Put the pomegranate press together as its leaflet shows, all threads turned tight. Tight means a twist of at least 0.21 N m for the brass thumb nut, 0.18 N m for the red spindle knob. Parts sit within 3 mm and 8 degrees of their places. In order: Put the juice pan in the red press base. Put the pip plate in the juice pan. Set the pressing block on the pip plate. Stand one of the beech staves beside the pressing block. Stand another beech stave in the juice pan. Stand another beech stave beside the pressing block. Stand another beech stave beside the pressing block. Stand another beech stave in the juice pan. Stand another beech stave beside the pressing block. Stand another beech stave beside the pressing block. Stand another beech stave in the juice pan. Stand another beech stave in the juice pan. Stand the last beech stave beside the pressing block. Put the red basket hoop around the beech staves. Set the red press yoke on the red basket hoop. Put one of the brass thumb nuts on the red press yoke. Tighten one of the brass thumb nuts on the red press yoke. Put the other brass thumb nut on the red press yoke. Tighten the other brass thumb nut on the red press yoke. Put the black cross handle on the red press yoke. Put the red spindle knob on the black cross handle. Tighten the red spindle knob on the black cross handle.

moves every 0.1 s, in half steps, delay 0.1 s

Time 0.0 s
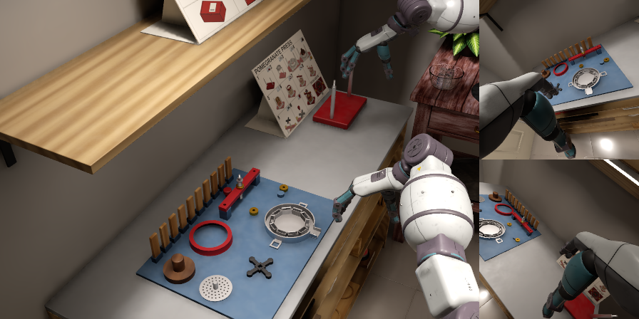C538 R596706642500600501402500518119t521486652i530630654m506630655e730678667 L574740507501600500598499482119t522514652i530370654m506370654e593706388

hold
L494496491500498500500
L487492478500494500500
L476486458500490500500
L463478439500486500500
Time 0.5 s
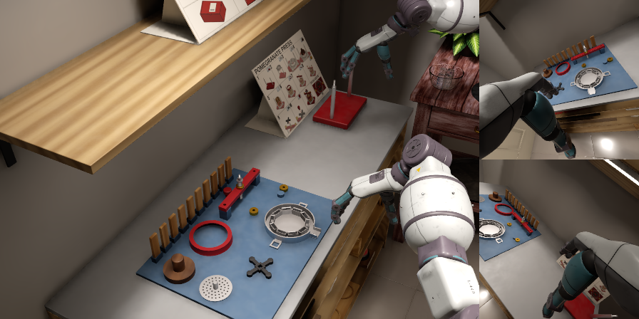C538 R596706642500600501402500518119t521486652i530630654m506630655e730678667 L572739504501600500599499485119t522514652i530370654m506370654e594706387

L453472423500482500500e540496451
L449470415500480500500e543496449
L449468414500480500500e542502451
L446468412500480500500e541502455
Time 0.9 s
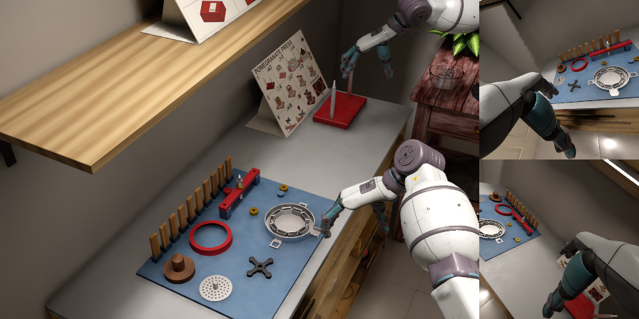C538 R596706642500600501402500518119t521486652i530630654m506630655e730678667 L562733487501600500600499498119t522514652i530370654m506370654e602706377

L447472416498480500500e535498465
L451472421498480500500
L462476437499484502500
L473484455499490502500
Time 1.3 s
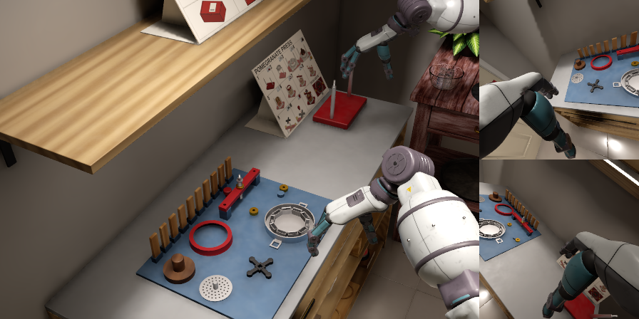C538 R596706642500600501402500518119t521486652i530630654m506630655e730678667 L550726468501600501599499514119t522514652i530370654m506370654e611707367

L484492475498494500500
L494498491
hold
hold
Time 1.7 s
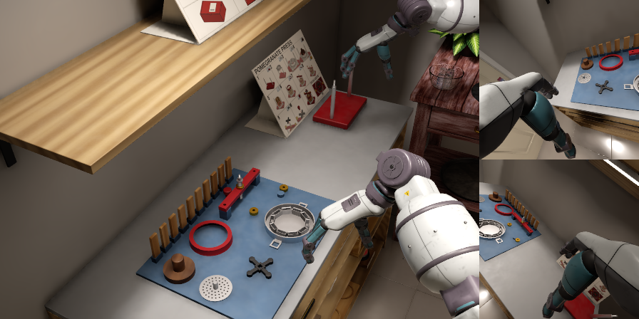C538 R596706642500600501402500518119t521486652i530630654m506630655e730678667 L548725465501600500599499517119t522514652i530370654m506370654e612707366

hold
B503502503
B510509509
B520518518
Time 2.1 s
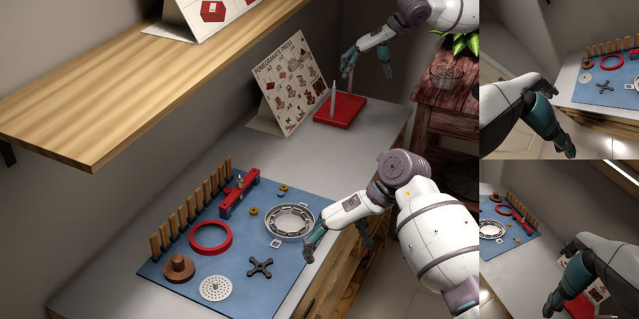C538 R594706640499600500401499517119t521486652i530630654m506630655e726678666 L548724463500600499598500518119t522514652i530370654m506370654e612707364

B529525525
B534529530
B536531532
B533529530
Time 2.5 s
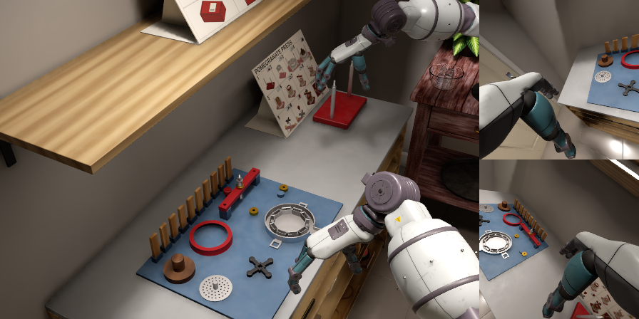C538 R570706621500600501400500510119t521486652i530630654m506630655e705678660 L536726441501600500597499525119t522514652i530370654m506370654e609707351

B528524525
B519517517
B509508509
hold
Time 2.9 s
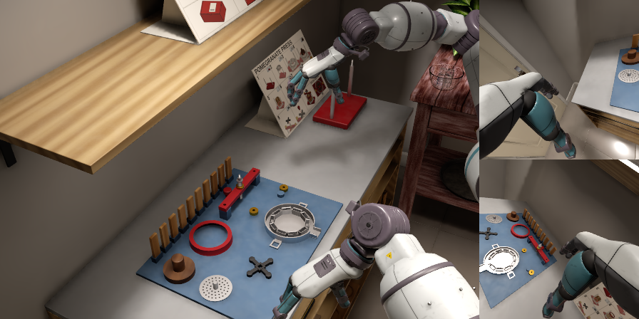C538 R549706602501600501400500503119t521486652i530630654m506630655e678678648 L528726420501600500595499531119t522514652i530370654m506370654e607707333

hold
hold
hold
hold
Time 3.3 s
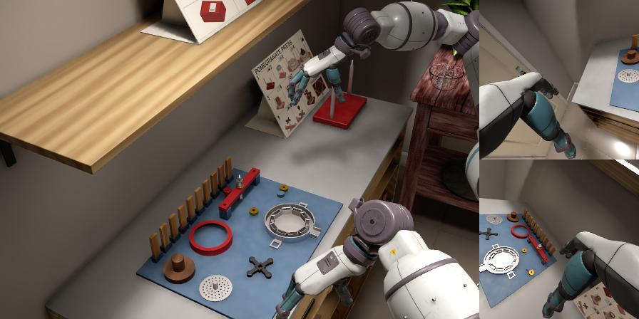C538 R551706604500600500400500503119t521486652i530630654m506630655e679678649 L530725422501600500595499531119t522514652i530370654m506370654e607707334

hold
hold
hold
hold
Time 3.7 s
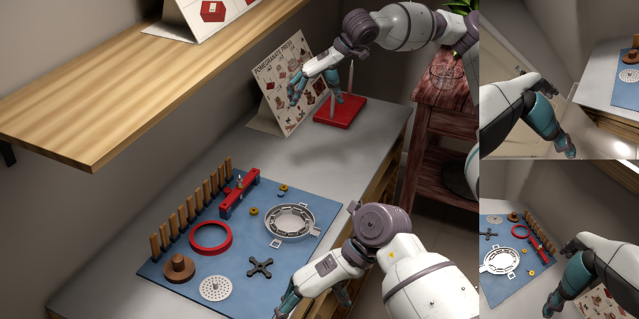C538 R550706603500600501400500503119t521486652i530630654m506630655e678678649 L529725421501600500595499531119t522514652i530370654m506370654e607707333

hold
Re493514506
Re483534514
Re477546518
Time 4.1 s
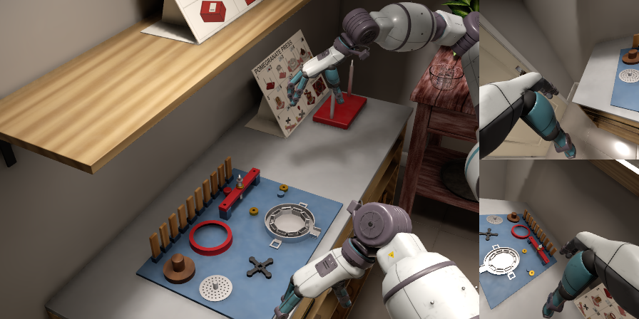C538 R550706603500600501400500503119t521486652i530630654m506630655e678679649 L529725421501600500595499531119t522514652i530370654m506370654e607707334

Re477544516
Re478540513
Re480536511
Re480534509
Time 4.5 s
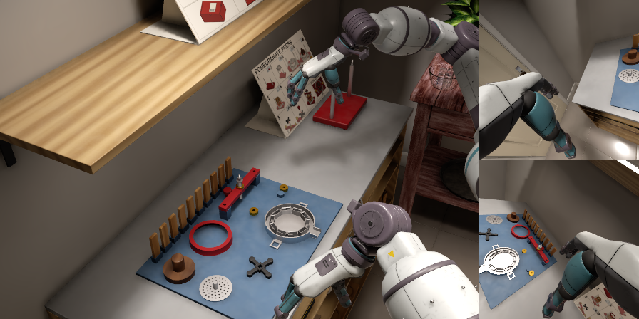C538 R550706603500600501400500503119t521486652i530630654m506630655e672691653 L529725421501600500595499531119t522514652i530370654m506370654e607707334

Re481528507
Re483526506
Re485524506
Re489520505
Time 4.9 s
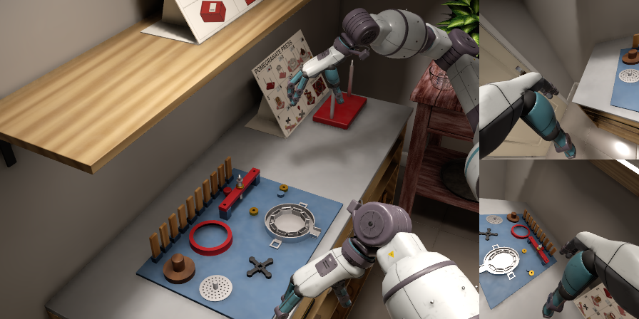C538 R550706603500600500400500503119t521486652i530630654m506630655e668697655 L529725421501600500595499531119t522514652i530370654m506370654e607707334

Re486518503
Re486520503
hold
Re490514502
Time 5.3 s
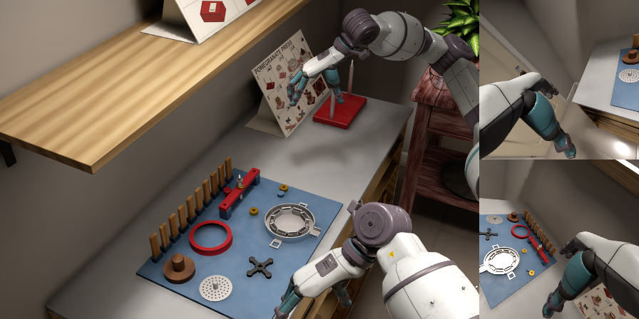C538 R550706603500600501400500503119t521486652i530630654m506630655e666700655 L529725421501600500595499531119t522514652i530370654m506370654e607707333

Re486514501
Re486516501
hold
Re492514502
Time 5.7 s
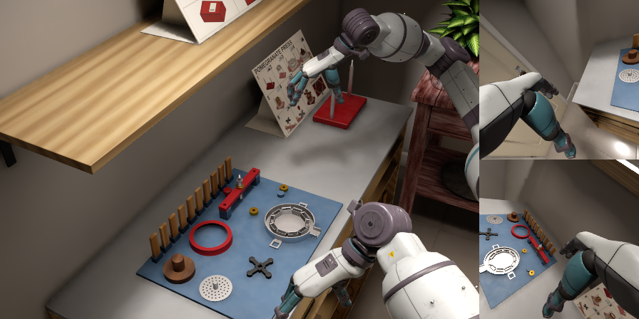C538 R550706603500600501400500503119t521486652i530630654m506630655e664703656 L529725421501600500595499531119t522514652i530370654m506370654e607707333

hold
Re492514502
hold
Re488514501
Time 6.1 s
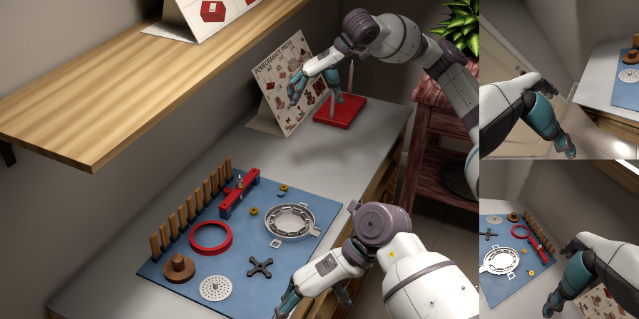C538 R550706603500600500400500503119t521486652i530630654m506630655e662706656 L529725421501600500595499531119t522514652i530370654m506370654e607707334

hold
Re490512500
hold
Re490512500
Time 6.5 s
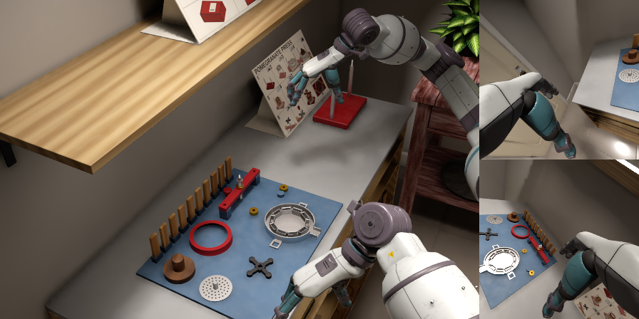C538 R550706603500600500400500503119t521486652i530630654m506630655e661708656 L529725421501600500595499531119t522514652i530370654m506370654e607707333

R500498500
Re492508500
hold
Re490512500
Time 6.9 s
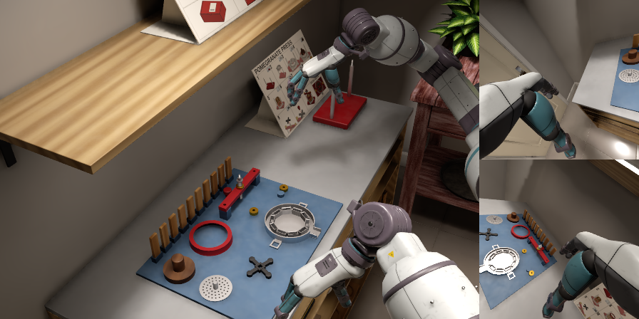C538 R550706603500600500400500503119t521486652i530630654m506630655e659710656 L529725421501600500595499531119t522514652i530370654m506370654e607707334

hold
Re490512500
hold
Re492508500
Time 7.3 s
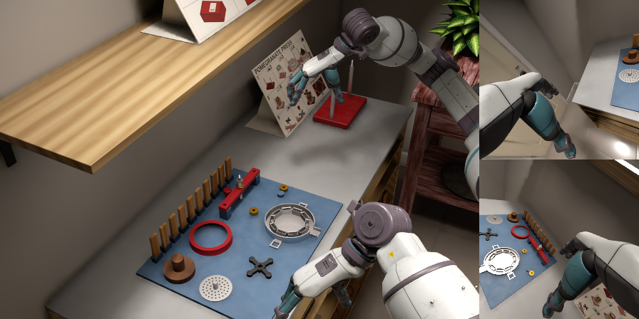C538 R550706603500600500400500503119t521486652i530630654m506630655e658712656 L529725421501600500595499531119t522514652i530370654m506370654e607707333

Re490512500
R500500500
Re490512500
hold
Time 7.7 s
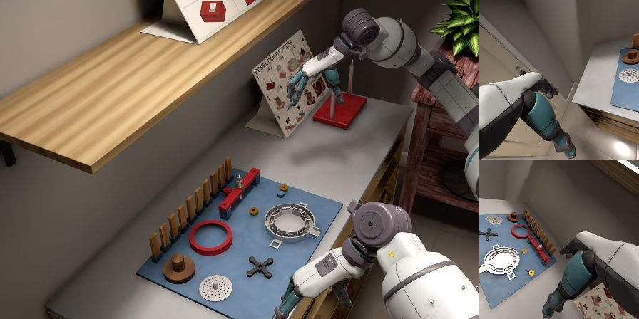C538 R550706603500600500400500503119t521486652i530630654m506630655e656714656 L529725421501600500595499531119t522514652i530370654m506370654e607707333

Re488514501
hold
hold
hold
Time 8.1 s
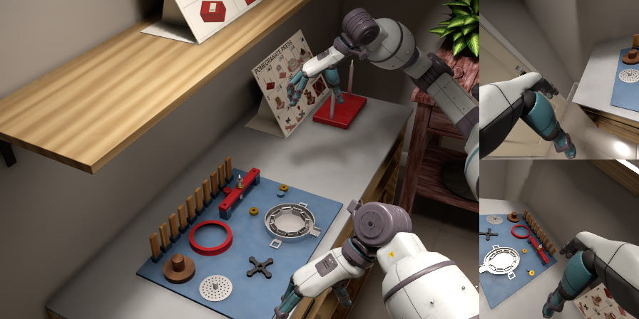C538 R550706603500600500400500503119t521486652i530630654m506630655e654717656 L529725421501600500595499531119t522514652i530370654m506370654e607707333

hold
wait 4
R500500502
hold
R501500504502502500500
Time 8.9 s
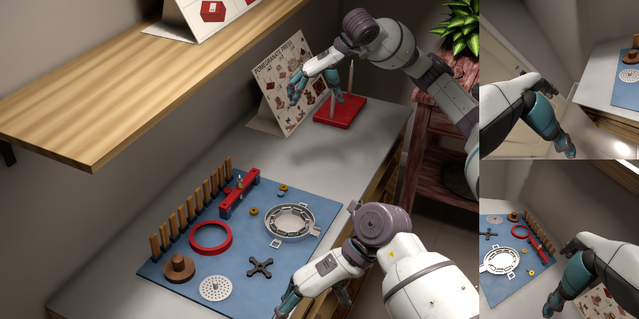C538 R550706603500600500400500503119t521486652i530630654m506630655e654717656 L529725421501600500595499531119t522514652i530370654m506370654e607707333

hold
R500500502
R501502504
R501502506500502500500e510492500
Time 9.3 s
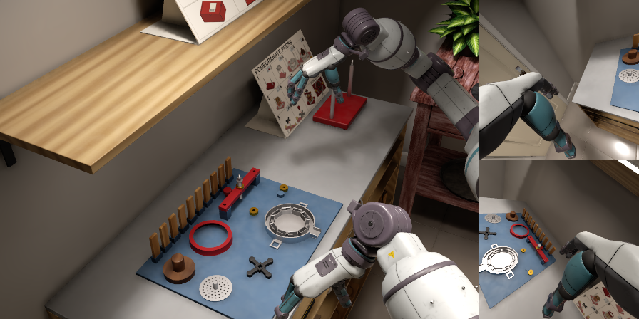C538 R550706604500600501400500504119t521486652i530630654m506630655e654717656 L529725421501600500595499531119t522514652i530370654m506370654e607707333

R501500506
R503498505502502501500
R501502506
R501502506500502500500
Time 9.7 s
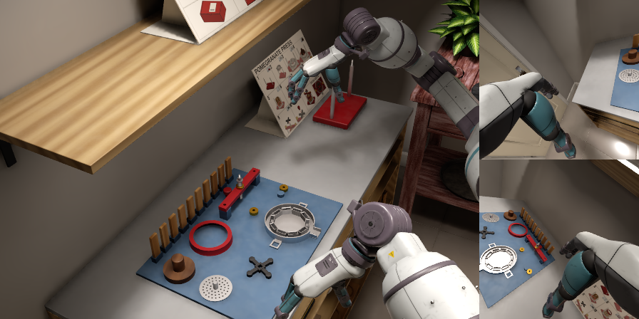C538 R551706605500600502400500505119t521486652i530630654m506630655e656716656 L529725421501600500595499531119t522514652i530370654m506370654e607707333

R501502506500504500500e510494500
R502502508e510490500
R504500507502502500500e511496502
R502504510502502500500e511498502
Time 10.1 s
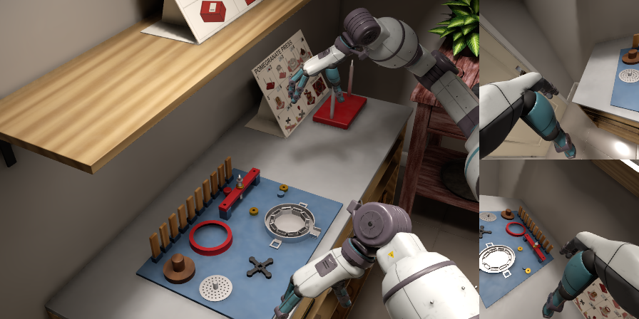C538 R551707607500600502400500507119t521486652i530630654m506630655e658715657 L529725421501600500595499531119t522514652i530370654m506370654e607707334

R502504510500504500500e511500502
R502504510500504500500e511500502
R502504510e511500502
R503502512500502500500e513498501
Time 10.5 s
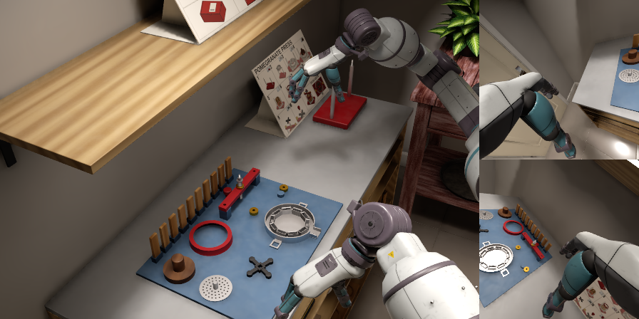C538 R552708609500600503400500509119t521486652i530630654m506630655e660714657 L529725421501600500595499531119t522514652i530370654m506370654e607707334

R505504511500504500500e513498501
R505506511502504500500e513500501
R503508514502504500500e513500501
R503506514500504500500e515504503
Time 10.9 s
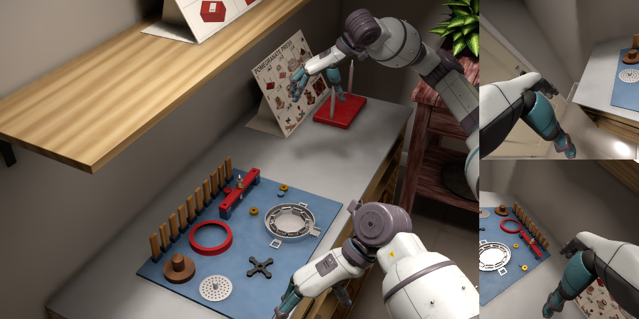C538 R552709611500600504401500512119t521486652i530630654m506630655e662714657 L529725421501600500595499531119t522514652i530370654m506370654e607707333

R503506514498504500500e515502501
R505508513500504500500e515502501
R505508513500504502500e513504501
R503510512500504500500e513506501
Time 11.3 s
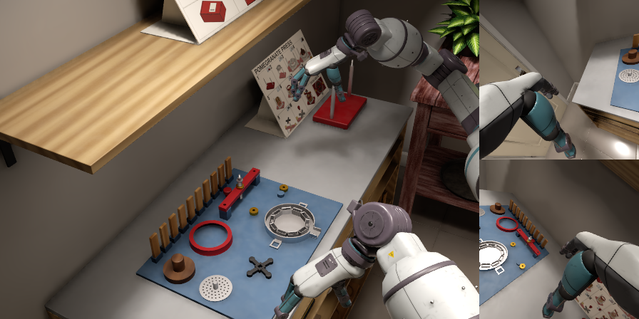C538 R553710614500600503401500515119t521486652i530630654m506630655e665714657 L529725421501600500595499531119t522514652i530370654m506370654e607707333

R503512512498504500500e512504499
R503512514498504500500
R503512514498504500500
R503514512
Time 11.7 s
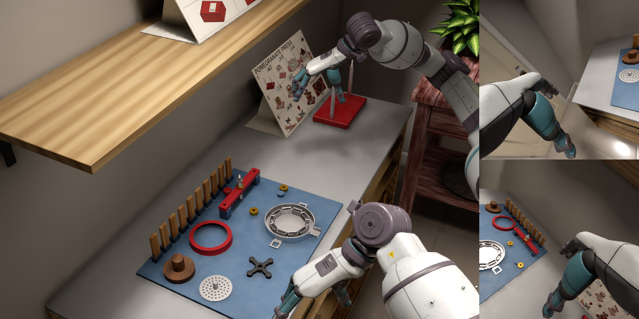C538 R554713617500600502402499518119t521486652i530630654m506630655e668716658 L529725421501600500595499531119t522514652i530370654m506370654e607707333

R503514512498502500500
R503514512498504500500
R503516512498504500500
R500516510498504499500
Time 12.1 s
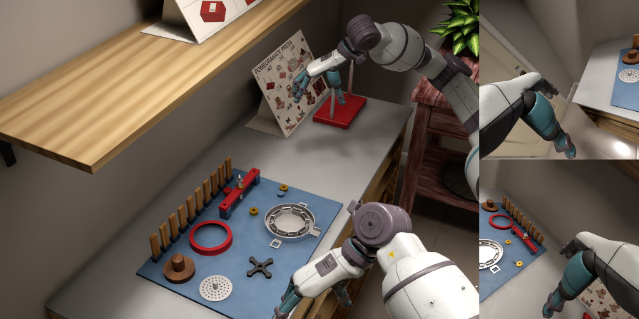C538 R555716620500600501402499520119t521486652i530630654m506630655e670718658 L529725421501600500595499531119t522514652i530370654m506370654e607707333

R500518508
R499518506496502501500
R499518506496502501500
R499520506496502501500e509512502
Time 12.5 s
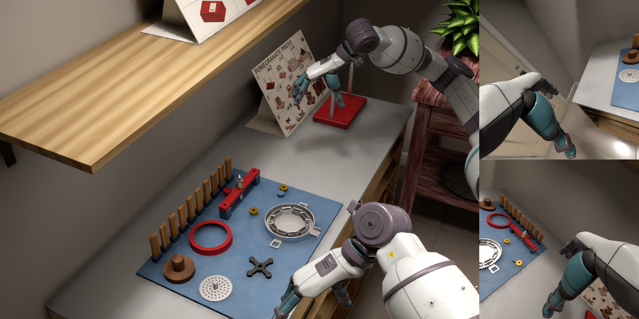C538 R554720621500600498402500522119t521486652i530630654m506630655e672720658 L529725421501600500595499531119t522514652i530370654m506370654e607707333

R497520503496502501500e506512501
R496520501e504510501
R496520499498500499500e504508501
R496520499496500499500e504508501
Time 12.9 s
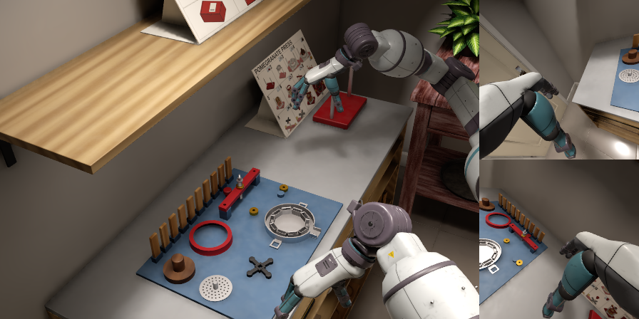C538 R554724622500600496403500523119t521486652i530630654m506630655e673723658 L529725421501600500595499531119t522514652i530370654m506370654e607707334

R493520497
R493520496496500501500e504506501
R492522494494500501500
R490522492
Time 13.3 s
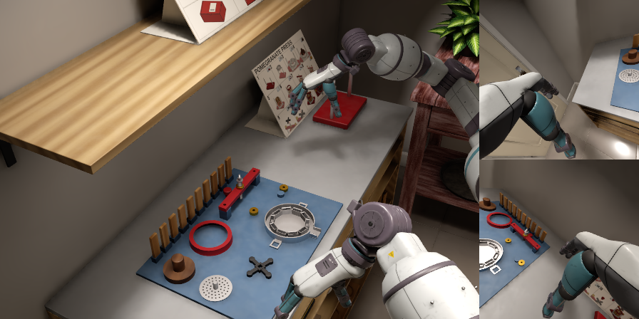C538 R552728621500600493403501523119t521486652i530630654m506630655e674724658 L529725421501600500595499531119t522514652i530370654m506370654e607708334

R489520490496500501500
R489518486496498501500
R488518484496498501500
R486520485496498499500e494496501
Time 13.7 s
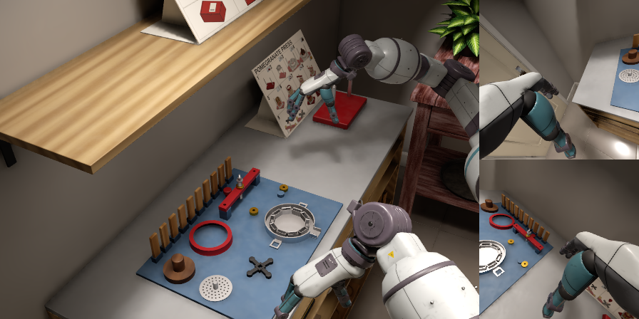C538 R550733618499599490403502522119t521486652i530630654m506630655e674724658 L529725421501600500595499531119t522514652i530370654m506370654e607708334

R486520483496496499500e494496501
R485518481e494494499
R485516479498496500500e492492500
R484514477e491490498
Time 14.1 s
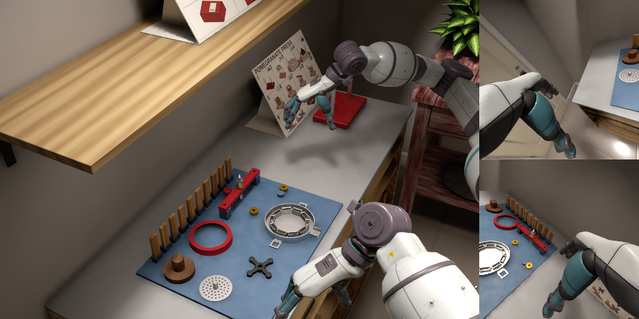C538 R547737614500599488402503520119t521486652i530630654m506630655e672723658 L529725421501600500595499531119t522514652i530370654m506370654e607707334

R484514477498496500500e456566496
R484514475498496500500e483502498 Le500502500
R482504469496494501500e481492498
R475506457497492503500
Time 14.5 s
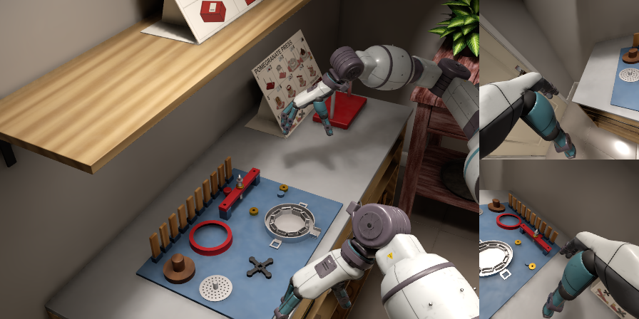C538 R544737611500599487402502519119t521486652i530630654m506630654e670721658 L529724421501600500595499531119t522514652i530370654m506370654e607707334

R472538449496492501500
R464538443496490501500
R461534437496490501500e379680475
R464530436496490501500
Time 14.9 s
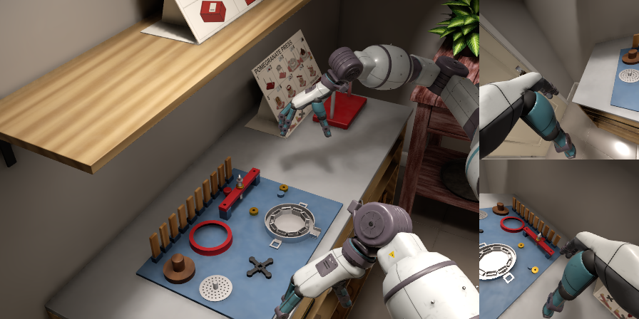C538 R541740606501599487401503515119t521486652i530630654m506630654e666721658 L529725421501600500595499531119t522514652i530370654m506370654e607707333

R469526439496490501500
R476516452498492500500
R482506467500494502500
R488502474500494502500
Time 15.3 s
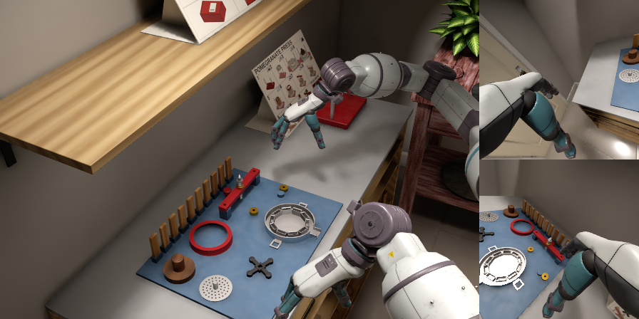C538 R536743596501599486401503510119t521486652i530630654m506630654e658724657 L529725421501600500595499531119t522514652i530370654m506370654e607707333

R489504472500494502500
R487504472502496500500
R487504472502496500500
R488502474502496501500
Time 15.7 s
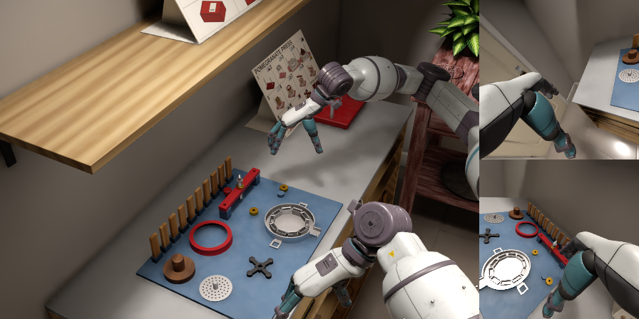C538 R534744590501599487400502506119t521486652i530630654m506630654e653725656 L529725421501600500595499531119t522514652i530370654m506370654e607707333

R488500476502496501500
R490500476502496500500
R491500478502496500500
R491500478502496501500
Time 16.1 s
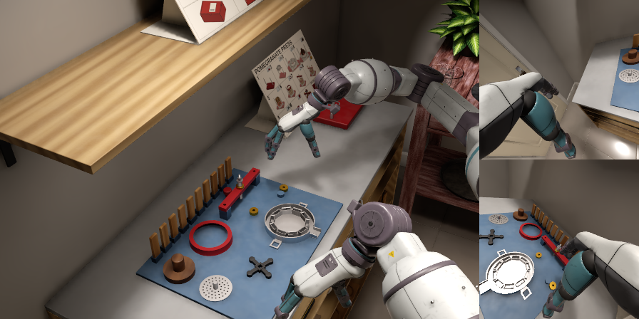C538 R531744585501599489400501503119t521486652i530630654m506630654e646725655 L529725421501600500595499531119t522514652i530370654m506370654e607707333

R491500480502496501500e492460500
R493500481504496501500
R493496481504496501500
R493496479502496501500e456568486
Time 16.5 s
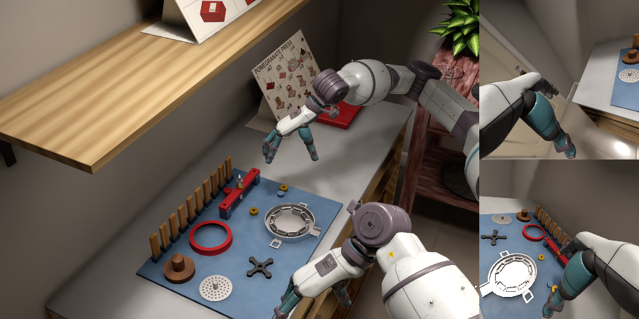C538 R529744580501600492400501500119t521486652i530630654m506630654e644720654 L529725421501600500595499531119t522514652i530370654m506370654e607707334

R491502481502496500500e457572485
R492504483502496500500e462558488
R492500485504498499500e473522492
R495496487504498501500e486490495
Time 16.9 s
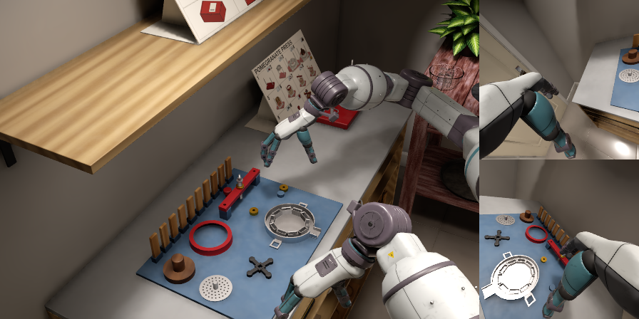C538 R528744577501600494400501498119t521486652i530630654m506630654e637728652 L529725421501600500595499531119t522514652i530370654m506370654e607707334

R497496486e491484496
R497498486502498501500e491488498
R495500489504498501500e491490498
R496500491e491490496
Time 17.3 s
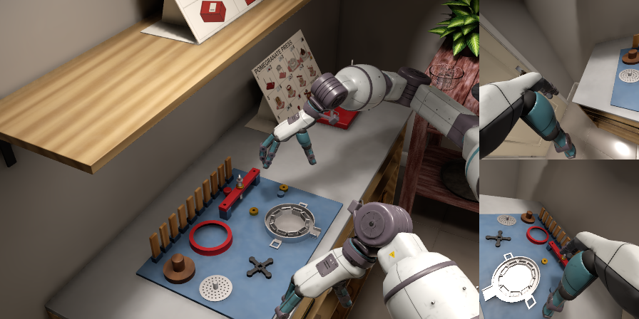C538 R527744574500600497400500496119t521486652i530630654m506630654e635726651 L529725421501600500595499531119t522514652i530370654m506370654e607708334

R498498492502498500500e496490499
R499500494502498500500e496492499
R498496492502498501500e496492499
R496498493e495486497
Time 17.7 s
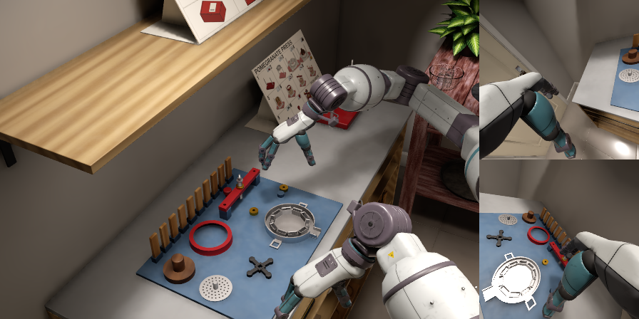C538 R527743573500600498400500495119t521486652i530630654m506630654e634724651 L529725421501600500595499531119t522514652i530370654m506370654e607708334

R499500494502498500500
R499498496
R500502498502500500500
R498500499
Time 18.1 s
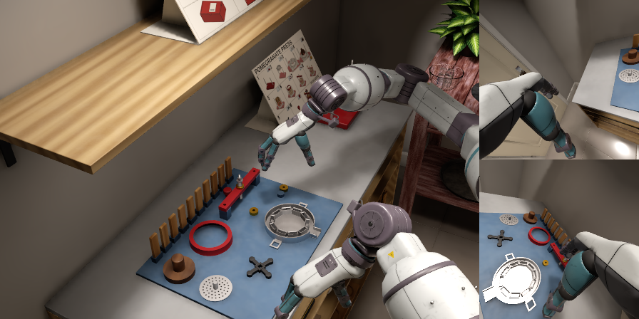C538 R526743572500600499400500494119t521486652i530630654m506630654e633722650 L529725421501600500595499531119t522514652i530370654m506370654e607707334

R497498497e500490500
hold
hold
hold
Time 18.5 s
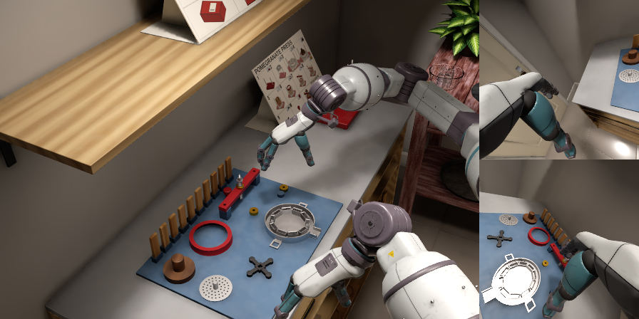C538 R526743572500600500400500494119t521486652i530630654m506630654e632721650 L529725421501600500595499531119t522514652i530370654m506370654e608707333

R500500498
hold
hold
hold
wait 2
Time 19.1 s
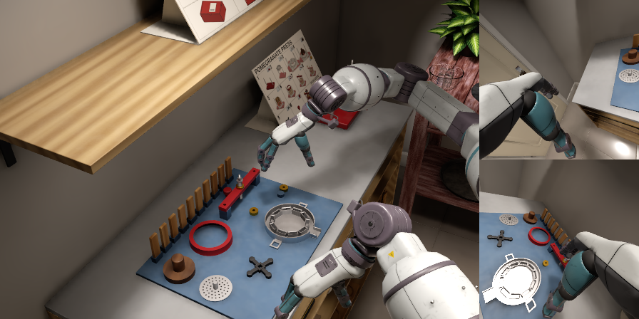C538 R526743571500600500400500494119t521486652i530630654m506630654e632721650 L529725421501600500595499531119t522514652i530370654m506370654e608707333

R501500504
hold
hold
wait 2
Re504484501
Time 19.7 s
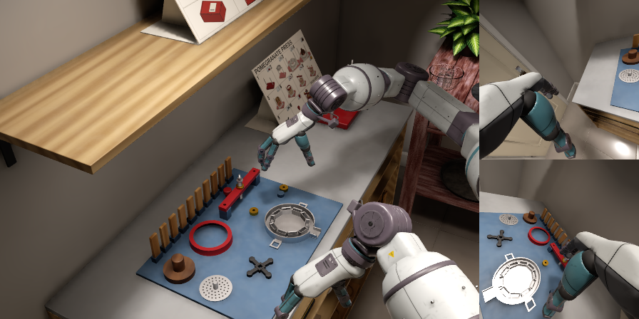C538 R526743572500600500400500494119t521486652i530630654m506630654e633721650 L529725421501600500595499531119t522514652i530370654m506370654e608707333

Re509474504
Re509472504
Re511474502 Le500500500
Re510470500
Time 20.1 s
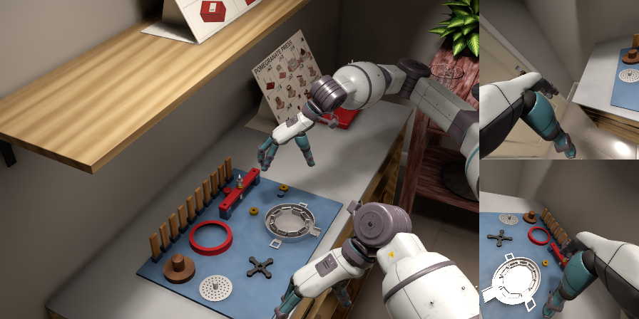C538 R526743572500600500400500494119t521486652i530630654m506630654e634715651 L529725421501600500595499531119t522514652i530370654m506370654e608707333

Re511472502
Re508476500
Re508474500
Re508476500
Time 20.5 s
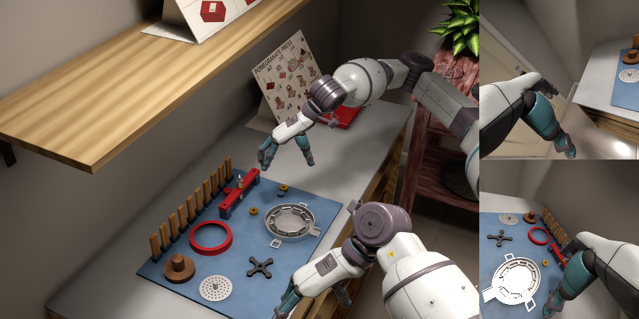C538 R526743572500600500400500494119t521486652i530630654m506630654e636711651 L529725421501600500595499531119t522514652i530370654m506370654e608707333

Re510470500
Re510472500
Re508474498
Re510468498
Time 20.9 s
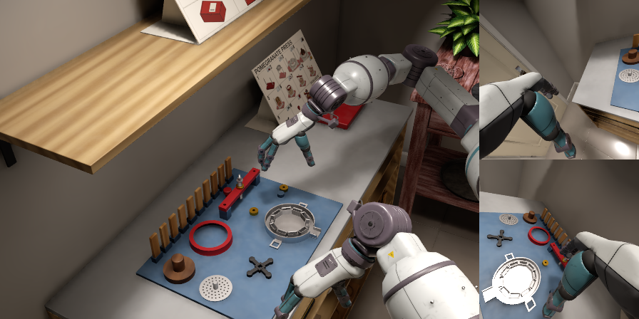C538 R526743572500600500400500494119t521486652i530630654m506630654e638705650 L529725421501600500595499531119t522514652i530370654m506370654e607707333

Re507470496
Re507470496
Re509468496
Re509464494
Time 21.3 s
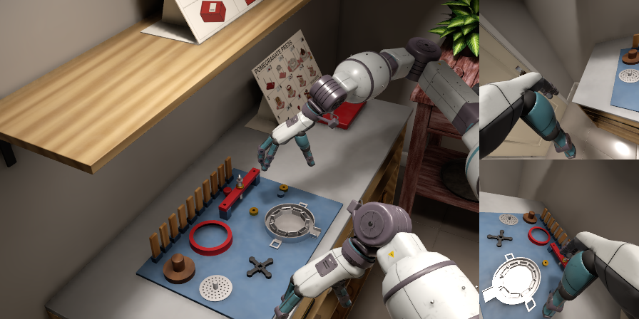C538 R526743572500600500400500494119t521486652i530630654m506630654e639698650 L529725421501600500595499531119t522514652i530370654m506370654e607707333

Re509466494
Re509466494
Re508464492
R500500500e508460490
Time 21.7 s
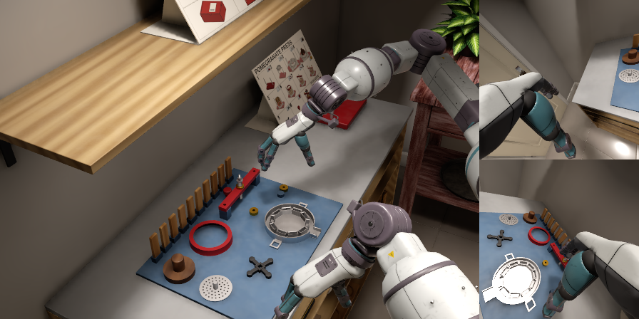C538 R526743572500600500400500494119t521486652i530630654m506630654e641691648 L529725421501600500595499531119t522514652i530370654m506370654e607707333

Re507460488
Re507458486
Re509456486
Re508450482
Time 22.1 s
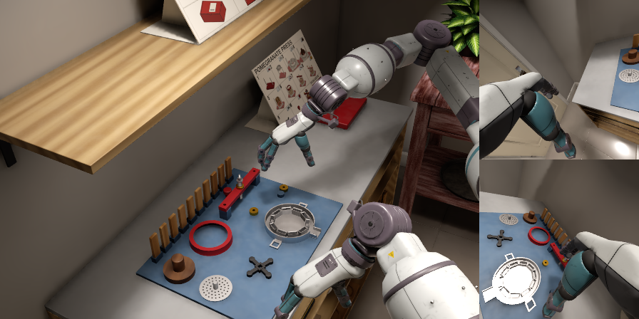C538 R526743572500600500400500494119t521486652i530630654m506630654e643680645 L529725421501600500595499531119t522514652i530370654m506370654e607707333

Re509448479
Re509448477
R500500500e509446475
Re508444471
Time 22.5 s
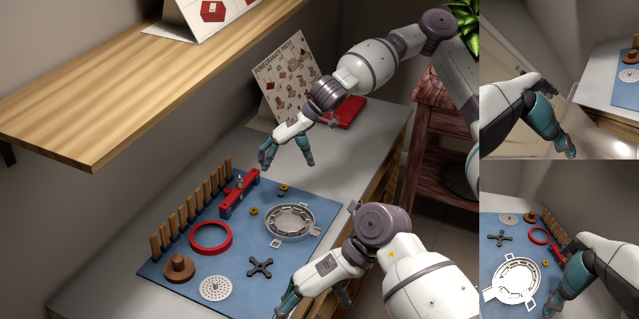C538 R526743572500600500400500494119t521486652i530630654m506630654e645671641 L529725421501600500595499531119t522514652i530370654m506370654e607707333

Re507442468
Re505448468
hold
hold
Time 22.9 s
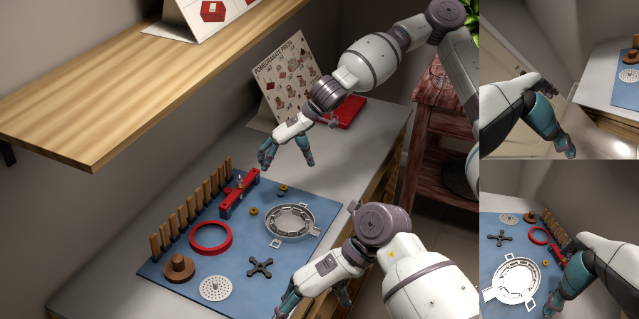C538 R526743572500600500400500494119t521486652i530630654m506630654e646659634 L529725421501600500595499531119t522514652i530370654m506370654e607707333

hold
hold
hold
R500488498t500501500i500499500m500499500
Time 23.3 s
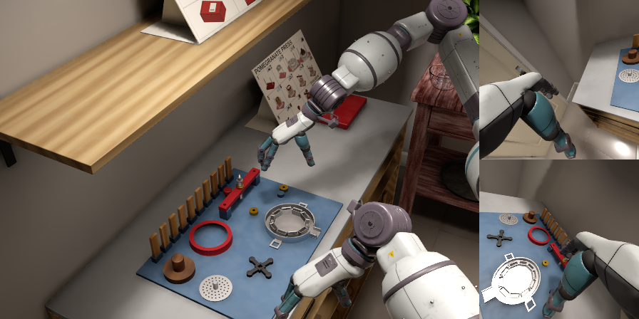C538 R526743572500600500400500494119t521486652i530630654m506630654e646659634 L529725421501600500595499531119t522514652i530370654m506370654e607707333

R494482493t500504501i500496501m500495500
R483496479500498500500t500507501i500493501m500492500
R471522464t500510501i500491501m500490500
R462550453500496500500t500511500i500490500m500490500
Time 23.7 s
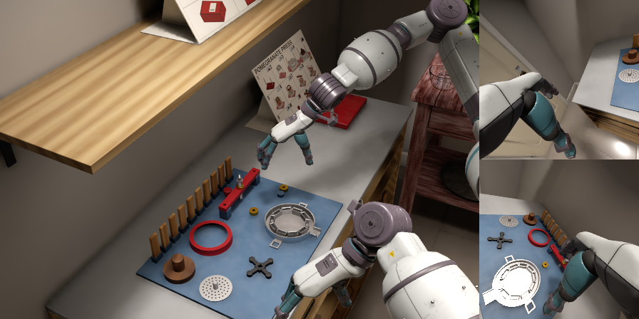C538 R525741570500600500400500494114t521491653i530625655m506625654e644657633 L529725421501600500595499531119t522514652i530370654m506370654e607707333

R462570452500496500500t500511500i500490500m500489500
R464582453500496502500t500510500i500490500m500489500
R468584458500496502500t500510500i500490500m500489500e425522477
R476584467500496502500t500511500i500490500m500489500e434546497
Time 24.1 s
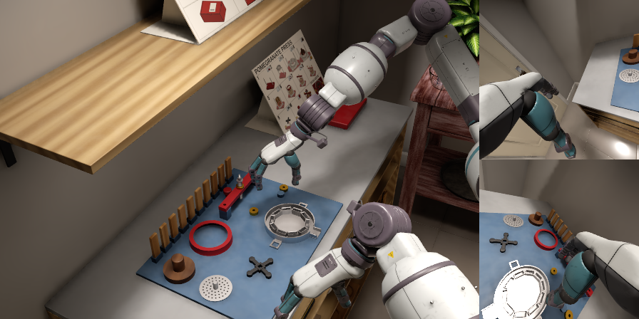C538 R516755560500600501400500491086t522505653i530611655m506611654e629655625 L529725421501600500595499531119t522514652i530370654m506370654e607707333

R480578476499496502500t500511500i500490500m500489500e447546500
R489560486t500510500i500489500m500490500e465530498
R497540495t500509500i500495500m500495500e480520501
R501518498t500502500i500495500m500495500e493512504
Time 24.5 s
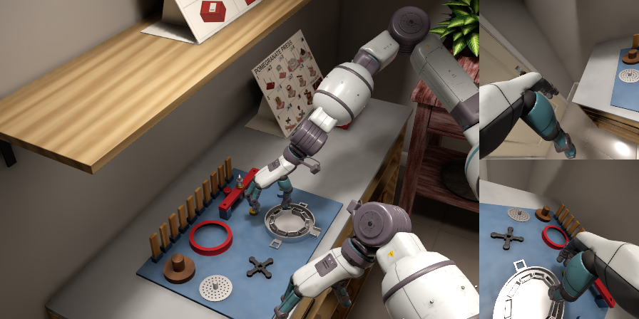C538 R512771554500600501401500488059t522518653i530598655m506597655e617663623 L529725421501600500595499531119t522514652i530370654m506370654e607707333

R502506500500500500500t500502500i500497500
Rm500499500
Rt500510498i500492498m500497499
Rt500502500i500499500m500499500
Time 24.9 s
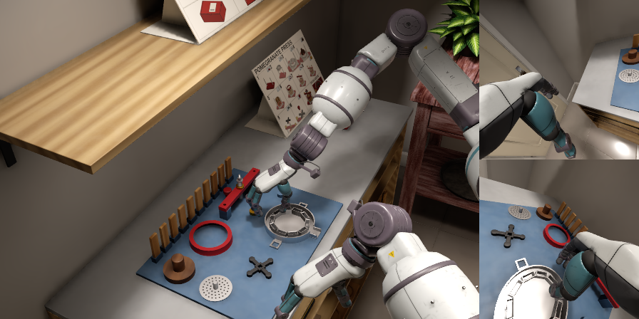C538 R512773554500600500401500488051t522522653i530593655m506593654e616664623 L529725421501600500595499531119t522514652i530370654m506370654e607707333

hold
hold
R500500498
hold
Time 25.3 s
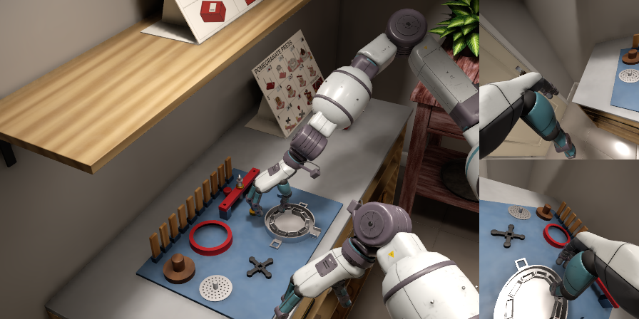C538 R512773554500600500401500488047t521524653i530592655m506592654e616664623 L529725421501600500595499531119t522514652i530370654m506370654e607707333

hold
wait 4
R498508492i500498500
R496518484t500505499i500496499m500498499
R496532482t500501500i500498500m500499500
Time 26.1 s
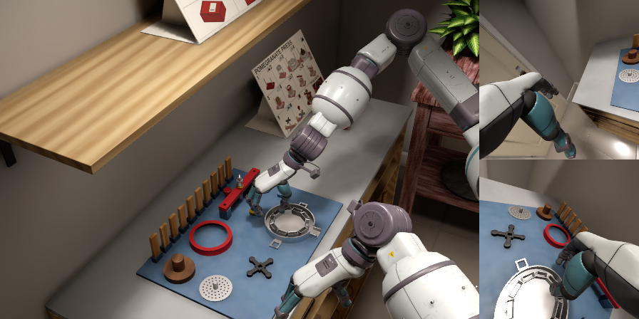C538 R512774553500600500401500488047t521524653i530591655m506592654e615665623 L529725421501600500595499531119t522514652i530370654m506370654e607707333

R494540485t500503500i500498500m500499500
R496538491t500507499i500495499m500498500
R499528496t500500501i501500500m499500500
R502516500t500498500i500503500m500499500
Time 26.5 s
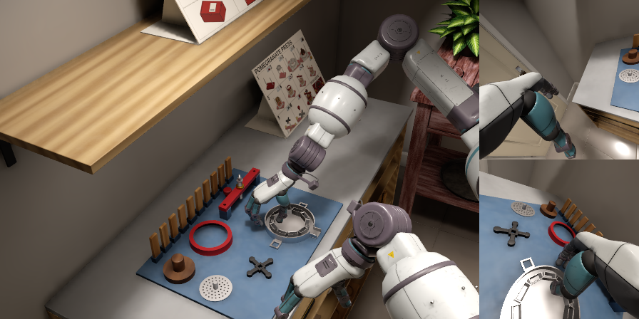C538 R511782550500600501401500488040t522529653i530587654m506590654e609668621 L529725421501600500595499531119t522514652i530370654m506370654e607707333

hold
Rt500498500
hold
Rt500501500i500499500m500499500
Rt500505500i500496500m500496500
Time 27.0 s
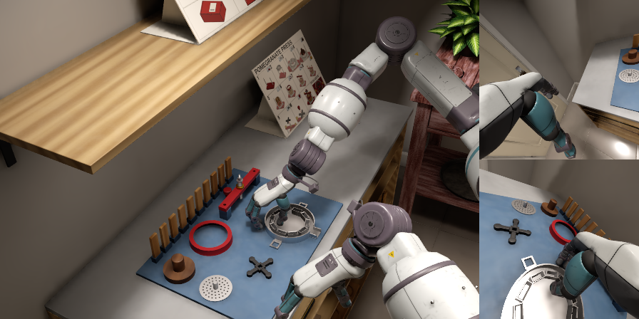C538 R511784550500600500401500488043t521526653i530590654m506589654e609669621 L529725421501600500595499531119t522514652i530370654m506370654e607707333

hold
Rt500504500i500496500m500496500
Rt500504500i500496500m500496500
Ri500496500m500496500
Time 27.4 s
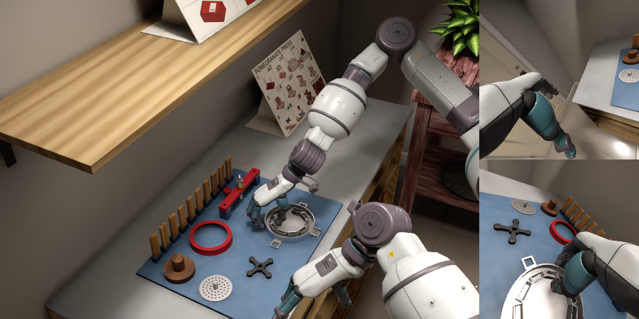C538 R511784550500600500401500488033t522531653i530585654m506585654e609669621 L529725421501600500595499531119t522514652i530370654m506370654e607707333

Rt500504500i500496500m500496500
Rt500504500i500496500m500496500
Rt500504500i500496500m500496500
Rt500499500i500496500m500496500
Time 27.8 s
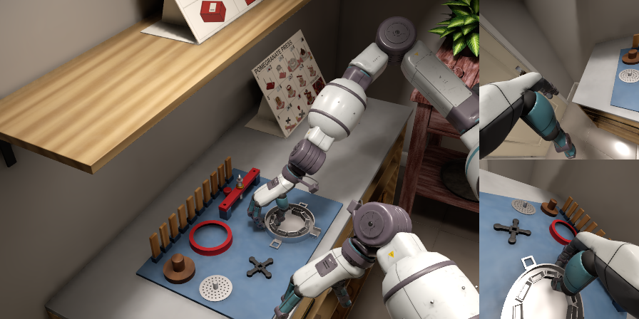C538 R511784550500600500401500488024t522535653i530580655m506580654e609669621 L529725421501600500595499531119t522514652i530370654m506370654e607707333

Rt500506498i500497499m500499499
Rt502520494i500489496m500495498
Rt503533488i500482493m500492496
Rt504535487i500479492m500490496
Rm500489496
Ri499478492
Rm501489496
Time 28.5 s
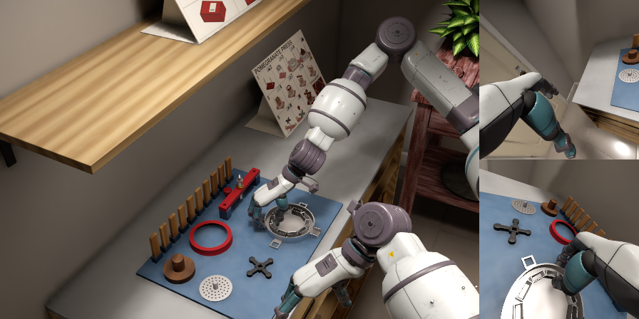C538 R511784550500600500401500488019t522538653i530578654m505578654e609669621 L529725421501600500595499531119t522514652i530370654m506370654e607707333

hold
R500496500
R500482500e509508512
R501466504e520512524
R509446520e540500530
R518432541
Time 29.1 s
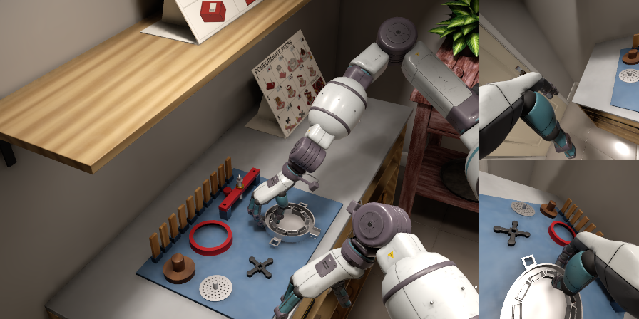C538 R511780550500600500401500488020t522537653i530578654m506577654e611671624 L529725421501600500595499531119t522514652i530370654m506370654e607707333

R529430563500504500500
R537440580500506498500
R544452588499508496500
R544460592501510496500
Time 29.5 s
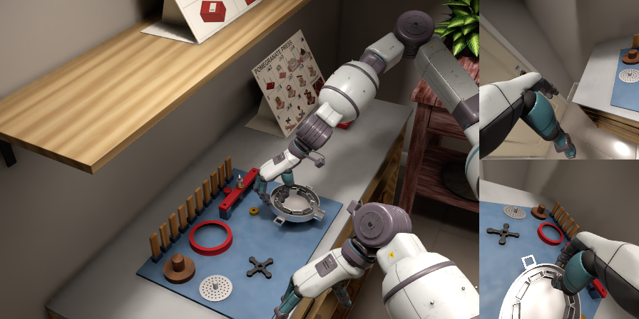C538 R518766565499600500400499491015t522541652i530576653m506576653e632671637 L529725421501600500595499531119t522514652i530370654m506370654e608707333

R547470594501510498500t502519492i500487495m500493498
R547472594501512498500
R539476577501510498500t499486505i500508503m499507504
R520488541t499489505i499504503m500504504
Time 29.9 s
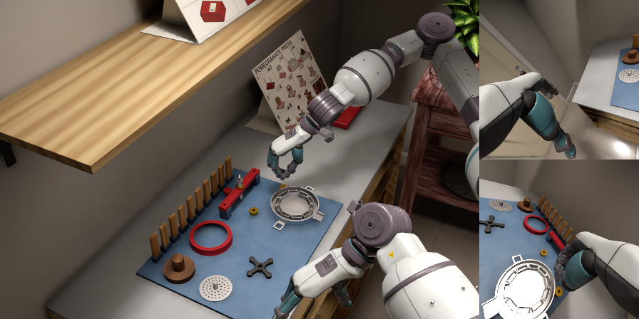C538 R527759583499600500400499499000t523556648i530569652m506566650e647678645 L529725421501600500595499531119t522514652i530370654m506370654e608707333

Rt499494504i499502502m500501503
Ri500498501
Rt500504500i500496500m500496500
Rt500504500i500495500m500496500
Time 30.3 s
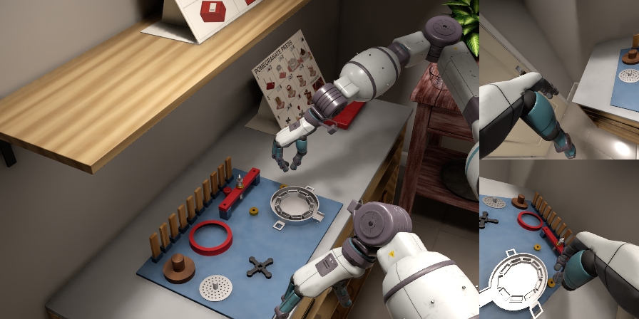C538 R529758588500600500400500500002t522548653i530572654m506569654e652681648 L529725421501600500595499531119t522514652i530370654m506370654e607707333

Ri500495500m500496500
R500496500t500494500i500502500m500505500
R498488499500504500500t500490500i500507500m500510500
R494484493502512501500t500488500i500511500m500512500
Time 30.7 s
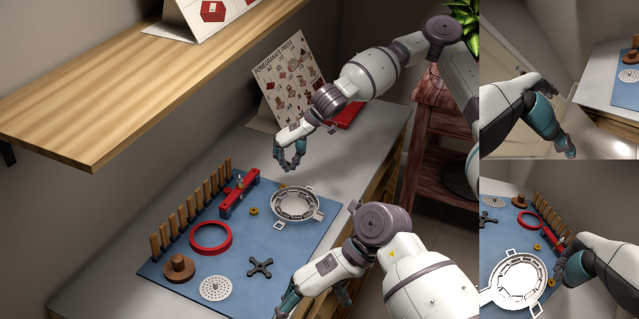C538 R529757588500600500400500501000t522549653i530568655m506566654e652681648 L529725421501600500595499531119t522514652i530370654m506370654e607707333

R490494486502522501500t500488500i500511500m500511500
R485508481504530501500t500489500i500511500m500511500
R483520479505534503500t500489500i500511500m500511500
R485526479505538503500t500489500i500511500m500511500
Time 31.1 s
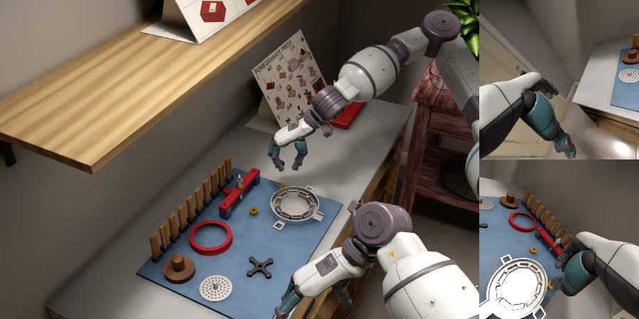C538 R527756586500600502401499516027t522534653i530581655m506582654e647674643 L529725421501600500595499531119t522514652i530370654m506370654e607707333

R488530482505538503500
R488530484507538503500
R489530486505536505500
R491530488505530505500
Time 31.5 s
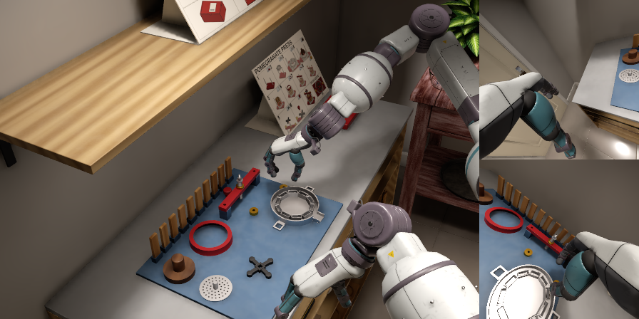C538 R524762582498600506410496543048t521524653i530592655m506592654e634665634 L529725421501600500595499531119t522514652i530370654m506370654e607707333

R494534493502518501500
R497532497500508500500
R500518500500504500500
hold
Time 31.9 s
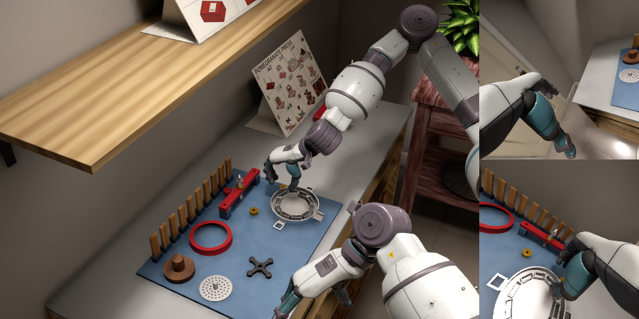C538 R522769580498600508417494556048t521524653i530592655m506593654e625664629 L529725421501600500595499531119t522514652i530370654m506370654e607707333

hold
hold
hold
hold
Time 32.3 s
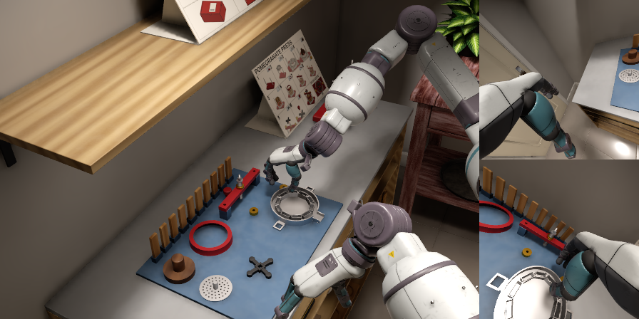C538 R523770580497600508418493556048t521524653i530592655m506593654e624664628 L529725421501600500595499531119t522514652i530370654m506370654e607707333

hold
hold
R500500500500498500500e500490492
Re496470476
Re496454464
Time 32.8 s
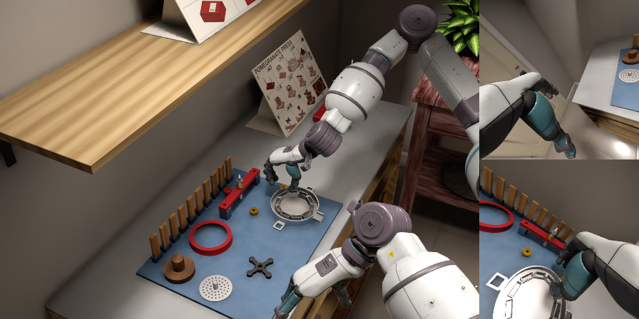C538 R523770580498600508417493556048t521524653i530592655m506593654e624661626 L529725421501600500595499531119t522514652i530370654m506370654e607707333

Re494450458
Re494454456
hold
Re497488488
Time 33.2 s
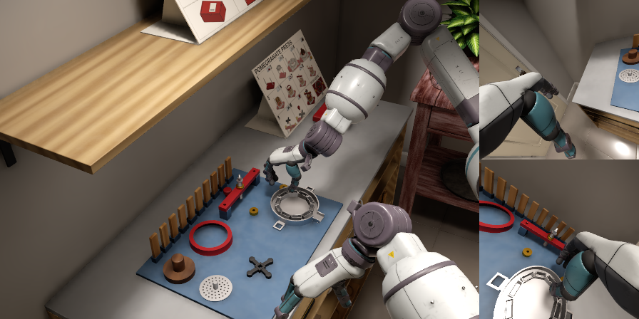C538 R523770580497600508417493556048t521524653i530592655m506593654e623653619 L529725421501600500595499531119t522514652i530370654m506370654e607707333

hold
hold
hold
R500500500
Re501508506
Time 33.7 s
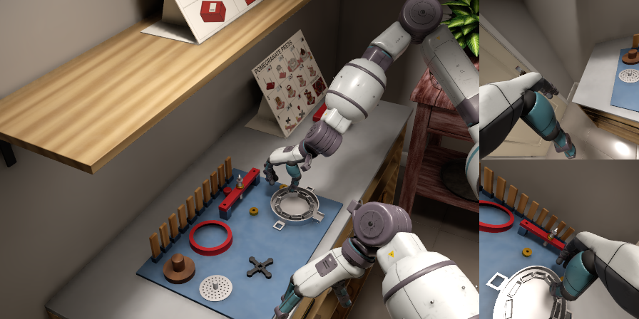C538 R523770580497600508417493556048t521524653i530592655m506593654e623652618 L529725421501600500595499531119t522514652i530370654m506370654e607707333

Re503524522
Re504538534
Re504542536
Re501530522
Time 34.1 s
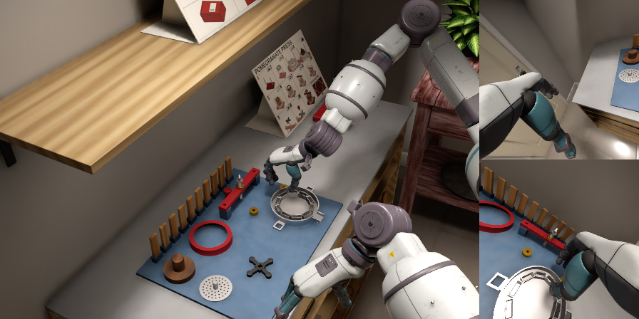C538 R523770580498600508417493556048t521524653i530592655m506593654e623656622 L529725421501600500595499531119t522514652i530370654m506370654e607707333

hold
hold
hold
hold
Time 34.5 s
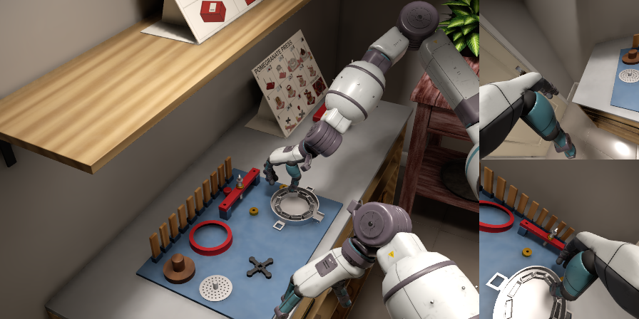C538 R523770580497600508417493556048t521524653i530592655m506593654e624660625 L529725421501600500595499531119t522514652i530370654m506370654e607707333

R500502500t500501500
R493510497t500502500i500497500m500497500
R488520493500502500500t500506500m500499500
R484534492t500501500i500499500
R484544492502500500500t500501500i500498500m500500501e465534500
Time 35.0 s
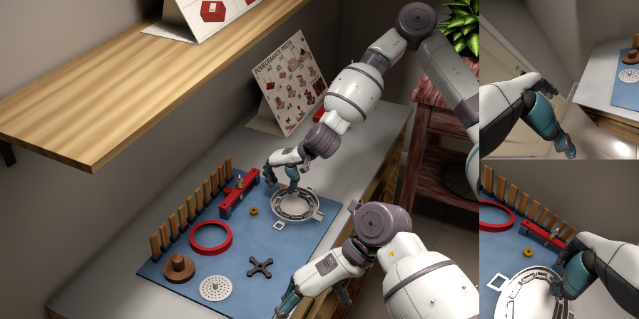C538 R521772579498600508418493556044t522526653i530590655m506591654e621660624 L529725421501600500595499531119t522514652i530370654m506370654e607707333

R491542496t500499500i501500500m500499500e475544514
R497532503i501500500e488538517
R499514502i500501500m500499500e496520511
hold
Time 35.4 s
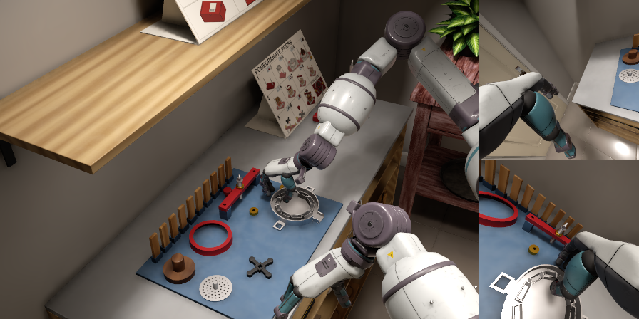C538 R519780578498600509418493556043t522527653i530589655m506590654e616667625 L529725421501600500595499531119t522514652i530370654m506370654e607707333

hold
R500500500
Rt500501500i500498500m500498500
Rt500504500i500495500m500495500
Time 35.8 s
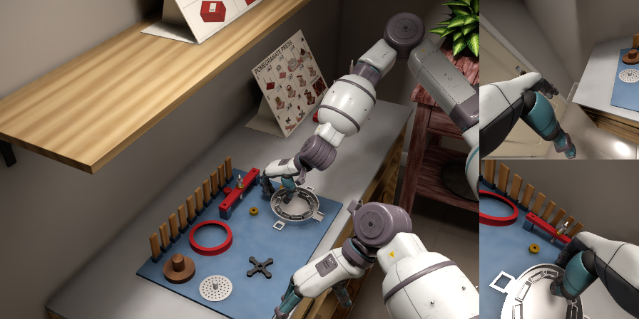C538 R519781578498600509418493556043t522527653i530590655m506590654e616668626 L529725421501600500595499531119t522514652i530370654m506370654e607707333

Rm500495500
Rt500503500i500495500m500495500
Rt500503500i500495500m500495500
Rt500503500i500495500m500495500
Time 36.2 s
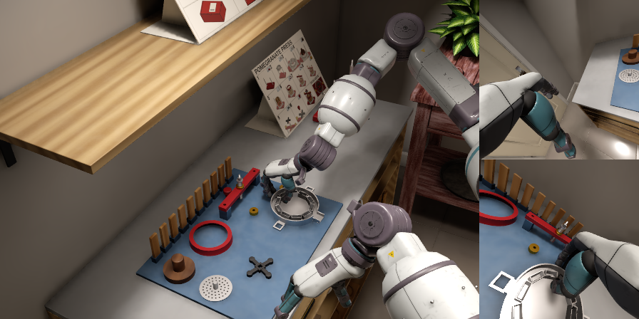C538 R519781579498600509418493556033t522530653i530584655m506584654e616668626 L529725421501600500595499531119t522514652i530370654m506370654e607707333

Rt500503500i500495500m500495500
Rt500503500i500495500m500495500
Rt500504500i500499500m499500500
Rt500499500i500499499m500499499
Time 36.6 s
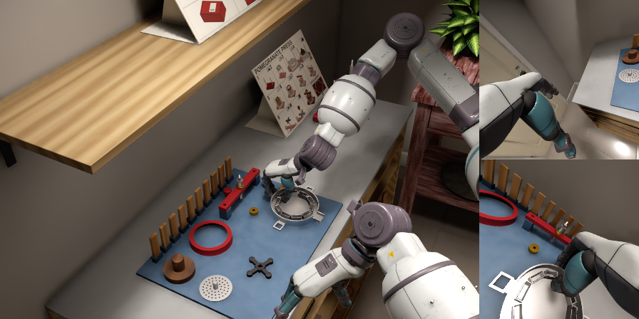C538 R519781579498600509418493556025t522533653i530579655m506579655e616668626 L529725421501600500595499531119t522514652i530370654m506370654e607707333

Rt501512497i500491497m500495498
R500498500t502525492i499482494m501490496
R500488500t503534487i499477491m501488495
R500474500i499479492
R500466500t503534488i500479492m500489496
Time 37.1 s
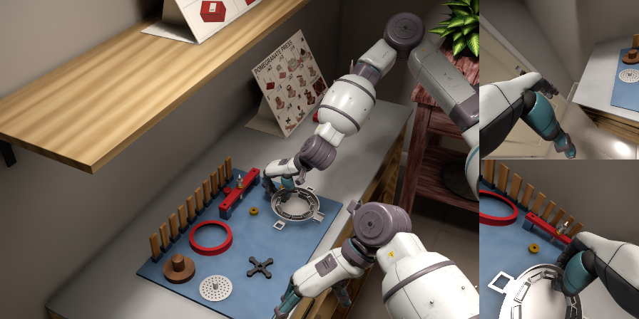C538 R519780579498600509418493556021t522535653i529576654m506577654e616668626 L529725421501600500595499531119t522514652i530370654m506370654e607707333

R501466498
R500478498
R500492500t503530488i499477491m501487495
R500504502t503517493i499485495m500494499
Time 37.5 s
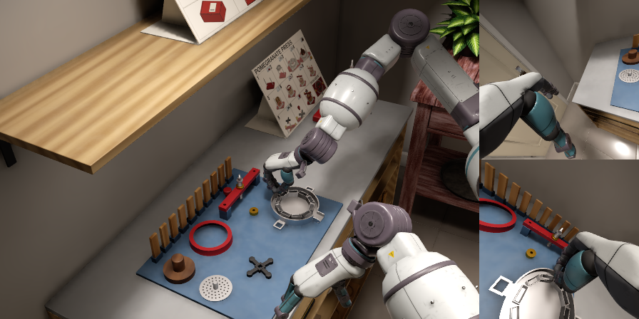C538 R519774578497600509417493556000t522554648i530567651m506568651e619666626 L529725421501600500595499531119t522514652i530370654m506370654e607707333

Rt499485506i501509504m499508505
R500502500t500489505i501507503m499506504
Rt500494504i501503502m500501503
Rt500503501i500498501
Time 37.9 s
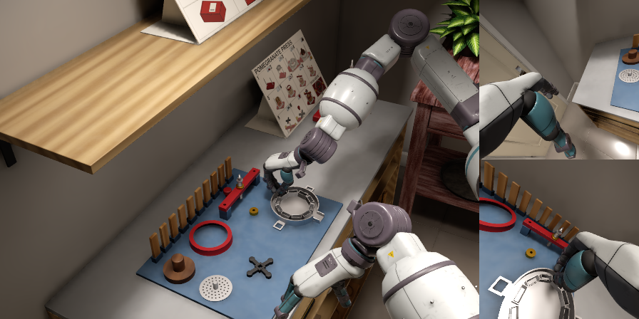C538 R519774579498600509418493556005t521545652i529572654m506570654e619666626 L529725421501600500595499531119t522514652i530370654m506370654e607707333

Rt500505500i500496500m500495500
Rt500497500i500502500m500505500
Rt500492500i500506500m500510500
R500500500500500498500t500489500i500510500m500513500
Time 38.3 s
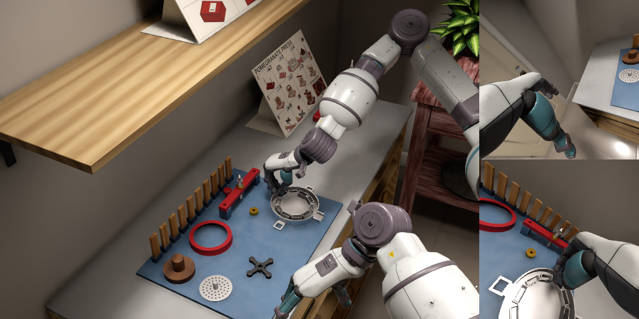C538 R519774579498600509418493556004t521546653i530571654m506570654e619666626 L529725421501600500595499531119t522514652i530370654m506370654e607707333

R498500500497500497500t500489500i500511500m500511500
R498498500497500495500t500489500i500511500m500511500
R498498500497500495500t500489500i500510500m500510500
R498500500494500493500
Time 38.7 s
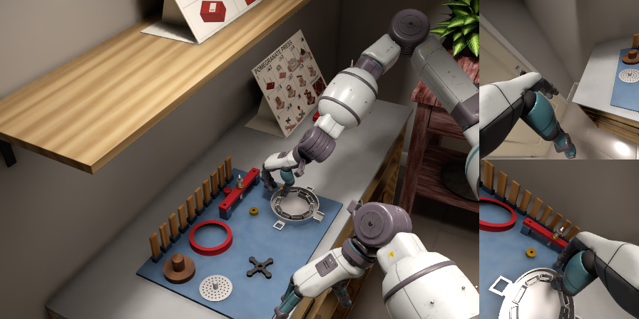C538 R519774579501600507417497556033t521532653i530585654m506585654e619666626 L529725421501600500595499531119t522514652i530370654m506370654e607707333

R498500500494500493500t500496500
R498500500494500493500
R498500500494500493500
R498500500494502493500
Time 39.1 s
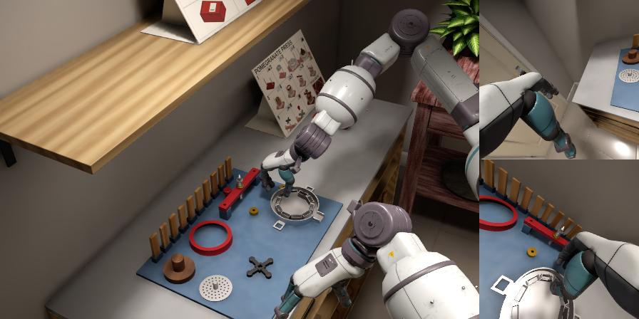C538 R519774578506600503417503556043t521526653i530589654m506590654e619666627 L529725421501600500595499531119t522514652i530370654m506370654e607707333

R498498500496502493500
R498498500497500495500
R500500500497500495500
R500504500497500497500
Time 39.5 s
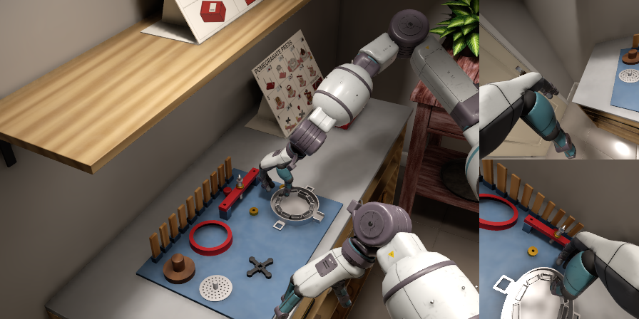C538 R519774578510599500418508557043t521526653i530589654m506590654e618666626 L529725421501600500595499531119t522514652i530370654m506370654e607707333

R499516502
R499528502
R499536504
R501534504
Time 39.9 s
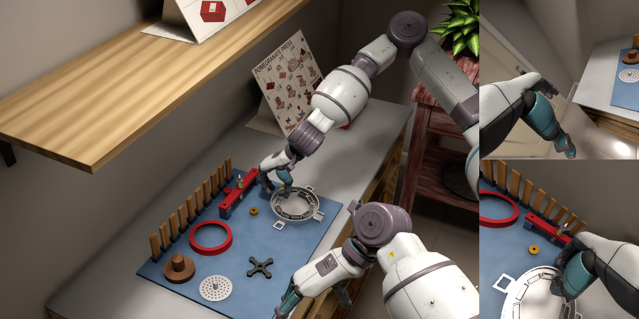C538 R519777579512599499418510557043t521526653i530589654m506590654e617668627 L529725421501600500595499531119t522514652i530370654m506370654e607707333

R500520502
hold
hold
hold
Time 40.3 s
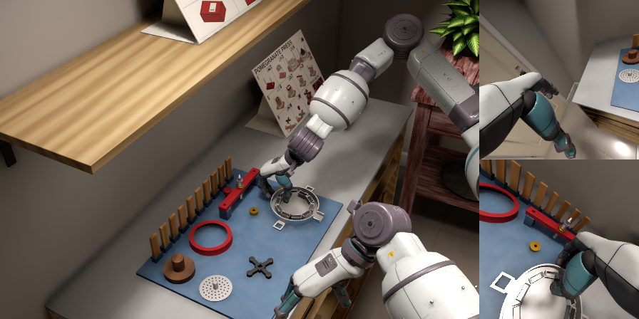C538 R519782579512599499418510557043t521526653i530589654m506590654e616670627 L529725421501600500595499531119t522514652i530370654m506370654e607707333

hold
Rt500503500i500499500m500498500
Rt500506500i500496500m500495500
hold
Rt500504500i500496500m500495500
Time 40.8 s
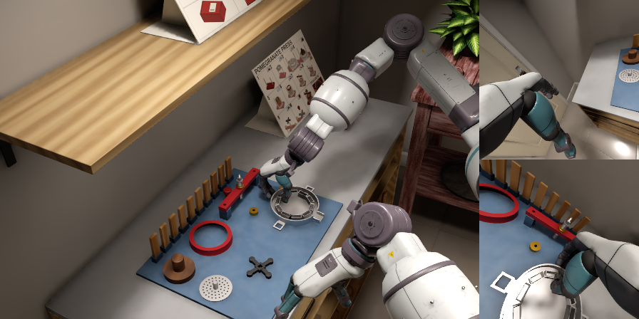C538 R519782579512599499418510557034t521531653i530586654m506586654e616670627 L529725421501600500595499531119t522514652i530370654m506370654e607707333

Rt500504500i500496500m500495500
Ri500496500m500495500
Rt500504500i500496500m500495500
Rt500499500i500496500m500495500
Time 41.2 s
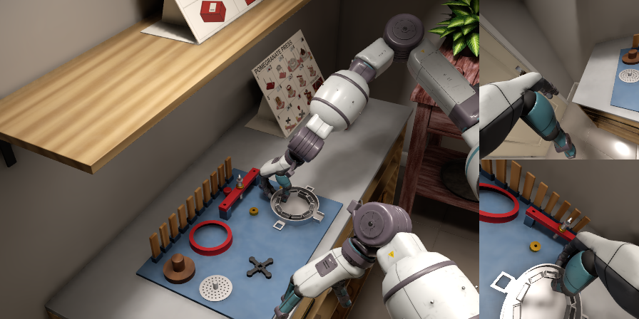C538 R519782579512599499418510557027t521534653i530582654m506580654e616670627 L529725421501600500595499531119t522514652i530370654m506370654e607707333

Rt500498500i500496500m500501500
Ri500495500m500501500
Rt501507499i500497499m500497499
Rt502521494i500489496m500491497
Rt503533489i500481493m501488496
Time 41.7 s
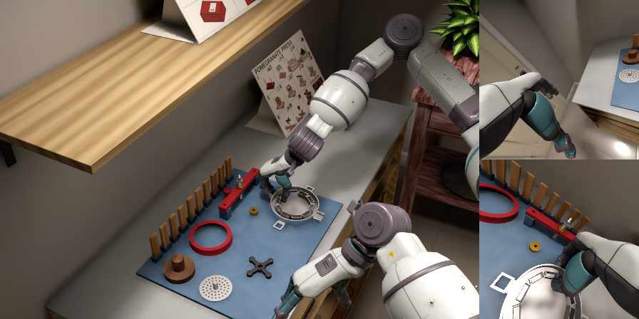C538 R518782579512599499418510557024t521534653i530578655m506579654e616670627 L529725421501600500595499531119t522514652i530370654m506370654e607707333

Rt504535487i500478492m501487495
hold
hold
R500492500
R500484500
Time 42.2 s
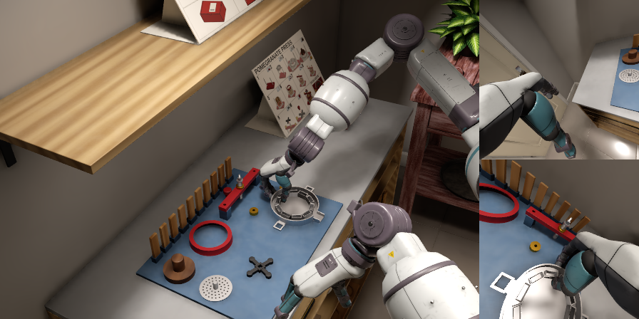C538 R519782579511599499418510557021t522536653i531577654m506578654e616670627 L529725421501600500595499531119t522514652i530370654m506370654e607707333

R500478500
R500476500
R500474500500500498500
R500478500
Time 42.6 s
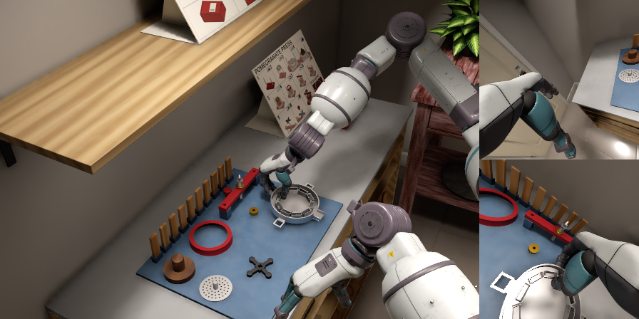C538 R519778579511599499418510557021t522536653i531577654m506578654e617668627 L529725421501600500595499531119t522514652i530370654m506370654e607707333

R500486500
hold
R500498500498500499500
hold
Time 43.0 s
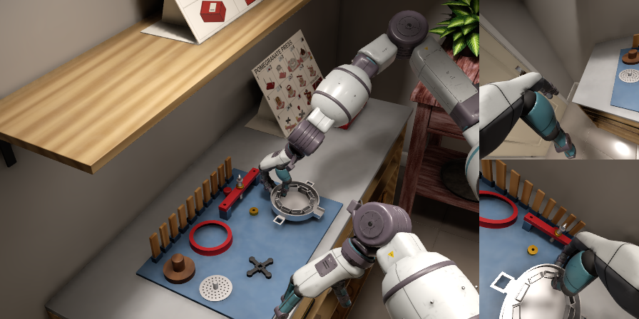C538 R519776579511599499418510557021t522536653i531577654m506578654e618667627 L529725421501600500595499531119t522514652i530370654m506370654e607707333

hold
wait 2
R500496498e498488490
Re494466473
R500496500500500498500e493452461
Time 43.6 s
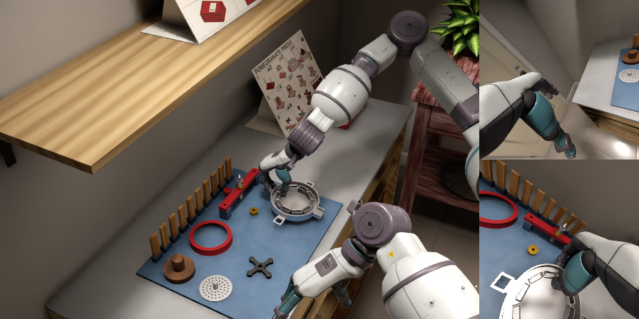C538 R519776579512599499418510557021t522536653i531577654m506578654e618664624 L529725421501600500595499531119t522514652i530370654m506370654e607707333

Re491450455
Re492448450
Re492450450
hold
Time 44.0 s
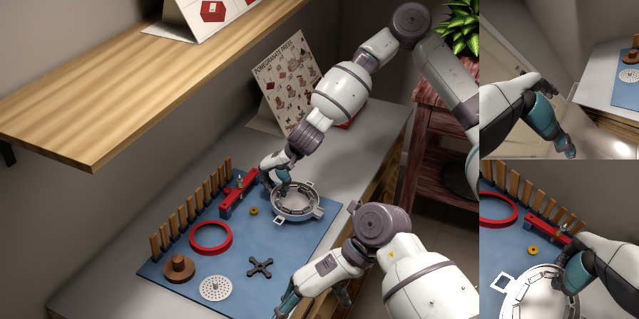C538 R518776579512599499418510556021t522536653i531577654m506578654e616656617 L529725421501600500595499531119t522514652i530370654m506370654e607707333

hold
hold
hold
hold
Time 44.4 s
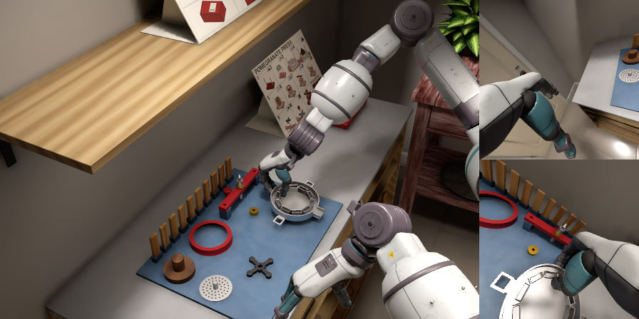C538 R518776579512599499418510556021t522536653i531577654m506578654e616652613 L529725421501600500595499531119t522514652i530370654m506370654e607707333

hold
R500480500e511506514
R504462507e527518537
R513446528e551536566
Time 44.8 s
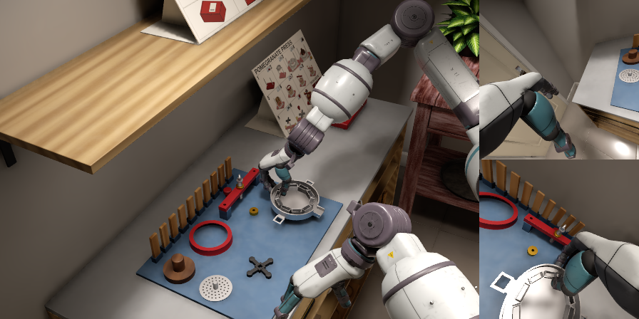C538 R518774579512599499418510556021t522536653i531577654m506578654e617653614 L529725421501600500595499531119t522514652i530370654m506370654e607707333

R522438548498502499500e566532569
R533444568498504499500e575520556
R537452578500504498500e577514549
R542460583499506496500
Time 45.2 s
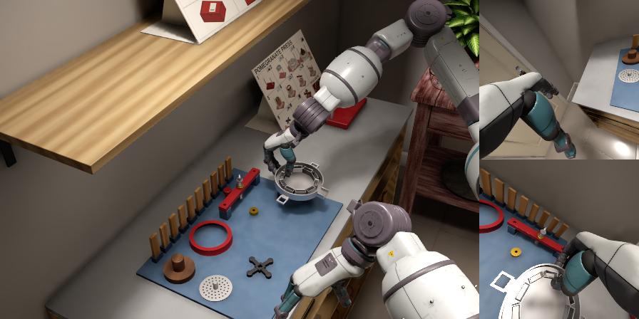C538 R524762591511599498419510558021t522536653i531577654m506578654e630658627 L529725421501600500595499531119t522514652i530370654m506370654e607707333

R543464584499508496500
R545470586499508496500
R545470588499508496500
R544470588499508496500
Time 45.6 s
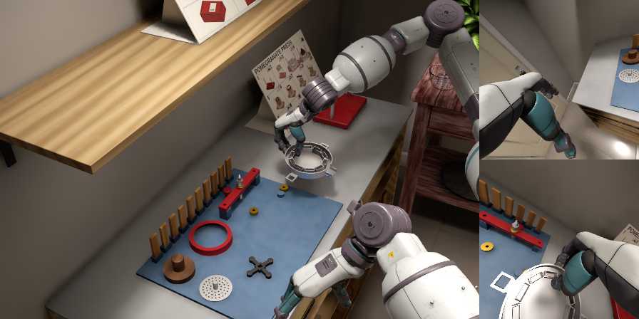C538 R534754612513599497423512563021t522536653i531577654m506578654e652666641 L529725421501600500595499531119t522514652i530370654m506370654e608707333

R543470586501508496500
R543470586501508496500e568532527
R542470589e565534524
R540470591499504496500e562534520
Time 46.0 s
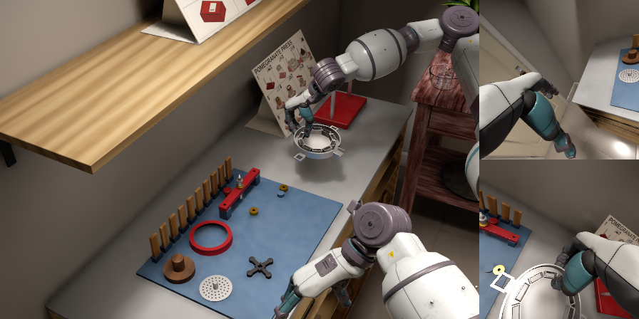C538 R544748631513599496426513567021t522536653i531577654m506578654e667675647 L529725421501600500595499531119t522514652i530370654m506370654e608707333

R538470592e558532517
R536470590499498496500e552526512
R532470591497496497500e547518507
R530470592497494497500e542514504
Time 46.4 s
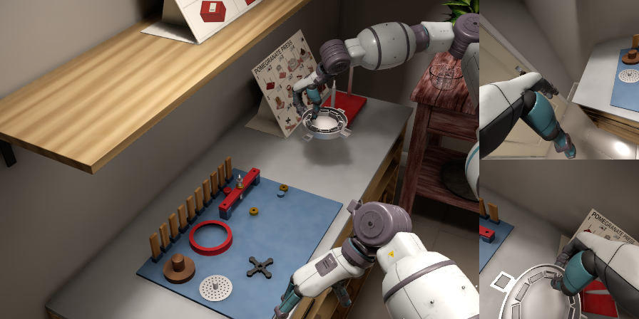C538 R551743648514599495426514566021t522536653i531577654m506578654e676681650 L529725421501600500595499531119t522514652i530370654m506370654e608707333

R528468592498492499500e536514504
R528470592498492499500e530514503
R528472592497490497500e523508501
R526472591497488497500
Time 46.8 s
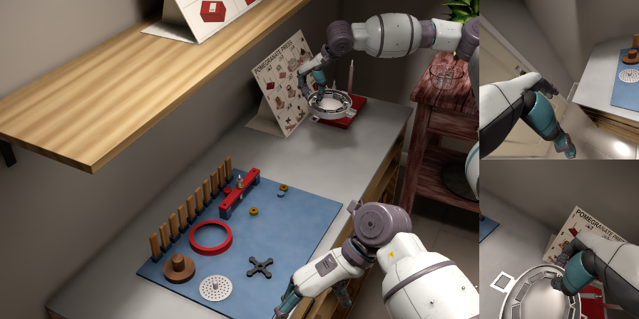C538 R557738668515599493423516561021t522536653i531577654m506578654e684685651 L529725421501600500595499531119t522514652i530370654m506370654e608707333

R524470591498488499500
R524474591498490499500
R526474592498490499500
R528474592498492499500
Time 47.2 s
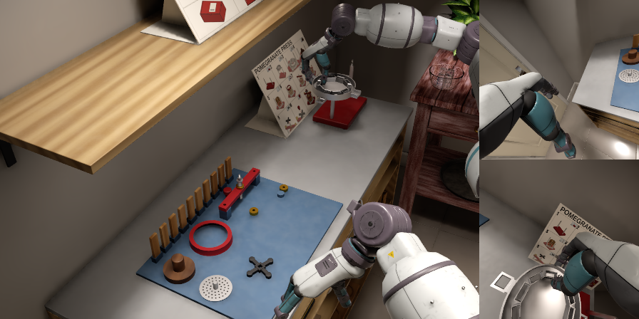C538 R562732687516598492418517554021t522536653i531577654m506578654e686688652 L529725421501600500595499531119t522514652i530370654m506370654e607707333

R528474590497492497500
R529476590
R532476591500498498500
R534480591e480504501
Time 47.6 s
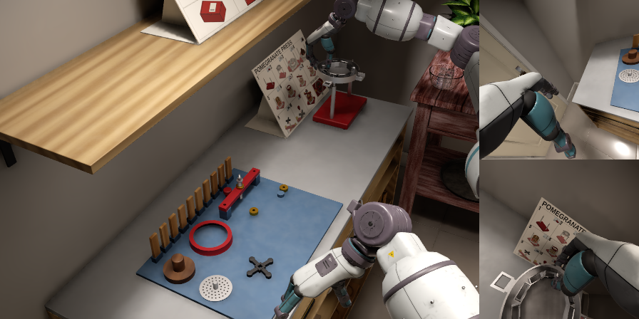C538 R568727708517598491415519549021t522536653i531577654m506578654e683693654 L529725421501600500595499531119t522514652i530370654m506370654e608707333

R535488588500500498500e475502500
R533506577e478508501
R525526562e484514502
R512536534e493518504
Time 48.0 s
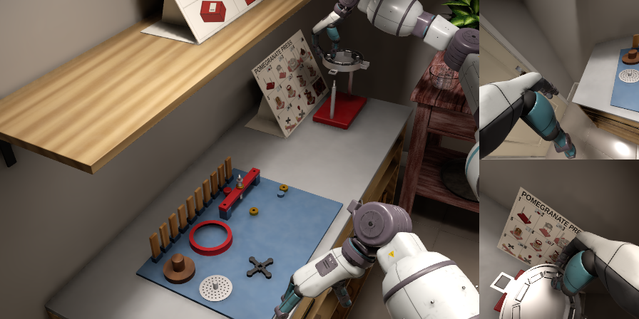C538 R576727725516598491415519549021t522536653i531577654m506578654e678695655 L529725421501600500595499531119t522514652i530370654m506370654e607707333

R502534510e504518501
R500520498e504508501
Re504500499
hold
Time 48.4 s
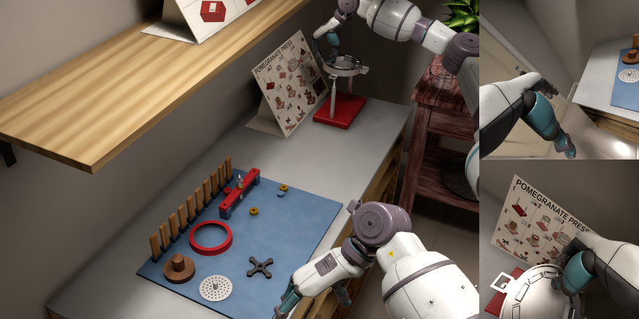C538 R576734729516598491415519549021t522536653i531577654m506578654e678699656 L529725421501600500595499531119t522514652i530370654m506370654e608707333

hold
hold
hold
hold
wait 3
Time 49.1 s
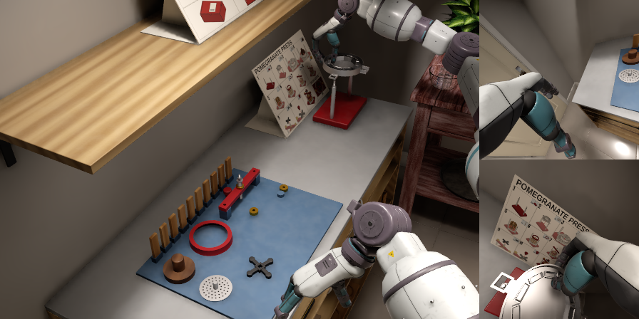C538 R576734729517598491415519549021t522536653i531577654m506578654e678699656 L529725421501600500595499531119t522514652i530370654m506370654e608707333

hold
R503496497
hold
R503496497
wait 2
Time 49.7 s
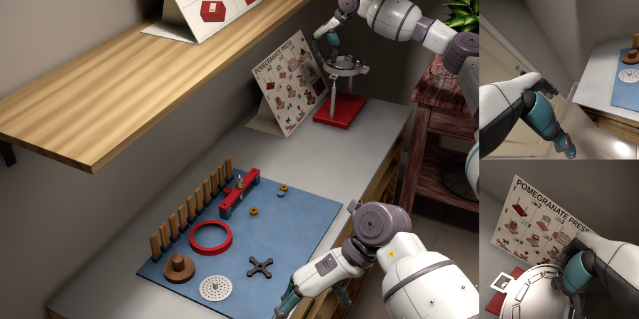C538 R577733728517598491415519549021t522536653i531577654m506578654e679699656 L529725421501600500595499531119t522514652i530370654m506370654e608707333

R504506499499498496500
R508516498
R506524499
R504524499498500499500
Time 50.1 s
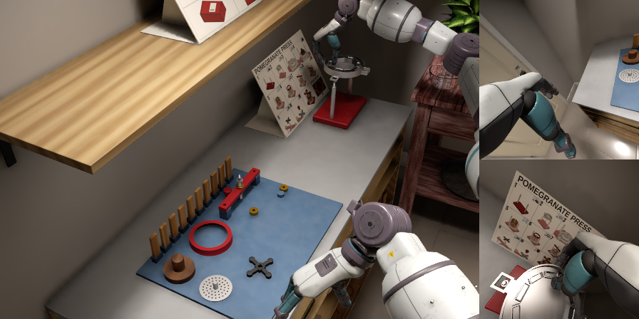C538 R577736728518598492415520549021t522536653i531577654m506578654e679699656 L529725421501600500595499531119t522514652i530370654m506370654e608707333

R504524499
R501520498
R501510498
R501502498
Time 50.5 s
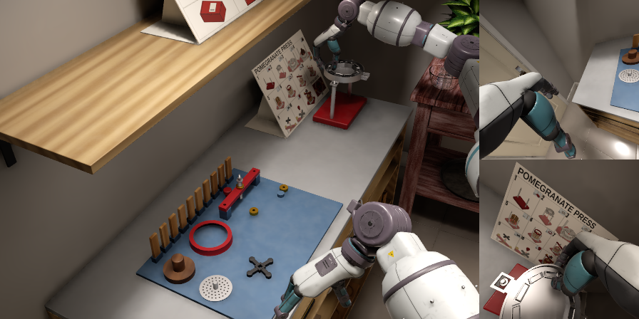C538 R577742729518598491415520548021t522536653i531577654m506578654e680702656 L529725421501600500595499531119t522514652i530370654m506370654e608707333

hold
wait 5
R502500500
R502504500500502498500
R502504500
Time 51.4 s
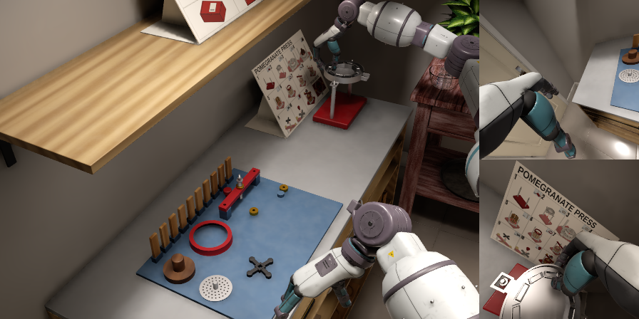C538 R578742729518598491415520549021t522536653i531577654m506578654e680702656 L529725421501600500595499531119t522514652i530370654m506370654e608707333

R502504500
R501504498
R501504498
R501504498
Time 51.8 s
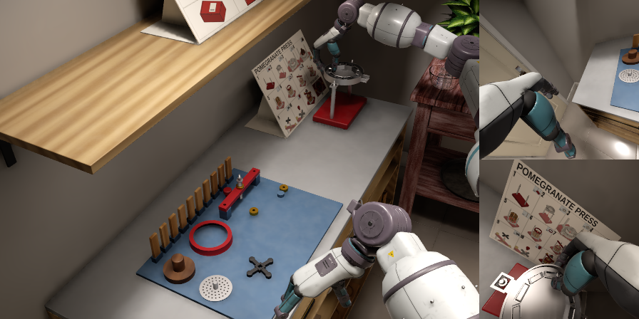C538 R578744729518598491415520549021t522536653i531577654m506578654e681702656 L529725421501600500595499531119t522514652i530370654m506370654e608707333

hold
hold
hold
hold
R502512500t503535486i498480492m501487494
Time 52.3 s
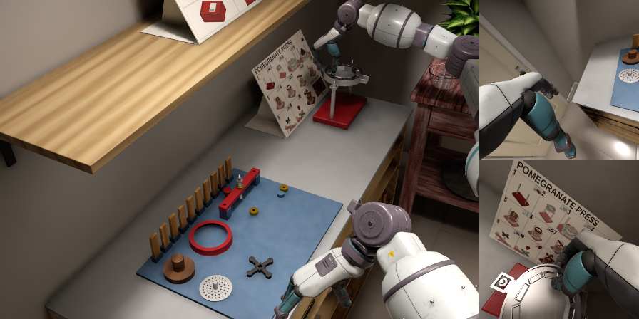C538 R578745729518598491415520549021t522536653i531577654m506578654e681702656 L529725421501600500595499531119t522514652i530370654m506370654e608707333

R502526500
R500536498
R501538498500500498500
R501538498
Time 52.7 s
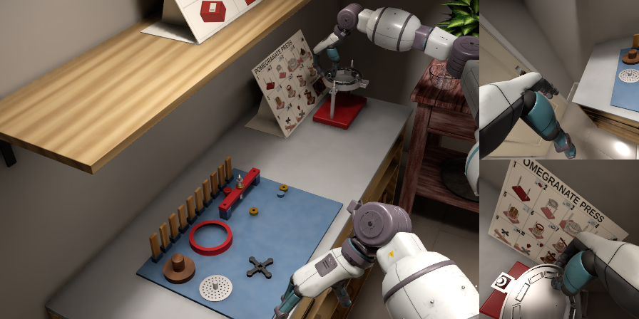C538 R577751729518598491415520549021t522536653i529577654m507577654e681702656 L529725421501600500595499531119t522514652i530370654m506370654e608707333

R502536500
R502538500
R502538500
R502538500
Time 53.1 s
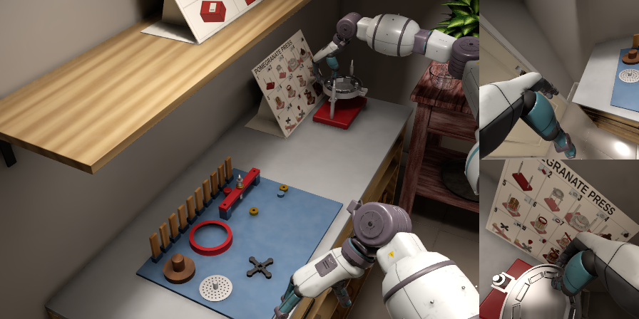C538 R578761729518598491415520549021t522536653i529577654m507578654e682703656 L529725421501600500595499531119t522514652i530370654m506370654e608707333

R502538500
R501540498
R501540498
R502538500
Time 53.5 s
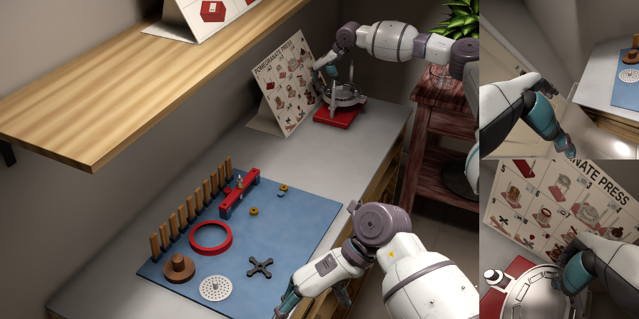C538 R578769729518598491415520549021t521536653i529577654m507578654e682704657 L529725421501600500595499531119t522514652i530370654m506370654e608707333

R502536500
R502534500
R502528500
R502520500
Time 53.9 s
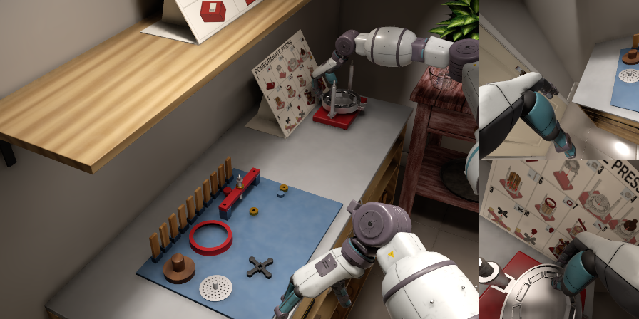C538 R578777729518598491415520549021t521536653i529577654m507578654e682706657 L529725421501600500595499531119t522514652i530370654m506370654e608707333

R502514500
R502508500
hold
Ri500480493m500487495
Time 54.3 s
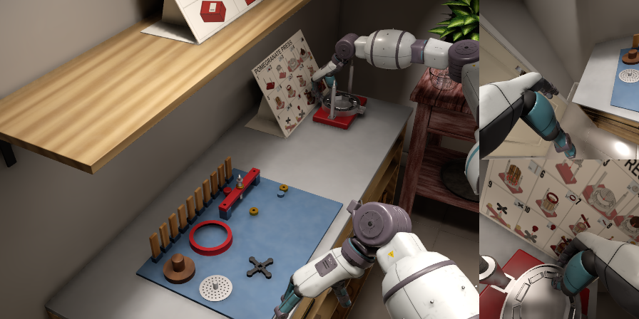C538 R578779729518598491415520549021t521536653i529577654m507578654e682706657 L529725421501600500595499531119t522514652i530370654m506370654e608707333

hold
R502502500500500500500t503527491i500485495m500490496
Rt501509498i500495499m500496499
Rt500499500i499500500m501500500
Ri500501500m500501500
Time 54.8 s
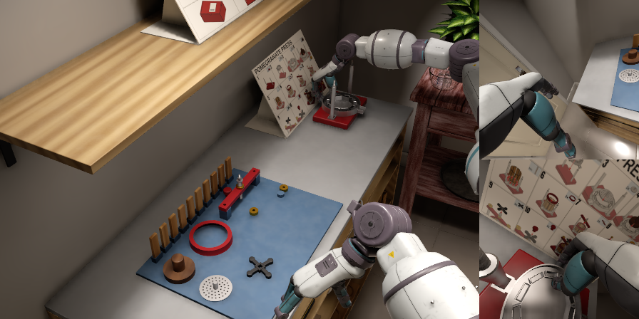C538 R578779729517598492415519549024t521535653i529578654m507579654e682706657 L529725421501600500595499531119t522514652i530370654m506370654e608707333

hold
Rt500500499i500501500m500501500
R500498498t500498500i500502500m500502500
R500486500t500493500i500507500m500507500
R500472500i501508500m500508500
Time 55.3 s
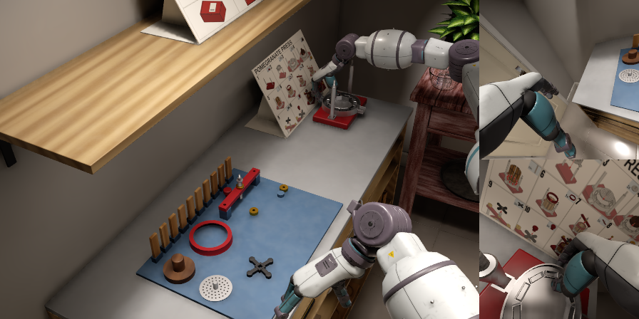C538 R578779729518598491415520549027t521533653i529581654m507581655e682706657 L529725421501600500595499531119t522514652i530370654m506370654e608707333

R500464500t500497500i501505500m499505500
R500466500i500501500m499501500
R500480500i500499500
R500494500
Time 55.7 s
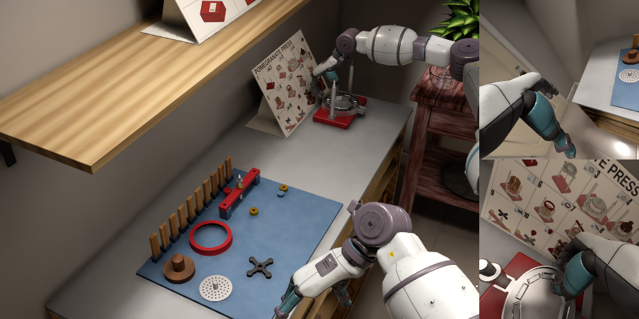C538 R578773729518598491415520549039t521528653i530588654m506588655e683705657 L529725421501600500595499531119t522514652i530370654m506370654e608707333

R500500500
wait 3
R498500500
hold
hold
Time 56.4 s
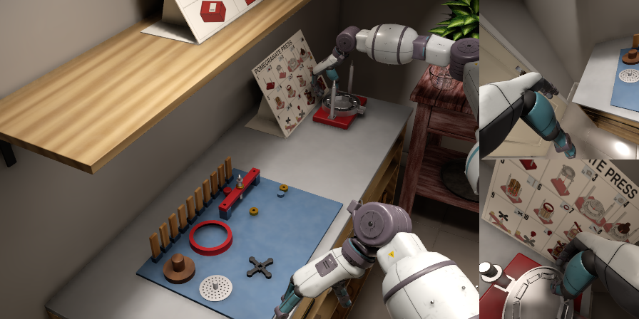C538 R578772729518598491415520549038t521528653i530587654m506588654e682705657 L529725421501600500595499531119t522514652i530370654m506370654e608707333

hold
hold
Re500512502
Re501522504
Re503524503
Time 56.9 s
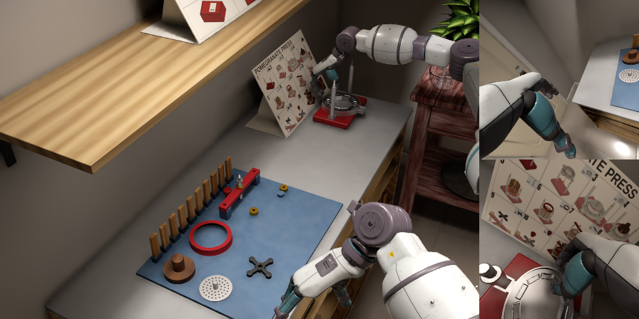C538 R578772729518598491415520549038t521528653i530587654m506588654e683706657 L529725421501600500595499531119t522514652i530370654m506370654e608707333

hold
R500500500e502516501
Re502520501
Re502520501
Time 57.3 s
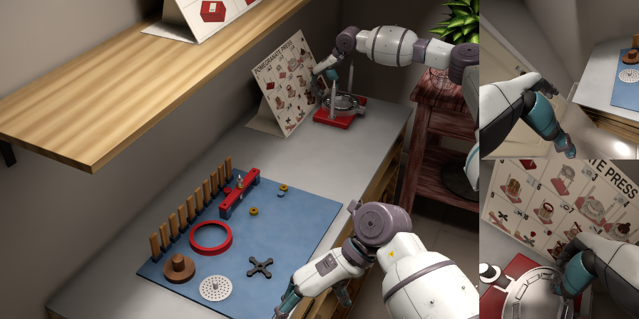C538 R578772729518598491415520549038t521528653i530587654m506588654e683710657 L529725421501600500595499531119t522514652i530370654m506370654e607707333

hold
Re500516502
hold
Re499518502
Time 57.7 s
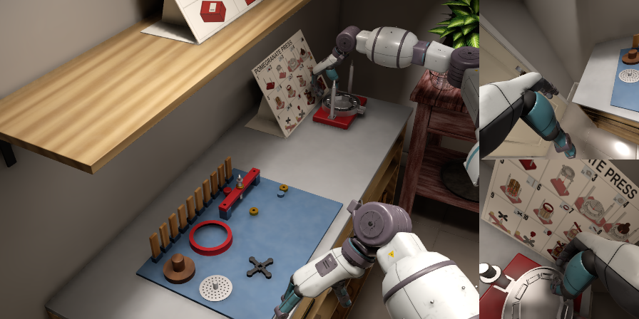C538 R578772729518598491415520549038t521528653i530587654m506588654e684713658 L529725421501600500595499531119t522514652i530370654m506370654e607707333

R500500500
Re497514503
hold
Re502510500
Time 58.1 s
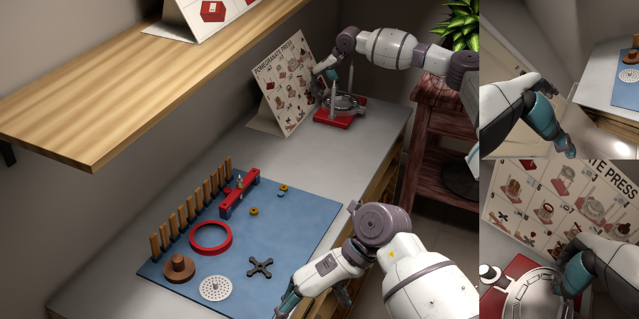C538 R578772729518598491415520549038t521528653i530587654m506588654e683717658 L529725421501600500595499531119t522514652i530370654m506370654e607707333

R500500500
Re497514503
hold
Re499512502
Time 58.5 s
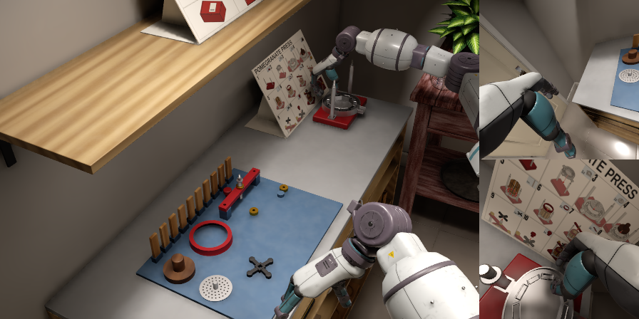C538 R578772729518598491415520549038t521528653i530587654m506588654e683718658 L529725421501600500595499531119t522514652i530370654m506370654e607707333

hold
Re499510502
hold
Re500510502
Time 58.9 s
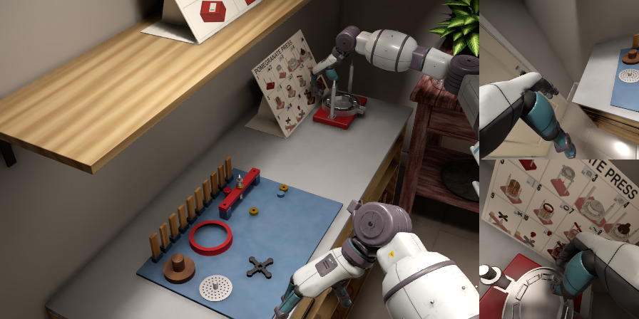C538 R578772729518598491415520549038t521528653i530587654m506588654e683720658 L529725421501600500595499531119t522514652i530370654m506370654e607707333

R500500500
hold
hold
hold
R500484498
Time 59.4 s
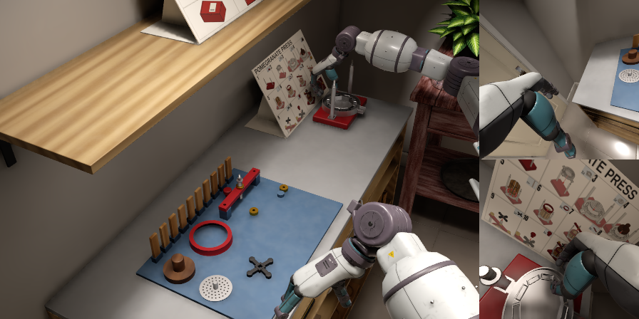C538 R578772729518598491415520549038t521528653i530587654m506588654e683722658 L529725421501600500595499531119t522514652i530370654m506370654e607707333

R497468495
R482458476
R467456454
R452462435
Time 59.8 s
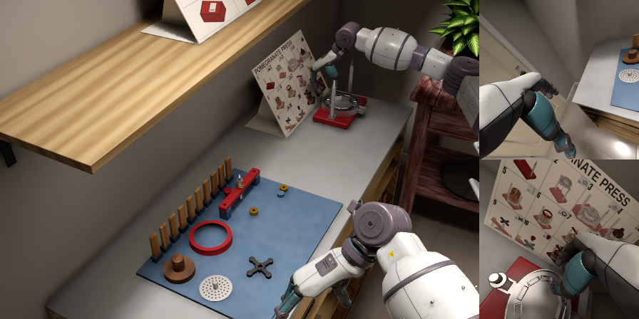C538 R576767727518598491415520549038t521528653i530587654m506588654e683721658 L529725421501600500595499531119t522514652i530370654m506370654e607707333

R445476425
R443486417
R445492414500498500500
R452494417
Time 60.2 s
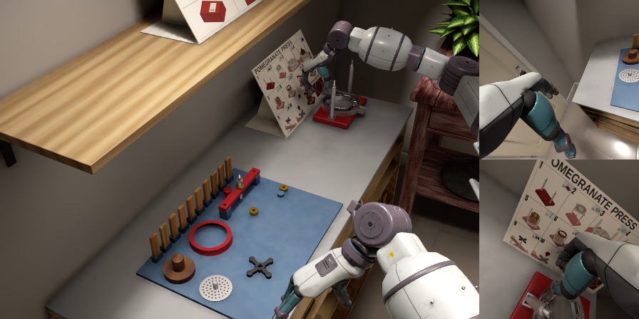C538 R565760711518598491415520549038t521528653i530587654m506588654e680721658 L529725421501600500595499531119t522514652i530370654m506370654e607707333

R459498423500498502500
R470498441
R480500459499498502500
R491500480
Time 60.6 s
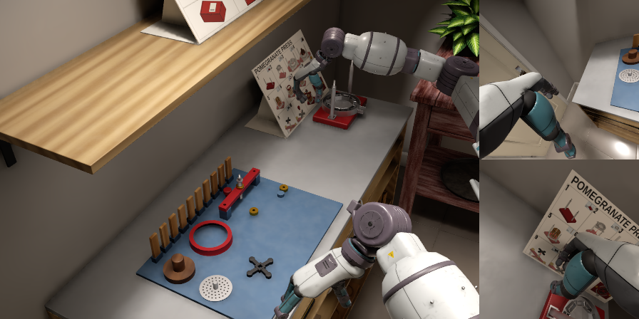C538 R556760695517598493414519548038t521528653i530587654m506588654e678721658 L529725421501600500595499531119t522514652i530370654m506370654e607707333

hold
hold
hold
Ri500501500
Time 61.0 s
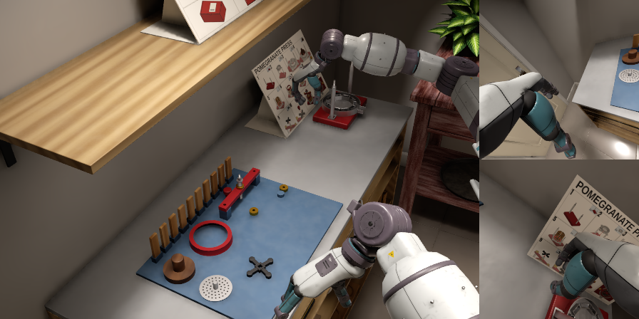C538 R555760692517598492414518548038t521528653i530587654m506588654e678721658 L529725421501600500595499531119t522514652i530370654m506370654e607707333

Rt500496502i500507502m500495497
Rt500483503i497520503m501480484
Rt500470501i494528501m502468461
Rt500467497i493532496m502477455
Rt500475496i495522495m502490465
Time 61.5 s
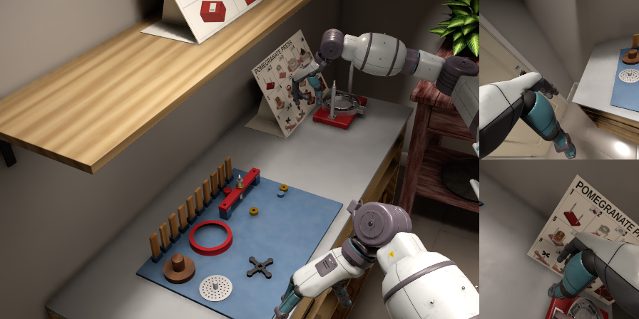C538 R555760692517598492414518548054t521511656i527607657m507565634e678721658 L529725421501600500595499531119t522514652i530370654m506370654e607707333

Rm501498478
hold
hold
Rm500500498
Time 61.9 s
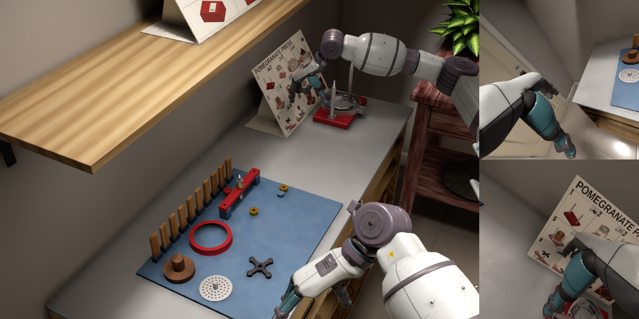C538 R555760692517598492414518548085t521486652i522629652m509554594e678721658 L529725421501600500595499531119t522514652i530370654m506370654e607707333

hold
R498492500t500509501i499489502
R498476499t500512501i499486502
R491464481t500513501i500485501
R483456455t500511500i500489500
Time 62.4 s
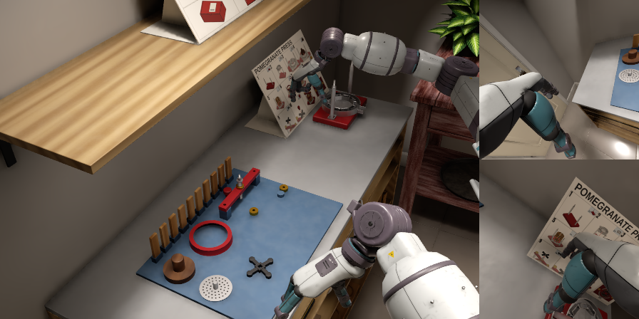C538 R555757692516598492414518548072t521494653i521619654m509554593e677721658 L529725421501600500595499531119t522514652i530370654m506370654e607707333

R473460430t500511500i500489500
R465474412t500511500i500490500
R458488401t500511500i500489500
R458496399500498500500t500511500i500490500
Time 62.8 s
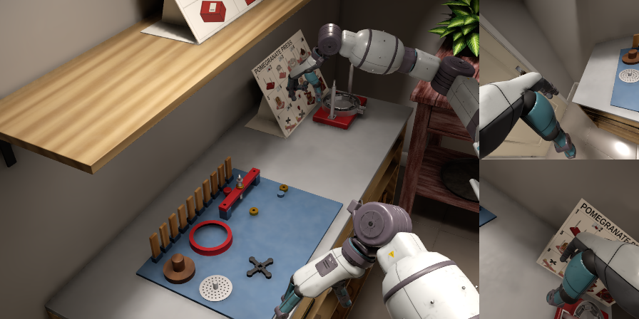C538 R548749676516598492414518548048t521510653i521603654m509554593e671722658 L529725421501600500595499531119t522514652i530370654m506370654e607707333

R460500399t500511500i501489500
R462502400499496502500t500510500i501489500
R460504401499494504500t500509500i501489500
R460504401501494504500t500509500i500496500
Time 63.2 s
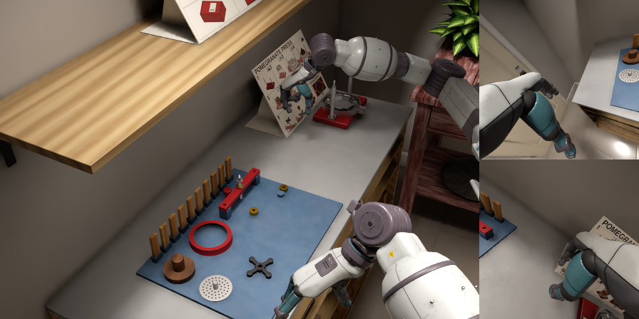C538 R540749657515599493413517546030t521522653i522591654m509554593e665723658 L529725421501600500595499531119t522514652i530370654m506370654e607707333

R460504399500496502500t500508500i500496500e452502495
R460504399499496502500t501501500i501496500e447502492
R460504399499494504500t501511498i502484497m500500497e446506490
R460506401501494504500t500501500i500499500m500500501e444508489
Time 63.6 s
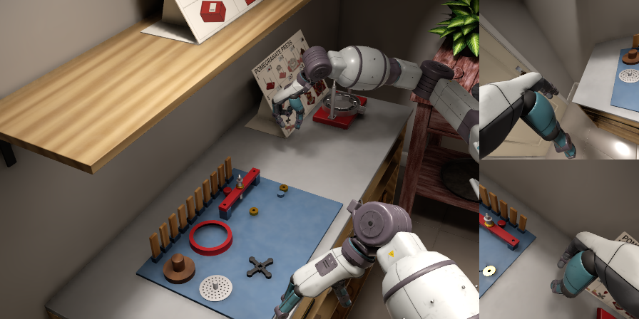C538 R532750635513599494411515543018t521531653i523584655m509554593e655723656 L529725421501600500595499531119t522514652i530370654m506370654e607707333

R460504401501496504500t500505499i500497499m500500501e439504486
R460504399501496504500t500497501i499507502e434504483
R460504399501496504500t500498501
R462506400501494504500
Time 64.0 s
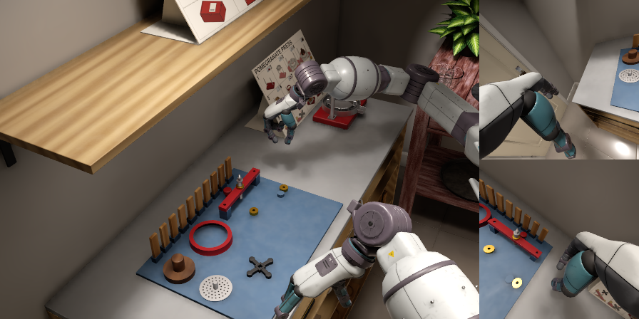C538 R522751610510599496409511540013t522534653i523580654m509554593e638725652 L529725421501600500595499531119t522514652i530370654m506370654e607707334

R460506401
R460506401500496502500
R460506399501494504500e426502466
R460506399501494504500e427500462
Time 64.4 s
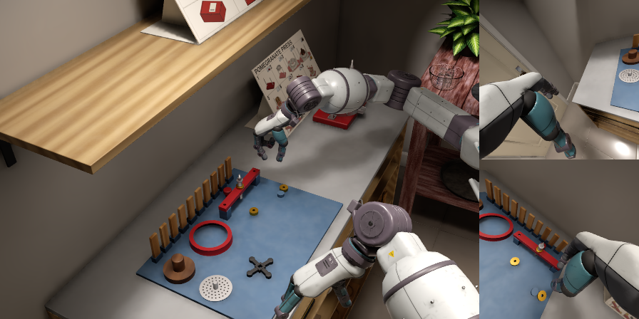C538 R513752589508600497407509537015t521533653i523583655m509554593e621727645 L529725421501600500595499531119t522514652i530370654m506370654e607707334

R460504401501494504500e426502458
R460508401501496504500e428504455
R460512401501496504500
R458508401501496504500
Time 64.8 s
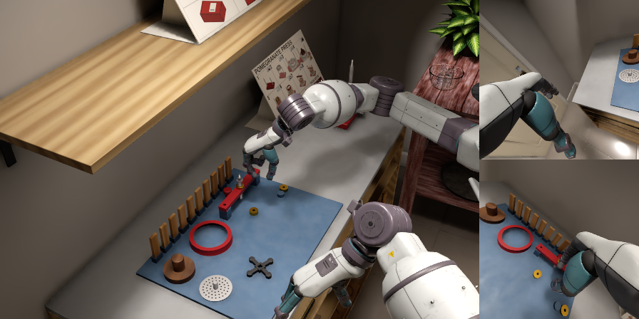C538 R505754570506600498406507534015t521533653i523583655m509554593e609727638 L529725421501600500595499531119t522514652i530370654m506370654e607707333

R460508401501494504500
R460508399501494506500e432502440
R460510401e433498436
R460510401501496504500e434500431
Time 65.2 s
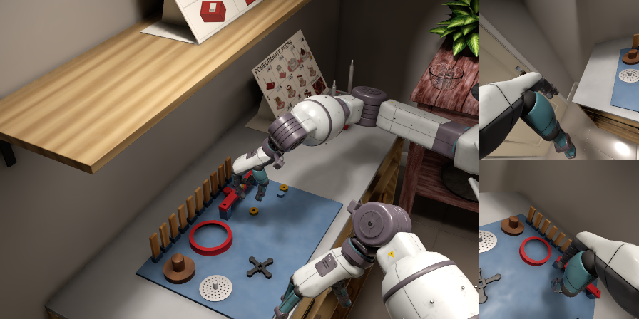C538 R496755548504600499405504530015t521533653i523583655m509554593e593729625 L529725421501600500595499531119t522514652i530370654m506370654e607707333

R460510401501494504500e438502430
R458510401501494506500e442502427
R458512401e442502421
R460514401501498504500e446502420
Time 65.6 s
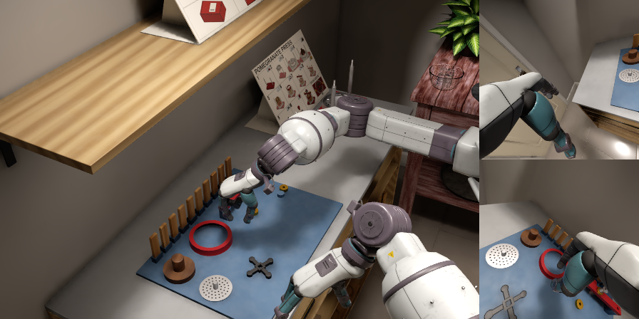C538 R487758527502600500404501527015t521533653i523583655m509554593e580729610 L529725421501600500595499531119t522514652i530370654m506370654e607707333

R460518402e450504417
R459520403500498502500e456506418
R462532410e460510419
R470546425
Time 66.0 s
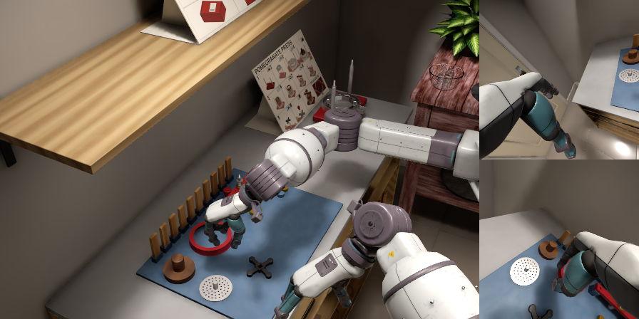C538 R478761505501600501403500526015t521533653i523583655m509554593e568729591 L529725421501600500595499531119t522514652i530370654m506370654e607707333

R480552449
R490546476
R497530497
R502514501
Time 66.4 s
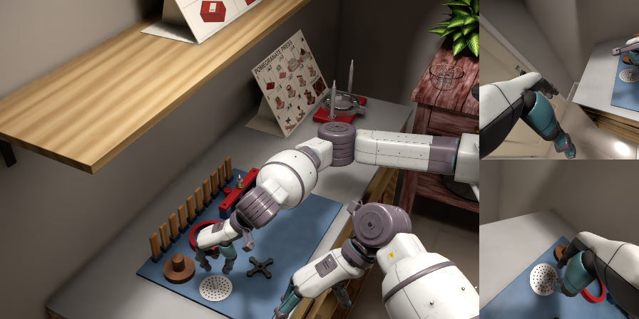C538 R473772493500600501403500525015t521533653i523583655m509554593e564735581 L529725421501600500595499531119t522514652i530370654m506370654e607707333

hold
hold
hold
hold
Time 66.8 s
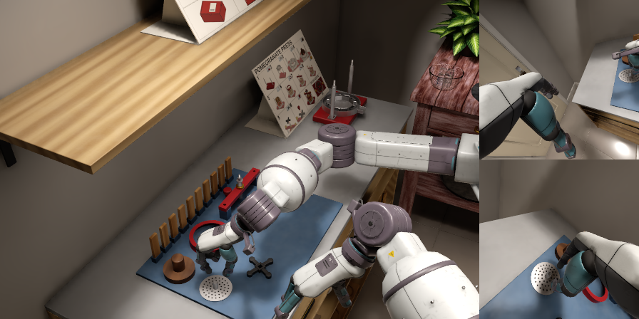C538 R473773493500600501403500525015t521533653i523583655m509554593e564735581 L529725421501600500595499531119t522514652i530370654m506370654e607707333

hold
hold
R495508495t500503500i500498500
R489518490
R489534488498500500500t500502500e498512490
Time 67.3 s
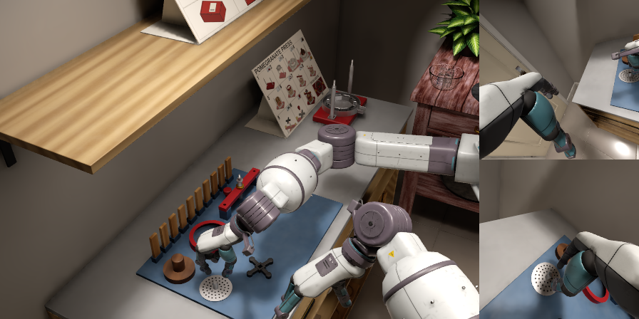C538 R473774493500600501403500525014t522534653i523582655m509554593e564735581 L529725421501600500595499531119t522514652i530370654m506370654e607707333

R492542492e501518496
R495540497e501518498
R500528498
R500514500
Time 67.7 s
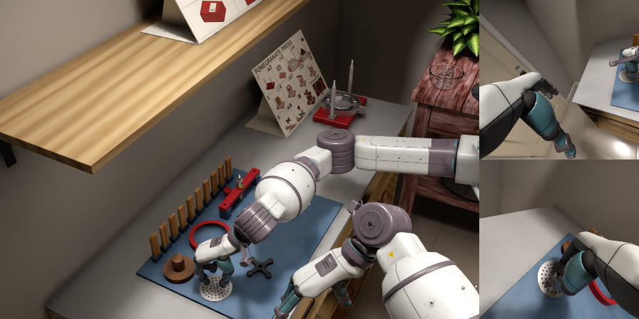C538 R471782491500600500403500525012t522535653i523581655m509554593e564739579 L529725421501600500595499531119t522514652i530370654m506370654e607707333

hold
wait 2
Rt500504500i501495500
Rt500505500i501494500
Rt500505500i501494500
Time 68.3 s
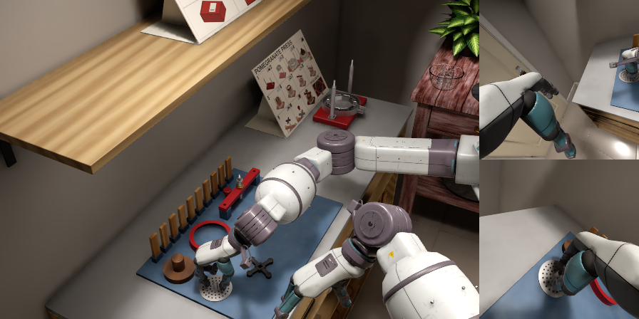C538 R471783491500600500403500525011t522536653i523580655m509554593e564740579 L529725421501600500595499531119t522514652i530370654m506370654e607707333

Rt499505500i500494500
Rt499505500i500494500
Rt500503500i501494500
Rt501508497i501491497m500500499
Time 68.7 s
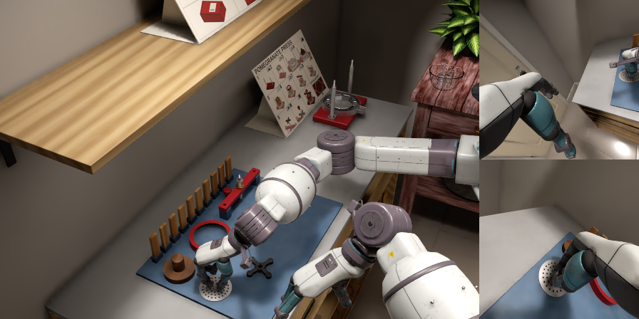C538 R471783491500600500403500525002t521541654i524572656m509554593e564740579 L529725421501600500595499531119t522514652i530370654m506370654e607707333

Rt502517494i503483493m500499496
Rt503525491i504477490
Ri504478491m500500496
R500490500i504478491m500500496
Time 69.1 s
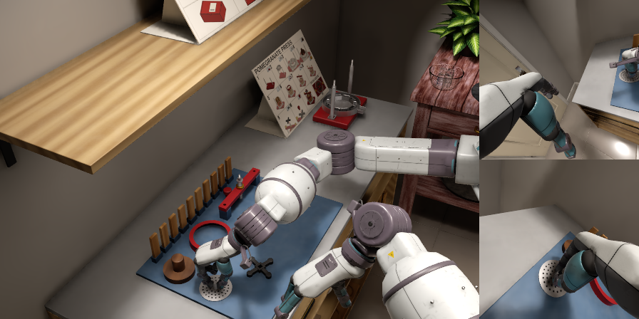C538 R471783491500600500403500525000t521543653i524570655m509554590e564740579 L529725421501600500595499531119t522514652i530370654m506370654e607707333

R500474500m500500496
R506456515m500500496
R517444539
R527448570m500500496e523474564
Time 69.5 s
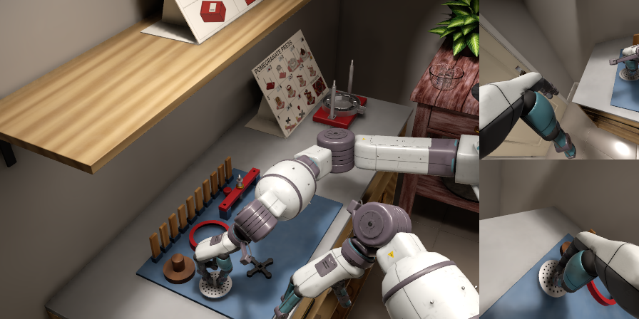C538 R471778492500600500403500525000t521543653i524570655m509554585e564738580 L529725421501600500595499531119t522514652i530370654m506370654e607707333

R536464590e536480584
R538476600m500500497e546492592
R540484601m500501498e553496592
R541490603e556496589
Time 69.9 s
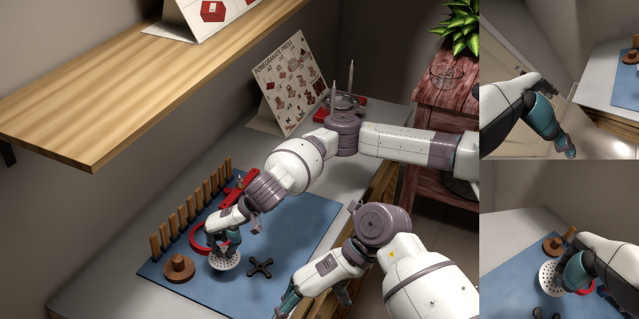C538 R478769510499600500403499525000t521543653i524570655m509554581e571734597 L529725421501600500595499531119t522514652i530370654m506370654e607707333

R541492603m500502498e559498585
R541492603e562500580
R539492606e568496580
R541494605e571496576
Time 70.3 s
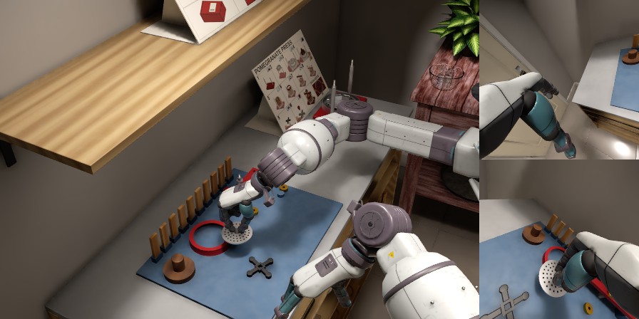C538 R488767535499600500403499525000t521543653i524570655m509556578e588733620 L529725421501600500595499531119t522514652i530370654m506370654e607707333

R541494603e572496569
R541494603e575494566
R541494603e579492564
R541492603e579492557
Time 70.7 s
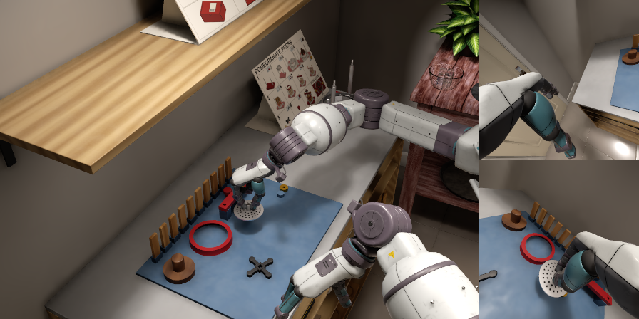C538 R496766555499600500403499525000t521543653i524570655m509556578e601733631 L529725421501600500595499531119t522514652i530370654m506370654e607707333

R541492603e583492554
R543494603e586490552
R543494603e587490547
R542494601e586488541
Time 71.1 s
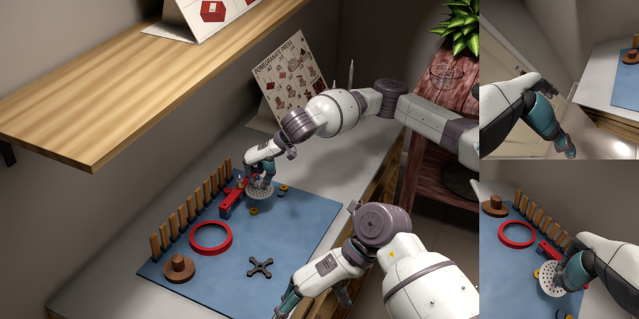C538 R507765580499600500403499525000t521543653i524570655m509556578e624731646 L529725421501600500595499531119t522514652i530370654m506370654e607707333

R541494603e587488537
R541494603e588488533
R541494603
R541494603t504524492
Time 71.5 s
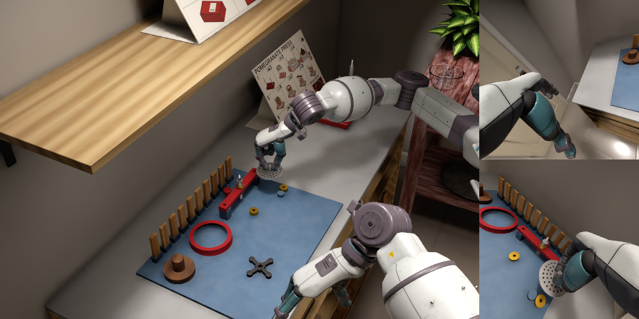C538 R514764600500600500403500525000t521543653i524570655m509556578e638729652 L529725421501600500595499531119t522514652i530370654m506370654e608707333

R541496603
R541494603
R541494603
R541494603
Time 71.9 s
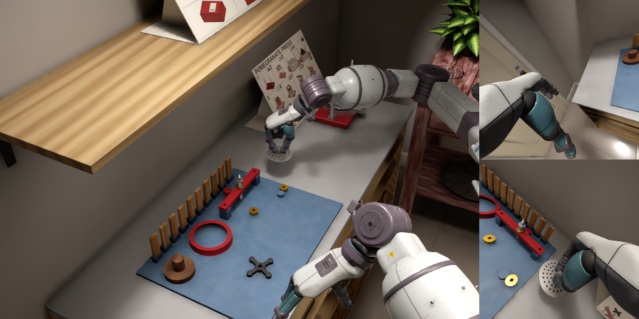C538 R523763622500600500403500525000t521543653i524571655m509556578e656726657 L529725421501600500595499531119t522514652i530370654m506370654e608707333

R541496603
R541494605
R541494603
R543496603e550492503
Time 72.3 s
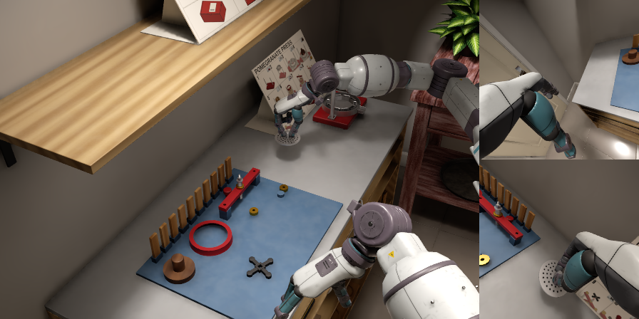C538 R532761645500600500403500525000t521543653i524571655m509556578e670722658 L529725421501600500595499531119t522514652i530370654m506370654e608707333

R543496603e546496502
R541494603e539494499
R541492603e533496500
R543494603
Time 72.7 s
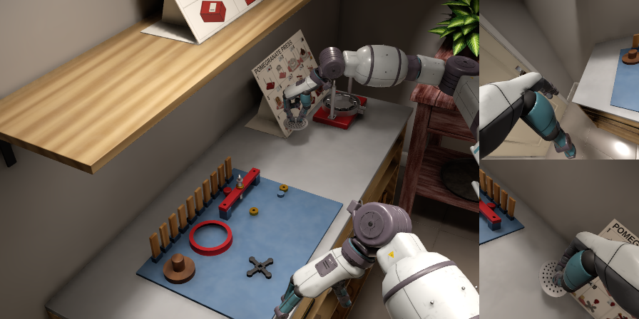C538 R543760670500600500403500525000t521543653i524571655m509556578e682721658 L529725421501600500595499531119t522514652i530370654m506370654e607707333

R542494601
R545496602
R545496602
R550496599
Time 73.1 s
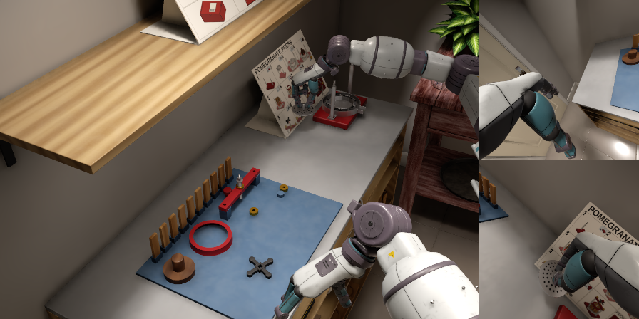C538 R552759692500600499403500525000t521543653i524571655m509556578e686720658 L529725421501600500595499531119t522514652i530370654m506370654e607707333

R558496595
R568496587
R579498574
R590502559e553498491
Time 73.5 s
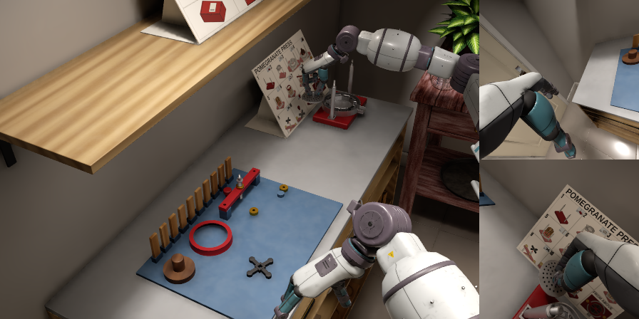C538 R563759710500600499403500525000t521543653i524571655m509556578e690719657 L529725421501600500595499531119t522514652i530370654m506370654e607707333

R600506542t505523492e567498488
R597518526e571492485
R584534515e564494485
R555546507
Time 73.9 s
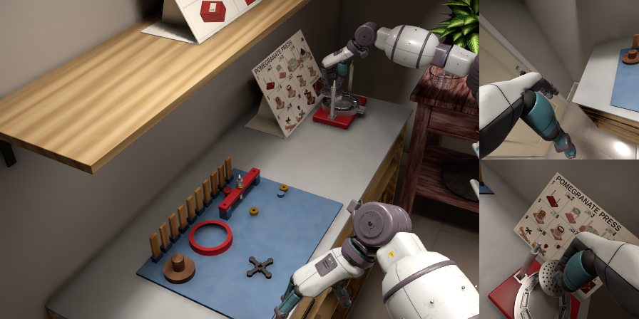C538 R584761720499600500403499525000t522543653i524570655m509556578e704717655 L529725421501600500595499531119t522514652i530370654m506370654e607707333

R523544503
R504534501
hold
hold
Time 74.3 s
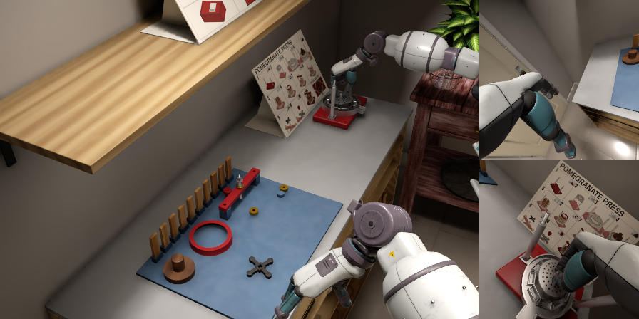C538 R591770721500600500403500525000t522543653i524570655m509556578e710717653 L529725421501600500595499531119t522514652i530370654m506370654e607707333

R500498498
hold
hold
hold
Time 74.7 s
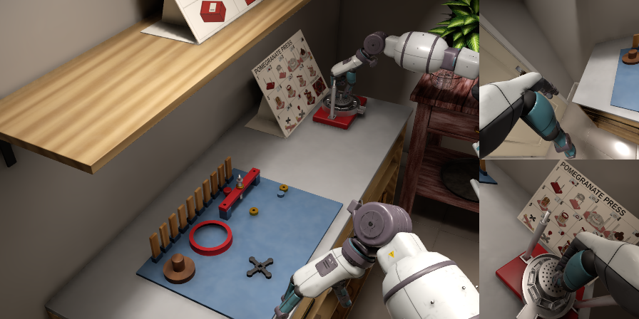C538 R591770721500600500403500525000t522543653i524570655m509556578e710717653 L529725421501600500595499531119t522514652i530370654m506370654e607707333

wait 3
R502500500
R504504499
R504506499
R504506499500498500500
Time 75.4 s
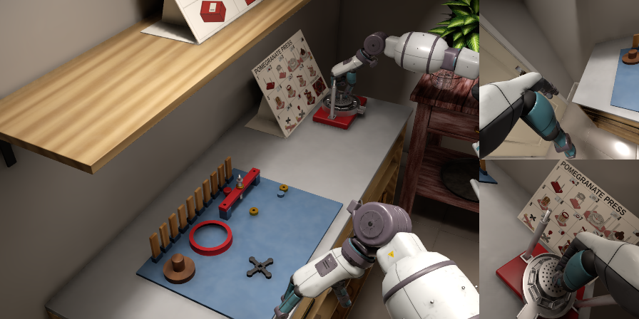C538 R591771721500600500403500525000t522543653i524570655m509556578e710717653 L529725421501600500595499531119t522514652i530370654m506370654e607707333

R504506499
R502508500
R500510498
R500510498
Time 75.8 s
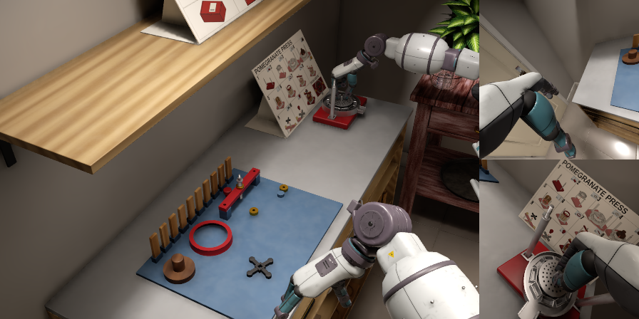C538 R592773720500600500403500524000t522543653i524570655m509556578e710717653 L529725421501600500595499531119t522514652i530370654m506370654e607707333

R500510500
R500510502
R500510500
R500510500
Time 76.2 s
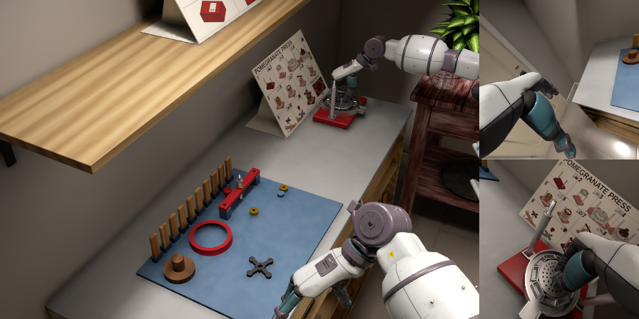C538 R592775720500600500403500524000t522543653i524570655m509556578e710718653 L529725421501600500595499531119t522514652i530370654m506370654e607707333

R500510500
R500510500
R500508500
hold
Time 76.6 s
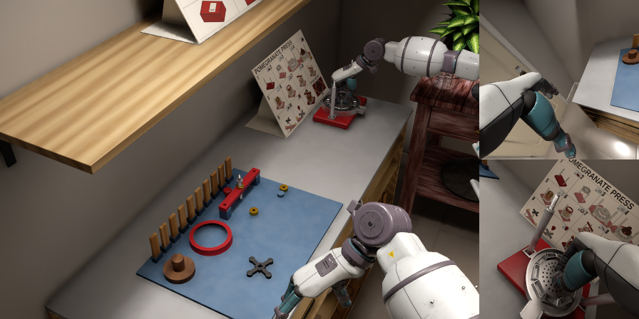C538 R592777720500600500403500524000t522543653i524570655m509556578e710718653 L529725421501600500595499531119t522514652i530370654m506370654e607707333

hold
R500502500t502512496i502488496
Rt500499500i500499500
Ri500501500
hold
Rt501500500i500500499
R500498500t501499500i500501500
R500484500t500495500i499505500m500500501
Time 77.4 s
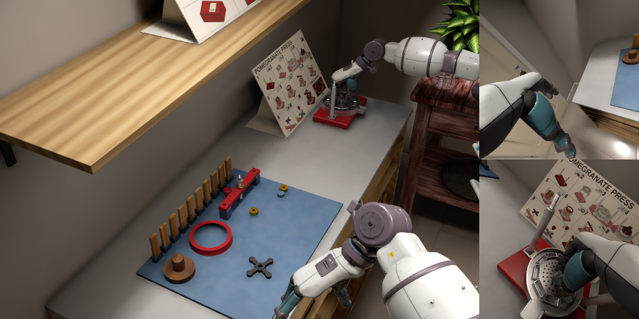C538 R592777720500600500403500524003t522541653i524573655m509556578e710718653 L529725421501600500595499531119t522514652i530370654m506370654e607707333

R498464500t500491500i499510500m500500502
R491444498t499490500i498511500m500499505
R476436493t499490500i498511500m500498510e484502504
R445442486t500491500i499510500m500499505
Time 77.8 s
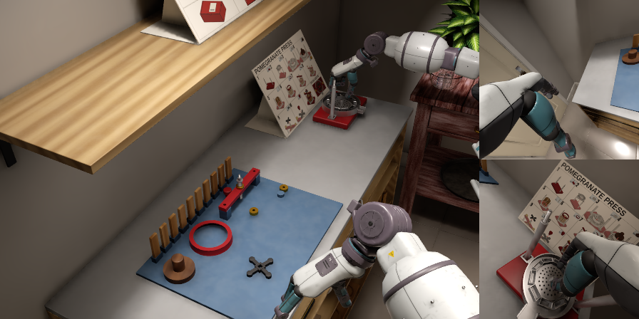C538 R591768720500600500403500524018t522531654i523583655m509555582e710717653 L529725421501600500595499531119t522514652i530370654m506370654e607707333

R417456481t500490500i499510500m500498506
R399474475t500494500m500499505
R394484468m500500505
R399490454
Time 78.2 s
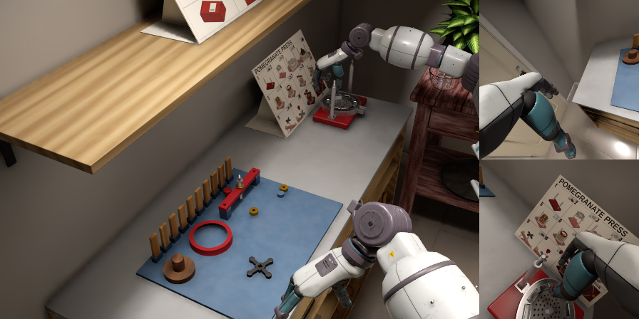C538 R573760715500600499403500524032t521521654i522594655m509553591e698718656 L529725421501600500595499531119t522514652i530370654m506370654e607707333

R409494444
R418496431
R425498419m500500501
R432498411
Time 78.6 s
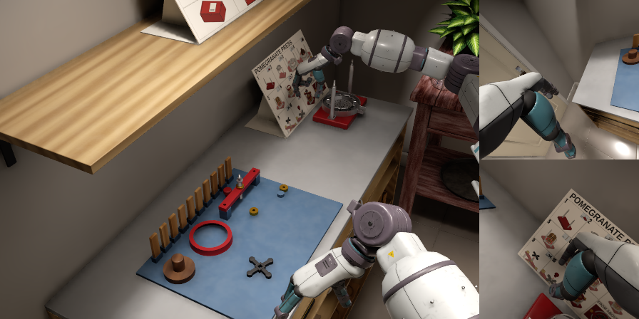C538 R553758702500600500403500524033t521521653i521595655m509554592e684719658 L529725421501600500595499531119t522514652i530370654m506370654e607707333

R437496408
R442498405
R444498404
R446496402
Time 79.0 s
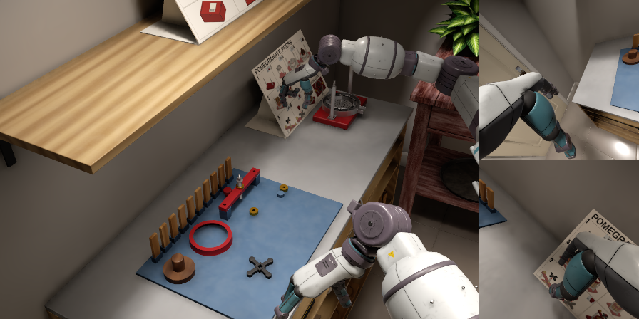C538 R538758680500600500403500525033t521521653i521595655m509554593e675721658 L529725421501600500595499531119t522514652i530370654m506370654e607707333

R446496402
R446496402
R448496403
R448496403e441508495
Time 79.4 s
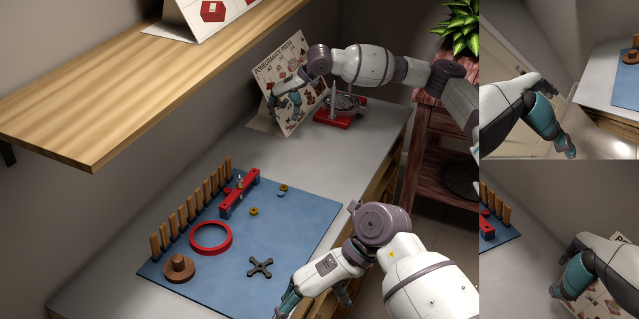C538 R527757658500600500403500525033t521521653i521595655m509554593e664724658 L529725421501600500595499531119t522514652i530370654m506370654e607707333

R446496402e439506494
R446494402500500500500e432506489
R448496401e431506488
R448494401e428506484
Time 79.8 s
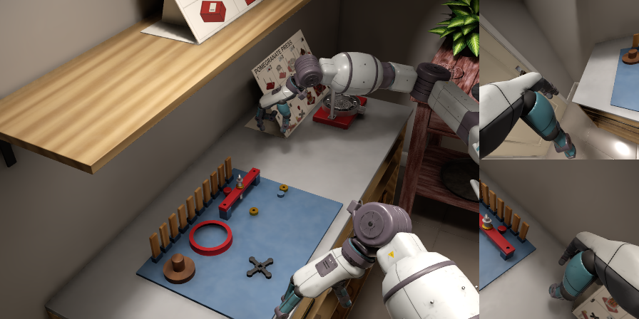C538 R517756640500600500403500525033t521521653i521595655m509554593e654725656 L529725421501600500595499531119t522514652i530370654m506370654e607707333

R448496401
R446496404
R446496402
R448496401
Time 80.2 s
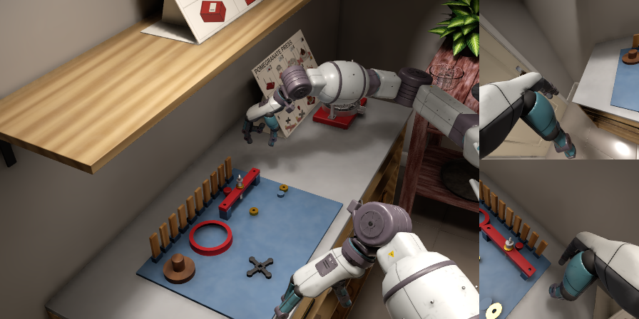C538 R505755619500600500403500525033t521521653i521595655m509554593e638727652 L529725421501600500595499531119t522514652i530370654m506370654e607707334

R448496401e420502466
R446496404e417498460
R448496403e420502457
R448498401e421504453
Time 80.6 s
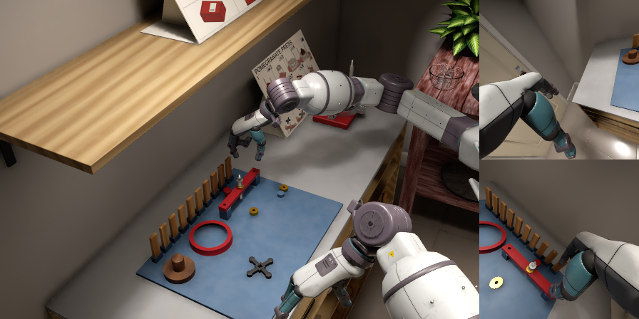C538 R494754597500600500403500525033t521521653i521595655m509554593e620728645 L529725421501600500595499531119t522514652i530370654m506370654e607707334

R446498402e420500449
R446500402e421498445
R448498401e425498442
R448496401500502502500e428496439
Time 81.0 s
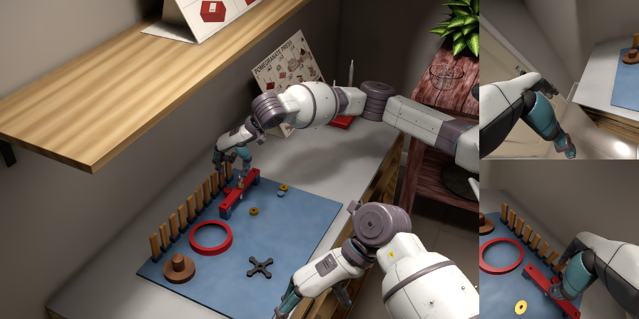C538 R482754576500600500403501525033t521521653i521595655m509554593e603728633 L529725421501600500595499531119t522514652i530370654m506370654e607707333

R448498403e429496435
R448498401e430498428
R448498401e433496425
R448500401e436494423
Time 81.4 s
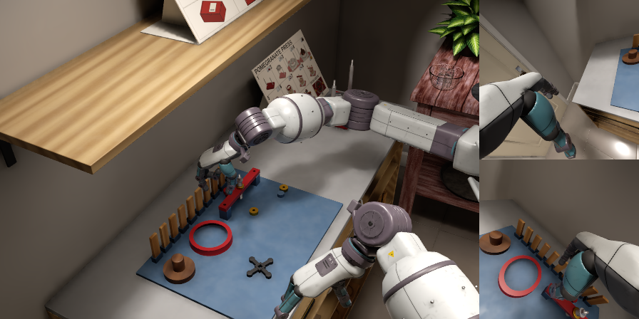C538 R469753552500600500403500526033t521521653i521595655m509554593e583727614 L529725421501600500595499531119t522514652i530370654m506370654e607707334

R448500403e440492420
R448500403e443492415
R448500403e449494414
R448506401e452496409
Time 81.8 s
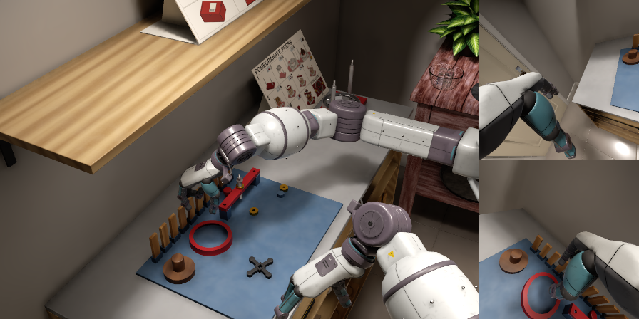C538 R458753531501600500403501526033t521521653i521595655m509554593e570725596 L529725421501600500595499531119t522514652i530370654m506370654e607707334

R448514403e455498406
R453528415e463504414
R463542431e473516430
R478546460e487520462
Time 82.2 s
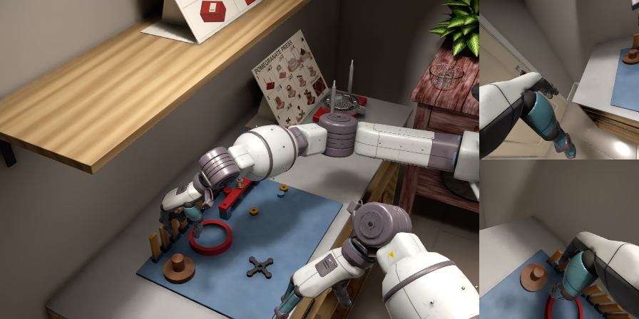C538 R448759512501600500403501526033t521521653i521595655m509554593e562726577 L529725421501600500595499531119t522514652i530370654m506370654e607707333

R490540486
R499522502
R500508502
hold
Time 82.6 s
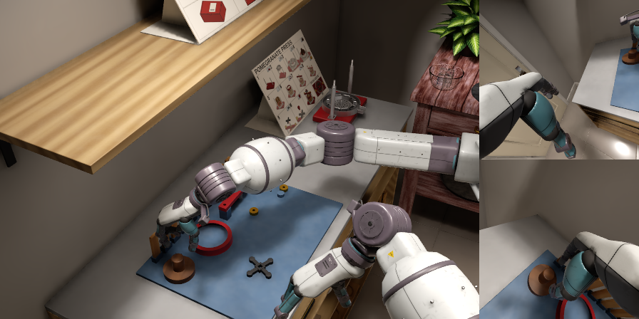C538 R447764510500600500403500526033t521521653i521595655m509554593e562728575 L529725421501600500595499531119t522514652i530370654m506370654e607707333

hold
hold
R500500502
hold
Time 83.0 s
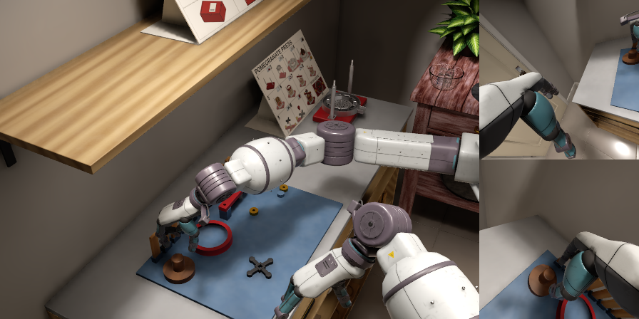C538 R447764510500600500403500526033t521521653i521595655m509554593e562728575 L529725421501600500595499531119t522514652i530370654m506370654e607707333

hold
hold
R494510493t500502500i500498500
R489524488t500504499i500495499m500500499
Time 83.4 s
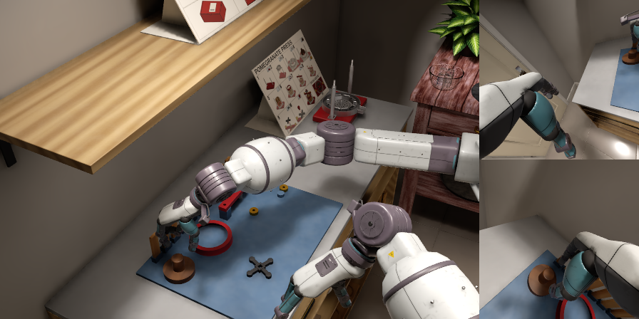C538 R447764510500600500403500526033t521521653i521595655m509554593e562728575 L529725421501600500595499531119t522514652i530370654m506370654e607707333

R489542486t500502500i500498500m500501500
R491552488
R495548495i500501500
R498534500
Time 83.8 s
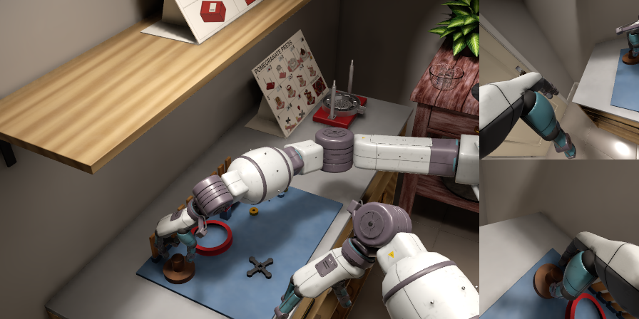C538 R444774507500600500403500526030t521523653i522593655m509555593e561732572 L529725421501600500595499531119t522514652i530370654m506370654e607707333

R502518501e501504504
R502506500
hold
hold
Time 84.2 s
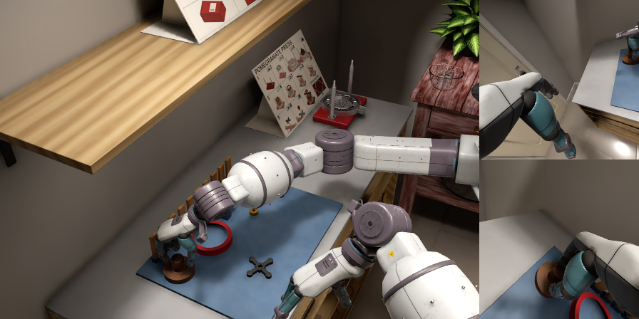C538 R444777508500600500403500526030t521523654i522593655m509555593e561734572 L529725421501600500595499531119t522514652i530370654m506370654e607707333

Rt500503500i500498500
Rt500506500i500495500
hold
Rt500505500i501495500
Rt500505500i501495500
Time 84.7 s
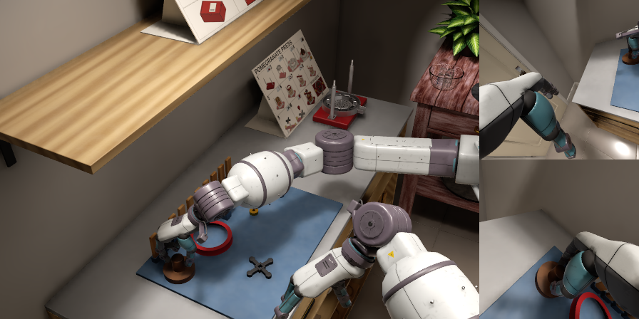C538 R444777508500600500403500526024t521528654i522589655m509555593e561734572 L529725421501600500595499531119t522514652i530370654m506370654e607707333

Rt500505500i501495500
Rt500505500i500495500
Rt500501500i500499500
Rt501510498i501491498m500499498
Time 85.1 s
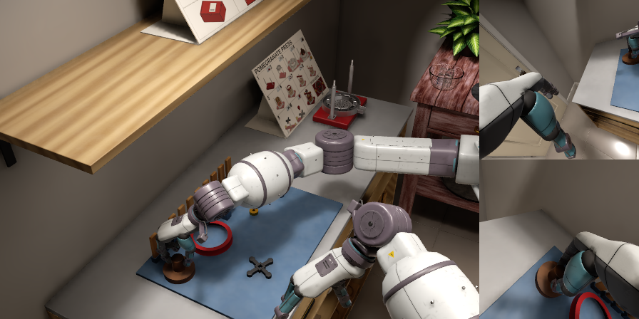C538 R445777508500600500403500526018t521531654i523584655m509555593e561734572 L529725421501600500595499531119t522514652i530370654m506370654e607707333

Rt501518495i502483495m500499496
R500498500t502524493i503477493
R500482500m500500496
R503464505t502524493i504477493m500500496
R514444523m500500496
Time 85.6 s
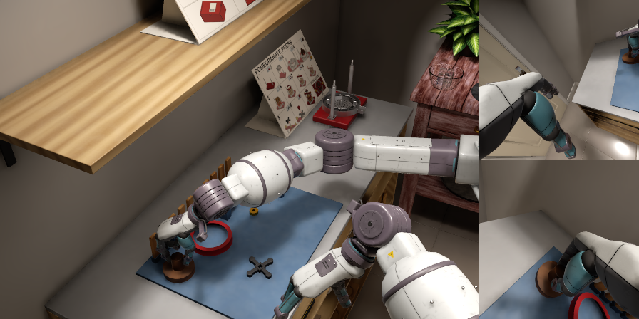C538 R444775508500600500403500526015t521534653i523583655m509554588e561734572 L529725421501600500595499531119t522514652i530370654m506370654e607707333

R526434547m500500496
R539436569e526472574
R548450583500498498500m500500496e535478588
R552460590e543488593
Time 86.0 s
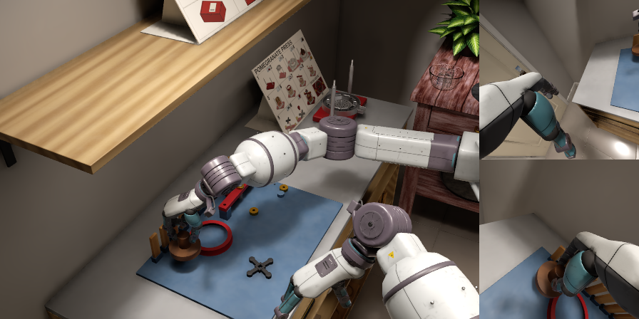C538 R452761521499600500403499525014t521534653i523583655m509554583e566728587 L529725421501600500595499531119t522514652i530370654m506370654e607707333

R553464592t503523493m500501497e546492590
R553468594e549492587
R555468594e555492586
R555470594500498498500e556496579
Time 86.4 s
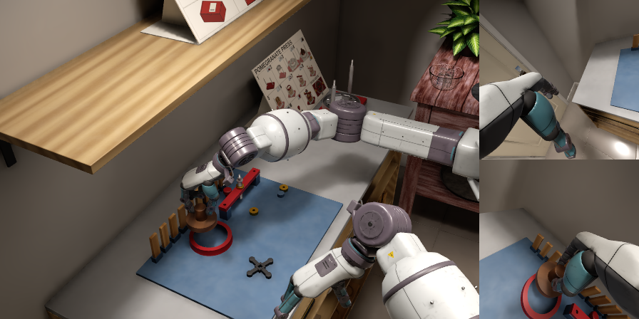C538 R462755539499600500403499525015t521534653i523583655m509555580e574727602 L529725421501600500595499531119t522514652i530370654m506370654e607707333

R555470594e559494576
R556474596e560492572
R554474596500498498500e564494569
R554476596m500501499e565494565
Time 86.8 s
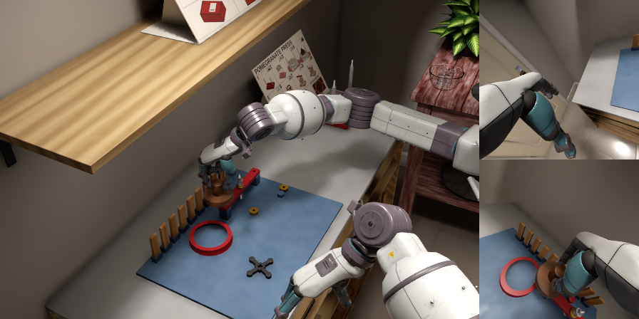C538 R474748559499600500403499524015t521534653i523583655m509555580e587726619 L529725421501600500595499531119t522514652i530370654m506370654e608707333

R556480596e571494565
R556486596500498498500e574496563
R554490596e575502556
R554494596e578502553
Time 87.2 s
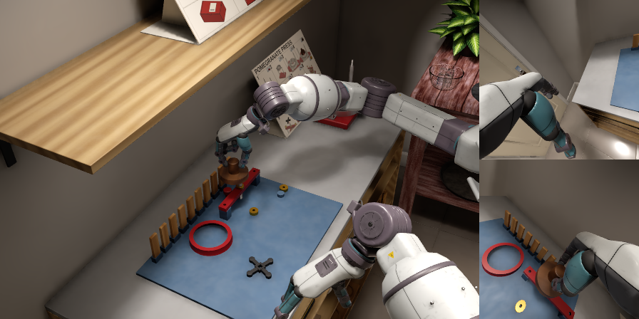C538 R486745580500600500403500523015t521534653i523583655m509556579e602725633 L529725421501600500595499531119t522514652i530370654m506370654e607707333

R556500598e577500549
R556504598500498498500e583502548
R554500596e584500544
R554500598500498500500e579498537
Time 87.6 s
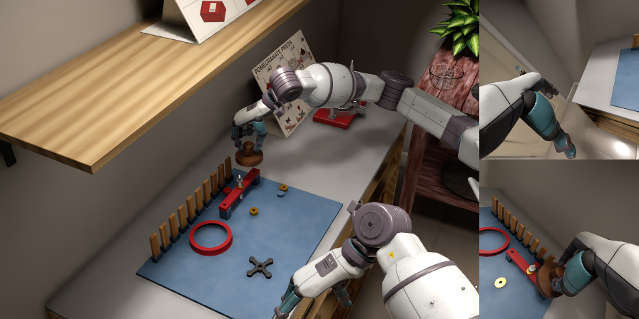C538 R498745601500600499402500522015t521535653i524583655m509556579e620725644 L529725421501600500595499531119t522514652i530370654m506370654e607707333

R554502598e582498534
R554500596
R556500596
R556504598500498498500
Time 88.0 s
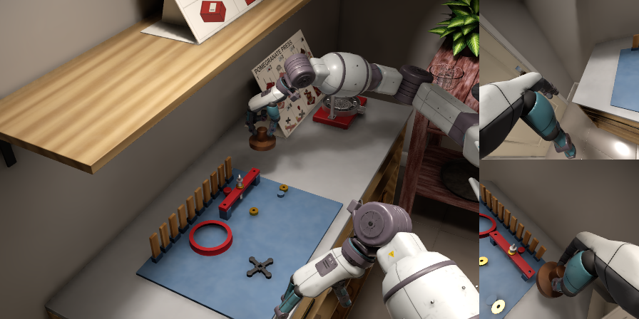C538 R510745622500600500402500521014t521535653i524583655m509556579e638725652 L529725421501600500595499531119t522514652i530370654m506370654e608707333

R554502598
R554502598500498500500
R554500598
R556500596t504522494
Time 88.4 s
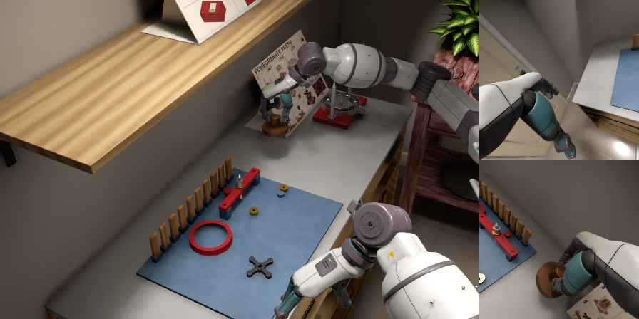C538 R522746644500600499402500519014t521535653i524583655m509556579e654724656 L529725421501600500595499531119t522514652i530370654m506370654e608707333

R556502596
R554502596500498500500
R554502598
R554502598
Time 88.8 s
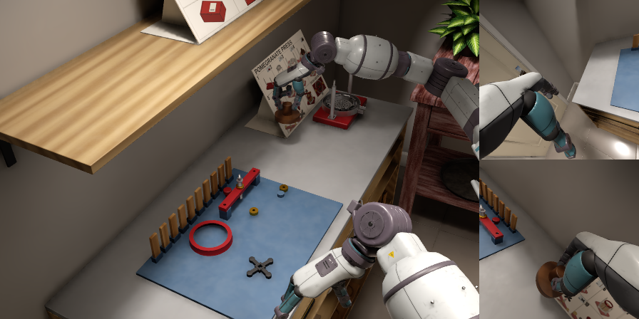C538 R535746667500600499402500518015t522534653i524583655m509556579e671722658 L529725421501600500595499531119t522514652i530370654m506370654e608707333

R556500598502498500500
R556502596
R556502596e531498501
R558502595e527504502
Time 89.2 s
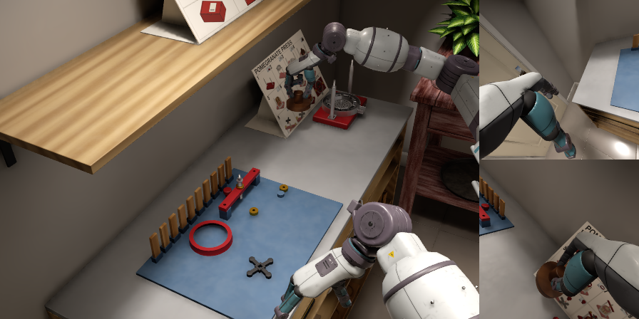C538 R546747686500600500401500517015t522534653i524583655m509556579e678720658 L529725421501600500595499531119t522514652i530370654m506370654e608707333

R559502595
R563502592500498500500
R566504589
R574504579
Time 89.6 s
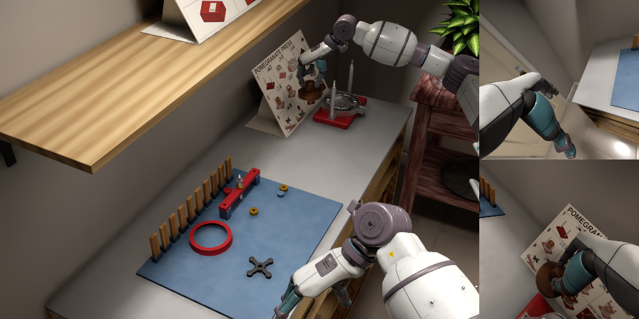C538 R559748706500600499401500516015t522534653i524583655m509556579e683720658 L529725421501600500595499531119t522514652i530370654m506370654e607707333

R586508566
R598514549
R602520531e575498488
R590534518
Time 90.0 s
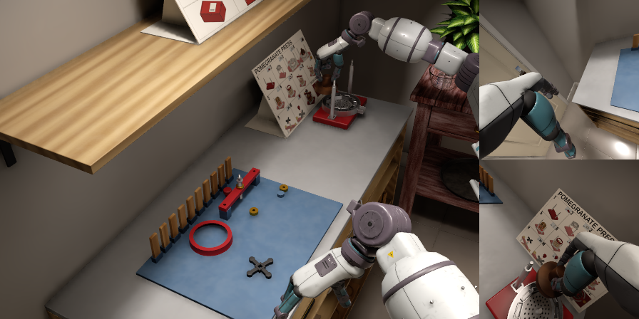C538 R581751720500600500401500516015t522534653i524583655m509556579e698718656 L529725421501600500595499531119t522514652i530370654m506370654e607707333

R570546510
R538548505
R511542502
R498524499
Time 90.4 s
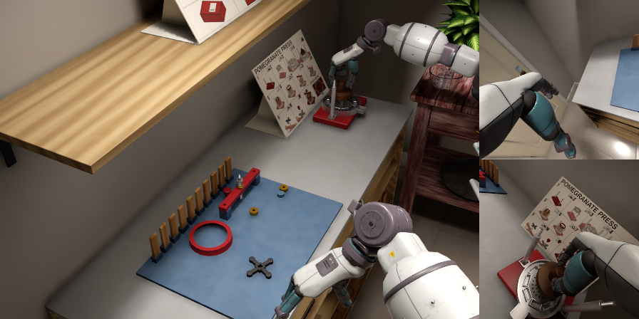C538 R591760721500600500401500516015t522534653i524583655m509556579e707718654 L529725421501600500595499531119t522514652i530370654m506370654e607707333

hold
R500498500
R502498500
hold
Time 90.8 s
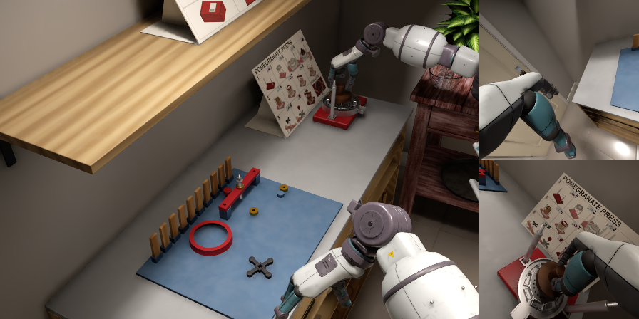C538 R591761721500600500401500516015t522534653i524583655m509556579e707718654 L529725421501600500595499531119t522514652i530370654m506370654e607707333

hold
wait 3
R502500500
R503502497
R505504495
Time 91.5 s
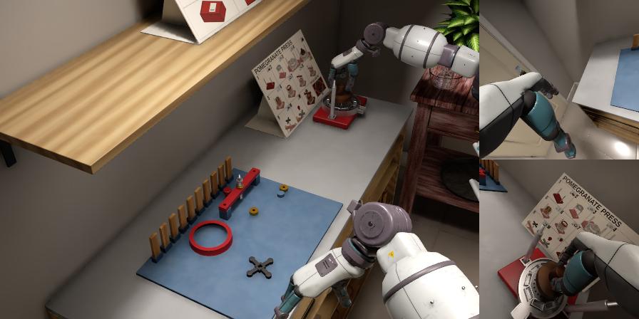C538 R591761721500600500401500516015t522534653i524583655m509556579e707718654 L529725421501600500595499531119t522514652i530370654m506370654e607707333

R505506495
R505506497
R504508499
R502510500500498500500
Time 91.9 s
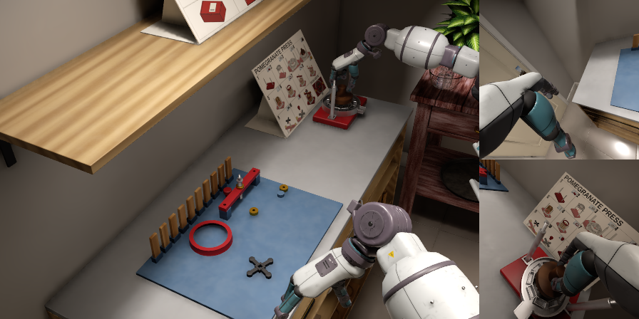C538 R592763720500600500401500516015t522534653i524583655m509556579e709718653 L529725421501600500595499531119t522514652i530370654m506370654e607707333

R500510500
R498510500
R500510500
R500510500
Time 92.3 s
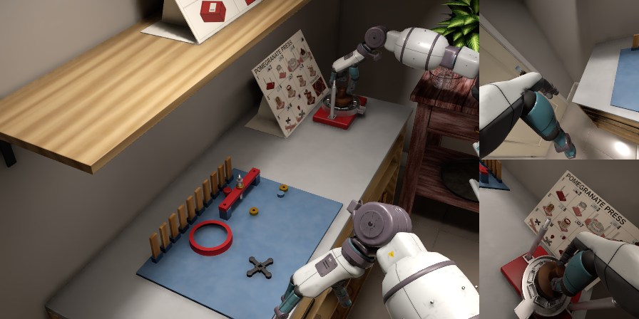C538 R592765720500600500401500515015t522534653i524583655m509556579e709718654 L529725421501600500595499531119t522514652i530370654m506370654e607707333

R500510500
R500510500
R502510500
R502510500
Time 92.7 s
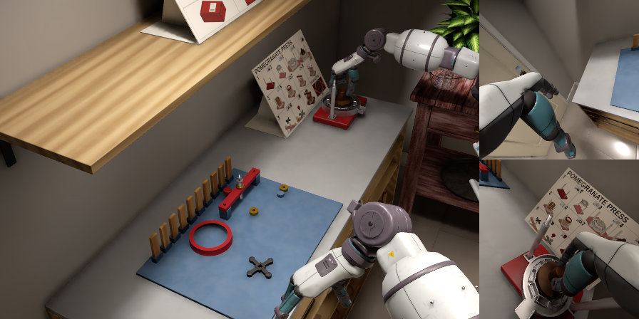C538 R592768720500600500401500515015t522534653i524583655m509556579e709718653 L529725421501600500595499531119t522514652i530370654m506370654e607707333

R500510500
R500508500
hold
R500502500
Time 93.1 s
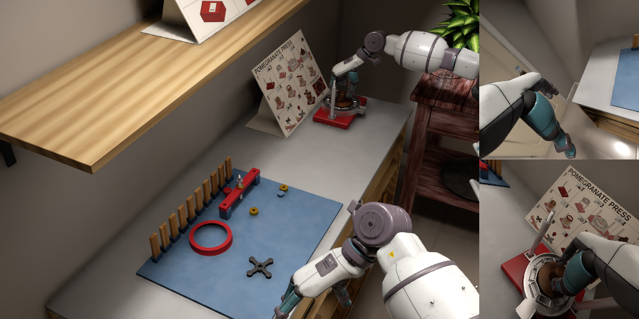C538 R592769720500600500401500515015t522534653i524583654m509556579e709718653 L529725421501600500595499531119t522514652i530370654m506370654e607707333

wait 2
Rt501511497i501488497
Rt499500500i500499500
Rt500499500i500501500
hold
Rt501500500i500501500
R500500500t500499500
R500486500t500495500i499504500m500500501
R498466500t500491500i499508500m500499506
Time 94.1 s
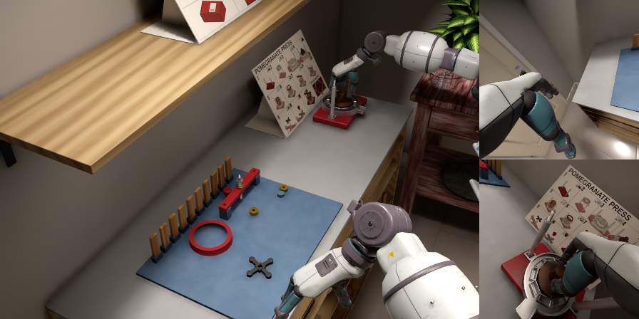C538 R592770720500600500401500515019t522532653i523585655m509556579e709718653 L529725421501600500595499531119t522514652i530370654m506370654e607707333

R496444499t500494500i499507500m500500507e494502501
R487432497i499502500m500500507e486502503
R460434489m500500507e467500508
R431446479i500499500m500499506e446500513
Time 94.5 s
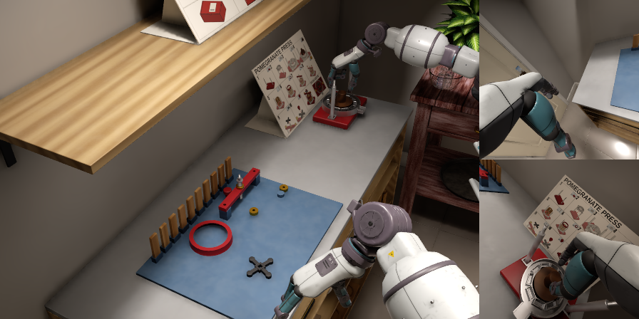C538 R591759720500600500401500515029t522525653i522592655m509556586e708718654 L529725421501600500595499531119t522514652i530370654m506370654e607707333

R411462470500502500500t499500500m500500503e434502516
R401474464500504500500m500500502e435504511
R402482458502508500500m500499502e433508512
R406486450502510501500
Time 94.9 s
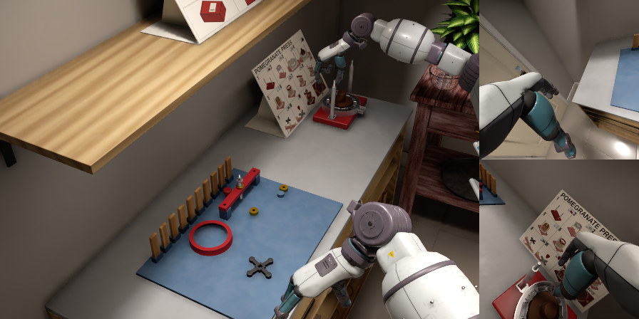C538 R574750714500600499401500517028t521524653i522591655m509555591e694719657 L529725421501600500595499531119t522514652i530370654m506370654e607707333

R412488441500510502500
R420492431500510502500
R424492421502510501500
R429494418502512501500
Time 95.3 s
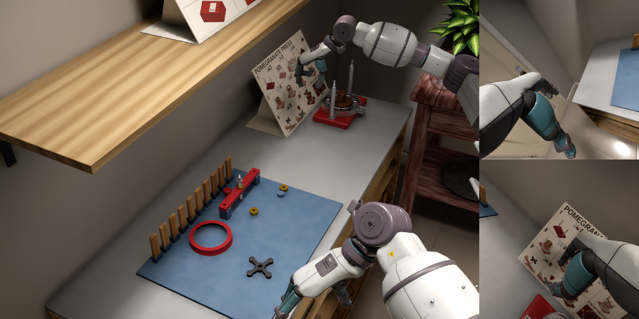C538 R552747699499600500403499525028t521524653i522591655m509554593e681720658 L529725421501600500595499531119t522514652i530370654m506370654e608707333

R431496416500512502500
R435496415500510502500
R434496413500510502500
R434496413501512504500
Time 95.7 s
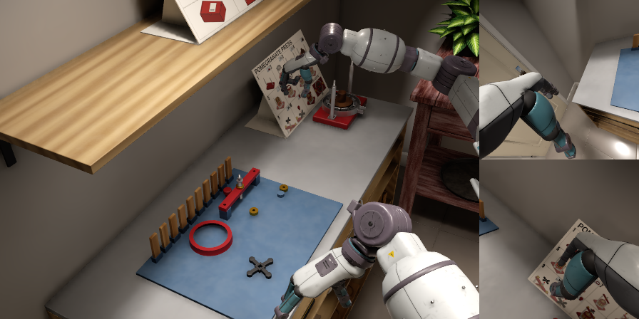C538 R539746683499600501406498533028t521524653i522591655m509554593e674721658 L529725421501600500595499531119t522514652i530370654m506370654e608707333

R434496413500512502500
R435496415500510502500
R434496413500510502500
R436496412500510502500
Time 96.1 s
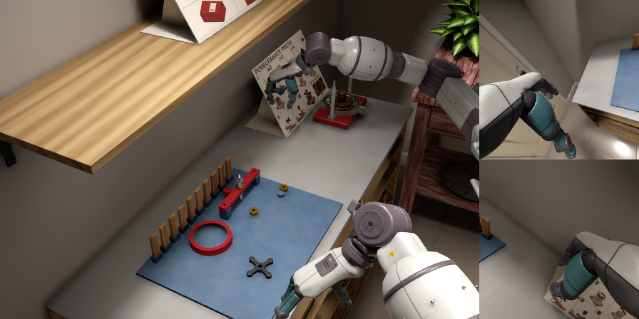C538 R523745662497600502409496542028t521524653i522591655m509554593e657723657 L529725421501600500595499531119t522514652i530370654m506370654e608706333

R436496412500512502500
R435496415500512502500
R434496413502510501500e419502478
R434496413502510501500
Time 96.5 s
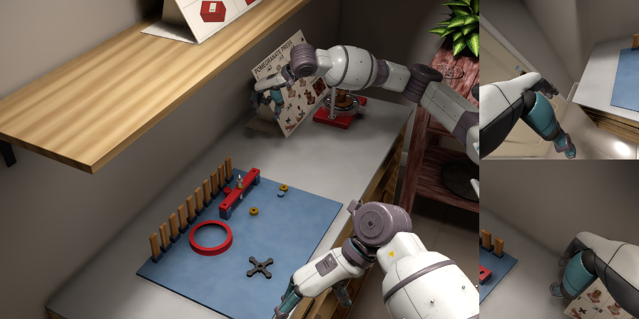C538 R509744644496600502413495550028t521524653i522591655m509554593e640725653 L529725421501600500595499531119t522514652i530370654m506370654e607707333

R436496412500512502500
R437498414500512502500
R437500414500510502500
R434500413500508502500
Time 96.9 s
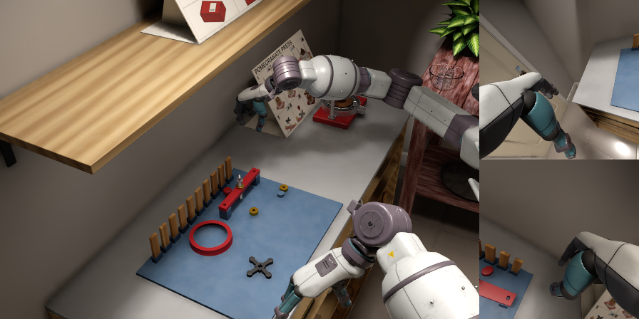C538 R495743625495600503418494557028t521524653i522591655m509554593e621726645 L529725421501600500595499531119t522514652i530370654m506370654e607707334

R434506413500506500500e414498450
R437514416e425496452
R446526427
R457540440
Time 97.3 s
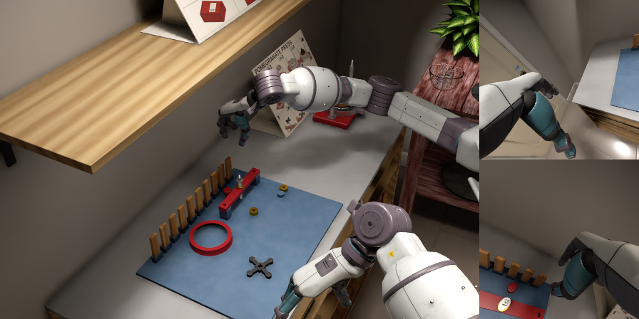C538 R483745609495600503420494560028t521524653i522591655m509554593e608726637 L529725421501600500595499531119t522514652i530370654m506370654e607707333

R474544467
R489538488500500502500
R500522498
hold
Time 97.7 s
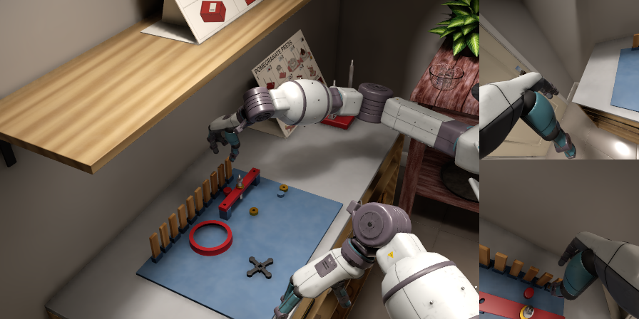C538 R476753600495600503420494560028t521524653i522591655m509554593e601729632 L529725421501600500595499531119t522514652i530370654m506370654e607707333

hold
R500500500
hold
hold
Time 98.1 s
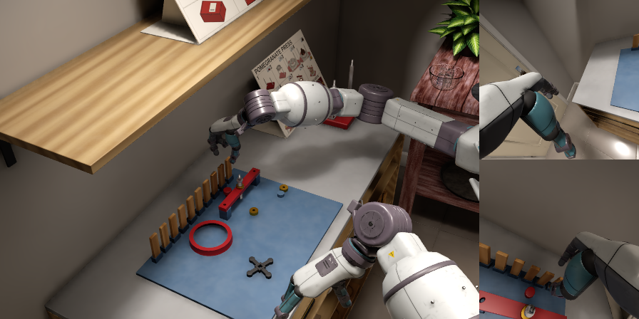C538 R476754600494600503420493560028t521524653i522591655m509554593e602730632 L529725421501600500595499531119t522514652i530370654m506370654e607707333

hold
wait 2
R493510497t500504500i500496500
R487524497t500507500i500493500
R484540500t500510500i501490500
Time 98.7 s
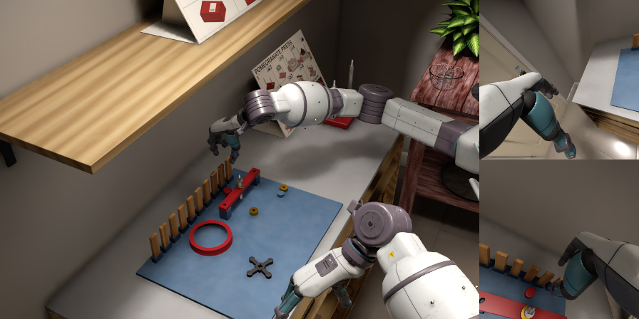C538 R476755600494600503420494560025t521526653i522589655m509554593e601731632 L529725421501600500595499531119t522514652i530370654m506370654e607707333

R486550501t500507500i500496500e495510497
R492546502t501506499i501494499m500500499
R496530501t500499500i500498500m499500500
R500514500t500502500i501496500
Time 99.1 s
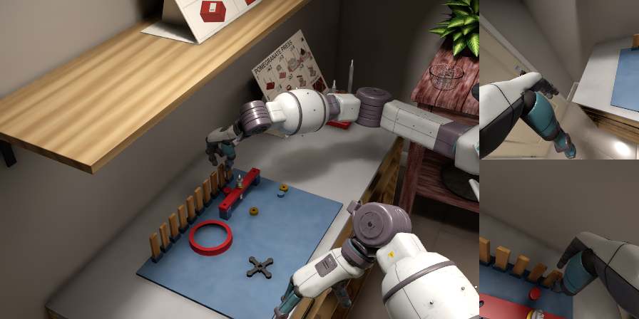C538 R473764600495600503420494560013t521535653i523582655m509554593e600733631 L529725421501600500595499531119t522514652i530370654m506370654e607707333

Rt500503500
R500500500t501507498i501493498m500500499
Rt499500500i499500500m500501500
Rt500501500i500499500
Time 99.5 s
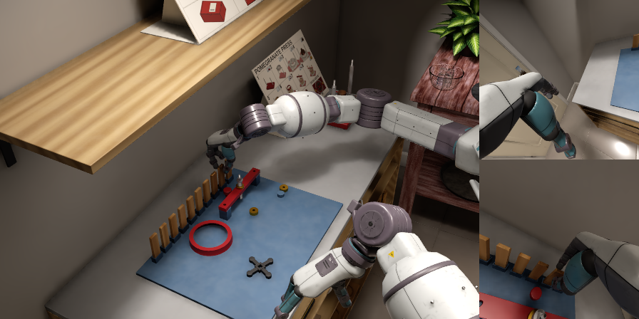C538 R473766600494600503420493560005t522540652i524576654m508554592e601734631 L529725421501600500595499531119t522514652i530370654m506370654e607707333

Rt500508498i501493498m500500498
Rt500500501i500500501m501500500
Rt500501501i500500501m500500501
Rt500500501i500500501
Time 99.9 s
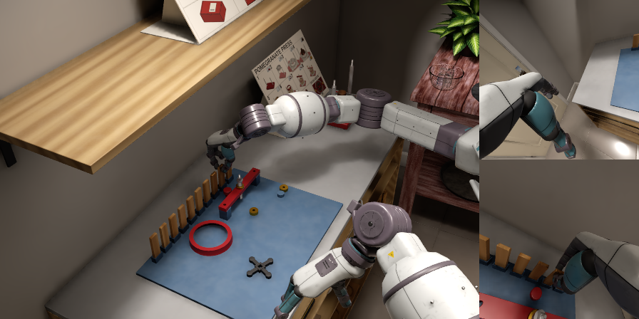C538 R473766600494600503420494560000t522543652i524573653m508554592e601734631 L529725421501600500595499531119t522514652i530370654m506370654e607707333

Rt500504500i500496500
Rt500504500i500496500
Rt499504500i500496500
Rt500504500i501496500
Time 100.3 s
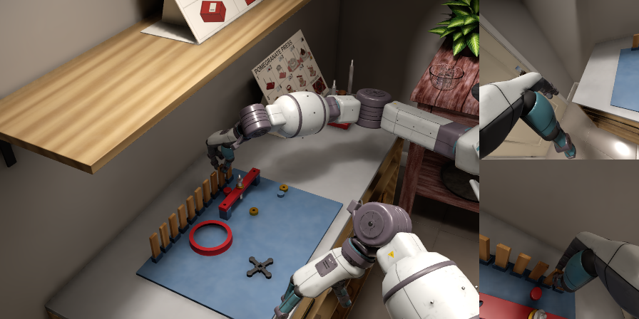C538 R473766600494600503420494560000t522544653i524572655m508555593e601734631 L529725421501600500595499531119t522514652i530370654m506370654e607707333

Rt500503499i500496499m500500499
Rt501507497i501492497m500500496
Rt501512496i502488495
Ri502489496m500500496
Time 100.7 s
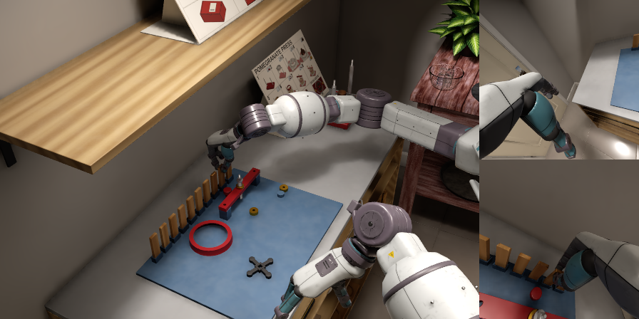C538 R473766600494600503420494560000t521545653i524570655m508555590e601734631 L529725421501600500595499531119t522514652i530370654m506370654e607707333

R500492500m500500496
R500474500t502512496m500500496
R505454497i502489496m501500496
R515436492
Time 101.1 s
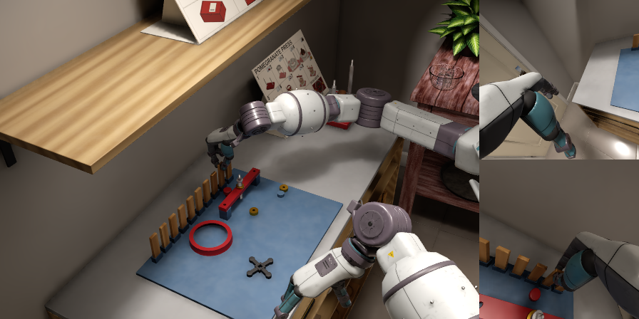C538 R473762600494600503420494560000t521546653i525570654m508555586e600733631 L529725421501600500595499531119t522514652i530370654m506370654e607707333

R534432496m500500496
R558440509e533472527
R574454534500502498500m500500496
R578466560
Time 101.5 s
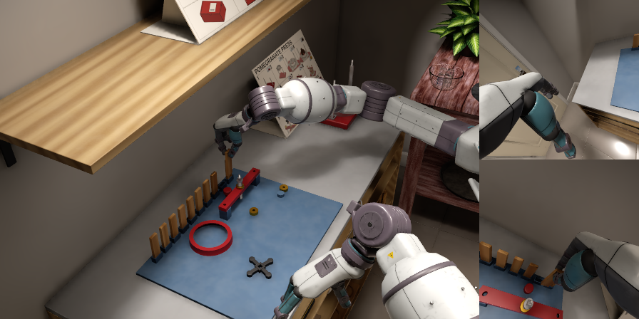C538 R482749600494600504420493560000t522546653i525570654m509555581e604728634 L529725421501600500595499531119t522514652i530370654m506370654e607707333

R576476577500504498500
R572482586500506498500
R568486587500506498500
R566488589500506500500e581488538
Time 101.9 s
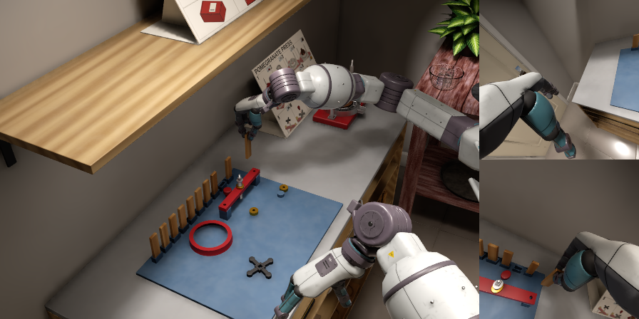C538 R498744617495600504422493562000t522546653i525570654m509555579e620727644 L529725421501600500595499531119t522514652i530370654m506370654e607707333

R566488589500508500500e584486535
R566488589498508499500
R564490590498508499500
R565492592500508500500
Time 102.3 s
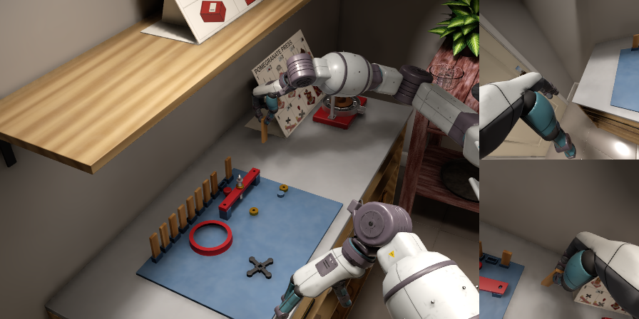C538 R513741636495600503426494567000t522546653i525570654m509555579e637724652 L529725421501600500595499531119t522514652i530370654m506370654e608707333

R564492590500506500500
R564492590500506500500
R566494589500508498500
R566494589500508500500
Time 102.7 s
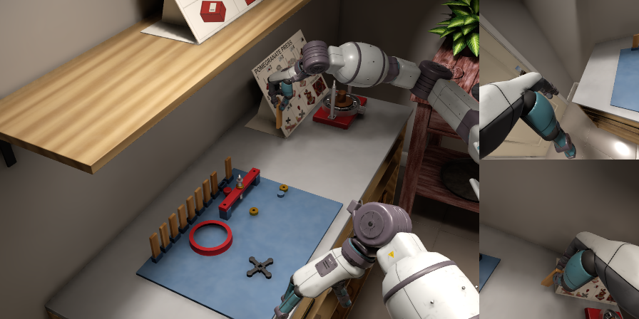C538 R529740658495600503430494571000t522546653i525570654m509555579e658723657 L529725421501600500595499531119t522514652i530370654m506370654e608707333

R564496590500508500500
R566498589500508500500
R566498589500508500500
R566496589500506500500
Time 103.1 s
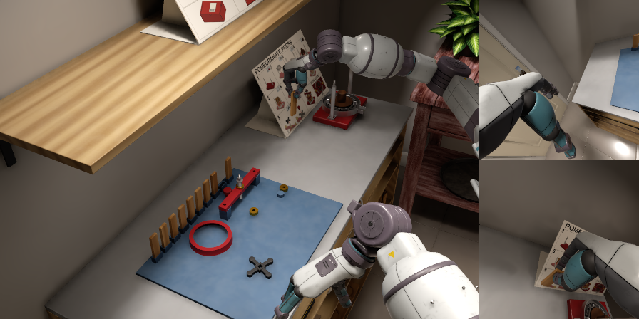C538 R543739678495600504434494575000t522546653i525570654m509555579e674721658 L529725421501600500595499531119t522514652i530370654m506370654e608707333

R566498589500506500500e560496500
R566500589500508500500e553498498
R566500589500508500500e550496496
R566500589500508500500e550498496
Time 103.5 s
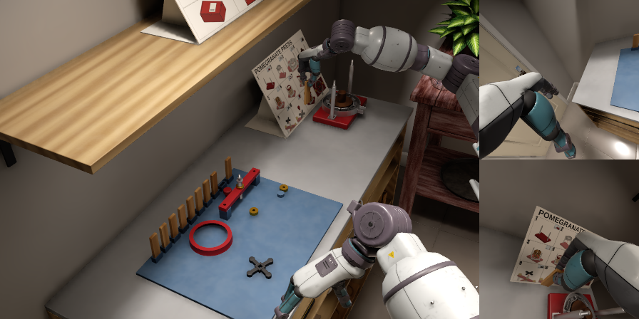C538 R555739694495600503437494578000t522546653i525570654m509555579e683720658 L529725421501600500595499531119t522514652i530370654m506370654e607707333

R568504589500508500500t503511497m500501499
R568504589500506502500
R568512587502504500500
R566514587
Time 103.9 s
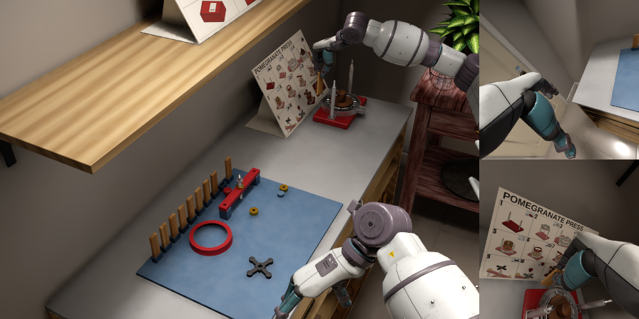C538 R572740716495600504441494581000t522546653i525570654m509556578e695719657 L529725421501600500595499531119t522514652i530370654m506370654e608707333

R558528579
R548544565
R532552542
R514548517e518506496
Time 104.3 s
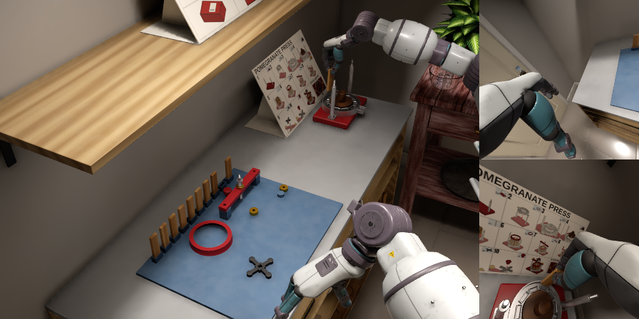C538 R582747729495600504441494581000t522546653i525570654m509556578e700718656 L529725421501600500595499531119t522514652i530370654m506370654e608707333

R502534501
R500514498
hold
hold
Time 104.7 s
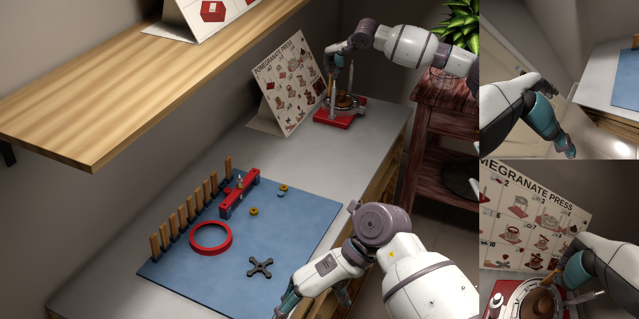C538 R583753730495600504441494581000t522546653i525570654m509556578e702719655 L529725421501600500595499531119t522514652i530370654m506370654e607707333

R500500500
hold
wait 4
R500502500500502500500
R500506500
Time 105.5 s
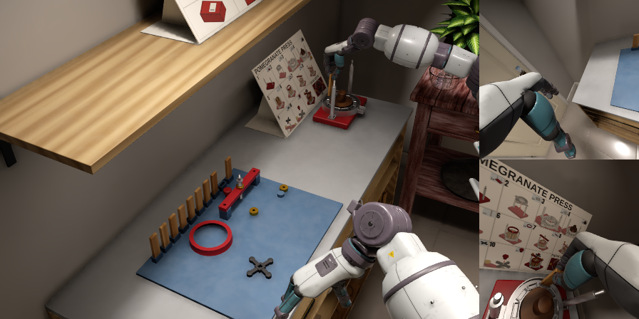C538 R583753730495600504442494581000t522546653i525570654m509556578e702719655 L529725421501600500595499531119t522514652i530370654m506370654e607707333

R500508500501504498500
R502508501501504498500
R500508500501504498500
R500510500
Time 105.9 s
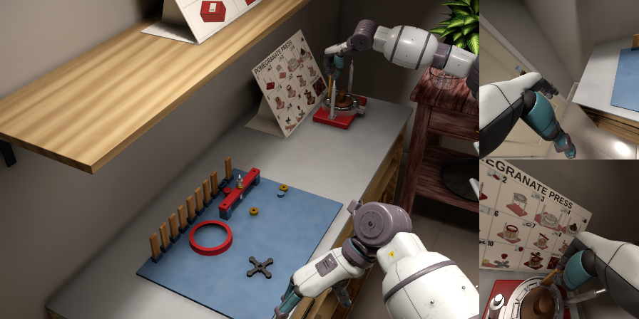C538 R583754731496600505443494582000t522546653i525570654m509556578e702718655 L529725421501600500595499531119t522514652i530370654m506370654e608707333

R500512500
R500512502
R500510500
R500510500
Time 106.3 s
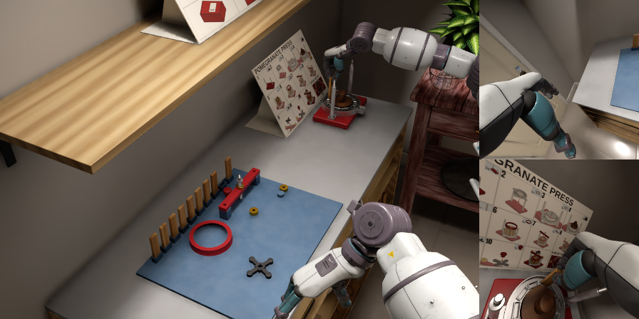C538 R583757731497600505444494583000t522546653i525570654m509556578e702718655 L529725421501600500595499531119t522514652i530370654m506370654e607707333

R500510500
R500510500
R500510500
R500510500
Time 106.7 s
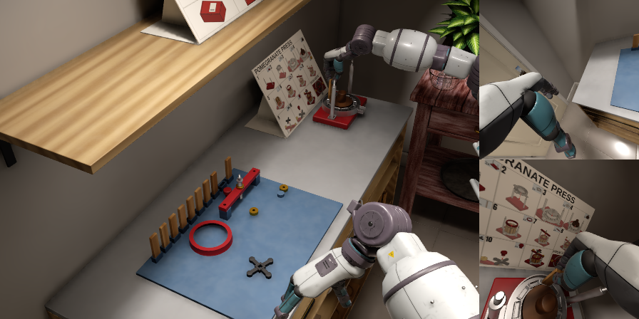C538 R583759731497600505444494583000t522546653i525570654m509556578e702718655 L529725421501600500595499531119t522514652i530370654m506370654e607707333

R500508500
hold
R500504500
hold
hold
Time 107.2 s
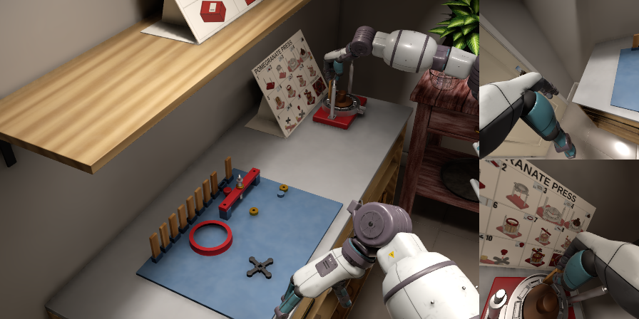C538 R583760731497600505444494583000t522546653i525570654m509556578e703718655 L529725421501600500595499531119t522514652i530370654m506370654e608707333

Rt501506498i500495498
Rt499500500i500499500
Rt500499500i500501500
hold
Rt501499500i500501500
R500498500
R500484500t501495500i500505500m500500501
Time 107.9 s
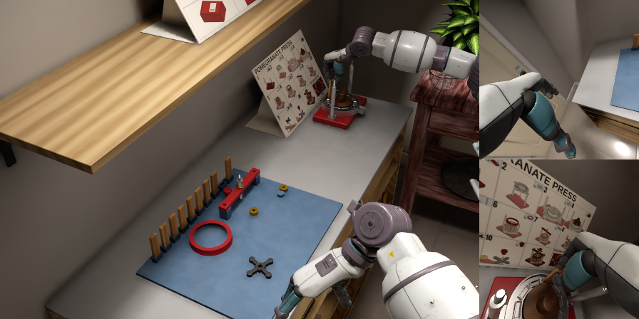C538 R583760731497600505444494583000t522544653i525572655m509556578e703718655 L529725421501600500595499531119t522514652i530370654m506370654e607707333

R500464500t500492500i499508500m500500502
R497444495t499493500m500499509
R488430484m500501509
R468438462m500500504e473506506
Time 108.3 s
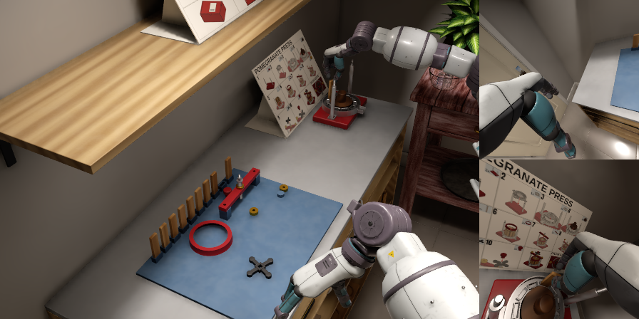C538 R583754730497600505444494583010t522537653i524579655m509555582e702718655 L529725421501600500595499531119t522514652i530370654m506370654e607707333

R446454439m500500503e466506506
R433470423500498500500m499500503e463508507
R431484416
R428490412500496500500m500500503
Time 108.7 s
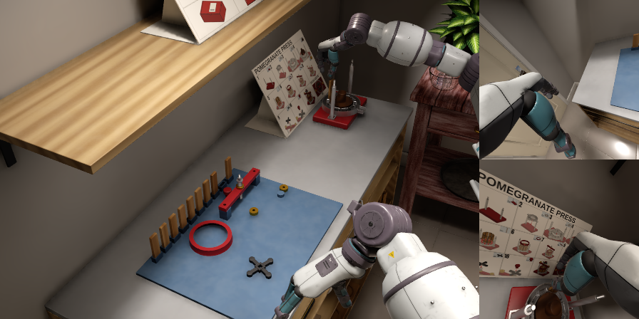C538 R573743719497600505444494583011t522536653i524580655m509555589e695719657 L529725421501600500595499531119t522514652i530370654m506370654e607707334

R430498412500494498500
R430498414500492500500
R430498414498492500500m500499502
R432498413498492500500
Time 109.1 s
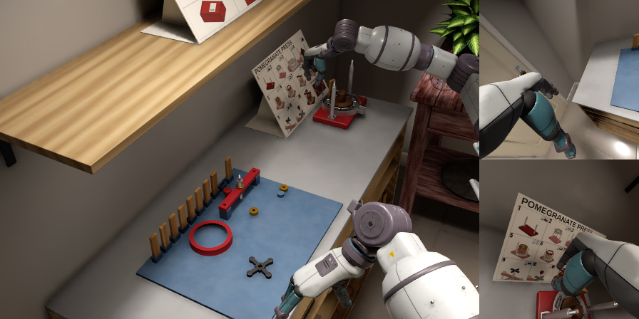C538 R558741700496600505441493580012t522536653i524580655m509555591e686719658 L529725421501600500595499531119t522514652i530370654m506370654e607707333

R432500411500492500500
R430500412500492500500
R430502412498492500500
R430500414498492500500
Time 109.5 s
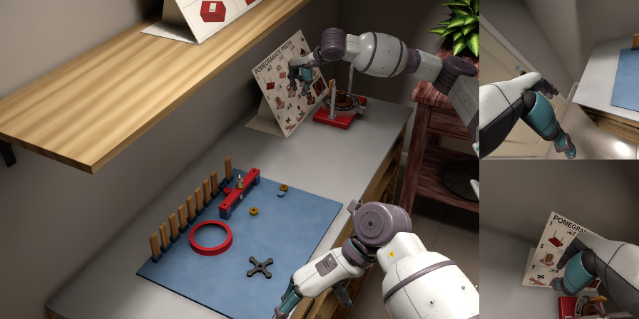C538 R543741681496600505436494577011t522536653i524580655m509554593e673721658 L529725421501600500595499531119t522514652i530370654m506370654e607707333

R430500414500492500500
R432500413500494500500e426508493
R432500413500494500500e425502489
R432498411500492500500
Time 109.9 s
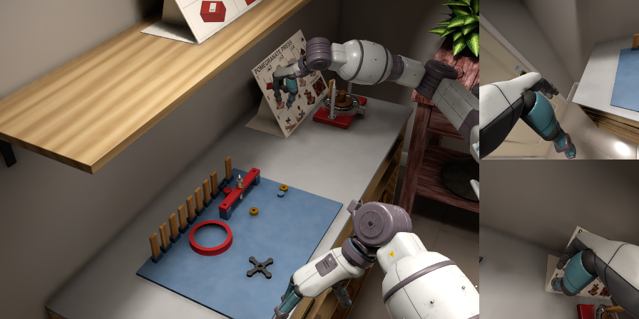C538 R528742662496600504432494573011t522536653i524580655m509554593e658723657 L529725421501600500595499531119t522514652i530370654m506370654e607707333

R430500412500492500500
R430502414500492500500
R430500414498492500500
R432500413500492500500e424502473
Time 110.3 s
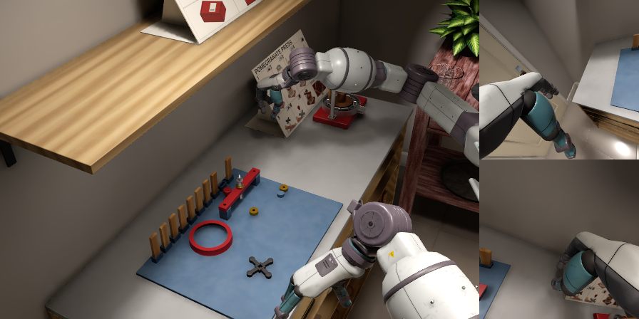C538 R513741643496600504428494569011t522536653i524580655m509554593e640725653 L529725421501600500595499531119t522514652i530370654m506370654e607707333

R432500411500492502500e423498469
R432500411500494502500
R430500414500494502500
R430502414500492500500
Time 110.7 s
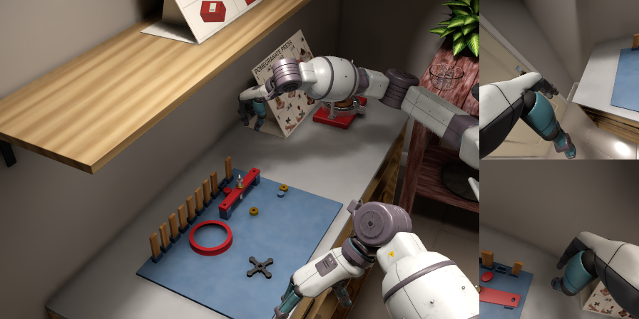C538 R498741624495600504425494566011t522536653i524580655m509554593e623725646 L529725421501600500595499531119t522514652i530370654m506370654e607707334

R432502413500492500500e425500454
R432502413500494502500e427494452
R432502413500494502500
R432510413
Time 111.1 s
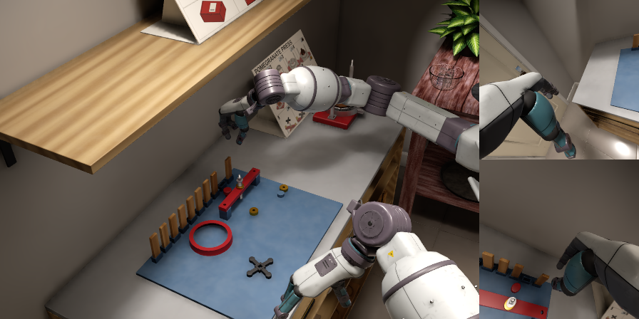C538 R483741605495600503421494562011t522536653i524580655m509554593e605725636 L529725421501600500595499531119t522514652i530370654m506370654e607707333

R433514415
R439532424
R450544438e456512455
R471546464e480510478
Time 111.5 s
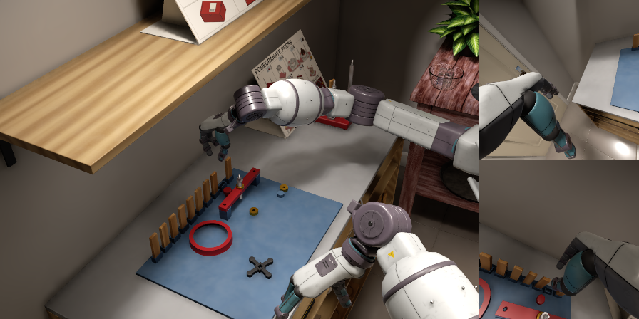C538 R469745587495600503420494560011t522536653i524580655m509554593e590726622 L529725421501600500595499531119t522514652i530370654m506370654e607707334

R490538486
R500524498
hold
hold
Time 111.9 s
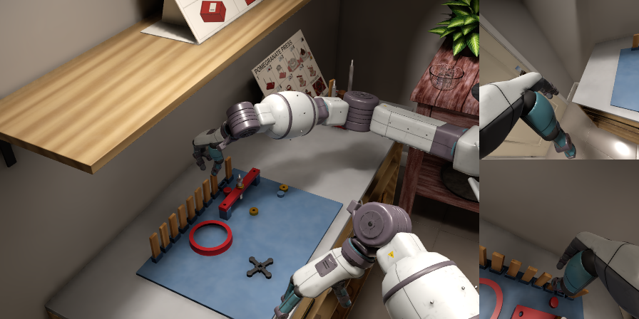C538 R465753582495600503420494560011t522536653i524580655m509554593e587729619 L529725421501600500595499531119t522514652i530370654m506370654e607707334

hold
hold
R500500502500498500500
hold
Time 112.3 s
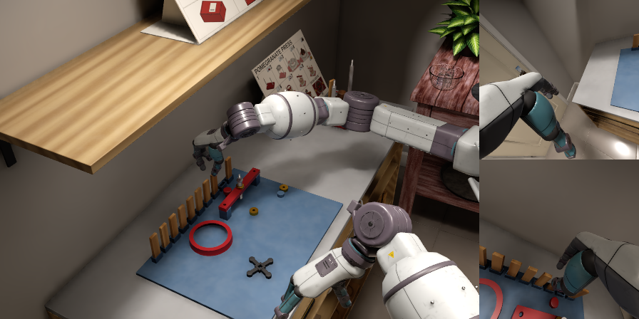C538 R465753582494600503420494560011t522536653i524580655m509554593e587729619 L529725421501600500595499531119t522514652i530370654m506370654e607707333

hold
hold
R494510493t500501500i500499500
R489524490
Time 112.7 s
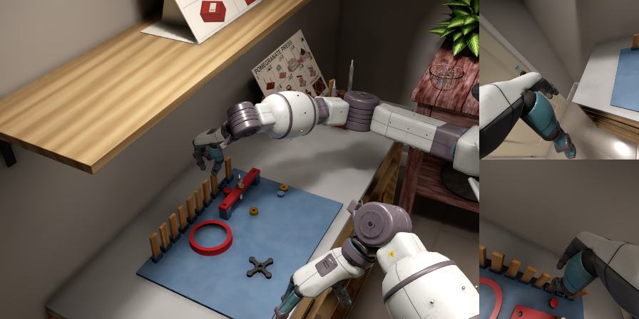C538 R465753582494600503420494559011t522536653i524580655m509554593e587729619 L529725421501600500595499531119t522514652i530370654m506370654e607707333

R485542489t500505499i500495499m500500498
R486552493t500502500i500498500m499500500
R491548496t500503499i500497499m500500499
R496534501t500498501i500501501m500500501
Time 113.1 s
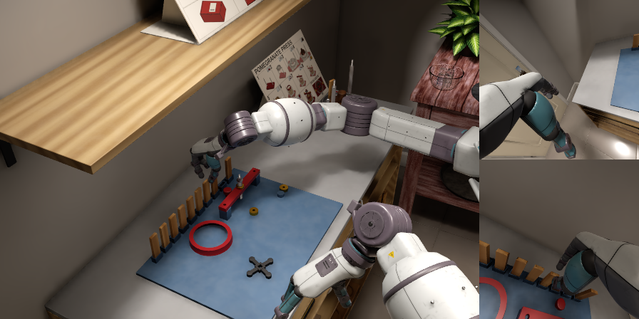C538 R462763580495600503420494560006t522539653i524577654m508554592e586734617 L529725421501600500595499531119t522514652i530370654m506370654e607707333

R500518500t500501500i500499500
Rt500505499i501494499m500500498
Rt500500501i500501500m500500501
Rt500498501m500500501
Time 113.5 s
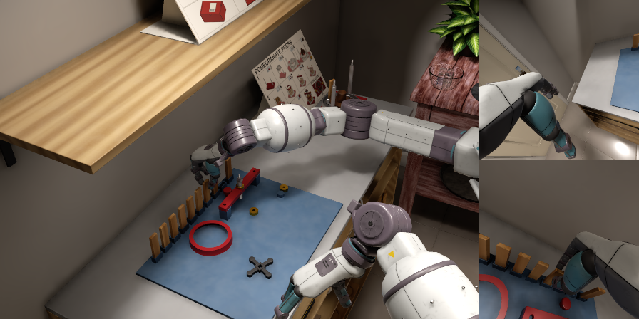C538 R462766580494600503420494560002t522541652i524574654m509554592e586735617 L529725421501600500595499531119t522514652i530370654m506370654e607707333

Rt500499501i500501501
Rt500504500i500497501
Rt500506500i500495500
Rt500506500i501494500
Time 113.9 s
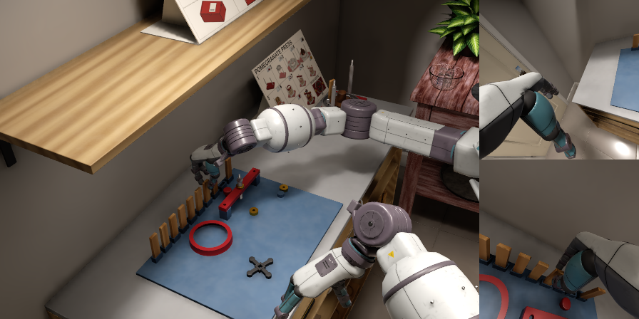C538 R462766580494600503420494560004t522540654i524576655m509554593e586735617 L529725421501600500595499531119t522514652i530370654m506370654e607707333

Rt500505500i501494500
hold
Rt500505498i500495498m500500499
Rt501510496i502491496m500500496
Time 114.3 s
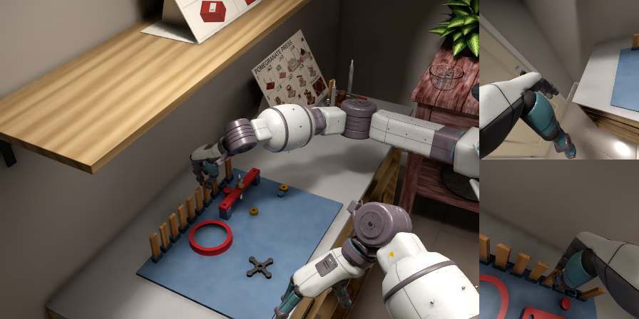C538 R462766580494600503420493560000t522545654i524571656m509554593e586735617 L529725421501600500595499531119t522514652i530370654m506370654e607707333

Rt501514495i502487495
R500498500t501513496m500500496
R500482500m500500496
R502464500m500500496e498476500
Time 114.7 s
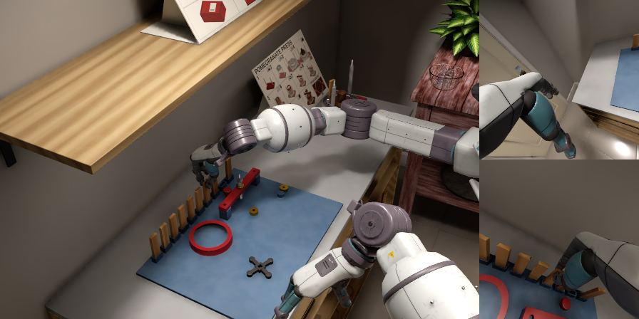C538 R462766580494600503420494560000t521546653i524570655m509554589e586735617 L529725421501600500595499531119t522514652i530370654m506370654e607707333

R509442496t502512496m500500496
R523428494
R548428505m500500496
R569442523
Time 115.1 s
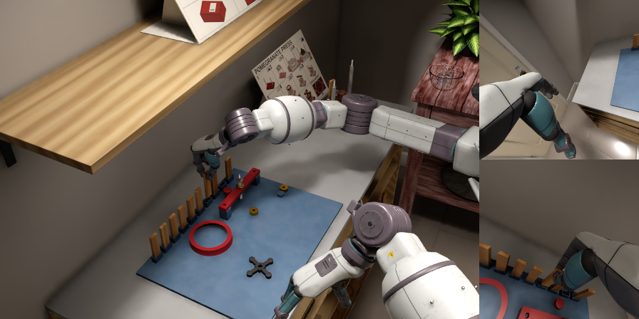C538 R464755579494600503420493559000t521546653i524570655m509554584e586729618 L529725421501600500595499531119t522514652i530370654m506370654e607707333

R576454550m500500496e557484556
R575464573500498498500e569482564
R572472586500496498500m500501498
R568480589498494499500
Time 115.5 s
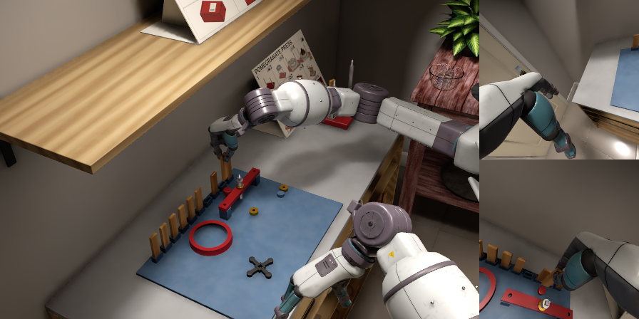C538 R479744589494600504420493559000t521546653i524570655m509555579e598726629 L529725421501600500595499531119t522514652i530370654m506370654e607707333

R565480592498494499500
R565482592500494498500
R565482592500492498500e588490549
R563482592500492498500e591488546
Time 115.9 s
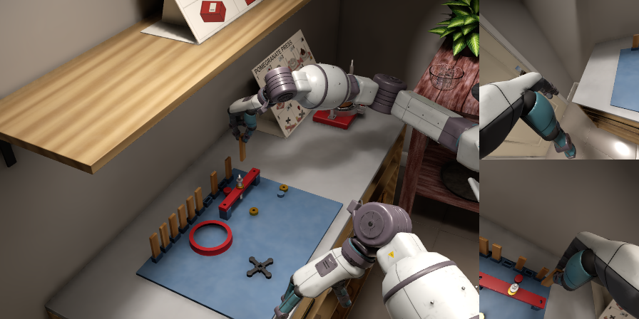C538 R495739610494600503417493555000t521546653i524570655m509555579e621725645 L529725421501600500595499531119t522514652i530370654m506370654e607707333

R563484592500494500500
R563488592498494500500
R565488592498494499500
R567490591500494498500
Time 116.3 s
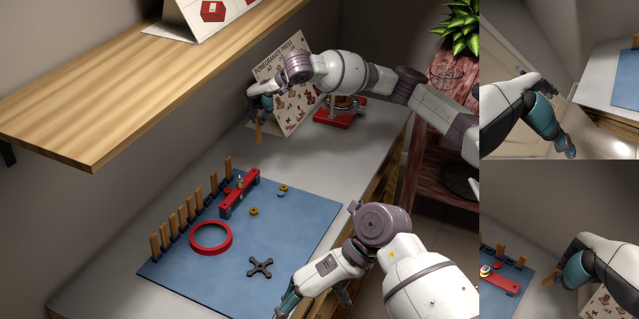C538 R507736628493600502414493551000t521546653i524570655m509555579e635724651 L529725421501600500595499531119t522514652i530370654m506370654e607707333

R567494591500492500500
R567494591498492500500
R567496591498494500500
R567500591500494500500
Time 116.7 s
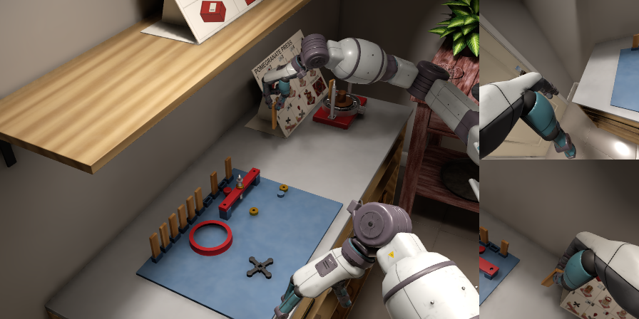C538 R522734648494600501411494546000t521546653i524570655m509555579e654723656 L529725421501600500595499531119t522514652i530370654m506370654e607707333

R567502591500494500500
R566502589500494500500
R568504589500494500500
R568504589498494500500
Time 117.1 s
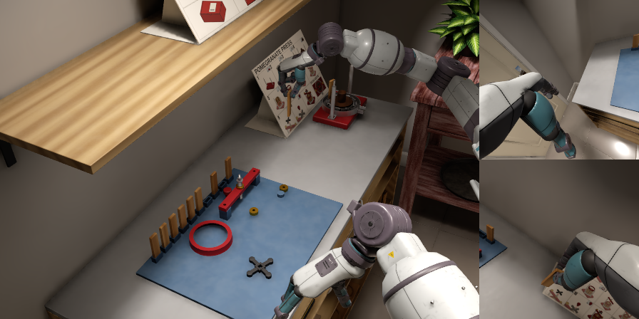C538 R536735667494600501409494542000t521546653i524570655m509555579e672721658 L529725421501600500595499531119t522514652i530370654m506370654e607707333

R568506589498492500500e562494500
R569508591500492500500
R569508591500494500500
R570512588500494498500
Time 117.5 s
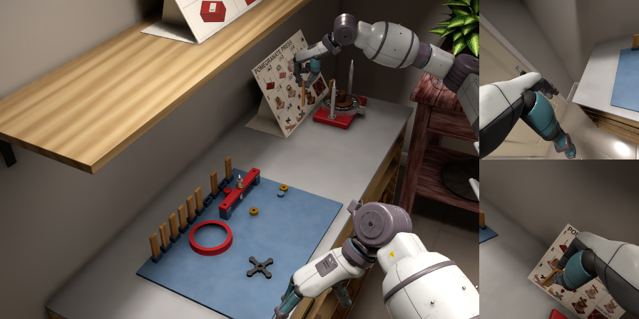C538 R551736686493600500407493536000t521546653i524570655m509555579e686719658 L529725421501600500595499531119t522514652i530370654m506370654e608707333

R568512587500496500500
R568514587500496500500
R568520589e530504495
R565528585e524508496
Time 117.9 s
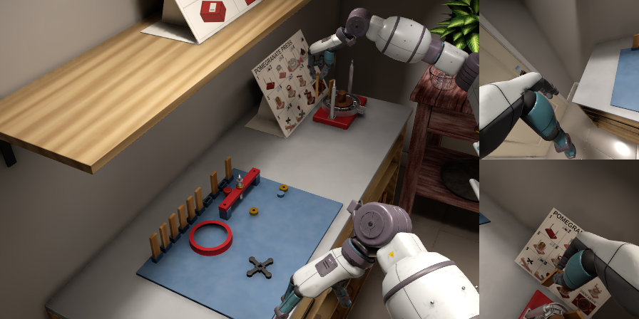C538 R566738705493600499406494533000t521546653i524570655m509555579e695718657 L529725421501600500595499531119t522514652i530370654m506370654e607707333

R556544571
R543556553
R523556529
R508544508
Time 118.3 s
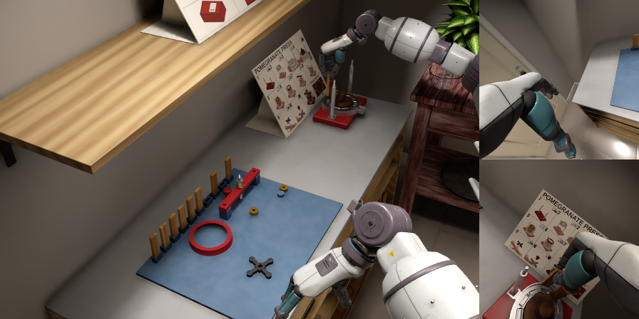C538 R578747721493600499406494532000t521546653i524570655m509555579e700719656 L529725421501600500595499531119t522514652i530370654m506370654e607707333

R500524498
hold
hold
hold
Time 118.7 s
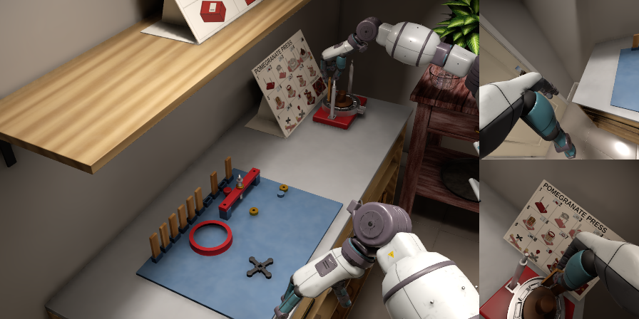C538 R579753722494600500406494532000t521546653i524570655m509555579e701719655 L529725421501600500595499531119t522514652i530370654m506370654e607707333

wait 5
R500502500
R499504502502500501500t503512496
R499506504505502503500
R499506504
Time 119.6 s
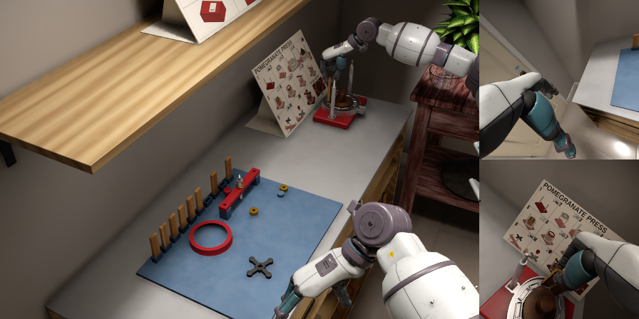C538 R579754722493600500406493532000t522546653i524570655m509555579e702719655 L529725421501600500595499531119t522514652i530370654m506370654e607707333

R501506504502502501500
R499508502
R500510500
R500512498
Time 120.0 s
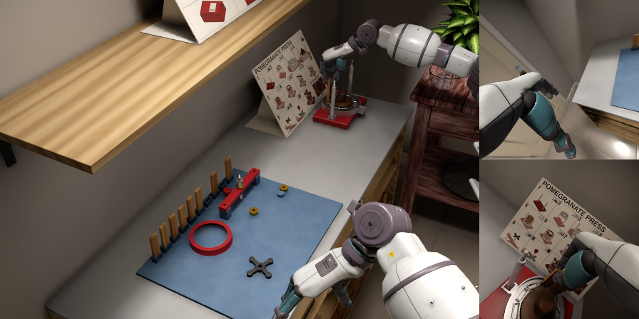C538 R579756723492600502406492534000t522546653i524570655m509555579e703719655 L529725421501600500595499531119t522514652i530370654m506370654e607707333

R500510500
R500510500
R500512500
R500512500
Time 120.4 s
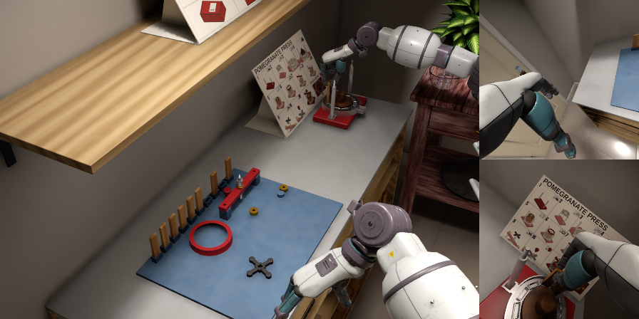C538 R579758723492600503406492534000t522546653i524570655m509555579e703719655 L529725421501600500595499531119t522514652i530370654m506370654e607707333

R500510500
R500510500
R500508498
hold
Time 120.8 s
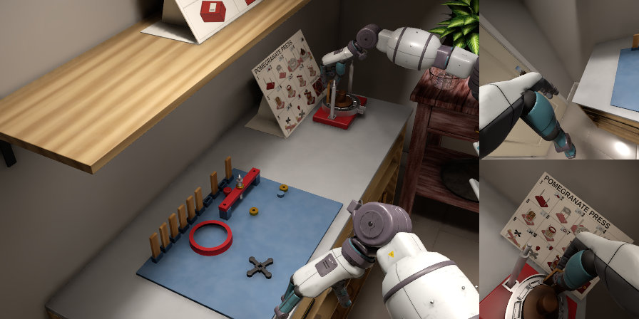C538 R579760723492600502406491534000t522547653i524570655m509555579e703719655 L529725421501600500595499531119t522514652i530370654m506370654e607707333

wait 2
Rt501506499i501493498
Rt500499500i500499500
Ri500501500
hold
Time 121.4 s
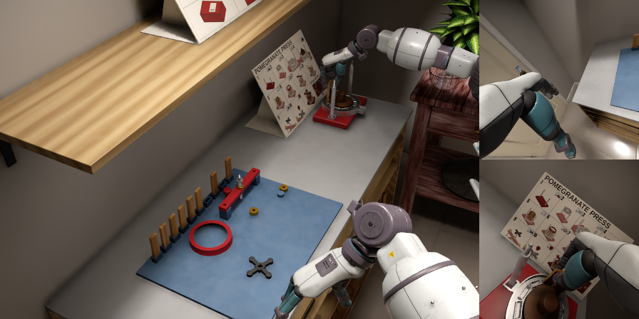C538 R579760723492600503406491534000t522545653i524571655m509555579e704719655 L529725421501600500595499531119t522514652i530370654m506370654e607707333

Rt501500500i500501500
R499498502t501499500i500501500
R500484500t500495500i499505500m500500501
R500464498t500490500i499509499m500500502
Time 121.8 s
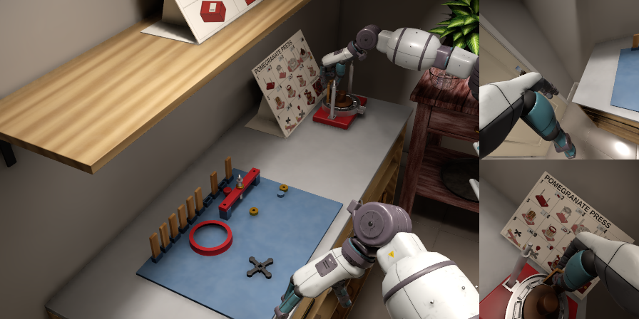C538 R579760723492600502406492534000t522544653i524573655m509555579e703719655 L529725421501600500595499531119t522514652i530370654m506370654e607707333

R495440495t500489500i499511499m500499509
R487424487t500489500i499511500m500499506e481502505
R468426462t500492500i499508500m500497506e475504506
R449438440500498500500m500498505
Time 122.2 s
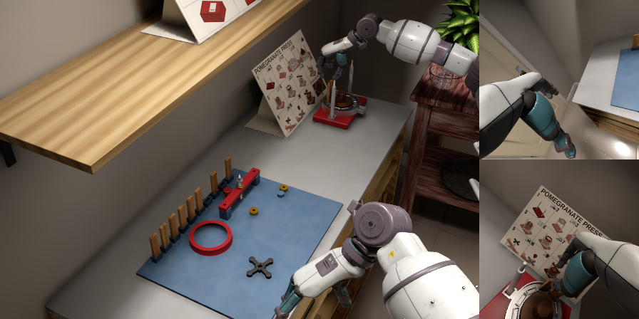C538 R577747721492600502406491534018t522531653i523586655m509554586e701718655 L529725421501600500595499531119t522514652i530370654m506370654e607707333

R435450427500494498500t500497500
R430460422501488498500
R428468421501478498500m500501502
R430472420500472498500
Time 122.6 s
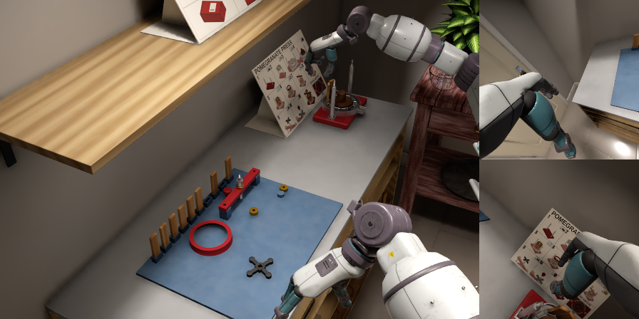C538 R563736705493600503404492527023t522527653i522589654m509552590e693719657 L529725421501600500595499531119t522514652i530370654m506370654e607707333

R430474420500470500500m500501502
R427474419500468500500m500501501
R427476419500468498500m500501501
R427476419500468498500
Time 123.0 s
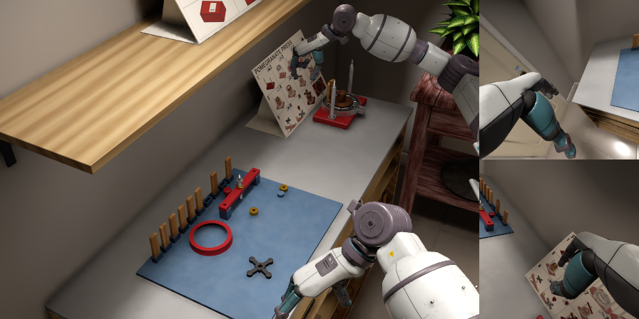C538 R548730687493600501400493504023t522527653i522589654m509554592e680720658 L529725421501600500595499531119t522514652i530370654m506370654e607707334

R427478419500468498500
R427478417500468498500e414502494
R427480417500470500500e416498491
R427482419500470500500e415498487
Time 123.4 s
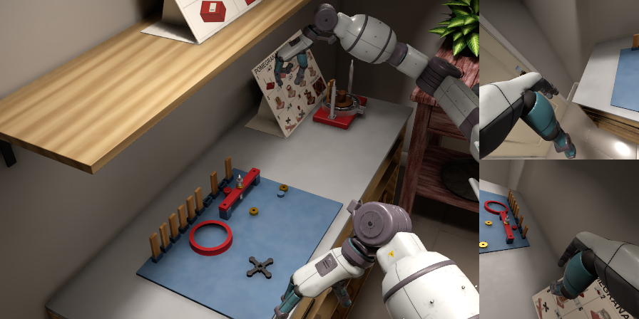C538 R532725669494600500402494480024t522527653i522589654m509554593e661721657 L529725421501600500595499531119t522514652i530370654m506370654e607707333

R427492419501468498500e411498482
R425498417500468498500
R427506417500468500500
R427514417500468500500
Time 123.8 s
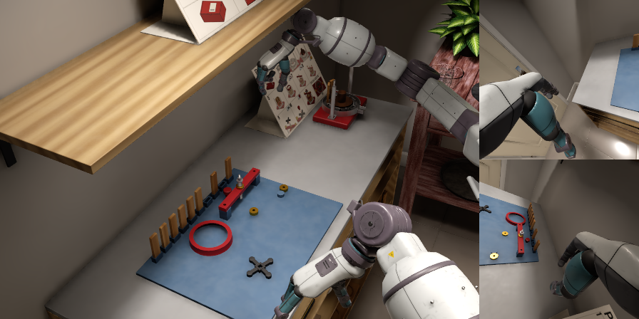C538 R514724649495600499411495455024t522527653i522589654m509554593e637721652 L529725421501600500595499531119t522514652i530370654m506370654e607707333

R429520418500468500500
R427524419500470500500
R427526419500470500500e419502460
R427528419500468500500e415496454
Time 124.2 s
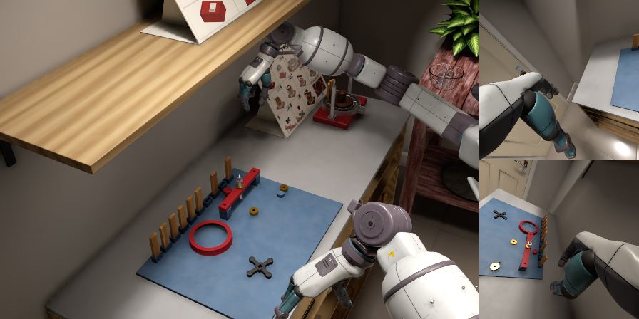C538 R498729631496600498424496435024t522527653i522589654m509554593e619722644 L529725421501600500595499531119t522514652i530370654m506370654e607707333

R430528420500468500500
R429530418500470500500
R429530418500472500500
R430532420500476500500
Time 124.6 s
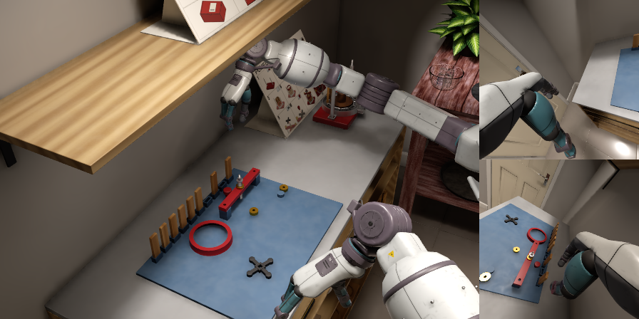C538 R483736613497600497441496419024t522527653i522589654m509554593e600722631 L529725421501600500595499531119t522514652i530370654m506370654e607707333

R430536422500484500500
R433544425500492500500
R444554435e456510455
R455562449
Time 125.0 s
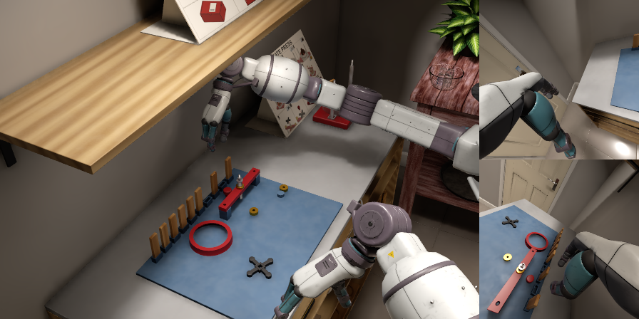C538 R470743599498600496448496415024t522527653i522589654m509554593e588723620 L529725421501600500595499531119t522514652i530370654m506370654e607707333

R475554471500500502500
R491544488
R498522500
hold
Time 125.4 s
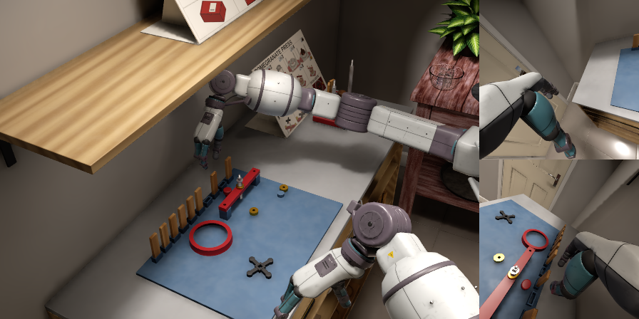C538 R465754593498600496448496415024t522527653i522589654m509554593e584727615 L529725421501600500595499531119t522514652i530370654m506370654e607707333

hold
R502500500
hold
hold
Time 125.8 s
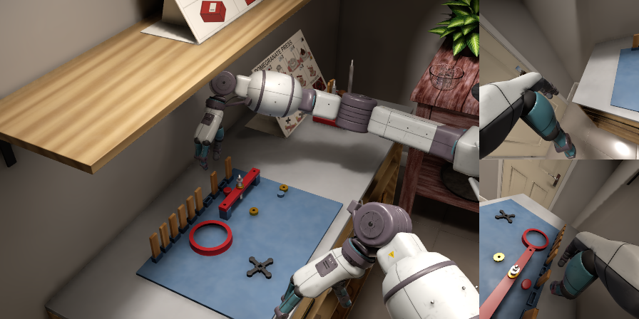C538 R465755593497600496448496415024t522527653i522589654m509554593e584728616 L529725421501600500595499531119t522514652i530370654m506370654e607707333

hold
hold
hold
R504508493t500503500i500498500
R507520486
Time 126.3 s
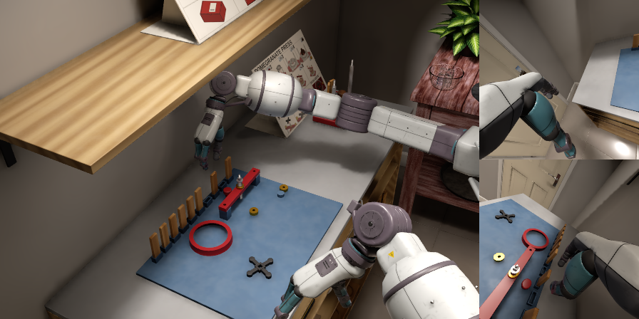C538 R466755593497600496448495415024t522527653i522589654m509554593e584728616 L529725421501600500595499531119t522514652i530370654m506370654e607707333

R509538486t500501500i499500500
R507548488t500501500i500499500
R503546493t500506499i501494499m500500498
R501534496t499500500i500499500m500501500
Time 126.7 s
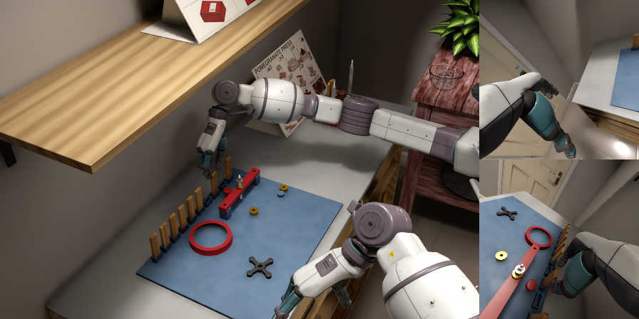C538 R467763590497600497448496415020t522530653i522587655m509554593e587733618 L529725421501600500595499531119t522514652i530370654m506370654e607707333

R500516498t500504499i500496499m500500499
R500504500t500497501i500502501m500500501
hold
hold
Rt500502500i500498500
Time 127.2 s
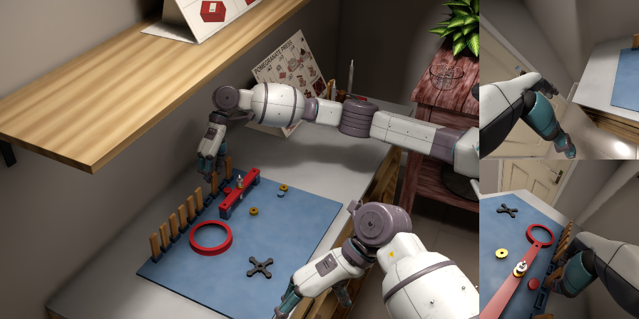C538 R467766590497600496448495415020t521530653i523586655m509554592e587735618 L529725421501600500595499531119t522514652i530370654m506370654e607707333

R500500500500498500500t500506500i500494500
Rt500506500
R500500500t500505500i501494500
Rt500505500i501494500
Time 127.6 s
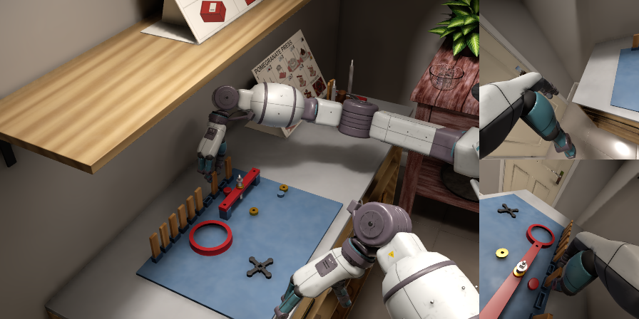C538 R467766590497600496449495414012t522535654i523581655m509554592e587735618 L529725421501600500595499531119t522514652i530370654m506370654e607707333

Rt500501500i500498500
Rt500505498i500495498m500500499
Rt501510497i502490497m500500496
Rt501513496i502487496
Rm500500496
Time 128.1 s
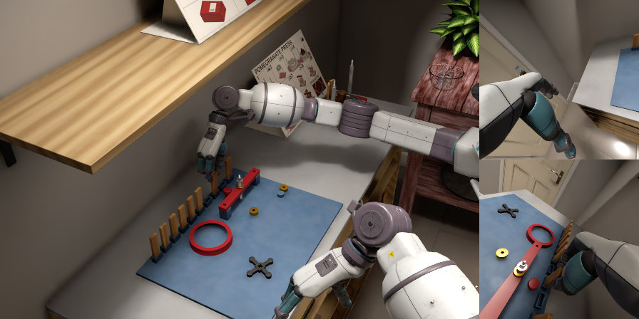C538 R467766590497600496449495414009t522537653i523578655m509554591e587735618 L529725421501600500595499531119t522514652i530370654m506370654e607707333

R500490500t501513497m500500496e500488502
R500474500m500500496
R505452503m500500496
R512434507
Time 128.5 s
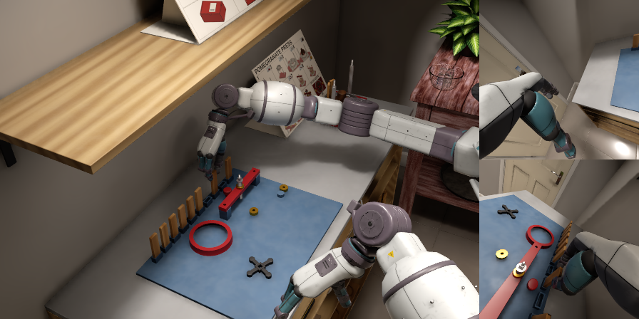C538 R467763590497600496449495414009t521537653i523578655m509554585e587732618 L529725421501600500595499531119t522514652i530370654m506370654e607707333

R530426524m500500496
R555434542500502498500
R573446557500504498500m500501497e562480561
R580456567500508498500e575488566
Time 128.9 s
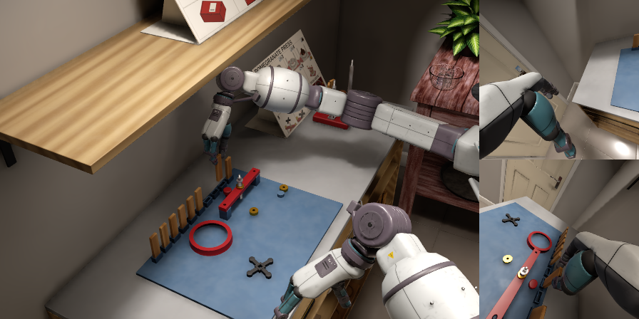C538 R474749595497600497448496415009t521537653i523578655m509554581e591728623 L529725421501600500595499531119t522514652i530370654m506370654e607707333

R577464574500514498500e579494564
R574468577500522498500e582496561
R570470580500528498500e586490558
R571470582500530498500
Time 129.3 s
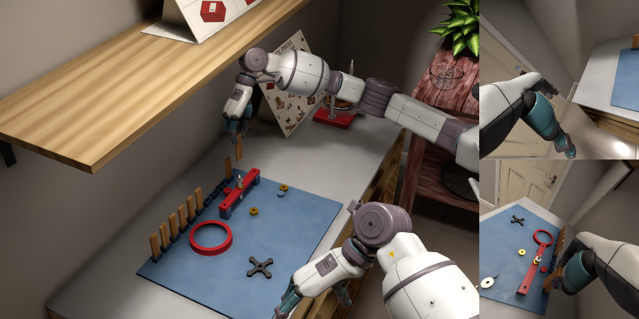C538 R490741610498600497439496421009t521537653i523578655m509555580e608726637 L529725421501600500595499531119t522514652i530370654m506370654e607707333

R569470584501532498500
R569470584502532500500
R567472583500532500500
R567474583500532498500
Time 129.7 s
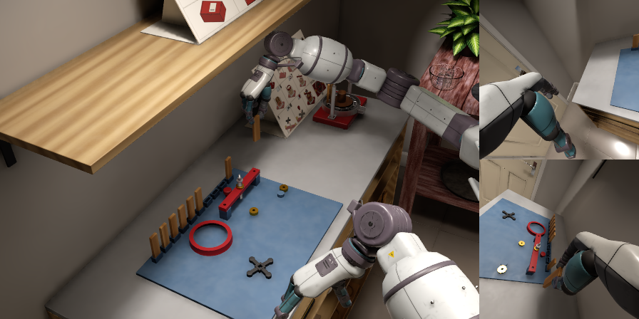C538 R505734629498600499422497437009t521537653i523578655m509555580e627724648 L529725421501600500595499531119t522514652i530370654m506370654e607707333

R567474585501532498500
R567474585502532500500
R567474585502532500500
R569476582500532500500
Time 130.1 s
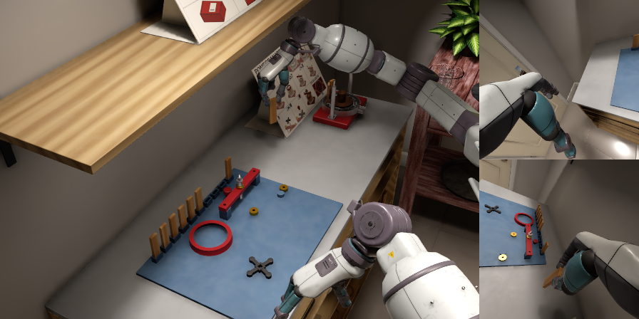C538 R520729647498600500409498458009t521537653i523578655m509555580e644723654 L529725421501600500595499531119t522514652i530370654m506370654e607707333

R569480584500532500500
R570484586502532500500
R570488586502532500500
R571494584502532500500
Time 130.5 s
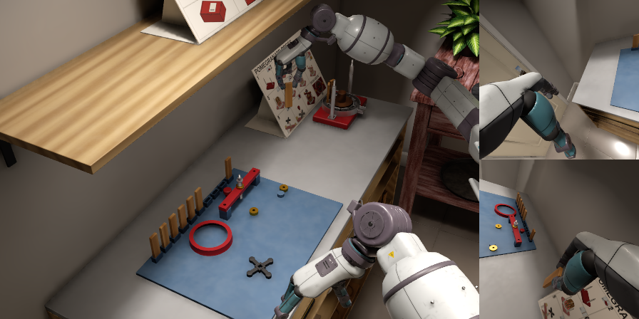C538 R537724668498600501401498484009t521537653i523578655m509555580e664721658 L529725421501600500595499531119t522514652i530370654m506370654e607707333

R571500584502532500500
R573504583502532500500
R573506583502532501500e570496502
R573508583502532501500e567500498
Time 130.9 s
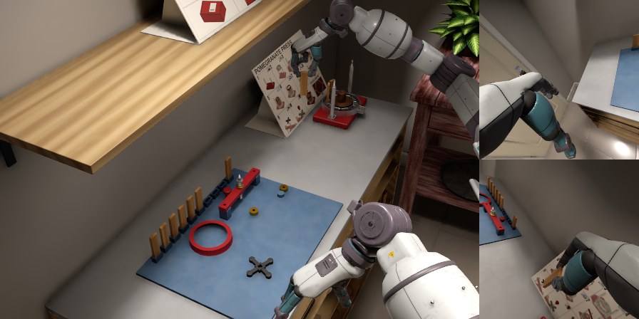C538 R551724684498600502400498506009t521537653i523578655m509555580e675719658 L529725421501600500595499531119t522514652i530370654m506370654e607707333

R575510581502532501500t503512497m500500499
R575510581502534500500
R576512579502532500500
R578516576502530501500
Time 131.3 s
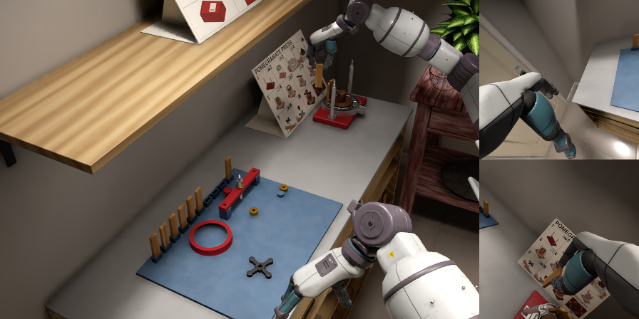C538 R567726702498600503405497530009t522537653i523578655m509555579e689719657 L529725421501600500595499531119t522514652i530370654m506370654e607707333

R580522576502528501500
R579528574502522501500e555502489
R574540571500516500500
R568552570500508500500
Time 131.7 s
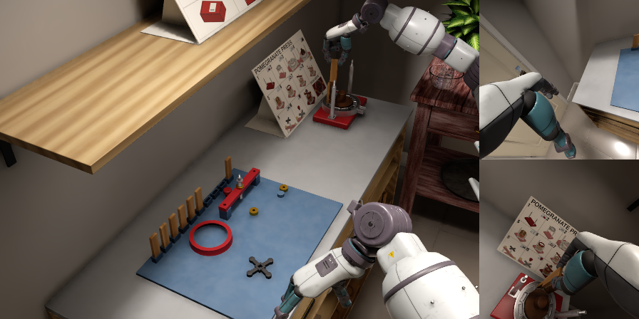C538 R584730718497600505413495548009t523537653i523578655m509555579e702718655 L529725421501600500595499531119t522514652i530370654m506370654e607707333

R558562562
R546572549502502500500
R530568530
R513554513t501513497e517510494
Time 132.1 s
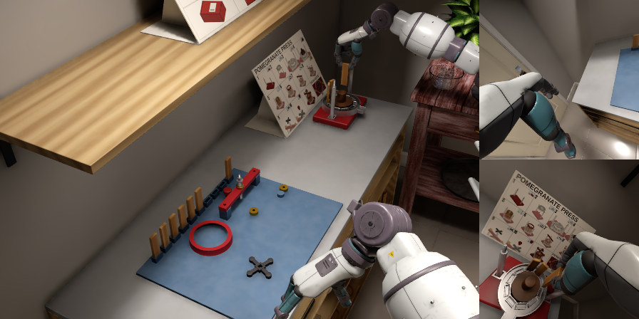C538 R598746732498600505415496552009t523537653i523578655m509555579e711718653 L529725421501600500595499531119t522514652i530370654m506370654e607707333

R502534501
R500516498
hold
hold
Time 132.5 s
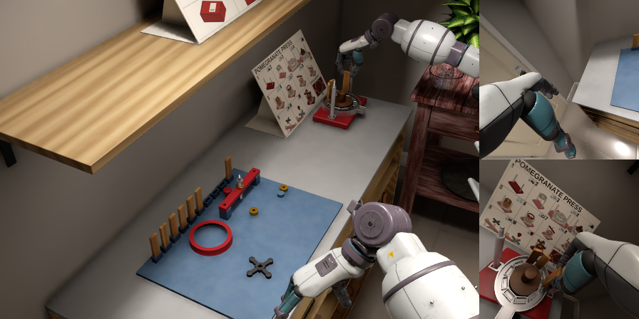C538 R598752733498600505415496552009t523537653i523578655m509555579e712719652 L529725421501600500595499531119t522514652i530370654m506370654e607707333

R500498500
hold
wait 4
R500502500
R502504500498498500500
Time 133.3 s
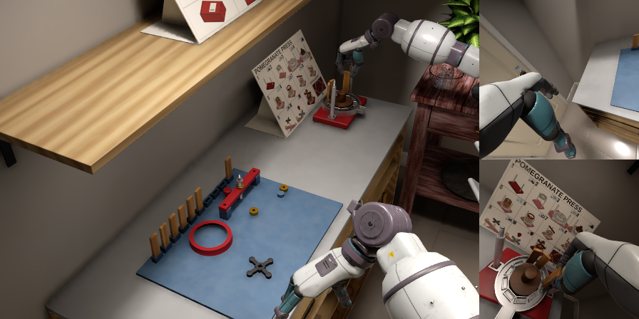C538 R599752733498600505415495552009t523537653i523578655m509555579e712719652 L529725421501600500595499531119t522514652i530370654m506370654e607707334

R502508500
R502508500
R503508497498498500500t500513497
R503506497496498501500
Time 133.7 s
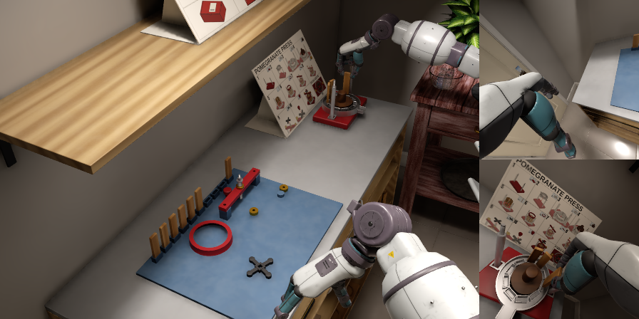C538 R599753733498600504414496552009t523537653i523578655m509555579e713720652 L529725421501600500595499531119t522514652i530370654m506370654e607707334

R502508500
R500510500
R500512500
R502512500
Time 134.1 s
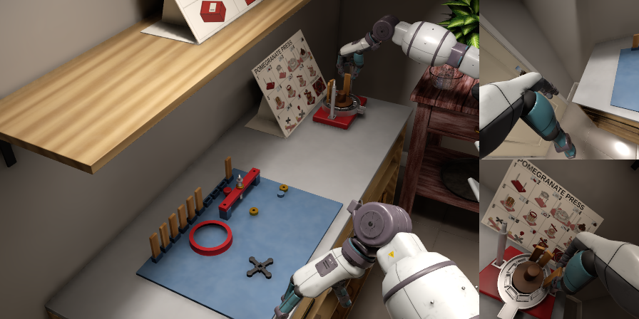C538 R599755732497600503414496551009t521537653i523578655m509555579e713720652 L529725421501600500595499531119t522514652i530370654m506370654e607707334

R502510500
R500510500
R498512500
R498512500
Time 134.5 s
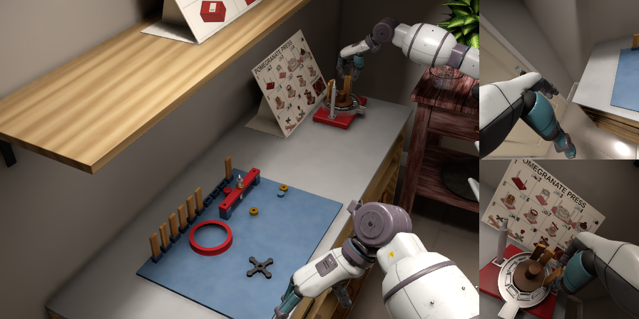C538 R599757732497600503414496551009t521537653i523578655m509555579e714720652 L529725421501600500595499531119t522514652i530370654m506370654e607707334

R500510500
R501510498
R500508498
R500504500
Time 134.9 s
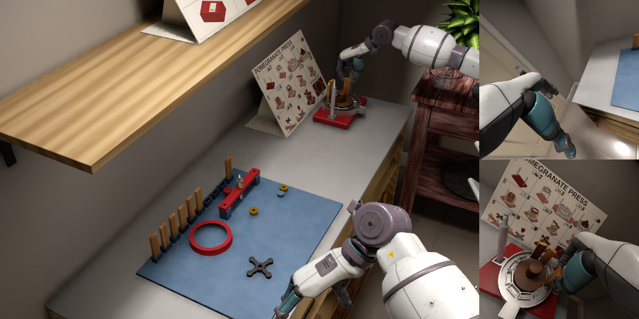C538 R599760732497600503414496551009t521537653i523578655m509555579e714720652 L529725421501600500595499531119t522514652i530370654m506370654e607707334

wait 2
Rt501506498i501494498
Rt500499500i500499500
Ri500501500
hold
Rt500499500i500501500
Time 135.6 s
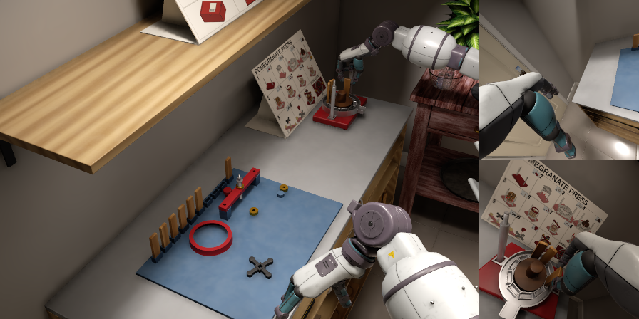C538 R599760732497600503414496551012t521536653i523580655m509555579e714720652 L529725421501600500595499531119t522514652i530370654m506370654e607707334

R500498500i500501500
R500484500t500495500i499505500m500500501
R498466500t500492500i499508500m500499506
R495442495m500500507
R487426489m500500507e481502507
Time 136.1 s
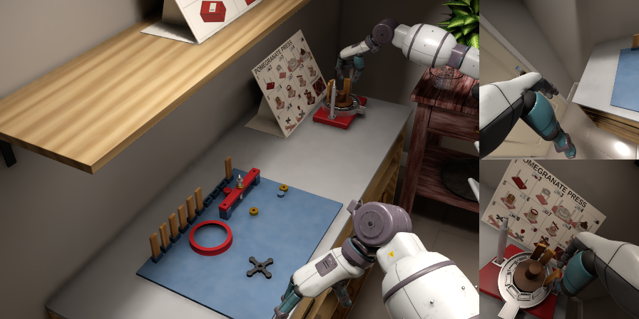C538 R599755732497600503414496551021t521530654i522587655m509555583e713719652 L529725421501600500595499531119t522514652i530370654m506370654e607707334

R468428469m500500507e477498507
R445438451500498500500m499499506e469492509
R429452437500492500500m499500503e462494511
R422462432500486500500m500500502e452500513
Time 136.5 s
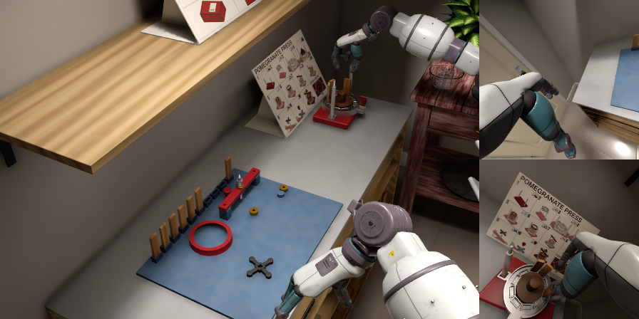C538 R593742726497600503414496550024t521527653i522589655m509554590e709719654 L529725421501600500595499531119t522514652i530370654m506370654e607707333

R422470430500476498500m500500502e447504512
R421474428500470498500e445508511
R421478428500466500500
R421482426498464500500
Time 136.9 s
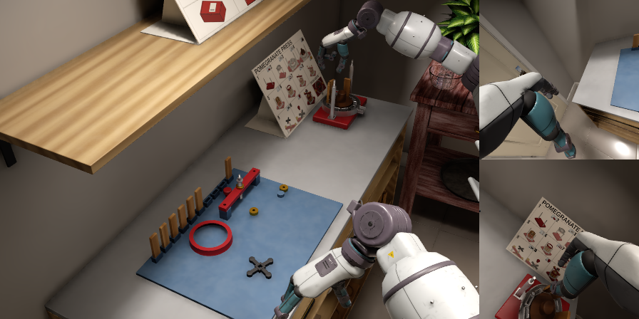C538 R576735711497600502407497536024t521527653i522589655m508554593e698719656 L529725421501600500595499531119t522514652i530370654m506370654e607707333

R422486424498464500500
R422488424498464499500
R422490424500464498500
R422494424500464500500
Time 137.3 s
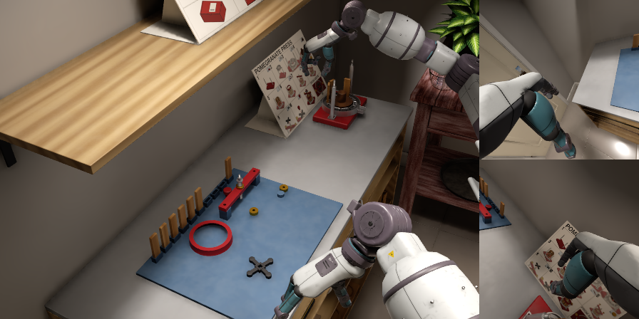C538 R559731695497600501401497510024t521527653i522589655m508554593e684720658 L529725421501600500595499531119t522514652i530370654m506370654e607707333

R422494424498464500500
R424496423498464500500
R422498422498464500500
R422500422498464500500
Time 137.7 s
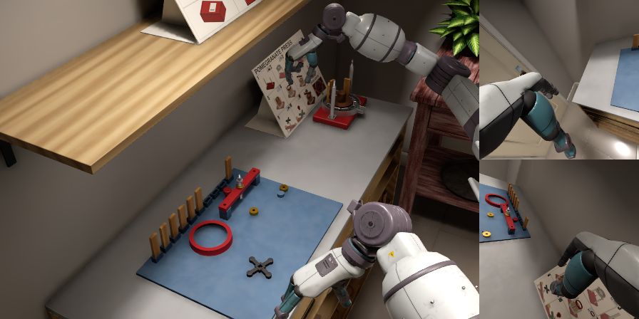C538 R542730678497600500402497482024t521527653i522589655m508554593e667721658 L529725421501600500595499531119t522514652i530370654m506370654e607707333

R422504424498464500500e417500489
R422508424500464500500e416496483
R422510424500464502500
R422514424498464500500
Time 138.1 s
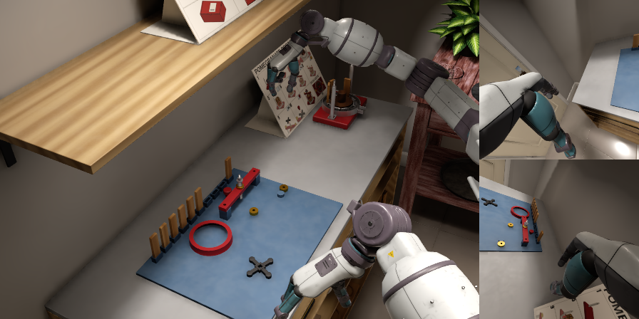C538 R525730661497600499410497456024t521527653i522589655m508554593e648721655 L529725421501600500595499531119t522514652i530370654m506370654e607707333

R423516426498466500500
R422518424500466502500
R424518423500464502500
R424518423500464500500e402494451
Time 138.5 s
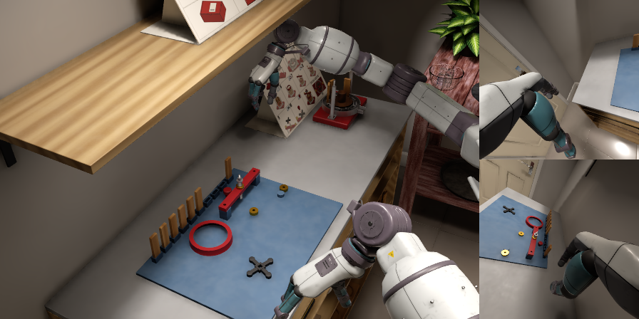C538 R506734642497600497427496431024t521527653i522589655m508554593e623722646 L529725421501600500595499531119t522514652i530370654m506370654e607707333

R422520424500468500500
R423522426500474502500
R425528425500482502500
R428536431500490500500
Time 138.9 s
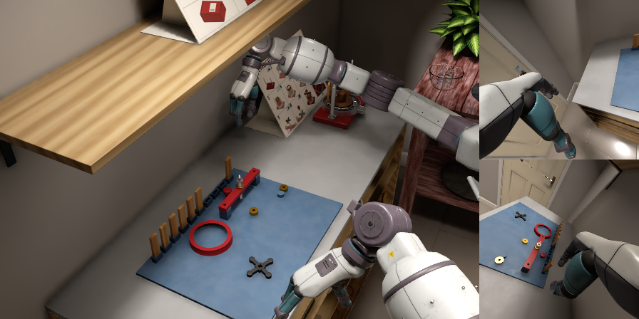C538 R490739626497600496445495417024t521527653i522589655m508554593e603722634 L529725421501600500595499531119t522514652i530370654m506370654e607707333

R438548439
R452556452e469518472
R473552473500500502500e489516490
R489540490
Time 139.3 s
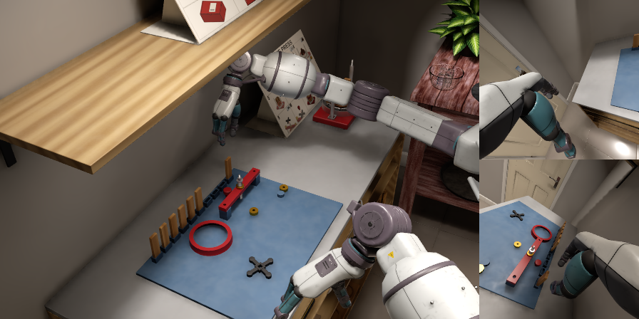C538 R478748614498600496447496415024t521527653i522589655m508554593e595724627 L529725421501600500595499531119t522514652i530370654m506370654e607707333

R500522500
hold
R500498500
hold
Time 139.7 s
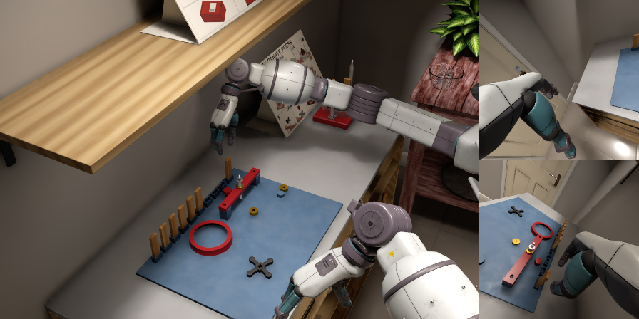C538 R477754613497600496447495415024t521527653i522589655m508554593e595727627 L529725421501600500595499531119t522514652i530370654m506370654e607707333

hold
hold
hold
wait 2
R505512495t500502500i500498500
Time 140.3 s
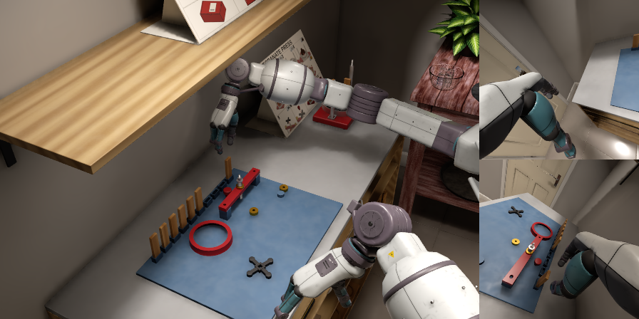C538 R477753613497600496447495415024t521527653i522589655m508554593e595727627 L529725421501600500595499531119t522514652i530370654m506370654e607707333

R507524488500498500500t501507499i501493499m500500499
R509542488t500502500i500498500m500501500
R509552488
R504548493500500498500m500500501
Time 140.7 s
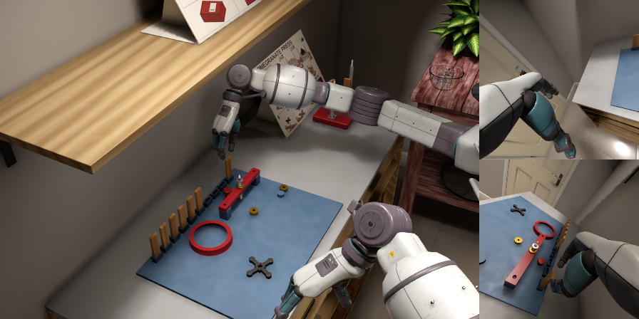C538 R478760611497600496448495415019t522531653i523586655m508554592e597730629 L529725421501600500595499531119t522514652i530370654m506370654e607707333

R501534498
R500518498
hold
hold
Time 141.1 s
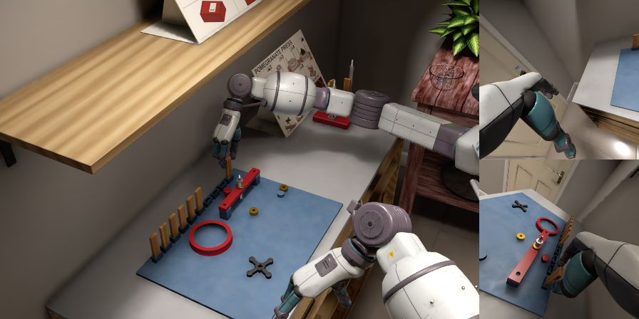C538 R479766610498600496448496415020t521530653i522587655m508554593e598734629 L529725421501600500595499531119t522514652i530370654m506370654e607707333

hold
Rt500503500i500497500
Rt500506500i501494500
Rt500506500
Rt500505500i501494500
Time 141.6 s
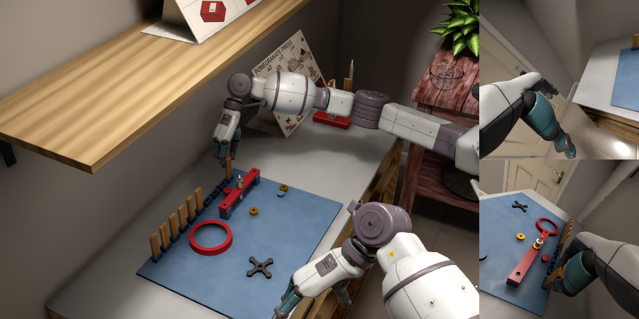C538 R479766610498600496448496415014t521534653i523583655m508554593e598734629 L529725421501600500595499531119t522514652i530370654m506370654e607707333

Rt500505500i500495500
Rt500501500i500497500
Rt500504498i500495498m500500499
Rt501509497i502491497m500500496
R500498500t501514496i502488496
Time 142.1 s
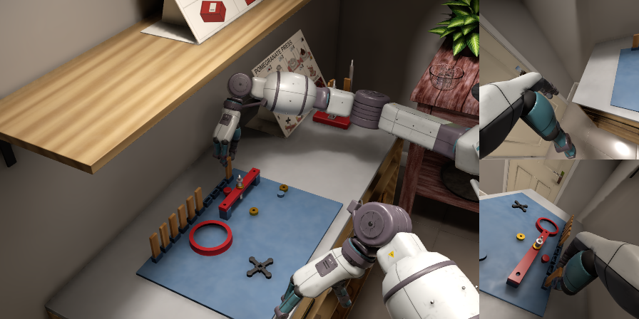C538 R479766610498600496448496415010t521536653i523579655m508554593e598734629 L529725421501600500595499531119t522514652i530370654m506370654e607707333

R500484500m500500496
R500464500m500500496
R506442507m500500496e500470502
R516430517m500500496e508464508
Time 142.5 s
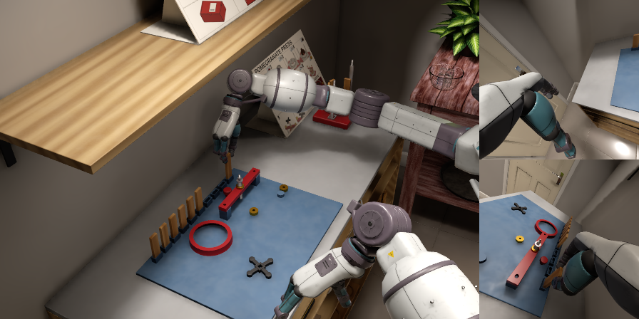C538 R479761610498600496448495415009t521537653i524578654m509554587e598732629 L529725421501600500595499531119t522514652i530370654m506370654e607707333

R538432538500502500500
R557444558500504500500m500500496
R567458577500514500500
R570470580500524498500t502512497m500500496
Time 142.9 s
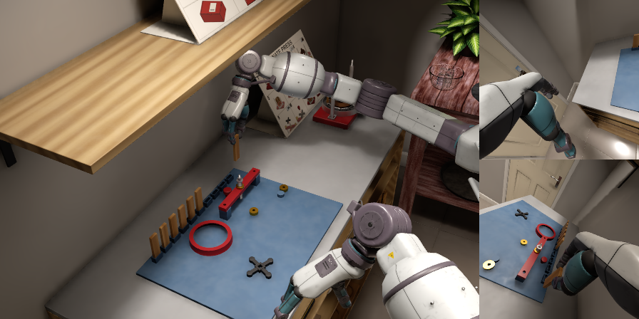C538 R488748620497600497446496416009t521537653i524578654m509555582e604726634 L529725421501600500595499531119t522514652i530370654m506370654e607707333

R571478576500530498500e593492556
R568480572501534498500m500501498
R568480572501538498500
R568482572500538500500
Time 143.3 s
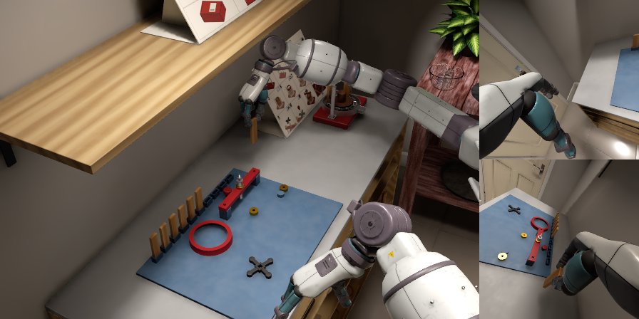C538 R503743636498600498427497431009t521537653i524578654m509555579e623725646 L529725421501600500595499531119t522514652i530370654m506370654e607707333

R569486574500538500500
R569486574500538500500
R567486573500538500500
R567484573502536500500
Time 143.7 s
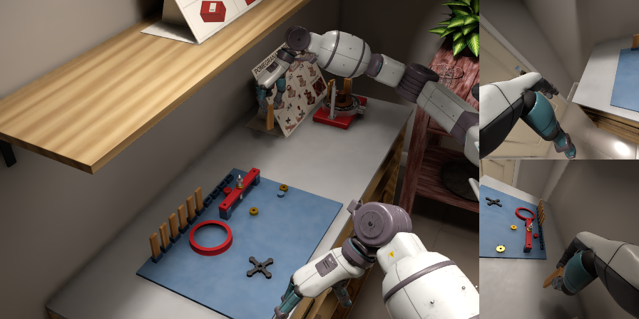C538 R518739652497600499411497455009t521537653i524578654m509555579e643724654 L529725421501600500595499531119t522514652i530370654m506370654e607707333

R568484572502536500500
R568486572502538500500
R569486574502538500500
R569488574502538500500
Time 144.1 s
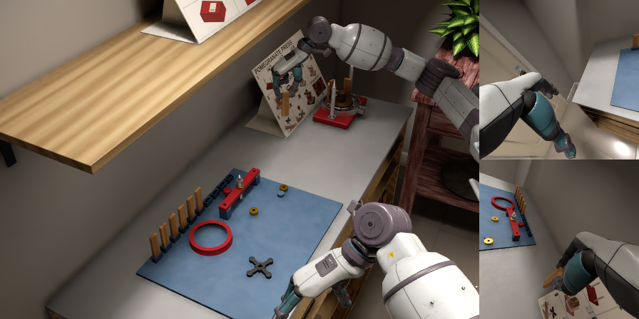C538 R533736668498600501402498482009t521537653i524578654m509555579e660722657 L529725421501600500595499531119t522514652i530370654m506370654e607707333

R567488573502538500500
R567488573502538501500
R568488572502538501500
R570490572500538502500e562498500
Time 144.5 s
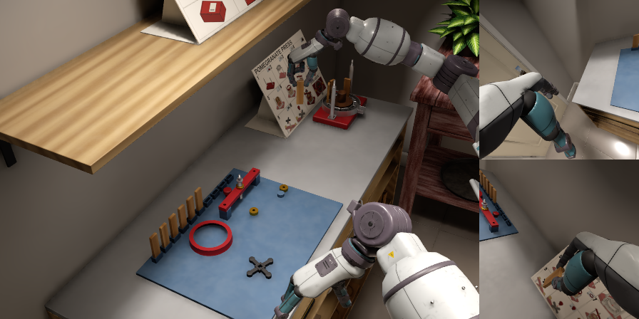C538 R547733684497600502401497511009t521537653i524578654m509555579e676720658 L529725421501600500595499531119t522514652i530370654m506370654e607707333

R570492572500536500500
R572494571502536500500
R578502568502536500500
R581508563502532501500
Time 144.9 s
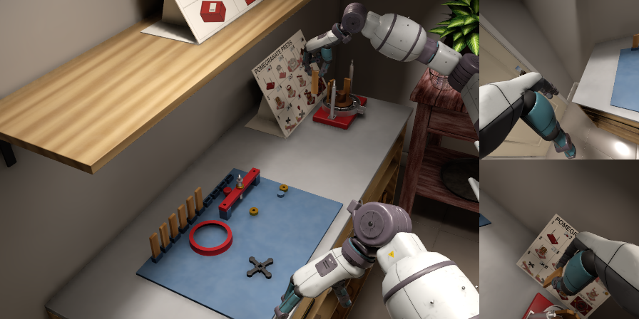C538 R563732700498600503408497538009t521537653i524578654m509555579e688719658 L529725421501600500595499531119t522514652i530370654m506370654e607707333

R585528548502524501500e579494485
R583550530502514500500e582498483
R567568513500506500500e577498480
R546576502e558500484
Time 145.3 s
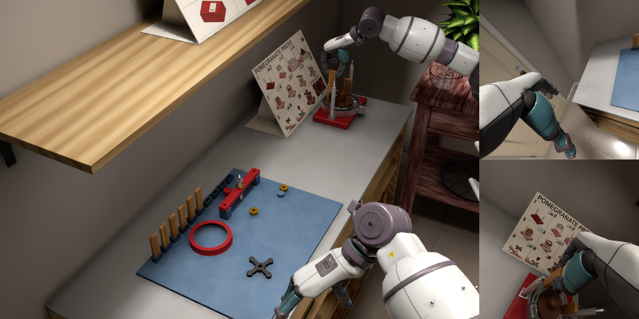C538 R581740709497600505415495552009t521537653i524578654m509555579e705718655 L529725421501600500595499531119t522514652i530370654m506370654e607707333

R522568497
R504544499
R500526500
hold
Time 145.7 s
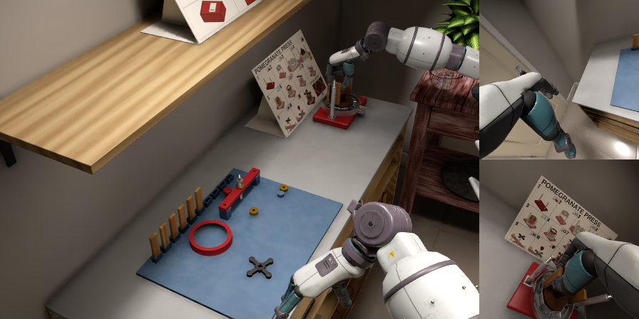C538 R585752709497600505415495552009t521537653i524578654m509555579e714718652 L529725421501600500595499531119t522514652i530370654m506370654e608707333

hold
hold
R500500500
hold
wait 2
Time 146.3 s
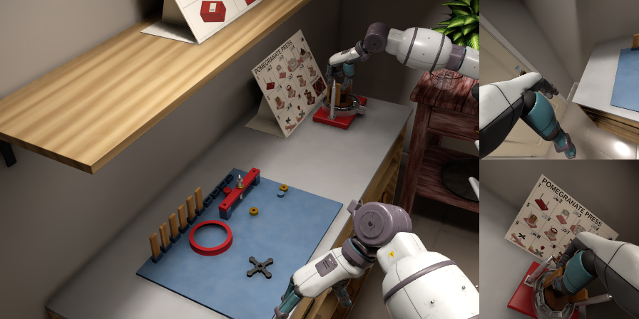C538 R585753709497600505415495552009t521537653i524578654m509555579e714718652 L529725421501600500595499531119t522514652i530370654m506370654e608707333

hold
R500502500500502500500
R502506500498504500500
R502508500498504500500
R502510500498504500500
R500510500
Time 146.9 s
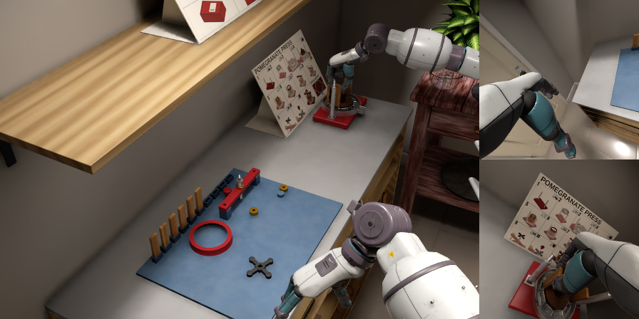C538 R585754709497600504416496554009t521537653i524578654m509555579e714718652 L529725421501600500595499531119t522514652i530370654m506370654e608707333

R500510500
R500512500t503513497
R500512500
R500510500
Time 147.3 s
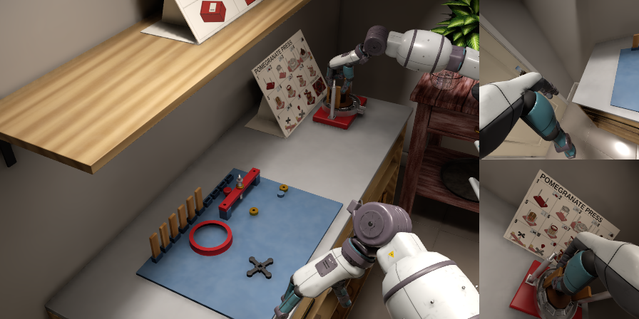C538 R586756709497600503416496555009t522537653i524578654m509555579e715718652 L529725421501600500595499531119t522514652i530370654m506370654e608707333

R500510500
R500510500
R500510500
R500512500
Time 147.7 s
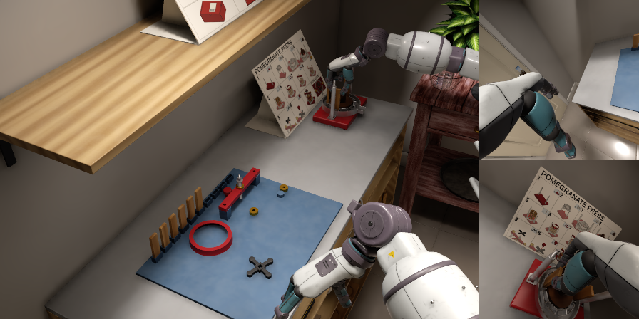C538 R586758709497600503416496555009t522537653i524578654m509555579e715718652 L529725421501600500595499531119t522514652i530370654m506370654e608707333

R500512500
R500508500
hold
hold
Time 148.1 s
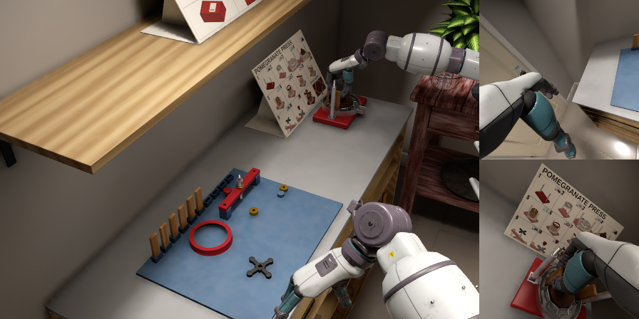C538 R586760709497600503416496555009t522537653i524578654m509555579e715718652 L529725421501600500595499531119t522514652i530370654m506370654e608707333

R500502500t501506499i501494499
Rt500499500i500499500
Ri500501500
hold
Rt500499500i500501500
R500498500i500501500
R500484500t500495500i499505500m500500501
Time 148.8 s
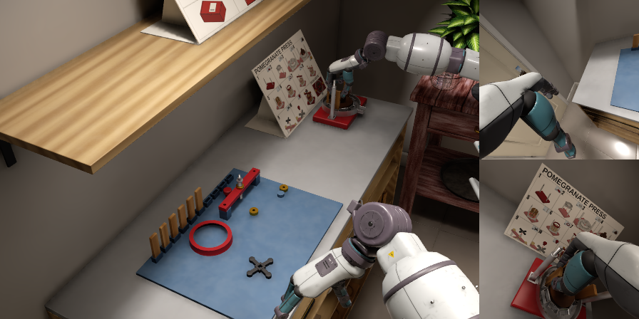C538 R586760709497600503416496555012t522535653i524581655m509555579e715718652 L529725421501600500595499531119t522514652i530370654m506370654e608707333

R500466500t500494500i499506500m500499506e496506501
R497444495i499504500m500500507
R490428484m500500507
R474430459m500500507
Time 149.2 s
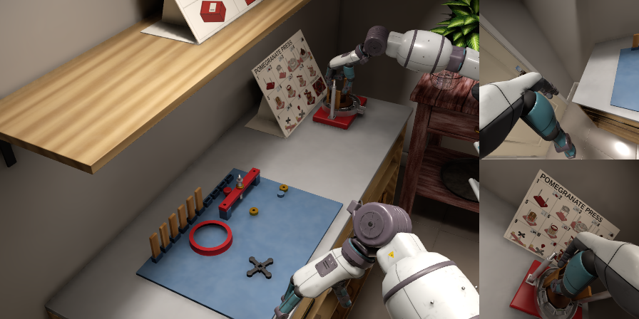C538 R585754708497600503416496555020t522530653i523586655m509555584e714718652 L529725421501600500595499531119t522514652i530370654m506370654e607707333

R458444434m500499506
R444462421e465502510
R435480417m500500502e454504513
R429492418498502500500e450508514
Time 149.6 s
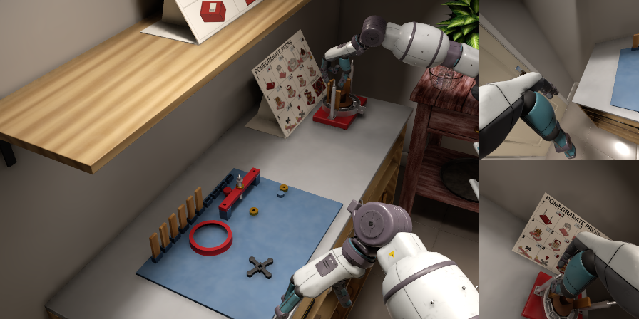C538 R577741696497600503416496555020t522529653i522586655m509554591e708717654 L529725421501600500595499531119t522514652i530370654m506370654e607707334

R427496419i500501500
R425498419m500500501
R425502419500500500500
R423502419
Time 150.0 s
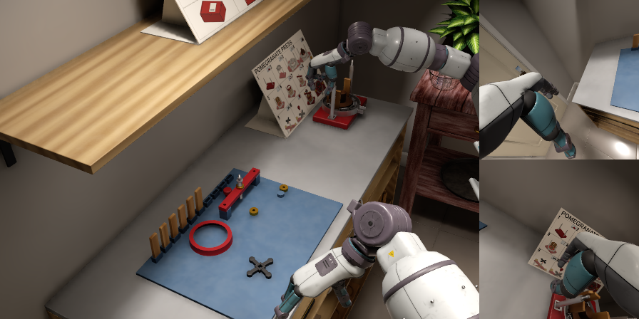C538 R560740676497600503417496556021t522529653i523587655m509554593e692718657 L529725421501600500595499531119t522514652i530370654m506370654e607707333

R424502421
R424502421500502502500
R424502421
R424502421
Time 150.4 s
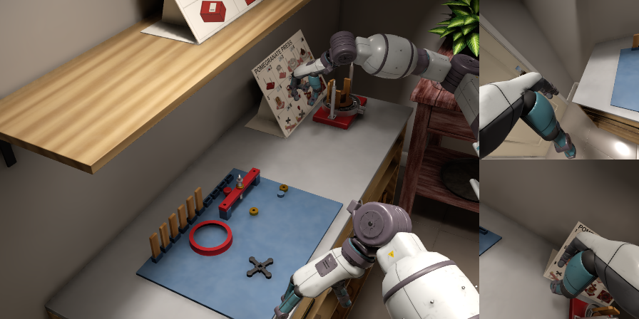C538 R543740659496600503418495557021t522529653i523587655m509554593e674721658 L529725421501600500595499531119t522514652i530370654m506370654e607707333

R424502421
R424504421
R424504421500502500500
R424502421e403506482
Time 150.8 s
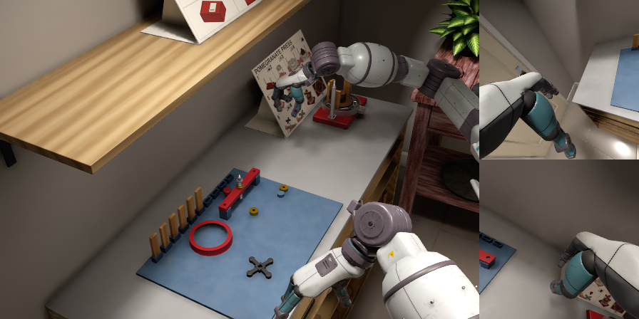C538 R529741644496600503418495557021t522529653i523587655m509554593e659723657 L529725421501600500595499531119t522514652i530370654m506370654e607707333

R424500421
R424500421
R426502421500502502500
R424502421
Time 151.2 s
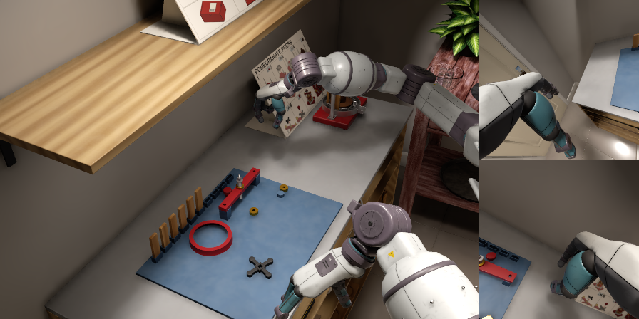C538 R510741625496600503418495558021t522529653i523587655m509554593e632725650 L529725421501600500595499531119t522514652i530370654m506370654e607707333

R424502421e410500460
R424504421
R426502421
R426502421500502502500
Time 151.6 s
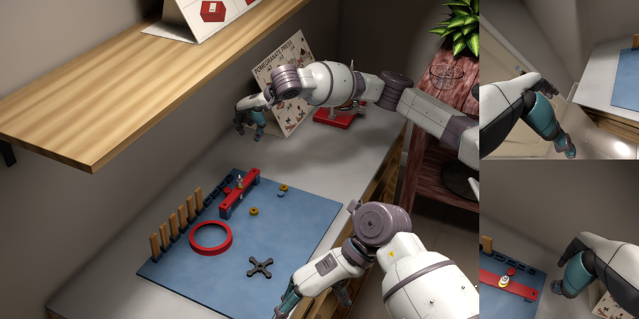C538 R496742610496600503419495558021t522529653i523587655m509554593e617725643 L529725421501600500595499531119t522514652i530370654m506370654e607707334

R424502421
R424506421e422492440
R424508421
R426510423
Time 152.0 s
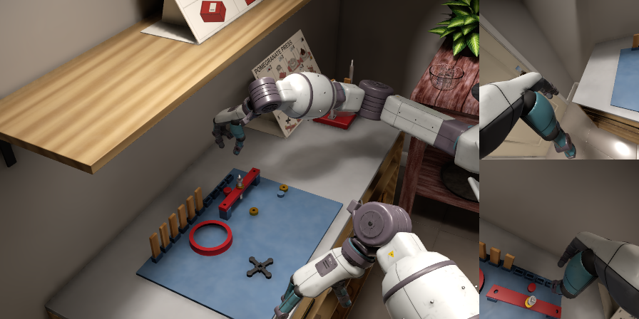C538 R479742593496600503419495559021t522529653i523587655m509554593e598725630 L529725421501600500595499531119t522514652i530370654m506370654e607707333

R427518425
R435532433
R448546445
R468548469501500504500
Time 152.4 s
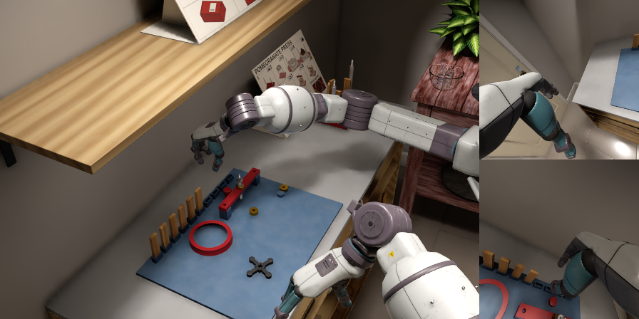C538 R464746576496600503419495559021t522529653i523587655m509554593e583726615 L529725421501600500595499531119t522514652i530370654m506370654e607707334

R487540489e497512495
R500522502
R502506501
R502502501500500500500
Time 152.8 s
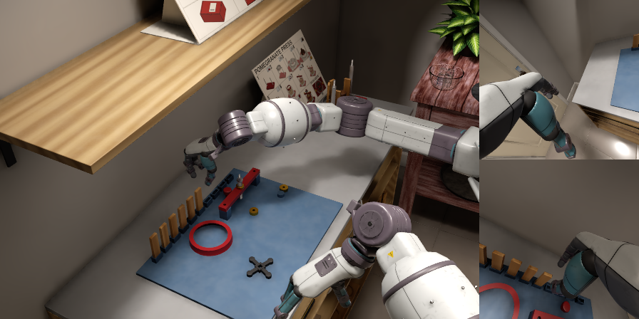C538 R459754572494600503420494559021t522529653i523587655m509554593e581729612 L529725421501600500595499531119t522514652i530370654m506370654e607707333

R500500500
hold
hold
hold
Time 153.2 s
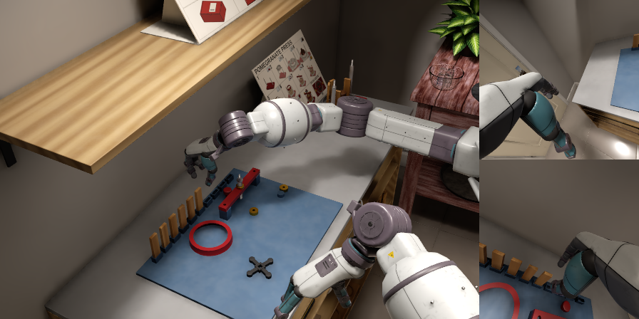C538 R459754572495600504420494559021t522529653i523587655m509554593e581729612 L529725421501600500595499531119t522514652i530370654m506370654e607707333

hold
hold
R492510494t500502500i500498500
R485520489500502500500t500505500i501495500
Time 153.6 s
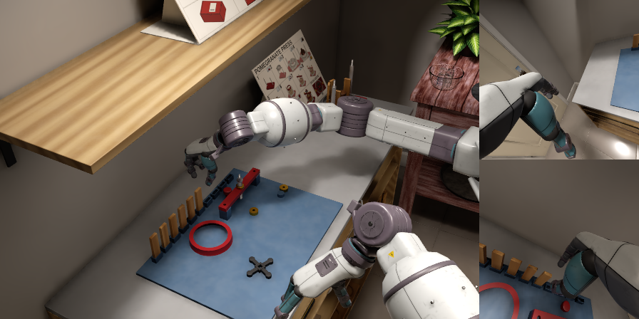C538 R459755572494600503420494559020t522530653i523587655m509554593e581729611 L529725421501600500595499531119t522514652i530370654m506370654e607707333

R483538490
R486548491500502500500t499504500i500495500
R491546496t500504500i500495500
R496532499
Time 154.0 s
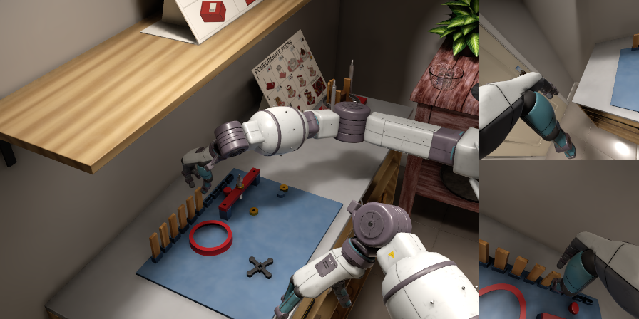C538 R456764570495600503420494560012t521535653i523581655m509554593e579733608 L529725421501600500595499531119t522514652i530370654m506370654e607707333

R500516500t500501500i500498500
Rt500504499i501495499m500500499
Rt500502500i500499500m500501500
Rt500503499i500496499m500500499
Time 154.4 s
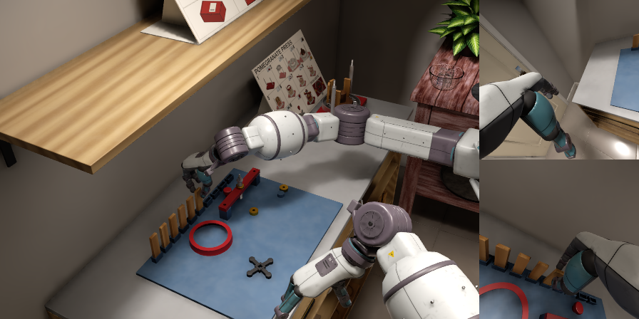C538 R456766570495600503420494560007t522538653i524576654m509554592e579734609 L529725421501600500595499531119t522514652i530370654m506370654e607707333

Rt500499501i500500501m500500501
Rt499502501i500497501
Rt499503501i500497501
Rt500506500i501494500
Rt500506500i501493500
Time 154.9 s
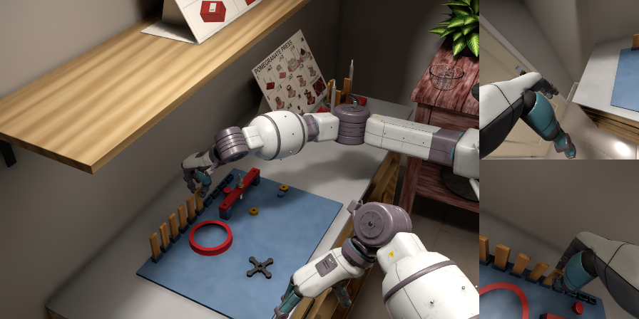C538 R456766570495600503420494560002t521541654i524573656m509554593e579734609 L529725421501600500595499531119t522514652i530370654m506370654e607707333

Rt500506500i501493500
Rt500503499i500496499
Rt501507497i501492496m500500498
Rt502513495i502489495m500499496
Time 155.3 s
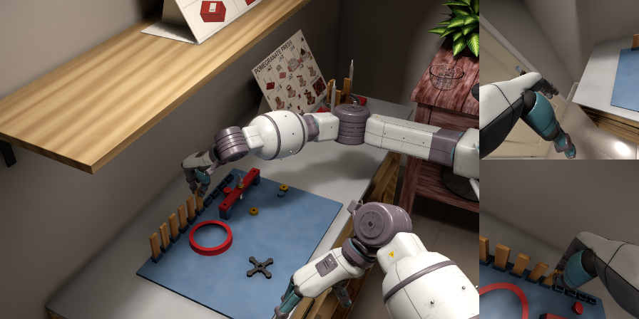C538 R456766570495600503420494560000t521543654i524568656m509554593e579734609 L529725421501600500595499531119t522514652i530370654m506370654e607707333

Rt502515495i502488495
Ri503486495m500500496
R500496500m500500496
R500482500i502486495m500500496
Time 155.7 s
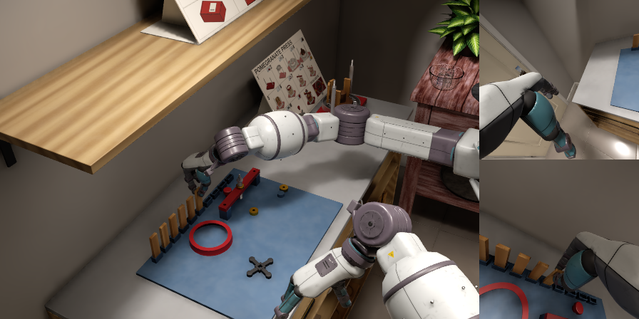C538 R456766570495600503420494560000t521545653i526569655m509554587e579734609 L529725421501600500595499531119t522514652i530370654m506370654e607707333

R502464501m500500496e499476502
R508442506
R518428516m500500496
R539432536
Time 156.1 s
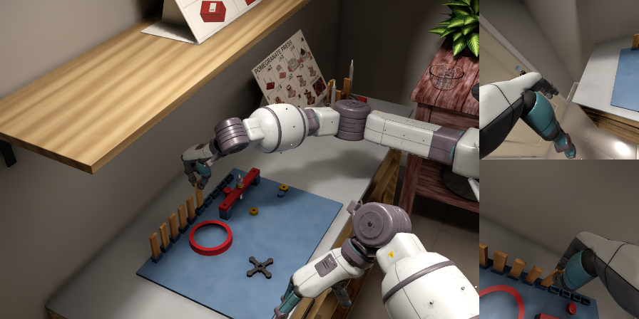C538 R457757571495600504420494560000t521545653i524569655m509554583e579730609 L529725421501600500595499531119t522514652i530370654m506370654e607707333

R561446558m500501497
R574462569e565488573
R579472574e571492574
R581478573m500501498e574496571
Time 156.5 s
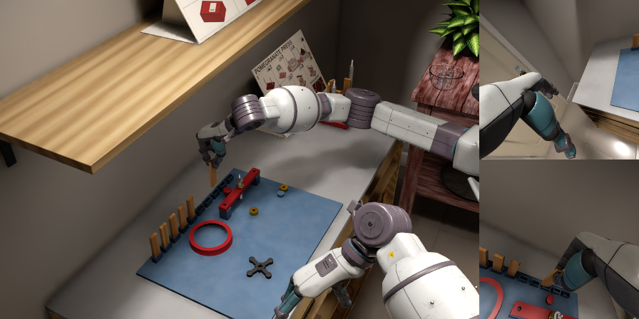C538 R470746583494600504420493560000t521545653i524569655m509555580e588727620 L529725421501600500595499531119t522514652i530370654m506370654e607707333

R581480573e578496568
R583484575e581494565
R582484575
R582484575
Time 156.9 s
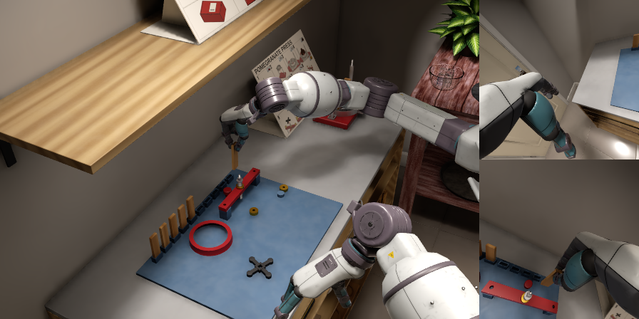C538 R488742599494600504421493560000t521545653i524569655m509556578e605726635 L529725421501600500595499531119t522514652i530370654m506370654e607707333

R583486575
R583484575
R582484575
R581484573
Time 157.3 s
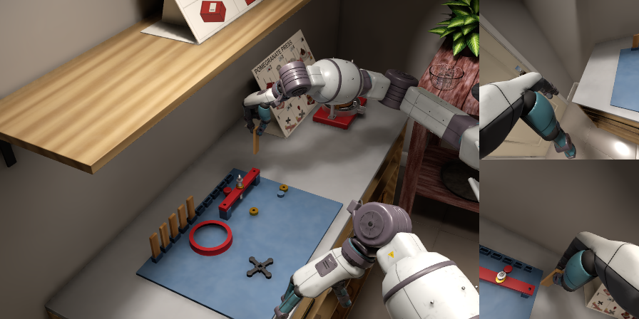C538 R508738617494600504420493560000t521545653i524569655m509556578e629725649 L529725421501600500595499531119t522514652i530370654m506370654e607707333

R581484573
R581484573e598484530
R581482573
R582482575500504498500
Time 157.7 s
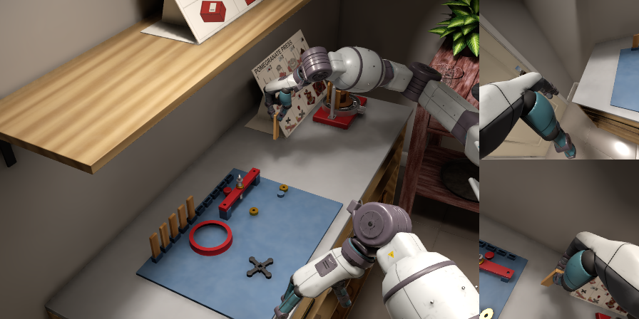C538 R523735631494600504420493560000t521545653i524569655m509556578e645723654 L529725421501600500595499531119t522514652i530370654m506370654e608707333

R580484576498510499500
R579484574498516499500
R581484573500520500500
R581484573500524500500
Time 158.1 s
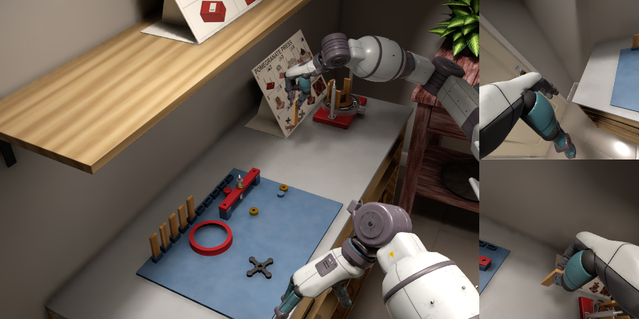C538 R541731647495600503426494567000t521545653i524569655m509556578e664721658 L529725421501600500595499531119t522514652i530370654m506370654e608707333

R581484573500526498500
R579484574500528498500e560498500
R579484574500528500500e557498497
R579484574500528500500e559502496
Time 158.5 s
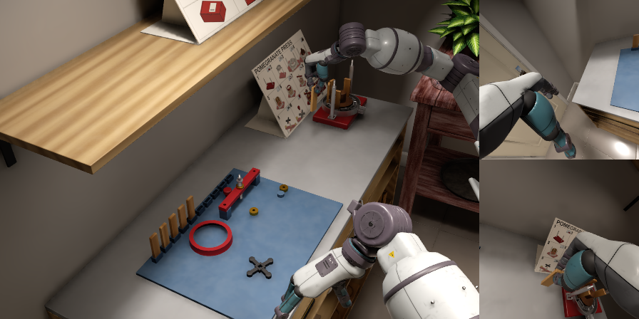C538 R561727665495600504443494582000t521545653i524569655m509556578e684720658 L529725421501600500595499531119t522514652i530370654m506370654e607707333

R580482576500528498500e556498495
R578484578500528498500e552496494
R576486579501528498500e548494493
R571488582502528500500e539496493
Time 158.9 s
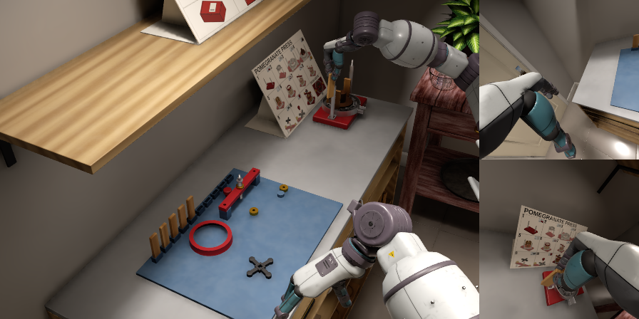C538 R578724682496600504461495592000t521545653i524569655m509556578e696719657 L529725421501600500595499531119t522514652i530370654m506370654e607707333

R565492585502528500500e534502494
R553498592502528500500
R537504602500528500500
R520512608500526500500
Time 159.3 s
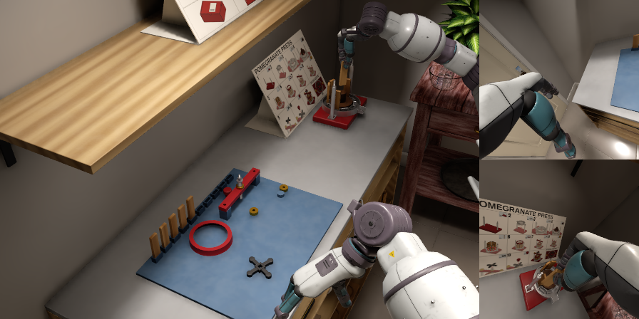C538 R589723699497600505478495597000t521545653i524569655m509556578e700719656 L529725421501600500595499531119t522514652i530370654m506370654e608707333

R507518607502526500500t503513496
R501528607504522499500
R498538603504518499500e465506506
R498556587502512500500
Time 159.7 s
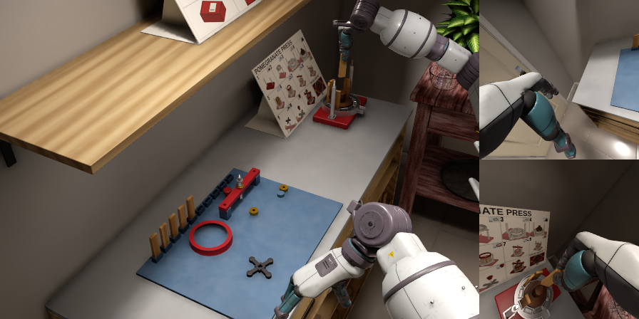C538 R591727722498600505496495600000t521545653i524569655m509556578e695718657 L529725421501600500595499531119t522514652i530370654m506370654e608707333

R495574567502506501500
R497588540
R497590515
R498574500
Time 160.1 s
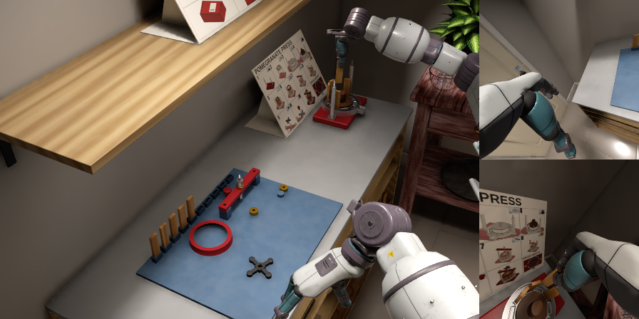C538 R591744735498600505501495600000t521545653i524569655m509556578e693718657 L529725421501600500595499531119t522514652i530370654m506370654e608707333

R498550499
R498526499
R498508499500500500500
hold
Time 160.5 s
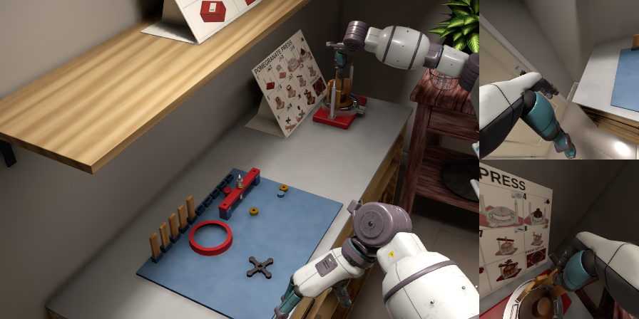C538 R591753735498600506500494600000t521545653i524569655m509556578e696718656 L529725421501600500595499531119t522514652i530370654m506370654e608707333

hold
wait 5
R500502498500502500500
R501506498501504498500
R501508498501504496500
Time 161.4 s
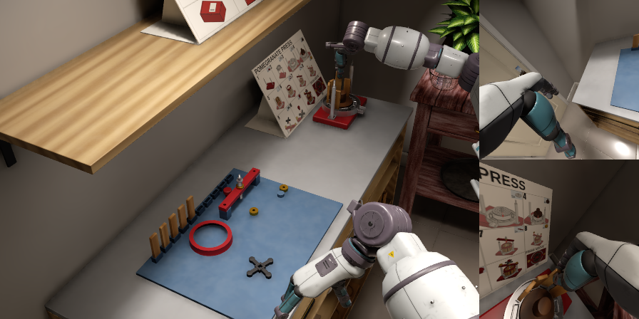C538 R591753735498600506501494600000t521545653i524569655m509556578e696718657 L529725421501600500595499531119t522514652i530370654m506370654e607707333

R499510496501506494500
R500510498
R500510500
R502510500
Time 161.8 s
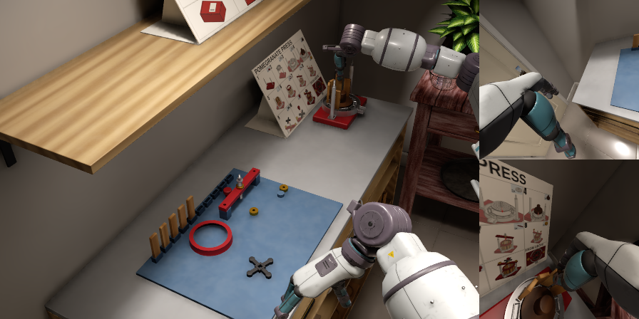C538 R591755734501600507504493600000t521545653i524569655m509556578e694718657 L529725421501600500595499531119t522514652i530370654m506370654e608707333

R502510500
R500510500
R500510500e502506500
R500510500e502506500
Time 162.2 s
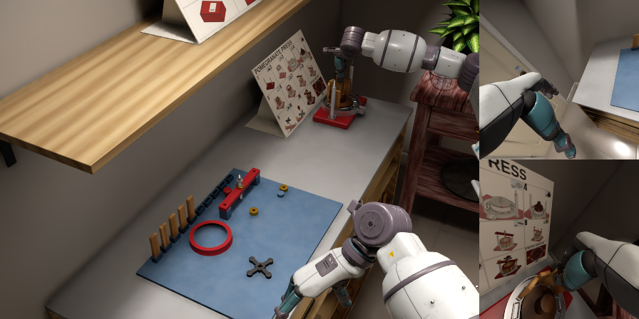C538 R591758734501600507504493600000t521545653i524569655m509556578e694718657 L529725421501600500595499531119t522514652i530370654m506370654e607707333

R500510500e502502500
R500510500e502500500
R500512500
R500508500
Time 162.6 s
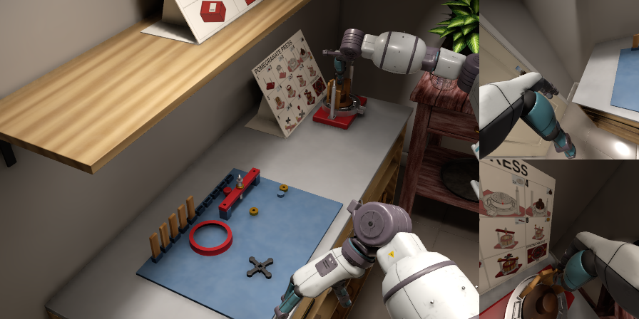C538 R591760734501600507504493600000t521545653i524569655m509556578e695719657 L529725421501600500595499531119t522514652i530370654m506370654e607707333

R500504500
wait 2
Rt502506499i501493498
Rt500499500i500499500
Ri500501500
hold
Rt500500499i500501500
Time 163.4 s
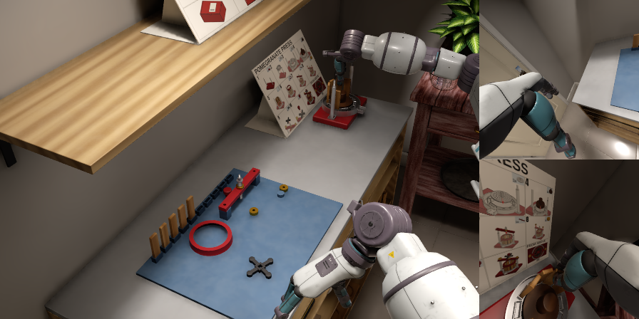C538 R591760734501600507504493600000t521543653i524570656m509556578e695719657 L529725421501600500595499531119t522514652i530370654m506370654e607707333

R500498500t500499500i500501500
R500484500t500495500i499505499m500500501
R500466500t501491500i499510499m500500502
R497444497m500499509
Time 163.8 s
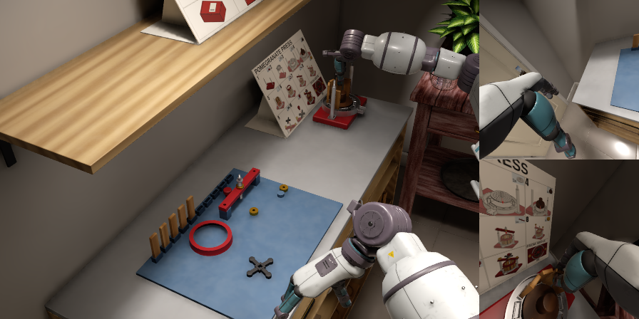C538 R591759734501600507504493600002t521542653i524572655m509556578e695719657 L529725421501600500595499531119t522514652i530370654m506370654e607707333

R489432488t500496500i499505500m500499506
R471438464t500500501m500499509
R449454440m500500507
R435472425t500501500
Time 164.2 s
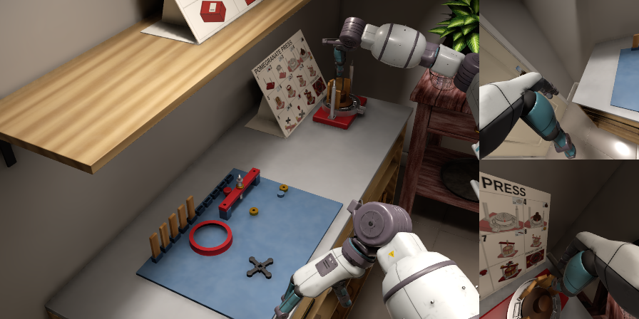C538 R588747731501600506504494600012t521535653i523581655m509554587e691718657 L529725421501600500595499531119t522514652i530370654m506370654e607707334

R431484418500496498500m500500503
R431492416498492499500
R431496416498490500500
R433498415498488500500
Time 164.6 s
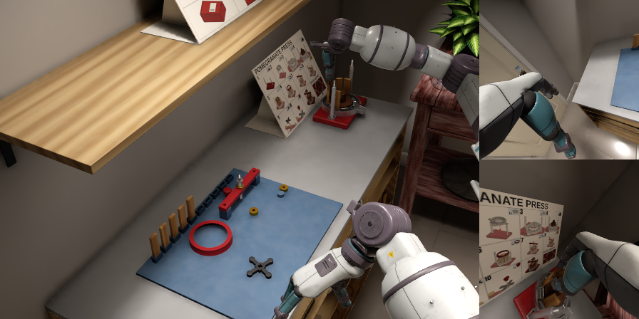C538 R574742713501600506501494600011t522536653i523581655m509554593e682720658 L529725421501600500595499531119t522514652i530370654m506370654e607707334

R433498415500484500500
R431500416500482500500
R433500415498482500500
R433500415498482500500
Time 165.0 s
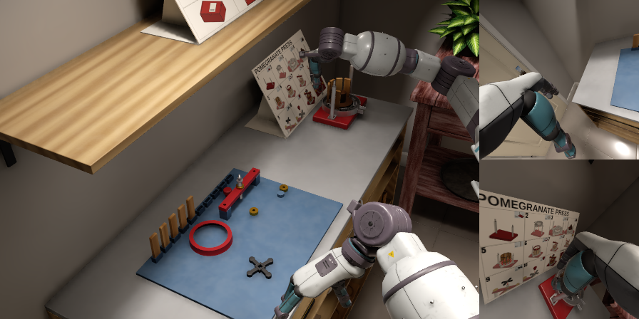C538 R559742695500600507491493599011t522536653i523581655m509554593e673721658 L529725421501600500595499531119t522514652i530370654m506370654e607707334

R433500415498482499500e448506498
R433502415498482499500e446504496
R433500415498482500500e443502495
R433500415498482500500
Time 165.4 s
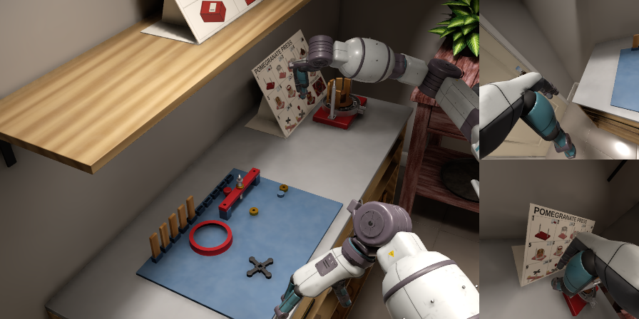C538 R544742677500600506477494597011t522536653i523581655m509554593e661723657 L529725421501600500595499531119t522514652i530370654m506370654e608706333

R433498415498482500500
R433502415500480500500
R433502415500480502500
R432500413499482502500
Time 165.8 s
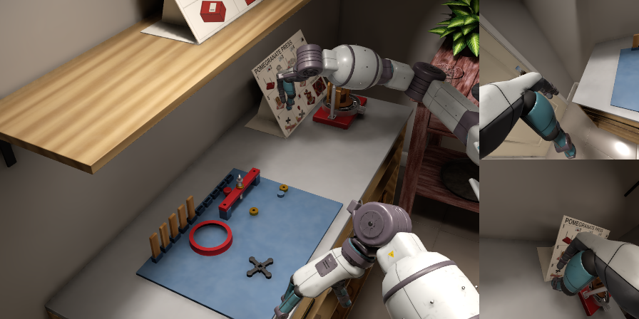C538 R530742658499600505464495593011t522536653i523581655m509554593e647724655 L529725421501600500595499531119t522514652i530370654m506370654e607707333

R432500413498482500500e433504479
R433500415500482500500e433498477
R433500415500482502500
R435500415499482502500
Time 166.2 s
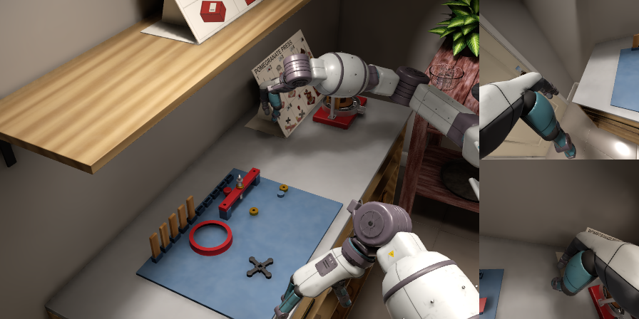C538 R513742637498600505450495586011t522536653i523581655m509554593e629725649 L529725421501600500595499531119t522514652i530370654m506370654e607707334

R435500415499482502500
R433500415500482500500
R433500415500482500500e436498464
R433502415500482502500e437498461
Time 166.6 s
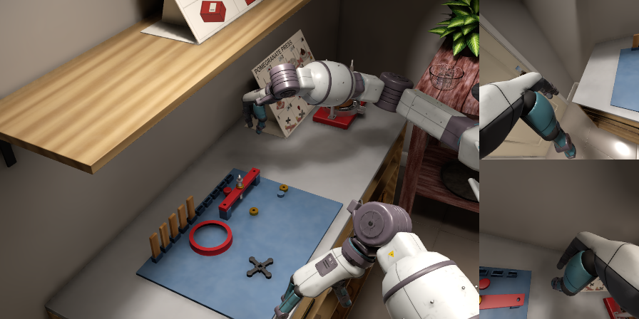C538 R500742621497600504440495580011t522536653i523581655m509554593e617726643 L529725421501600500595499531119t522514652i530370654m506370654e607707334

R435500415500482502500e439500459
R435502415500482502500e438498457
R433500415500482502500
R433502415500482502500
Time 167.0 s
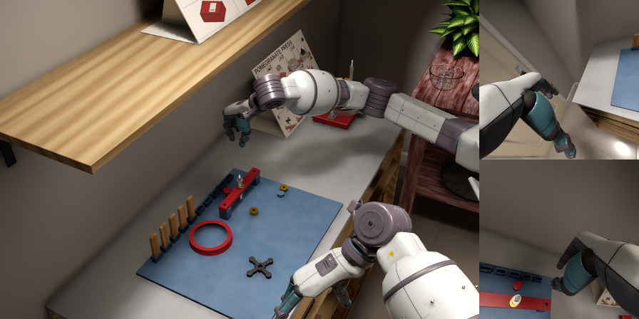C538 R484742600496600504429494570011t522536653i523581655m509554593e600726631 L529725421501600500595499531119t522514652i530370654m506370654e607707334

R433500415499484502500
R435502415499488502500
R433504415500490502500e440494436
R433510415e443492433
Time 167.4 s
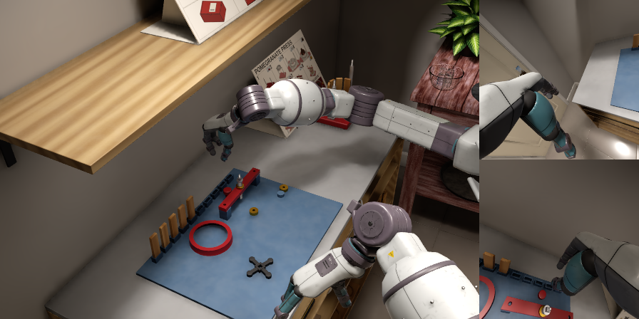C538 R471742584496600503422495562011t522536653i523581655m509554593e589726621 L529725421501600500595499531119t522514652i530370654m506370654e607707334

R436516419500498502500e442496427
R444534427e452508435
R453544441
R472548468
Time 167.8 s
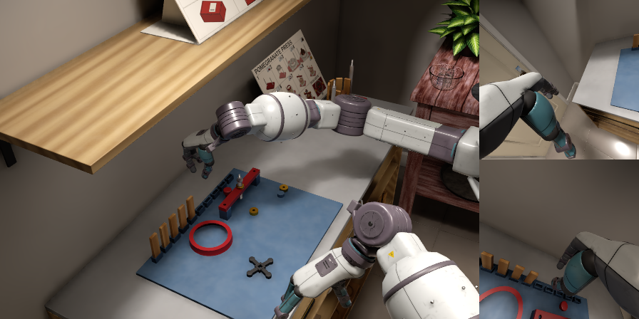C538 R456747565495600503420494560011t522536653i523581655m509554593e575726603 L529725421501600500595499531119t522514652i530370654m506370654e607707333

R489538488
R500522500
hold
hold
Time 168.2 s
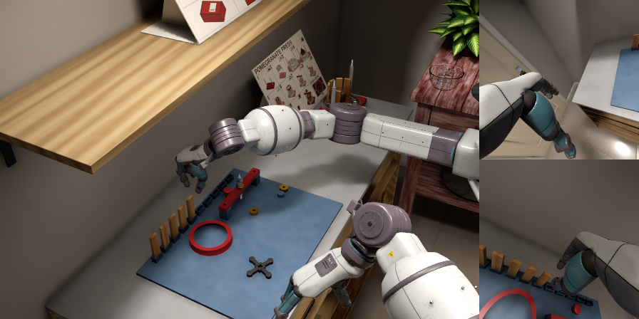C538 R454754562495600503421494560011t522536653i523581655m509554593e574729602 L529725421501600500595499531119t522514652i530370654m506370654e607707333

hold
hold
hold
hold
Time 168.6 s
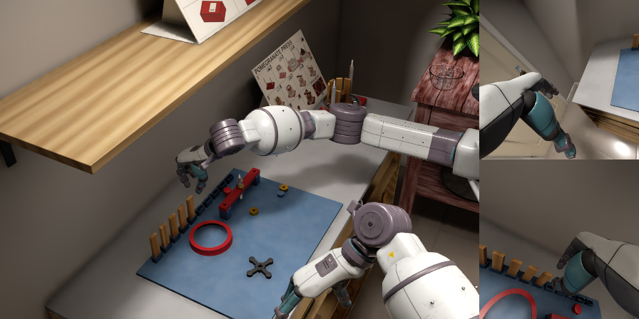C538 R454754562495600503420494560011t522536653i523581655m509554593e574729602 L529725421501600500595499531119t522514652i530370654m506370654e607707333

R493510496t500502500i500497500
R486522491t500503499
R483540490t500501500i500499500
R484548492t500501500i500499500
R491546496t500505499i501494498m500500498e499516496
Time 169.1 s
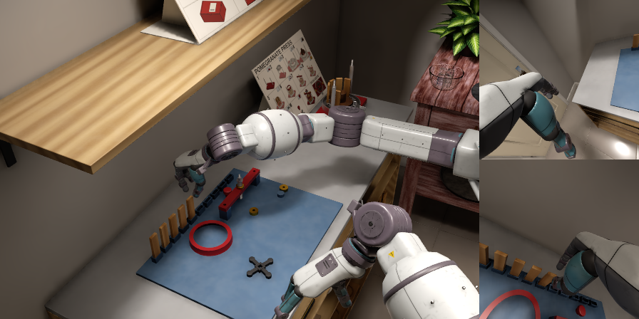C538 R451759560495600503420494560008t522538653i523578655m509554593e573731600 L529725421501600500595499531119t522514652i530370654m506370654e607707333

R496534501t500499500i500499500m499500500e502512501
R499516502t500503499i500497499m500500499e503504503
Rt501506499i501494499m500500497e502504501
Rt500499500i500501500m500500501
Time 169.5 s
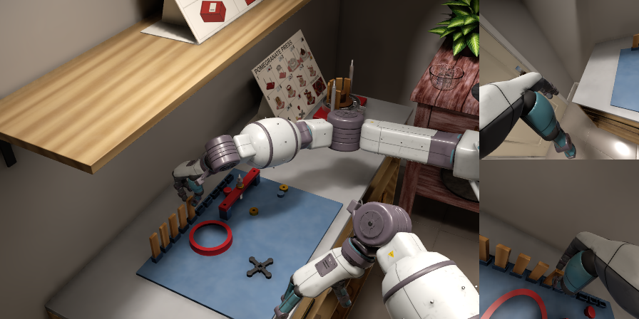C538 R450766560495600503420494560005t522539652i524576654m508554592e573734599 L529725421501600500595499531119t522514652i530370654m506370654e607707333

Rt500501500i500499500m500501500
Rt499495501i499506501m500500502
Rt499498501i499503501m500500501
R500500500500498500500t500502501i500499501
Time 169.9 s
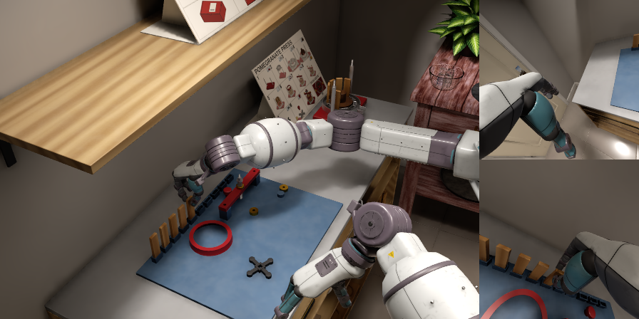C538 R450766560495600503420494560003t522541652i524574654m509554592e573734599 L529725421501600500595499531119t522514652i530370654m506370654e607707333

hold
Rt500505500i501496500
Rt500505500i501495500
hold
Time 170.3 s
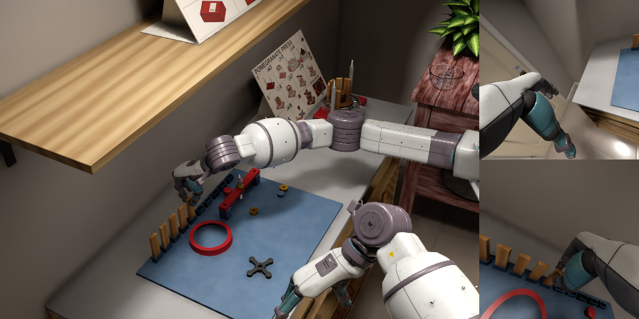C538 R450766560495600503420494560000t522543653i524573655m509554593e573734600 L529725421501600500595499531119t522514652i530370654m506370654e607707333

Rt500502500i500497500
Rt500504498i500496498
Rt501509497i501491497m500500496
Rt501513496i502488496
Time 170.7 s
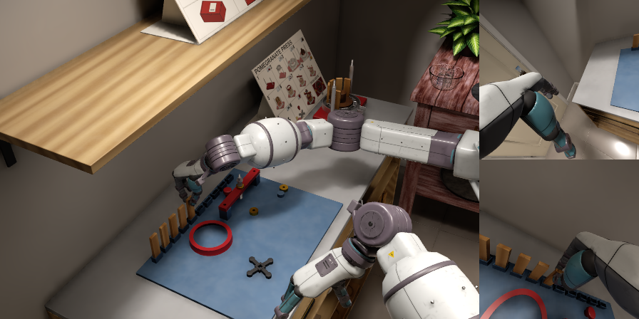C538 R450766560495600503420494560000t522545653i524571655m509554593e573734600 L529725421501600500595499531119t522514652i530370654m506370654e607707333

Rt501512496m500500496
R502498500t501512496i502488496m500500496
R502482500m500500496
R500464502m500500496
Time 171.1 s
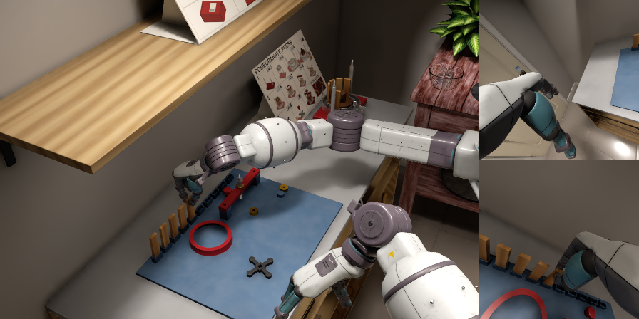C538 R450766560495600503420494560000t521546653i524570655m509554586e573734600 L529725421501600500595499531119t522514652i530370654m506370654e607707333

R506442507
R514432517m500500496e508466515
R535438543e524470542
R555454567m500500497e545482567
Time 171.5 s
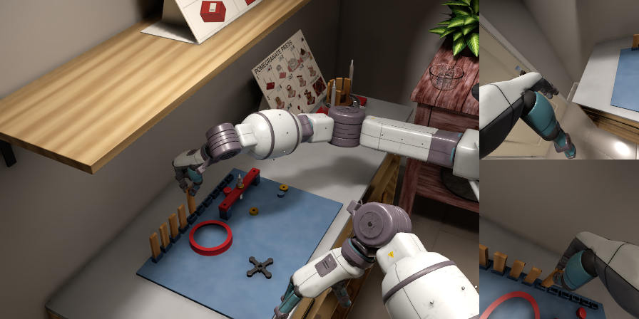C538 R451755562494600503420494560000t521546653i524570655m509554583e574729601 L529725421501600500595499531119t522514652i530370654m506370654e607707333

R565472583500498498500m500501498
R568480589500494498500
R570488588500488498500
R572490588500484498500e584502585
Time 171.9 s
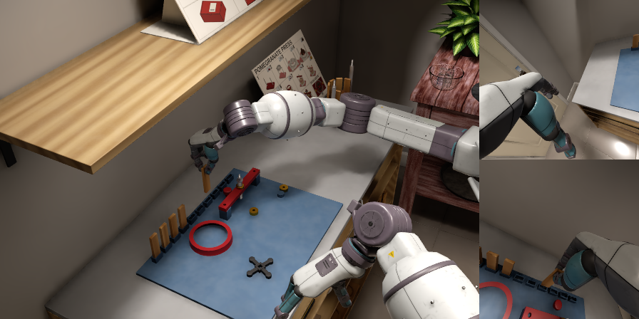C538 R464747578494600503419493558000t521546653i524570655m509555579e585727617 L529725421501600500595499531119t522514652i530370654m506370654e607707333

R572492588498482499500e589500582
R570492588498482499500e592500575
R570494588498480499500
R570494588500480498500
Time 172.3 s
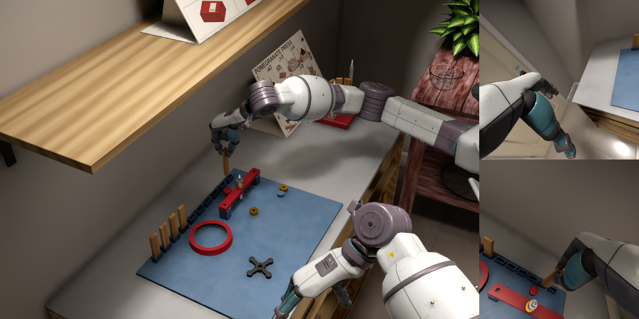C538 R481745599494600502411493546000t521546653i524570655m509555579e609728638 L529725421501600500595499531119t522514652i530370654m506370654e608707333

R570494588500480498500
R570494588498480499500
R572494588498480499500
R570492588498480499500e598484541
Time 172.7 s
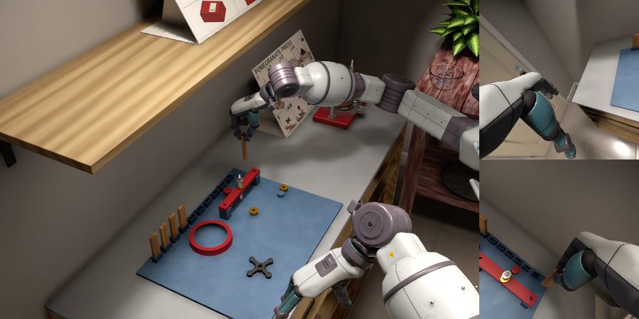C538 R495744615494600502406494533000t521546653i524570655m509555579e624728647 L529725421501600500595499531119t522514652i530370654m506370654e608707333

R570494586498480499500
R570494588498482499500
R570494588500482500500
R570494588500480500500
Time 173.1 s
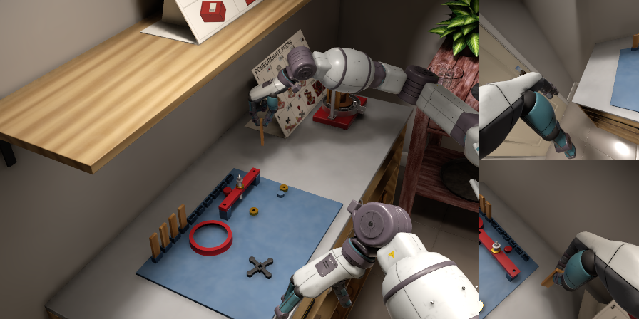C538 R512743637495600500402495517000t521546653i524570655m509555579e650725655 L529725421501600500595499531119t522514652i530370654m506370654e607707333

R570494588498480499500
R568492589498480499500
R568494589500480500500
R570494586500482500500
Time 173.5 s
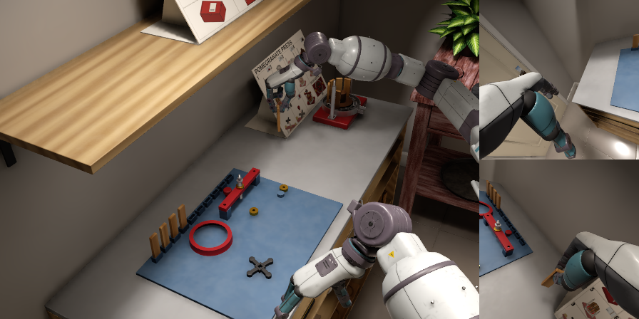C538 R525741653495600499400495504000t521546653i524570655m509555579e662723658 L529725421501600500595499531119t522514652i530370654m506370654e607707333

R570494586498482500500
R570494588498480499500
R570494588500480498500
R570494586500480500500
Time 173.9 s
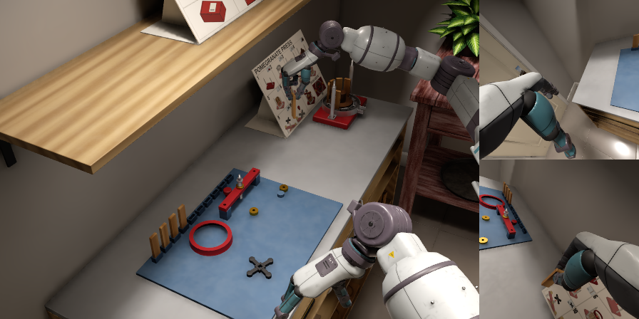C538 R543740675494600497401494488000t521546653i524570655m509555579e676720658 L529725421501600500595499531119t522514652i530370654m506370654e607707333

R570496586500482500500
R570498586500482500500
R572500586500484498500
R574504585500488498500
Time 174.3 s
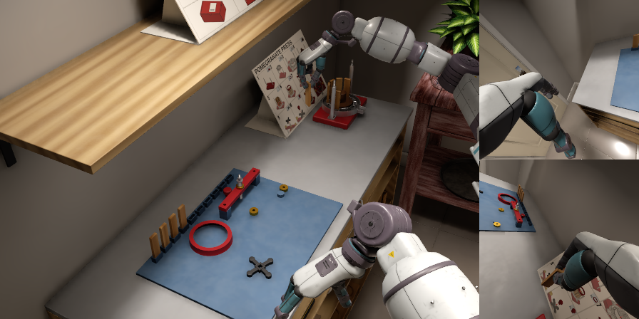C538 R556739691494600497403493475000t521546653i524570655m509555579e680719658 L529725421501600500595499531119t522514652i530370654m506370654e607707333

R573514581e515502501
R571524576e518504500
R563540565
R549556550
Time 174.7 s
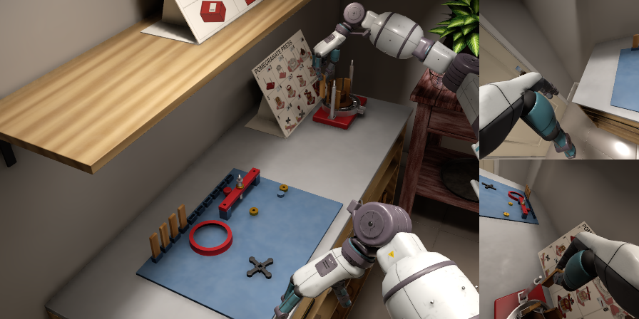C538 R572742708494600496405493470000t521546653i524570655m509555579e684719658 L529725421501600500595499531119t522514652i530370654m506370654e607707333

R525554527
R506542509
R500524500
hold
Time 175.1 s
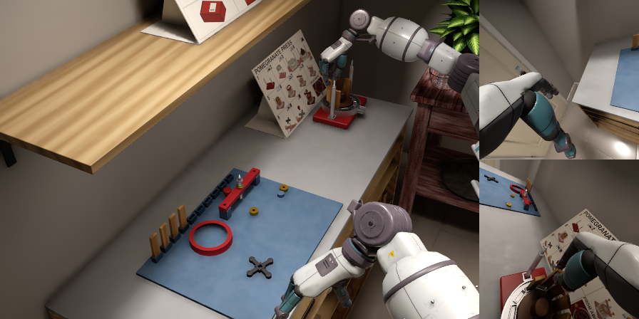C538 R578752715495600496405494470000t521546653i524570655m509555579e687719658 L529725421501600500595499531119t522514652i530370654m506370654e608707333

hold
hold
hold
R500500500500498500500
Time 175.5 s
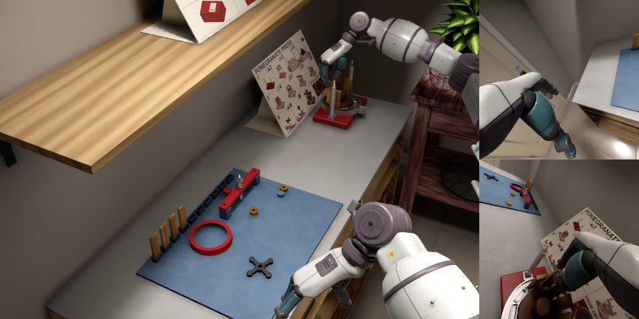C538 R579753715495600496405494470000t521546653i524570655m509555579e688719658 L529725421501600500595499531119t522514652i530370654m506370654e607707333

hold
hold
hold
R502502500500502502500
R504504499501502504500
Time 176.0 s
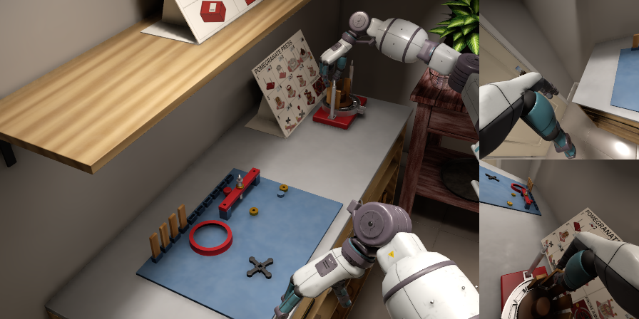C538 R579753715495600496405494469000t521546653i524570655m509555579e687719658 L529725421501600500595499531119t522514652i530370654m506370654e607707333

R508506498501504504500
R507506496501504504500
R507508496499502504500
R504508499
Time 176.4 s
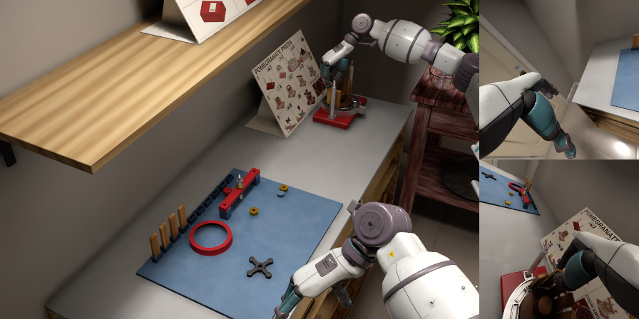C538 R580755715492600497404492472000t521546653i524570655m509555579e692718657 L529725421501600500595499531119t522514652i530370654m506370654e607707333

R500510500
R498512500
R500512500
R500510500
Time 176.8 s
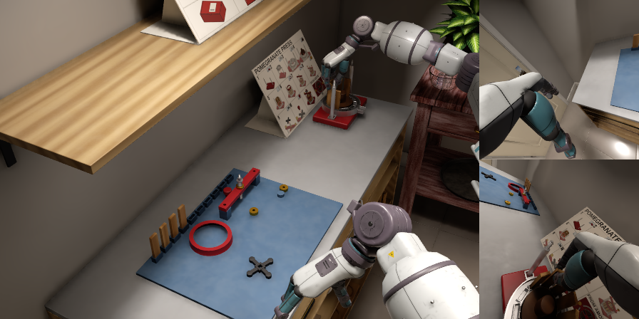C538 R580757715491600496405490472000t521546653i524570655m509555579e693718657 L529725421501600500595499531119t522514652i530370654m506370654e607707333

R500510500t502511497m500500499
R500510500
R500512500
R500512500
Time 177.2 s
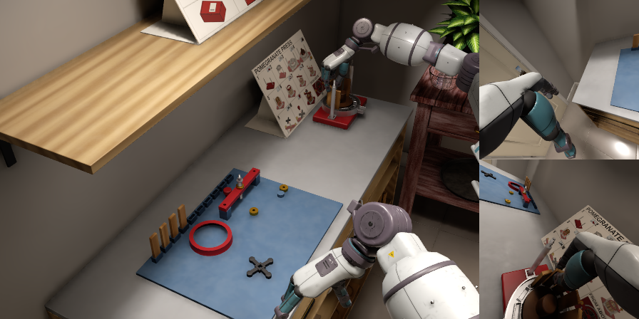C538 R580759715491600496405490472000t521546653i524570655m509555579e693718657 L529725421501600500595499531119t522514652i530370654m506370654e607707333

R500508500
hold
hold
hold
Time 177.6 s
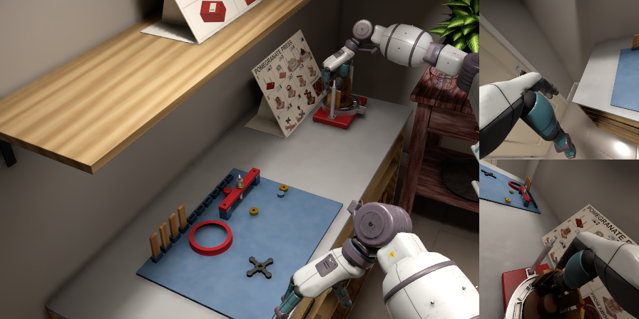C538 R580760715491600496405490472000t521546653i524570655m509555579e693718657 L529725421501600500595499531119t522514652i530370654m506370654e607707333

Rt501506498i501494498
Rt500499500i500499500
Ri500501500
hold
Rt500499500i500501500
R500498500i500501500
R500484500t500495500i499505500m500500501
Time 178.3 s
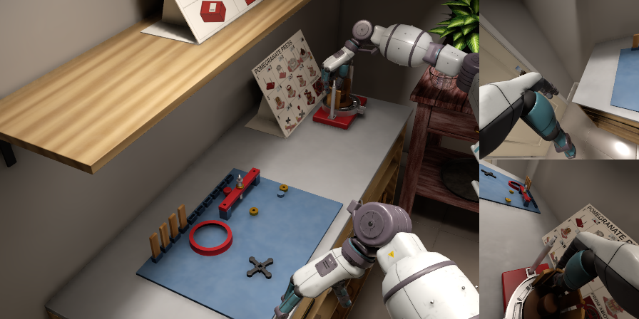C538 R580761715491600496405490472000t521544653i524572655m509555579e693718657 L529725421501600500595499531119t522514652i530370654m506370654e607707333

R500464500t501492500i499508500m500500502
R495440495t500493500m500499509
R484424485t500496500m500499506
R463424466m500497506
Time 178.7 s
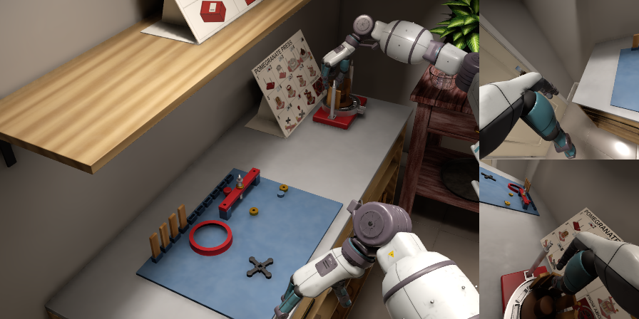C538 R580753714491600496405490472009t521537653i523579655m509555582e693718657 L529725421501600500595499531119t522514652i530370654m506370654e607707333

R440434446502500500500m500498505
R427448435502502500500
R425460425500506500500
R426468421500510500500m500501502
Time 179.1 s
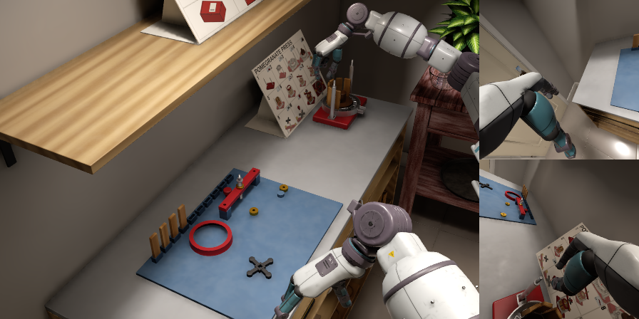C538 R568739704491600497404491472010t521536653i523580655m509552590e686718658 L529725421501600500595499531119t522514652i530370654m506370654e607707333

R427474419500512500500
R429478416498514500500m500501502
R428478414498516500500m500501502
R428480414500518500500
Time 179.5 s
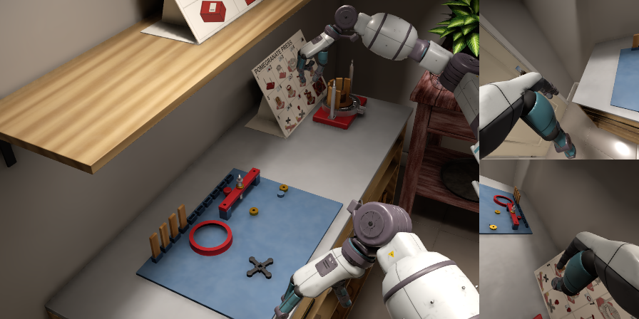C538 R553733687492600498402491481010t521536653i523580655m509553592e680719658 L529725421501600500595499531119t522514652i530370654m506370654e607707333

R428480414500518500500
R428480414500518500500
R430482414500518500500
R430482414500518500500
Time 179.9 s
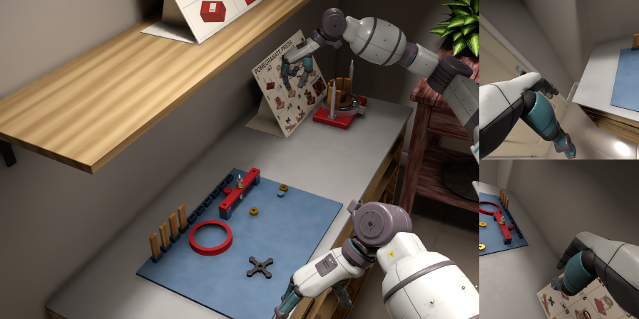C538 R535728666492600499400492497011t521536653i523580655m509554593e666722658 L529725421501600500595499531119t522514652i530370654m506370654e607707333

R428482414500518500500e426506493
R428480414500516500500e423498489
R430480414500516500500e420500484
R430484412500518500500
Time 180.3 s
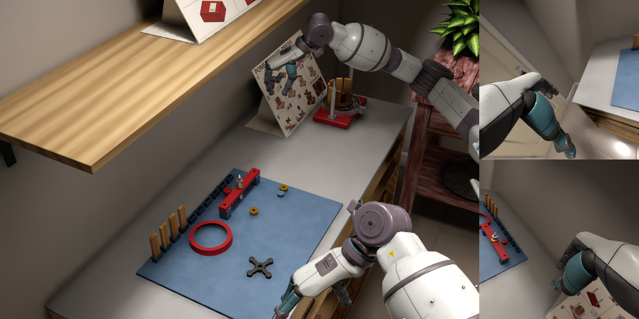C538 R520724648493600499401493510011t521536653i523580655m509554593e648722655 L529725421501600500595499531119t522514652i530370654m506370654e607707333

R428486412500518500500
R428490412502518500500
R430494412502518500500
R432502411502518500500e415498463
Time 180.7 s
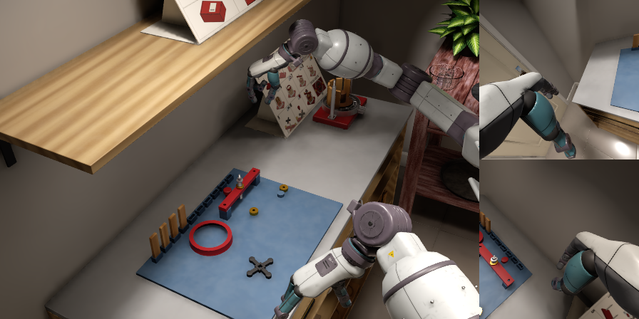C538 R506721631493600500403493522011t521536653i523580655m509554593e633723650 L529725421501600500595499531119t522514652i530370654m506370654e607707333

R432508411500518500500e419496460
R432516411500518500500e420500455
R434522411502518500500e416500450
R436526410502518501500e422500449
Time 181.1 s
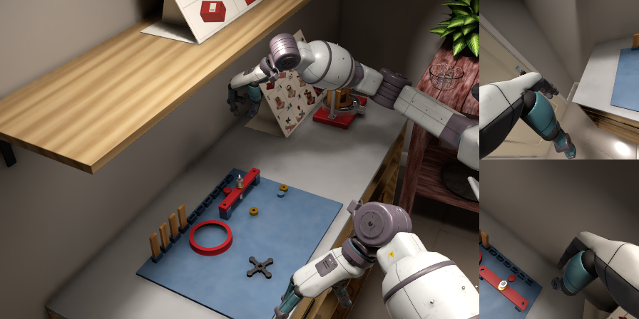C538 R490723609494600501407494537011t521536653i523580655m509554593e610722638 L529725421501600500595499531119t522514652i530370654m506370654e607707333

R436528410502518501500e423500444
R434526413500518502500
R436532412500518500500
R436532412502516500500
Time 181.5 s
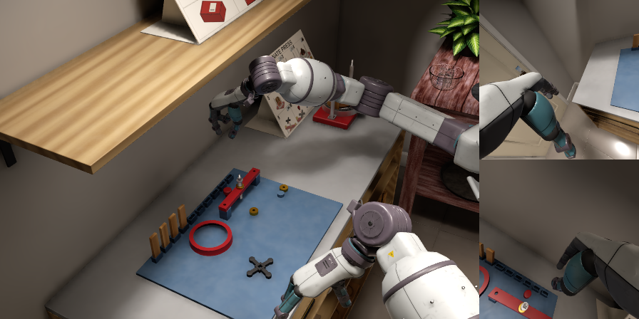C538 R477728593494600502412494548011t521536653i523580655m509554593e597722629 L529725421501600500595499531119t522514652i530370654m506370654e607707334

R436534412502516500500
R436534412500514502500e434500423
R436534412500510502500e440498422
R437536416
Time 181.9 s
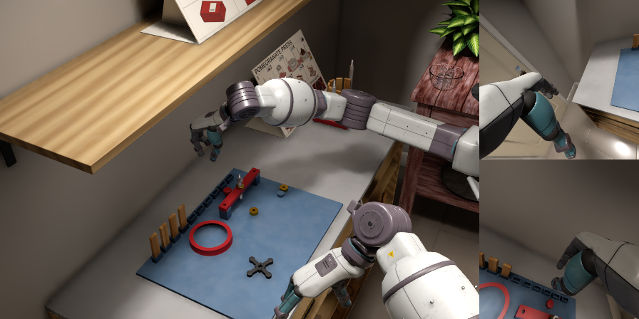C538 R461737571495600503419494559011t521536653i523580655m509554593e578723608 L529725421501600500595499531119t522514652i530370654m506370654e607707333

R440546420502502501500
R448558430
R458564444
R476558469e488522476
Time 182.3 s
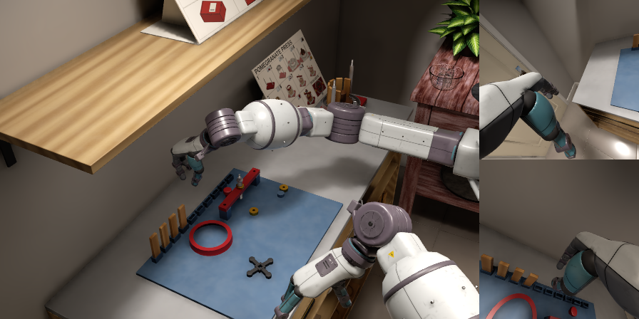C538 R449747555495600504420494560011t521536653i523580655m509554593e569727592 L529725421501600500595499531119t522514652i530370654m506370654e607707333

R491544488
R500522500498500500500
hold
hold
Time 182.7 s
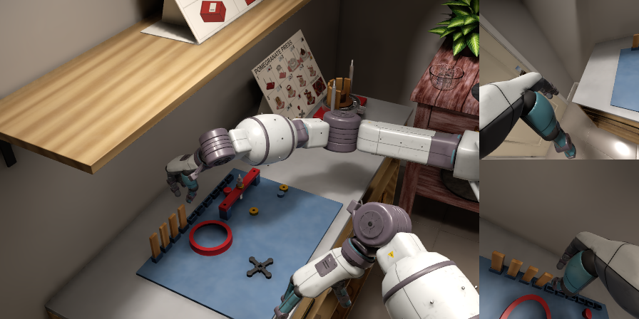C538 R447755552495600504420494560011t521536653i523580655m509554593e568729591 L529725421501600500595499531119t522514652i530370654m506370654e607707333

hold
hold
hold
hold
R495510495i500499500
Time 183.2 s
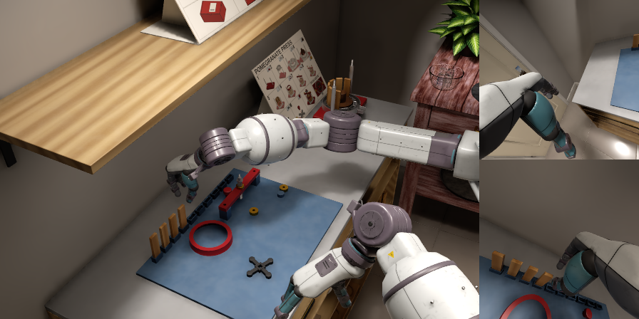C538 R447755552495600503420494560011t521536653i523580655m509554593e568729592 L529725421501600500595499531119t522514652i530370654m506370654e607707333

R488522491t500504499i500495499m500500499
R485538489t500501500i500498500m500501500
R488546493t500501500i500498500
R493544496t501505499i501494498m500500498
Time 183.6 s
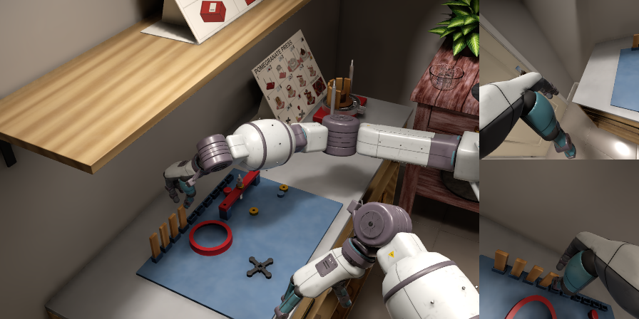C538 R445762550495600503420494560008t521537653i523578655m509554593e567733589 L529725421501600500595499531119t522514652i530370654m506370654e607707333

R496532499t500499500i500500499m499500500
R500516500t500500501i500502501
Rm500500501
hold
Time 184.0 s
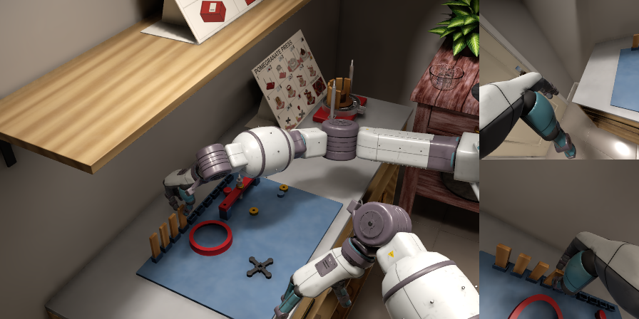C538 R444766550495600503420494560007t521538653i524577655m508554593e567735589 L529725421501600500595499531119t522514652i530370654m506370654e607707333

hold
Rt500503500i500497500
Rt500507500i501493500
hold
Rt500506500i501493500
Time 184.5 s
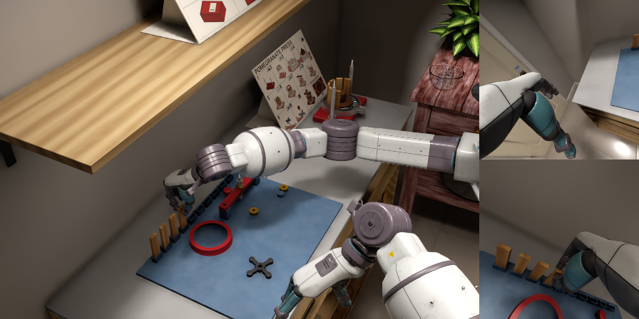C538 R444766550495600503420494560003t522541654i524575656m509554593e567735589 L529725421501600500595499531119t522514652i530370654m506370654e607707333

Rt500506500i501493500
Rt500505498i500494498m500500499
Rt501509496i501490495m500500496
Rt501514494i502487494
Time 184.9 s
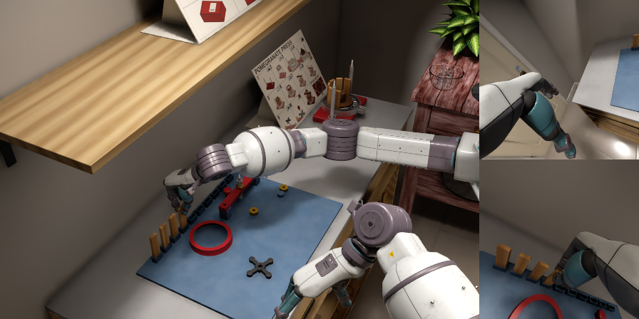C538 R444766550495600503420494560000t521545654i524570656m509554593e567735589 L529725421501600500595499531119t522514652i530370654m506370654e607707333

Rm500500496
Rt502513496m500500496
R500490500m500500496
R500474500m500500496e500480502
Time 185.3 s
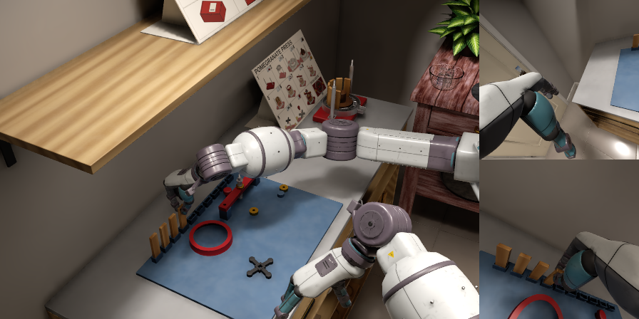C538 R444766550495600503420494560000t521546653i524570655m509555587e567735589 L529725421501600500595499531119t522514652i530370654m506370654e607707333

R503452505
R511434512m500500496
R527434528
R548446554m500500496
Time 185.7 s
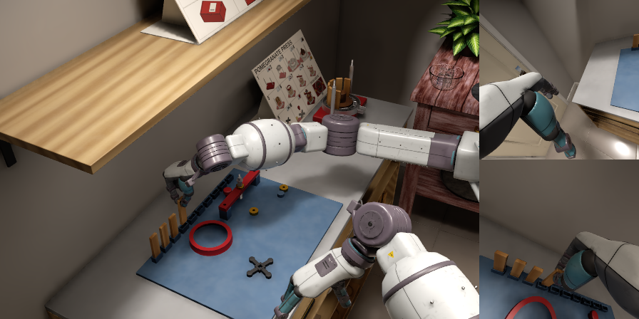C538 R445757551495600503420494560000t521546653i524570655m509555583e568730590 L529725421501600500595499531119t522514652i530370654m506370654e607707333

R565462575500498500500e549492587
R573478583e559498595
R576486585500496498500e568502595
R578492584500492498500
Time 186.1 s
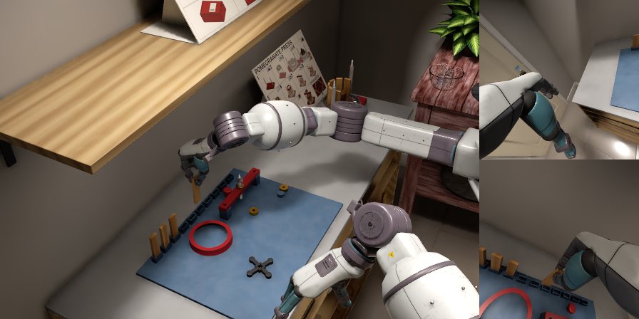C538 R460748567493600504420492559000t521546653i524570655m509555579e581729611 L529725421501600500595499531119t522514652i530370654m506370654e607707333

R576492585500488498500
R578494584499486496500
R578494584497484497500
R578494584498482499500e595498578
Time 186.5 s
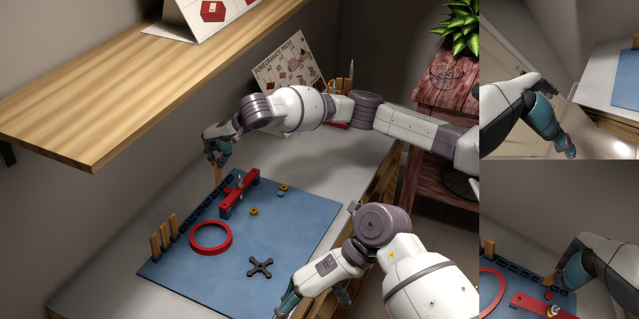C538 R474746583494600504415493553000t521546653i524570655m509555579e593730625 L529725421501600500595499531119t522514652i530370654m506370654e608707333

R578494584500482498500e598494573
R581494582500484498500e600494567
R582496579498484499500e603496560
R581494580498482499500e610492556
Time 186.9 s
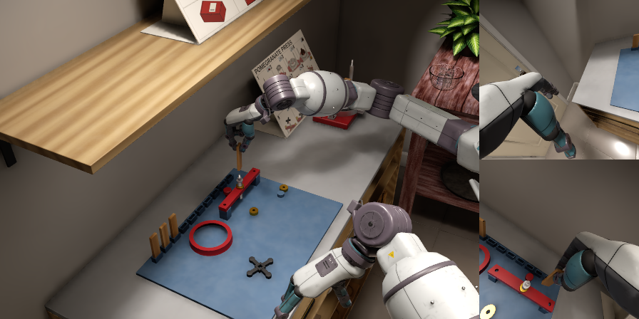C538 R493744603494600503409493540000t521546653i524570655m509555579e620729645 L529725421501600500595499531119t522514652i530370654m506370654e607707333

R582494579498482499500
R582494579498484499500
R582494579498484499500
R582494579500482498500
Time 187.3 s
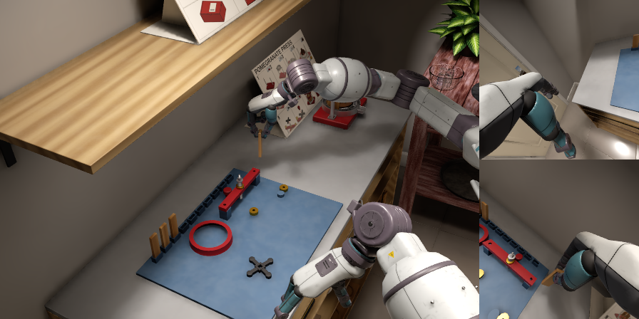C538 R509743618494600501405494530000t521546653i524570655m509555579e638728652 L529725421501600500595499531119t522514652i530370654m506370654e607707333

R582494577500482498500
R582494577498484499500
R582494577498484499500
R582492579498484500500
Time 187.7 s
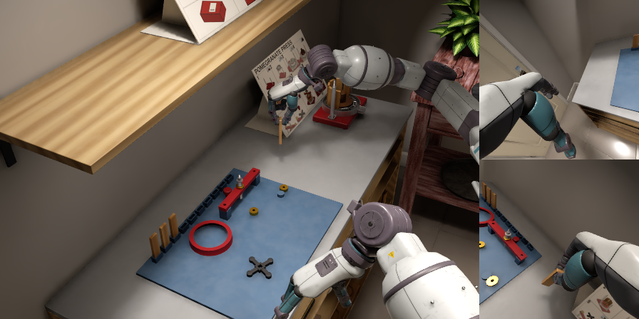C538 R527742634494600500402494517000t521546653i524570655m509555579e662724657 L529725421501600500595499531119t522514652i530370654m506370654e607707333

R582494577498484500500
R582494577500482500500
R582494577500482498500e579482494
R582494579498484499500e572488491
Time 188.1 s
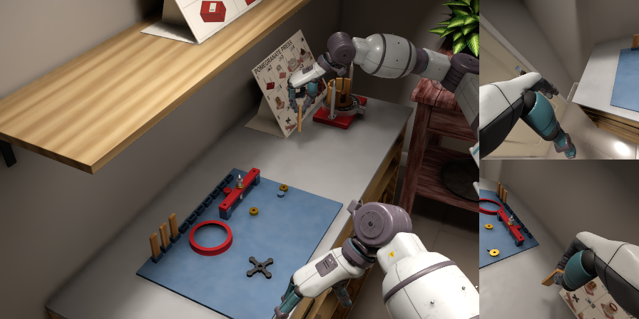C538 R547741653494600500400494503000t521546653i524570655m509555579e688717657 L529725421501600500595499531119t522514652i530370654m506370654e607707333

R581494580498484500500e568492490
R582492579500484500500e561494490
R582494577500484498500
R580496578500484498500
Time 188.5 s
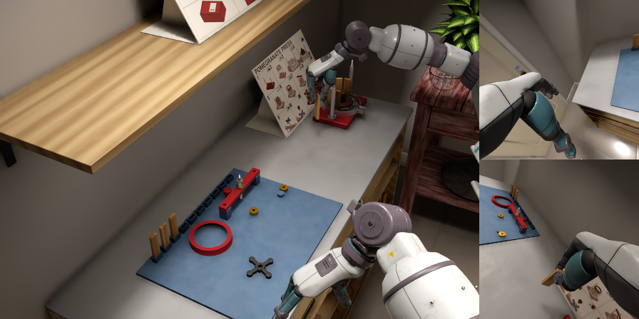C538 R563739668494600498401493492000t521546653i524570655m509555579e699716656 L529725421501600500595499531119t522514652i530370654m506370654e607707333

R578496578500484498500
R579496580500484500500
R577496582500484500500
R574498585500484498500e506510499
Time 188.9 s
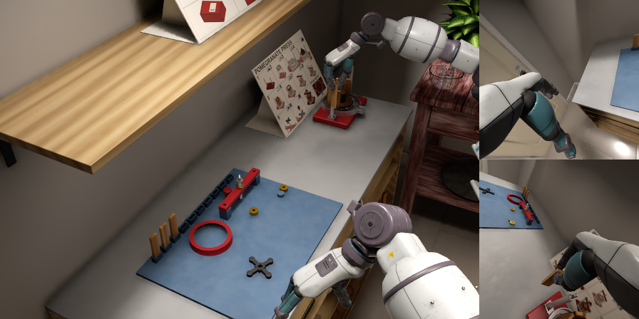C538 R580738685494600497402493480000t521546653i524570655m509555579e708715654 L529725421501600500595499531119t522514652i530370654m506370654e607707333

R568500589500488498500e496510501
R561504594500492498500e486508503
R554510598
R546518598501498498500
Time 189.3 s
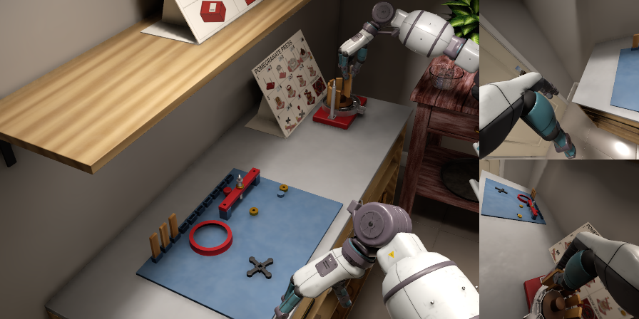C538 R596738704494600496405493471000t521546653i524570655m509555579e708717654 L529725421501600500595499531119t522514652i530370654m506370654e607707333

R538534590
R529552577
R516560552
R506554523
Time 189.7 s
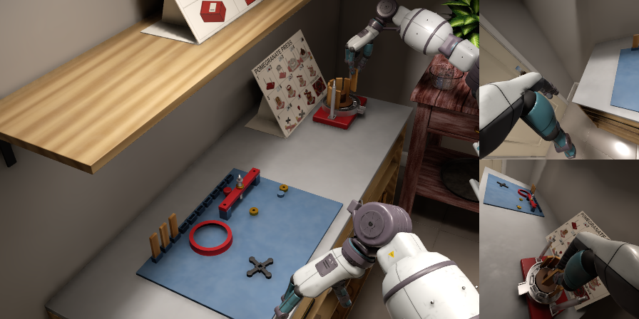C538 R604745723494600495405492470000t521546653i524570655m509555579e701718655 L529725421501600500595499531119t522514652i530370654m506370654e607707333

R499534504
R500514498
hold
hold
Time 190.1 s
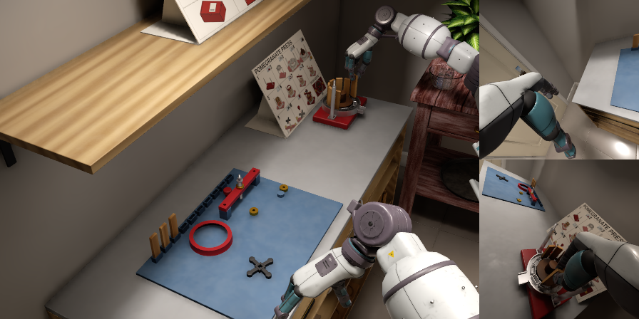C538 R605753726494600496405493470000t521546653i524570655m509555579e701718656 L529725421501600500595499531119t522514652i530370654m506370654e607707333

hold
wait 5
R500502500
R500506500502504501500
R500508498502506501500
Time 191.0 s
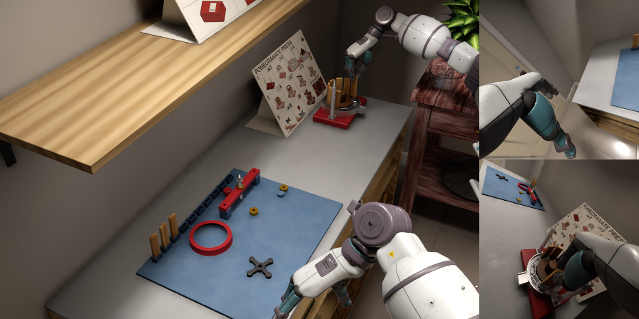C538 R605753726495600496405494470000t521546653i524570655m509555579e701718655 L529725421501600500595499531119t522514652i530370654m506370654e607707333

R501508498502506501500
R500510500502504501500
R498510500
R500510500
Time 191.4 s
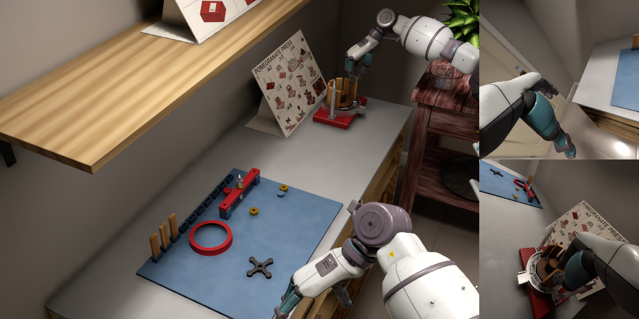C538 R605755726494600499404493474000t521546653i524570655m509555579e704718655 L529725421501600500595499531119t522514652i530370654m506370654e607707333

R500510500
R500510500
R500510500t503512497m500501500
R500510500
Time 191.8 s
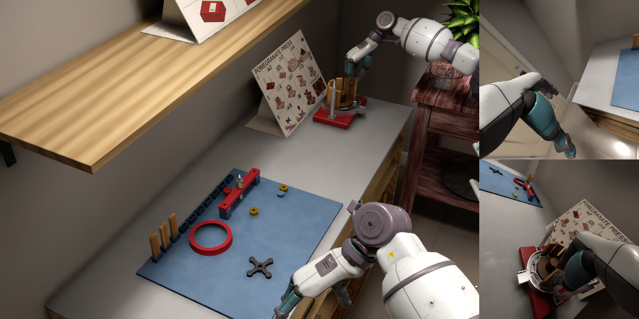C538 R605757726493600499404493474000t521546653i524570655m509555579e705718655 L529725421501600500595499531119t522514652i530370654m506370654e607707333

R500512500
R500512500
R500510500
R500508500
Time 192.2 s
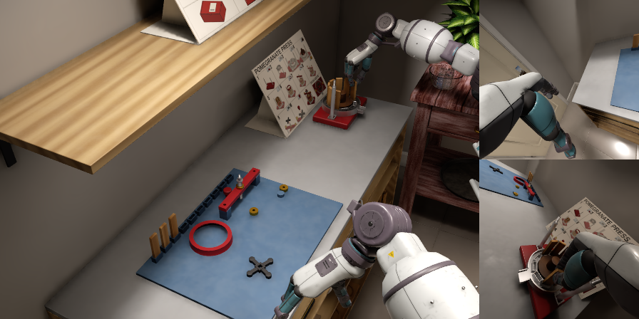C538 R605760726493600499404493474000t521546653i524570655m509556579e705718655 L529725421501600500595499531119t522514652i530370654m506370654e607707333

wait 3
Rt502509497i502490497
Rt501503499i501497499
Rt500499500i500501500
hold
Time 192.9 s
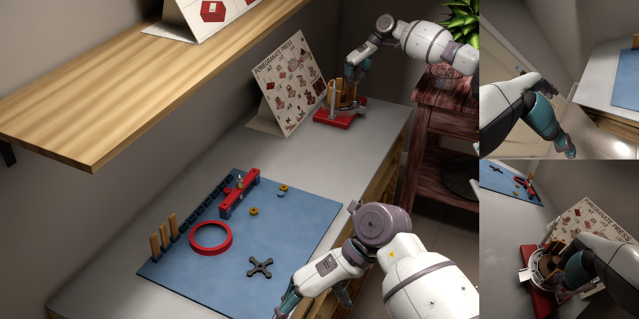C538 R605760726493600499404493474000t521546653i525570655m509556579e705718654 L529725421501600500595499531119t522514652i530370654m506370654e607707333

Rt500499500
R500498500t500499500i499501500
R500482500t500497500i499503500
R500464498t501493500i499507500m500499503
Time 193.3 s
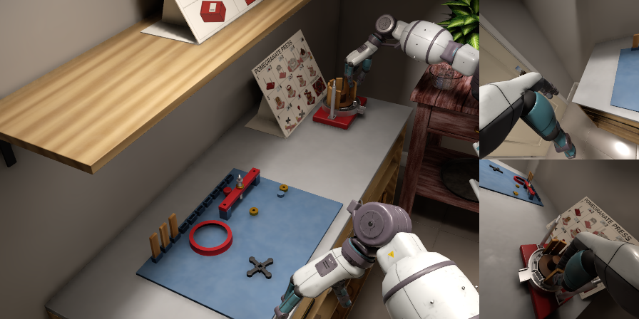C538 R605760726493600499404493474000t521544653i524572655m509556579e705718655 L529725421501600500595499531119t522514652i530370654m506370654e607707333

R495440495t500492500i499508500m500497505
R485424487m500499509
R464424468t500498500m500500506e482498504
R442436448m500500504e481502505
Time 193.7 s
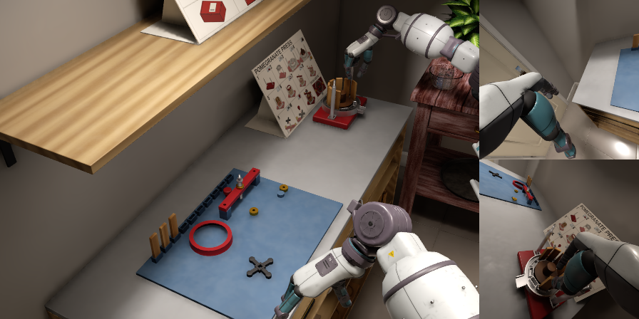C538 R604749725493600499404493474010t521536653i523580655m509553585e703717655 L529725421501600500595499531119t522514652i530370654m506370654e607707333

R427448435m500500503
R422458430500502500500m500500503
R421464426500506500500m500500503
R423468426500508500500m500500503
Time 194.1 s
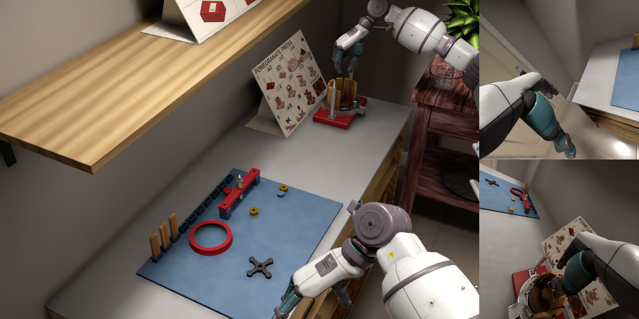C538 R589737712494600499404494474011t521536653i523581655m509553590e699717656 L529725421501600500595499531119t522514652i530370654m506370654e607707333

R422472424498510500500m500501502
R422478422498512500500
R421484420500514502500
R423484419500514502500
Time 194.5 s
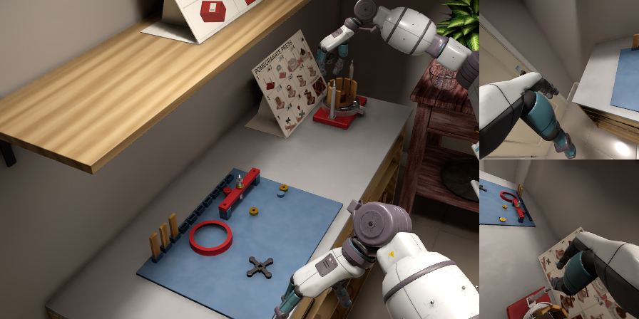C538 R572731695494600499402494482011t521536653i523581655m509554593e694716657 L529725421501600500595499531119t522514652i530370654m506370654e607707333

R423482419499514502500
R423486419498514500500
R421486418500516500500
R421486418500516502500
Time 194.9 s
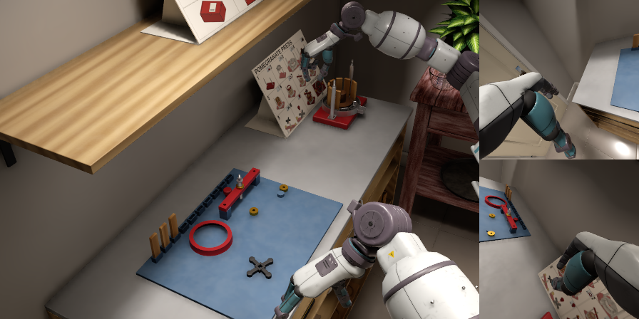C538 R554727676494600500400494494011t521536653i523581655m509554593e682718658 L529725421501600500595499531119t522514652i530370654m506370654e607707333

R423486419500514502500
R425486419500514500500
R425486417500514500500
R423486418500514500500e416510491 Le500500502
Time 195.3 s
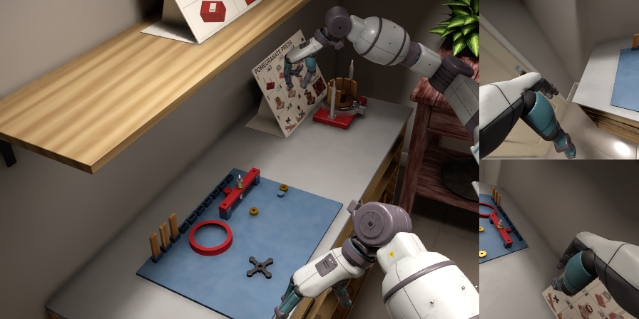C538 R537724658494600500400494506011t521536653i523581655m509554593e665722658 L529725421501600500595499531119t522514652i530370654m506370654e607707333

R423486419500516500500e413504490
R425486417500516502500
R424490415500514502500
R424492415500514500500
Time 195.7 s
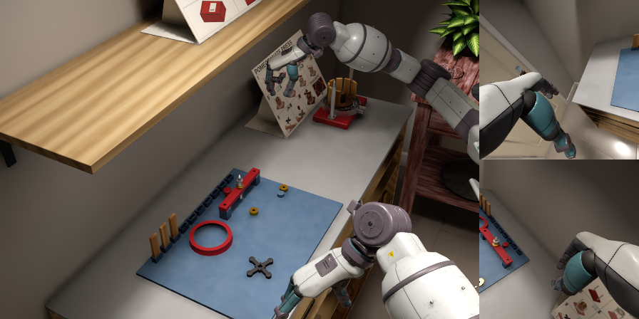C538 R522721643494600501402494516011t521536653i523581655m509554593e650722656 L529725421501600500595499531119t522514652i530370654m506370654e607707334

R425496417500516500500
R426498415502516500500
R428500414502514501500e411496462
R428504412500514502500e412494457
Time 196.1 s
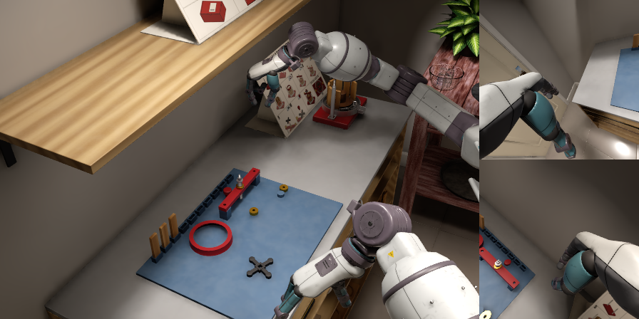C538 R506720624495600501404495528011t521536653i523581655m509554593e629724649 L529725421501600500595499531119t522514652i530370654m506370654e607707334

R430506412500516500500e410496451
R430512412502516500500e411496447
R430516412502514501500
R432520413500514502500
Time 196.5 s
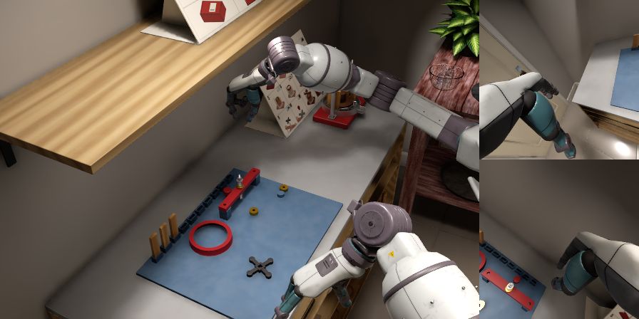C538 R491721605495600502408495539011t521536653i523581655m509554593e609723638 L529725421501600500595499531119t522514652i530370654m506370654e607707334

R434524413500516502500
R435528415500516502500
R434530413500514500500e433498434
R434532413500514500500
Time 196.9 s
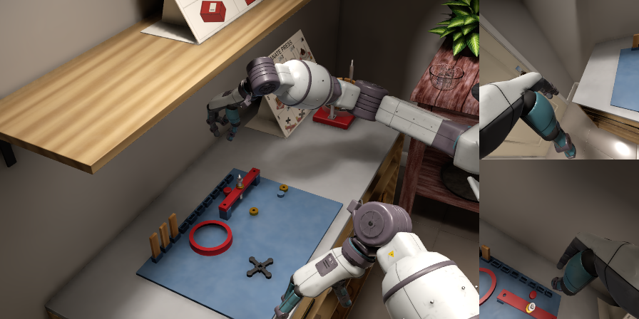C538 R476726587495600502413494549011t521536653i523581655m509554593e592723624 L529725421501600500595499531119t522514652i530370654m506370654e607707334

R436530412502514501500
R436532412502512501500
R437532414500508502500
R435534415500506502500e447500416
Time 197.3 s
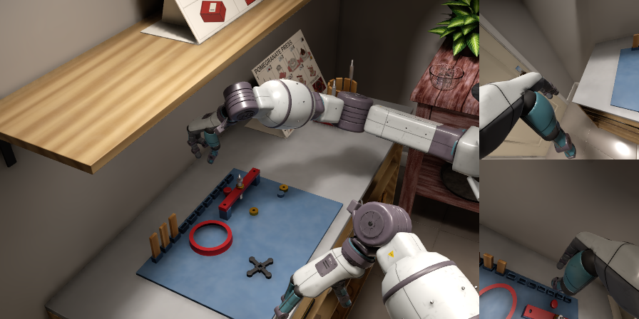C538 R462733568495600503418494558011t521536653i523581655m509554593e578723607 L529725421501600500595499531119t522514652i530370654m506370654e607707334

R437540416e454500418
R440544420e461506421
R447554430e466518428
R458562446e477522446
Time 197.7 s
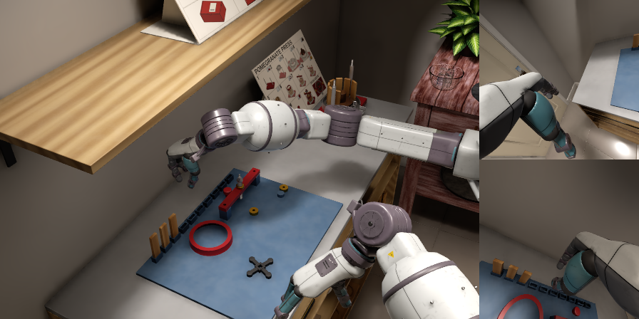C538 R448741550495600503420494560011t521536653i523581655m509554593e567724589 L529725421501600500595499531119t522514652i530370654m506370654e607707334

R476560469
R489544490
R498524500
hold
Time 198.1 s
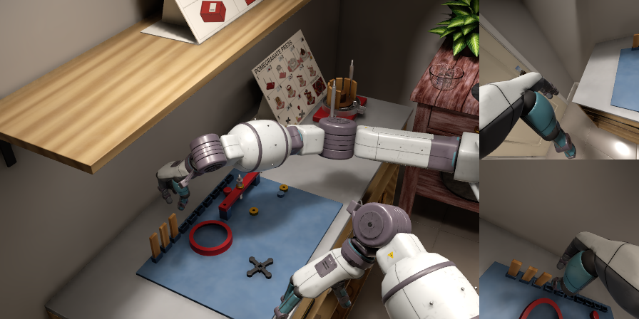C538 R442753541495600504420494560011t521536653i523581655m509554593e563728580 L529725421501600500595499531119t522514652i530370654m506370654e607707334

hold
hold
hold
hold
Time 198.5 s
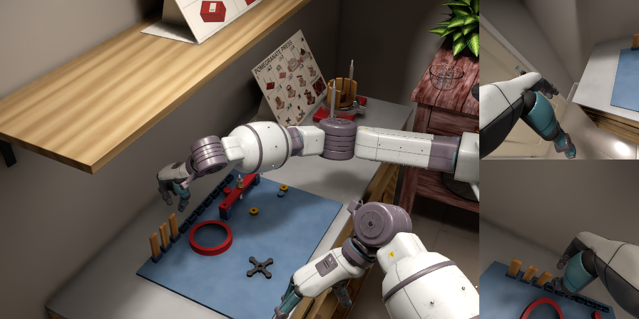C538 R442754542495600503420494560011t521536653i523581655m509554593e564729581 L529725421501600500595499531119t522514652i530370654m506370654e607707333

hold
R495510495t500501500i500498500
R488524491t500505499i501494499m500500499
R484540492t500501500i500498500m499500500
R484548493t500503499i500497499
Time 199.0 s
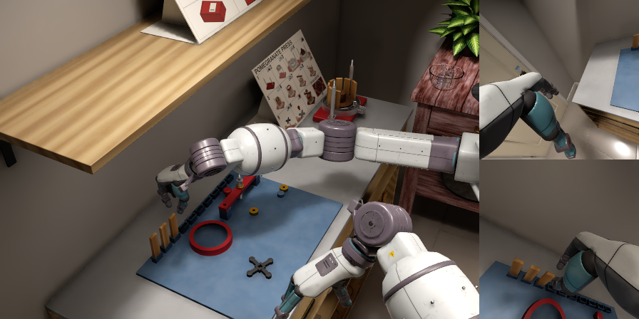C538 R441756541495600503420494560009t521537653i523578655m509554592e563730579 L529725421501600500595499531119t522514652i530370654m506370654e607707334

R489544496t500500501i500501500m500500501
R498534499
R500518502t500499500
hold
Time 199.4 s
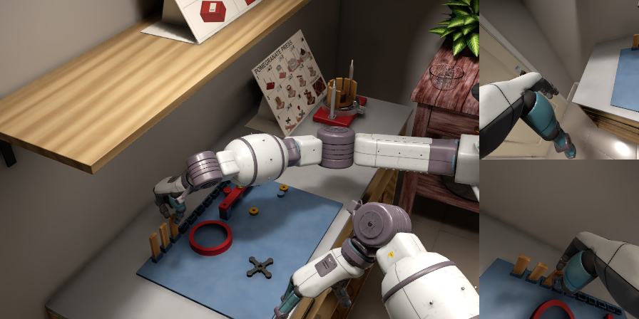C538 R439766540495600503420494560007t521539654i524577655m508554593e563734577 L529725421501600500595499531119t522514652i530370654m506370654e607707334

hold
hold
Rt500501500i500499500
Rt500504500i500496500
hold
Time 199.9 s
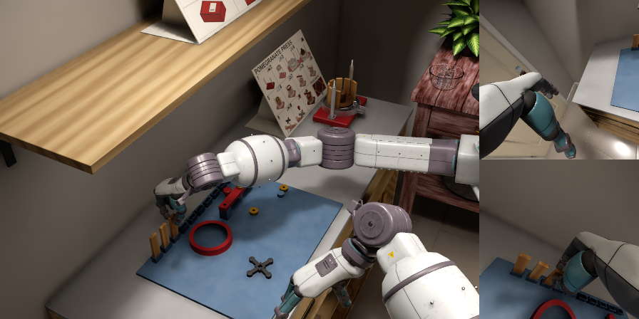C538 R439766540495600503420494560006t522539653i524577655m509554593e563735577 L529725421501600500595499531119t522514652i530370654m506370654e607707333

Rt500504500i501496500
Rt500503500i501496500
Rt500503500i501496500
Rt500503500i500496500
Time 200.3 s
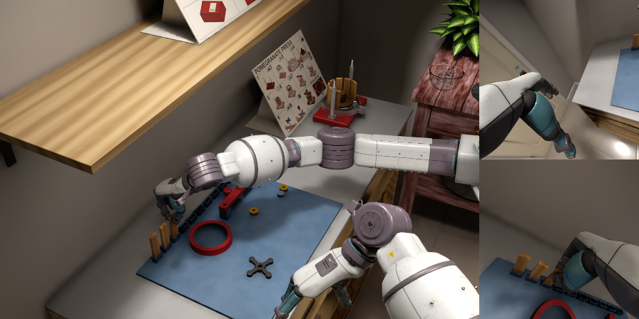C538 R439766540495600503420494560000t522544653i525571655m509554593e563735577 L529725421501600500595499531119t522514652i530370654m506370654e607707334

Rt500499500i499500500
Rt500504498i500496498m500500498
Rt501509497i502491497m500499496
R500498500t501512496i502489496
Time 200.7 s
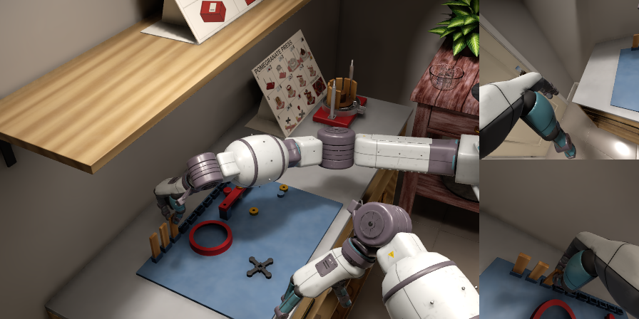C538 R439766540495600503420494560000t522544653i524570654m509554592e563735577 L529725421501600500595499531119t522514652i530370654m506370654e607707334

R500484500t501511497m500500496e500484502
R502464500m500500496
R506440507m500500496
R517432519m500500496
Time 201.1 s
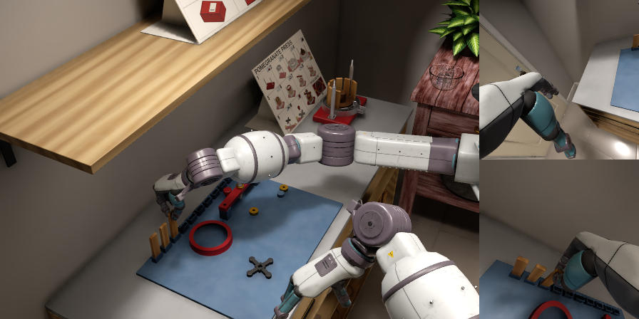C538 R439761540494600503420494560000t522545652i525569654m509554586e563732578 L529725421501600500595499531119t522514652i530370654m506370654e607707334

R535436543m500500496
R551450568e536486582
R562466586m500500496
R569478591
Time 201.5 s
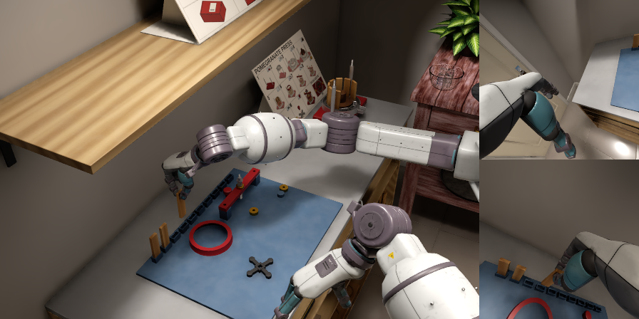C538 R447748551494600504420493560000t522545652i525569654m509554582e566728588 L529725421501600500595499531119t522514652i530370654m506370654e607707333

R568484589
R568488587m500502499e558506587
R568488589e561502584
R571488590e564500581
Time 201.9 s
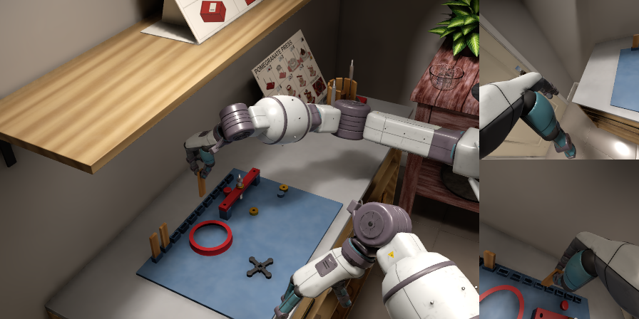C538 R462745569493600504420493560000t522545652i525569654m509555579e578729608 L529725421501600500595499531119t522514652i530370654m506370654e607707333

R571492590e567504577
R571492590e571502574
R569490591e574496571
R568490589
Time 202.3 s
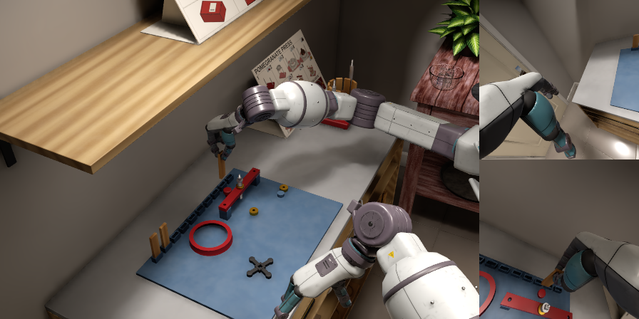C538 R477742589494600504420493560000t522545652i525569654m509556579e593730625 L529725421501600500595499531119t522514652i530370654m506370654e607707333

R570488588
R570490588
R568490589
R568490589e581488549
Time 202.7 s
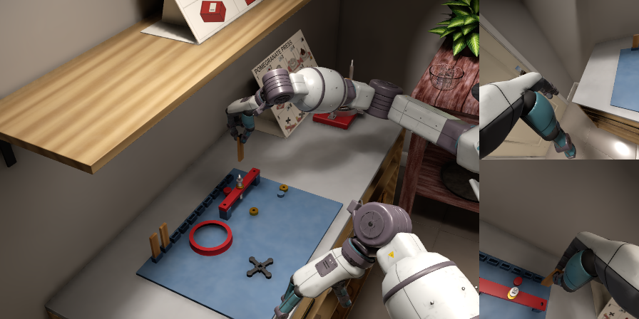C538 R492740608494600504420493560000t522545652i525569654m509556579e610730639 L529725421501600500595499531119t522514652i530370654m506370654e607707333

R568488589500502498500
R568488587500506498500
R568490587498510499500
R568490587498514499500
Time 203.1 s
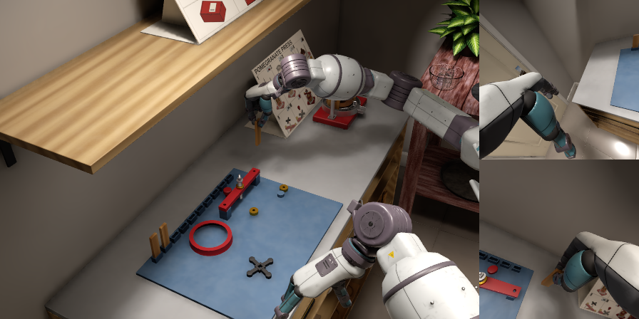C538 R507738627494600504422494562000t522545652i525569654m509556579e628728648 L529725421501600500595499531119t522514652i530370654m506370654e607708334

R568490589500520500500
R568490589500524500500e569484521
R568488587500526498500e566484517
R568488587500526498500
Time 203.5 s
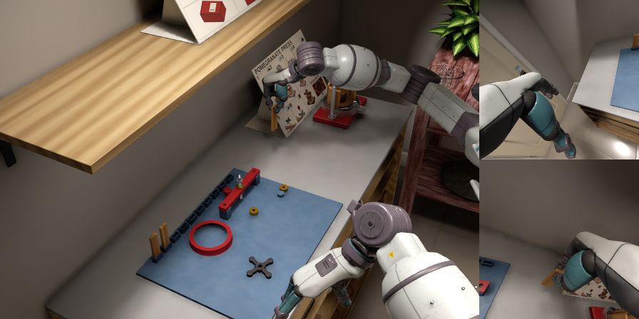C538 R522735646495600503432494573000t522545652i525569654m509556579e644726654 L529725421501600500595499531119t522514652i530370654m506370654e607707334

R568490587500526500500
R568490589502528500500
R568490589502528500500
R568490587500526500500
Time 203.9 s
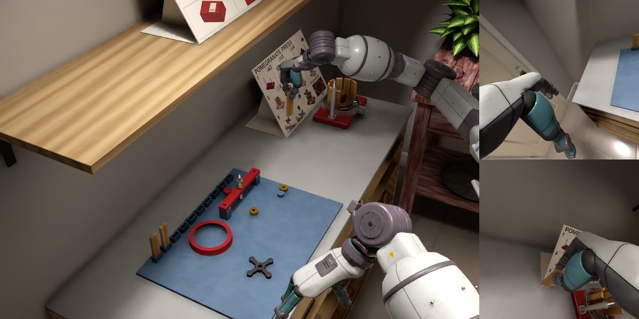C538 R537733665495600504448494585000t522545652i525569654m509556579e658723657 L529725421501600500595499531119t522514652i530370654m506370654e607707333

R568488587500526498500
R570488586500526498500
R570490586502526500500
R569490584502528500500
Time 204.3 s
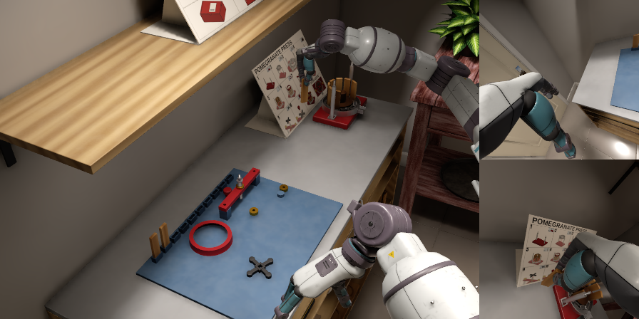C538 R552731684497600504466495594000t522545652i525569654m509556579e669721658 L529725421501600500595499531119t522514652i530370654m506370654e607707333

R573492581500528500500e539494501
R577494581500526500500e544498502
R582494575502526500500
R587498566502524500500
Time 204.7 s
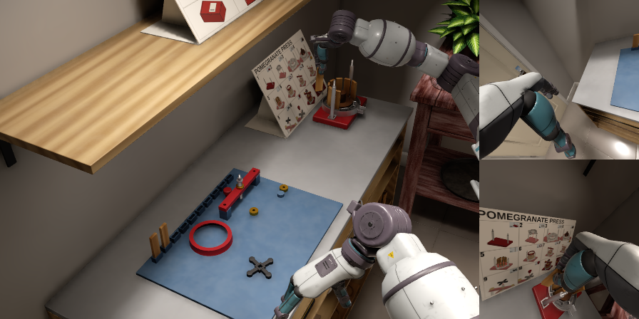C538 R568729702497600505486495599000t522545652i525569654m509556579e679719658 L529725421501600500595499531119t522514652i530370654m506370654e607707333

R595512554502520500500
R596522539500514500500
R582542516500510500500e583490486
R562564493
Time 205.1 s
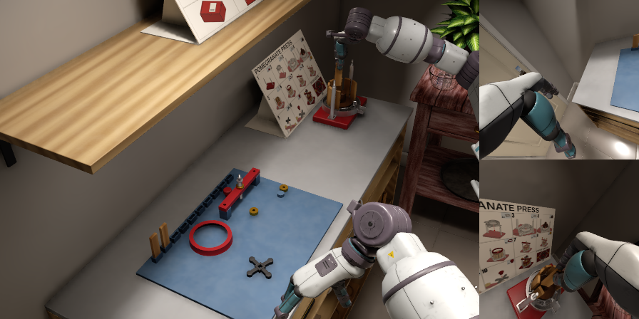C538 R588733712498600506499494600000t522545652i525569654m509556579e694716657 L529725421501600500595499531119t522514652i530370654m506370654e607707333

R534580478
R513584470
R501568479
R498546492
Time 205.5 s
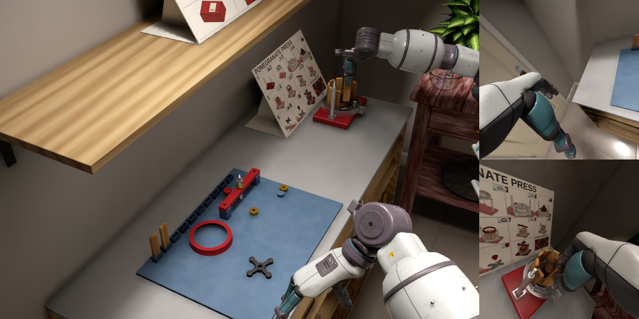C538 R595751707498600507500493600000t522545652i525569654m509556579e708714653 L529725421501600500595499531119t522514652i530370654m506370654e607707333

R500524500
hold
hold
hold
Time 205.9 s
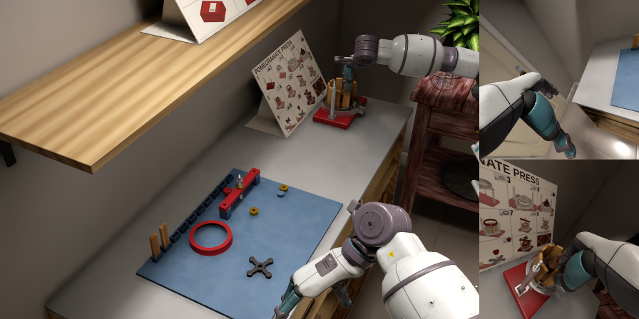C538 R595754707498600506500494600000t522545652i525569654m509556579e709714653 L529725421501600500595499531119t522514652i530370654m506370654e607707333

hold
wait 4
R498500499500502500500
R497502497501504498500
R495506497501506498500
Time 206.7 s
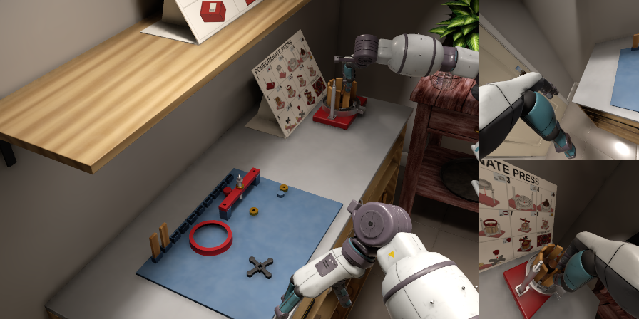C538 R594754707498600506501494600000t522545652i525569654m509556579e708714653 L529725421501600500595499531119t522514652i530370654m506370654e607707333

R495506497501506498500
R496506499
R498508499501502498500e492506502
R500510500e494506501
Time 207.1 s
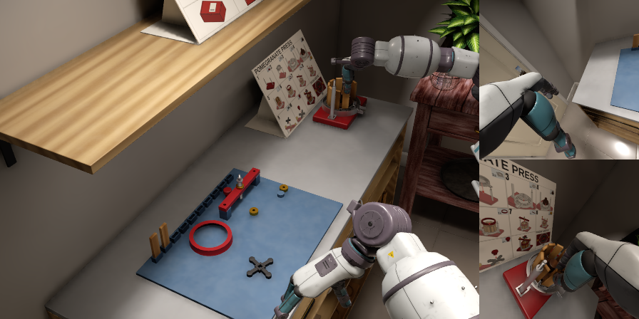C538 R594755707500600507504493600000t522545652i525569654m509556579e706714654 L529725421501600500595499531119t522514652i530370654m506370654e607707333

R500510500e498502500
R500510500e500498500
R500512500e500500500
R500510500e500500500
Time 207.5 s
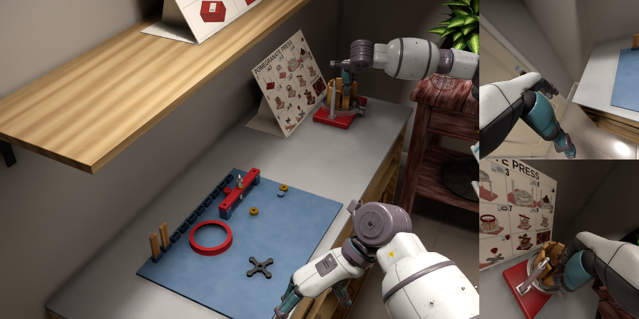C538 R594757707501600508505492600000t522545652i525569654m509556579e706715654 L529725421501600500595499531119t522514652i530370654m506370654e607707334

R500510500e502500500
R500510500e502500500
R500510500e500500500
R500508500e500500500
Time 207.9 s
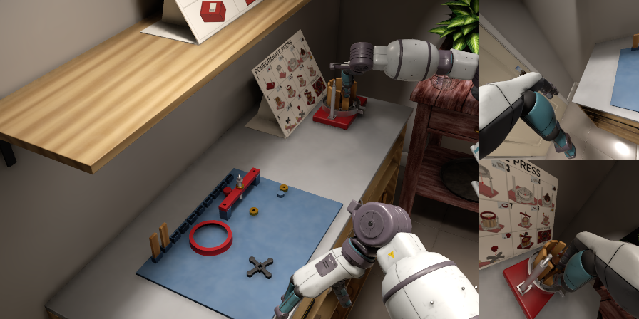C538 R594760707501600508505492600000t522545652i525569654m509556579e706715654 L529725421501600500595499531119t522514652i530370654m506370654e607707334

Rt502511497e500500500
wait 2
Rt501505498i501495498
R500502500500498500500t500499500i500499500
Ri500501500
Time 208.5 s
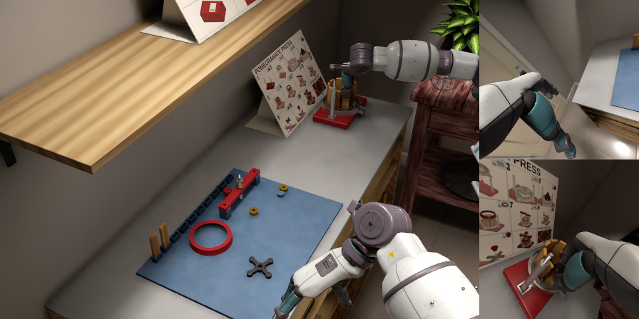C538 R594760707500600508505492600000t522546652i525570654m509556579e706715654 L529725421501600500595499531119t522514652i530370654m506370654e607707334

Rt500499500
Rt500499500
R500500500t500499500i500501500
R500484500t500495500i499505500m500500501
R500464500t500492500i498508500m500501504
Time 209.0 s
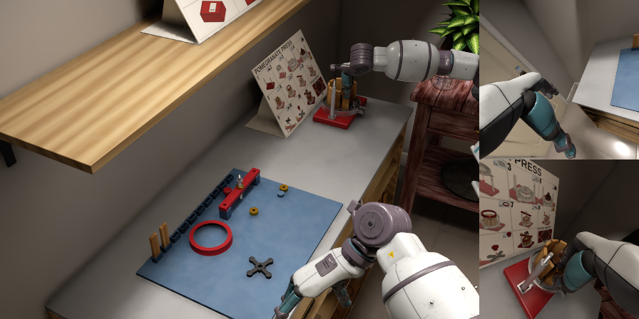C538 R594759707500600508504492600002t521542653i524573654m509556579e706715654 L529725421501600500595499531119t522514652i530370654m506370654e607707334

R499440494t500494500i499507500m500499508
R493424481m500496507
R483422455m500499507e473508506
R473432430500498500500t500499501m500500506e465512508 Le500496500
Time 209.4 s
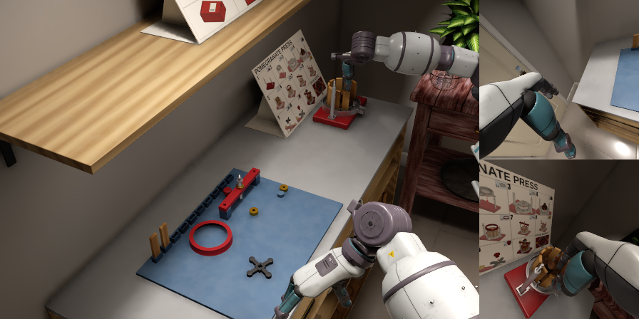C538 R593746704500600507504493600010t521537653i523580654m509553587e705715654 L529725421501600500595499531119t522514652i530370654m506370654e607707334

R461448415500494498500
R452460409500488498500
R441478409498482499500m500500501
R432486413498478499500
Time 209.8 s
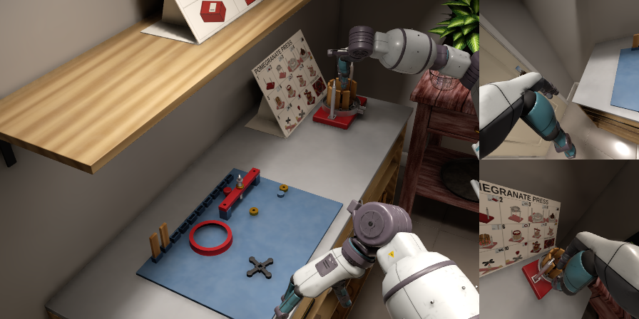C538 R584736685500600508497492600011t521535653i523580654m509554592e697716656 L529725421501600500595499531119t522514652i530370654m506370654e607707333

R424494415498474499500
R423498418498472500500
R423498419498472500500
R423500419498472500500
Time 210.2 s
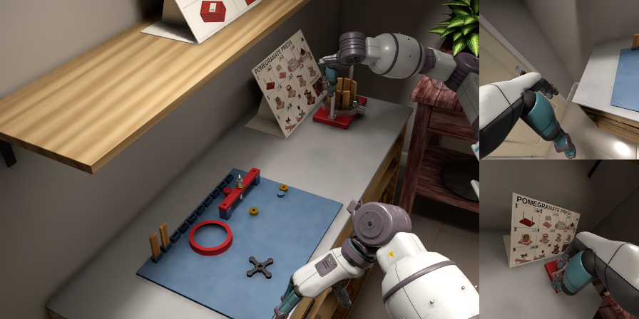C538 R568734667499600507478493597011t521535654i523580654m509554592e684718658 L529725421501600500595499531119t522514652i530370654m506370654e607707333

R421500420498470500500
R422502422498470500500
R422502422500472500500
R422502422500472502500
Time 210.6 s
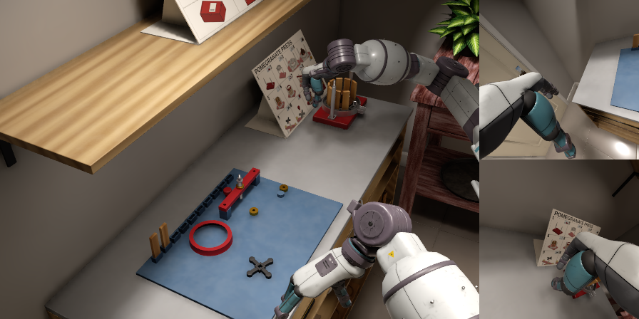C538 R551735650498600505458494590011t521535654i523580654m509554592e668721658 L529725421501600500595499531119t522514652i530370654m506370654e607707333

R422502422499472502500e428508490
R422504422498472500500e432504489
R422502422498470500500
R421504420500470502500
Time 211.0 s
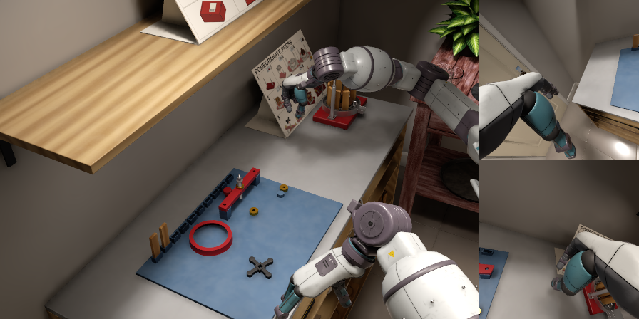C538 R532735631497600504437495578011t521535654i523580654m509554592e647724655 L529725421501600500595499531119t522514652i530370654m506370654e607707333

R421504420500472502500
R423504419499474502500
R424504421499478502500
R422504422500484502500e418504466
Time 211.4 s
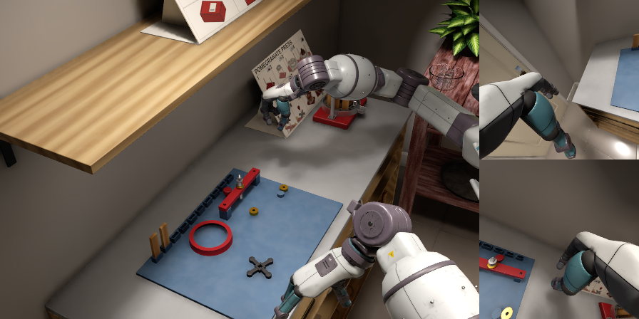C538 R517736615496600504425494565011t521535654i523580654m509554592e634726651 L529725421501600500595499531119t522514652i530370654m506370654e607707333

R422506422500490502500e417500460
R421504420500494502500
R423504419
R423506419
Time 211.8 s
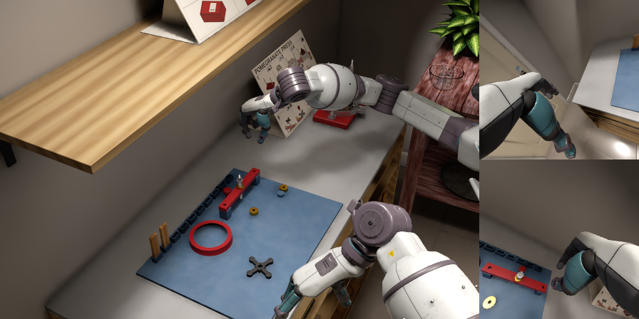C538 R500737598495600504420494560011t521535654i523580654m509554592e615727642 L529725421501600500595499531119t522514652i530370654m506370654e607706333

R421504420e418498441
R423506419
R424506421
R423504419
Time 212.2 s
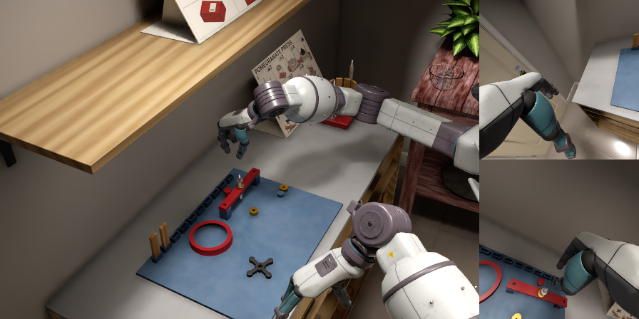C538 R481738579495600503420494560011t521535654i523580654m509554592e592727624 L529725421501600500595499531119t522514652i530370654m506370654e607707334

R423506419e431494424
R423508419e434490421
R422508422e440490420
R422510422e440492413
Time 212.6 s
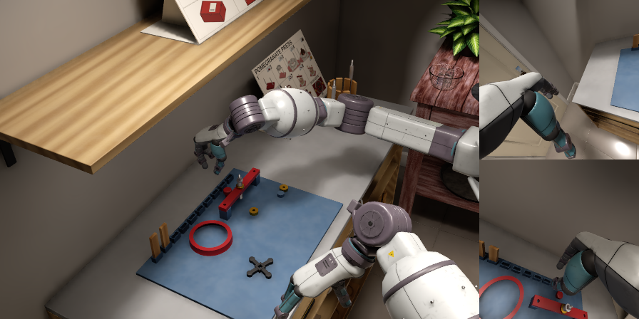C538 R466739563496600503420494560011t521535654i523580654m509554592e580726611 L529725421501600500595499531119t522514652i530370654m506370654e607707334

R422508422e446490410
R424514421e446490404
R424516421e454492402
R426522423e458494399
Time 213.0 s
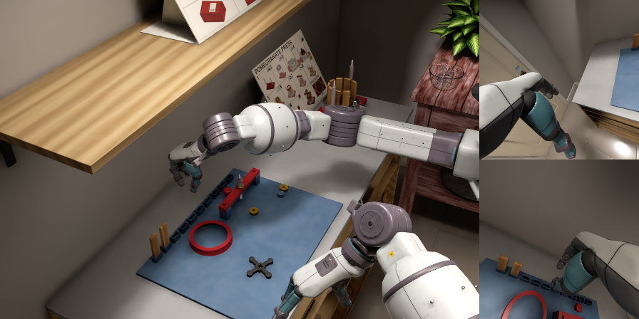C538 R449742546496600503420495560011t521535654i523580654m509554592e568723591 L529725421501600500595499531119t522514652i530370654m506370654e607707334

R435536433e466498409
R446550445
R466550471
R488542491
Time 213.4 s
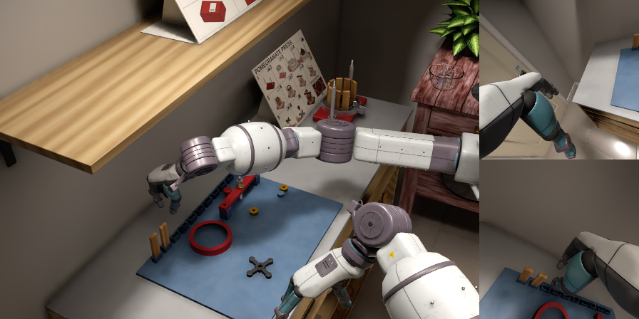C538 R436750532496600503420495560011t521535654i523580654m509554592e560723570 L529725421501600500595499531119t522514652i530370654m506370654e607707333

R497524503
hold
hold
hold
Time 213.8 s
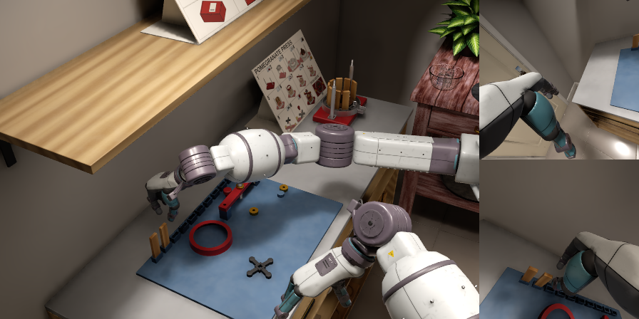C538 R436754532495600504420494560011t521535654i523580654m509554592e560726568 L529725421501600500595499531119t522514652i530370654m506370654e607707334

hold
hold
hold
R500502502
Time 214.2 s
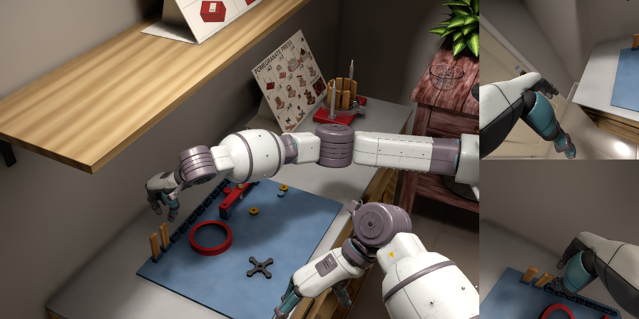C538 R435754532495600504420494560011t521535654i523580654m509554592e560726568 L529725421501600500595499531119t522514652i530370654m506370654e607707333

R500502502
hold
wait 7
R500498498
hold
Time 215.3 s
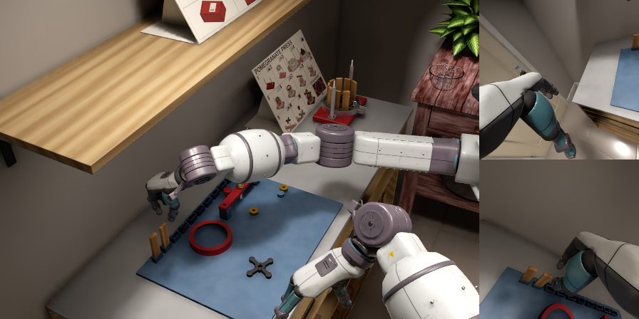C538 R436755532495600504420494560011t521535654i523580654m509554592e560726569 L529725421501600500595499531119t522514652i530370654m506370654e607707333

hold
hold
R495510495t501503500i500498501
R491522490t501504499i500499500
R489538488t501509498i501494498m500500498
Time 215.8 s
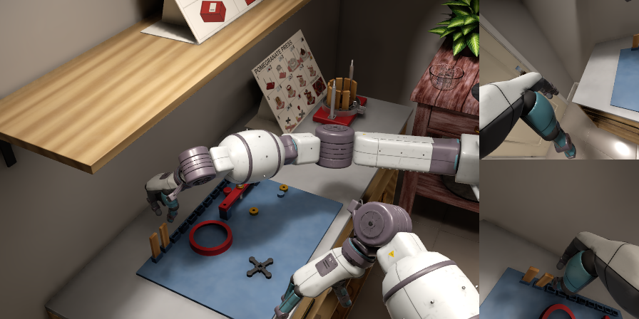C538 R435757531495600503420494560008t522538653i524579655m509554592e559727567 L529725421501600500595499531119t522514652i530370654m506370654e607707333

R489546490498500500500t500501500i500499500m500500501
R493542496m500500501
R496532501t499496501
R498518500
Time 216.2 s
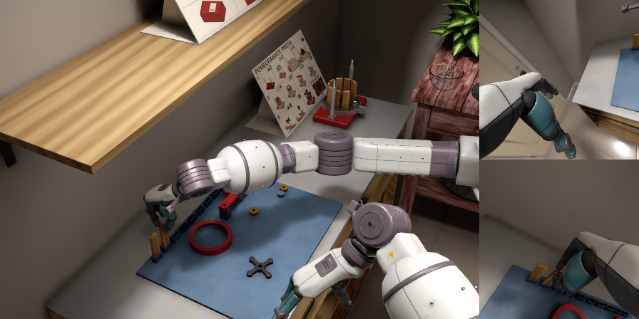C538 R433765530495600503420494560006t522540653i524578655m509554593e559730565 L529725421501600500595499531119t522514652i530370654m506370654e607707333

Rt500499500
hold
hold
Rt500502500i500498500
Rt500505500i500494500
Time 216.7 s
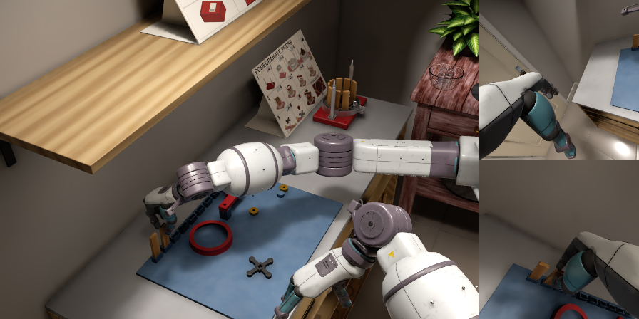C538 R433766530495600503420494560007t521538653i524578655m509554593e559732565 L529725421501600500595499531119t522514652i530370654m506370654e607707333

Rt500505500
Rt500505500i501494500
Rt500504500i501494500
Rt500504500i501494500
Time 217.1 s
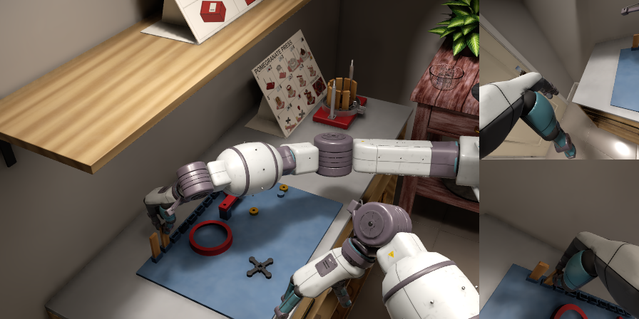C538 R433766530495600503420494560000t521544653i524572655m509554593e559732565 L529725421501600500595499531119t522514652i530370654m506370654e607707333

Rt500503499i500496499
Rt501508497i501492496m500500497
R500498500t501512496i502488495m500499496
R500484500t501513495i502488495m500499496
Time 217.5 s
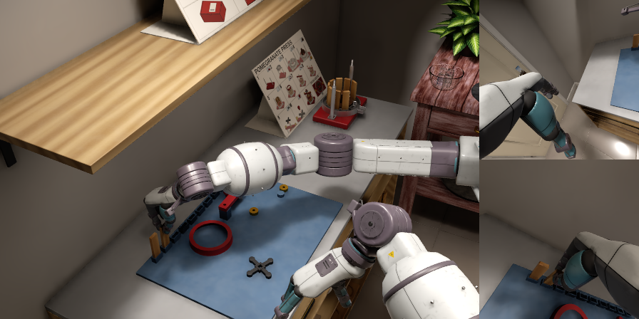C538 R433766530495600503420494560000t521545653i524569655m509554590e559732565 L529725421501600500595499531119t522514652i530370654m506370654e607707333

R502464501t501513496i502487496m500500496e501476504
R508442506m500500496
R516426517t502512497m500500496
R537430536m500500496
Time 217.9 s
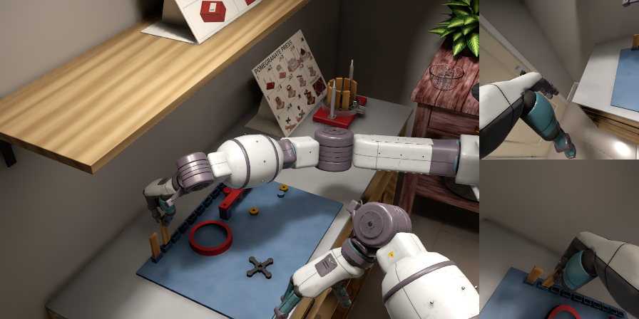C538 R435755531494600503420494560000t521545653i524569655m509554585e559726567 L529725421501600500595499531119t522514652i530370654m506370654e607707333

R557442556
R570458572t502512496m500500496e535494603
R576468577
R578474576500498498500
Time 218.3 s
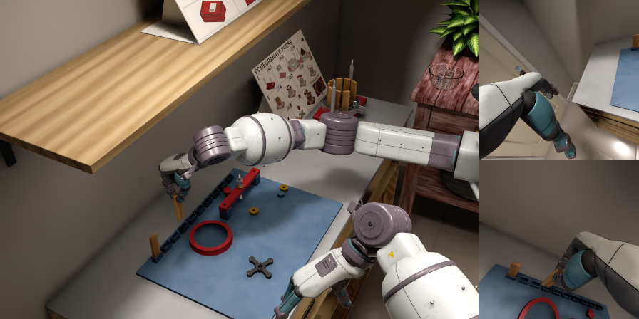C538 R446745543494600503420493560000t521546653i524569655m509554581e564725582 L529725421501600500595499531119t522514652i530370654m506370654e607707333

R577478574m500502498
R578478576499496496500
R578478578499494496500e558498589
R578480578e566496589
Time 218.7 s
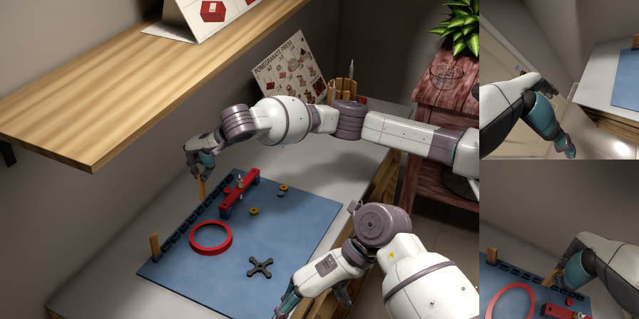C538 R465739561494600503418493557000t521546653i524569655m509556579e578726608 L529725421501600500595499531119t522514652i530370654m506370654e608707333

R578480578500496498500
R578482576500494498500
R578484576500494498500
R578490578500494498500
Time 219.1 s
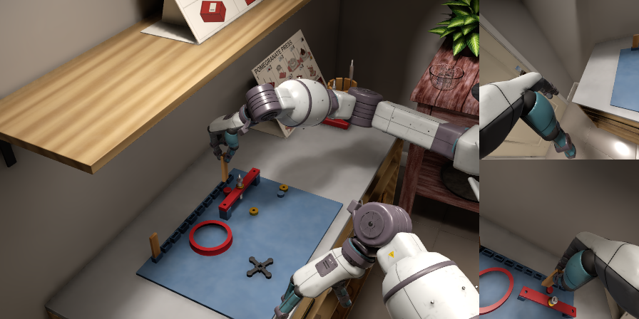C538 R482735578493600503416493554000t521546653i524569655m509556579e594727626 L529725421501600500595499531119t522514652i530370654m506370654e607707333

R581494580e585498570
R581496580497496497500
R580498578497494497500
R578504578500494498500
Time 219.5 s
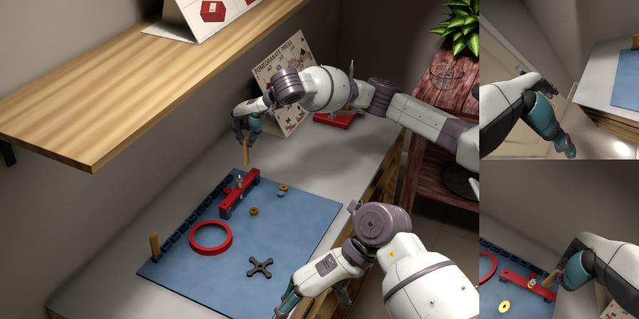C538 R497734593494600502415494552000t521546653i524569655m509556579e608727637 L529725421501600500595499531119t522514652i530370654m506370654e607707333

R578504578500494498500
R579504580500494498500
R581502580498496499500e614488547
R580504578498496499500
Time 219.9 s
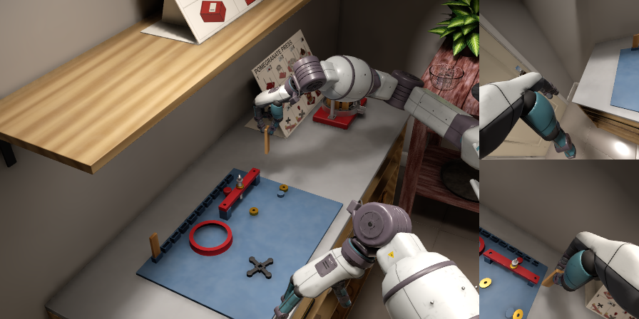C538 R516735612494600502412494548000t521546653i524569655m509556579e636726651 L529725421501600500595499531119t522514652i530370654m506370654e607707333

R578504576500494500500
R578504576500494500500
R578504578498494499500
R580504578498496499500
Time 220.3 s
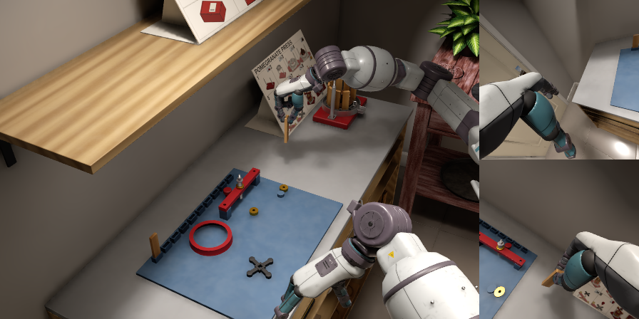C538 R531735626494600501411494544000t521546653i524569655m509556579e655724656 L529725421501600500595499531119t522514652i530370654m506370654e607707333

R580504578500496500500
R578504578500494500500
R578504578498494500500
R578504578498496500500e604484490
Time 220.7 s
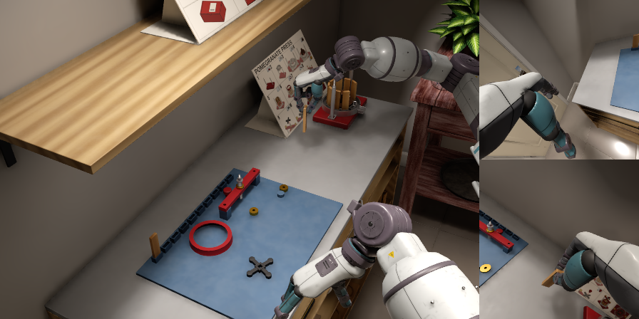C538 R548736643493600501409494541000t521546653i524569655m509556579e680719658 L529725421501600500595499531119t522514652i530370654m506370654e607707333

R578504578500496500500e597486485
R578504578500494498500e592486482
R580504578500494498500e588488479
R578502578498496500500
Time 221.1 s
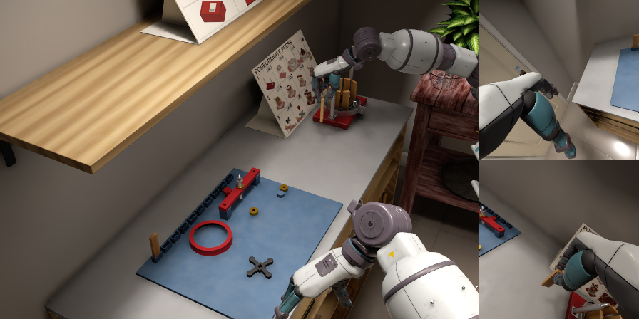C538 R566738660494600500407494537000t521546653i524569655m509556579e702715655 L529725421501600500595499531119t522514652i530370654m506370654e607707333

R578504578500496500500
R578506578500496500500
R576506579500496500500e557504478
R575504581500496500500e549508480
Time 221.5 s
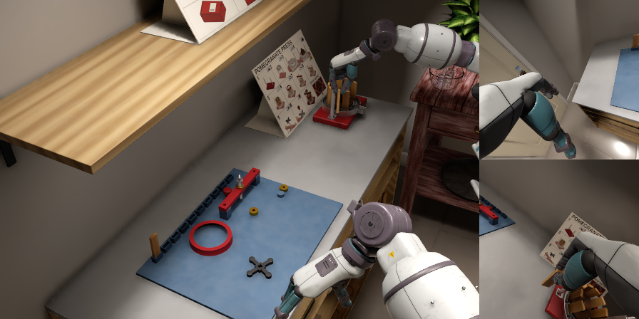C538 R583738677493600500406494534000t521546653i524569655m509556579e718713650 L529725421501600500595499531119t522514652i530370654m506370654e607707333

R573506581500496498500e538512485
R569508584
R562512588
R551518595500500500500
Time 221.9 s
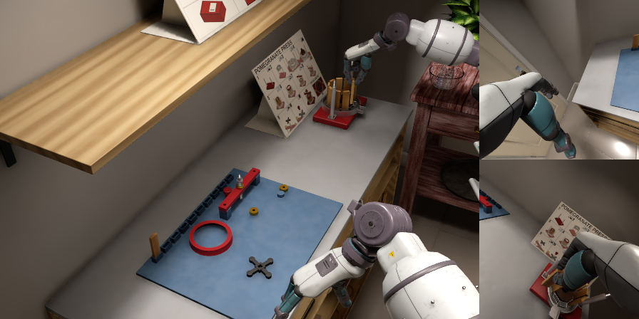C538 R598740695493600499405494532000t521546653i524569655m509556579e727715646 L529725421501600500595499531119t522514652i530370654m506370654e608707333

R537524596t503512496
R520538586e480518511
R510550568e478516511
R505550538
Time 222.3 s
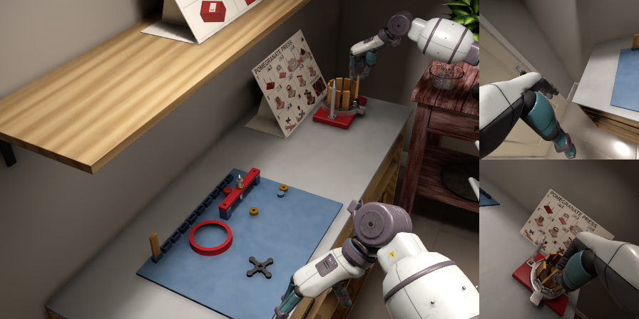C538 R605747714493600499405494531000t522545653i524569655m509556579e726717647 L529725421501600500595499531119t522514652i530370654m506370654e608707333

R503540512
R500520498
R500508498
hold
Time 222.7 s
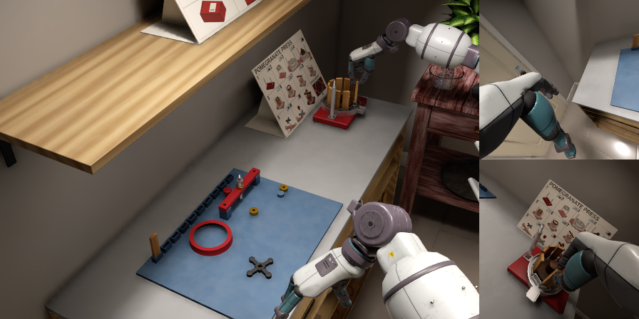C538 R606754717493600499405494532000t522545653i524569655m509556579e725719648 L529725421501600500595499531119t522514652i530370654m506370654e607707333

R500500500
hold
hold
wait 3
R500502500502500501500
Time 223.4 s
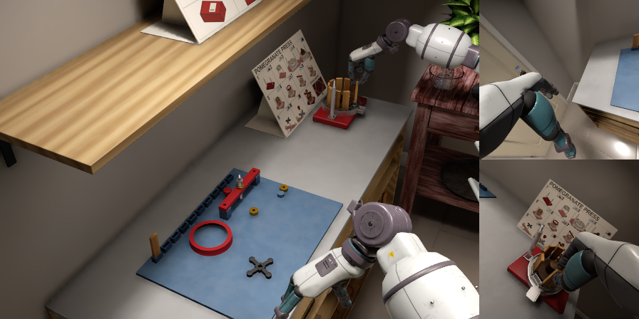C538 R606754717493600499405494532000t522545653i524569655m509556579e725718647 L529725421501600500595499531119t522514652i530370654m506370654e607707333

R500504500504502501500
R500506500504504501500
R500510500
R500512500
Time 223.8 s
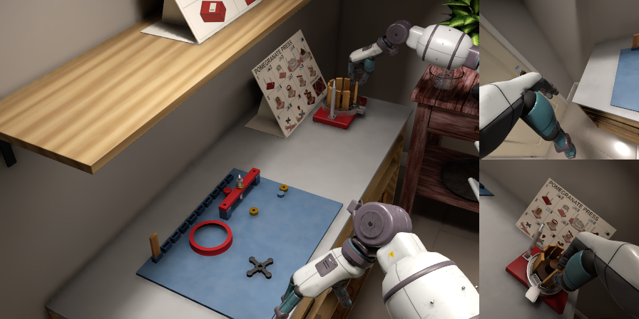C538 R606755717493600502406492533000t522545653i524569655m509556579e727718647 L529725421501600500595499531119t522514652i530370654m506370654e607707333

R500512502
R500512502
R500510500
R500510498
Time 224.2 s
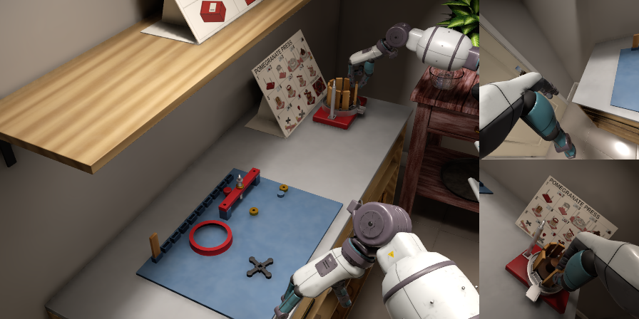C538 R606757717493600502406492533000t522545653i524569655m509556579e727718647 L529725421501600500595499531119t522514652i530370654m506370654e607707333

R502510500
R500510500
R500510500
R500510500
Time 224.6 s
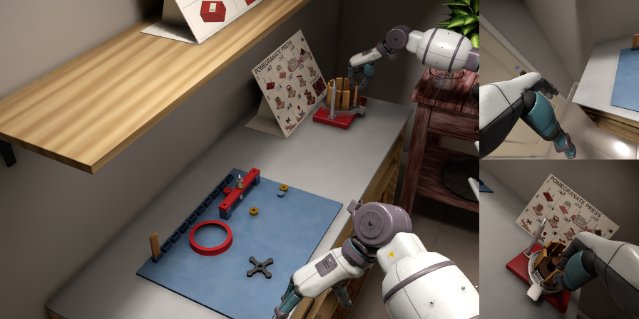C538 R606760717493600502406492533000t522545653i524569655m509556579e727719647 L529725421501600500595499531119t522514652i530370654m506370654e607707333

hold
hold
R500500500
hold
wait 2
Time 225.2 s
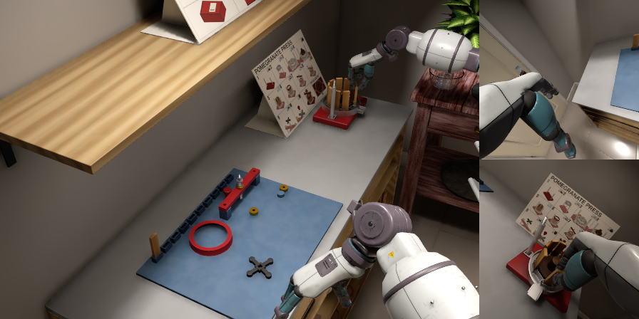C538 R606760717493600502406492533000t521545653i524570656m509556579e727719646 L529725421501600500595499531119t522514652i530370654m506370654e607707333

R500502500t502507498i501492497
Rt500501500i500499500
Rt500499500i500501500
hold
R498504500t500499500i500501500
R500500500i500501500
R500484500t500496500i499504500
R500462498t500492500i499509499m500500502
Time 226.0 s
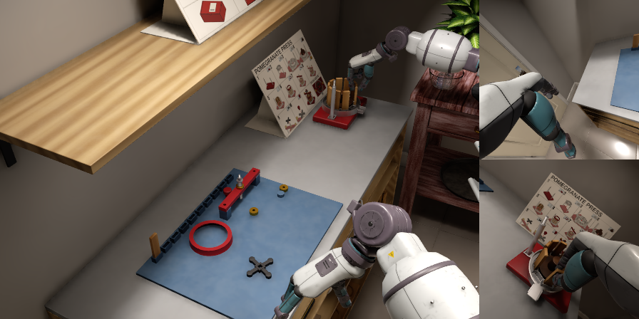C538 R606760717493600502406492533000t521543653i524572656m509556579e727719647 L529725421501600500595499531119t522514652i530370654m506370654e607707333

R494438493t500492500m500499509
R488422484t500496500m500499506
R469422464m500499509
R451430442m500500507e478490509
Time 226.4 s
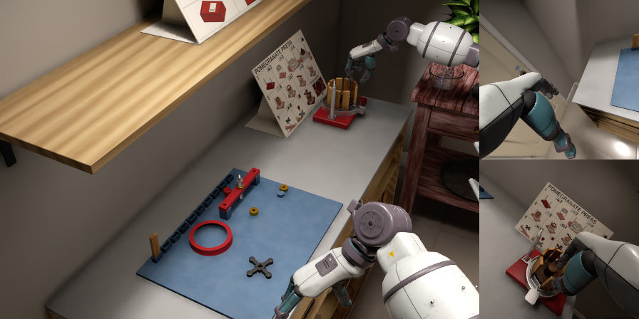C538 R605748716493600502406492533011t521536653i523580655m509555585e726716647 L529725421501600500595499531119t522514652i530370654m506370654e607707333

R439442426e476492510
R436454421e474492510
R432464420500502500500e470492511
R429472416e464492513
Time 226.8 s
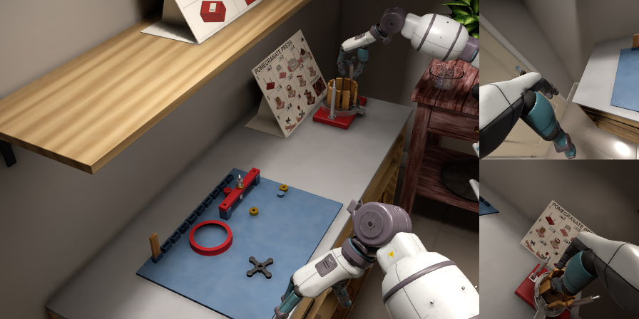C538 R591734699493600502406492534012t521536653i523581655m509554592e719713650 L529725421501600500595499531119t522514652i530370654m506370654e607707334

R427482417500502500500e455498517
R425490417498504500500
R423494418498504500500
R423498418500504500500
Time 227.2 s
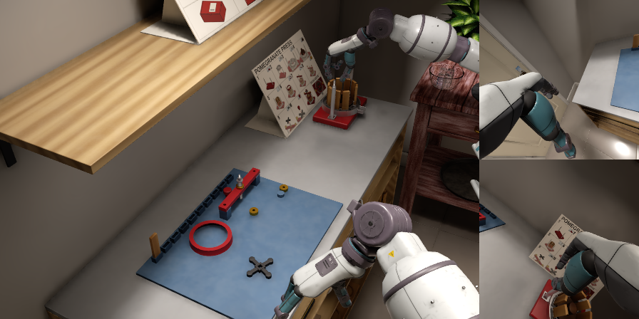C538 R577731683493600502407492536012t521536653i523581655m509555592e712713652 L529725421501600500595499531119t522514652i530370654m506370654e607707333

R423498418500504500500
R423498418500504500500
R423498418500504500500e415522516
R423500418500506500500
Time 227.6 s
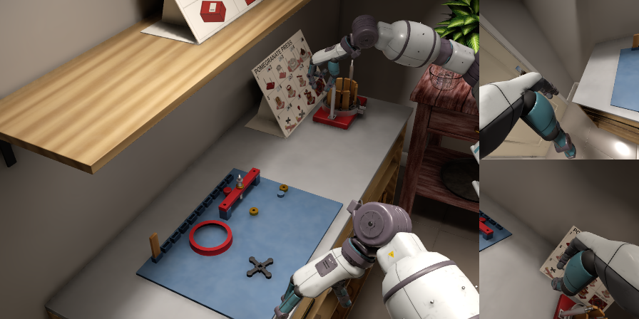C538 R560730665493600502408493539012t521536653i523581655m509555592e697714656 L529725421501600500595499531119t522514652i530370654m506370654e607707333

R423500418
R423500418500504500500
R422500416500504500500
R422500416500504500500
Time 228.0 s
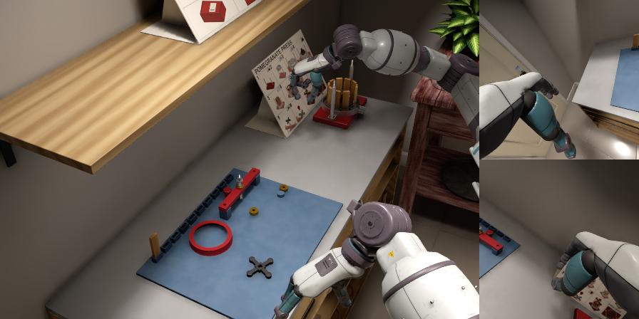C538 R544730648493600502410493542012t521536653i523581655m509555592e676720658 L529725421501600500595499531119t522514652i530370654m506370654e607707334

R423502418500504500500e389520489
R425502417500506500500
R424500415
R424504415502504500500
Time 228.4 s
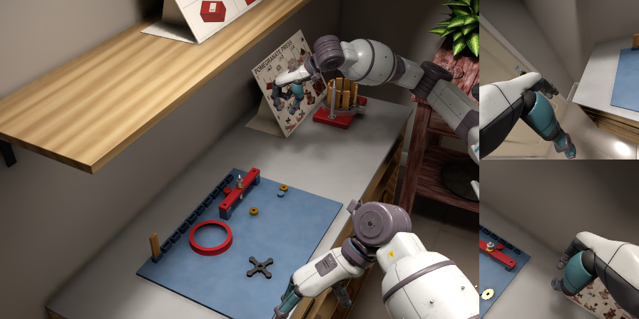C538 R525730627494600502412493546012t521536653i523581655m509555592e645726654 L529725421501600500595499531119t522514652i530370654m506370654e607707334

R423504418502506500500
R425504417500506500500
R425506417500504500500
R424506415500504502500e404502451
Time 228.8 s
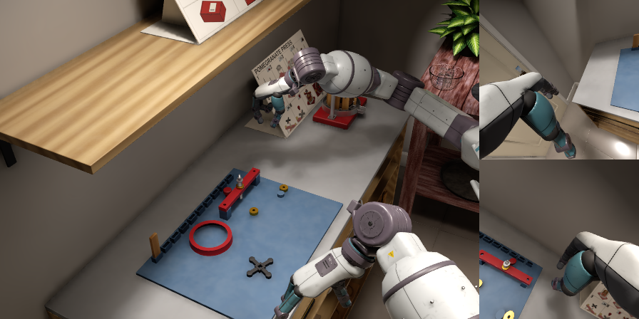C538 R508731609494600502413494550012t521536653i523581655m509555592e621729645 L529725421501600500595499531119t522514652i530370654m506370654e607707334

R424504415500504502500
R427504417502504500500
R426508415500504500500
R426510415500506502500e416498433
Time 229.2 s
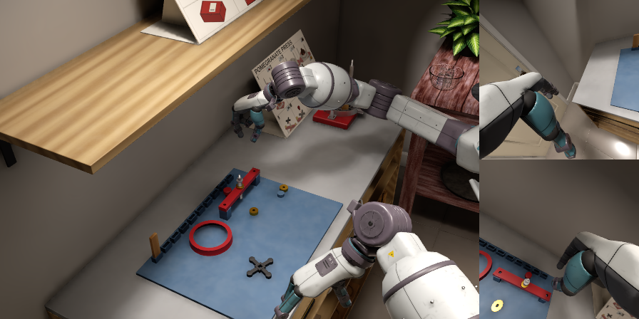C538 R494732593495600503415494552012t521536653i523581655m509555592e606729636 L529725421501600500595499531119t522514652i530370654m506370654e607707334

R425510417e422492432
R427508417500504502500
R426508415500504502500
R426512415500506502500
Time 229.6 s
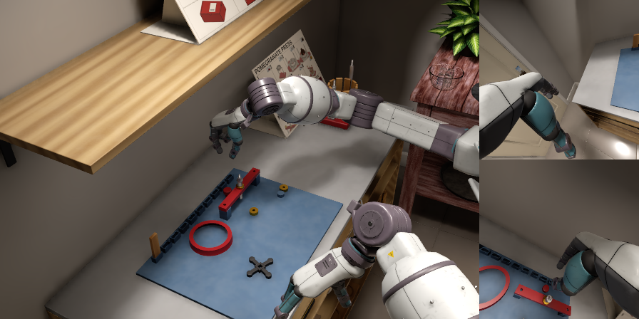C538 R478734575495600503417494555012t521536653i523581655m509555592e588728620 L529725421501600500595499531119t522514652i530370654m506370654e607707334

R426512415
R427514417502504501500e438486410
R427514417502504501500e443480409
R429514416500504502500
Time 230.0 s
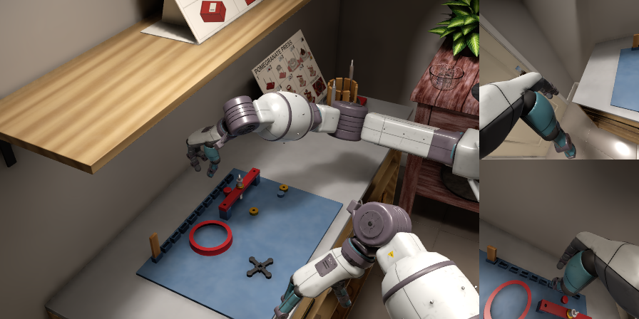C538 R462736556495600503419494558012t521536653i523581655m509555592e574727601 L529725421501600500595499531119t522514652i530370654m506370654e607707334

R429516416
R427520417
R427524417
R430530420
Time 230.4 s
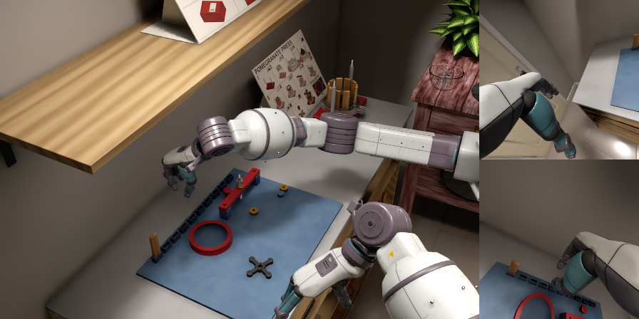C538 R446740538496600503420495559012t521536653i523581655m509555592e563724579 L529725421501600500595499531119t522514652i530370654m506370654e607707334

R440542430e475494403
R452554444e484502422
R470552470
R488544491
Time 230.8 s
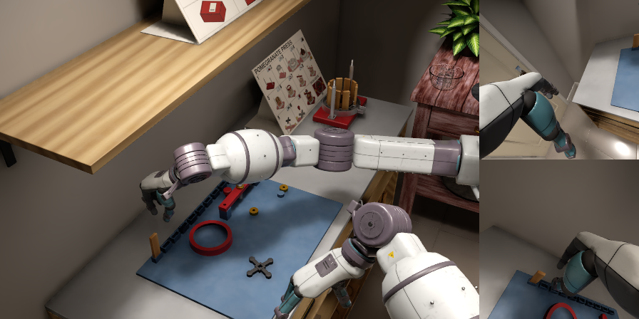C538 R433748522496600504420495559012t521536653i523581655m509555592e557722556 L529725421501600500595499531119t522514652i530370654m506370654e607707333

R497526503
hold
hold
hold
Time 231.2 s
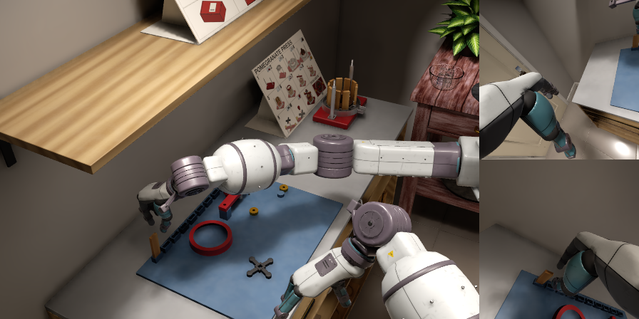C538 R432754521495600504420494559012t521536653i523581655m509555592e557725555 L529725421501600500595499531119t522514652i530370654m506370654e607707334

hold
hold
hold
hold
hold
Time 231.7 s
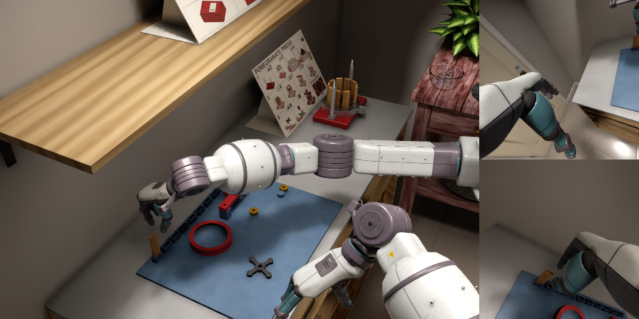C538 R432754521495600503420494559012t521536653i523581655m509555592e557725555 L529725421501600500595499531119t522514652i530370654m506370654e607707333

R491510498t500501500
R483522496500502500500
R480536494t500504499i500497499m500500499
R483546496t500501500i500500501m499500501
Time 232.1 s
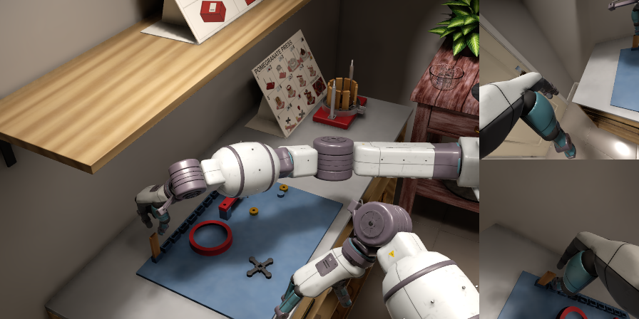C538 R429758520495600503420494560011t521536653i523580654m509555592e557726552 L529725421501600500595499531119t522514652i530370654m506370654e607707333

R487544499i500501500
R494532501t500504499i500497499m500500499
R500516500t500500501i500498500m501500500
R502506500498500500500t500501500i500498500
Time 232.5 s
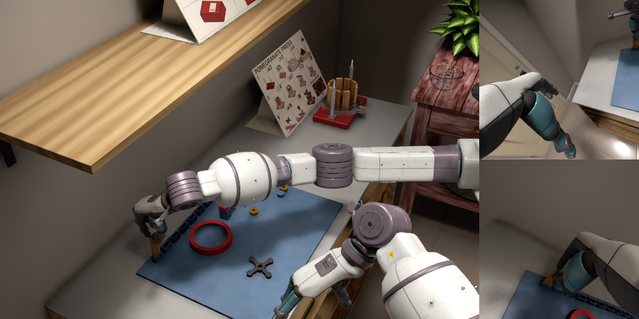C538 R427766520495600504420494560007t521539653i523578654m508555592e556729549 L529725421501600500595499531119t522514652i530370654m506370654e607707333

R500500500t501506499i501494499m500500498
Rt501500500i500501500m499500501
Rt500500501i500501501
Rt499501501i500499501
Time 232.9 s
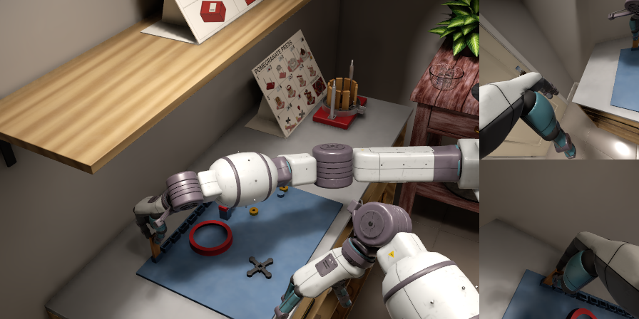C538 R427766520495600503420494560004t522541653i524576654m508554592e556730549 L529725421501600500595499531119t522514652i530370654m506370654e607707333

Rt499504500
Rt500506500i501495500
Rt500505500i500495500
Rt500505500i500495500
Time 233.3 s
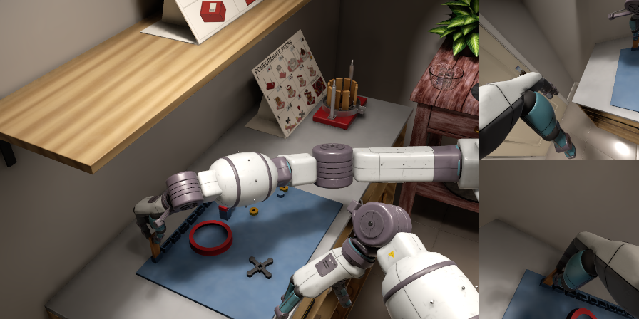C538 R427766520495600503420494560000t521545653i524573655m508554593e556730549 L529725421501600500595499531119t522514652i530370654m506370654e607707333

Rt500502499i500498499
Rt501506497i501494497m500500497
Rt501511496i502489496m500499496
Rt501513496i502488496m500499496
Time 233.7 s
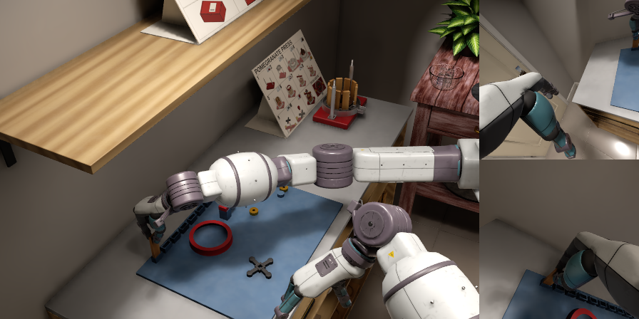C538 R427766520495600503420494560000t521546653i524571654m508554592e556730549 L529725421501600500595499531119t522514652i530370654m506370654e607707333

Rm501500496
R500496500m501500496
R500482500m500500496
R502466500m500500496
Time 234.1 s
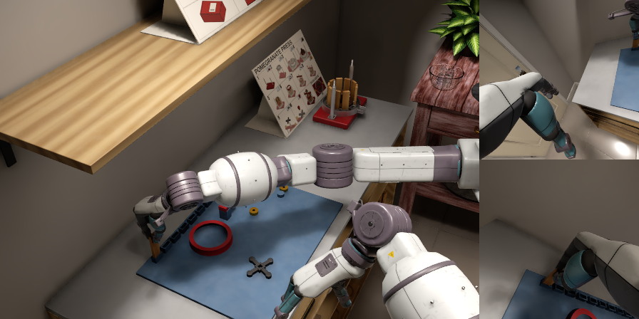C538 R427766520495600503420494560000t521547653i524571654m509554586e556730549 L529725421501600500595499531119t522514652i530370654m506370654e607707333

R507446504
R518434514m500500496e503470530
R541438535e510484576
R565456557m500501497e521504614
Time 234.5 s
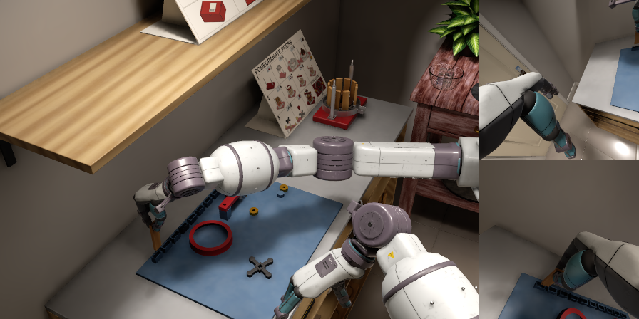C538 R432752523494600503420494560000t521547653i524571654m509554581e557725557 L529725421501600500595499531119t522514652i530370654m506370654e607707333

R578474570
R585482574
R587492572
R586494570
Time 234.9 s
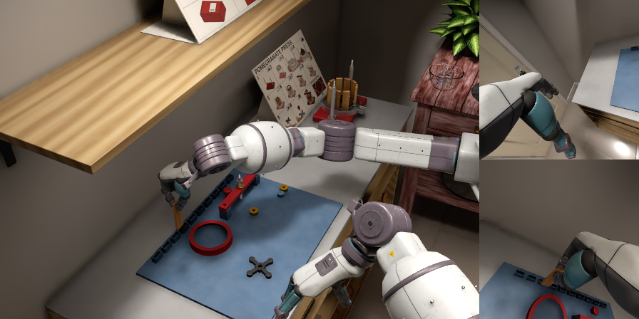C538 R449747538493600503420493560000t521547653i524571654m509555580e565730584 L529725421501600500595499531119t522514652i530370654m506370654e607707333

R586496570e548516600
R587496572e554510596
R587498574e557510591
R587498572e560510587
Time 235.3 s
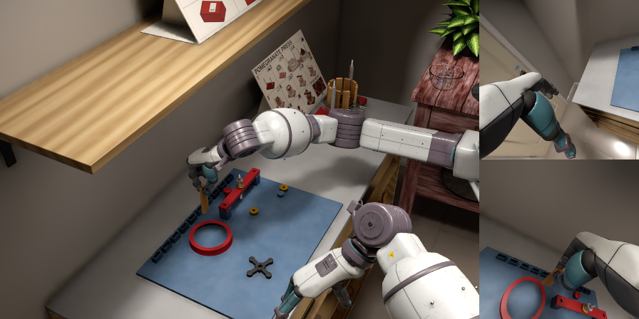C538 R465747551493600503420493560000t521547653i524571654m509555580e573732600 L529725421501600500595499531119t522514652i530370654m506370654e607707333

R585498572
R585498572
R585498574
R585498574e575500573
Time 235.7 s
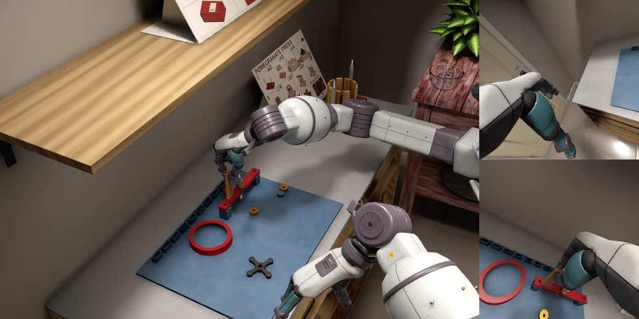C538 R484746567493600503420493560000t521547653i524571654m509555580e587735619 L529725421501600500595499531119t522514652i530370654m506370654e607707333

R582496577e581494571
R581496580e586494570
R577498582e587496564
R575498583e590492559
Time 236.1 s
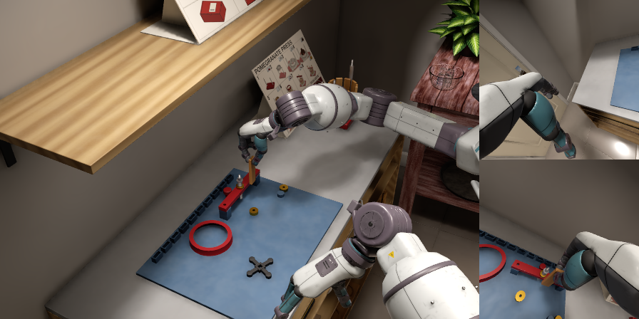C538 R502745583494600503420493560000t521547653i524571654m509555580e605735635 L529725421501600500595499531119t522514652i530370654m506370654e607707333

R575496583500502498500e595488556
R575496583500504498500e599486553
R573496583500504498500e599484546
R573496583500506498500e600484540
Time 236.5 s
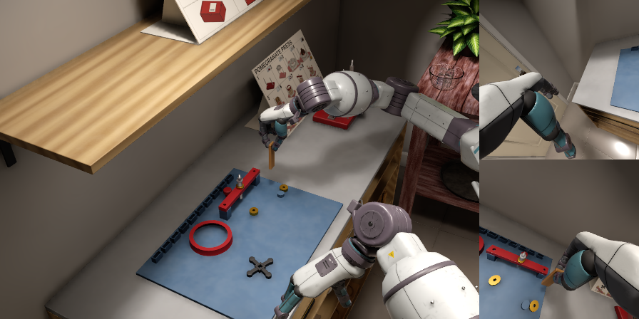C538 R520744604494600503422493562000t521547653i524571654m509555580e631732650 L529725421501600500595499531119t522514652i530370654m506370654e607707333

R573494583500508498500e603476535
R573498583500508498500
R573496583500508500500
R573496583500508500500
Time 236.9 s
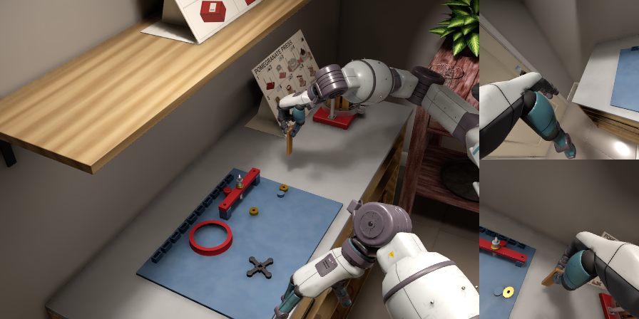C538 R534744619495600503425494565000t521547653i524571654m509555580e649728655 L529725421501600500595499531119t522514652i530370654m506370654e607707333

R573496583498508500500
R573496583498510499500
R573494583500510500500
R573496581500508500500
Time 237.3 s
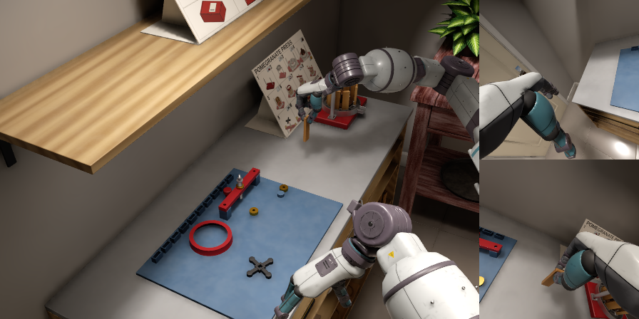C538 R550743637495600503429494570000t521547653i524571654m509555580e673721658 L529725421501600500595499531119t522514652i530370654m506370654e607707333

R573496581500508500500t503511496m500501499e602468490
R573496583500508500500e595474486
R573496583500508500500e592476482
R573496583500508500500
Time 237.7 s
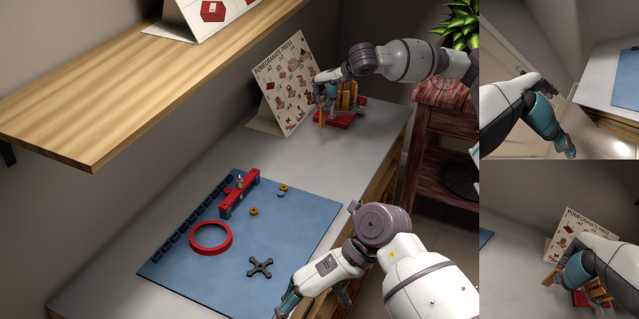C538 R568742658495600504434494575000t522547653i524571654m509556579e700712655 L529725421501600500595499531119t522514652i530370654m506370654e607707333

R573496583500510500500
R573498583500510500500
R571498584500508500500e570488475
R571498584500506500500e562492475
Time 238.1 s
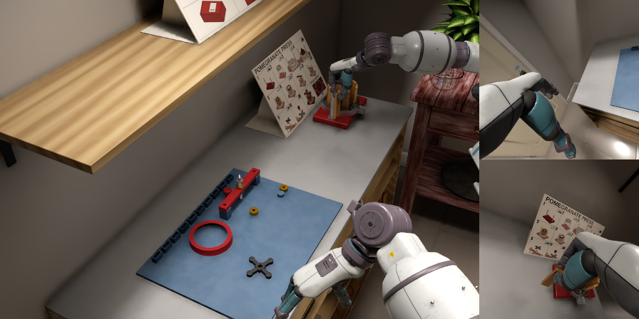C538 R581741673495600503439494579000t522547653i524571654m509556579e713708651 L529725421501600500595499531119t522514652i530370654m506370654e607707333

R570500586500506500500e558496476
R568502587500506500500
R562508590
R556518589
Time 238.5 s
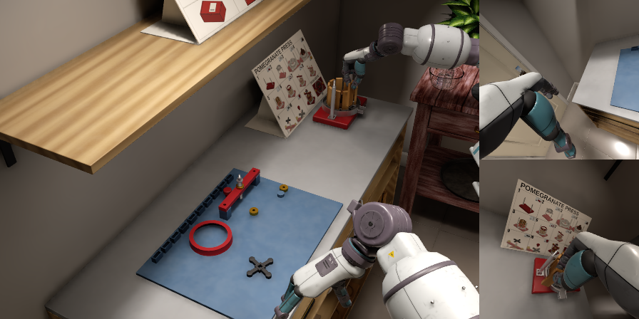C538 R596741692495600503442494581000t522547653i524571654m509556579e726707646 L529725421501600500595499531119t522514652i530370654m506370654e607707333

R536532582e513508495
R516546566
R501550539
R499542513
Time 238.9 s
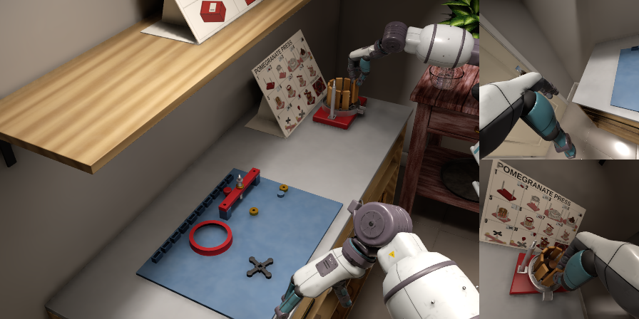C538 R603749708495600503442495581000t522547653i524571654m509556579e729708645 L529725421501600500595499531119t522514652i530370654m506370654e607707333

R500522498
hold
hold
hold
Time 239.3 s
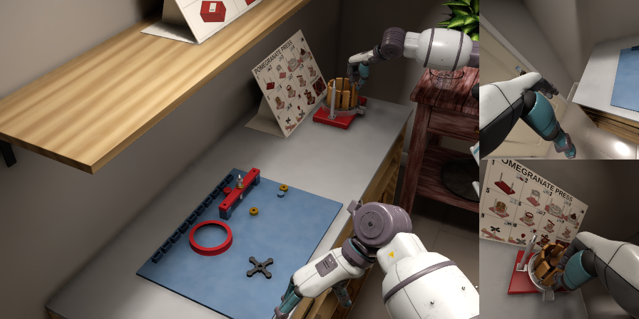C538 R603753709495600504442494581000t522547653i524571654m509556579e729708645 L529725421501600500595499531119t522514652i530370654m506370654e607707333

hold
hold
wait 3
R499502502
R497504505502502501500
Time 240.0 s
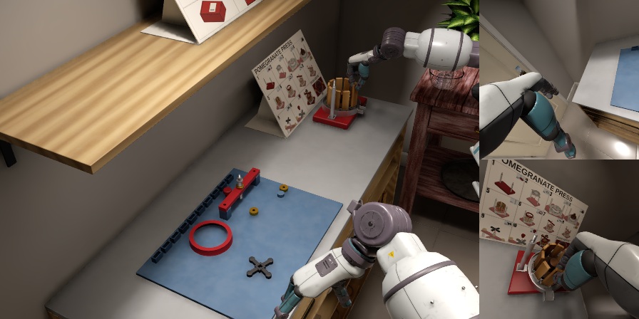C538 R603753709495600504442494581000t522547653i524571654m509556579e729708645 L529725421501600500595499531119t522514652i530370654m506370654e607707333

R495504505504502501500
R495504505504502499500
R495506503504502499500
R499510502t501511496
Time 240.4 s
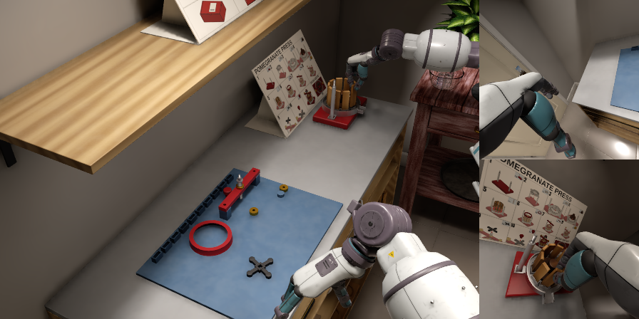C538 R602754710495600506443492582000t522547653i524571654m509556579e728708645 L529725421501600500595499531119t522514652i530370654m506370654e607707333

R500512500
R500510500
R500510500
R500510500
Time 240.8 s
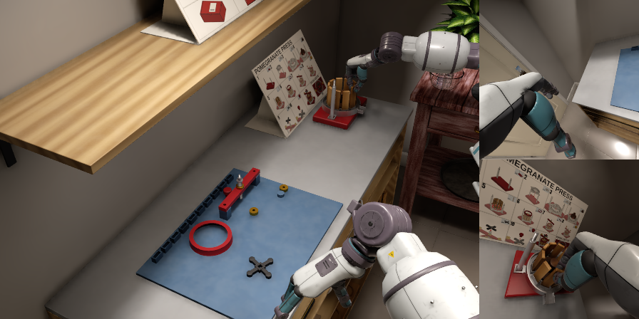C538 R602757710495600507443491582000t521547652i524571654m509556579e728707645 L529725421501600500595499531119t522514652i530370654m506370654e607707333

R500510500
R502510500
R502512500
R500512500e502506500
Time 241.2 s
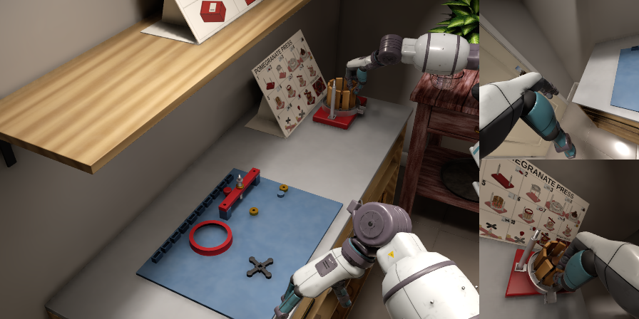C538 R602759710495600507443491582000t521547652i524571654m509556579e728707645 L529725421501600500595499531119t522514652i530370654m506370654e607707333

R500508500e499510502
Re502504500
hold
R500502500
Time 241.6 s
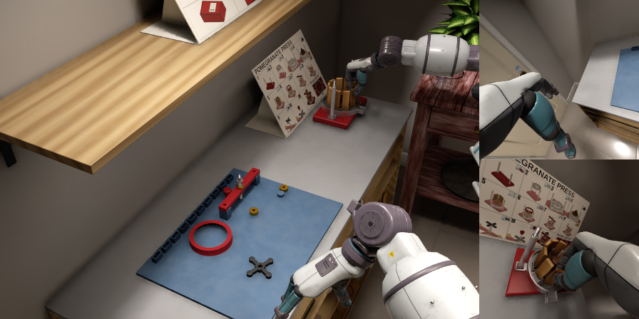C538 R602760710495600507443491582000t521547652i524571654m509556579e728708645 L529725421501600500595499531119t522514652i530370654m506370654e607707333

hold
Rt501506498i501494498
Rt501500500i500499500
Rt500499500i500501500
hold
Rt500499500i500501500
Ri500501500
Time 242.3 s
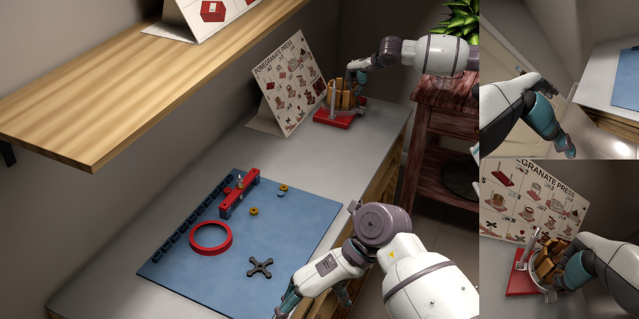C538 R602760710495600507443491582000t521545653i524573655m509556579e728708645 L529725421501600500595499531119t522514652i530370654m506370654e607707333

R500494500t500496500i499505500
R500486500
R500474500t500496500m500500502
R498462499t500497500m500498508
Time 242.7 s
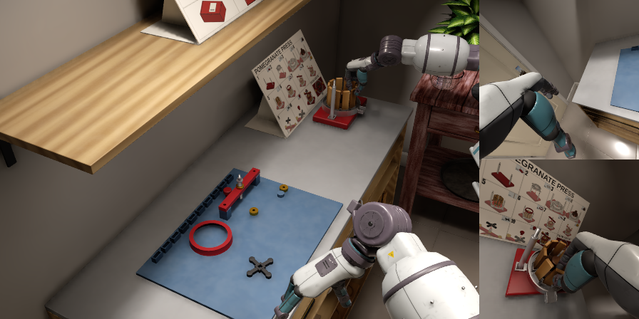C538 R602759710495600507443491582004t521542653i524576655m509556579e728708645 L529725421501600500595499531119t522514652i530370654m506370654e607707334

R497462497t500497500m500499505
R497470495m500499508
R499480496t500499501m500500507
Rm500500506
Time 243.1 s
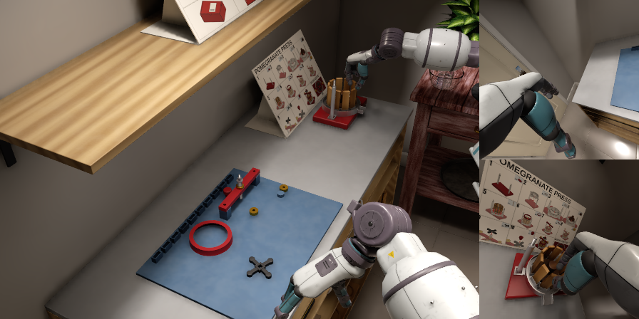C538 R601752709495600507443491582007t521539653i523578655m509554586e728707645 L529725421501600500595499531119t522514652i530370654m506370654e607707334

Ri500501500
Rt501500500m499500502
hold
Rt500498500i500503501m500500502
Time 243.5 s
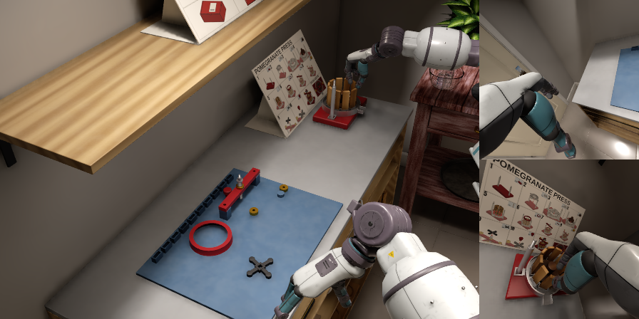C538 R601751709495600507443491582008t521538653i523578655m509554592e728707645 L529725421501600500595499531119t522514652i530370654m506370654e607707334

Rt500487502i500514503m500500513
Rt499470503i504533503m498518542
Rt500458500i507537500m499553556
Rt501465497i508533496m501569543
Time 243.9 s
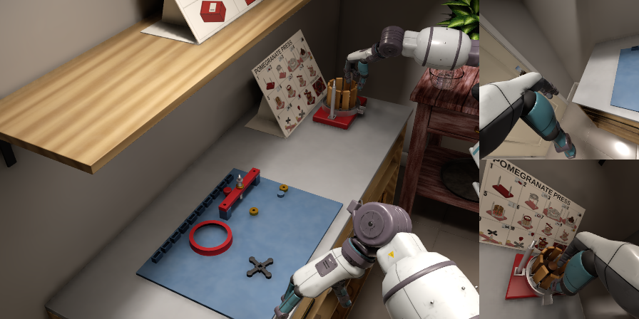C538 R601751709495600507443491582046t521517656i525604659m507562625e728707645 L529725421501600500595499531119t522514652i530370654m506370654e607707333

Rt501477495i507519495m503549516
Rm502527501
Rm501512499
Rt500498500m500507500
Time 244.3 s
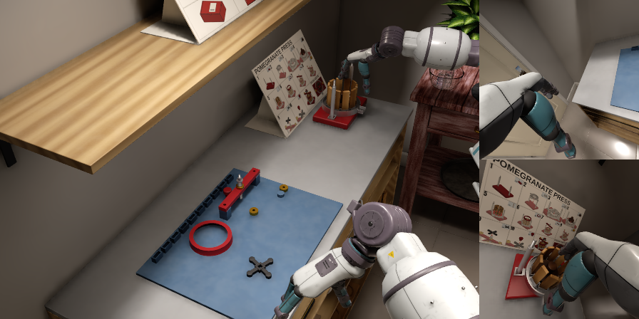C538 R601751709495600507443491582118t522487652i533625655m509626654e728707645 L529725421501600500595499531119t522514652i530370654m506370654e607707333

hold
R500498500t500508502i500502499m500498500
R500484498t500512502i500499499m500494500e499506502
R497468495t500513501i500496499m500491500
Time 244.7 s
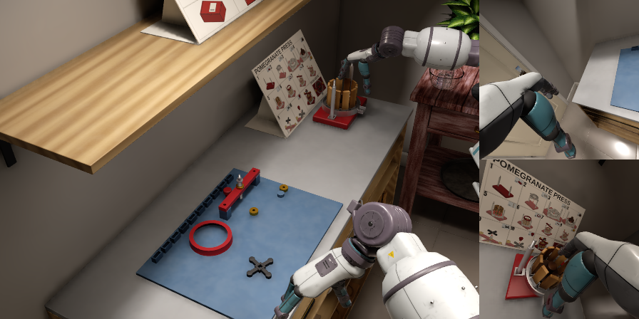C538 R601750709495600507443491582119t522488652i533624655m509630654e728707645 L529725421501600500595499531119t522514652i530370654m506370654e607707333

R484450477t500511500i500495498m500490500
R470442454t499510500m500490500
R455444433t499510500i501495499m500489500
R446456418500498500500t500511500i501493500m500489500e461506517
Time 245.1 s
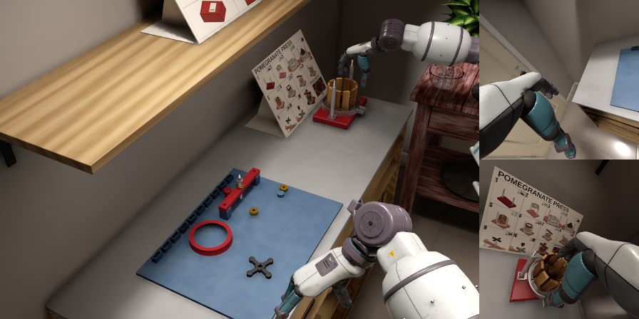C538 R598741704495600507443491582093t522504653i533616655m509618654e726707646 L529725421501600500595499531119t522514652i530370654m506370654e607707333

R438472414500494498500t500511500i500490500m500489500
R432484413500488498500t500509500i500489500m500489500
R428496414500482498500t500509500i500489500m500489500
R429504416499478496500t500508500i500489500m500490500
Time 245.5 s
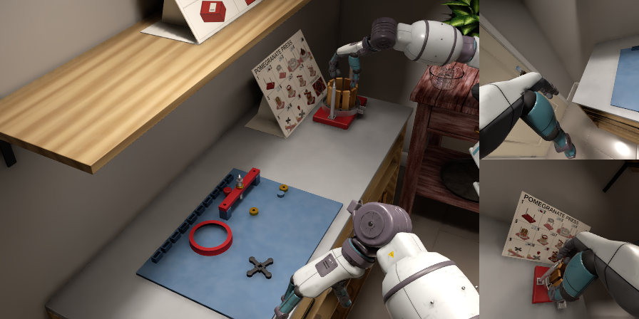C538 R585734686495600507440491579067t521517653i534605654m509603654e716707650 L529725421501600500595499531119t522514652i530370654m506370654e607707333

R427510417499476496500t500508500i500490500m500490500
R425514417499474496500t500508500i500490500m500489500e431522520
R425514419500474498500t500509500i500489500m500489500e428526519
R427514419500474498500t500503500i500494500m500495500e428528517
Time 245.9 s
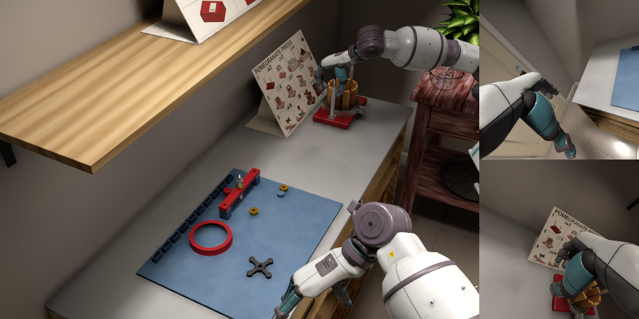C538 R568736665497600507425493566040t521528654i534590655m509588655e699712655 L529725421501600500595499531119t522514652i530370654m506370654e607707334

R427514417499472496500t500503500i500495500m500496500
R427518417499472496500i500499500m500499500
R427518417500474498500t501506498i500498499m500497499
R427516419500474498500t500502500i500498500m500499500
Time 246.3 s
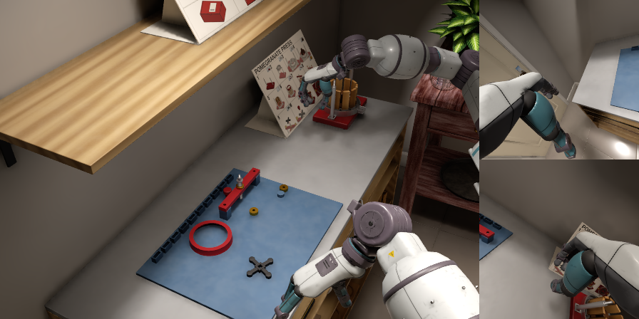C538 R554739650498600506414495551031t521532654i534584655m509583655e686716658 L529725421501600500595499531119t522514652i530370654m506370654e607707334

R427516419499474496500t500503499m500498499
R425516419499472496500t500506499i499497500m500497499
R425518417500472498500t500499500i500499500m500501500
R427518417500474498500m500502501
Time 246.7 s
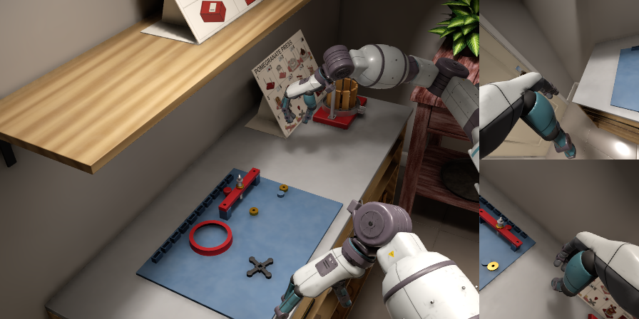C538 R536743630500600506405498530022t522538652i533581654m509580653e661725657 L529725421501600500595499531119t522514652i530370654m506370654e607707334

R427516419500474498500e410526484
R427516419498474499500i500501500
R427516417498474499500
R427518417500474498500
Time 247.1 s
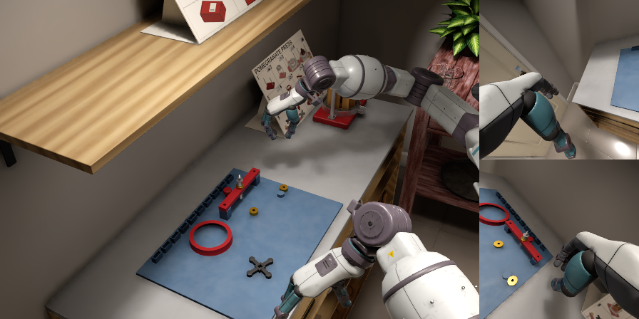C538 R522746614501600505401500514027t521534653i534582654m509582654e645729654 L529725421501600500595499531119t522514652i530370654m506370654e607707334

R425516419500474498500
R427516419498474499500
R427518419498472499500e414518457
R427518419500472498500e415514452
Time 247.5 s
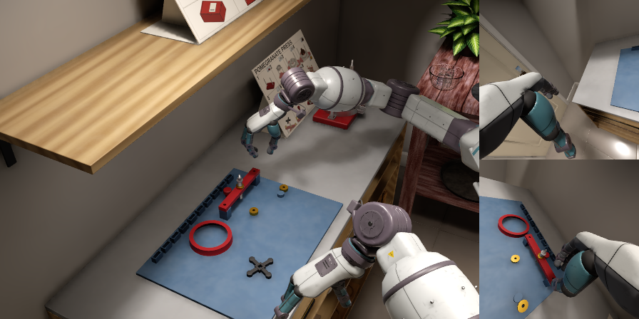C538 R504750594503600504400503491028t521534653i534582654m509582654e620736644 L529725421501600500595499531119t522514652i530370654m506370654e607707334

R427516417500474498500e416514448
R427518417498474499500e417512444
R427518419498474499500e418508439
R427518419498474499500
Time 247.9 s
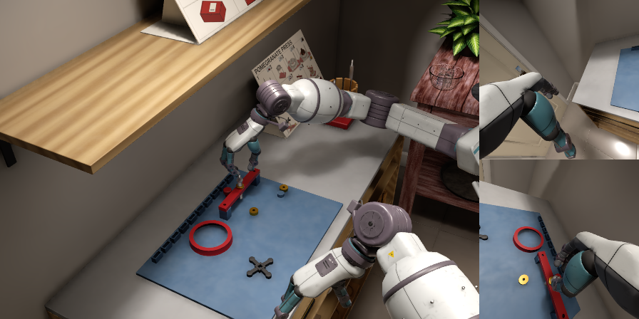C538 R490753578504600504404505473028t521534653i534582654m509582654e606738635 L529725421501600500595499531119t522514652i530370654m506370654e607707334

R427518419498476499500
R427518419498478500500
R427518419500482500500
R427520419500488500500
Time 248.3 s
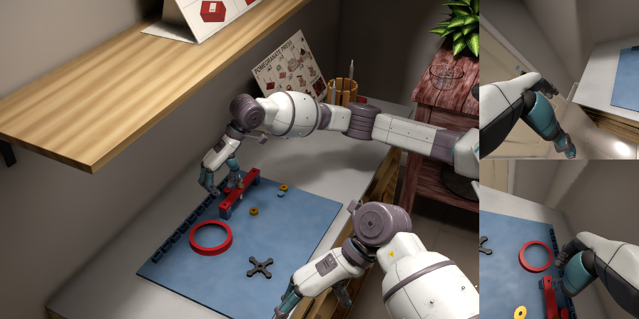C538 R474757560506600503410506456028t521534653i534582654m509582654e588740619 L529725421501600500595499531119t522514652i530370654m506370654e607707334

R427524419500494500500e439498418
R430530422500496502500e447494422
R439542432
R450554444
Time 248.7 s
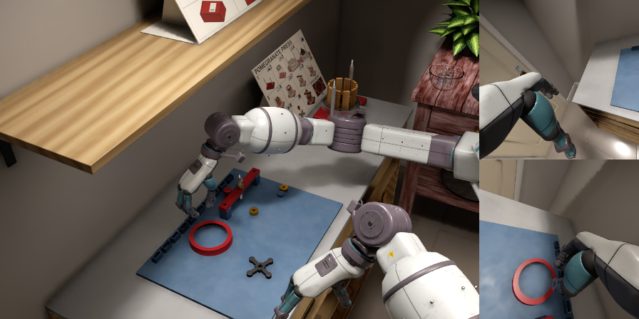C538 R457764541507600504414507449028t521534653i534582654m509582654e572739597 L529725421501600500595499531119t522514652i530370654m506370654e607707334

R469552466
R487544489
R499526502
hold
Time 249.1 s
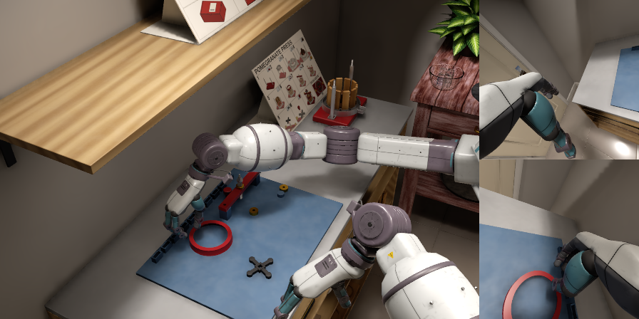C538 R451773534506600504414507450028t521534653i534582654m509582654e570743591 L529725421501600500595499531119t522514652i530370654m506370654e607707333

hold
hold
hold
hold
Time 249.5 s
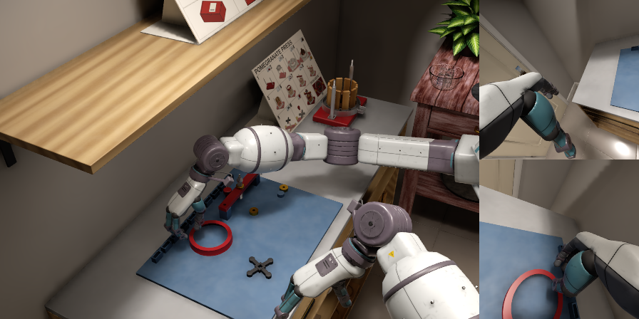C538 R451774535506600504414507450028t521534653i534582654m509582654e570743592 L529725421501600500595499531119t522514652i530370654m506370654e607707333

R500500500
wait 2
R503508493t500502500i500497500m500498500
R505518486t500503500i500499500m500499500
R507532484500500498500t500501500m500499500
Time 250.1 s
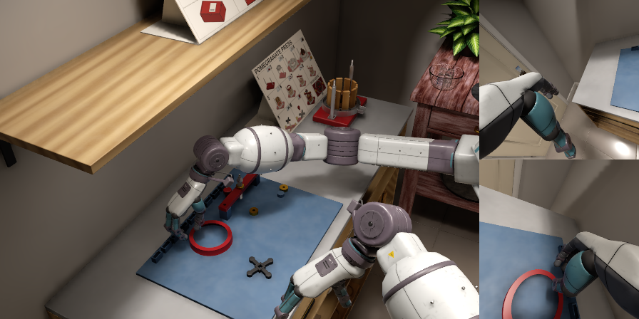C538 R451775534505600504414507450027t521534653i534582654m509582654e570744592 L529725421501600500595499531119t522514652i530370654m506370654e607707333

R508540484
R506538490t500504499i500497499m500497499
R504528499t500500501i500499500m500499500
R500514502t500501500
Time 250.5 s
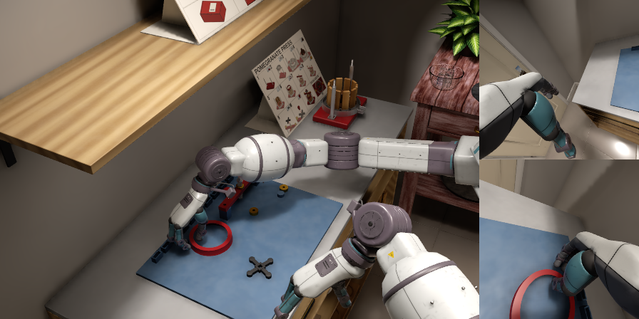C538 R453783531506600504414507450022t522537653i534580654m509579654e571749592 L529725421501600500595499531119t522514652i530370654m506370654e607707333

R500504500t500505499i500498500m500497499
Rt500499500i500499500m500500501
Rm500501500
Rt500499501m500500501
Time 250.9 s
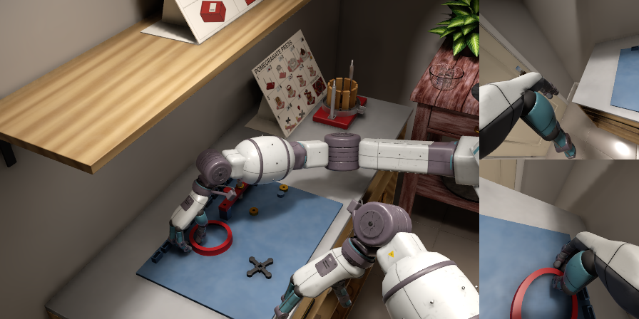C538 R453784531506600503414507450020t521538653i534579654m509579654e571749592 L529725421501600500595499531119t522514652i530370654m506370654e607707333

Rt500504500i500497500m500495500
Rt500505500
Rt500505500i500496500m500494500
Rt500504500i500496500m500495500
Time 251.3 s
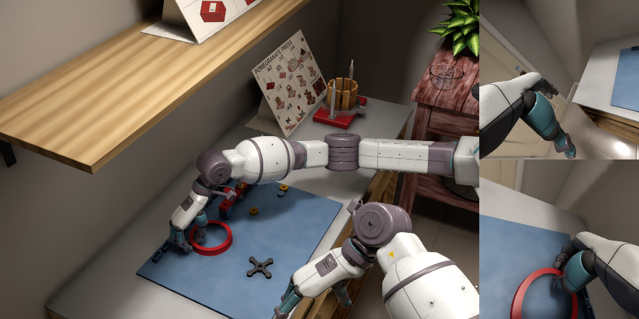C538 R453784531506600503414507450013t522542653i534576654m509574655e571749592 L529725421501600500595499531119t522514652i530370654m506370654e607707333

Rt500504500i500496500m500495500
Rt500499500i500496500m500500499
Ri500496500m500500499
Rt500506498i500499499m500496498
Rt501515496i499497499m500492498
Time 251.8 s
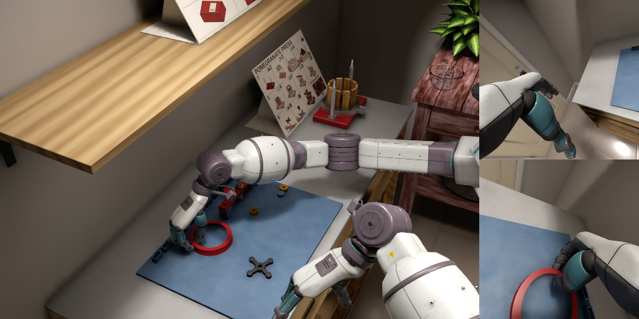C538 R453784531506600503414507450010t521541654i534571655m509572654e571749592 L529725421501600500595499531119t522514652i530370654m506370654e607707333

Rt501517495i499496498m499492497
hold
R500494500i499495498m499492497
R500486500
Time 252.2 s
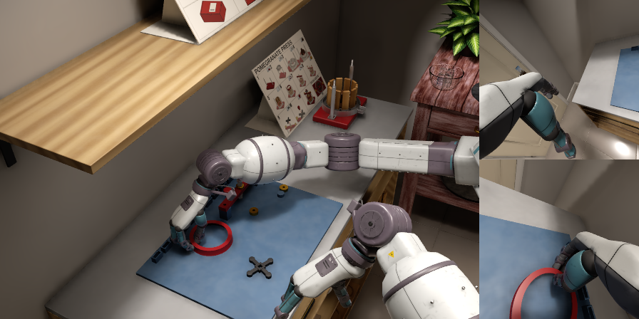C538 R453784531506600503414507450007t521544653i534572654m509571655e571749592 L529725421501600500595499531119t522514652i530370654m506370654e607707333

R500482500t502515495i499494498
R500484500t502516495m500492496e499486502
R500490500t502517495m500491496
R500494500t501519494i498493498m499490496
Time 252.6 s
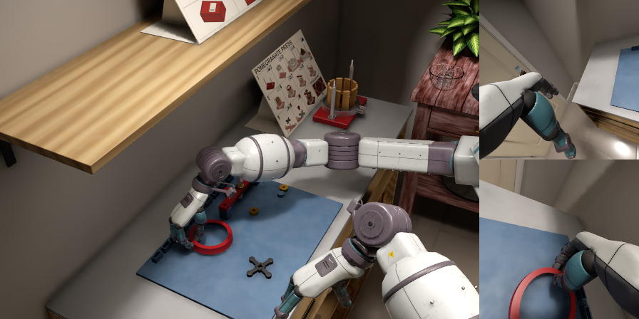C538 R453781531506600503414507450007t522544653i534572654m509571654e571747592 L529725421501600500595499531119t522514652i530370654m506370654e607707333

Rt501520493i498492497
Rm499490495
hold
hold
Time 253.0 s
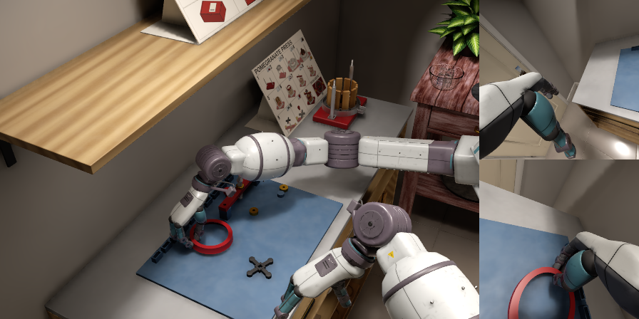C538 R453781531506600503414507450007t522544653i533572654m509570655e571747592 L529725421501600500595499531119t522514652i530370654m506370654e607707333

R500482500
R503462503
R509436512
R516422525
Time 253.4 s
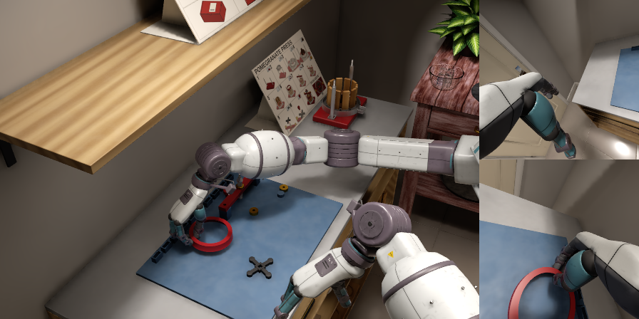C538 R453777532506600503414507450007t522544653i533572654m509570654e571745592 L529725421501600500595499531119t522514652i530370654m506370654e607707334

R527420545
R540430566e527470555
R549442579e538476567
R553450586500502498500e543484568
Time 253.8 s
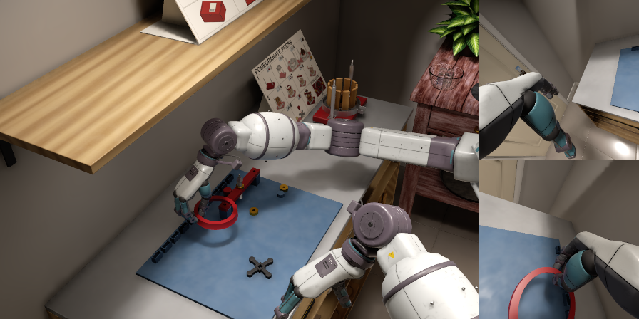C538 R459761540506600504414507450007t522544653i533572654m509570654e574739600 L529725421501600500595499531119t522514652i530370654m506370654e607707333

R554460588499504496500e549492567
R556466588499504496500e551490566
R556470589501504498500e554490565
R559472591501506498500e558494562
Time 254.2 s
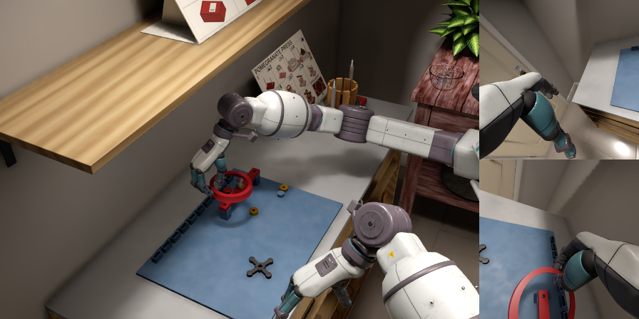C538 R470752559506600503413507452007t522544653i533572654m509570654e584736615 L529725421501600500595499531119t522514652i530370654m506370654e607707333

R561476592499506496500e559494560
R560480590499506496500e561492558
R559484593501506496500e564494555
R559484591501506496500e563490551
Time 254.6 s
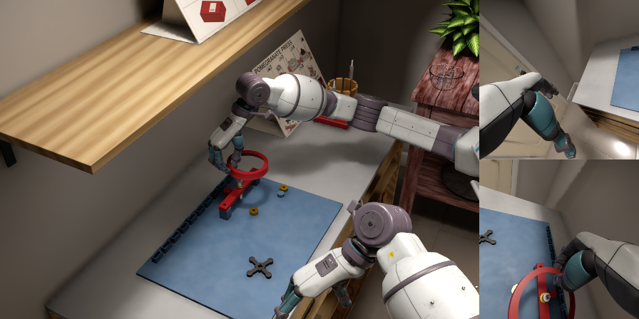C538 R483746579507600503411507456007t522544653i533572654m509570654e598735629 L529725421501600500595499531119t522514652i530370654m506370654e607707333

R559482591501506498500
R560480590501506498500
R560482590501506498500t500520493i499493498
R559482591499506496500
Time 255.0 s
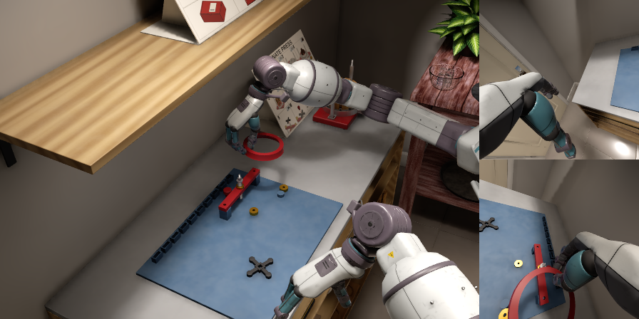C538 R496743598508600503409508460007t522544653i533572654m509570654e612733640 L529725421501600500595499531119t522514652i530370654m506370654e607707333

R559482591499506496500
R559484591501506498500e568484533
R560482590501506498500e569482531
R560480590501506498500e564486526
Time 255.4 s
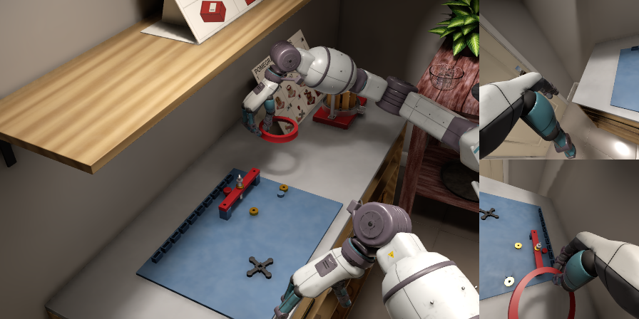C538 R509739618509600503407509464007t522544653i533572654m509570654e627731648 L529725421501600500595499531119t522514652i530370654m506370654e607707333

R559482591501506498500e561488523
R558484589500506498500e560486521
R559482591500506498500e556484518
R560482590501506498500e557486515
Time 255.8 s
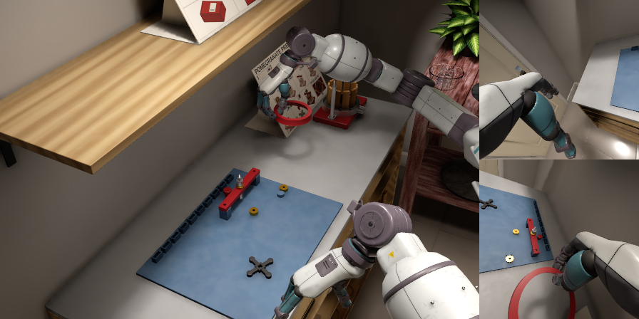C538 R524735640510600503406510469007t522544653i533572654m509570654e644727654 L529725421501600500595499531119t522514652i530370654m506370654e607707333

R560484590501506498500e550486513
R560484589501506498500e548484511
R559484591501506498500
R559484591501506498500
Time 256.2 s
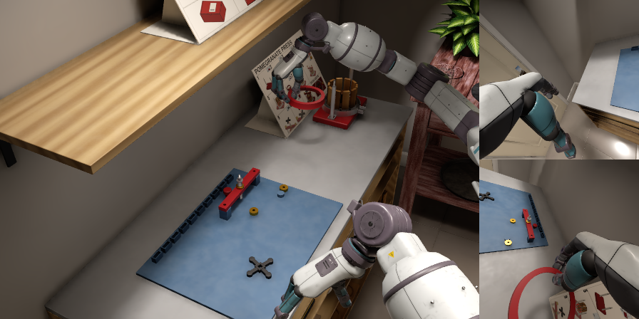C538 R535732657511599503405511472007t522544653i533572654m509570654e653725656 L529725421501600500595499531119t522514652i530370654m506370654e607707333

R559482591501506498500
R560484590501506498500
R560484590501506498500
R560486589501506498500
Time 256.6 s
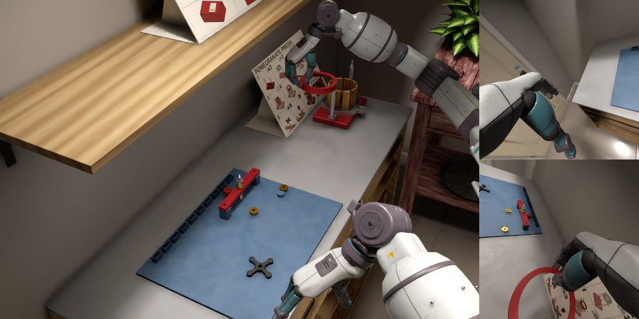C538 R550728680512599502403512477007t522544653i533572654m509570654e663722658 L529725421501600500595499531119t522514652i530370654m506370654e607707333

R559490591501506498500
R560494590
R560504589501502498500
R560516587503502497500
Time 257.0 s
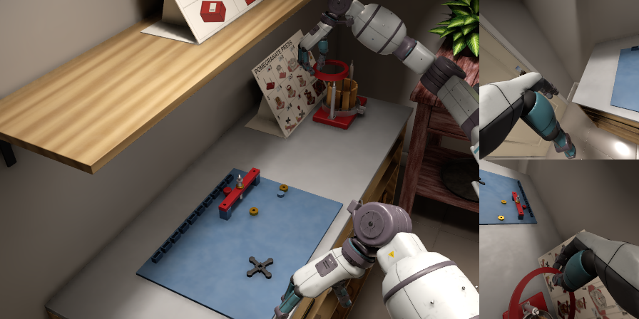C538 R563726699512599502403512480007t522544653i533572654m509570654e666721658 L529725421501600500595499531119t522514652i530370654m506370654e607707333

R557536583t499519493
R551554574
R533572554
R518580533
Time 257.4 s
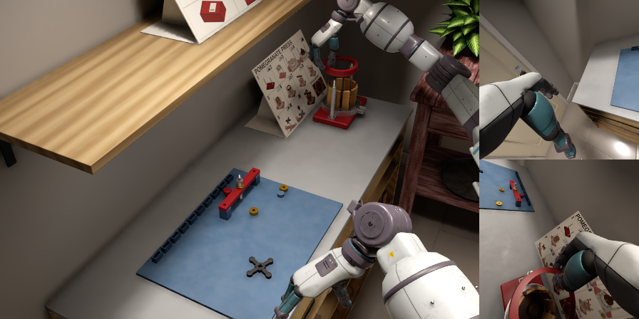C538 R575736716513599503403513481007t521544653i533572654m509570654e672720658 L529725421501600500595499531119t522514652i530370654m506370654e607707333

R508568515
R503544505
R502520500
R501504498
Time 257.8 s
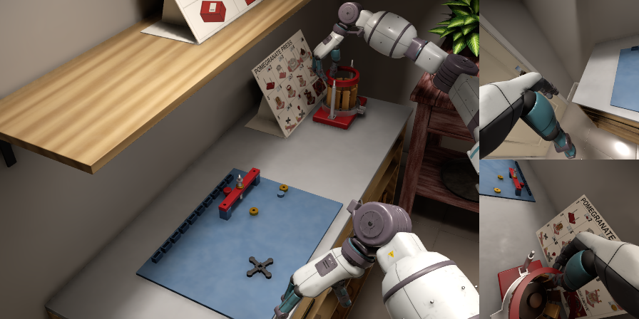C538 R576748719513599503403514481007t521544653i533572654m509570654e676719658 L529725421501600500595499531119t522514652i530370654m506370654e607707333

R500500498
hold
hold
hold
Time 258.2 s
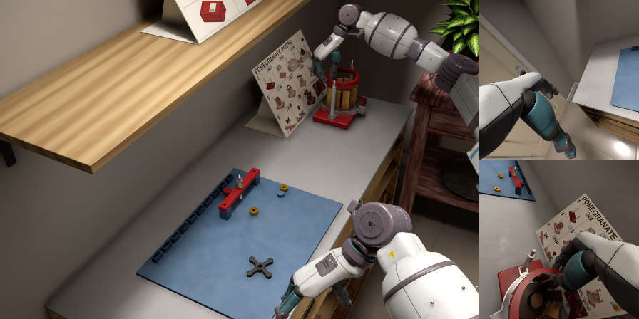C538 R576749719513599503403514481007t521544653i533572654m509570654e677719658 L529725421501600500595499531119t522514652i530370654m506370654e607707333

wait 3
R502500500500502500500
R501504498498502500500
R503508497499502502500
R504510499499502502500
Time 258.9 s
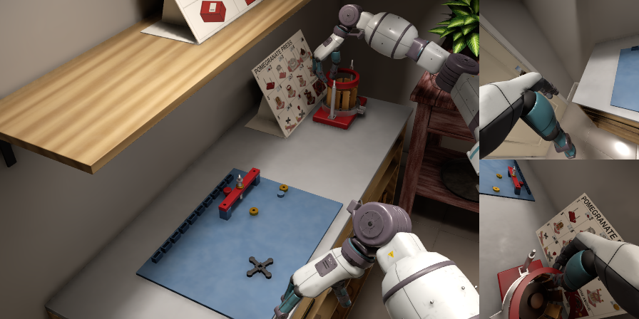C538 R576749719513599503403513482007t521544653i533572654m509570654e678719658 L529725421501600500595499531119t522514652i530370654m506370654e607707333

R504508499
R504508499498504500500e510502500
R501508498e506506501
R500508498
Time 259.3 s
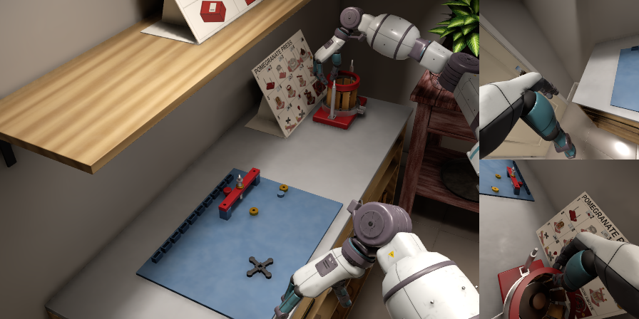C538 R577751719512599501402512484007t521544653i533572654m509570654e680718658 L529725421501600500595499531119t522514652i530370654m506370654e607707333

R500510498
R500510500
R500510500
R500510500
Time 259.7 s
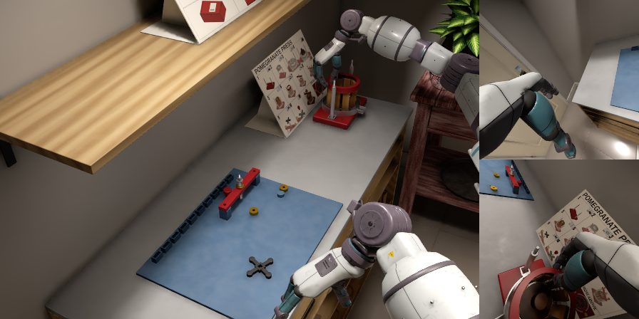C538 R577754719511599501402511484007t521544653i533572654m509570654e681719658 L529725421501600500595499531119t522514652i530370654m506370654e607707333

R500510500
R500512500
R500512500
R500510500
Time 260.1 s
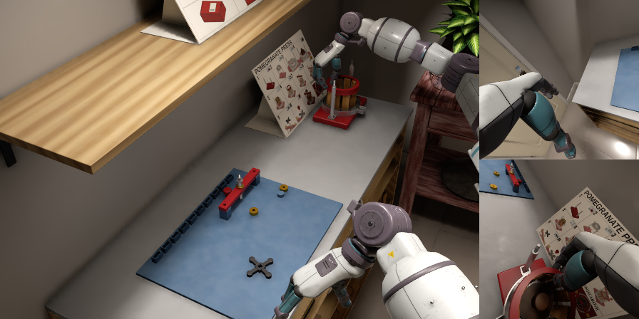C538 R577756719512599501402512484007t521544653i533572654m509570654e682718658 L529725421501600500595499531119t522514652i530370654m506370654e607707333

R500506500
hold
hold
hold
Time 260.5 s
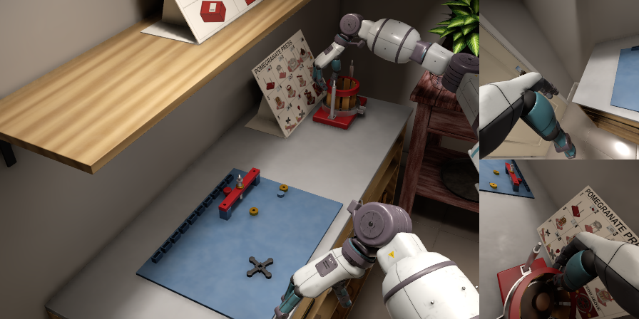C538 R577757719511599501402511484007t521544653i533572654m509570654e682718658 L529725421501600500595499531119t522514652i530370654m506370654e607707333

R500504500t500510497i500497499m499495498
Rt500501500i500500501m500499500
R500504500500500500500t500499500i500501500m500501500
hold
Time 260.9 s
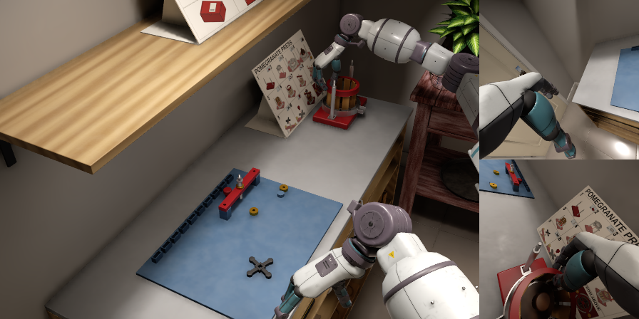C538 R577757718511599501402511484009t521542654i533572655m509571654e682718658 L529725421501600500595499531119t522514652i530370654m506370654e607707333

Ri500501500m500501500
R500498500t500500499i500502500m500502500
R502482500t500496500i500506500m500506500
R500464498t500491500i500509500m500511500
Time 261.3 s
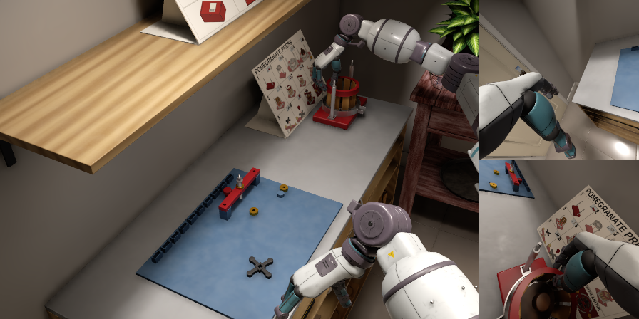C538 R577757718511599501402511484012t521541653i533574654m509573654e682718658 L529725421501600500595499531119t522514652i530370654m506370654e607707333

R489446490t500490500i500511500m500512500
R476438475t500490500i500511500m500511500
R455448451t500491500i500510500m500509500
R438462430500502500500i500505500
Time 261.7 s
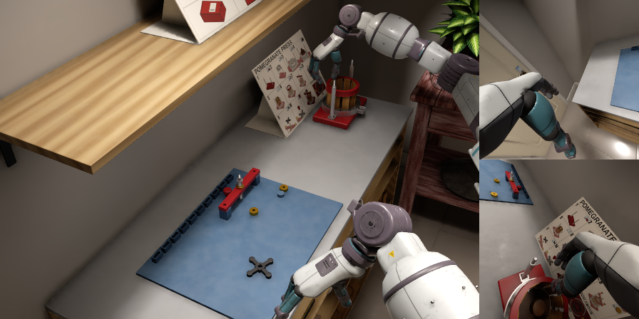C538 R574746715511599501402511484038t521529653i533587654m509587654e679719658 L529725421501600500595499531119t522514652i530370654m506370654e607707333

R429478418500506502500
R430486414500512502500
R436494410501516504500
R439498408501516504500
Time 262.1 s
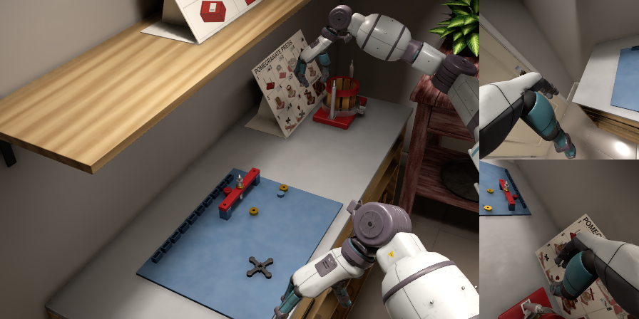C538 R559741697511599501401511491046t521525653i533591654m509591654e675720658 L529725421501600500595499531119t522514652i530370654m506370654e607707334

R441500407501516504500
R441502405501518504500
R441504405501518504500
R441504405499518504500
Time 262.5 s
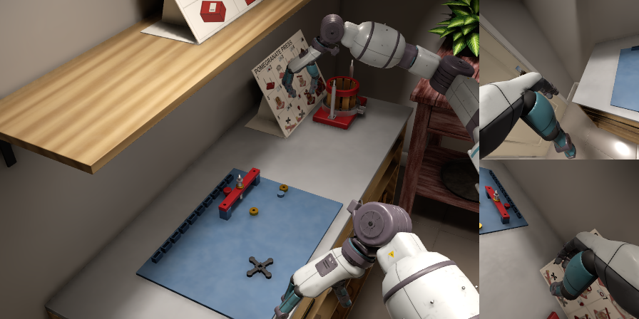C538 R546741677508600501400508504046t521525653i533591654m509591654e673721658 L529725421501600500595499531119t522514652i530370654m506370654e607707333

R443502407499518504500
R443502407501518504500
R442504405501516504500
R442504405501516504500e445514494
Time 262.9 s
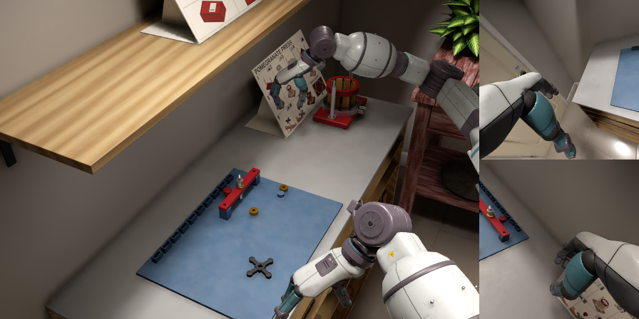C538 R533742656506600501402506518046t521525653i533591654m509591654e664724658 L529725421501600500595499531119t522514652i530370654m506370654e607707334

R442504405501518504500
R442500405501518504500
R442504405499518502500
R442504405499518504500
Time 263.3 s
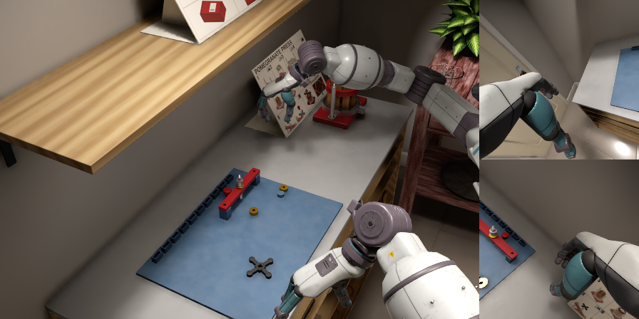C538 R519743633503600500406503533046t521525653i533591654m509591654e645729654 L529725421501600500595499531119t522514652i530370654m506370654e607707334

R442504405501516504500
R442504405500516502500e415512469
R442506405500516502500
R442508405501516504500
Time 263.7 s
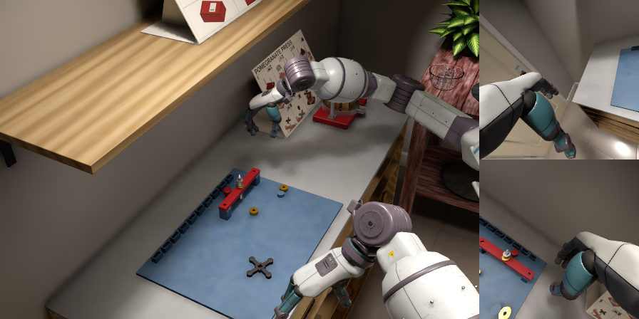C538 R508743615501600500410501543046t521525653i533591654m509591654e631732649 L529725421501600500595499531119t522514652i530370654m506370654e607707334

R442514405500512502500
R445518408500508502500
R450532417e435512458
R460546434
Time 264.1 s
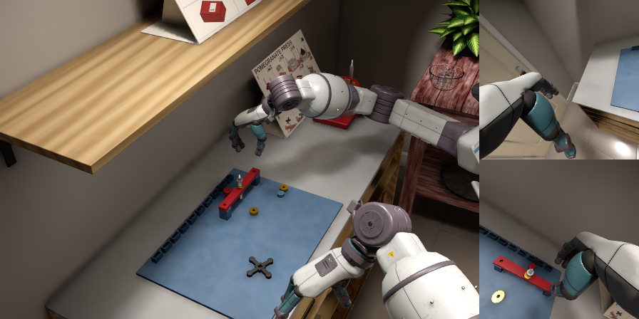C538 R494748593499600500414500551046t521525653i533591654m509591654e609736637 L529725421501600500595499531119t522514652i530370654m506370654e607707334

R476546460
R492540485
R500524498
hold
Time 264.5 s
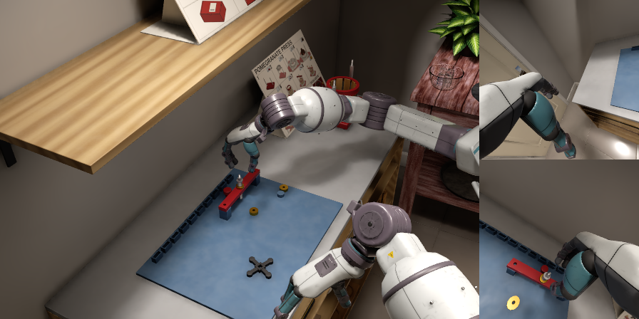C538 R491756588499600500414499551046t521525653i533591654m509591654e606738635 L529725421501600500595499531119t522514652i530370654m506370654e607707333

hold
hold
hold
hold
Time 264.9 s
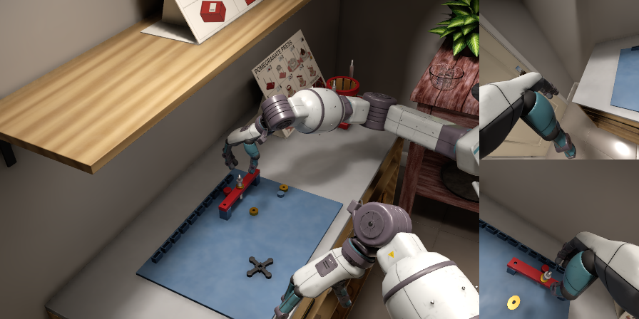C538 R491756588499600500414499550046t521525653i533591654m509591654e606739635 L529725421501600500595499531119t522514652i530370654m506370654e607707333

hold
R494510493500498498500t500502500
R489524488t501506500i500499500m500498500
R487542487t500502500m500499500
R489554490t500502500m500499500
R495560495t500499500i500499500m500499500e504520499
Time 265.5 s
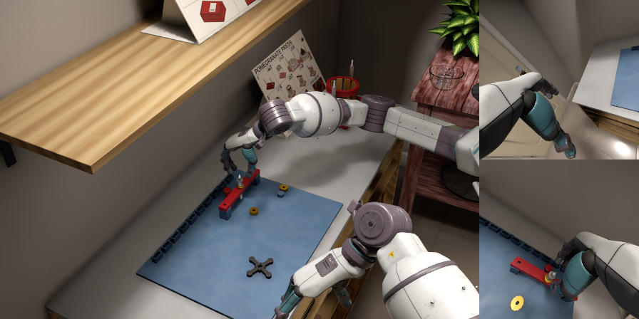C538 R489761586500600500413500550041t521529653i533590654m509590654e605741634 L529725421501600500595499531119t522514652i530370654m506370654e607707333

R500560498t500499500e509516504
R500550500500500500500m500499500
R500538500
R500518500
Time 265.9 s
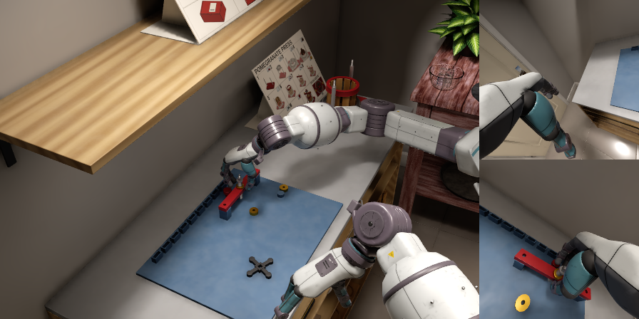C538 R489774585500600500413500550041t521528653i533589654m509589654e606745634 L529725421501600500595499531119t522514652i530370654m506370654e607707334

hold
hold
hold
Rt500502500i500499500m500499500
Rt500505500i500496500m500495500
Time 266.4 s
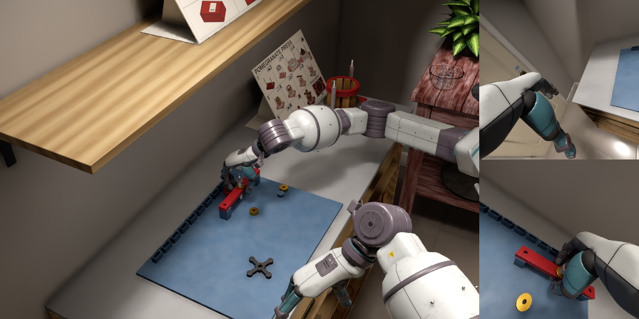C538 R489776585500600500413500550041t521528653i533589654m509589654e606746634 L529725421501600500595499531119t522514652i530370654m506370654e607707333

hold
Rt500504500i500496500m500495500
Rt500504500i500496500m500495500
Rt500504500i500496500m500495500
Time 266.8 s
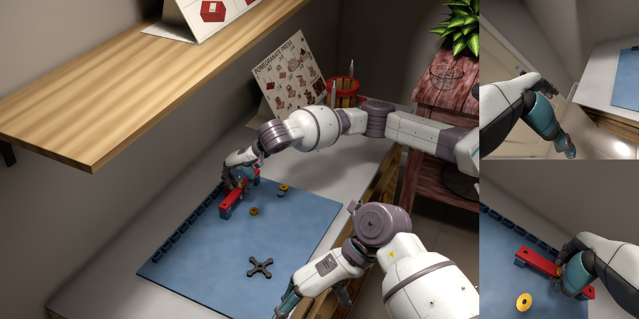C538 R489776585500600500413500550029t522533653i533584654m509582654e606746634 L529725421501600500595499531119t522514652i530370654m506370654e607707334

Rt500504500i500496500m500499500
Rt500499500i500496500m500501500
Rt500501500i501500500m500499500
Rt501514497i499495499m499493498
Rt502527491i498489496m499487495
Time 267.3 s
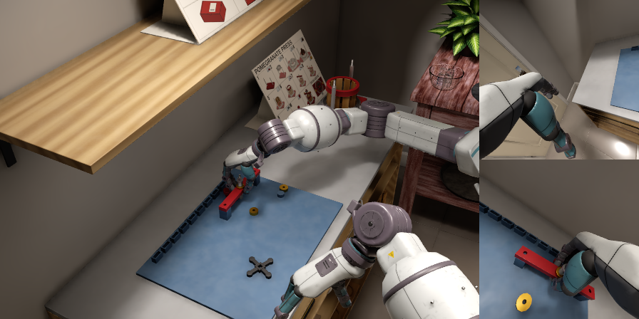C538 R489776585500600500413500550026t522535654i534581655m509581655e606746634 L529725421501600500595499531119t522514652i530370654m506370654e607707334

Rt504536486i498483494m499483493
R500498500t504534487
R500484500i498483495m499482493
R501464504
R508438515
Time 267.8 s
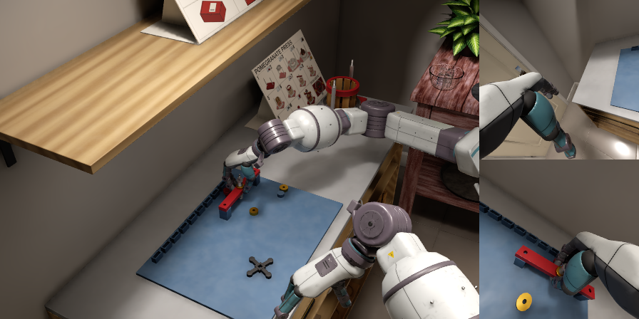C538 R489775585501600500413501550022t522538653i534580654m509580654e606746634 L529725421501600500595499531119t522514652i530370654m506370654e607707333

R520420530
R535422553e536464531
R548434571e555466540
R555448584e566470544
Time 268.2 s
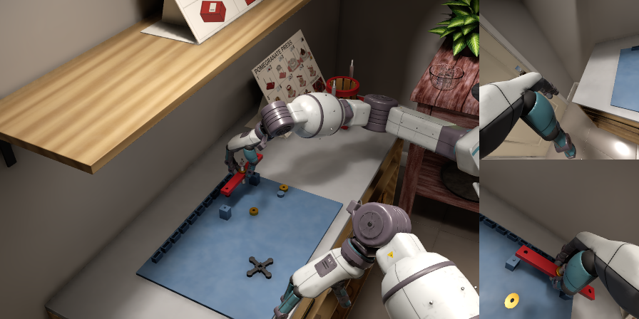C538 R492761591500600500413500549022t522538653i533580654m509580655e610741637 L529725421501600500595499531119t522514652i530370654m506370654e607707333

R557456585e570476543
R557460585e573476540
R557460585e577476537
R558462587e576476533
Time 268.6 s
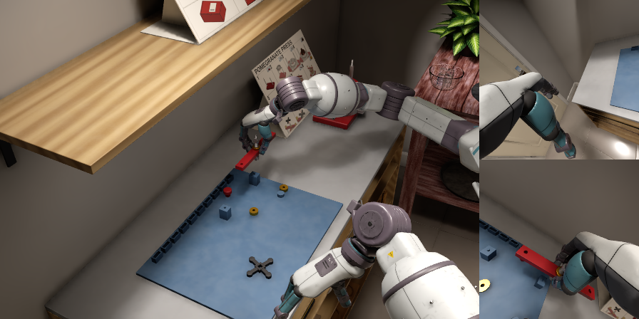C538 R505752609500600500413500550022t522538653i533580654m509580655e625735647 L529725421501600500595499531119t522514652i530370654m506370654e607707333

R560464587e575478530
R560466587e574476526
R558464587e580476524
R560466587
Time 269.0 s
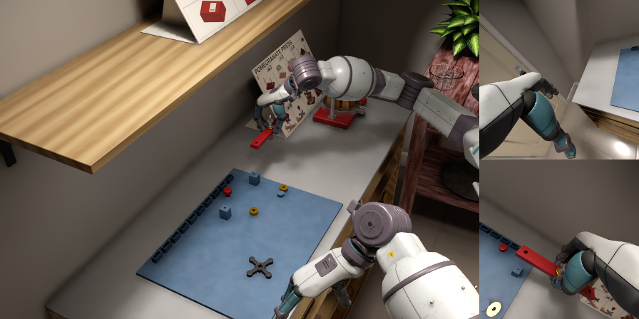C538 R519744631500600500413500549022t522538653i533580654m509580655e646728655 L529725421501600500595499531119t522514652i530370654m506370654e607707333

R559466585
R559466585
R562466586
R563468586
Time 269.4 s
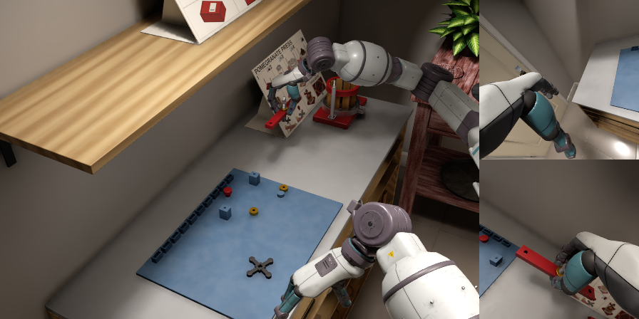C538 R532738649500600500413500549022t522538653i533580654m509580655e662724658 L529725421501600500595499531119t522514652i530370654m506370654e607707333

R563470586
R563470586
R563470584
R565472583
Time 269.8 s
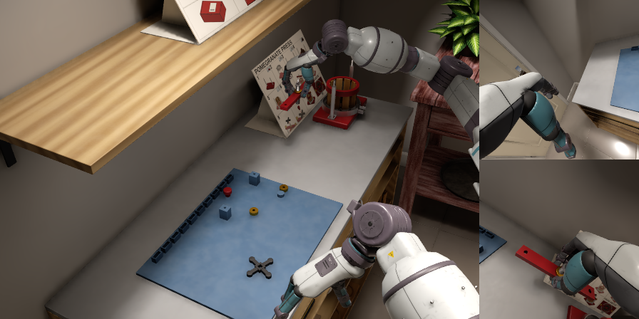C538 R544732666500600500413500549022t522538653i533580654m509580655e673720658 L529725421501600500595499531119t522514652i530370654m506370654e607707333

R565474583
R569476584e550486496
R569478582e548490495
R571480582e546492495
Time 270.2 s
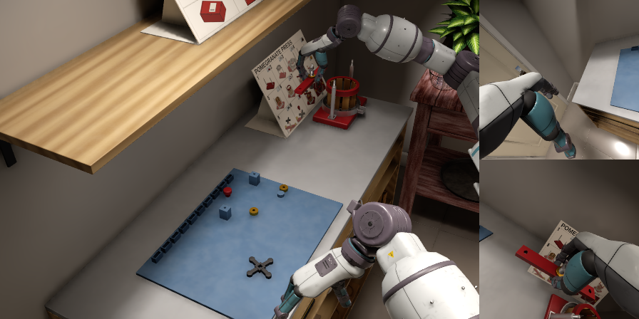C538 R560727686500600500413501549022t522538653i533580654m509580655e688716657 L529725421501600500595499531119t522514652i530370654m506370654e607707334

R572484579
R572486579
R574492579
R574496579
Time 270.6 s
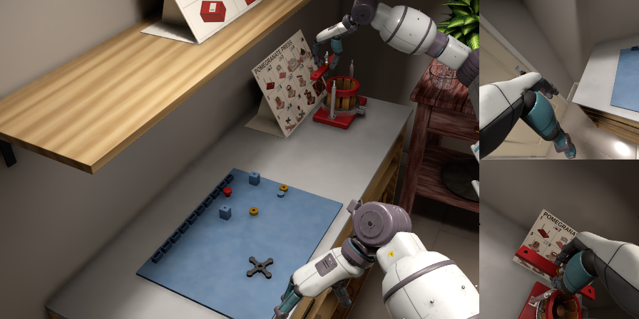C538 R573725702500600499413501549022t522538653i533580654m509580655e695714656 L529725421501600500595499531119t522514652i530370654m506370654e608707333

R571504576
R560522564
R546540547
R526544523e523508494
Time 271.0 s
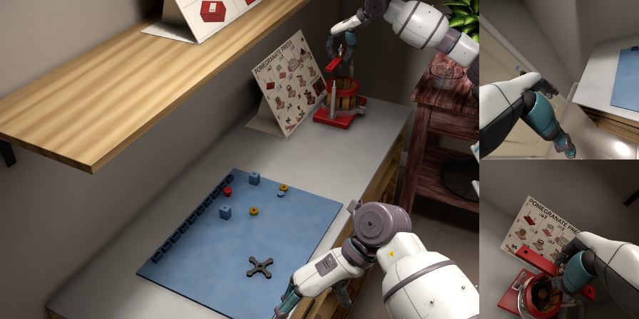C538 R588727718500600499413500549022t522538653i533580654m509580655e703712655 L529725421501600500595499531119t522514652i530370654m506370654e608707333

R510536506e514506497
R498518499
hold
hold
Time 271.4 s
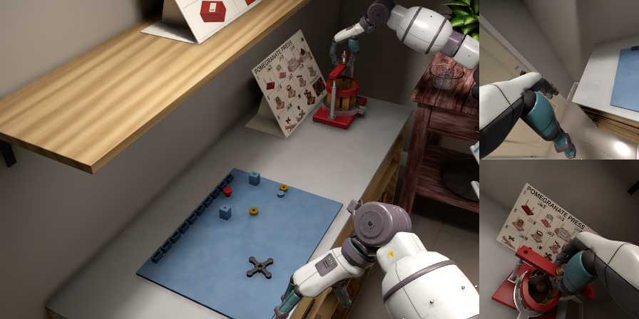C538 R591736721500600500413501549022t522538653i533580654m509580655e707713654 L529725421501600500595499531119t522514652i530370654m506370654e607707333

R501496498
hold
Rt502534487i498483494
hold
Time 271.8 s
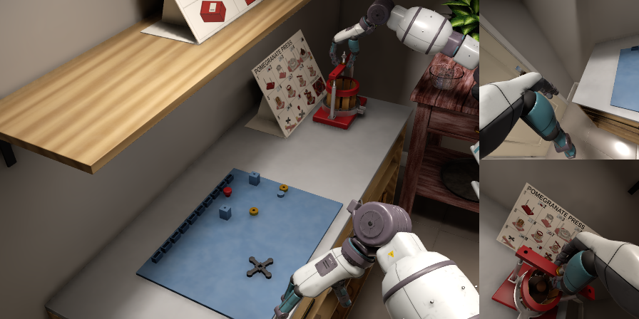C538 R591736721500600500413501549022t522538653i533580654m509580655e707713653 L529725421501600500595499531119t522514652i530370654m506370654e607707333

hold
hold
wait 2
R500496500500498500500
hold
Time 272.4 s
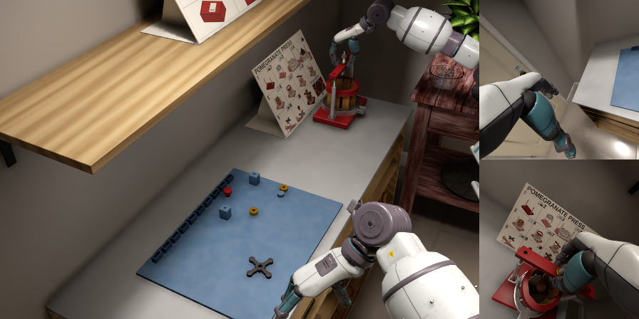C538 R591736721500600500413501549022t521538653i533580654m509580655e707713654 L529725421501600500595499531119t522514652i530370654m506370654e607707333

R501498498
R505500495502500501500
R505502495
R505502495
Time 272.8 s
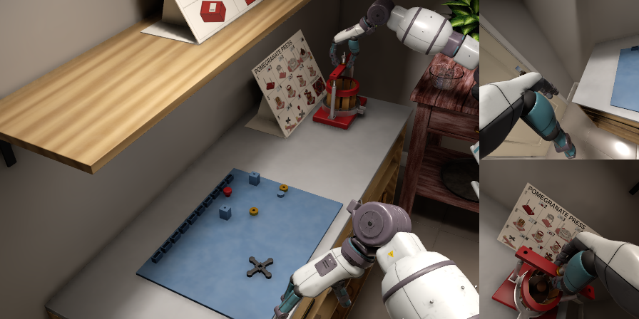C538 R591736721500600500413500549022t521538653i533580654m509580655e708713653 L529725421501600500595499531119t522514652i530370654m506370654e607707333

R503506495
R501506498
R500506500
R500506500
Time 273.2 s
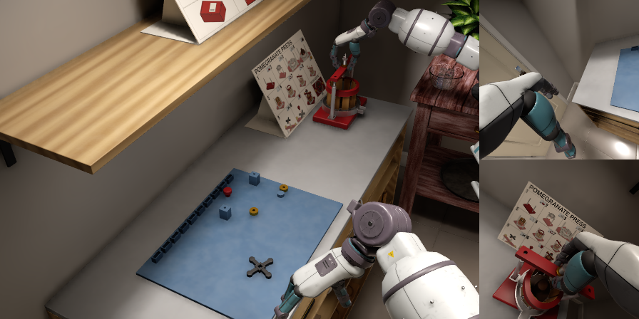C538 R592738720500600501413500549022t521538653i533580654m509580655e710713653 L529725421501600500595499531119t522514652i530370654m506370654e607707333

hold
hold
hold
hold
hold
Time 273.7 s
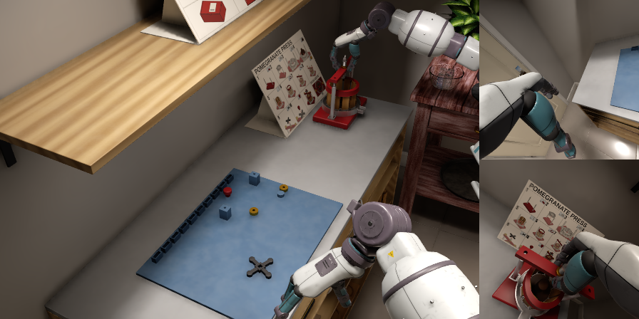C538 R592739720500600501413500549022t521538653i533580654m509580655e710713653 L529725421501600500595499531119t522514652i530370654m506370654e607707333

hold
R501494498502500500500
hold
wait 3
R500500498
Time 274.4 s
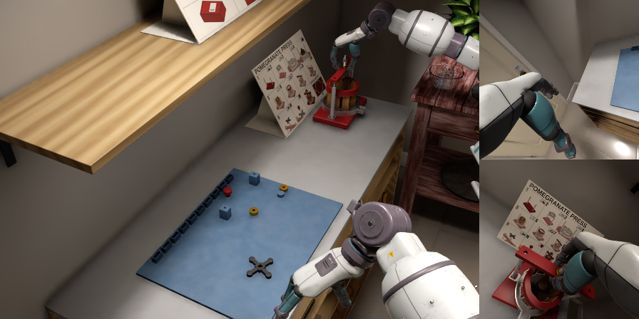C538 R592739720500600501413499549022t521538653i533580654m509580655e710713653 L529725421501600500595499531119t522514652i530370654m506370654e607707333

R500504498
R500506500
R502506500
R501506498
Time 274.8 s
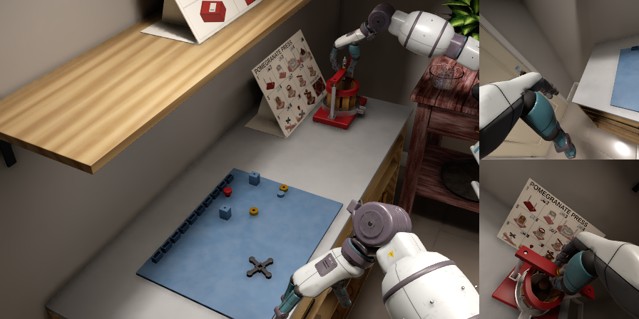C538 R592741720500600501413499549022t521538653i533580654m509580655e711713653 L529725421501600500595499531119t522514652i530370654m506370654e607707333

R501506498
R500506498
R500506500
R500506500t504533487m499482492
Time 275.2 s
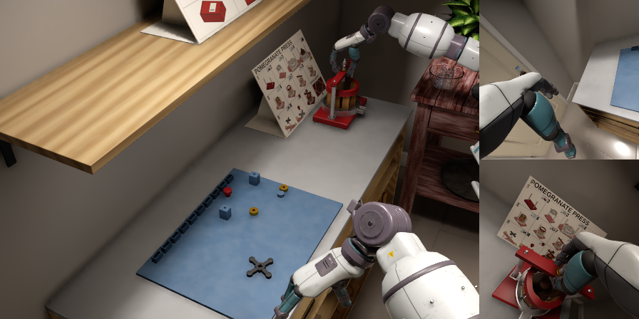C538 R592743720500600501413499549022t521538653i533580654m509580655e711713652 L529725421501600500595499531119t522514652i530370654m506370654e607707333

R502506500
hold
hold
hold
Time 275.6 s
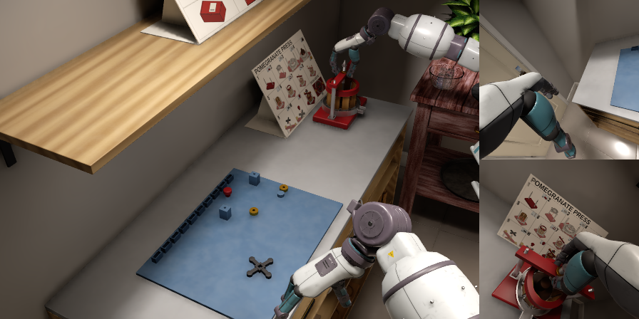C538 R592745720500600501413499549022t522538653i533580654m509580655e712713652 L529725421501600500595499531119t522514652i530370654m506370654e607707333

R500500498t502526491i498487496m499487494
Rt501509498i499496499m500495498
Rt500499500i500501500m500501500
hold
Rt500499500
R500498500i500501500m500501500
R500488500t500498500i500503500m500503500
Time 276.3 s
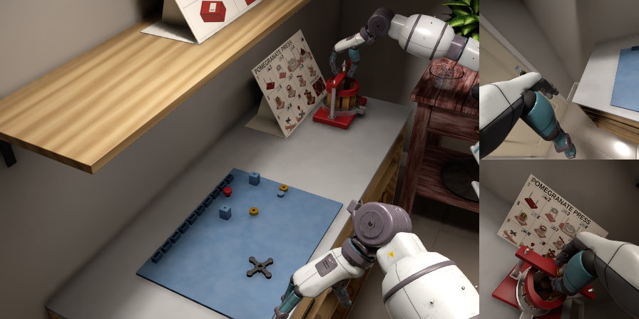C538 R592745720500600502413499549026t521535653i533582655m509582655e712713652 L529725421501600500595499531119t522514652i530370654m506370654e607707333

R500476500t500493500i500507500m500506500
R500458500t500490500i500508500m500507500
R500442498t500493500i500505500
R497438495t500498500i500501500e479504507
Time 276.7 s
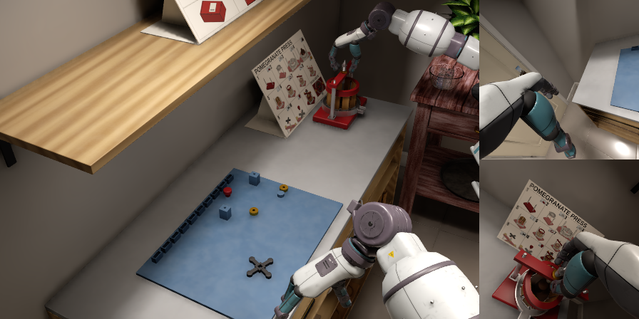C538 R592738720500600501413499549041t521527653i533589655m509589655e710712652 L529725421501600500595499531119t522514652i530370654m506370654e607707333

R494442491
R493456489
R493472489
R494486493
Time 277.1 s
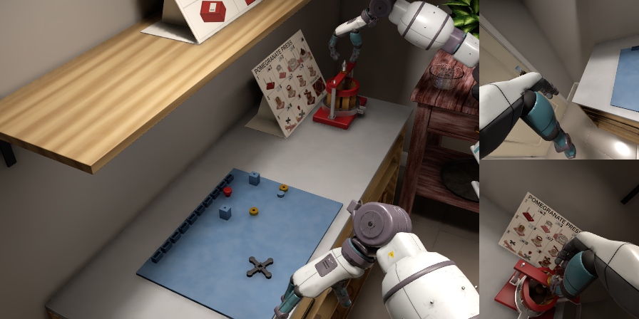C538 R591727718500600501413499549042t521527653i533589655m509590655e707712654 L529725421501600500595499531119t522514652i530370654m506370654e607707333

hold
hold
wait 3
Rt500496501i499506502m499495497
Rt500484502i496519503m498479484
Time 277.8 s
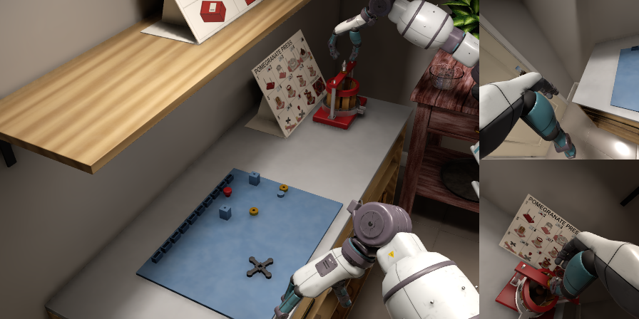C538 R591726717500600501413499549042t521527653i533589655m509590655e706712654 L529725421501600500595499531119t522514652i530370654m506370654e607707333

Rt500470501i494526501m498468462
Rt500467498i491529497m500472453
Rt500476496i492521495m501488464
Rm501498478
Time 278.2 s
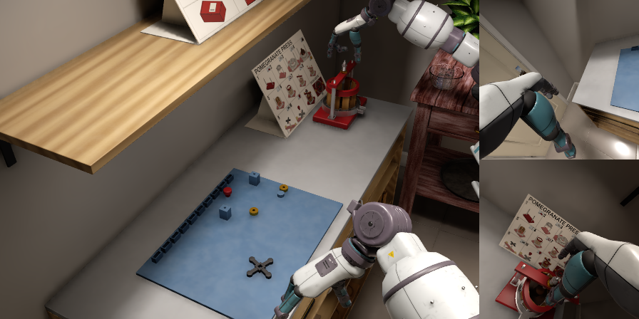C538 R591726717500600501413499549069t521498655i527618656m507557616e706712654 L529725421501600500595499531119t522514652i530370654m506370654e607707333

Rm501500490
Rm500500494
R500498500t500501500i499498500
R500484498t500505501i499494500m500500499
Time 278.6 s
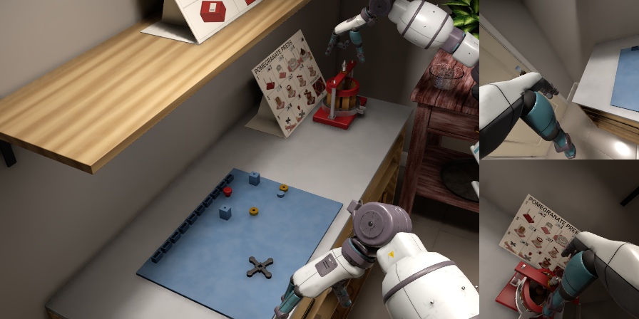C538 R591726717500600501413499549083t521486652i522625654m509554594e706712654 L529725421501600500595499531119t522514652i530370654m506370654e607707333

R494470491t500508501i500493500
R480466470t500510501i500494499
R466472444t500510500i500495498
R453490425500498500500t500510500i500494499
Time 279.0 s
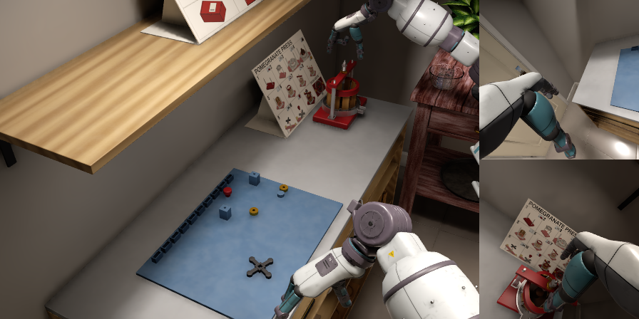C538 R589720715500600501413499549069t521495653i521614656m508554593e704712654 L529725421501600500595499531119t522514652i530370654m506370654e607707333

R446508412500494500500t500510500i500493500
R443518409500488500500t500510500i500491500e486508503
R444522411498482500500t500511500i500490500e481510505
R444526412498476500500t500511500i500489500e477510506
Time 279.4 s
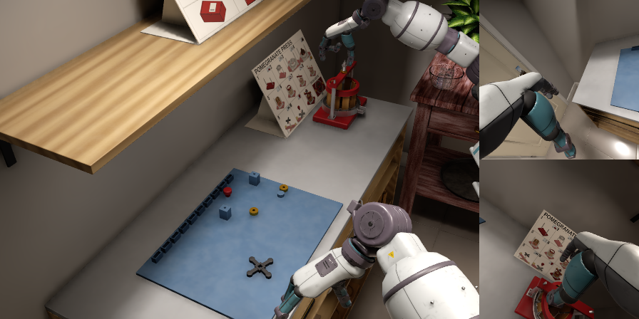C538 R578721697500600502411499545052t521508653i521605655m508554593e701712655 L529725421501600500595499531119t522514652i530370654m506370654e607707333

R444528412498472500500t500511500i500489500e473508506
R444528411498470500500t500510500i500495500e471512507
R446528410498470500500t500508500i500495500
R444530412498470500500i501491499m500500499
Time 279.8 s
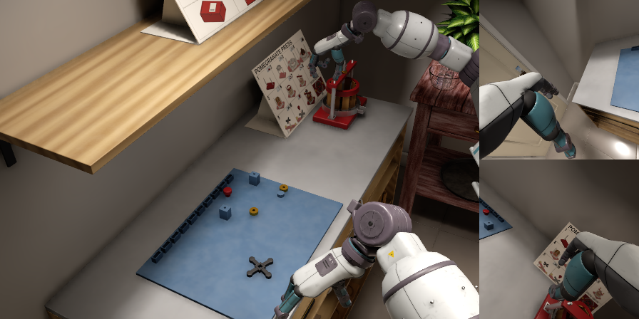C538 R564727675500600502403499524031t521522653i522593655m509554593e694715657 L529725421501600500595499531119t522514652i530370654m506370654e607707334

R444530412498470499500t500498500i500498500m500500501
R444528412498470500500t500501500m500500501
R444528411498470500500t500501500
R446528412498472500500
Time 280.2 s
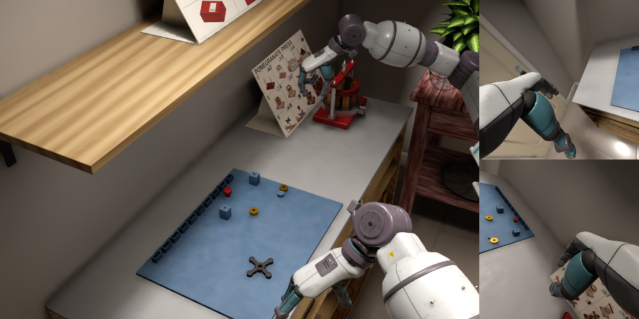C538 R554733658500600501400500504028t521524653i522590655m509554593e686717658 L529725421501600500595499531119t522514652i530370654m506370654e607707333

R446530412498470500500m500500499
R446530412498470500500
R444528411500472500500
R444528411500472500500
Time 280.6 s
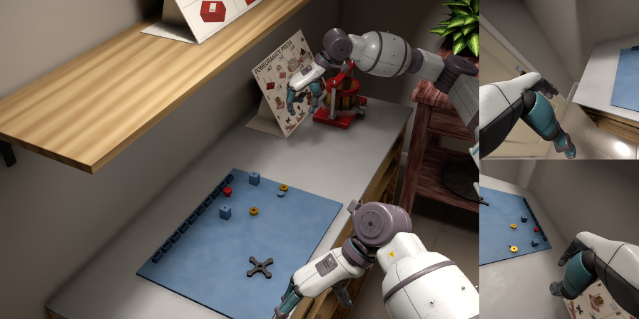C538 R542739639500600501402500482026t522525653i522590655m509554593e673721658 L529725421501600500595499531119t522514652i530370654m506370654e607707334

R444530412498470500500
R444530412498470500500e424520491
R446528412500472500500
R446528412500472500500
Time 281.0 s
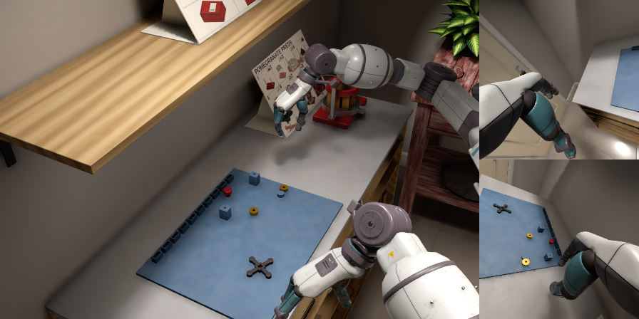C538 R530746620500600500408500461026t522526653i522590655m509554593e657726657 L529725421501600500595499531119t522514652i530370654m506370654e607707334

R446532410498470500500
R444530411498470500500
R444530412500472500500
R446532412500476500500e418518468
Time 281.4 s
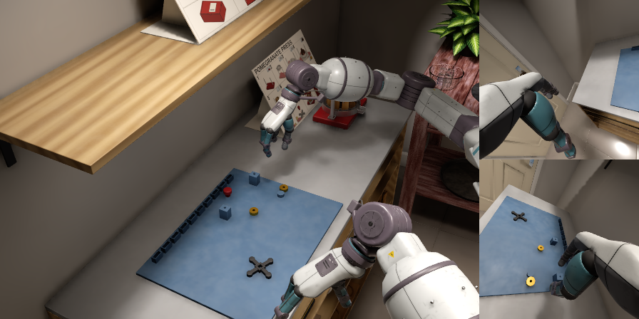C538 R516753598500600500420500439026t522526653i522590655m509554593e634733650 L529725421501600500595499531119t522514652i530370654m506370654e607707334

R447534414500480502500
R447536416499486502500
R450544417498492500500
R457554430
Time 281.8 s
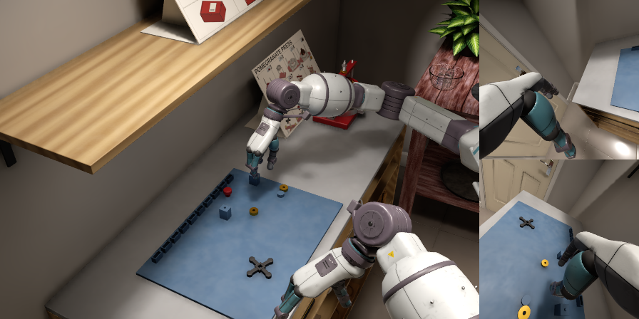C538 R506759581500600500429500430026t522526653i522590655m509554593e621736645 L529725421501600500595499531119t522514652i530370654m506370654e607707334

R467560446
R482554469500500502500
R495540489e500510498
R500522498
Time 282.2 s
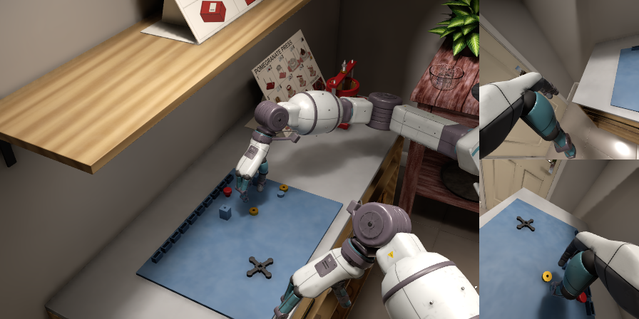C538 R499771569500600500430500429026t522526653i522590655m509554593e613742639 L529725421501600500595499531119t522514652i530370654m506370654e607707334

R500506500
hold
hold
hold
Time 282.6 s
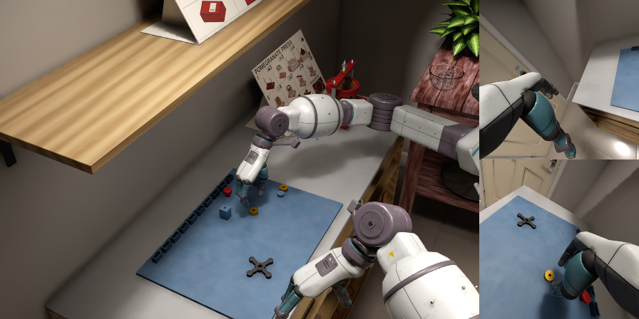C538 R499774569500600500430500429026t522526653i522590655m509554593e613743639 L529725421501600500595499531119t522514652i530370654m506370654e607707333

hold
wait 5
R501510498t500501500i500499500
R502522491t500506499i501494499m500500499
R502534489t500501500i500498500m500500501
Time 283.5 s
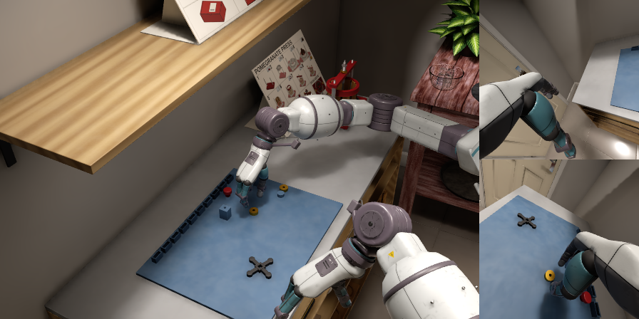C538 R499776568500600500430500429024t522527653i522588655m509554592e613743639 L529725421501600500595499531119t522514652i530370654m506370654e607707333

R502540489t500503500i500497500m500500501
R503538493t500508499i501491499m500500497
R501528498t500500501i500501500m500501500
R502514500t500497500m500500501
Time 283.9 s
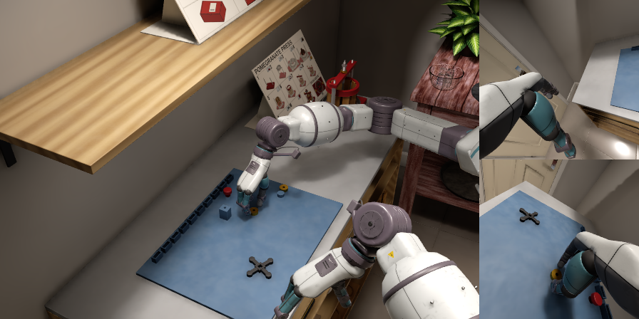C538 R499784567500600500430500429015t522533653i523583654m509554591e614746639 L529725421501600500595499531119t522514652i530370654m506370654e607707333

Ri499505501
R500500500t500498500
hold
Rt500502500i500497499
Rt500505500i501494500
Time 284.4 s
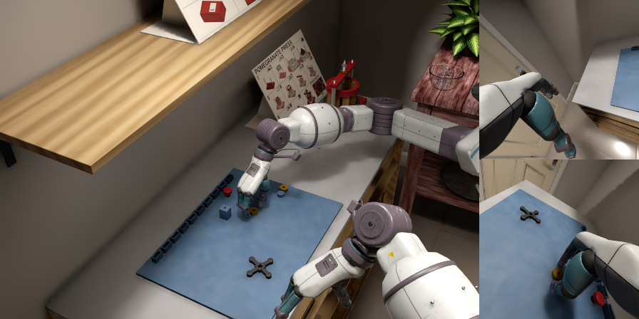C538 R499784567500600500430500429022t521528653i522587655m509554593e614747639 L529725421501600500595499531119t522514652i530370654m506370654e607707333

Rt500505500
Rt500504500i501495500
Rt500504500i501494500
Rt500504500i501494500
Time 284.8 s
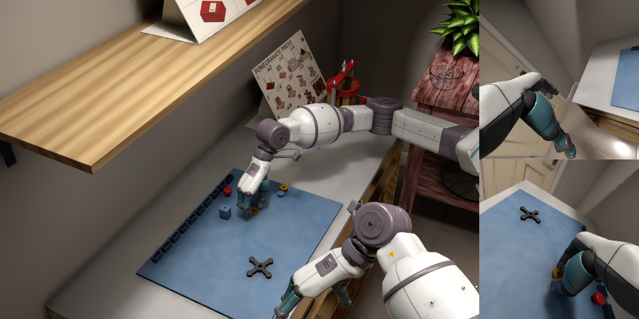C538 R499784567500600500430500429014t522533653i523581655m509554593e614747639 L529725421501600500595499531119t522514652i530370654m506370654e607707333

Rt499500500i499500500
Rt500504499i500495498m500500499
Rt501509498i502490497m500500496
Rt501514496i502486496
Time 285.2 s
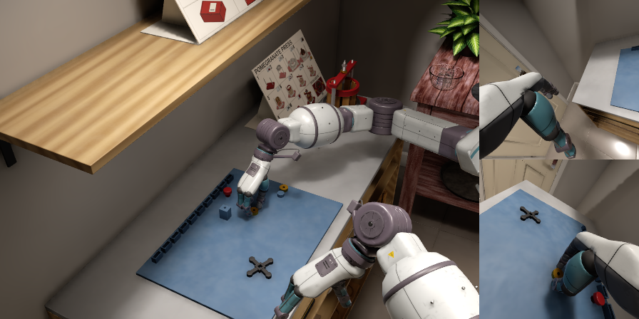C538 R499784567500600500430500429011t521535653i523579655m509554591e614747639 L529725421501600500595499531119t522514652i530370654m506370654e607707333

Rm500500496
R500496500i502486496m500500496
R500484500m500500496
R501466504m500500496
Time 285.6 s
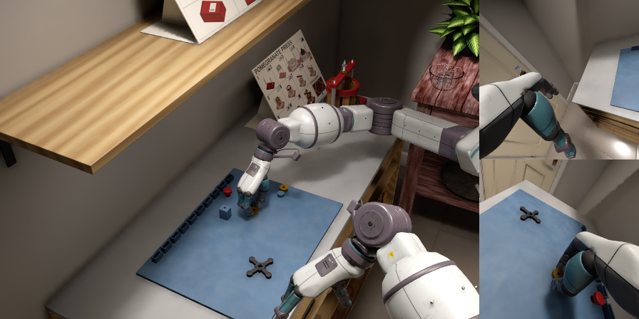C538 R499784567500600500430500429010t521536653i524578655m509554587e614747639 L529725421501600500595499531119t522514652i530370654m506370654e607707333

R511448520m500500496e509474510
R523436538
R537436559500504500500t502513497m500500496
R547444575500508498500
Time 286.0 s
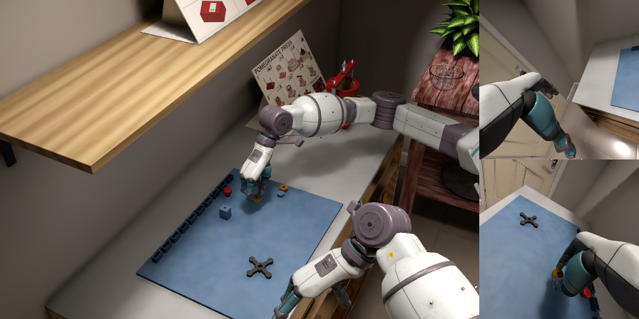C538 R502772573499600500430500429010t521536653i524578655m509554582e616742641 L529725421501600500595499531119t522514652i530370654m506370654e607707333

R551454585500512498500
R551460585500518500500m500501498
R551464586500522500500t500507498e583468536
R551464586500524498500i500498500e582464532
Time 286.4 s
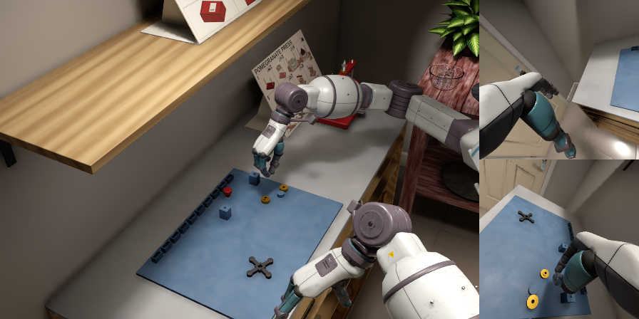C538 R513763591499600500422500437000t523547650i526566651m509555579e631737649 L529725421501600500595499531119t522514652i530370654m506370654e607707333

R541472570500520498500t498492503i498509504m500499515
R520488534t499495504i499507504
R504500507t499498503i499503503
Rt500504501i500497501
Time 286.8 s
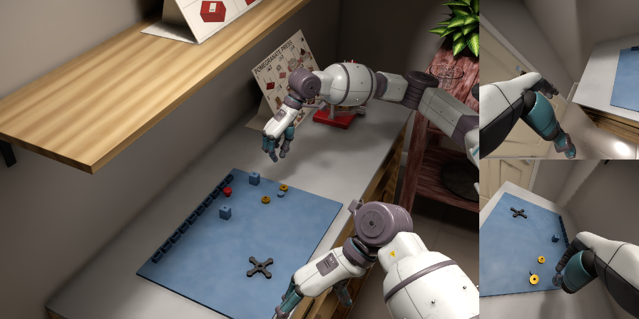C538 R521758602500600500416500446000t521542654i524573655m509554593e644731654 L529725421501600500595499531119t522514652i530370654m506370654e607707333

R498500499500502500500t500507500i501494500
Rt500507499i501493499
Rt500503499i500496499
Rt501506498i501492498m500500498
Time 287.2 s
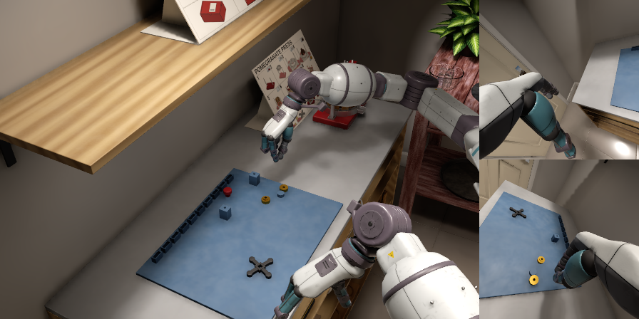C538 R520758602500600500415500447000t521549653i525567655m509554593e644731654 L529725421501600500595499531119t522514652i530370654m506370654e607707333

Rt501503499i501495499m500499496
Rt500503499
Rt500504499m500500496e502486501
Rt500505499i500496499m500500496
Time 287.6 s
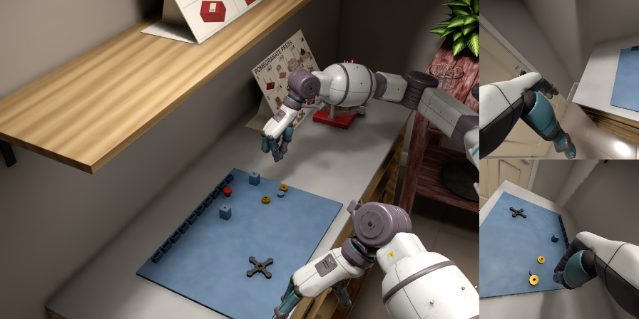C538 R520758602500600500415500447000t521548653i525565655m509554590e644731654 L529725421501600500595499531119t522514652i530370654m506370654e607707334

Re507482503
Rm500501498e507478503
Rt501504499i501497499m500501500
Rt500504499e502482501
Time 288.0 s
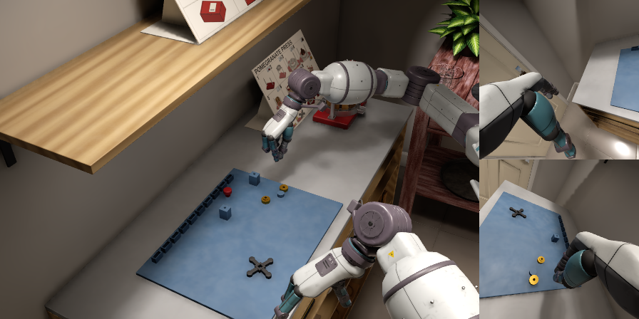C538 R520758602500600500415500447000t521549653i525565655m509554586e645727654 L529725421501600500595499531119t522514652i530370654m506370654e607707333

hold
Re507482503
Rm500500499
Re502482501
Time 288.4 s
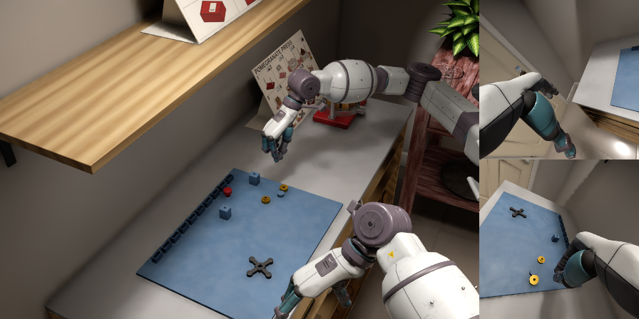C538 R520758602500600500415500447000t521549653i525566655m509555586e646723655 L529725421501600500595499531119t522514652i530370654m506370654e607707334

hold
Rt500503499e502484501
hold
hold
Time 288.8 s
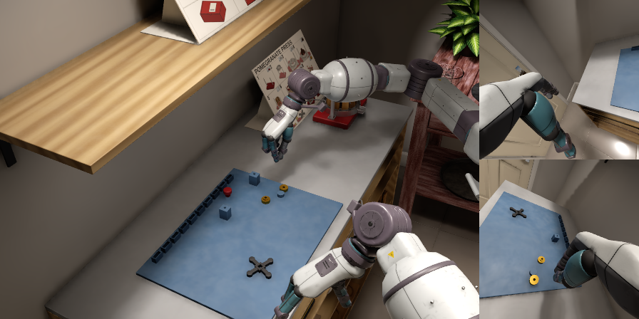C538 R520758602500600500415500447000t521549653i525566655m509555585e646721655 L529725421501600500595499531119t522514652i530370654m506370654e607707333

Ri500497499
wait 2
Rt500501499i501500500
Rt500489502i499515503m500500501
Rt500472504i497536503m500500503
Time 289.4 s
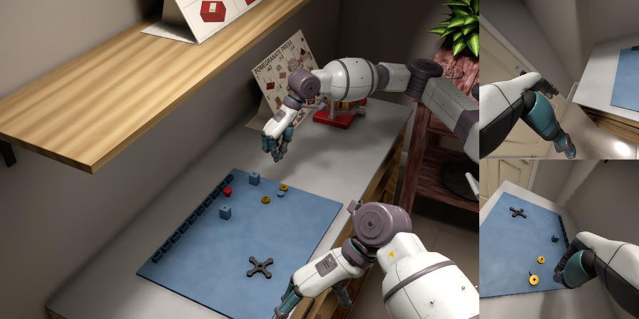C538 R520758602500600500415500447000t521547653i525570656m509555585e646720655 L529725421501600500595499531119t522514652i530370654m506370654e607707333

Rt501453502i497551499m500500506
Rt501455498i498546495m500500506
Rt500468496i499529494
Rt500480495
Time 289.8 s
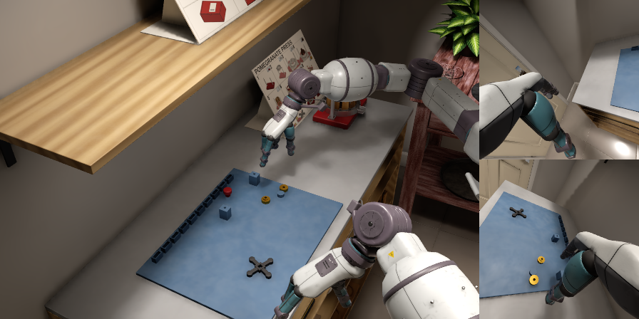C538 R520758602500600500415500447075t522495654i522627654m509555592e646720655 L529725421501600500595499531119t522514652i530370654m506370654e607707333

hold
Rt500496499
R500494498t500506501i500497501
R497482495502502500500t500510501i500493502
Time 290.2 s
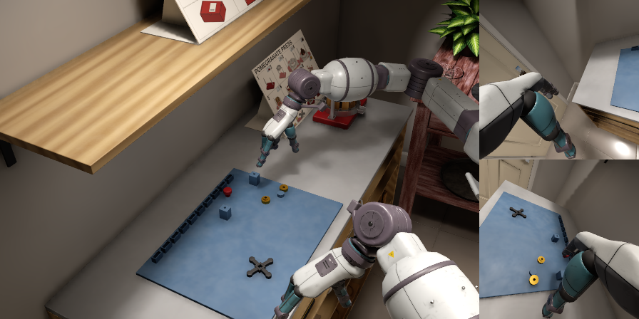C538 R520758602500600500415500447086t522486652i522630653m509555592e646720655 L529725421501600500595499531119t522514652i530370654m506370654e607707333

R495478487506506499500t500512501i500491502
R490486474514512499500t500511500i500490501
R485500464520518497500t500511500i500490500
R485510462526522498500t500511500i500490500
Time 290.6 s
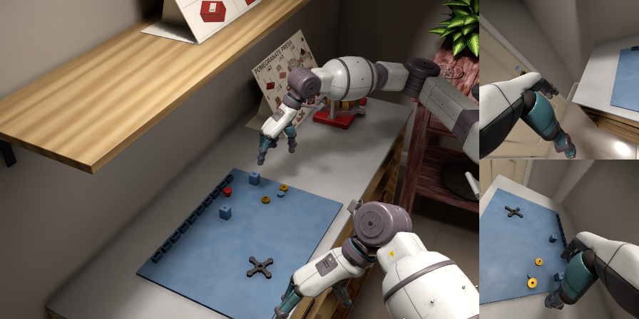C538 R519754598501600507412504453064t522502653i522618655m509555592e643719654 L529725421501600500595499531119t522514652i530370654m506370654e607707333

R485516464529524499500t500509499i500490500
R486518466529526501500t500510494i500490498e450482481 Le500502500
R488520468529524501500t501511486i500490492
R488522468530524503500t502510482i501491487
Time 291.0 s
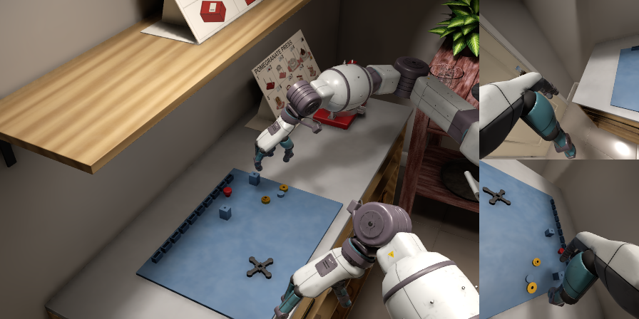C538 R516758591505596528404513474040t522518647i522601652m509555592e630715649 L529725421501600500595499531119t522514652i530370654m506370654e607707334

R488524468528524504500t501504490i502491484
R489526470530522505500t501504494i502497492
R489526472530522507500i501497494
R489528472530522507500t501504497i500500501
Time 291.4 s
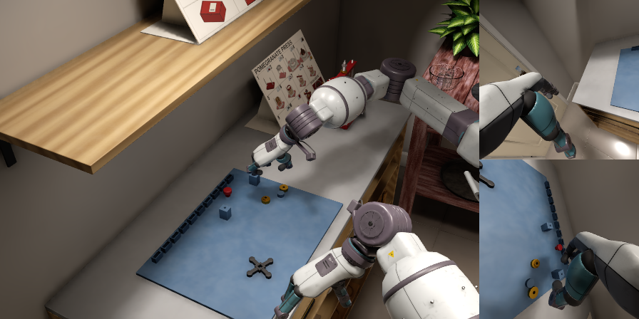C538 R513763586508589545401513492030t524524635i524594638m509555592e620714644 L529725421501600500595499531119t522514652i530370654m506370654e607707334

R490530474530522507500t500505498i500497501m500500498e433494458
R492532473531520509500t500499500i501498499m500500501e431494453
R492536475531518509500t500499500i501498497m500500501e433498450
R492542475527516508500t500502499i501496496m500500498
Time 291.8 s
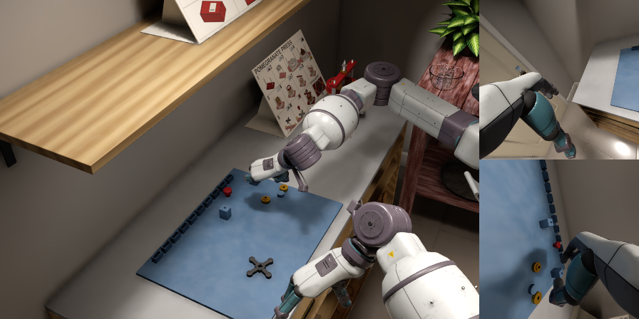C538 R511768582511578561401506510025t524527633i525590636m509555592e606713636 L529725421501600500595499531119t522514652i530370654m506370654e607707334

R491546481520512508500t500499500i500501499m499500500
R495546489511506504500i500501500
R499532496t500498501m500500502
R502516500
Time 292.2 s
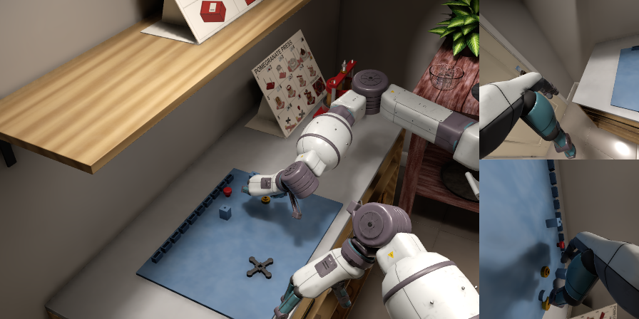C538 R510778579513571569402500518026t524526633i525590635m508555593e596717627 L529725421501600500595499531119t522514652i530370654m506370654e608707333

hold
hold
hold
hold
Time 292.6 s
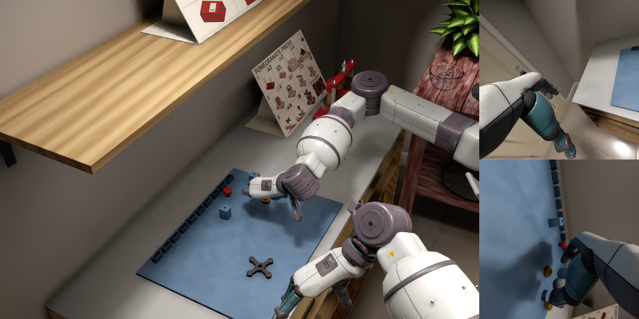C538 R510778578512571569402500518026t524526633i525590635m509555593e596717627 L529725421501600500595499531119t522514652i530370654m506370654e608706333

hold
hold
R498506509t500501500
R498516519t500503499i500498500m500500499
R498524525t500501500i500499501m500499500
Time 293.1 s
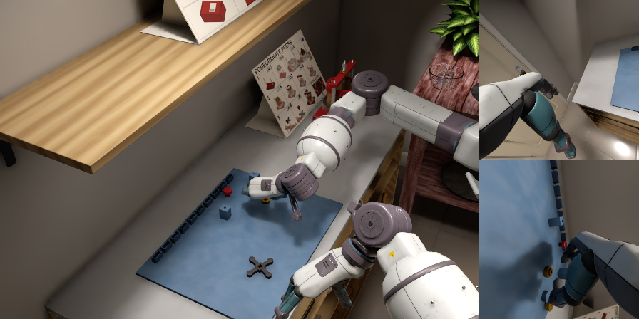C538 R510779580512571569402500518026t524526633i525590635m509555593e596717628 L529725421501600500595499531119t522514652i530370654m506370654e608706333

R498530525t500501500i500499500
R498532517t500504499i500496499m500500498e505508505
R499528506t500501500i500499500m500501500
R500514500
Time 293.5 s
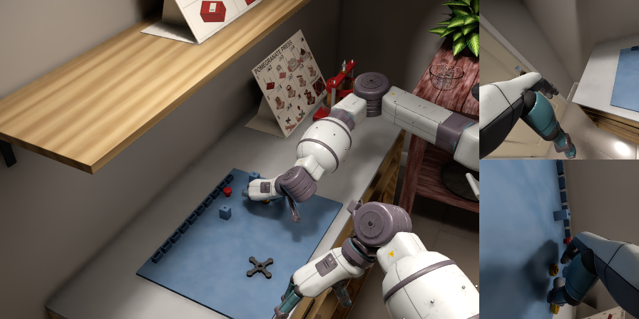C538 R510786584513571569402500518021t524530633i525587634m509554592e598720630 L529725421501600500595499531119t522514652i530370654m506370654e608707333

Rm500500501
hold
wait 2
R498502500
R500504500
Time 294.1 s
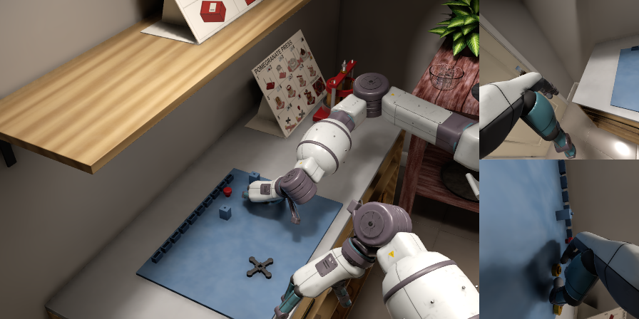C538 R510787584512571569402500518022t524529633i525588635m509554593e598720630 L529725421501600500595499531119t522514652i530370654m506370654e608707333

R500506500
R500504500
R500504500
R500504500
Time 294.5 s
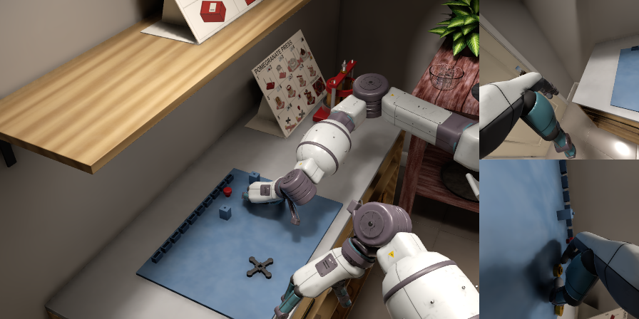C538 R510787584512571569402500518022t524529633i525588635m509554593e598721630 L529725421501600500595499531119t522514652i530370654m506370654e608707333

R500504500
R500504500
R500506500
R500506500
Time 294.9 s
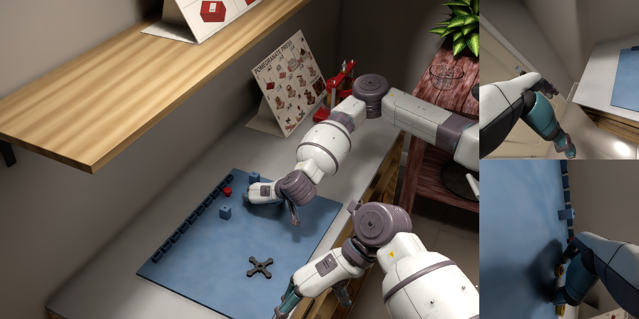C538 R510788584512571569402500518022t524529633i525588635m509554593e598721629 L529725421501600500595499531119t522514652i530370654m506370654e608707333

R500500500
hold
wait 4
R500500500501500498500t500501500i500499500
Rt500504500i500496500
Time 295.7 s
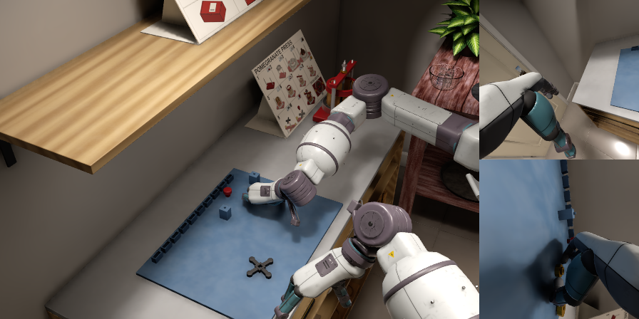C538 R509788584512571569402500518022t524529633i525588635m509554593e598721629 L529725421501600500595499531119t522514652i530370654m506370654e608707333

R500500500500500500500t500505500i500495500
Ri501495500
Ri501495500
Rt500501500i501495500
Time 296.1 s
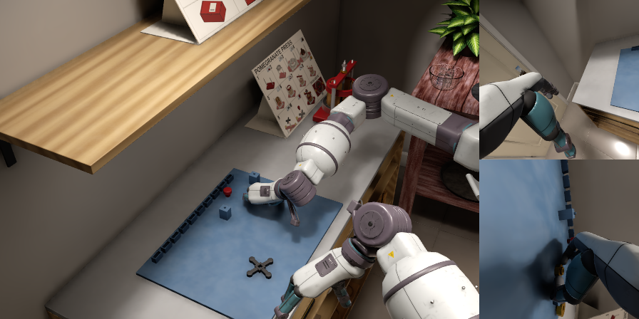C538 R509788584513571570402500518016t524533633i526584635m509554593e598721629 L529725421501600500595499531119t522514652i530370654m506370654e608707333

Rt500502500i500495500
Rt500503500i500495500
Rt500499500i500499500
Rt500501499i500498499m500500498
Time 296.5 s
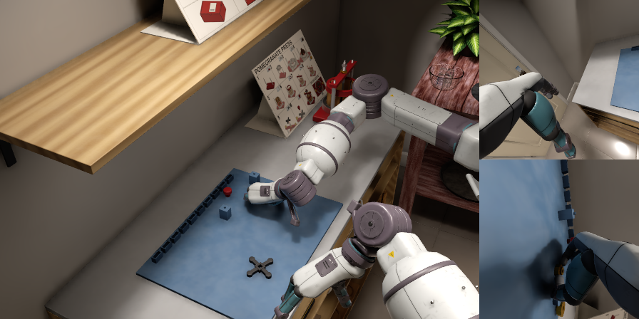C538 R509788584513571570402500518012t524535634i526579636m509554593e598721629 L529725421501600500595499531119t522514652i530370654m506370654e608707333

R500500500t501504498i501496497m500499496
R500486500
R500470500498500500500t500501499i500498499m500500496
R500464500486500501500i500499500m500500496
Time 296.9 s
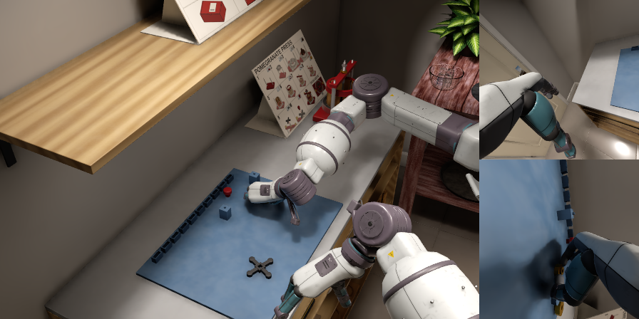C538 R509786584513571570402500518011t525535633i526579634m509554589e598721629 L529725421501600500595499531119t522514652i530370654m506370654e608707333

R498468500472500505500m500500496
R498474500465500506500m500500497
R498482499463500507500m500501497e545496533
R496486499463500507500t500502499i501497499m500501497
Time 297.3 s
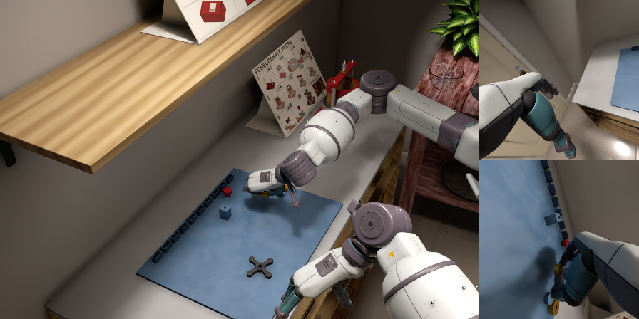C538 R509781583510584554402501517011t524535633i526579635m509554584e604720634 L529725421501600500595499531119t522514652i530370654m506370654e608707333

R493488497463500507500m500501497
R495492497461500507500t500503499i501496498m500501497
R495494497461500507500i500495498
R495496497461502507500m500500498
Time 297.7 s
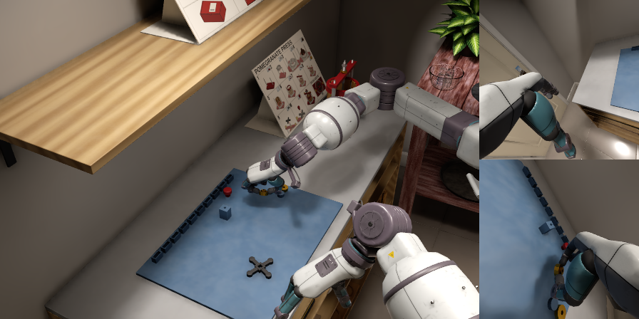C538 R507779581505597525401501517011t525535633i526579634m509556580e615721642 L529725421501600500595499531119t522514652i530370654m506370654e608706333

R493496497461502507500t500505499i501494499m500500499
R493496497461500507500e545506524
R493498497463500507500t500505498
R495498497463500507500
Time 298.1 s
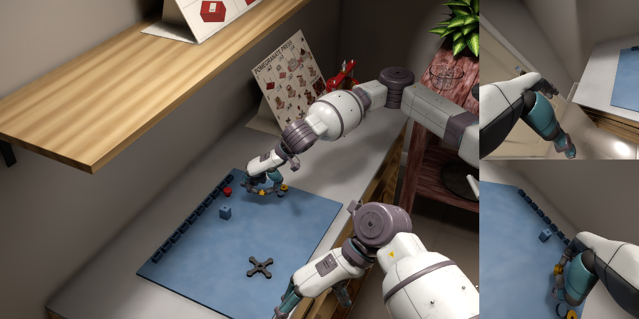C538 R506778579500600498402501517011t524535633i527578635m509556579e624723647 L529725421501600500595499531119t522514652i530370654m506370654e607707333

R495500495461500507500
R495504497461500507500
R493504497461500507500
R493506497461502507500
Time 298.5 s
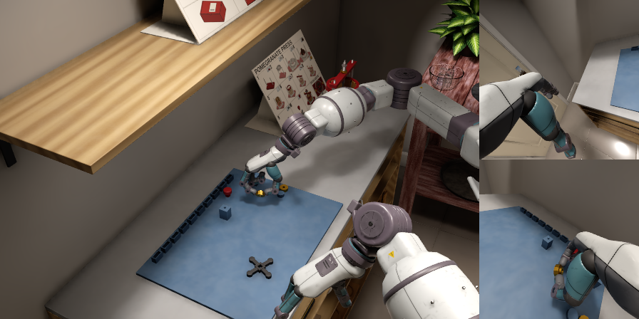C538 R505778577496596473401501517011t524535633i527578635m509556579e630726649 L529725421501600500595499531119t522514652i530370654m506370654e607707333

R495508495461502507500
R495510497461500507500e529510510
R495512497461500507500e522506507
R495514495463500507500e522514507
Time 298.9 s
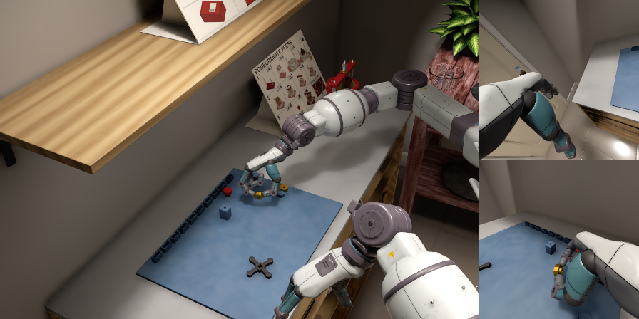C538 R503779575491582444401500517011t524535633i527578635m509556579e637729652 L529725421501600500595499531119t522514652i530370654m506370654e608706333

R495522495465500506500e513522503
R495528497476502504500
R498532499490502502500
R500522498
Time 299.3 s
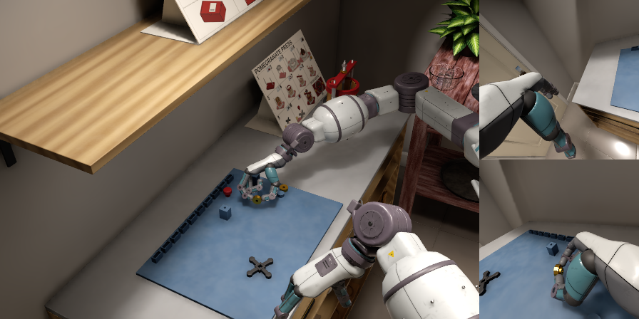C538 R502784573488571431402501518011t524535633i527578635m509556579e639732652 L529725421501600500595499531119t522514652i530370654m506370654e608707333

hold
hold
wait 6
R500502500
R500504500498498500500
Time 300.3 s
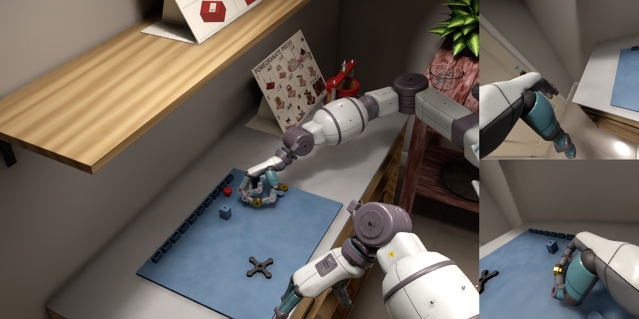C538 R502785573488571431402500518011t524535633i527578635m509556579e639733652 L529725421501600500595499531119t522514652i530370654m506370654e608707333

R500508500
R500508500498498500500
R500508500498498500500t501504498i500496498
R500508500498498500500t501502499i500497499
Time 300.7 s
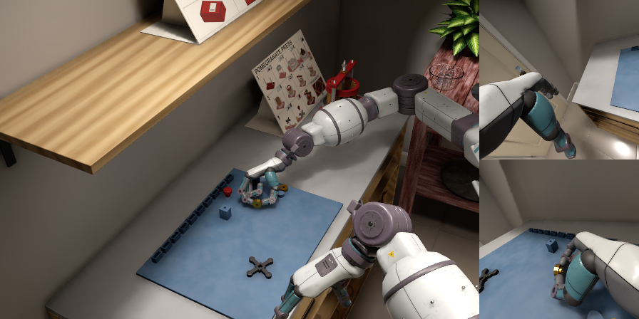C538 R502787573489570430401500516011t524535633i527578635m509556579e639734652 L529725421501600500595499531119t522514652i530370654m506370654e608707333

R500508500498498500500i500498499m500500502
R500506500m500499503
R500506500m500499503
R500506500m500500502
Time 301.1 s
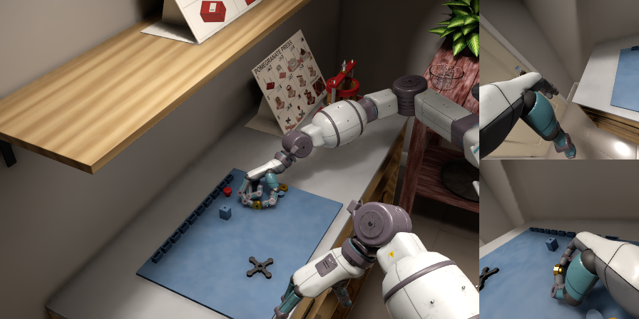C538 R502789573489569429401500515011t525535633i526579636m509555581e638735652 L529725421501600500595499531119t522514652i530370654m506370654e608707333

hold
hold
Rt500501500i500499500
Rt499500500i500500501
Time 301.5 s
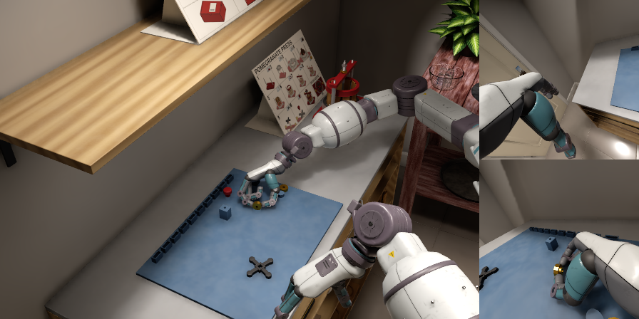C538 R502789573489569429401500515011t525535633i526579635m509555583e638735652 L529725421501600500595499531119t522514652i530370654m506370654e608707333

Rt500499500i500501500
hold
R500502498t500499500i500501500
R500500500t500498500i500502500
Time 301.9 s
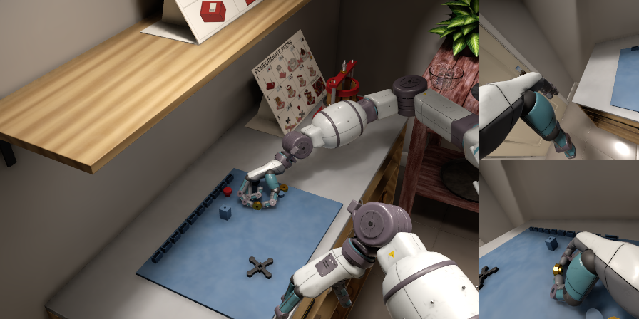C538 R502789573489569429401500515013t525534633i526580635m509555583e638735652 L529725421501600500595499531119t522514652i530370654m506370654e608707333

R499494506t500494500i499505500
R501488514t500492500i499508500m500499505
R503478522t499496500m500499507
R504474526m500500507
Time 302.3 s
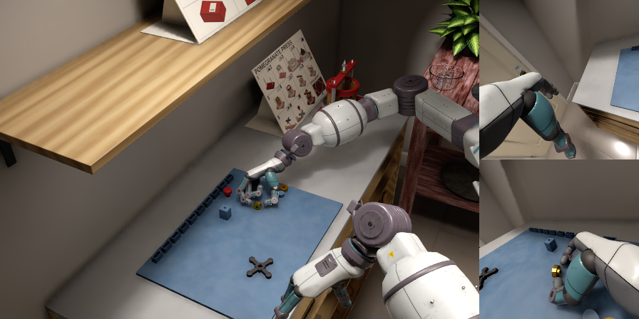C538 R502788575489569429401500515023t525527633i525587636m509554586e639735652 L529725421501600500595499531119t522514652i530370654m506370654e608707333

R504476524m500500505
R502484518
R500492510m500500502
hold
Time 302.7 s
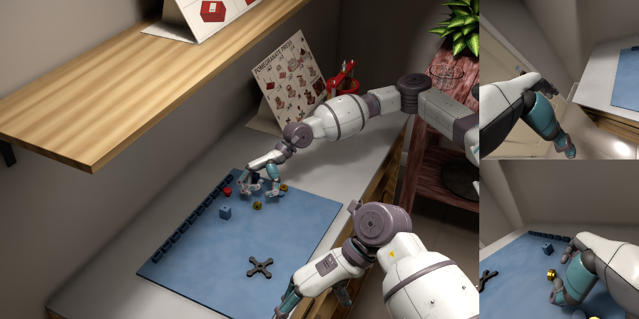C538 R503783579489569429401500515024t524527633i525589636m509554592e642733653 L529725421501600500595499531119t522514652i530370654m506370654e608707333

R500500500
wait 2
Rt501498504i499504506
Rt500487515i497517516
Rt502474519i497531517
Rt501467513i499529509
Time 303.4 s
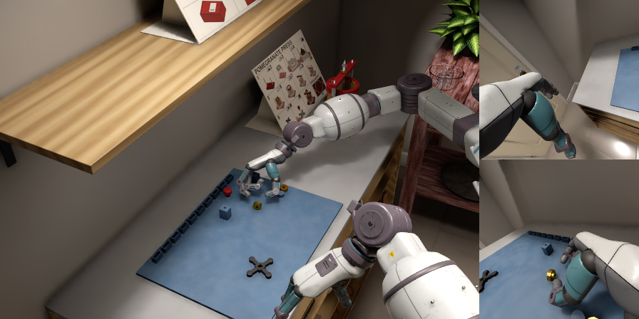C538 R503783580489569429401500515039t525519645i522602649m509554593e642733653 L529725421501600500595499531119t522514652i530370654m506370654e608707333

Rt498474503i500521500
Rt496487499
Rt497494499
hold
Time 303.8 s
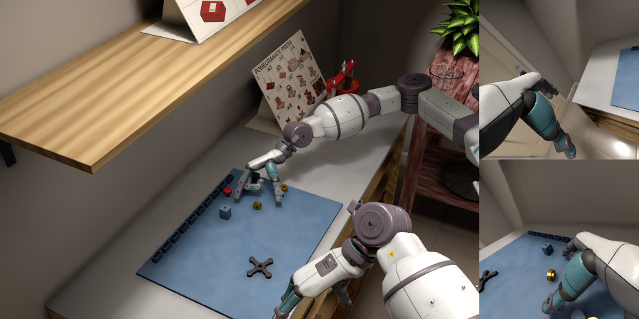C538 R503783580489569429401500515082t523489652i522629653m509554593e642733653 L529725421501600500595499531119t522514652i530370654m506370654e608707333

hold
hold
R500490498504500499500t500508501i500490502
R500482498508500498500t500511501i500486502
R501478494518500496500t500511500i500485501
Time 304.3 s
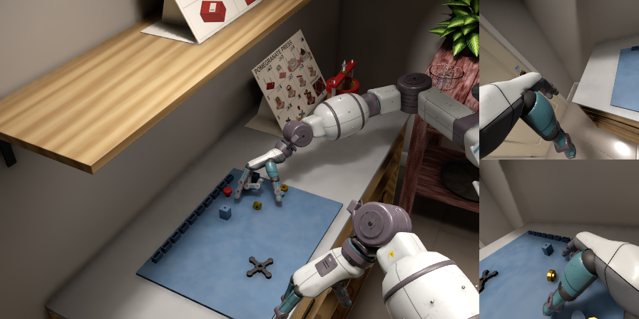C538 R503782580490571430401500515077t522492653i522623654m509554593e642733653 L529725421501600500595499531119t522514652i530370654m506370654e608707333

R500482490527500494500t500509500i500489500
R497482488535500494500t500509500i500490500e471474492
R497484488537500493500t499510500i499490500
R499484488539500493500t500511500i500489500
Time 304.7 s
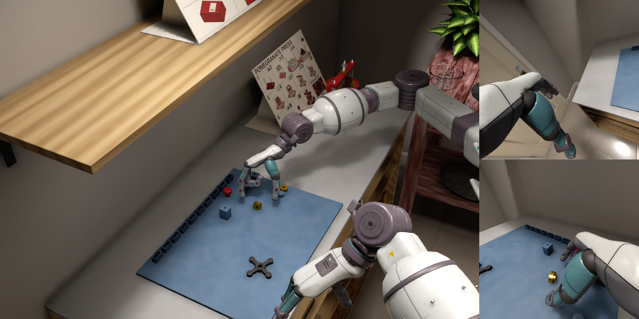C538 R503779578493584446401501515056t522504653i522607654m509554593e638729652 L529725421501600500595499531119t522514652i530370654m506370654e608707333

R499486486539500491500t500511500i500489500
R498486484539500493500t500511500i501489500
R496488484539500493500t500511500i500495500
R496488484539502493500t500509500i500495500
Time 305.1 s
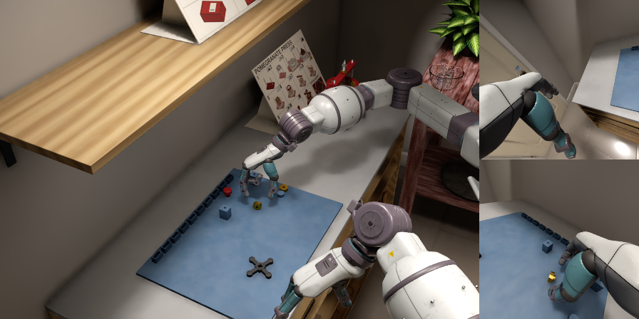C538 R503776576498597475401502517033t522520653i522593655m509554593e627725648 L529725421501600500595499531119t522514652i530370654m506370654e608707333

R498490482539502491500t500501500
R499490480537500491500i500499500e441476469
R499494480539500493500t500501500i500499500e441474467
R497494480539500493500t500501500e440478465
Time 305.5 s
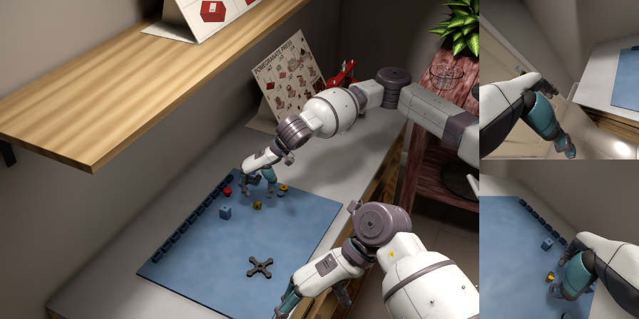C538 R502774574503600499402503518031t521522653i522591655m509554593e619722644 L529725421501600500595499531119t522514652i530370654m506370654e608706333

R497496480539500491500t500505500i500495500m500500499e437480459
R497494480539500493500t500502500i500499500m499500500e441476459
R499496480539500493500t500502500i500498500m499500500
R499500480539500493500i500502500m500500501
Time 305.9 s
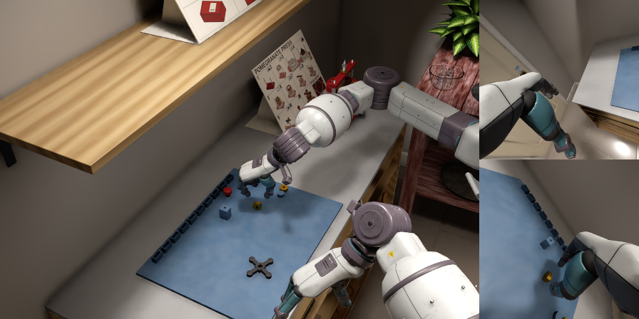C538 R502772572507596528402502520026t522525653i522588655m508554592e606717636 L529725421501600500595499531119t522514652i530370654m506370654e608706333

R499502480539500491500
R497504478539500491500
R497504478537500493500e443478444
R499506480535500494500e448482445
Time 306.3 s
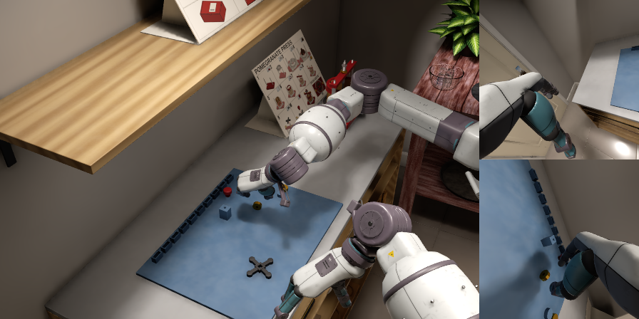C538 R502772569512584553402501521026t522525653i522590655m509554593e594714625 L529725421501600500595499531119t522514652i530370654m506370654e608706333

R499508480532500495500
R501518485521500495500
R500524492512500497500
R500518498
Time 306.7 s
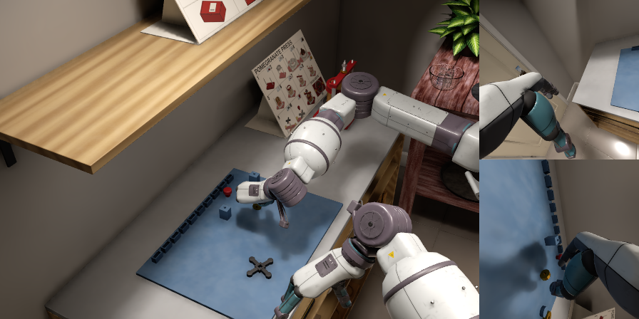C538 R502773566515571568402500521026t522525653i522590655m509554593e585712616 L529725421501600500595499531119t522514652i530370654m506370654e608707333

hold
hold
hold
hold
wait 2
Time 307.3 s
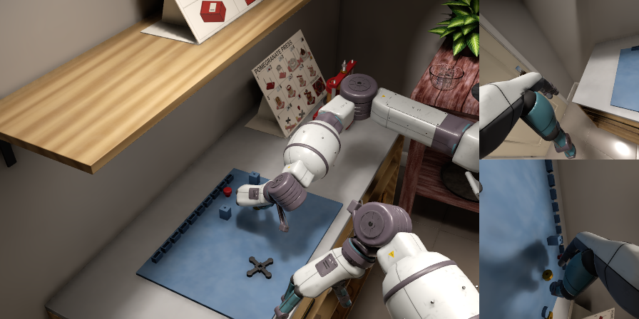C538 R502775566515571569402500521026t522525653i522590655m509554593e584713615 L529725421501600500595499531119t522514652i530370654m506370654e608707333

R499512502
R497524505t500504500i500496500m500500499
R499536513t500501500i500499500m500500499
R501540520t500502500i500499500e506512509
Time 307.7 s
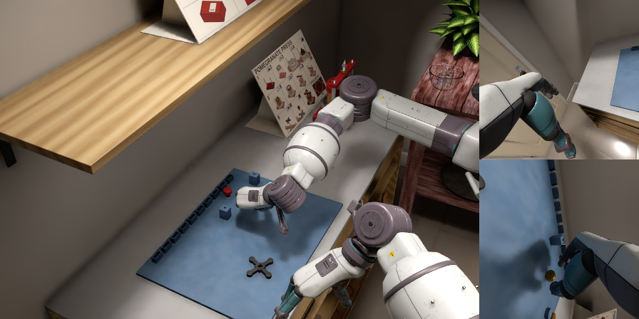C538 R501778566515571569402500521024t522527653i522588655m509554593e584714615 L529725421501600500595499531119t522514652i530370654m506370654e608707333

R504536524m500500501
R503522520
R502512510
hold
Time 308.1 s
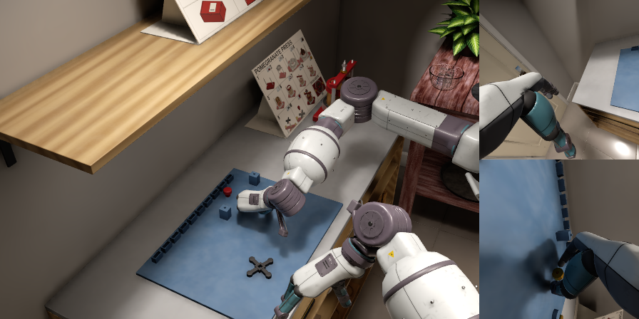C538 R502785571515571569402500521023t522528653i522588655m509554593e586717617 L529725421501600500595499531119t522514652i530370654m506370654e608707333

hold
hold
Rt500501500i500498500
Rt499505500i500495500
hold
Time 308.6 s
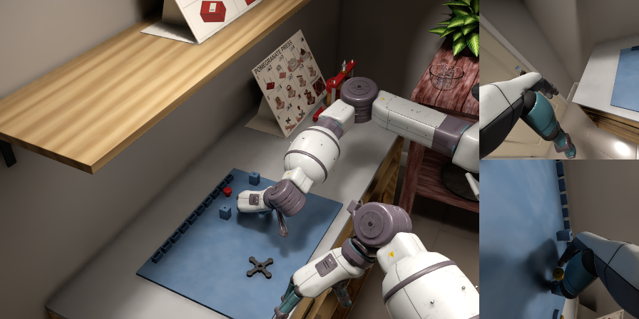C538 R502785571515571569402500521023t522528653i522588655m509554593e586717617 L529725421501600500595499531119t522514652i530370654m506370654e608707333

Rt500504500i501495500
Rt500504500i500495500
Rt500504500i500495500
Rt500504500i500495500
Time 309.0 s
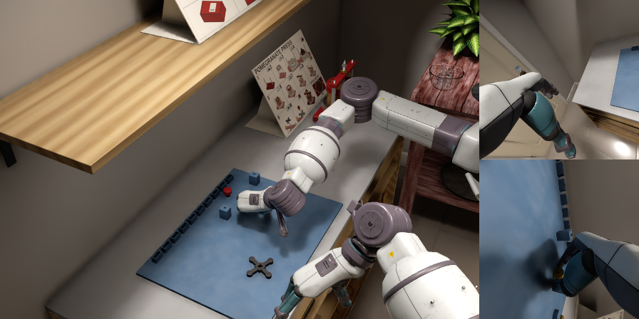C538 R502785571515571569402500521013t521534653i523581655m509554593e586717617 L529725421501600500595499531119t522514652i530370654m506370654e608707333

Rt500501499i500497499
Rt501507498i501493498m500500497
Rt501512497i502488497m500499496
R500498502t501514497i502487497m500499496
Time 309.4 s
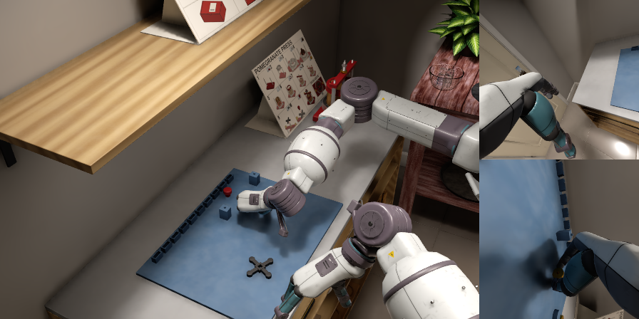C538 R502785571515571569402500521012t521535653i523579655m509554592e586717617 L529725421501600500595499531119t522514652i530370654m506370654e608707333

R500486502498500499500i502487496m500500496
R500474500496500499500t502514497m500500496
R500478502484500504500i502487496m500500496
R501488504471500507500m500500496
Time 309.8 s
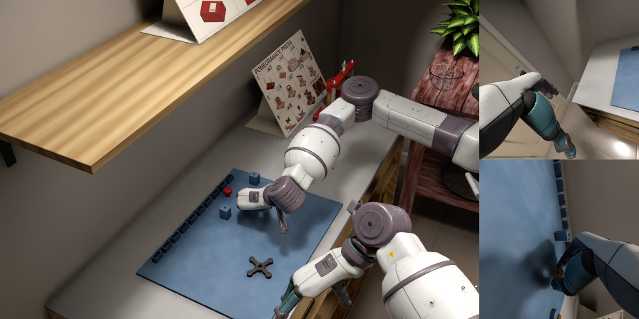C538 R502782571515572568402501521010t521536653i524578655m509554587e587716618 L529725421501600500595499531119t522514652i530370654m506370654e608707333

R502494508465500508500e546504547
R502494508463500509500m500500496
R501494506463500509500
R502498508463500507500
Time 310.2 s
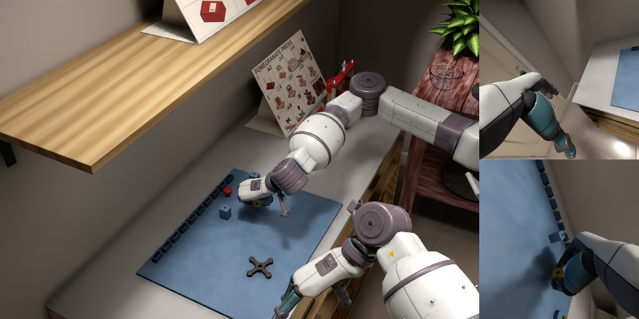C538 R502781571510588547402500521010t521536653i524578655m509554582e598718629 L529725421501600500595499531119t522514652i530370654m506370654e608706333

R502498508463500507500m500501498
R502496508463502509500
R502496508463502509500e550510536
R502498510463500509500e554510537
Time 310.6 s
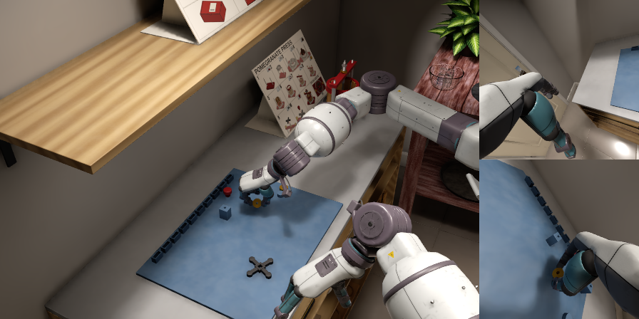C538 R502781571506597524402500521010t521536653i524578655m509555579e606721635 L529725421501600500595499531119t522514652i530370654m506370654e608706333

R502498510463500509500e556512536
R502500510463500509500
R502500508463500509500
R502500508463500507500
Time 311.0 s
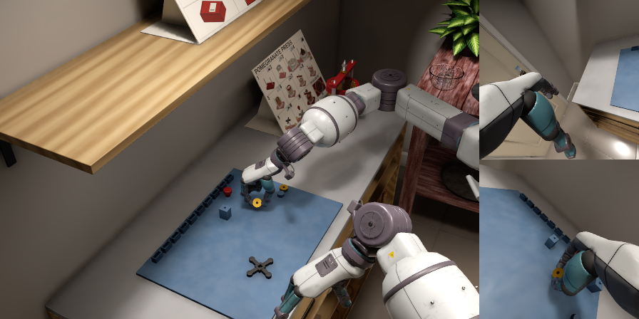C538 R502781572500600498402500521010t521536653i524578655m509555579e617723643 L529725421501600500595499531119t522514652i530370654m506370654e607707333

R502502510463500507500
R502502510463500509500
R502502508463500509500
R502504508465500508500
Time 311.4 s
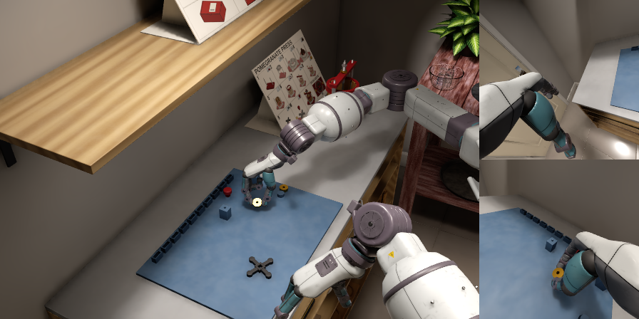C538 R502780572494596471402500521010t521536653i524578655m509555579e627727648 L529725421501600500595499531119t522514652i530370654m506370654e607707333

R502506508465502506500e543506517
R502504508463502507500
R502504508463500509500
R502508508465500508500
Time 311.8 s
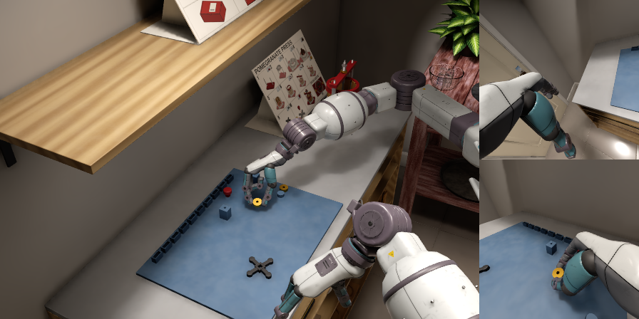C538 R502780573489584447402500521010t521536653i524578655m509555579e635729651 L529725421501600500595499531119t522514652i530370654m506370654e608706333

R501510506471500507500
R501512504481500505500
R500510502
R500502500496502501500
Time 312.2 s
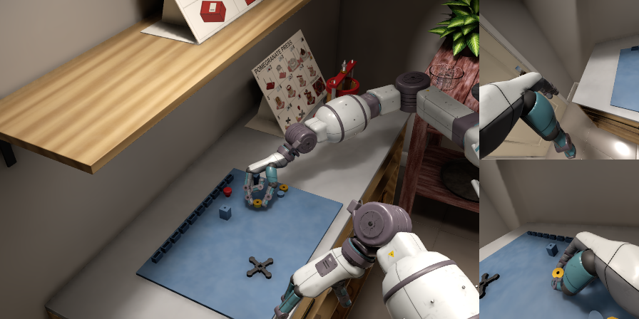C538 R502782573485571431402500521010t521536653i524578655m509555579e640732653 L529725421501600500595499531119t522514652i530370654m506370654e608706333

R500500500
hold
hold
hold
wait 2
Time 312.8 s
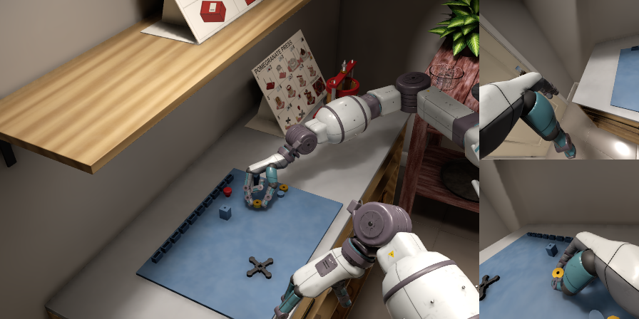C538 R502782573484570430402500522010t521536653i524578655m509555579e641732653 L529725421501600500595499531119t522514652i530370654m506370654e608706333

hold
R500502500501498498500
R500506500
R500508500501500498500
R500508500
R498508500501500498500
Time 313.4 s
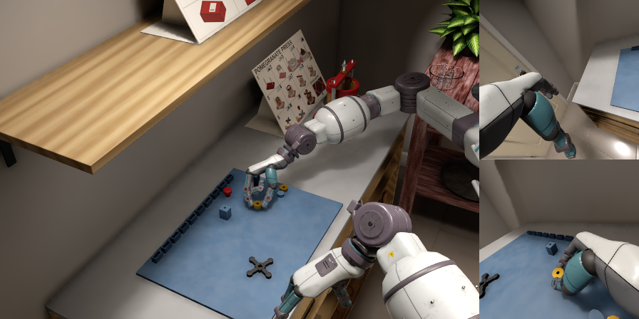C538 R502784573486571431402501521010t521536653i524578655m509555579e640732652 L529725421501600500595499531119t522514652i530370654m506370654e608706333

R498508500501498496500
R500508500
R500508500
R500506500
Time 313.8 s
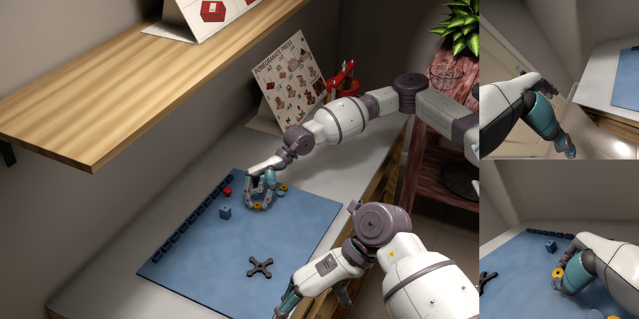C538 R502785573488571431402503520010t521536653i524578655m509555579e639733652 L529725421501600500595499531119t522514652i530370654m506370654e608706333

R500506500
R500508500
R500500500
hold
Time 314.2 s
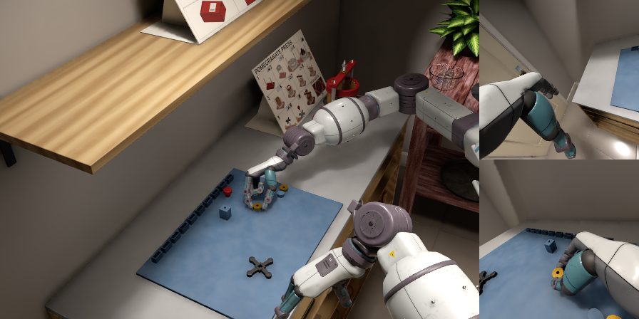C538 R502786574488571431402503520010t522536653i524578655m509555579e639733652 L529725421501600500595499531119t522514652i530370654m506370654e608706333

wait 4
Rt501510498i501491498m500501500
Rt500503499i500497499m500501500
Rt500499500i500501500m500499500
Rm500499500
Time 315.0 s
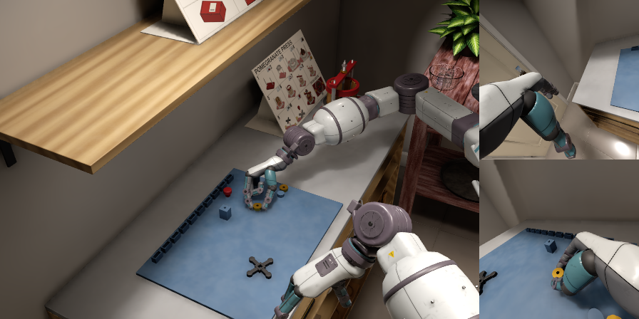C538 R502786574488571431402503520011t522535653i523579655m509556579e639733652 L529725421501600500595499531119t522514652i530370654m506370654e608706333

Ri500501500
Rt500499500i500501500
R501494506t500497500i499504500
R501488512t500492500i499509500m500500505
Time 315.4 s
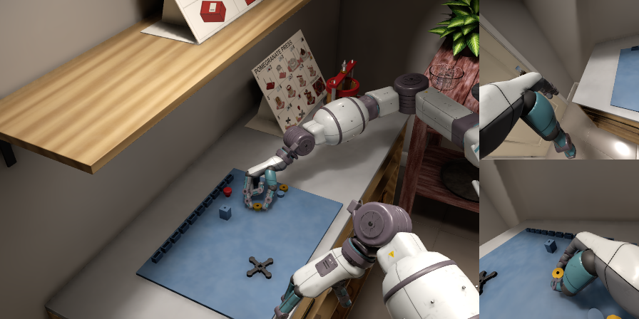C538 R502786574488571431402503520013t522534653i523580655m509555579e639733652 L529725421501600500595499531119t522514652i530370654m506370654e608706333

R503478520t500494500m500500507
R504472526t500497500m500499509
R504476524i500501500m500500507
R504484516m500500506
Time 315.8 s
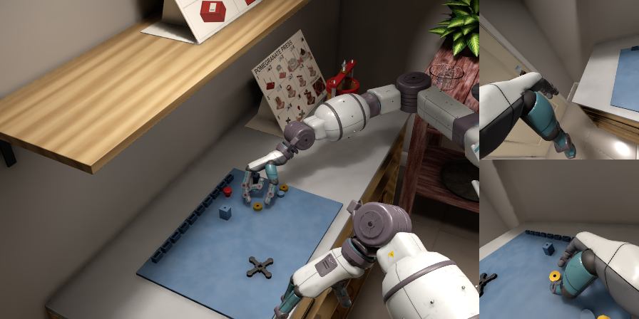C538 R503781578488571431402503521024t522527653i522589655m509554586e641732653 L529725421501600500595499531119t522514652i530370654m506370654e608706333

R502492508
hold
hold
R500496500506500499500t499498500i499501500m500500501
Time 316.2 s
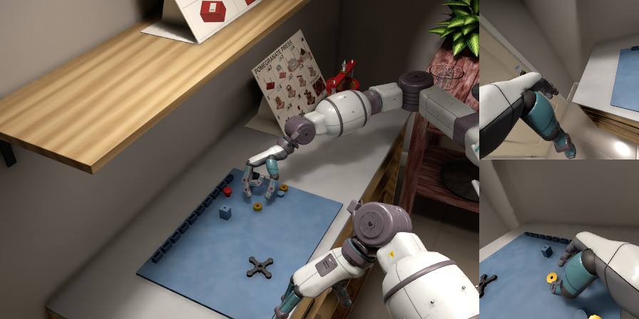C538 R503779580488571431402503520024t522527653i523589655m509554592e643731653 L529725421501600500595499531119t522514652i530370654m506370654e608706333

R500492498512500499500
R501490494522500497500t500499500
R500488492530500495500
R500484490536500496500
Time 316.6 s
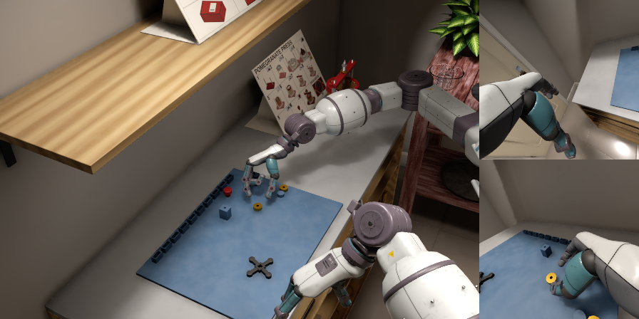C538 R504778580489577437402503521025t521526653i522590655m509554593e641730653 L529725421501600500595499531119t522514652i530370654m506370654e608706333

R499486488538500495500
R499488488540500495500e460482487
R501488487540500495500e462480486
R501488487540500495500e457484483
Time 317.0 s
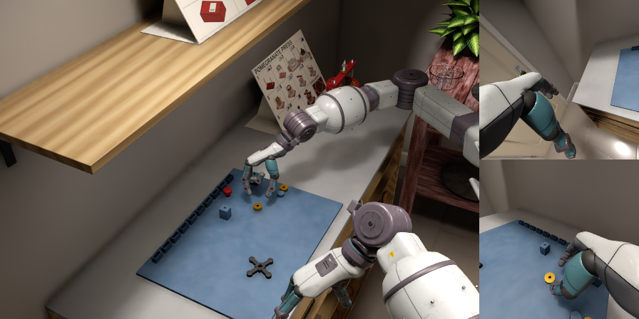C538 R504776578492592461402500521025t521526653i522590655m509554593e635727651 L529725421501600500595499531119t522514652i530370654m506370654e608707333

R502490483538500495500e452484480
R502496483537500493500
R502496483534500494500
R503504487524500496500
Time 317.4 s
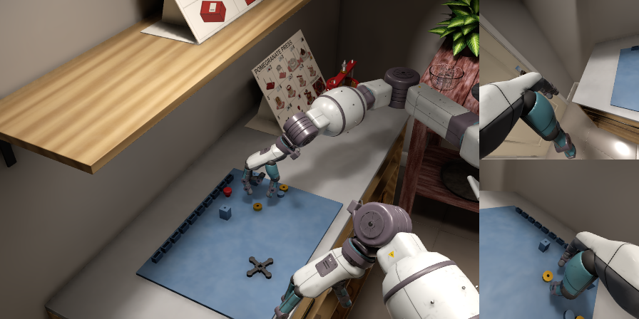C538 R504774577495599488402498522025t521526653i522590655m509554593e626724647 L529725421501600500595499531119t522514652i530370654m506370654e608707333

R503510493516500496500
hold
R500502498
hold
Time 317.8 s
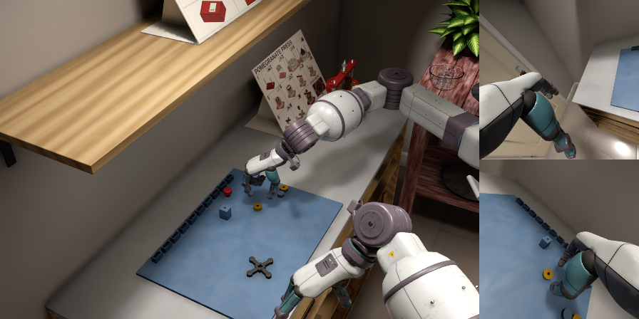C538 R505775575497600500402497522025t521526653i522590655m509554593e621723645 L529725421501600500595499531119t522514652i530370654m506370654e608707333

hold
hold
R500502500
hold
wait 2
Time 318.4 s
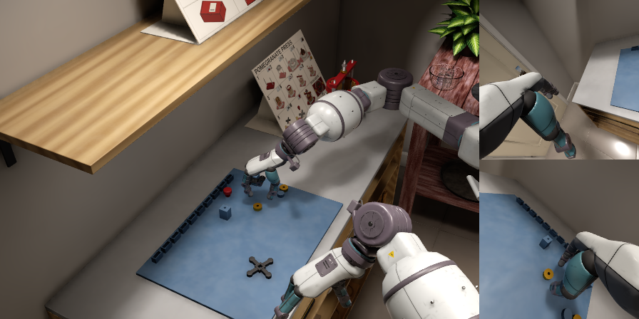C538 R505775575498600500402498522025t521526653i522590655m509554593e620723645 L529725421501600500595499531119t522514652i530370654m506370654e608707333

R497506495t500502500i500498500
R493516489500498500500t500507499i501494499m500500499
R490530486t500502500i500498500m500501500
R489540486502500500500
R494538491
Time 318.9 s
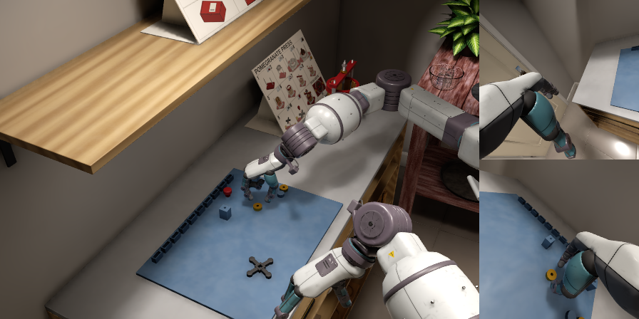C538 R503780573498600500402498521020t521530653i522587654m509554592e617726643 L529725421501600500595499531119t522514652i530370654m506370654e608707333

R497526497
R500514500
hold
hold
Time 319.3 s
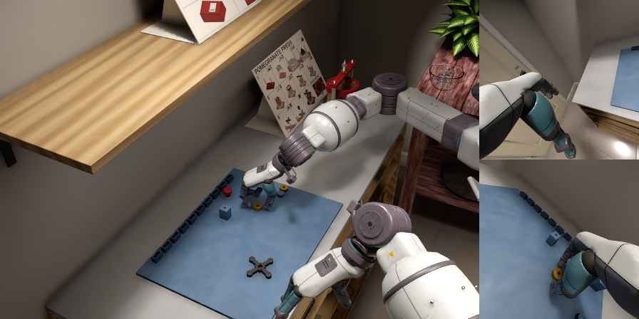C538 R502785572498600501402498521022t521529653i522587655m509555593e617727643 L529725421501600500595499531119t522514652i530370654m506370654e608707333

hold
Rt500501500i500498500
Rt500504500i501495500
Rt500505500
Rt500505500i501495500
Rt500505500i500495500
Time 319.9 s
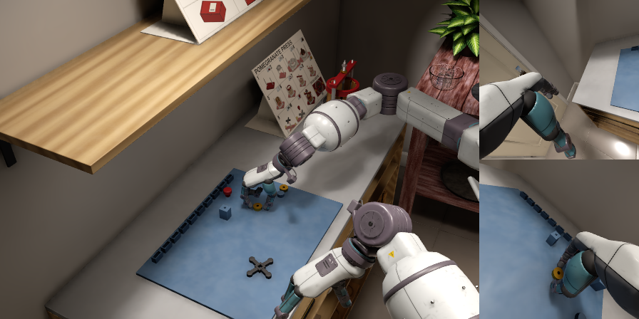C538 R503785572498600501402498521018t521531653i523583655m509555593e617727643 L529725421501600500595499531119t522514652i530370654m506370654e608707333

Rt500505500i500495500
Rt500505500i499500500
Rt500502499i500499499
Rt500507498i501493498m500500499
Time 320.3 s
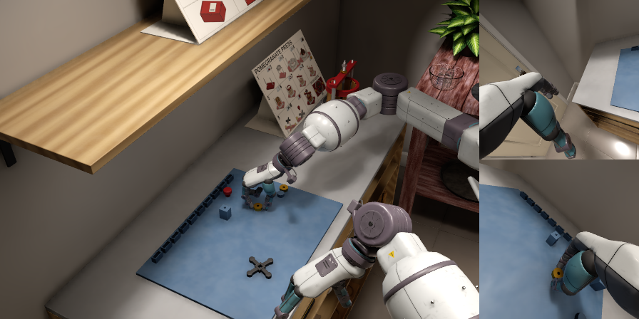C538 R503785572498600501402498521013t521535654i523581655m509555593e617727643 L529725421501600500595499531119t522514652i530370654m506370654e608707333

Rt501512497i502487497m500499496
R500498500t501515496i502486496
R500484500m500500496
R501466504t501515496m500500496e505482503
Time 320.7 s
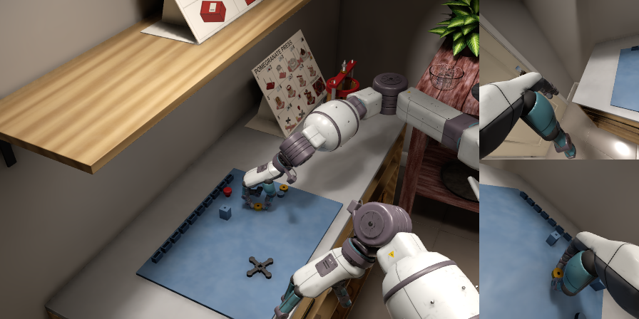C538 R503784572498600501402498521010t521535653i523578654m509554589e617727643 L529725421501600500595499531119t522514652i530370654m506370654e608707333

R513444522m500500496e521476511
R526432541m500500496e545476524
R538436565500498500500e563482530
R545444578m500500496e578484535
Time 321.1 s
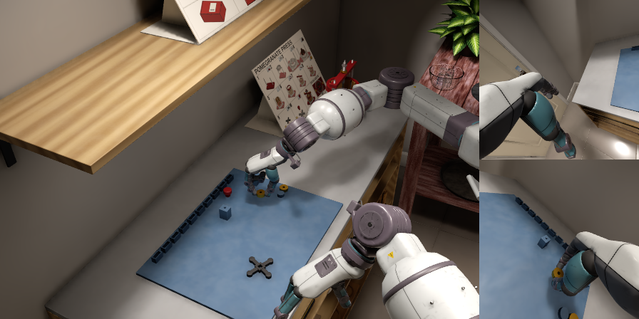C538 R507771581497600501402497520010t521536653i523578654m509554584e625722647 L529725421501600500595499531119t522514652i530370654m506370654e608706333

R551452586500496500500
R554458588500496500500m500500497
R554462588500494498500m500501498
R554462588500494498500
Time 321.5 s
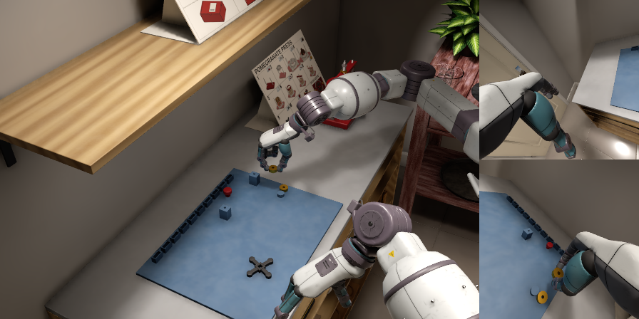C538 R517762597497600501402497518010t521536653i523578654m509554580e640721653 L529725421501600500595499531119t522514652i530370654m506370654e608706333

R554462588500494500500
R554462588500494500500
R552464590
R552464590500496500500
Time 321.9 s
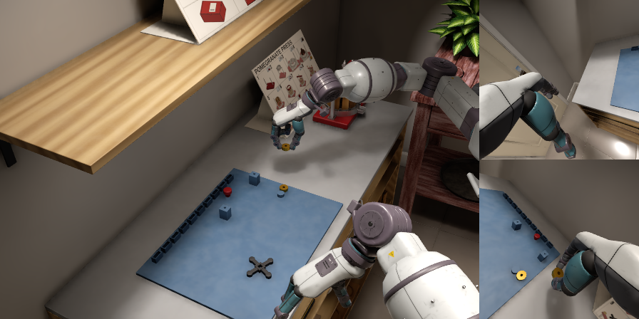C538 R531753619497600501401497513011t521536653i523578654m509555579e663721658 L529725421501600500595499531119t522514652i530370654m506370654e608706333

R552464590500494500500e571508506
R554464590500494498500e564508503
R554464588500494498500e560508502
R552462588500494500500e556506501
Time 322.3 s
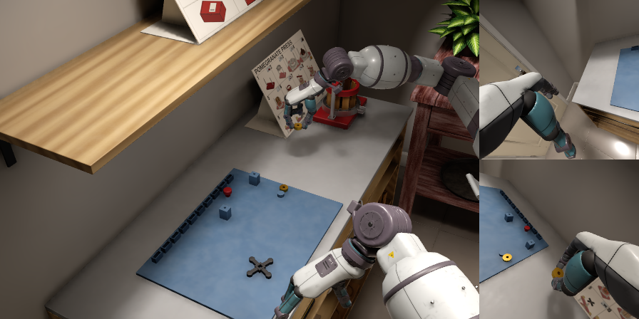C538 R541746636497600501400497509011t521536653i523578654m509555579e675722658 L529725421501600500595499531119t522514652i530370654m506370654e608707333

R554464590500496500500e549510501
R554464590500496500500
R554466590500494498500
R554466590500494498500t503514497m500501499
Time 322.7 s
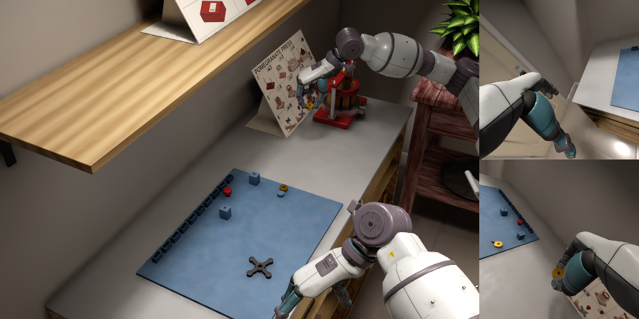C538 R553739655496600500400496505011t521536653i523578654m509555579e686723658 L529725421501600500595499531119t522514652i530370654m506370654e608706333

R554466590500494500500
R554466590502496500500
R554466590502496500500e513510501
R552470590
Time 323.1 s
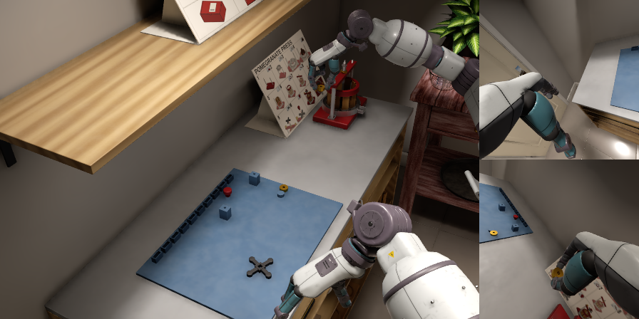C538 R565731675497600500400497501011t522536653i523578654m509556579e693724657 L529725421501600500595499531119t522514652i530370654m506370654e608707333

R553476592500498498500
R554486590
R547504575
R534524558502500500500
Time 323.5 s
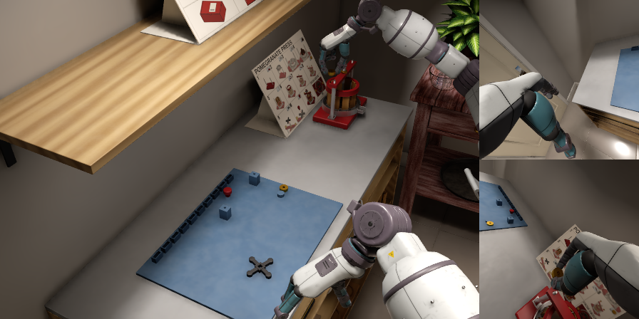C538 R576727694497600499400497499011t522536653i523578654m509556579e694725657 L529725421501600500595499531119t522514652i530370654m506370654e608706333

R518538533
R505536511
R500522498
hold
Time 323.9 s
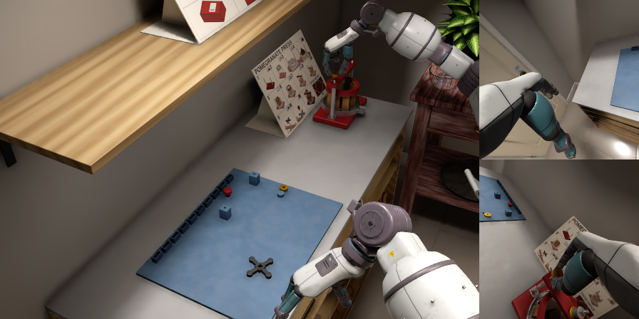C538 R580734700497600500400497499011t522536653i523578654m509556579e698725656 L529725421501600500595499531119t522514652i530370654m506370654e608706333

hold
R500500500
hold
hold
hold
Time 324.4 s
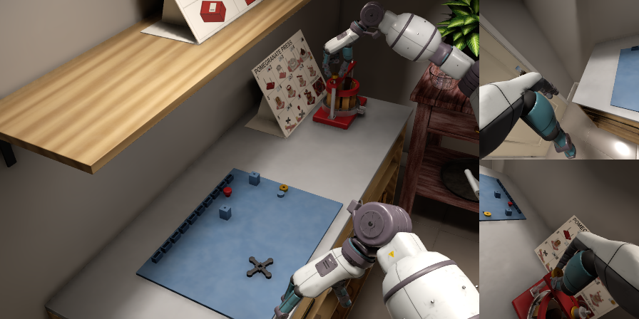C538 R580735700497600500400497499011t522536653i523578654m509556579e698725656 L529725421501600500595499531119t522514652i530370654m506370654e608706333

hold
hold
Rt500514496
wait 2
R500500500
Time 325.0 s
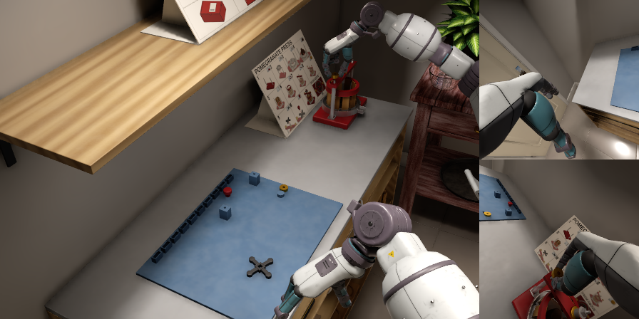C538 R580735700497600500400497499011t521536653i523578654m509556579e698725656 L529725421501600500595499531119t522514652i530370654m506370654e608706333

R500504500501500498500
R500506500
R500506498503498497500e493506504
R500506500
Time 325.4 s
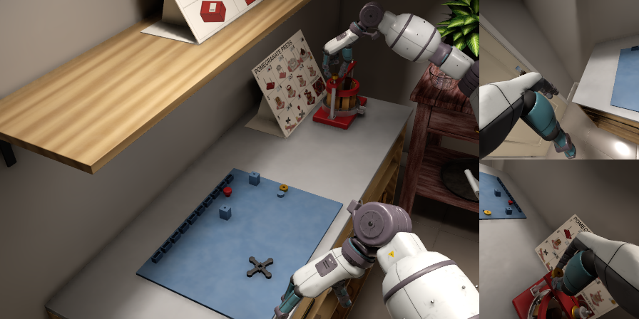C538 R580736700498600501400498499011t521536653i523578654m509556579e698725656 L529725421501600500595499531119t522514652i530370654m506370654e608706333

R500508500501500498500
R500510500
R500510500
R500508500
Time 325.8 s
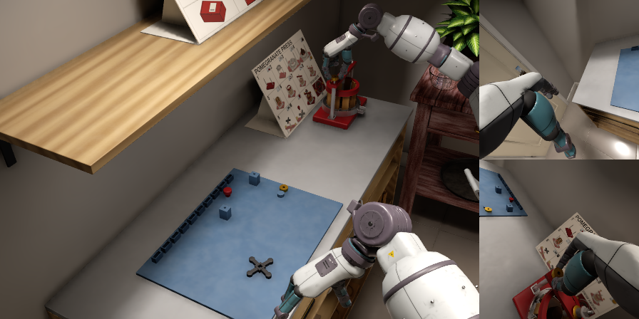C538 R580738700500600502400500499011t521536653i523578654m509556579e698726656 L529725421501600500595499531119t522514652i530370654m506370654e608706333

R500508500
R500508500
hold
Rt503514497i502487497
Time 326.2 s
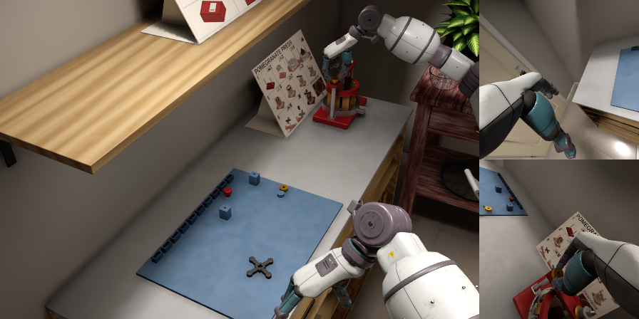C538 R580739700500600502400500498011t522536653i523578655m509556578e699726656 L529725421501600500595499531119t522514652i530370654m506370654e608706333

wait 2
Rt500507498i501494498m500500502
Rt499496500i500504500m500500503
Rt498496500i502505500m500500503
Rt492498500i508502500m500500503
Rt486503500i514497500m500500503
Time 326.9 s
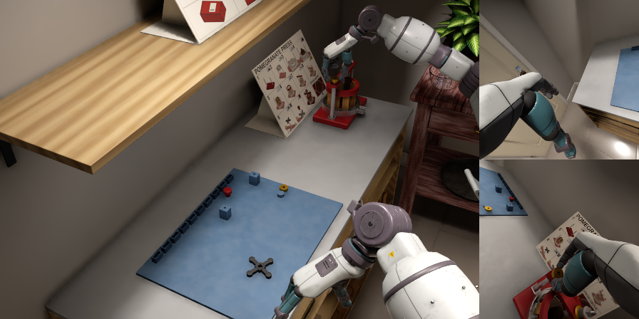C538 R580739700500600502400500498016t521533653i524581655m509556581e699726656 L529725421501600500595499531119t522514652i530370654m506370654e608706333

Rt484508500i515492500
Rt489510500i510491500m500500502
Rt498511500i501490499
Rt507513499i494488497
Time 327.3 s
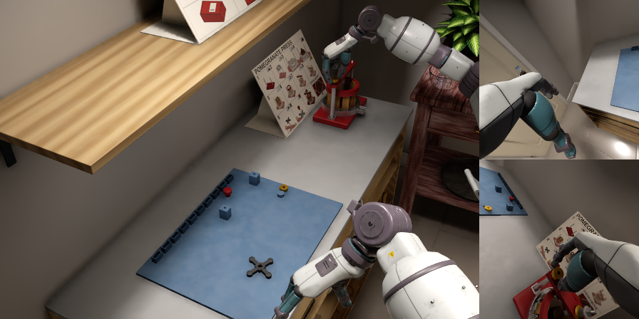C538 R580739700500600502400500499007t503538654i541575655m509556584e699726656 L529725421501600500595499531119t522514652i530370654m506370654e608706333

Rt511513499i492487496m500500501
Rt512507500i494491497
Rt513507499
Ri494491496m500500501
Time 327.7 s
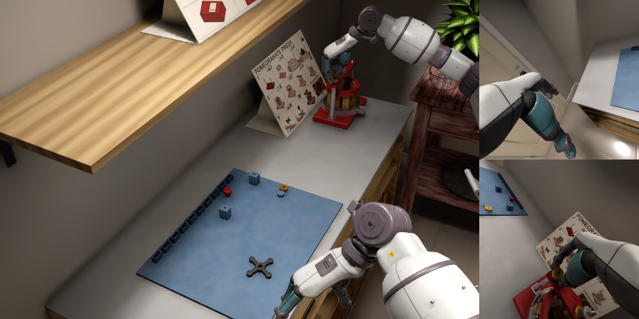C538 R580739700500600502400500498000t506543654i538571655m509556586e699726656 L529725421501600500595499531119t522514652i530370654m506370654e608706333

Rt513508498i493491496
Rt514509497i493491495
R502500500t514510496i493490495
Rt514512496i494489495
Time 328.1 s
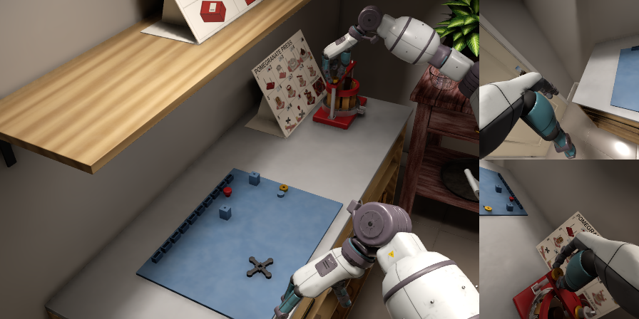C538 R580739700500600502400500498006t510539654i533575655m509556586e699726656 L529725421501600500595499531119t522514652i530370654m506370654e608706333

Rt513513496i495488496
hold
Rt504499500i498501500
Rt502496500i499503500
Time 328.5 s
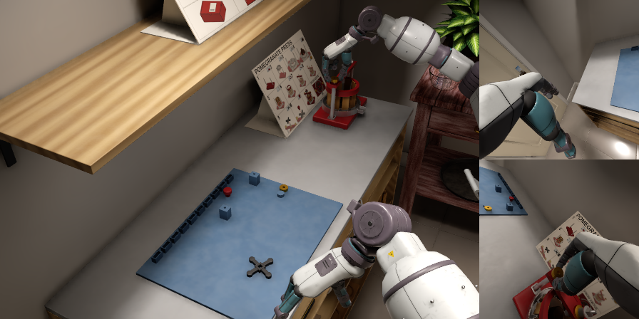C538 R580740700500600502400500499012t519535653i524579655m509556586e699726656 L529725421501600500595499531119t522514652i530370654m506370654e608706333

Rt501496500i501504500
Rt495498500i505501500
Rt488503500i512498500
Rt484508500i515493500
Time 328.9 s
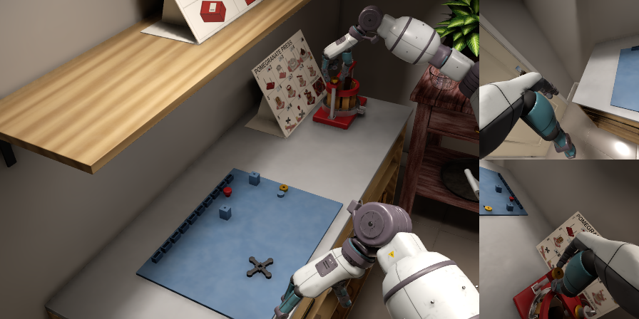C538 R580739700500600502400500498018t520531654i526582655m509556586e699726656 L529725421501600500595499531119t522514652i530370654m506370654e608706333

Rt486510499i513491499
Rt495510500i505491499
Rt505511500i497489498
Rt511513499i492487497
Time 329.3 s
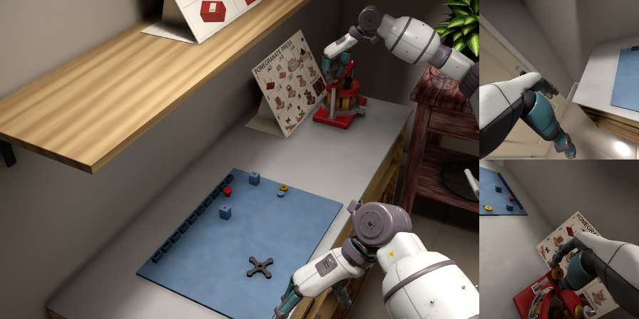C538 R580739700500600502400500499004t502541653i542573654m509556586e699726656 L529725421501600500595499531119t522514652i530370654m506370654e608706333

Rt513508500i493489497
Rt512508499i494490496
Rt513508499i494490496
Rt513508498i493490495
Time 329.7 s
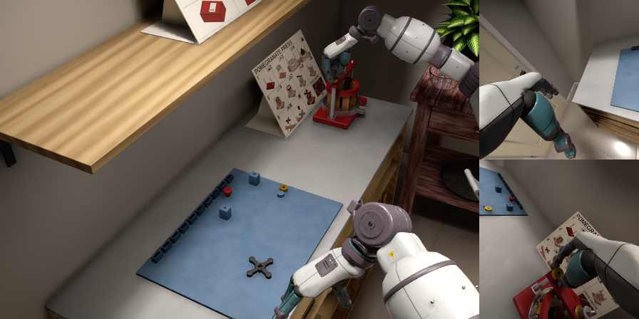C538 R580739700500600502400500498002t506542654i538572655m509556586e699726656 L529725421501600500595499531119t522514652i530370654m506370654e608706333

Rt514509497i492490495
Rt515510497i493490495
Rt515512496i493488495
Rt513513496i494487495
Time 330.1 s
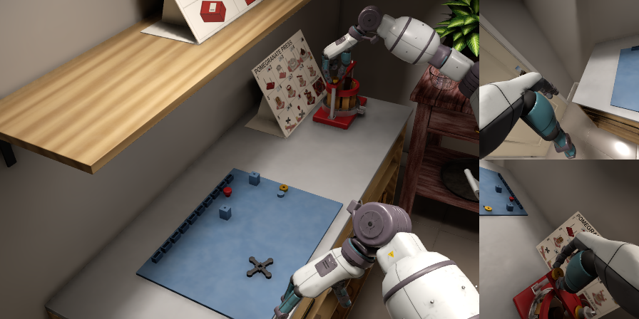C538 R580739700500600502400500498009t512537654i532577655m509556586e699726656 L529725421501600500595499531119t522514652i530370654m506370654e608706333

Rt510514496i496486496
Rt502500500i497500500
Rt500497500i500502500
Rt499495499i500504499
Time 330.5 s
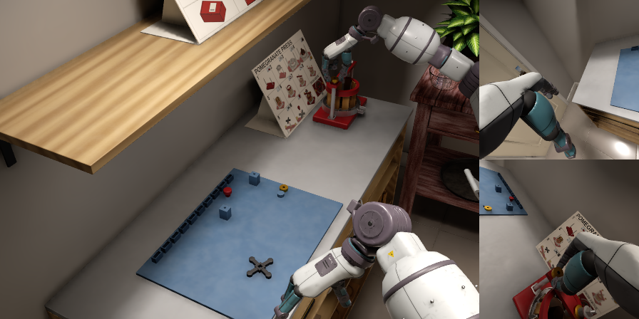C538 R580740700500600502400500499012t522535654i523579655m509556586e699726656 L529725421501600500595499531119t522514652i530370654m506370654e608706333

Rt497497499i503502499
Rt491500500i509499500
Rt485506500i515495500
Rt484509500i515491500
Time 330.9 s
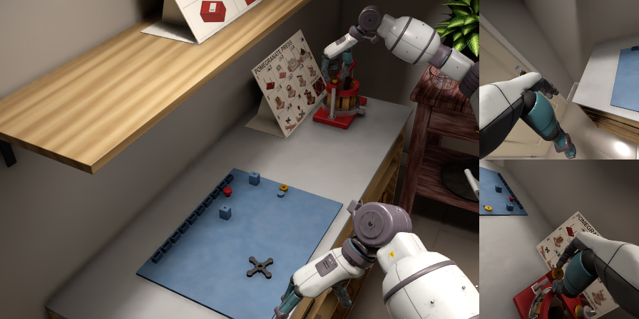C538 R580739700500600502400500499016t515532653i530581654m509556586e699726656 L529725421501600500595499531119t522514652i530370654m506370654e608706333

Rt491510500i509491500
Rt501511500i500490499
Rt509513499i493488497
Rt511512499i492487496
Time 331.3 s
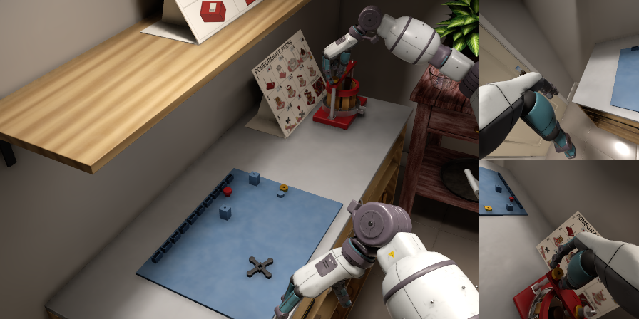C538 R580739700500600502400500499000t504544653i541570654m509556586e699726656 L529725421501600500595499531119t522514652i530370654m506370654e608706333

Rt512507500i494491497
hold
Rt513507499i494491496
Rt513508498i493491496
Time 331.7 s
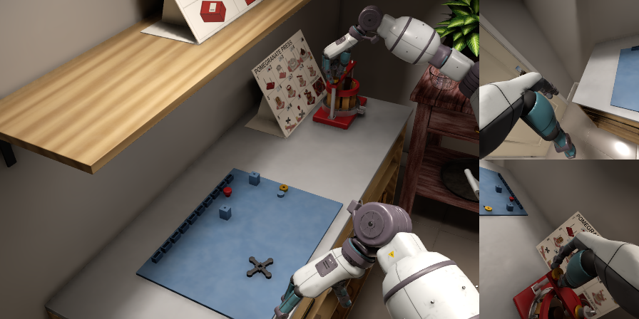C538 R580739700500600502400500498001t507543654i538571655m509556586e699726656 L529725421501600500595499531119t522514652i530370654m506370654e608706333

Rt514509497i492491495
Rt514510496i492490495
Rt514512496i494489495
Rt512513496i495487496
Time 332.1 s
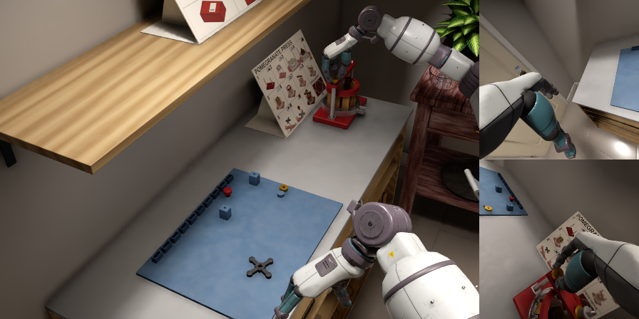C538 R580739700500600502400500498009t514537654i530577655m509556586e699726656 L529725421501600500595499531119t522514652i530370654m506370654e608706333

Rt510514496i498487496
Rt503499500i498501500
Rt500496500i500504500
Ri501504500
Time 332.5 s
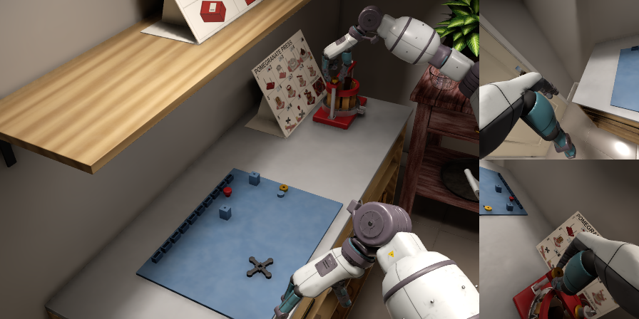C538 R580739700500600502400500498012t521535654i523579655m509556586e699726656 L529725421501600500595499531119t522514652i530370654m506370654e608706333

Rt494499499i507501499
Rt487503500i513497500
Rt483508500i515492500
Rt487509500i511491500
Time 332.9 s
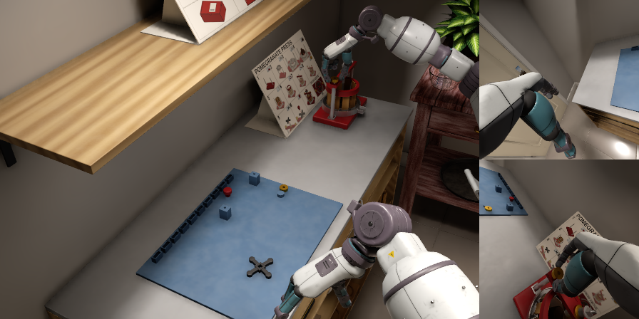C538 R580739700500600502400500499014t511534654i534580655m509556586e699726656 L529725421501600500595499531119t522514652i530370654m506370654e608706333

Rt497510499i503491499
Rt506512499i496489497
Rt511513499i493487496
Rt512508500i493490497
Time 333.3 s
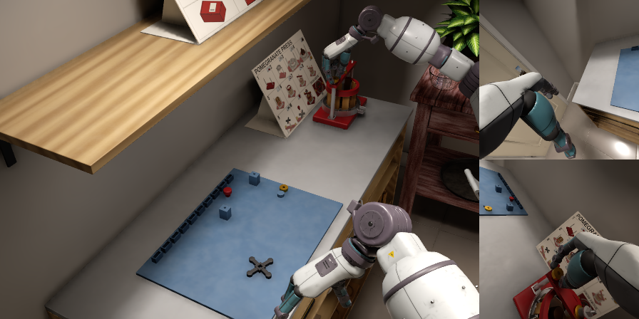C538 R580739700500600502400500499000t504543653i540571654m509556586e699726656 L529725421501600500595499531119t522514652i530370654m506370654e608706333

Rt512507500
Rt513507499i494491496
Rt514508498i494490496
Rt514509497i493490495
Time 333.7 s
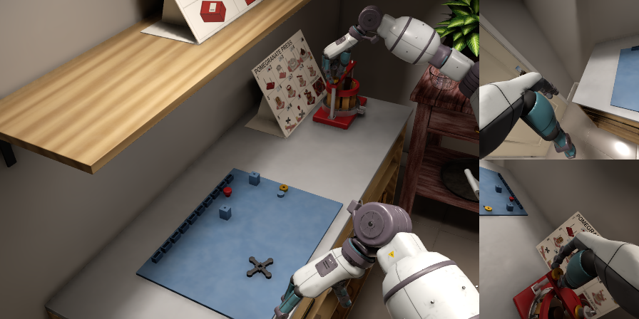C538 R580739700500600502400500498003t507541654i537573655m509556586e699726656 L529725421501600500595499531119t522514652i530370654m506370654e608706333

Rt515510497i493490495
Rt515512496i493489495
Rt514513496i494487495
Rt512514496i496486496
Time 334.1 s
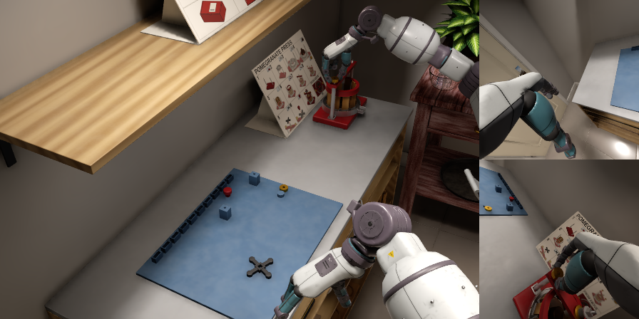C538 R580739700500600502400500498011t516536653i528579655m509556586e699726656 L529725421501600500595499531119t522514652i530370654m506370654e608706333

Rt504500500i497500500
Rt501497500i500502500
Rt500496500i501503500
Rt496497499i504501499
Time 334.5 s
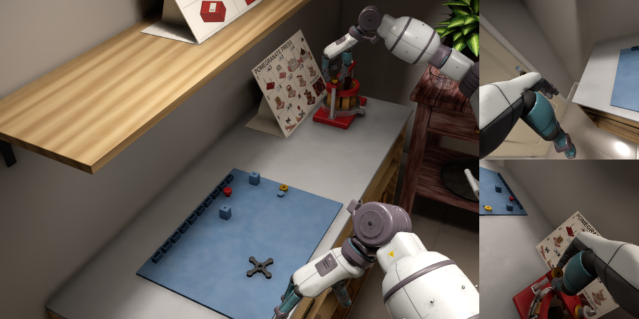C538 R580739700500600502400500499014t521534654i523581655m509556586e699726656 L529725421501600500595499531119t522514652i530370654m506370654e608706333

Rt489501500i510498500
Rt484506500i515494500
Rt485510500i514491500
Rt493510499i507491499
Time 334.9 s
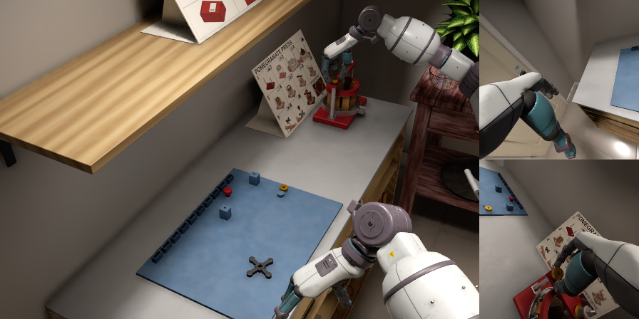C538 R580739700500600502400500499012t507535654i537578655m509556586e699726656 L529725421501600500595499531119t522514652i530370654m506370654e608706333

Rt503511499i499490498
Rt510513499i493488497
Rt511512499i493487496
Rt512507500i494491497
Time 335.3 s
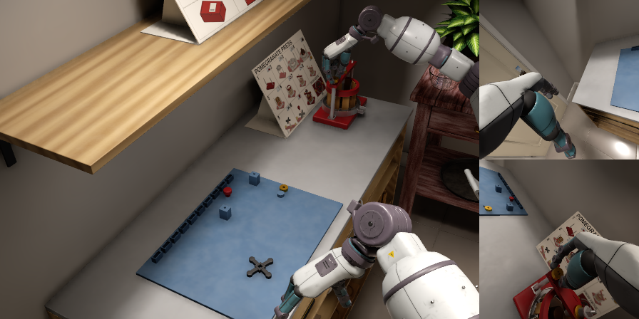C538 R580739700500600502400500499000t505544653i540570654m509556586e699726656 L529725421501600500595499531119t522514652i530370654m506370654e608706333

Ri494491496
Rt513507499i493491496
Rt513508498i492491496
Rt514509497i492490495
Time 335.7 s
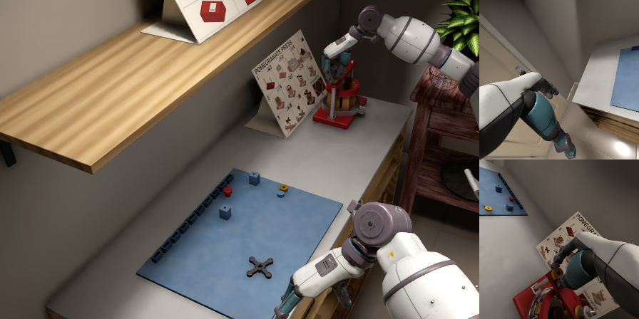C538 R580739700500600502400500498003t508541654i537573655m509556586e699726656 L529725421501600500595499531119t522514652i530370654m506370654e608706333

Rt514511496i493489495
Rt513513496i495488495
Rt511514496i496487496
Ri498487496
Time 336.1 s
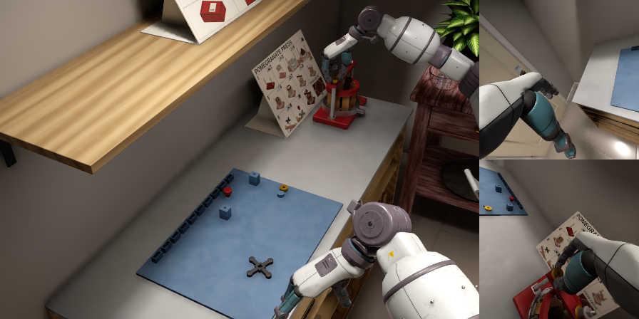C538 R580739700500600502400500498010t518536654i527578655m509556586e699726656 L529725421501600500595499531119t522514652i530370654m506370654e608706333

Rt502498500i498502500
Rt501495500i500504500
Rt498496499i502504499
R500500500t492499499i508501499
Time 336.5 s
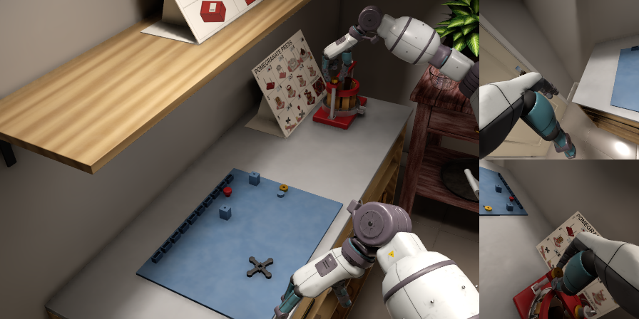C538 R580739700500600502400500498016t521533654i524581655m509556586e699726656 L529725421501600500595499531119t522514652i530370654m506370654e608706333

Rt485504500i513496500
Rt484508500i515492500
Rt489510500i510491500
Rt499511500i502490499
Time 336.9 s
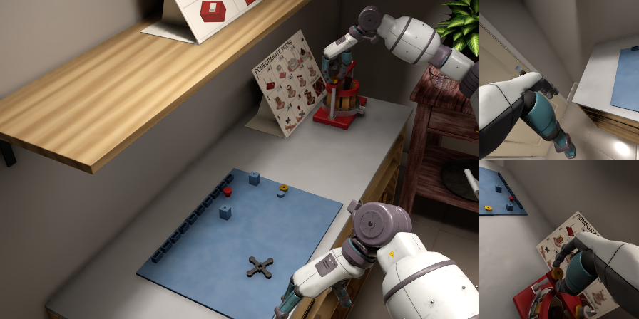C538 R580739700500600502400500499011t507535653i538578654m509556586e699726656 L529725421501600500595499531119t522514652i530370654m506370654e608706333

Rt508512499i495488497
Rt511513499i492487496
Rt512507500i493490497
Rt512507500i494491497
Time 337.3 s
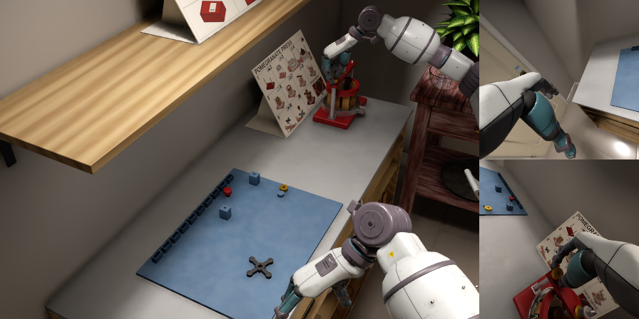C538 R580739700500600502400500499000t505544653i539571654m509556586e699726656 L529725421501600500595499531119t522514652i530370654m506370654e608706333

Rt513507499i494491496
Rt513508498i493491496
Rt514509497i493490495
Rt515510496i493490495
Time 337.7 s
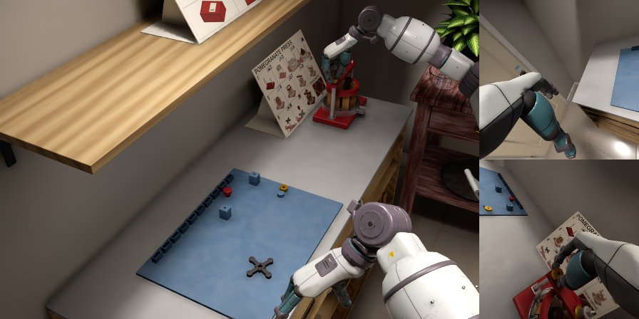C538 R580739700500600502400500498004t508540654i535574655m509556586e699726656 L529725421501600500595499531119t522514652i530370654m506370654e608706333

Rt515512496i494489495
Rt514514496i495487496
Ri497486496
Rt503499500i497500500
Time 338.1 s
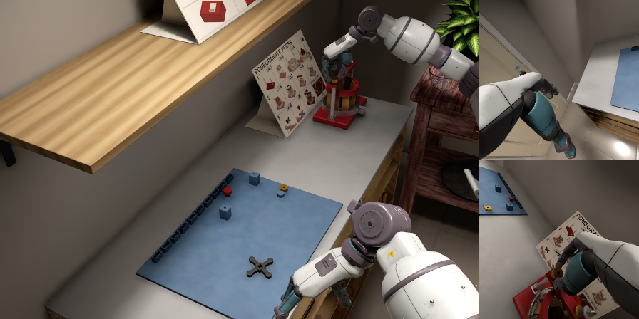C538 R580740700500600502400500499012t519536654i525579655m509556586e699726656 L529725421501600500595499531119t522514652i530370654m506370654e608706333

Rt501496500i499503500
Rt500496499i501503499
Rt496498499i506501499
Rt488502500i512498500
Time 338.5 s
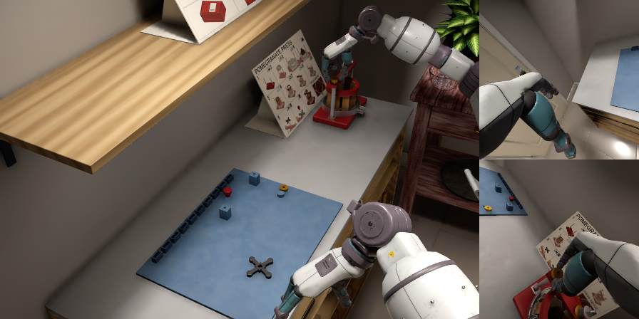C538 R580739700500600502400500499016t521532653i523582655m509556586e699726656 L529725421501600500595499531119t522514652i530370654m506370654e608706333

Rt484507500i515493500
Rt486510500i513491500
Rt495510500i505491499
Rt504512500i497489498
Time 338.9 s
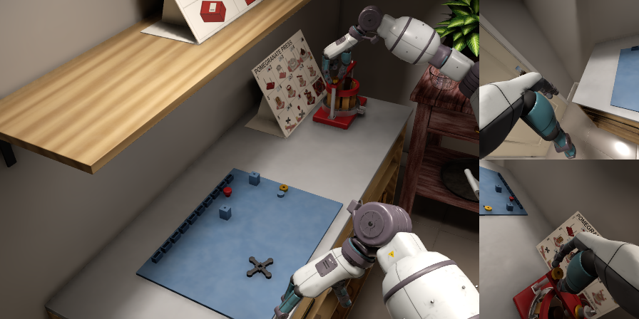C538 R580739700500600502400500499008t504537653i540576654m509556586e699726656 L529725421501600500595499531119t522514652i530370654m506370654e608706333

Rt511513499i493487497
Rt513508500i493489497
Ri494490497
Rt512508499i493490496
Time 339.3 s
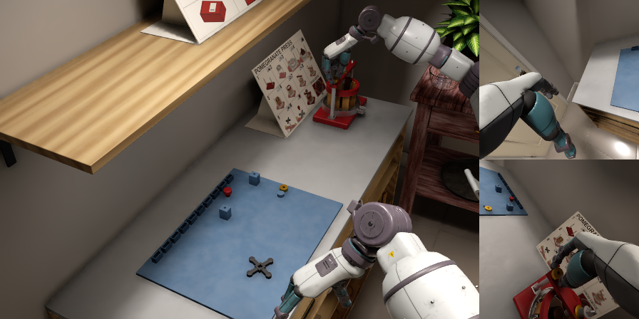C538 R580739700500600502400500499000t506543654i540571655m509556586e699726656 L529725421501600500595499531119t522514652i530370654m506370654e608706333

Rt512509498i493490495
Rt513509497i492490495
Rt514510496i493490495
Rt513511496i493489495
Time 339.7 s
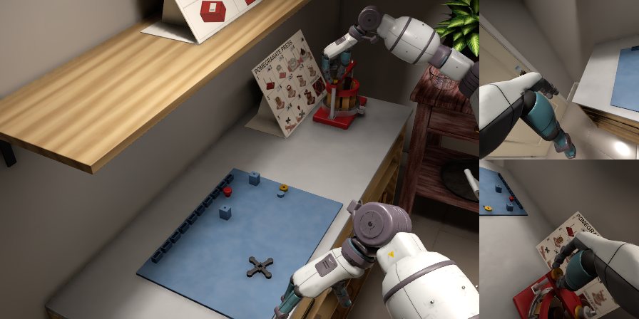C538 R580739700500600502400500498006t511539654i534575655m509556586e699726656 L529725421501600500595499531119t522514652i530370654m506370654e608706333

Rt512513496i495488495
Rt510514496i496487496
Rt503500500i497500500
Rt501497500i499503500
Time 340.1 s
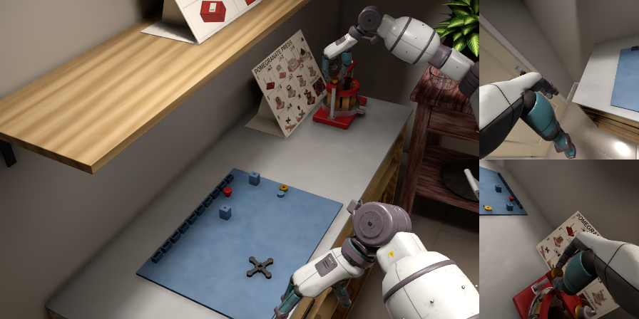C538 R580740700500600502400500498011t520536654i525578654m509556586e699726656 L529725421501600500595499531119t522514652i530370654m506370654e608706333

Rt500495500i500504500
Rt497497500i503503500
Rt491500500i509500500
Rt485505500i514495500
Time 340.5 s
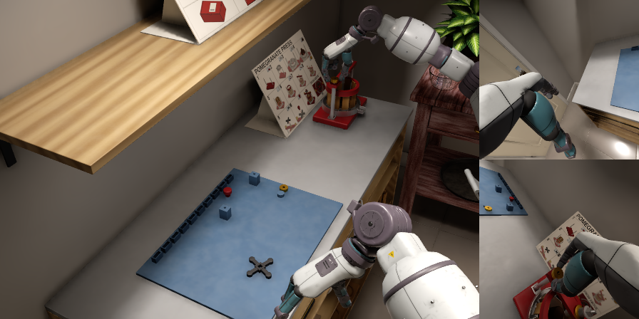C538 R580739700500600502400500498017t520532654i524582655m509556586e699726656 L529725421501600500595499531119t522514652i530370654m506370654e608706333

Rt485509500i515491500
Rt491510499i509491499
Rt501511499i500490498
Rt509513499i494488497
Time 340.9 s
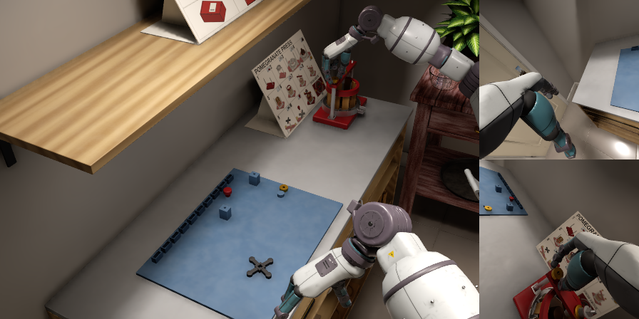C538 R580739700500600502400500499006t503539654i542574655m509556586e699726656 L529725421501600500595499531119t522514652i530370654m506370654e608706333

Rt511513499i492487496
Rt512507500i494490497
Ri494491497
Rt513507499i494491496
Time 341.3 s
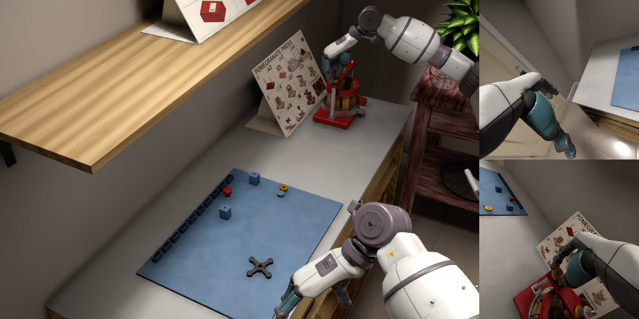C538 R580739700500600502400500499000t506543654i538571655m509556586e699726656 L529725421501600500595499531119t522514652i530370654m506370654e608706333

Rt513508498i493491496
Rt514509497i493491495
Rt515510496i493490495
Rt514512496i493489495
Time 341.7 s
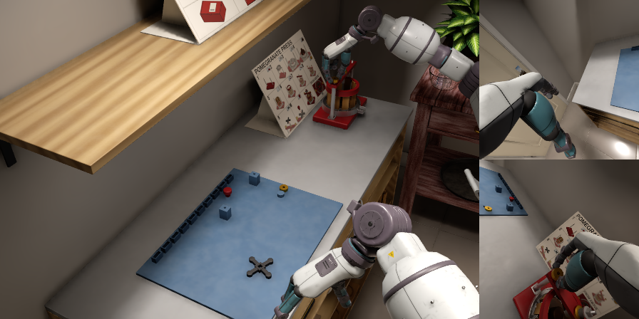C538 R580739700500600502400500498006t511539654i533575655m509556586e699726656 L529725421501600500595499531119t522514652i530370654m506370654e608706333

Rt513513496
Ri497487496
Rt503499500i498501500
Rt501496500i500504500
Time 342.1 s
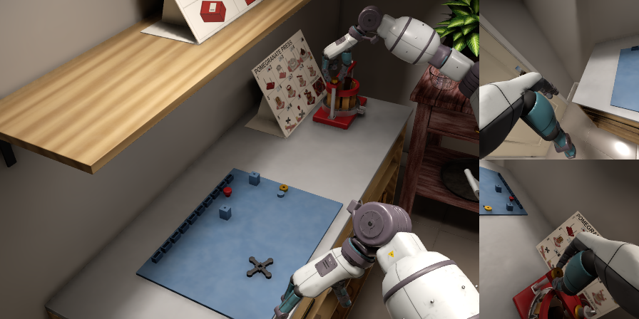C538 R580740700500600502400500499012t521535654i523579654m509556586e699726656 L529725421501600500595499531119t522514652i530370654m506370654e608706333

Rt499496500i501503500
Rt494499500i507501500
Rt487504500i513497500
Rt484508500i516492500
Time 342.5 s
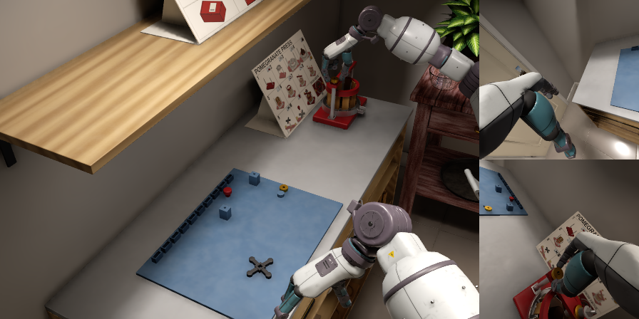C538 R580739700500600502400500498018t519531654i526582655m509556586e699726656 L529725421501600500595499531119t522514652i530370654m506370654e608706333

Rt488510500i511491500
Rt497510499i503491499
Rt506512499i495489497
Rt511513498i492486496
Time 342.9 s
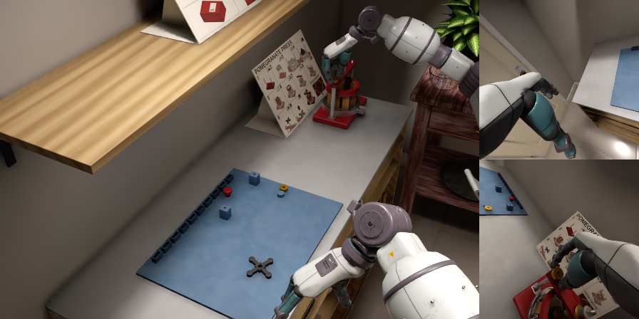C538 R580739700500600502400500499003t503541654i542573655m509556586e699726656 L529725421501600500595499531119t522514652i530370654m506370654e608706333

Rt513508500i494489497
Ri494490497
Rt513508499i494490496
Rt514508498i493490495
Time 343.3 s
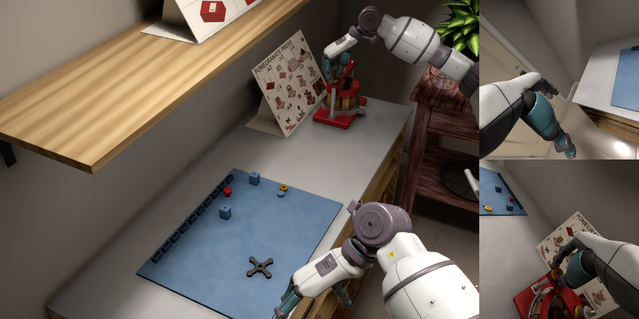C538 R580739700500600502400500499002t506542654i539572655m509556586e699726656 L529725421501600500595499531119t522514652i530370654m506370654e608706333

Rt515509497i493490495
Rt515510497i492489495
Rt514512496i493488495
Rt512513496i494487495
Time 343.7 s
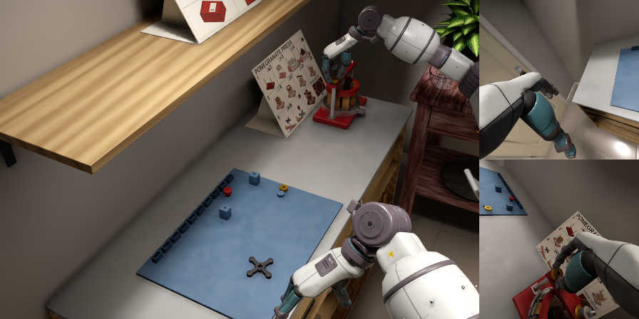C538 R580740700500600502400500498009t514537654i532577655m509556586e699726656 L529725421501600500595499531119t522514652i530370654m506370654e608706333

Rt510514496
Rt502499500i497500500
Rt500496500i499503500
Rt499495500i500504500
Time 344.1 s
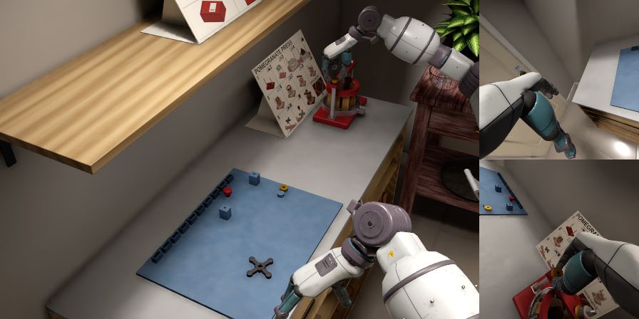C538 R580740700500600502400500499013t521535654i523580655m509556586e699726656 L529725421501600500595499531119t522514652i530370654m506370654e608706333

Rt496497499i504502499
Rt489501500i510499500
Rt484507500i515494500
Rt485510500i514491500
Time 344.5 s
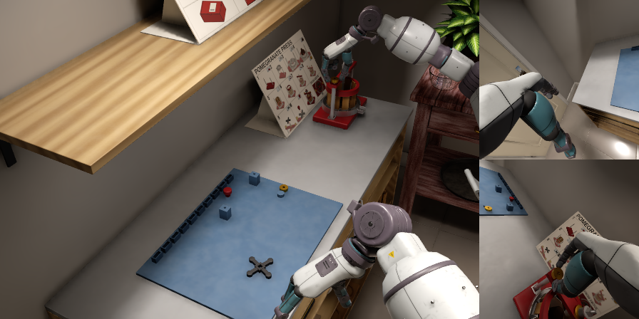C538 R580739700500600502400500499017t516531653i528582654m509556586e699726656 L529725421501600500595499531119t522514652i530370654m506370654e608706333

Rt493510499i507491499
Rt503511499i498490498
Rt510513499i493487497
Rt511512499i493487496
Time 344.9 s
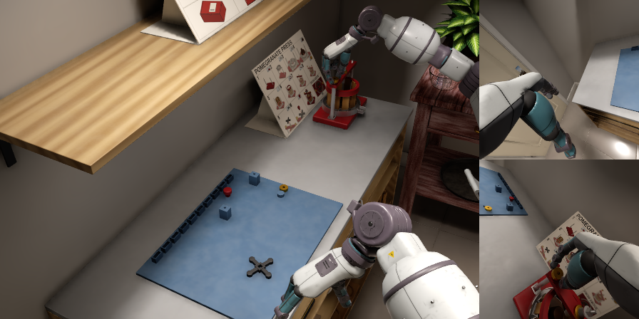C538 R580739700500600502400500499000t504543653i541571654m509556586e699726656 L529725421501600500595499531119t522514652i530370654m506370654e608706333

Rt512507500i495491497
Ri494491496
Rt513507499i493491496
Rt514508498i493491496
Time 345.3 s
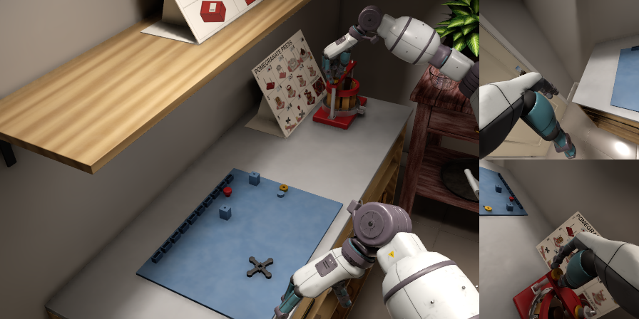C538 R580739700500600502400500498001t507543654i538572655m509556586e699726656 L529725421501600500595499531119t522514652i530370654m506370654e608706333

Rt514509497i493490496
Rt514510496i493489495
Rt514512496i494488495
Rt512514496i495487495
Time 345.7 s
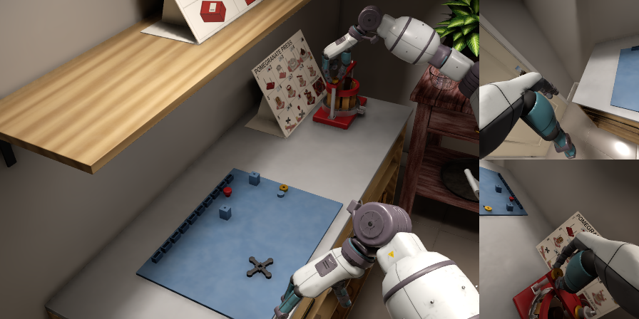C538 R580739700500600502400500498009t513537654i530576655m509556586e699726656 L529725421501600500595499531119t522514652i530370654m506370654e608706333

Rt510515496i498487496
Rt503498500i499502500
Rt501496500i500505500
Rt498496500i502504500
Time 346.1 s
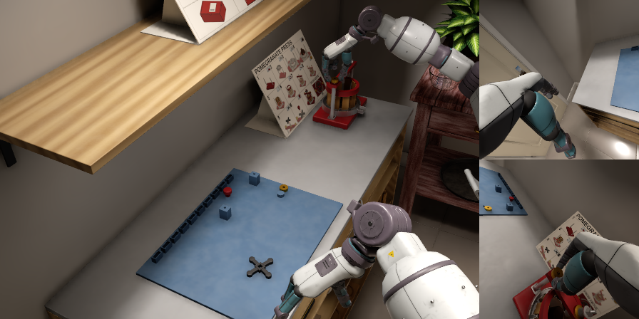C538 R580739700500600502400500498012t521535654i523579655m509556586e699726656 L529725421501600500595499531119t522514652i530370654m506370654e608706333

Rt492499500i508501500
Rt486504500i514496500
Rt484509500i515491500
Rt489510499i510491499
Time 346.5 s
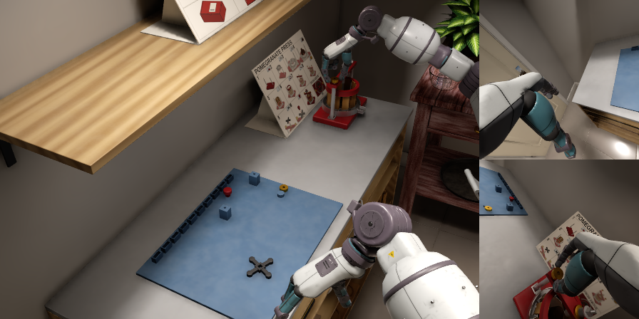C538 R580739700500600502400500499014t510534654i535580655m509556586e699726656 L529725421501600500595499531119t522514652i530370654m506370654e608706333

Rt499511499i502490498
Rt508512499i495488497
Rt511513499i492487496
Rt512508500i493490497
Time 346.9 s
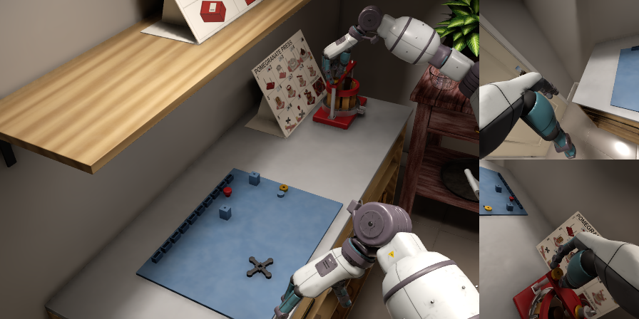C538 R580739700500600502400500499000t505544653i541571654m509556586e699726656 L529725421501600500595499531119t522514652i530370654m506370654e608706333

Rt512507500
Rt513507499i494491496
Rt514508498i493491496
Rt514509497i492491495
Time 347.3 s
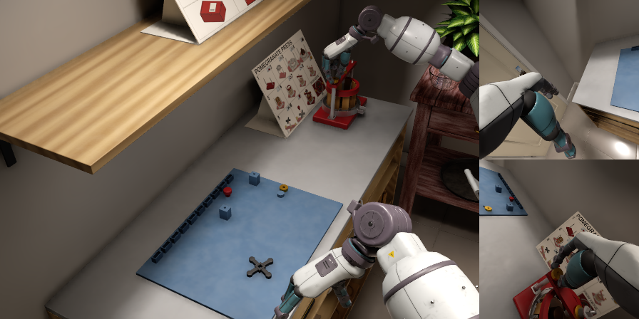C538 R580739700500600502400500498002t507542654i538572655m509556586e699726656 L529725421501600500595499531119t522514652i530370654m506370654e608706333

Rt515510497i493490496
Rt515512496i494488495
Rt514514496i495487495
hold
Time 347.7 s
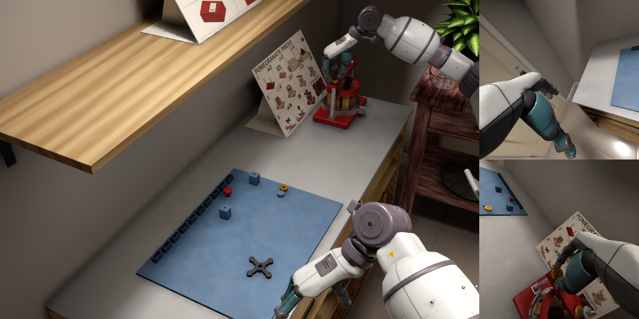C538 R580739700500600502400500498010t514536654i529578655m509556586e699726656 L529725421501600500595499531119t522514652i530370654m506370654e608706333

R501500498t503499500i497500500
Rt500496500i499503500
Rt499496500i500503500
Rt495498499i505501499
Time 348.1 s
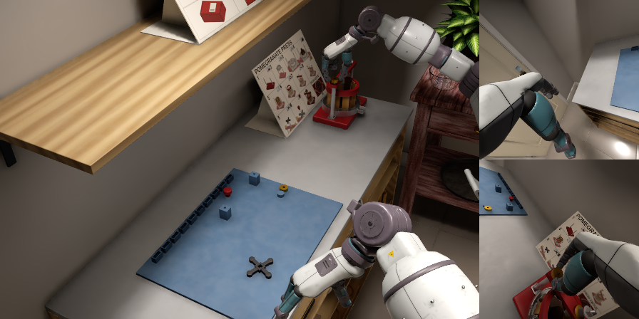C538 R580740700500600502400500498014t521534654i523581655m509556586e699726656 L529725421501600500595499531119t522514652i530370654m506370654e608706333

Rt489502500i512498500
Rt484507500i515493500
Rt486509500i513491500
Rt494510499i505491499
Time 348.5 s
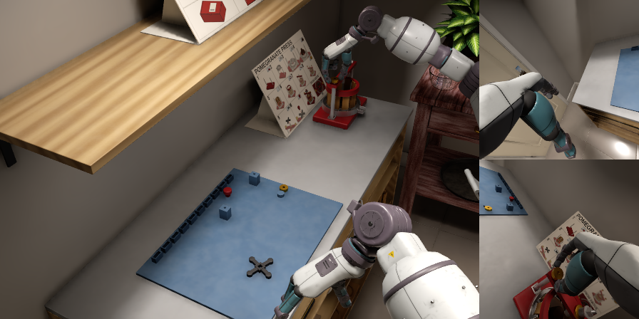C538 R580740700500600502400500499013t509534654i536580655m509556586e699726656 L529725421501600500595499531119t522514652i530370654m506370654e608706333

Rt504512499i497489498
Rt511513499i493487497
Rt513508500i494490497
Ri494491497
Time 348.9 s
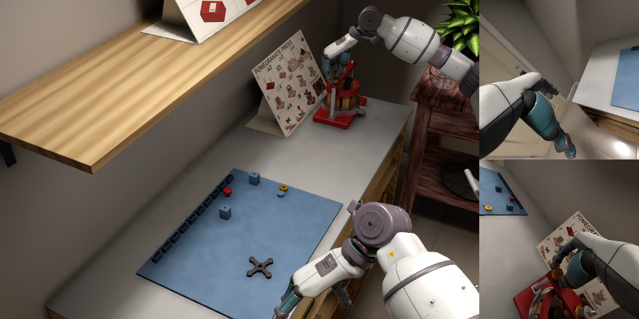C538 R580740700500600502400500499000t505544653i540570654m509556586e699726656 L529725421501600500595499531119t522514652i530370654m506370654e608706333

Rt513507499i494491496
Rt512508498i493491495
Rt513509497i493491495
Rt513510497i492490495
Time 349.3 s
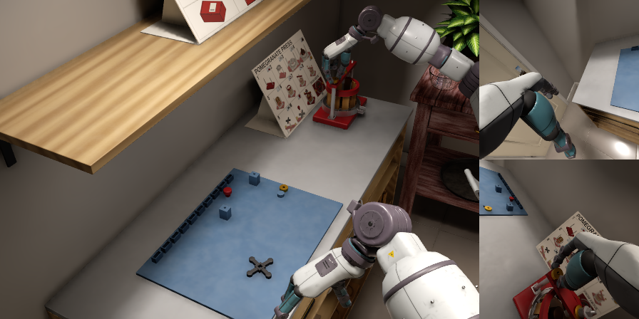C538 R580739700500600502400500498004t509541654i536573655m509556586e699726656 L529725421501600500595499531119t522514652i530370654m506370654e608706333

Rt513511497i493489496
Rt513512496i495488496
Rt511514496i496487496
Rt504499500i496500500
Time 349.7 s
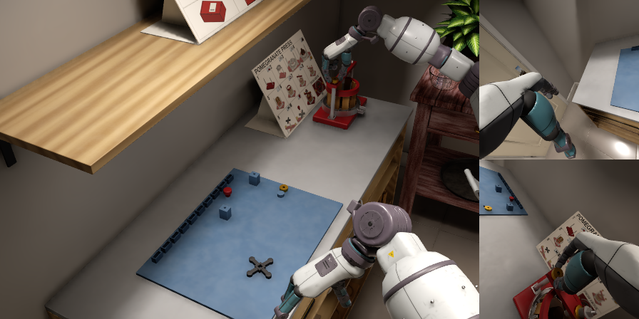C538 R580740700500600502400500498010t517536654i527578655m509556586e699726656 L529725421501600500595499531119t522514652i530370654m506370654e608706333

Rt502497500i499503500
Rt500496499i500504499
Rt497497499i503503499
Rt491500500i509500500
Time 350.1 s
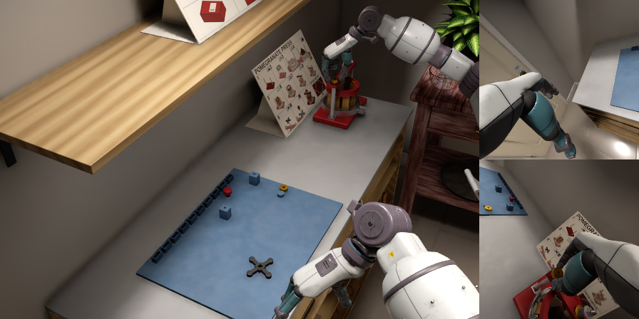C538 R580740700500600502400500498016t521532653i524581654m509556586e699726656 L529725421501600500595499531119t522514652i530370654m506370654e608706333

Rt485505500i514495500
Rt485509500i515491500
Rt491510500i509491500
Rt501511500i500490499
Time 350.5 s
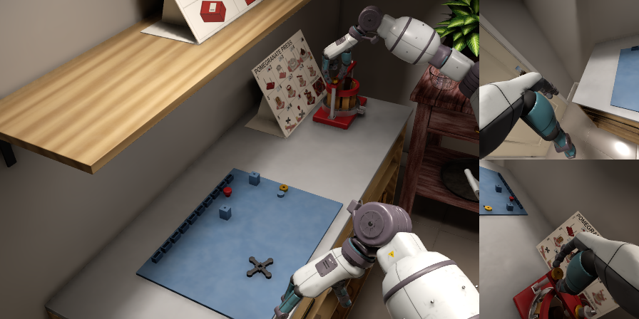C538 R580740700500600502400500499008t504538653i541576654m509556586e699726656 L529725421501600500595499531119t522514652i530370654m506370654e608706333

Rt509513499i494488497
Rt511513499i492487496
Rt512507500i494490497
Rt512507499i494491496
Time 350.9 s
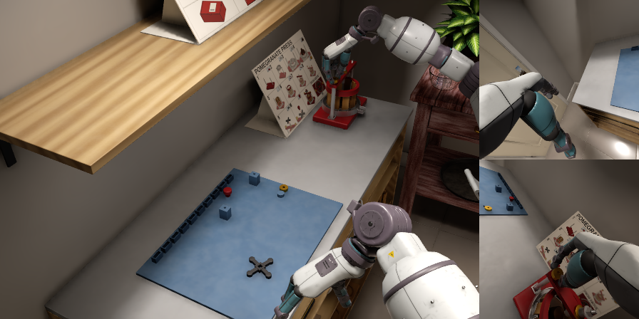C538 R580739700500600502400500499000t505544654i539571655m509556586e699726656 L529725421501600500595499531119t522514652i530370654m506370654e608706333

Rt513507499i494491496
Rt514508498i493491496
Rt514509497i493490495
Rt515511496i493490495
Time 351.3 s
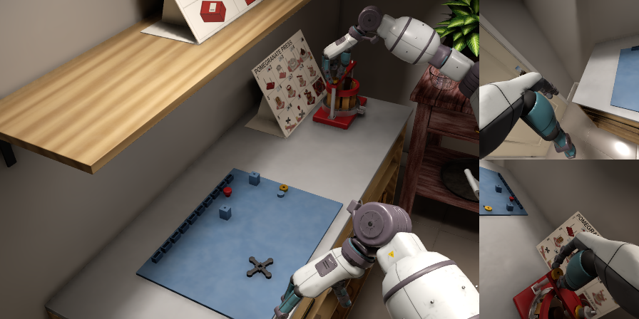C538 R580740700500600502400500498005t509540654i535574655m509556586e699726656 L529725421501600500595499531119t522514652i530370654m506370654e608706333

Rt514512496i493488495
Rt513514496
Rt511515496i498486496
Rt503499500i498501500
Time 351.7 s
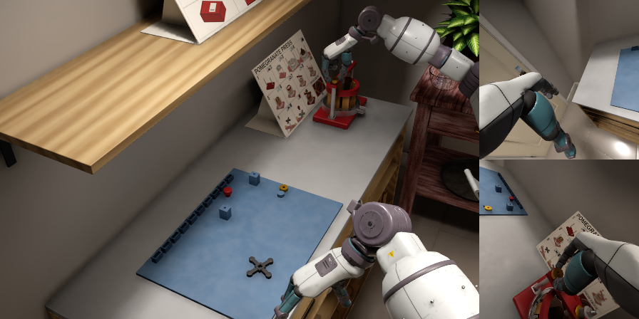C538 R580740700500600502400500498012t518535654i525578655m509556586e699726656 L529725421501600500595499531119t522514652i530370654m506370654e608706333

Rt501496500i499504500
Ri501503499
Rt494499499i507501499
Rt487503500i513496500
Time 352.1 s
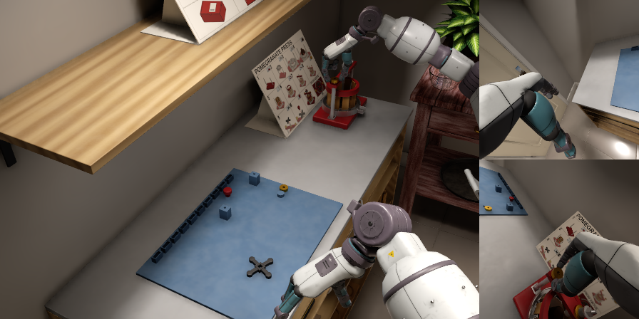C538 R580740700500600502400500498017t520532654i524582655m509556586e699726656 L529725421501600500595499531119t522514652i530370654m506370654e608706333

Rt483508500i515492500
Rt488510500i511491500
Rt497511499i503491499
Rt507512499i496489498
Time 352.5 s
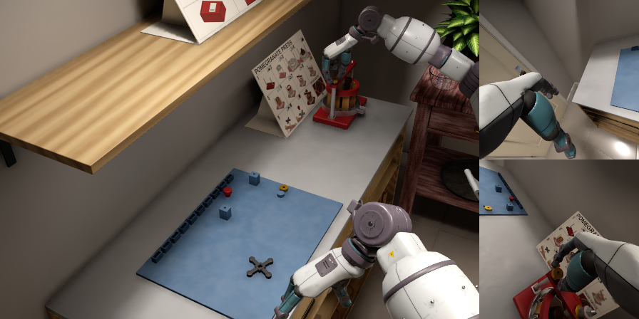C538 R580740700500600502400500499007t503538654i541575654m509556586e699726656 L529725421501600500595499531119t522514652i530370654m506370654e608706333

Rt511513499i492487496
Rt513508500i494489497
Ri494490497
Rt513508499i494490496
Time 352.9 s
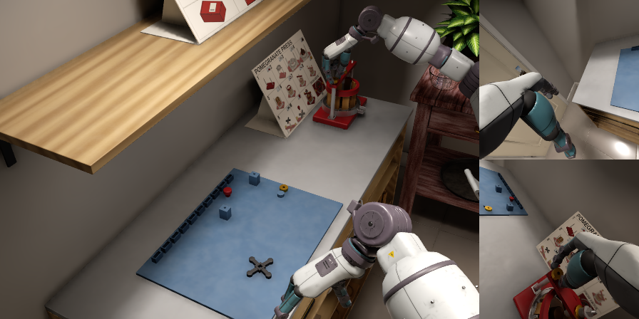C538 R580739700500600502400500499001t506542654i539572655m509556586e699726656 L529725421501600500595499531119t522514652i530370654m506370654e608706333

Rt513509498i493490495
Rt513509497i492490495
Rt513511496i492489495
Rt513512496i493488495
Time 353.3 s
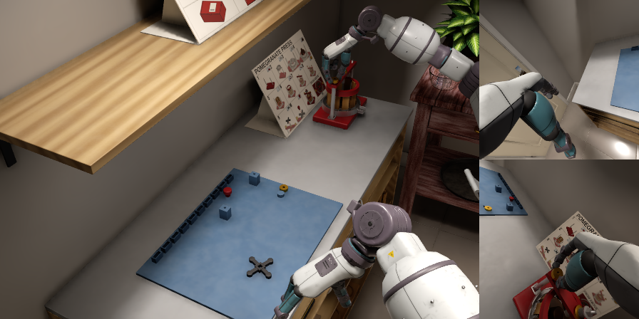C538 R580740700500600502400500498007t511539654i534576655m509556586e699726656 L529725421501600500595499531119t522514652i530370654m506370654e608706333

Rt512513496i495487495
Rt510514496i497487496
Rt503499500i498500500
Rt501496500i500503500
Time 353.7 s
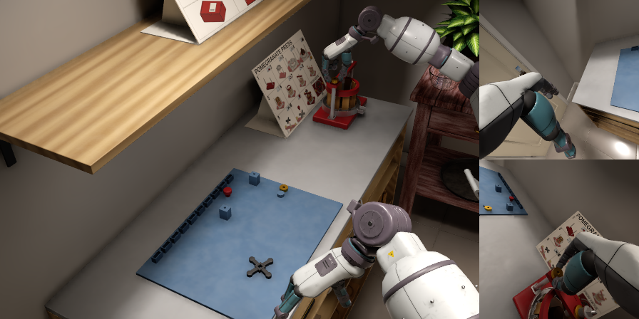C538 R580740700500600502400500498011t520536654i524578655m509556586e699726656 L529725421501600500595499531119t522514652i530370654m506370654e608706333

Rt500495500i500504500
Rt496497500i504502500
Rt489501500i510499500
Rt484507500i515494500
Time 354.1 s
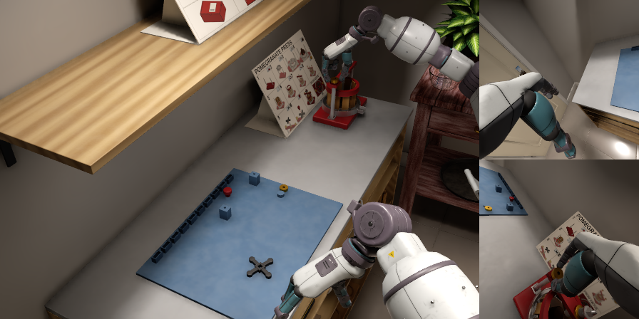C538 R580739700500600502400500498017t520531654i525582655m509556586e699726656 L529725421501600500595499531119t522514652i530370654m506370654e608706333

Rt485510499i514491499
Rt493510499i507491499
Rt503511499i499490498
Rt510513499i493487497
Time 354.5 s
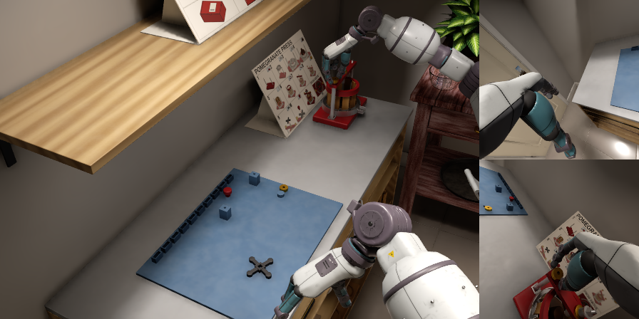C538 R580740700500600502400500499004t503540653i542573654m509556586e699726656 L529725421501600500595499531119t522514652i530370654m506370654e608706333

Rt511512499i493487496
Rt512507500i494491497
Ri493491497
Rt513507499i493492496
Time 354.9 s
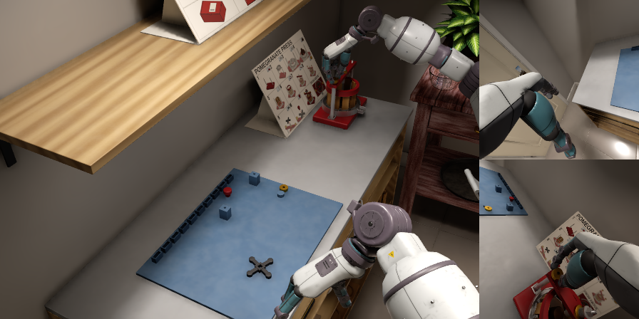C538 R580739700500600502400500499000t506544653i539570654m509556586e699726656 L529725421501600500595499531119t522514652i530370654m506370654e608706333

Rt514508498i493491496
Rt514509497i493491495
Rt514511496i493490495
Rt514512496i494488495
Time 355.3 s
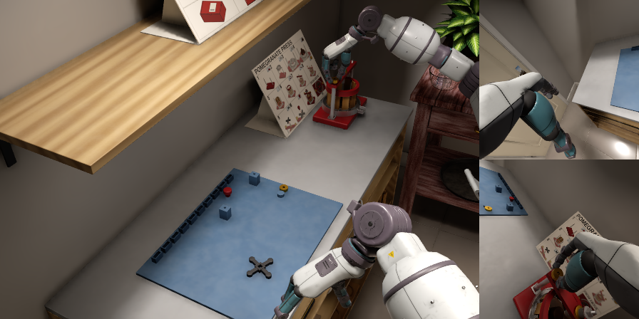C538 R580740700500600502400500498008t512538654i531576655m509556586e699726656 L529725421501600500595499531119t522514652i530370654m506370654e608706333

Rt512514496i495487496
Rt510515496
Rt503498500i499502500
Rt501496500i501504500
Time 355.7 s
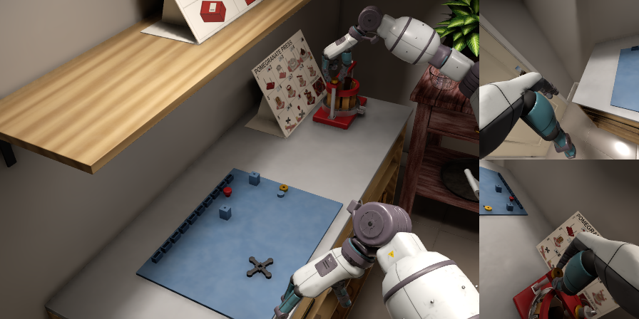C538 R580740700500600502400500498012t520535654i523579655m509556586e699726656 L529725421501600500595499531119t522514652i530370654m506370654e608706333

Rt498496500i502503500
Rt492499500i508500500
Rt485504500i513496500
Rt484509499i515492499
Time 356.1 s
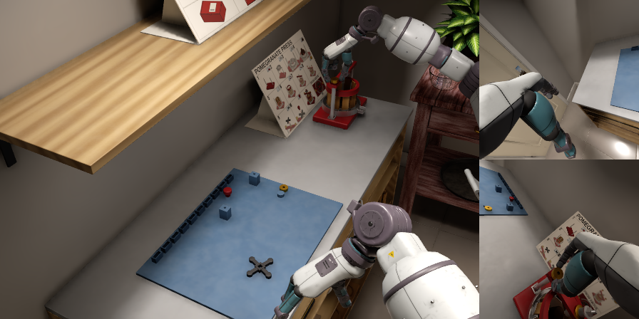C538 R580740700500600502400500499017t518531654i527582655m509556586e699726656 L529725421501600500595499531119t522514652i530370654m506370654e608706333

Rt490510499i510491499
Rt499511500i502490499
Rt508512500i495488498
Rt511513499i492487496
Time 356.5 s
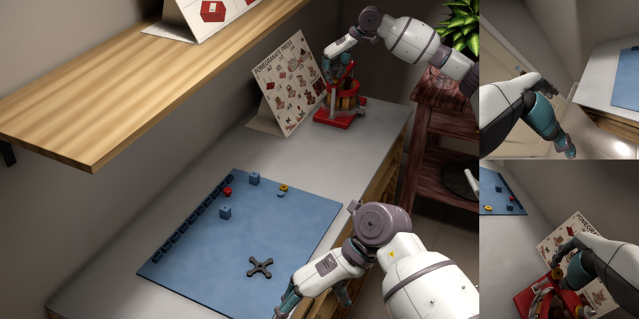C538 R580740700500600502400500499001t504543653i541571654m509556586e699726656 L529725421501600500595499531119t522514652i530370654m506370654e608706333

Rt512508500i493490497
Rt513508499i494490496
Ri494490496
Rt514508498i493490495
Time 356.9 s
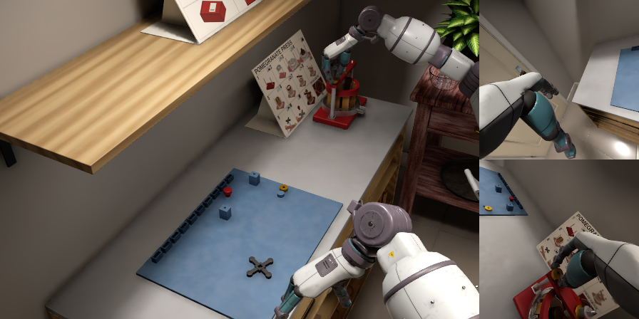C538 R580739700500600502400500499001t506542654i538572655m509556586e699726656 L529725421501600500595499531119t522514652i530370654m506370654e608706333

Rt514509497i492490495
Rt515510497i492489495
Rt515512496i494488495
Rt512514496i495487495
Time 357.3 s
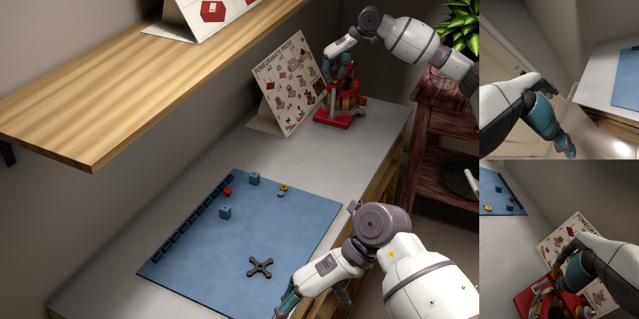C538 R580740700500600502400500498009t513537654i530577655m509556586e699726656 L529725421501600500595499531119t522514652i530370654m506370654e608706333

Rt510515496
Rt502499500i498500500
Rt500496500i500503500
Rt498495500i501504500
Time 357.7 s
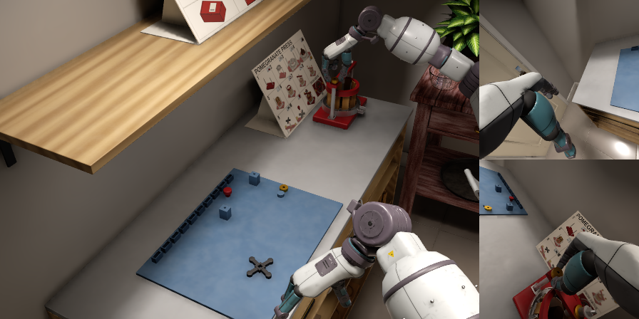C538 R580740700500600502400500499013t522535654i523580655m509556586e699726656 L529725421501600500595499531119t522514652i530370654m506370654e608706333

Rt494498499i505502499
Rt487502500i511498500
Rt484507500i515493500
Rt486509500i513491500
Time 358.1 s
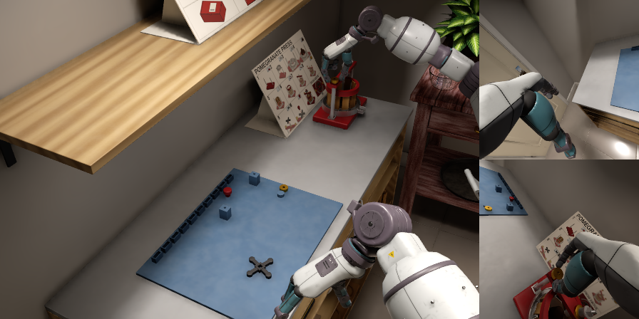C538 R580739700500600502400500499017t515532653i530582654m509556586e699726656 L529725421501600500595499531119t522514652i530370654m506370654e608706333

Rt495510499i505491499
Rt505512499i497489498
Rt511513499i493487497
Rt512508500i494490497
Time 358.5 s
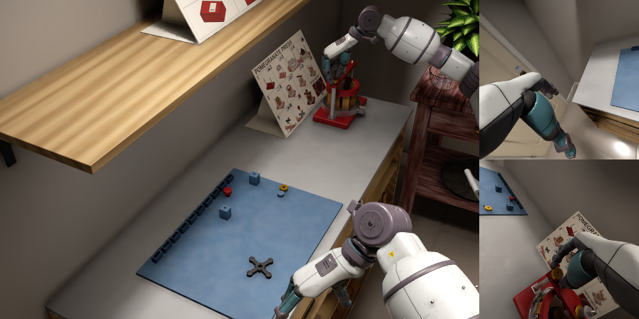C538 R580740700500600502400500499000t504543653i540571654m509556586e699726656 L529725421501600500595499531119t522514652i530370654m506370654e608706333

Rt512507500
Rt512507499i494491496
Rt513508498i493491496
Rt513508497i492491495
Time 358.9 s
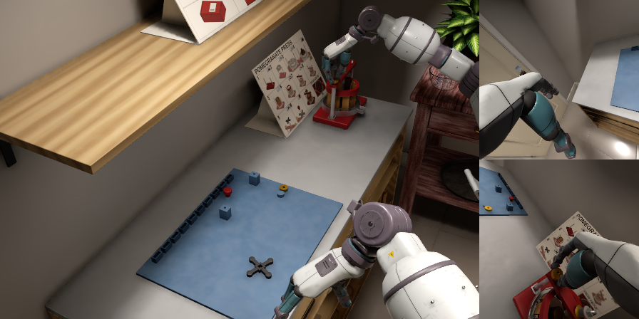C538 R580739700500600502400500498002t508542654i537572655m509556586e699726656 L529725421501600500595499531119t522514652i530370654m506370654e608706333

Rt514510497i493490495
Rt514511497i494489496
Rt513513496i495488496
Rt512514496i496487496
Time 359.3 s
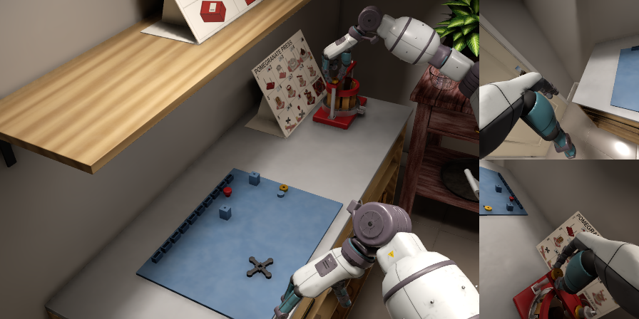C538 R580740700500600502400500498009t514537654i530577655m509556586e699726656 L529725421501600500595499531119t522514652i530370654m506370654e608706333

Rt504499499i496500499
Rt502497500i498503500
Rt501496500i500504500
Rt498498500i503503500
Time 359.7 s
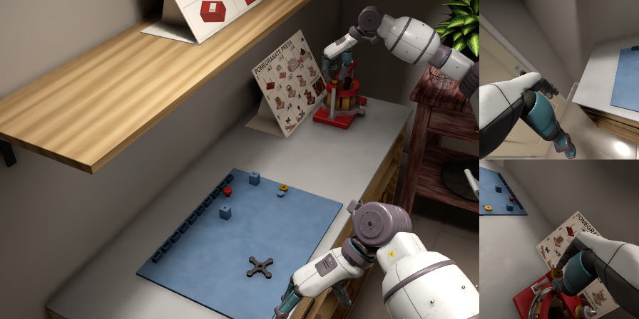C538 R580740700500600502400500498015t520533653i523581655m509556586e699726656 L529725421501600500595499531119t522514652i530370654m506370654e608706333

Rt491500500i509500500
Rt485505500i515495500
Rt484509500i515491500
Rt491510499i508491499
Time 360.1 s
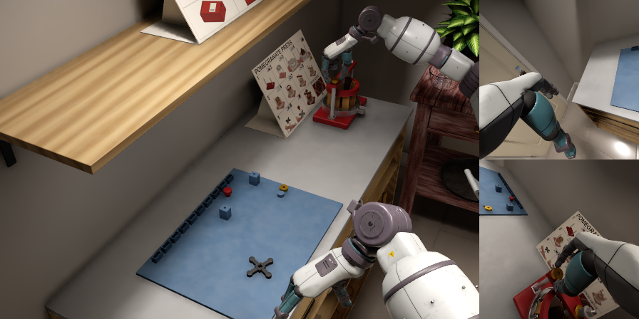C538 R580740700500600502400500499015t511533654i533581655m509556586e699726656 L529725421501600500595499531119t522514652i530370654m506370654e608706333

Rt501511499i500490498
Rt509513499i494488497
Rt511512499i492487496
Rt512507500i494490497
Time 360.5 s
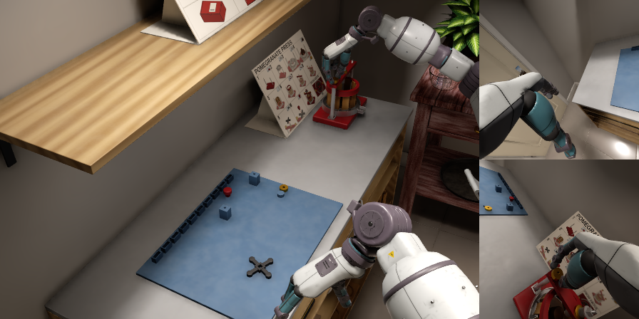C538 R580740700500600502400500499000t505544653i540571654m509556586e699726656 L529725421501600500595499531119t522514652i530370654m506370654e608706333

Rt512507499i494491496
Rt513507499i494491496
Rt514508498i493491496
Rt515509498i493490496
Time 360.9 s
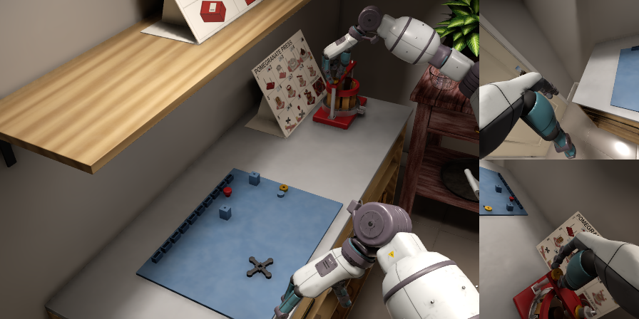C538 R580739700500600502400500498003t507541653i537573655m509556586e699726656 L529725421501600500595499531119t522514652i530370654m506370654e608706333

Rt515510497i493490495
Rt514512496i493488495
Rt514514496i495487495
Ri497486496
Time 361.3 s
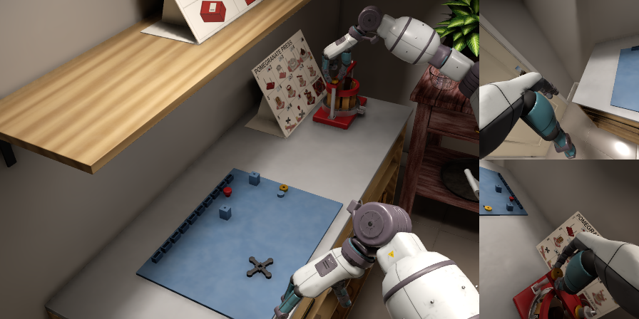C538 R580740700500600502400500498011t516536653i527578655m509556586e699726656 L529725421501600500595499531119t522514652i530370654m506370654e608706333

Rt504499500i498501500
Rt501496500i500503500
Rt499496499i502503499
Rt493499499i507501499
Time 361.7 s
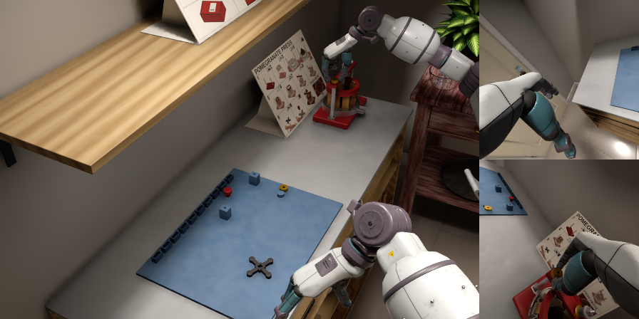C538 R580740700500600502400500499015t521533654i523581655m509556586e699726656 L529725421501600500595499531119t522514652i530370654m506370654e608706333

Rt486503500i512497500
Rt483508500i515492500
Rt488510500i511491500
Rt497510500i503491499
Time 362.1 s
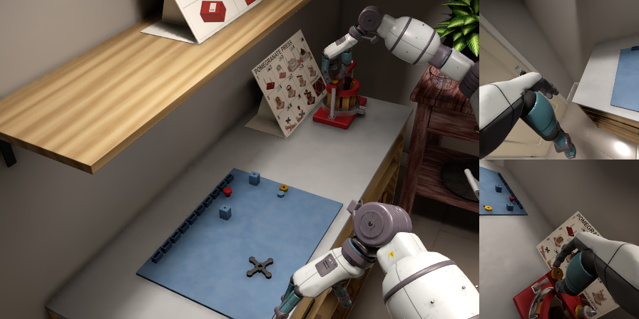C538 R580740700500600502400500499010t505537653i539577654m509556586e699726656 L529725421501600500595499531119t522514652i530370654m506370654e608706333

Rt506512500i496489498
Rt511513499i493487497
Rt513508500i494490497
hold
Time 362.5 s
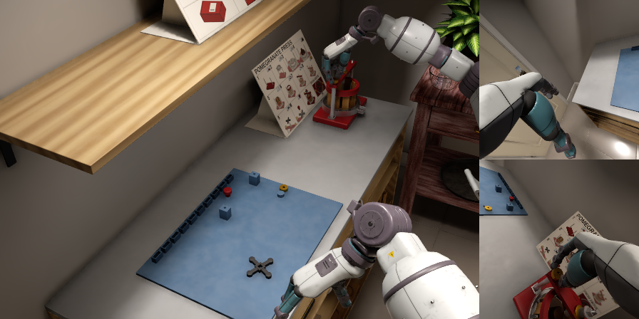C538 R580739700500600502400500499000t505544654i539571655m509556586e699726656 L529725421501600500595499531119t522514652i530370654m506370654e608706333

R500502500t513507499i494491496
Rt513508498i493490496
Rt513509497i492490495
Rt514510496i493490495
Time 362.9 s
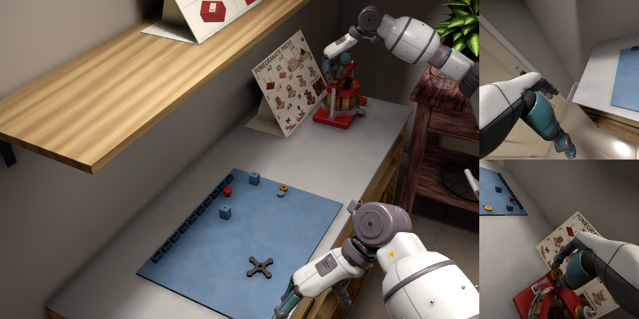C538 R580739700500600502400500498004t509540654i536574655m509556586e699726656 L529725421501600500595499531119t522514652i530370654m506370654e608706333

Rt514512496i494489495
Rt513513496i495488496
Ri496487496
Rt504499500i497501500
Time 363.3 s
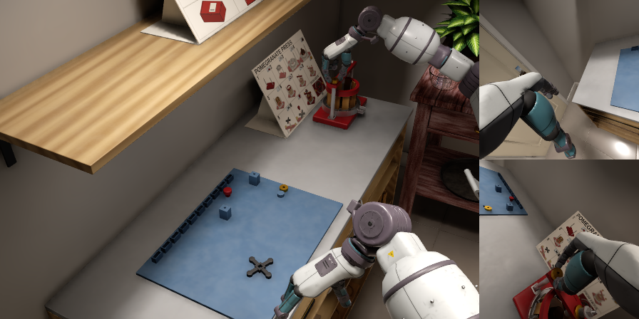C538 R580740700500600502400500498011t519536654i526578655m509556586e699726656 L529725421501600500595499531119t522514652i530370654m506370654e608706333

Rt501496500i499503500
Rt500496500i500504500
Rt496497499i504502499
Rt490501500i511499500
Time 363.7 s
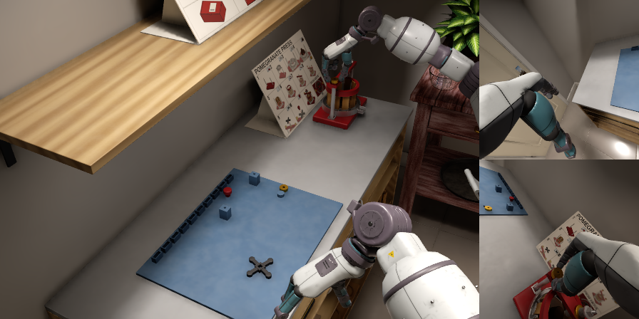C538 R580740700500600502400500498016t521533654i524581655m509556586e699726656 L529725421501600500595499531119t522514652i530370654m506370654e608706333

Rt484506500i515494500
Rt485510500i514491500
Rt493510499i507491499
Rt503511499i498490498
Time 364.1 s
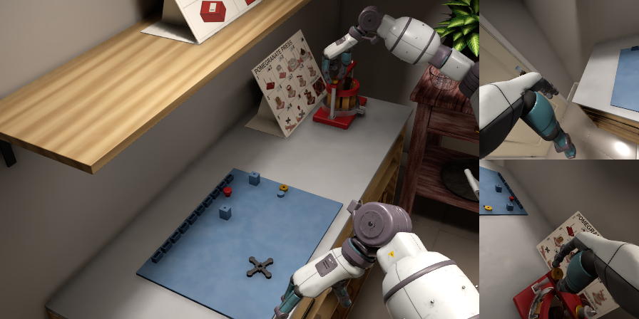C538 R580740700500600502400500499009t504537654i540576655m509556586e699726656 L529725421501600500595499531119t522514652i530370654m506370654e608706333

Rt510513499i493487497
Rt511512499i493487496
Rt512507500i494491497
Rt512507499
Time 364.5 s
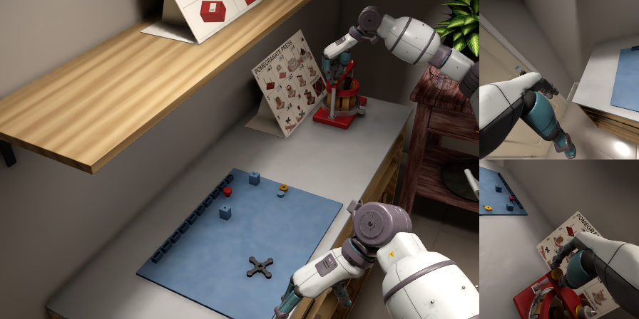C538 R580740700500600502400500499000t505544653i539570654m509556586e699726656 L529725421501600500595499531119t522514652i530370654m506370654e608706333

Rt513507499i493492496
Rt514508498i493491496
Rt514509497i492491495
Rt515511496i493490495
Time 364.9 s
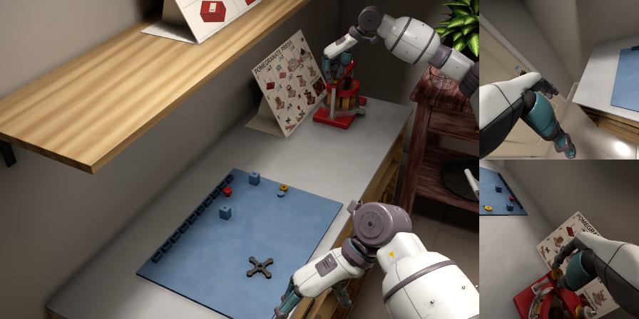C538 R580740700500600502400500498005t509540654i535574655m509556586e699726656 L529725421501600500595499531119t522514652i530370654m506370654e608706333

Rt514512496i493488495
Rt513514496i495487496
hold
Rt503499500i499502500
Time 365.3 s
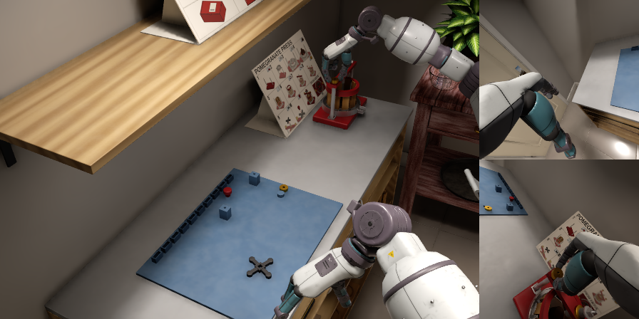C538 R580740700500600502400500498012t518535653i524578655m509556586e699726656 L529725421501600500595499531119t522514652i530370654m506370654e608706333

Rt501496500i501504500
Rt498496500i502503500
Rt492499500i508500500
Rt486504500i514495500
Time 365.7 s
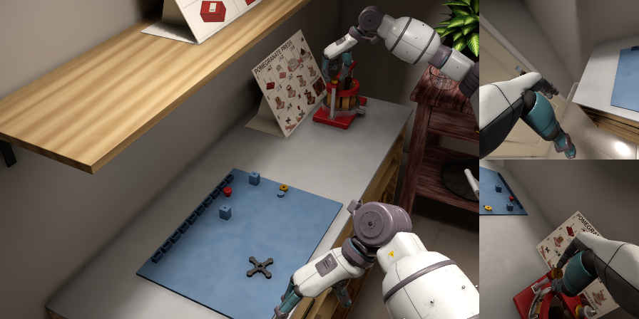C538 R580740700500600502400500498017t520532653i524582655m509556586e699726656 L529725421501600500595499531119t522514652i530370654m506370654e608706333

Rt484509500i515492500
Rt490510499i510491499
Rt499511499i501490498
Rt508512499i495488497
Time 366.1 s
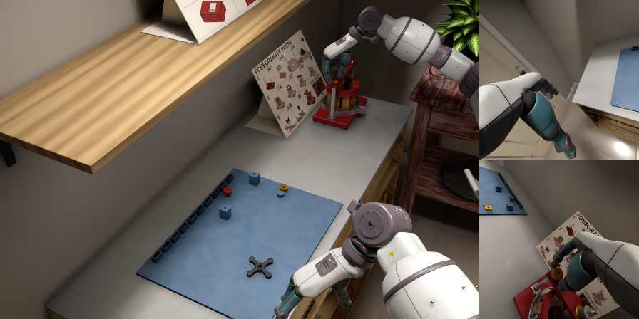C538 R580740700500600502400500499004t503540653i542573654m509556586e699726656 L529725421501600500595499531119t522514652i530370654m506370654e608706333

Rt511513499i492487496
Rt512508500i493490497
Rt513508500
Rt513508499i494490496
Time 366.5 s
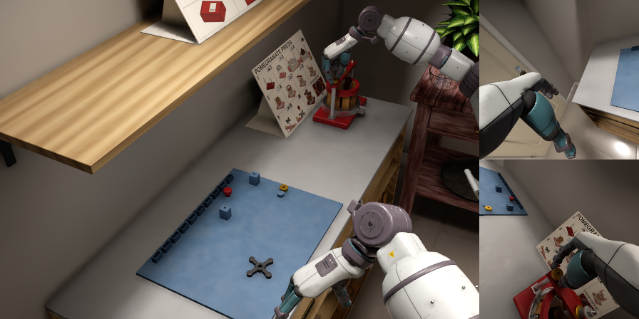C538 R580740700500600502400500498001t505542653i539572655m509556586e699726656 L529725421501600500595499531119t522514652i530370654m506370654e608706333

Rt513509498i493490495
Rt514510497i493490495
Rt514511496i493489495
Rt513512496i494488495
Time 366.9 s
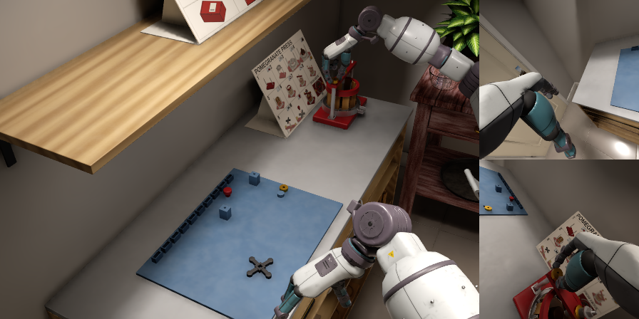C538 R580740700500600502400500498007t512538654i533576655m509556586e699726656 L529725421501600500595499531119t522514652i530370654m506370654e608706333

Rt511513496i494487496
Rt510514496
Rt502499500i497501500
Rt500496500i500504500
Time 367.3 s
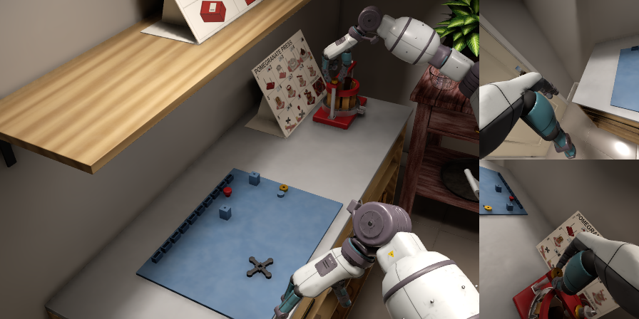C538 R580740700500600502400500498011t521536654i524579655m509556586e699726656 L529725421501600500595499531119t522514652i530370654m506370654e608706333

Rt499495499
Rt494498499i505502499
Rt488502500i512498500
Rt484507500i516493500
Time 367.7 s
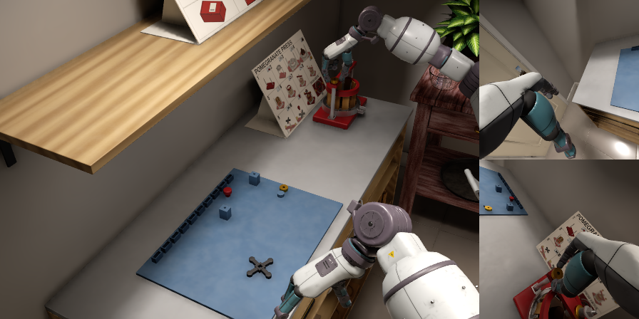C538 R580740700500600502400500498017t520532653i525582655m509556586e699726656 L529725421501600500595499531119t522514652i530370654m506370654e608706333

Rt486509500i513491500
Rt495510500i505491499
Rt505512500i497489498
Rt511513499i493487496
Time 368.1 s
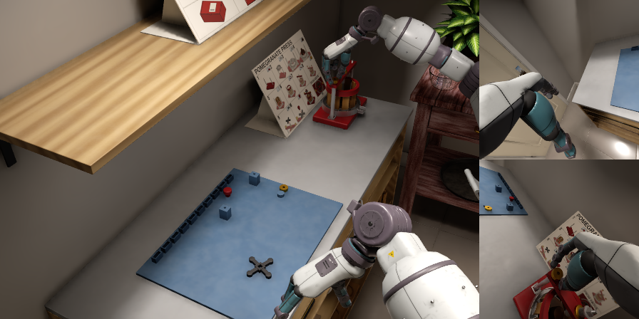C538 R580740700500600502400500499004t502540653i542573654m509556586e699726656 L529725421501600500595499531119t522514652i530370654m506370654e608706333

Rt512508500i493490497
hold
Rt512507499i494491496
Rt513508498i494491496
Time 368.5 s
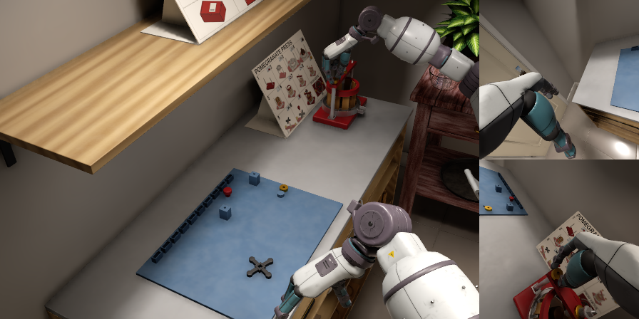C538 R580740700500600502400500499001t507543654i538571655m509556586e699726656 L529725421501600500595499531119t522514652i530370654m506370654e608706333

Rt514508497i493491495
Rt514510497i492490496
Rt514511497i493489496
Rt513513496i494488495
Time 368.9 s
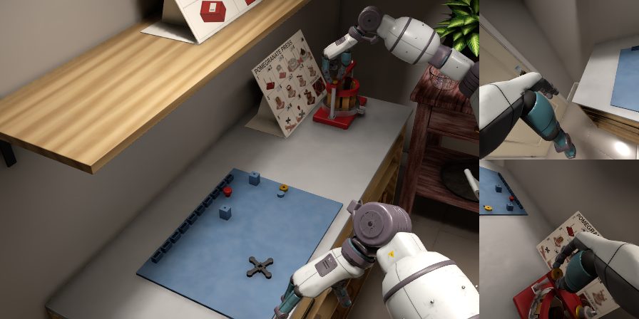C538 R580740700500600502400500498007t512538654i532576655m509556586e699726656 L529725421501600500595499531119t522514652i530370654m506370654e608706333

Rt512514496i496487496
Rt505500499i496501499
Rt503498500i499503500
Rt501496499i500504499
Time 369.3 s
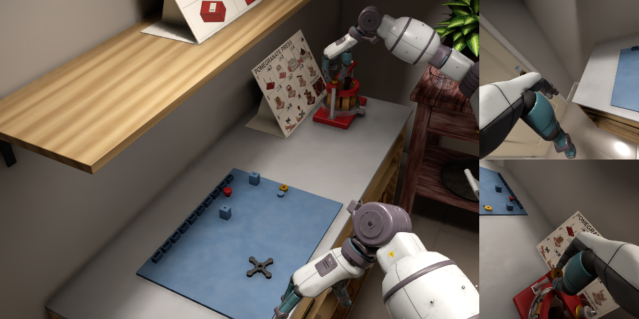C538 R580740700500600502400500498013t520534654i523579655m509556586e699726656 L529725421501600500595499531119t522514652i530370654m506370654e608706333

Rt498498500i503502500
Rt490500500i509499500
Rt485506500i515495500
Rt485509500i515491500
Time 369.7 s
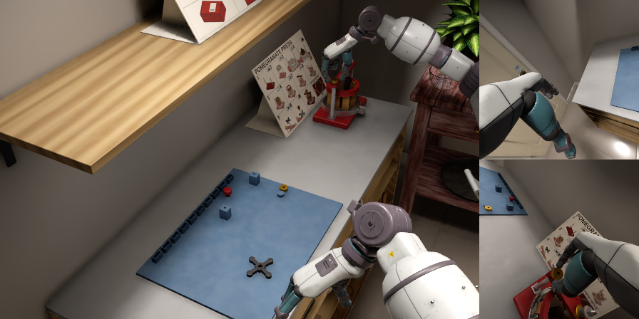C538 R580740700500600502400500499017t514532654i530582655m509556586e699726656 L529725421501600500595499531119t522514652i530370654m506370654e608706333

Rt491510500i508491500
Rt501511500i500490499
Rt509513499i494488497
Rt511513498i492487495
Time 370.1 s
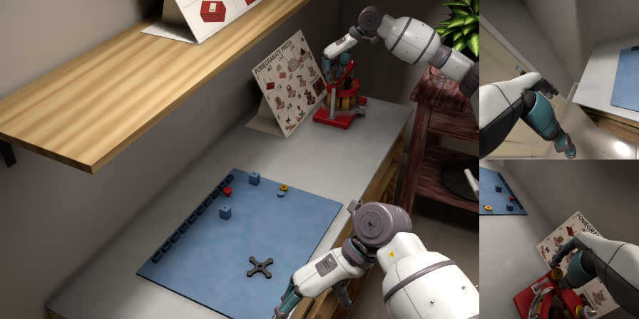C538 R580740700500600502400500499001t503542654i541572655m509556586e699726656 L529725421501600500595499531119t522514652i530370654m506370654e608706333

Rt512508499i493490496
Rt513507499
Rt514507499i494491496
Rt514509498i493491496
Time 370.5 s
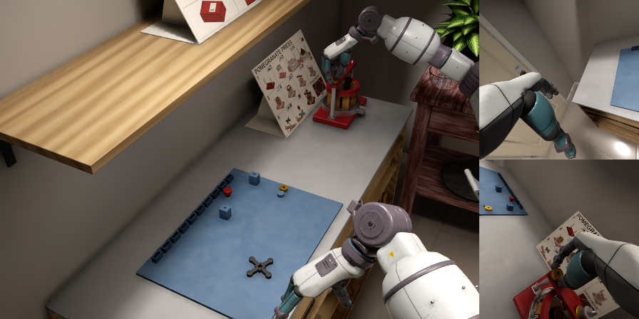C538 R580740700500600502400500498002t506542653i537572655m509556586e699726656 L529725421501600500595499531119t522514652i530370654m506370654e608706333

Rt515510497i493490495
Rt515511497i493489495
Rt515513496i494487495
Ri495486495
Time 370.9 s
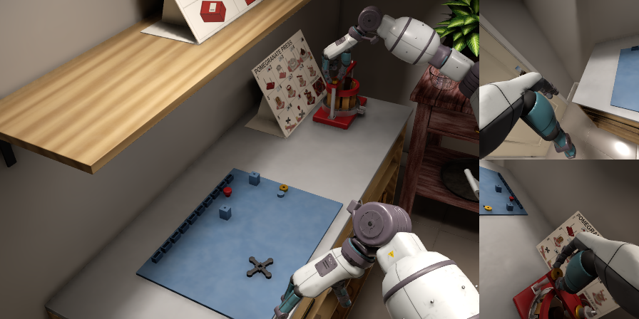C538 R580740700500600502400500498009t513537654i531578655m509556586e699726656 L529725421501600500595499531119t522514652i530370654m506370654e608706333

Rt510515496i497486496
Rt503499500i498501500
Rt501496500i500504500
Rt499496499i502503499
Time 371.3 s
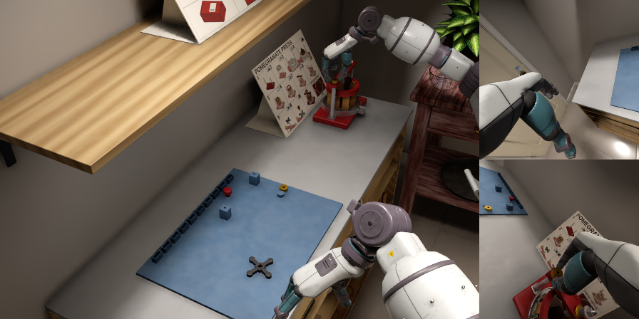C538 R580740700500600502400500498012t521535654i523580655m509556586e699726656 L529725421501600500595499531119t522514652i530370654m506370654e608706333

Rt493498499i506501499
Rt486503500i512497500
Rt483508500i515493500
Rt488510500i512491500
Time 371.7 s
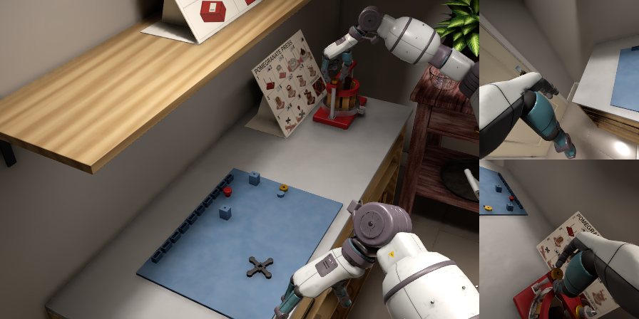C538 R580740700500600502400500499014t510533653i534580654m509556586e699726656 L529725421501600500595499531119t522514652i530370654m506370654e608706333

Rt497510500i503491499
Rt507512500i496488498
Rt511513499i492487497
Rt512507499i494490497
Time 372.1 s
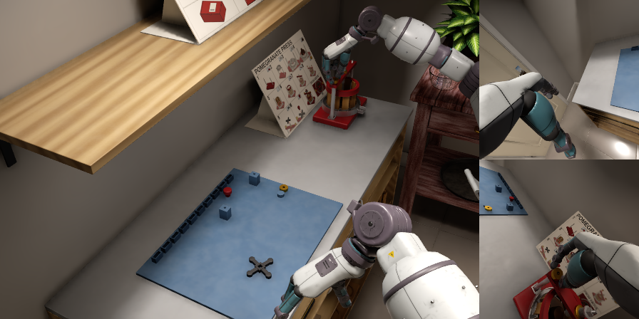C538 R580740700500600502400500499000t505544654i540570654m509556586e699726656 L529725421501600500595499531119t522514652i530370654m506370654e608706333

Rt512507499
Rt513507499i494491496
Rt514507499i493492496
Rt516508498i493492496
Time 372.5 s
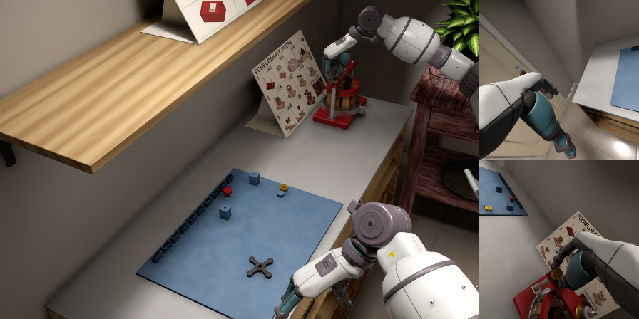C538 R580740699500600502400500498000t505543653i537571654m509556586e699726656 L529725421501600500595499531119t522514652i530370654m506370654e608706333

Rt518508498i493492496
Rt519509498i493491496
R501498504500502500500t518511497i494490496
Ri496488496
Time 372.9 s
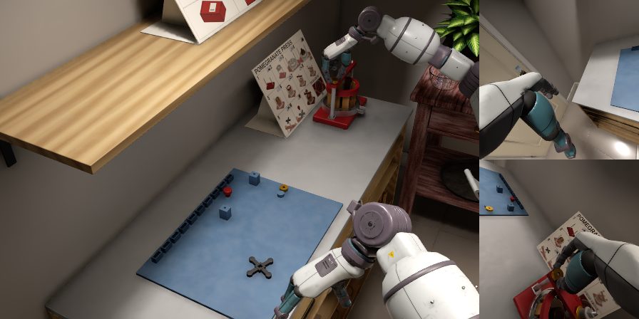C538 R580740699500600502400500498008t511538653i529576655m509556586e699726656 L529725421501600500595499531119t522514652i530370654m506370654e608706333

Rt511512497i498488496
R502498501t510505499i498496498
Rt509497500i498504499
Rt509495501i498506500
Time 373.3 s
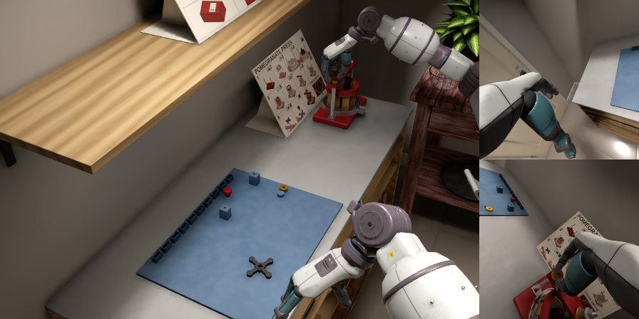C538 R579740699500600501400500498010t512536653i525577654m509556586e699726656 L529725421501600500595499531119t522514652i530370654m506370654e608706333

hold
hold
hold
hold
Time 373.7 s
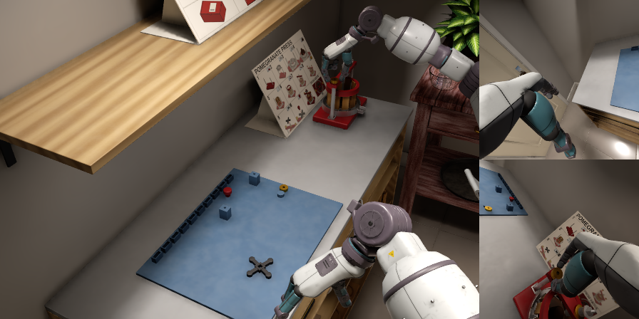C538 R580740700500600502400500499018t521531653i524583654m509556586e699726656 L529725421501600500595499531119t522514652i530370654m506370654e608706333

Rm500500501
Rt500501500i499502501m500498505
hold
Ri499501500
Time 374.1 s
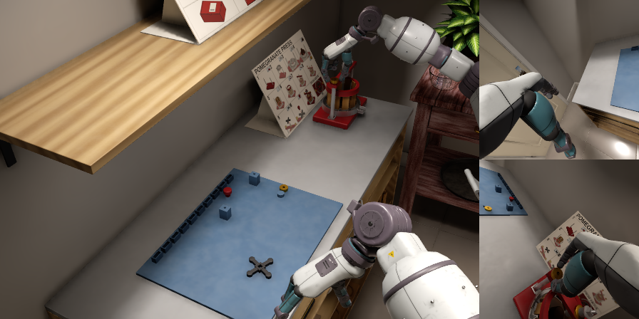C538 R580740700500600502400500499017t521532654i523585655m509554591e699726656 L529725421501600500595499531119t522514652i530370654m506370654e608706333

Rt500496501i500505501m499500505
Rt500483502i502518502m499502521
Rt500472502i505531502m498525549
Rt500462498i507530499m499563555
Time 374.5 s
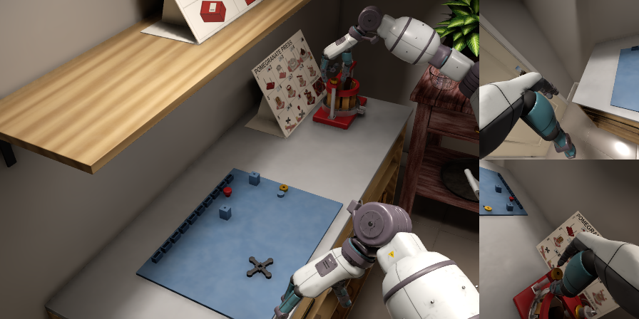C538 R580740700500600502400500499045t521515656i525604658m507558619e699726656 L529725421501600500595499531119t522514652i530370654m506370654e608706333

Ri507525496m501563536
Rt500483497i506515497
Rt500493498m502520500
Rm501512500
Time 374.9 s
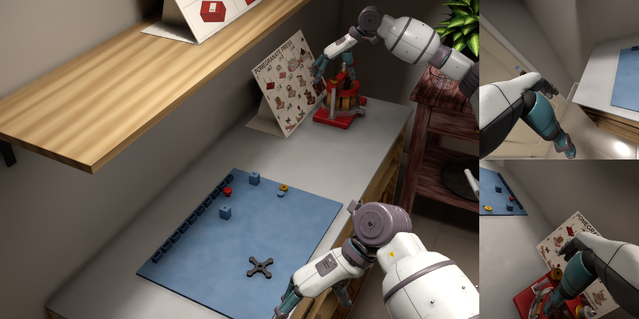C538 R580740700500600502400500499119t521486652i533629654m508622655e699726656 L529725421501600500595499531119t522514652i530370654m506370654e608706333

hold
Rt500504501i501498500m500497500
R501502498t500507502i500495501m500491500
Rt500510501i500493500m500489500
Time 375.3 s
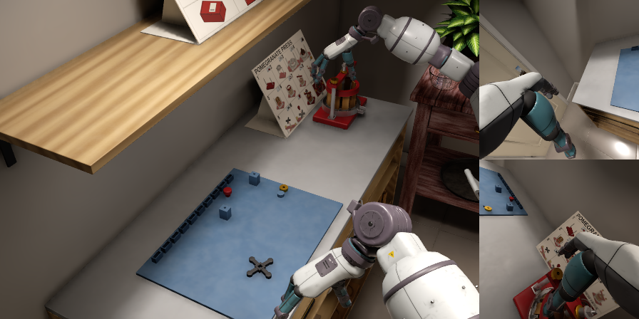C538 R580740700500600502400500499117t521489652i533625655m509626655e699726656 L529725421501600500595499531119t522514652i530370654m506370654e608706333

R501502498t500511501i500494499m500490500
Rt500510500i500495498m500490500
Rt500510500i501494499m500489500
Rt500509500i501493500m500489500
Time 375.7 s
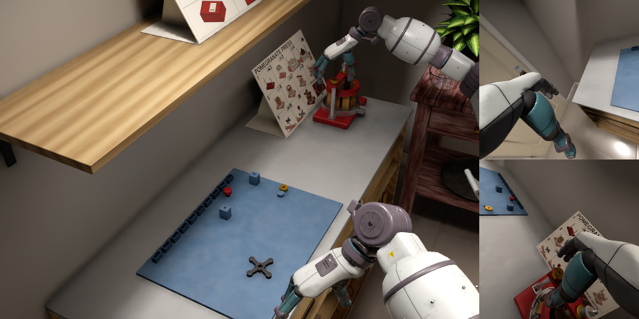C538 R580740699500600502400500499091t521502654i533616655m509612655e699727656 L529725421501600500595499531119t522514652i530370654m506370654e608706333

Rt500510500i500491500m500489500
Rt500509500i500490500m500489500
Rt500508500i500489500m500489500
Rt500508500i500489500m500489500
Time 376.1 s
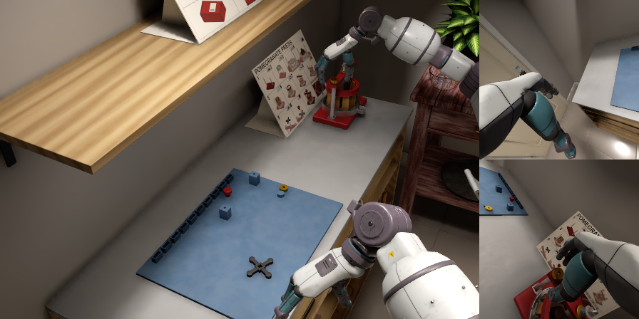C538 R580740699500600502400500499067t521514654i534604655m509598655e699727656 L529725421501600500595499531119t522514652i530370654m506370654e608706333

Rt500509500i500489500m500490500
Rt500509500i500489500m500495500
Rt500509500i500495500m500497500
Rt500504500i500495500
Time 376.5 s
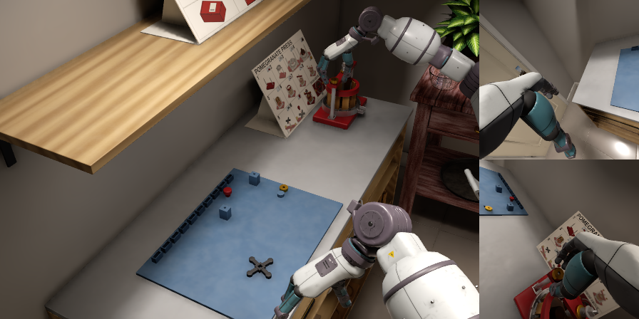C538 R580740699500600502400500499044t521524654i534590655m509587655e699726656 L529725421501600500595499531119t522514652i530370654m506370654e608706333

Rt500504500i500496500
Rt500503499m500498499
Rt500502500i500499500m500499500
Rt500501500
hold
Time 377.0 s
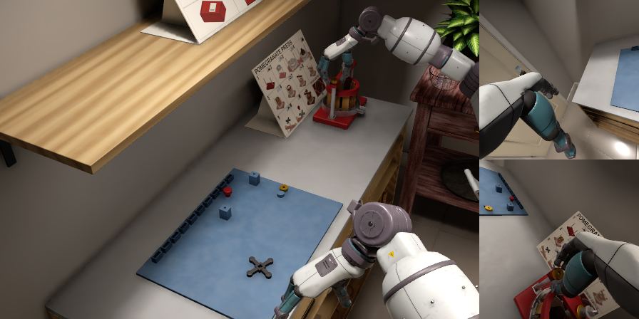C538 R580740699500600502400500499035t521530654i534586655m509585655e699726656 L529725421501600500595499531119t522514652i530370654m506370654e608706333

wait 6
Rt500504500i500496500m500497500
Rt500506500i500494500m500495500
Rt500506500i500494500m500495500
Rt500505500i500494500m500495500
Rt500500499i500494500m500495500
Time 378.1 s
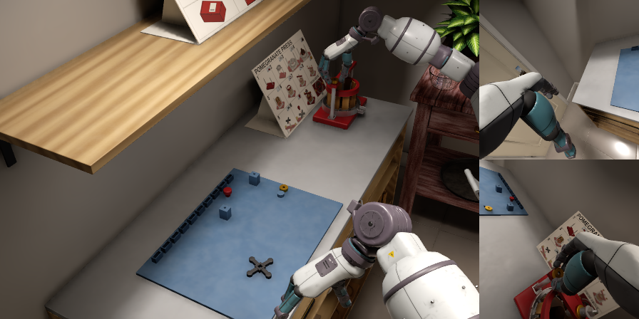C538 R580740699500600502400500499025t521535654i534580655m509580655e699727656 L529725421501600500595499531119t522514652i530370654m506370654e608706333

Ri500494500m500495500
Rt500509498i499497499m500497499
Rt502523494i498492497m500493496
Rt504535488i498487494m499488493
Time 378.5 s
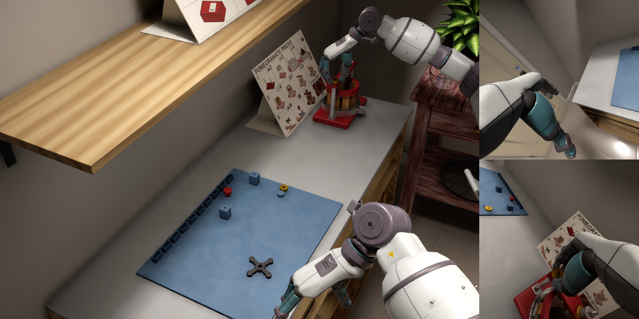C538 R580740699500600502400500499020t522536653i533576655m509577655e699727656 L529725421501600500595499531119t522514652i530370654m506370654e608706333

Rt504536487i498484494m499485493
hold
Rt503534487
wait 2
R498498500500506500500
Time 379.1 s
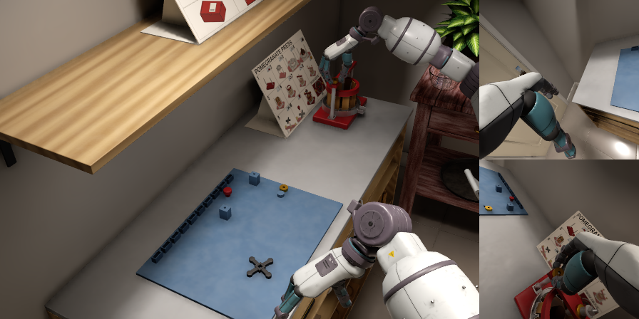C538 R580740699500600502400500499018t522538653i534576654m509577654e700727656 L529725421501600500595499531119t522514652i530370654m506370654e608706333

R498498500500514502500
R498498500500518502500
R498498500500518500500
R498498500500518500500
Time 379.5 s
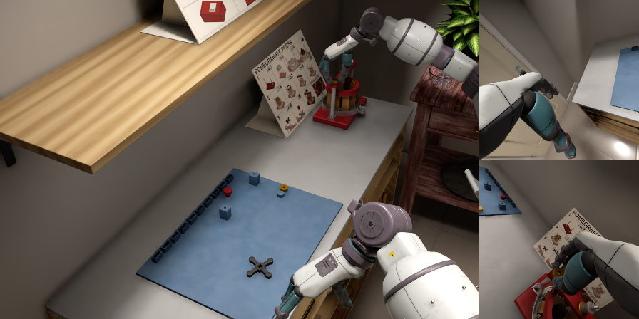C538 R580740699500600502400500509018t521538653i535575654m509578654e701727656 L529725421501600500595499531119t522514652i530370654m506370654e608706333

R498498500500518500500
R498498500500518500500
R498498500500518502500
R499498502500520502500
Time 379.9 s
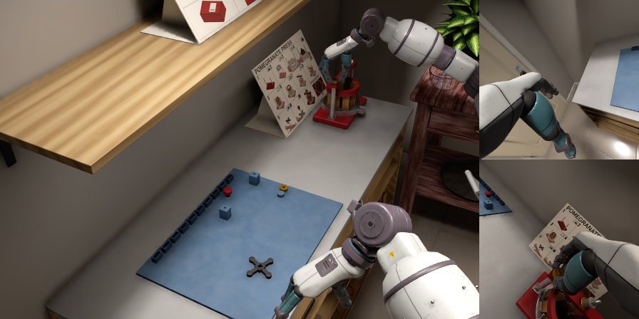C538 R580740699500600502402500522017t518538653i535574654m509578654e703726655 L529725421501600500595499531119t522514652i530370654m506370654e608706333

R499498502500520500500t508534487m499484492
R499498502500518500500
R497498503500518500500t511533487e500504500
R499498502500520500500
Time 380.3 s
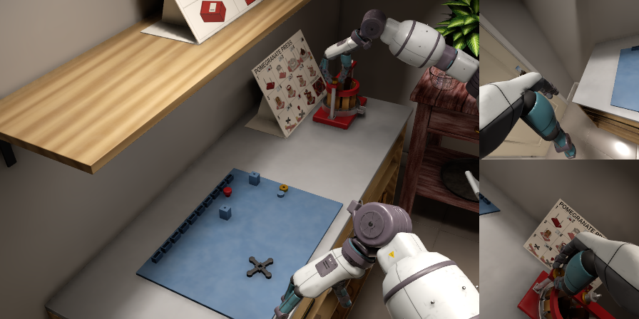C538 R580740699500600501406500535016t516539652i535574654m508577654e704726655 L529725421501600500595499531119t522514652i530370654m506370654e608706333

R499498502500518500500
R499498502502514500500
R499498502502510500500t514533487i496486494m500484493
R499498504500510500500
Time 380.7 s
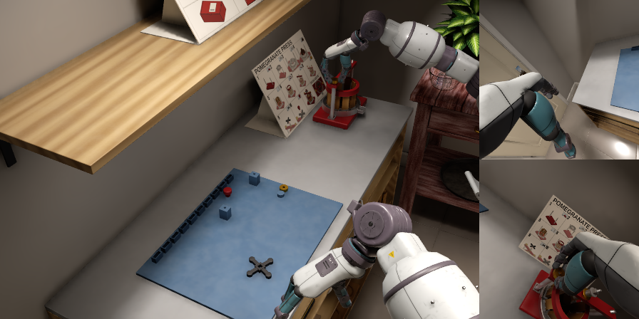C538 R580740699501600502410500544015t515539652i535573654m508577654e705726655 L529725421501600500595499531119t522514652i530370654m506370654e608707333

R499498504500508500500
R499498504500508500500t516534487
R499498504500508502500
R499498502500508502500
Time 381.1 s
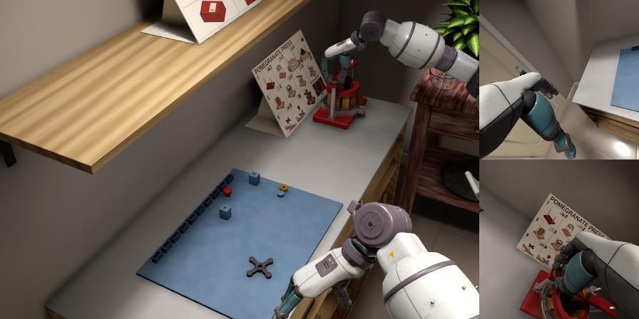C538 R580740699501600501412500548016t516539652i535573654m509577654e705726655 L529725421501600500595499531119t522514652i530370654m506370654e608707333

R499498502500510500500
R499498504500510500500t517534487
R499498504500508500500
R500500500500498500500
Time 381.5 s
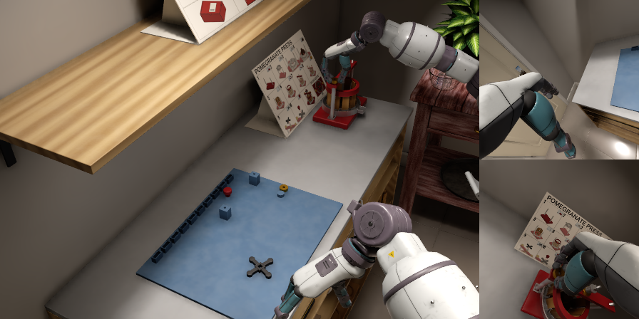C538 R580740699500600501415500552016t517539652i535573653m509578654e705726655 L529725421501600500595499531119t522514652i530370654m506370654e608707333

hold
Rt516534486
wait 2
Rt510521494i497491497m499489496
Rt501504499i499498499m500498499
Rt499500500i500501500m501500500
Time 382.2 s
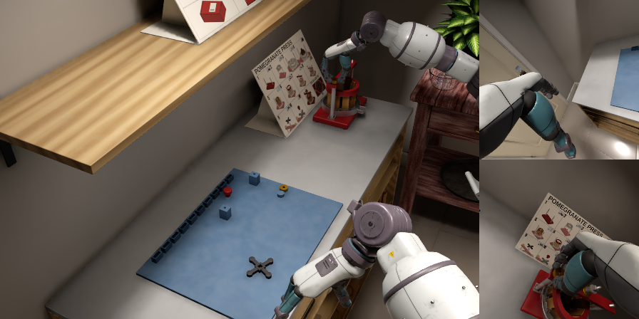C538 R580740699500600501414500550017t518538653i535573654m508578654e705725655 L529725421501600500595499531119t522514652i530370654m506370654e608707333

Rt500499500m501500500
Ri500501500m500501500
R500500500t501500500i500501500
R500490500t501497500i500504500m500504500
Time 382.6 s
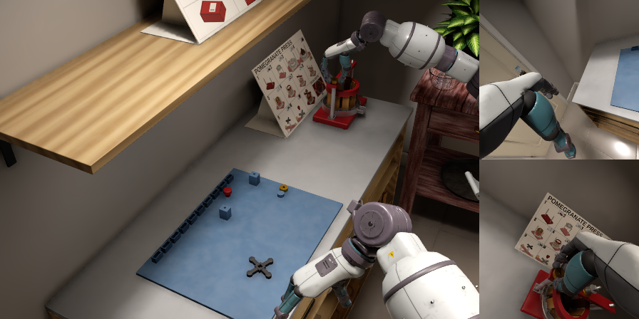C538 R580740699500600501414500551021t517536653i535575654m509580654e705725655 L529725421501600500595499531119t522514652i530370654m506370654e608707333

R500478500t503492500i500510500m500509500
R497472497t503490500i499514500m500511500
R497474495t502494500i499509500m500506500
R497484497t501498500m500501500
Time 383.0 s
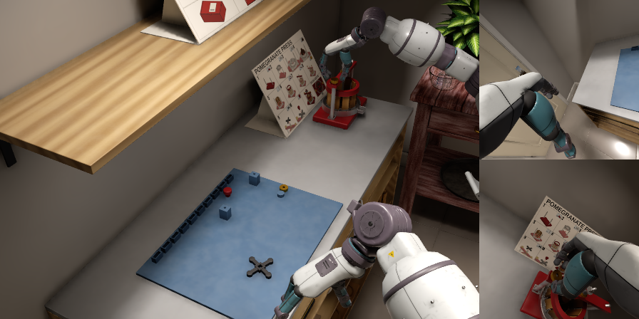C538 R580736698500600501414500551041t520528653i535587654m509590654e703725655 L529725421501600500595499531119t522514652i530370654m506370654e608707333

Rm500498500
Rt501501500i499499501
R502500500
hold
hold
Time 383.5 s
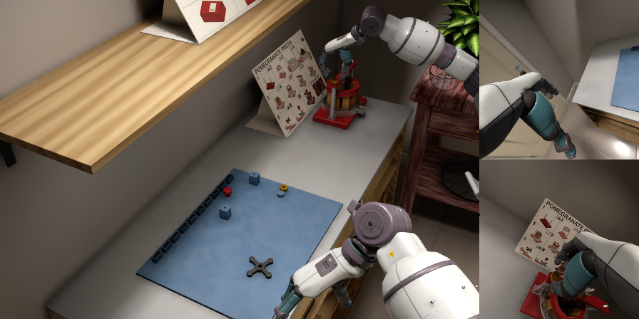C538 R580734698500600501414500551040t521528653i534588655m509589654e703725655 L529725421501600500595499531119t522514652i530370654m506370654e608707333

Rt500499500i500502500m500499500
Rt500490502i498513502m499490495
Rt499476502i495524502m498471472
Rt500466500i492533499m499470454
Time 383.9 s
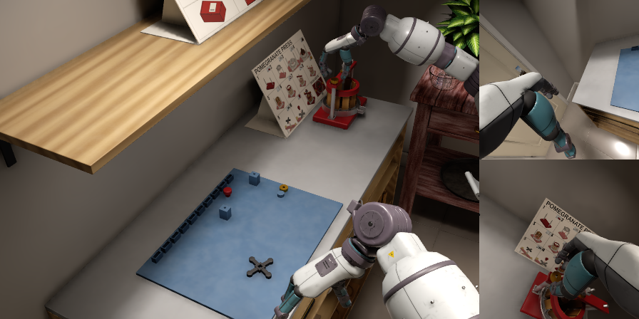C538 R580734698500600501414500551047t521522654i532597657m508581650e703725655 L529725421501600500595499531119t522514652i530370654m506370654e608707333

Rt501472498i491524497m501482455
Rt501482497i493515496m501494473
hold
Rm501499493
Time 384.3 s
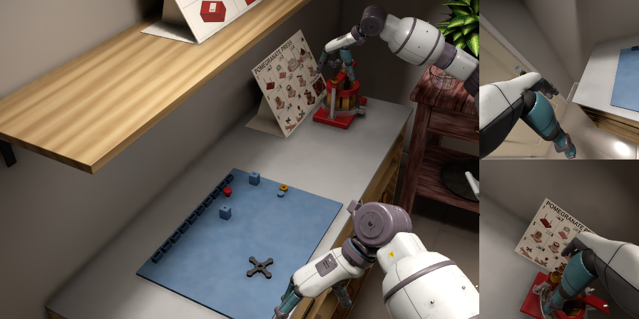C538 R580734698500600501414500551083t522488652i522628653m508554598e703725655 L529725421501600500595499531119t522514652i530370654m506370654e608707333

Rm500500495
Ri500501500
R498492499t500507501i500497501
R497478497t500511501i500493501
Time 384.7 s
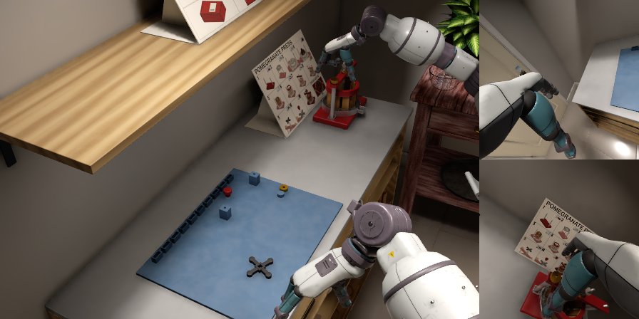C538 R580734698500600501414500551084t522487652i522628653m508554594e703725655 L529725421501600500595499531119t522514652i530370654m506370654e608707333

R490470482t500512501i500491501
R478470458t500511500i500491500
R463486433t500511500i500494499e475502506
R455504416t500511500
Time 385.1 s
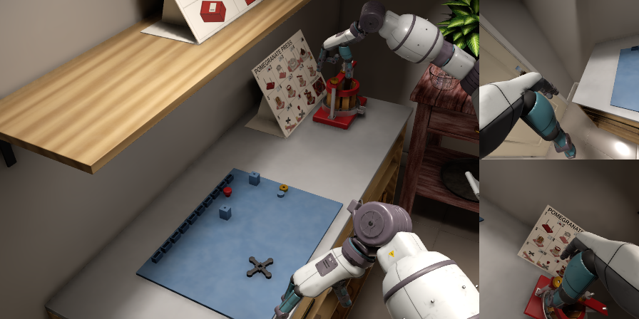C538 R576728692500600501414499551061t522502653i522614656m508554593e700724656 L529725421501600500595499531119t522514652i530370654m506370654e608707333

R452520409500498500500t500511500i500495499
R452530409t499511500i499493499
R452532409498498500500t499510500i499491500
R452534411498496500500t500509500i500490500
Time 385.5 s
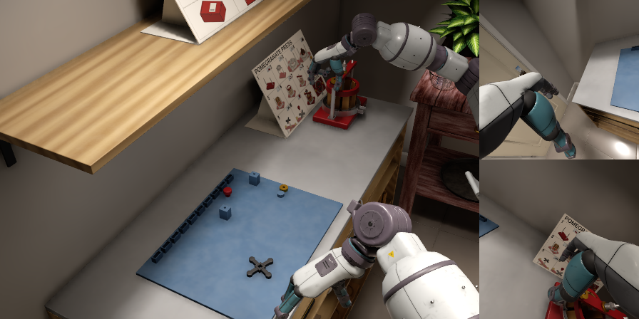C538 R566733672500600502414499551044t521516653i521607654m508554593e695723657 L529725421501600500595499531119t522514652i530370654m506370654e608706333

R452536411t500508500i500489500
R452536411499498502500t500501500i501489500e465504506
R454536410499498502500t500501500i500495500
R452536411t500502500i500495500
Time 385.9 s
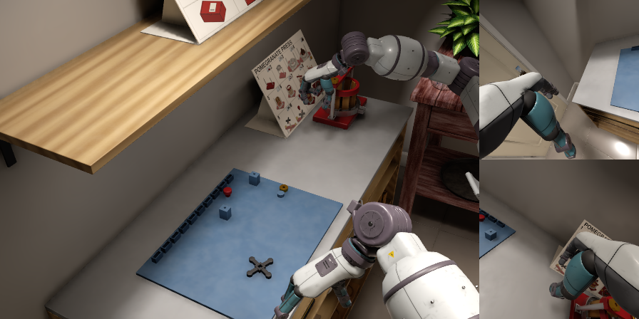C538 R555741653499600501413499549030t521523653i522594655m508554593e688723658 L529725421501600500595499531119t522514652i530370654m506370654e608706333

R452538411500496500500t501507499i501493499m500500498
R454536410t501500500i500499500m501500500
R454536410t500502500i500498500
R452538411499498502500t500499500i500501500m500500501
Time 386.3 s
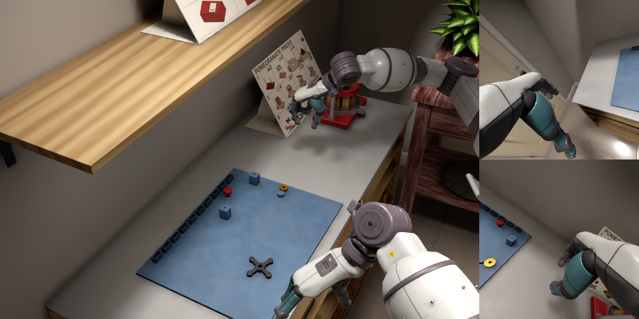C538 R545749633499600502412498547025t522526653i522590654m509554592e677722658 L529725421501600500595499531119t522514652i530370654m506370654e608706333

R453540413499496502500
R455540412i500501500
R455544412500498500500
R455548416500498500500e426500491
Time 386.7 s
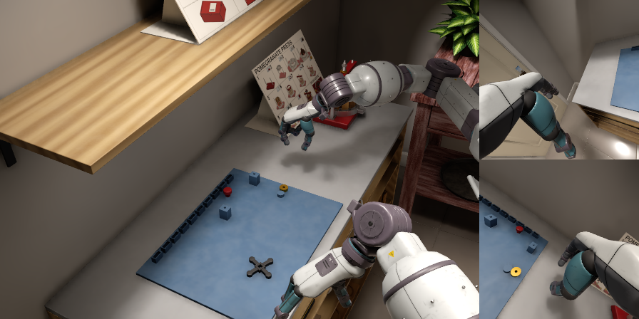C538 R534759612498600501411498546025t522526653i522590654m508554593e657723657 L529725421501600500595499531119t522514652i530370654m506370654e608706333

R460554425
R467560438
R480562458
R491550481
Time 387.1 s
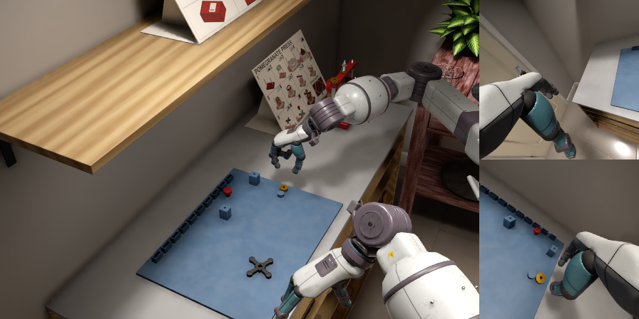C538 R527770599499600501411498545025t522526653i522590654m508554593e647723655 L529725421501600500595499531119t522514652i530370654m506370654e608707333

R499530496
R502512500
R500502500
hold
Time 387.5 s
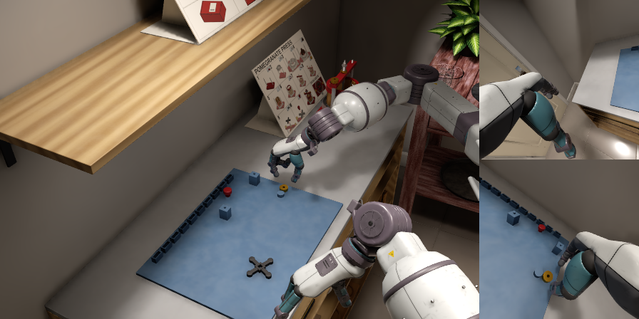C538 R526775598498600501411498545025t522526653i522590654m508554593e645725654 L529725421501600500595499531119t522514652i530370654m506370654e608707333

hold
hold
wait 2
R499508494500498500500t500502500i500498500
R495518489t500505499i500495499m500500499
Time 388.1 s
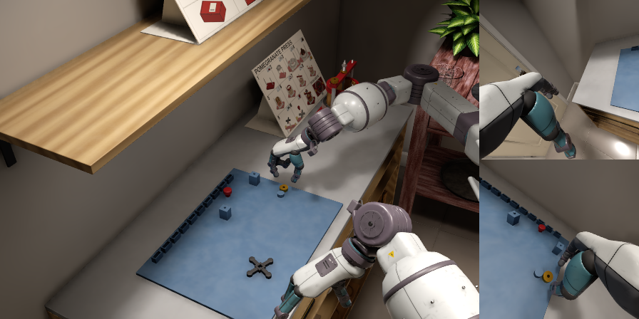C538 R526775598498600501411498545025t522526653i522590654m508554593e645725654 L529725421501600500595499531119t522514652i530370654m506370654e608707333

R495530487500498500500t500501500i499500500m500501500
R495538489t500502500i500498500
R499536494t500509499i501491499m500500498
R500526498t500499500i500501500m500500501
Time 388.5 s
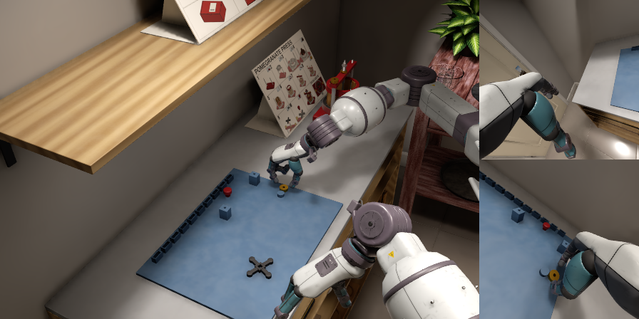C538 R525781595498600501410498544022t522529653i522589654m509554593e643727654 L529725421501600500595499531119t522514652i530370654m506370654e608707333

R500514500i500502501m500500501
Ri499504501
hold
hold
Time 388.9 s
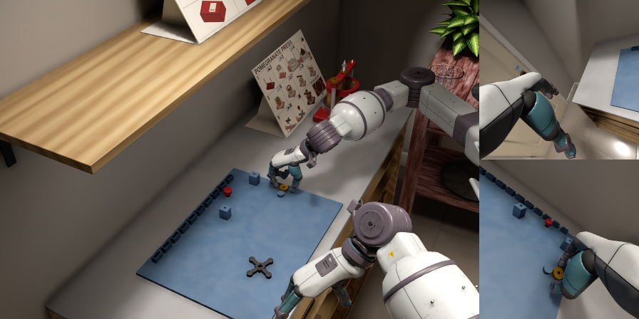C538 R525785595498600501410498544023t522528653i522588655m509554593e643728654 L529725421501600500595499531119t522514652i530370654m506370654e608707333

Rt500501501i501498500
R500498500500498500500t500504501i501494500
Rt500505500
Rt500506500i500495500
Rt499505500i500495500
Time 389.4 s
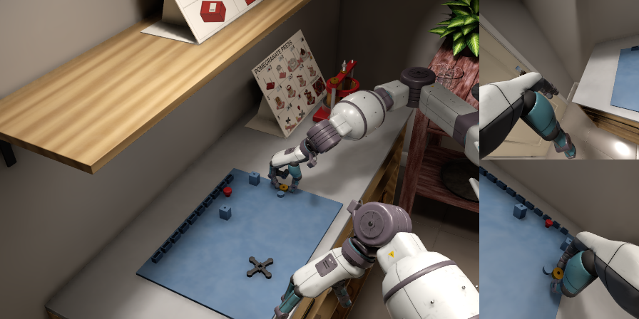C538 R525785595498600501410498543016t522532653i523582655m509554593e643728654 L529725421501600500595499531119t522514652i530370654m506370654e608707333

Rt500504500i500499500
Rt500502499i500497499
Rt501507498i501492498m500500497
Rt501512497i502486496m500499496
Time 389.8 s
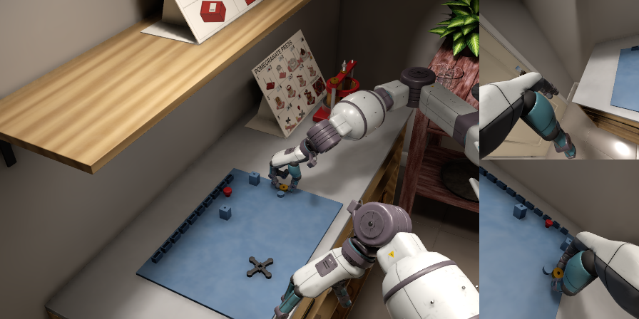C538 R525785595498600501410498543013t521534653i523581655m509555593e643728654 L529725421501600500595499531119t522514652i530370654m506370654e608707333

Rt501513496i502486496m500499496
R500498500t502514496m500500496
R500484500m500500496
R501466504m500500496
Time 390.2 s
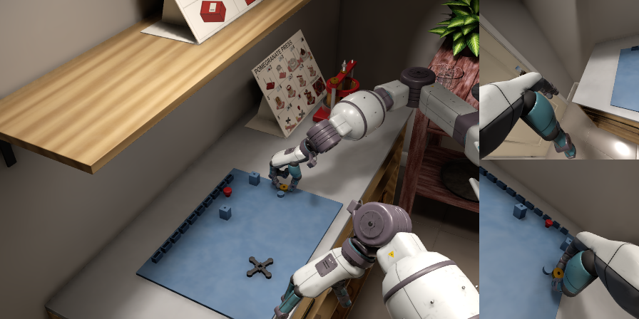C538 R525784595498600501410498543011t521535653i523579654m509554587e643728654 L529725421501600500595499531119t522514652i530370654m506370654e608707333

R511446520t503513497m500500496
R521434538
R533432560m500500496
R540440575
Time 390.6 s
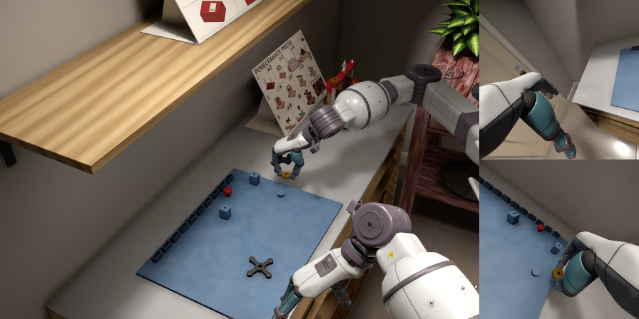C538 R528772601498600501410498543011t521535653i523579654m509554583e647725655 L529725421501600500595499531119t522514652i530370654m506370654e608707333

R545448584500498500500
R545454588m500501498
R546458590500496500500
R545458588500496500500
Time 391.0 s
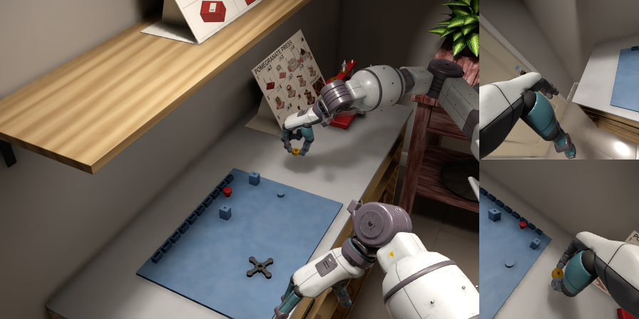C538 R539760622498600501409497541011t521535653i523579654m509555579e669722658 L529725421501600500595499531119t522514652i530370654m506370654e608707333

R545460588500496500500
R545460588500496500500e570502500
R548460589500496500500e564506499
R548460589500496500500e561506496
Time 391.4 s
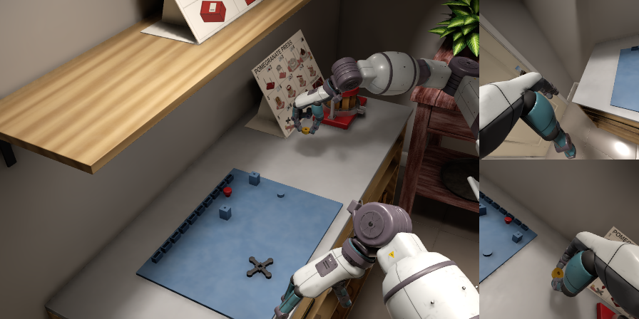C538 R548753638498600501408497539011t521535653i523579654m509555579e681722658 L529725421501600500595499531119t522514652i530370654m506370654e608707333

R546460590500496500500e556504495
R548464589502496500500e544504494
R546460590502496500500e542506494
R546460590500496500500
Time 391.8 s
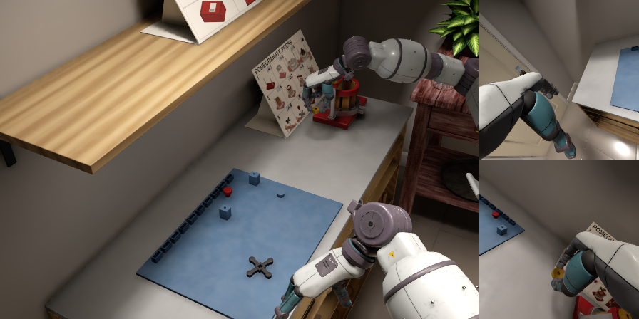C538 R559744658497600501407497536011t521535653i523579654m509555579e693723657 L529725421501600500595499531119t522514652i530370654m506370654e608707333

R548460589500496500500
R547460587500496500500
R547462587500496500500
R546462590502496500500e510504498
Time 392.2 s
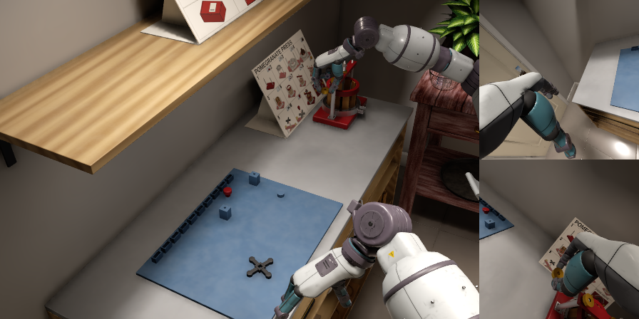C538 R569736677497600500405497532011t521535653i523579654m509555579e700723656 L529725421501600500595499531119t522514652i530370654m506370654e608707333

R546462590501496498500e500508500
R548462589501496498500e492504502
R548464589500496500500e492498502
R548468589500496500500e486498503
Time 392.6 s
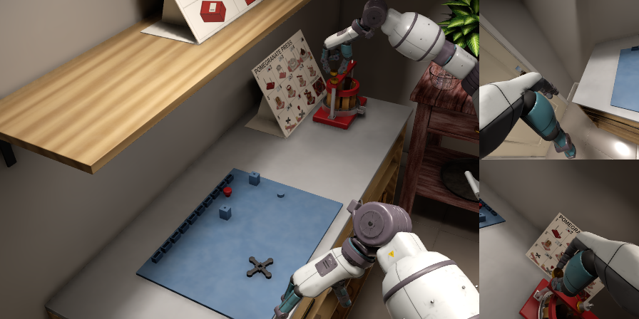C538 R581727699497600500404497529011t521535653i523579654m509555579e700724656 L529725421501600500595499531119t522514652i530370654m506370654e608707333

R548470591502496500500t504514497m500501500
R549476593502496500500
R549488595
R549498595502498500500
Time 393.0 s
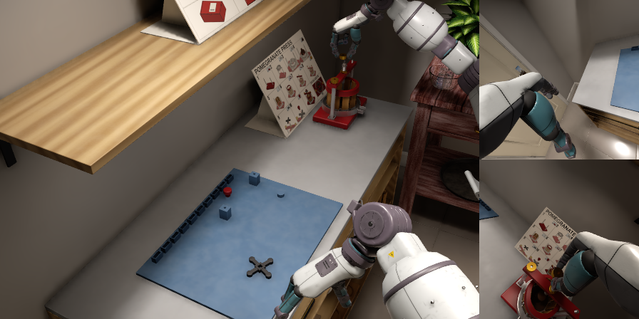C538 R590722717497600500403497526012t522535653i523579654m509556579e698724656 L529725421501600500595499531119t522514652i530370654m506370654e608707333

R549510593
R548520591
R541536577e482500504
R530550557e496506501
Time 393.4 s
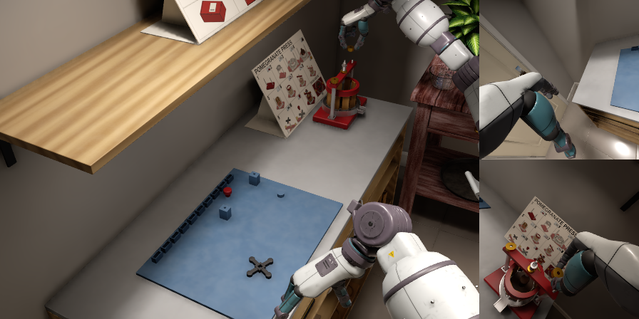C538 R602726738497600500403497525012t523535653i523579654m509556579e692722657 L529725421501600500595499531119t522514652i530370654m506370654e608707333

R516550531e508508500
R505540511
R500522500
R500508498
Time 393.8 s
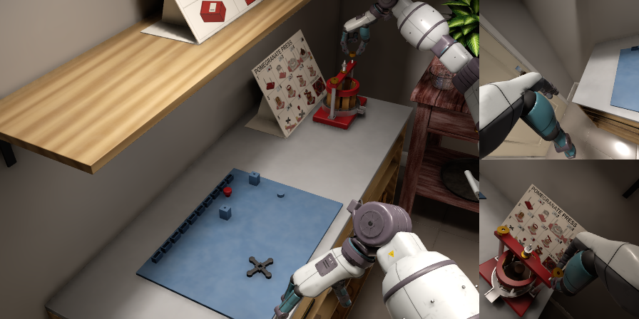C538 R604735742497600501403497525012t523535653i523579654m509556579e694723657 L529725421501600500595499531119t522514652i530370654m506370654e608707333

hold
hold
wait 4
Rt501514497
hold
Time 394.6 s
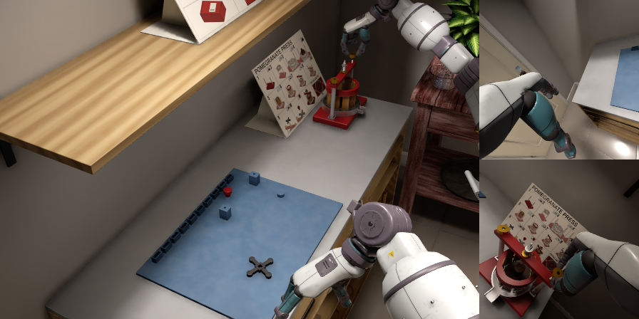C538 R604735742497600501403497525012t523535653i523579654m509556579e694723657 L529725421501600500595499531119t522514652i530370654m506370654e608707333

hold
R502500500500498498500
R501502498
R501506498500500498500
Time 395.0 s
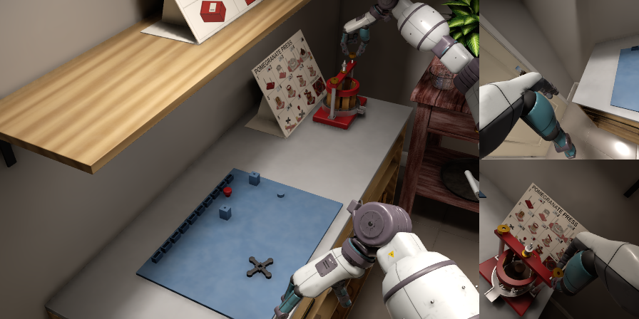C538 R604735742498600501403498525012t522535653i523579654m509556579e694723657 L529725421501600500595499531119t522514652i530370654m506370654e608707333

R502506500499500496500
R502506500
R500508498
R500510500
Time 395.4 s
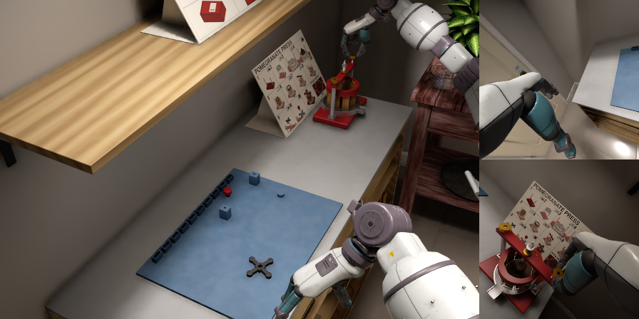C538 R604736742500600500403500524012t521535653i523579654m509556579e694723657 L529725421501600500595499531119t522514652i530370654m506370654e608707333

R500510500
R500510500
R500510500
hold
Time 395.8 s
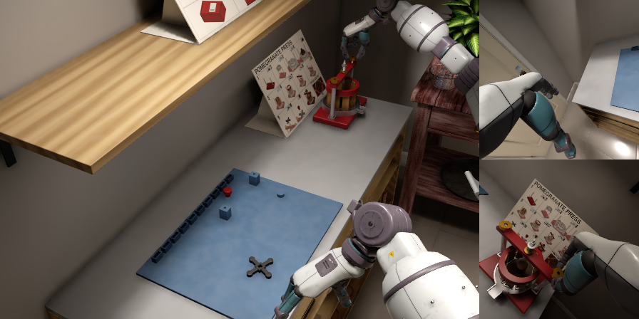C538 R604738742500600500403500524012t521535653i523579654m509556579e695723657 L529725421501600500595499531119t522514652i530370654m506370654e608707333

R502502500
R500500500
hold
hold
hold
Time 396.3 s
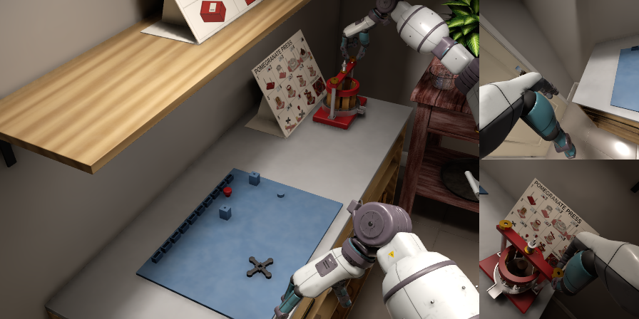C538 R604739742500600500403500524012t521535653i523579654m509556579e695723657 L529725421501600500595499531119t522514652i530370654m506370654e608707333

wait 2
Rt501508498i501492498m500500501
Rt500497500i500504500m500500503
Rt498495500i502505500
Rt492498500i507502500m500500503
Rt486503500i514497500m500500503
Rt484508500i516492500
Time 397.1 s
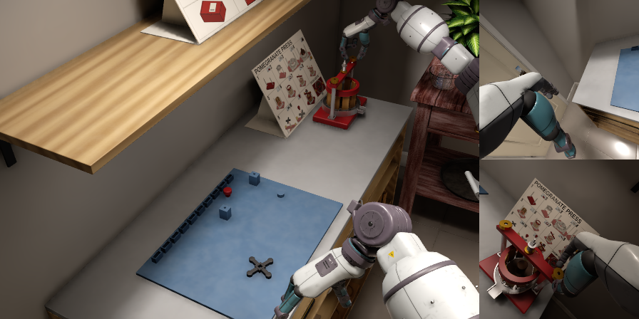C538 R604739742500600500403500524017t516532653i529583655m509556582e695723657 L529725421501600500595499531119t522514652i530370654m506370654e608707333

Rt489510500i511491500m500500502
Rt497510500i502491499m500500502
Rt507512499i495488497
Rt511513499i492487496
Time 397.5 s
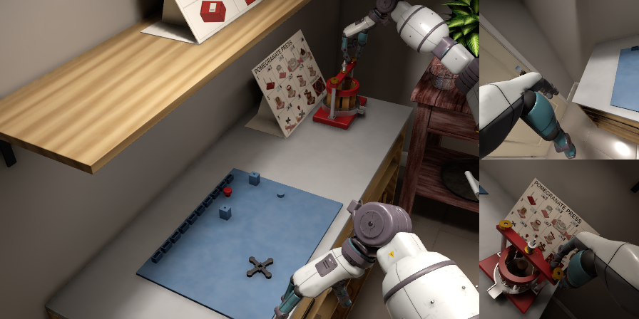C538 R604739742500600500403500524000t504543654i540571654m509556586e695723657 L529725421501600500595499531119t522514652i530370654m506370654e608707333

Rt513508500i494490497m500500501
Ri494491497
Rt513507499i494492497
Rt513508498i493491496
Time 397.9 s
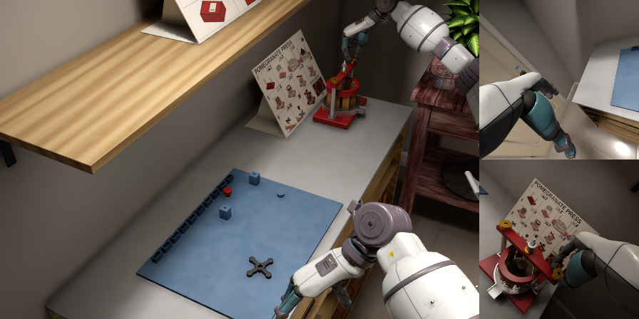C538 R604739742500600500403499524001t506542654i538572655m509556586e695723657 L529725421501600500595499531119t522514652i530370654m506370654e608707333

Rt514509497i493491495
Rt515511497i493490496m500500501
Rt515512497i493490496
Rt514514496i495488496
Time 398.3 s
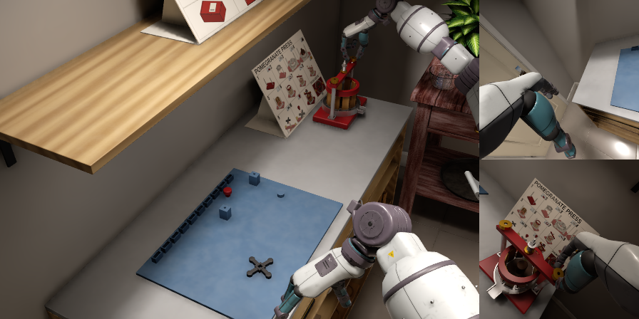C538 R604739742499600500403499524010t513536654i530577655m509556587e695723657 L529725421501600500595499531119t522514652i530370654m506370654e608707333

R502500500t512515496i497487496
Rt503499499i498501499
Rt500496499i499504499
Rt499496500i501504500
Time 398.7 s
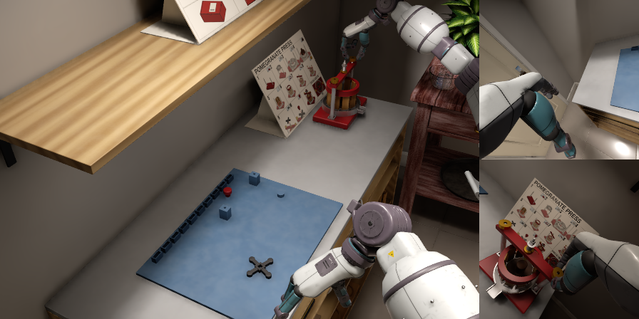C538 R604739742499600500403499524014t521534653i523581654m509556587e695724657 L529725421501600500595499531119t522514652i530370654m506370654e608707333

Rt495498500i505502500
Rt488502500i511498500
Rt483507500i515493500
Rt485509500i513491500
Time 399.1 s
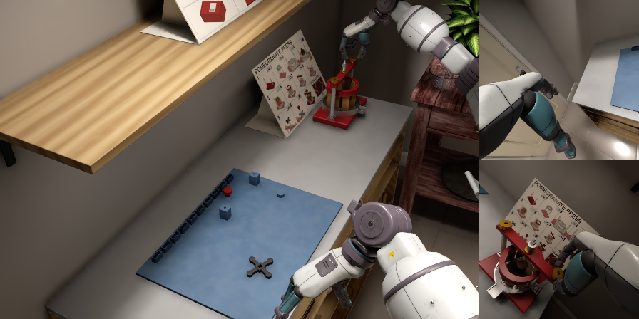C538 R604739742500600500403500524014t509534654i535580654m509556587e695724657 L529725421501600500595499531119t522514652i530370654m506370654e608707333

Rt494510500i506491500
Rt504512499i498490498
Rt511514499i493487497
Rt512508500
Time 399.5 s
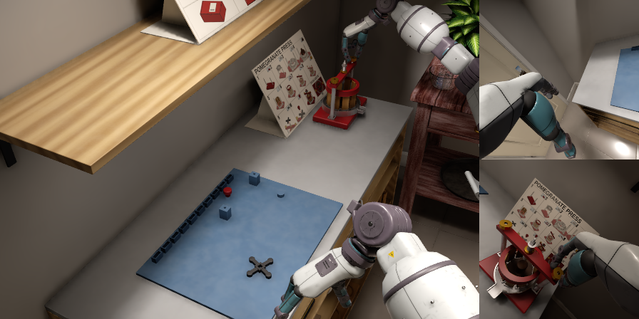C538 R604739742500600500403500524000t504544654i540571654m509556587e695723657 L529725421501600500595499531119t522514652i530370654m506370654e608707333

Rt512506500i494491497
Rt512506499i494491496
Rt512507498i493491496
Rt513508497i493491495
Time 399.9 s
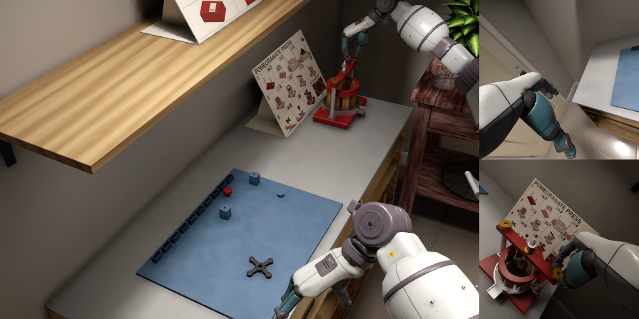C538 R604739742499600500403499524002t508541654i537572655m509556587e695723657 L529725421501600500595499531119t522514652i530370654m506370654e608707333

Rt514510497i493491496
Rt513511497i493490496
Rt513512496i494489496
Rt512513496i496488496
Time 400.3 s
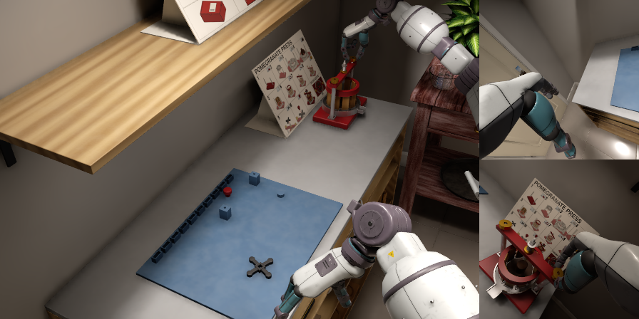C538 R604739742499600500403499524009t515537654i528577655m509556587e695724657 L529725421501600500595499531119t522514652i530370654m506370654e608707333

Rt504499499i496501499
Rt502498500i498503500
Rt501496500i500505500
Rt498497500i502503500
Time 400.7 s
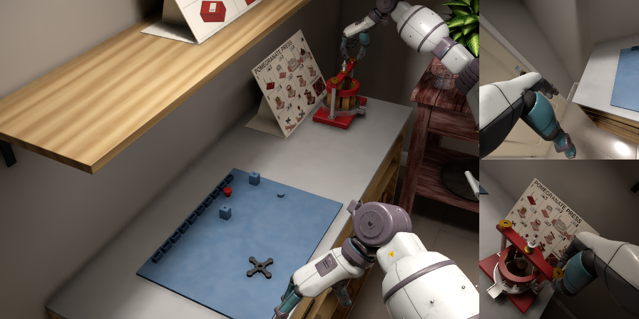C538 R604739742499600500403499524014t521534653i523581655m509556587e695724657 L529725421501600500595499531119t522514652i530370654m506370654e608707333

Rt491499500i508500500
Rt485505500i514495500
Rt484509500i516492500
Rt490510500i510491500
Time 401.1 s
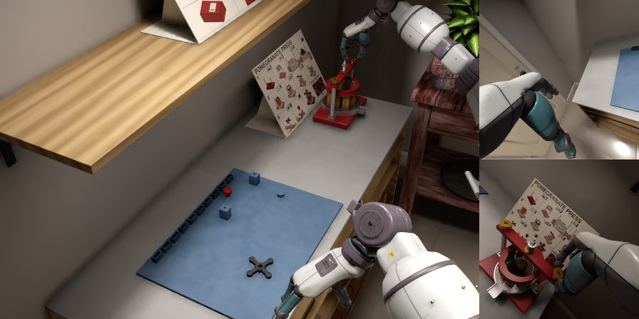C538 R604739742500600500403500524013t509534654i536580655m509556587e695724657 L529725421501600500595499531119t522514652i530370654m506370654e608707333

Rt500511499i501490498
Rt509513499i494488497
Rt511513498i492487496
Rt512507500i494491497
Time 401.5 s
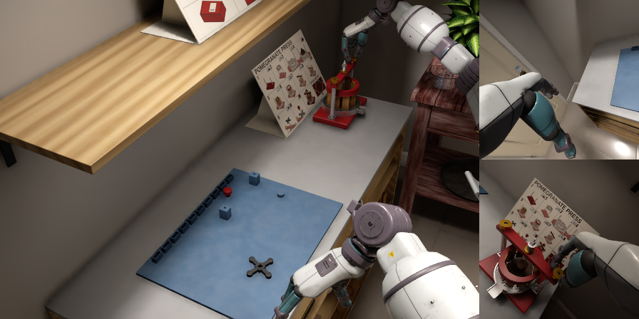C538 R604739742500600500403500524000t505544653i540571654m509556587e695724657 L529725421501600500595499531119t522514652i530370654m506370654e608707333

Ri494491497
Rt513507499i494491496
Rt513508498i493491496
Rt515509497i493491495
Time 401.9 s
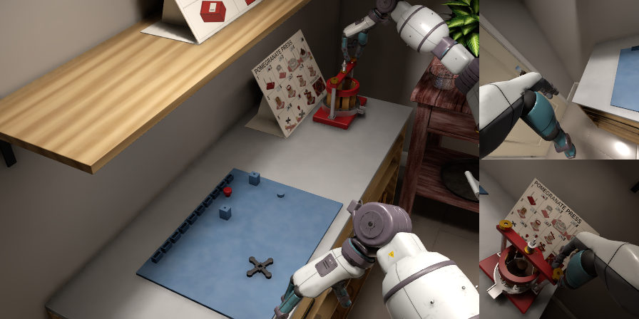C538 R604739742500600500403499524003t507541654i536573655m509556587e695723657 L529725421501600500595499531119t522514652i530370654m506370654e608707333

Rt515510497i493490496
Rt515512496i494489495
Rt514513496i495488496
Ri497487496
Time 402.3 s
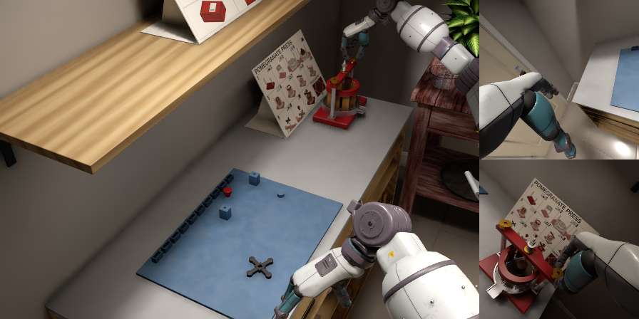C538 R604739742499600500403499524011t518536654i526579655m509556587e695724657 L529725421501600500595499531119t522514652i530370654m506370654e608707333

Rt504499500i497501500
Rt501496500i499504500
Rt499496500i501504500
R500500498t494498500i506501500
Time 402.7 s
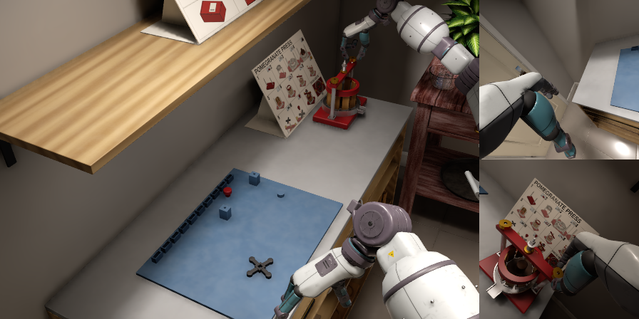C538 R604739742499600500403499524017t521532654i524583655m509556587e695724657 L529725421501600500595499531119t522514652i530370654m506370654e608707333

Rt487503500i512497500
Rt483508500i515492500
Rt486509499i513491499
Rt496510499i505491499
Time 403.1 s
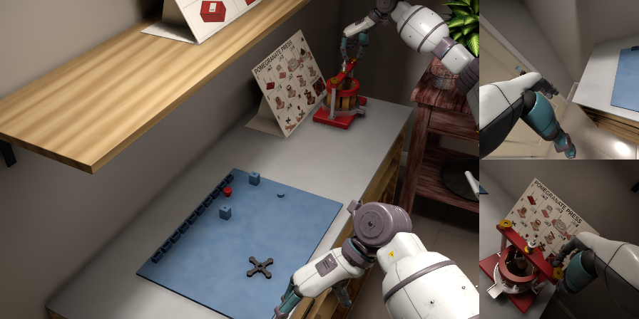C538 R604739742500600500403500524010t505536654i539578655m509556587e695724657 L529725421501600500595499531119t522514652i530370654m506370654e608707333

Rt506512499i497489497
Rt511513499i492487496
Rt512508500i493491497
Rt512507500
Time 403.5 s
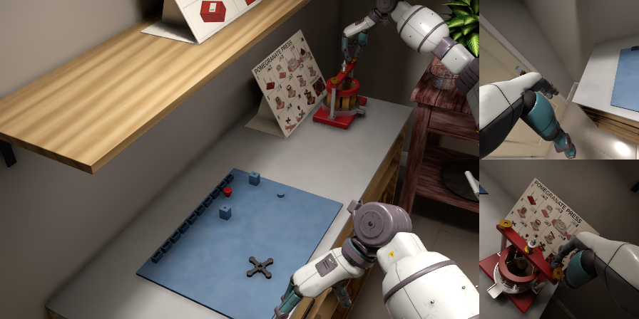C538 R604739742500600500403500524000t506543653i539571654m509556587e695724657 L529725421501600500595499531119t522514652i530370654m506370654e608707333

Rt512507499i494491497
Rt512508498i494491496
Rt513509497i493491496
Rt513510497i493491496
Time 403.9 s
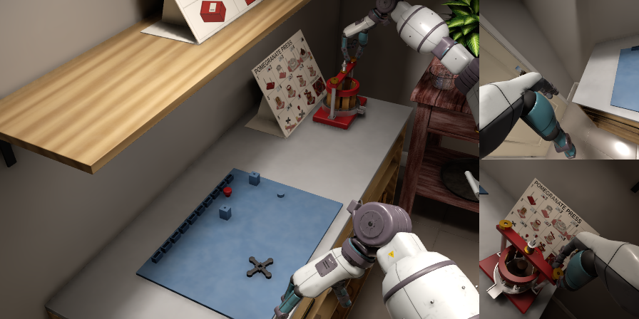C538 R604739742500600500403500524005t510540654i535574655m509556587e695723657 L529725421501600500595499531119t522514652i530370654m506370654e608707333

Rt513511497i493490496
Rt512513496i494489496
Rt511514496i496488496
Rt504499500i497501500
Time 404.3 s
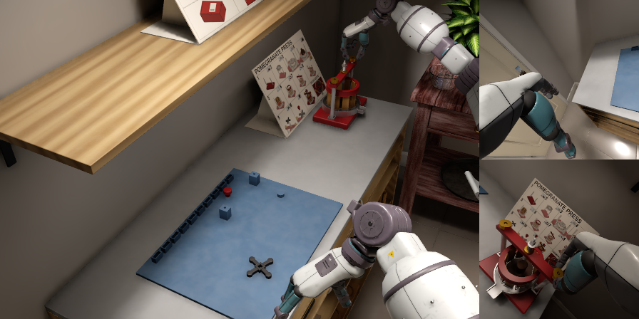C538 R604739742499600500403499524010t519536654i525578655m509556587e695724657 L529725421501600500595499531119t522514652i530370654m506370654e608707333

Rt501497500i499504500
Rt500495500i500505500
Rt497497499i504503499
Rt490501500i510500500
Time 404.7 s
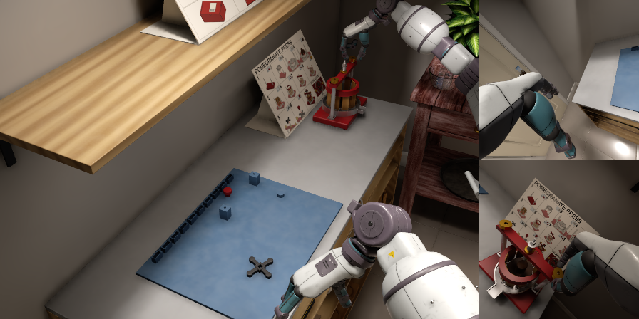C538 R604739742500600500403499524017t520532654i524582655m509556587e695724657 L529725421501600500595499531119t522514652i530370654m506370654e608707333

Rt484506500i515495500
Rt484509500i514491500
Rt492510499i508491499
Rt502511499i499490498
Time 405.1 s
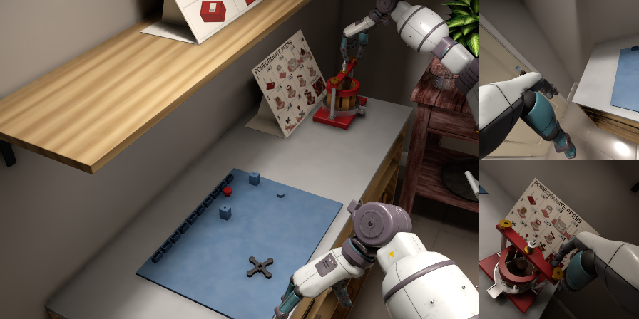C538 R604739742500600500403500524008t503538654i541576655m509556587e695724657 L529725421501600500595499531119t522514652i530370654m506370654e608707333

Rt510513499i494487497
Rt511512499i493487497
Rt512507500i494491498
Ri494492497
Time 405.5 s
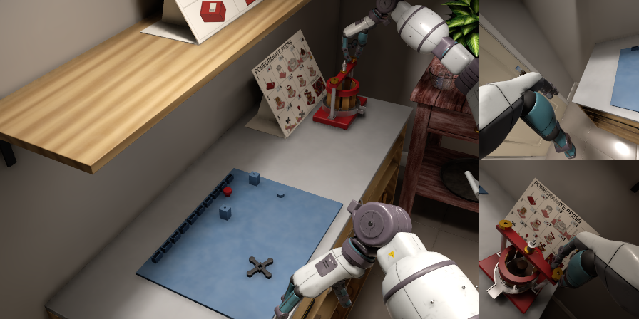C538 R604739742500600500403499524000t505544653i539570654m509556587e695723657 L529725421501600500595499531119t522514652i530370654m506370654e608707333

Rt513507499i493492496
Rt514508498i493492496
Rt515509497i493491495
Rt515510497i493490496
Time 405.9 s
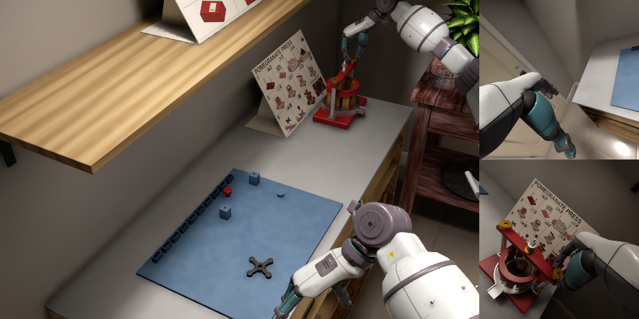C538 R604739742499600500403499524006t509539654i534575655m509556587e695723657 L529725421501600500595499531119t522514652i530370654m506370654e608707333

Rt514512496i494489496
Rt513514496i495488496
hold
Rt504499500i498502500
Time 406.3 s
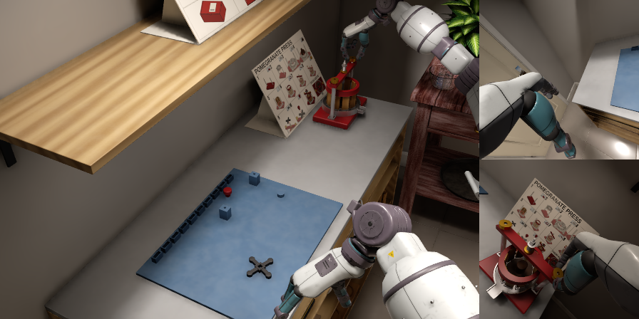C538 R604739742499600500403499524012t519535654i524578655m509556587e695724657 L529725421501600500595499531119t522514652i530370654m506370654e608707333

Rt502496500i500505500
Rt500496500i502504500
Rt493499500i507501500
Rt486504500i513496500
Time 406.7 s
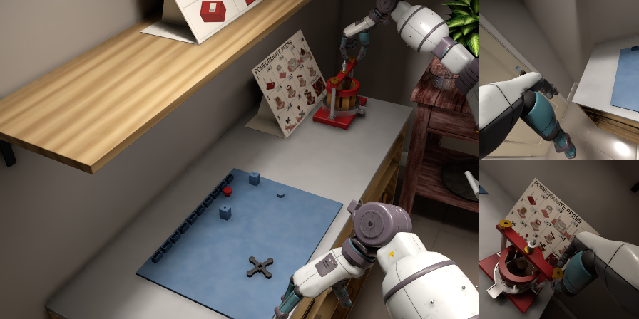C538 R604739742500600500403500524018t519531654i526583655m509556587e695724657 L529725421501600500595499531119t522514652i530370654m506370654e608707333

Rt483509499i515492499
Rt488510499i511491499
Rt498510499i503491499
Rt507512500i496488498
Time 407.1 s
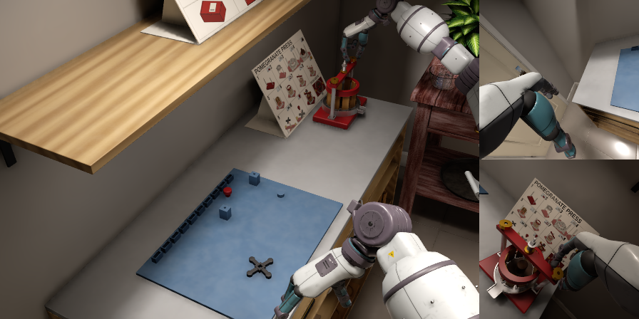C538 R604739742500600500403500524005t502540653i542574654m509556587e695724657 L529725421501600500595499531119t522514652i530370654m506370654e608707333

Rt511513499i492487496
Rt512508500i493490497
Rt513508500
Rt513508499i494491496
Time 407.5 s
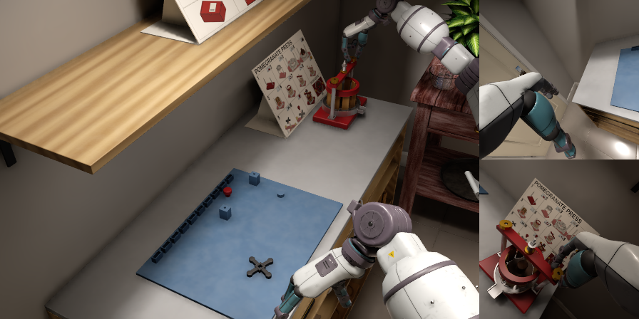C538 R604739742500600500403500524001t505542654i538572655m509556587e695724657 L529725421501600500595499531119t522514652i530370654m506370654e608707333

Rt513509498i493490496
Rt514509497i492490495
Rt514511496i493490495
Rt514512496i494489495
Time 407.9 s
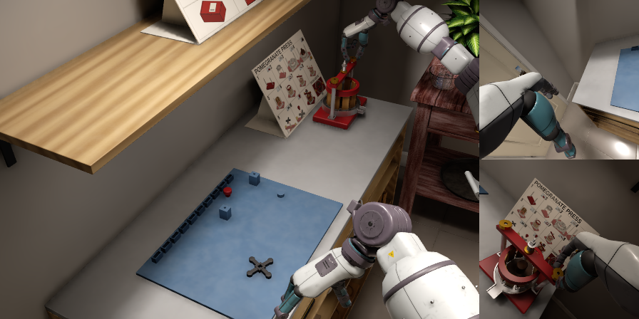C538 R604739742500600500403500524008t512538654i532576655m509556587e695723657 L529725421501600500595499531119t522514652i530370654m506370654e608707333

Rt512513496i495488496
Rt510514496
Rt502499500i497501500
Rt500496500i499504500
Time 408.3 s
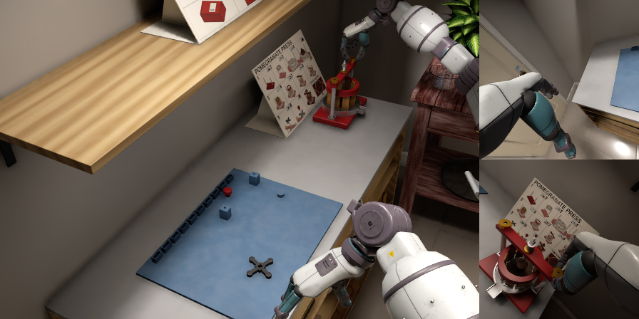C538 R604739742499600500403499524011t521536654i524579654m509556587e695724657 L529725421501600500595499531119t522514652i530370654m506370654e608707333

Rt499495500i500504500
Rt496497500i505502500
Rt488501500i511499500
Rt484507500i516494500
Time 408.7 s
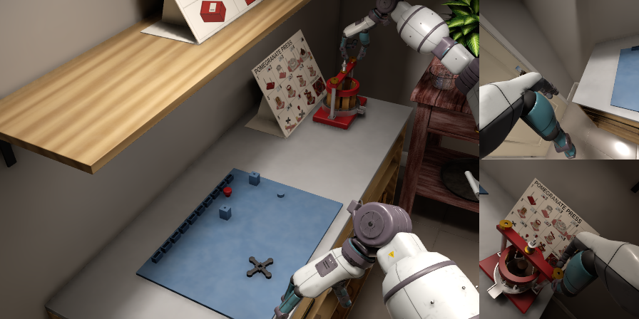C538 R604739742500600500403500524018t518531654i527583655m509556587e695724657 L529725421501600500595499531119t522514652i530370654m506370654e608707333

Rt485510500i514491500
Rt494510499i506491499
Rt504512499i498489498
Rt511513499i493487497
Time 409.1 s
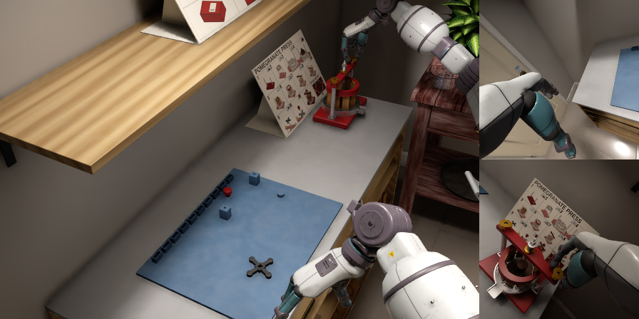C538 R604739742500600500403500524002t503542653i542573654m509556587e695724657 L529725421501600500595499531119t522514652i530370654m506370654e608707333

Rt512508500i493490497
R500502500t512507500
R500502500t512507499i494492496
Rt513508498i494492496
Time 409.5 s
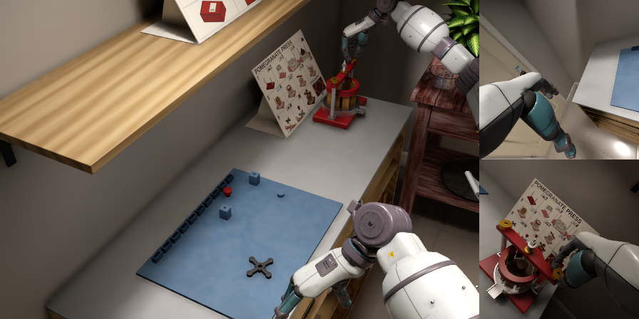C538 R604739742499600500403499524000t506543654i538571655m509556587e695724657 L529725421501600500595499531119t522514652i530370654m506370654e608707333

Rt513508498i493492496
Rt514509497i493491496
Rt514510497i493490496
Rt514512496i494489496
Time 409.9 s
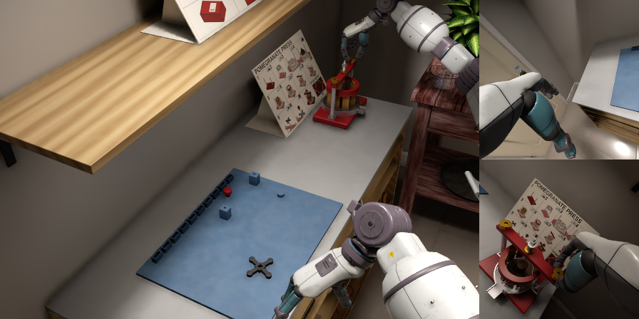C538 R604739742500600500403499524009t513537654i530577655m509556587e695724657 L529725421501600500595499531119t522514652i530370654m506370654e608707333

Ri495488496
Rt505500500i496501500
Rt503498500i499503500
Rt502496500i500505500
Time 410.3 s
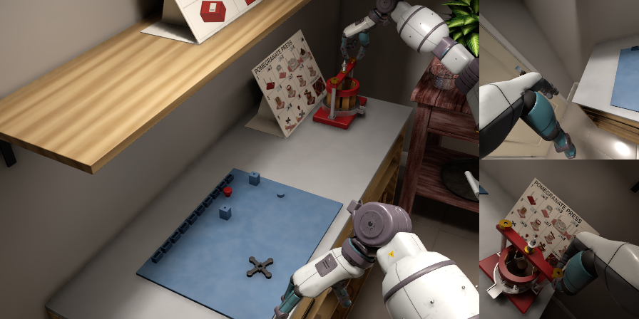C538 R604739742499600500403499524013t520534654i523580655m509556587e695724657 L529725421501600500595499531119t522514652i530370654m506370654e608707333

Rt499497500i503503500
Rt491500500i508500500
Rt485505500i514495500
Rt483509499i515491499
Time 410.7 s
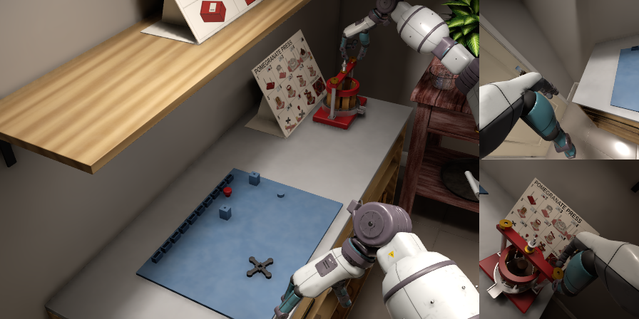C538 R604739742500600500403500524017t515532654i530582655m509556587e695724657 L529725421501600500595499531119t522514652i530370654m506370654e608707333

Rt490510499i510491499
Rt500511500i501491499
Rt508512500i494488498
Rt511513499i492487497
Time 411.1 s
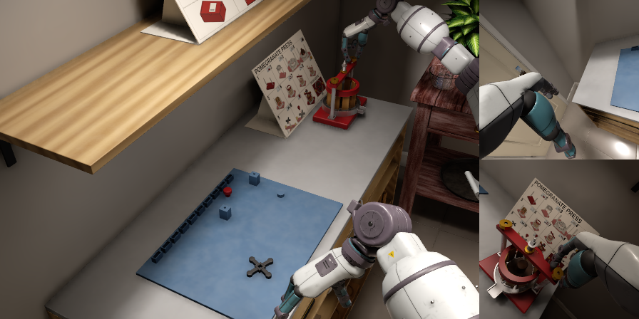C538 R604739742500600500403500524000t504543654i541572654m509556587e695724657 L529725421501600500595499531119t522514652i530370654m506370654e608707333

Rt512507500i494490497
Rt512507499i494491496
Rt513507499i494492496
Rt514508498i493492496
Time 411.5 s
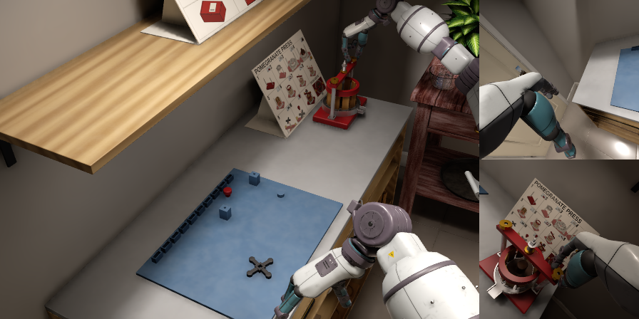C538 R604739742499600500403499524002t507541654i537573655m509556587e695724657 L529725421501600500595499531119t522514652i530370654m506370654e608707333

Rt515509497i493491495
Rt515510497i493490496
Rt515512497i494489496
Rt513514496i495487496
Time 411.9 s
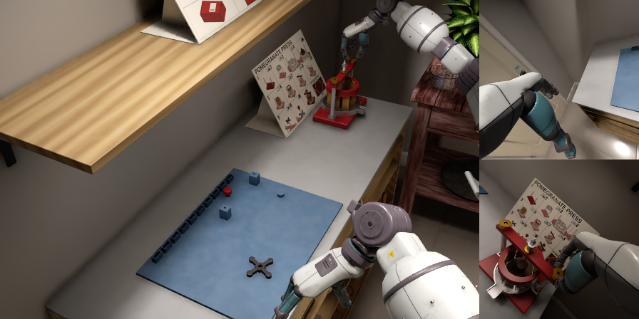C538 R604739742499600500403499524011t515536654i528578655m509556587e695724657 L529725421501600500595499531119t522514652i530370654m506370654e608707333

Rt511515496i497487496
Rt503499499i498501499
Rt500496499i500504499
Rt498496500i501504500
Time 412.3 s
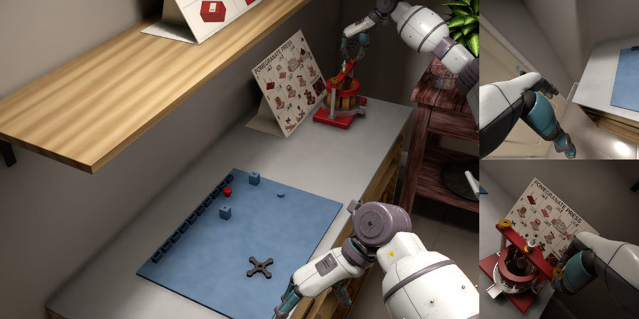C538 R604739742499600500403499524013t522534654i523580654m509556587e695724657 L529725421501600500595499531119t522514652i530370654m506370654e608707333

Rt494498500i506502500
Rt487502500i512497500
Rt483508500i515492500
Rt486509500i513491500
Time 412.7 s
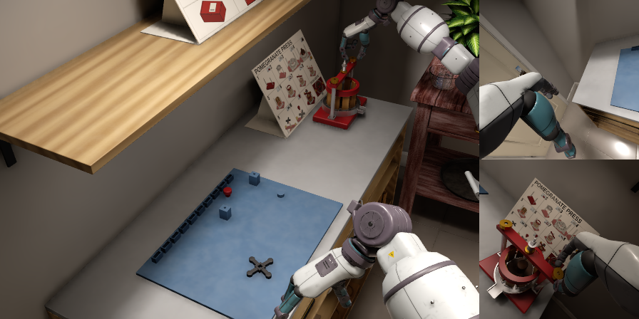C538 R604739742500600500403500524015t512533654i533581654m509556587e695724657 L529725421501600500595499531119t522514652i530370654m506370654e608707333

Rt495510499i504491499
Rt506512499i497489498
Rt511514499i492487497
Rt512507500i494491497
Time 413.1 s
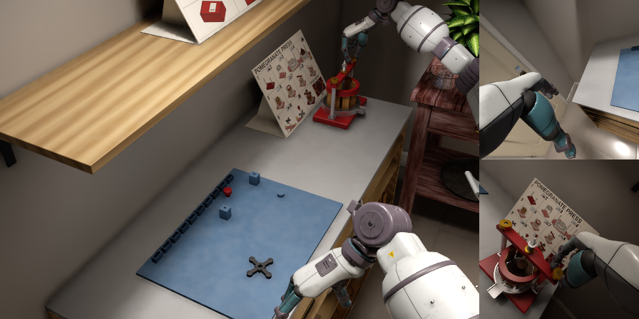C538 R604739742500600500403500524000t504544653i540570654m509556587e695724657 L529725421501600500595499531119t522514652i530370654m506370654e608707333

Rt512507500i494492497
Rt512507499
Rt513508498i494491496
Rt513508498i493491496
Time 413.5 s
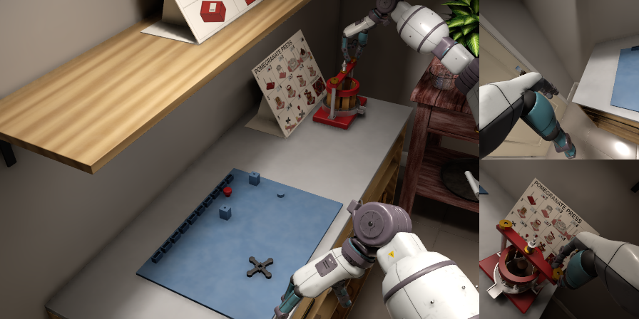C538 R604739742500600500403499524003t508541654i536573655m509556587e695724657 L529725421501600500595499531119t522514652i530370654m506370654e608707333

Rt514509497i492491495
Rt514511496i493490495
Rt513512496i494489496
Rt511514496
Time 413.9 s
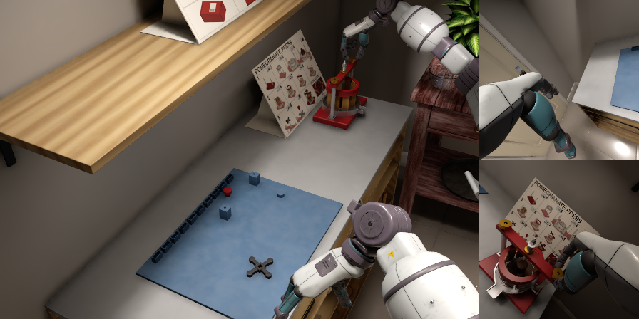C538 R604739742500600500403500524010t516537653i528577654m509556587e695724657 L529725421501600500595499531119t522514652i530370654m506370654e608707333

Rt504499500i497501500
Rt502497500i499504500
Rt501495500i500505500
Rt497497500i503503500
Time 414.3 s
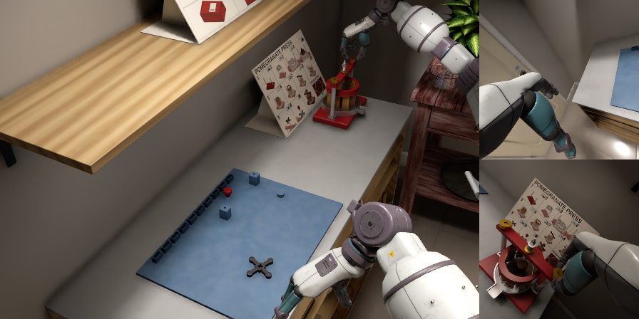C538 R604739742499600500403499524015t521533654i524581655m509556587e695724657 L529725421501600500595499531119t522514652i530370654m506370654e608707333

Rt490501500i510499500
Rt484506500i515494500
Rt484510500i514491500
Rt492510499i508491499
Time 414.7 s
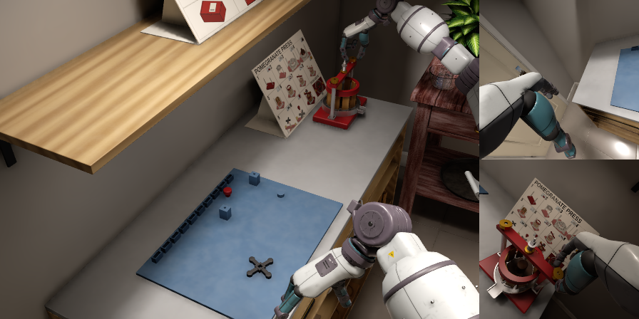C538 R604739742500600500403500524012t507535654i537579655m509556587e695724657 L529725421501600500595499531119t522514652i530370654m506370654e608707333

Rt502511499i499490498
Rt510513499i494487497
Rt511512499i493487497
Rt512507500i494491497
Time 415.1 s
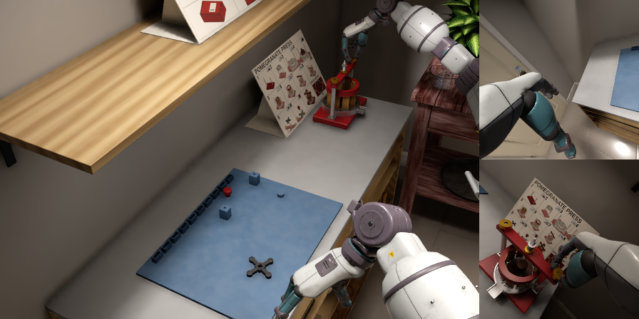C538 R604739742500600500403500524000t505544653i540570654m509556587e695724657 L529725421501600500595499531119t522514652i530370654m506370654e608707333

R500502500t512507499
Rt513507499i493492496
Rt514508498i493492496
Rt515508497i492491495
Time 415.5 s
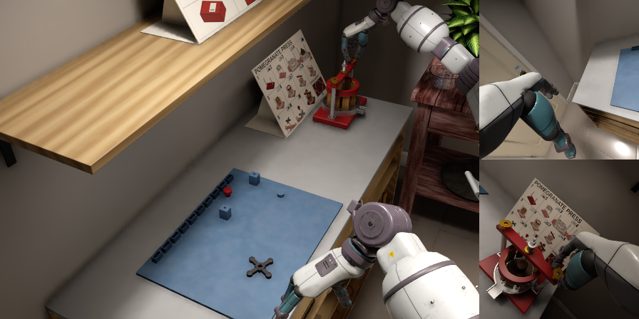C538 R604739742499600500403499524004t508540654i535574655m509556587e695724657 L529725421501600500595499531119t522514652i530370654m506370654e608707333

Rt516510497i493490496
Rt515512497i494489496
Rt513514496i495488496
Rt511515496
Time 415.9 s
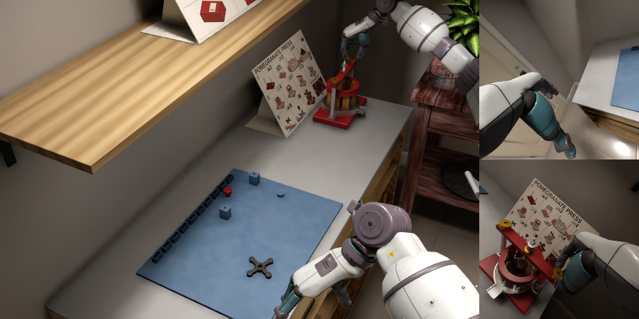C538 R604739742499600500403499524011t516536654i527578655m509556587e695724657 L529725421501600500595499531119t522514652i530370654m506370654e608707333

Rt504498500i497502500
Rt502496500i500504500
Rt499496500i502504500
Rt493499500i508501500
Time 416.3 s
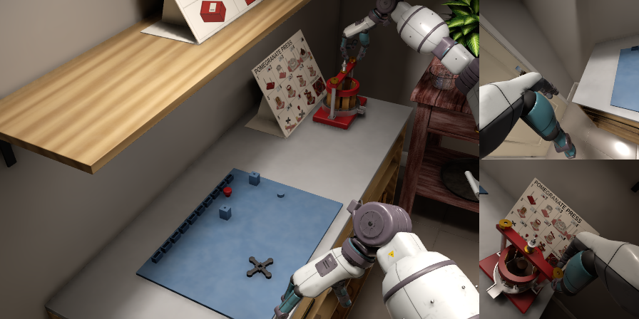C538 R604739742499600500403499524016t521532654i524582655m509556587e695724657 L529725421501600500595499531119t522514652i530370654m506370654e608707333

Rt486504500i513496500
Rt483509500i515492500
Rt488510499i510491499
Rt498510499i503491499
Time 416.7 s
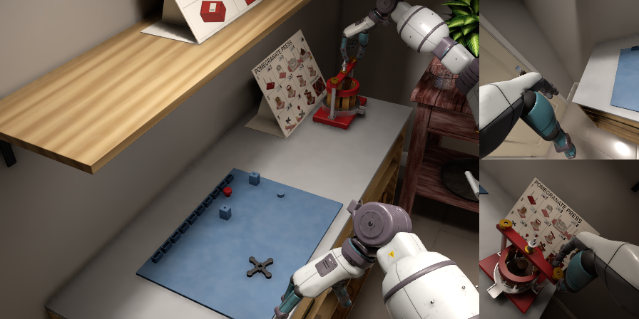C538 R604739742500600500403500524007t503539654i541576655m509556587e695724657 L529725421501600500595499531119t522514652i530370654m506370654e608707333

Rt507512499i496488497
Rt511513499i493487496
Rt512508500i493491497
Rt512507500
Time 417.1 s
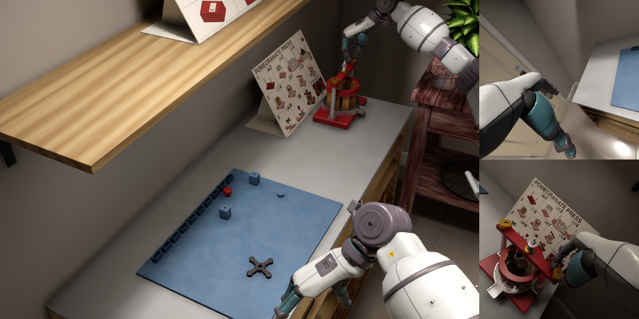C538 R604739742500600500403500524000t505544653i539571654m509556587e695724657 L529725421501600500595499531119t522514652i530370654m506370654e608707333

Rt513507499i494491497
Rt513508498i494491496
Rt513509497i493491495
Rt514510496i493490495
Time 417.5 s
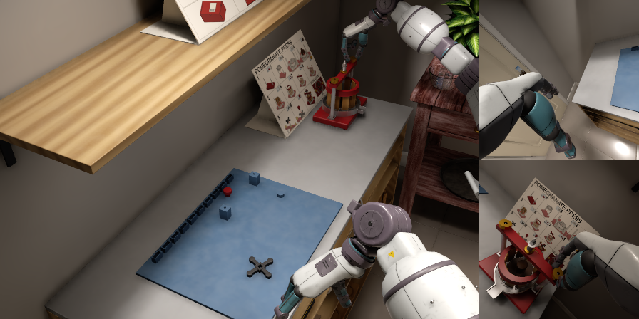C538 R604739742500600500403500524005t510539654i535575655m509556587e695724657 L529725421501600500595499531119t522514652i530370654m506370654e608707333

Rt513512496i493489496
Rt512513496i495488496
Rt510514496i497488496
Rt503499500i498502500
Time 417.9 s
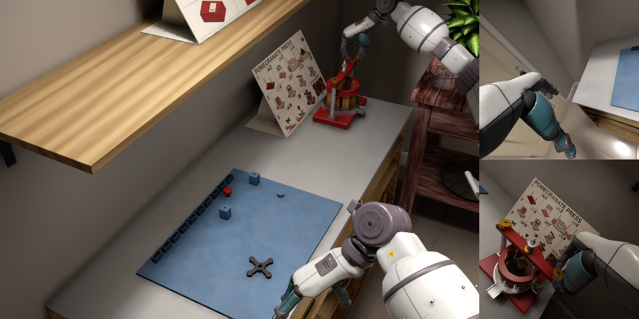C538 R604740742499600500403499524011t519536654i525578655m509556587e695724657 L529725421501600500595499531119t522514652i530370654m506370654e608707333

Rt501496500i499504500
Rt500495500i500505500
Rt495497500i504503500
Rt488502500i511499500
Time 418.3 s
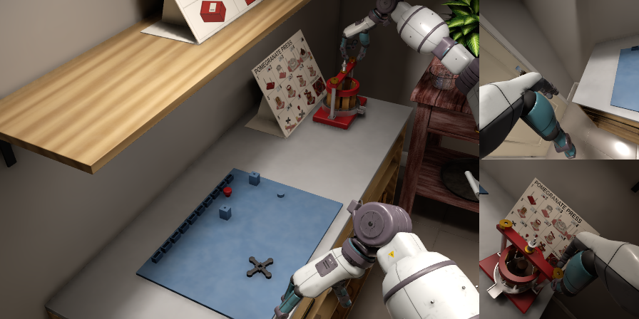C538 R604739742499600500403499524017t521532654i524583655m509556587e695724657 L529725421501600500595499531119t522514652i530370654m506370654e608707333

Rt484507500i516493500
Rt486510500i514491500
Rt494510499i506491499
Rt504512499i498489498
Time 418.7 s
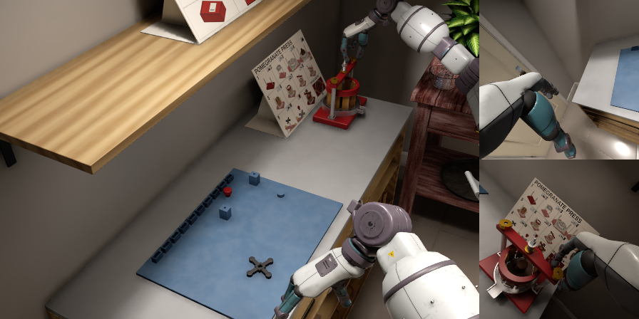C538 R604739742500600500403500524007t503538654i542576655m509556587e695724657 L529725421501600500595499531119t522514652i530370654m506370654e608707333

Rt510513499i493487497
Rt512507500i493490497
Rt512507500
Rt512507499i494492496
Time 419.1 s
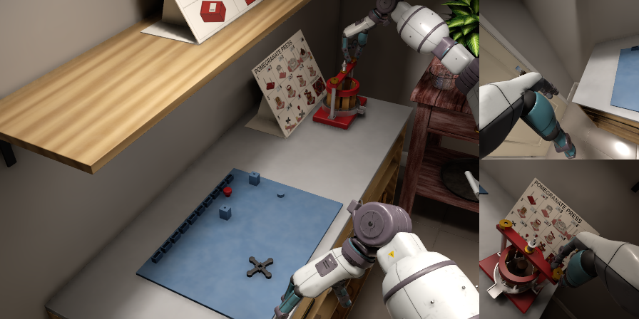C538 R604739742500600500403500524000t506544654i538571655m509556587e695724657 L529725421501600500595499531119t522514652i530370654m506370654e608707333

Rt513508498i494492496
Rt514508498i493492496
Rt514509497i493491496
Rt514511497i493490496
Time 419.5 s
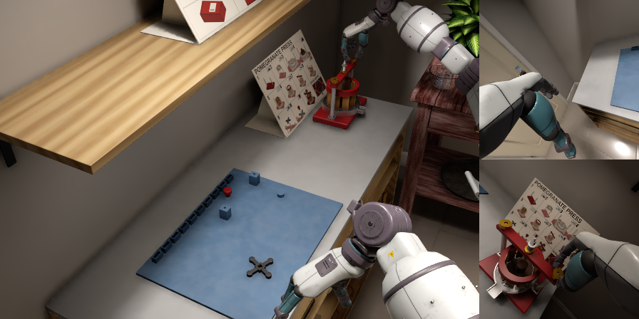C538 R604739742500600500403500524006t510539654i533575655m509556587e695724657 L529725421501600500595499531119t522514652i530370654m506370654e608707333

Rt514512496i494489496
Ri496488496
Rt506500500i496501500
Rt503498500i498503500
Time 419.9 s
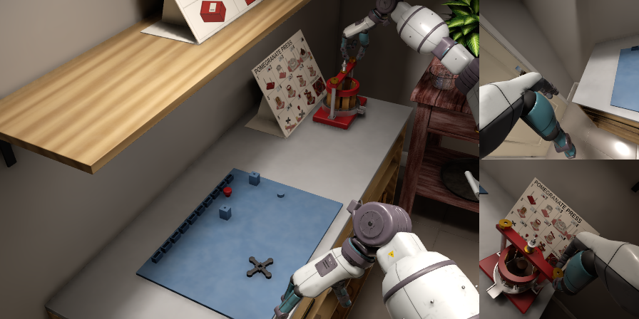C538 R604740742499600500403499524012t519535654i525579655m509556587e695724657 L529725421501600500595499531119t522514652i530370654m506370654e608707333

Rt502496500i500504500
Rt499497499i503503499
Rt491500500i508500500
Rt485505500i514496500
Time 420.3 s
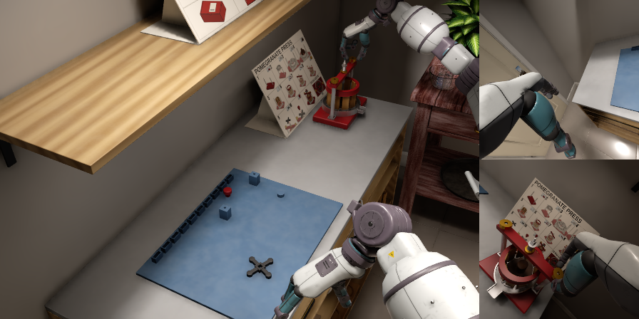C538 R604739742500600500403500524018t520531653i526583654m509556587e695724657 L529725421501600500595499531119t522514652i530370654m506370654e608707333

Rt484509500i515491500
Rt490510499i509491499
Rt500511500i501490499
Rt508513499i494488497
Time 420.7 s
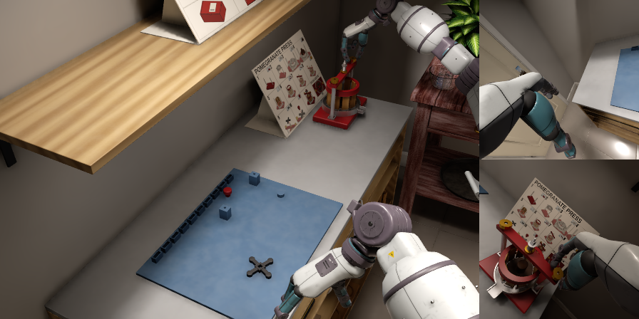C538 R604739742500600500403500524002t503542653i541573654m509556587e695724657 L529725421501600500595499531119t522514652i530370654m506370654e608707333

Rt511513499i492487497
Rt512508500i494490497
Rt512507499i494491496
Rt513508499i494491496
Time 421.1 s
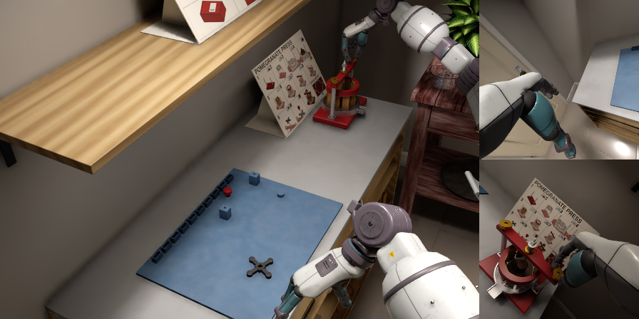C538 R604739742500600500403499524001t506543654i538572655m509556587e695724657 L529725421501600500595499531119t522514652i530370654m506370654e608707333

Rt514508498i493491496
Rt515509497i493491495
Rt515511496i493490495
Rt515512496i494488495
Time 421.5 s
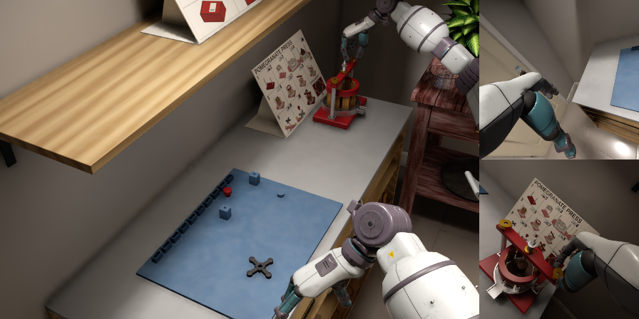C538 R604740742500600500403499524008t512538654i532577655m509556587e695724657 L529725421501600500595499531119t522514652i530370654m506370654e608707333

Ri495487496
Rt509514496
Rt502499500i498501500
Rt500495500i500504500
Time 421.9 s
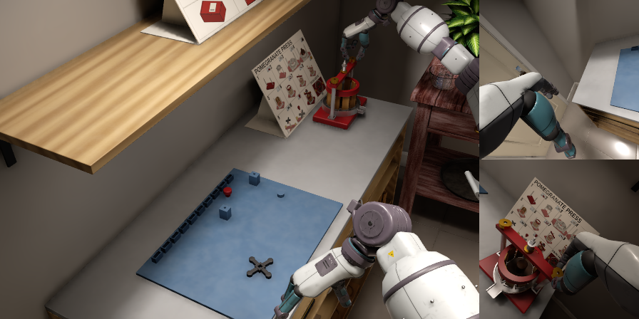C538 R604740742499600500403499524012t522535654i523579655m509556587e695724657 L529725421501600500595499531119t522514652i530370654m506370654e608707333

Rt499495500i501504500
Rt494498500i506502500
R500502500t487503500i512498500
Rt483508500i516493500
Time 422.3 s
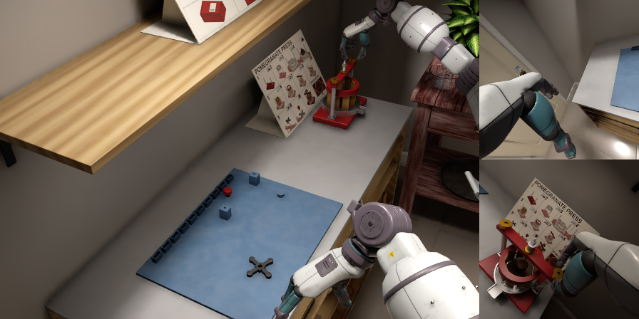C538 R604739742500600500403499524018t518531654i528583655m509556587e695724657 L529725421501600500595499531119t522514652i530370654m506370654e608707333

Rt486510500i513491500
Rt495510499i504491499
Rt506512499i496488498
Rt511513499i492486496
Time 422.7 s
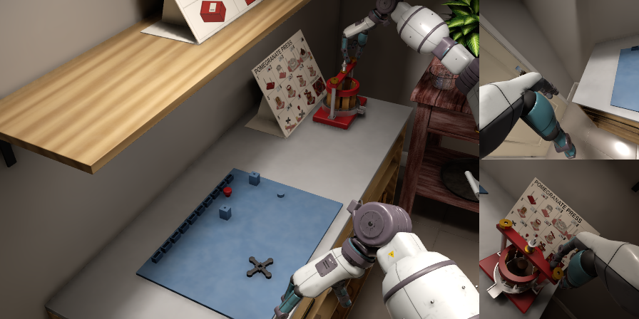C538 R604740742500600500403500524001t503543653i541572654m509556587e695724657 L529725421501600500595499531119t522514652i530370654m506370654e608707333

Rt512507500i494491497
Ri494492497
Rt512507499
Rt513507498i494492496
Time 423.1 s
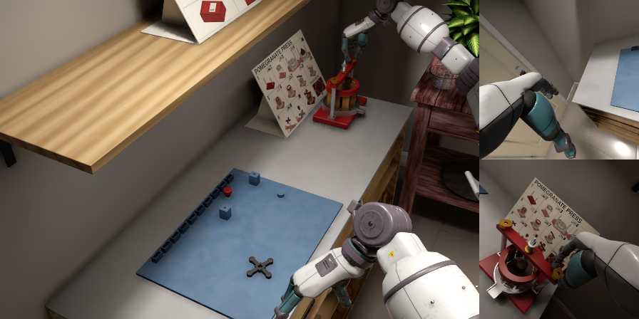C538 R604740742500600500403500524001t507543654i538572655m509556587e695724657 L529725421501600500595499531119t522514652i530370654m506370654e608707333

Rt514508498i493492496
Rt514509497i492491495
Rt514511497i493490496
Rt513512496i494489496
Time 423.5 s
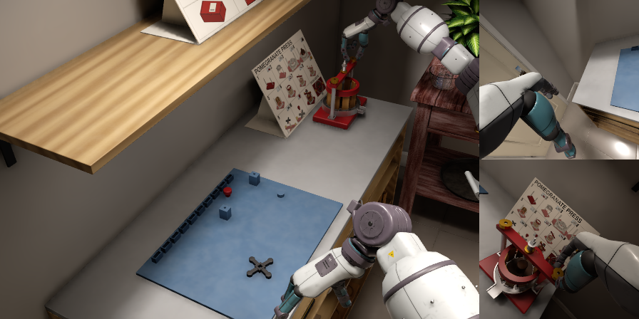C538 R604740742500600500403500524009t514537654i529577655m509556587e695724657 L529725421501600500595499531119t522514652i530370654m506370654e608707333

Rt511514496
Rt505499500i497501500
Rt502497500i498504500
Rt501496500i499505500
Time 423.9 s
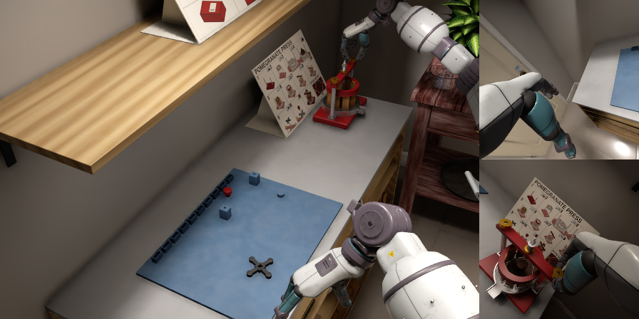C538 R604740742499600500403499524013t520534654i524580655m509556587e695724657 L529725421501600500595499531119t522514652i530370654m506370654e608707333

Rt497497500i503503500
Rt490501500i510499500
Rt484506500i515494500
Rt484510499i515491499
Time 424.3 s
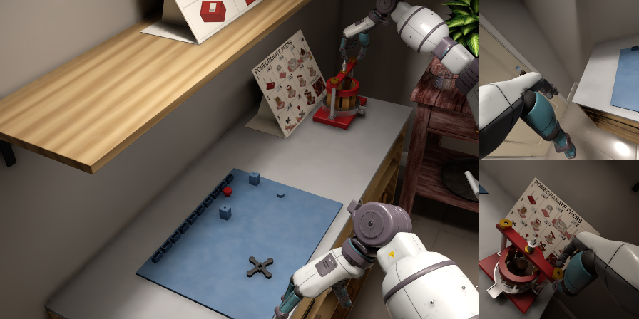C538 R604740742500600500403500524015t510533654i534581655m509556587e695724657 L529725421501600500595499531119t522514652i530370654m506370654e608707333

Rt492510499i508491499
Rt502511499i500490498
Rt510512499i494488497
Rt511512499i492487497
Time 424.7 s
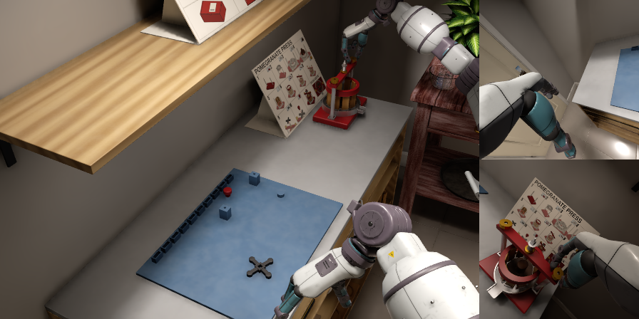C538 R604740742500600500403500524000t504544653i541571654m509556587e695724657 L529725421501600500595499531119t522514652i530370654m506370654e608707333

Rt512507500i494491497
Rt512507500i494491497
Rt514507499i494492496
Rt514508498i493492496
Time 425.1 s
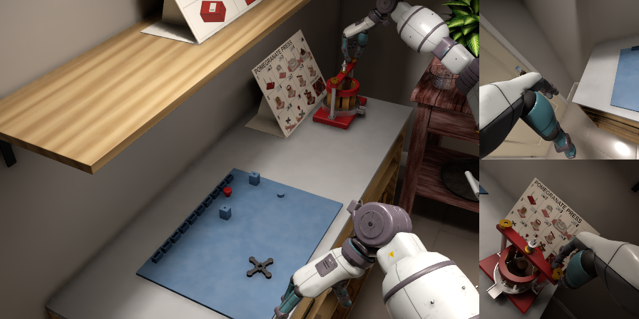C538 R604740742499600500403499524001t506542654i537572655m509556587e695724657 L529725421501600500595499531119t522514652i530370654m506370654e608707333

Rt515509497i493491495
Rt515510497i493490496
Rt515512497i493489496
Rt514514496i495488496
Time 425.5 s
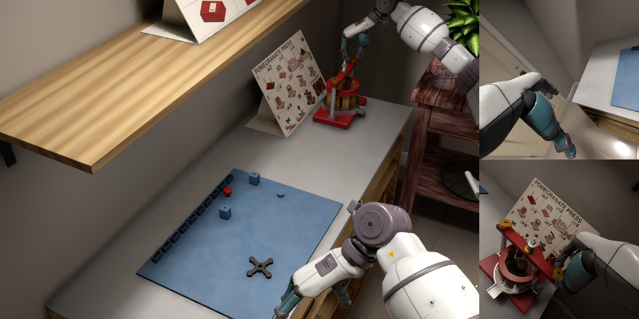C538 R604740742499600500403499524010t513536654i530577655m509556587e695724657 L529725421501600500595499531119t522514652i530370654m506370654e608707333

Ri497487496
Rt503499499i498502499
Rt500496500i500504500
Rt498496500i502504500
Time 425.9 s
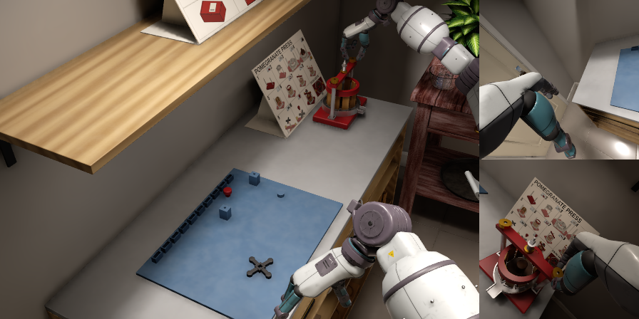C538 R604740742499600500403499524014t521534653i523581654m509556587e695724657 L529725421501600500595499531119t522514652i530370654m506370654e608707333

Rt492499500i507501500
Rt486503500i513496500
Rt483508500i515492500
Rt488510500i511491500
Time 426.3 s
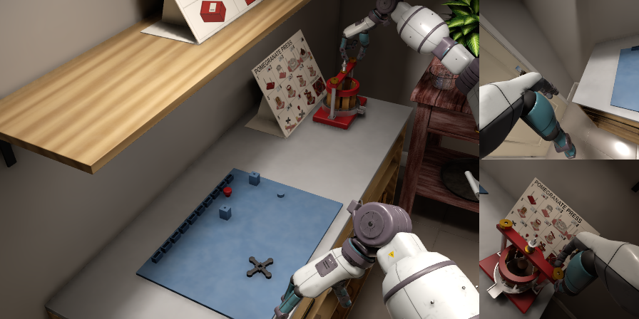C538 R604740742500600500403500524014t510533654i534581655m509556587e695724657 L529725421501600500595499531119t522514652i530370654m506370654e608707333

Rt498511499i503491499
Rt508513499i496488497
Rt512513499i493487496
Rt512507500i494491497
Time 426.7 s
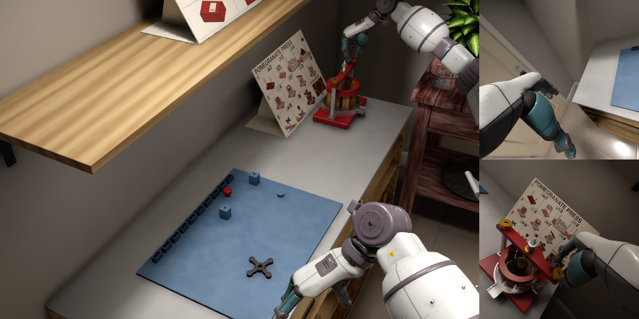C538 R604740742500600500403500524000t505545653i540570654m509556587e695724657 L529725421501600500595499531119t522514652i530370654m506370654e608707333

Rt512506500i494491497
Rt512507499i493491497
Rt513508498i493491496
Rt514509497i493491495
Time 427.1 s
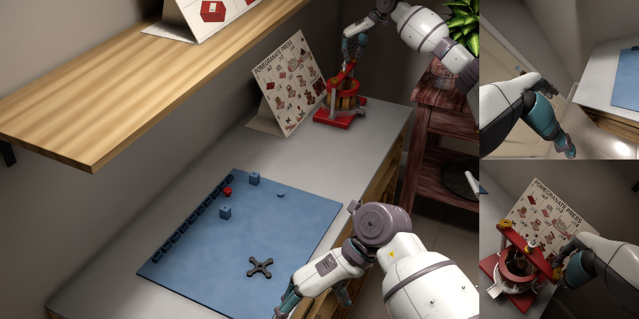C538 R604740742500600500403500524003t508541654i536573655m509556587e695724657 L529725421501600500595499531119t522514652i530370654m506370654e608707333

Rt514510496i493491495
Rt514511497i494490496
Rt513513496i495489496
Ri497488496
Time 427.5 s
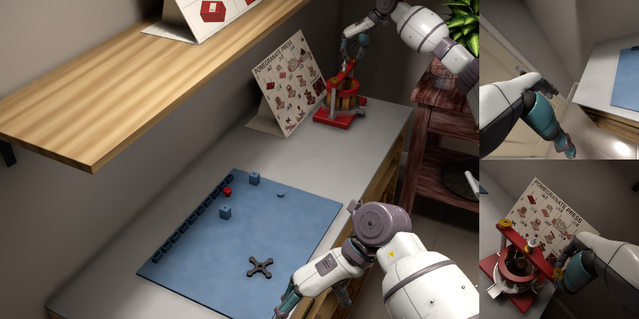C538 R604740742499600500403499524010t518536654i527578654m509556587e695724657 L529725421501600500595499531119t522514652i530370654m506370654e608707333

Rt504499500i497502500
Rt501496500i498504500
Rt501495500i500505500
Rt496497500i505503500
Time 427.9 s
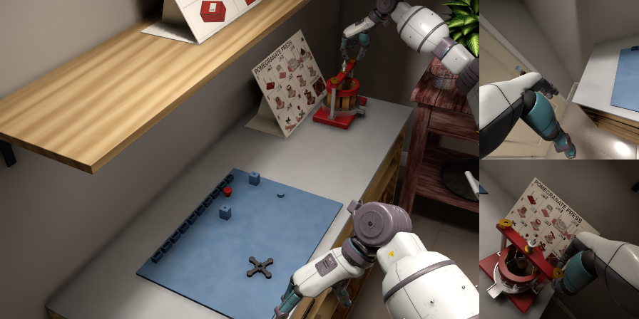C538 R604740742499600500403499524015t521533654i523581654m509556587e695724657 L529725421501600500595499531119t522514652i530370654m506370654e608707333

Rt488502500i511499500
Rt483507500i515493500
Rt485510499i513491500
Rt494510499i506491499
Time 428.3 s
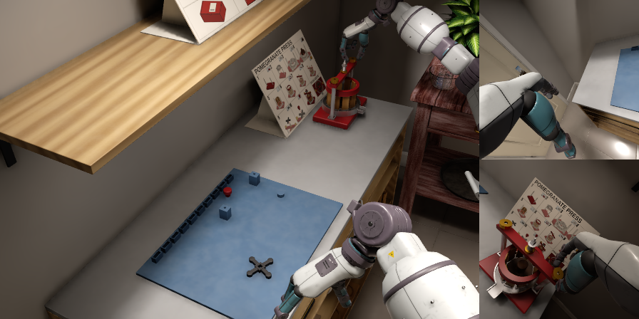C538 R604740742500600500403500524009t504537654i540577655m509556587e695724657 L529725421501600500595499531119t522514652i530370654m506370654e608707333

Rt504511499i498489498
Rt510513499i493487497
Rt513508500
hold
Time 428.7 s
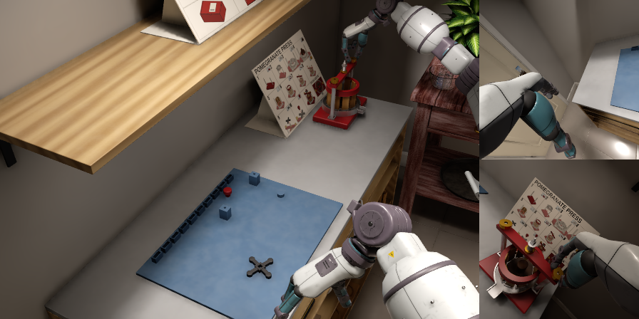C538 R604740742500600500403500524000t505544653i539571654m509556587e695724657 L529725421501600500595499531119t522514652i530370654m506370654e608707333

Rt512507499i494492496
Rt512507499i493492496
Rt514508498i493492496
Rt515509497i493491496
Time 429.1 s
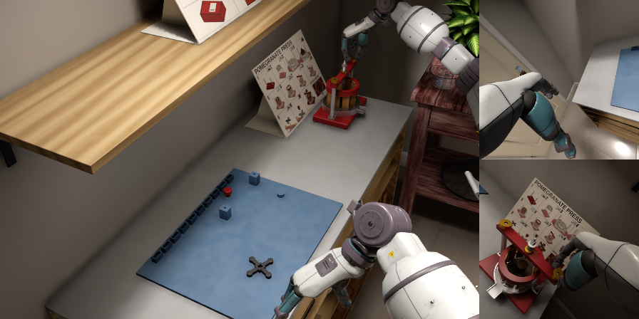C538 R604740742500600500403500524004t508540654i535574655m509556587e695724657 L529725421501600500595499531119t522514652i530370654m506370654e608707333

Rt515511497i493490496
Rt514512496i494489495
Rt513514496i496488496
Rt506500500i496501500
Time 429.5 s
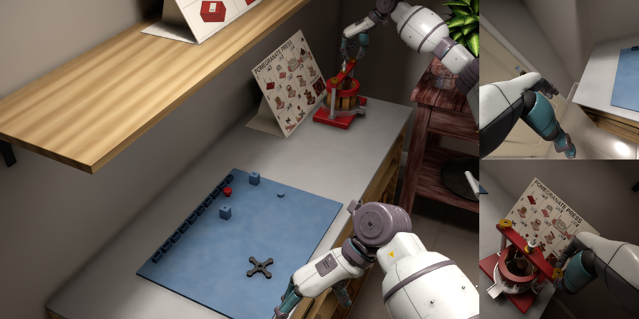C538 R604740742499600500403499524011t517536654i526578655m509556587e695724657 L529725421501600500595499531119t522514652i530370654m506370654e608707333

Rt503498500i498503500
Rt501496500i499504500
Rt499497499i502503499
Rt492500500i509500500
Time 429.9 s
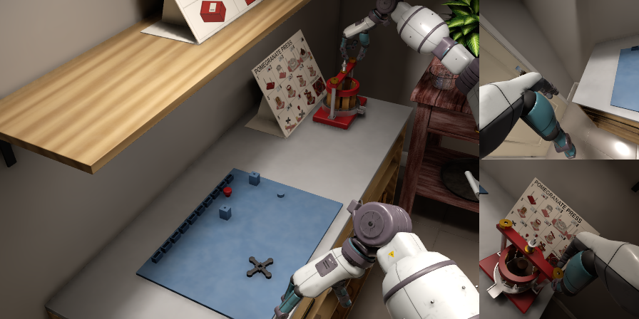C538 R604740742499600500403499524017t520532654i523583655m509556587e695724657 L529725421501600500595499531119t522514652i530370654m506370654e608707333

Rt485505500i514495500
Rt484509500i515491500
Rt490510500i509491500
Rt500511500i501490499
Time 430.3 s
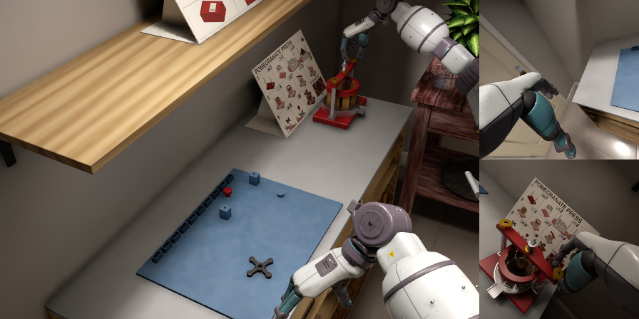C538 R604740742500600500403500524009t504537654i540577655m509556587e695724657 L529725421501600500595499531119t522514652i530370654m506370654e608707333

Rt509513499i495488497
Rt512513498i493487496
Rt513508500i494490497
R500500500t512507499i493491496
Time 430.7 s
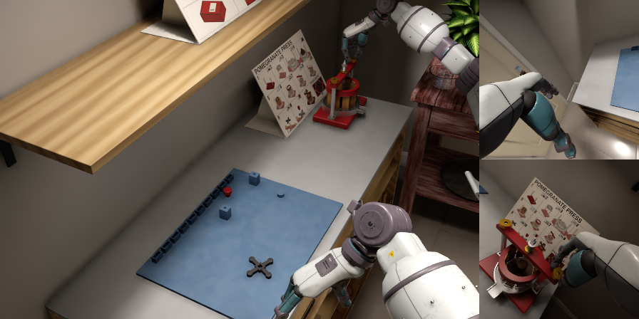C538 R604740742500600500403500524000t505543653i540571655m509556587e695724657 L529725421501600500595499531119t522514652i530370654m506370654e608707333

Rt513508499i493491496
Rt514509498i493491496
Rt514510497i493490495
Rt514511496i493489495
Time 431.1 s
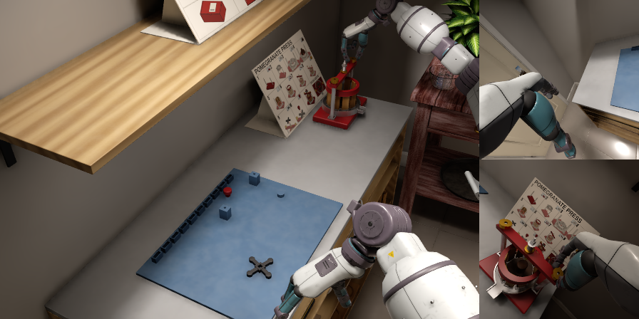C538 R604740742500600500403499524006t511539654i534575655m509556587e695724657 L529725421501600500595499531119t522514652i530370654m506370654e608707333

Rt513512496i494488496
Rt511513496i495488496
Rt509514496
Rt502498500i497502500
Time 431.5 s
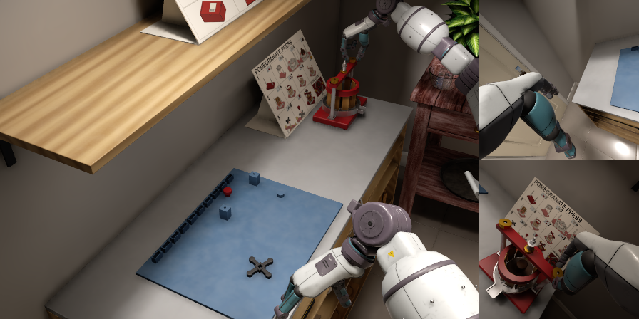C538 R604740742499600500403499524011t521536654i524578655m509556587e695724657 L529725421501600500595499531119t522514652i530370654m506370654e608707333

Rt500495500i499505500
Ri500505500
Rt494498500i506502500
Rt487503500i512497500
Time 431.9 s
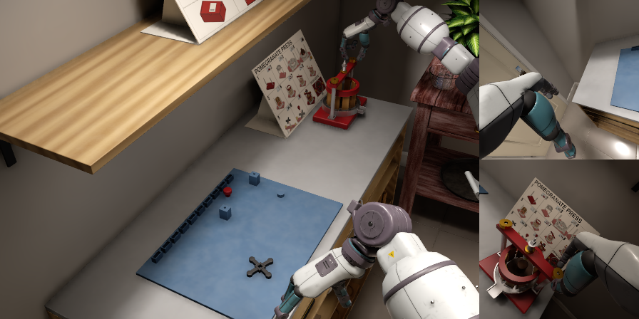C538 R604740742499600500403499524018t521532654i524583655m509556587e695724657 L529725421501600500595499531119t522514652i530370654m506370654e608707333

Rt483508500i516492500
Rt486510499i513491499
Rt496510499i505491499
Rt505512499i496489498
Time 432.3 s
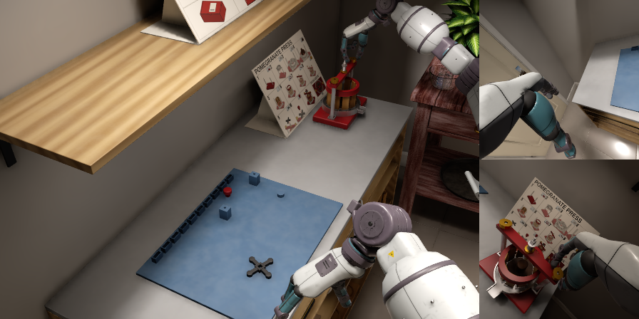C538 R604740742500600500403500524005t502539653i542575654m509556587e695724657 L529725421501600500595499531119t522514652i530370654m506370654e608707333

Rt511513499i492487497
Rt512507500i493491497
Rt512507500
Rt513507499i495492496
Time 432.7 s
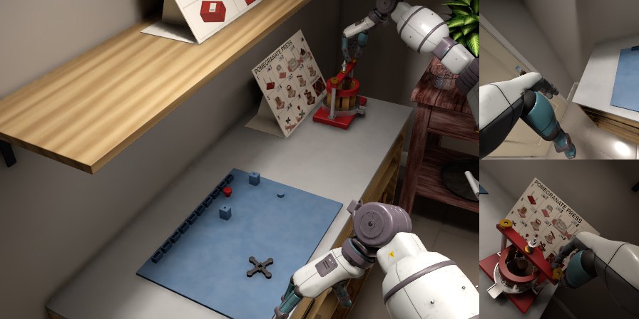C538 R604740742500600500403500524000t506543653i538571655m509556587e695724657 L529725421501600500595499531119t522514652i530370654m506370654e608707333

Rt513508498i494492496
Rt513508498i493491496
Rt514509497i493490496
Rt514511497i494490496
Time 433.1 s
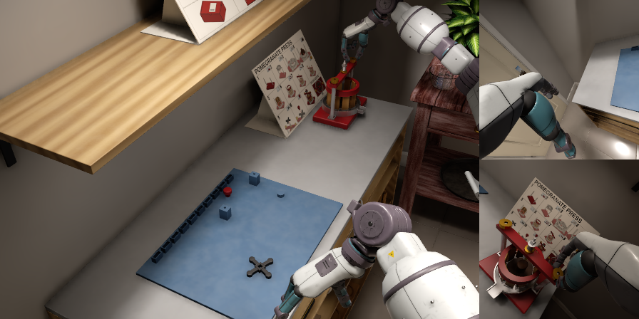C538 R604740742500600500403500524007t512538654i532576655m509556587e695724657 L529725421501600500595499531119t522514652i530370654m506370654e608707333

Rt513512496i494489496
Rt512514496
Rt505499500i496501500
Rt502497500i498504500
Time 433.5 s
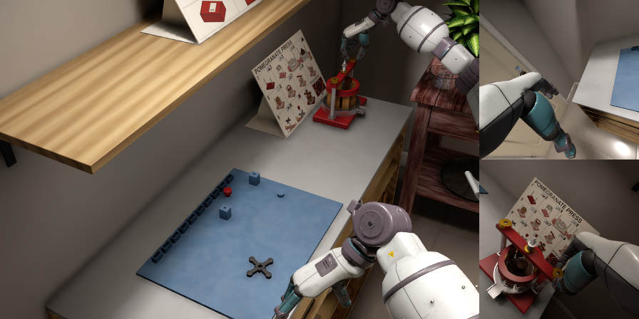C538 R604740742499600500403499524012t520535654i524579655m509556587e695724657 L529725421501600500595499531119t522514652i530370654m506370654e608707333

Rt501496500i500505500
Rt497497499i504503499
Rt490501500i510499500
Rt484506500i515494500
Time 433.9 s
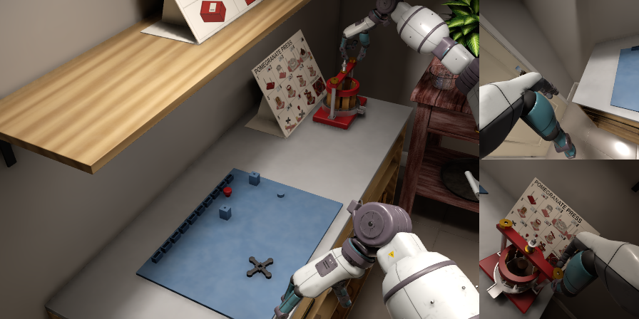C538 R604740742500600500403500524018t519531653i526583654m509556587e695724657 L529725421501600500595499531119t522514652i530370654m506370654e608707333

Rt484510500i514491500
Rt492510499i508491499
Rt502511499i499490498
Rt510513499i494488497
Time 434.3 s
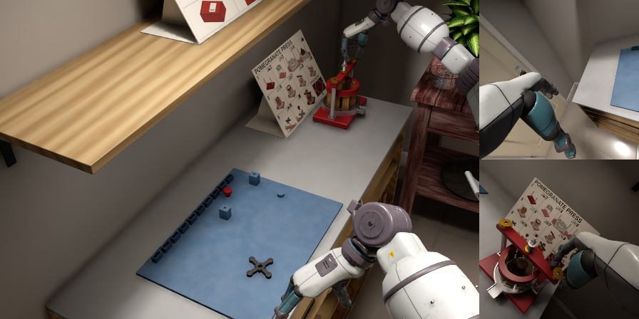C538 R604740742500600500403500524003t502541653i542573654m509556587e695724657 L529725421501600500595499531119t522514652i530370654m506370654e608707333

Rt511512499i492487497
Rt512507500i494491497
Rt512507500i494491497
Rt514507499i494492496
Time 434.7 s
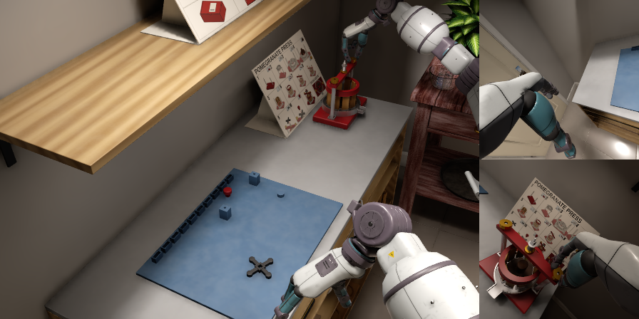C538 R604740742499600500403499524001t506543654i538572655m509556587e695724657 L529725421501600500595499531119t522514652i530370654m506370654e608707333

Rt514508498i493492496
Rt515509497i493491495
Rt515510497i493490496
Rt515512497i494489496
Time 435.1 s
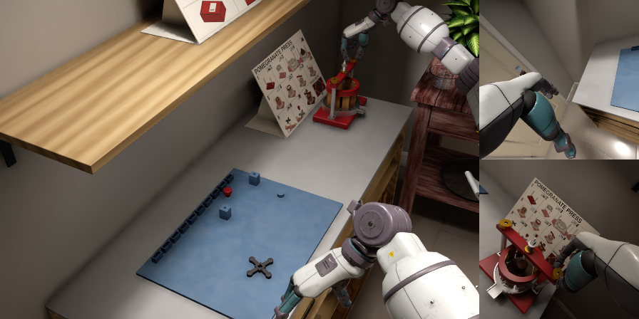C538 R604740742499600500403499524008t511538654i532576655m509556587e695724657 L529725421501600500595499531119t522514652i530370654m506370654e608707333

Rt514514496i495488496
Ri497487496
Rt503498499i497502499
Rt500495500i499504500
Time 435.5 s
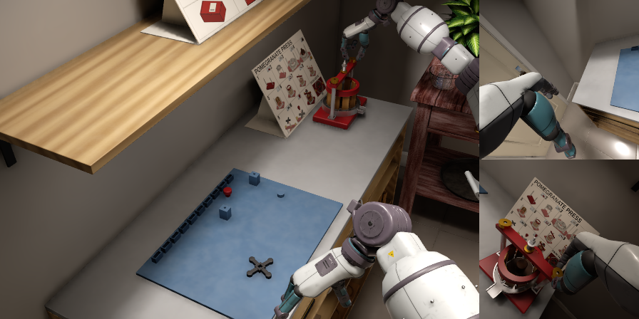C538 R604740742499600500403499524012t522536654i524579655m509556587e695724657 L529725421501600500595499531119t522514652i530370654m506370654e608707333

Rt498496500i502504500
R500500498t492499500i507501500
Rt486504500i514496500
Rt483508500i515492500
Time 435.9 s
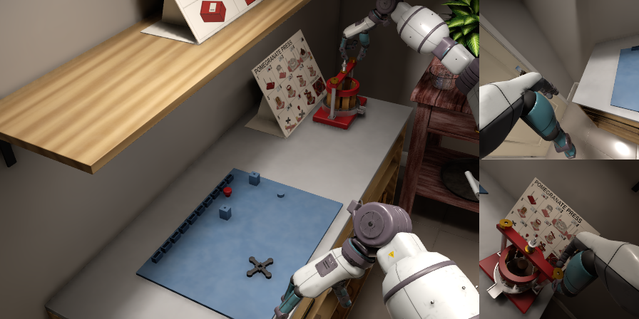C538 R604740742500600500403500524016t513532654i531582655m509556587e696724657 L529725421501600500595499531119t522514652i530370654m506370654e608707333

Rt488510500i511491500
Rt498510499i503491499
Rt507513499i495488497
Rt511513499i492487496
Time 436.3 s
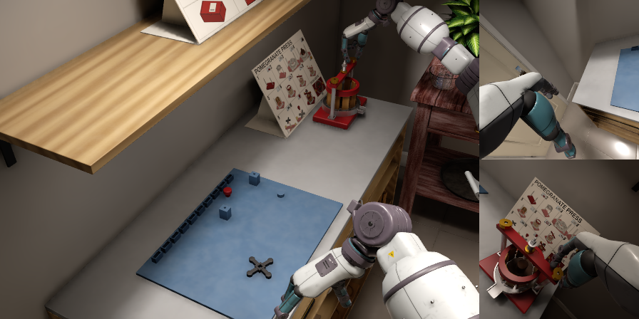C538 R604740742500600500403500524000t504544653i540571654m509556587e695724657 L529725421501600500595499531119t522514652i530370654m506370654e608707333

Rt512507500i494491497
hold
Rt513507499i495492497
Rt513508498i493492496
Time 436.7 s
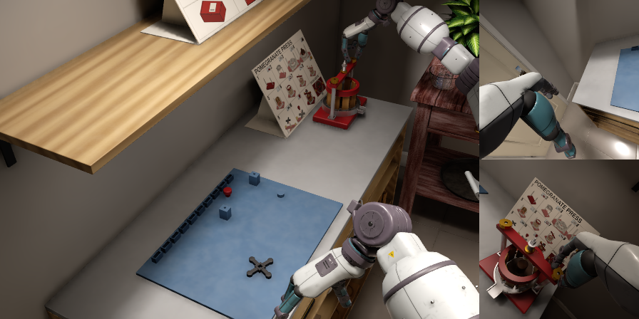C538 R604740742500600500403500524002t507542654i537572655m509556587e695724657 L529725421501600500595499531119t522514652i530370654m506370654e608707333

Rt514509497i493492496
Rt514510497i493491496
Rt514511496i494489496
Ri494489496
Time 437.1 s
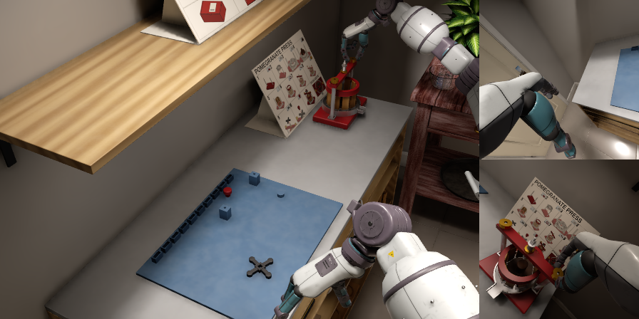C538 R604740742500600500403499524008t514537654i530577655m509556587e695724657 L529725421501600500595499531119t522514652i530370654m506370654e608707333

Rt511514496
Rt504499500i497502500
Rt502496500i499505500
Rt500496500i500505500
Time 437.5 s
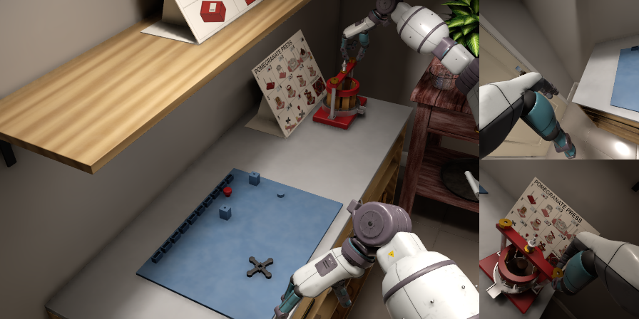C538 R604740742499600500403499524013t521534654i524580655m509556587e695724657 L529725421501600500595499531119t522514652i530370654m506370654e608707333

Rt495498500i504503500
Rt488502500i511499500
Rt484507500i516493500
Rt486509500i514491500
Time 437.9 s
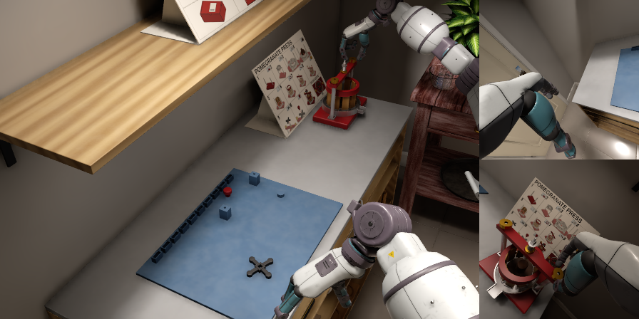C538 R604740742500600500403500524016t512533654i532582655m509556587e696724657 L529725421501600500595499531119t522514652i530370654m506370654e608707333

Rt494510499i506491499
Rt504512499i498489498
Rt510513499i493487497
Rt512508500i493490497
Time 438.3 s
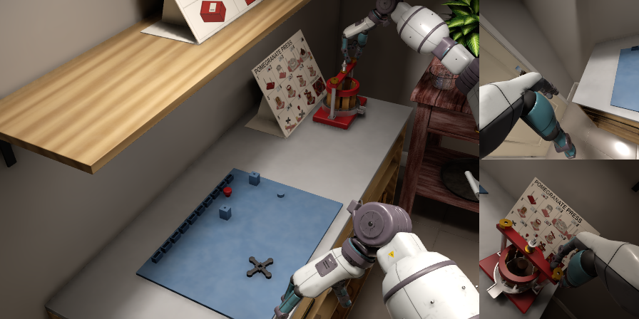C538 R604740742500600500403500524000t505544654i540570654m509556587e695724657 L529725421501600500595499531119t522514652i530370654m506370654e608707333

Rt512507500
Rt512507499i494492496
Rt513508498i494492496
Rt514508498i493492496
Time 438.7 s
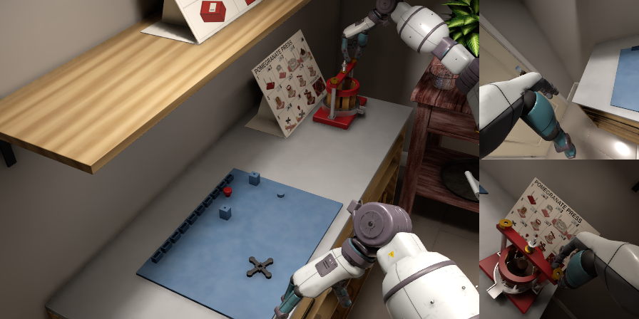C538 R604740742500600500403500524002t507542654i537573655m509556587e695724657 L529725421501600500595499531119t522514652i530370654m506370654e608707333

Rt515509497i493491496
Rt515511497i493490496
Rt514513496i494489496
R502500500t513514496i496488496
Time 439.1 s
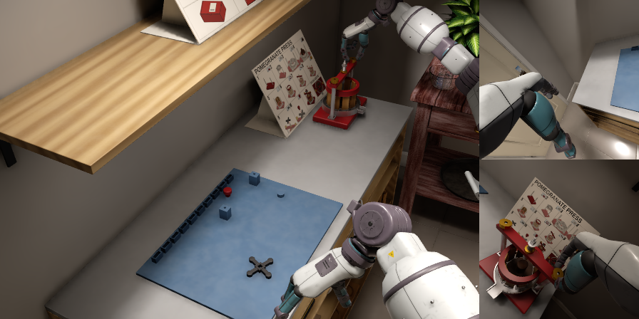C538 R604740742499600500403499524010t515536654i528578655m509556587e695724657 L529725421501600500595499531119t522514652i530370654m506370654e608707333

Rt505500500i496501500
Rt503498500i499502500
Rt501496499i500504499
Rt499497499i503502499
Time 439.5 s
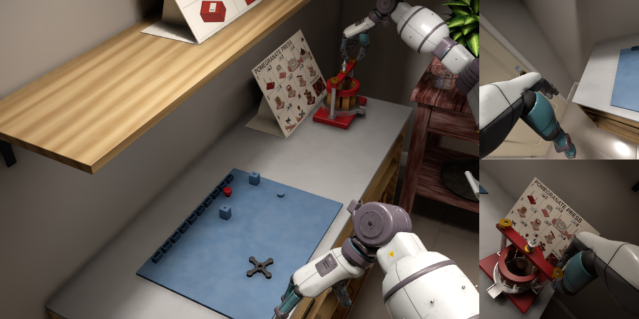C538 R604740742499600500403499524016t521533654i524582655m509556587e696724657 L529725421501600500595499531119t522514652i530370654m506370654e608707333

Rt491500500i508500500
Rt485505500i514495500
Rt484509500i515491500
Rt490510500i510491500
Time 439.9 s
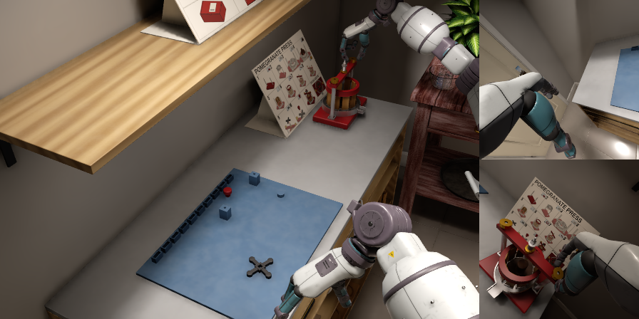C538 R604740742500600500403500524013t509534653i536580654m509556587e696724657 L529725421501600500595499531119t522514652i530370654m506370654e608707333

Rt500511500i501490499
Rt508513499i494488497
Rt511513498i492487496
Rt513508500i494490497
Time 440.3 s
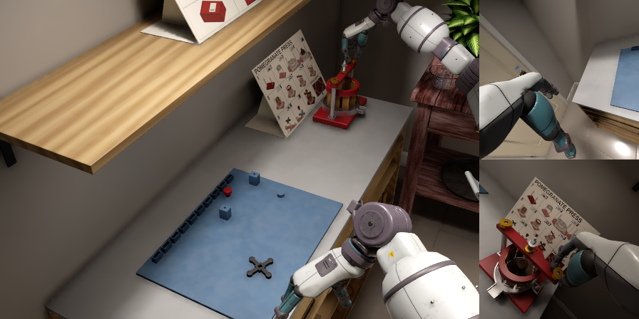C538 R604740742500600500403500524000t504544653i540571654m509556587e696724657 L529725421501600500595499531119t522514652i530370654m506370654e608707333

Rt513507500i494491497
Rt513507499i494491496
Rt513508498i493491496
Rt513509497i492490495
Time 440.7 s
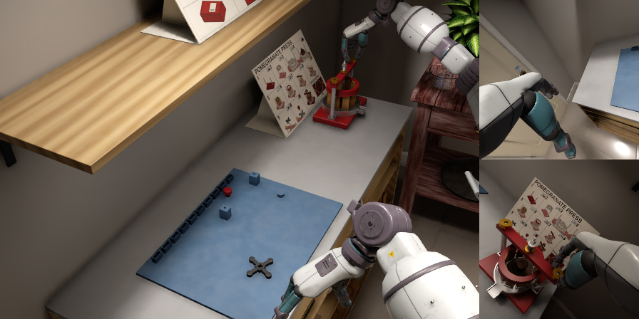C538 R604740742499600500403499524005t510540654i536575655m509556587e695724657 L529725421501600500595499531119t522514652i530370654m506370654e608707333

Rt513510496i492490495
Rt513512496i494489495
Rt511513496i495488496
Rt509514496
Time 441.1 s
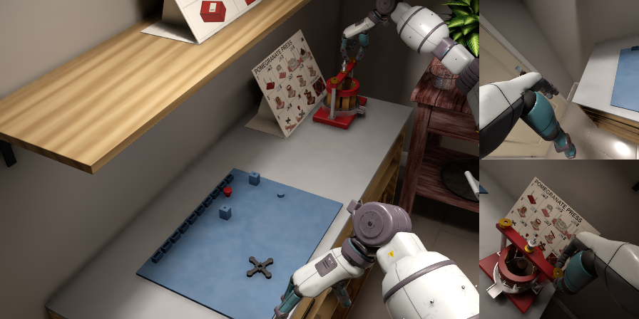C538 R604740742500600500403500524010t519536654i526578654m509556587e696724657 L529725421501600500595499531119t522514652i530370654m506370654e608707333

Rt502498500i497502500
Rt501495500i500504500
Rt500495500i501504500
Rt494498500i506502500
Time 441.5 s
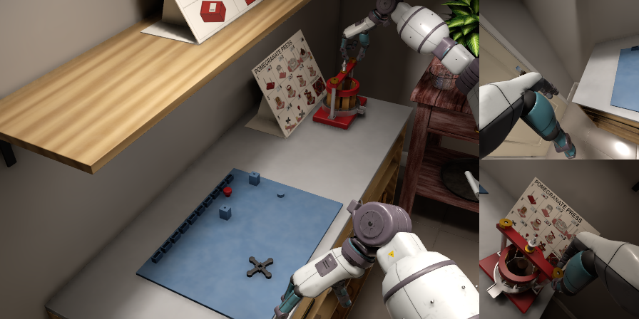C538 R604740742499600500403499524015t521533654i524582654m509556587e696724657 L529725421501600500595499531119t522514652i530370654m506370654e608707333

Rt487503500i512498500
Rt483508500i515493500
Rt486509500i513491500
Rt496510499i505491499
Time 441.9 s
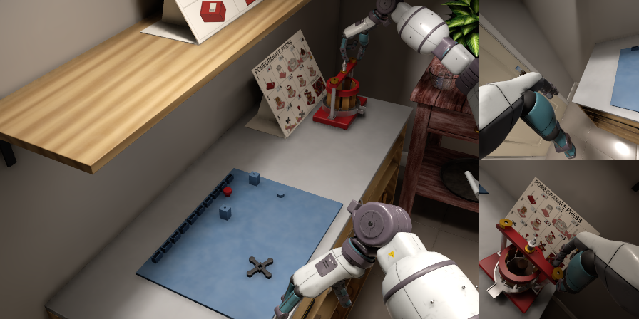C538 R604740742500600500403500524008t503538654i541577655m509556587e696724657 L529725421501600500595499531119t522514652i530370654m506370654e608707333

Rt506512499i497489498
Rt511513499i492487496
Rt512507500
Ri494491497
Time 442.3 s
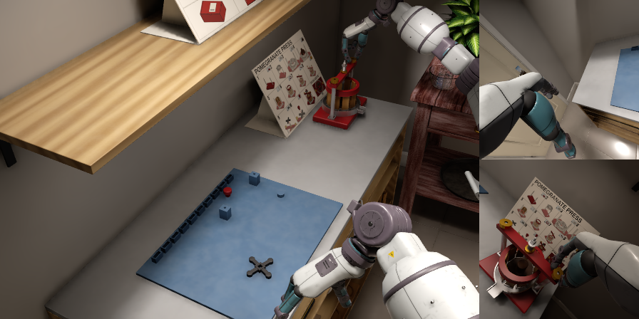C538 R604740742500600500403500524000t505544653i539571654m509556587e696724657 L529725421501600500595499531119t522514652i530370654m506370654e608707333

Rt512506499i494492497
Rt513507498i494492496
Rt514508498i493491496
Rt515509498i493491496
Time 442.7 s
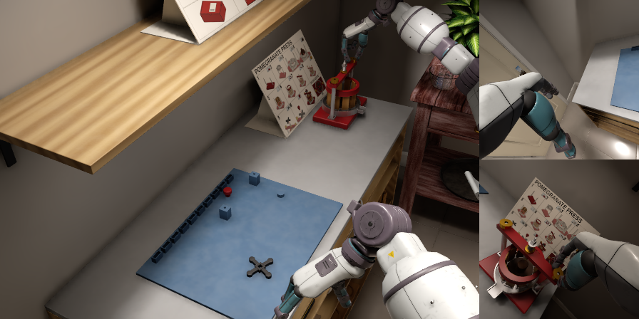C538 R604740742500600500403500524003t508541653i535573654m509556587e696724657 L529725421501600500595499531119t522514652i530370654m506370654e608707333

Rt515510497i493490496
Rt516511497i494490496
Ri496489496
Rt511512497
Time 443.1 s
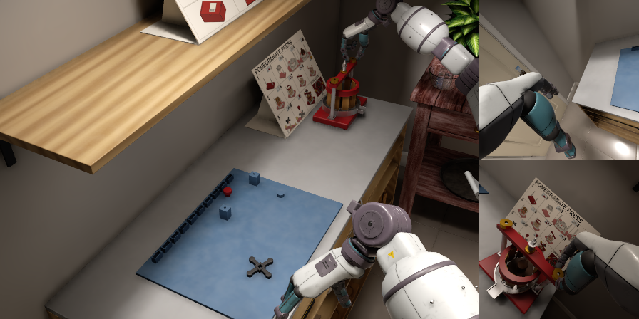C538 R604740742499600500403499524009t513537653i527577655m509556587e695724657 L529725421501600500595499531119t522514652i530370654m506370654e608707333

Rt509506498i499495498
Rt507497500i498503500
Rt507494501i498506500
hold
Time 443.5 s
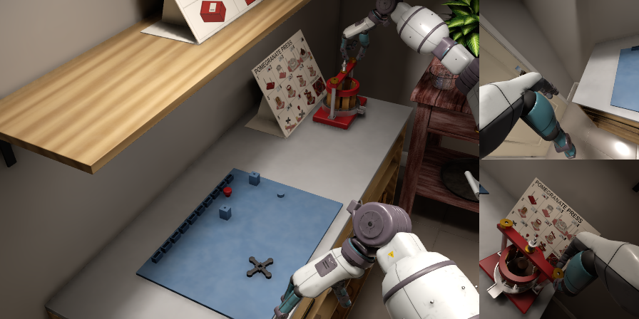C538 R604740742499600500403499524015t519533653i524581655m509556587e696724657 L529725421501600500595499531119t522514652i530370654m506370654e608707333

hold
hold
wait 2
Rt500501499i499501500m500499504
Rm500499505
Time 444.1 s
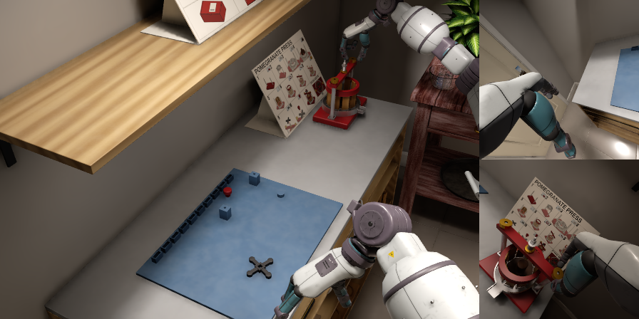C538 R604740742500600500403500524018t521531654i523584654m509555588e696724657 L529725421501600500595499531119t522514652i530370654m506370654e608707333

Rm500501502
Rt500497501i500505501m499501502
Rt500485503i501516503m499502518
Rt501475502i504527502m498521547
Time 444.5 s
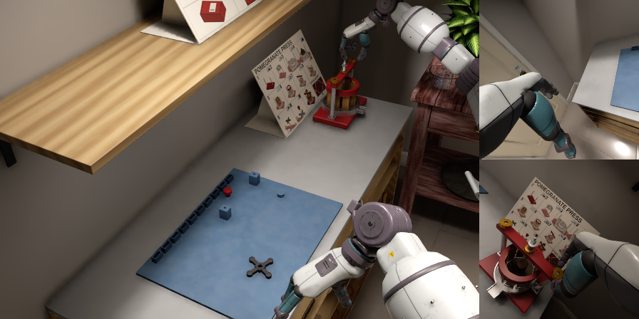C538 R604740742500600500403500524022t521529654i523588655m508556593e696724657 L529725421501600500595499531119t522514652i530370654m506370654e608707333

Rt501464499i508530500m499559557
Rt501472497i508525497m502571539
Rt500482497i507515497
Rt500492498i504508498m502519500
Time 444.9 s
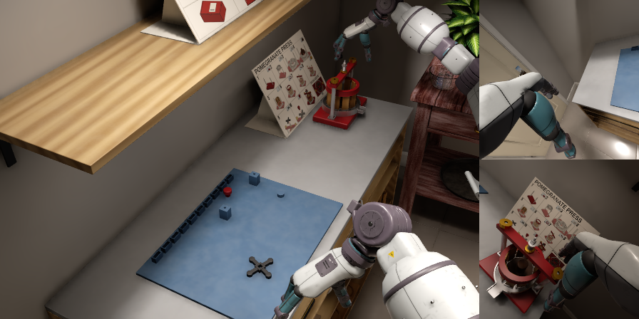C538 R604740742500600500403500524108t522492654i531622656m508619655e696724657 L529725421501600500595499531119t522514652i530370654m506370654e608707333

Rm500506500
Rt500501500i501502499m500499500
R500502498t500506501i500495500m500495500
Rt500509501i500492500m500491500
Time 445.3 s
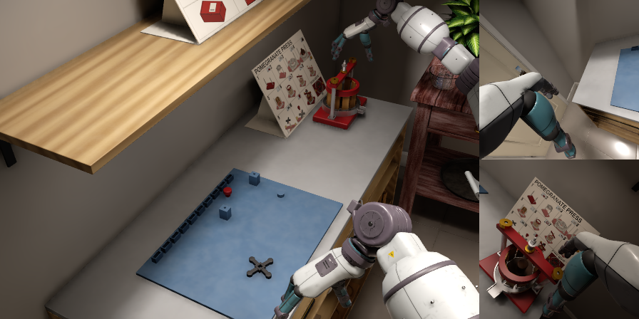C538 R604740742500600500403500524119t522488652i534627654m509628654e696724657 L529725421501600500595499531119t522514652i530370654m506370654e608707333

R500500498t500510500i500491500m500490500
Rt499510500i500491500m500489500
Rt499510500i500490500m500489500
Rt500510500i500490500m500489500
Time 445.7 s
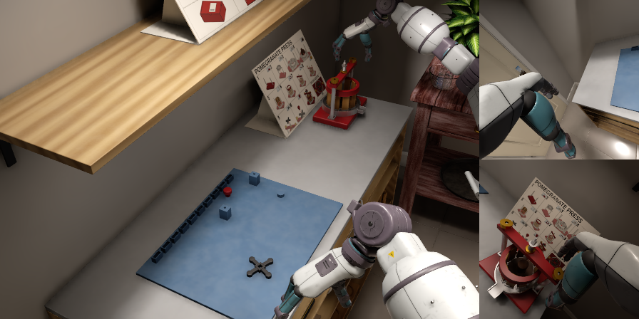C538 R604740741500600500403500524093t521501653i534615654m509615654e696724657 L529725421501600500595499531119t522514652i530370654m506370654e608707333

Rt500511500i500490500m500489500
Rt500511500i500489500m500489500
Rt500511500i500489500m500489500
Rt500510500i500489500m500490500
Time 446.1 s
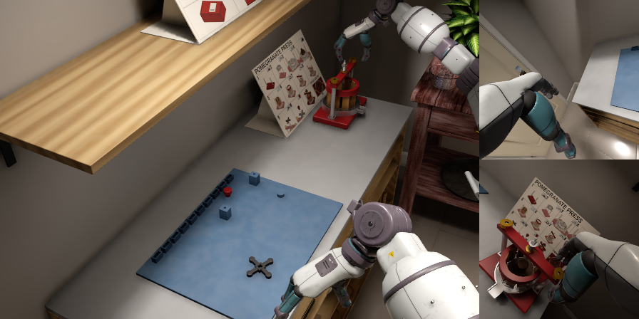C538 R604740741500600500403500524066t521515653i534601654m509600655e696724657 L529725421501600500595499531119t522514652i530370654m506370654e608707333

Rt500509500i500490500m500490500
Rt500509500i500490500m500495500
Rt500508500i500495500m500495500
Rt500502500i500496500m500496500
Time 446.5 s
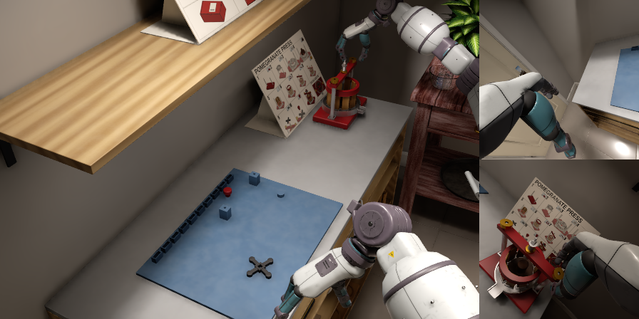C538 R604740741500600500403500524042t521526653i534588654m509590654e696724657 L529725421501600500595499531119t522514652i530370654m506370654e608707333

Rt500503500
Ri500498500
Rt500499500i500500501
Rt500501500i500501500
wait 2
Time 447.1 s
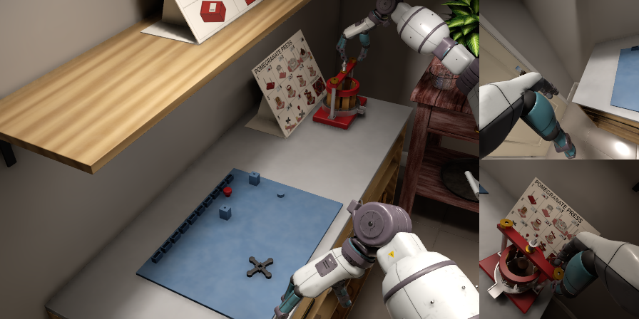C538 R604740741500600500403500524036t521529653i534586655m509586654e696724657 L529725421501600500595499531119t522514652i530370654m506370654e608707333

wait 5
Rt500503500i500498500m500497500
Rt500505500i500495500m500495500
Rt500505500m500495500
Rt500504500i500495500m500495500
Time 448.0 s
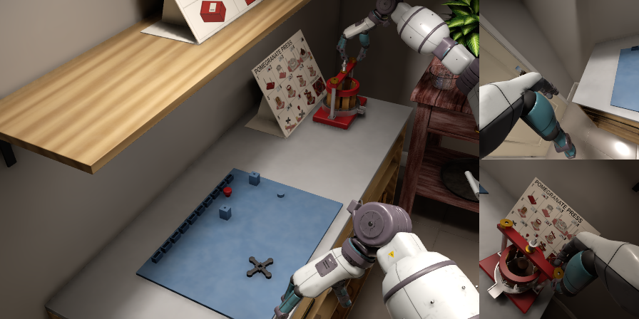C538 R604740741500600500403500524029t522533653i534583655m509582654e696724657 L529725421501600500595499531119t522514652i530370654m506370654e608707333

Rt500499500i500495500m500495500
Ri500495500m500495500
Ri500495500m500495500
Rt500502500i500499500m500499500
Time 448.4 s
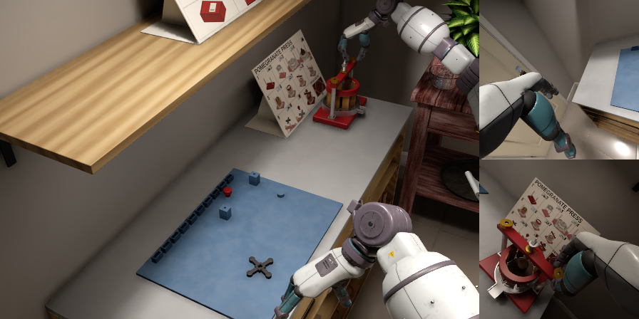C538 R604740741500600500403500524024t521533654i534577655m509577655e696724657 L529725421501600500595499531119t522514652i530370654m506370654e608707333

Rt501515496i499495498m500495497
Rt503528492i498490496m499489495
Rt504536487i497484494m499484492
Rt503534488
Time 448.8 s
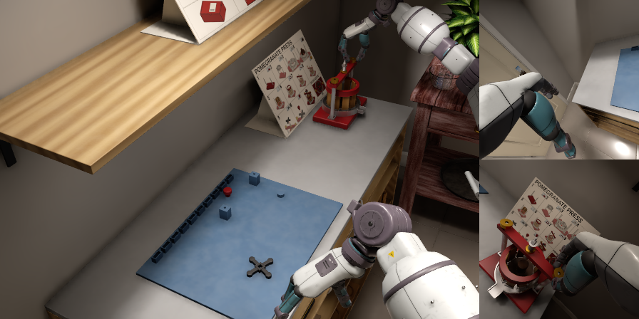C538 R604740741500600500403500524019t521536653i533576654m509576654e696724657 L529725421501600500595499531119t522514652i530370654m506370654e608707333

Rt503528490i498486495m499486494
Rt502524492i499488496m499488495
hold
R498500500500506500500
R498500500500514500500
R498500500500518500500t503526492
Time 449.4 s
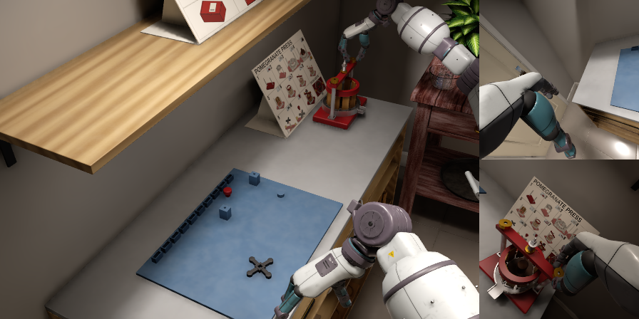C538 R604740741500600500404500529019t521536653i534575654m508576654e697724656 L529725421501600500595499531119t522514652i530370654m506370654e608707333

R500500500500518500500t503524492
R500500500500518500500t504528491i497488496m500486494
R500500502500520500500t505531489i497487495m499484493
R500500500500520500500t506534487i497486495m499483492
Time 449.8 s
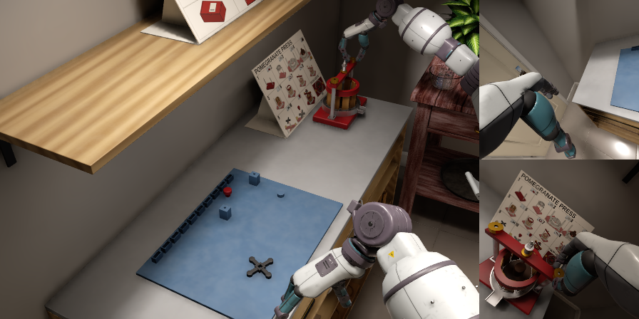C538 R604740741500600500409500542019t519536653i534574654m509577654e701724656 L529725421501600500595499531119t522514652i530370654m506370654e608707333

R500500502500518500500
R500500502500518500500t508534488m499482492
R500500502500518500500
R500500502500520500500
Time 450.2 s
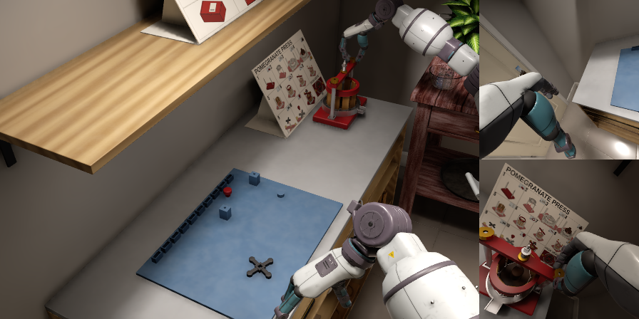C538 R604740741500600500415500552018t518536653i533573653m509577654e702723655 L529725421501600500595499531119t522514652i530370654m506370654e608707333

R502500501500518500500
R503500503500514500500
R503500503500510500500t510534487m499481491
R503500503500508500500
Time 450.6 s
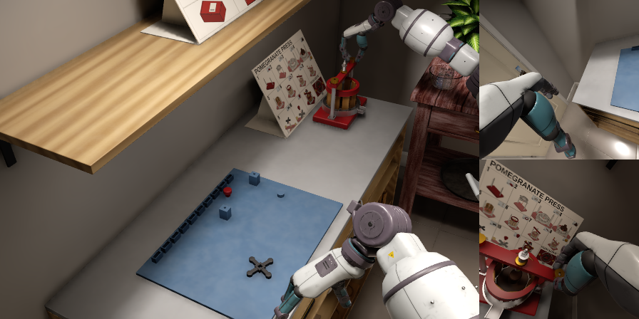C538 R604740741500600500421500561018t517537653i533572653m509578655e704723655 L529725421501600500595499531119t522514652i530370654m506370654e608707333

R503500503500508500500
R503500503500508500500
R503500503500508500500t511534488i498489496m497480491
R503500503500508500500
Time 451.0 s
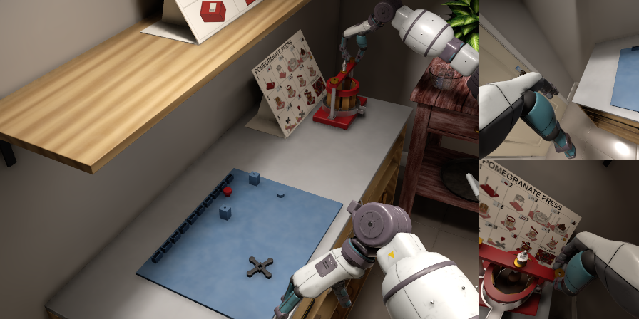C538 R604740741500600500423500564018t518537653i533572653m510578655e705723655 L529725421501600500595499531119t522514652i530370654m506370654e608707333

R503500503500508500500
R500500502500508500500
R500500502500508500500t511533487i497487495
R501500504500506500500e498506500
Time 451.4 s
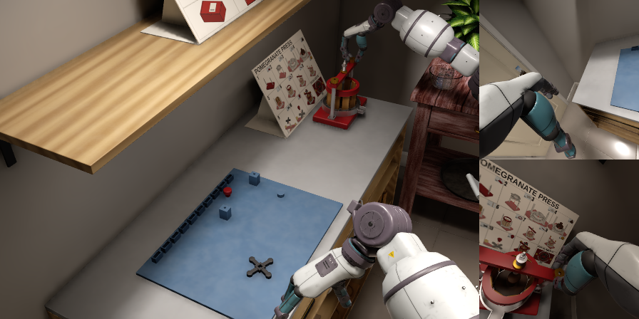C538 R604740741500600500427499568016t518538653i534573654m507576654e705723655 L529725421501600500595499531119t522514652i530370654m506370654e608707333

R501500504500508500500
R501500504500512500500
R500500502500516500500
R500500502500514498500t512533488
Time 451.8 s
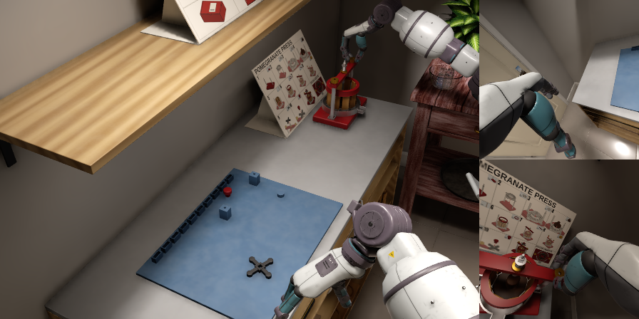C538 R604740741499600500431499572016t518538652i535573654m507576654e706723655 L529725421501600500595499531119t522514652i530370654m506370654e608706333

R501500504500512498500
R501500504500510500500
R500500502500508500500
R501500504500508500500
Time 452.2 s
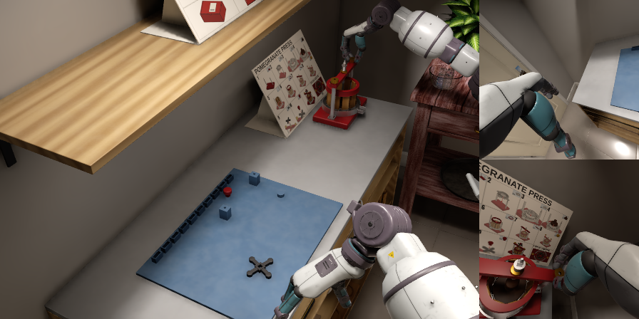C538 R604740741500600500436500577016t519538653i535572654m507576654e706723655 L529725421501600500595499531119t522514652i530370654m506370654e608706333

R500500500500500500500t513533488i496487495
hold
hold
hold
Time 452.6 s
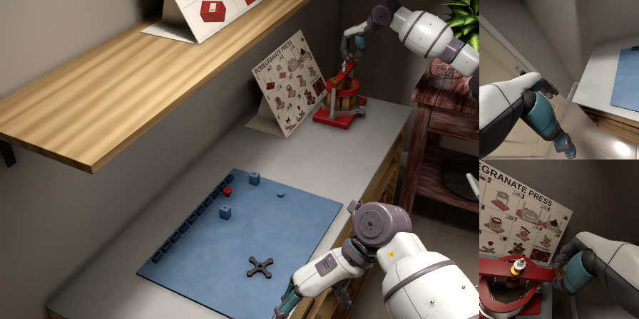C538 R604740741500600500436500577016t520538653i534573654m507576654e706723655 L529725421501600500595499531119t522514652i530370654m506370654e608706333

hold
Rt512531489i497487495m501482492
Rt506515496i498494498m501491497
Rt499500500i499500500m499500500
Ri500501500m499500500
R500502502t500500499m499500500
Rt501500500i500501500m500500499
R500500500t501499500i500501500m500501500
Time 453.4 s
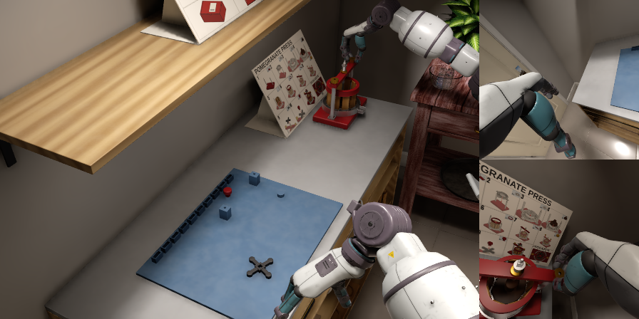C538 R604740741500600500437500577021t519535653i534575654m506578655e706723655 L529725421501600500595499531119t522514652i530370654m506370654e608706333

R500488500t501496500i500506500m500506500
R500478500t502493500i500512500m501510500
R500472498t502493500i499513500m502510500
R497474495i500507500m502505500
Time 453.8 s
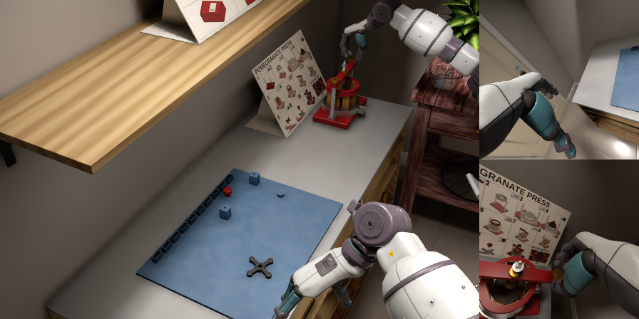C538 R604737741500600500437500577034t520530653i534584654m507586655e705722655 L529725421501600500595499531119t522514652i530370654m506370654e608706333

R497484497
R500494498
R500500500
hold
hold
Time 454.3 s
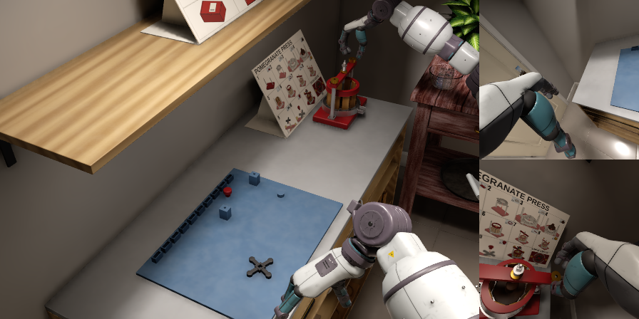C538 R604734740500600500437500577041t521527653i534589654m509589655e704722655 L529725421501600500595499531119t522514652i530370654m506370654e608706333

Rt500496501i499506502m500495497
Rt500484502i496519503m499479484
Rt500471501i495531501m499468463
Rt500468499i492531497m500473453
Rt501475497i493521496m501489464
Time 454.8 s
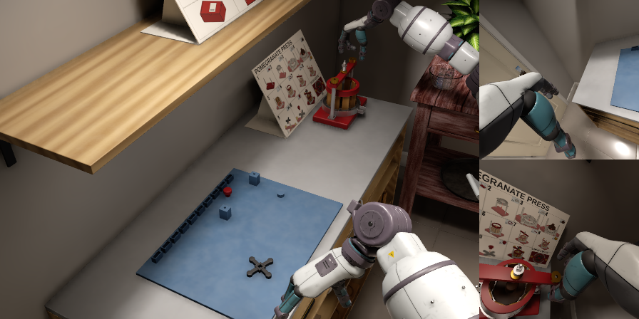C538 R604734740500600500437500577068t521499655i528620656m507556616e704722655 L529725421501600500595499531119t522514652i530370654m506370654e608706333

Ri493509497m501498478
Rm500500490
Rm500500494
R500498500t500501500i500498500e494510501 Le498508500
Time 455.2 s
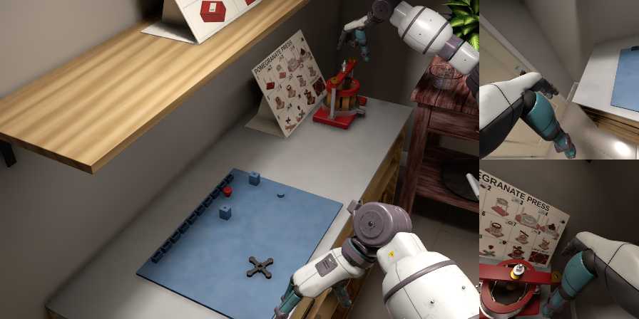C538 R603734740500600500437500577085t522486652i522629653m508554594e704722655 L529725421501600500595499531119t522514652i530370654m506370654e608706333

R500484498t500505501i500495501
R496470491t500508501i500493501
R484462467t500509501i500491501
R474466440t500510501i500490501
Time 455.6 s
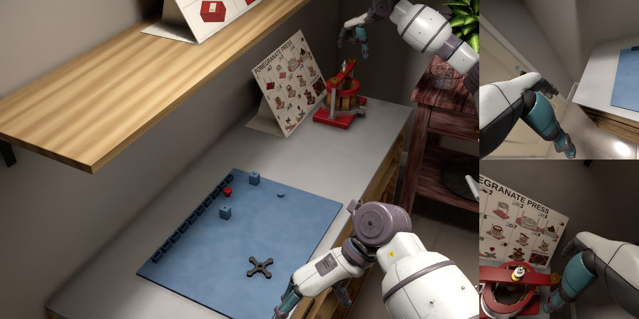C538 R603730739499600500437500577075t522493653i522622654m508554593e702723655 L529725421501600500595499531119t522514652i530370654m506370654e607707334

R462480419t499510500i499490500
R457496407t499511500i499490500e510506498
R456510401498498500500t500510500i500490499
R454516402498496500500t500509497i501489493
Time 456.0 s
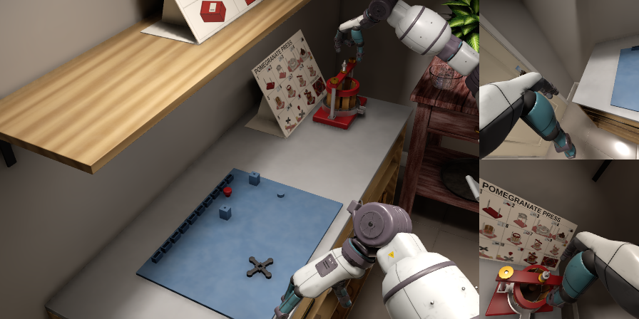C538 R593727718499600501436499577052t521508653i521607654m508554593e704723655 L529725421501600500595499531119t522514652i530370654m506370654e607707334

R454518402498492499500t501510491i502490487
R454518402498490499500t502510485i503491483
R456520401498490500500t502509483i501497492e498504500
R456522401498488500500t501504490i501497494e490506502
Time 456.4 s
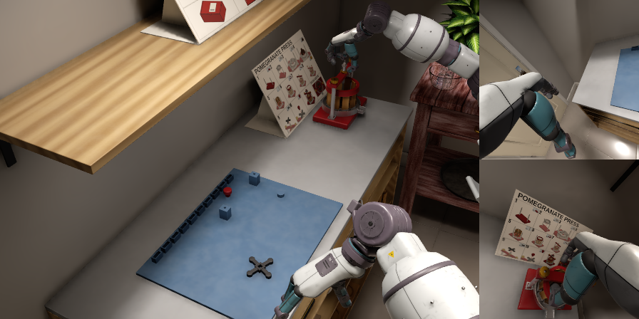C538 R585730700500600501433499574033t523520641i524594638m508554593e705722655 L529725421501600500595499531119t522514652i530370654m506370654e607707334

R454520402498488500500t500503495e484502504
R454520402498488500500t500501498e481498505
R456520401498486500500t501501499e479502505
R457520403498486500500t500500499
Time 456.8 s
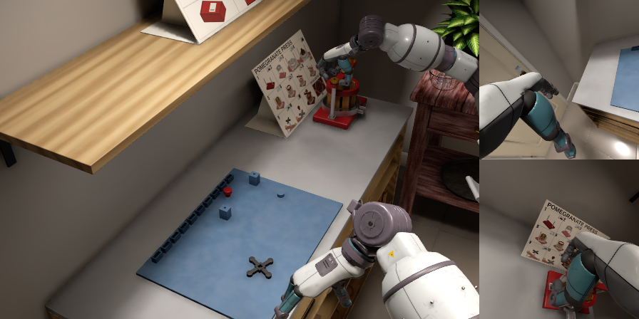C538 R575735678500600501426499568028t524524633i525592635m508554593e702723655 L529725421501600500595499531119t522514652i530370654m506370654e607707334

R455522404498488500500
R454520402498488499500
R457520403498488499500
R457520403498488500500
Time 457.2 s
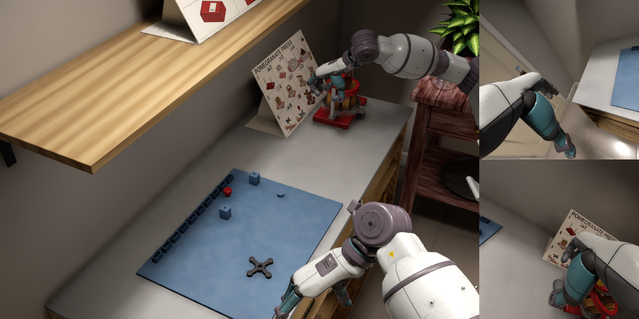C538 R564740654500600501420500559028t524525633i525592635m508554593e694722657 L529725421501600500595499531119t522514652i530370654m506370654e607707334

R457520403498488500500
R456520401498486500500
R454520402498486500500
R455522404500488500500
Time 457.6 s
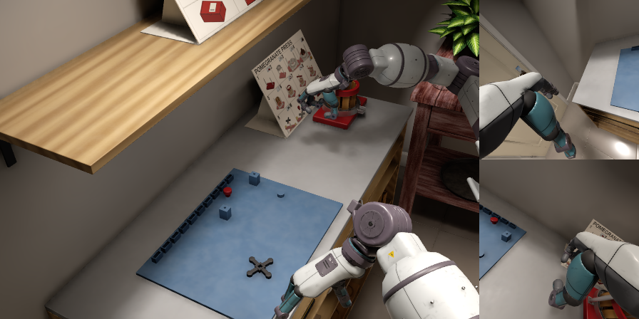C538 R556744636500600500415500552028t524524633i525592635m508554593e685722658 L529725421501600500595499531119t522514652i530370654m506370654e607707334

R457520403500488500500
R457520403498488500500
R457520403498488500500
R456520401500488500500e419504495
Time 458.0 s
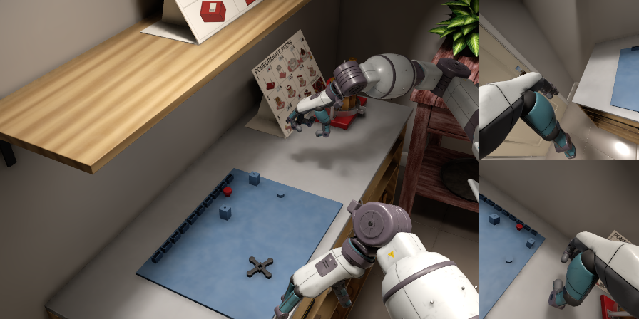C538 R546748615500600500411500545028t524524633i525592635m508554593e670722658 L529725421501600500595499531119t522514652i530370654m506370654e607707334

R456520401500486500500e416500491
R457520403498486500500e419502486
R457522403498488500500e413506481
R456522401500488500500e411504478
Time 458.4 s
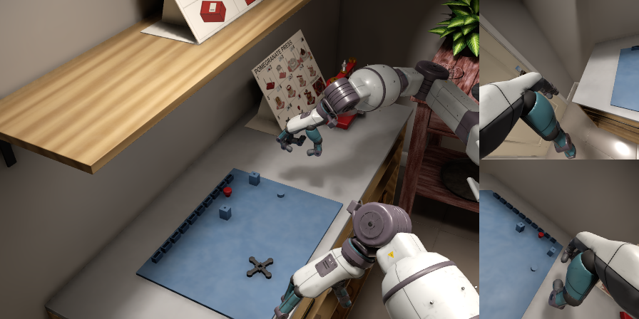C538 R537752594500600500407500536028t524524633i525592635m508554593e652723656 L529725421501600500595499531119t522514652i530370654m506370654e607707334

R458520401500488500500e412506476
R459520403500488500500e413508471
R459522403498488500500e411508463
R458520401498488500500e413508461
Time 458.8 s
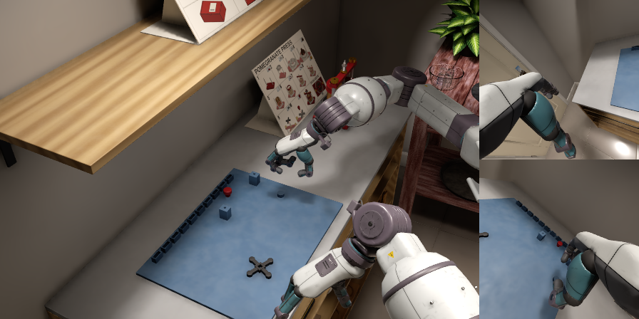C538 R527757572501600500404500527028t524524633i525592635m508554593e632725650 L529725421501600500595499531119t522514652i530370654m506370654e607708334

R458522401500488500500e414510459
R459520403500488502500e417508454
R459522403499488502500e420508449
R460522402498490500500e419512443
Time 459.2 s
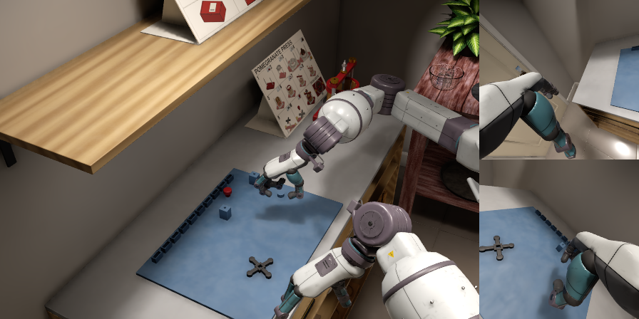C538 R518762551501600500402501519028t524524633i525592635m508554593e613726641 L529725421501600500595499531119t522514652i530370654m506370654e607707334

R459524403500494500500e417512437
R459526403500496502500e421514435
R459530403e427514433
R462536408e432516432
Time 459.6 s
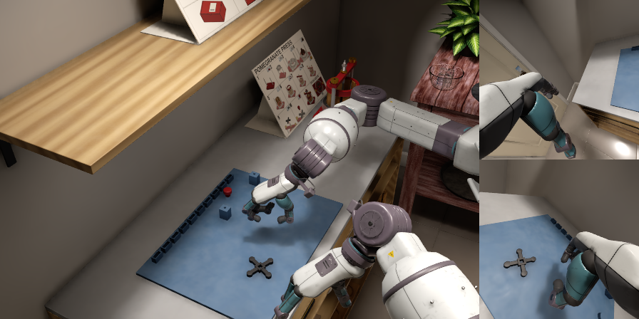C538 R509767530501600500401501514028t524524633i525592635m508554593e595729627 L529725421501600500595499531119t522514652i530370654m506370654e607707334

R467546420e444522439
R475558438e460528452
R485554464e479526472
R495540487
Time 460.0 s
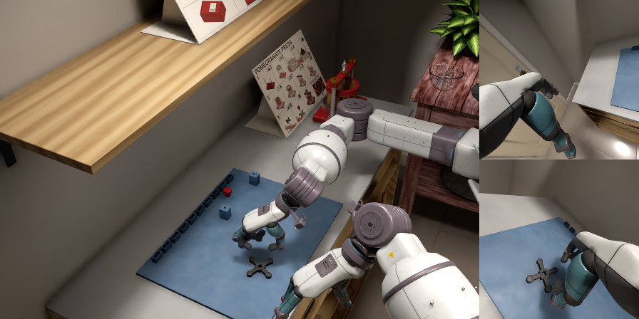C538 R502779513501600500401500514028t524524633i525592635m508554593e582734612 L529725421501600500595499531119t522514652i530370654m506370654e607707334

R500522500
R500506502
hold
hold
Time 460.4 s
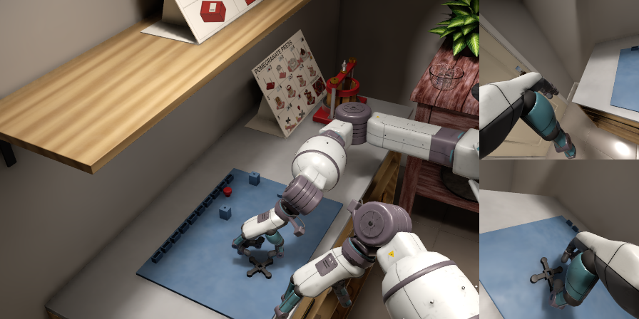C538 R502782513500600500401500514028t524524633i525592635m508554593e582736612 L529725421501600500595499531119t522514652i530370654m506370654e607707334

hold
R500500502500498500500
hold
hold
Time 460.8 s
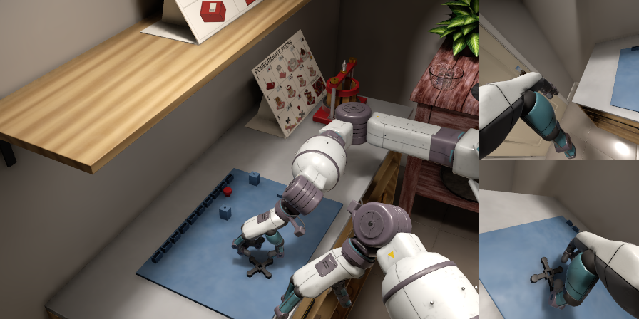C538 R502782513500600500401500514028t524524633i525592635m508554593e582736613 L529725421501600500595499531119t522514652i530370654m506370654e607708334

hold
R500506492t500501500i500498500
R501516485i500499500
R502528481t501505500i501495499m500500498
R502534481t500500501i500499500m501500500
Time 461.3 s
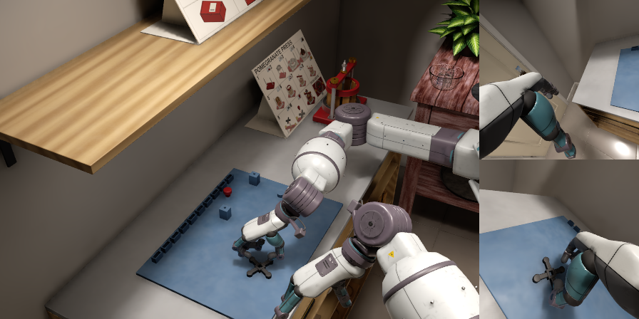C538 R503784511500600500401500513026t524526633i525591635m508554593e581738611 L529725421501600500595499531119t522514652i530370654m506370654e607707334

R501532487t500504499i500496499m500500499
R501524496t500499500i500501501m500500501
R502514500
Re500496500
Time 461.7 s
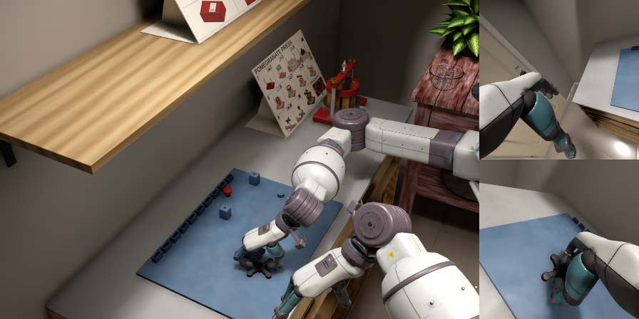C538 R503790509500600500401500513022t524528633i525588634m508554592e580741610 L529725421501600500595499531119t522514652i530370654m506370654e607708334

hold
hold
hold
hold
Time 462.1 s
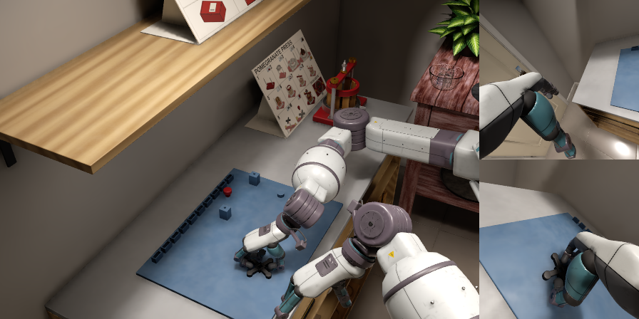C538 R503790509500600500401500514025t524527633i525589635m508554593e581740610 L529725421501600500595499531119t522514652i530370654m506370654e607707334

Rt500503500i500497500
Rt500505500i500495500
hold
Rt500503500i501495500
Rt500502500i501495500
Rt500502500i501495500
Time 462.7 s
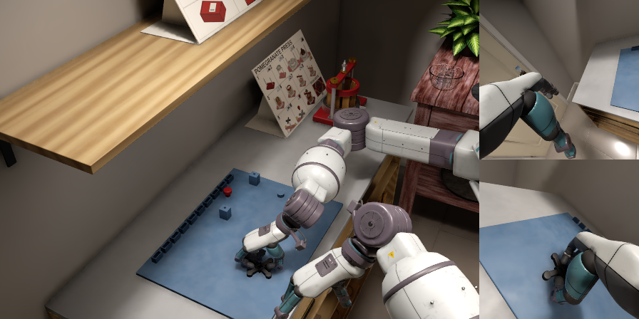C538 R503790509500600500401500514017t524531633i525584635m508554593e581740610 L529725421501600500595499531119t522514652i530370654m506370654e607707334

Rt500498500i499500500
Rt500500499i500498499m500500499
Rt500504498i500496498m500500496
Rt500506498i501494497
Ri501495498m500500496
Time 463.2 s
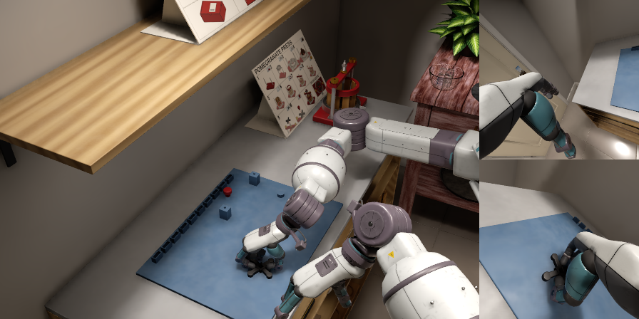C538 R503790509500600500401500513015t524532632i526581635m508554591e581740610 L529725421501600500595499531119t522514652i530370654m506370654e607707334

Rt500505499i501493498m500500496
Ri501494499m500500496
R500502500499500504500t500503499i501495499m500500496
R500506500500500508500t500502499i500496499m500500496
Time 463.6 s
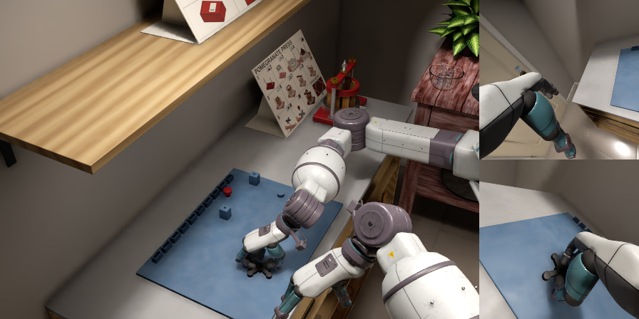C538 R503790509500600500401500513014t524534633i526581635m508555586e581740610 L529725421501600500595499531119t522514652i530370654m506370654e607707334

R500508502m500500496
R500508502500500502500t500501500i500497499m500501497
Rt499500500m500501499
Rm500500501
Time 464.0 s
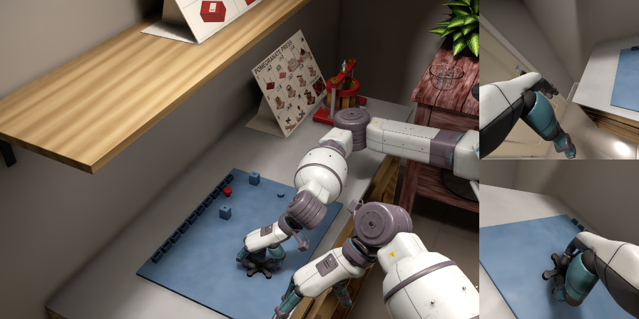C538 R503790509496600500401496513014t524534632i526581635m509555581e581741611 L529725421501600500595499531119t522514652i530370654m506370654e607707334

Rt500499500m500499503
Ri500497500m500499503
Rm500500503
hold
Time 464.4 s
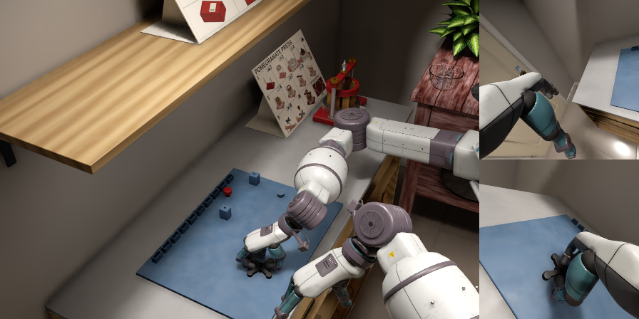C538 R503790509496600500401496513014t524533632i526581635m508554584e581741611 L529725421501600500595499531119t522514652i530370654m506370654e607707334

hold
Rt500502500i501496499
Rt500505499i501494498m500500499
Ri501493497m500500497
Rt500505499i501492497m500500496
Rm500500496
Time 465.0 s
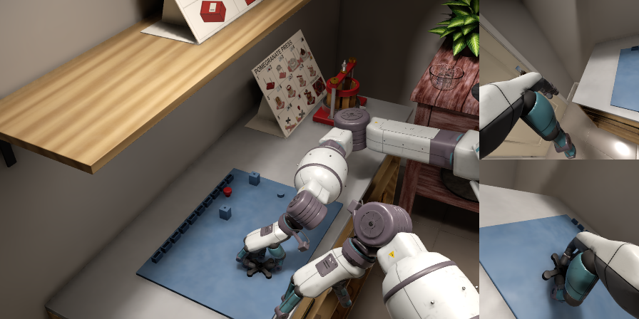C538 R503790509496600500401496513013t524534632i526581635m508555583e581741611 L529725421501600500595499531119t522514652i530370654m506370654e607707334

Rm500501497
hold
hold
R500500500
R500494500
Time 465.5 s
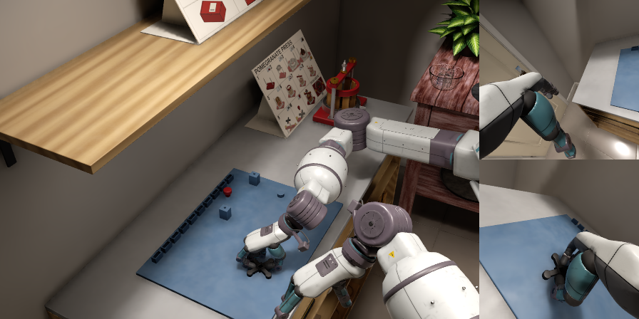C538 R503790509496600500401496513014t525534632i526581635m508556579e581741611 L529725421501600500595499531119t522514652i530370654m506370654e607707334

R498488499
R500484498
R500488500
hold
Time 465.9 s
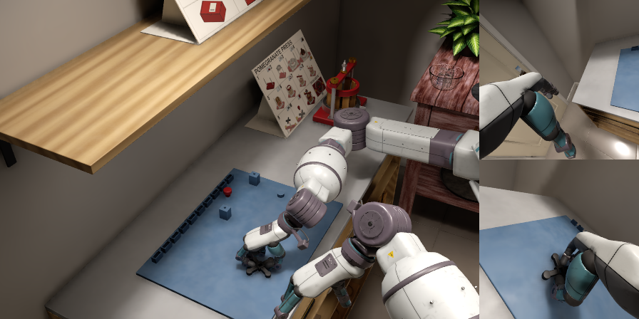C538 R503788509496600500401496513014t525534633i526581635m508556579e581740611 L529725421501600500595499531119t522514652i530370654m506370654e607707334

hold
hold
hold
hold
Re501522498
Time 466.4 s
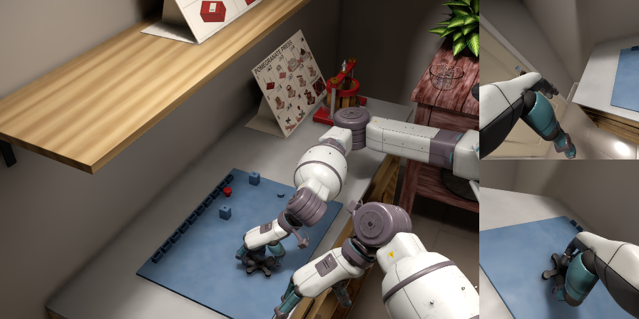C538 R503788509496600500401496513014t525534633i526581635m508556579e581740611 L529725421501600500595499531119t522514652i530370654m506370654e607707334

Re505548495
Re506558490
Re505556488
Re505558486
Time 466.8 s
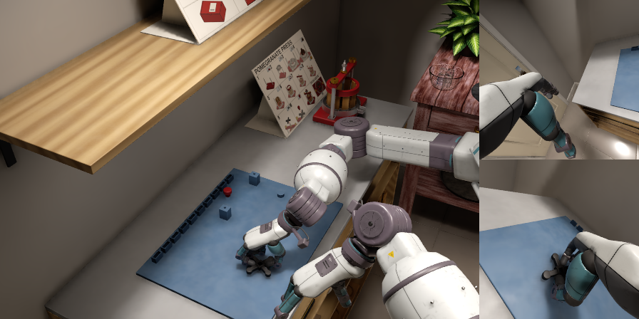C538 R503788509496600500401496513014t525534633i526581635m508556579e582748610 L529725421501600500595499531119t522514652i530370654m506370654e607707334

R500500498e507560484
Re506558480
Re508556480
Re509558477
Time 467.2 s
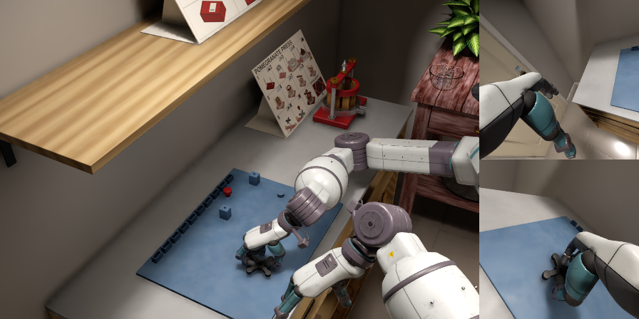C538 R503788509496600500401496513014t525534633i526581635m508556579e583760606 L529725421501600500595499531119t522514652i530370654m506370654e607707334

Re506542482
hold
hold
hold
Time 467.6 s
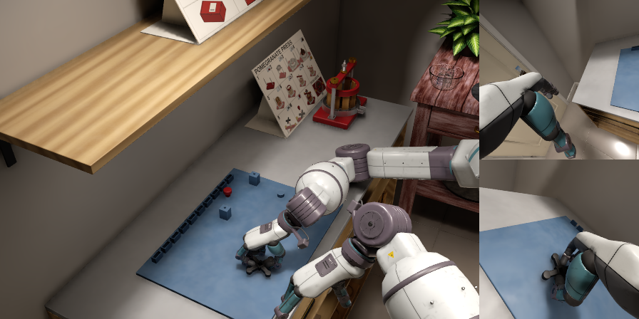C538 R503788509496600500401496513014t525534633i526581635m508556579e584769603 L529725421501600500595499531119t522514652i530370654m506370654e607707334

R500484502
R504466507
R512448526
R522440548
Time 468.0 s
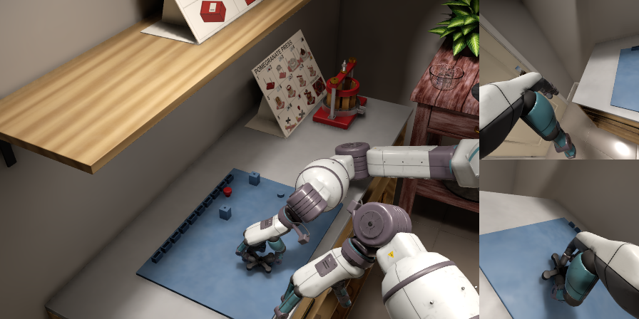C538 R504782511496600500401496513014t525534633i526581635m508556579e584766604 L529725421501600500595499531119t522514652i530370654m506370654e607707334

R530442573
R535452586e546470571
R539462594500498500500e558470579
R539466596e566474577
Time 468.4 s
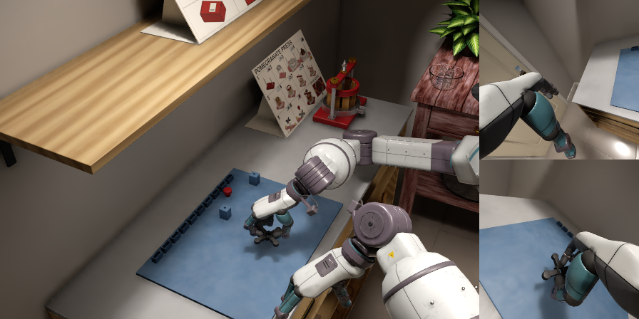C538 R510772526495600500401495513013t524534633i526580635m508556579e590762614 L529725421501600500595499531119t522514652i530370654m506370654e607707334

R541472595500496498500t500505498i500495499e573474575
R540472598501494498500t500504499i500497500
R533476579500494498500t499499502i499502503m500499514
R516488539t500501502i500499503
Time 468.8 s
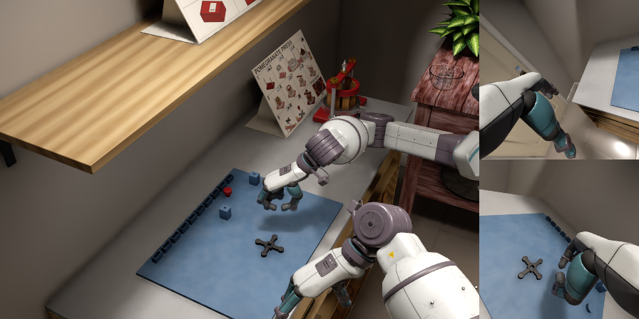C538 R519765547495600500401495510002t524541631i527572633m508556580e606756631 L529725421501600500595499531119t522514652i530370654m506370654e607707333

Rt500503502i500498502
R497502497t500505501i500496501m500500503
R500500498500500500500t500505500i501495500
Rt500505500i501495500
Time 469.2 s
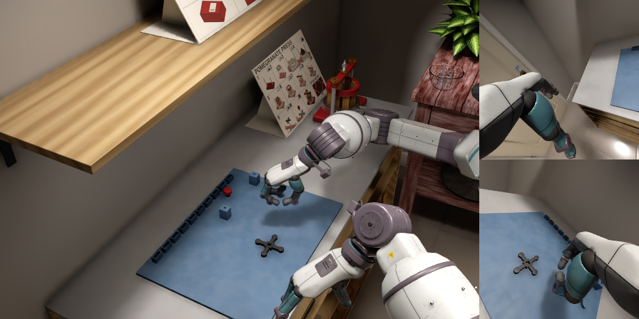C538 R520764549496600499400496509000t524544633i527569636m509554593e611754635 L529725421501600500595499531119t522514652i530370654m506370654e607707333

Rt500504500
R498494500t500496500i499507500
R497484497500498500500t500492500i498512500
R490484486500492500500t500489500i498513499
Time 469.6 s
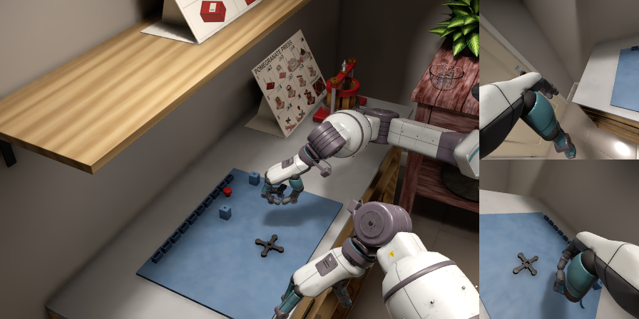C538 R520763550496600499400496509000t524545633i527571636m509554593e611754635 L529725421501600500595499531119t522514652i530370654m506370654e607707334

R483498471500484500500t500489501i498511499
R477516462500476500500t500488501i499511500
R472530461500470500500t500489501i499511500
R475542463500466500500t500491501i499508500
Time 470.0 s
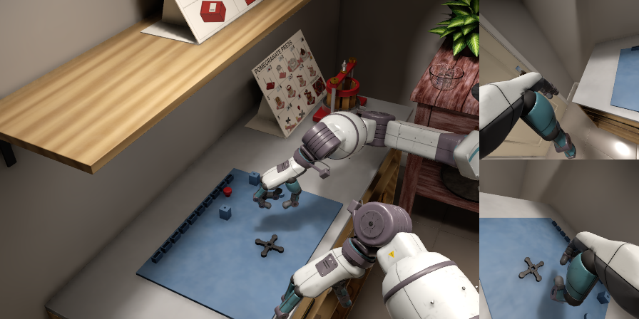C538 R516764543496600499400496495019t524530634i525586635m509554593e607755632 L529725421501600500595499531119t522514652i530370654m506370654e607707334

R478546466500464502500t500496499
R479550470500466502500
R482554476499470502500e503518495
R487552480498480500500
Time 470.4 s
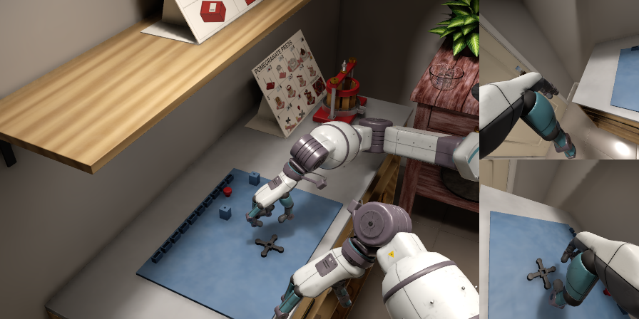C538 R511774536496600499405496469028t524525633i525592635m509554593e605760629 L529725421501600500595499531119t522514652i530370654m506370654e607707334

R494540491
R500528498500498500500
hold
R500502500
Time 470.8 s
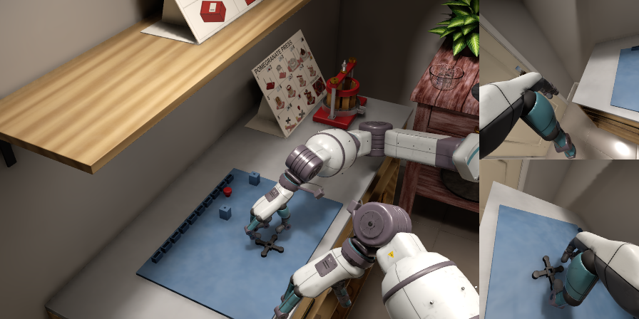C538 R510782534497600499407496463028t524525633i525592635m509554593e606763629 L529725421501600500595499531119t522514652i530370654m506370654e607708334

hold
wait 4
R501506494
R501516487t500503500i500498500m500500499
R502528481499500502500t500502500i500499500m500501500
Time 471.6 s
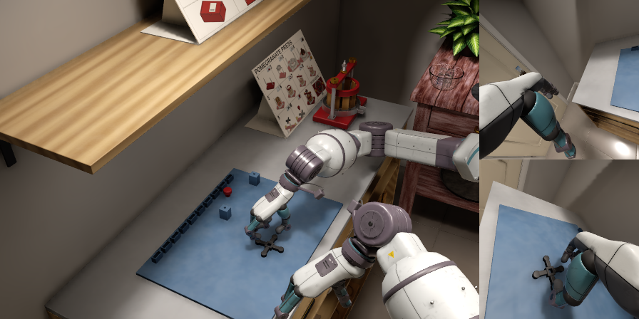C538 R509782534496600499407496463028t524525633i525592635m509554593e606764628 L529725421501600500595499531119t522514652i530370654m506370654e607708334

R502534481i500499500m500501500
R501532487t500503499i500496499m500500498
R501524496t500500499i500499500m500499500
R500514500t500499500
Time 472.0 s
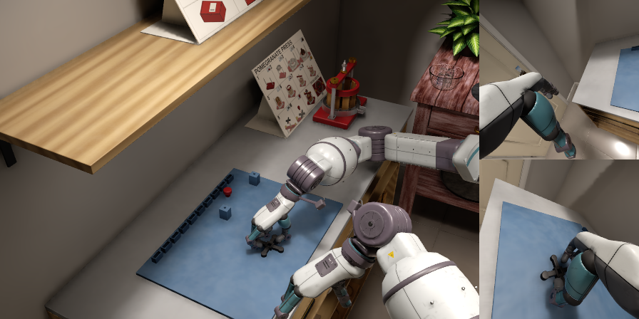C538 R510789530495600498407495463025t524527633i525590635m509555592e607767627 L529725421501600500595499531119t522514652i530370654m506370654e607708334

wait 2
Rt500499501
Rt500500501i500499500
Rt500504501i501495501
Ri501495500
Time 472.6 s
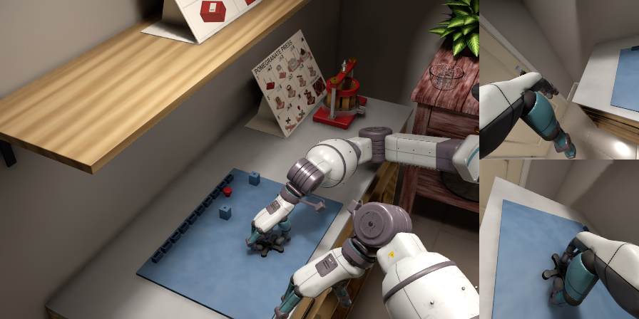C538 R510790530495600498407495463023t524528633i525589635m509554593e607768627 L529725421501600500595499531119t522514652i530370654m506370654e607708334

Rt500504500i501495500
Ri501495500
Rt500503500i500495500
Rt500503500i499500500
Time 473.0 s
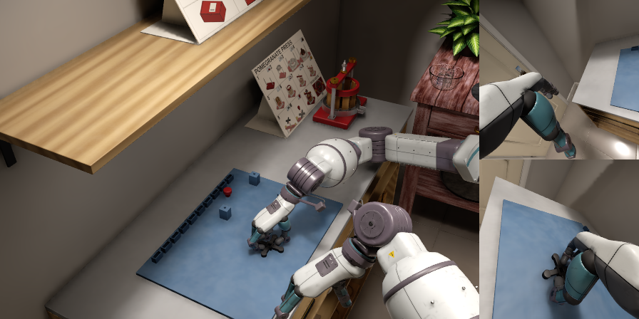C538 R510790530495600498407495463017t524531633i526582635m509554593e607768627 L529725421501600500595499531119t522514652i530370654m506370654e607708334

Rt499500500i500499500
Rt500500499i501497499m500500499
Rt500502499i501495498m500500496
hold
Rt500504500i500496499m500500496
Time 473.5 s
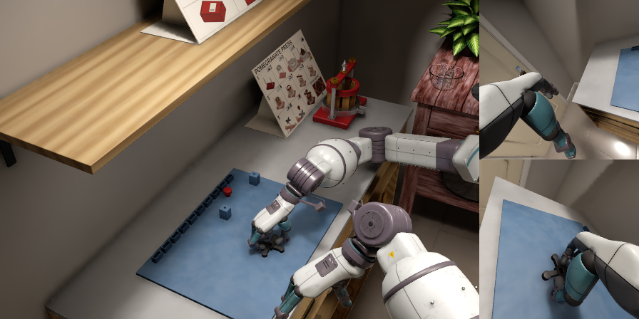C538 R510790530495600498407495463015t524532633i526580635m509554591e607768627 L529725421501600500595499531119t522514652i530370654m506370654e607708334

Rm500500496
R500500500t500503499m500500496
R500492500m500500496
R499482504
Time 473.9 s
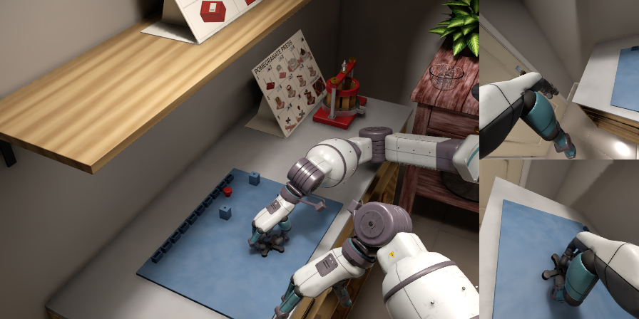C538 R510790530495600498407495463014t524533633i526581635m509554586e607768627 L529725421501600500595499531119t522514652i530370654m506370654e607708334

R502474518500500500500i501495498m500500496
R508476533
R512484553
R514494567m500501498
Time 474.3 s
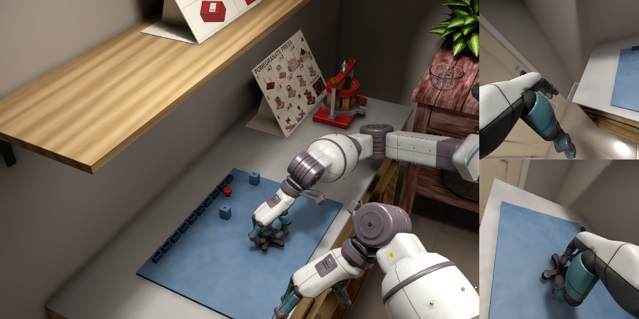C538 R510786534495600498407495463013t524534633i526581635m509554581e608766629 L529725421501600500595499531119t522514652i530370654m506370654e607708334

R513498573
R513500573
R513498571e552472539
R515498571e552470537
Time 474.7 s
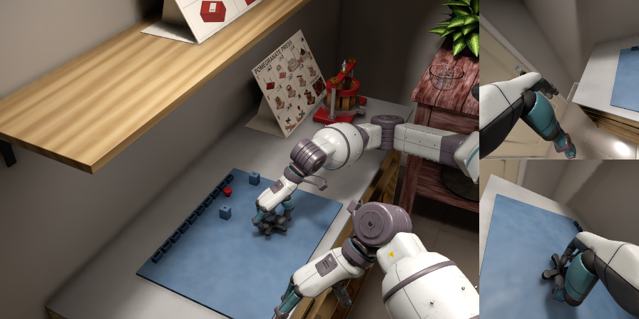C538 R514785551495600498407495463014t524534633i526581635m509555579e622760640 L529725421501600500595499531119t522514652i530370654m506370654e607708334

R515500572e553472535
R515500572e552474531
R515498572e552472529
R515500572e552472527
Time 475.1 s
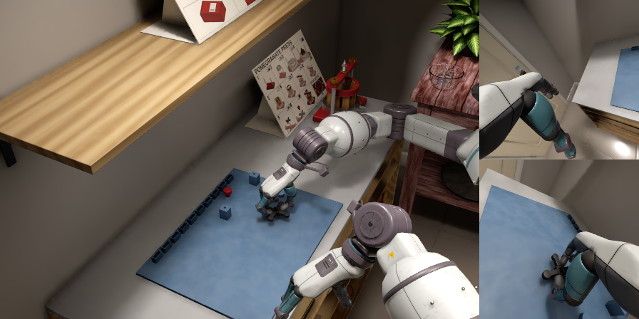C538 R517785565495600498407495463014t524534633i526581635m509555579e631756645 L529725421501600500595499531119t522514652i530370654m506370654e607707334

R513500571e549468525
R513500571
R513498565
R512500553
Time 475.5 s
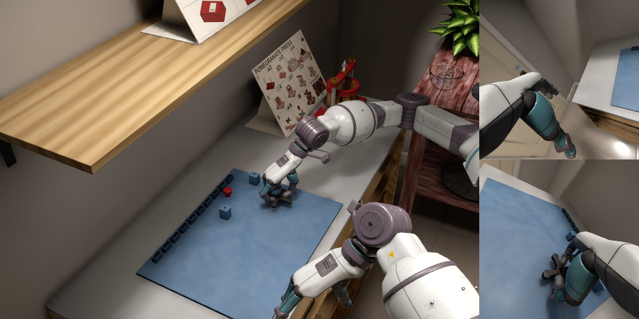C538 R520785582495600498407495463014t524534633i526581635m509555579e644747652 L529725421501600500595499531119t522514652i530370654m506370654e607708334

R507502539
R504506526
hold
R500502502
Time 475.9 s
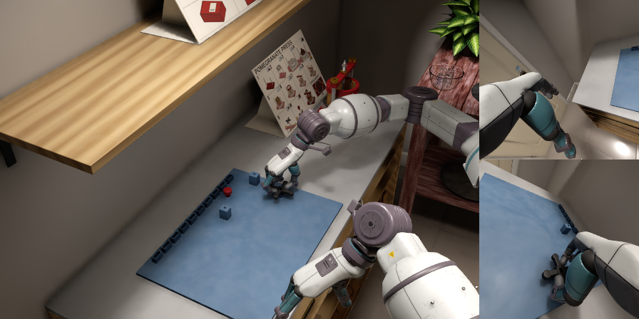C538 R522785589495600498407495463014t524534633i526581635m509555579e648745653 L529725421501600500595499531119t522514652i530370654m506370654e607708334

hold
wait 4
R500504498
R500508498
R500508498
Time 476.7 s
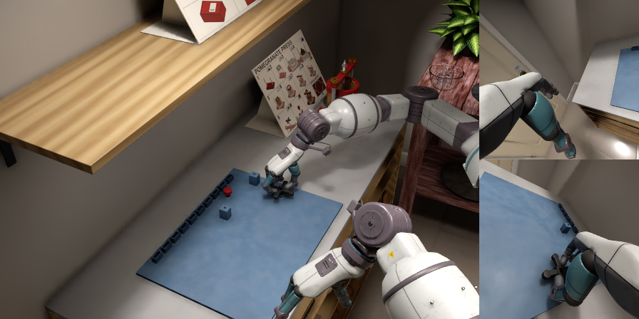C538 R522786589495600498407495463014t524534633i526581635m509555579e648745653 L529725421501600500595499531119t522514652i530370654m506370654e607708334

R500504500
R500502500
hold
hold
R500502500t500501499m500501500
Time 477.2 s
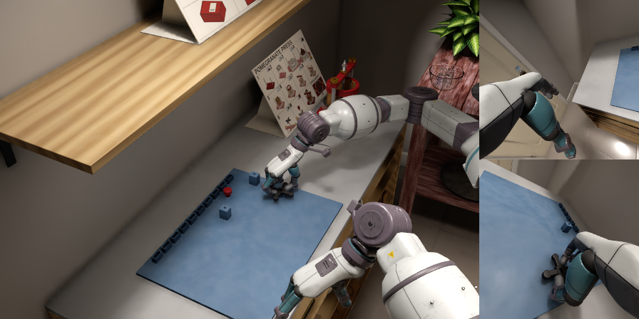C538 R521787589495600498407495463014t525534633i526581635m509556579e648746653 L529725421501600500595499531119t522514652i530370654m506370654e607708334

Ri501496499m500500501
R500504500t499500500m500500502
Ri500497499m500499503
R500506500m500500503
Rm500500503
hold
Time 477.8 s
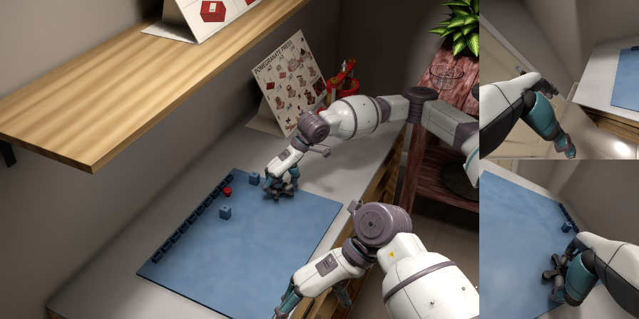C538 R521787589495600498407495463014t524533633i526581635m509555582e648746653 L529725421501600500595499531119t522514652i530370654m506370654e607708334

Rm500500502
hold
Rm500499502
hold
Rt500499500i500498500
Rm500500501
Rm500500502
hold
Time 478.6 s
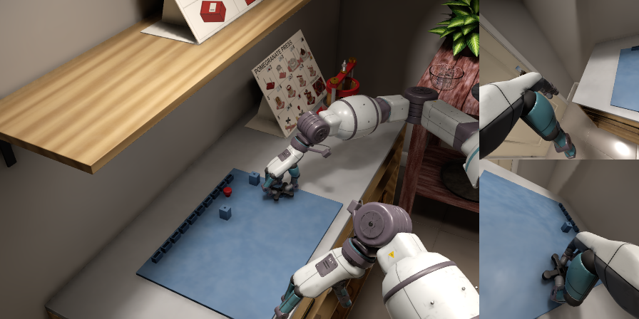C538 R521787589495600498407495463015t524532633i526580635m509554587e648746653 L529725421501600500595499531119t522514652i530370654m506370654e607708334

Rm500500502
hold
Ri500499500
hold
Rt500501499i500498499m500500501
Rt501503499i501496499m500500499
Rt501506499i501494498m500500496
hold
Rm500500496
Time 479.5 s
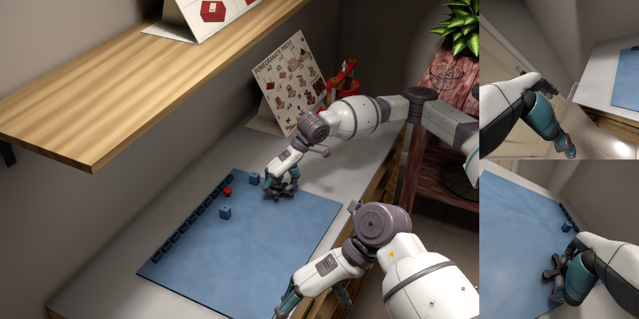C538 R521788589495600498407495463014t524533633i526580635m509554587e648746653 L529725421501600500595499531119t522514652i530370654m506370654e607708334

Ri501494498m500500496
Rt500504498m500500496
hold
Rm500501497
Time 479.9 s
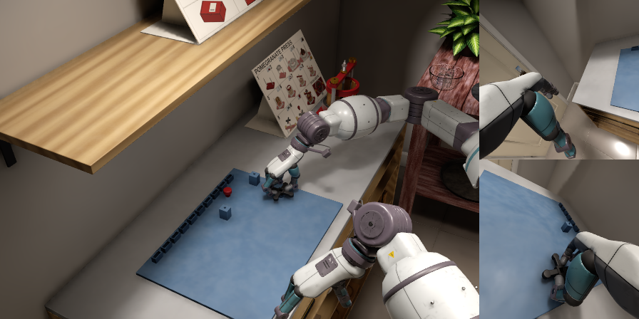C538 R521788589495600498407495463013t524534633i526580635m509554582e648746653 L529725421501600500595499531119t522514652i530370654m506370654e607708334

R500502500
R500488500
R503468503
R508442515
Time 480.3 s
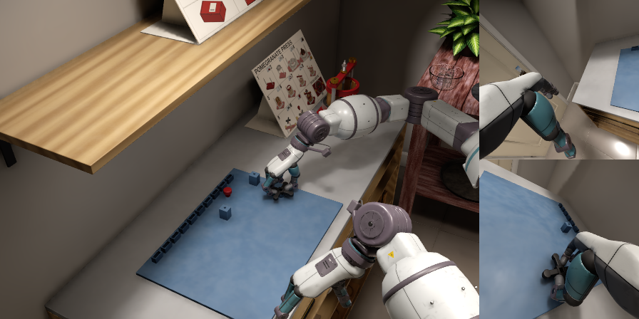C538 R522785589495600498407495463013t525534633i526581635m509555579e648745653 L529725421501600500595499531119t522514652i530370654m506370654e607708334

R516424531
R529424555500504500500
R540436575500510498500
R545446586500520498500
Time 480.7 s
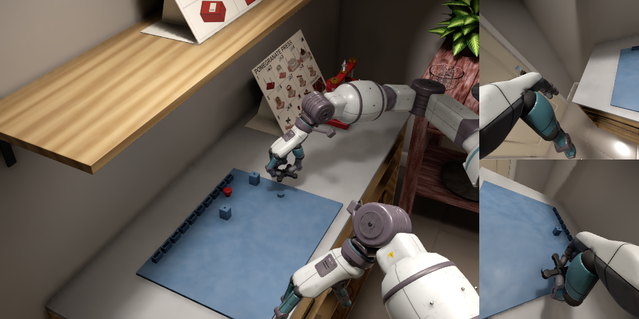C538 R526771598495600498406495465013t525534633i526581635m509555579e653739655 L529725421501600500595499531119t522514652i530370654m506370654e607708334

R547454587500528498500
R547458585500534498500
R545460584501536498500
R545462584501538498500
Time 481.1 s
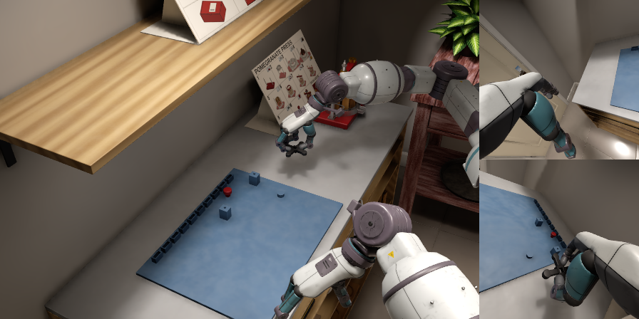C538 R538760619496600499401496490013t525534633i526581635m509555579e673721658 L529725421501600500595499531119t522514652i530370654m506370654e607708334

R545464584500538500500e565444495
R545464584500538500500
R547462584502538500500
R547466584501538498500
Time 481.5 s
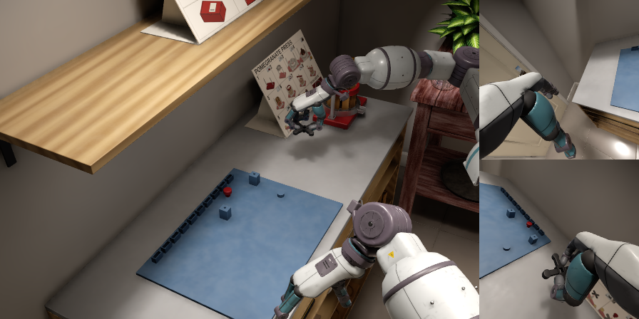C538 R546753635496600500401496515013t525534633i526581635m509555579e684712657 L529725421501600500595499531119t522514652i530370654m506370654e607707334

R545464584501538498500
R545464584502538500500
R545464584502538500500
R547464585502538500500
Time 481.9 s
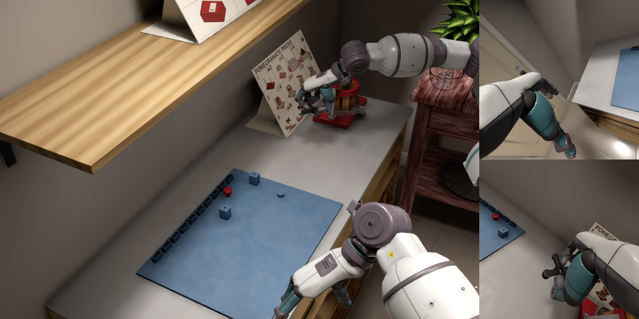C538 R557744656497600501411497546013t525534633i526581635m509555579e697701654 L529725421501600500595499531119t522514652i530370654m506370654e607707334

R545462584502538500500e530476489
R545462584502538500500e524482490
R545464584502538500500
R545466584502538500500
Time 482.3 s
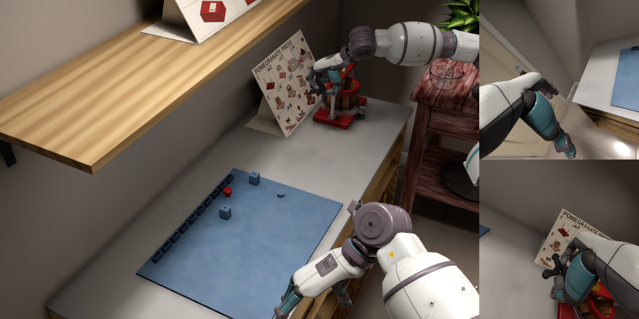C538 R567736674497600502428496569013t525534633i526581635m509555579e703696651 L529725421501600500595499531119t522514652i530370654m506370654e607708334

R545464584502538500500
R545464584502538500500
R545464586502538500500
R545466588502536500500
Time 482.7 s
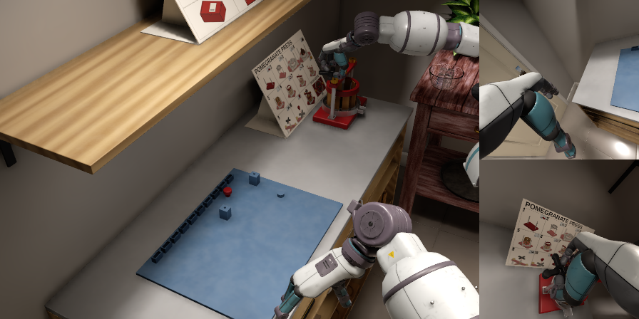C538 R576729690497600503447496585013t525534633i526581635m509555579e705692650 L529725421501600500595499531119t522514652i530370654m506370654e607707334

R548468591502530500500e501492498
R551472593504520499500e505496497
R549480593504512499500
R542502581
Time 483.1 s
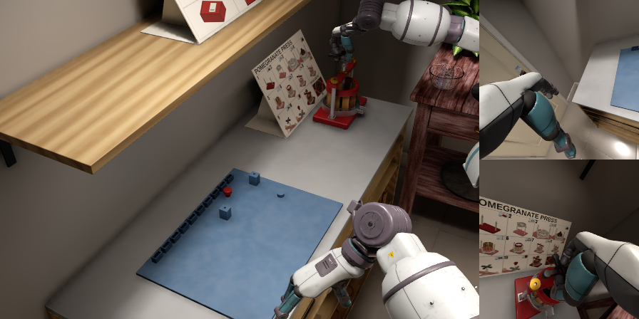C538 R588723712498600504465495594013t525534633i526581635m509555579e706690649 L529725421501600500595499531119t522514652i530370654m506370654e607708334

R533522560
R518536533
R505536511
R500524500500500500500
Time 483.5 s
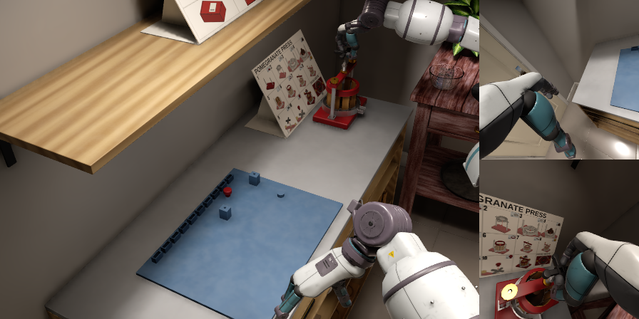C538 R593728721498600505466495594013t525534633i526581635m509555579e708691648 L529725421501600500595499531119t522514652i530370654m506370654e607708334

hold
hold
hold
hold
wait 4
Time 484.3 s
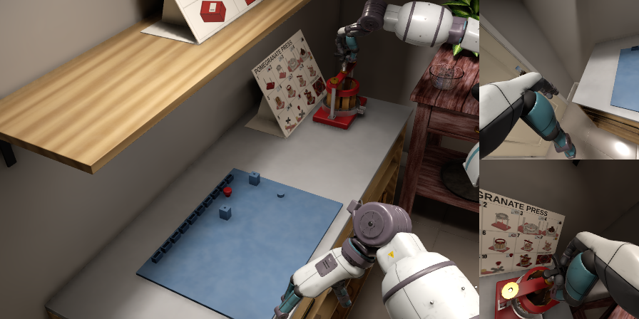C538 R593730721498600505466495594013t525534633i526581635m509555579e709691648 L529725421501600500595499531119t522514652i530370654m506370654e607708334

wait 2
R500502500
R500504500502500500500
R500506500
R500506498502498501500
R500508498
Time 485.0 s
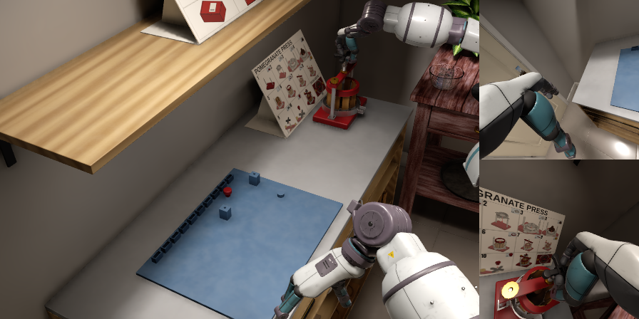C538 R593731721499600506466494594013t525534633i526581635m509555579e709691648 L529725421501600500595499531119t522514652i530370654m506370654e607708334

R500508500
R500510502
R500510500
R500510500
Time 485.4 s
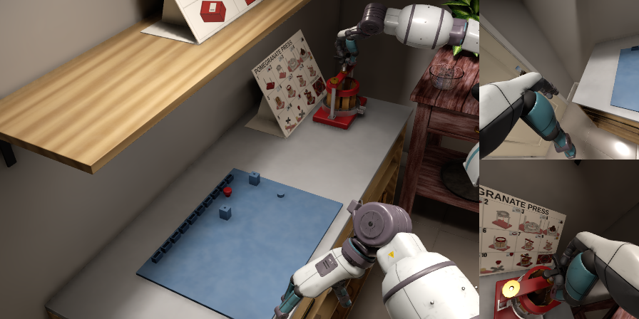C538 R593733721498600506465493593013t525534633i526581635m509555579e710691648 L529725421501600500595499531119t522514652i530370654m506370654e607708334

R500510500
R500510500
R500510500
R500510500
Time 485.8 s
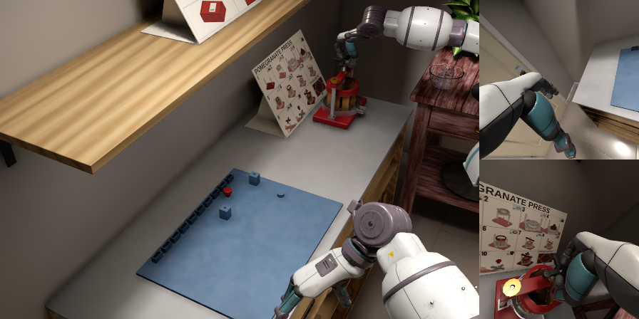C538 R592735721498600506465493593013t525534633i526581635m509555579e710691648 L529725421501600500595499531119t522514652i530370654m506370654e607708334

R500512500
R500512500
R500510500
R500506500
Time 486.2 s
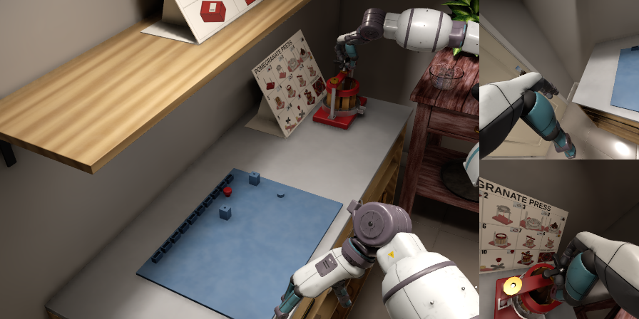C538 R593738721498600506465493593013t525534633i526581635m509555579e710691648 L529725421501600500595499531119t522514652i530370654m506370654e607708334

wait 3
R500504500t500502500i501496499
Rt500500501i500499500
Rt500499500i500501500
hold
Rt500499500i500501500
R500500500t500498500
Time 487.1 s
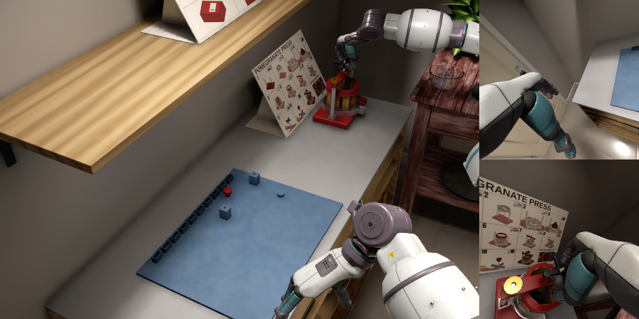C538 R593738721498600506465493593015t525533633i526582636m509555579e710691648 L529725421501600500595499531119t522514652i530370654m506370654e607708334

R500488500t500494500i499505499m500500501
R498472499t500491502i499509499m500499507
R489456490t500495500i499507499m500498509
R481450480t500499500i500502500m500499509
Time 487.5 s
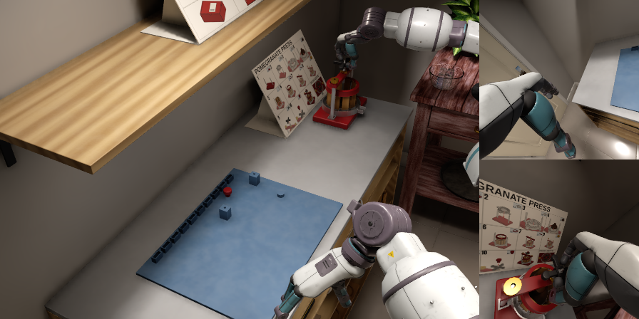C538 R592735721498600506465493593024t525527634i525588635m509555581e710691648 L529725421501600500595499531119t522514652i530370654m506370654e607708334

R470462468t500502499m500501506
R464482461m500501504
R467496467500498498500m500501503
R476498477
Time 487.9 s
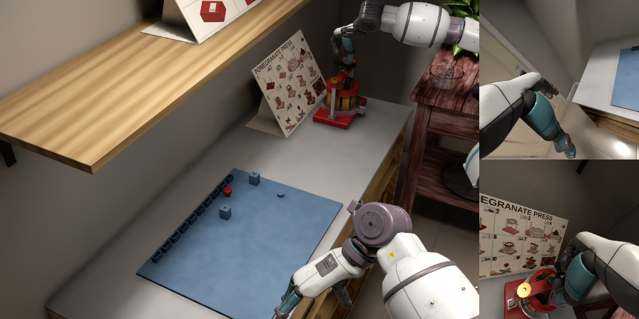C538 R587727714498600506465493593025t524526633i525590635m509554591e706691649 L529725421501600500595499531119t522514652i530370654m506370654e607708334

R489498486m500500501
hold
hold
hold
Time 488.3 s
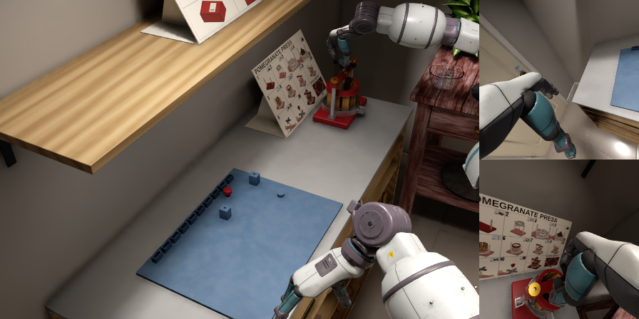C538 R584727711499600506464494593025t524527633i525590635m509554593e704691650 L529725421501600500595499531119t522514652i530370654m506370654e607708334

R498500500
Rt500497505i498504507
Rt500487515i497516516
Rt502474519i497530517
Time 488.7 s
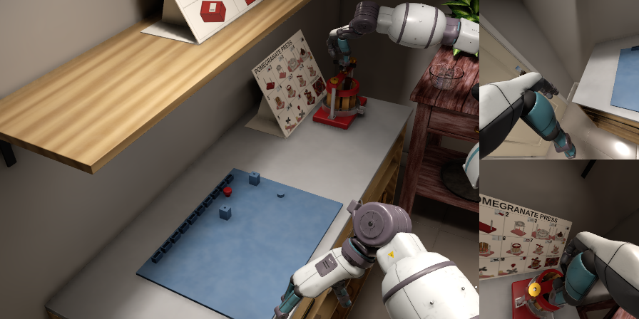C538 R583727711498600506464494593033t524522640i523597644m509554593e704691650 L529725421501600500595499531119t522514652i530370654m506370654e607708334

Rt501469513i499529510
Rt497475504i500520501
hold
Rt497494498
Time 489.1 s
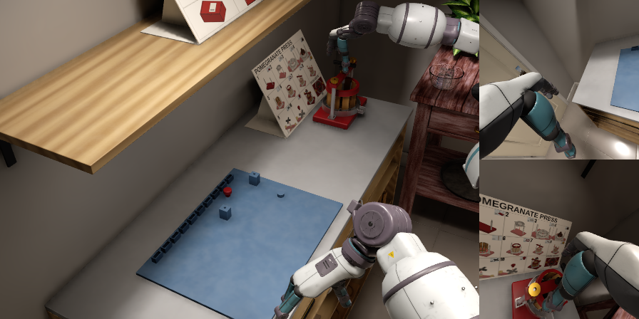C538 R583727711498600506464494593080t523490653i522626654m509554593e704691650 L529725421501600500595499531119t522514652i530370654m506370654e607708334

Rt499497499i500504499
hold
hold
R498484499t500508501i500496501
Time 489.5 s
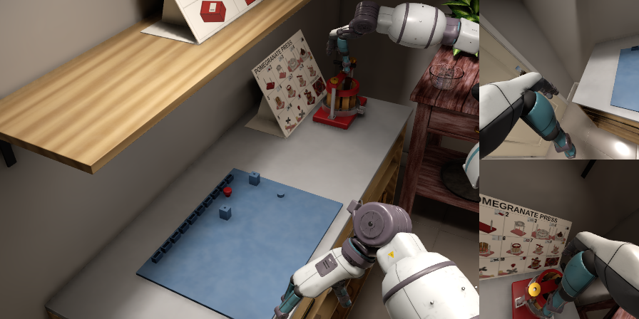C538 R583727711498600506464494593085t522486652i522629653m509554593e704691650 L529725421501600500595499531119t522514652i530370654m506370654e607708334

R494468491t500512502i500492502e493506504
R475466473t500513501i500490501
R454474451500498500500t500511500i500490500
R437492433500492500500t500511500i500490500
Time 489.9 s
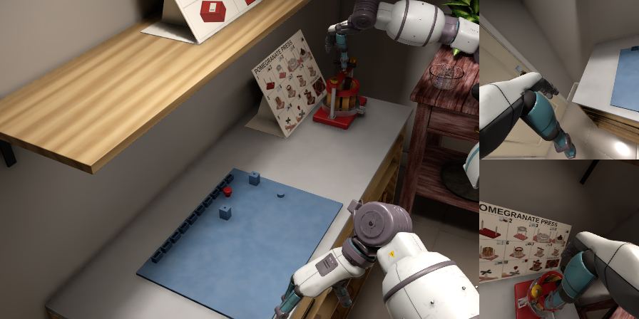C538 R580721707498600506464494593067t522499654i522619655m509554593e702692651 L529725421501600500595499531119t522514652i530370654m506370654e607708334

R429510424500486500500t500510500i500490500
R429520426500476498500t500511500i500490500
R436522431500466498500t500511500i500490500
R442520438500462498500t500510500i500489500
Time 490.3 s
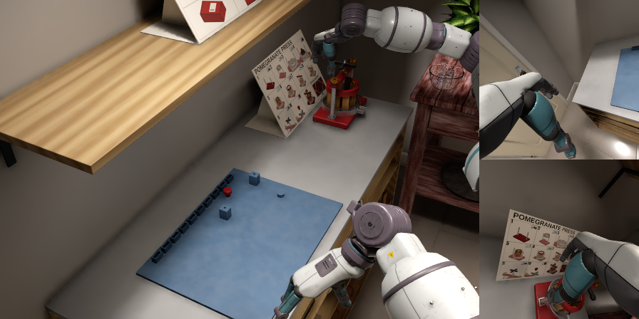C538 R565723691498600506452494587047t522513653i522606654m509554593e692697654 L529725421501600500595499531119t522514652i530370654m506370654e607708334

R447520441498462499500t500509500i500489500
R447520443498462499500t499508500i500490500
R448522445498462499500t500501500i500497500m500500499
R448522445498462500500t500498500m499500500
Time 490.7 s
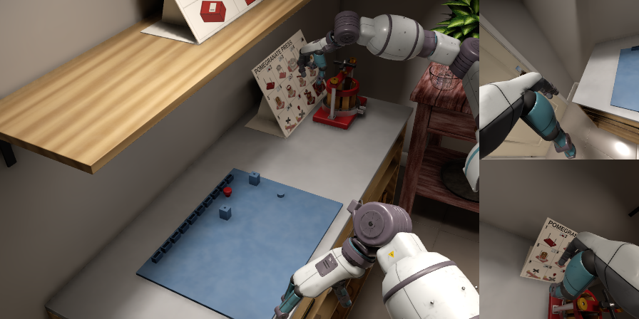C538 R554727678499600505429495570029t521524653i522593655m509554593e686704656 L529725421501600500595499531119t522514652i530370654m506370654e607708334

R448524445498462500500t500501500i500498500m500500501
R448522445498462499500t500501500i500499500m500500501
R448522445498462499500t500506499i500494499m500500498
R445522443498462500500t500503500i500498500m500500499
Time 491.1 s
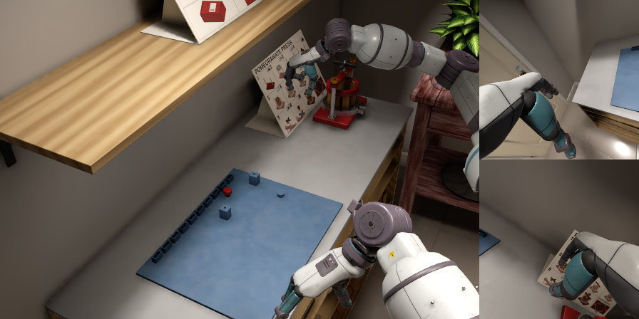C538 R542732666499600504412497547029t521523653i522592655m508554593e676715658 L529725421501600500595499531119t522514652i530370654m506370654e607708334

R446520445500462500500t500504500i500497500
R448522445500462498500t500499500i500501500m500500501
R447522443500462498500t500499500i500501500e427566486
R447522443498462500500e430554484
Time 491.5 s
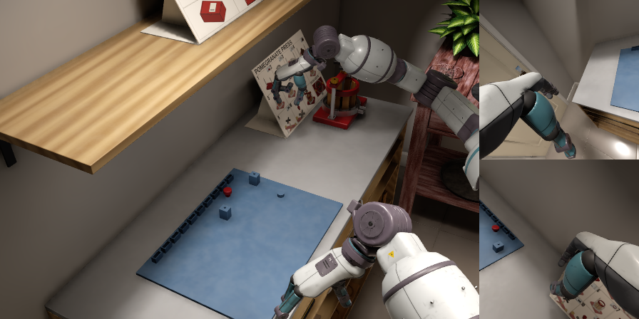C538 R531737654498600503402498520025t521526653i522590654m508554592e661733657 L529725421501600500595499531119t522514652i530370654m506370654e607708334

R448520445498462500500e432546481
R448522445500462498500
R448522445500462498500
R447522443498462500500
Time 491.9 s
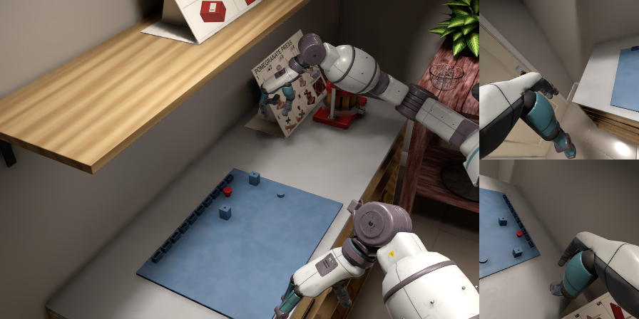C538 R519742642498600502400499491026t521526653i522590654m508554593e645743653 L529725421501600500595499531119t522514652i530370654m506370654e607707334

R447522443498462500500
R448522445500464500500
R450522444500464500500
R448522445498462500500
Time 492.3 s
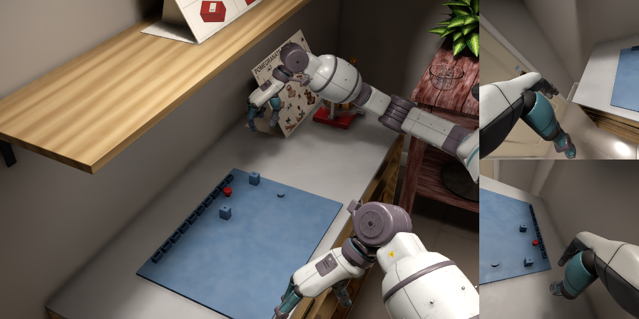C538 R508747629498600500407499463026t521526653i522590654m508554593e629750646 L529725421501600500595499531119t522514652i530370654m506370654e607707334

R448522445498462500500
R448524445500462500500
R448522445500462500500
R444526439500464500500
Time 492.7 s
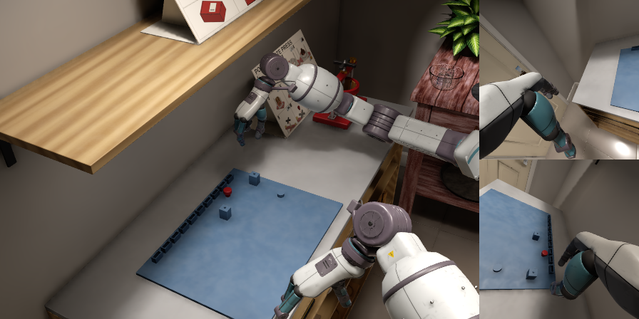C538 R497752617499600499422498438026t521526653i522590654m508554593e614754637 L529725421501600500595499531119t522514652i530370654m506370654e607707334

R440530436500466502500
R434536431500474502500
R434542429500482500500
R444554435
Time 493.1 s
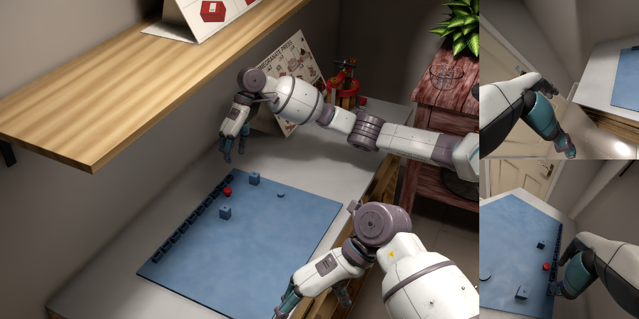C538 R482760601499600498439498421026t521526653i522590654m508554593e595755622 L529725421501600500595499531119t522514652i530370654m506370654e607707334

R455562449
R475556473e495520487
R490542492
R500522500499500502500
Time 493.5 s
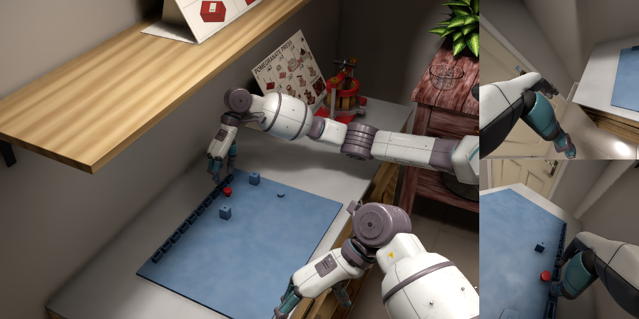C538 R475771594499600499439498421026t521526653i522591654m508554593e591758617 L529725421501600500595499531119t522514652i530370654m506370654e607707334

hold
hold
hold
hold
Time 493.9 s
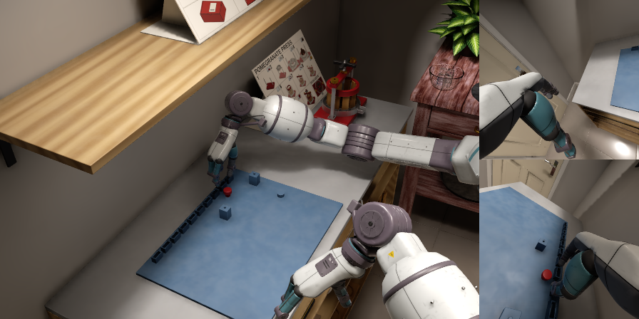C538 R475772594498600498440497420026t521526653i522591654m508554593e592759617 L529725421501600500595499531119t522514652i530370654m506370654e607707334

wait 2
R505508495t500502500i500498500
R510520489t500503500
R511534487t500507499i500495499m500500497
R511544487t500501500i500499500m500500501
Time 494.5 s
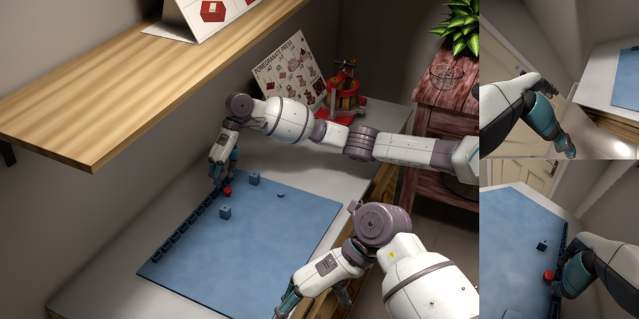C538 R476774592498600498440497420024t522527653i522589654m508554593e593761618 L529725421501600500595499531119t522514652i530370654m506370654e607707334

R506540492t500501500i500499500m500500501
R501532498t500504500i500496500m500500499
R500516500t500499500i500502500m500500501
Rt500497500i500501500
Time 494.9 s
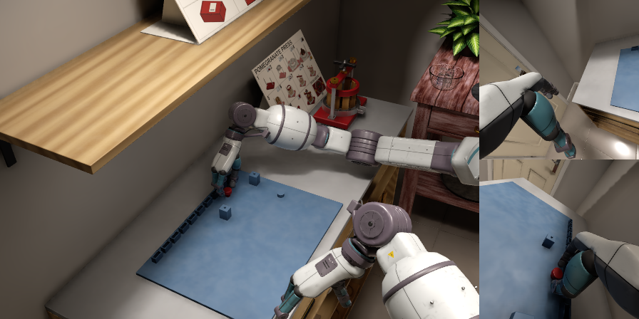C538 R478783591498600498439497420018t522532653i522586654m509554591e596766618 L529725421501600500595499531119t522514652i530370654m506370654e607707334

hold
hold
Rt500502500
Rt500505500i500497500
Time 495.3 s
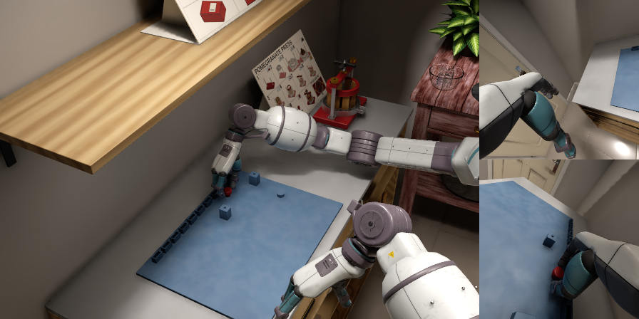C538 R478783591498600498440497420022t521528653i522588654m509554593e596766618 L529725421501600500595499531119t522514652i530370654m506370654e607707334

hold
Rt500504500
Rt500503500i500497500
Rt500503500
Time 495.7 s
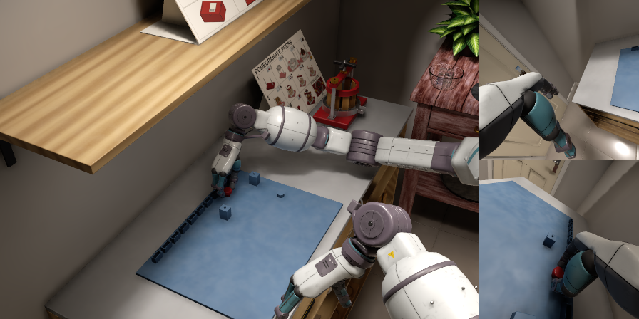C538 R478783591498600498439497420016t522534653i523585654m509554593e596766618 L529725421501600500595499531119t522514652i530370654m506370654e607707334

Rt500503500i500497500
Rt499503500i500497500
Rt500499500i500500501
Rt500503499i500497499m500500499
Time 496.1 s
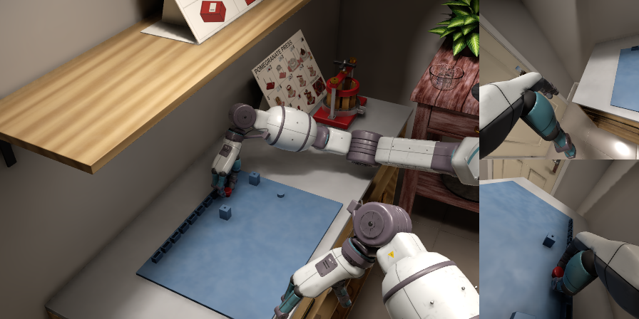C538 R478783591498600498439497420012t521536653i523583655m509554593e596766618 L529725421501600500595499531119t522514652i530370654m506370654e607707334

Rt501509498i501491498m500500496
Rt501513497i502488497
Rm500500496
Rt501513497i502488497m500500496
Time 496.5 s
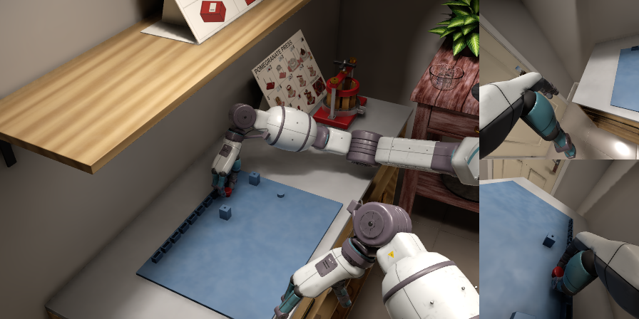C538 R478783591498600498439497420010t521537653i523582654m509554590e596766618 L529725421501600500595499531119t522514652i530370654m506370654e607707334

Rm500500496
Rm500500496
Rm500500496
R500498500
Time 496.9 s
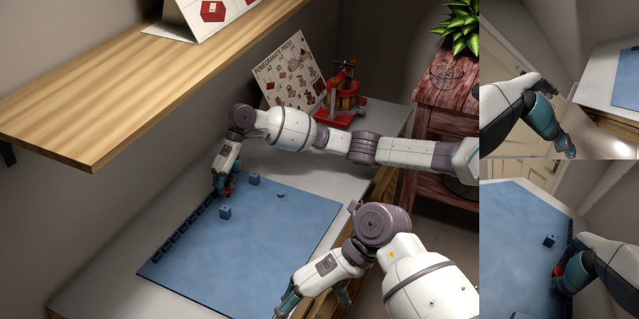C538 R478783591498600498439497420010t521538653i523582654m509554584e596766618 L529725421501600500595499531119t522514652i530370654m506370654e607707334

R500484500m500500496
R502466501
R513444513
R527432528m500502498
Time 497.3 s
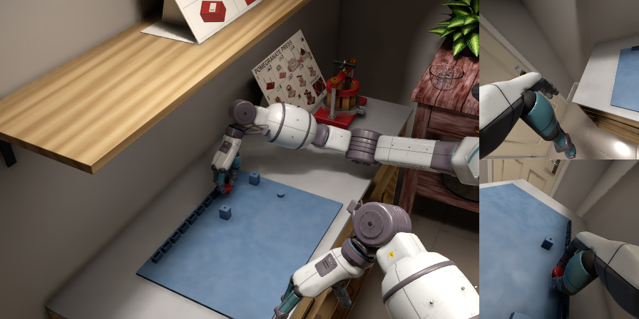C538 R478778591498600498439497420010t521538653i523582654m509554580e596765618 L529725421501600500595499531119t522514652i530370654m506370654e607707334

R543428543
R555434557500502498500
R561440566500504498500e545474549
R565446567500508498500
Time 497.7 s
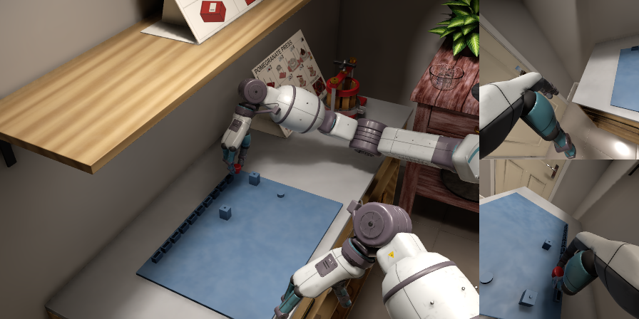C538 R488763601498600498439497421011t521538653i523582654m509556578e600759625 L529725421501600500595499531119t522514652i530370654m506370654e607707334

R565450567500512498500
R565452567500512500500
R566454569500512500500
R566454571500514498500
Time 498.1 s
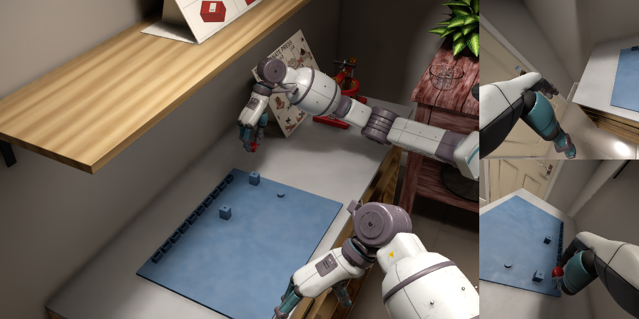C538 R502752616497600499432497426011t521538653i523582654m509556578e612755636 L529725421501600500595499531119t522514652i530370654m506370654e607708334

R566454571500514498500
R566454571500514498500
R567456573500514498500
R567458573500514498500e568464535
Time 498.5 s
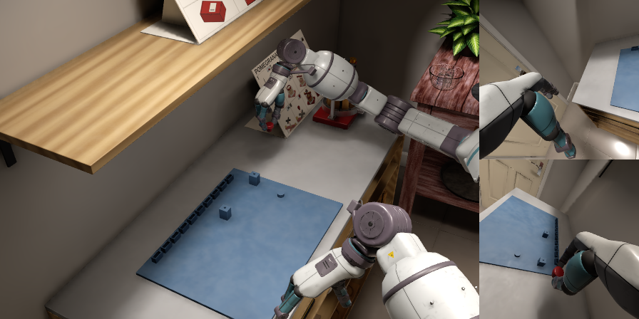C538 R518741633498600499424498435011t521538653i523582654m509556578e629749646 L529725421501600500595499531119t522514652i530370654m506370654e607708334

R568458572500514500500e569466533
R568460572500514500500e569466529
R567462573500514498500
R567464575500514498500
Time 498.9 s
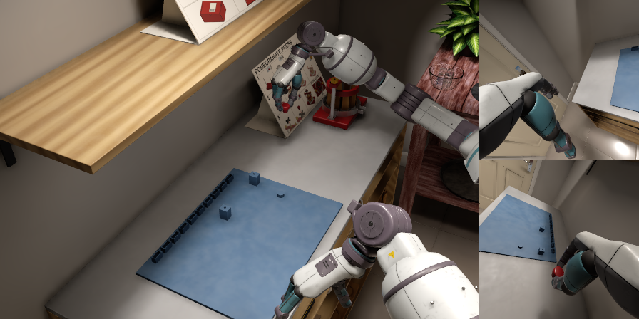C538 R533732649498600499417497444011t521538653i523582654m509556578e644741653 L529725421501600500595499531119t522514652i530370654m506370654e607707334

R567466575500514500500
R567468577502514500500
R568468578502514500500
R568472578500514498500
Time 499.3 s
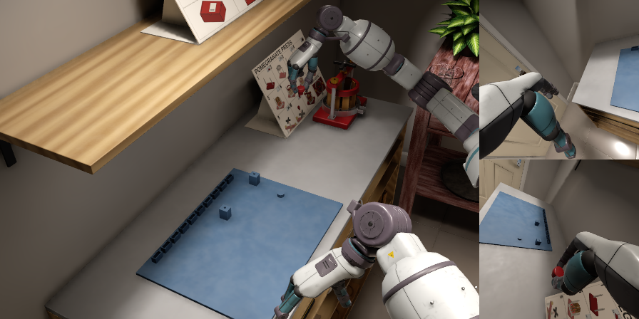C538 R548725666498600500412498453011t521538653i523582654m509556578e660731657 L529725421501600500595499531119t522514652i530370654m506370654e607707334

R568472578500514498500e600398505
R566472579500514500500e602384498
R566468579500514502500t502513496e582408491
R566472581500514502500
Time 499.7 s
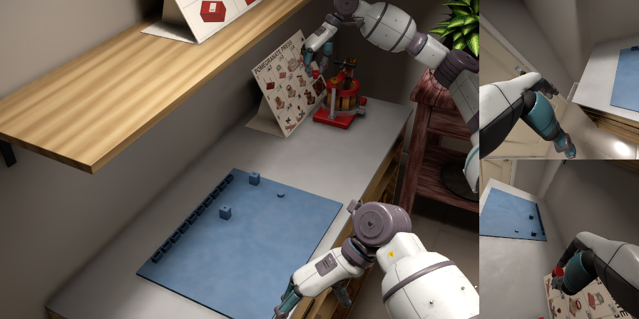C538 R560720681498600499408498461011t521538653i523582654m509556578e676715658 L529725421501600500595499531119t522514652i530370654m506370654e607708334

R563476584500514500500
R563478584500514500500
R563480584502512500500
R563480584502508500500
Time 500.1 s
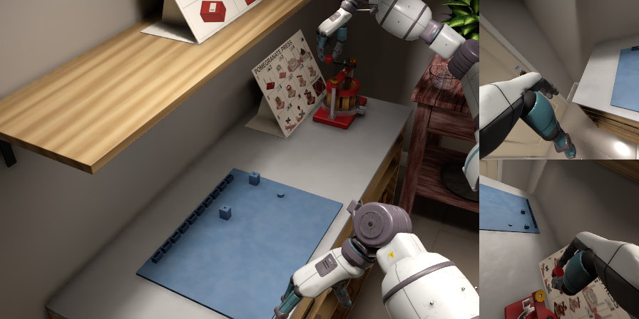C538 R574715698497600499404497471011t522538653i523582654m509556578e685706656 L529725421501600500595499531119t522514652i530370654m506370654e607708334

R563490584501504498500
R559502583
R549524567
R536542547
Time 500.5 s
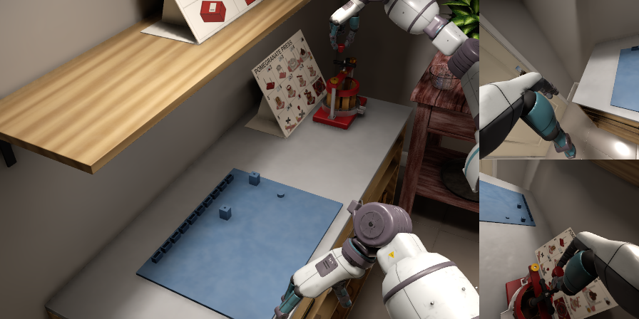C538 R588713716497600499404497473011t522538653i523582654m509556578e685705656 L529725421501600500595499531119t522514652i530370654m506370654e607708334

R519544526
R506538509
R500522498
hold
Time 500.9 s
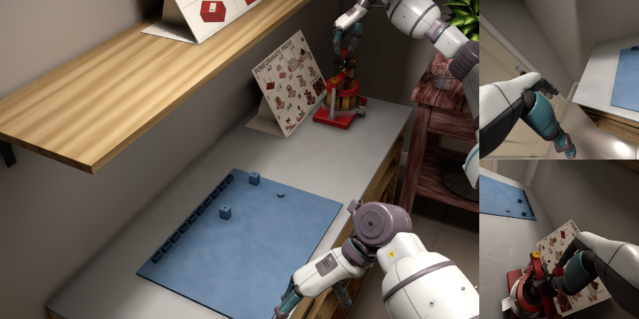C538 R591722721498600500404498473011t522538653i523582654m509556578e687707656 L529725421501600500595499531119t522514652i530370654m506370654e607708334

R500500498
hold
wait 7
R500502500
R502506500499500502500
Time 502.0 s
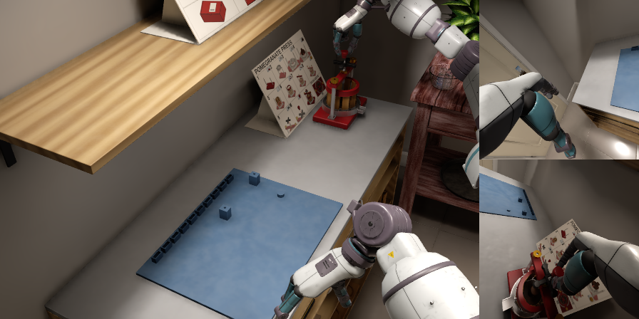C538 R591722721498600500404498473011t522538653i523582654m509556578e687707656 L529725421501600500595499531119t522514652i530370654m506370654e607708334

R506508499
R506508501499500502500
R506508501499500502500
R502508500
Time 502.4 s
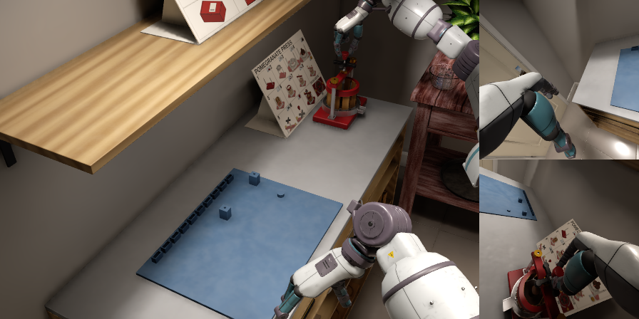C538 R592724721496600499404496473011t522538653i523582654m509556578e690707656 L529725421501600500595499531119t522514652i530370654m506370654e607708334

R500508500
R498510500
R500510500
R500508500
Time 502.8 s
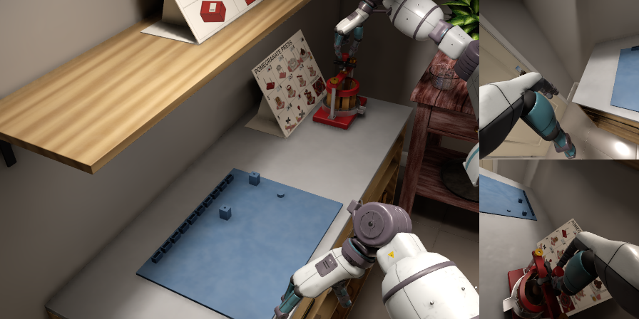C538 R592726721496600499404496473011t522538653i523582654m509556578e691707656 L529725421501600500595499531119t522514652i530370654m506370654e607708334

R500506500
R500504500
hold
hold
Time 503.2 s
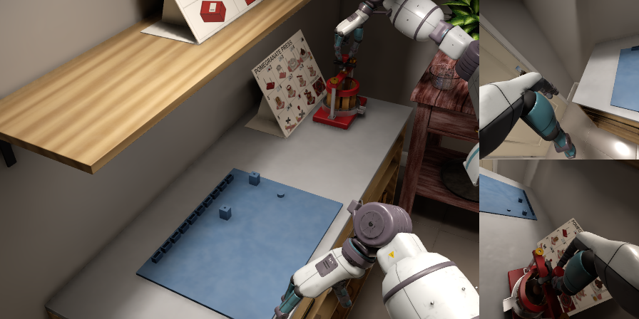C538 R592727721496600499404495473011t522538653i523582654m509556578e691707656 L529725421501600500595499531119t522514652i530370654m506370654e607708334

Rt501507498i501494498m500500501
Rt500496500i500504500m500500503
Rt498496500i502504500m500500504
Rt492498500i508502500
Rt485503500i514497500m500500503
Rt483508500i516492500
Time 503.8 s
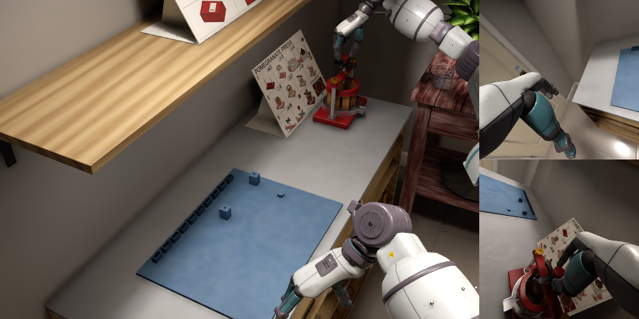C538 R592727721496600499404496473016t519535653i527585654m509556582e691707656 L529725421501600500595499531119t522514652i530370654m506370654e607708334

Rt489509500i511491500
Rt499510500i502490499m500500501
Rt508513499i495488497m500500502
Rt511513498i492487496
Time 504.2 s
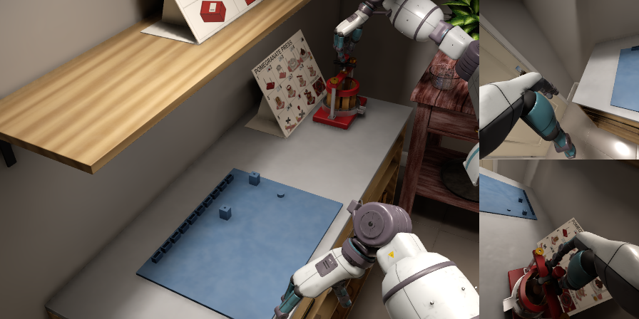C538 R592727721496600499404496473001t503544653i542575654m509556584e691707656 L529725421501600500595499531119t522514652i530370654m506370654e607708334

Rt512508499i494491497
Ri494491497
Rt513507499i494491497
Rt513508498i493491497
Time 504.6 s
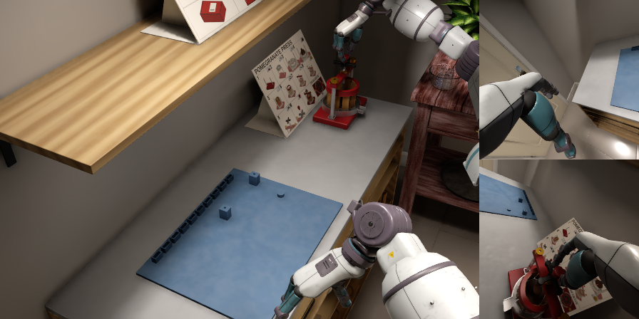C538 R592727721496600499404496473000t506545653i538575654m509556586e691707656 L529725421501600500595499531119t522514652i530370654m506370654e607708334

Rt514509497i492491496
Rt514510496i492490496m500500501
Rt513512496i493489496
Rt512514496i495488496
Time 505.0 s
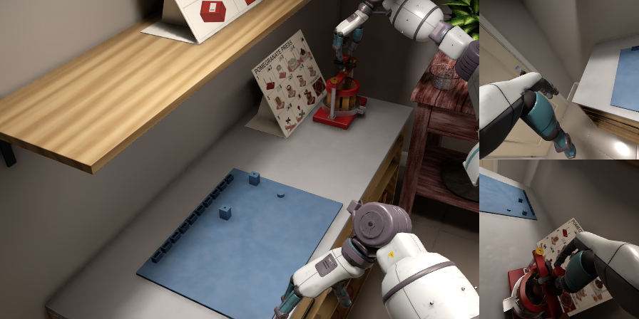C538 R592727721496600499404496473009t515539653i529580655m509556586e691707656 L529725421501600500595499531119t522514652i530370654m506370654e607708334

Rt510515495i497487496
Rt503499499i497501500
Rt501496499i499504500
Rt500496500i501504500
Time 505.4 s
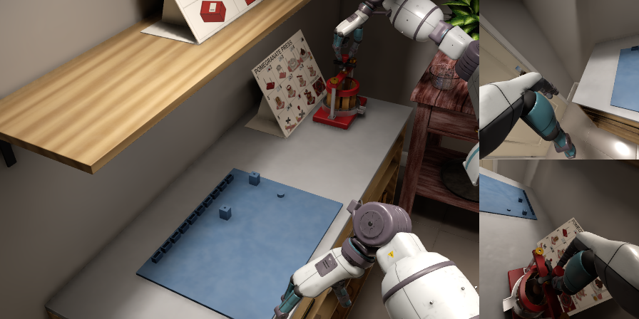C538 R592727721496600499404496473011t521537653i523582655m509556587e691707656 L529725421501600500595499531119t522514652i530370654m506370654e607708334

Rt495498500i506502500
Rt488502500i512498500
Rt483507500i515493500
Rt485510500i513491500
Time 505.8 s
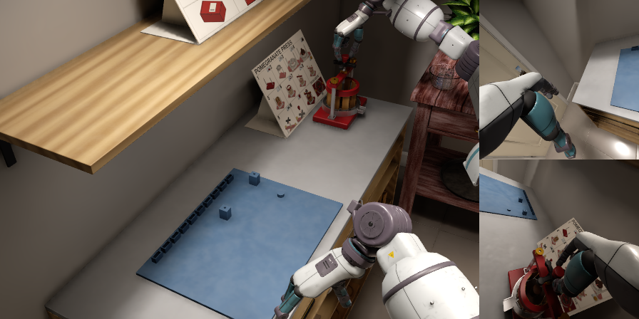C538 R592727721496600499404496473016t515534653i530585655m509556587e691707656 L529725421501600500595499531119t522514652i530370654m506370654e607708334

Rt495510500i506491499
Rt505512499i498490498
Rt511513498i493487496
Rt512508499i493490497
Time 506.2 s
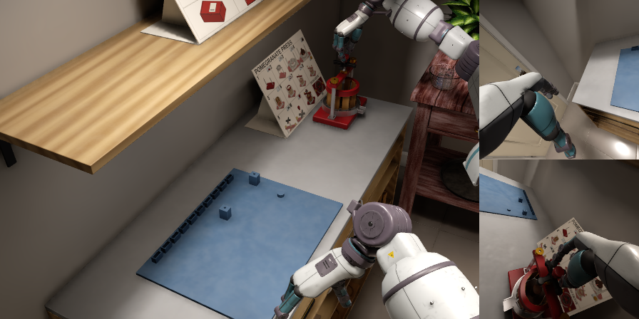C538 R592727721496600499404496473000t504546653i541574654m509556587e691707656 L529725421501600500595499531119t522514652i530370654m506370654e607708334

Ri494491497
Rt512507499i494491497
Rt513508498i494491496
Rt514509497i493491496
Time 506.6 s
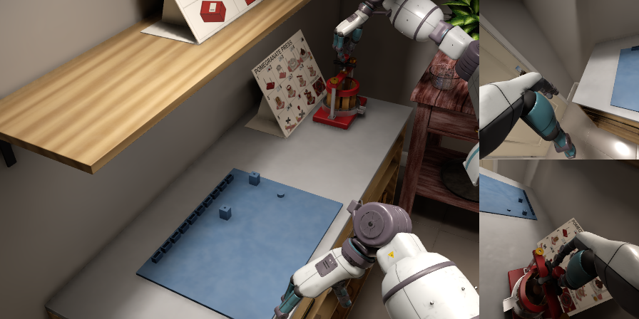C538 R592727721496600499404496473002t508544653i537576655m509556587e691707656 L529725421501600500595499531119t522514652i530370654m506370654e607708334

Rt514510497i492490496
Rt514511496i493489496
Rt513513496i494488496
Rt512514495i496487496
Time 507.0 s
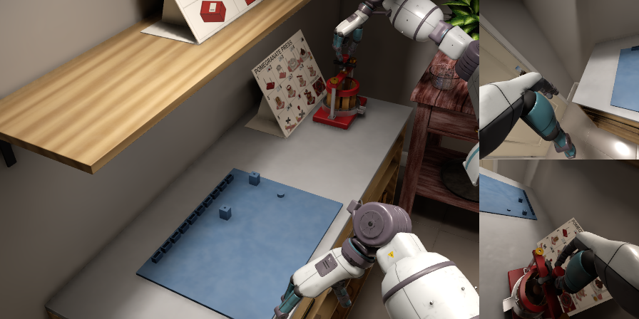C538 R592727721496600499404496473009t516539653i528581655m509556587e691707656 L529725421501600500595499531119t522514652i530370654m506370654e607708334

Rt505500500i497501500
Rt502498499i499503500
Rt501496500i500504500
Rt498497500i503503500
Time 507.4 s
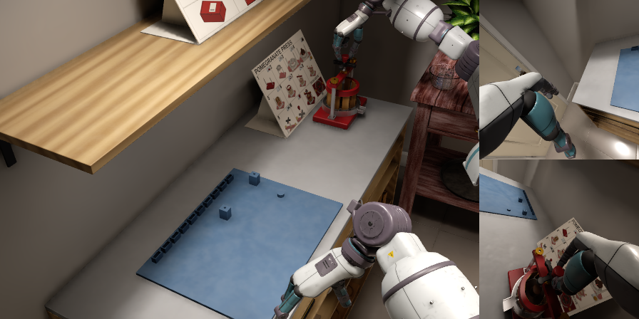C538 R592727721496600499404496473013t521536653i524584655m509556587e691707656 L529725421501600500595499531119t522514652i530370654m506370654e607708334

Rt490500500i509500500
Rt484505500i515495500
Rt484509500i515491500
Rt491510499i509491499
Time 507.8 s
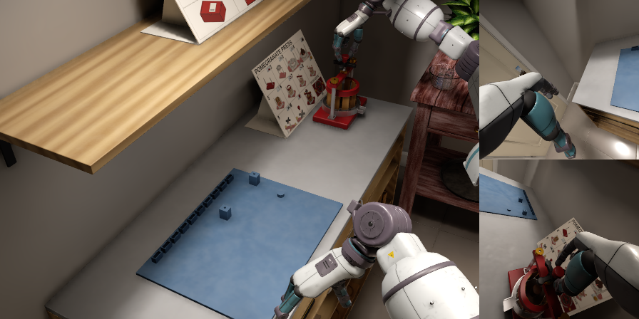C538 R592727721496600499404496473014t512535653i533584655m509556587e691707656 L529725421501600500595499531119t522514652i530370654m506370654e607708334

Rt501511499i500490498
Rt508513499i494488497
Rt511513499i493487497
Rt511507500i494491498
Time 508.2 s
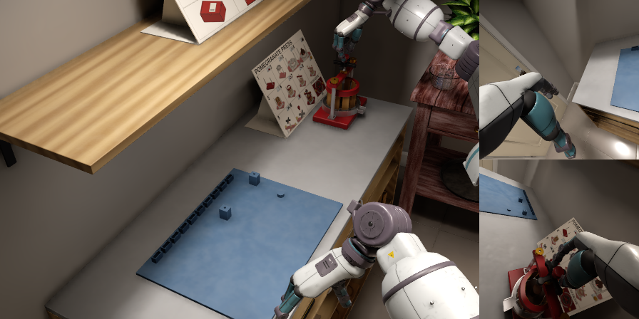C538 R592727721496600499404496473000t505546653i540574654m509556587e691707656 L529725421501600500595499531119t522514652i530370654m506370654e607708334

Rt512507499i494491497
Rt513507498i494491496
Rt513508497i493491496
Rt514509497i492491496
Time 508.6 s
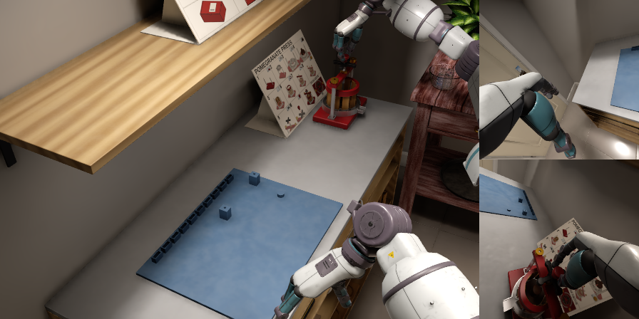C538 R592727721496600499404496473003t508543653i537576655m509556587e691707656 L529725421501600500595499531119t522514652i530370654m506370654e607708334

Rt514510496i492490496
Rt514512496i494489496
Rt512514496i495488496
Rt510515496
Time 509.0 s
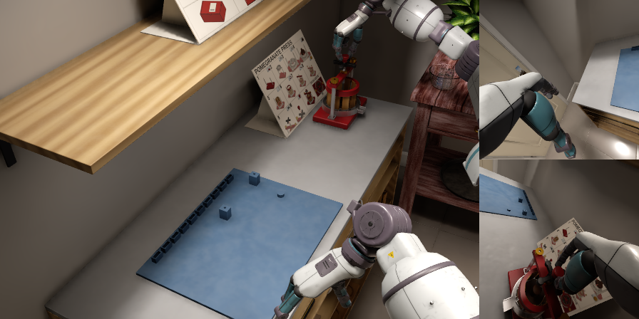C538 R592727721496600499404496473009t516539653i528581655m509556587e691707656 L529725421501600500595499531119t522514652i530370654m506370654e607708334

Rt503499500i498502500
Rt501496499i499505500
Rt500496499i501504500
Rt494498500i507501500
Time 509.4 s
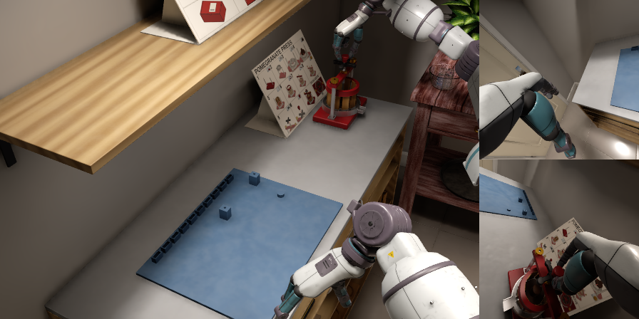C538 R592727721496600499404496473013t521536653i523584655m509556587e691707656 L529725421501600500595499531119t522514652i530370654m506370654e607708334

Rt487503500i513497500
Rt483508500i516492500
Rt487510500i511491500
Rt496510500i503491499
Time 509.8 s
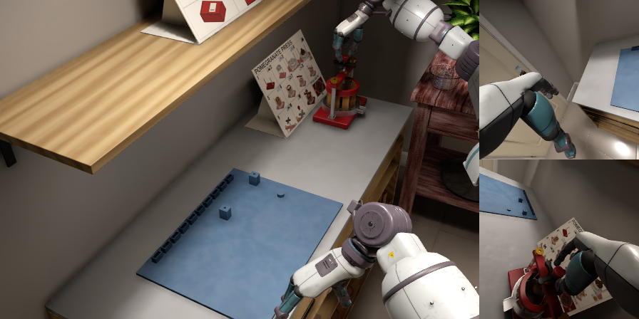C538 R592727721496600499404496473011t508537653i537582655m509556587e691707656 L529725421501600500595499531119t522514652i530370654m506370654e607708334

Rt506512499i496489498
Rt511513498i493487496
Rt512508499i494490497
Rt512507499i495491497
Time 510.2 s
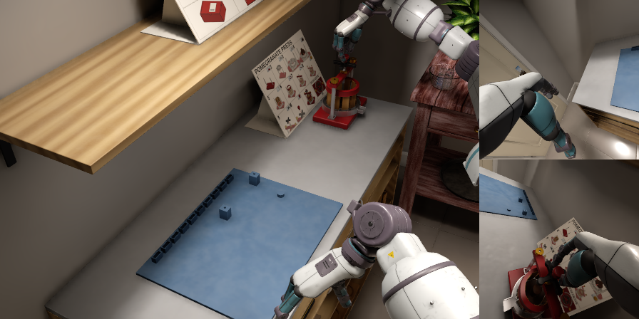C538 R592727721496600499404496473000t505547653i539574654m509556587e691707656 L529725421501600500595499531119t522514652i530370654m506370654e607708334

Rt513507499i495491497
Rt513508498i493491496
Rt514508497i492491496
Rt514510497i492490496
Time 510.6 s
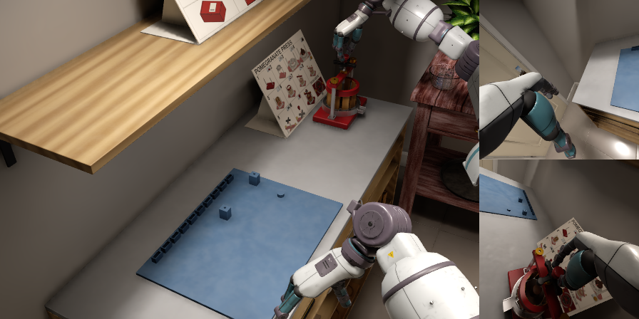C538 R592727721496600499404496473003t508543653i536577655m509556587e691707656 L529725421501600500595499531119t522514652i530370654m506370654e607708334

Rt514511496i493489496
Rt514513496i495488496
Ri497487496
Rt504499500i497501500
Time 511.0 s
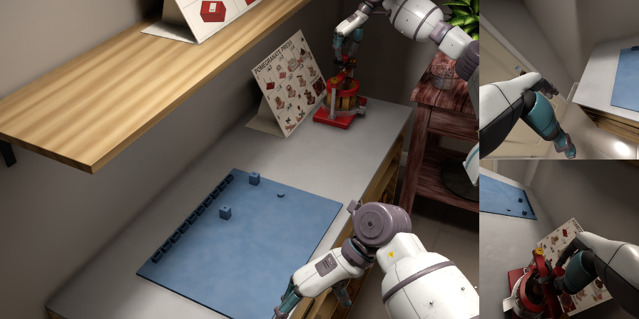C538 R592727721496600499404496473010t517538653i526581655m509556587e691707656 L529725421501600500595499531119t522514652i530370654m506370654e607708334

Rt502497500i499503500
Rt501496499i500504499
Rt497497499i504503499
Rt489501500i510499500
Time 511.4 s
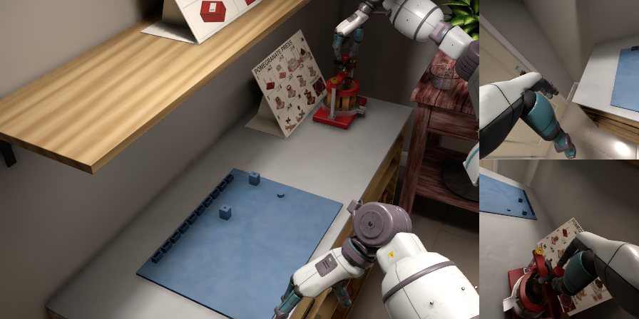C538 R592727721496600499404496473015t521535653i524585654m509556587e691707656 L529725421501600500595499531119t522514652i530370654m506370654e607708334

Rt484506500i515494500
Rt485510500i515491500
Rt492510500i507491500
Rt503511500i499490499
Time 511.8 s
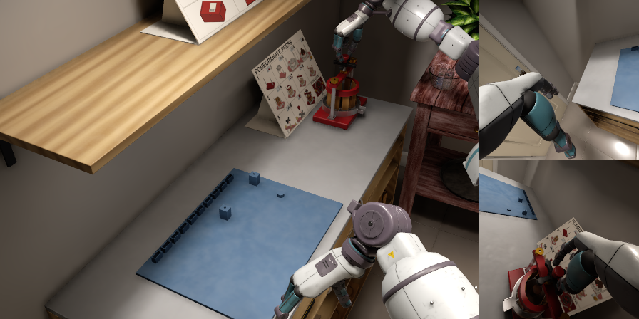C538 R592727721496600499404496473006t503541653i542579654m509556587e691707656 L529725421501600500595499531119t522514652i530370654m506370654e607708334

Rt510513499i493487497
Rt511512498i493487496
Rt512507499i494491497
hold
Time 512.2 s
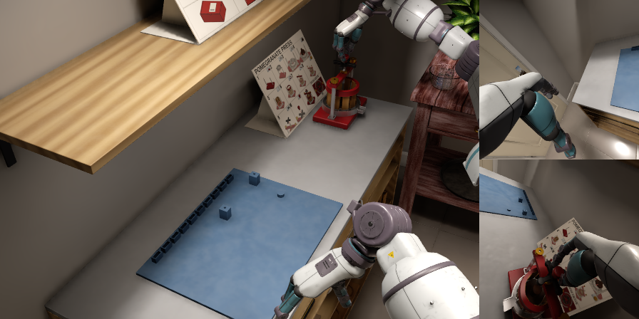C538 R592727721496600499404496473000t505547653i539574654m509556587e691707656 L529725421501600500595499531119t522514652i530370654m506370654e607708334

Rt513507498i493492496
Rt514508497i493491496
Rt514509497i492491496
Rt514511496i493489496
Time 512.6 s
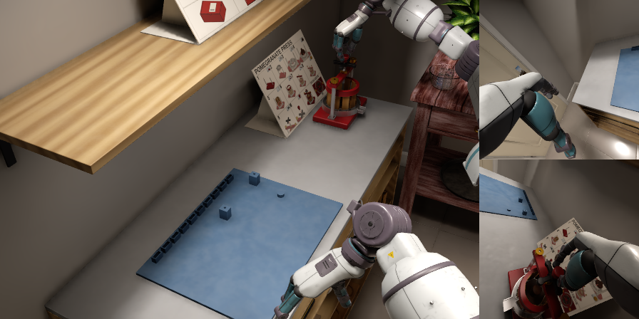C538 R592727721496600499404496473004t509542653i535578655m509556587e691707656 L529725421501600500595499531119t522514652i530370654m506370654e607708334

Rt514512496i494488496
Ri495487496
Rt510515495
Rt503498500i498503500
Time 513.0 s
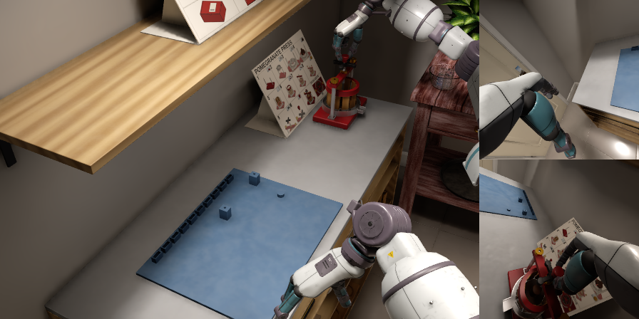C538 R592727721496600499404496473010t520538653i524581654m509556587e691707656 L529725421501600500595499531119t522514652i530370654m506370654e607708334

Rt501496499i500505500
Rt498496500i502504500
Rt492499500i508501500
Rt485504500i514496500
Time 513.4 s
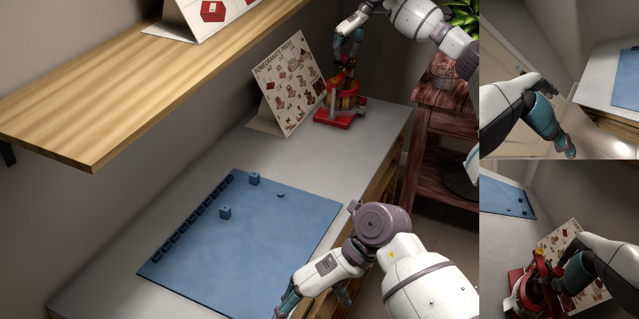C538 R592727721496600499404496473017t520534653i525586654m509556587e691707656 L529725421501600500595499531119t522514652i530370654m506370654e607708334

Rt484509500i516492500
Rt489510500i511491500
Rt499511500i502491499
Rt507513499i495488498
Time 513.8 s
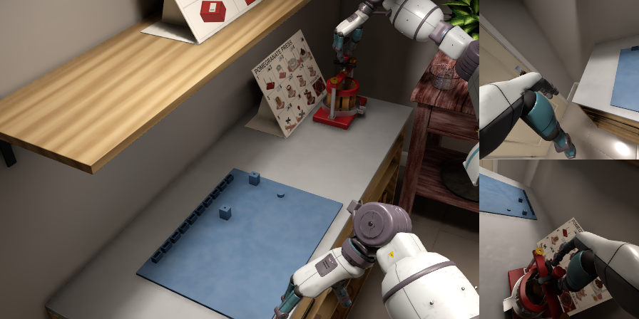C538 R592727721496600499404496473004t503542653i542577655m509556587e691707656 L529725421501600500595499531119t522514652i530370654m506370654e607708334

Rt511513498i493487496
Rt512507499i494490497
Rt512507499i494491497
Rt513507498i494491496
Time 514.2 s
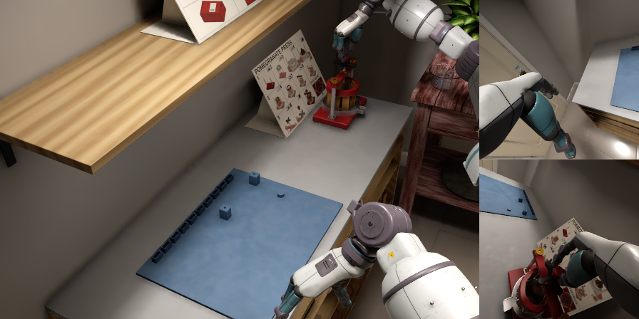C538 R592727721496600499404496473000t505546653i539574655m509556587e691707656 L529725421501600500595499531119t522514652i530370654m506370654e607708334

Rt513508498i493491496
Rt514509497i493491496
Rt514510497i492490496
Rt514512496i493489496
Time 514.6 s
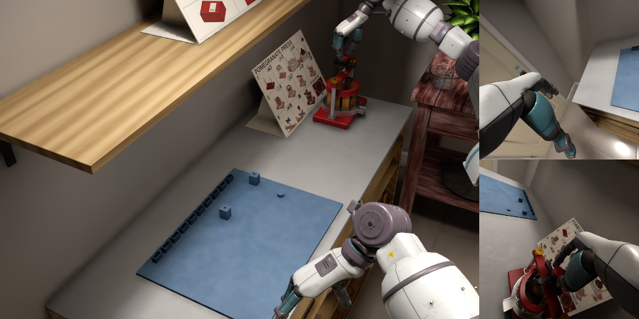C538 R592727721496600499404496473006t511541653i534578655m509556587e691707656 L529725421501600500595499531119t522514652i530370654m506370654e607708334

Rt512513496i494488496
Rt511514495
Rt503499499i497501499
Rt501496500i499504500
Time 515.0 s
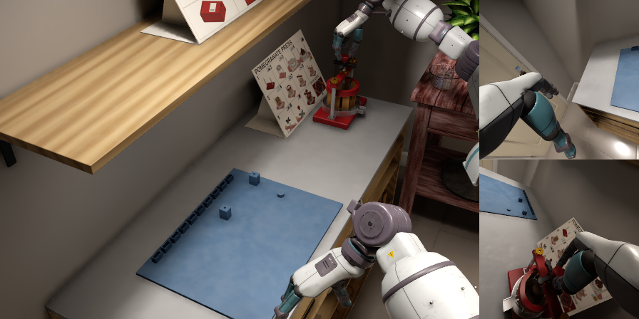C538 R592727721496600499404496473011t521538653i524582655m509556587e691707656 L529725421501600500595499531119t522514652i530370654m506370654e607708334

Rt500496500i500505500
Rt495498500i505502500
Rt488502500i512498500
Rt484507500i516493500
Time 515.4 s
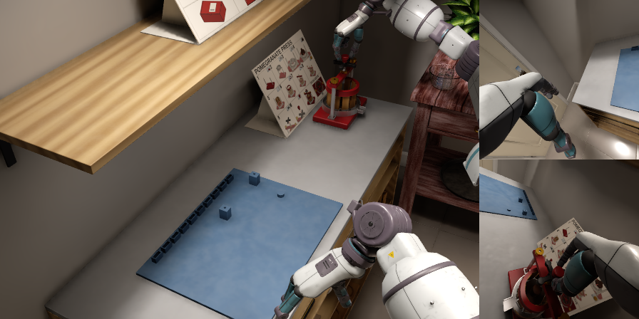C538 R592727721496600499404496473017t520534653i525586654m509556587e691707656 L529725421501600500595499531119t522514652i530370654m506370654e607708334

Rt486509500i514491500
Rt495510499i506491499
Rt504512499i497489498
Rt511514499i493487497
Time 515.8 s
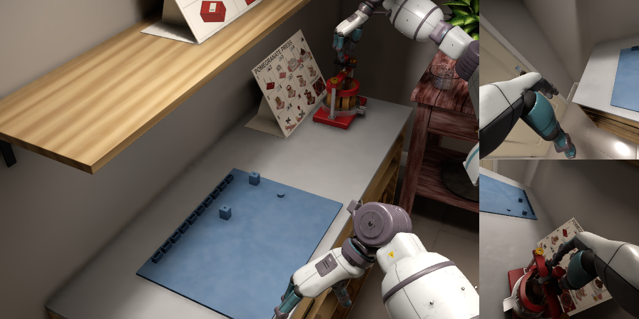C538 R592727721496600499404496473003t503543653i542577654m509556587e691707656 L529725421501600500595499531119t522514652i530370654m506370654e607708334

Rt512508500i494490498
Ri494491497
Rt512507499
Rt513507498i493491496
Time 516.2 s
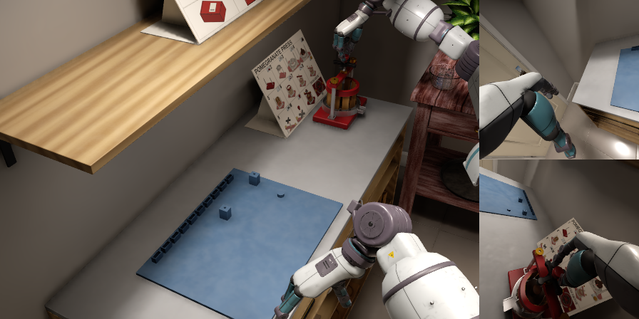C538 R592727721496600499404496473000t506546653i539574655m509556587e691707656 L529725421501600500595499531119t522514652i530370654m506370654e607708334

Rt514508497i493491496
Rt515509497i492491496
Rt515511496i493490496
Rt513513496i493488496
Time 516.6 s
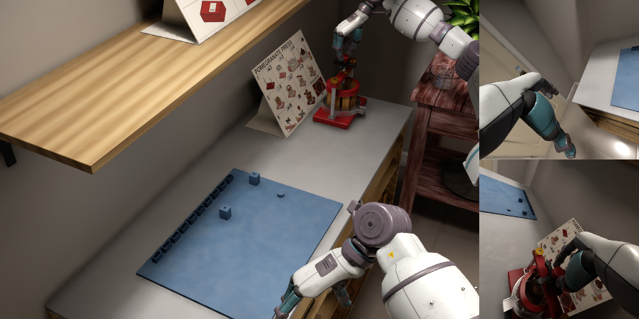C538 R592727721496600499404496473008t514540653i531580655m509556587e691707656 L529725421501600500595499531119t522514652i530370654m506370654e607708334

Rt511514495
Rt504500499i496501499
Rt502497499i499503499
Rt501496500i500505500
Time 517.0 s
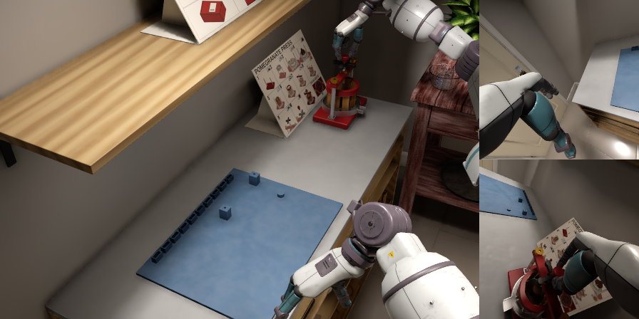C538 R592727721496600499404496473011t521537653i524582655m509556587e691707656 L529725421501600500595499531119t522514652i530370654m506370654e607708334

Rt498497500i503503500
R500500500t491500500i509500500
Rt485505500i515495500
Rt484509500i515491500
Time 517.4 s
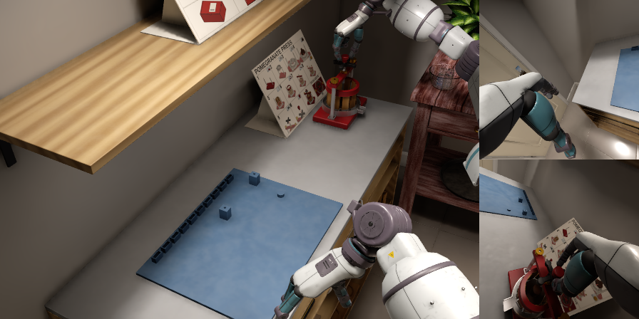C538 R592727721496600499404496473017t518534653i528586654m509556587e691707656 L529725421501600500595499531119t522514652i530370654m506370654e607708334

Rt490510500i509491500
Rt500511499i500490499
Rt509513498i494488497
Rt511513498i493487496
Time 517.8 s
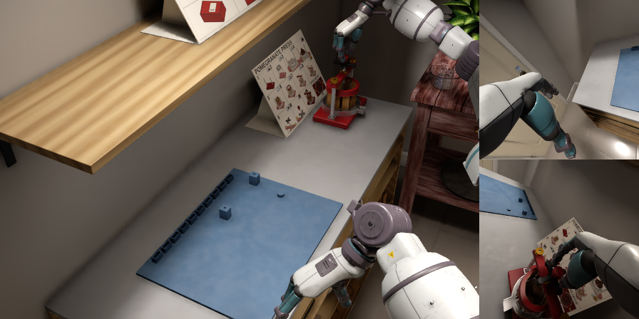C538 R592727721496600499404496473000t503545653i542575654m509556587e691707656 L529725421501600500595499531119t522514652i530370654m506370654e607708334

Rt511507500i494491498
R500500500t512507499i494491497
Rt513507499i494491497
Rt513508498i493491496
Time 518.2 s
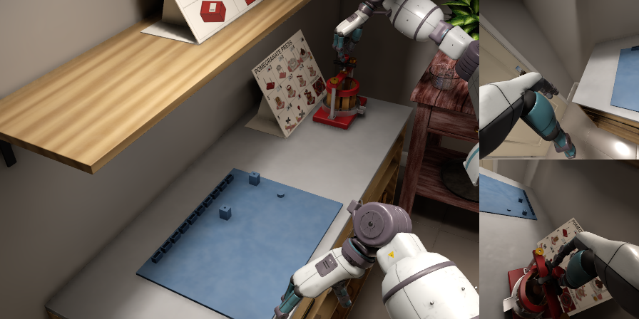C538 R592727721496600499404496473000t507545653i538575655m509556587e691707656 L529725421501600500595499531119t522514652i530370654m506370654e607708334

Rt514509497i492491496
Rt515510496i493490495
Rt514512496i493489496
Rt513513496
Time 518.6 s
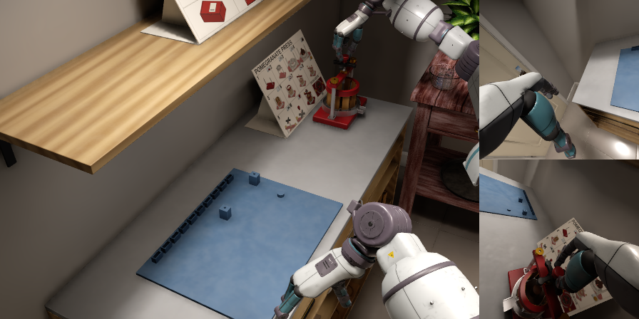C538 R592727721496600499404496473008t513540653i530580655m509556587e691707656 L529725421501600500595499531119t522514652i530370654m506370654e607708334

Ri497487497
Rt504498500i498502500
Rt502495500i499504500
Rt500496499i501504499
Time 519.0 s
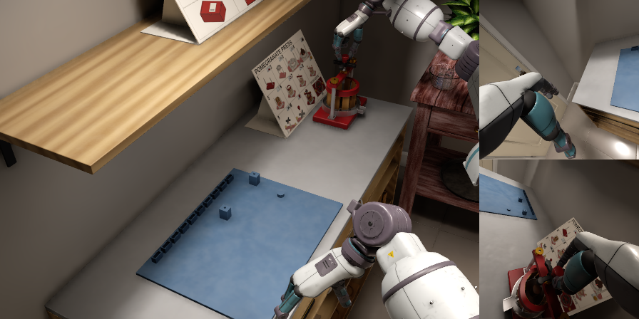C538 R592727721496600499404496473011t520538653i523582655m509556587e691707656 L529725421501600500595499531119t522514652i530370654m506370654e607708334

Rt494498499i507502499
Rt486503500i513497500
Rt483508500i516493500
Rt488510500i512491500
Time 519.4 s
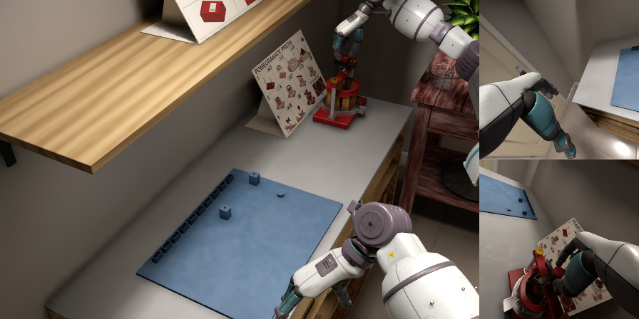C538 R592727721496600499404496473014t511535653i534584654m509556587e691707656 L529725421501600500595499531119t522514652i530370654m506370654e607708334

Rt497510499i504491499
Rt506512499i496489498
Rt510513499i492487497
Rt512508500i494490498
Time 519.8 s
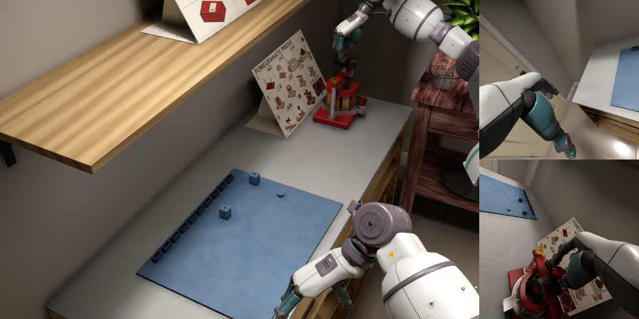C538 R592727721496600499404496473000t505546652i541574654m509556587e691707656 L529725421501600500595499531119t522514652i530370654m506370654e607708334

Ri495491497
Rt512507499i494491497
Rt513508498i493491496
Rt514508497i492491496
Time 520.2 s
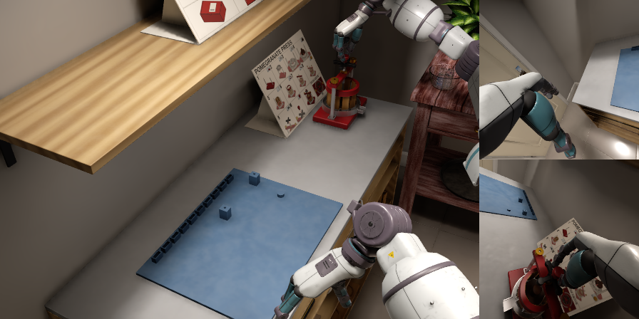C538 R592727721496600499404496473001t507545653i538575655m509556587e691707656 L529725421501600500595499531119t522514652i530370654m506370654e607708334

Rt515510496i493490495
Rt514511496i493489496
Rt513513496i495488496
Ri496487496
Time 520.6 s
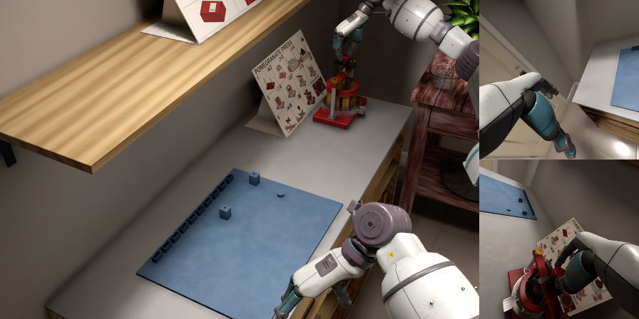C538 R592727721496600499404496473009t515539653i529580655m509556587e691707656 L529725421501600500595499531119t522514652i530370654m506370654e607708334

Rt504500500i497501500
Rt502497499i499504500
Rt501496499i500505500
Rt497497500i504503500
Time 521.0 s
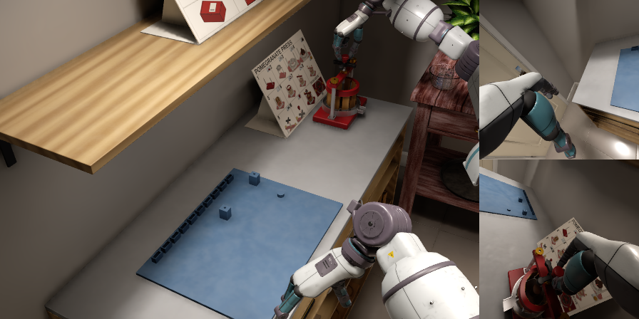C538 R592727721496600499404496473013t520536653i523583655m509556587e691707656 L529725421501600500595499531119t522514652i530370654m506370654e607708334

Rt489501500i510499500
Rt484506500i516494500
Rt485510500i515491500
Rt492510500i507491500
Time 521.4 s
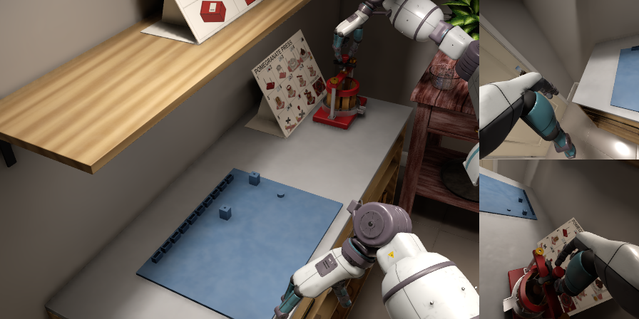C538 R592727721496600499404496473011t507537653i538582655m509556587e691707656 L529725421501600500595499531119t522514652i530370654m506370654e607708334

Rt502511499i498489498
Rt510513499i493487497
Rt511512498i493487496
Rt512507499i495491497
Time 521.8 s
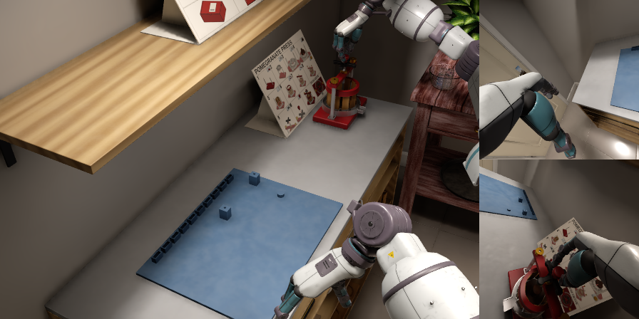C538 R592727721496600499404496473000t505547653i540574654m509556587e691707656 L529725421501600500595499531119t522514652i530370654m506370654e607708334

Rt513507499i495491497
Rt514507498i494492496
Rt514508498i493491496
Rt514509497i492491496
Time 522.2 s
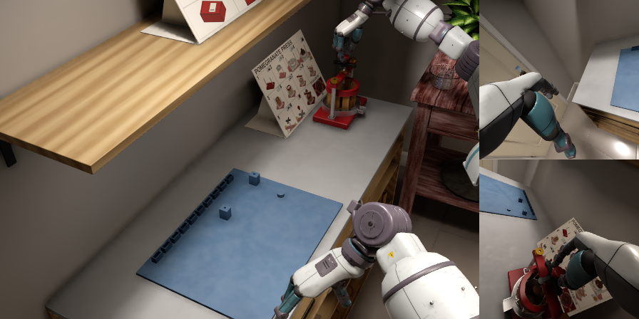C538 R592727721496600499404496473002t508544653i537576655m509556587e691707656 L529725421501600500595499531119t522514652i530370654m506370654e607708334

Rt514510497i492490496
Rt514512496i493488496
Rt513513496i495487496
Ri498487496
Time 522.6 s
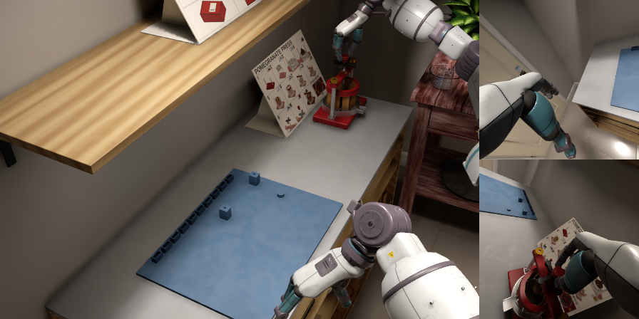C538 R592727721496600499404496473009t516539653i527581655m509556587e691707656 L529725421501600500595499531119t522514652i530370654m506370654e607708334

Rt503498499i498503499
Rt501495499i500505500
Rt499496499i502504500
Rt492499500i508501500
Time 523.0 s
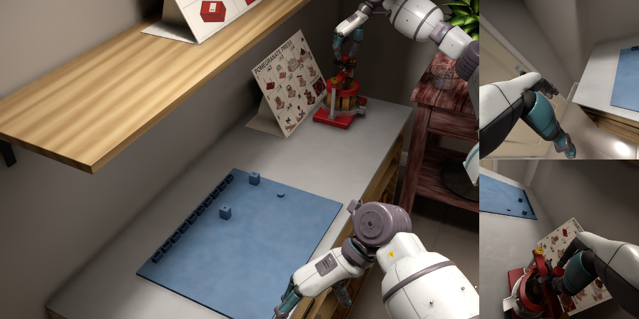C538 R592727721496600499404496473015t521535652i523585654m509556587e691707656 L529725421501600500595499531119t522514652i530370654m506370654e607708334

Rt485504500i514496500
Rt483509500i515492500
Rt489510500i510491500
Rt499511500i502490499
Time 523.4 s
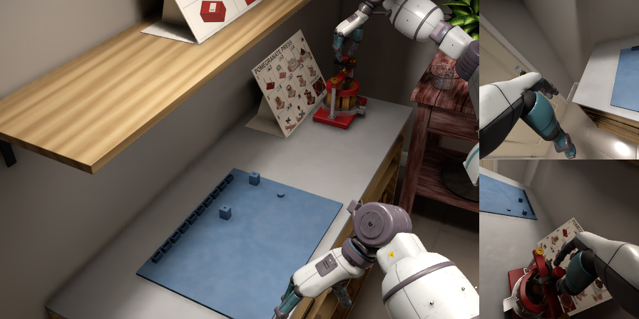C538 R592727721496600499404496473011t506538653i538582655m509556587e691707656 L529725421501600500595499531119t522514652i530370654m506370654e607708334

Rt508512499i496488497
Rt511513498i493487496
Rt512507500i494491498
Rt512507499i494491497
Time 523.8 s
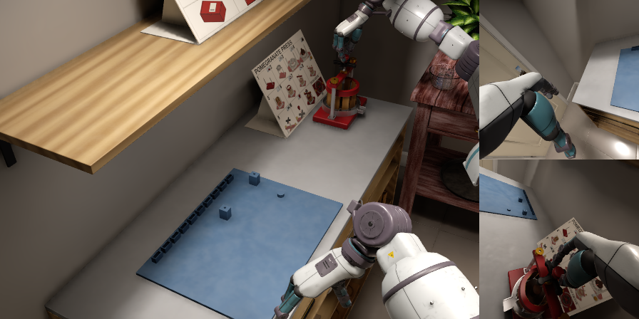C538 R592727721496600499404496473000t505547652i539574654m509556587e691707656 L529725421501600500595499531119t522514652i530370654m506370654e607708334

Rt513507499i494491497
Rt513508498i493491496
Rt514509497i493491496
Rt514510496i492490495
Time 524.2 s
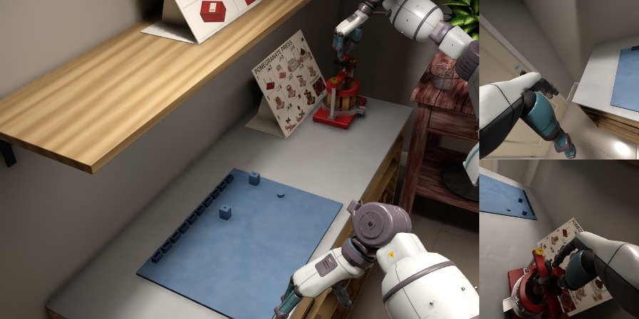C538 R592727721496600499404496473003t509543653i536577655m509556587e691707656 L529725421501600500595499531119t522514652i530370654m506370654e607708334

Rt514511496i493489496
Rt513513496i494488496
Rt511514496
Rt504499500i498501500
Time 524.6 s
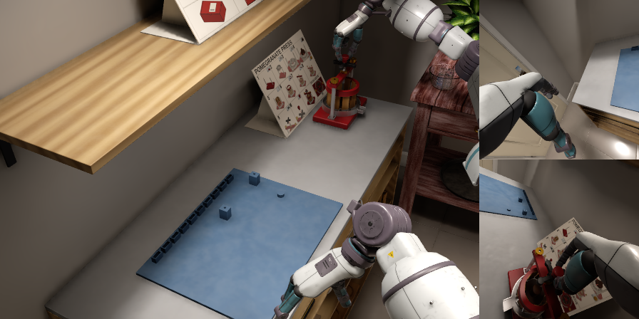C538 R592727721496600499404496473010t518538653i525581654m509556587e691707656 L529725421501600500595499531119t522514652i530370654m506370654e607708334

Rt502496499i500504500
Rt501496499i501505500
Rt495498500i505502500
Rt488502500i512498500
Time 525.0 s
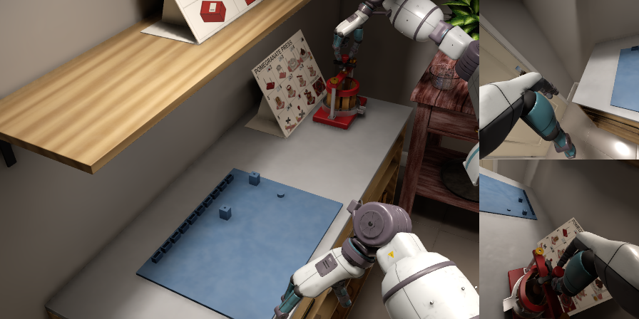C538 R592727721496600499404496473015t522535652i524585654m509556587e691707656 L529725421501600500595499531119t522514652i530370654m506370654e607708334

Rt483507500i516493500
Rt485509500i513491500
Rt494510500i505491499
Rt504512499i497489498
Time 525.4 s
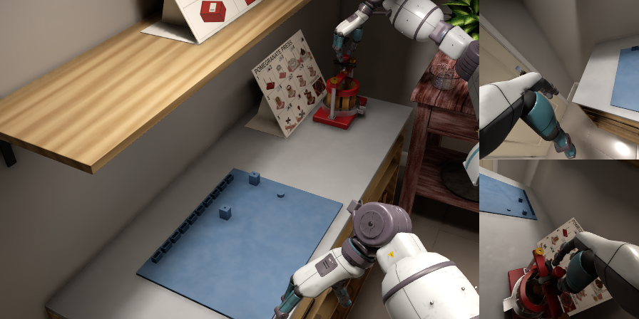C538 R592727721496600499404496473008t504540653i541580655m509556587e691707656 L529725421501600500595499531119t522514652i530370654m506370654e607708334

Rt511514499i493487497
Rt513508500i494490498
Rt512507499i495491497
Rt512507499i494491497
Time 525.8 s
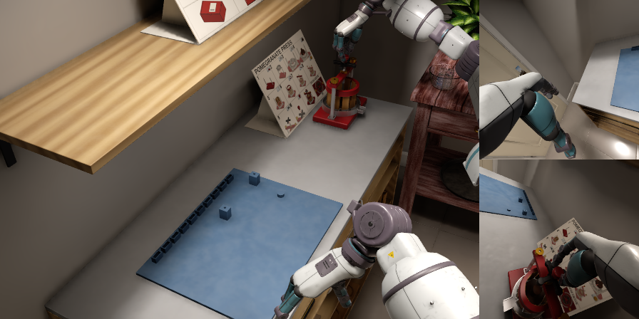C538 R592727721496600499404496473000t505547653i539574655m509556587e691707656 L529725421501600500595499531119t522514652i530370654m506370654e607708334

Rt513508498i494491496
Rt514508497i493491496
Rt515509496i493491495
Rt515511496i493490496
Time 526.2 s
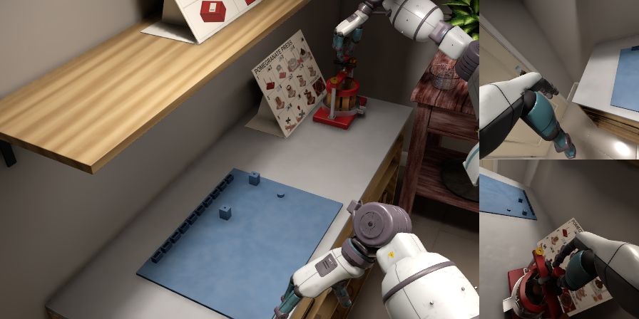C538 R592727721496600499404496473005t510541653i534578655m509556587e691707656 L529725421501600500595499531119t522514652i530370654m506370654e607708334

Rt513512496i493489496
Rt512514496
Rt505499500i496501500
Rt503497499i499503500
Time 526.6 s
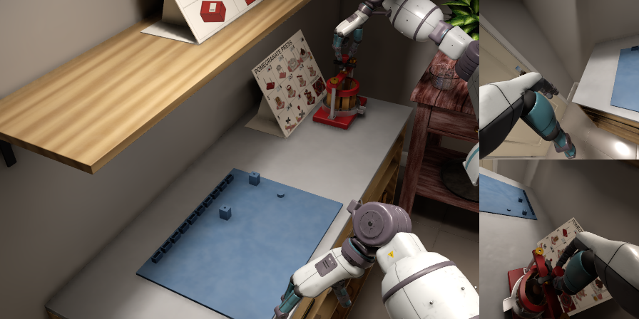C538 R592727721496600499404496473010t520538653i524581654m509556587e691707656 L529725421501600500595499531119t522514652i530370654m506370654e607708334

Rt501496500i499505500
Rt498497500i503503500
Rt490500500i509500500
Rt484505500i515495500
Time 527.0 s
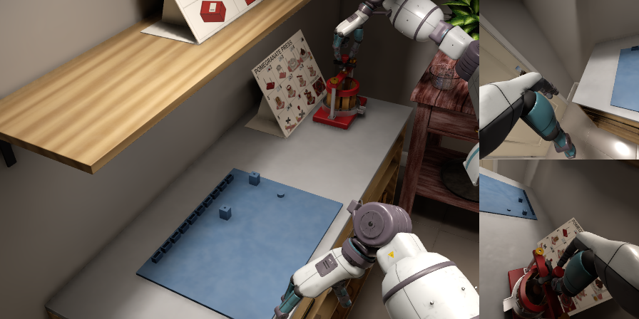C538 R592727721496600499404496473016t521534653i524586655m509556587e691707656 L529725421501600500595499531119t522514652i530370654m506370654e607708334

Rt484509500i515491500
Rt491510500i509491500
Rt501511499i500490498
Rt509513499i494488497
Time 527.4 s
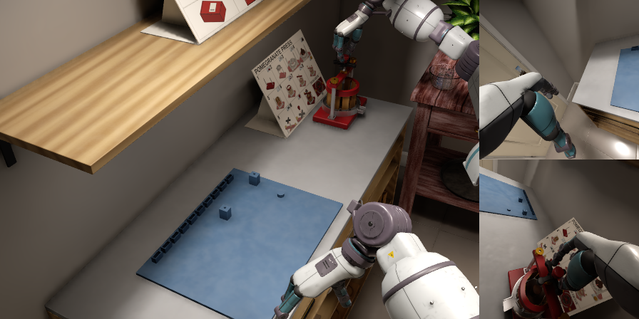C538 R592727721496600499404496473005t503541653i542578655m509556587e691707656 L529725421501600500595499531119t522514652i530370654m506370654e607708334

Rt511513498i493487496
Rt511507500i494491498
Rt512507499
Rt513507498i494492496
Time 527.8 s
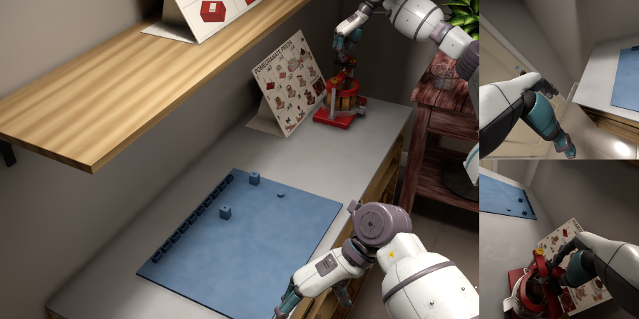C538 R592727721496600499404496473000t506546653i538575655m509556587e691707656 L529725421501600500595499531119t522514652i530370654m506370654e607708334

Rt513508498i493491496
R500502500t514509497i492491496
Rt514510496i492490496
Rt514512496i493489496
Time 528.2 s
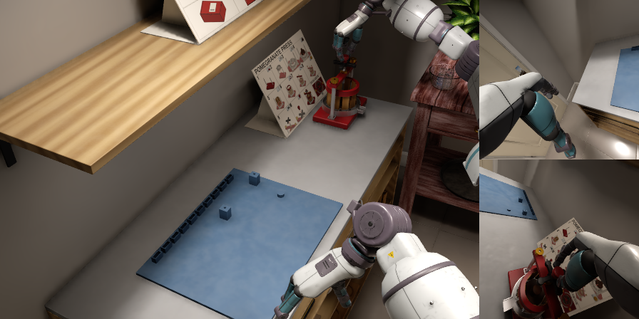C538 R592727721496600499404496473006t511541653i533578655m509556587e691707656 L529725421501600500595499531119t522514652i530370654m506370654e607708334

Rt513513496i495488496
hold
Rt503499499i498502500
Rt501496499i500505500
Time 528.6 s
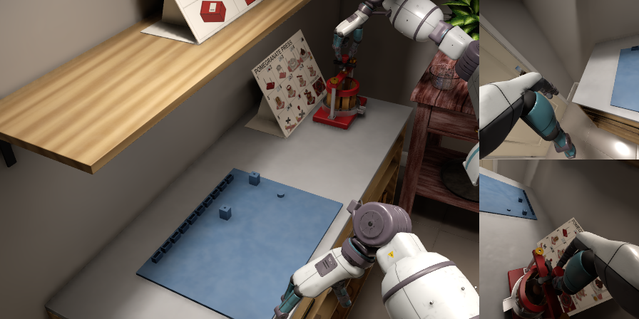C538 R592727721496600499404496473010t520538653i524581654m509556587e691707656 L529725421501600500595499531119t522514652i530370654m506370654e607708334

Rt500496499i502505500
Rt494498500i507502500
Rt487503500i513497500
Rt483508500i515492500
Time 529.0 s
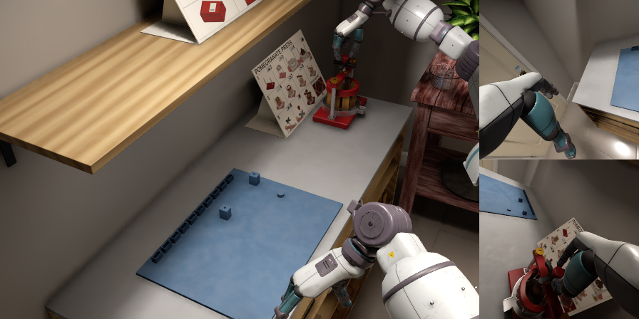C538 R592727721496600499404496473017t519534652i526586654m509556587e691707656 L529725421501600500595499531119t522514652i530370654m506370654e607708334

Rt487510500i511491500
Rt497510500i504491499
Rt506512499i496489498
Rt511513499i493487497
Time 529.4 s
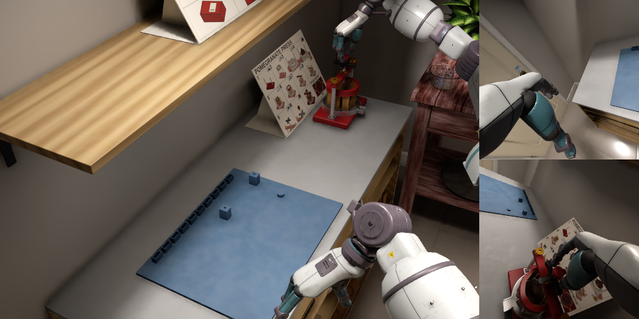C538 R592727721496600499404496473002t503543653i542576654m509556587e691707656 L529725421501600500595499531119t522514652i530370654m506370654e607708334

Rt512508500i494490498
Rt512507499i495491497
Rt512508498i494491496
Rt513508498i493491496
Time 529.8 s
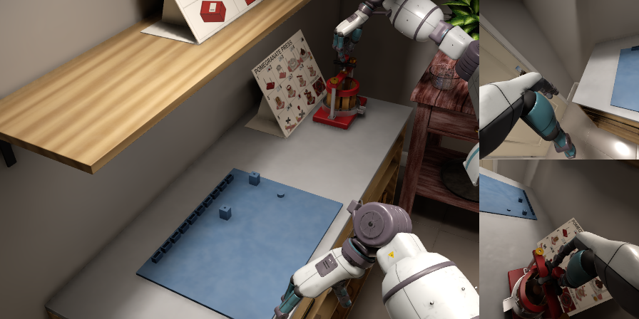C538 R592727721496600499404496473000t506545653i538575655m509556587e691707656 L529725421501600500595499531119t522514652i530370654m506370654e607708334

Rt514509497i493491496
Rt514510497i493490496
Rt514511496i493489496
Rt513513496i494488496
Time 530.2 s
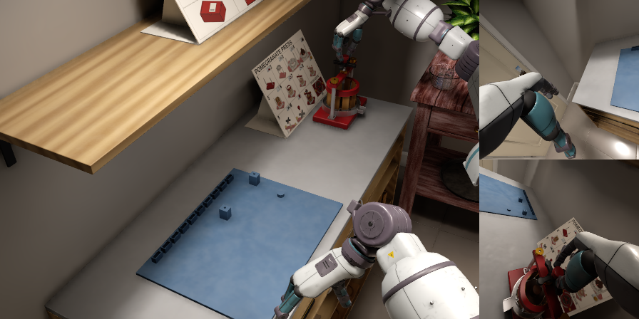C538 R592727721496600499404496473008t514540653i530580655m509556587e691707656 L529725421501600500595499531119t522514652i530370654m506370654e607708334

Rt511514495i496487496
Rt504500499i497501499
Rt502497500i499504500
Rt501496500i500505500
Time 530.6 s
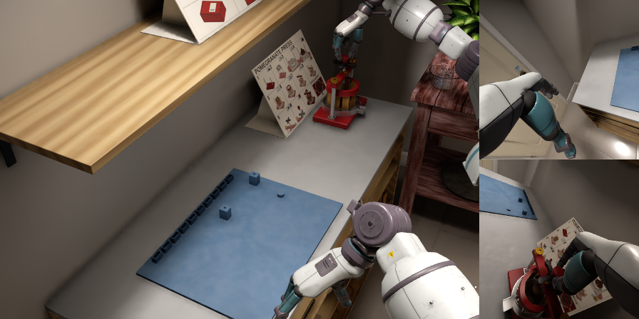C538 R592727721496600499404496473011t520537653i523582654m509556587e691707656 L529725421501600500595499531119t522514652i530370654m506370654e607708334

Rt497498500i504503500
Rt490501500i511499500
Rt484506500i516494500
Rt484509500i514491500
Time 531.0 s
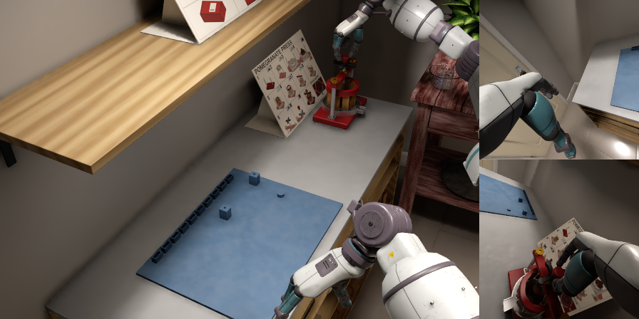C538 R592727721496600499404496473016t517534653i529586655m509556587e691707656 L529725421501600500595499531119t522514652i530370654m506370654e607708334

Rt492510499i507491499
Rt503511499i499490498
Rt510513498i494487497
Rt511512499i493488497
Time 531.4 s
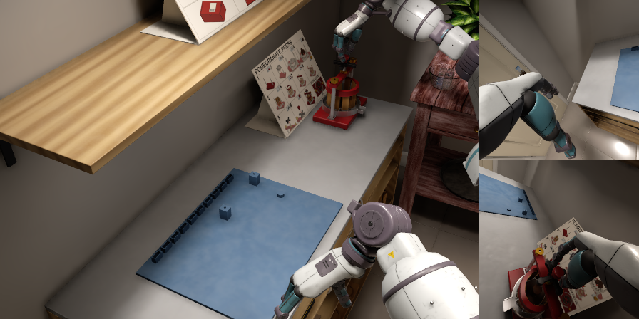C538 R592727721496600499404496473000t504546653i541574654m509556587e691707656 L529725421501600500595499531119t522514652i530370654m506370654e607708334

Rt511507500i494491498
Rt512507499i494492497
Rt513507498i493492496
Rt514508497i493492496
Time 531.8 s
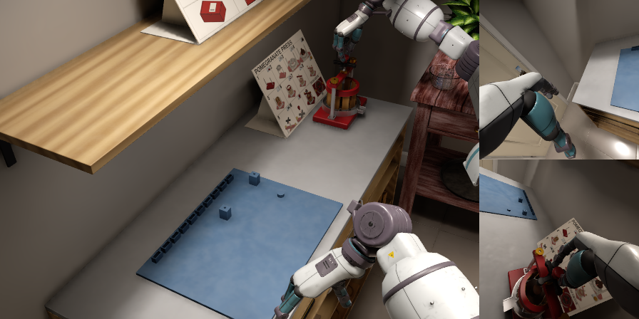C538 R592727721496600499404496473001t507544653i537575655m509556587e691707656 L529725421501600500595499531119t522514652i530370654m506370654e607708334

Rt515509497i493491496
Rt514511496i493490496
Rt514512496i494489496
Ri495488496
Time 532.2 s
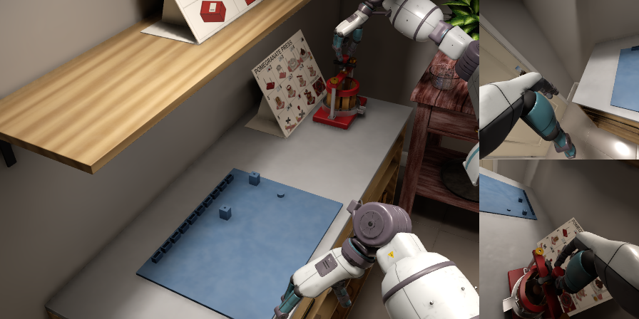C538 R592727721496600499404496473008t514540653i530580655m509556587e691707656 L529725421501600500595499531119t522514652i530370654m506370654e607708334

Rt510515496
Rt502498499i498503500
Rt501495499i500505500
Rt498496499i502504500
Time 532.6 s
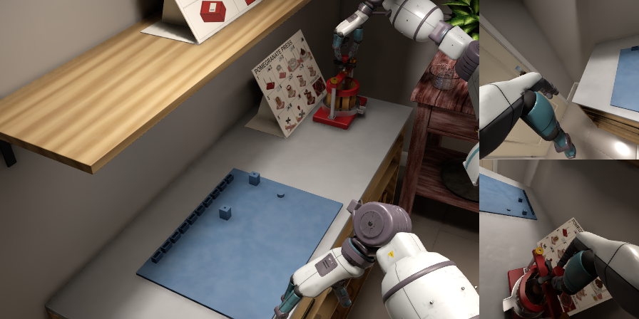C538 R592727721496600499404496473013t521536653i523583654m509556587e691707656 L529725421501600500595499531119t522514652i530370654m506370654e607708334

Rt492499500i508501500
Rt485504500i514496500
Rt484509500i516492500
Rt489510500i510491500
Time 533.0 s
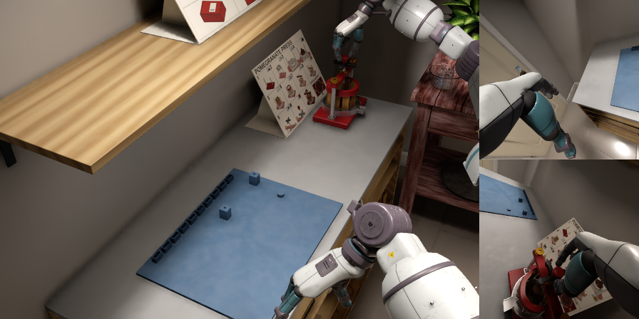C538 R592727721496600499404496473013t509536652i535583654m509556587e691707656 L529725421501600500595499531119t522514652i530370654m506370654e607708334

Rt499511500i502491499
Rt507512499i495488497
Rt511513499i493487497
Rt512507500i494491498
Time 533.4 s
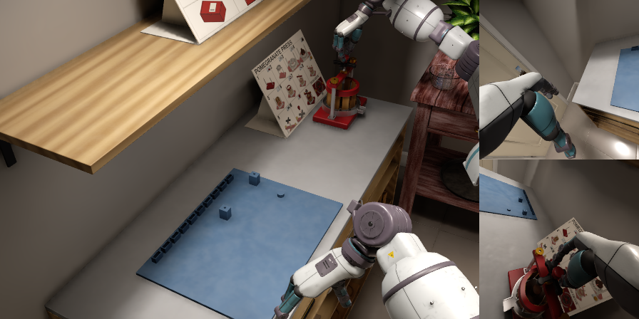C538 R592727721496600499404496473000t505546653i540574654m509556587e691707656 L529725421501600500595499531119t522514652i530370654m506370654e607708334

Rt512507499
Rt513507498i494492496
Rt513508498i493491496
Rt514509497i493491496
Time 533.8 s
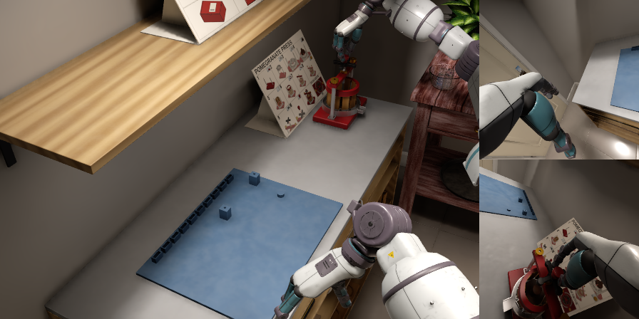C538 R592727721496600499404496473001t507544653i537575655m509556587e691707656 L529725421501600500595499531119t522514652i530370654m506370654e607708334

Rt514510497i493490496
Rt514511496i493489496
Rt513513496i494488496
Rt511514495
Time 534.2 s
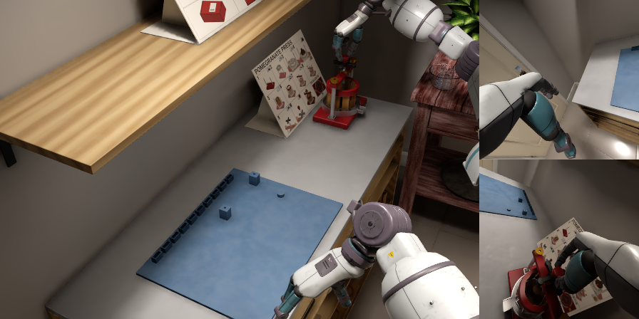C538 R592727721496600499404496473009t516539653i527580655m509556587e691707656 L529725421501600500595499531119t522514652i530370654m506370654e607708334

Rt505499500i498502500
Rt502496500i499505500
Rt501496500i501505500
Rt495498500i505502500
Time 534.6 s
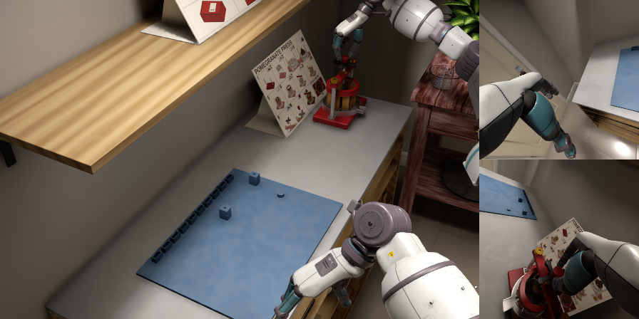C538 R592727721496600499404496473014t521535653i523584655m509556587e691707656 L529725421501600500595499531119t522514652i530370654m506370654e607708334

Rt488502500i512498500
Rt483507500i515493500
Rt486510500i514491500
Rt495510499i506491499
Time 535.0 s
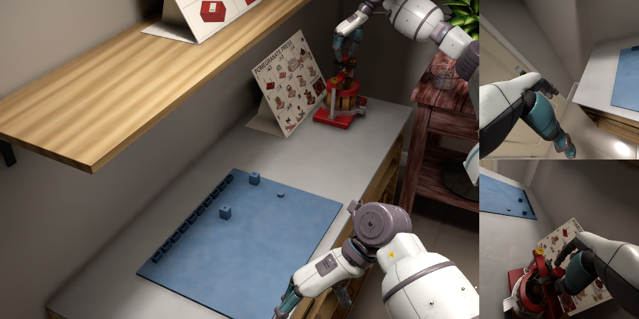C538 R592727721496600499404496473013t509536653i536583655m509556587e691707656 L529725421501600500595499531119t522514652i530370654m506370654e607708334

Rt505512499i498489498
Rt511513498i493487496
Rt512508499i493490497
Ri494491497
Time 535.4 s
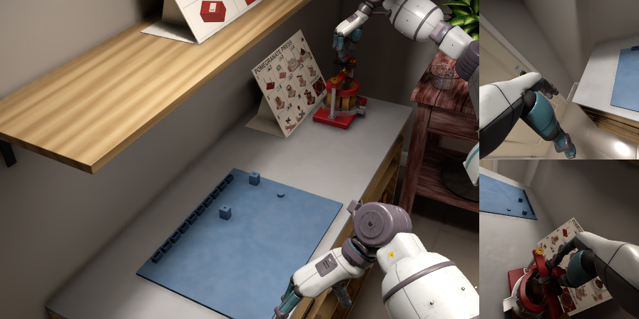C538 R592727721496600499404496473000t505547653i540573654m509556587e691707656 L529725421501600500595499531119t522514652i530370654m506370654e607708334

Rt512507499i494492497
Rt513508498i494491496
Rt514509497i493491496
Rt514510496i492491496
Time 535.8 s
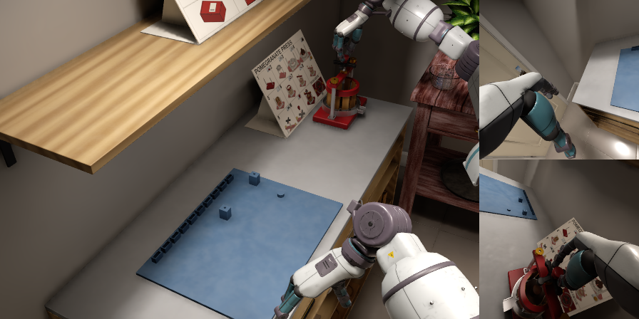C538 R592727721496600499404496473002t508543653i537576655m509556587e691707656 L529725421501600500595499531119t522514652i530370654m506370654e607708334

Rt514511496i492490496
Rt513513496i494489496
Rt512514496i496488497
Rt504500500i496501500
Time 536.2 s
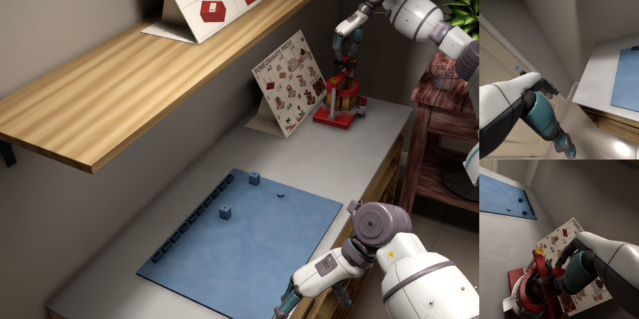C538 R592727721496600499404496473010t518538653i526581654m509556587e691707656 L529725421501600500595499531119t522514652i530370654m506370654e607708334

Rt502497499i498503500
Rt501495499i500505499
Rt498497500i503503500
Rt491500500i509500500
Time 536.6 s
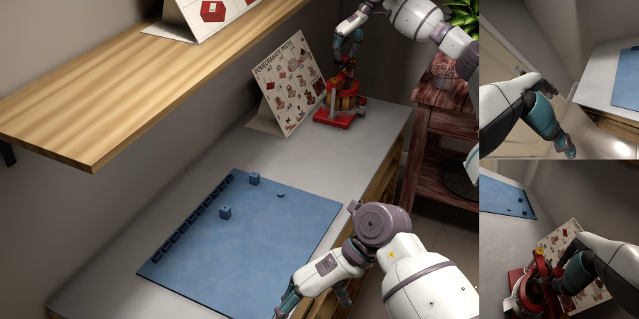C538 R592727721496600499404496473015t521535653i523584654m509556587e691707656 L529725421501600500595499531119t522514652i530370654m506370654e607708334

Rt484506500i514495500
Rt484510500i515491500
Rt491510500i509491500
Rt501511500i501490499
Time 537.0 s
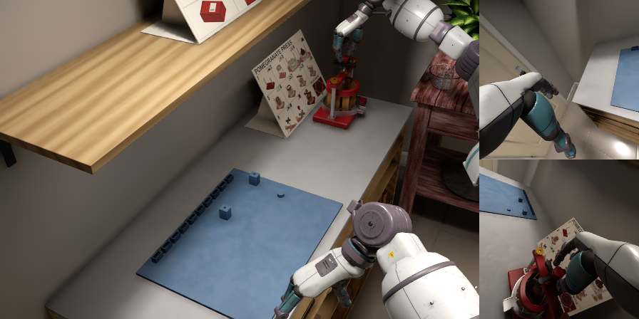C538 R592727721496600499404496473010t506539653i539581654m509556587e691707656 L529725421501600500595499531119t522514652i530370654m506370654e607708334

Rt509513499i495488497
Rt511513498i493487496
Rt512507499i494491497
Ri494491497
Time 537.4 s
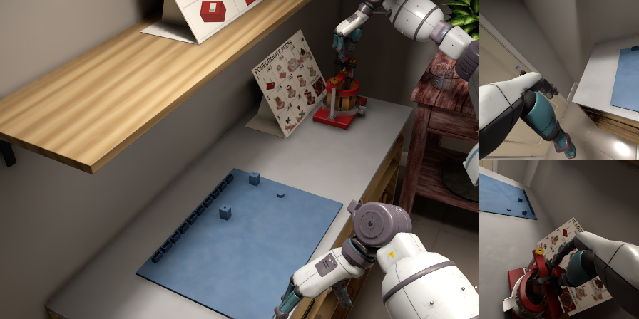C538 R592727721496600499404496473000t505547653i540574654m509556587e691707656 L529725421501600500595499531119t522514652i530370654m506370654e607708334

Rt513507499i494492497
Rt514508497i493492496
Rt514509497i492491496
Rt514510496i492490496
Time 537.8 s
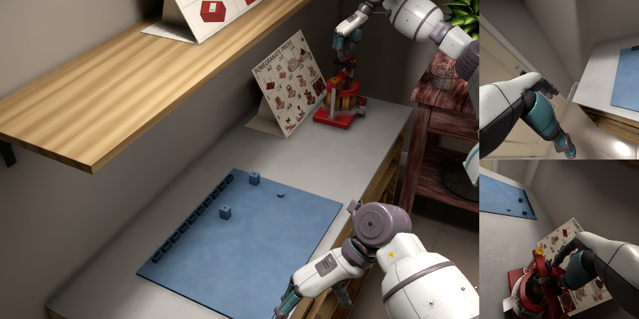C538 R592727721496600499404496473003t509543653i536577655m509556587e691707656 L529725421501600500595499531119t522514652i530370654m506370654e607708334

Rt514512496i494489496
Rt512514495i495488496
R502500500t510515495
Rt503499500i497502500
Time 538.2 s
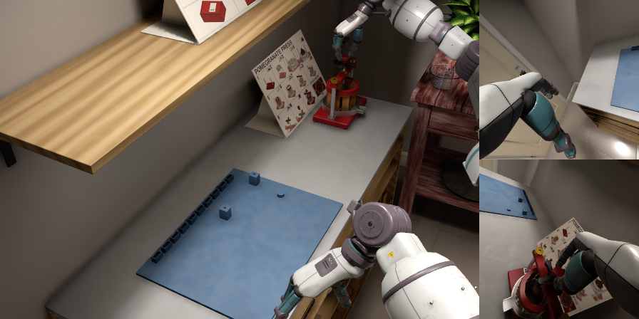C538 R592727721496600499404496473010t519538653i525581654m509556587e691707656 L529725421501600500595499531119t522514652i530370654m506370654e607708334

Rt501496500i499505500
Ri501505500
Rt494498500i507502500
Rt486503500i513497500
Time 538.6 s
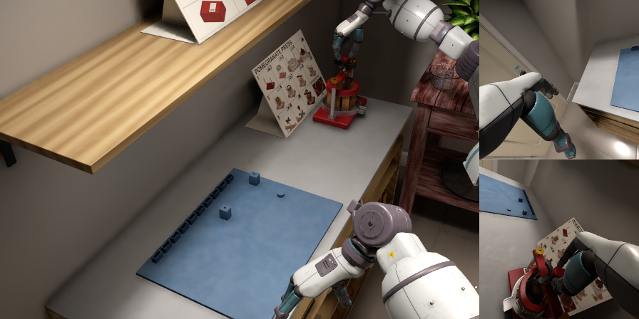C538 R592727721496600499404496473015t521535653i523585654m509556587e691707656 L529725421501600500595499531119t522514652i530370654m506370654e607708334

Rt483508500i516492500
Rt488510500i512491500
Rt497510499i504491499
Rt506512499i496489498
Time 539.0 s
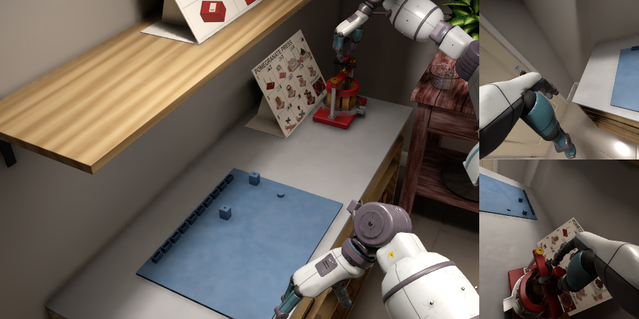C538 R592727721496600499404496473007t504540653i541579655m509556587e692707656 L529725421501600500595499531119t522514652i530370654m506370654e607708334

Rt511513498i493487496
Rt512508500i494490498
Rt512507499i495491497
Rt512507499i494491497
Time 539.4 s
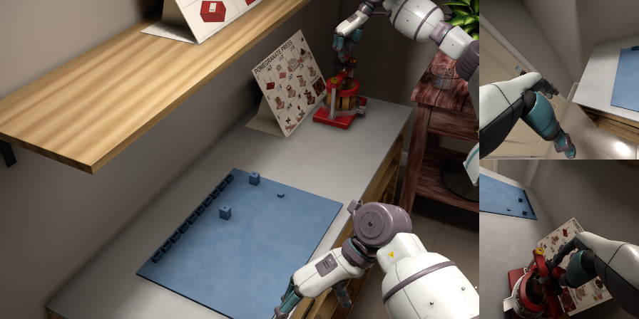C538 R592727721496600499404496473000t506547653i539574654m509556587e692707656 L529725421501600500595499531119t522514652i530370654m506370654e607708334

Rt513507498i493491496
Rt513508497i492491496
Rt514510496i492491495
Rt514511496i493489496
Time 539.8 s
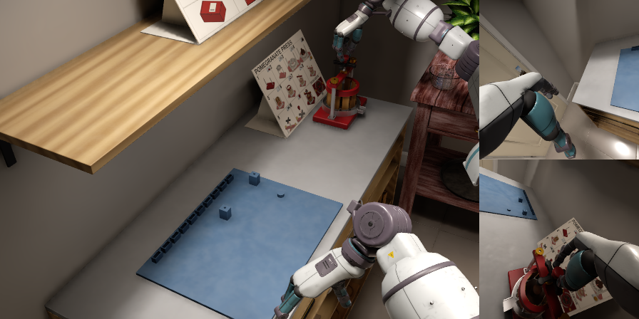C538 R592727721496600499404496473005t510542653i534578655m509556587e691707656 L529725421501600500595499531119t522514652i530370654m506370654e607708334

Rt513513496i494488496
Rt511514496
Rt504499500i497501500
Rt502497499i499504500
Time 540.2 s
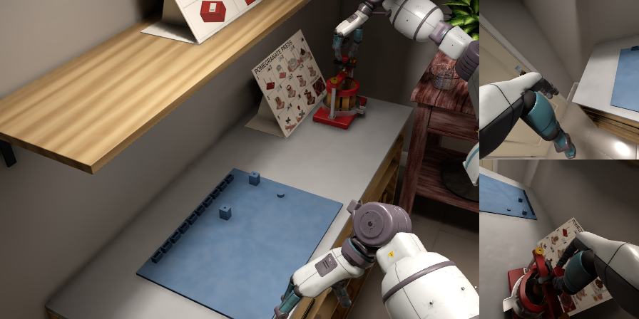C538 R592727721496600499404496473010t520538653i524581654m509556587e691707656 L529725421501600500595499531119t522514652i530370654m506370654e607708334

Rt501496499i500505500
Rt497497500i504503500
Rt489501500i511499500
Rt484506500i516494500
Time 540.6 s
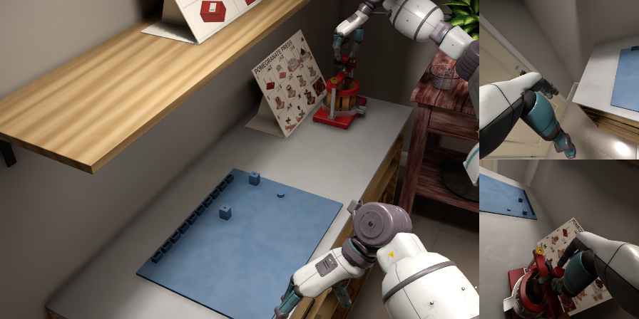C538 R592727721496600499404496473016t521534653i524586655m509556587e692707656 L529725421501600500595499531119t522514652i530370654m506370654e607708334

Rt484510500i514491500
Rt492510500i507491500
Rt503511499i499489498
Rt510513499i493487497
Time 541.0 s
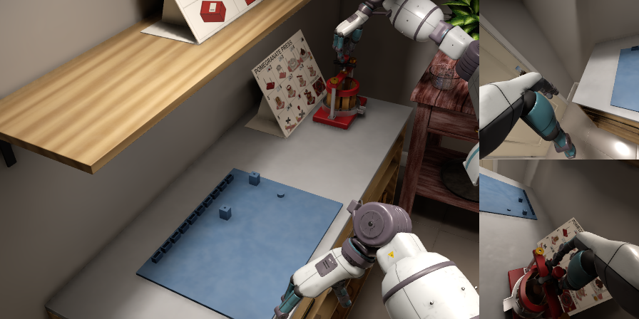C538 R592727721496600499404496473004t502542653i542578655m509556587e691707656 L529725421501600500595499531119t522514652i530370654m506370654e607708334

Rt511512498i493487496
Rt512507499i494491497
hold
Rt513507498i493492496
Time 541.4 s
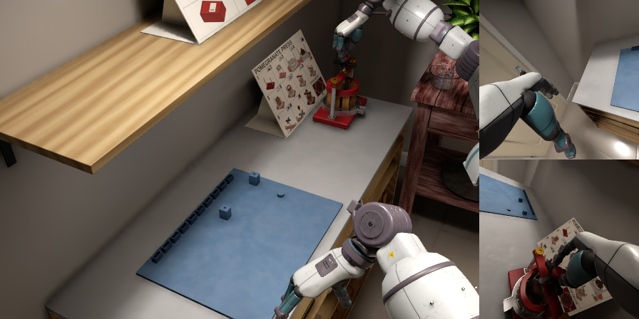C538 R592727721496600499404496473000t505546653i539574655m509556587e691707656 L529725421501600500595499531119t522514652i530370654m506370654e607708334

Rt514508498i493491496
Rt514509497i492491496
Rt514510496i493489496
Rt514512496i494488496
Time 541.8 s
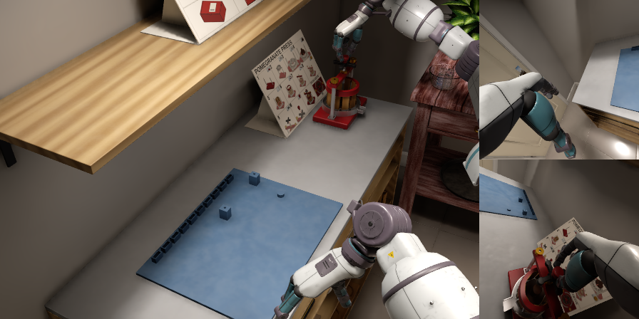C538 R592727721496600499404496473006t512541653i533579655m509556587e691707656 L529725421501600500595499531119t522514652i530370654m506370654e607708334

Ri496487496
Rt510514496i498487496
Rt503498500i498503500
Rt501495500i499505500
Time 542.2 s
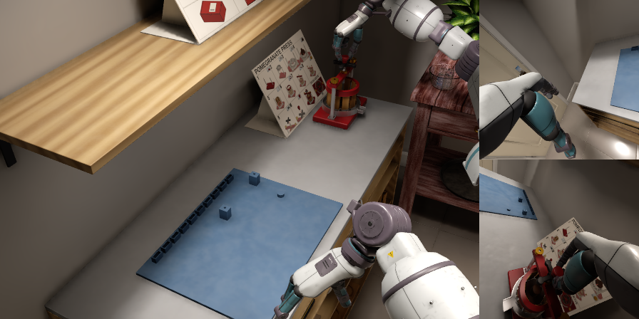C538 R592727721496600499404496473010t521538653i524582655m509556587e691707656 L529725421501600500595499531119t522514652i530370654m506370654e607708334

Rt499496500i502504500
Rt492499500i508501500
Rt485504500i514496500
Rt483509500i515492500
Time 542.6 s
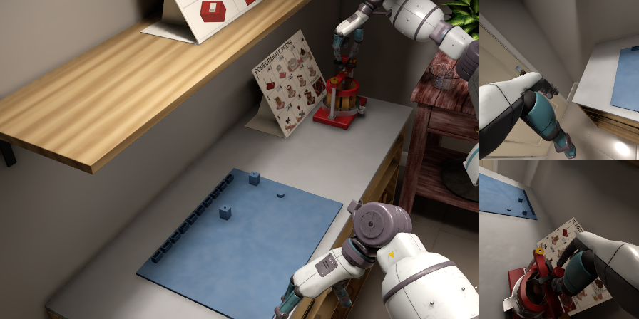C538 R592727721496600499404496473016t519534653i527586655m509556587e692707656 L529725421501600500595499531119t522514652i530370654m506370654e607708334

Rt489510499i510491499
Rt499511499i502490499
Rt508512499i496488498
Rt511513498i493487496
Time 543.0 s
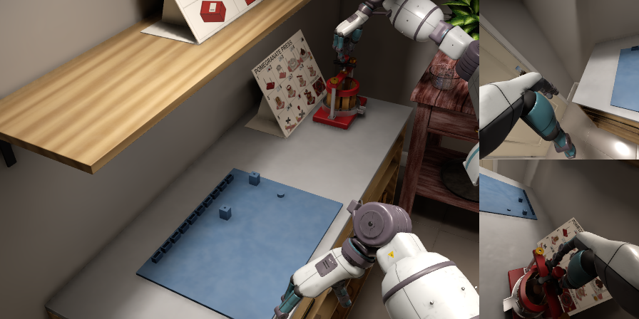C538 R592727721496600499404496473001t503545653i542575654m509556587e691707656 L529725421501600500595499531119t522514652i530370654m506370654e607708334

Rt512507499i494491497
Ri494491497
Rt513507499i494492497
Rt513508498i493492496
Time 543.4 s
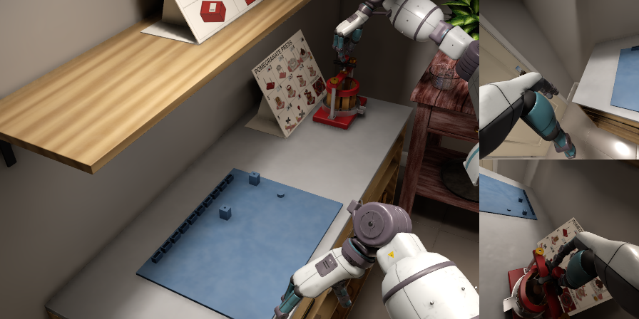C538 R592727721496600499404496473000t507545653i538575655m509556587e691707656 L529725421501600500595499531119t522514652i530370654m506370654e607708334

Rt514509497i492491496
Rt514510497i492490496
Rt514511496i493489496
Rt513513496i495488496
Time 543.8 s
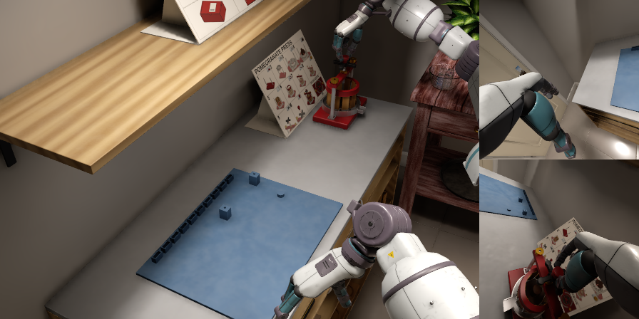C538 R592727721496600499404496473007t513540653i531580655m509556587e691707656 L529725421501600500595499531119t522514652i530370654m506370654e607708334

Rt511514495i497487496
Rt504499500i498501500
Rt501496499i499504500
Rt500496500i501505500
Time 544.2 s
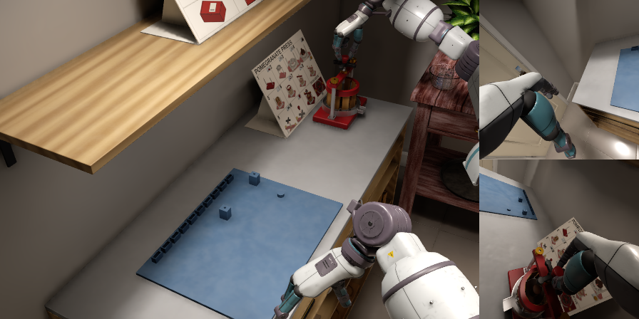C538 R592727721496600499404496473011t521538653i523582655m509556587e691707656 L529725421501600500595499531119t522514652i530370654m506370654e607708334

Rt495498500i505502500
Rt488502500i512498500
Rt483507500i515493500
Rt485509500i513491500
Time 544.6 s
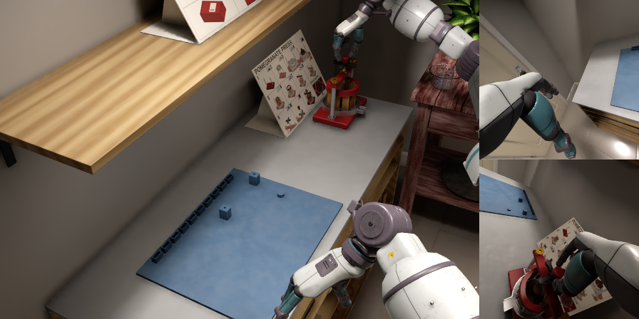C538 R592727721496600499404496473014t512535653i533584655m509556587e692707656 L529725421501600500595499531119t522514652i530370654m506370654e607708334

Rt494510499i505491499
Rt505512499i498489498
Rt511513498i493487496
Rt512508500i494490498
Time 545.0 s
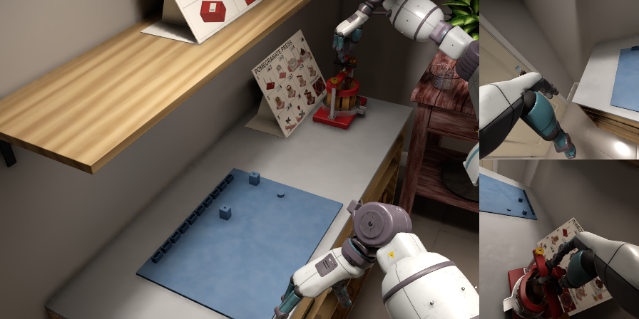C538 R592727721496600499404496473000t504546653i541574654m509556587e691707656 L529725421501600500595499531119t522514652i530370654m506370654e607708334

Rt512507499
Rt512507499i494491497
Rt512507498i493491496
Rt514508497i493491495
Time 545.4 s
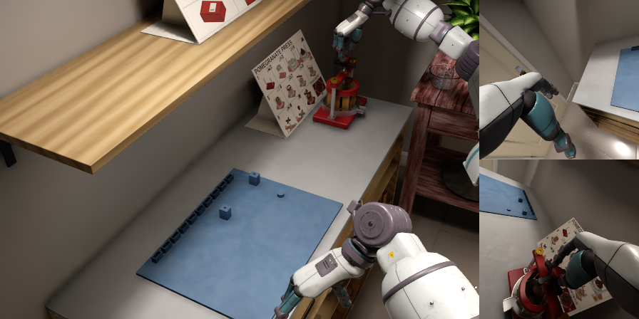C538 R592727721496600499404496473000t507545653i538575655m509556587e691707656 L529725421501600500595499531119t522514652i530370654m506370654e607708334

Rt515509497i493491496
Rt515511496i493490496
Rt514512496i494488496
Ri495487496
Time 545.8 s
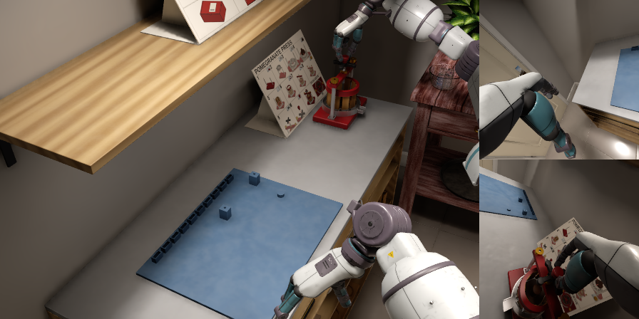C538 R592727721496600499404496473008t515540653i530580655m509556587e691707656 L529725421501600500595499531119t522514652i530370654m506370654e607708334

Rt505499500i496501500
Rt503497500i499503500
Rt502496500i500505500
Rt498497500i503503500
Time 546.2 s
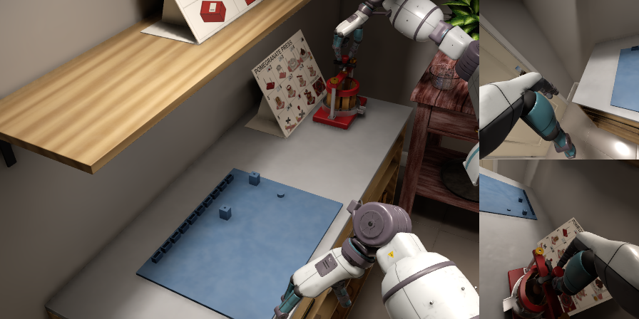C538 R592727721496600499404496473014t521536653i524584655m509556587e691707656 L529725421501600500595499531119t522514652i530370654m506370654e607708334

Rt490500500i509500500
Rt484505500i515495500
Rt484509500i515491500
Rt491510499i509491499
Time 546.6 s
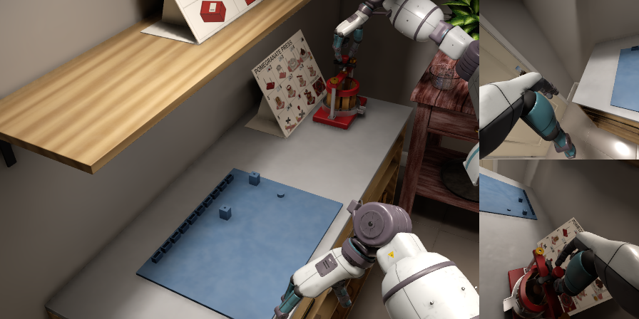C538 R592727721496600499404496473014t512535653i533584655m509556587e692707656 L529725421501600500595499531119t522514652i530370654m506370654e607708334

Rt501511499i500490498
Rt509513499i494488497
Rt511513499i493487497
Rt511507500i494491498
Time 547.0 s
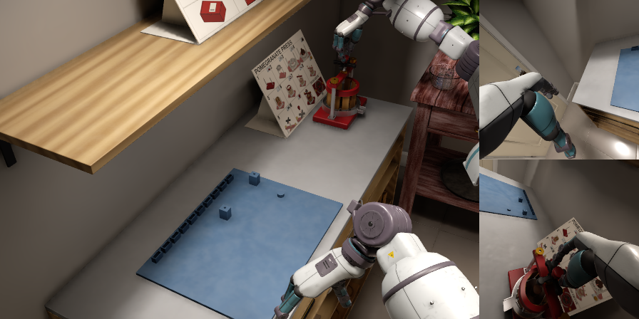C538 R592727721496600499404496473000t505547653i540574654m509556587e692707656 L529725421501600500595499531119t522514652i530370654m506370654e607708334

Rt512507499
Rt513507498i494492496
Rt514508498i493492496
Rt514509497i492491496
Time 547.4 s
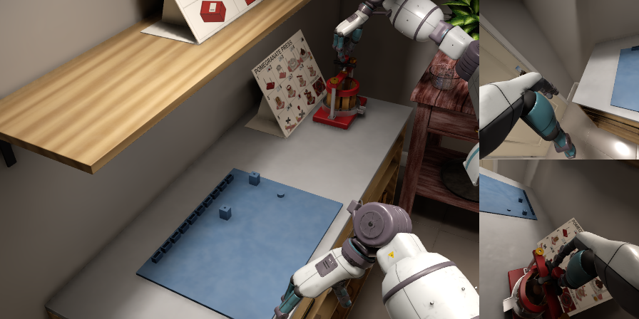C538 R592727721496600499404496473001t507544653i537575655m509556587e691707656 L529725421501600500595499531119t522514652i530370654m506370654e607708334

Rt514510496i492490496
Rt514511496i493489496
R500500502500500500500t514513496i495488496
R500500502t513514496i497488496
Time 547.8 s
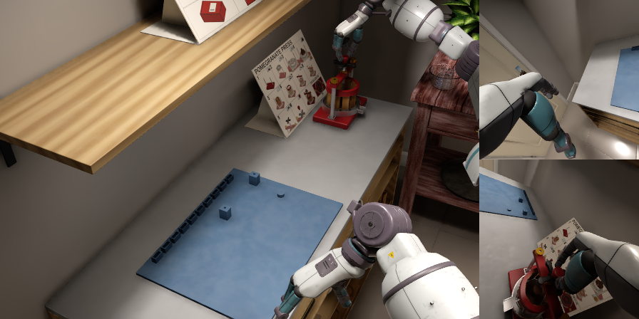C538 R592727720496600499404496473008t514539653i528580655m509556587e691707656 L529725421501600500595499531119t522514652i530370654m506370654e607708334

Rt508511497i499490497
Rt506502499i499499499
Rt505496500i498506500
Rt505496500
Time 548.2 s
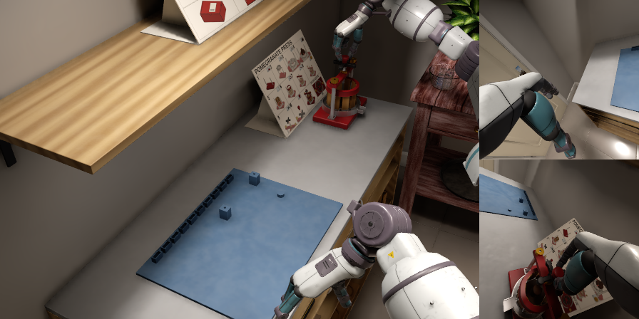C538 R592727721496600498404496472011t518537653i525582654m509556587e691707656 L529725421501600500595499531119t522514652i530370654m506370654e607708334

hold
Ri500501500
hold
hold
Rt500499500i500499500m500500502
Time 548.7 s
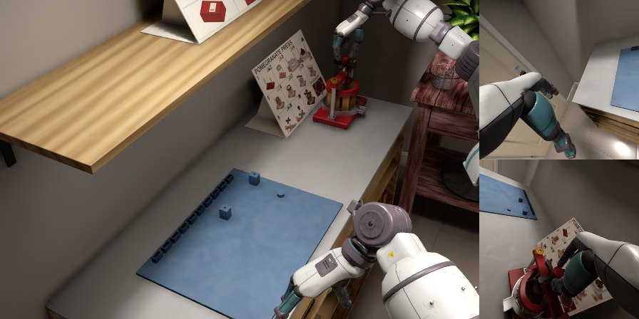C538 R592727721496600499404496473017t522534653i523586654m509556587e691707656 L529725421501600500595499531119t522514652i530370654m506370654e607708334

Rt500497501m500498505
hold
Ri499500501m500499504
Rt500492501i500509502m499501508
Rt500480502i501523502m498513536
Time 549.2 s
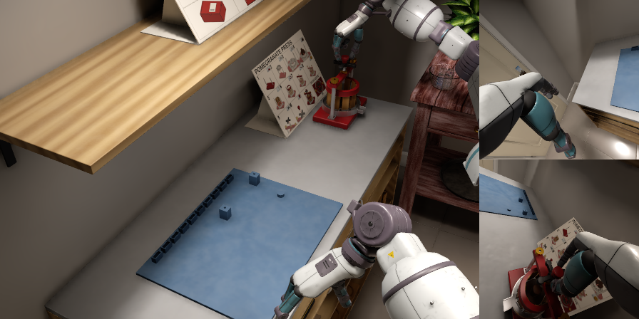C538 R592727721496600499404496473018t521531654i523586655m509554592e691707656 L529725421501600500595499531119t522514652i530370654m506370654e607708334

Rt500466501i505532501m497546557
Rt500465498i507528499m500561550
Ri507517497m502560522
Rt500488497i506511497
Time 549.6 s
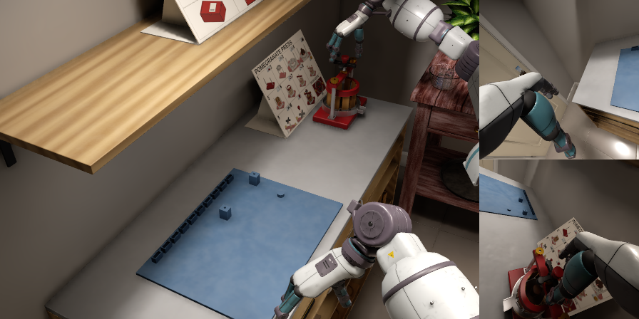C538 R592727721496600499404496473089t521498655i527619656m506595651e691707656 L529725421501600500595499531119t522514652i530370654m506370654e607708334

Rm502516499
hold
hold
R499498496t500502501i500494501m500496500
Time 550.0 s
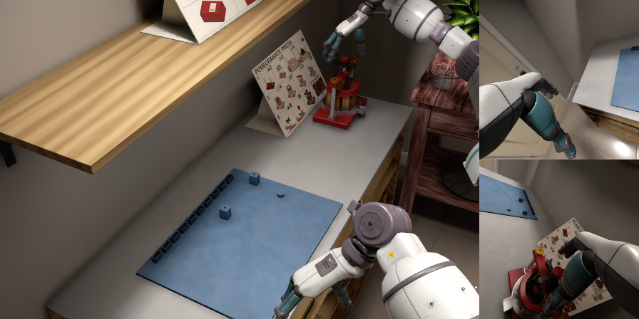C538 R592727721496600499404496473119t521486652i533630654m509630655e691707656 L529725421501600500595499531119t522514652i530370654m506370654e607708334

R499496494t500506501i500491501m500493500
Rt500509502i500489501m500490500
R500498498t500511501i500490500m500490500
Rt500510500i500490500m500489500
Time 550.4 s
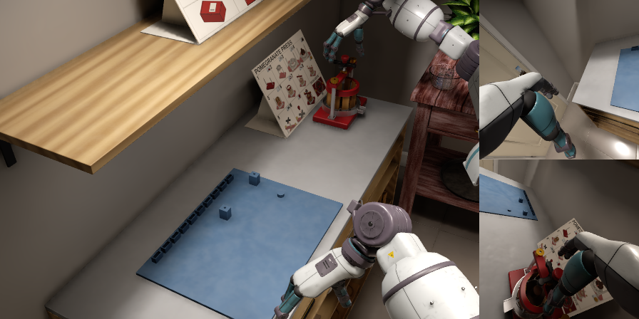C538 R592727720496600499404496473110t521491653i533620655m509623655e692706656 L529725421501600500595499531119t522514652i530370654m506370654e607708334

Ri500490500m500489500
Rt500503498i500490500m500489500
Rt500502499i500490500m500490500
Rt500505500i500490500m500490500
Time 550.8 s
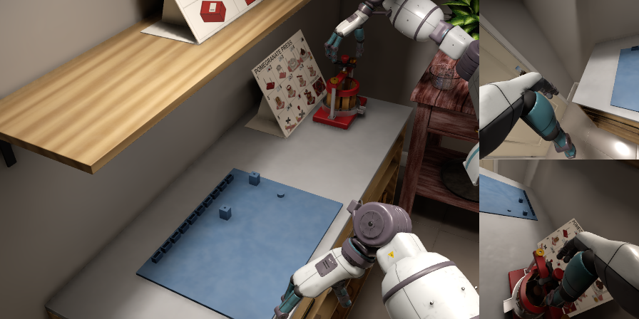C538 R592727720496600499404496473083t521502653i533605655m509607655e692706656 L529725421501600500595499531119t522514652i530370654m506370654e607708334

Rt500509500i501489500m500489500
Rt500510500i501489500m500489500
Rt500510500i500489500m500489500
Rt500510500i500495500m500495500
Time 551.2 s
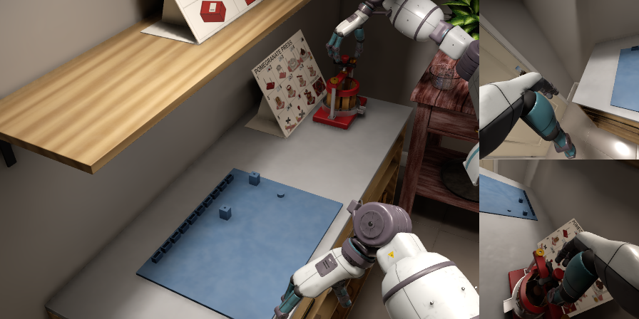C538 R592727720496600499404496473063t521511654i534593655m509595655e692706656 L529725421501600500595499531119t522514652i530370654m506370654e607708334

Rt500511500i500496500m500495500
Rt500511500m500496500
Rt500506500m500499500
Rt500503499i500498499m500497499
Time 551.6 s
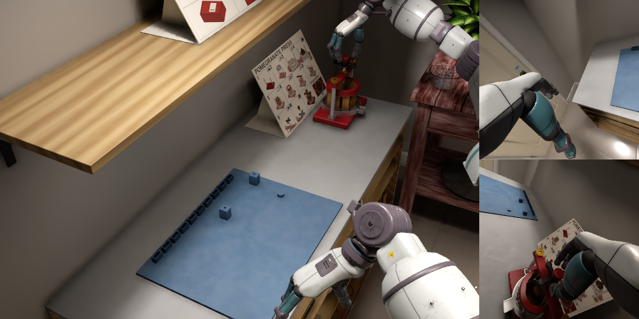C538 R592727720496600499404496473042t521524654i534586655m509587655e692706656 L529725421501600500595499531119t522514652i530370654m506370654e607708334

Rt500501500i500500499m500499500
Rt500504500i500501500
Rt500505499i500499500m500499499
Rt501510498i499495499m500495498
Rt500501500i499500500m501500500
Ri500502501m500502501
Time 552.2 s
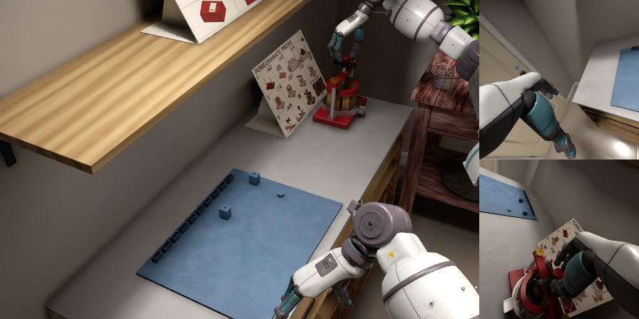C538 R592727720496600499404496473028t522534652i533582654m509583653e692706656 L529725421501600500595499531119t522514652i530370654m506370654e607708334

hold
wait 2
Rt500503500i500496500m500497500
Rt500505500i500494499m500496500
Ri500494499m500495500
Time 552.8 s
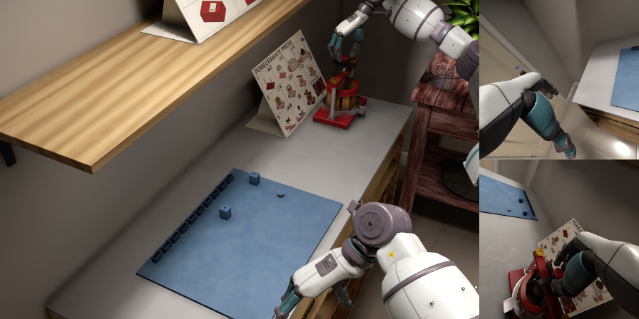C538 R592727720496600499404496473031t522532653i534583655m509584654e692706656 L529725421501600500595499531119t522514652i530370654m506370654e607708334

Rt500504500i500495500m500495500
Rt500499500m500495500
Ri500496500m500495500
Ri500495500m500501500
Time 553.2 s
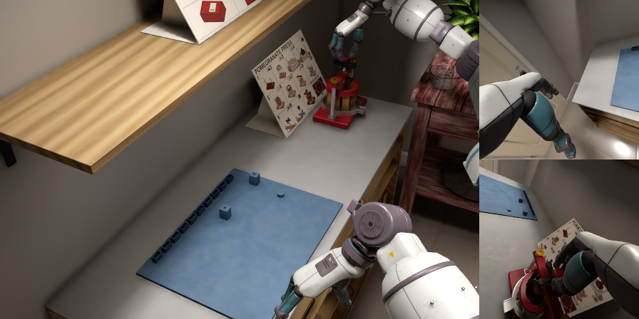C538 R592727720496600499404496473023t522534653i534577655m509578655e692706656 L529725421501600500595499531119t522514652i530370654m506370654e607708334

Rt500501500i500499500m500499500
Rt501514497i499495498m500494498
Rt502524493i498490496m499489495
Rt502521494m499490496
Rt502523493i498489496m499489495
hold
Rt502523493m500488496
hold
R498500500500508500500
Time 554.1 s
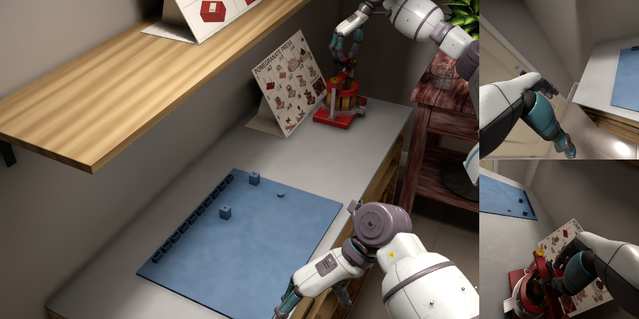C538 R592727720496600499404496473018t522537653i533575654m509576654e692706656 L529725421501600500595499531119t522514652i530370654m506370654e607708334

R500500500500514500500
R500500500500518500500t502525492i498488496m499488495
R500500500500518500500t503528490i498486495m499486493
R500502502500518502500t505532489i498485495m499484493
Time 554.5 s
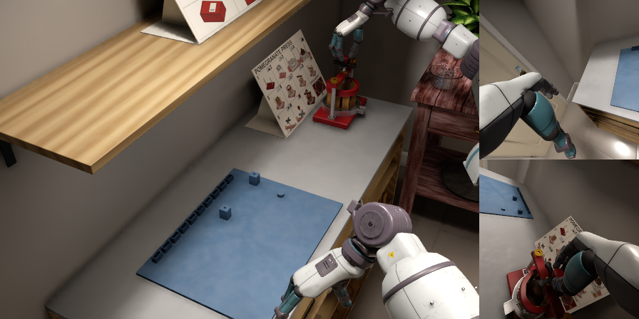C538 R592727720496600499402496481018t520537653i534574654m509576655e695704655 L529725421501600500595499531119t522514652i530370654m506370654e607708334

R500502502500518502500t506533487m499483492
R500502502500518500500
R499502502500518500500t507533488
R499500502500520500500e522478491
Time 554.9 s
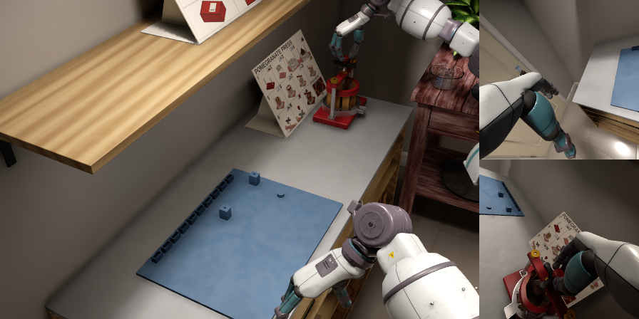C538 R592727720496600500400496494017t518537652i535573654m510577655e700701653 L529725421501600500595499531119t522514652i530370654m506370654e607708334

R500500502500520500500
R500502502500514502500t510533488
R500502502500510502500
R499500502500508500500
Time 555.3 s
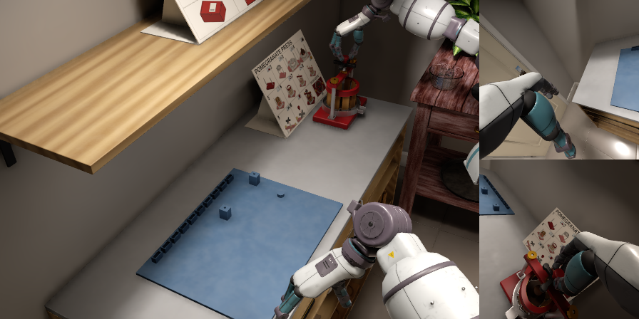C538 R592727719495600500400495506017t517537652i535572654m510577655e704698652 L529725421501600500595499531119t522514652i530370654m506370654e607708334

R499502502500506500500t512533488
R500502502500506500500
R500502502500508500500
R499502502500508500500t513533487m498481491
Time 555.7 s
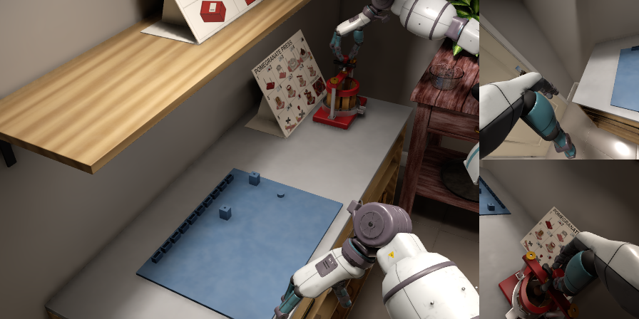C538 R592727720495600500401495510017t517537652i535572654m510577655e706697651 L529725421501600500595499531119t522514652i530370654m506370654e607708334

R500502502500508500500
R500502502500508500500
R500502502500508500500
R500500502500508500500
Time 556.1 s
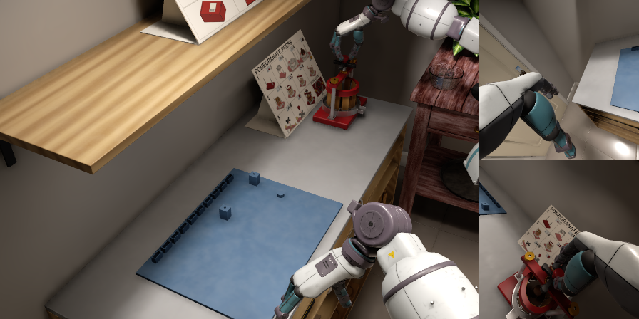C538 R592727720495600501401495515017t518537652i535572654m510577655e707696650 L529725421501600500595499531119t522514652i530370654m506370654e607708334

R500500502500508500500t514533487i496486494m497481491
R500502502500508500500
R500502502500508500500
R499500502500508500500
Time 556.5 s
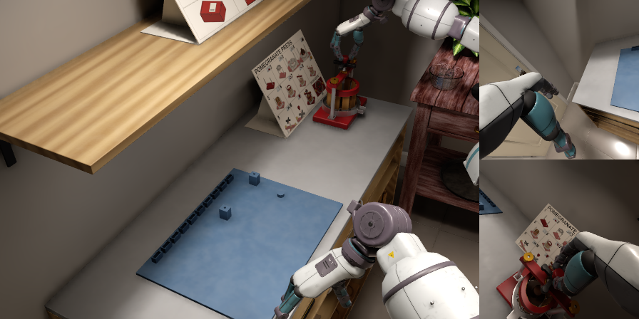C538 R592727720495600501402495520017t519538652i534573654m509577654e708694650 L529725421501600500595499531119t522514652i530370654m506370654e607708334

R500502502500500500500
hold
hold
hold
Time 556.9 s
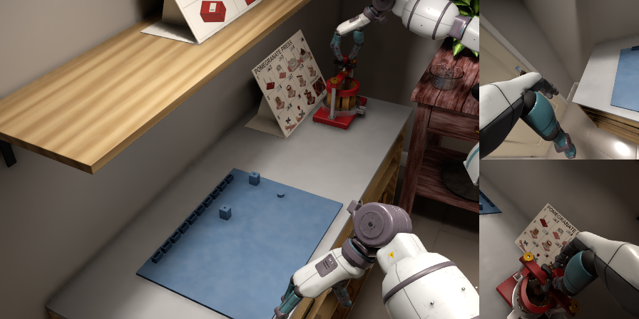C538 R592727720495600501402495520017t519538652i534574654m508577654e708694650 L529725421501600500595499531119t522514652i530370654m506370654e607708334

Rt514533488i496484494
Rt511526491i497487495m499485493
Rt505510498i499495499m500494498
Rt500500499i501500500m501500500
Rt500499500i500501500m500501500
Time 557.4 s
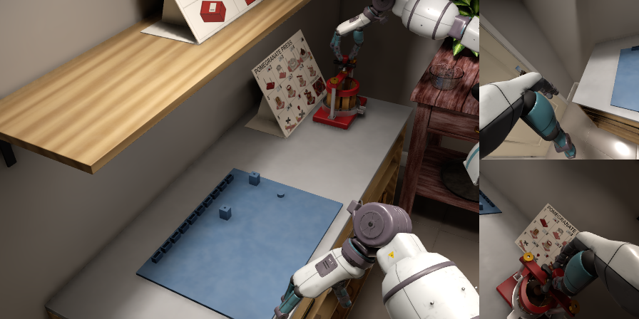C538 R592727720495600501402495520018t519537653i534574654m508577655e708694650 L529725421501600500595499531119t522514652i530370654m506370654e607708334

R500502500
R500502500500500500500t501500500i499501500m500501500
R500500502t501498500i500503500m500502500
R500486502t502495500i500508500m500506500
R500468500t502492500i500513499m500510499
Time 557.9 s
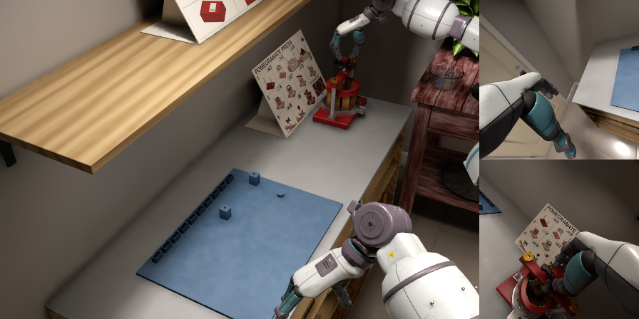C538 R592727720495600501402495520023t519535653i534577655m509580655e708694650 L529725421501600500595499531119t522514652i530370654m506370654e607708334

R496448491t501491501i499513500m500511500
R491438478t501490500i499511500m500510500
R478450450t501490500i500510500m500510500
R465470422i500506500
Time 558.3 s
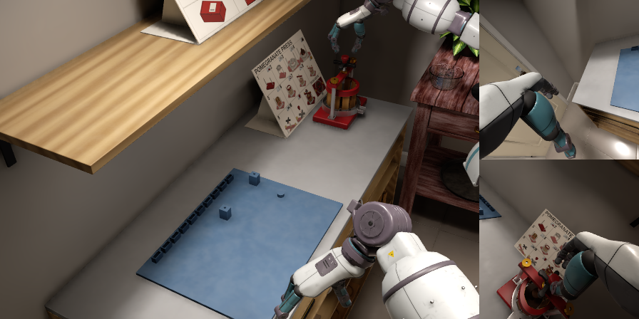C538 R591715717495600501402495520050t521523653i533593654m509593654e707691649 L529725421501600500595499531119t522514652i530370654m506370654e607707334

R457490403e517472486
R456502400e517472486
R455512398
R456516400
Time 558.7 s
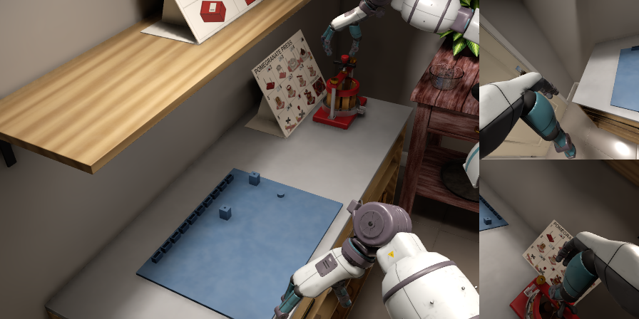C538 R583713699496600502402495520060t522518653i534598654m509599654e709686647 L529725421501600500595499531119t522514652i530370654m506370654e607707334

R456518400
R456518400
R456524400
R457532403498500500500e486480495
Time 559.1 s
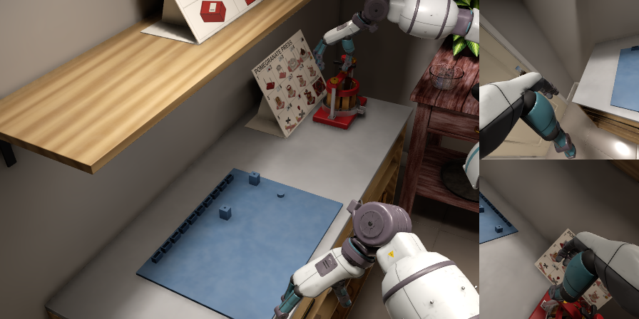C538 R573717677496600502402495520060t522518653i534598654m509599654e710682645 L529725421501600500595499531119t522514652i530370654m506370654e607707334

R461542415
R469552429
R481550455
R491544481
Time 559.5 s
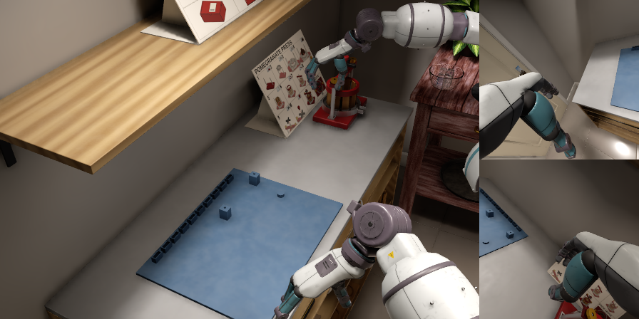C538 R565726658496600502402496521060t522518653i534598654m509599654e706679644 L529725421501600500595499531119t522514652i530370654m506370654e607708334

R499526496
hold
hold
hold
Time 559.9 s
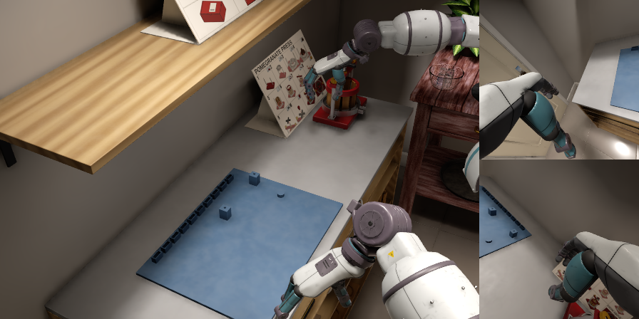C538 R564732656495600501402495521060t522518653i534598654m509599654e706679645 L529725421501600500595499531119t522514652i530370654m506370654e607708334

hold
hold
hold
hold
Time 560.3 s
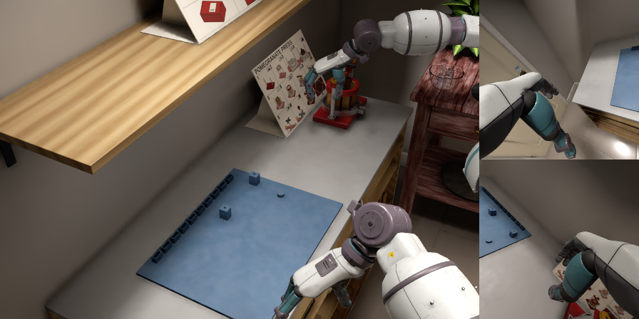C538 R564732656495600501402495521060t522518653i534598654m509599654e706679645 L529725421501600500595499531119t522514652i530370654m506370654e607708334

hold
hold
hold
hold
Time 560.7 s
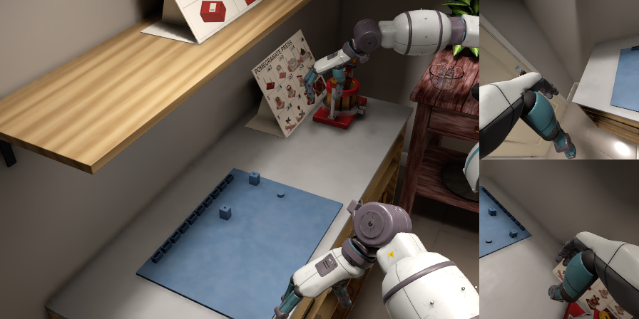C538 R564732656495600501402495521060t522518653i534598654m509599654e706679645 L529725421501600500595499531119t522514652i530370654m506370654e607708334

done
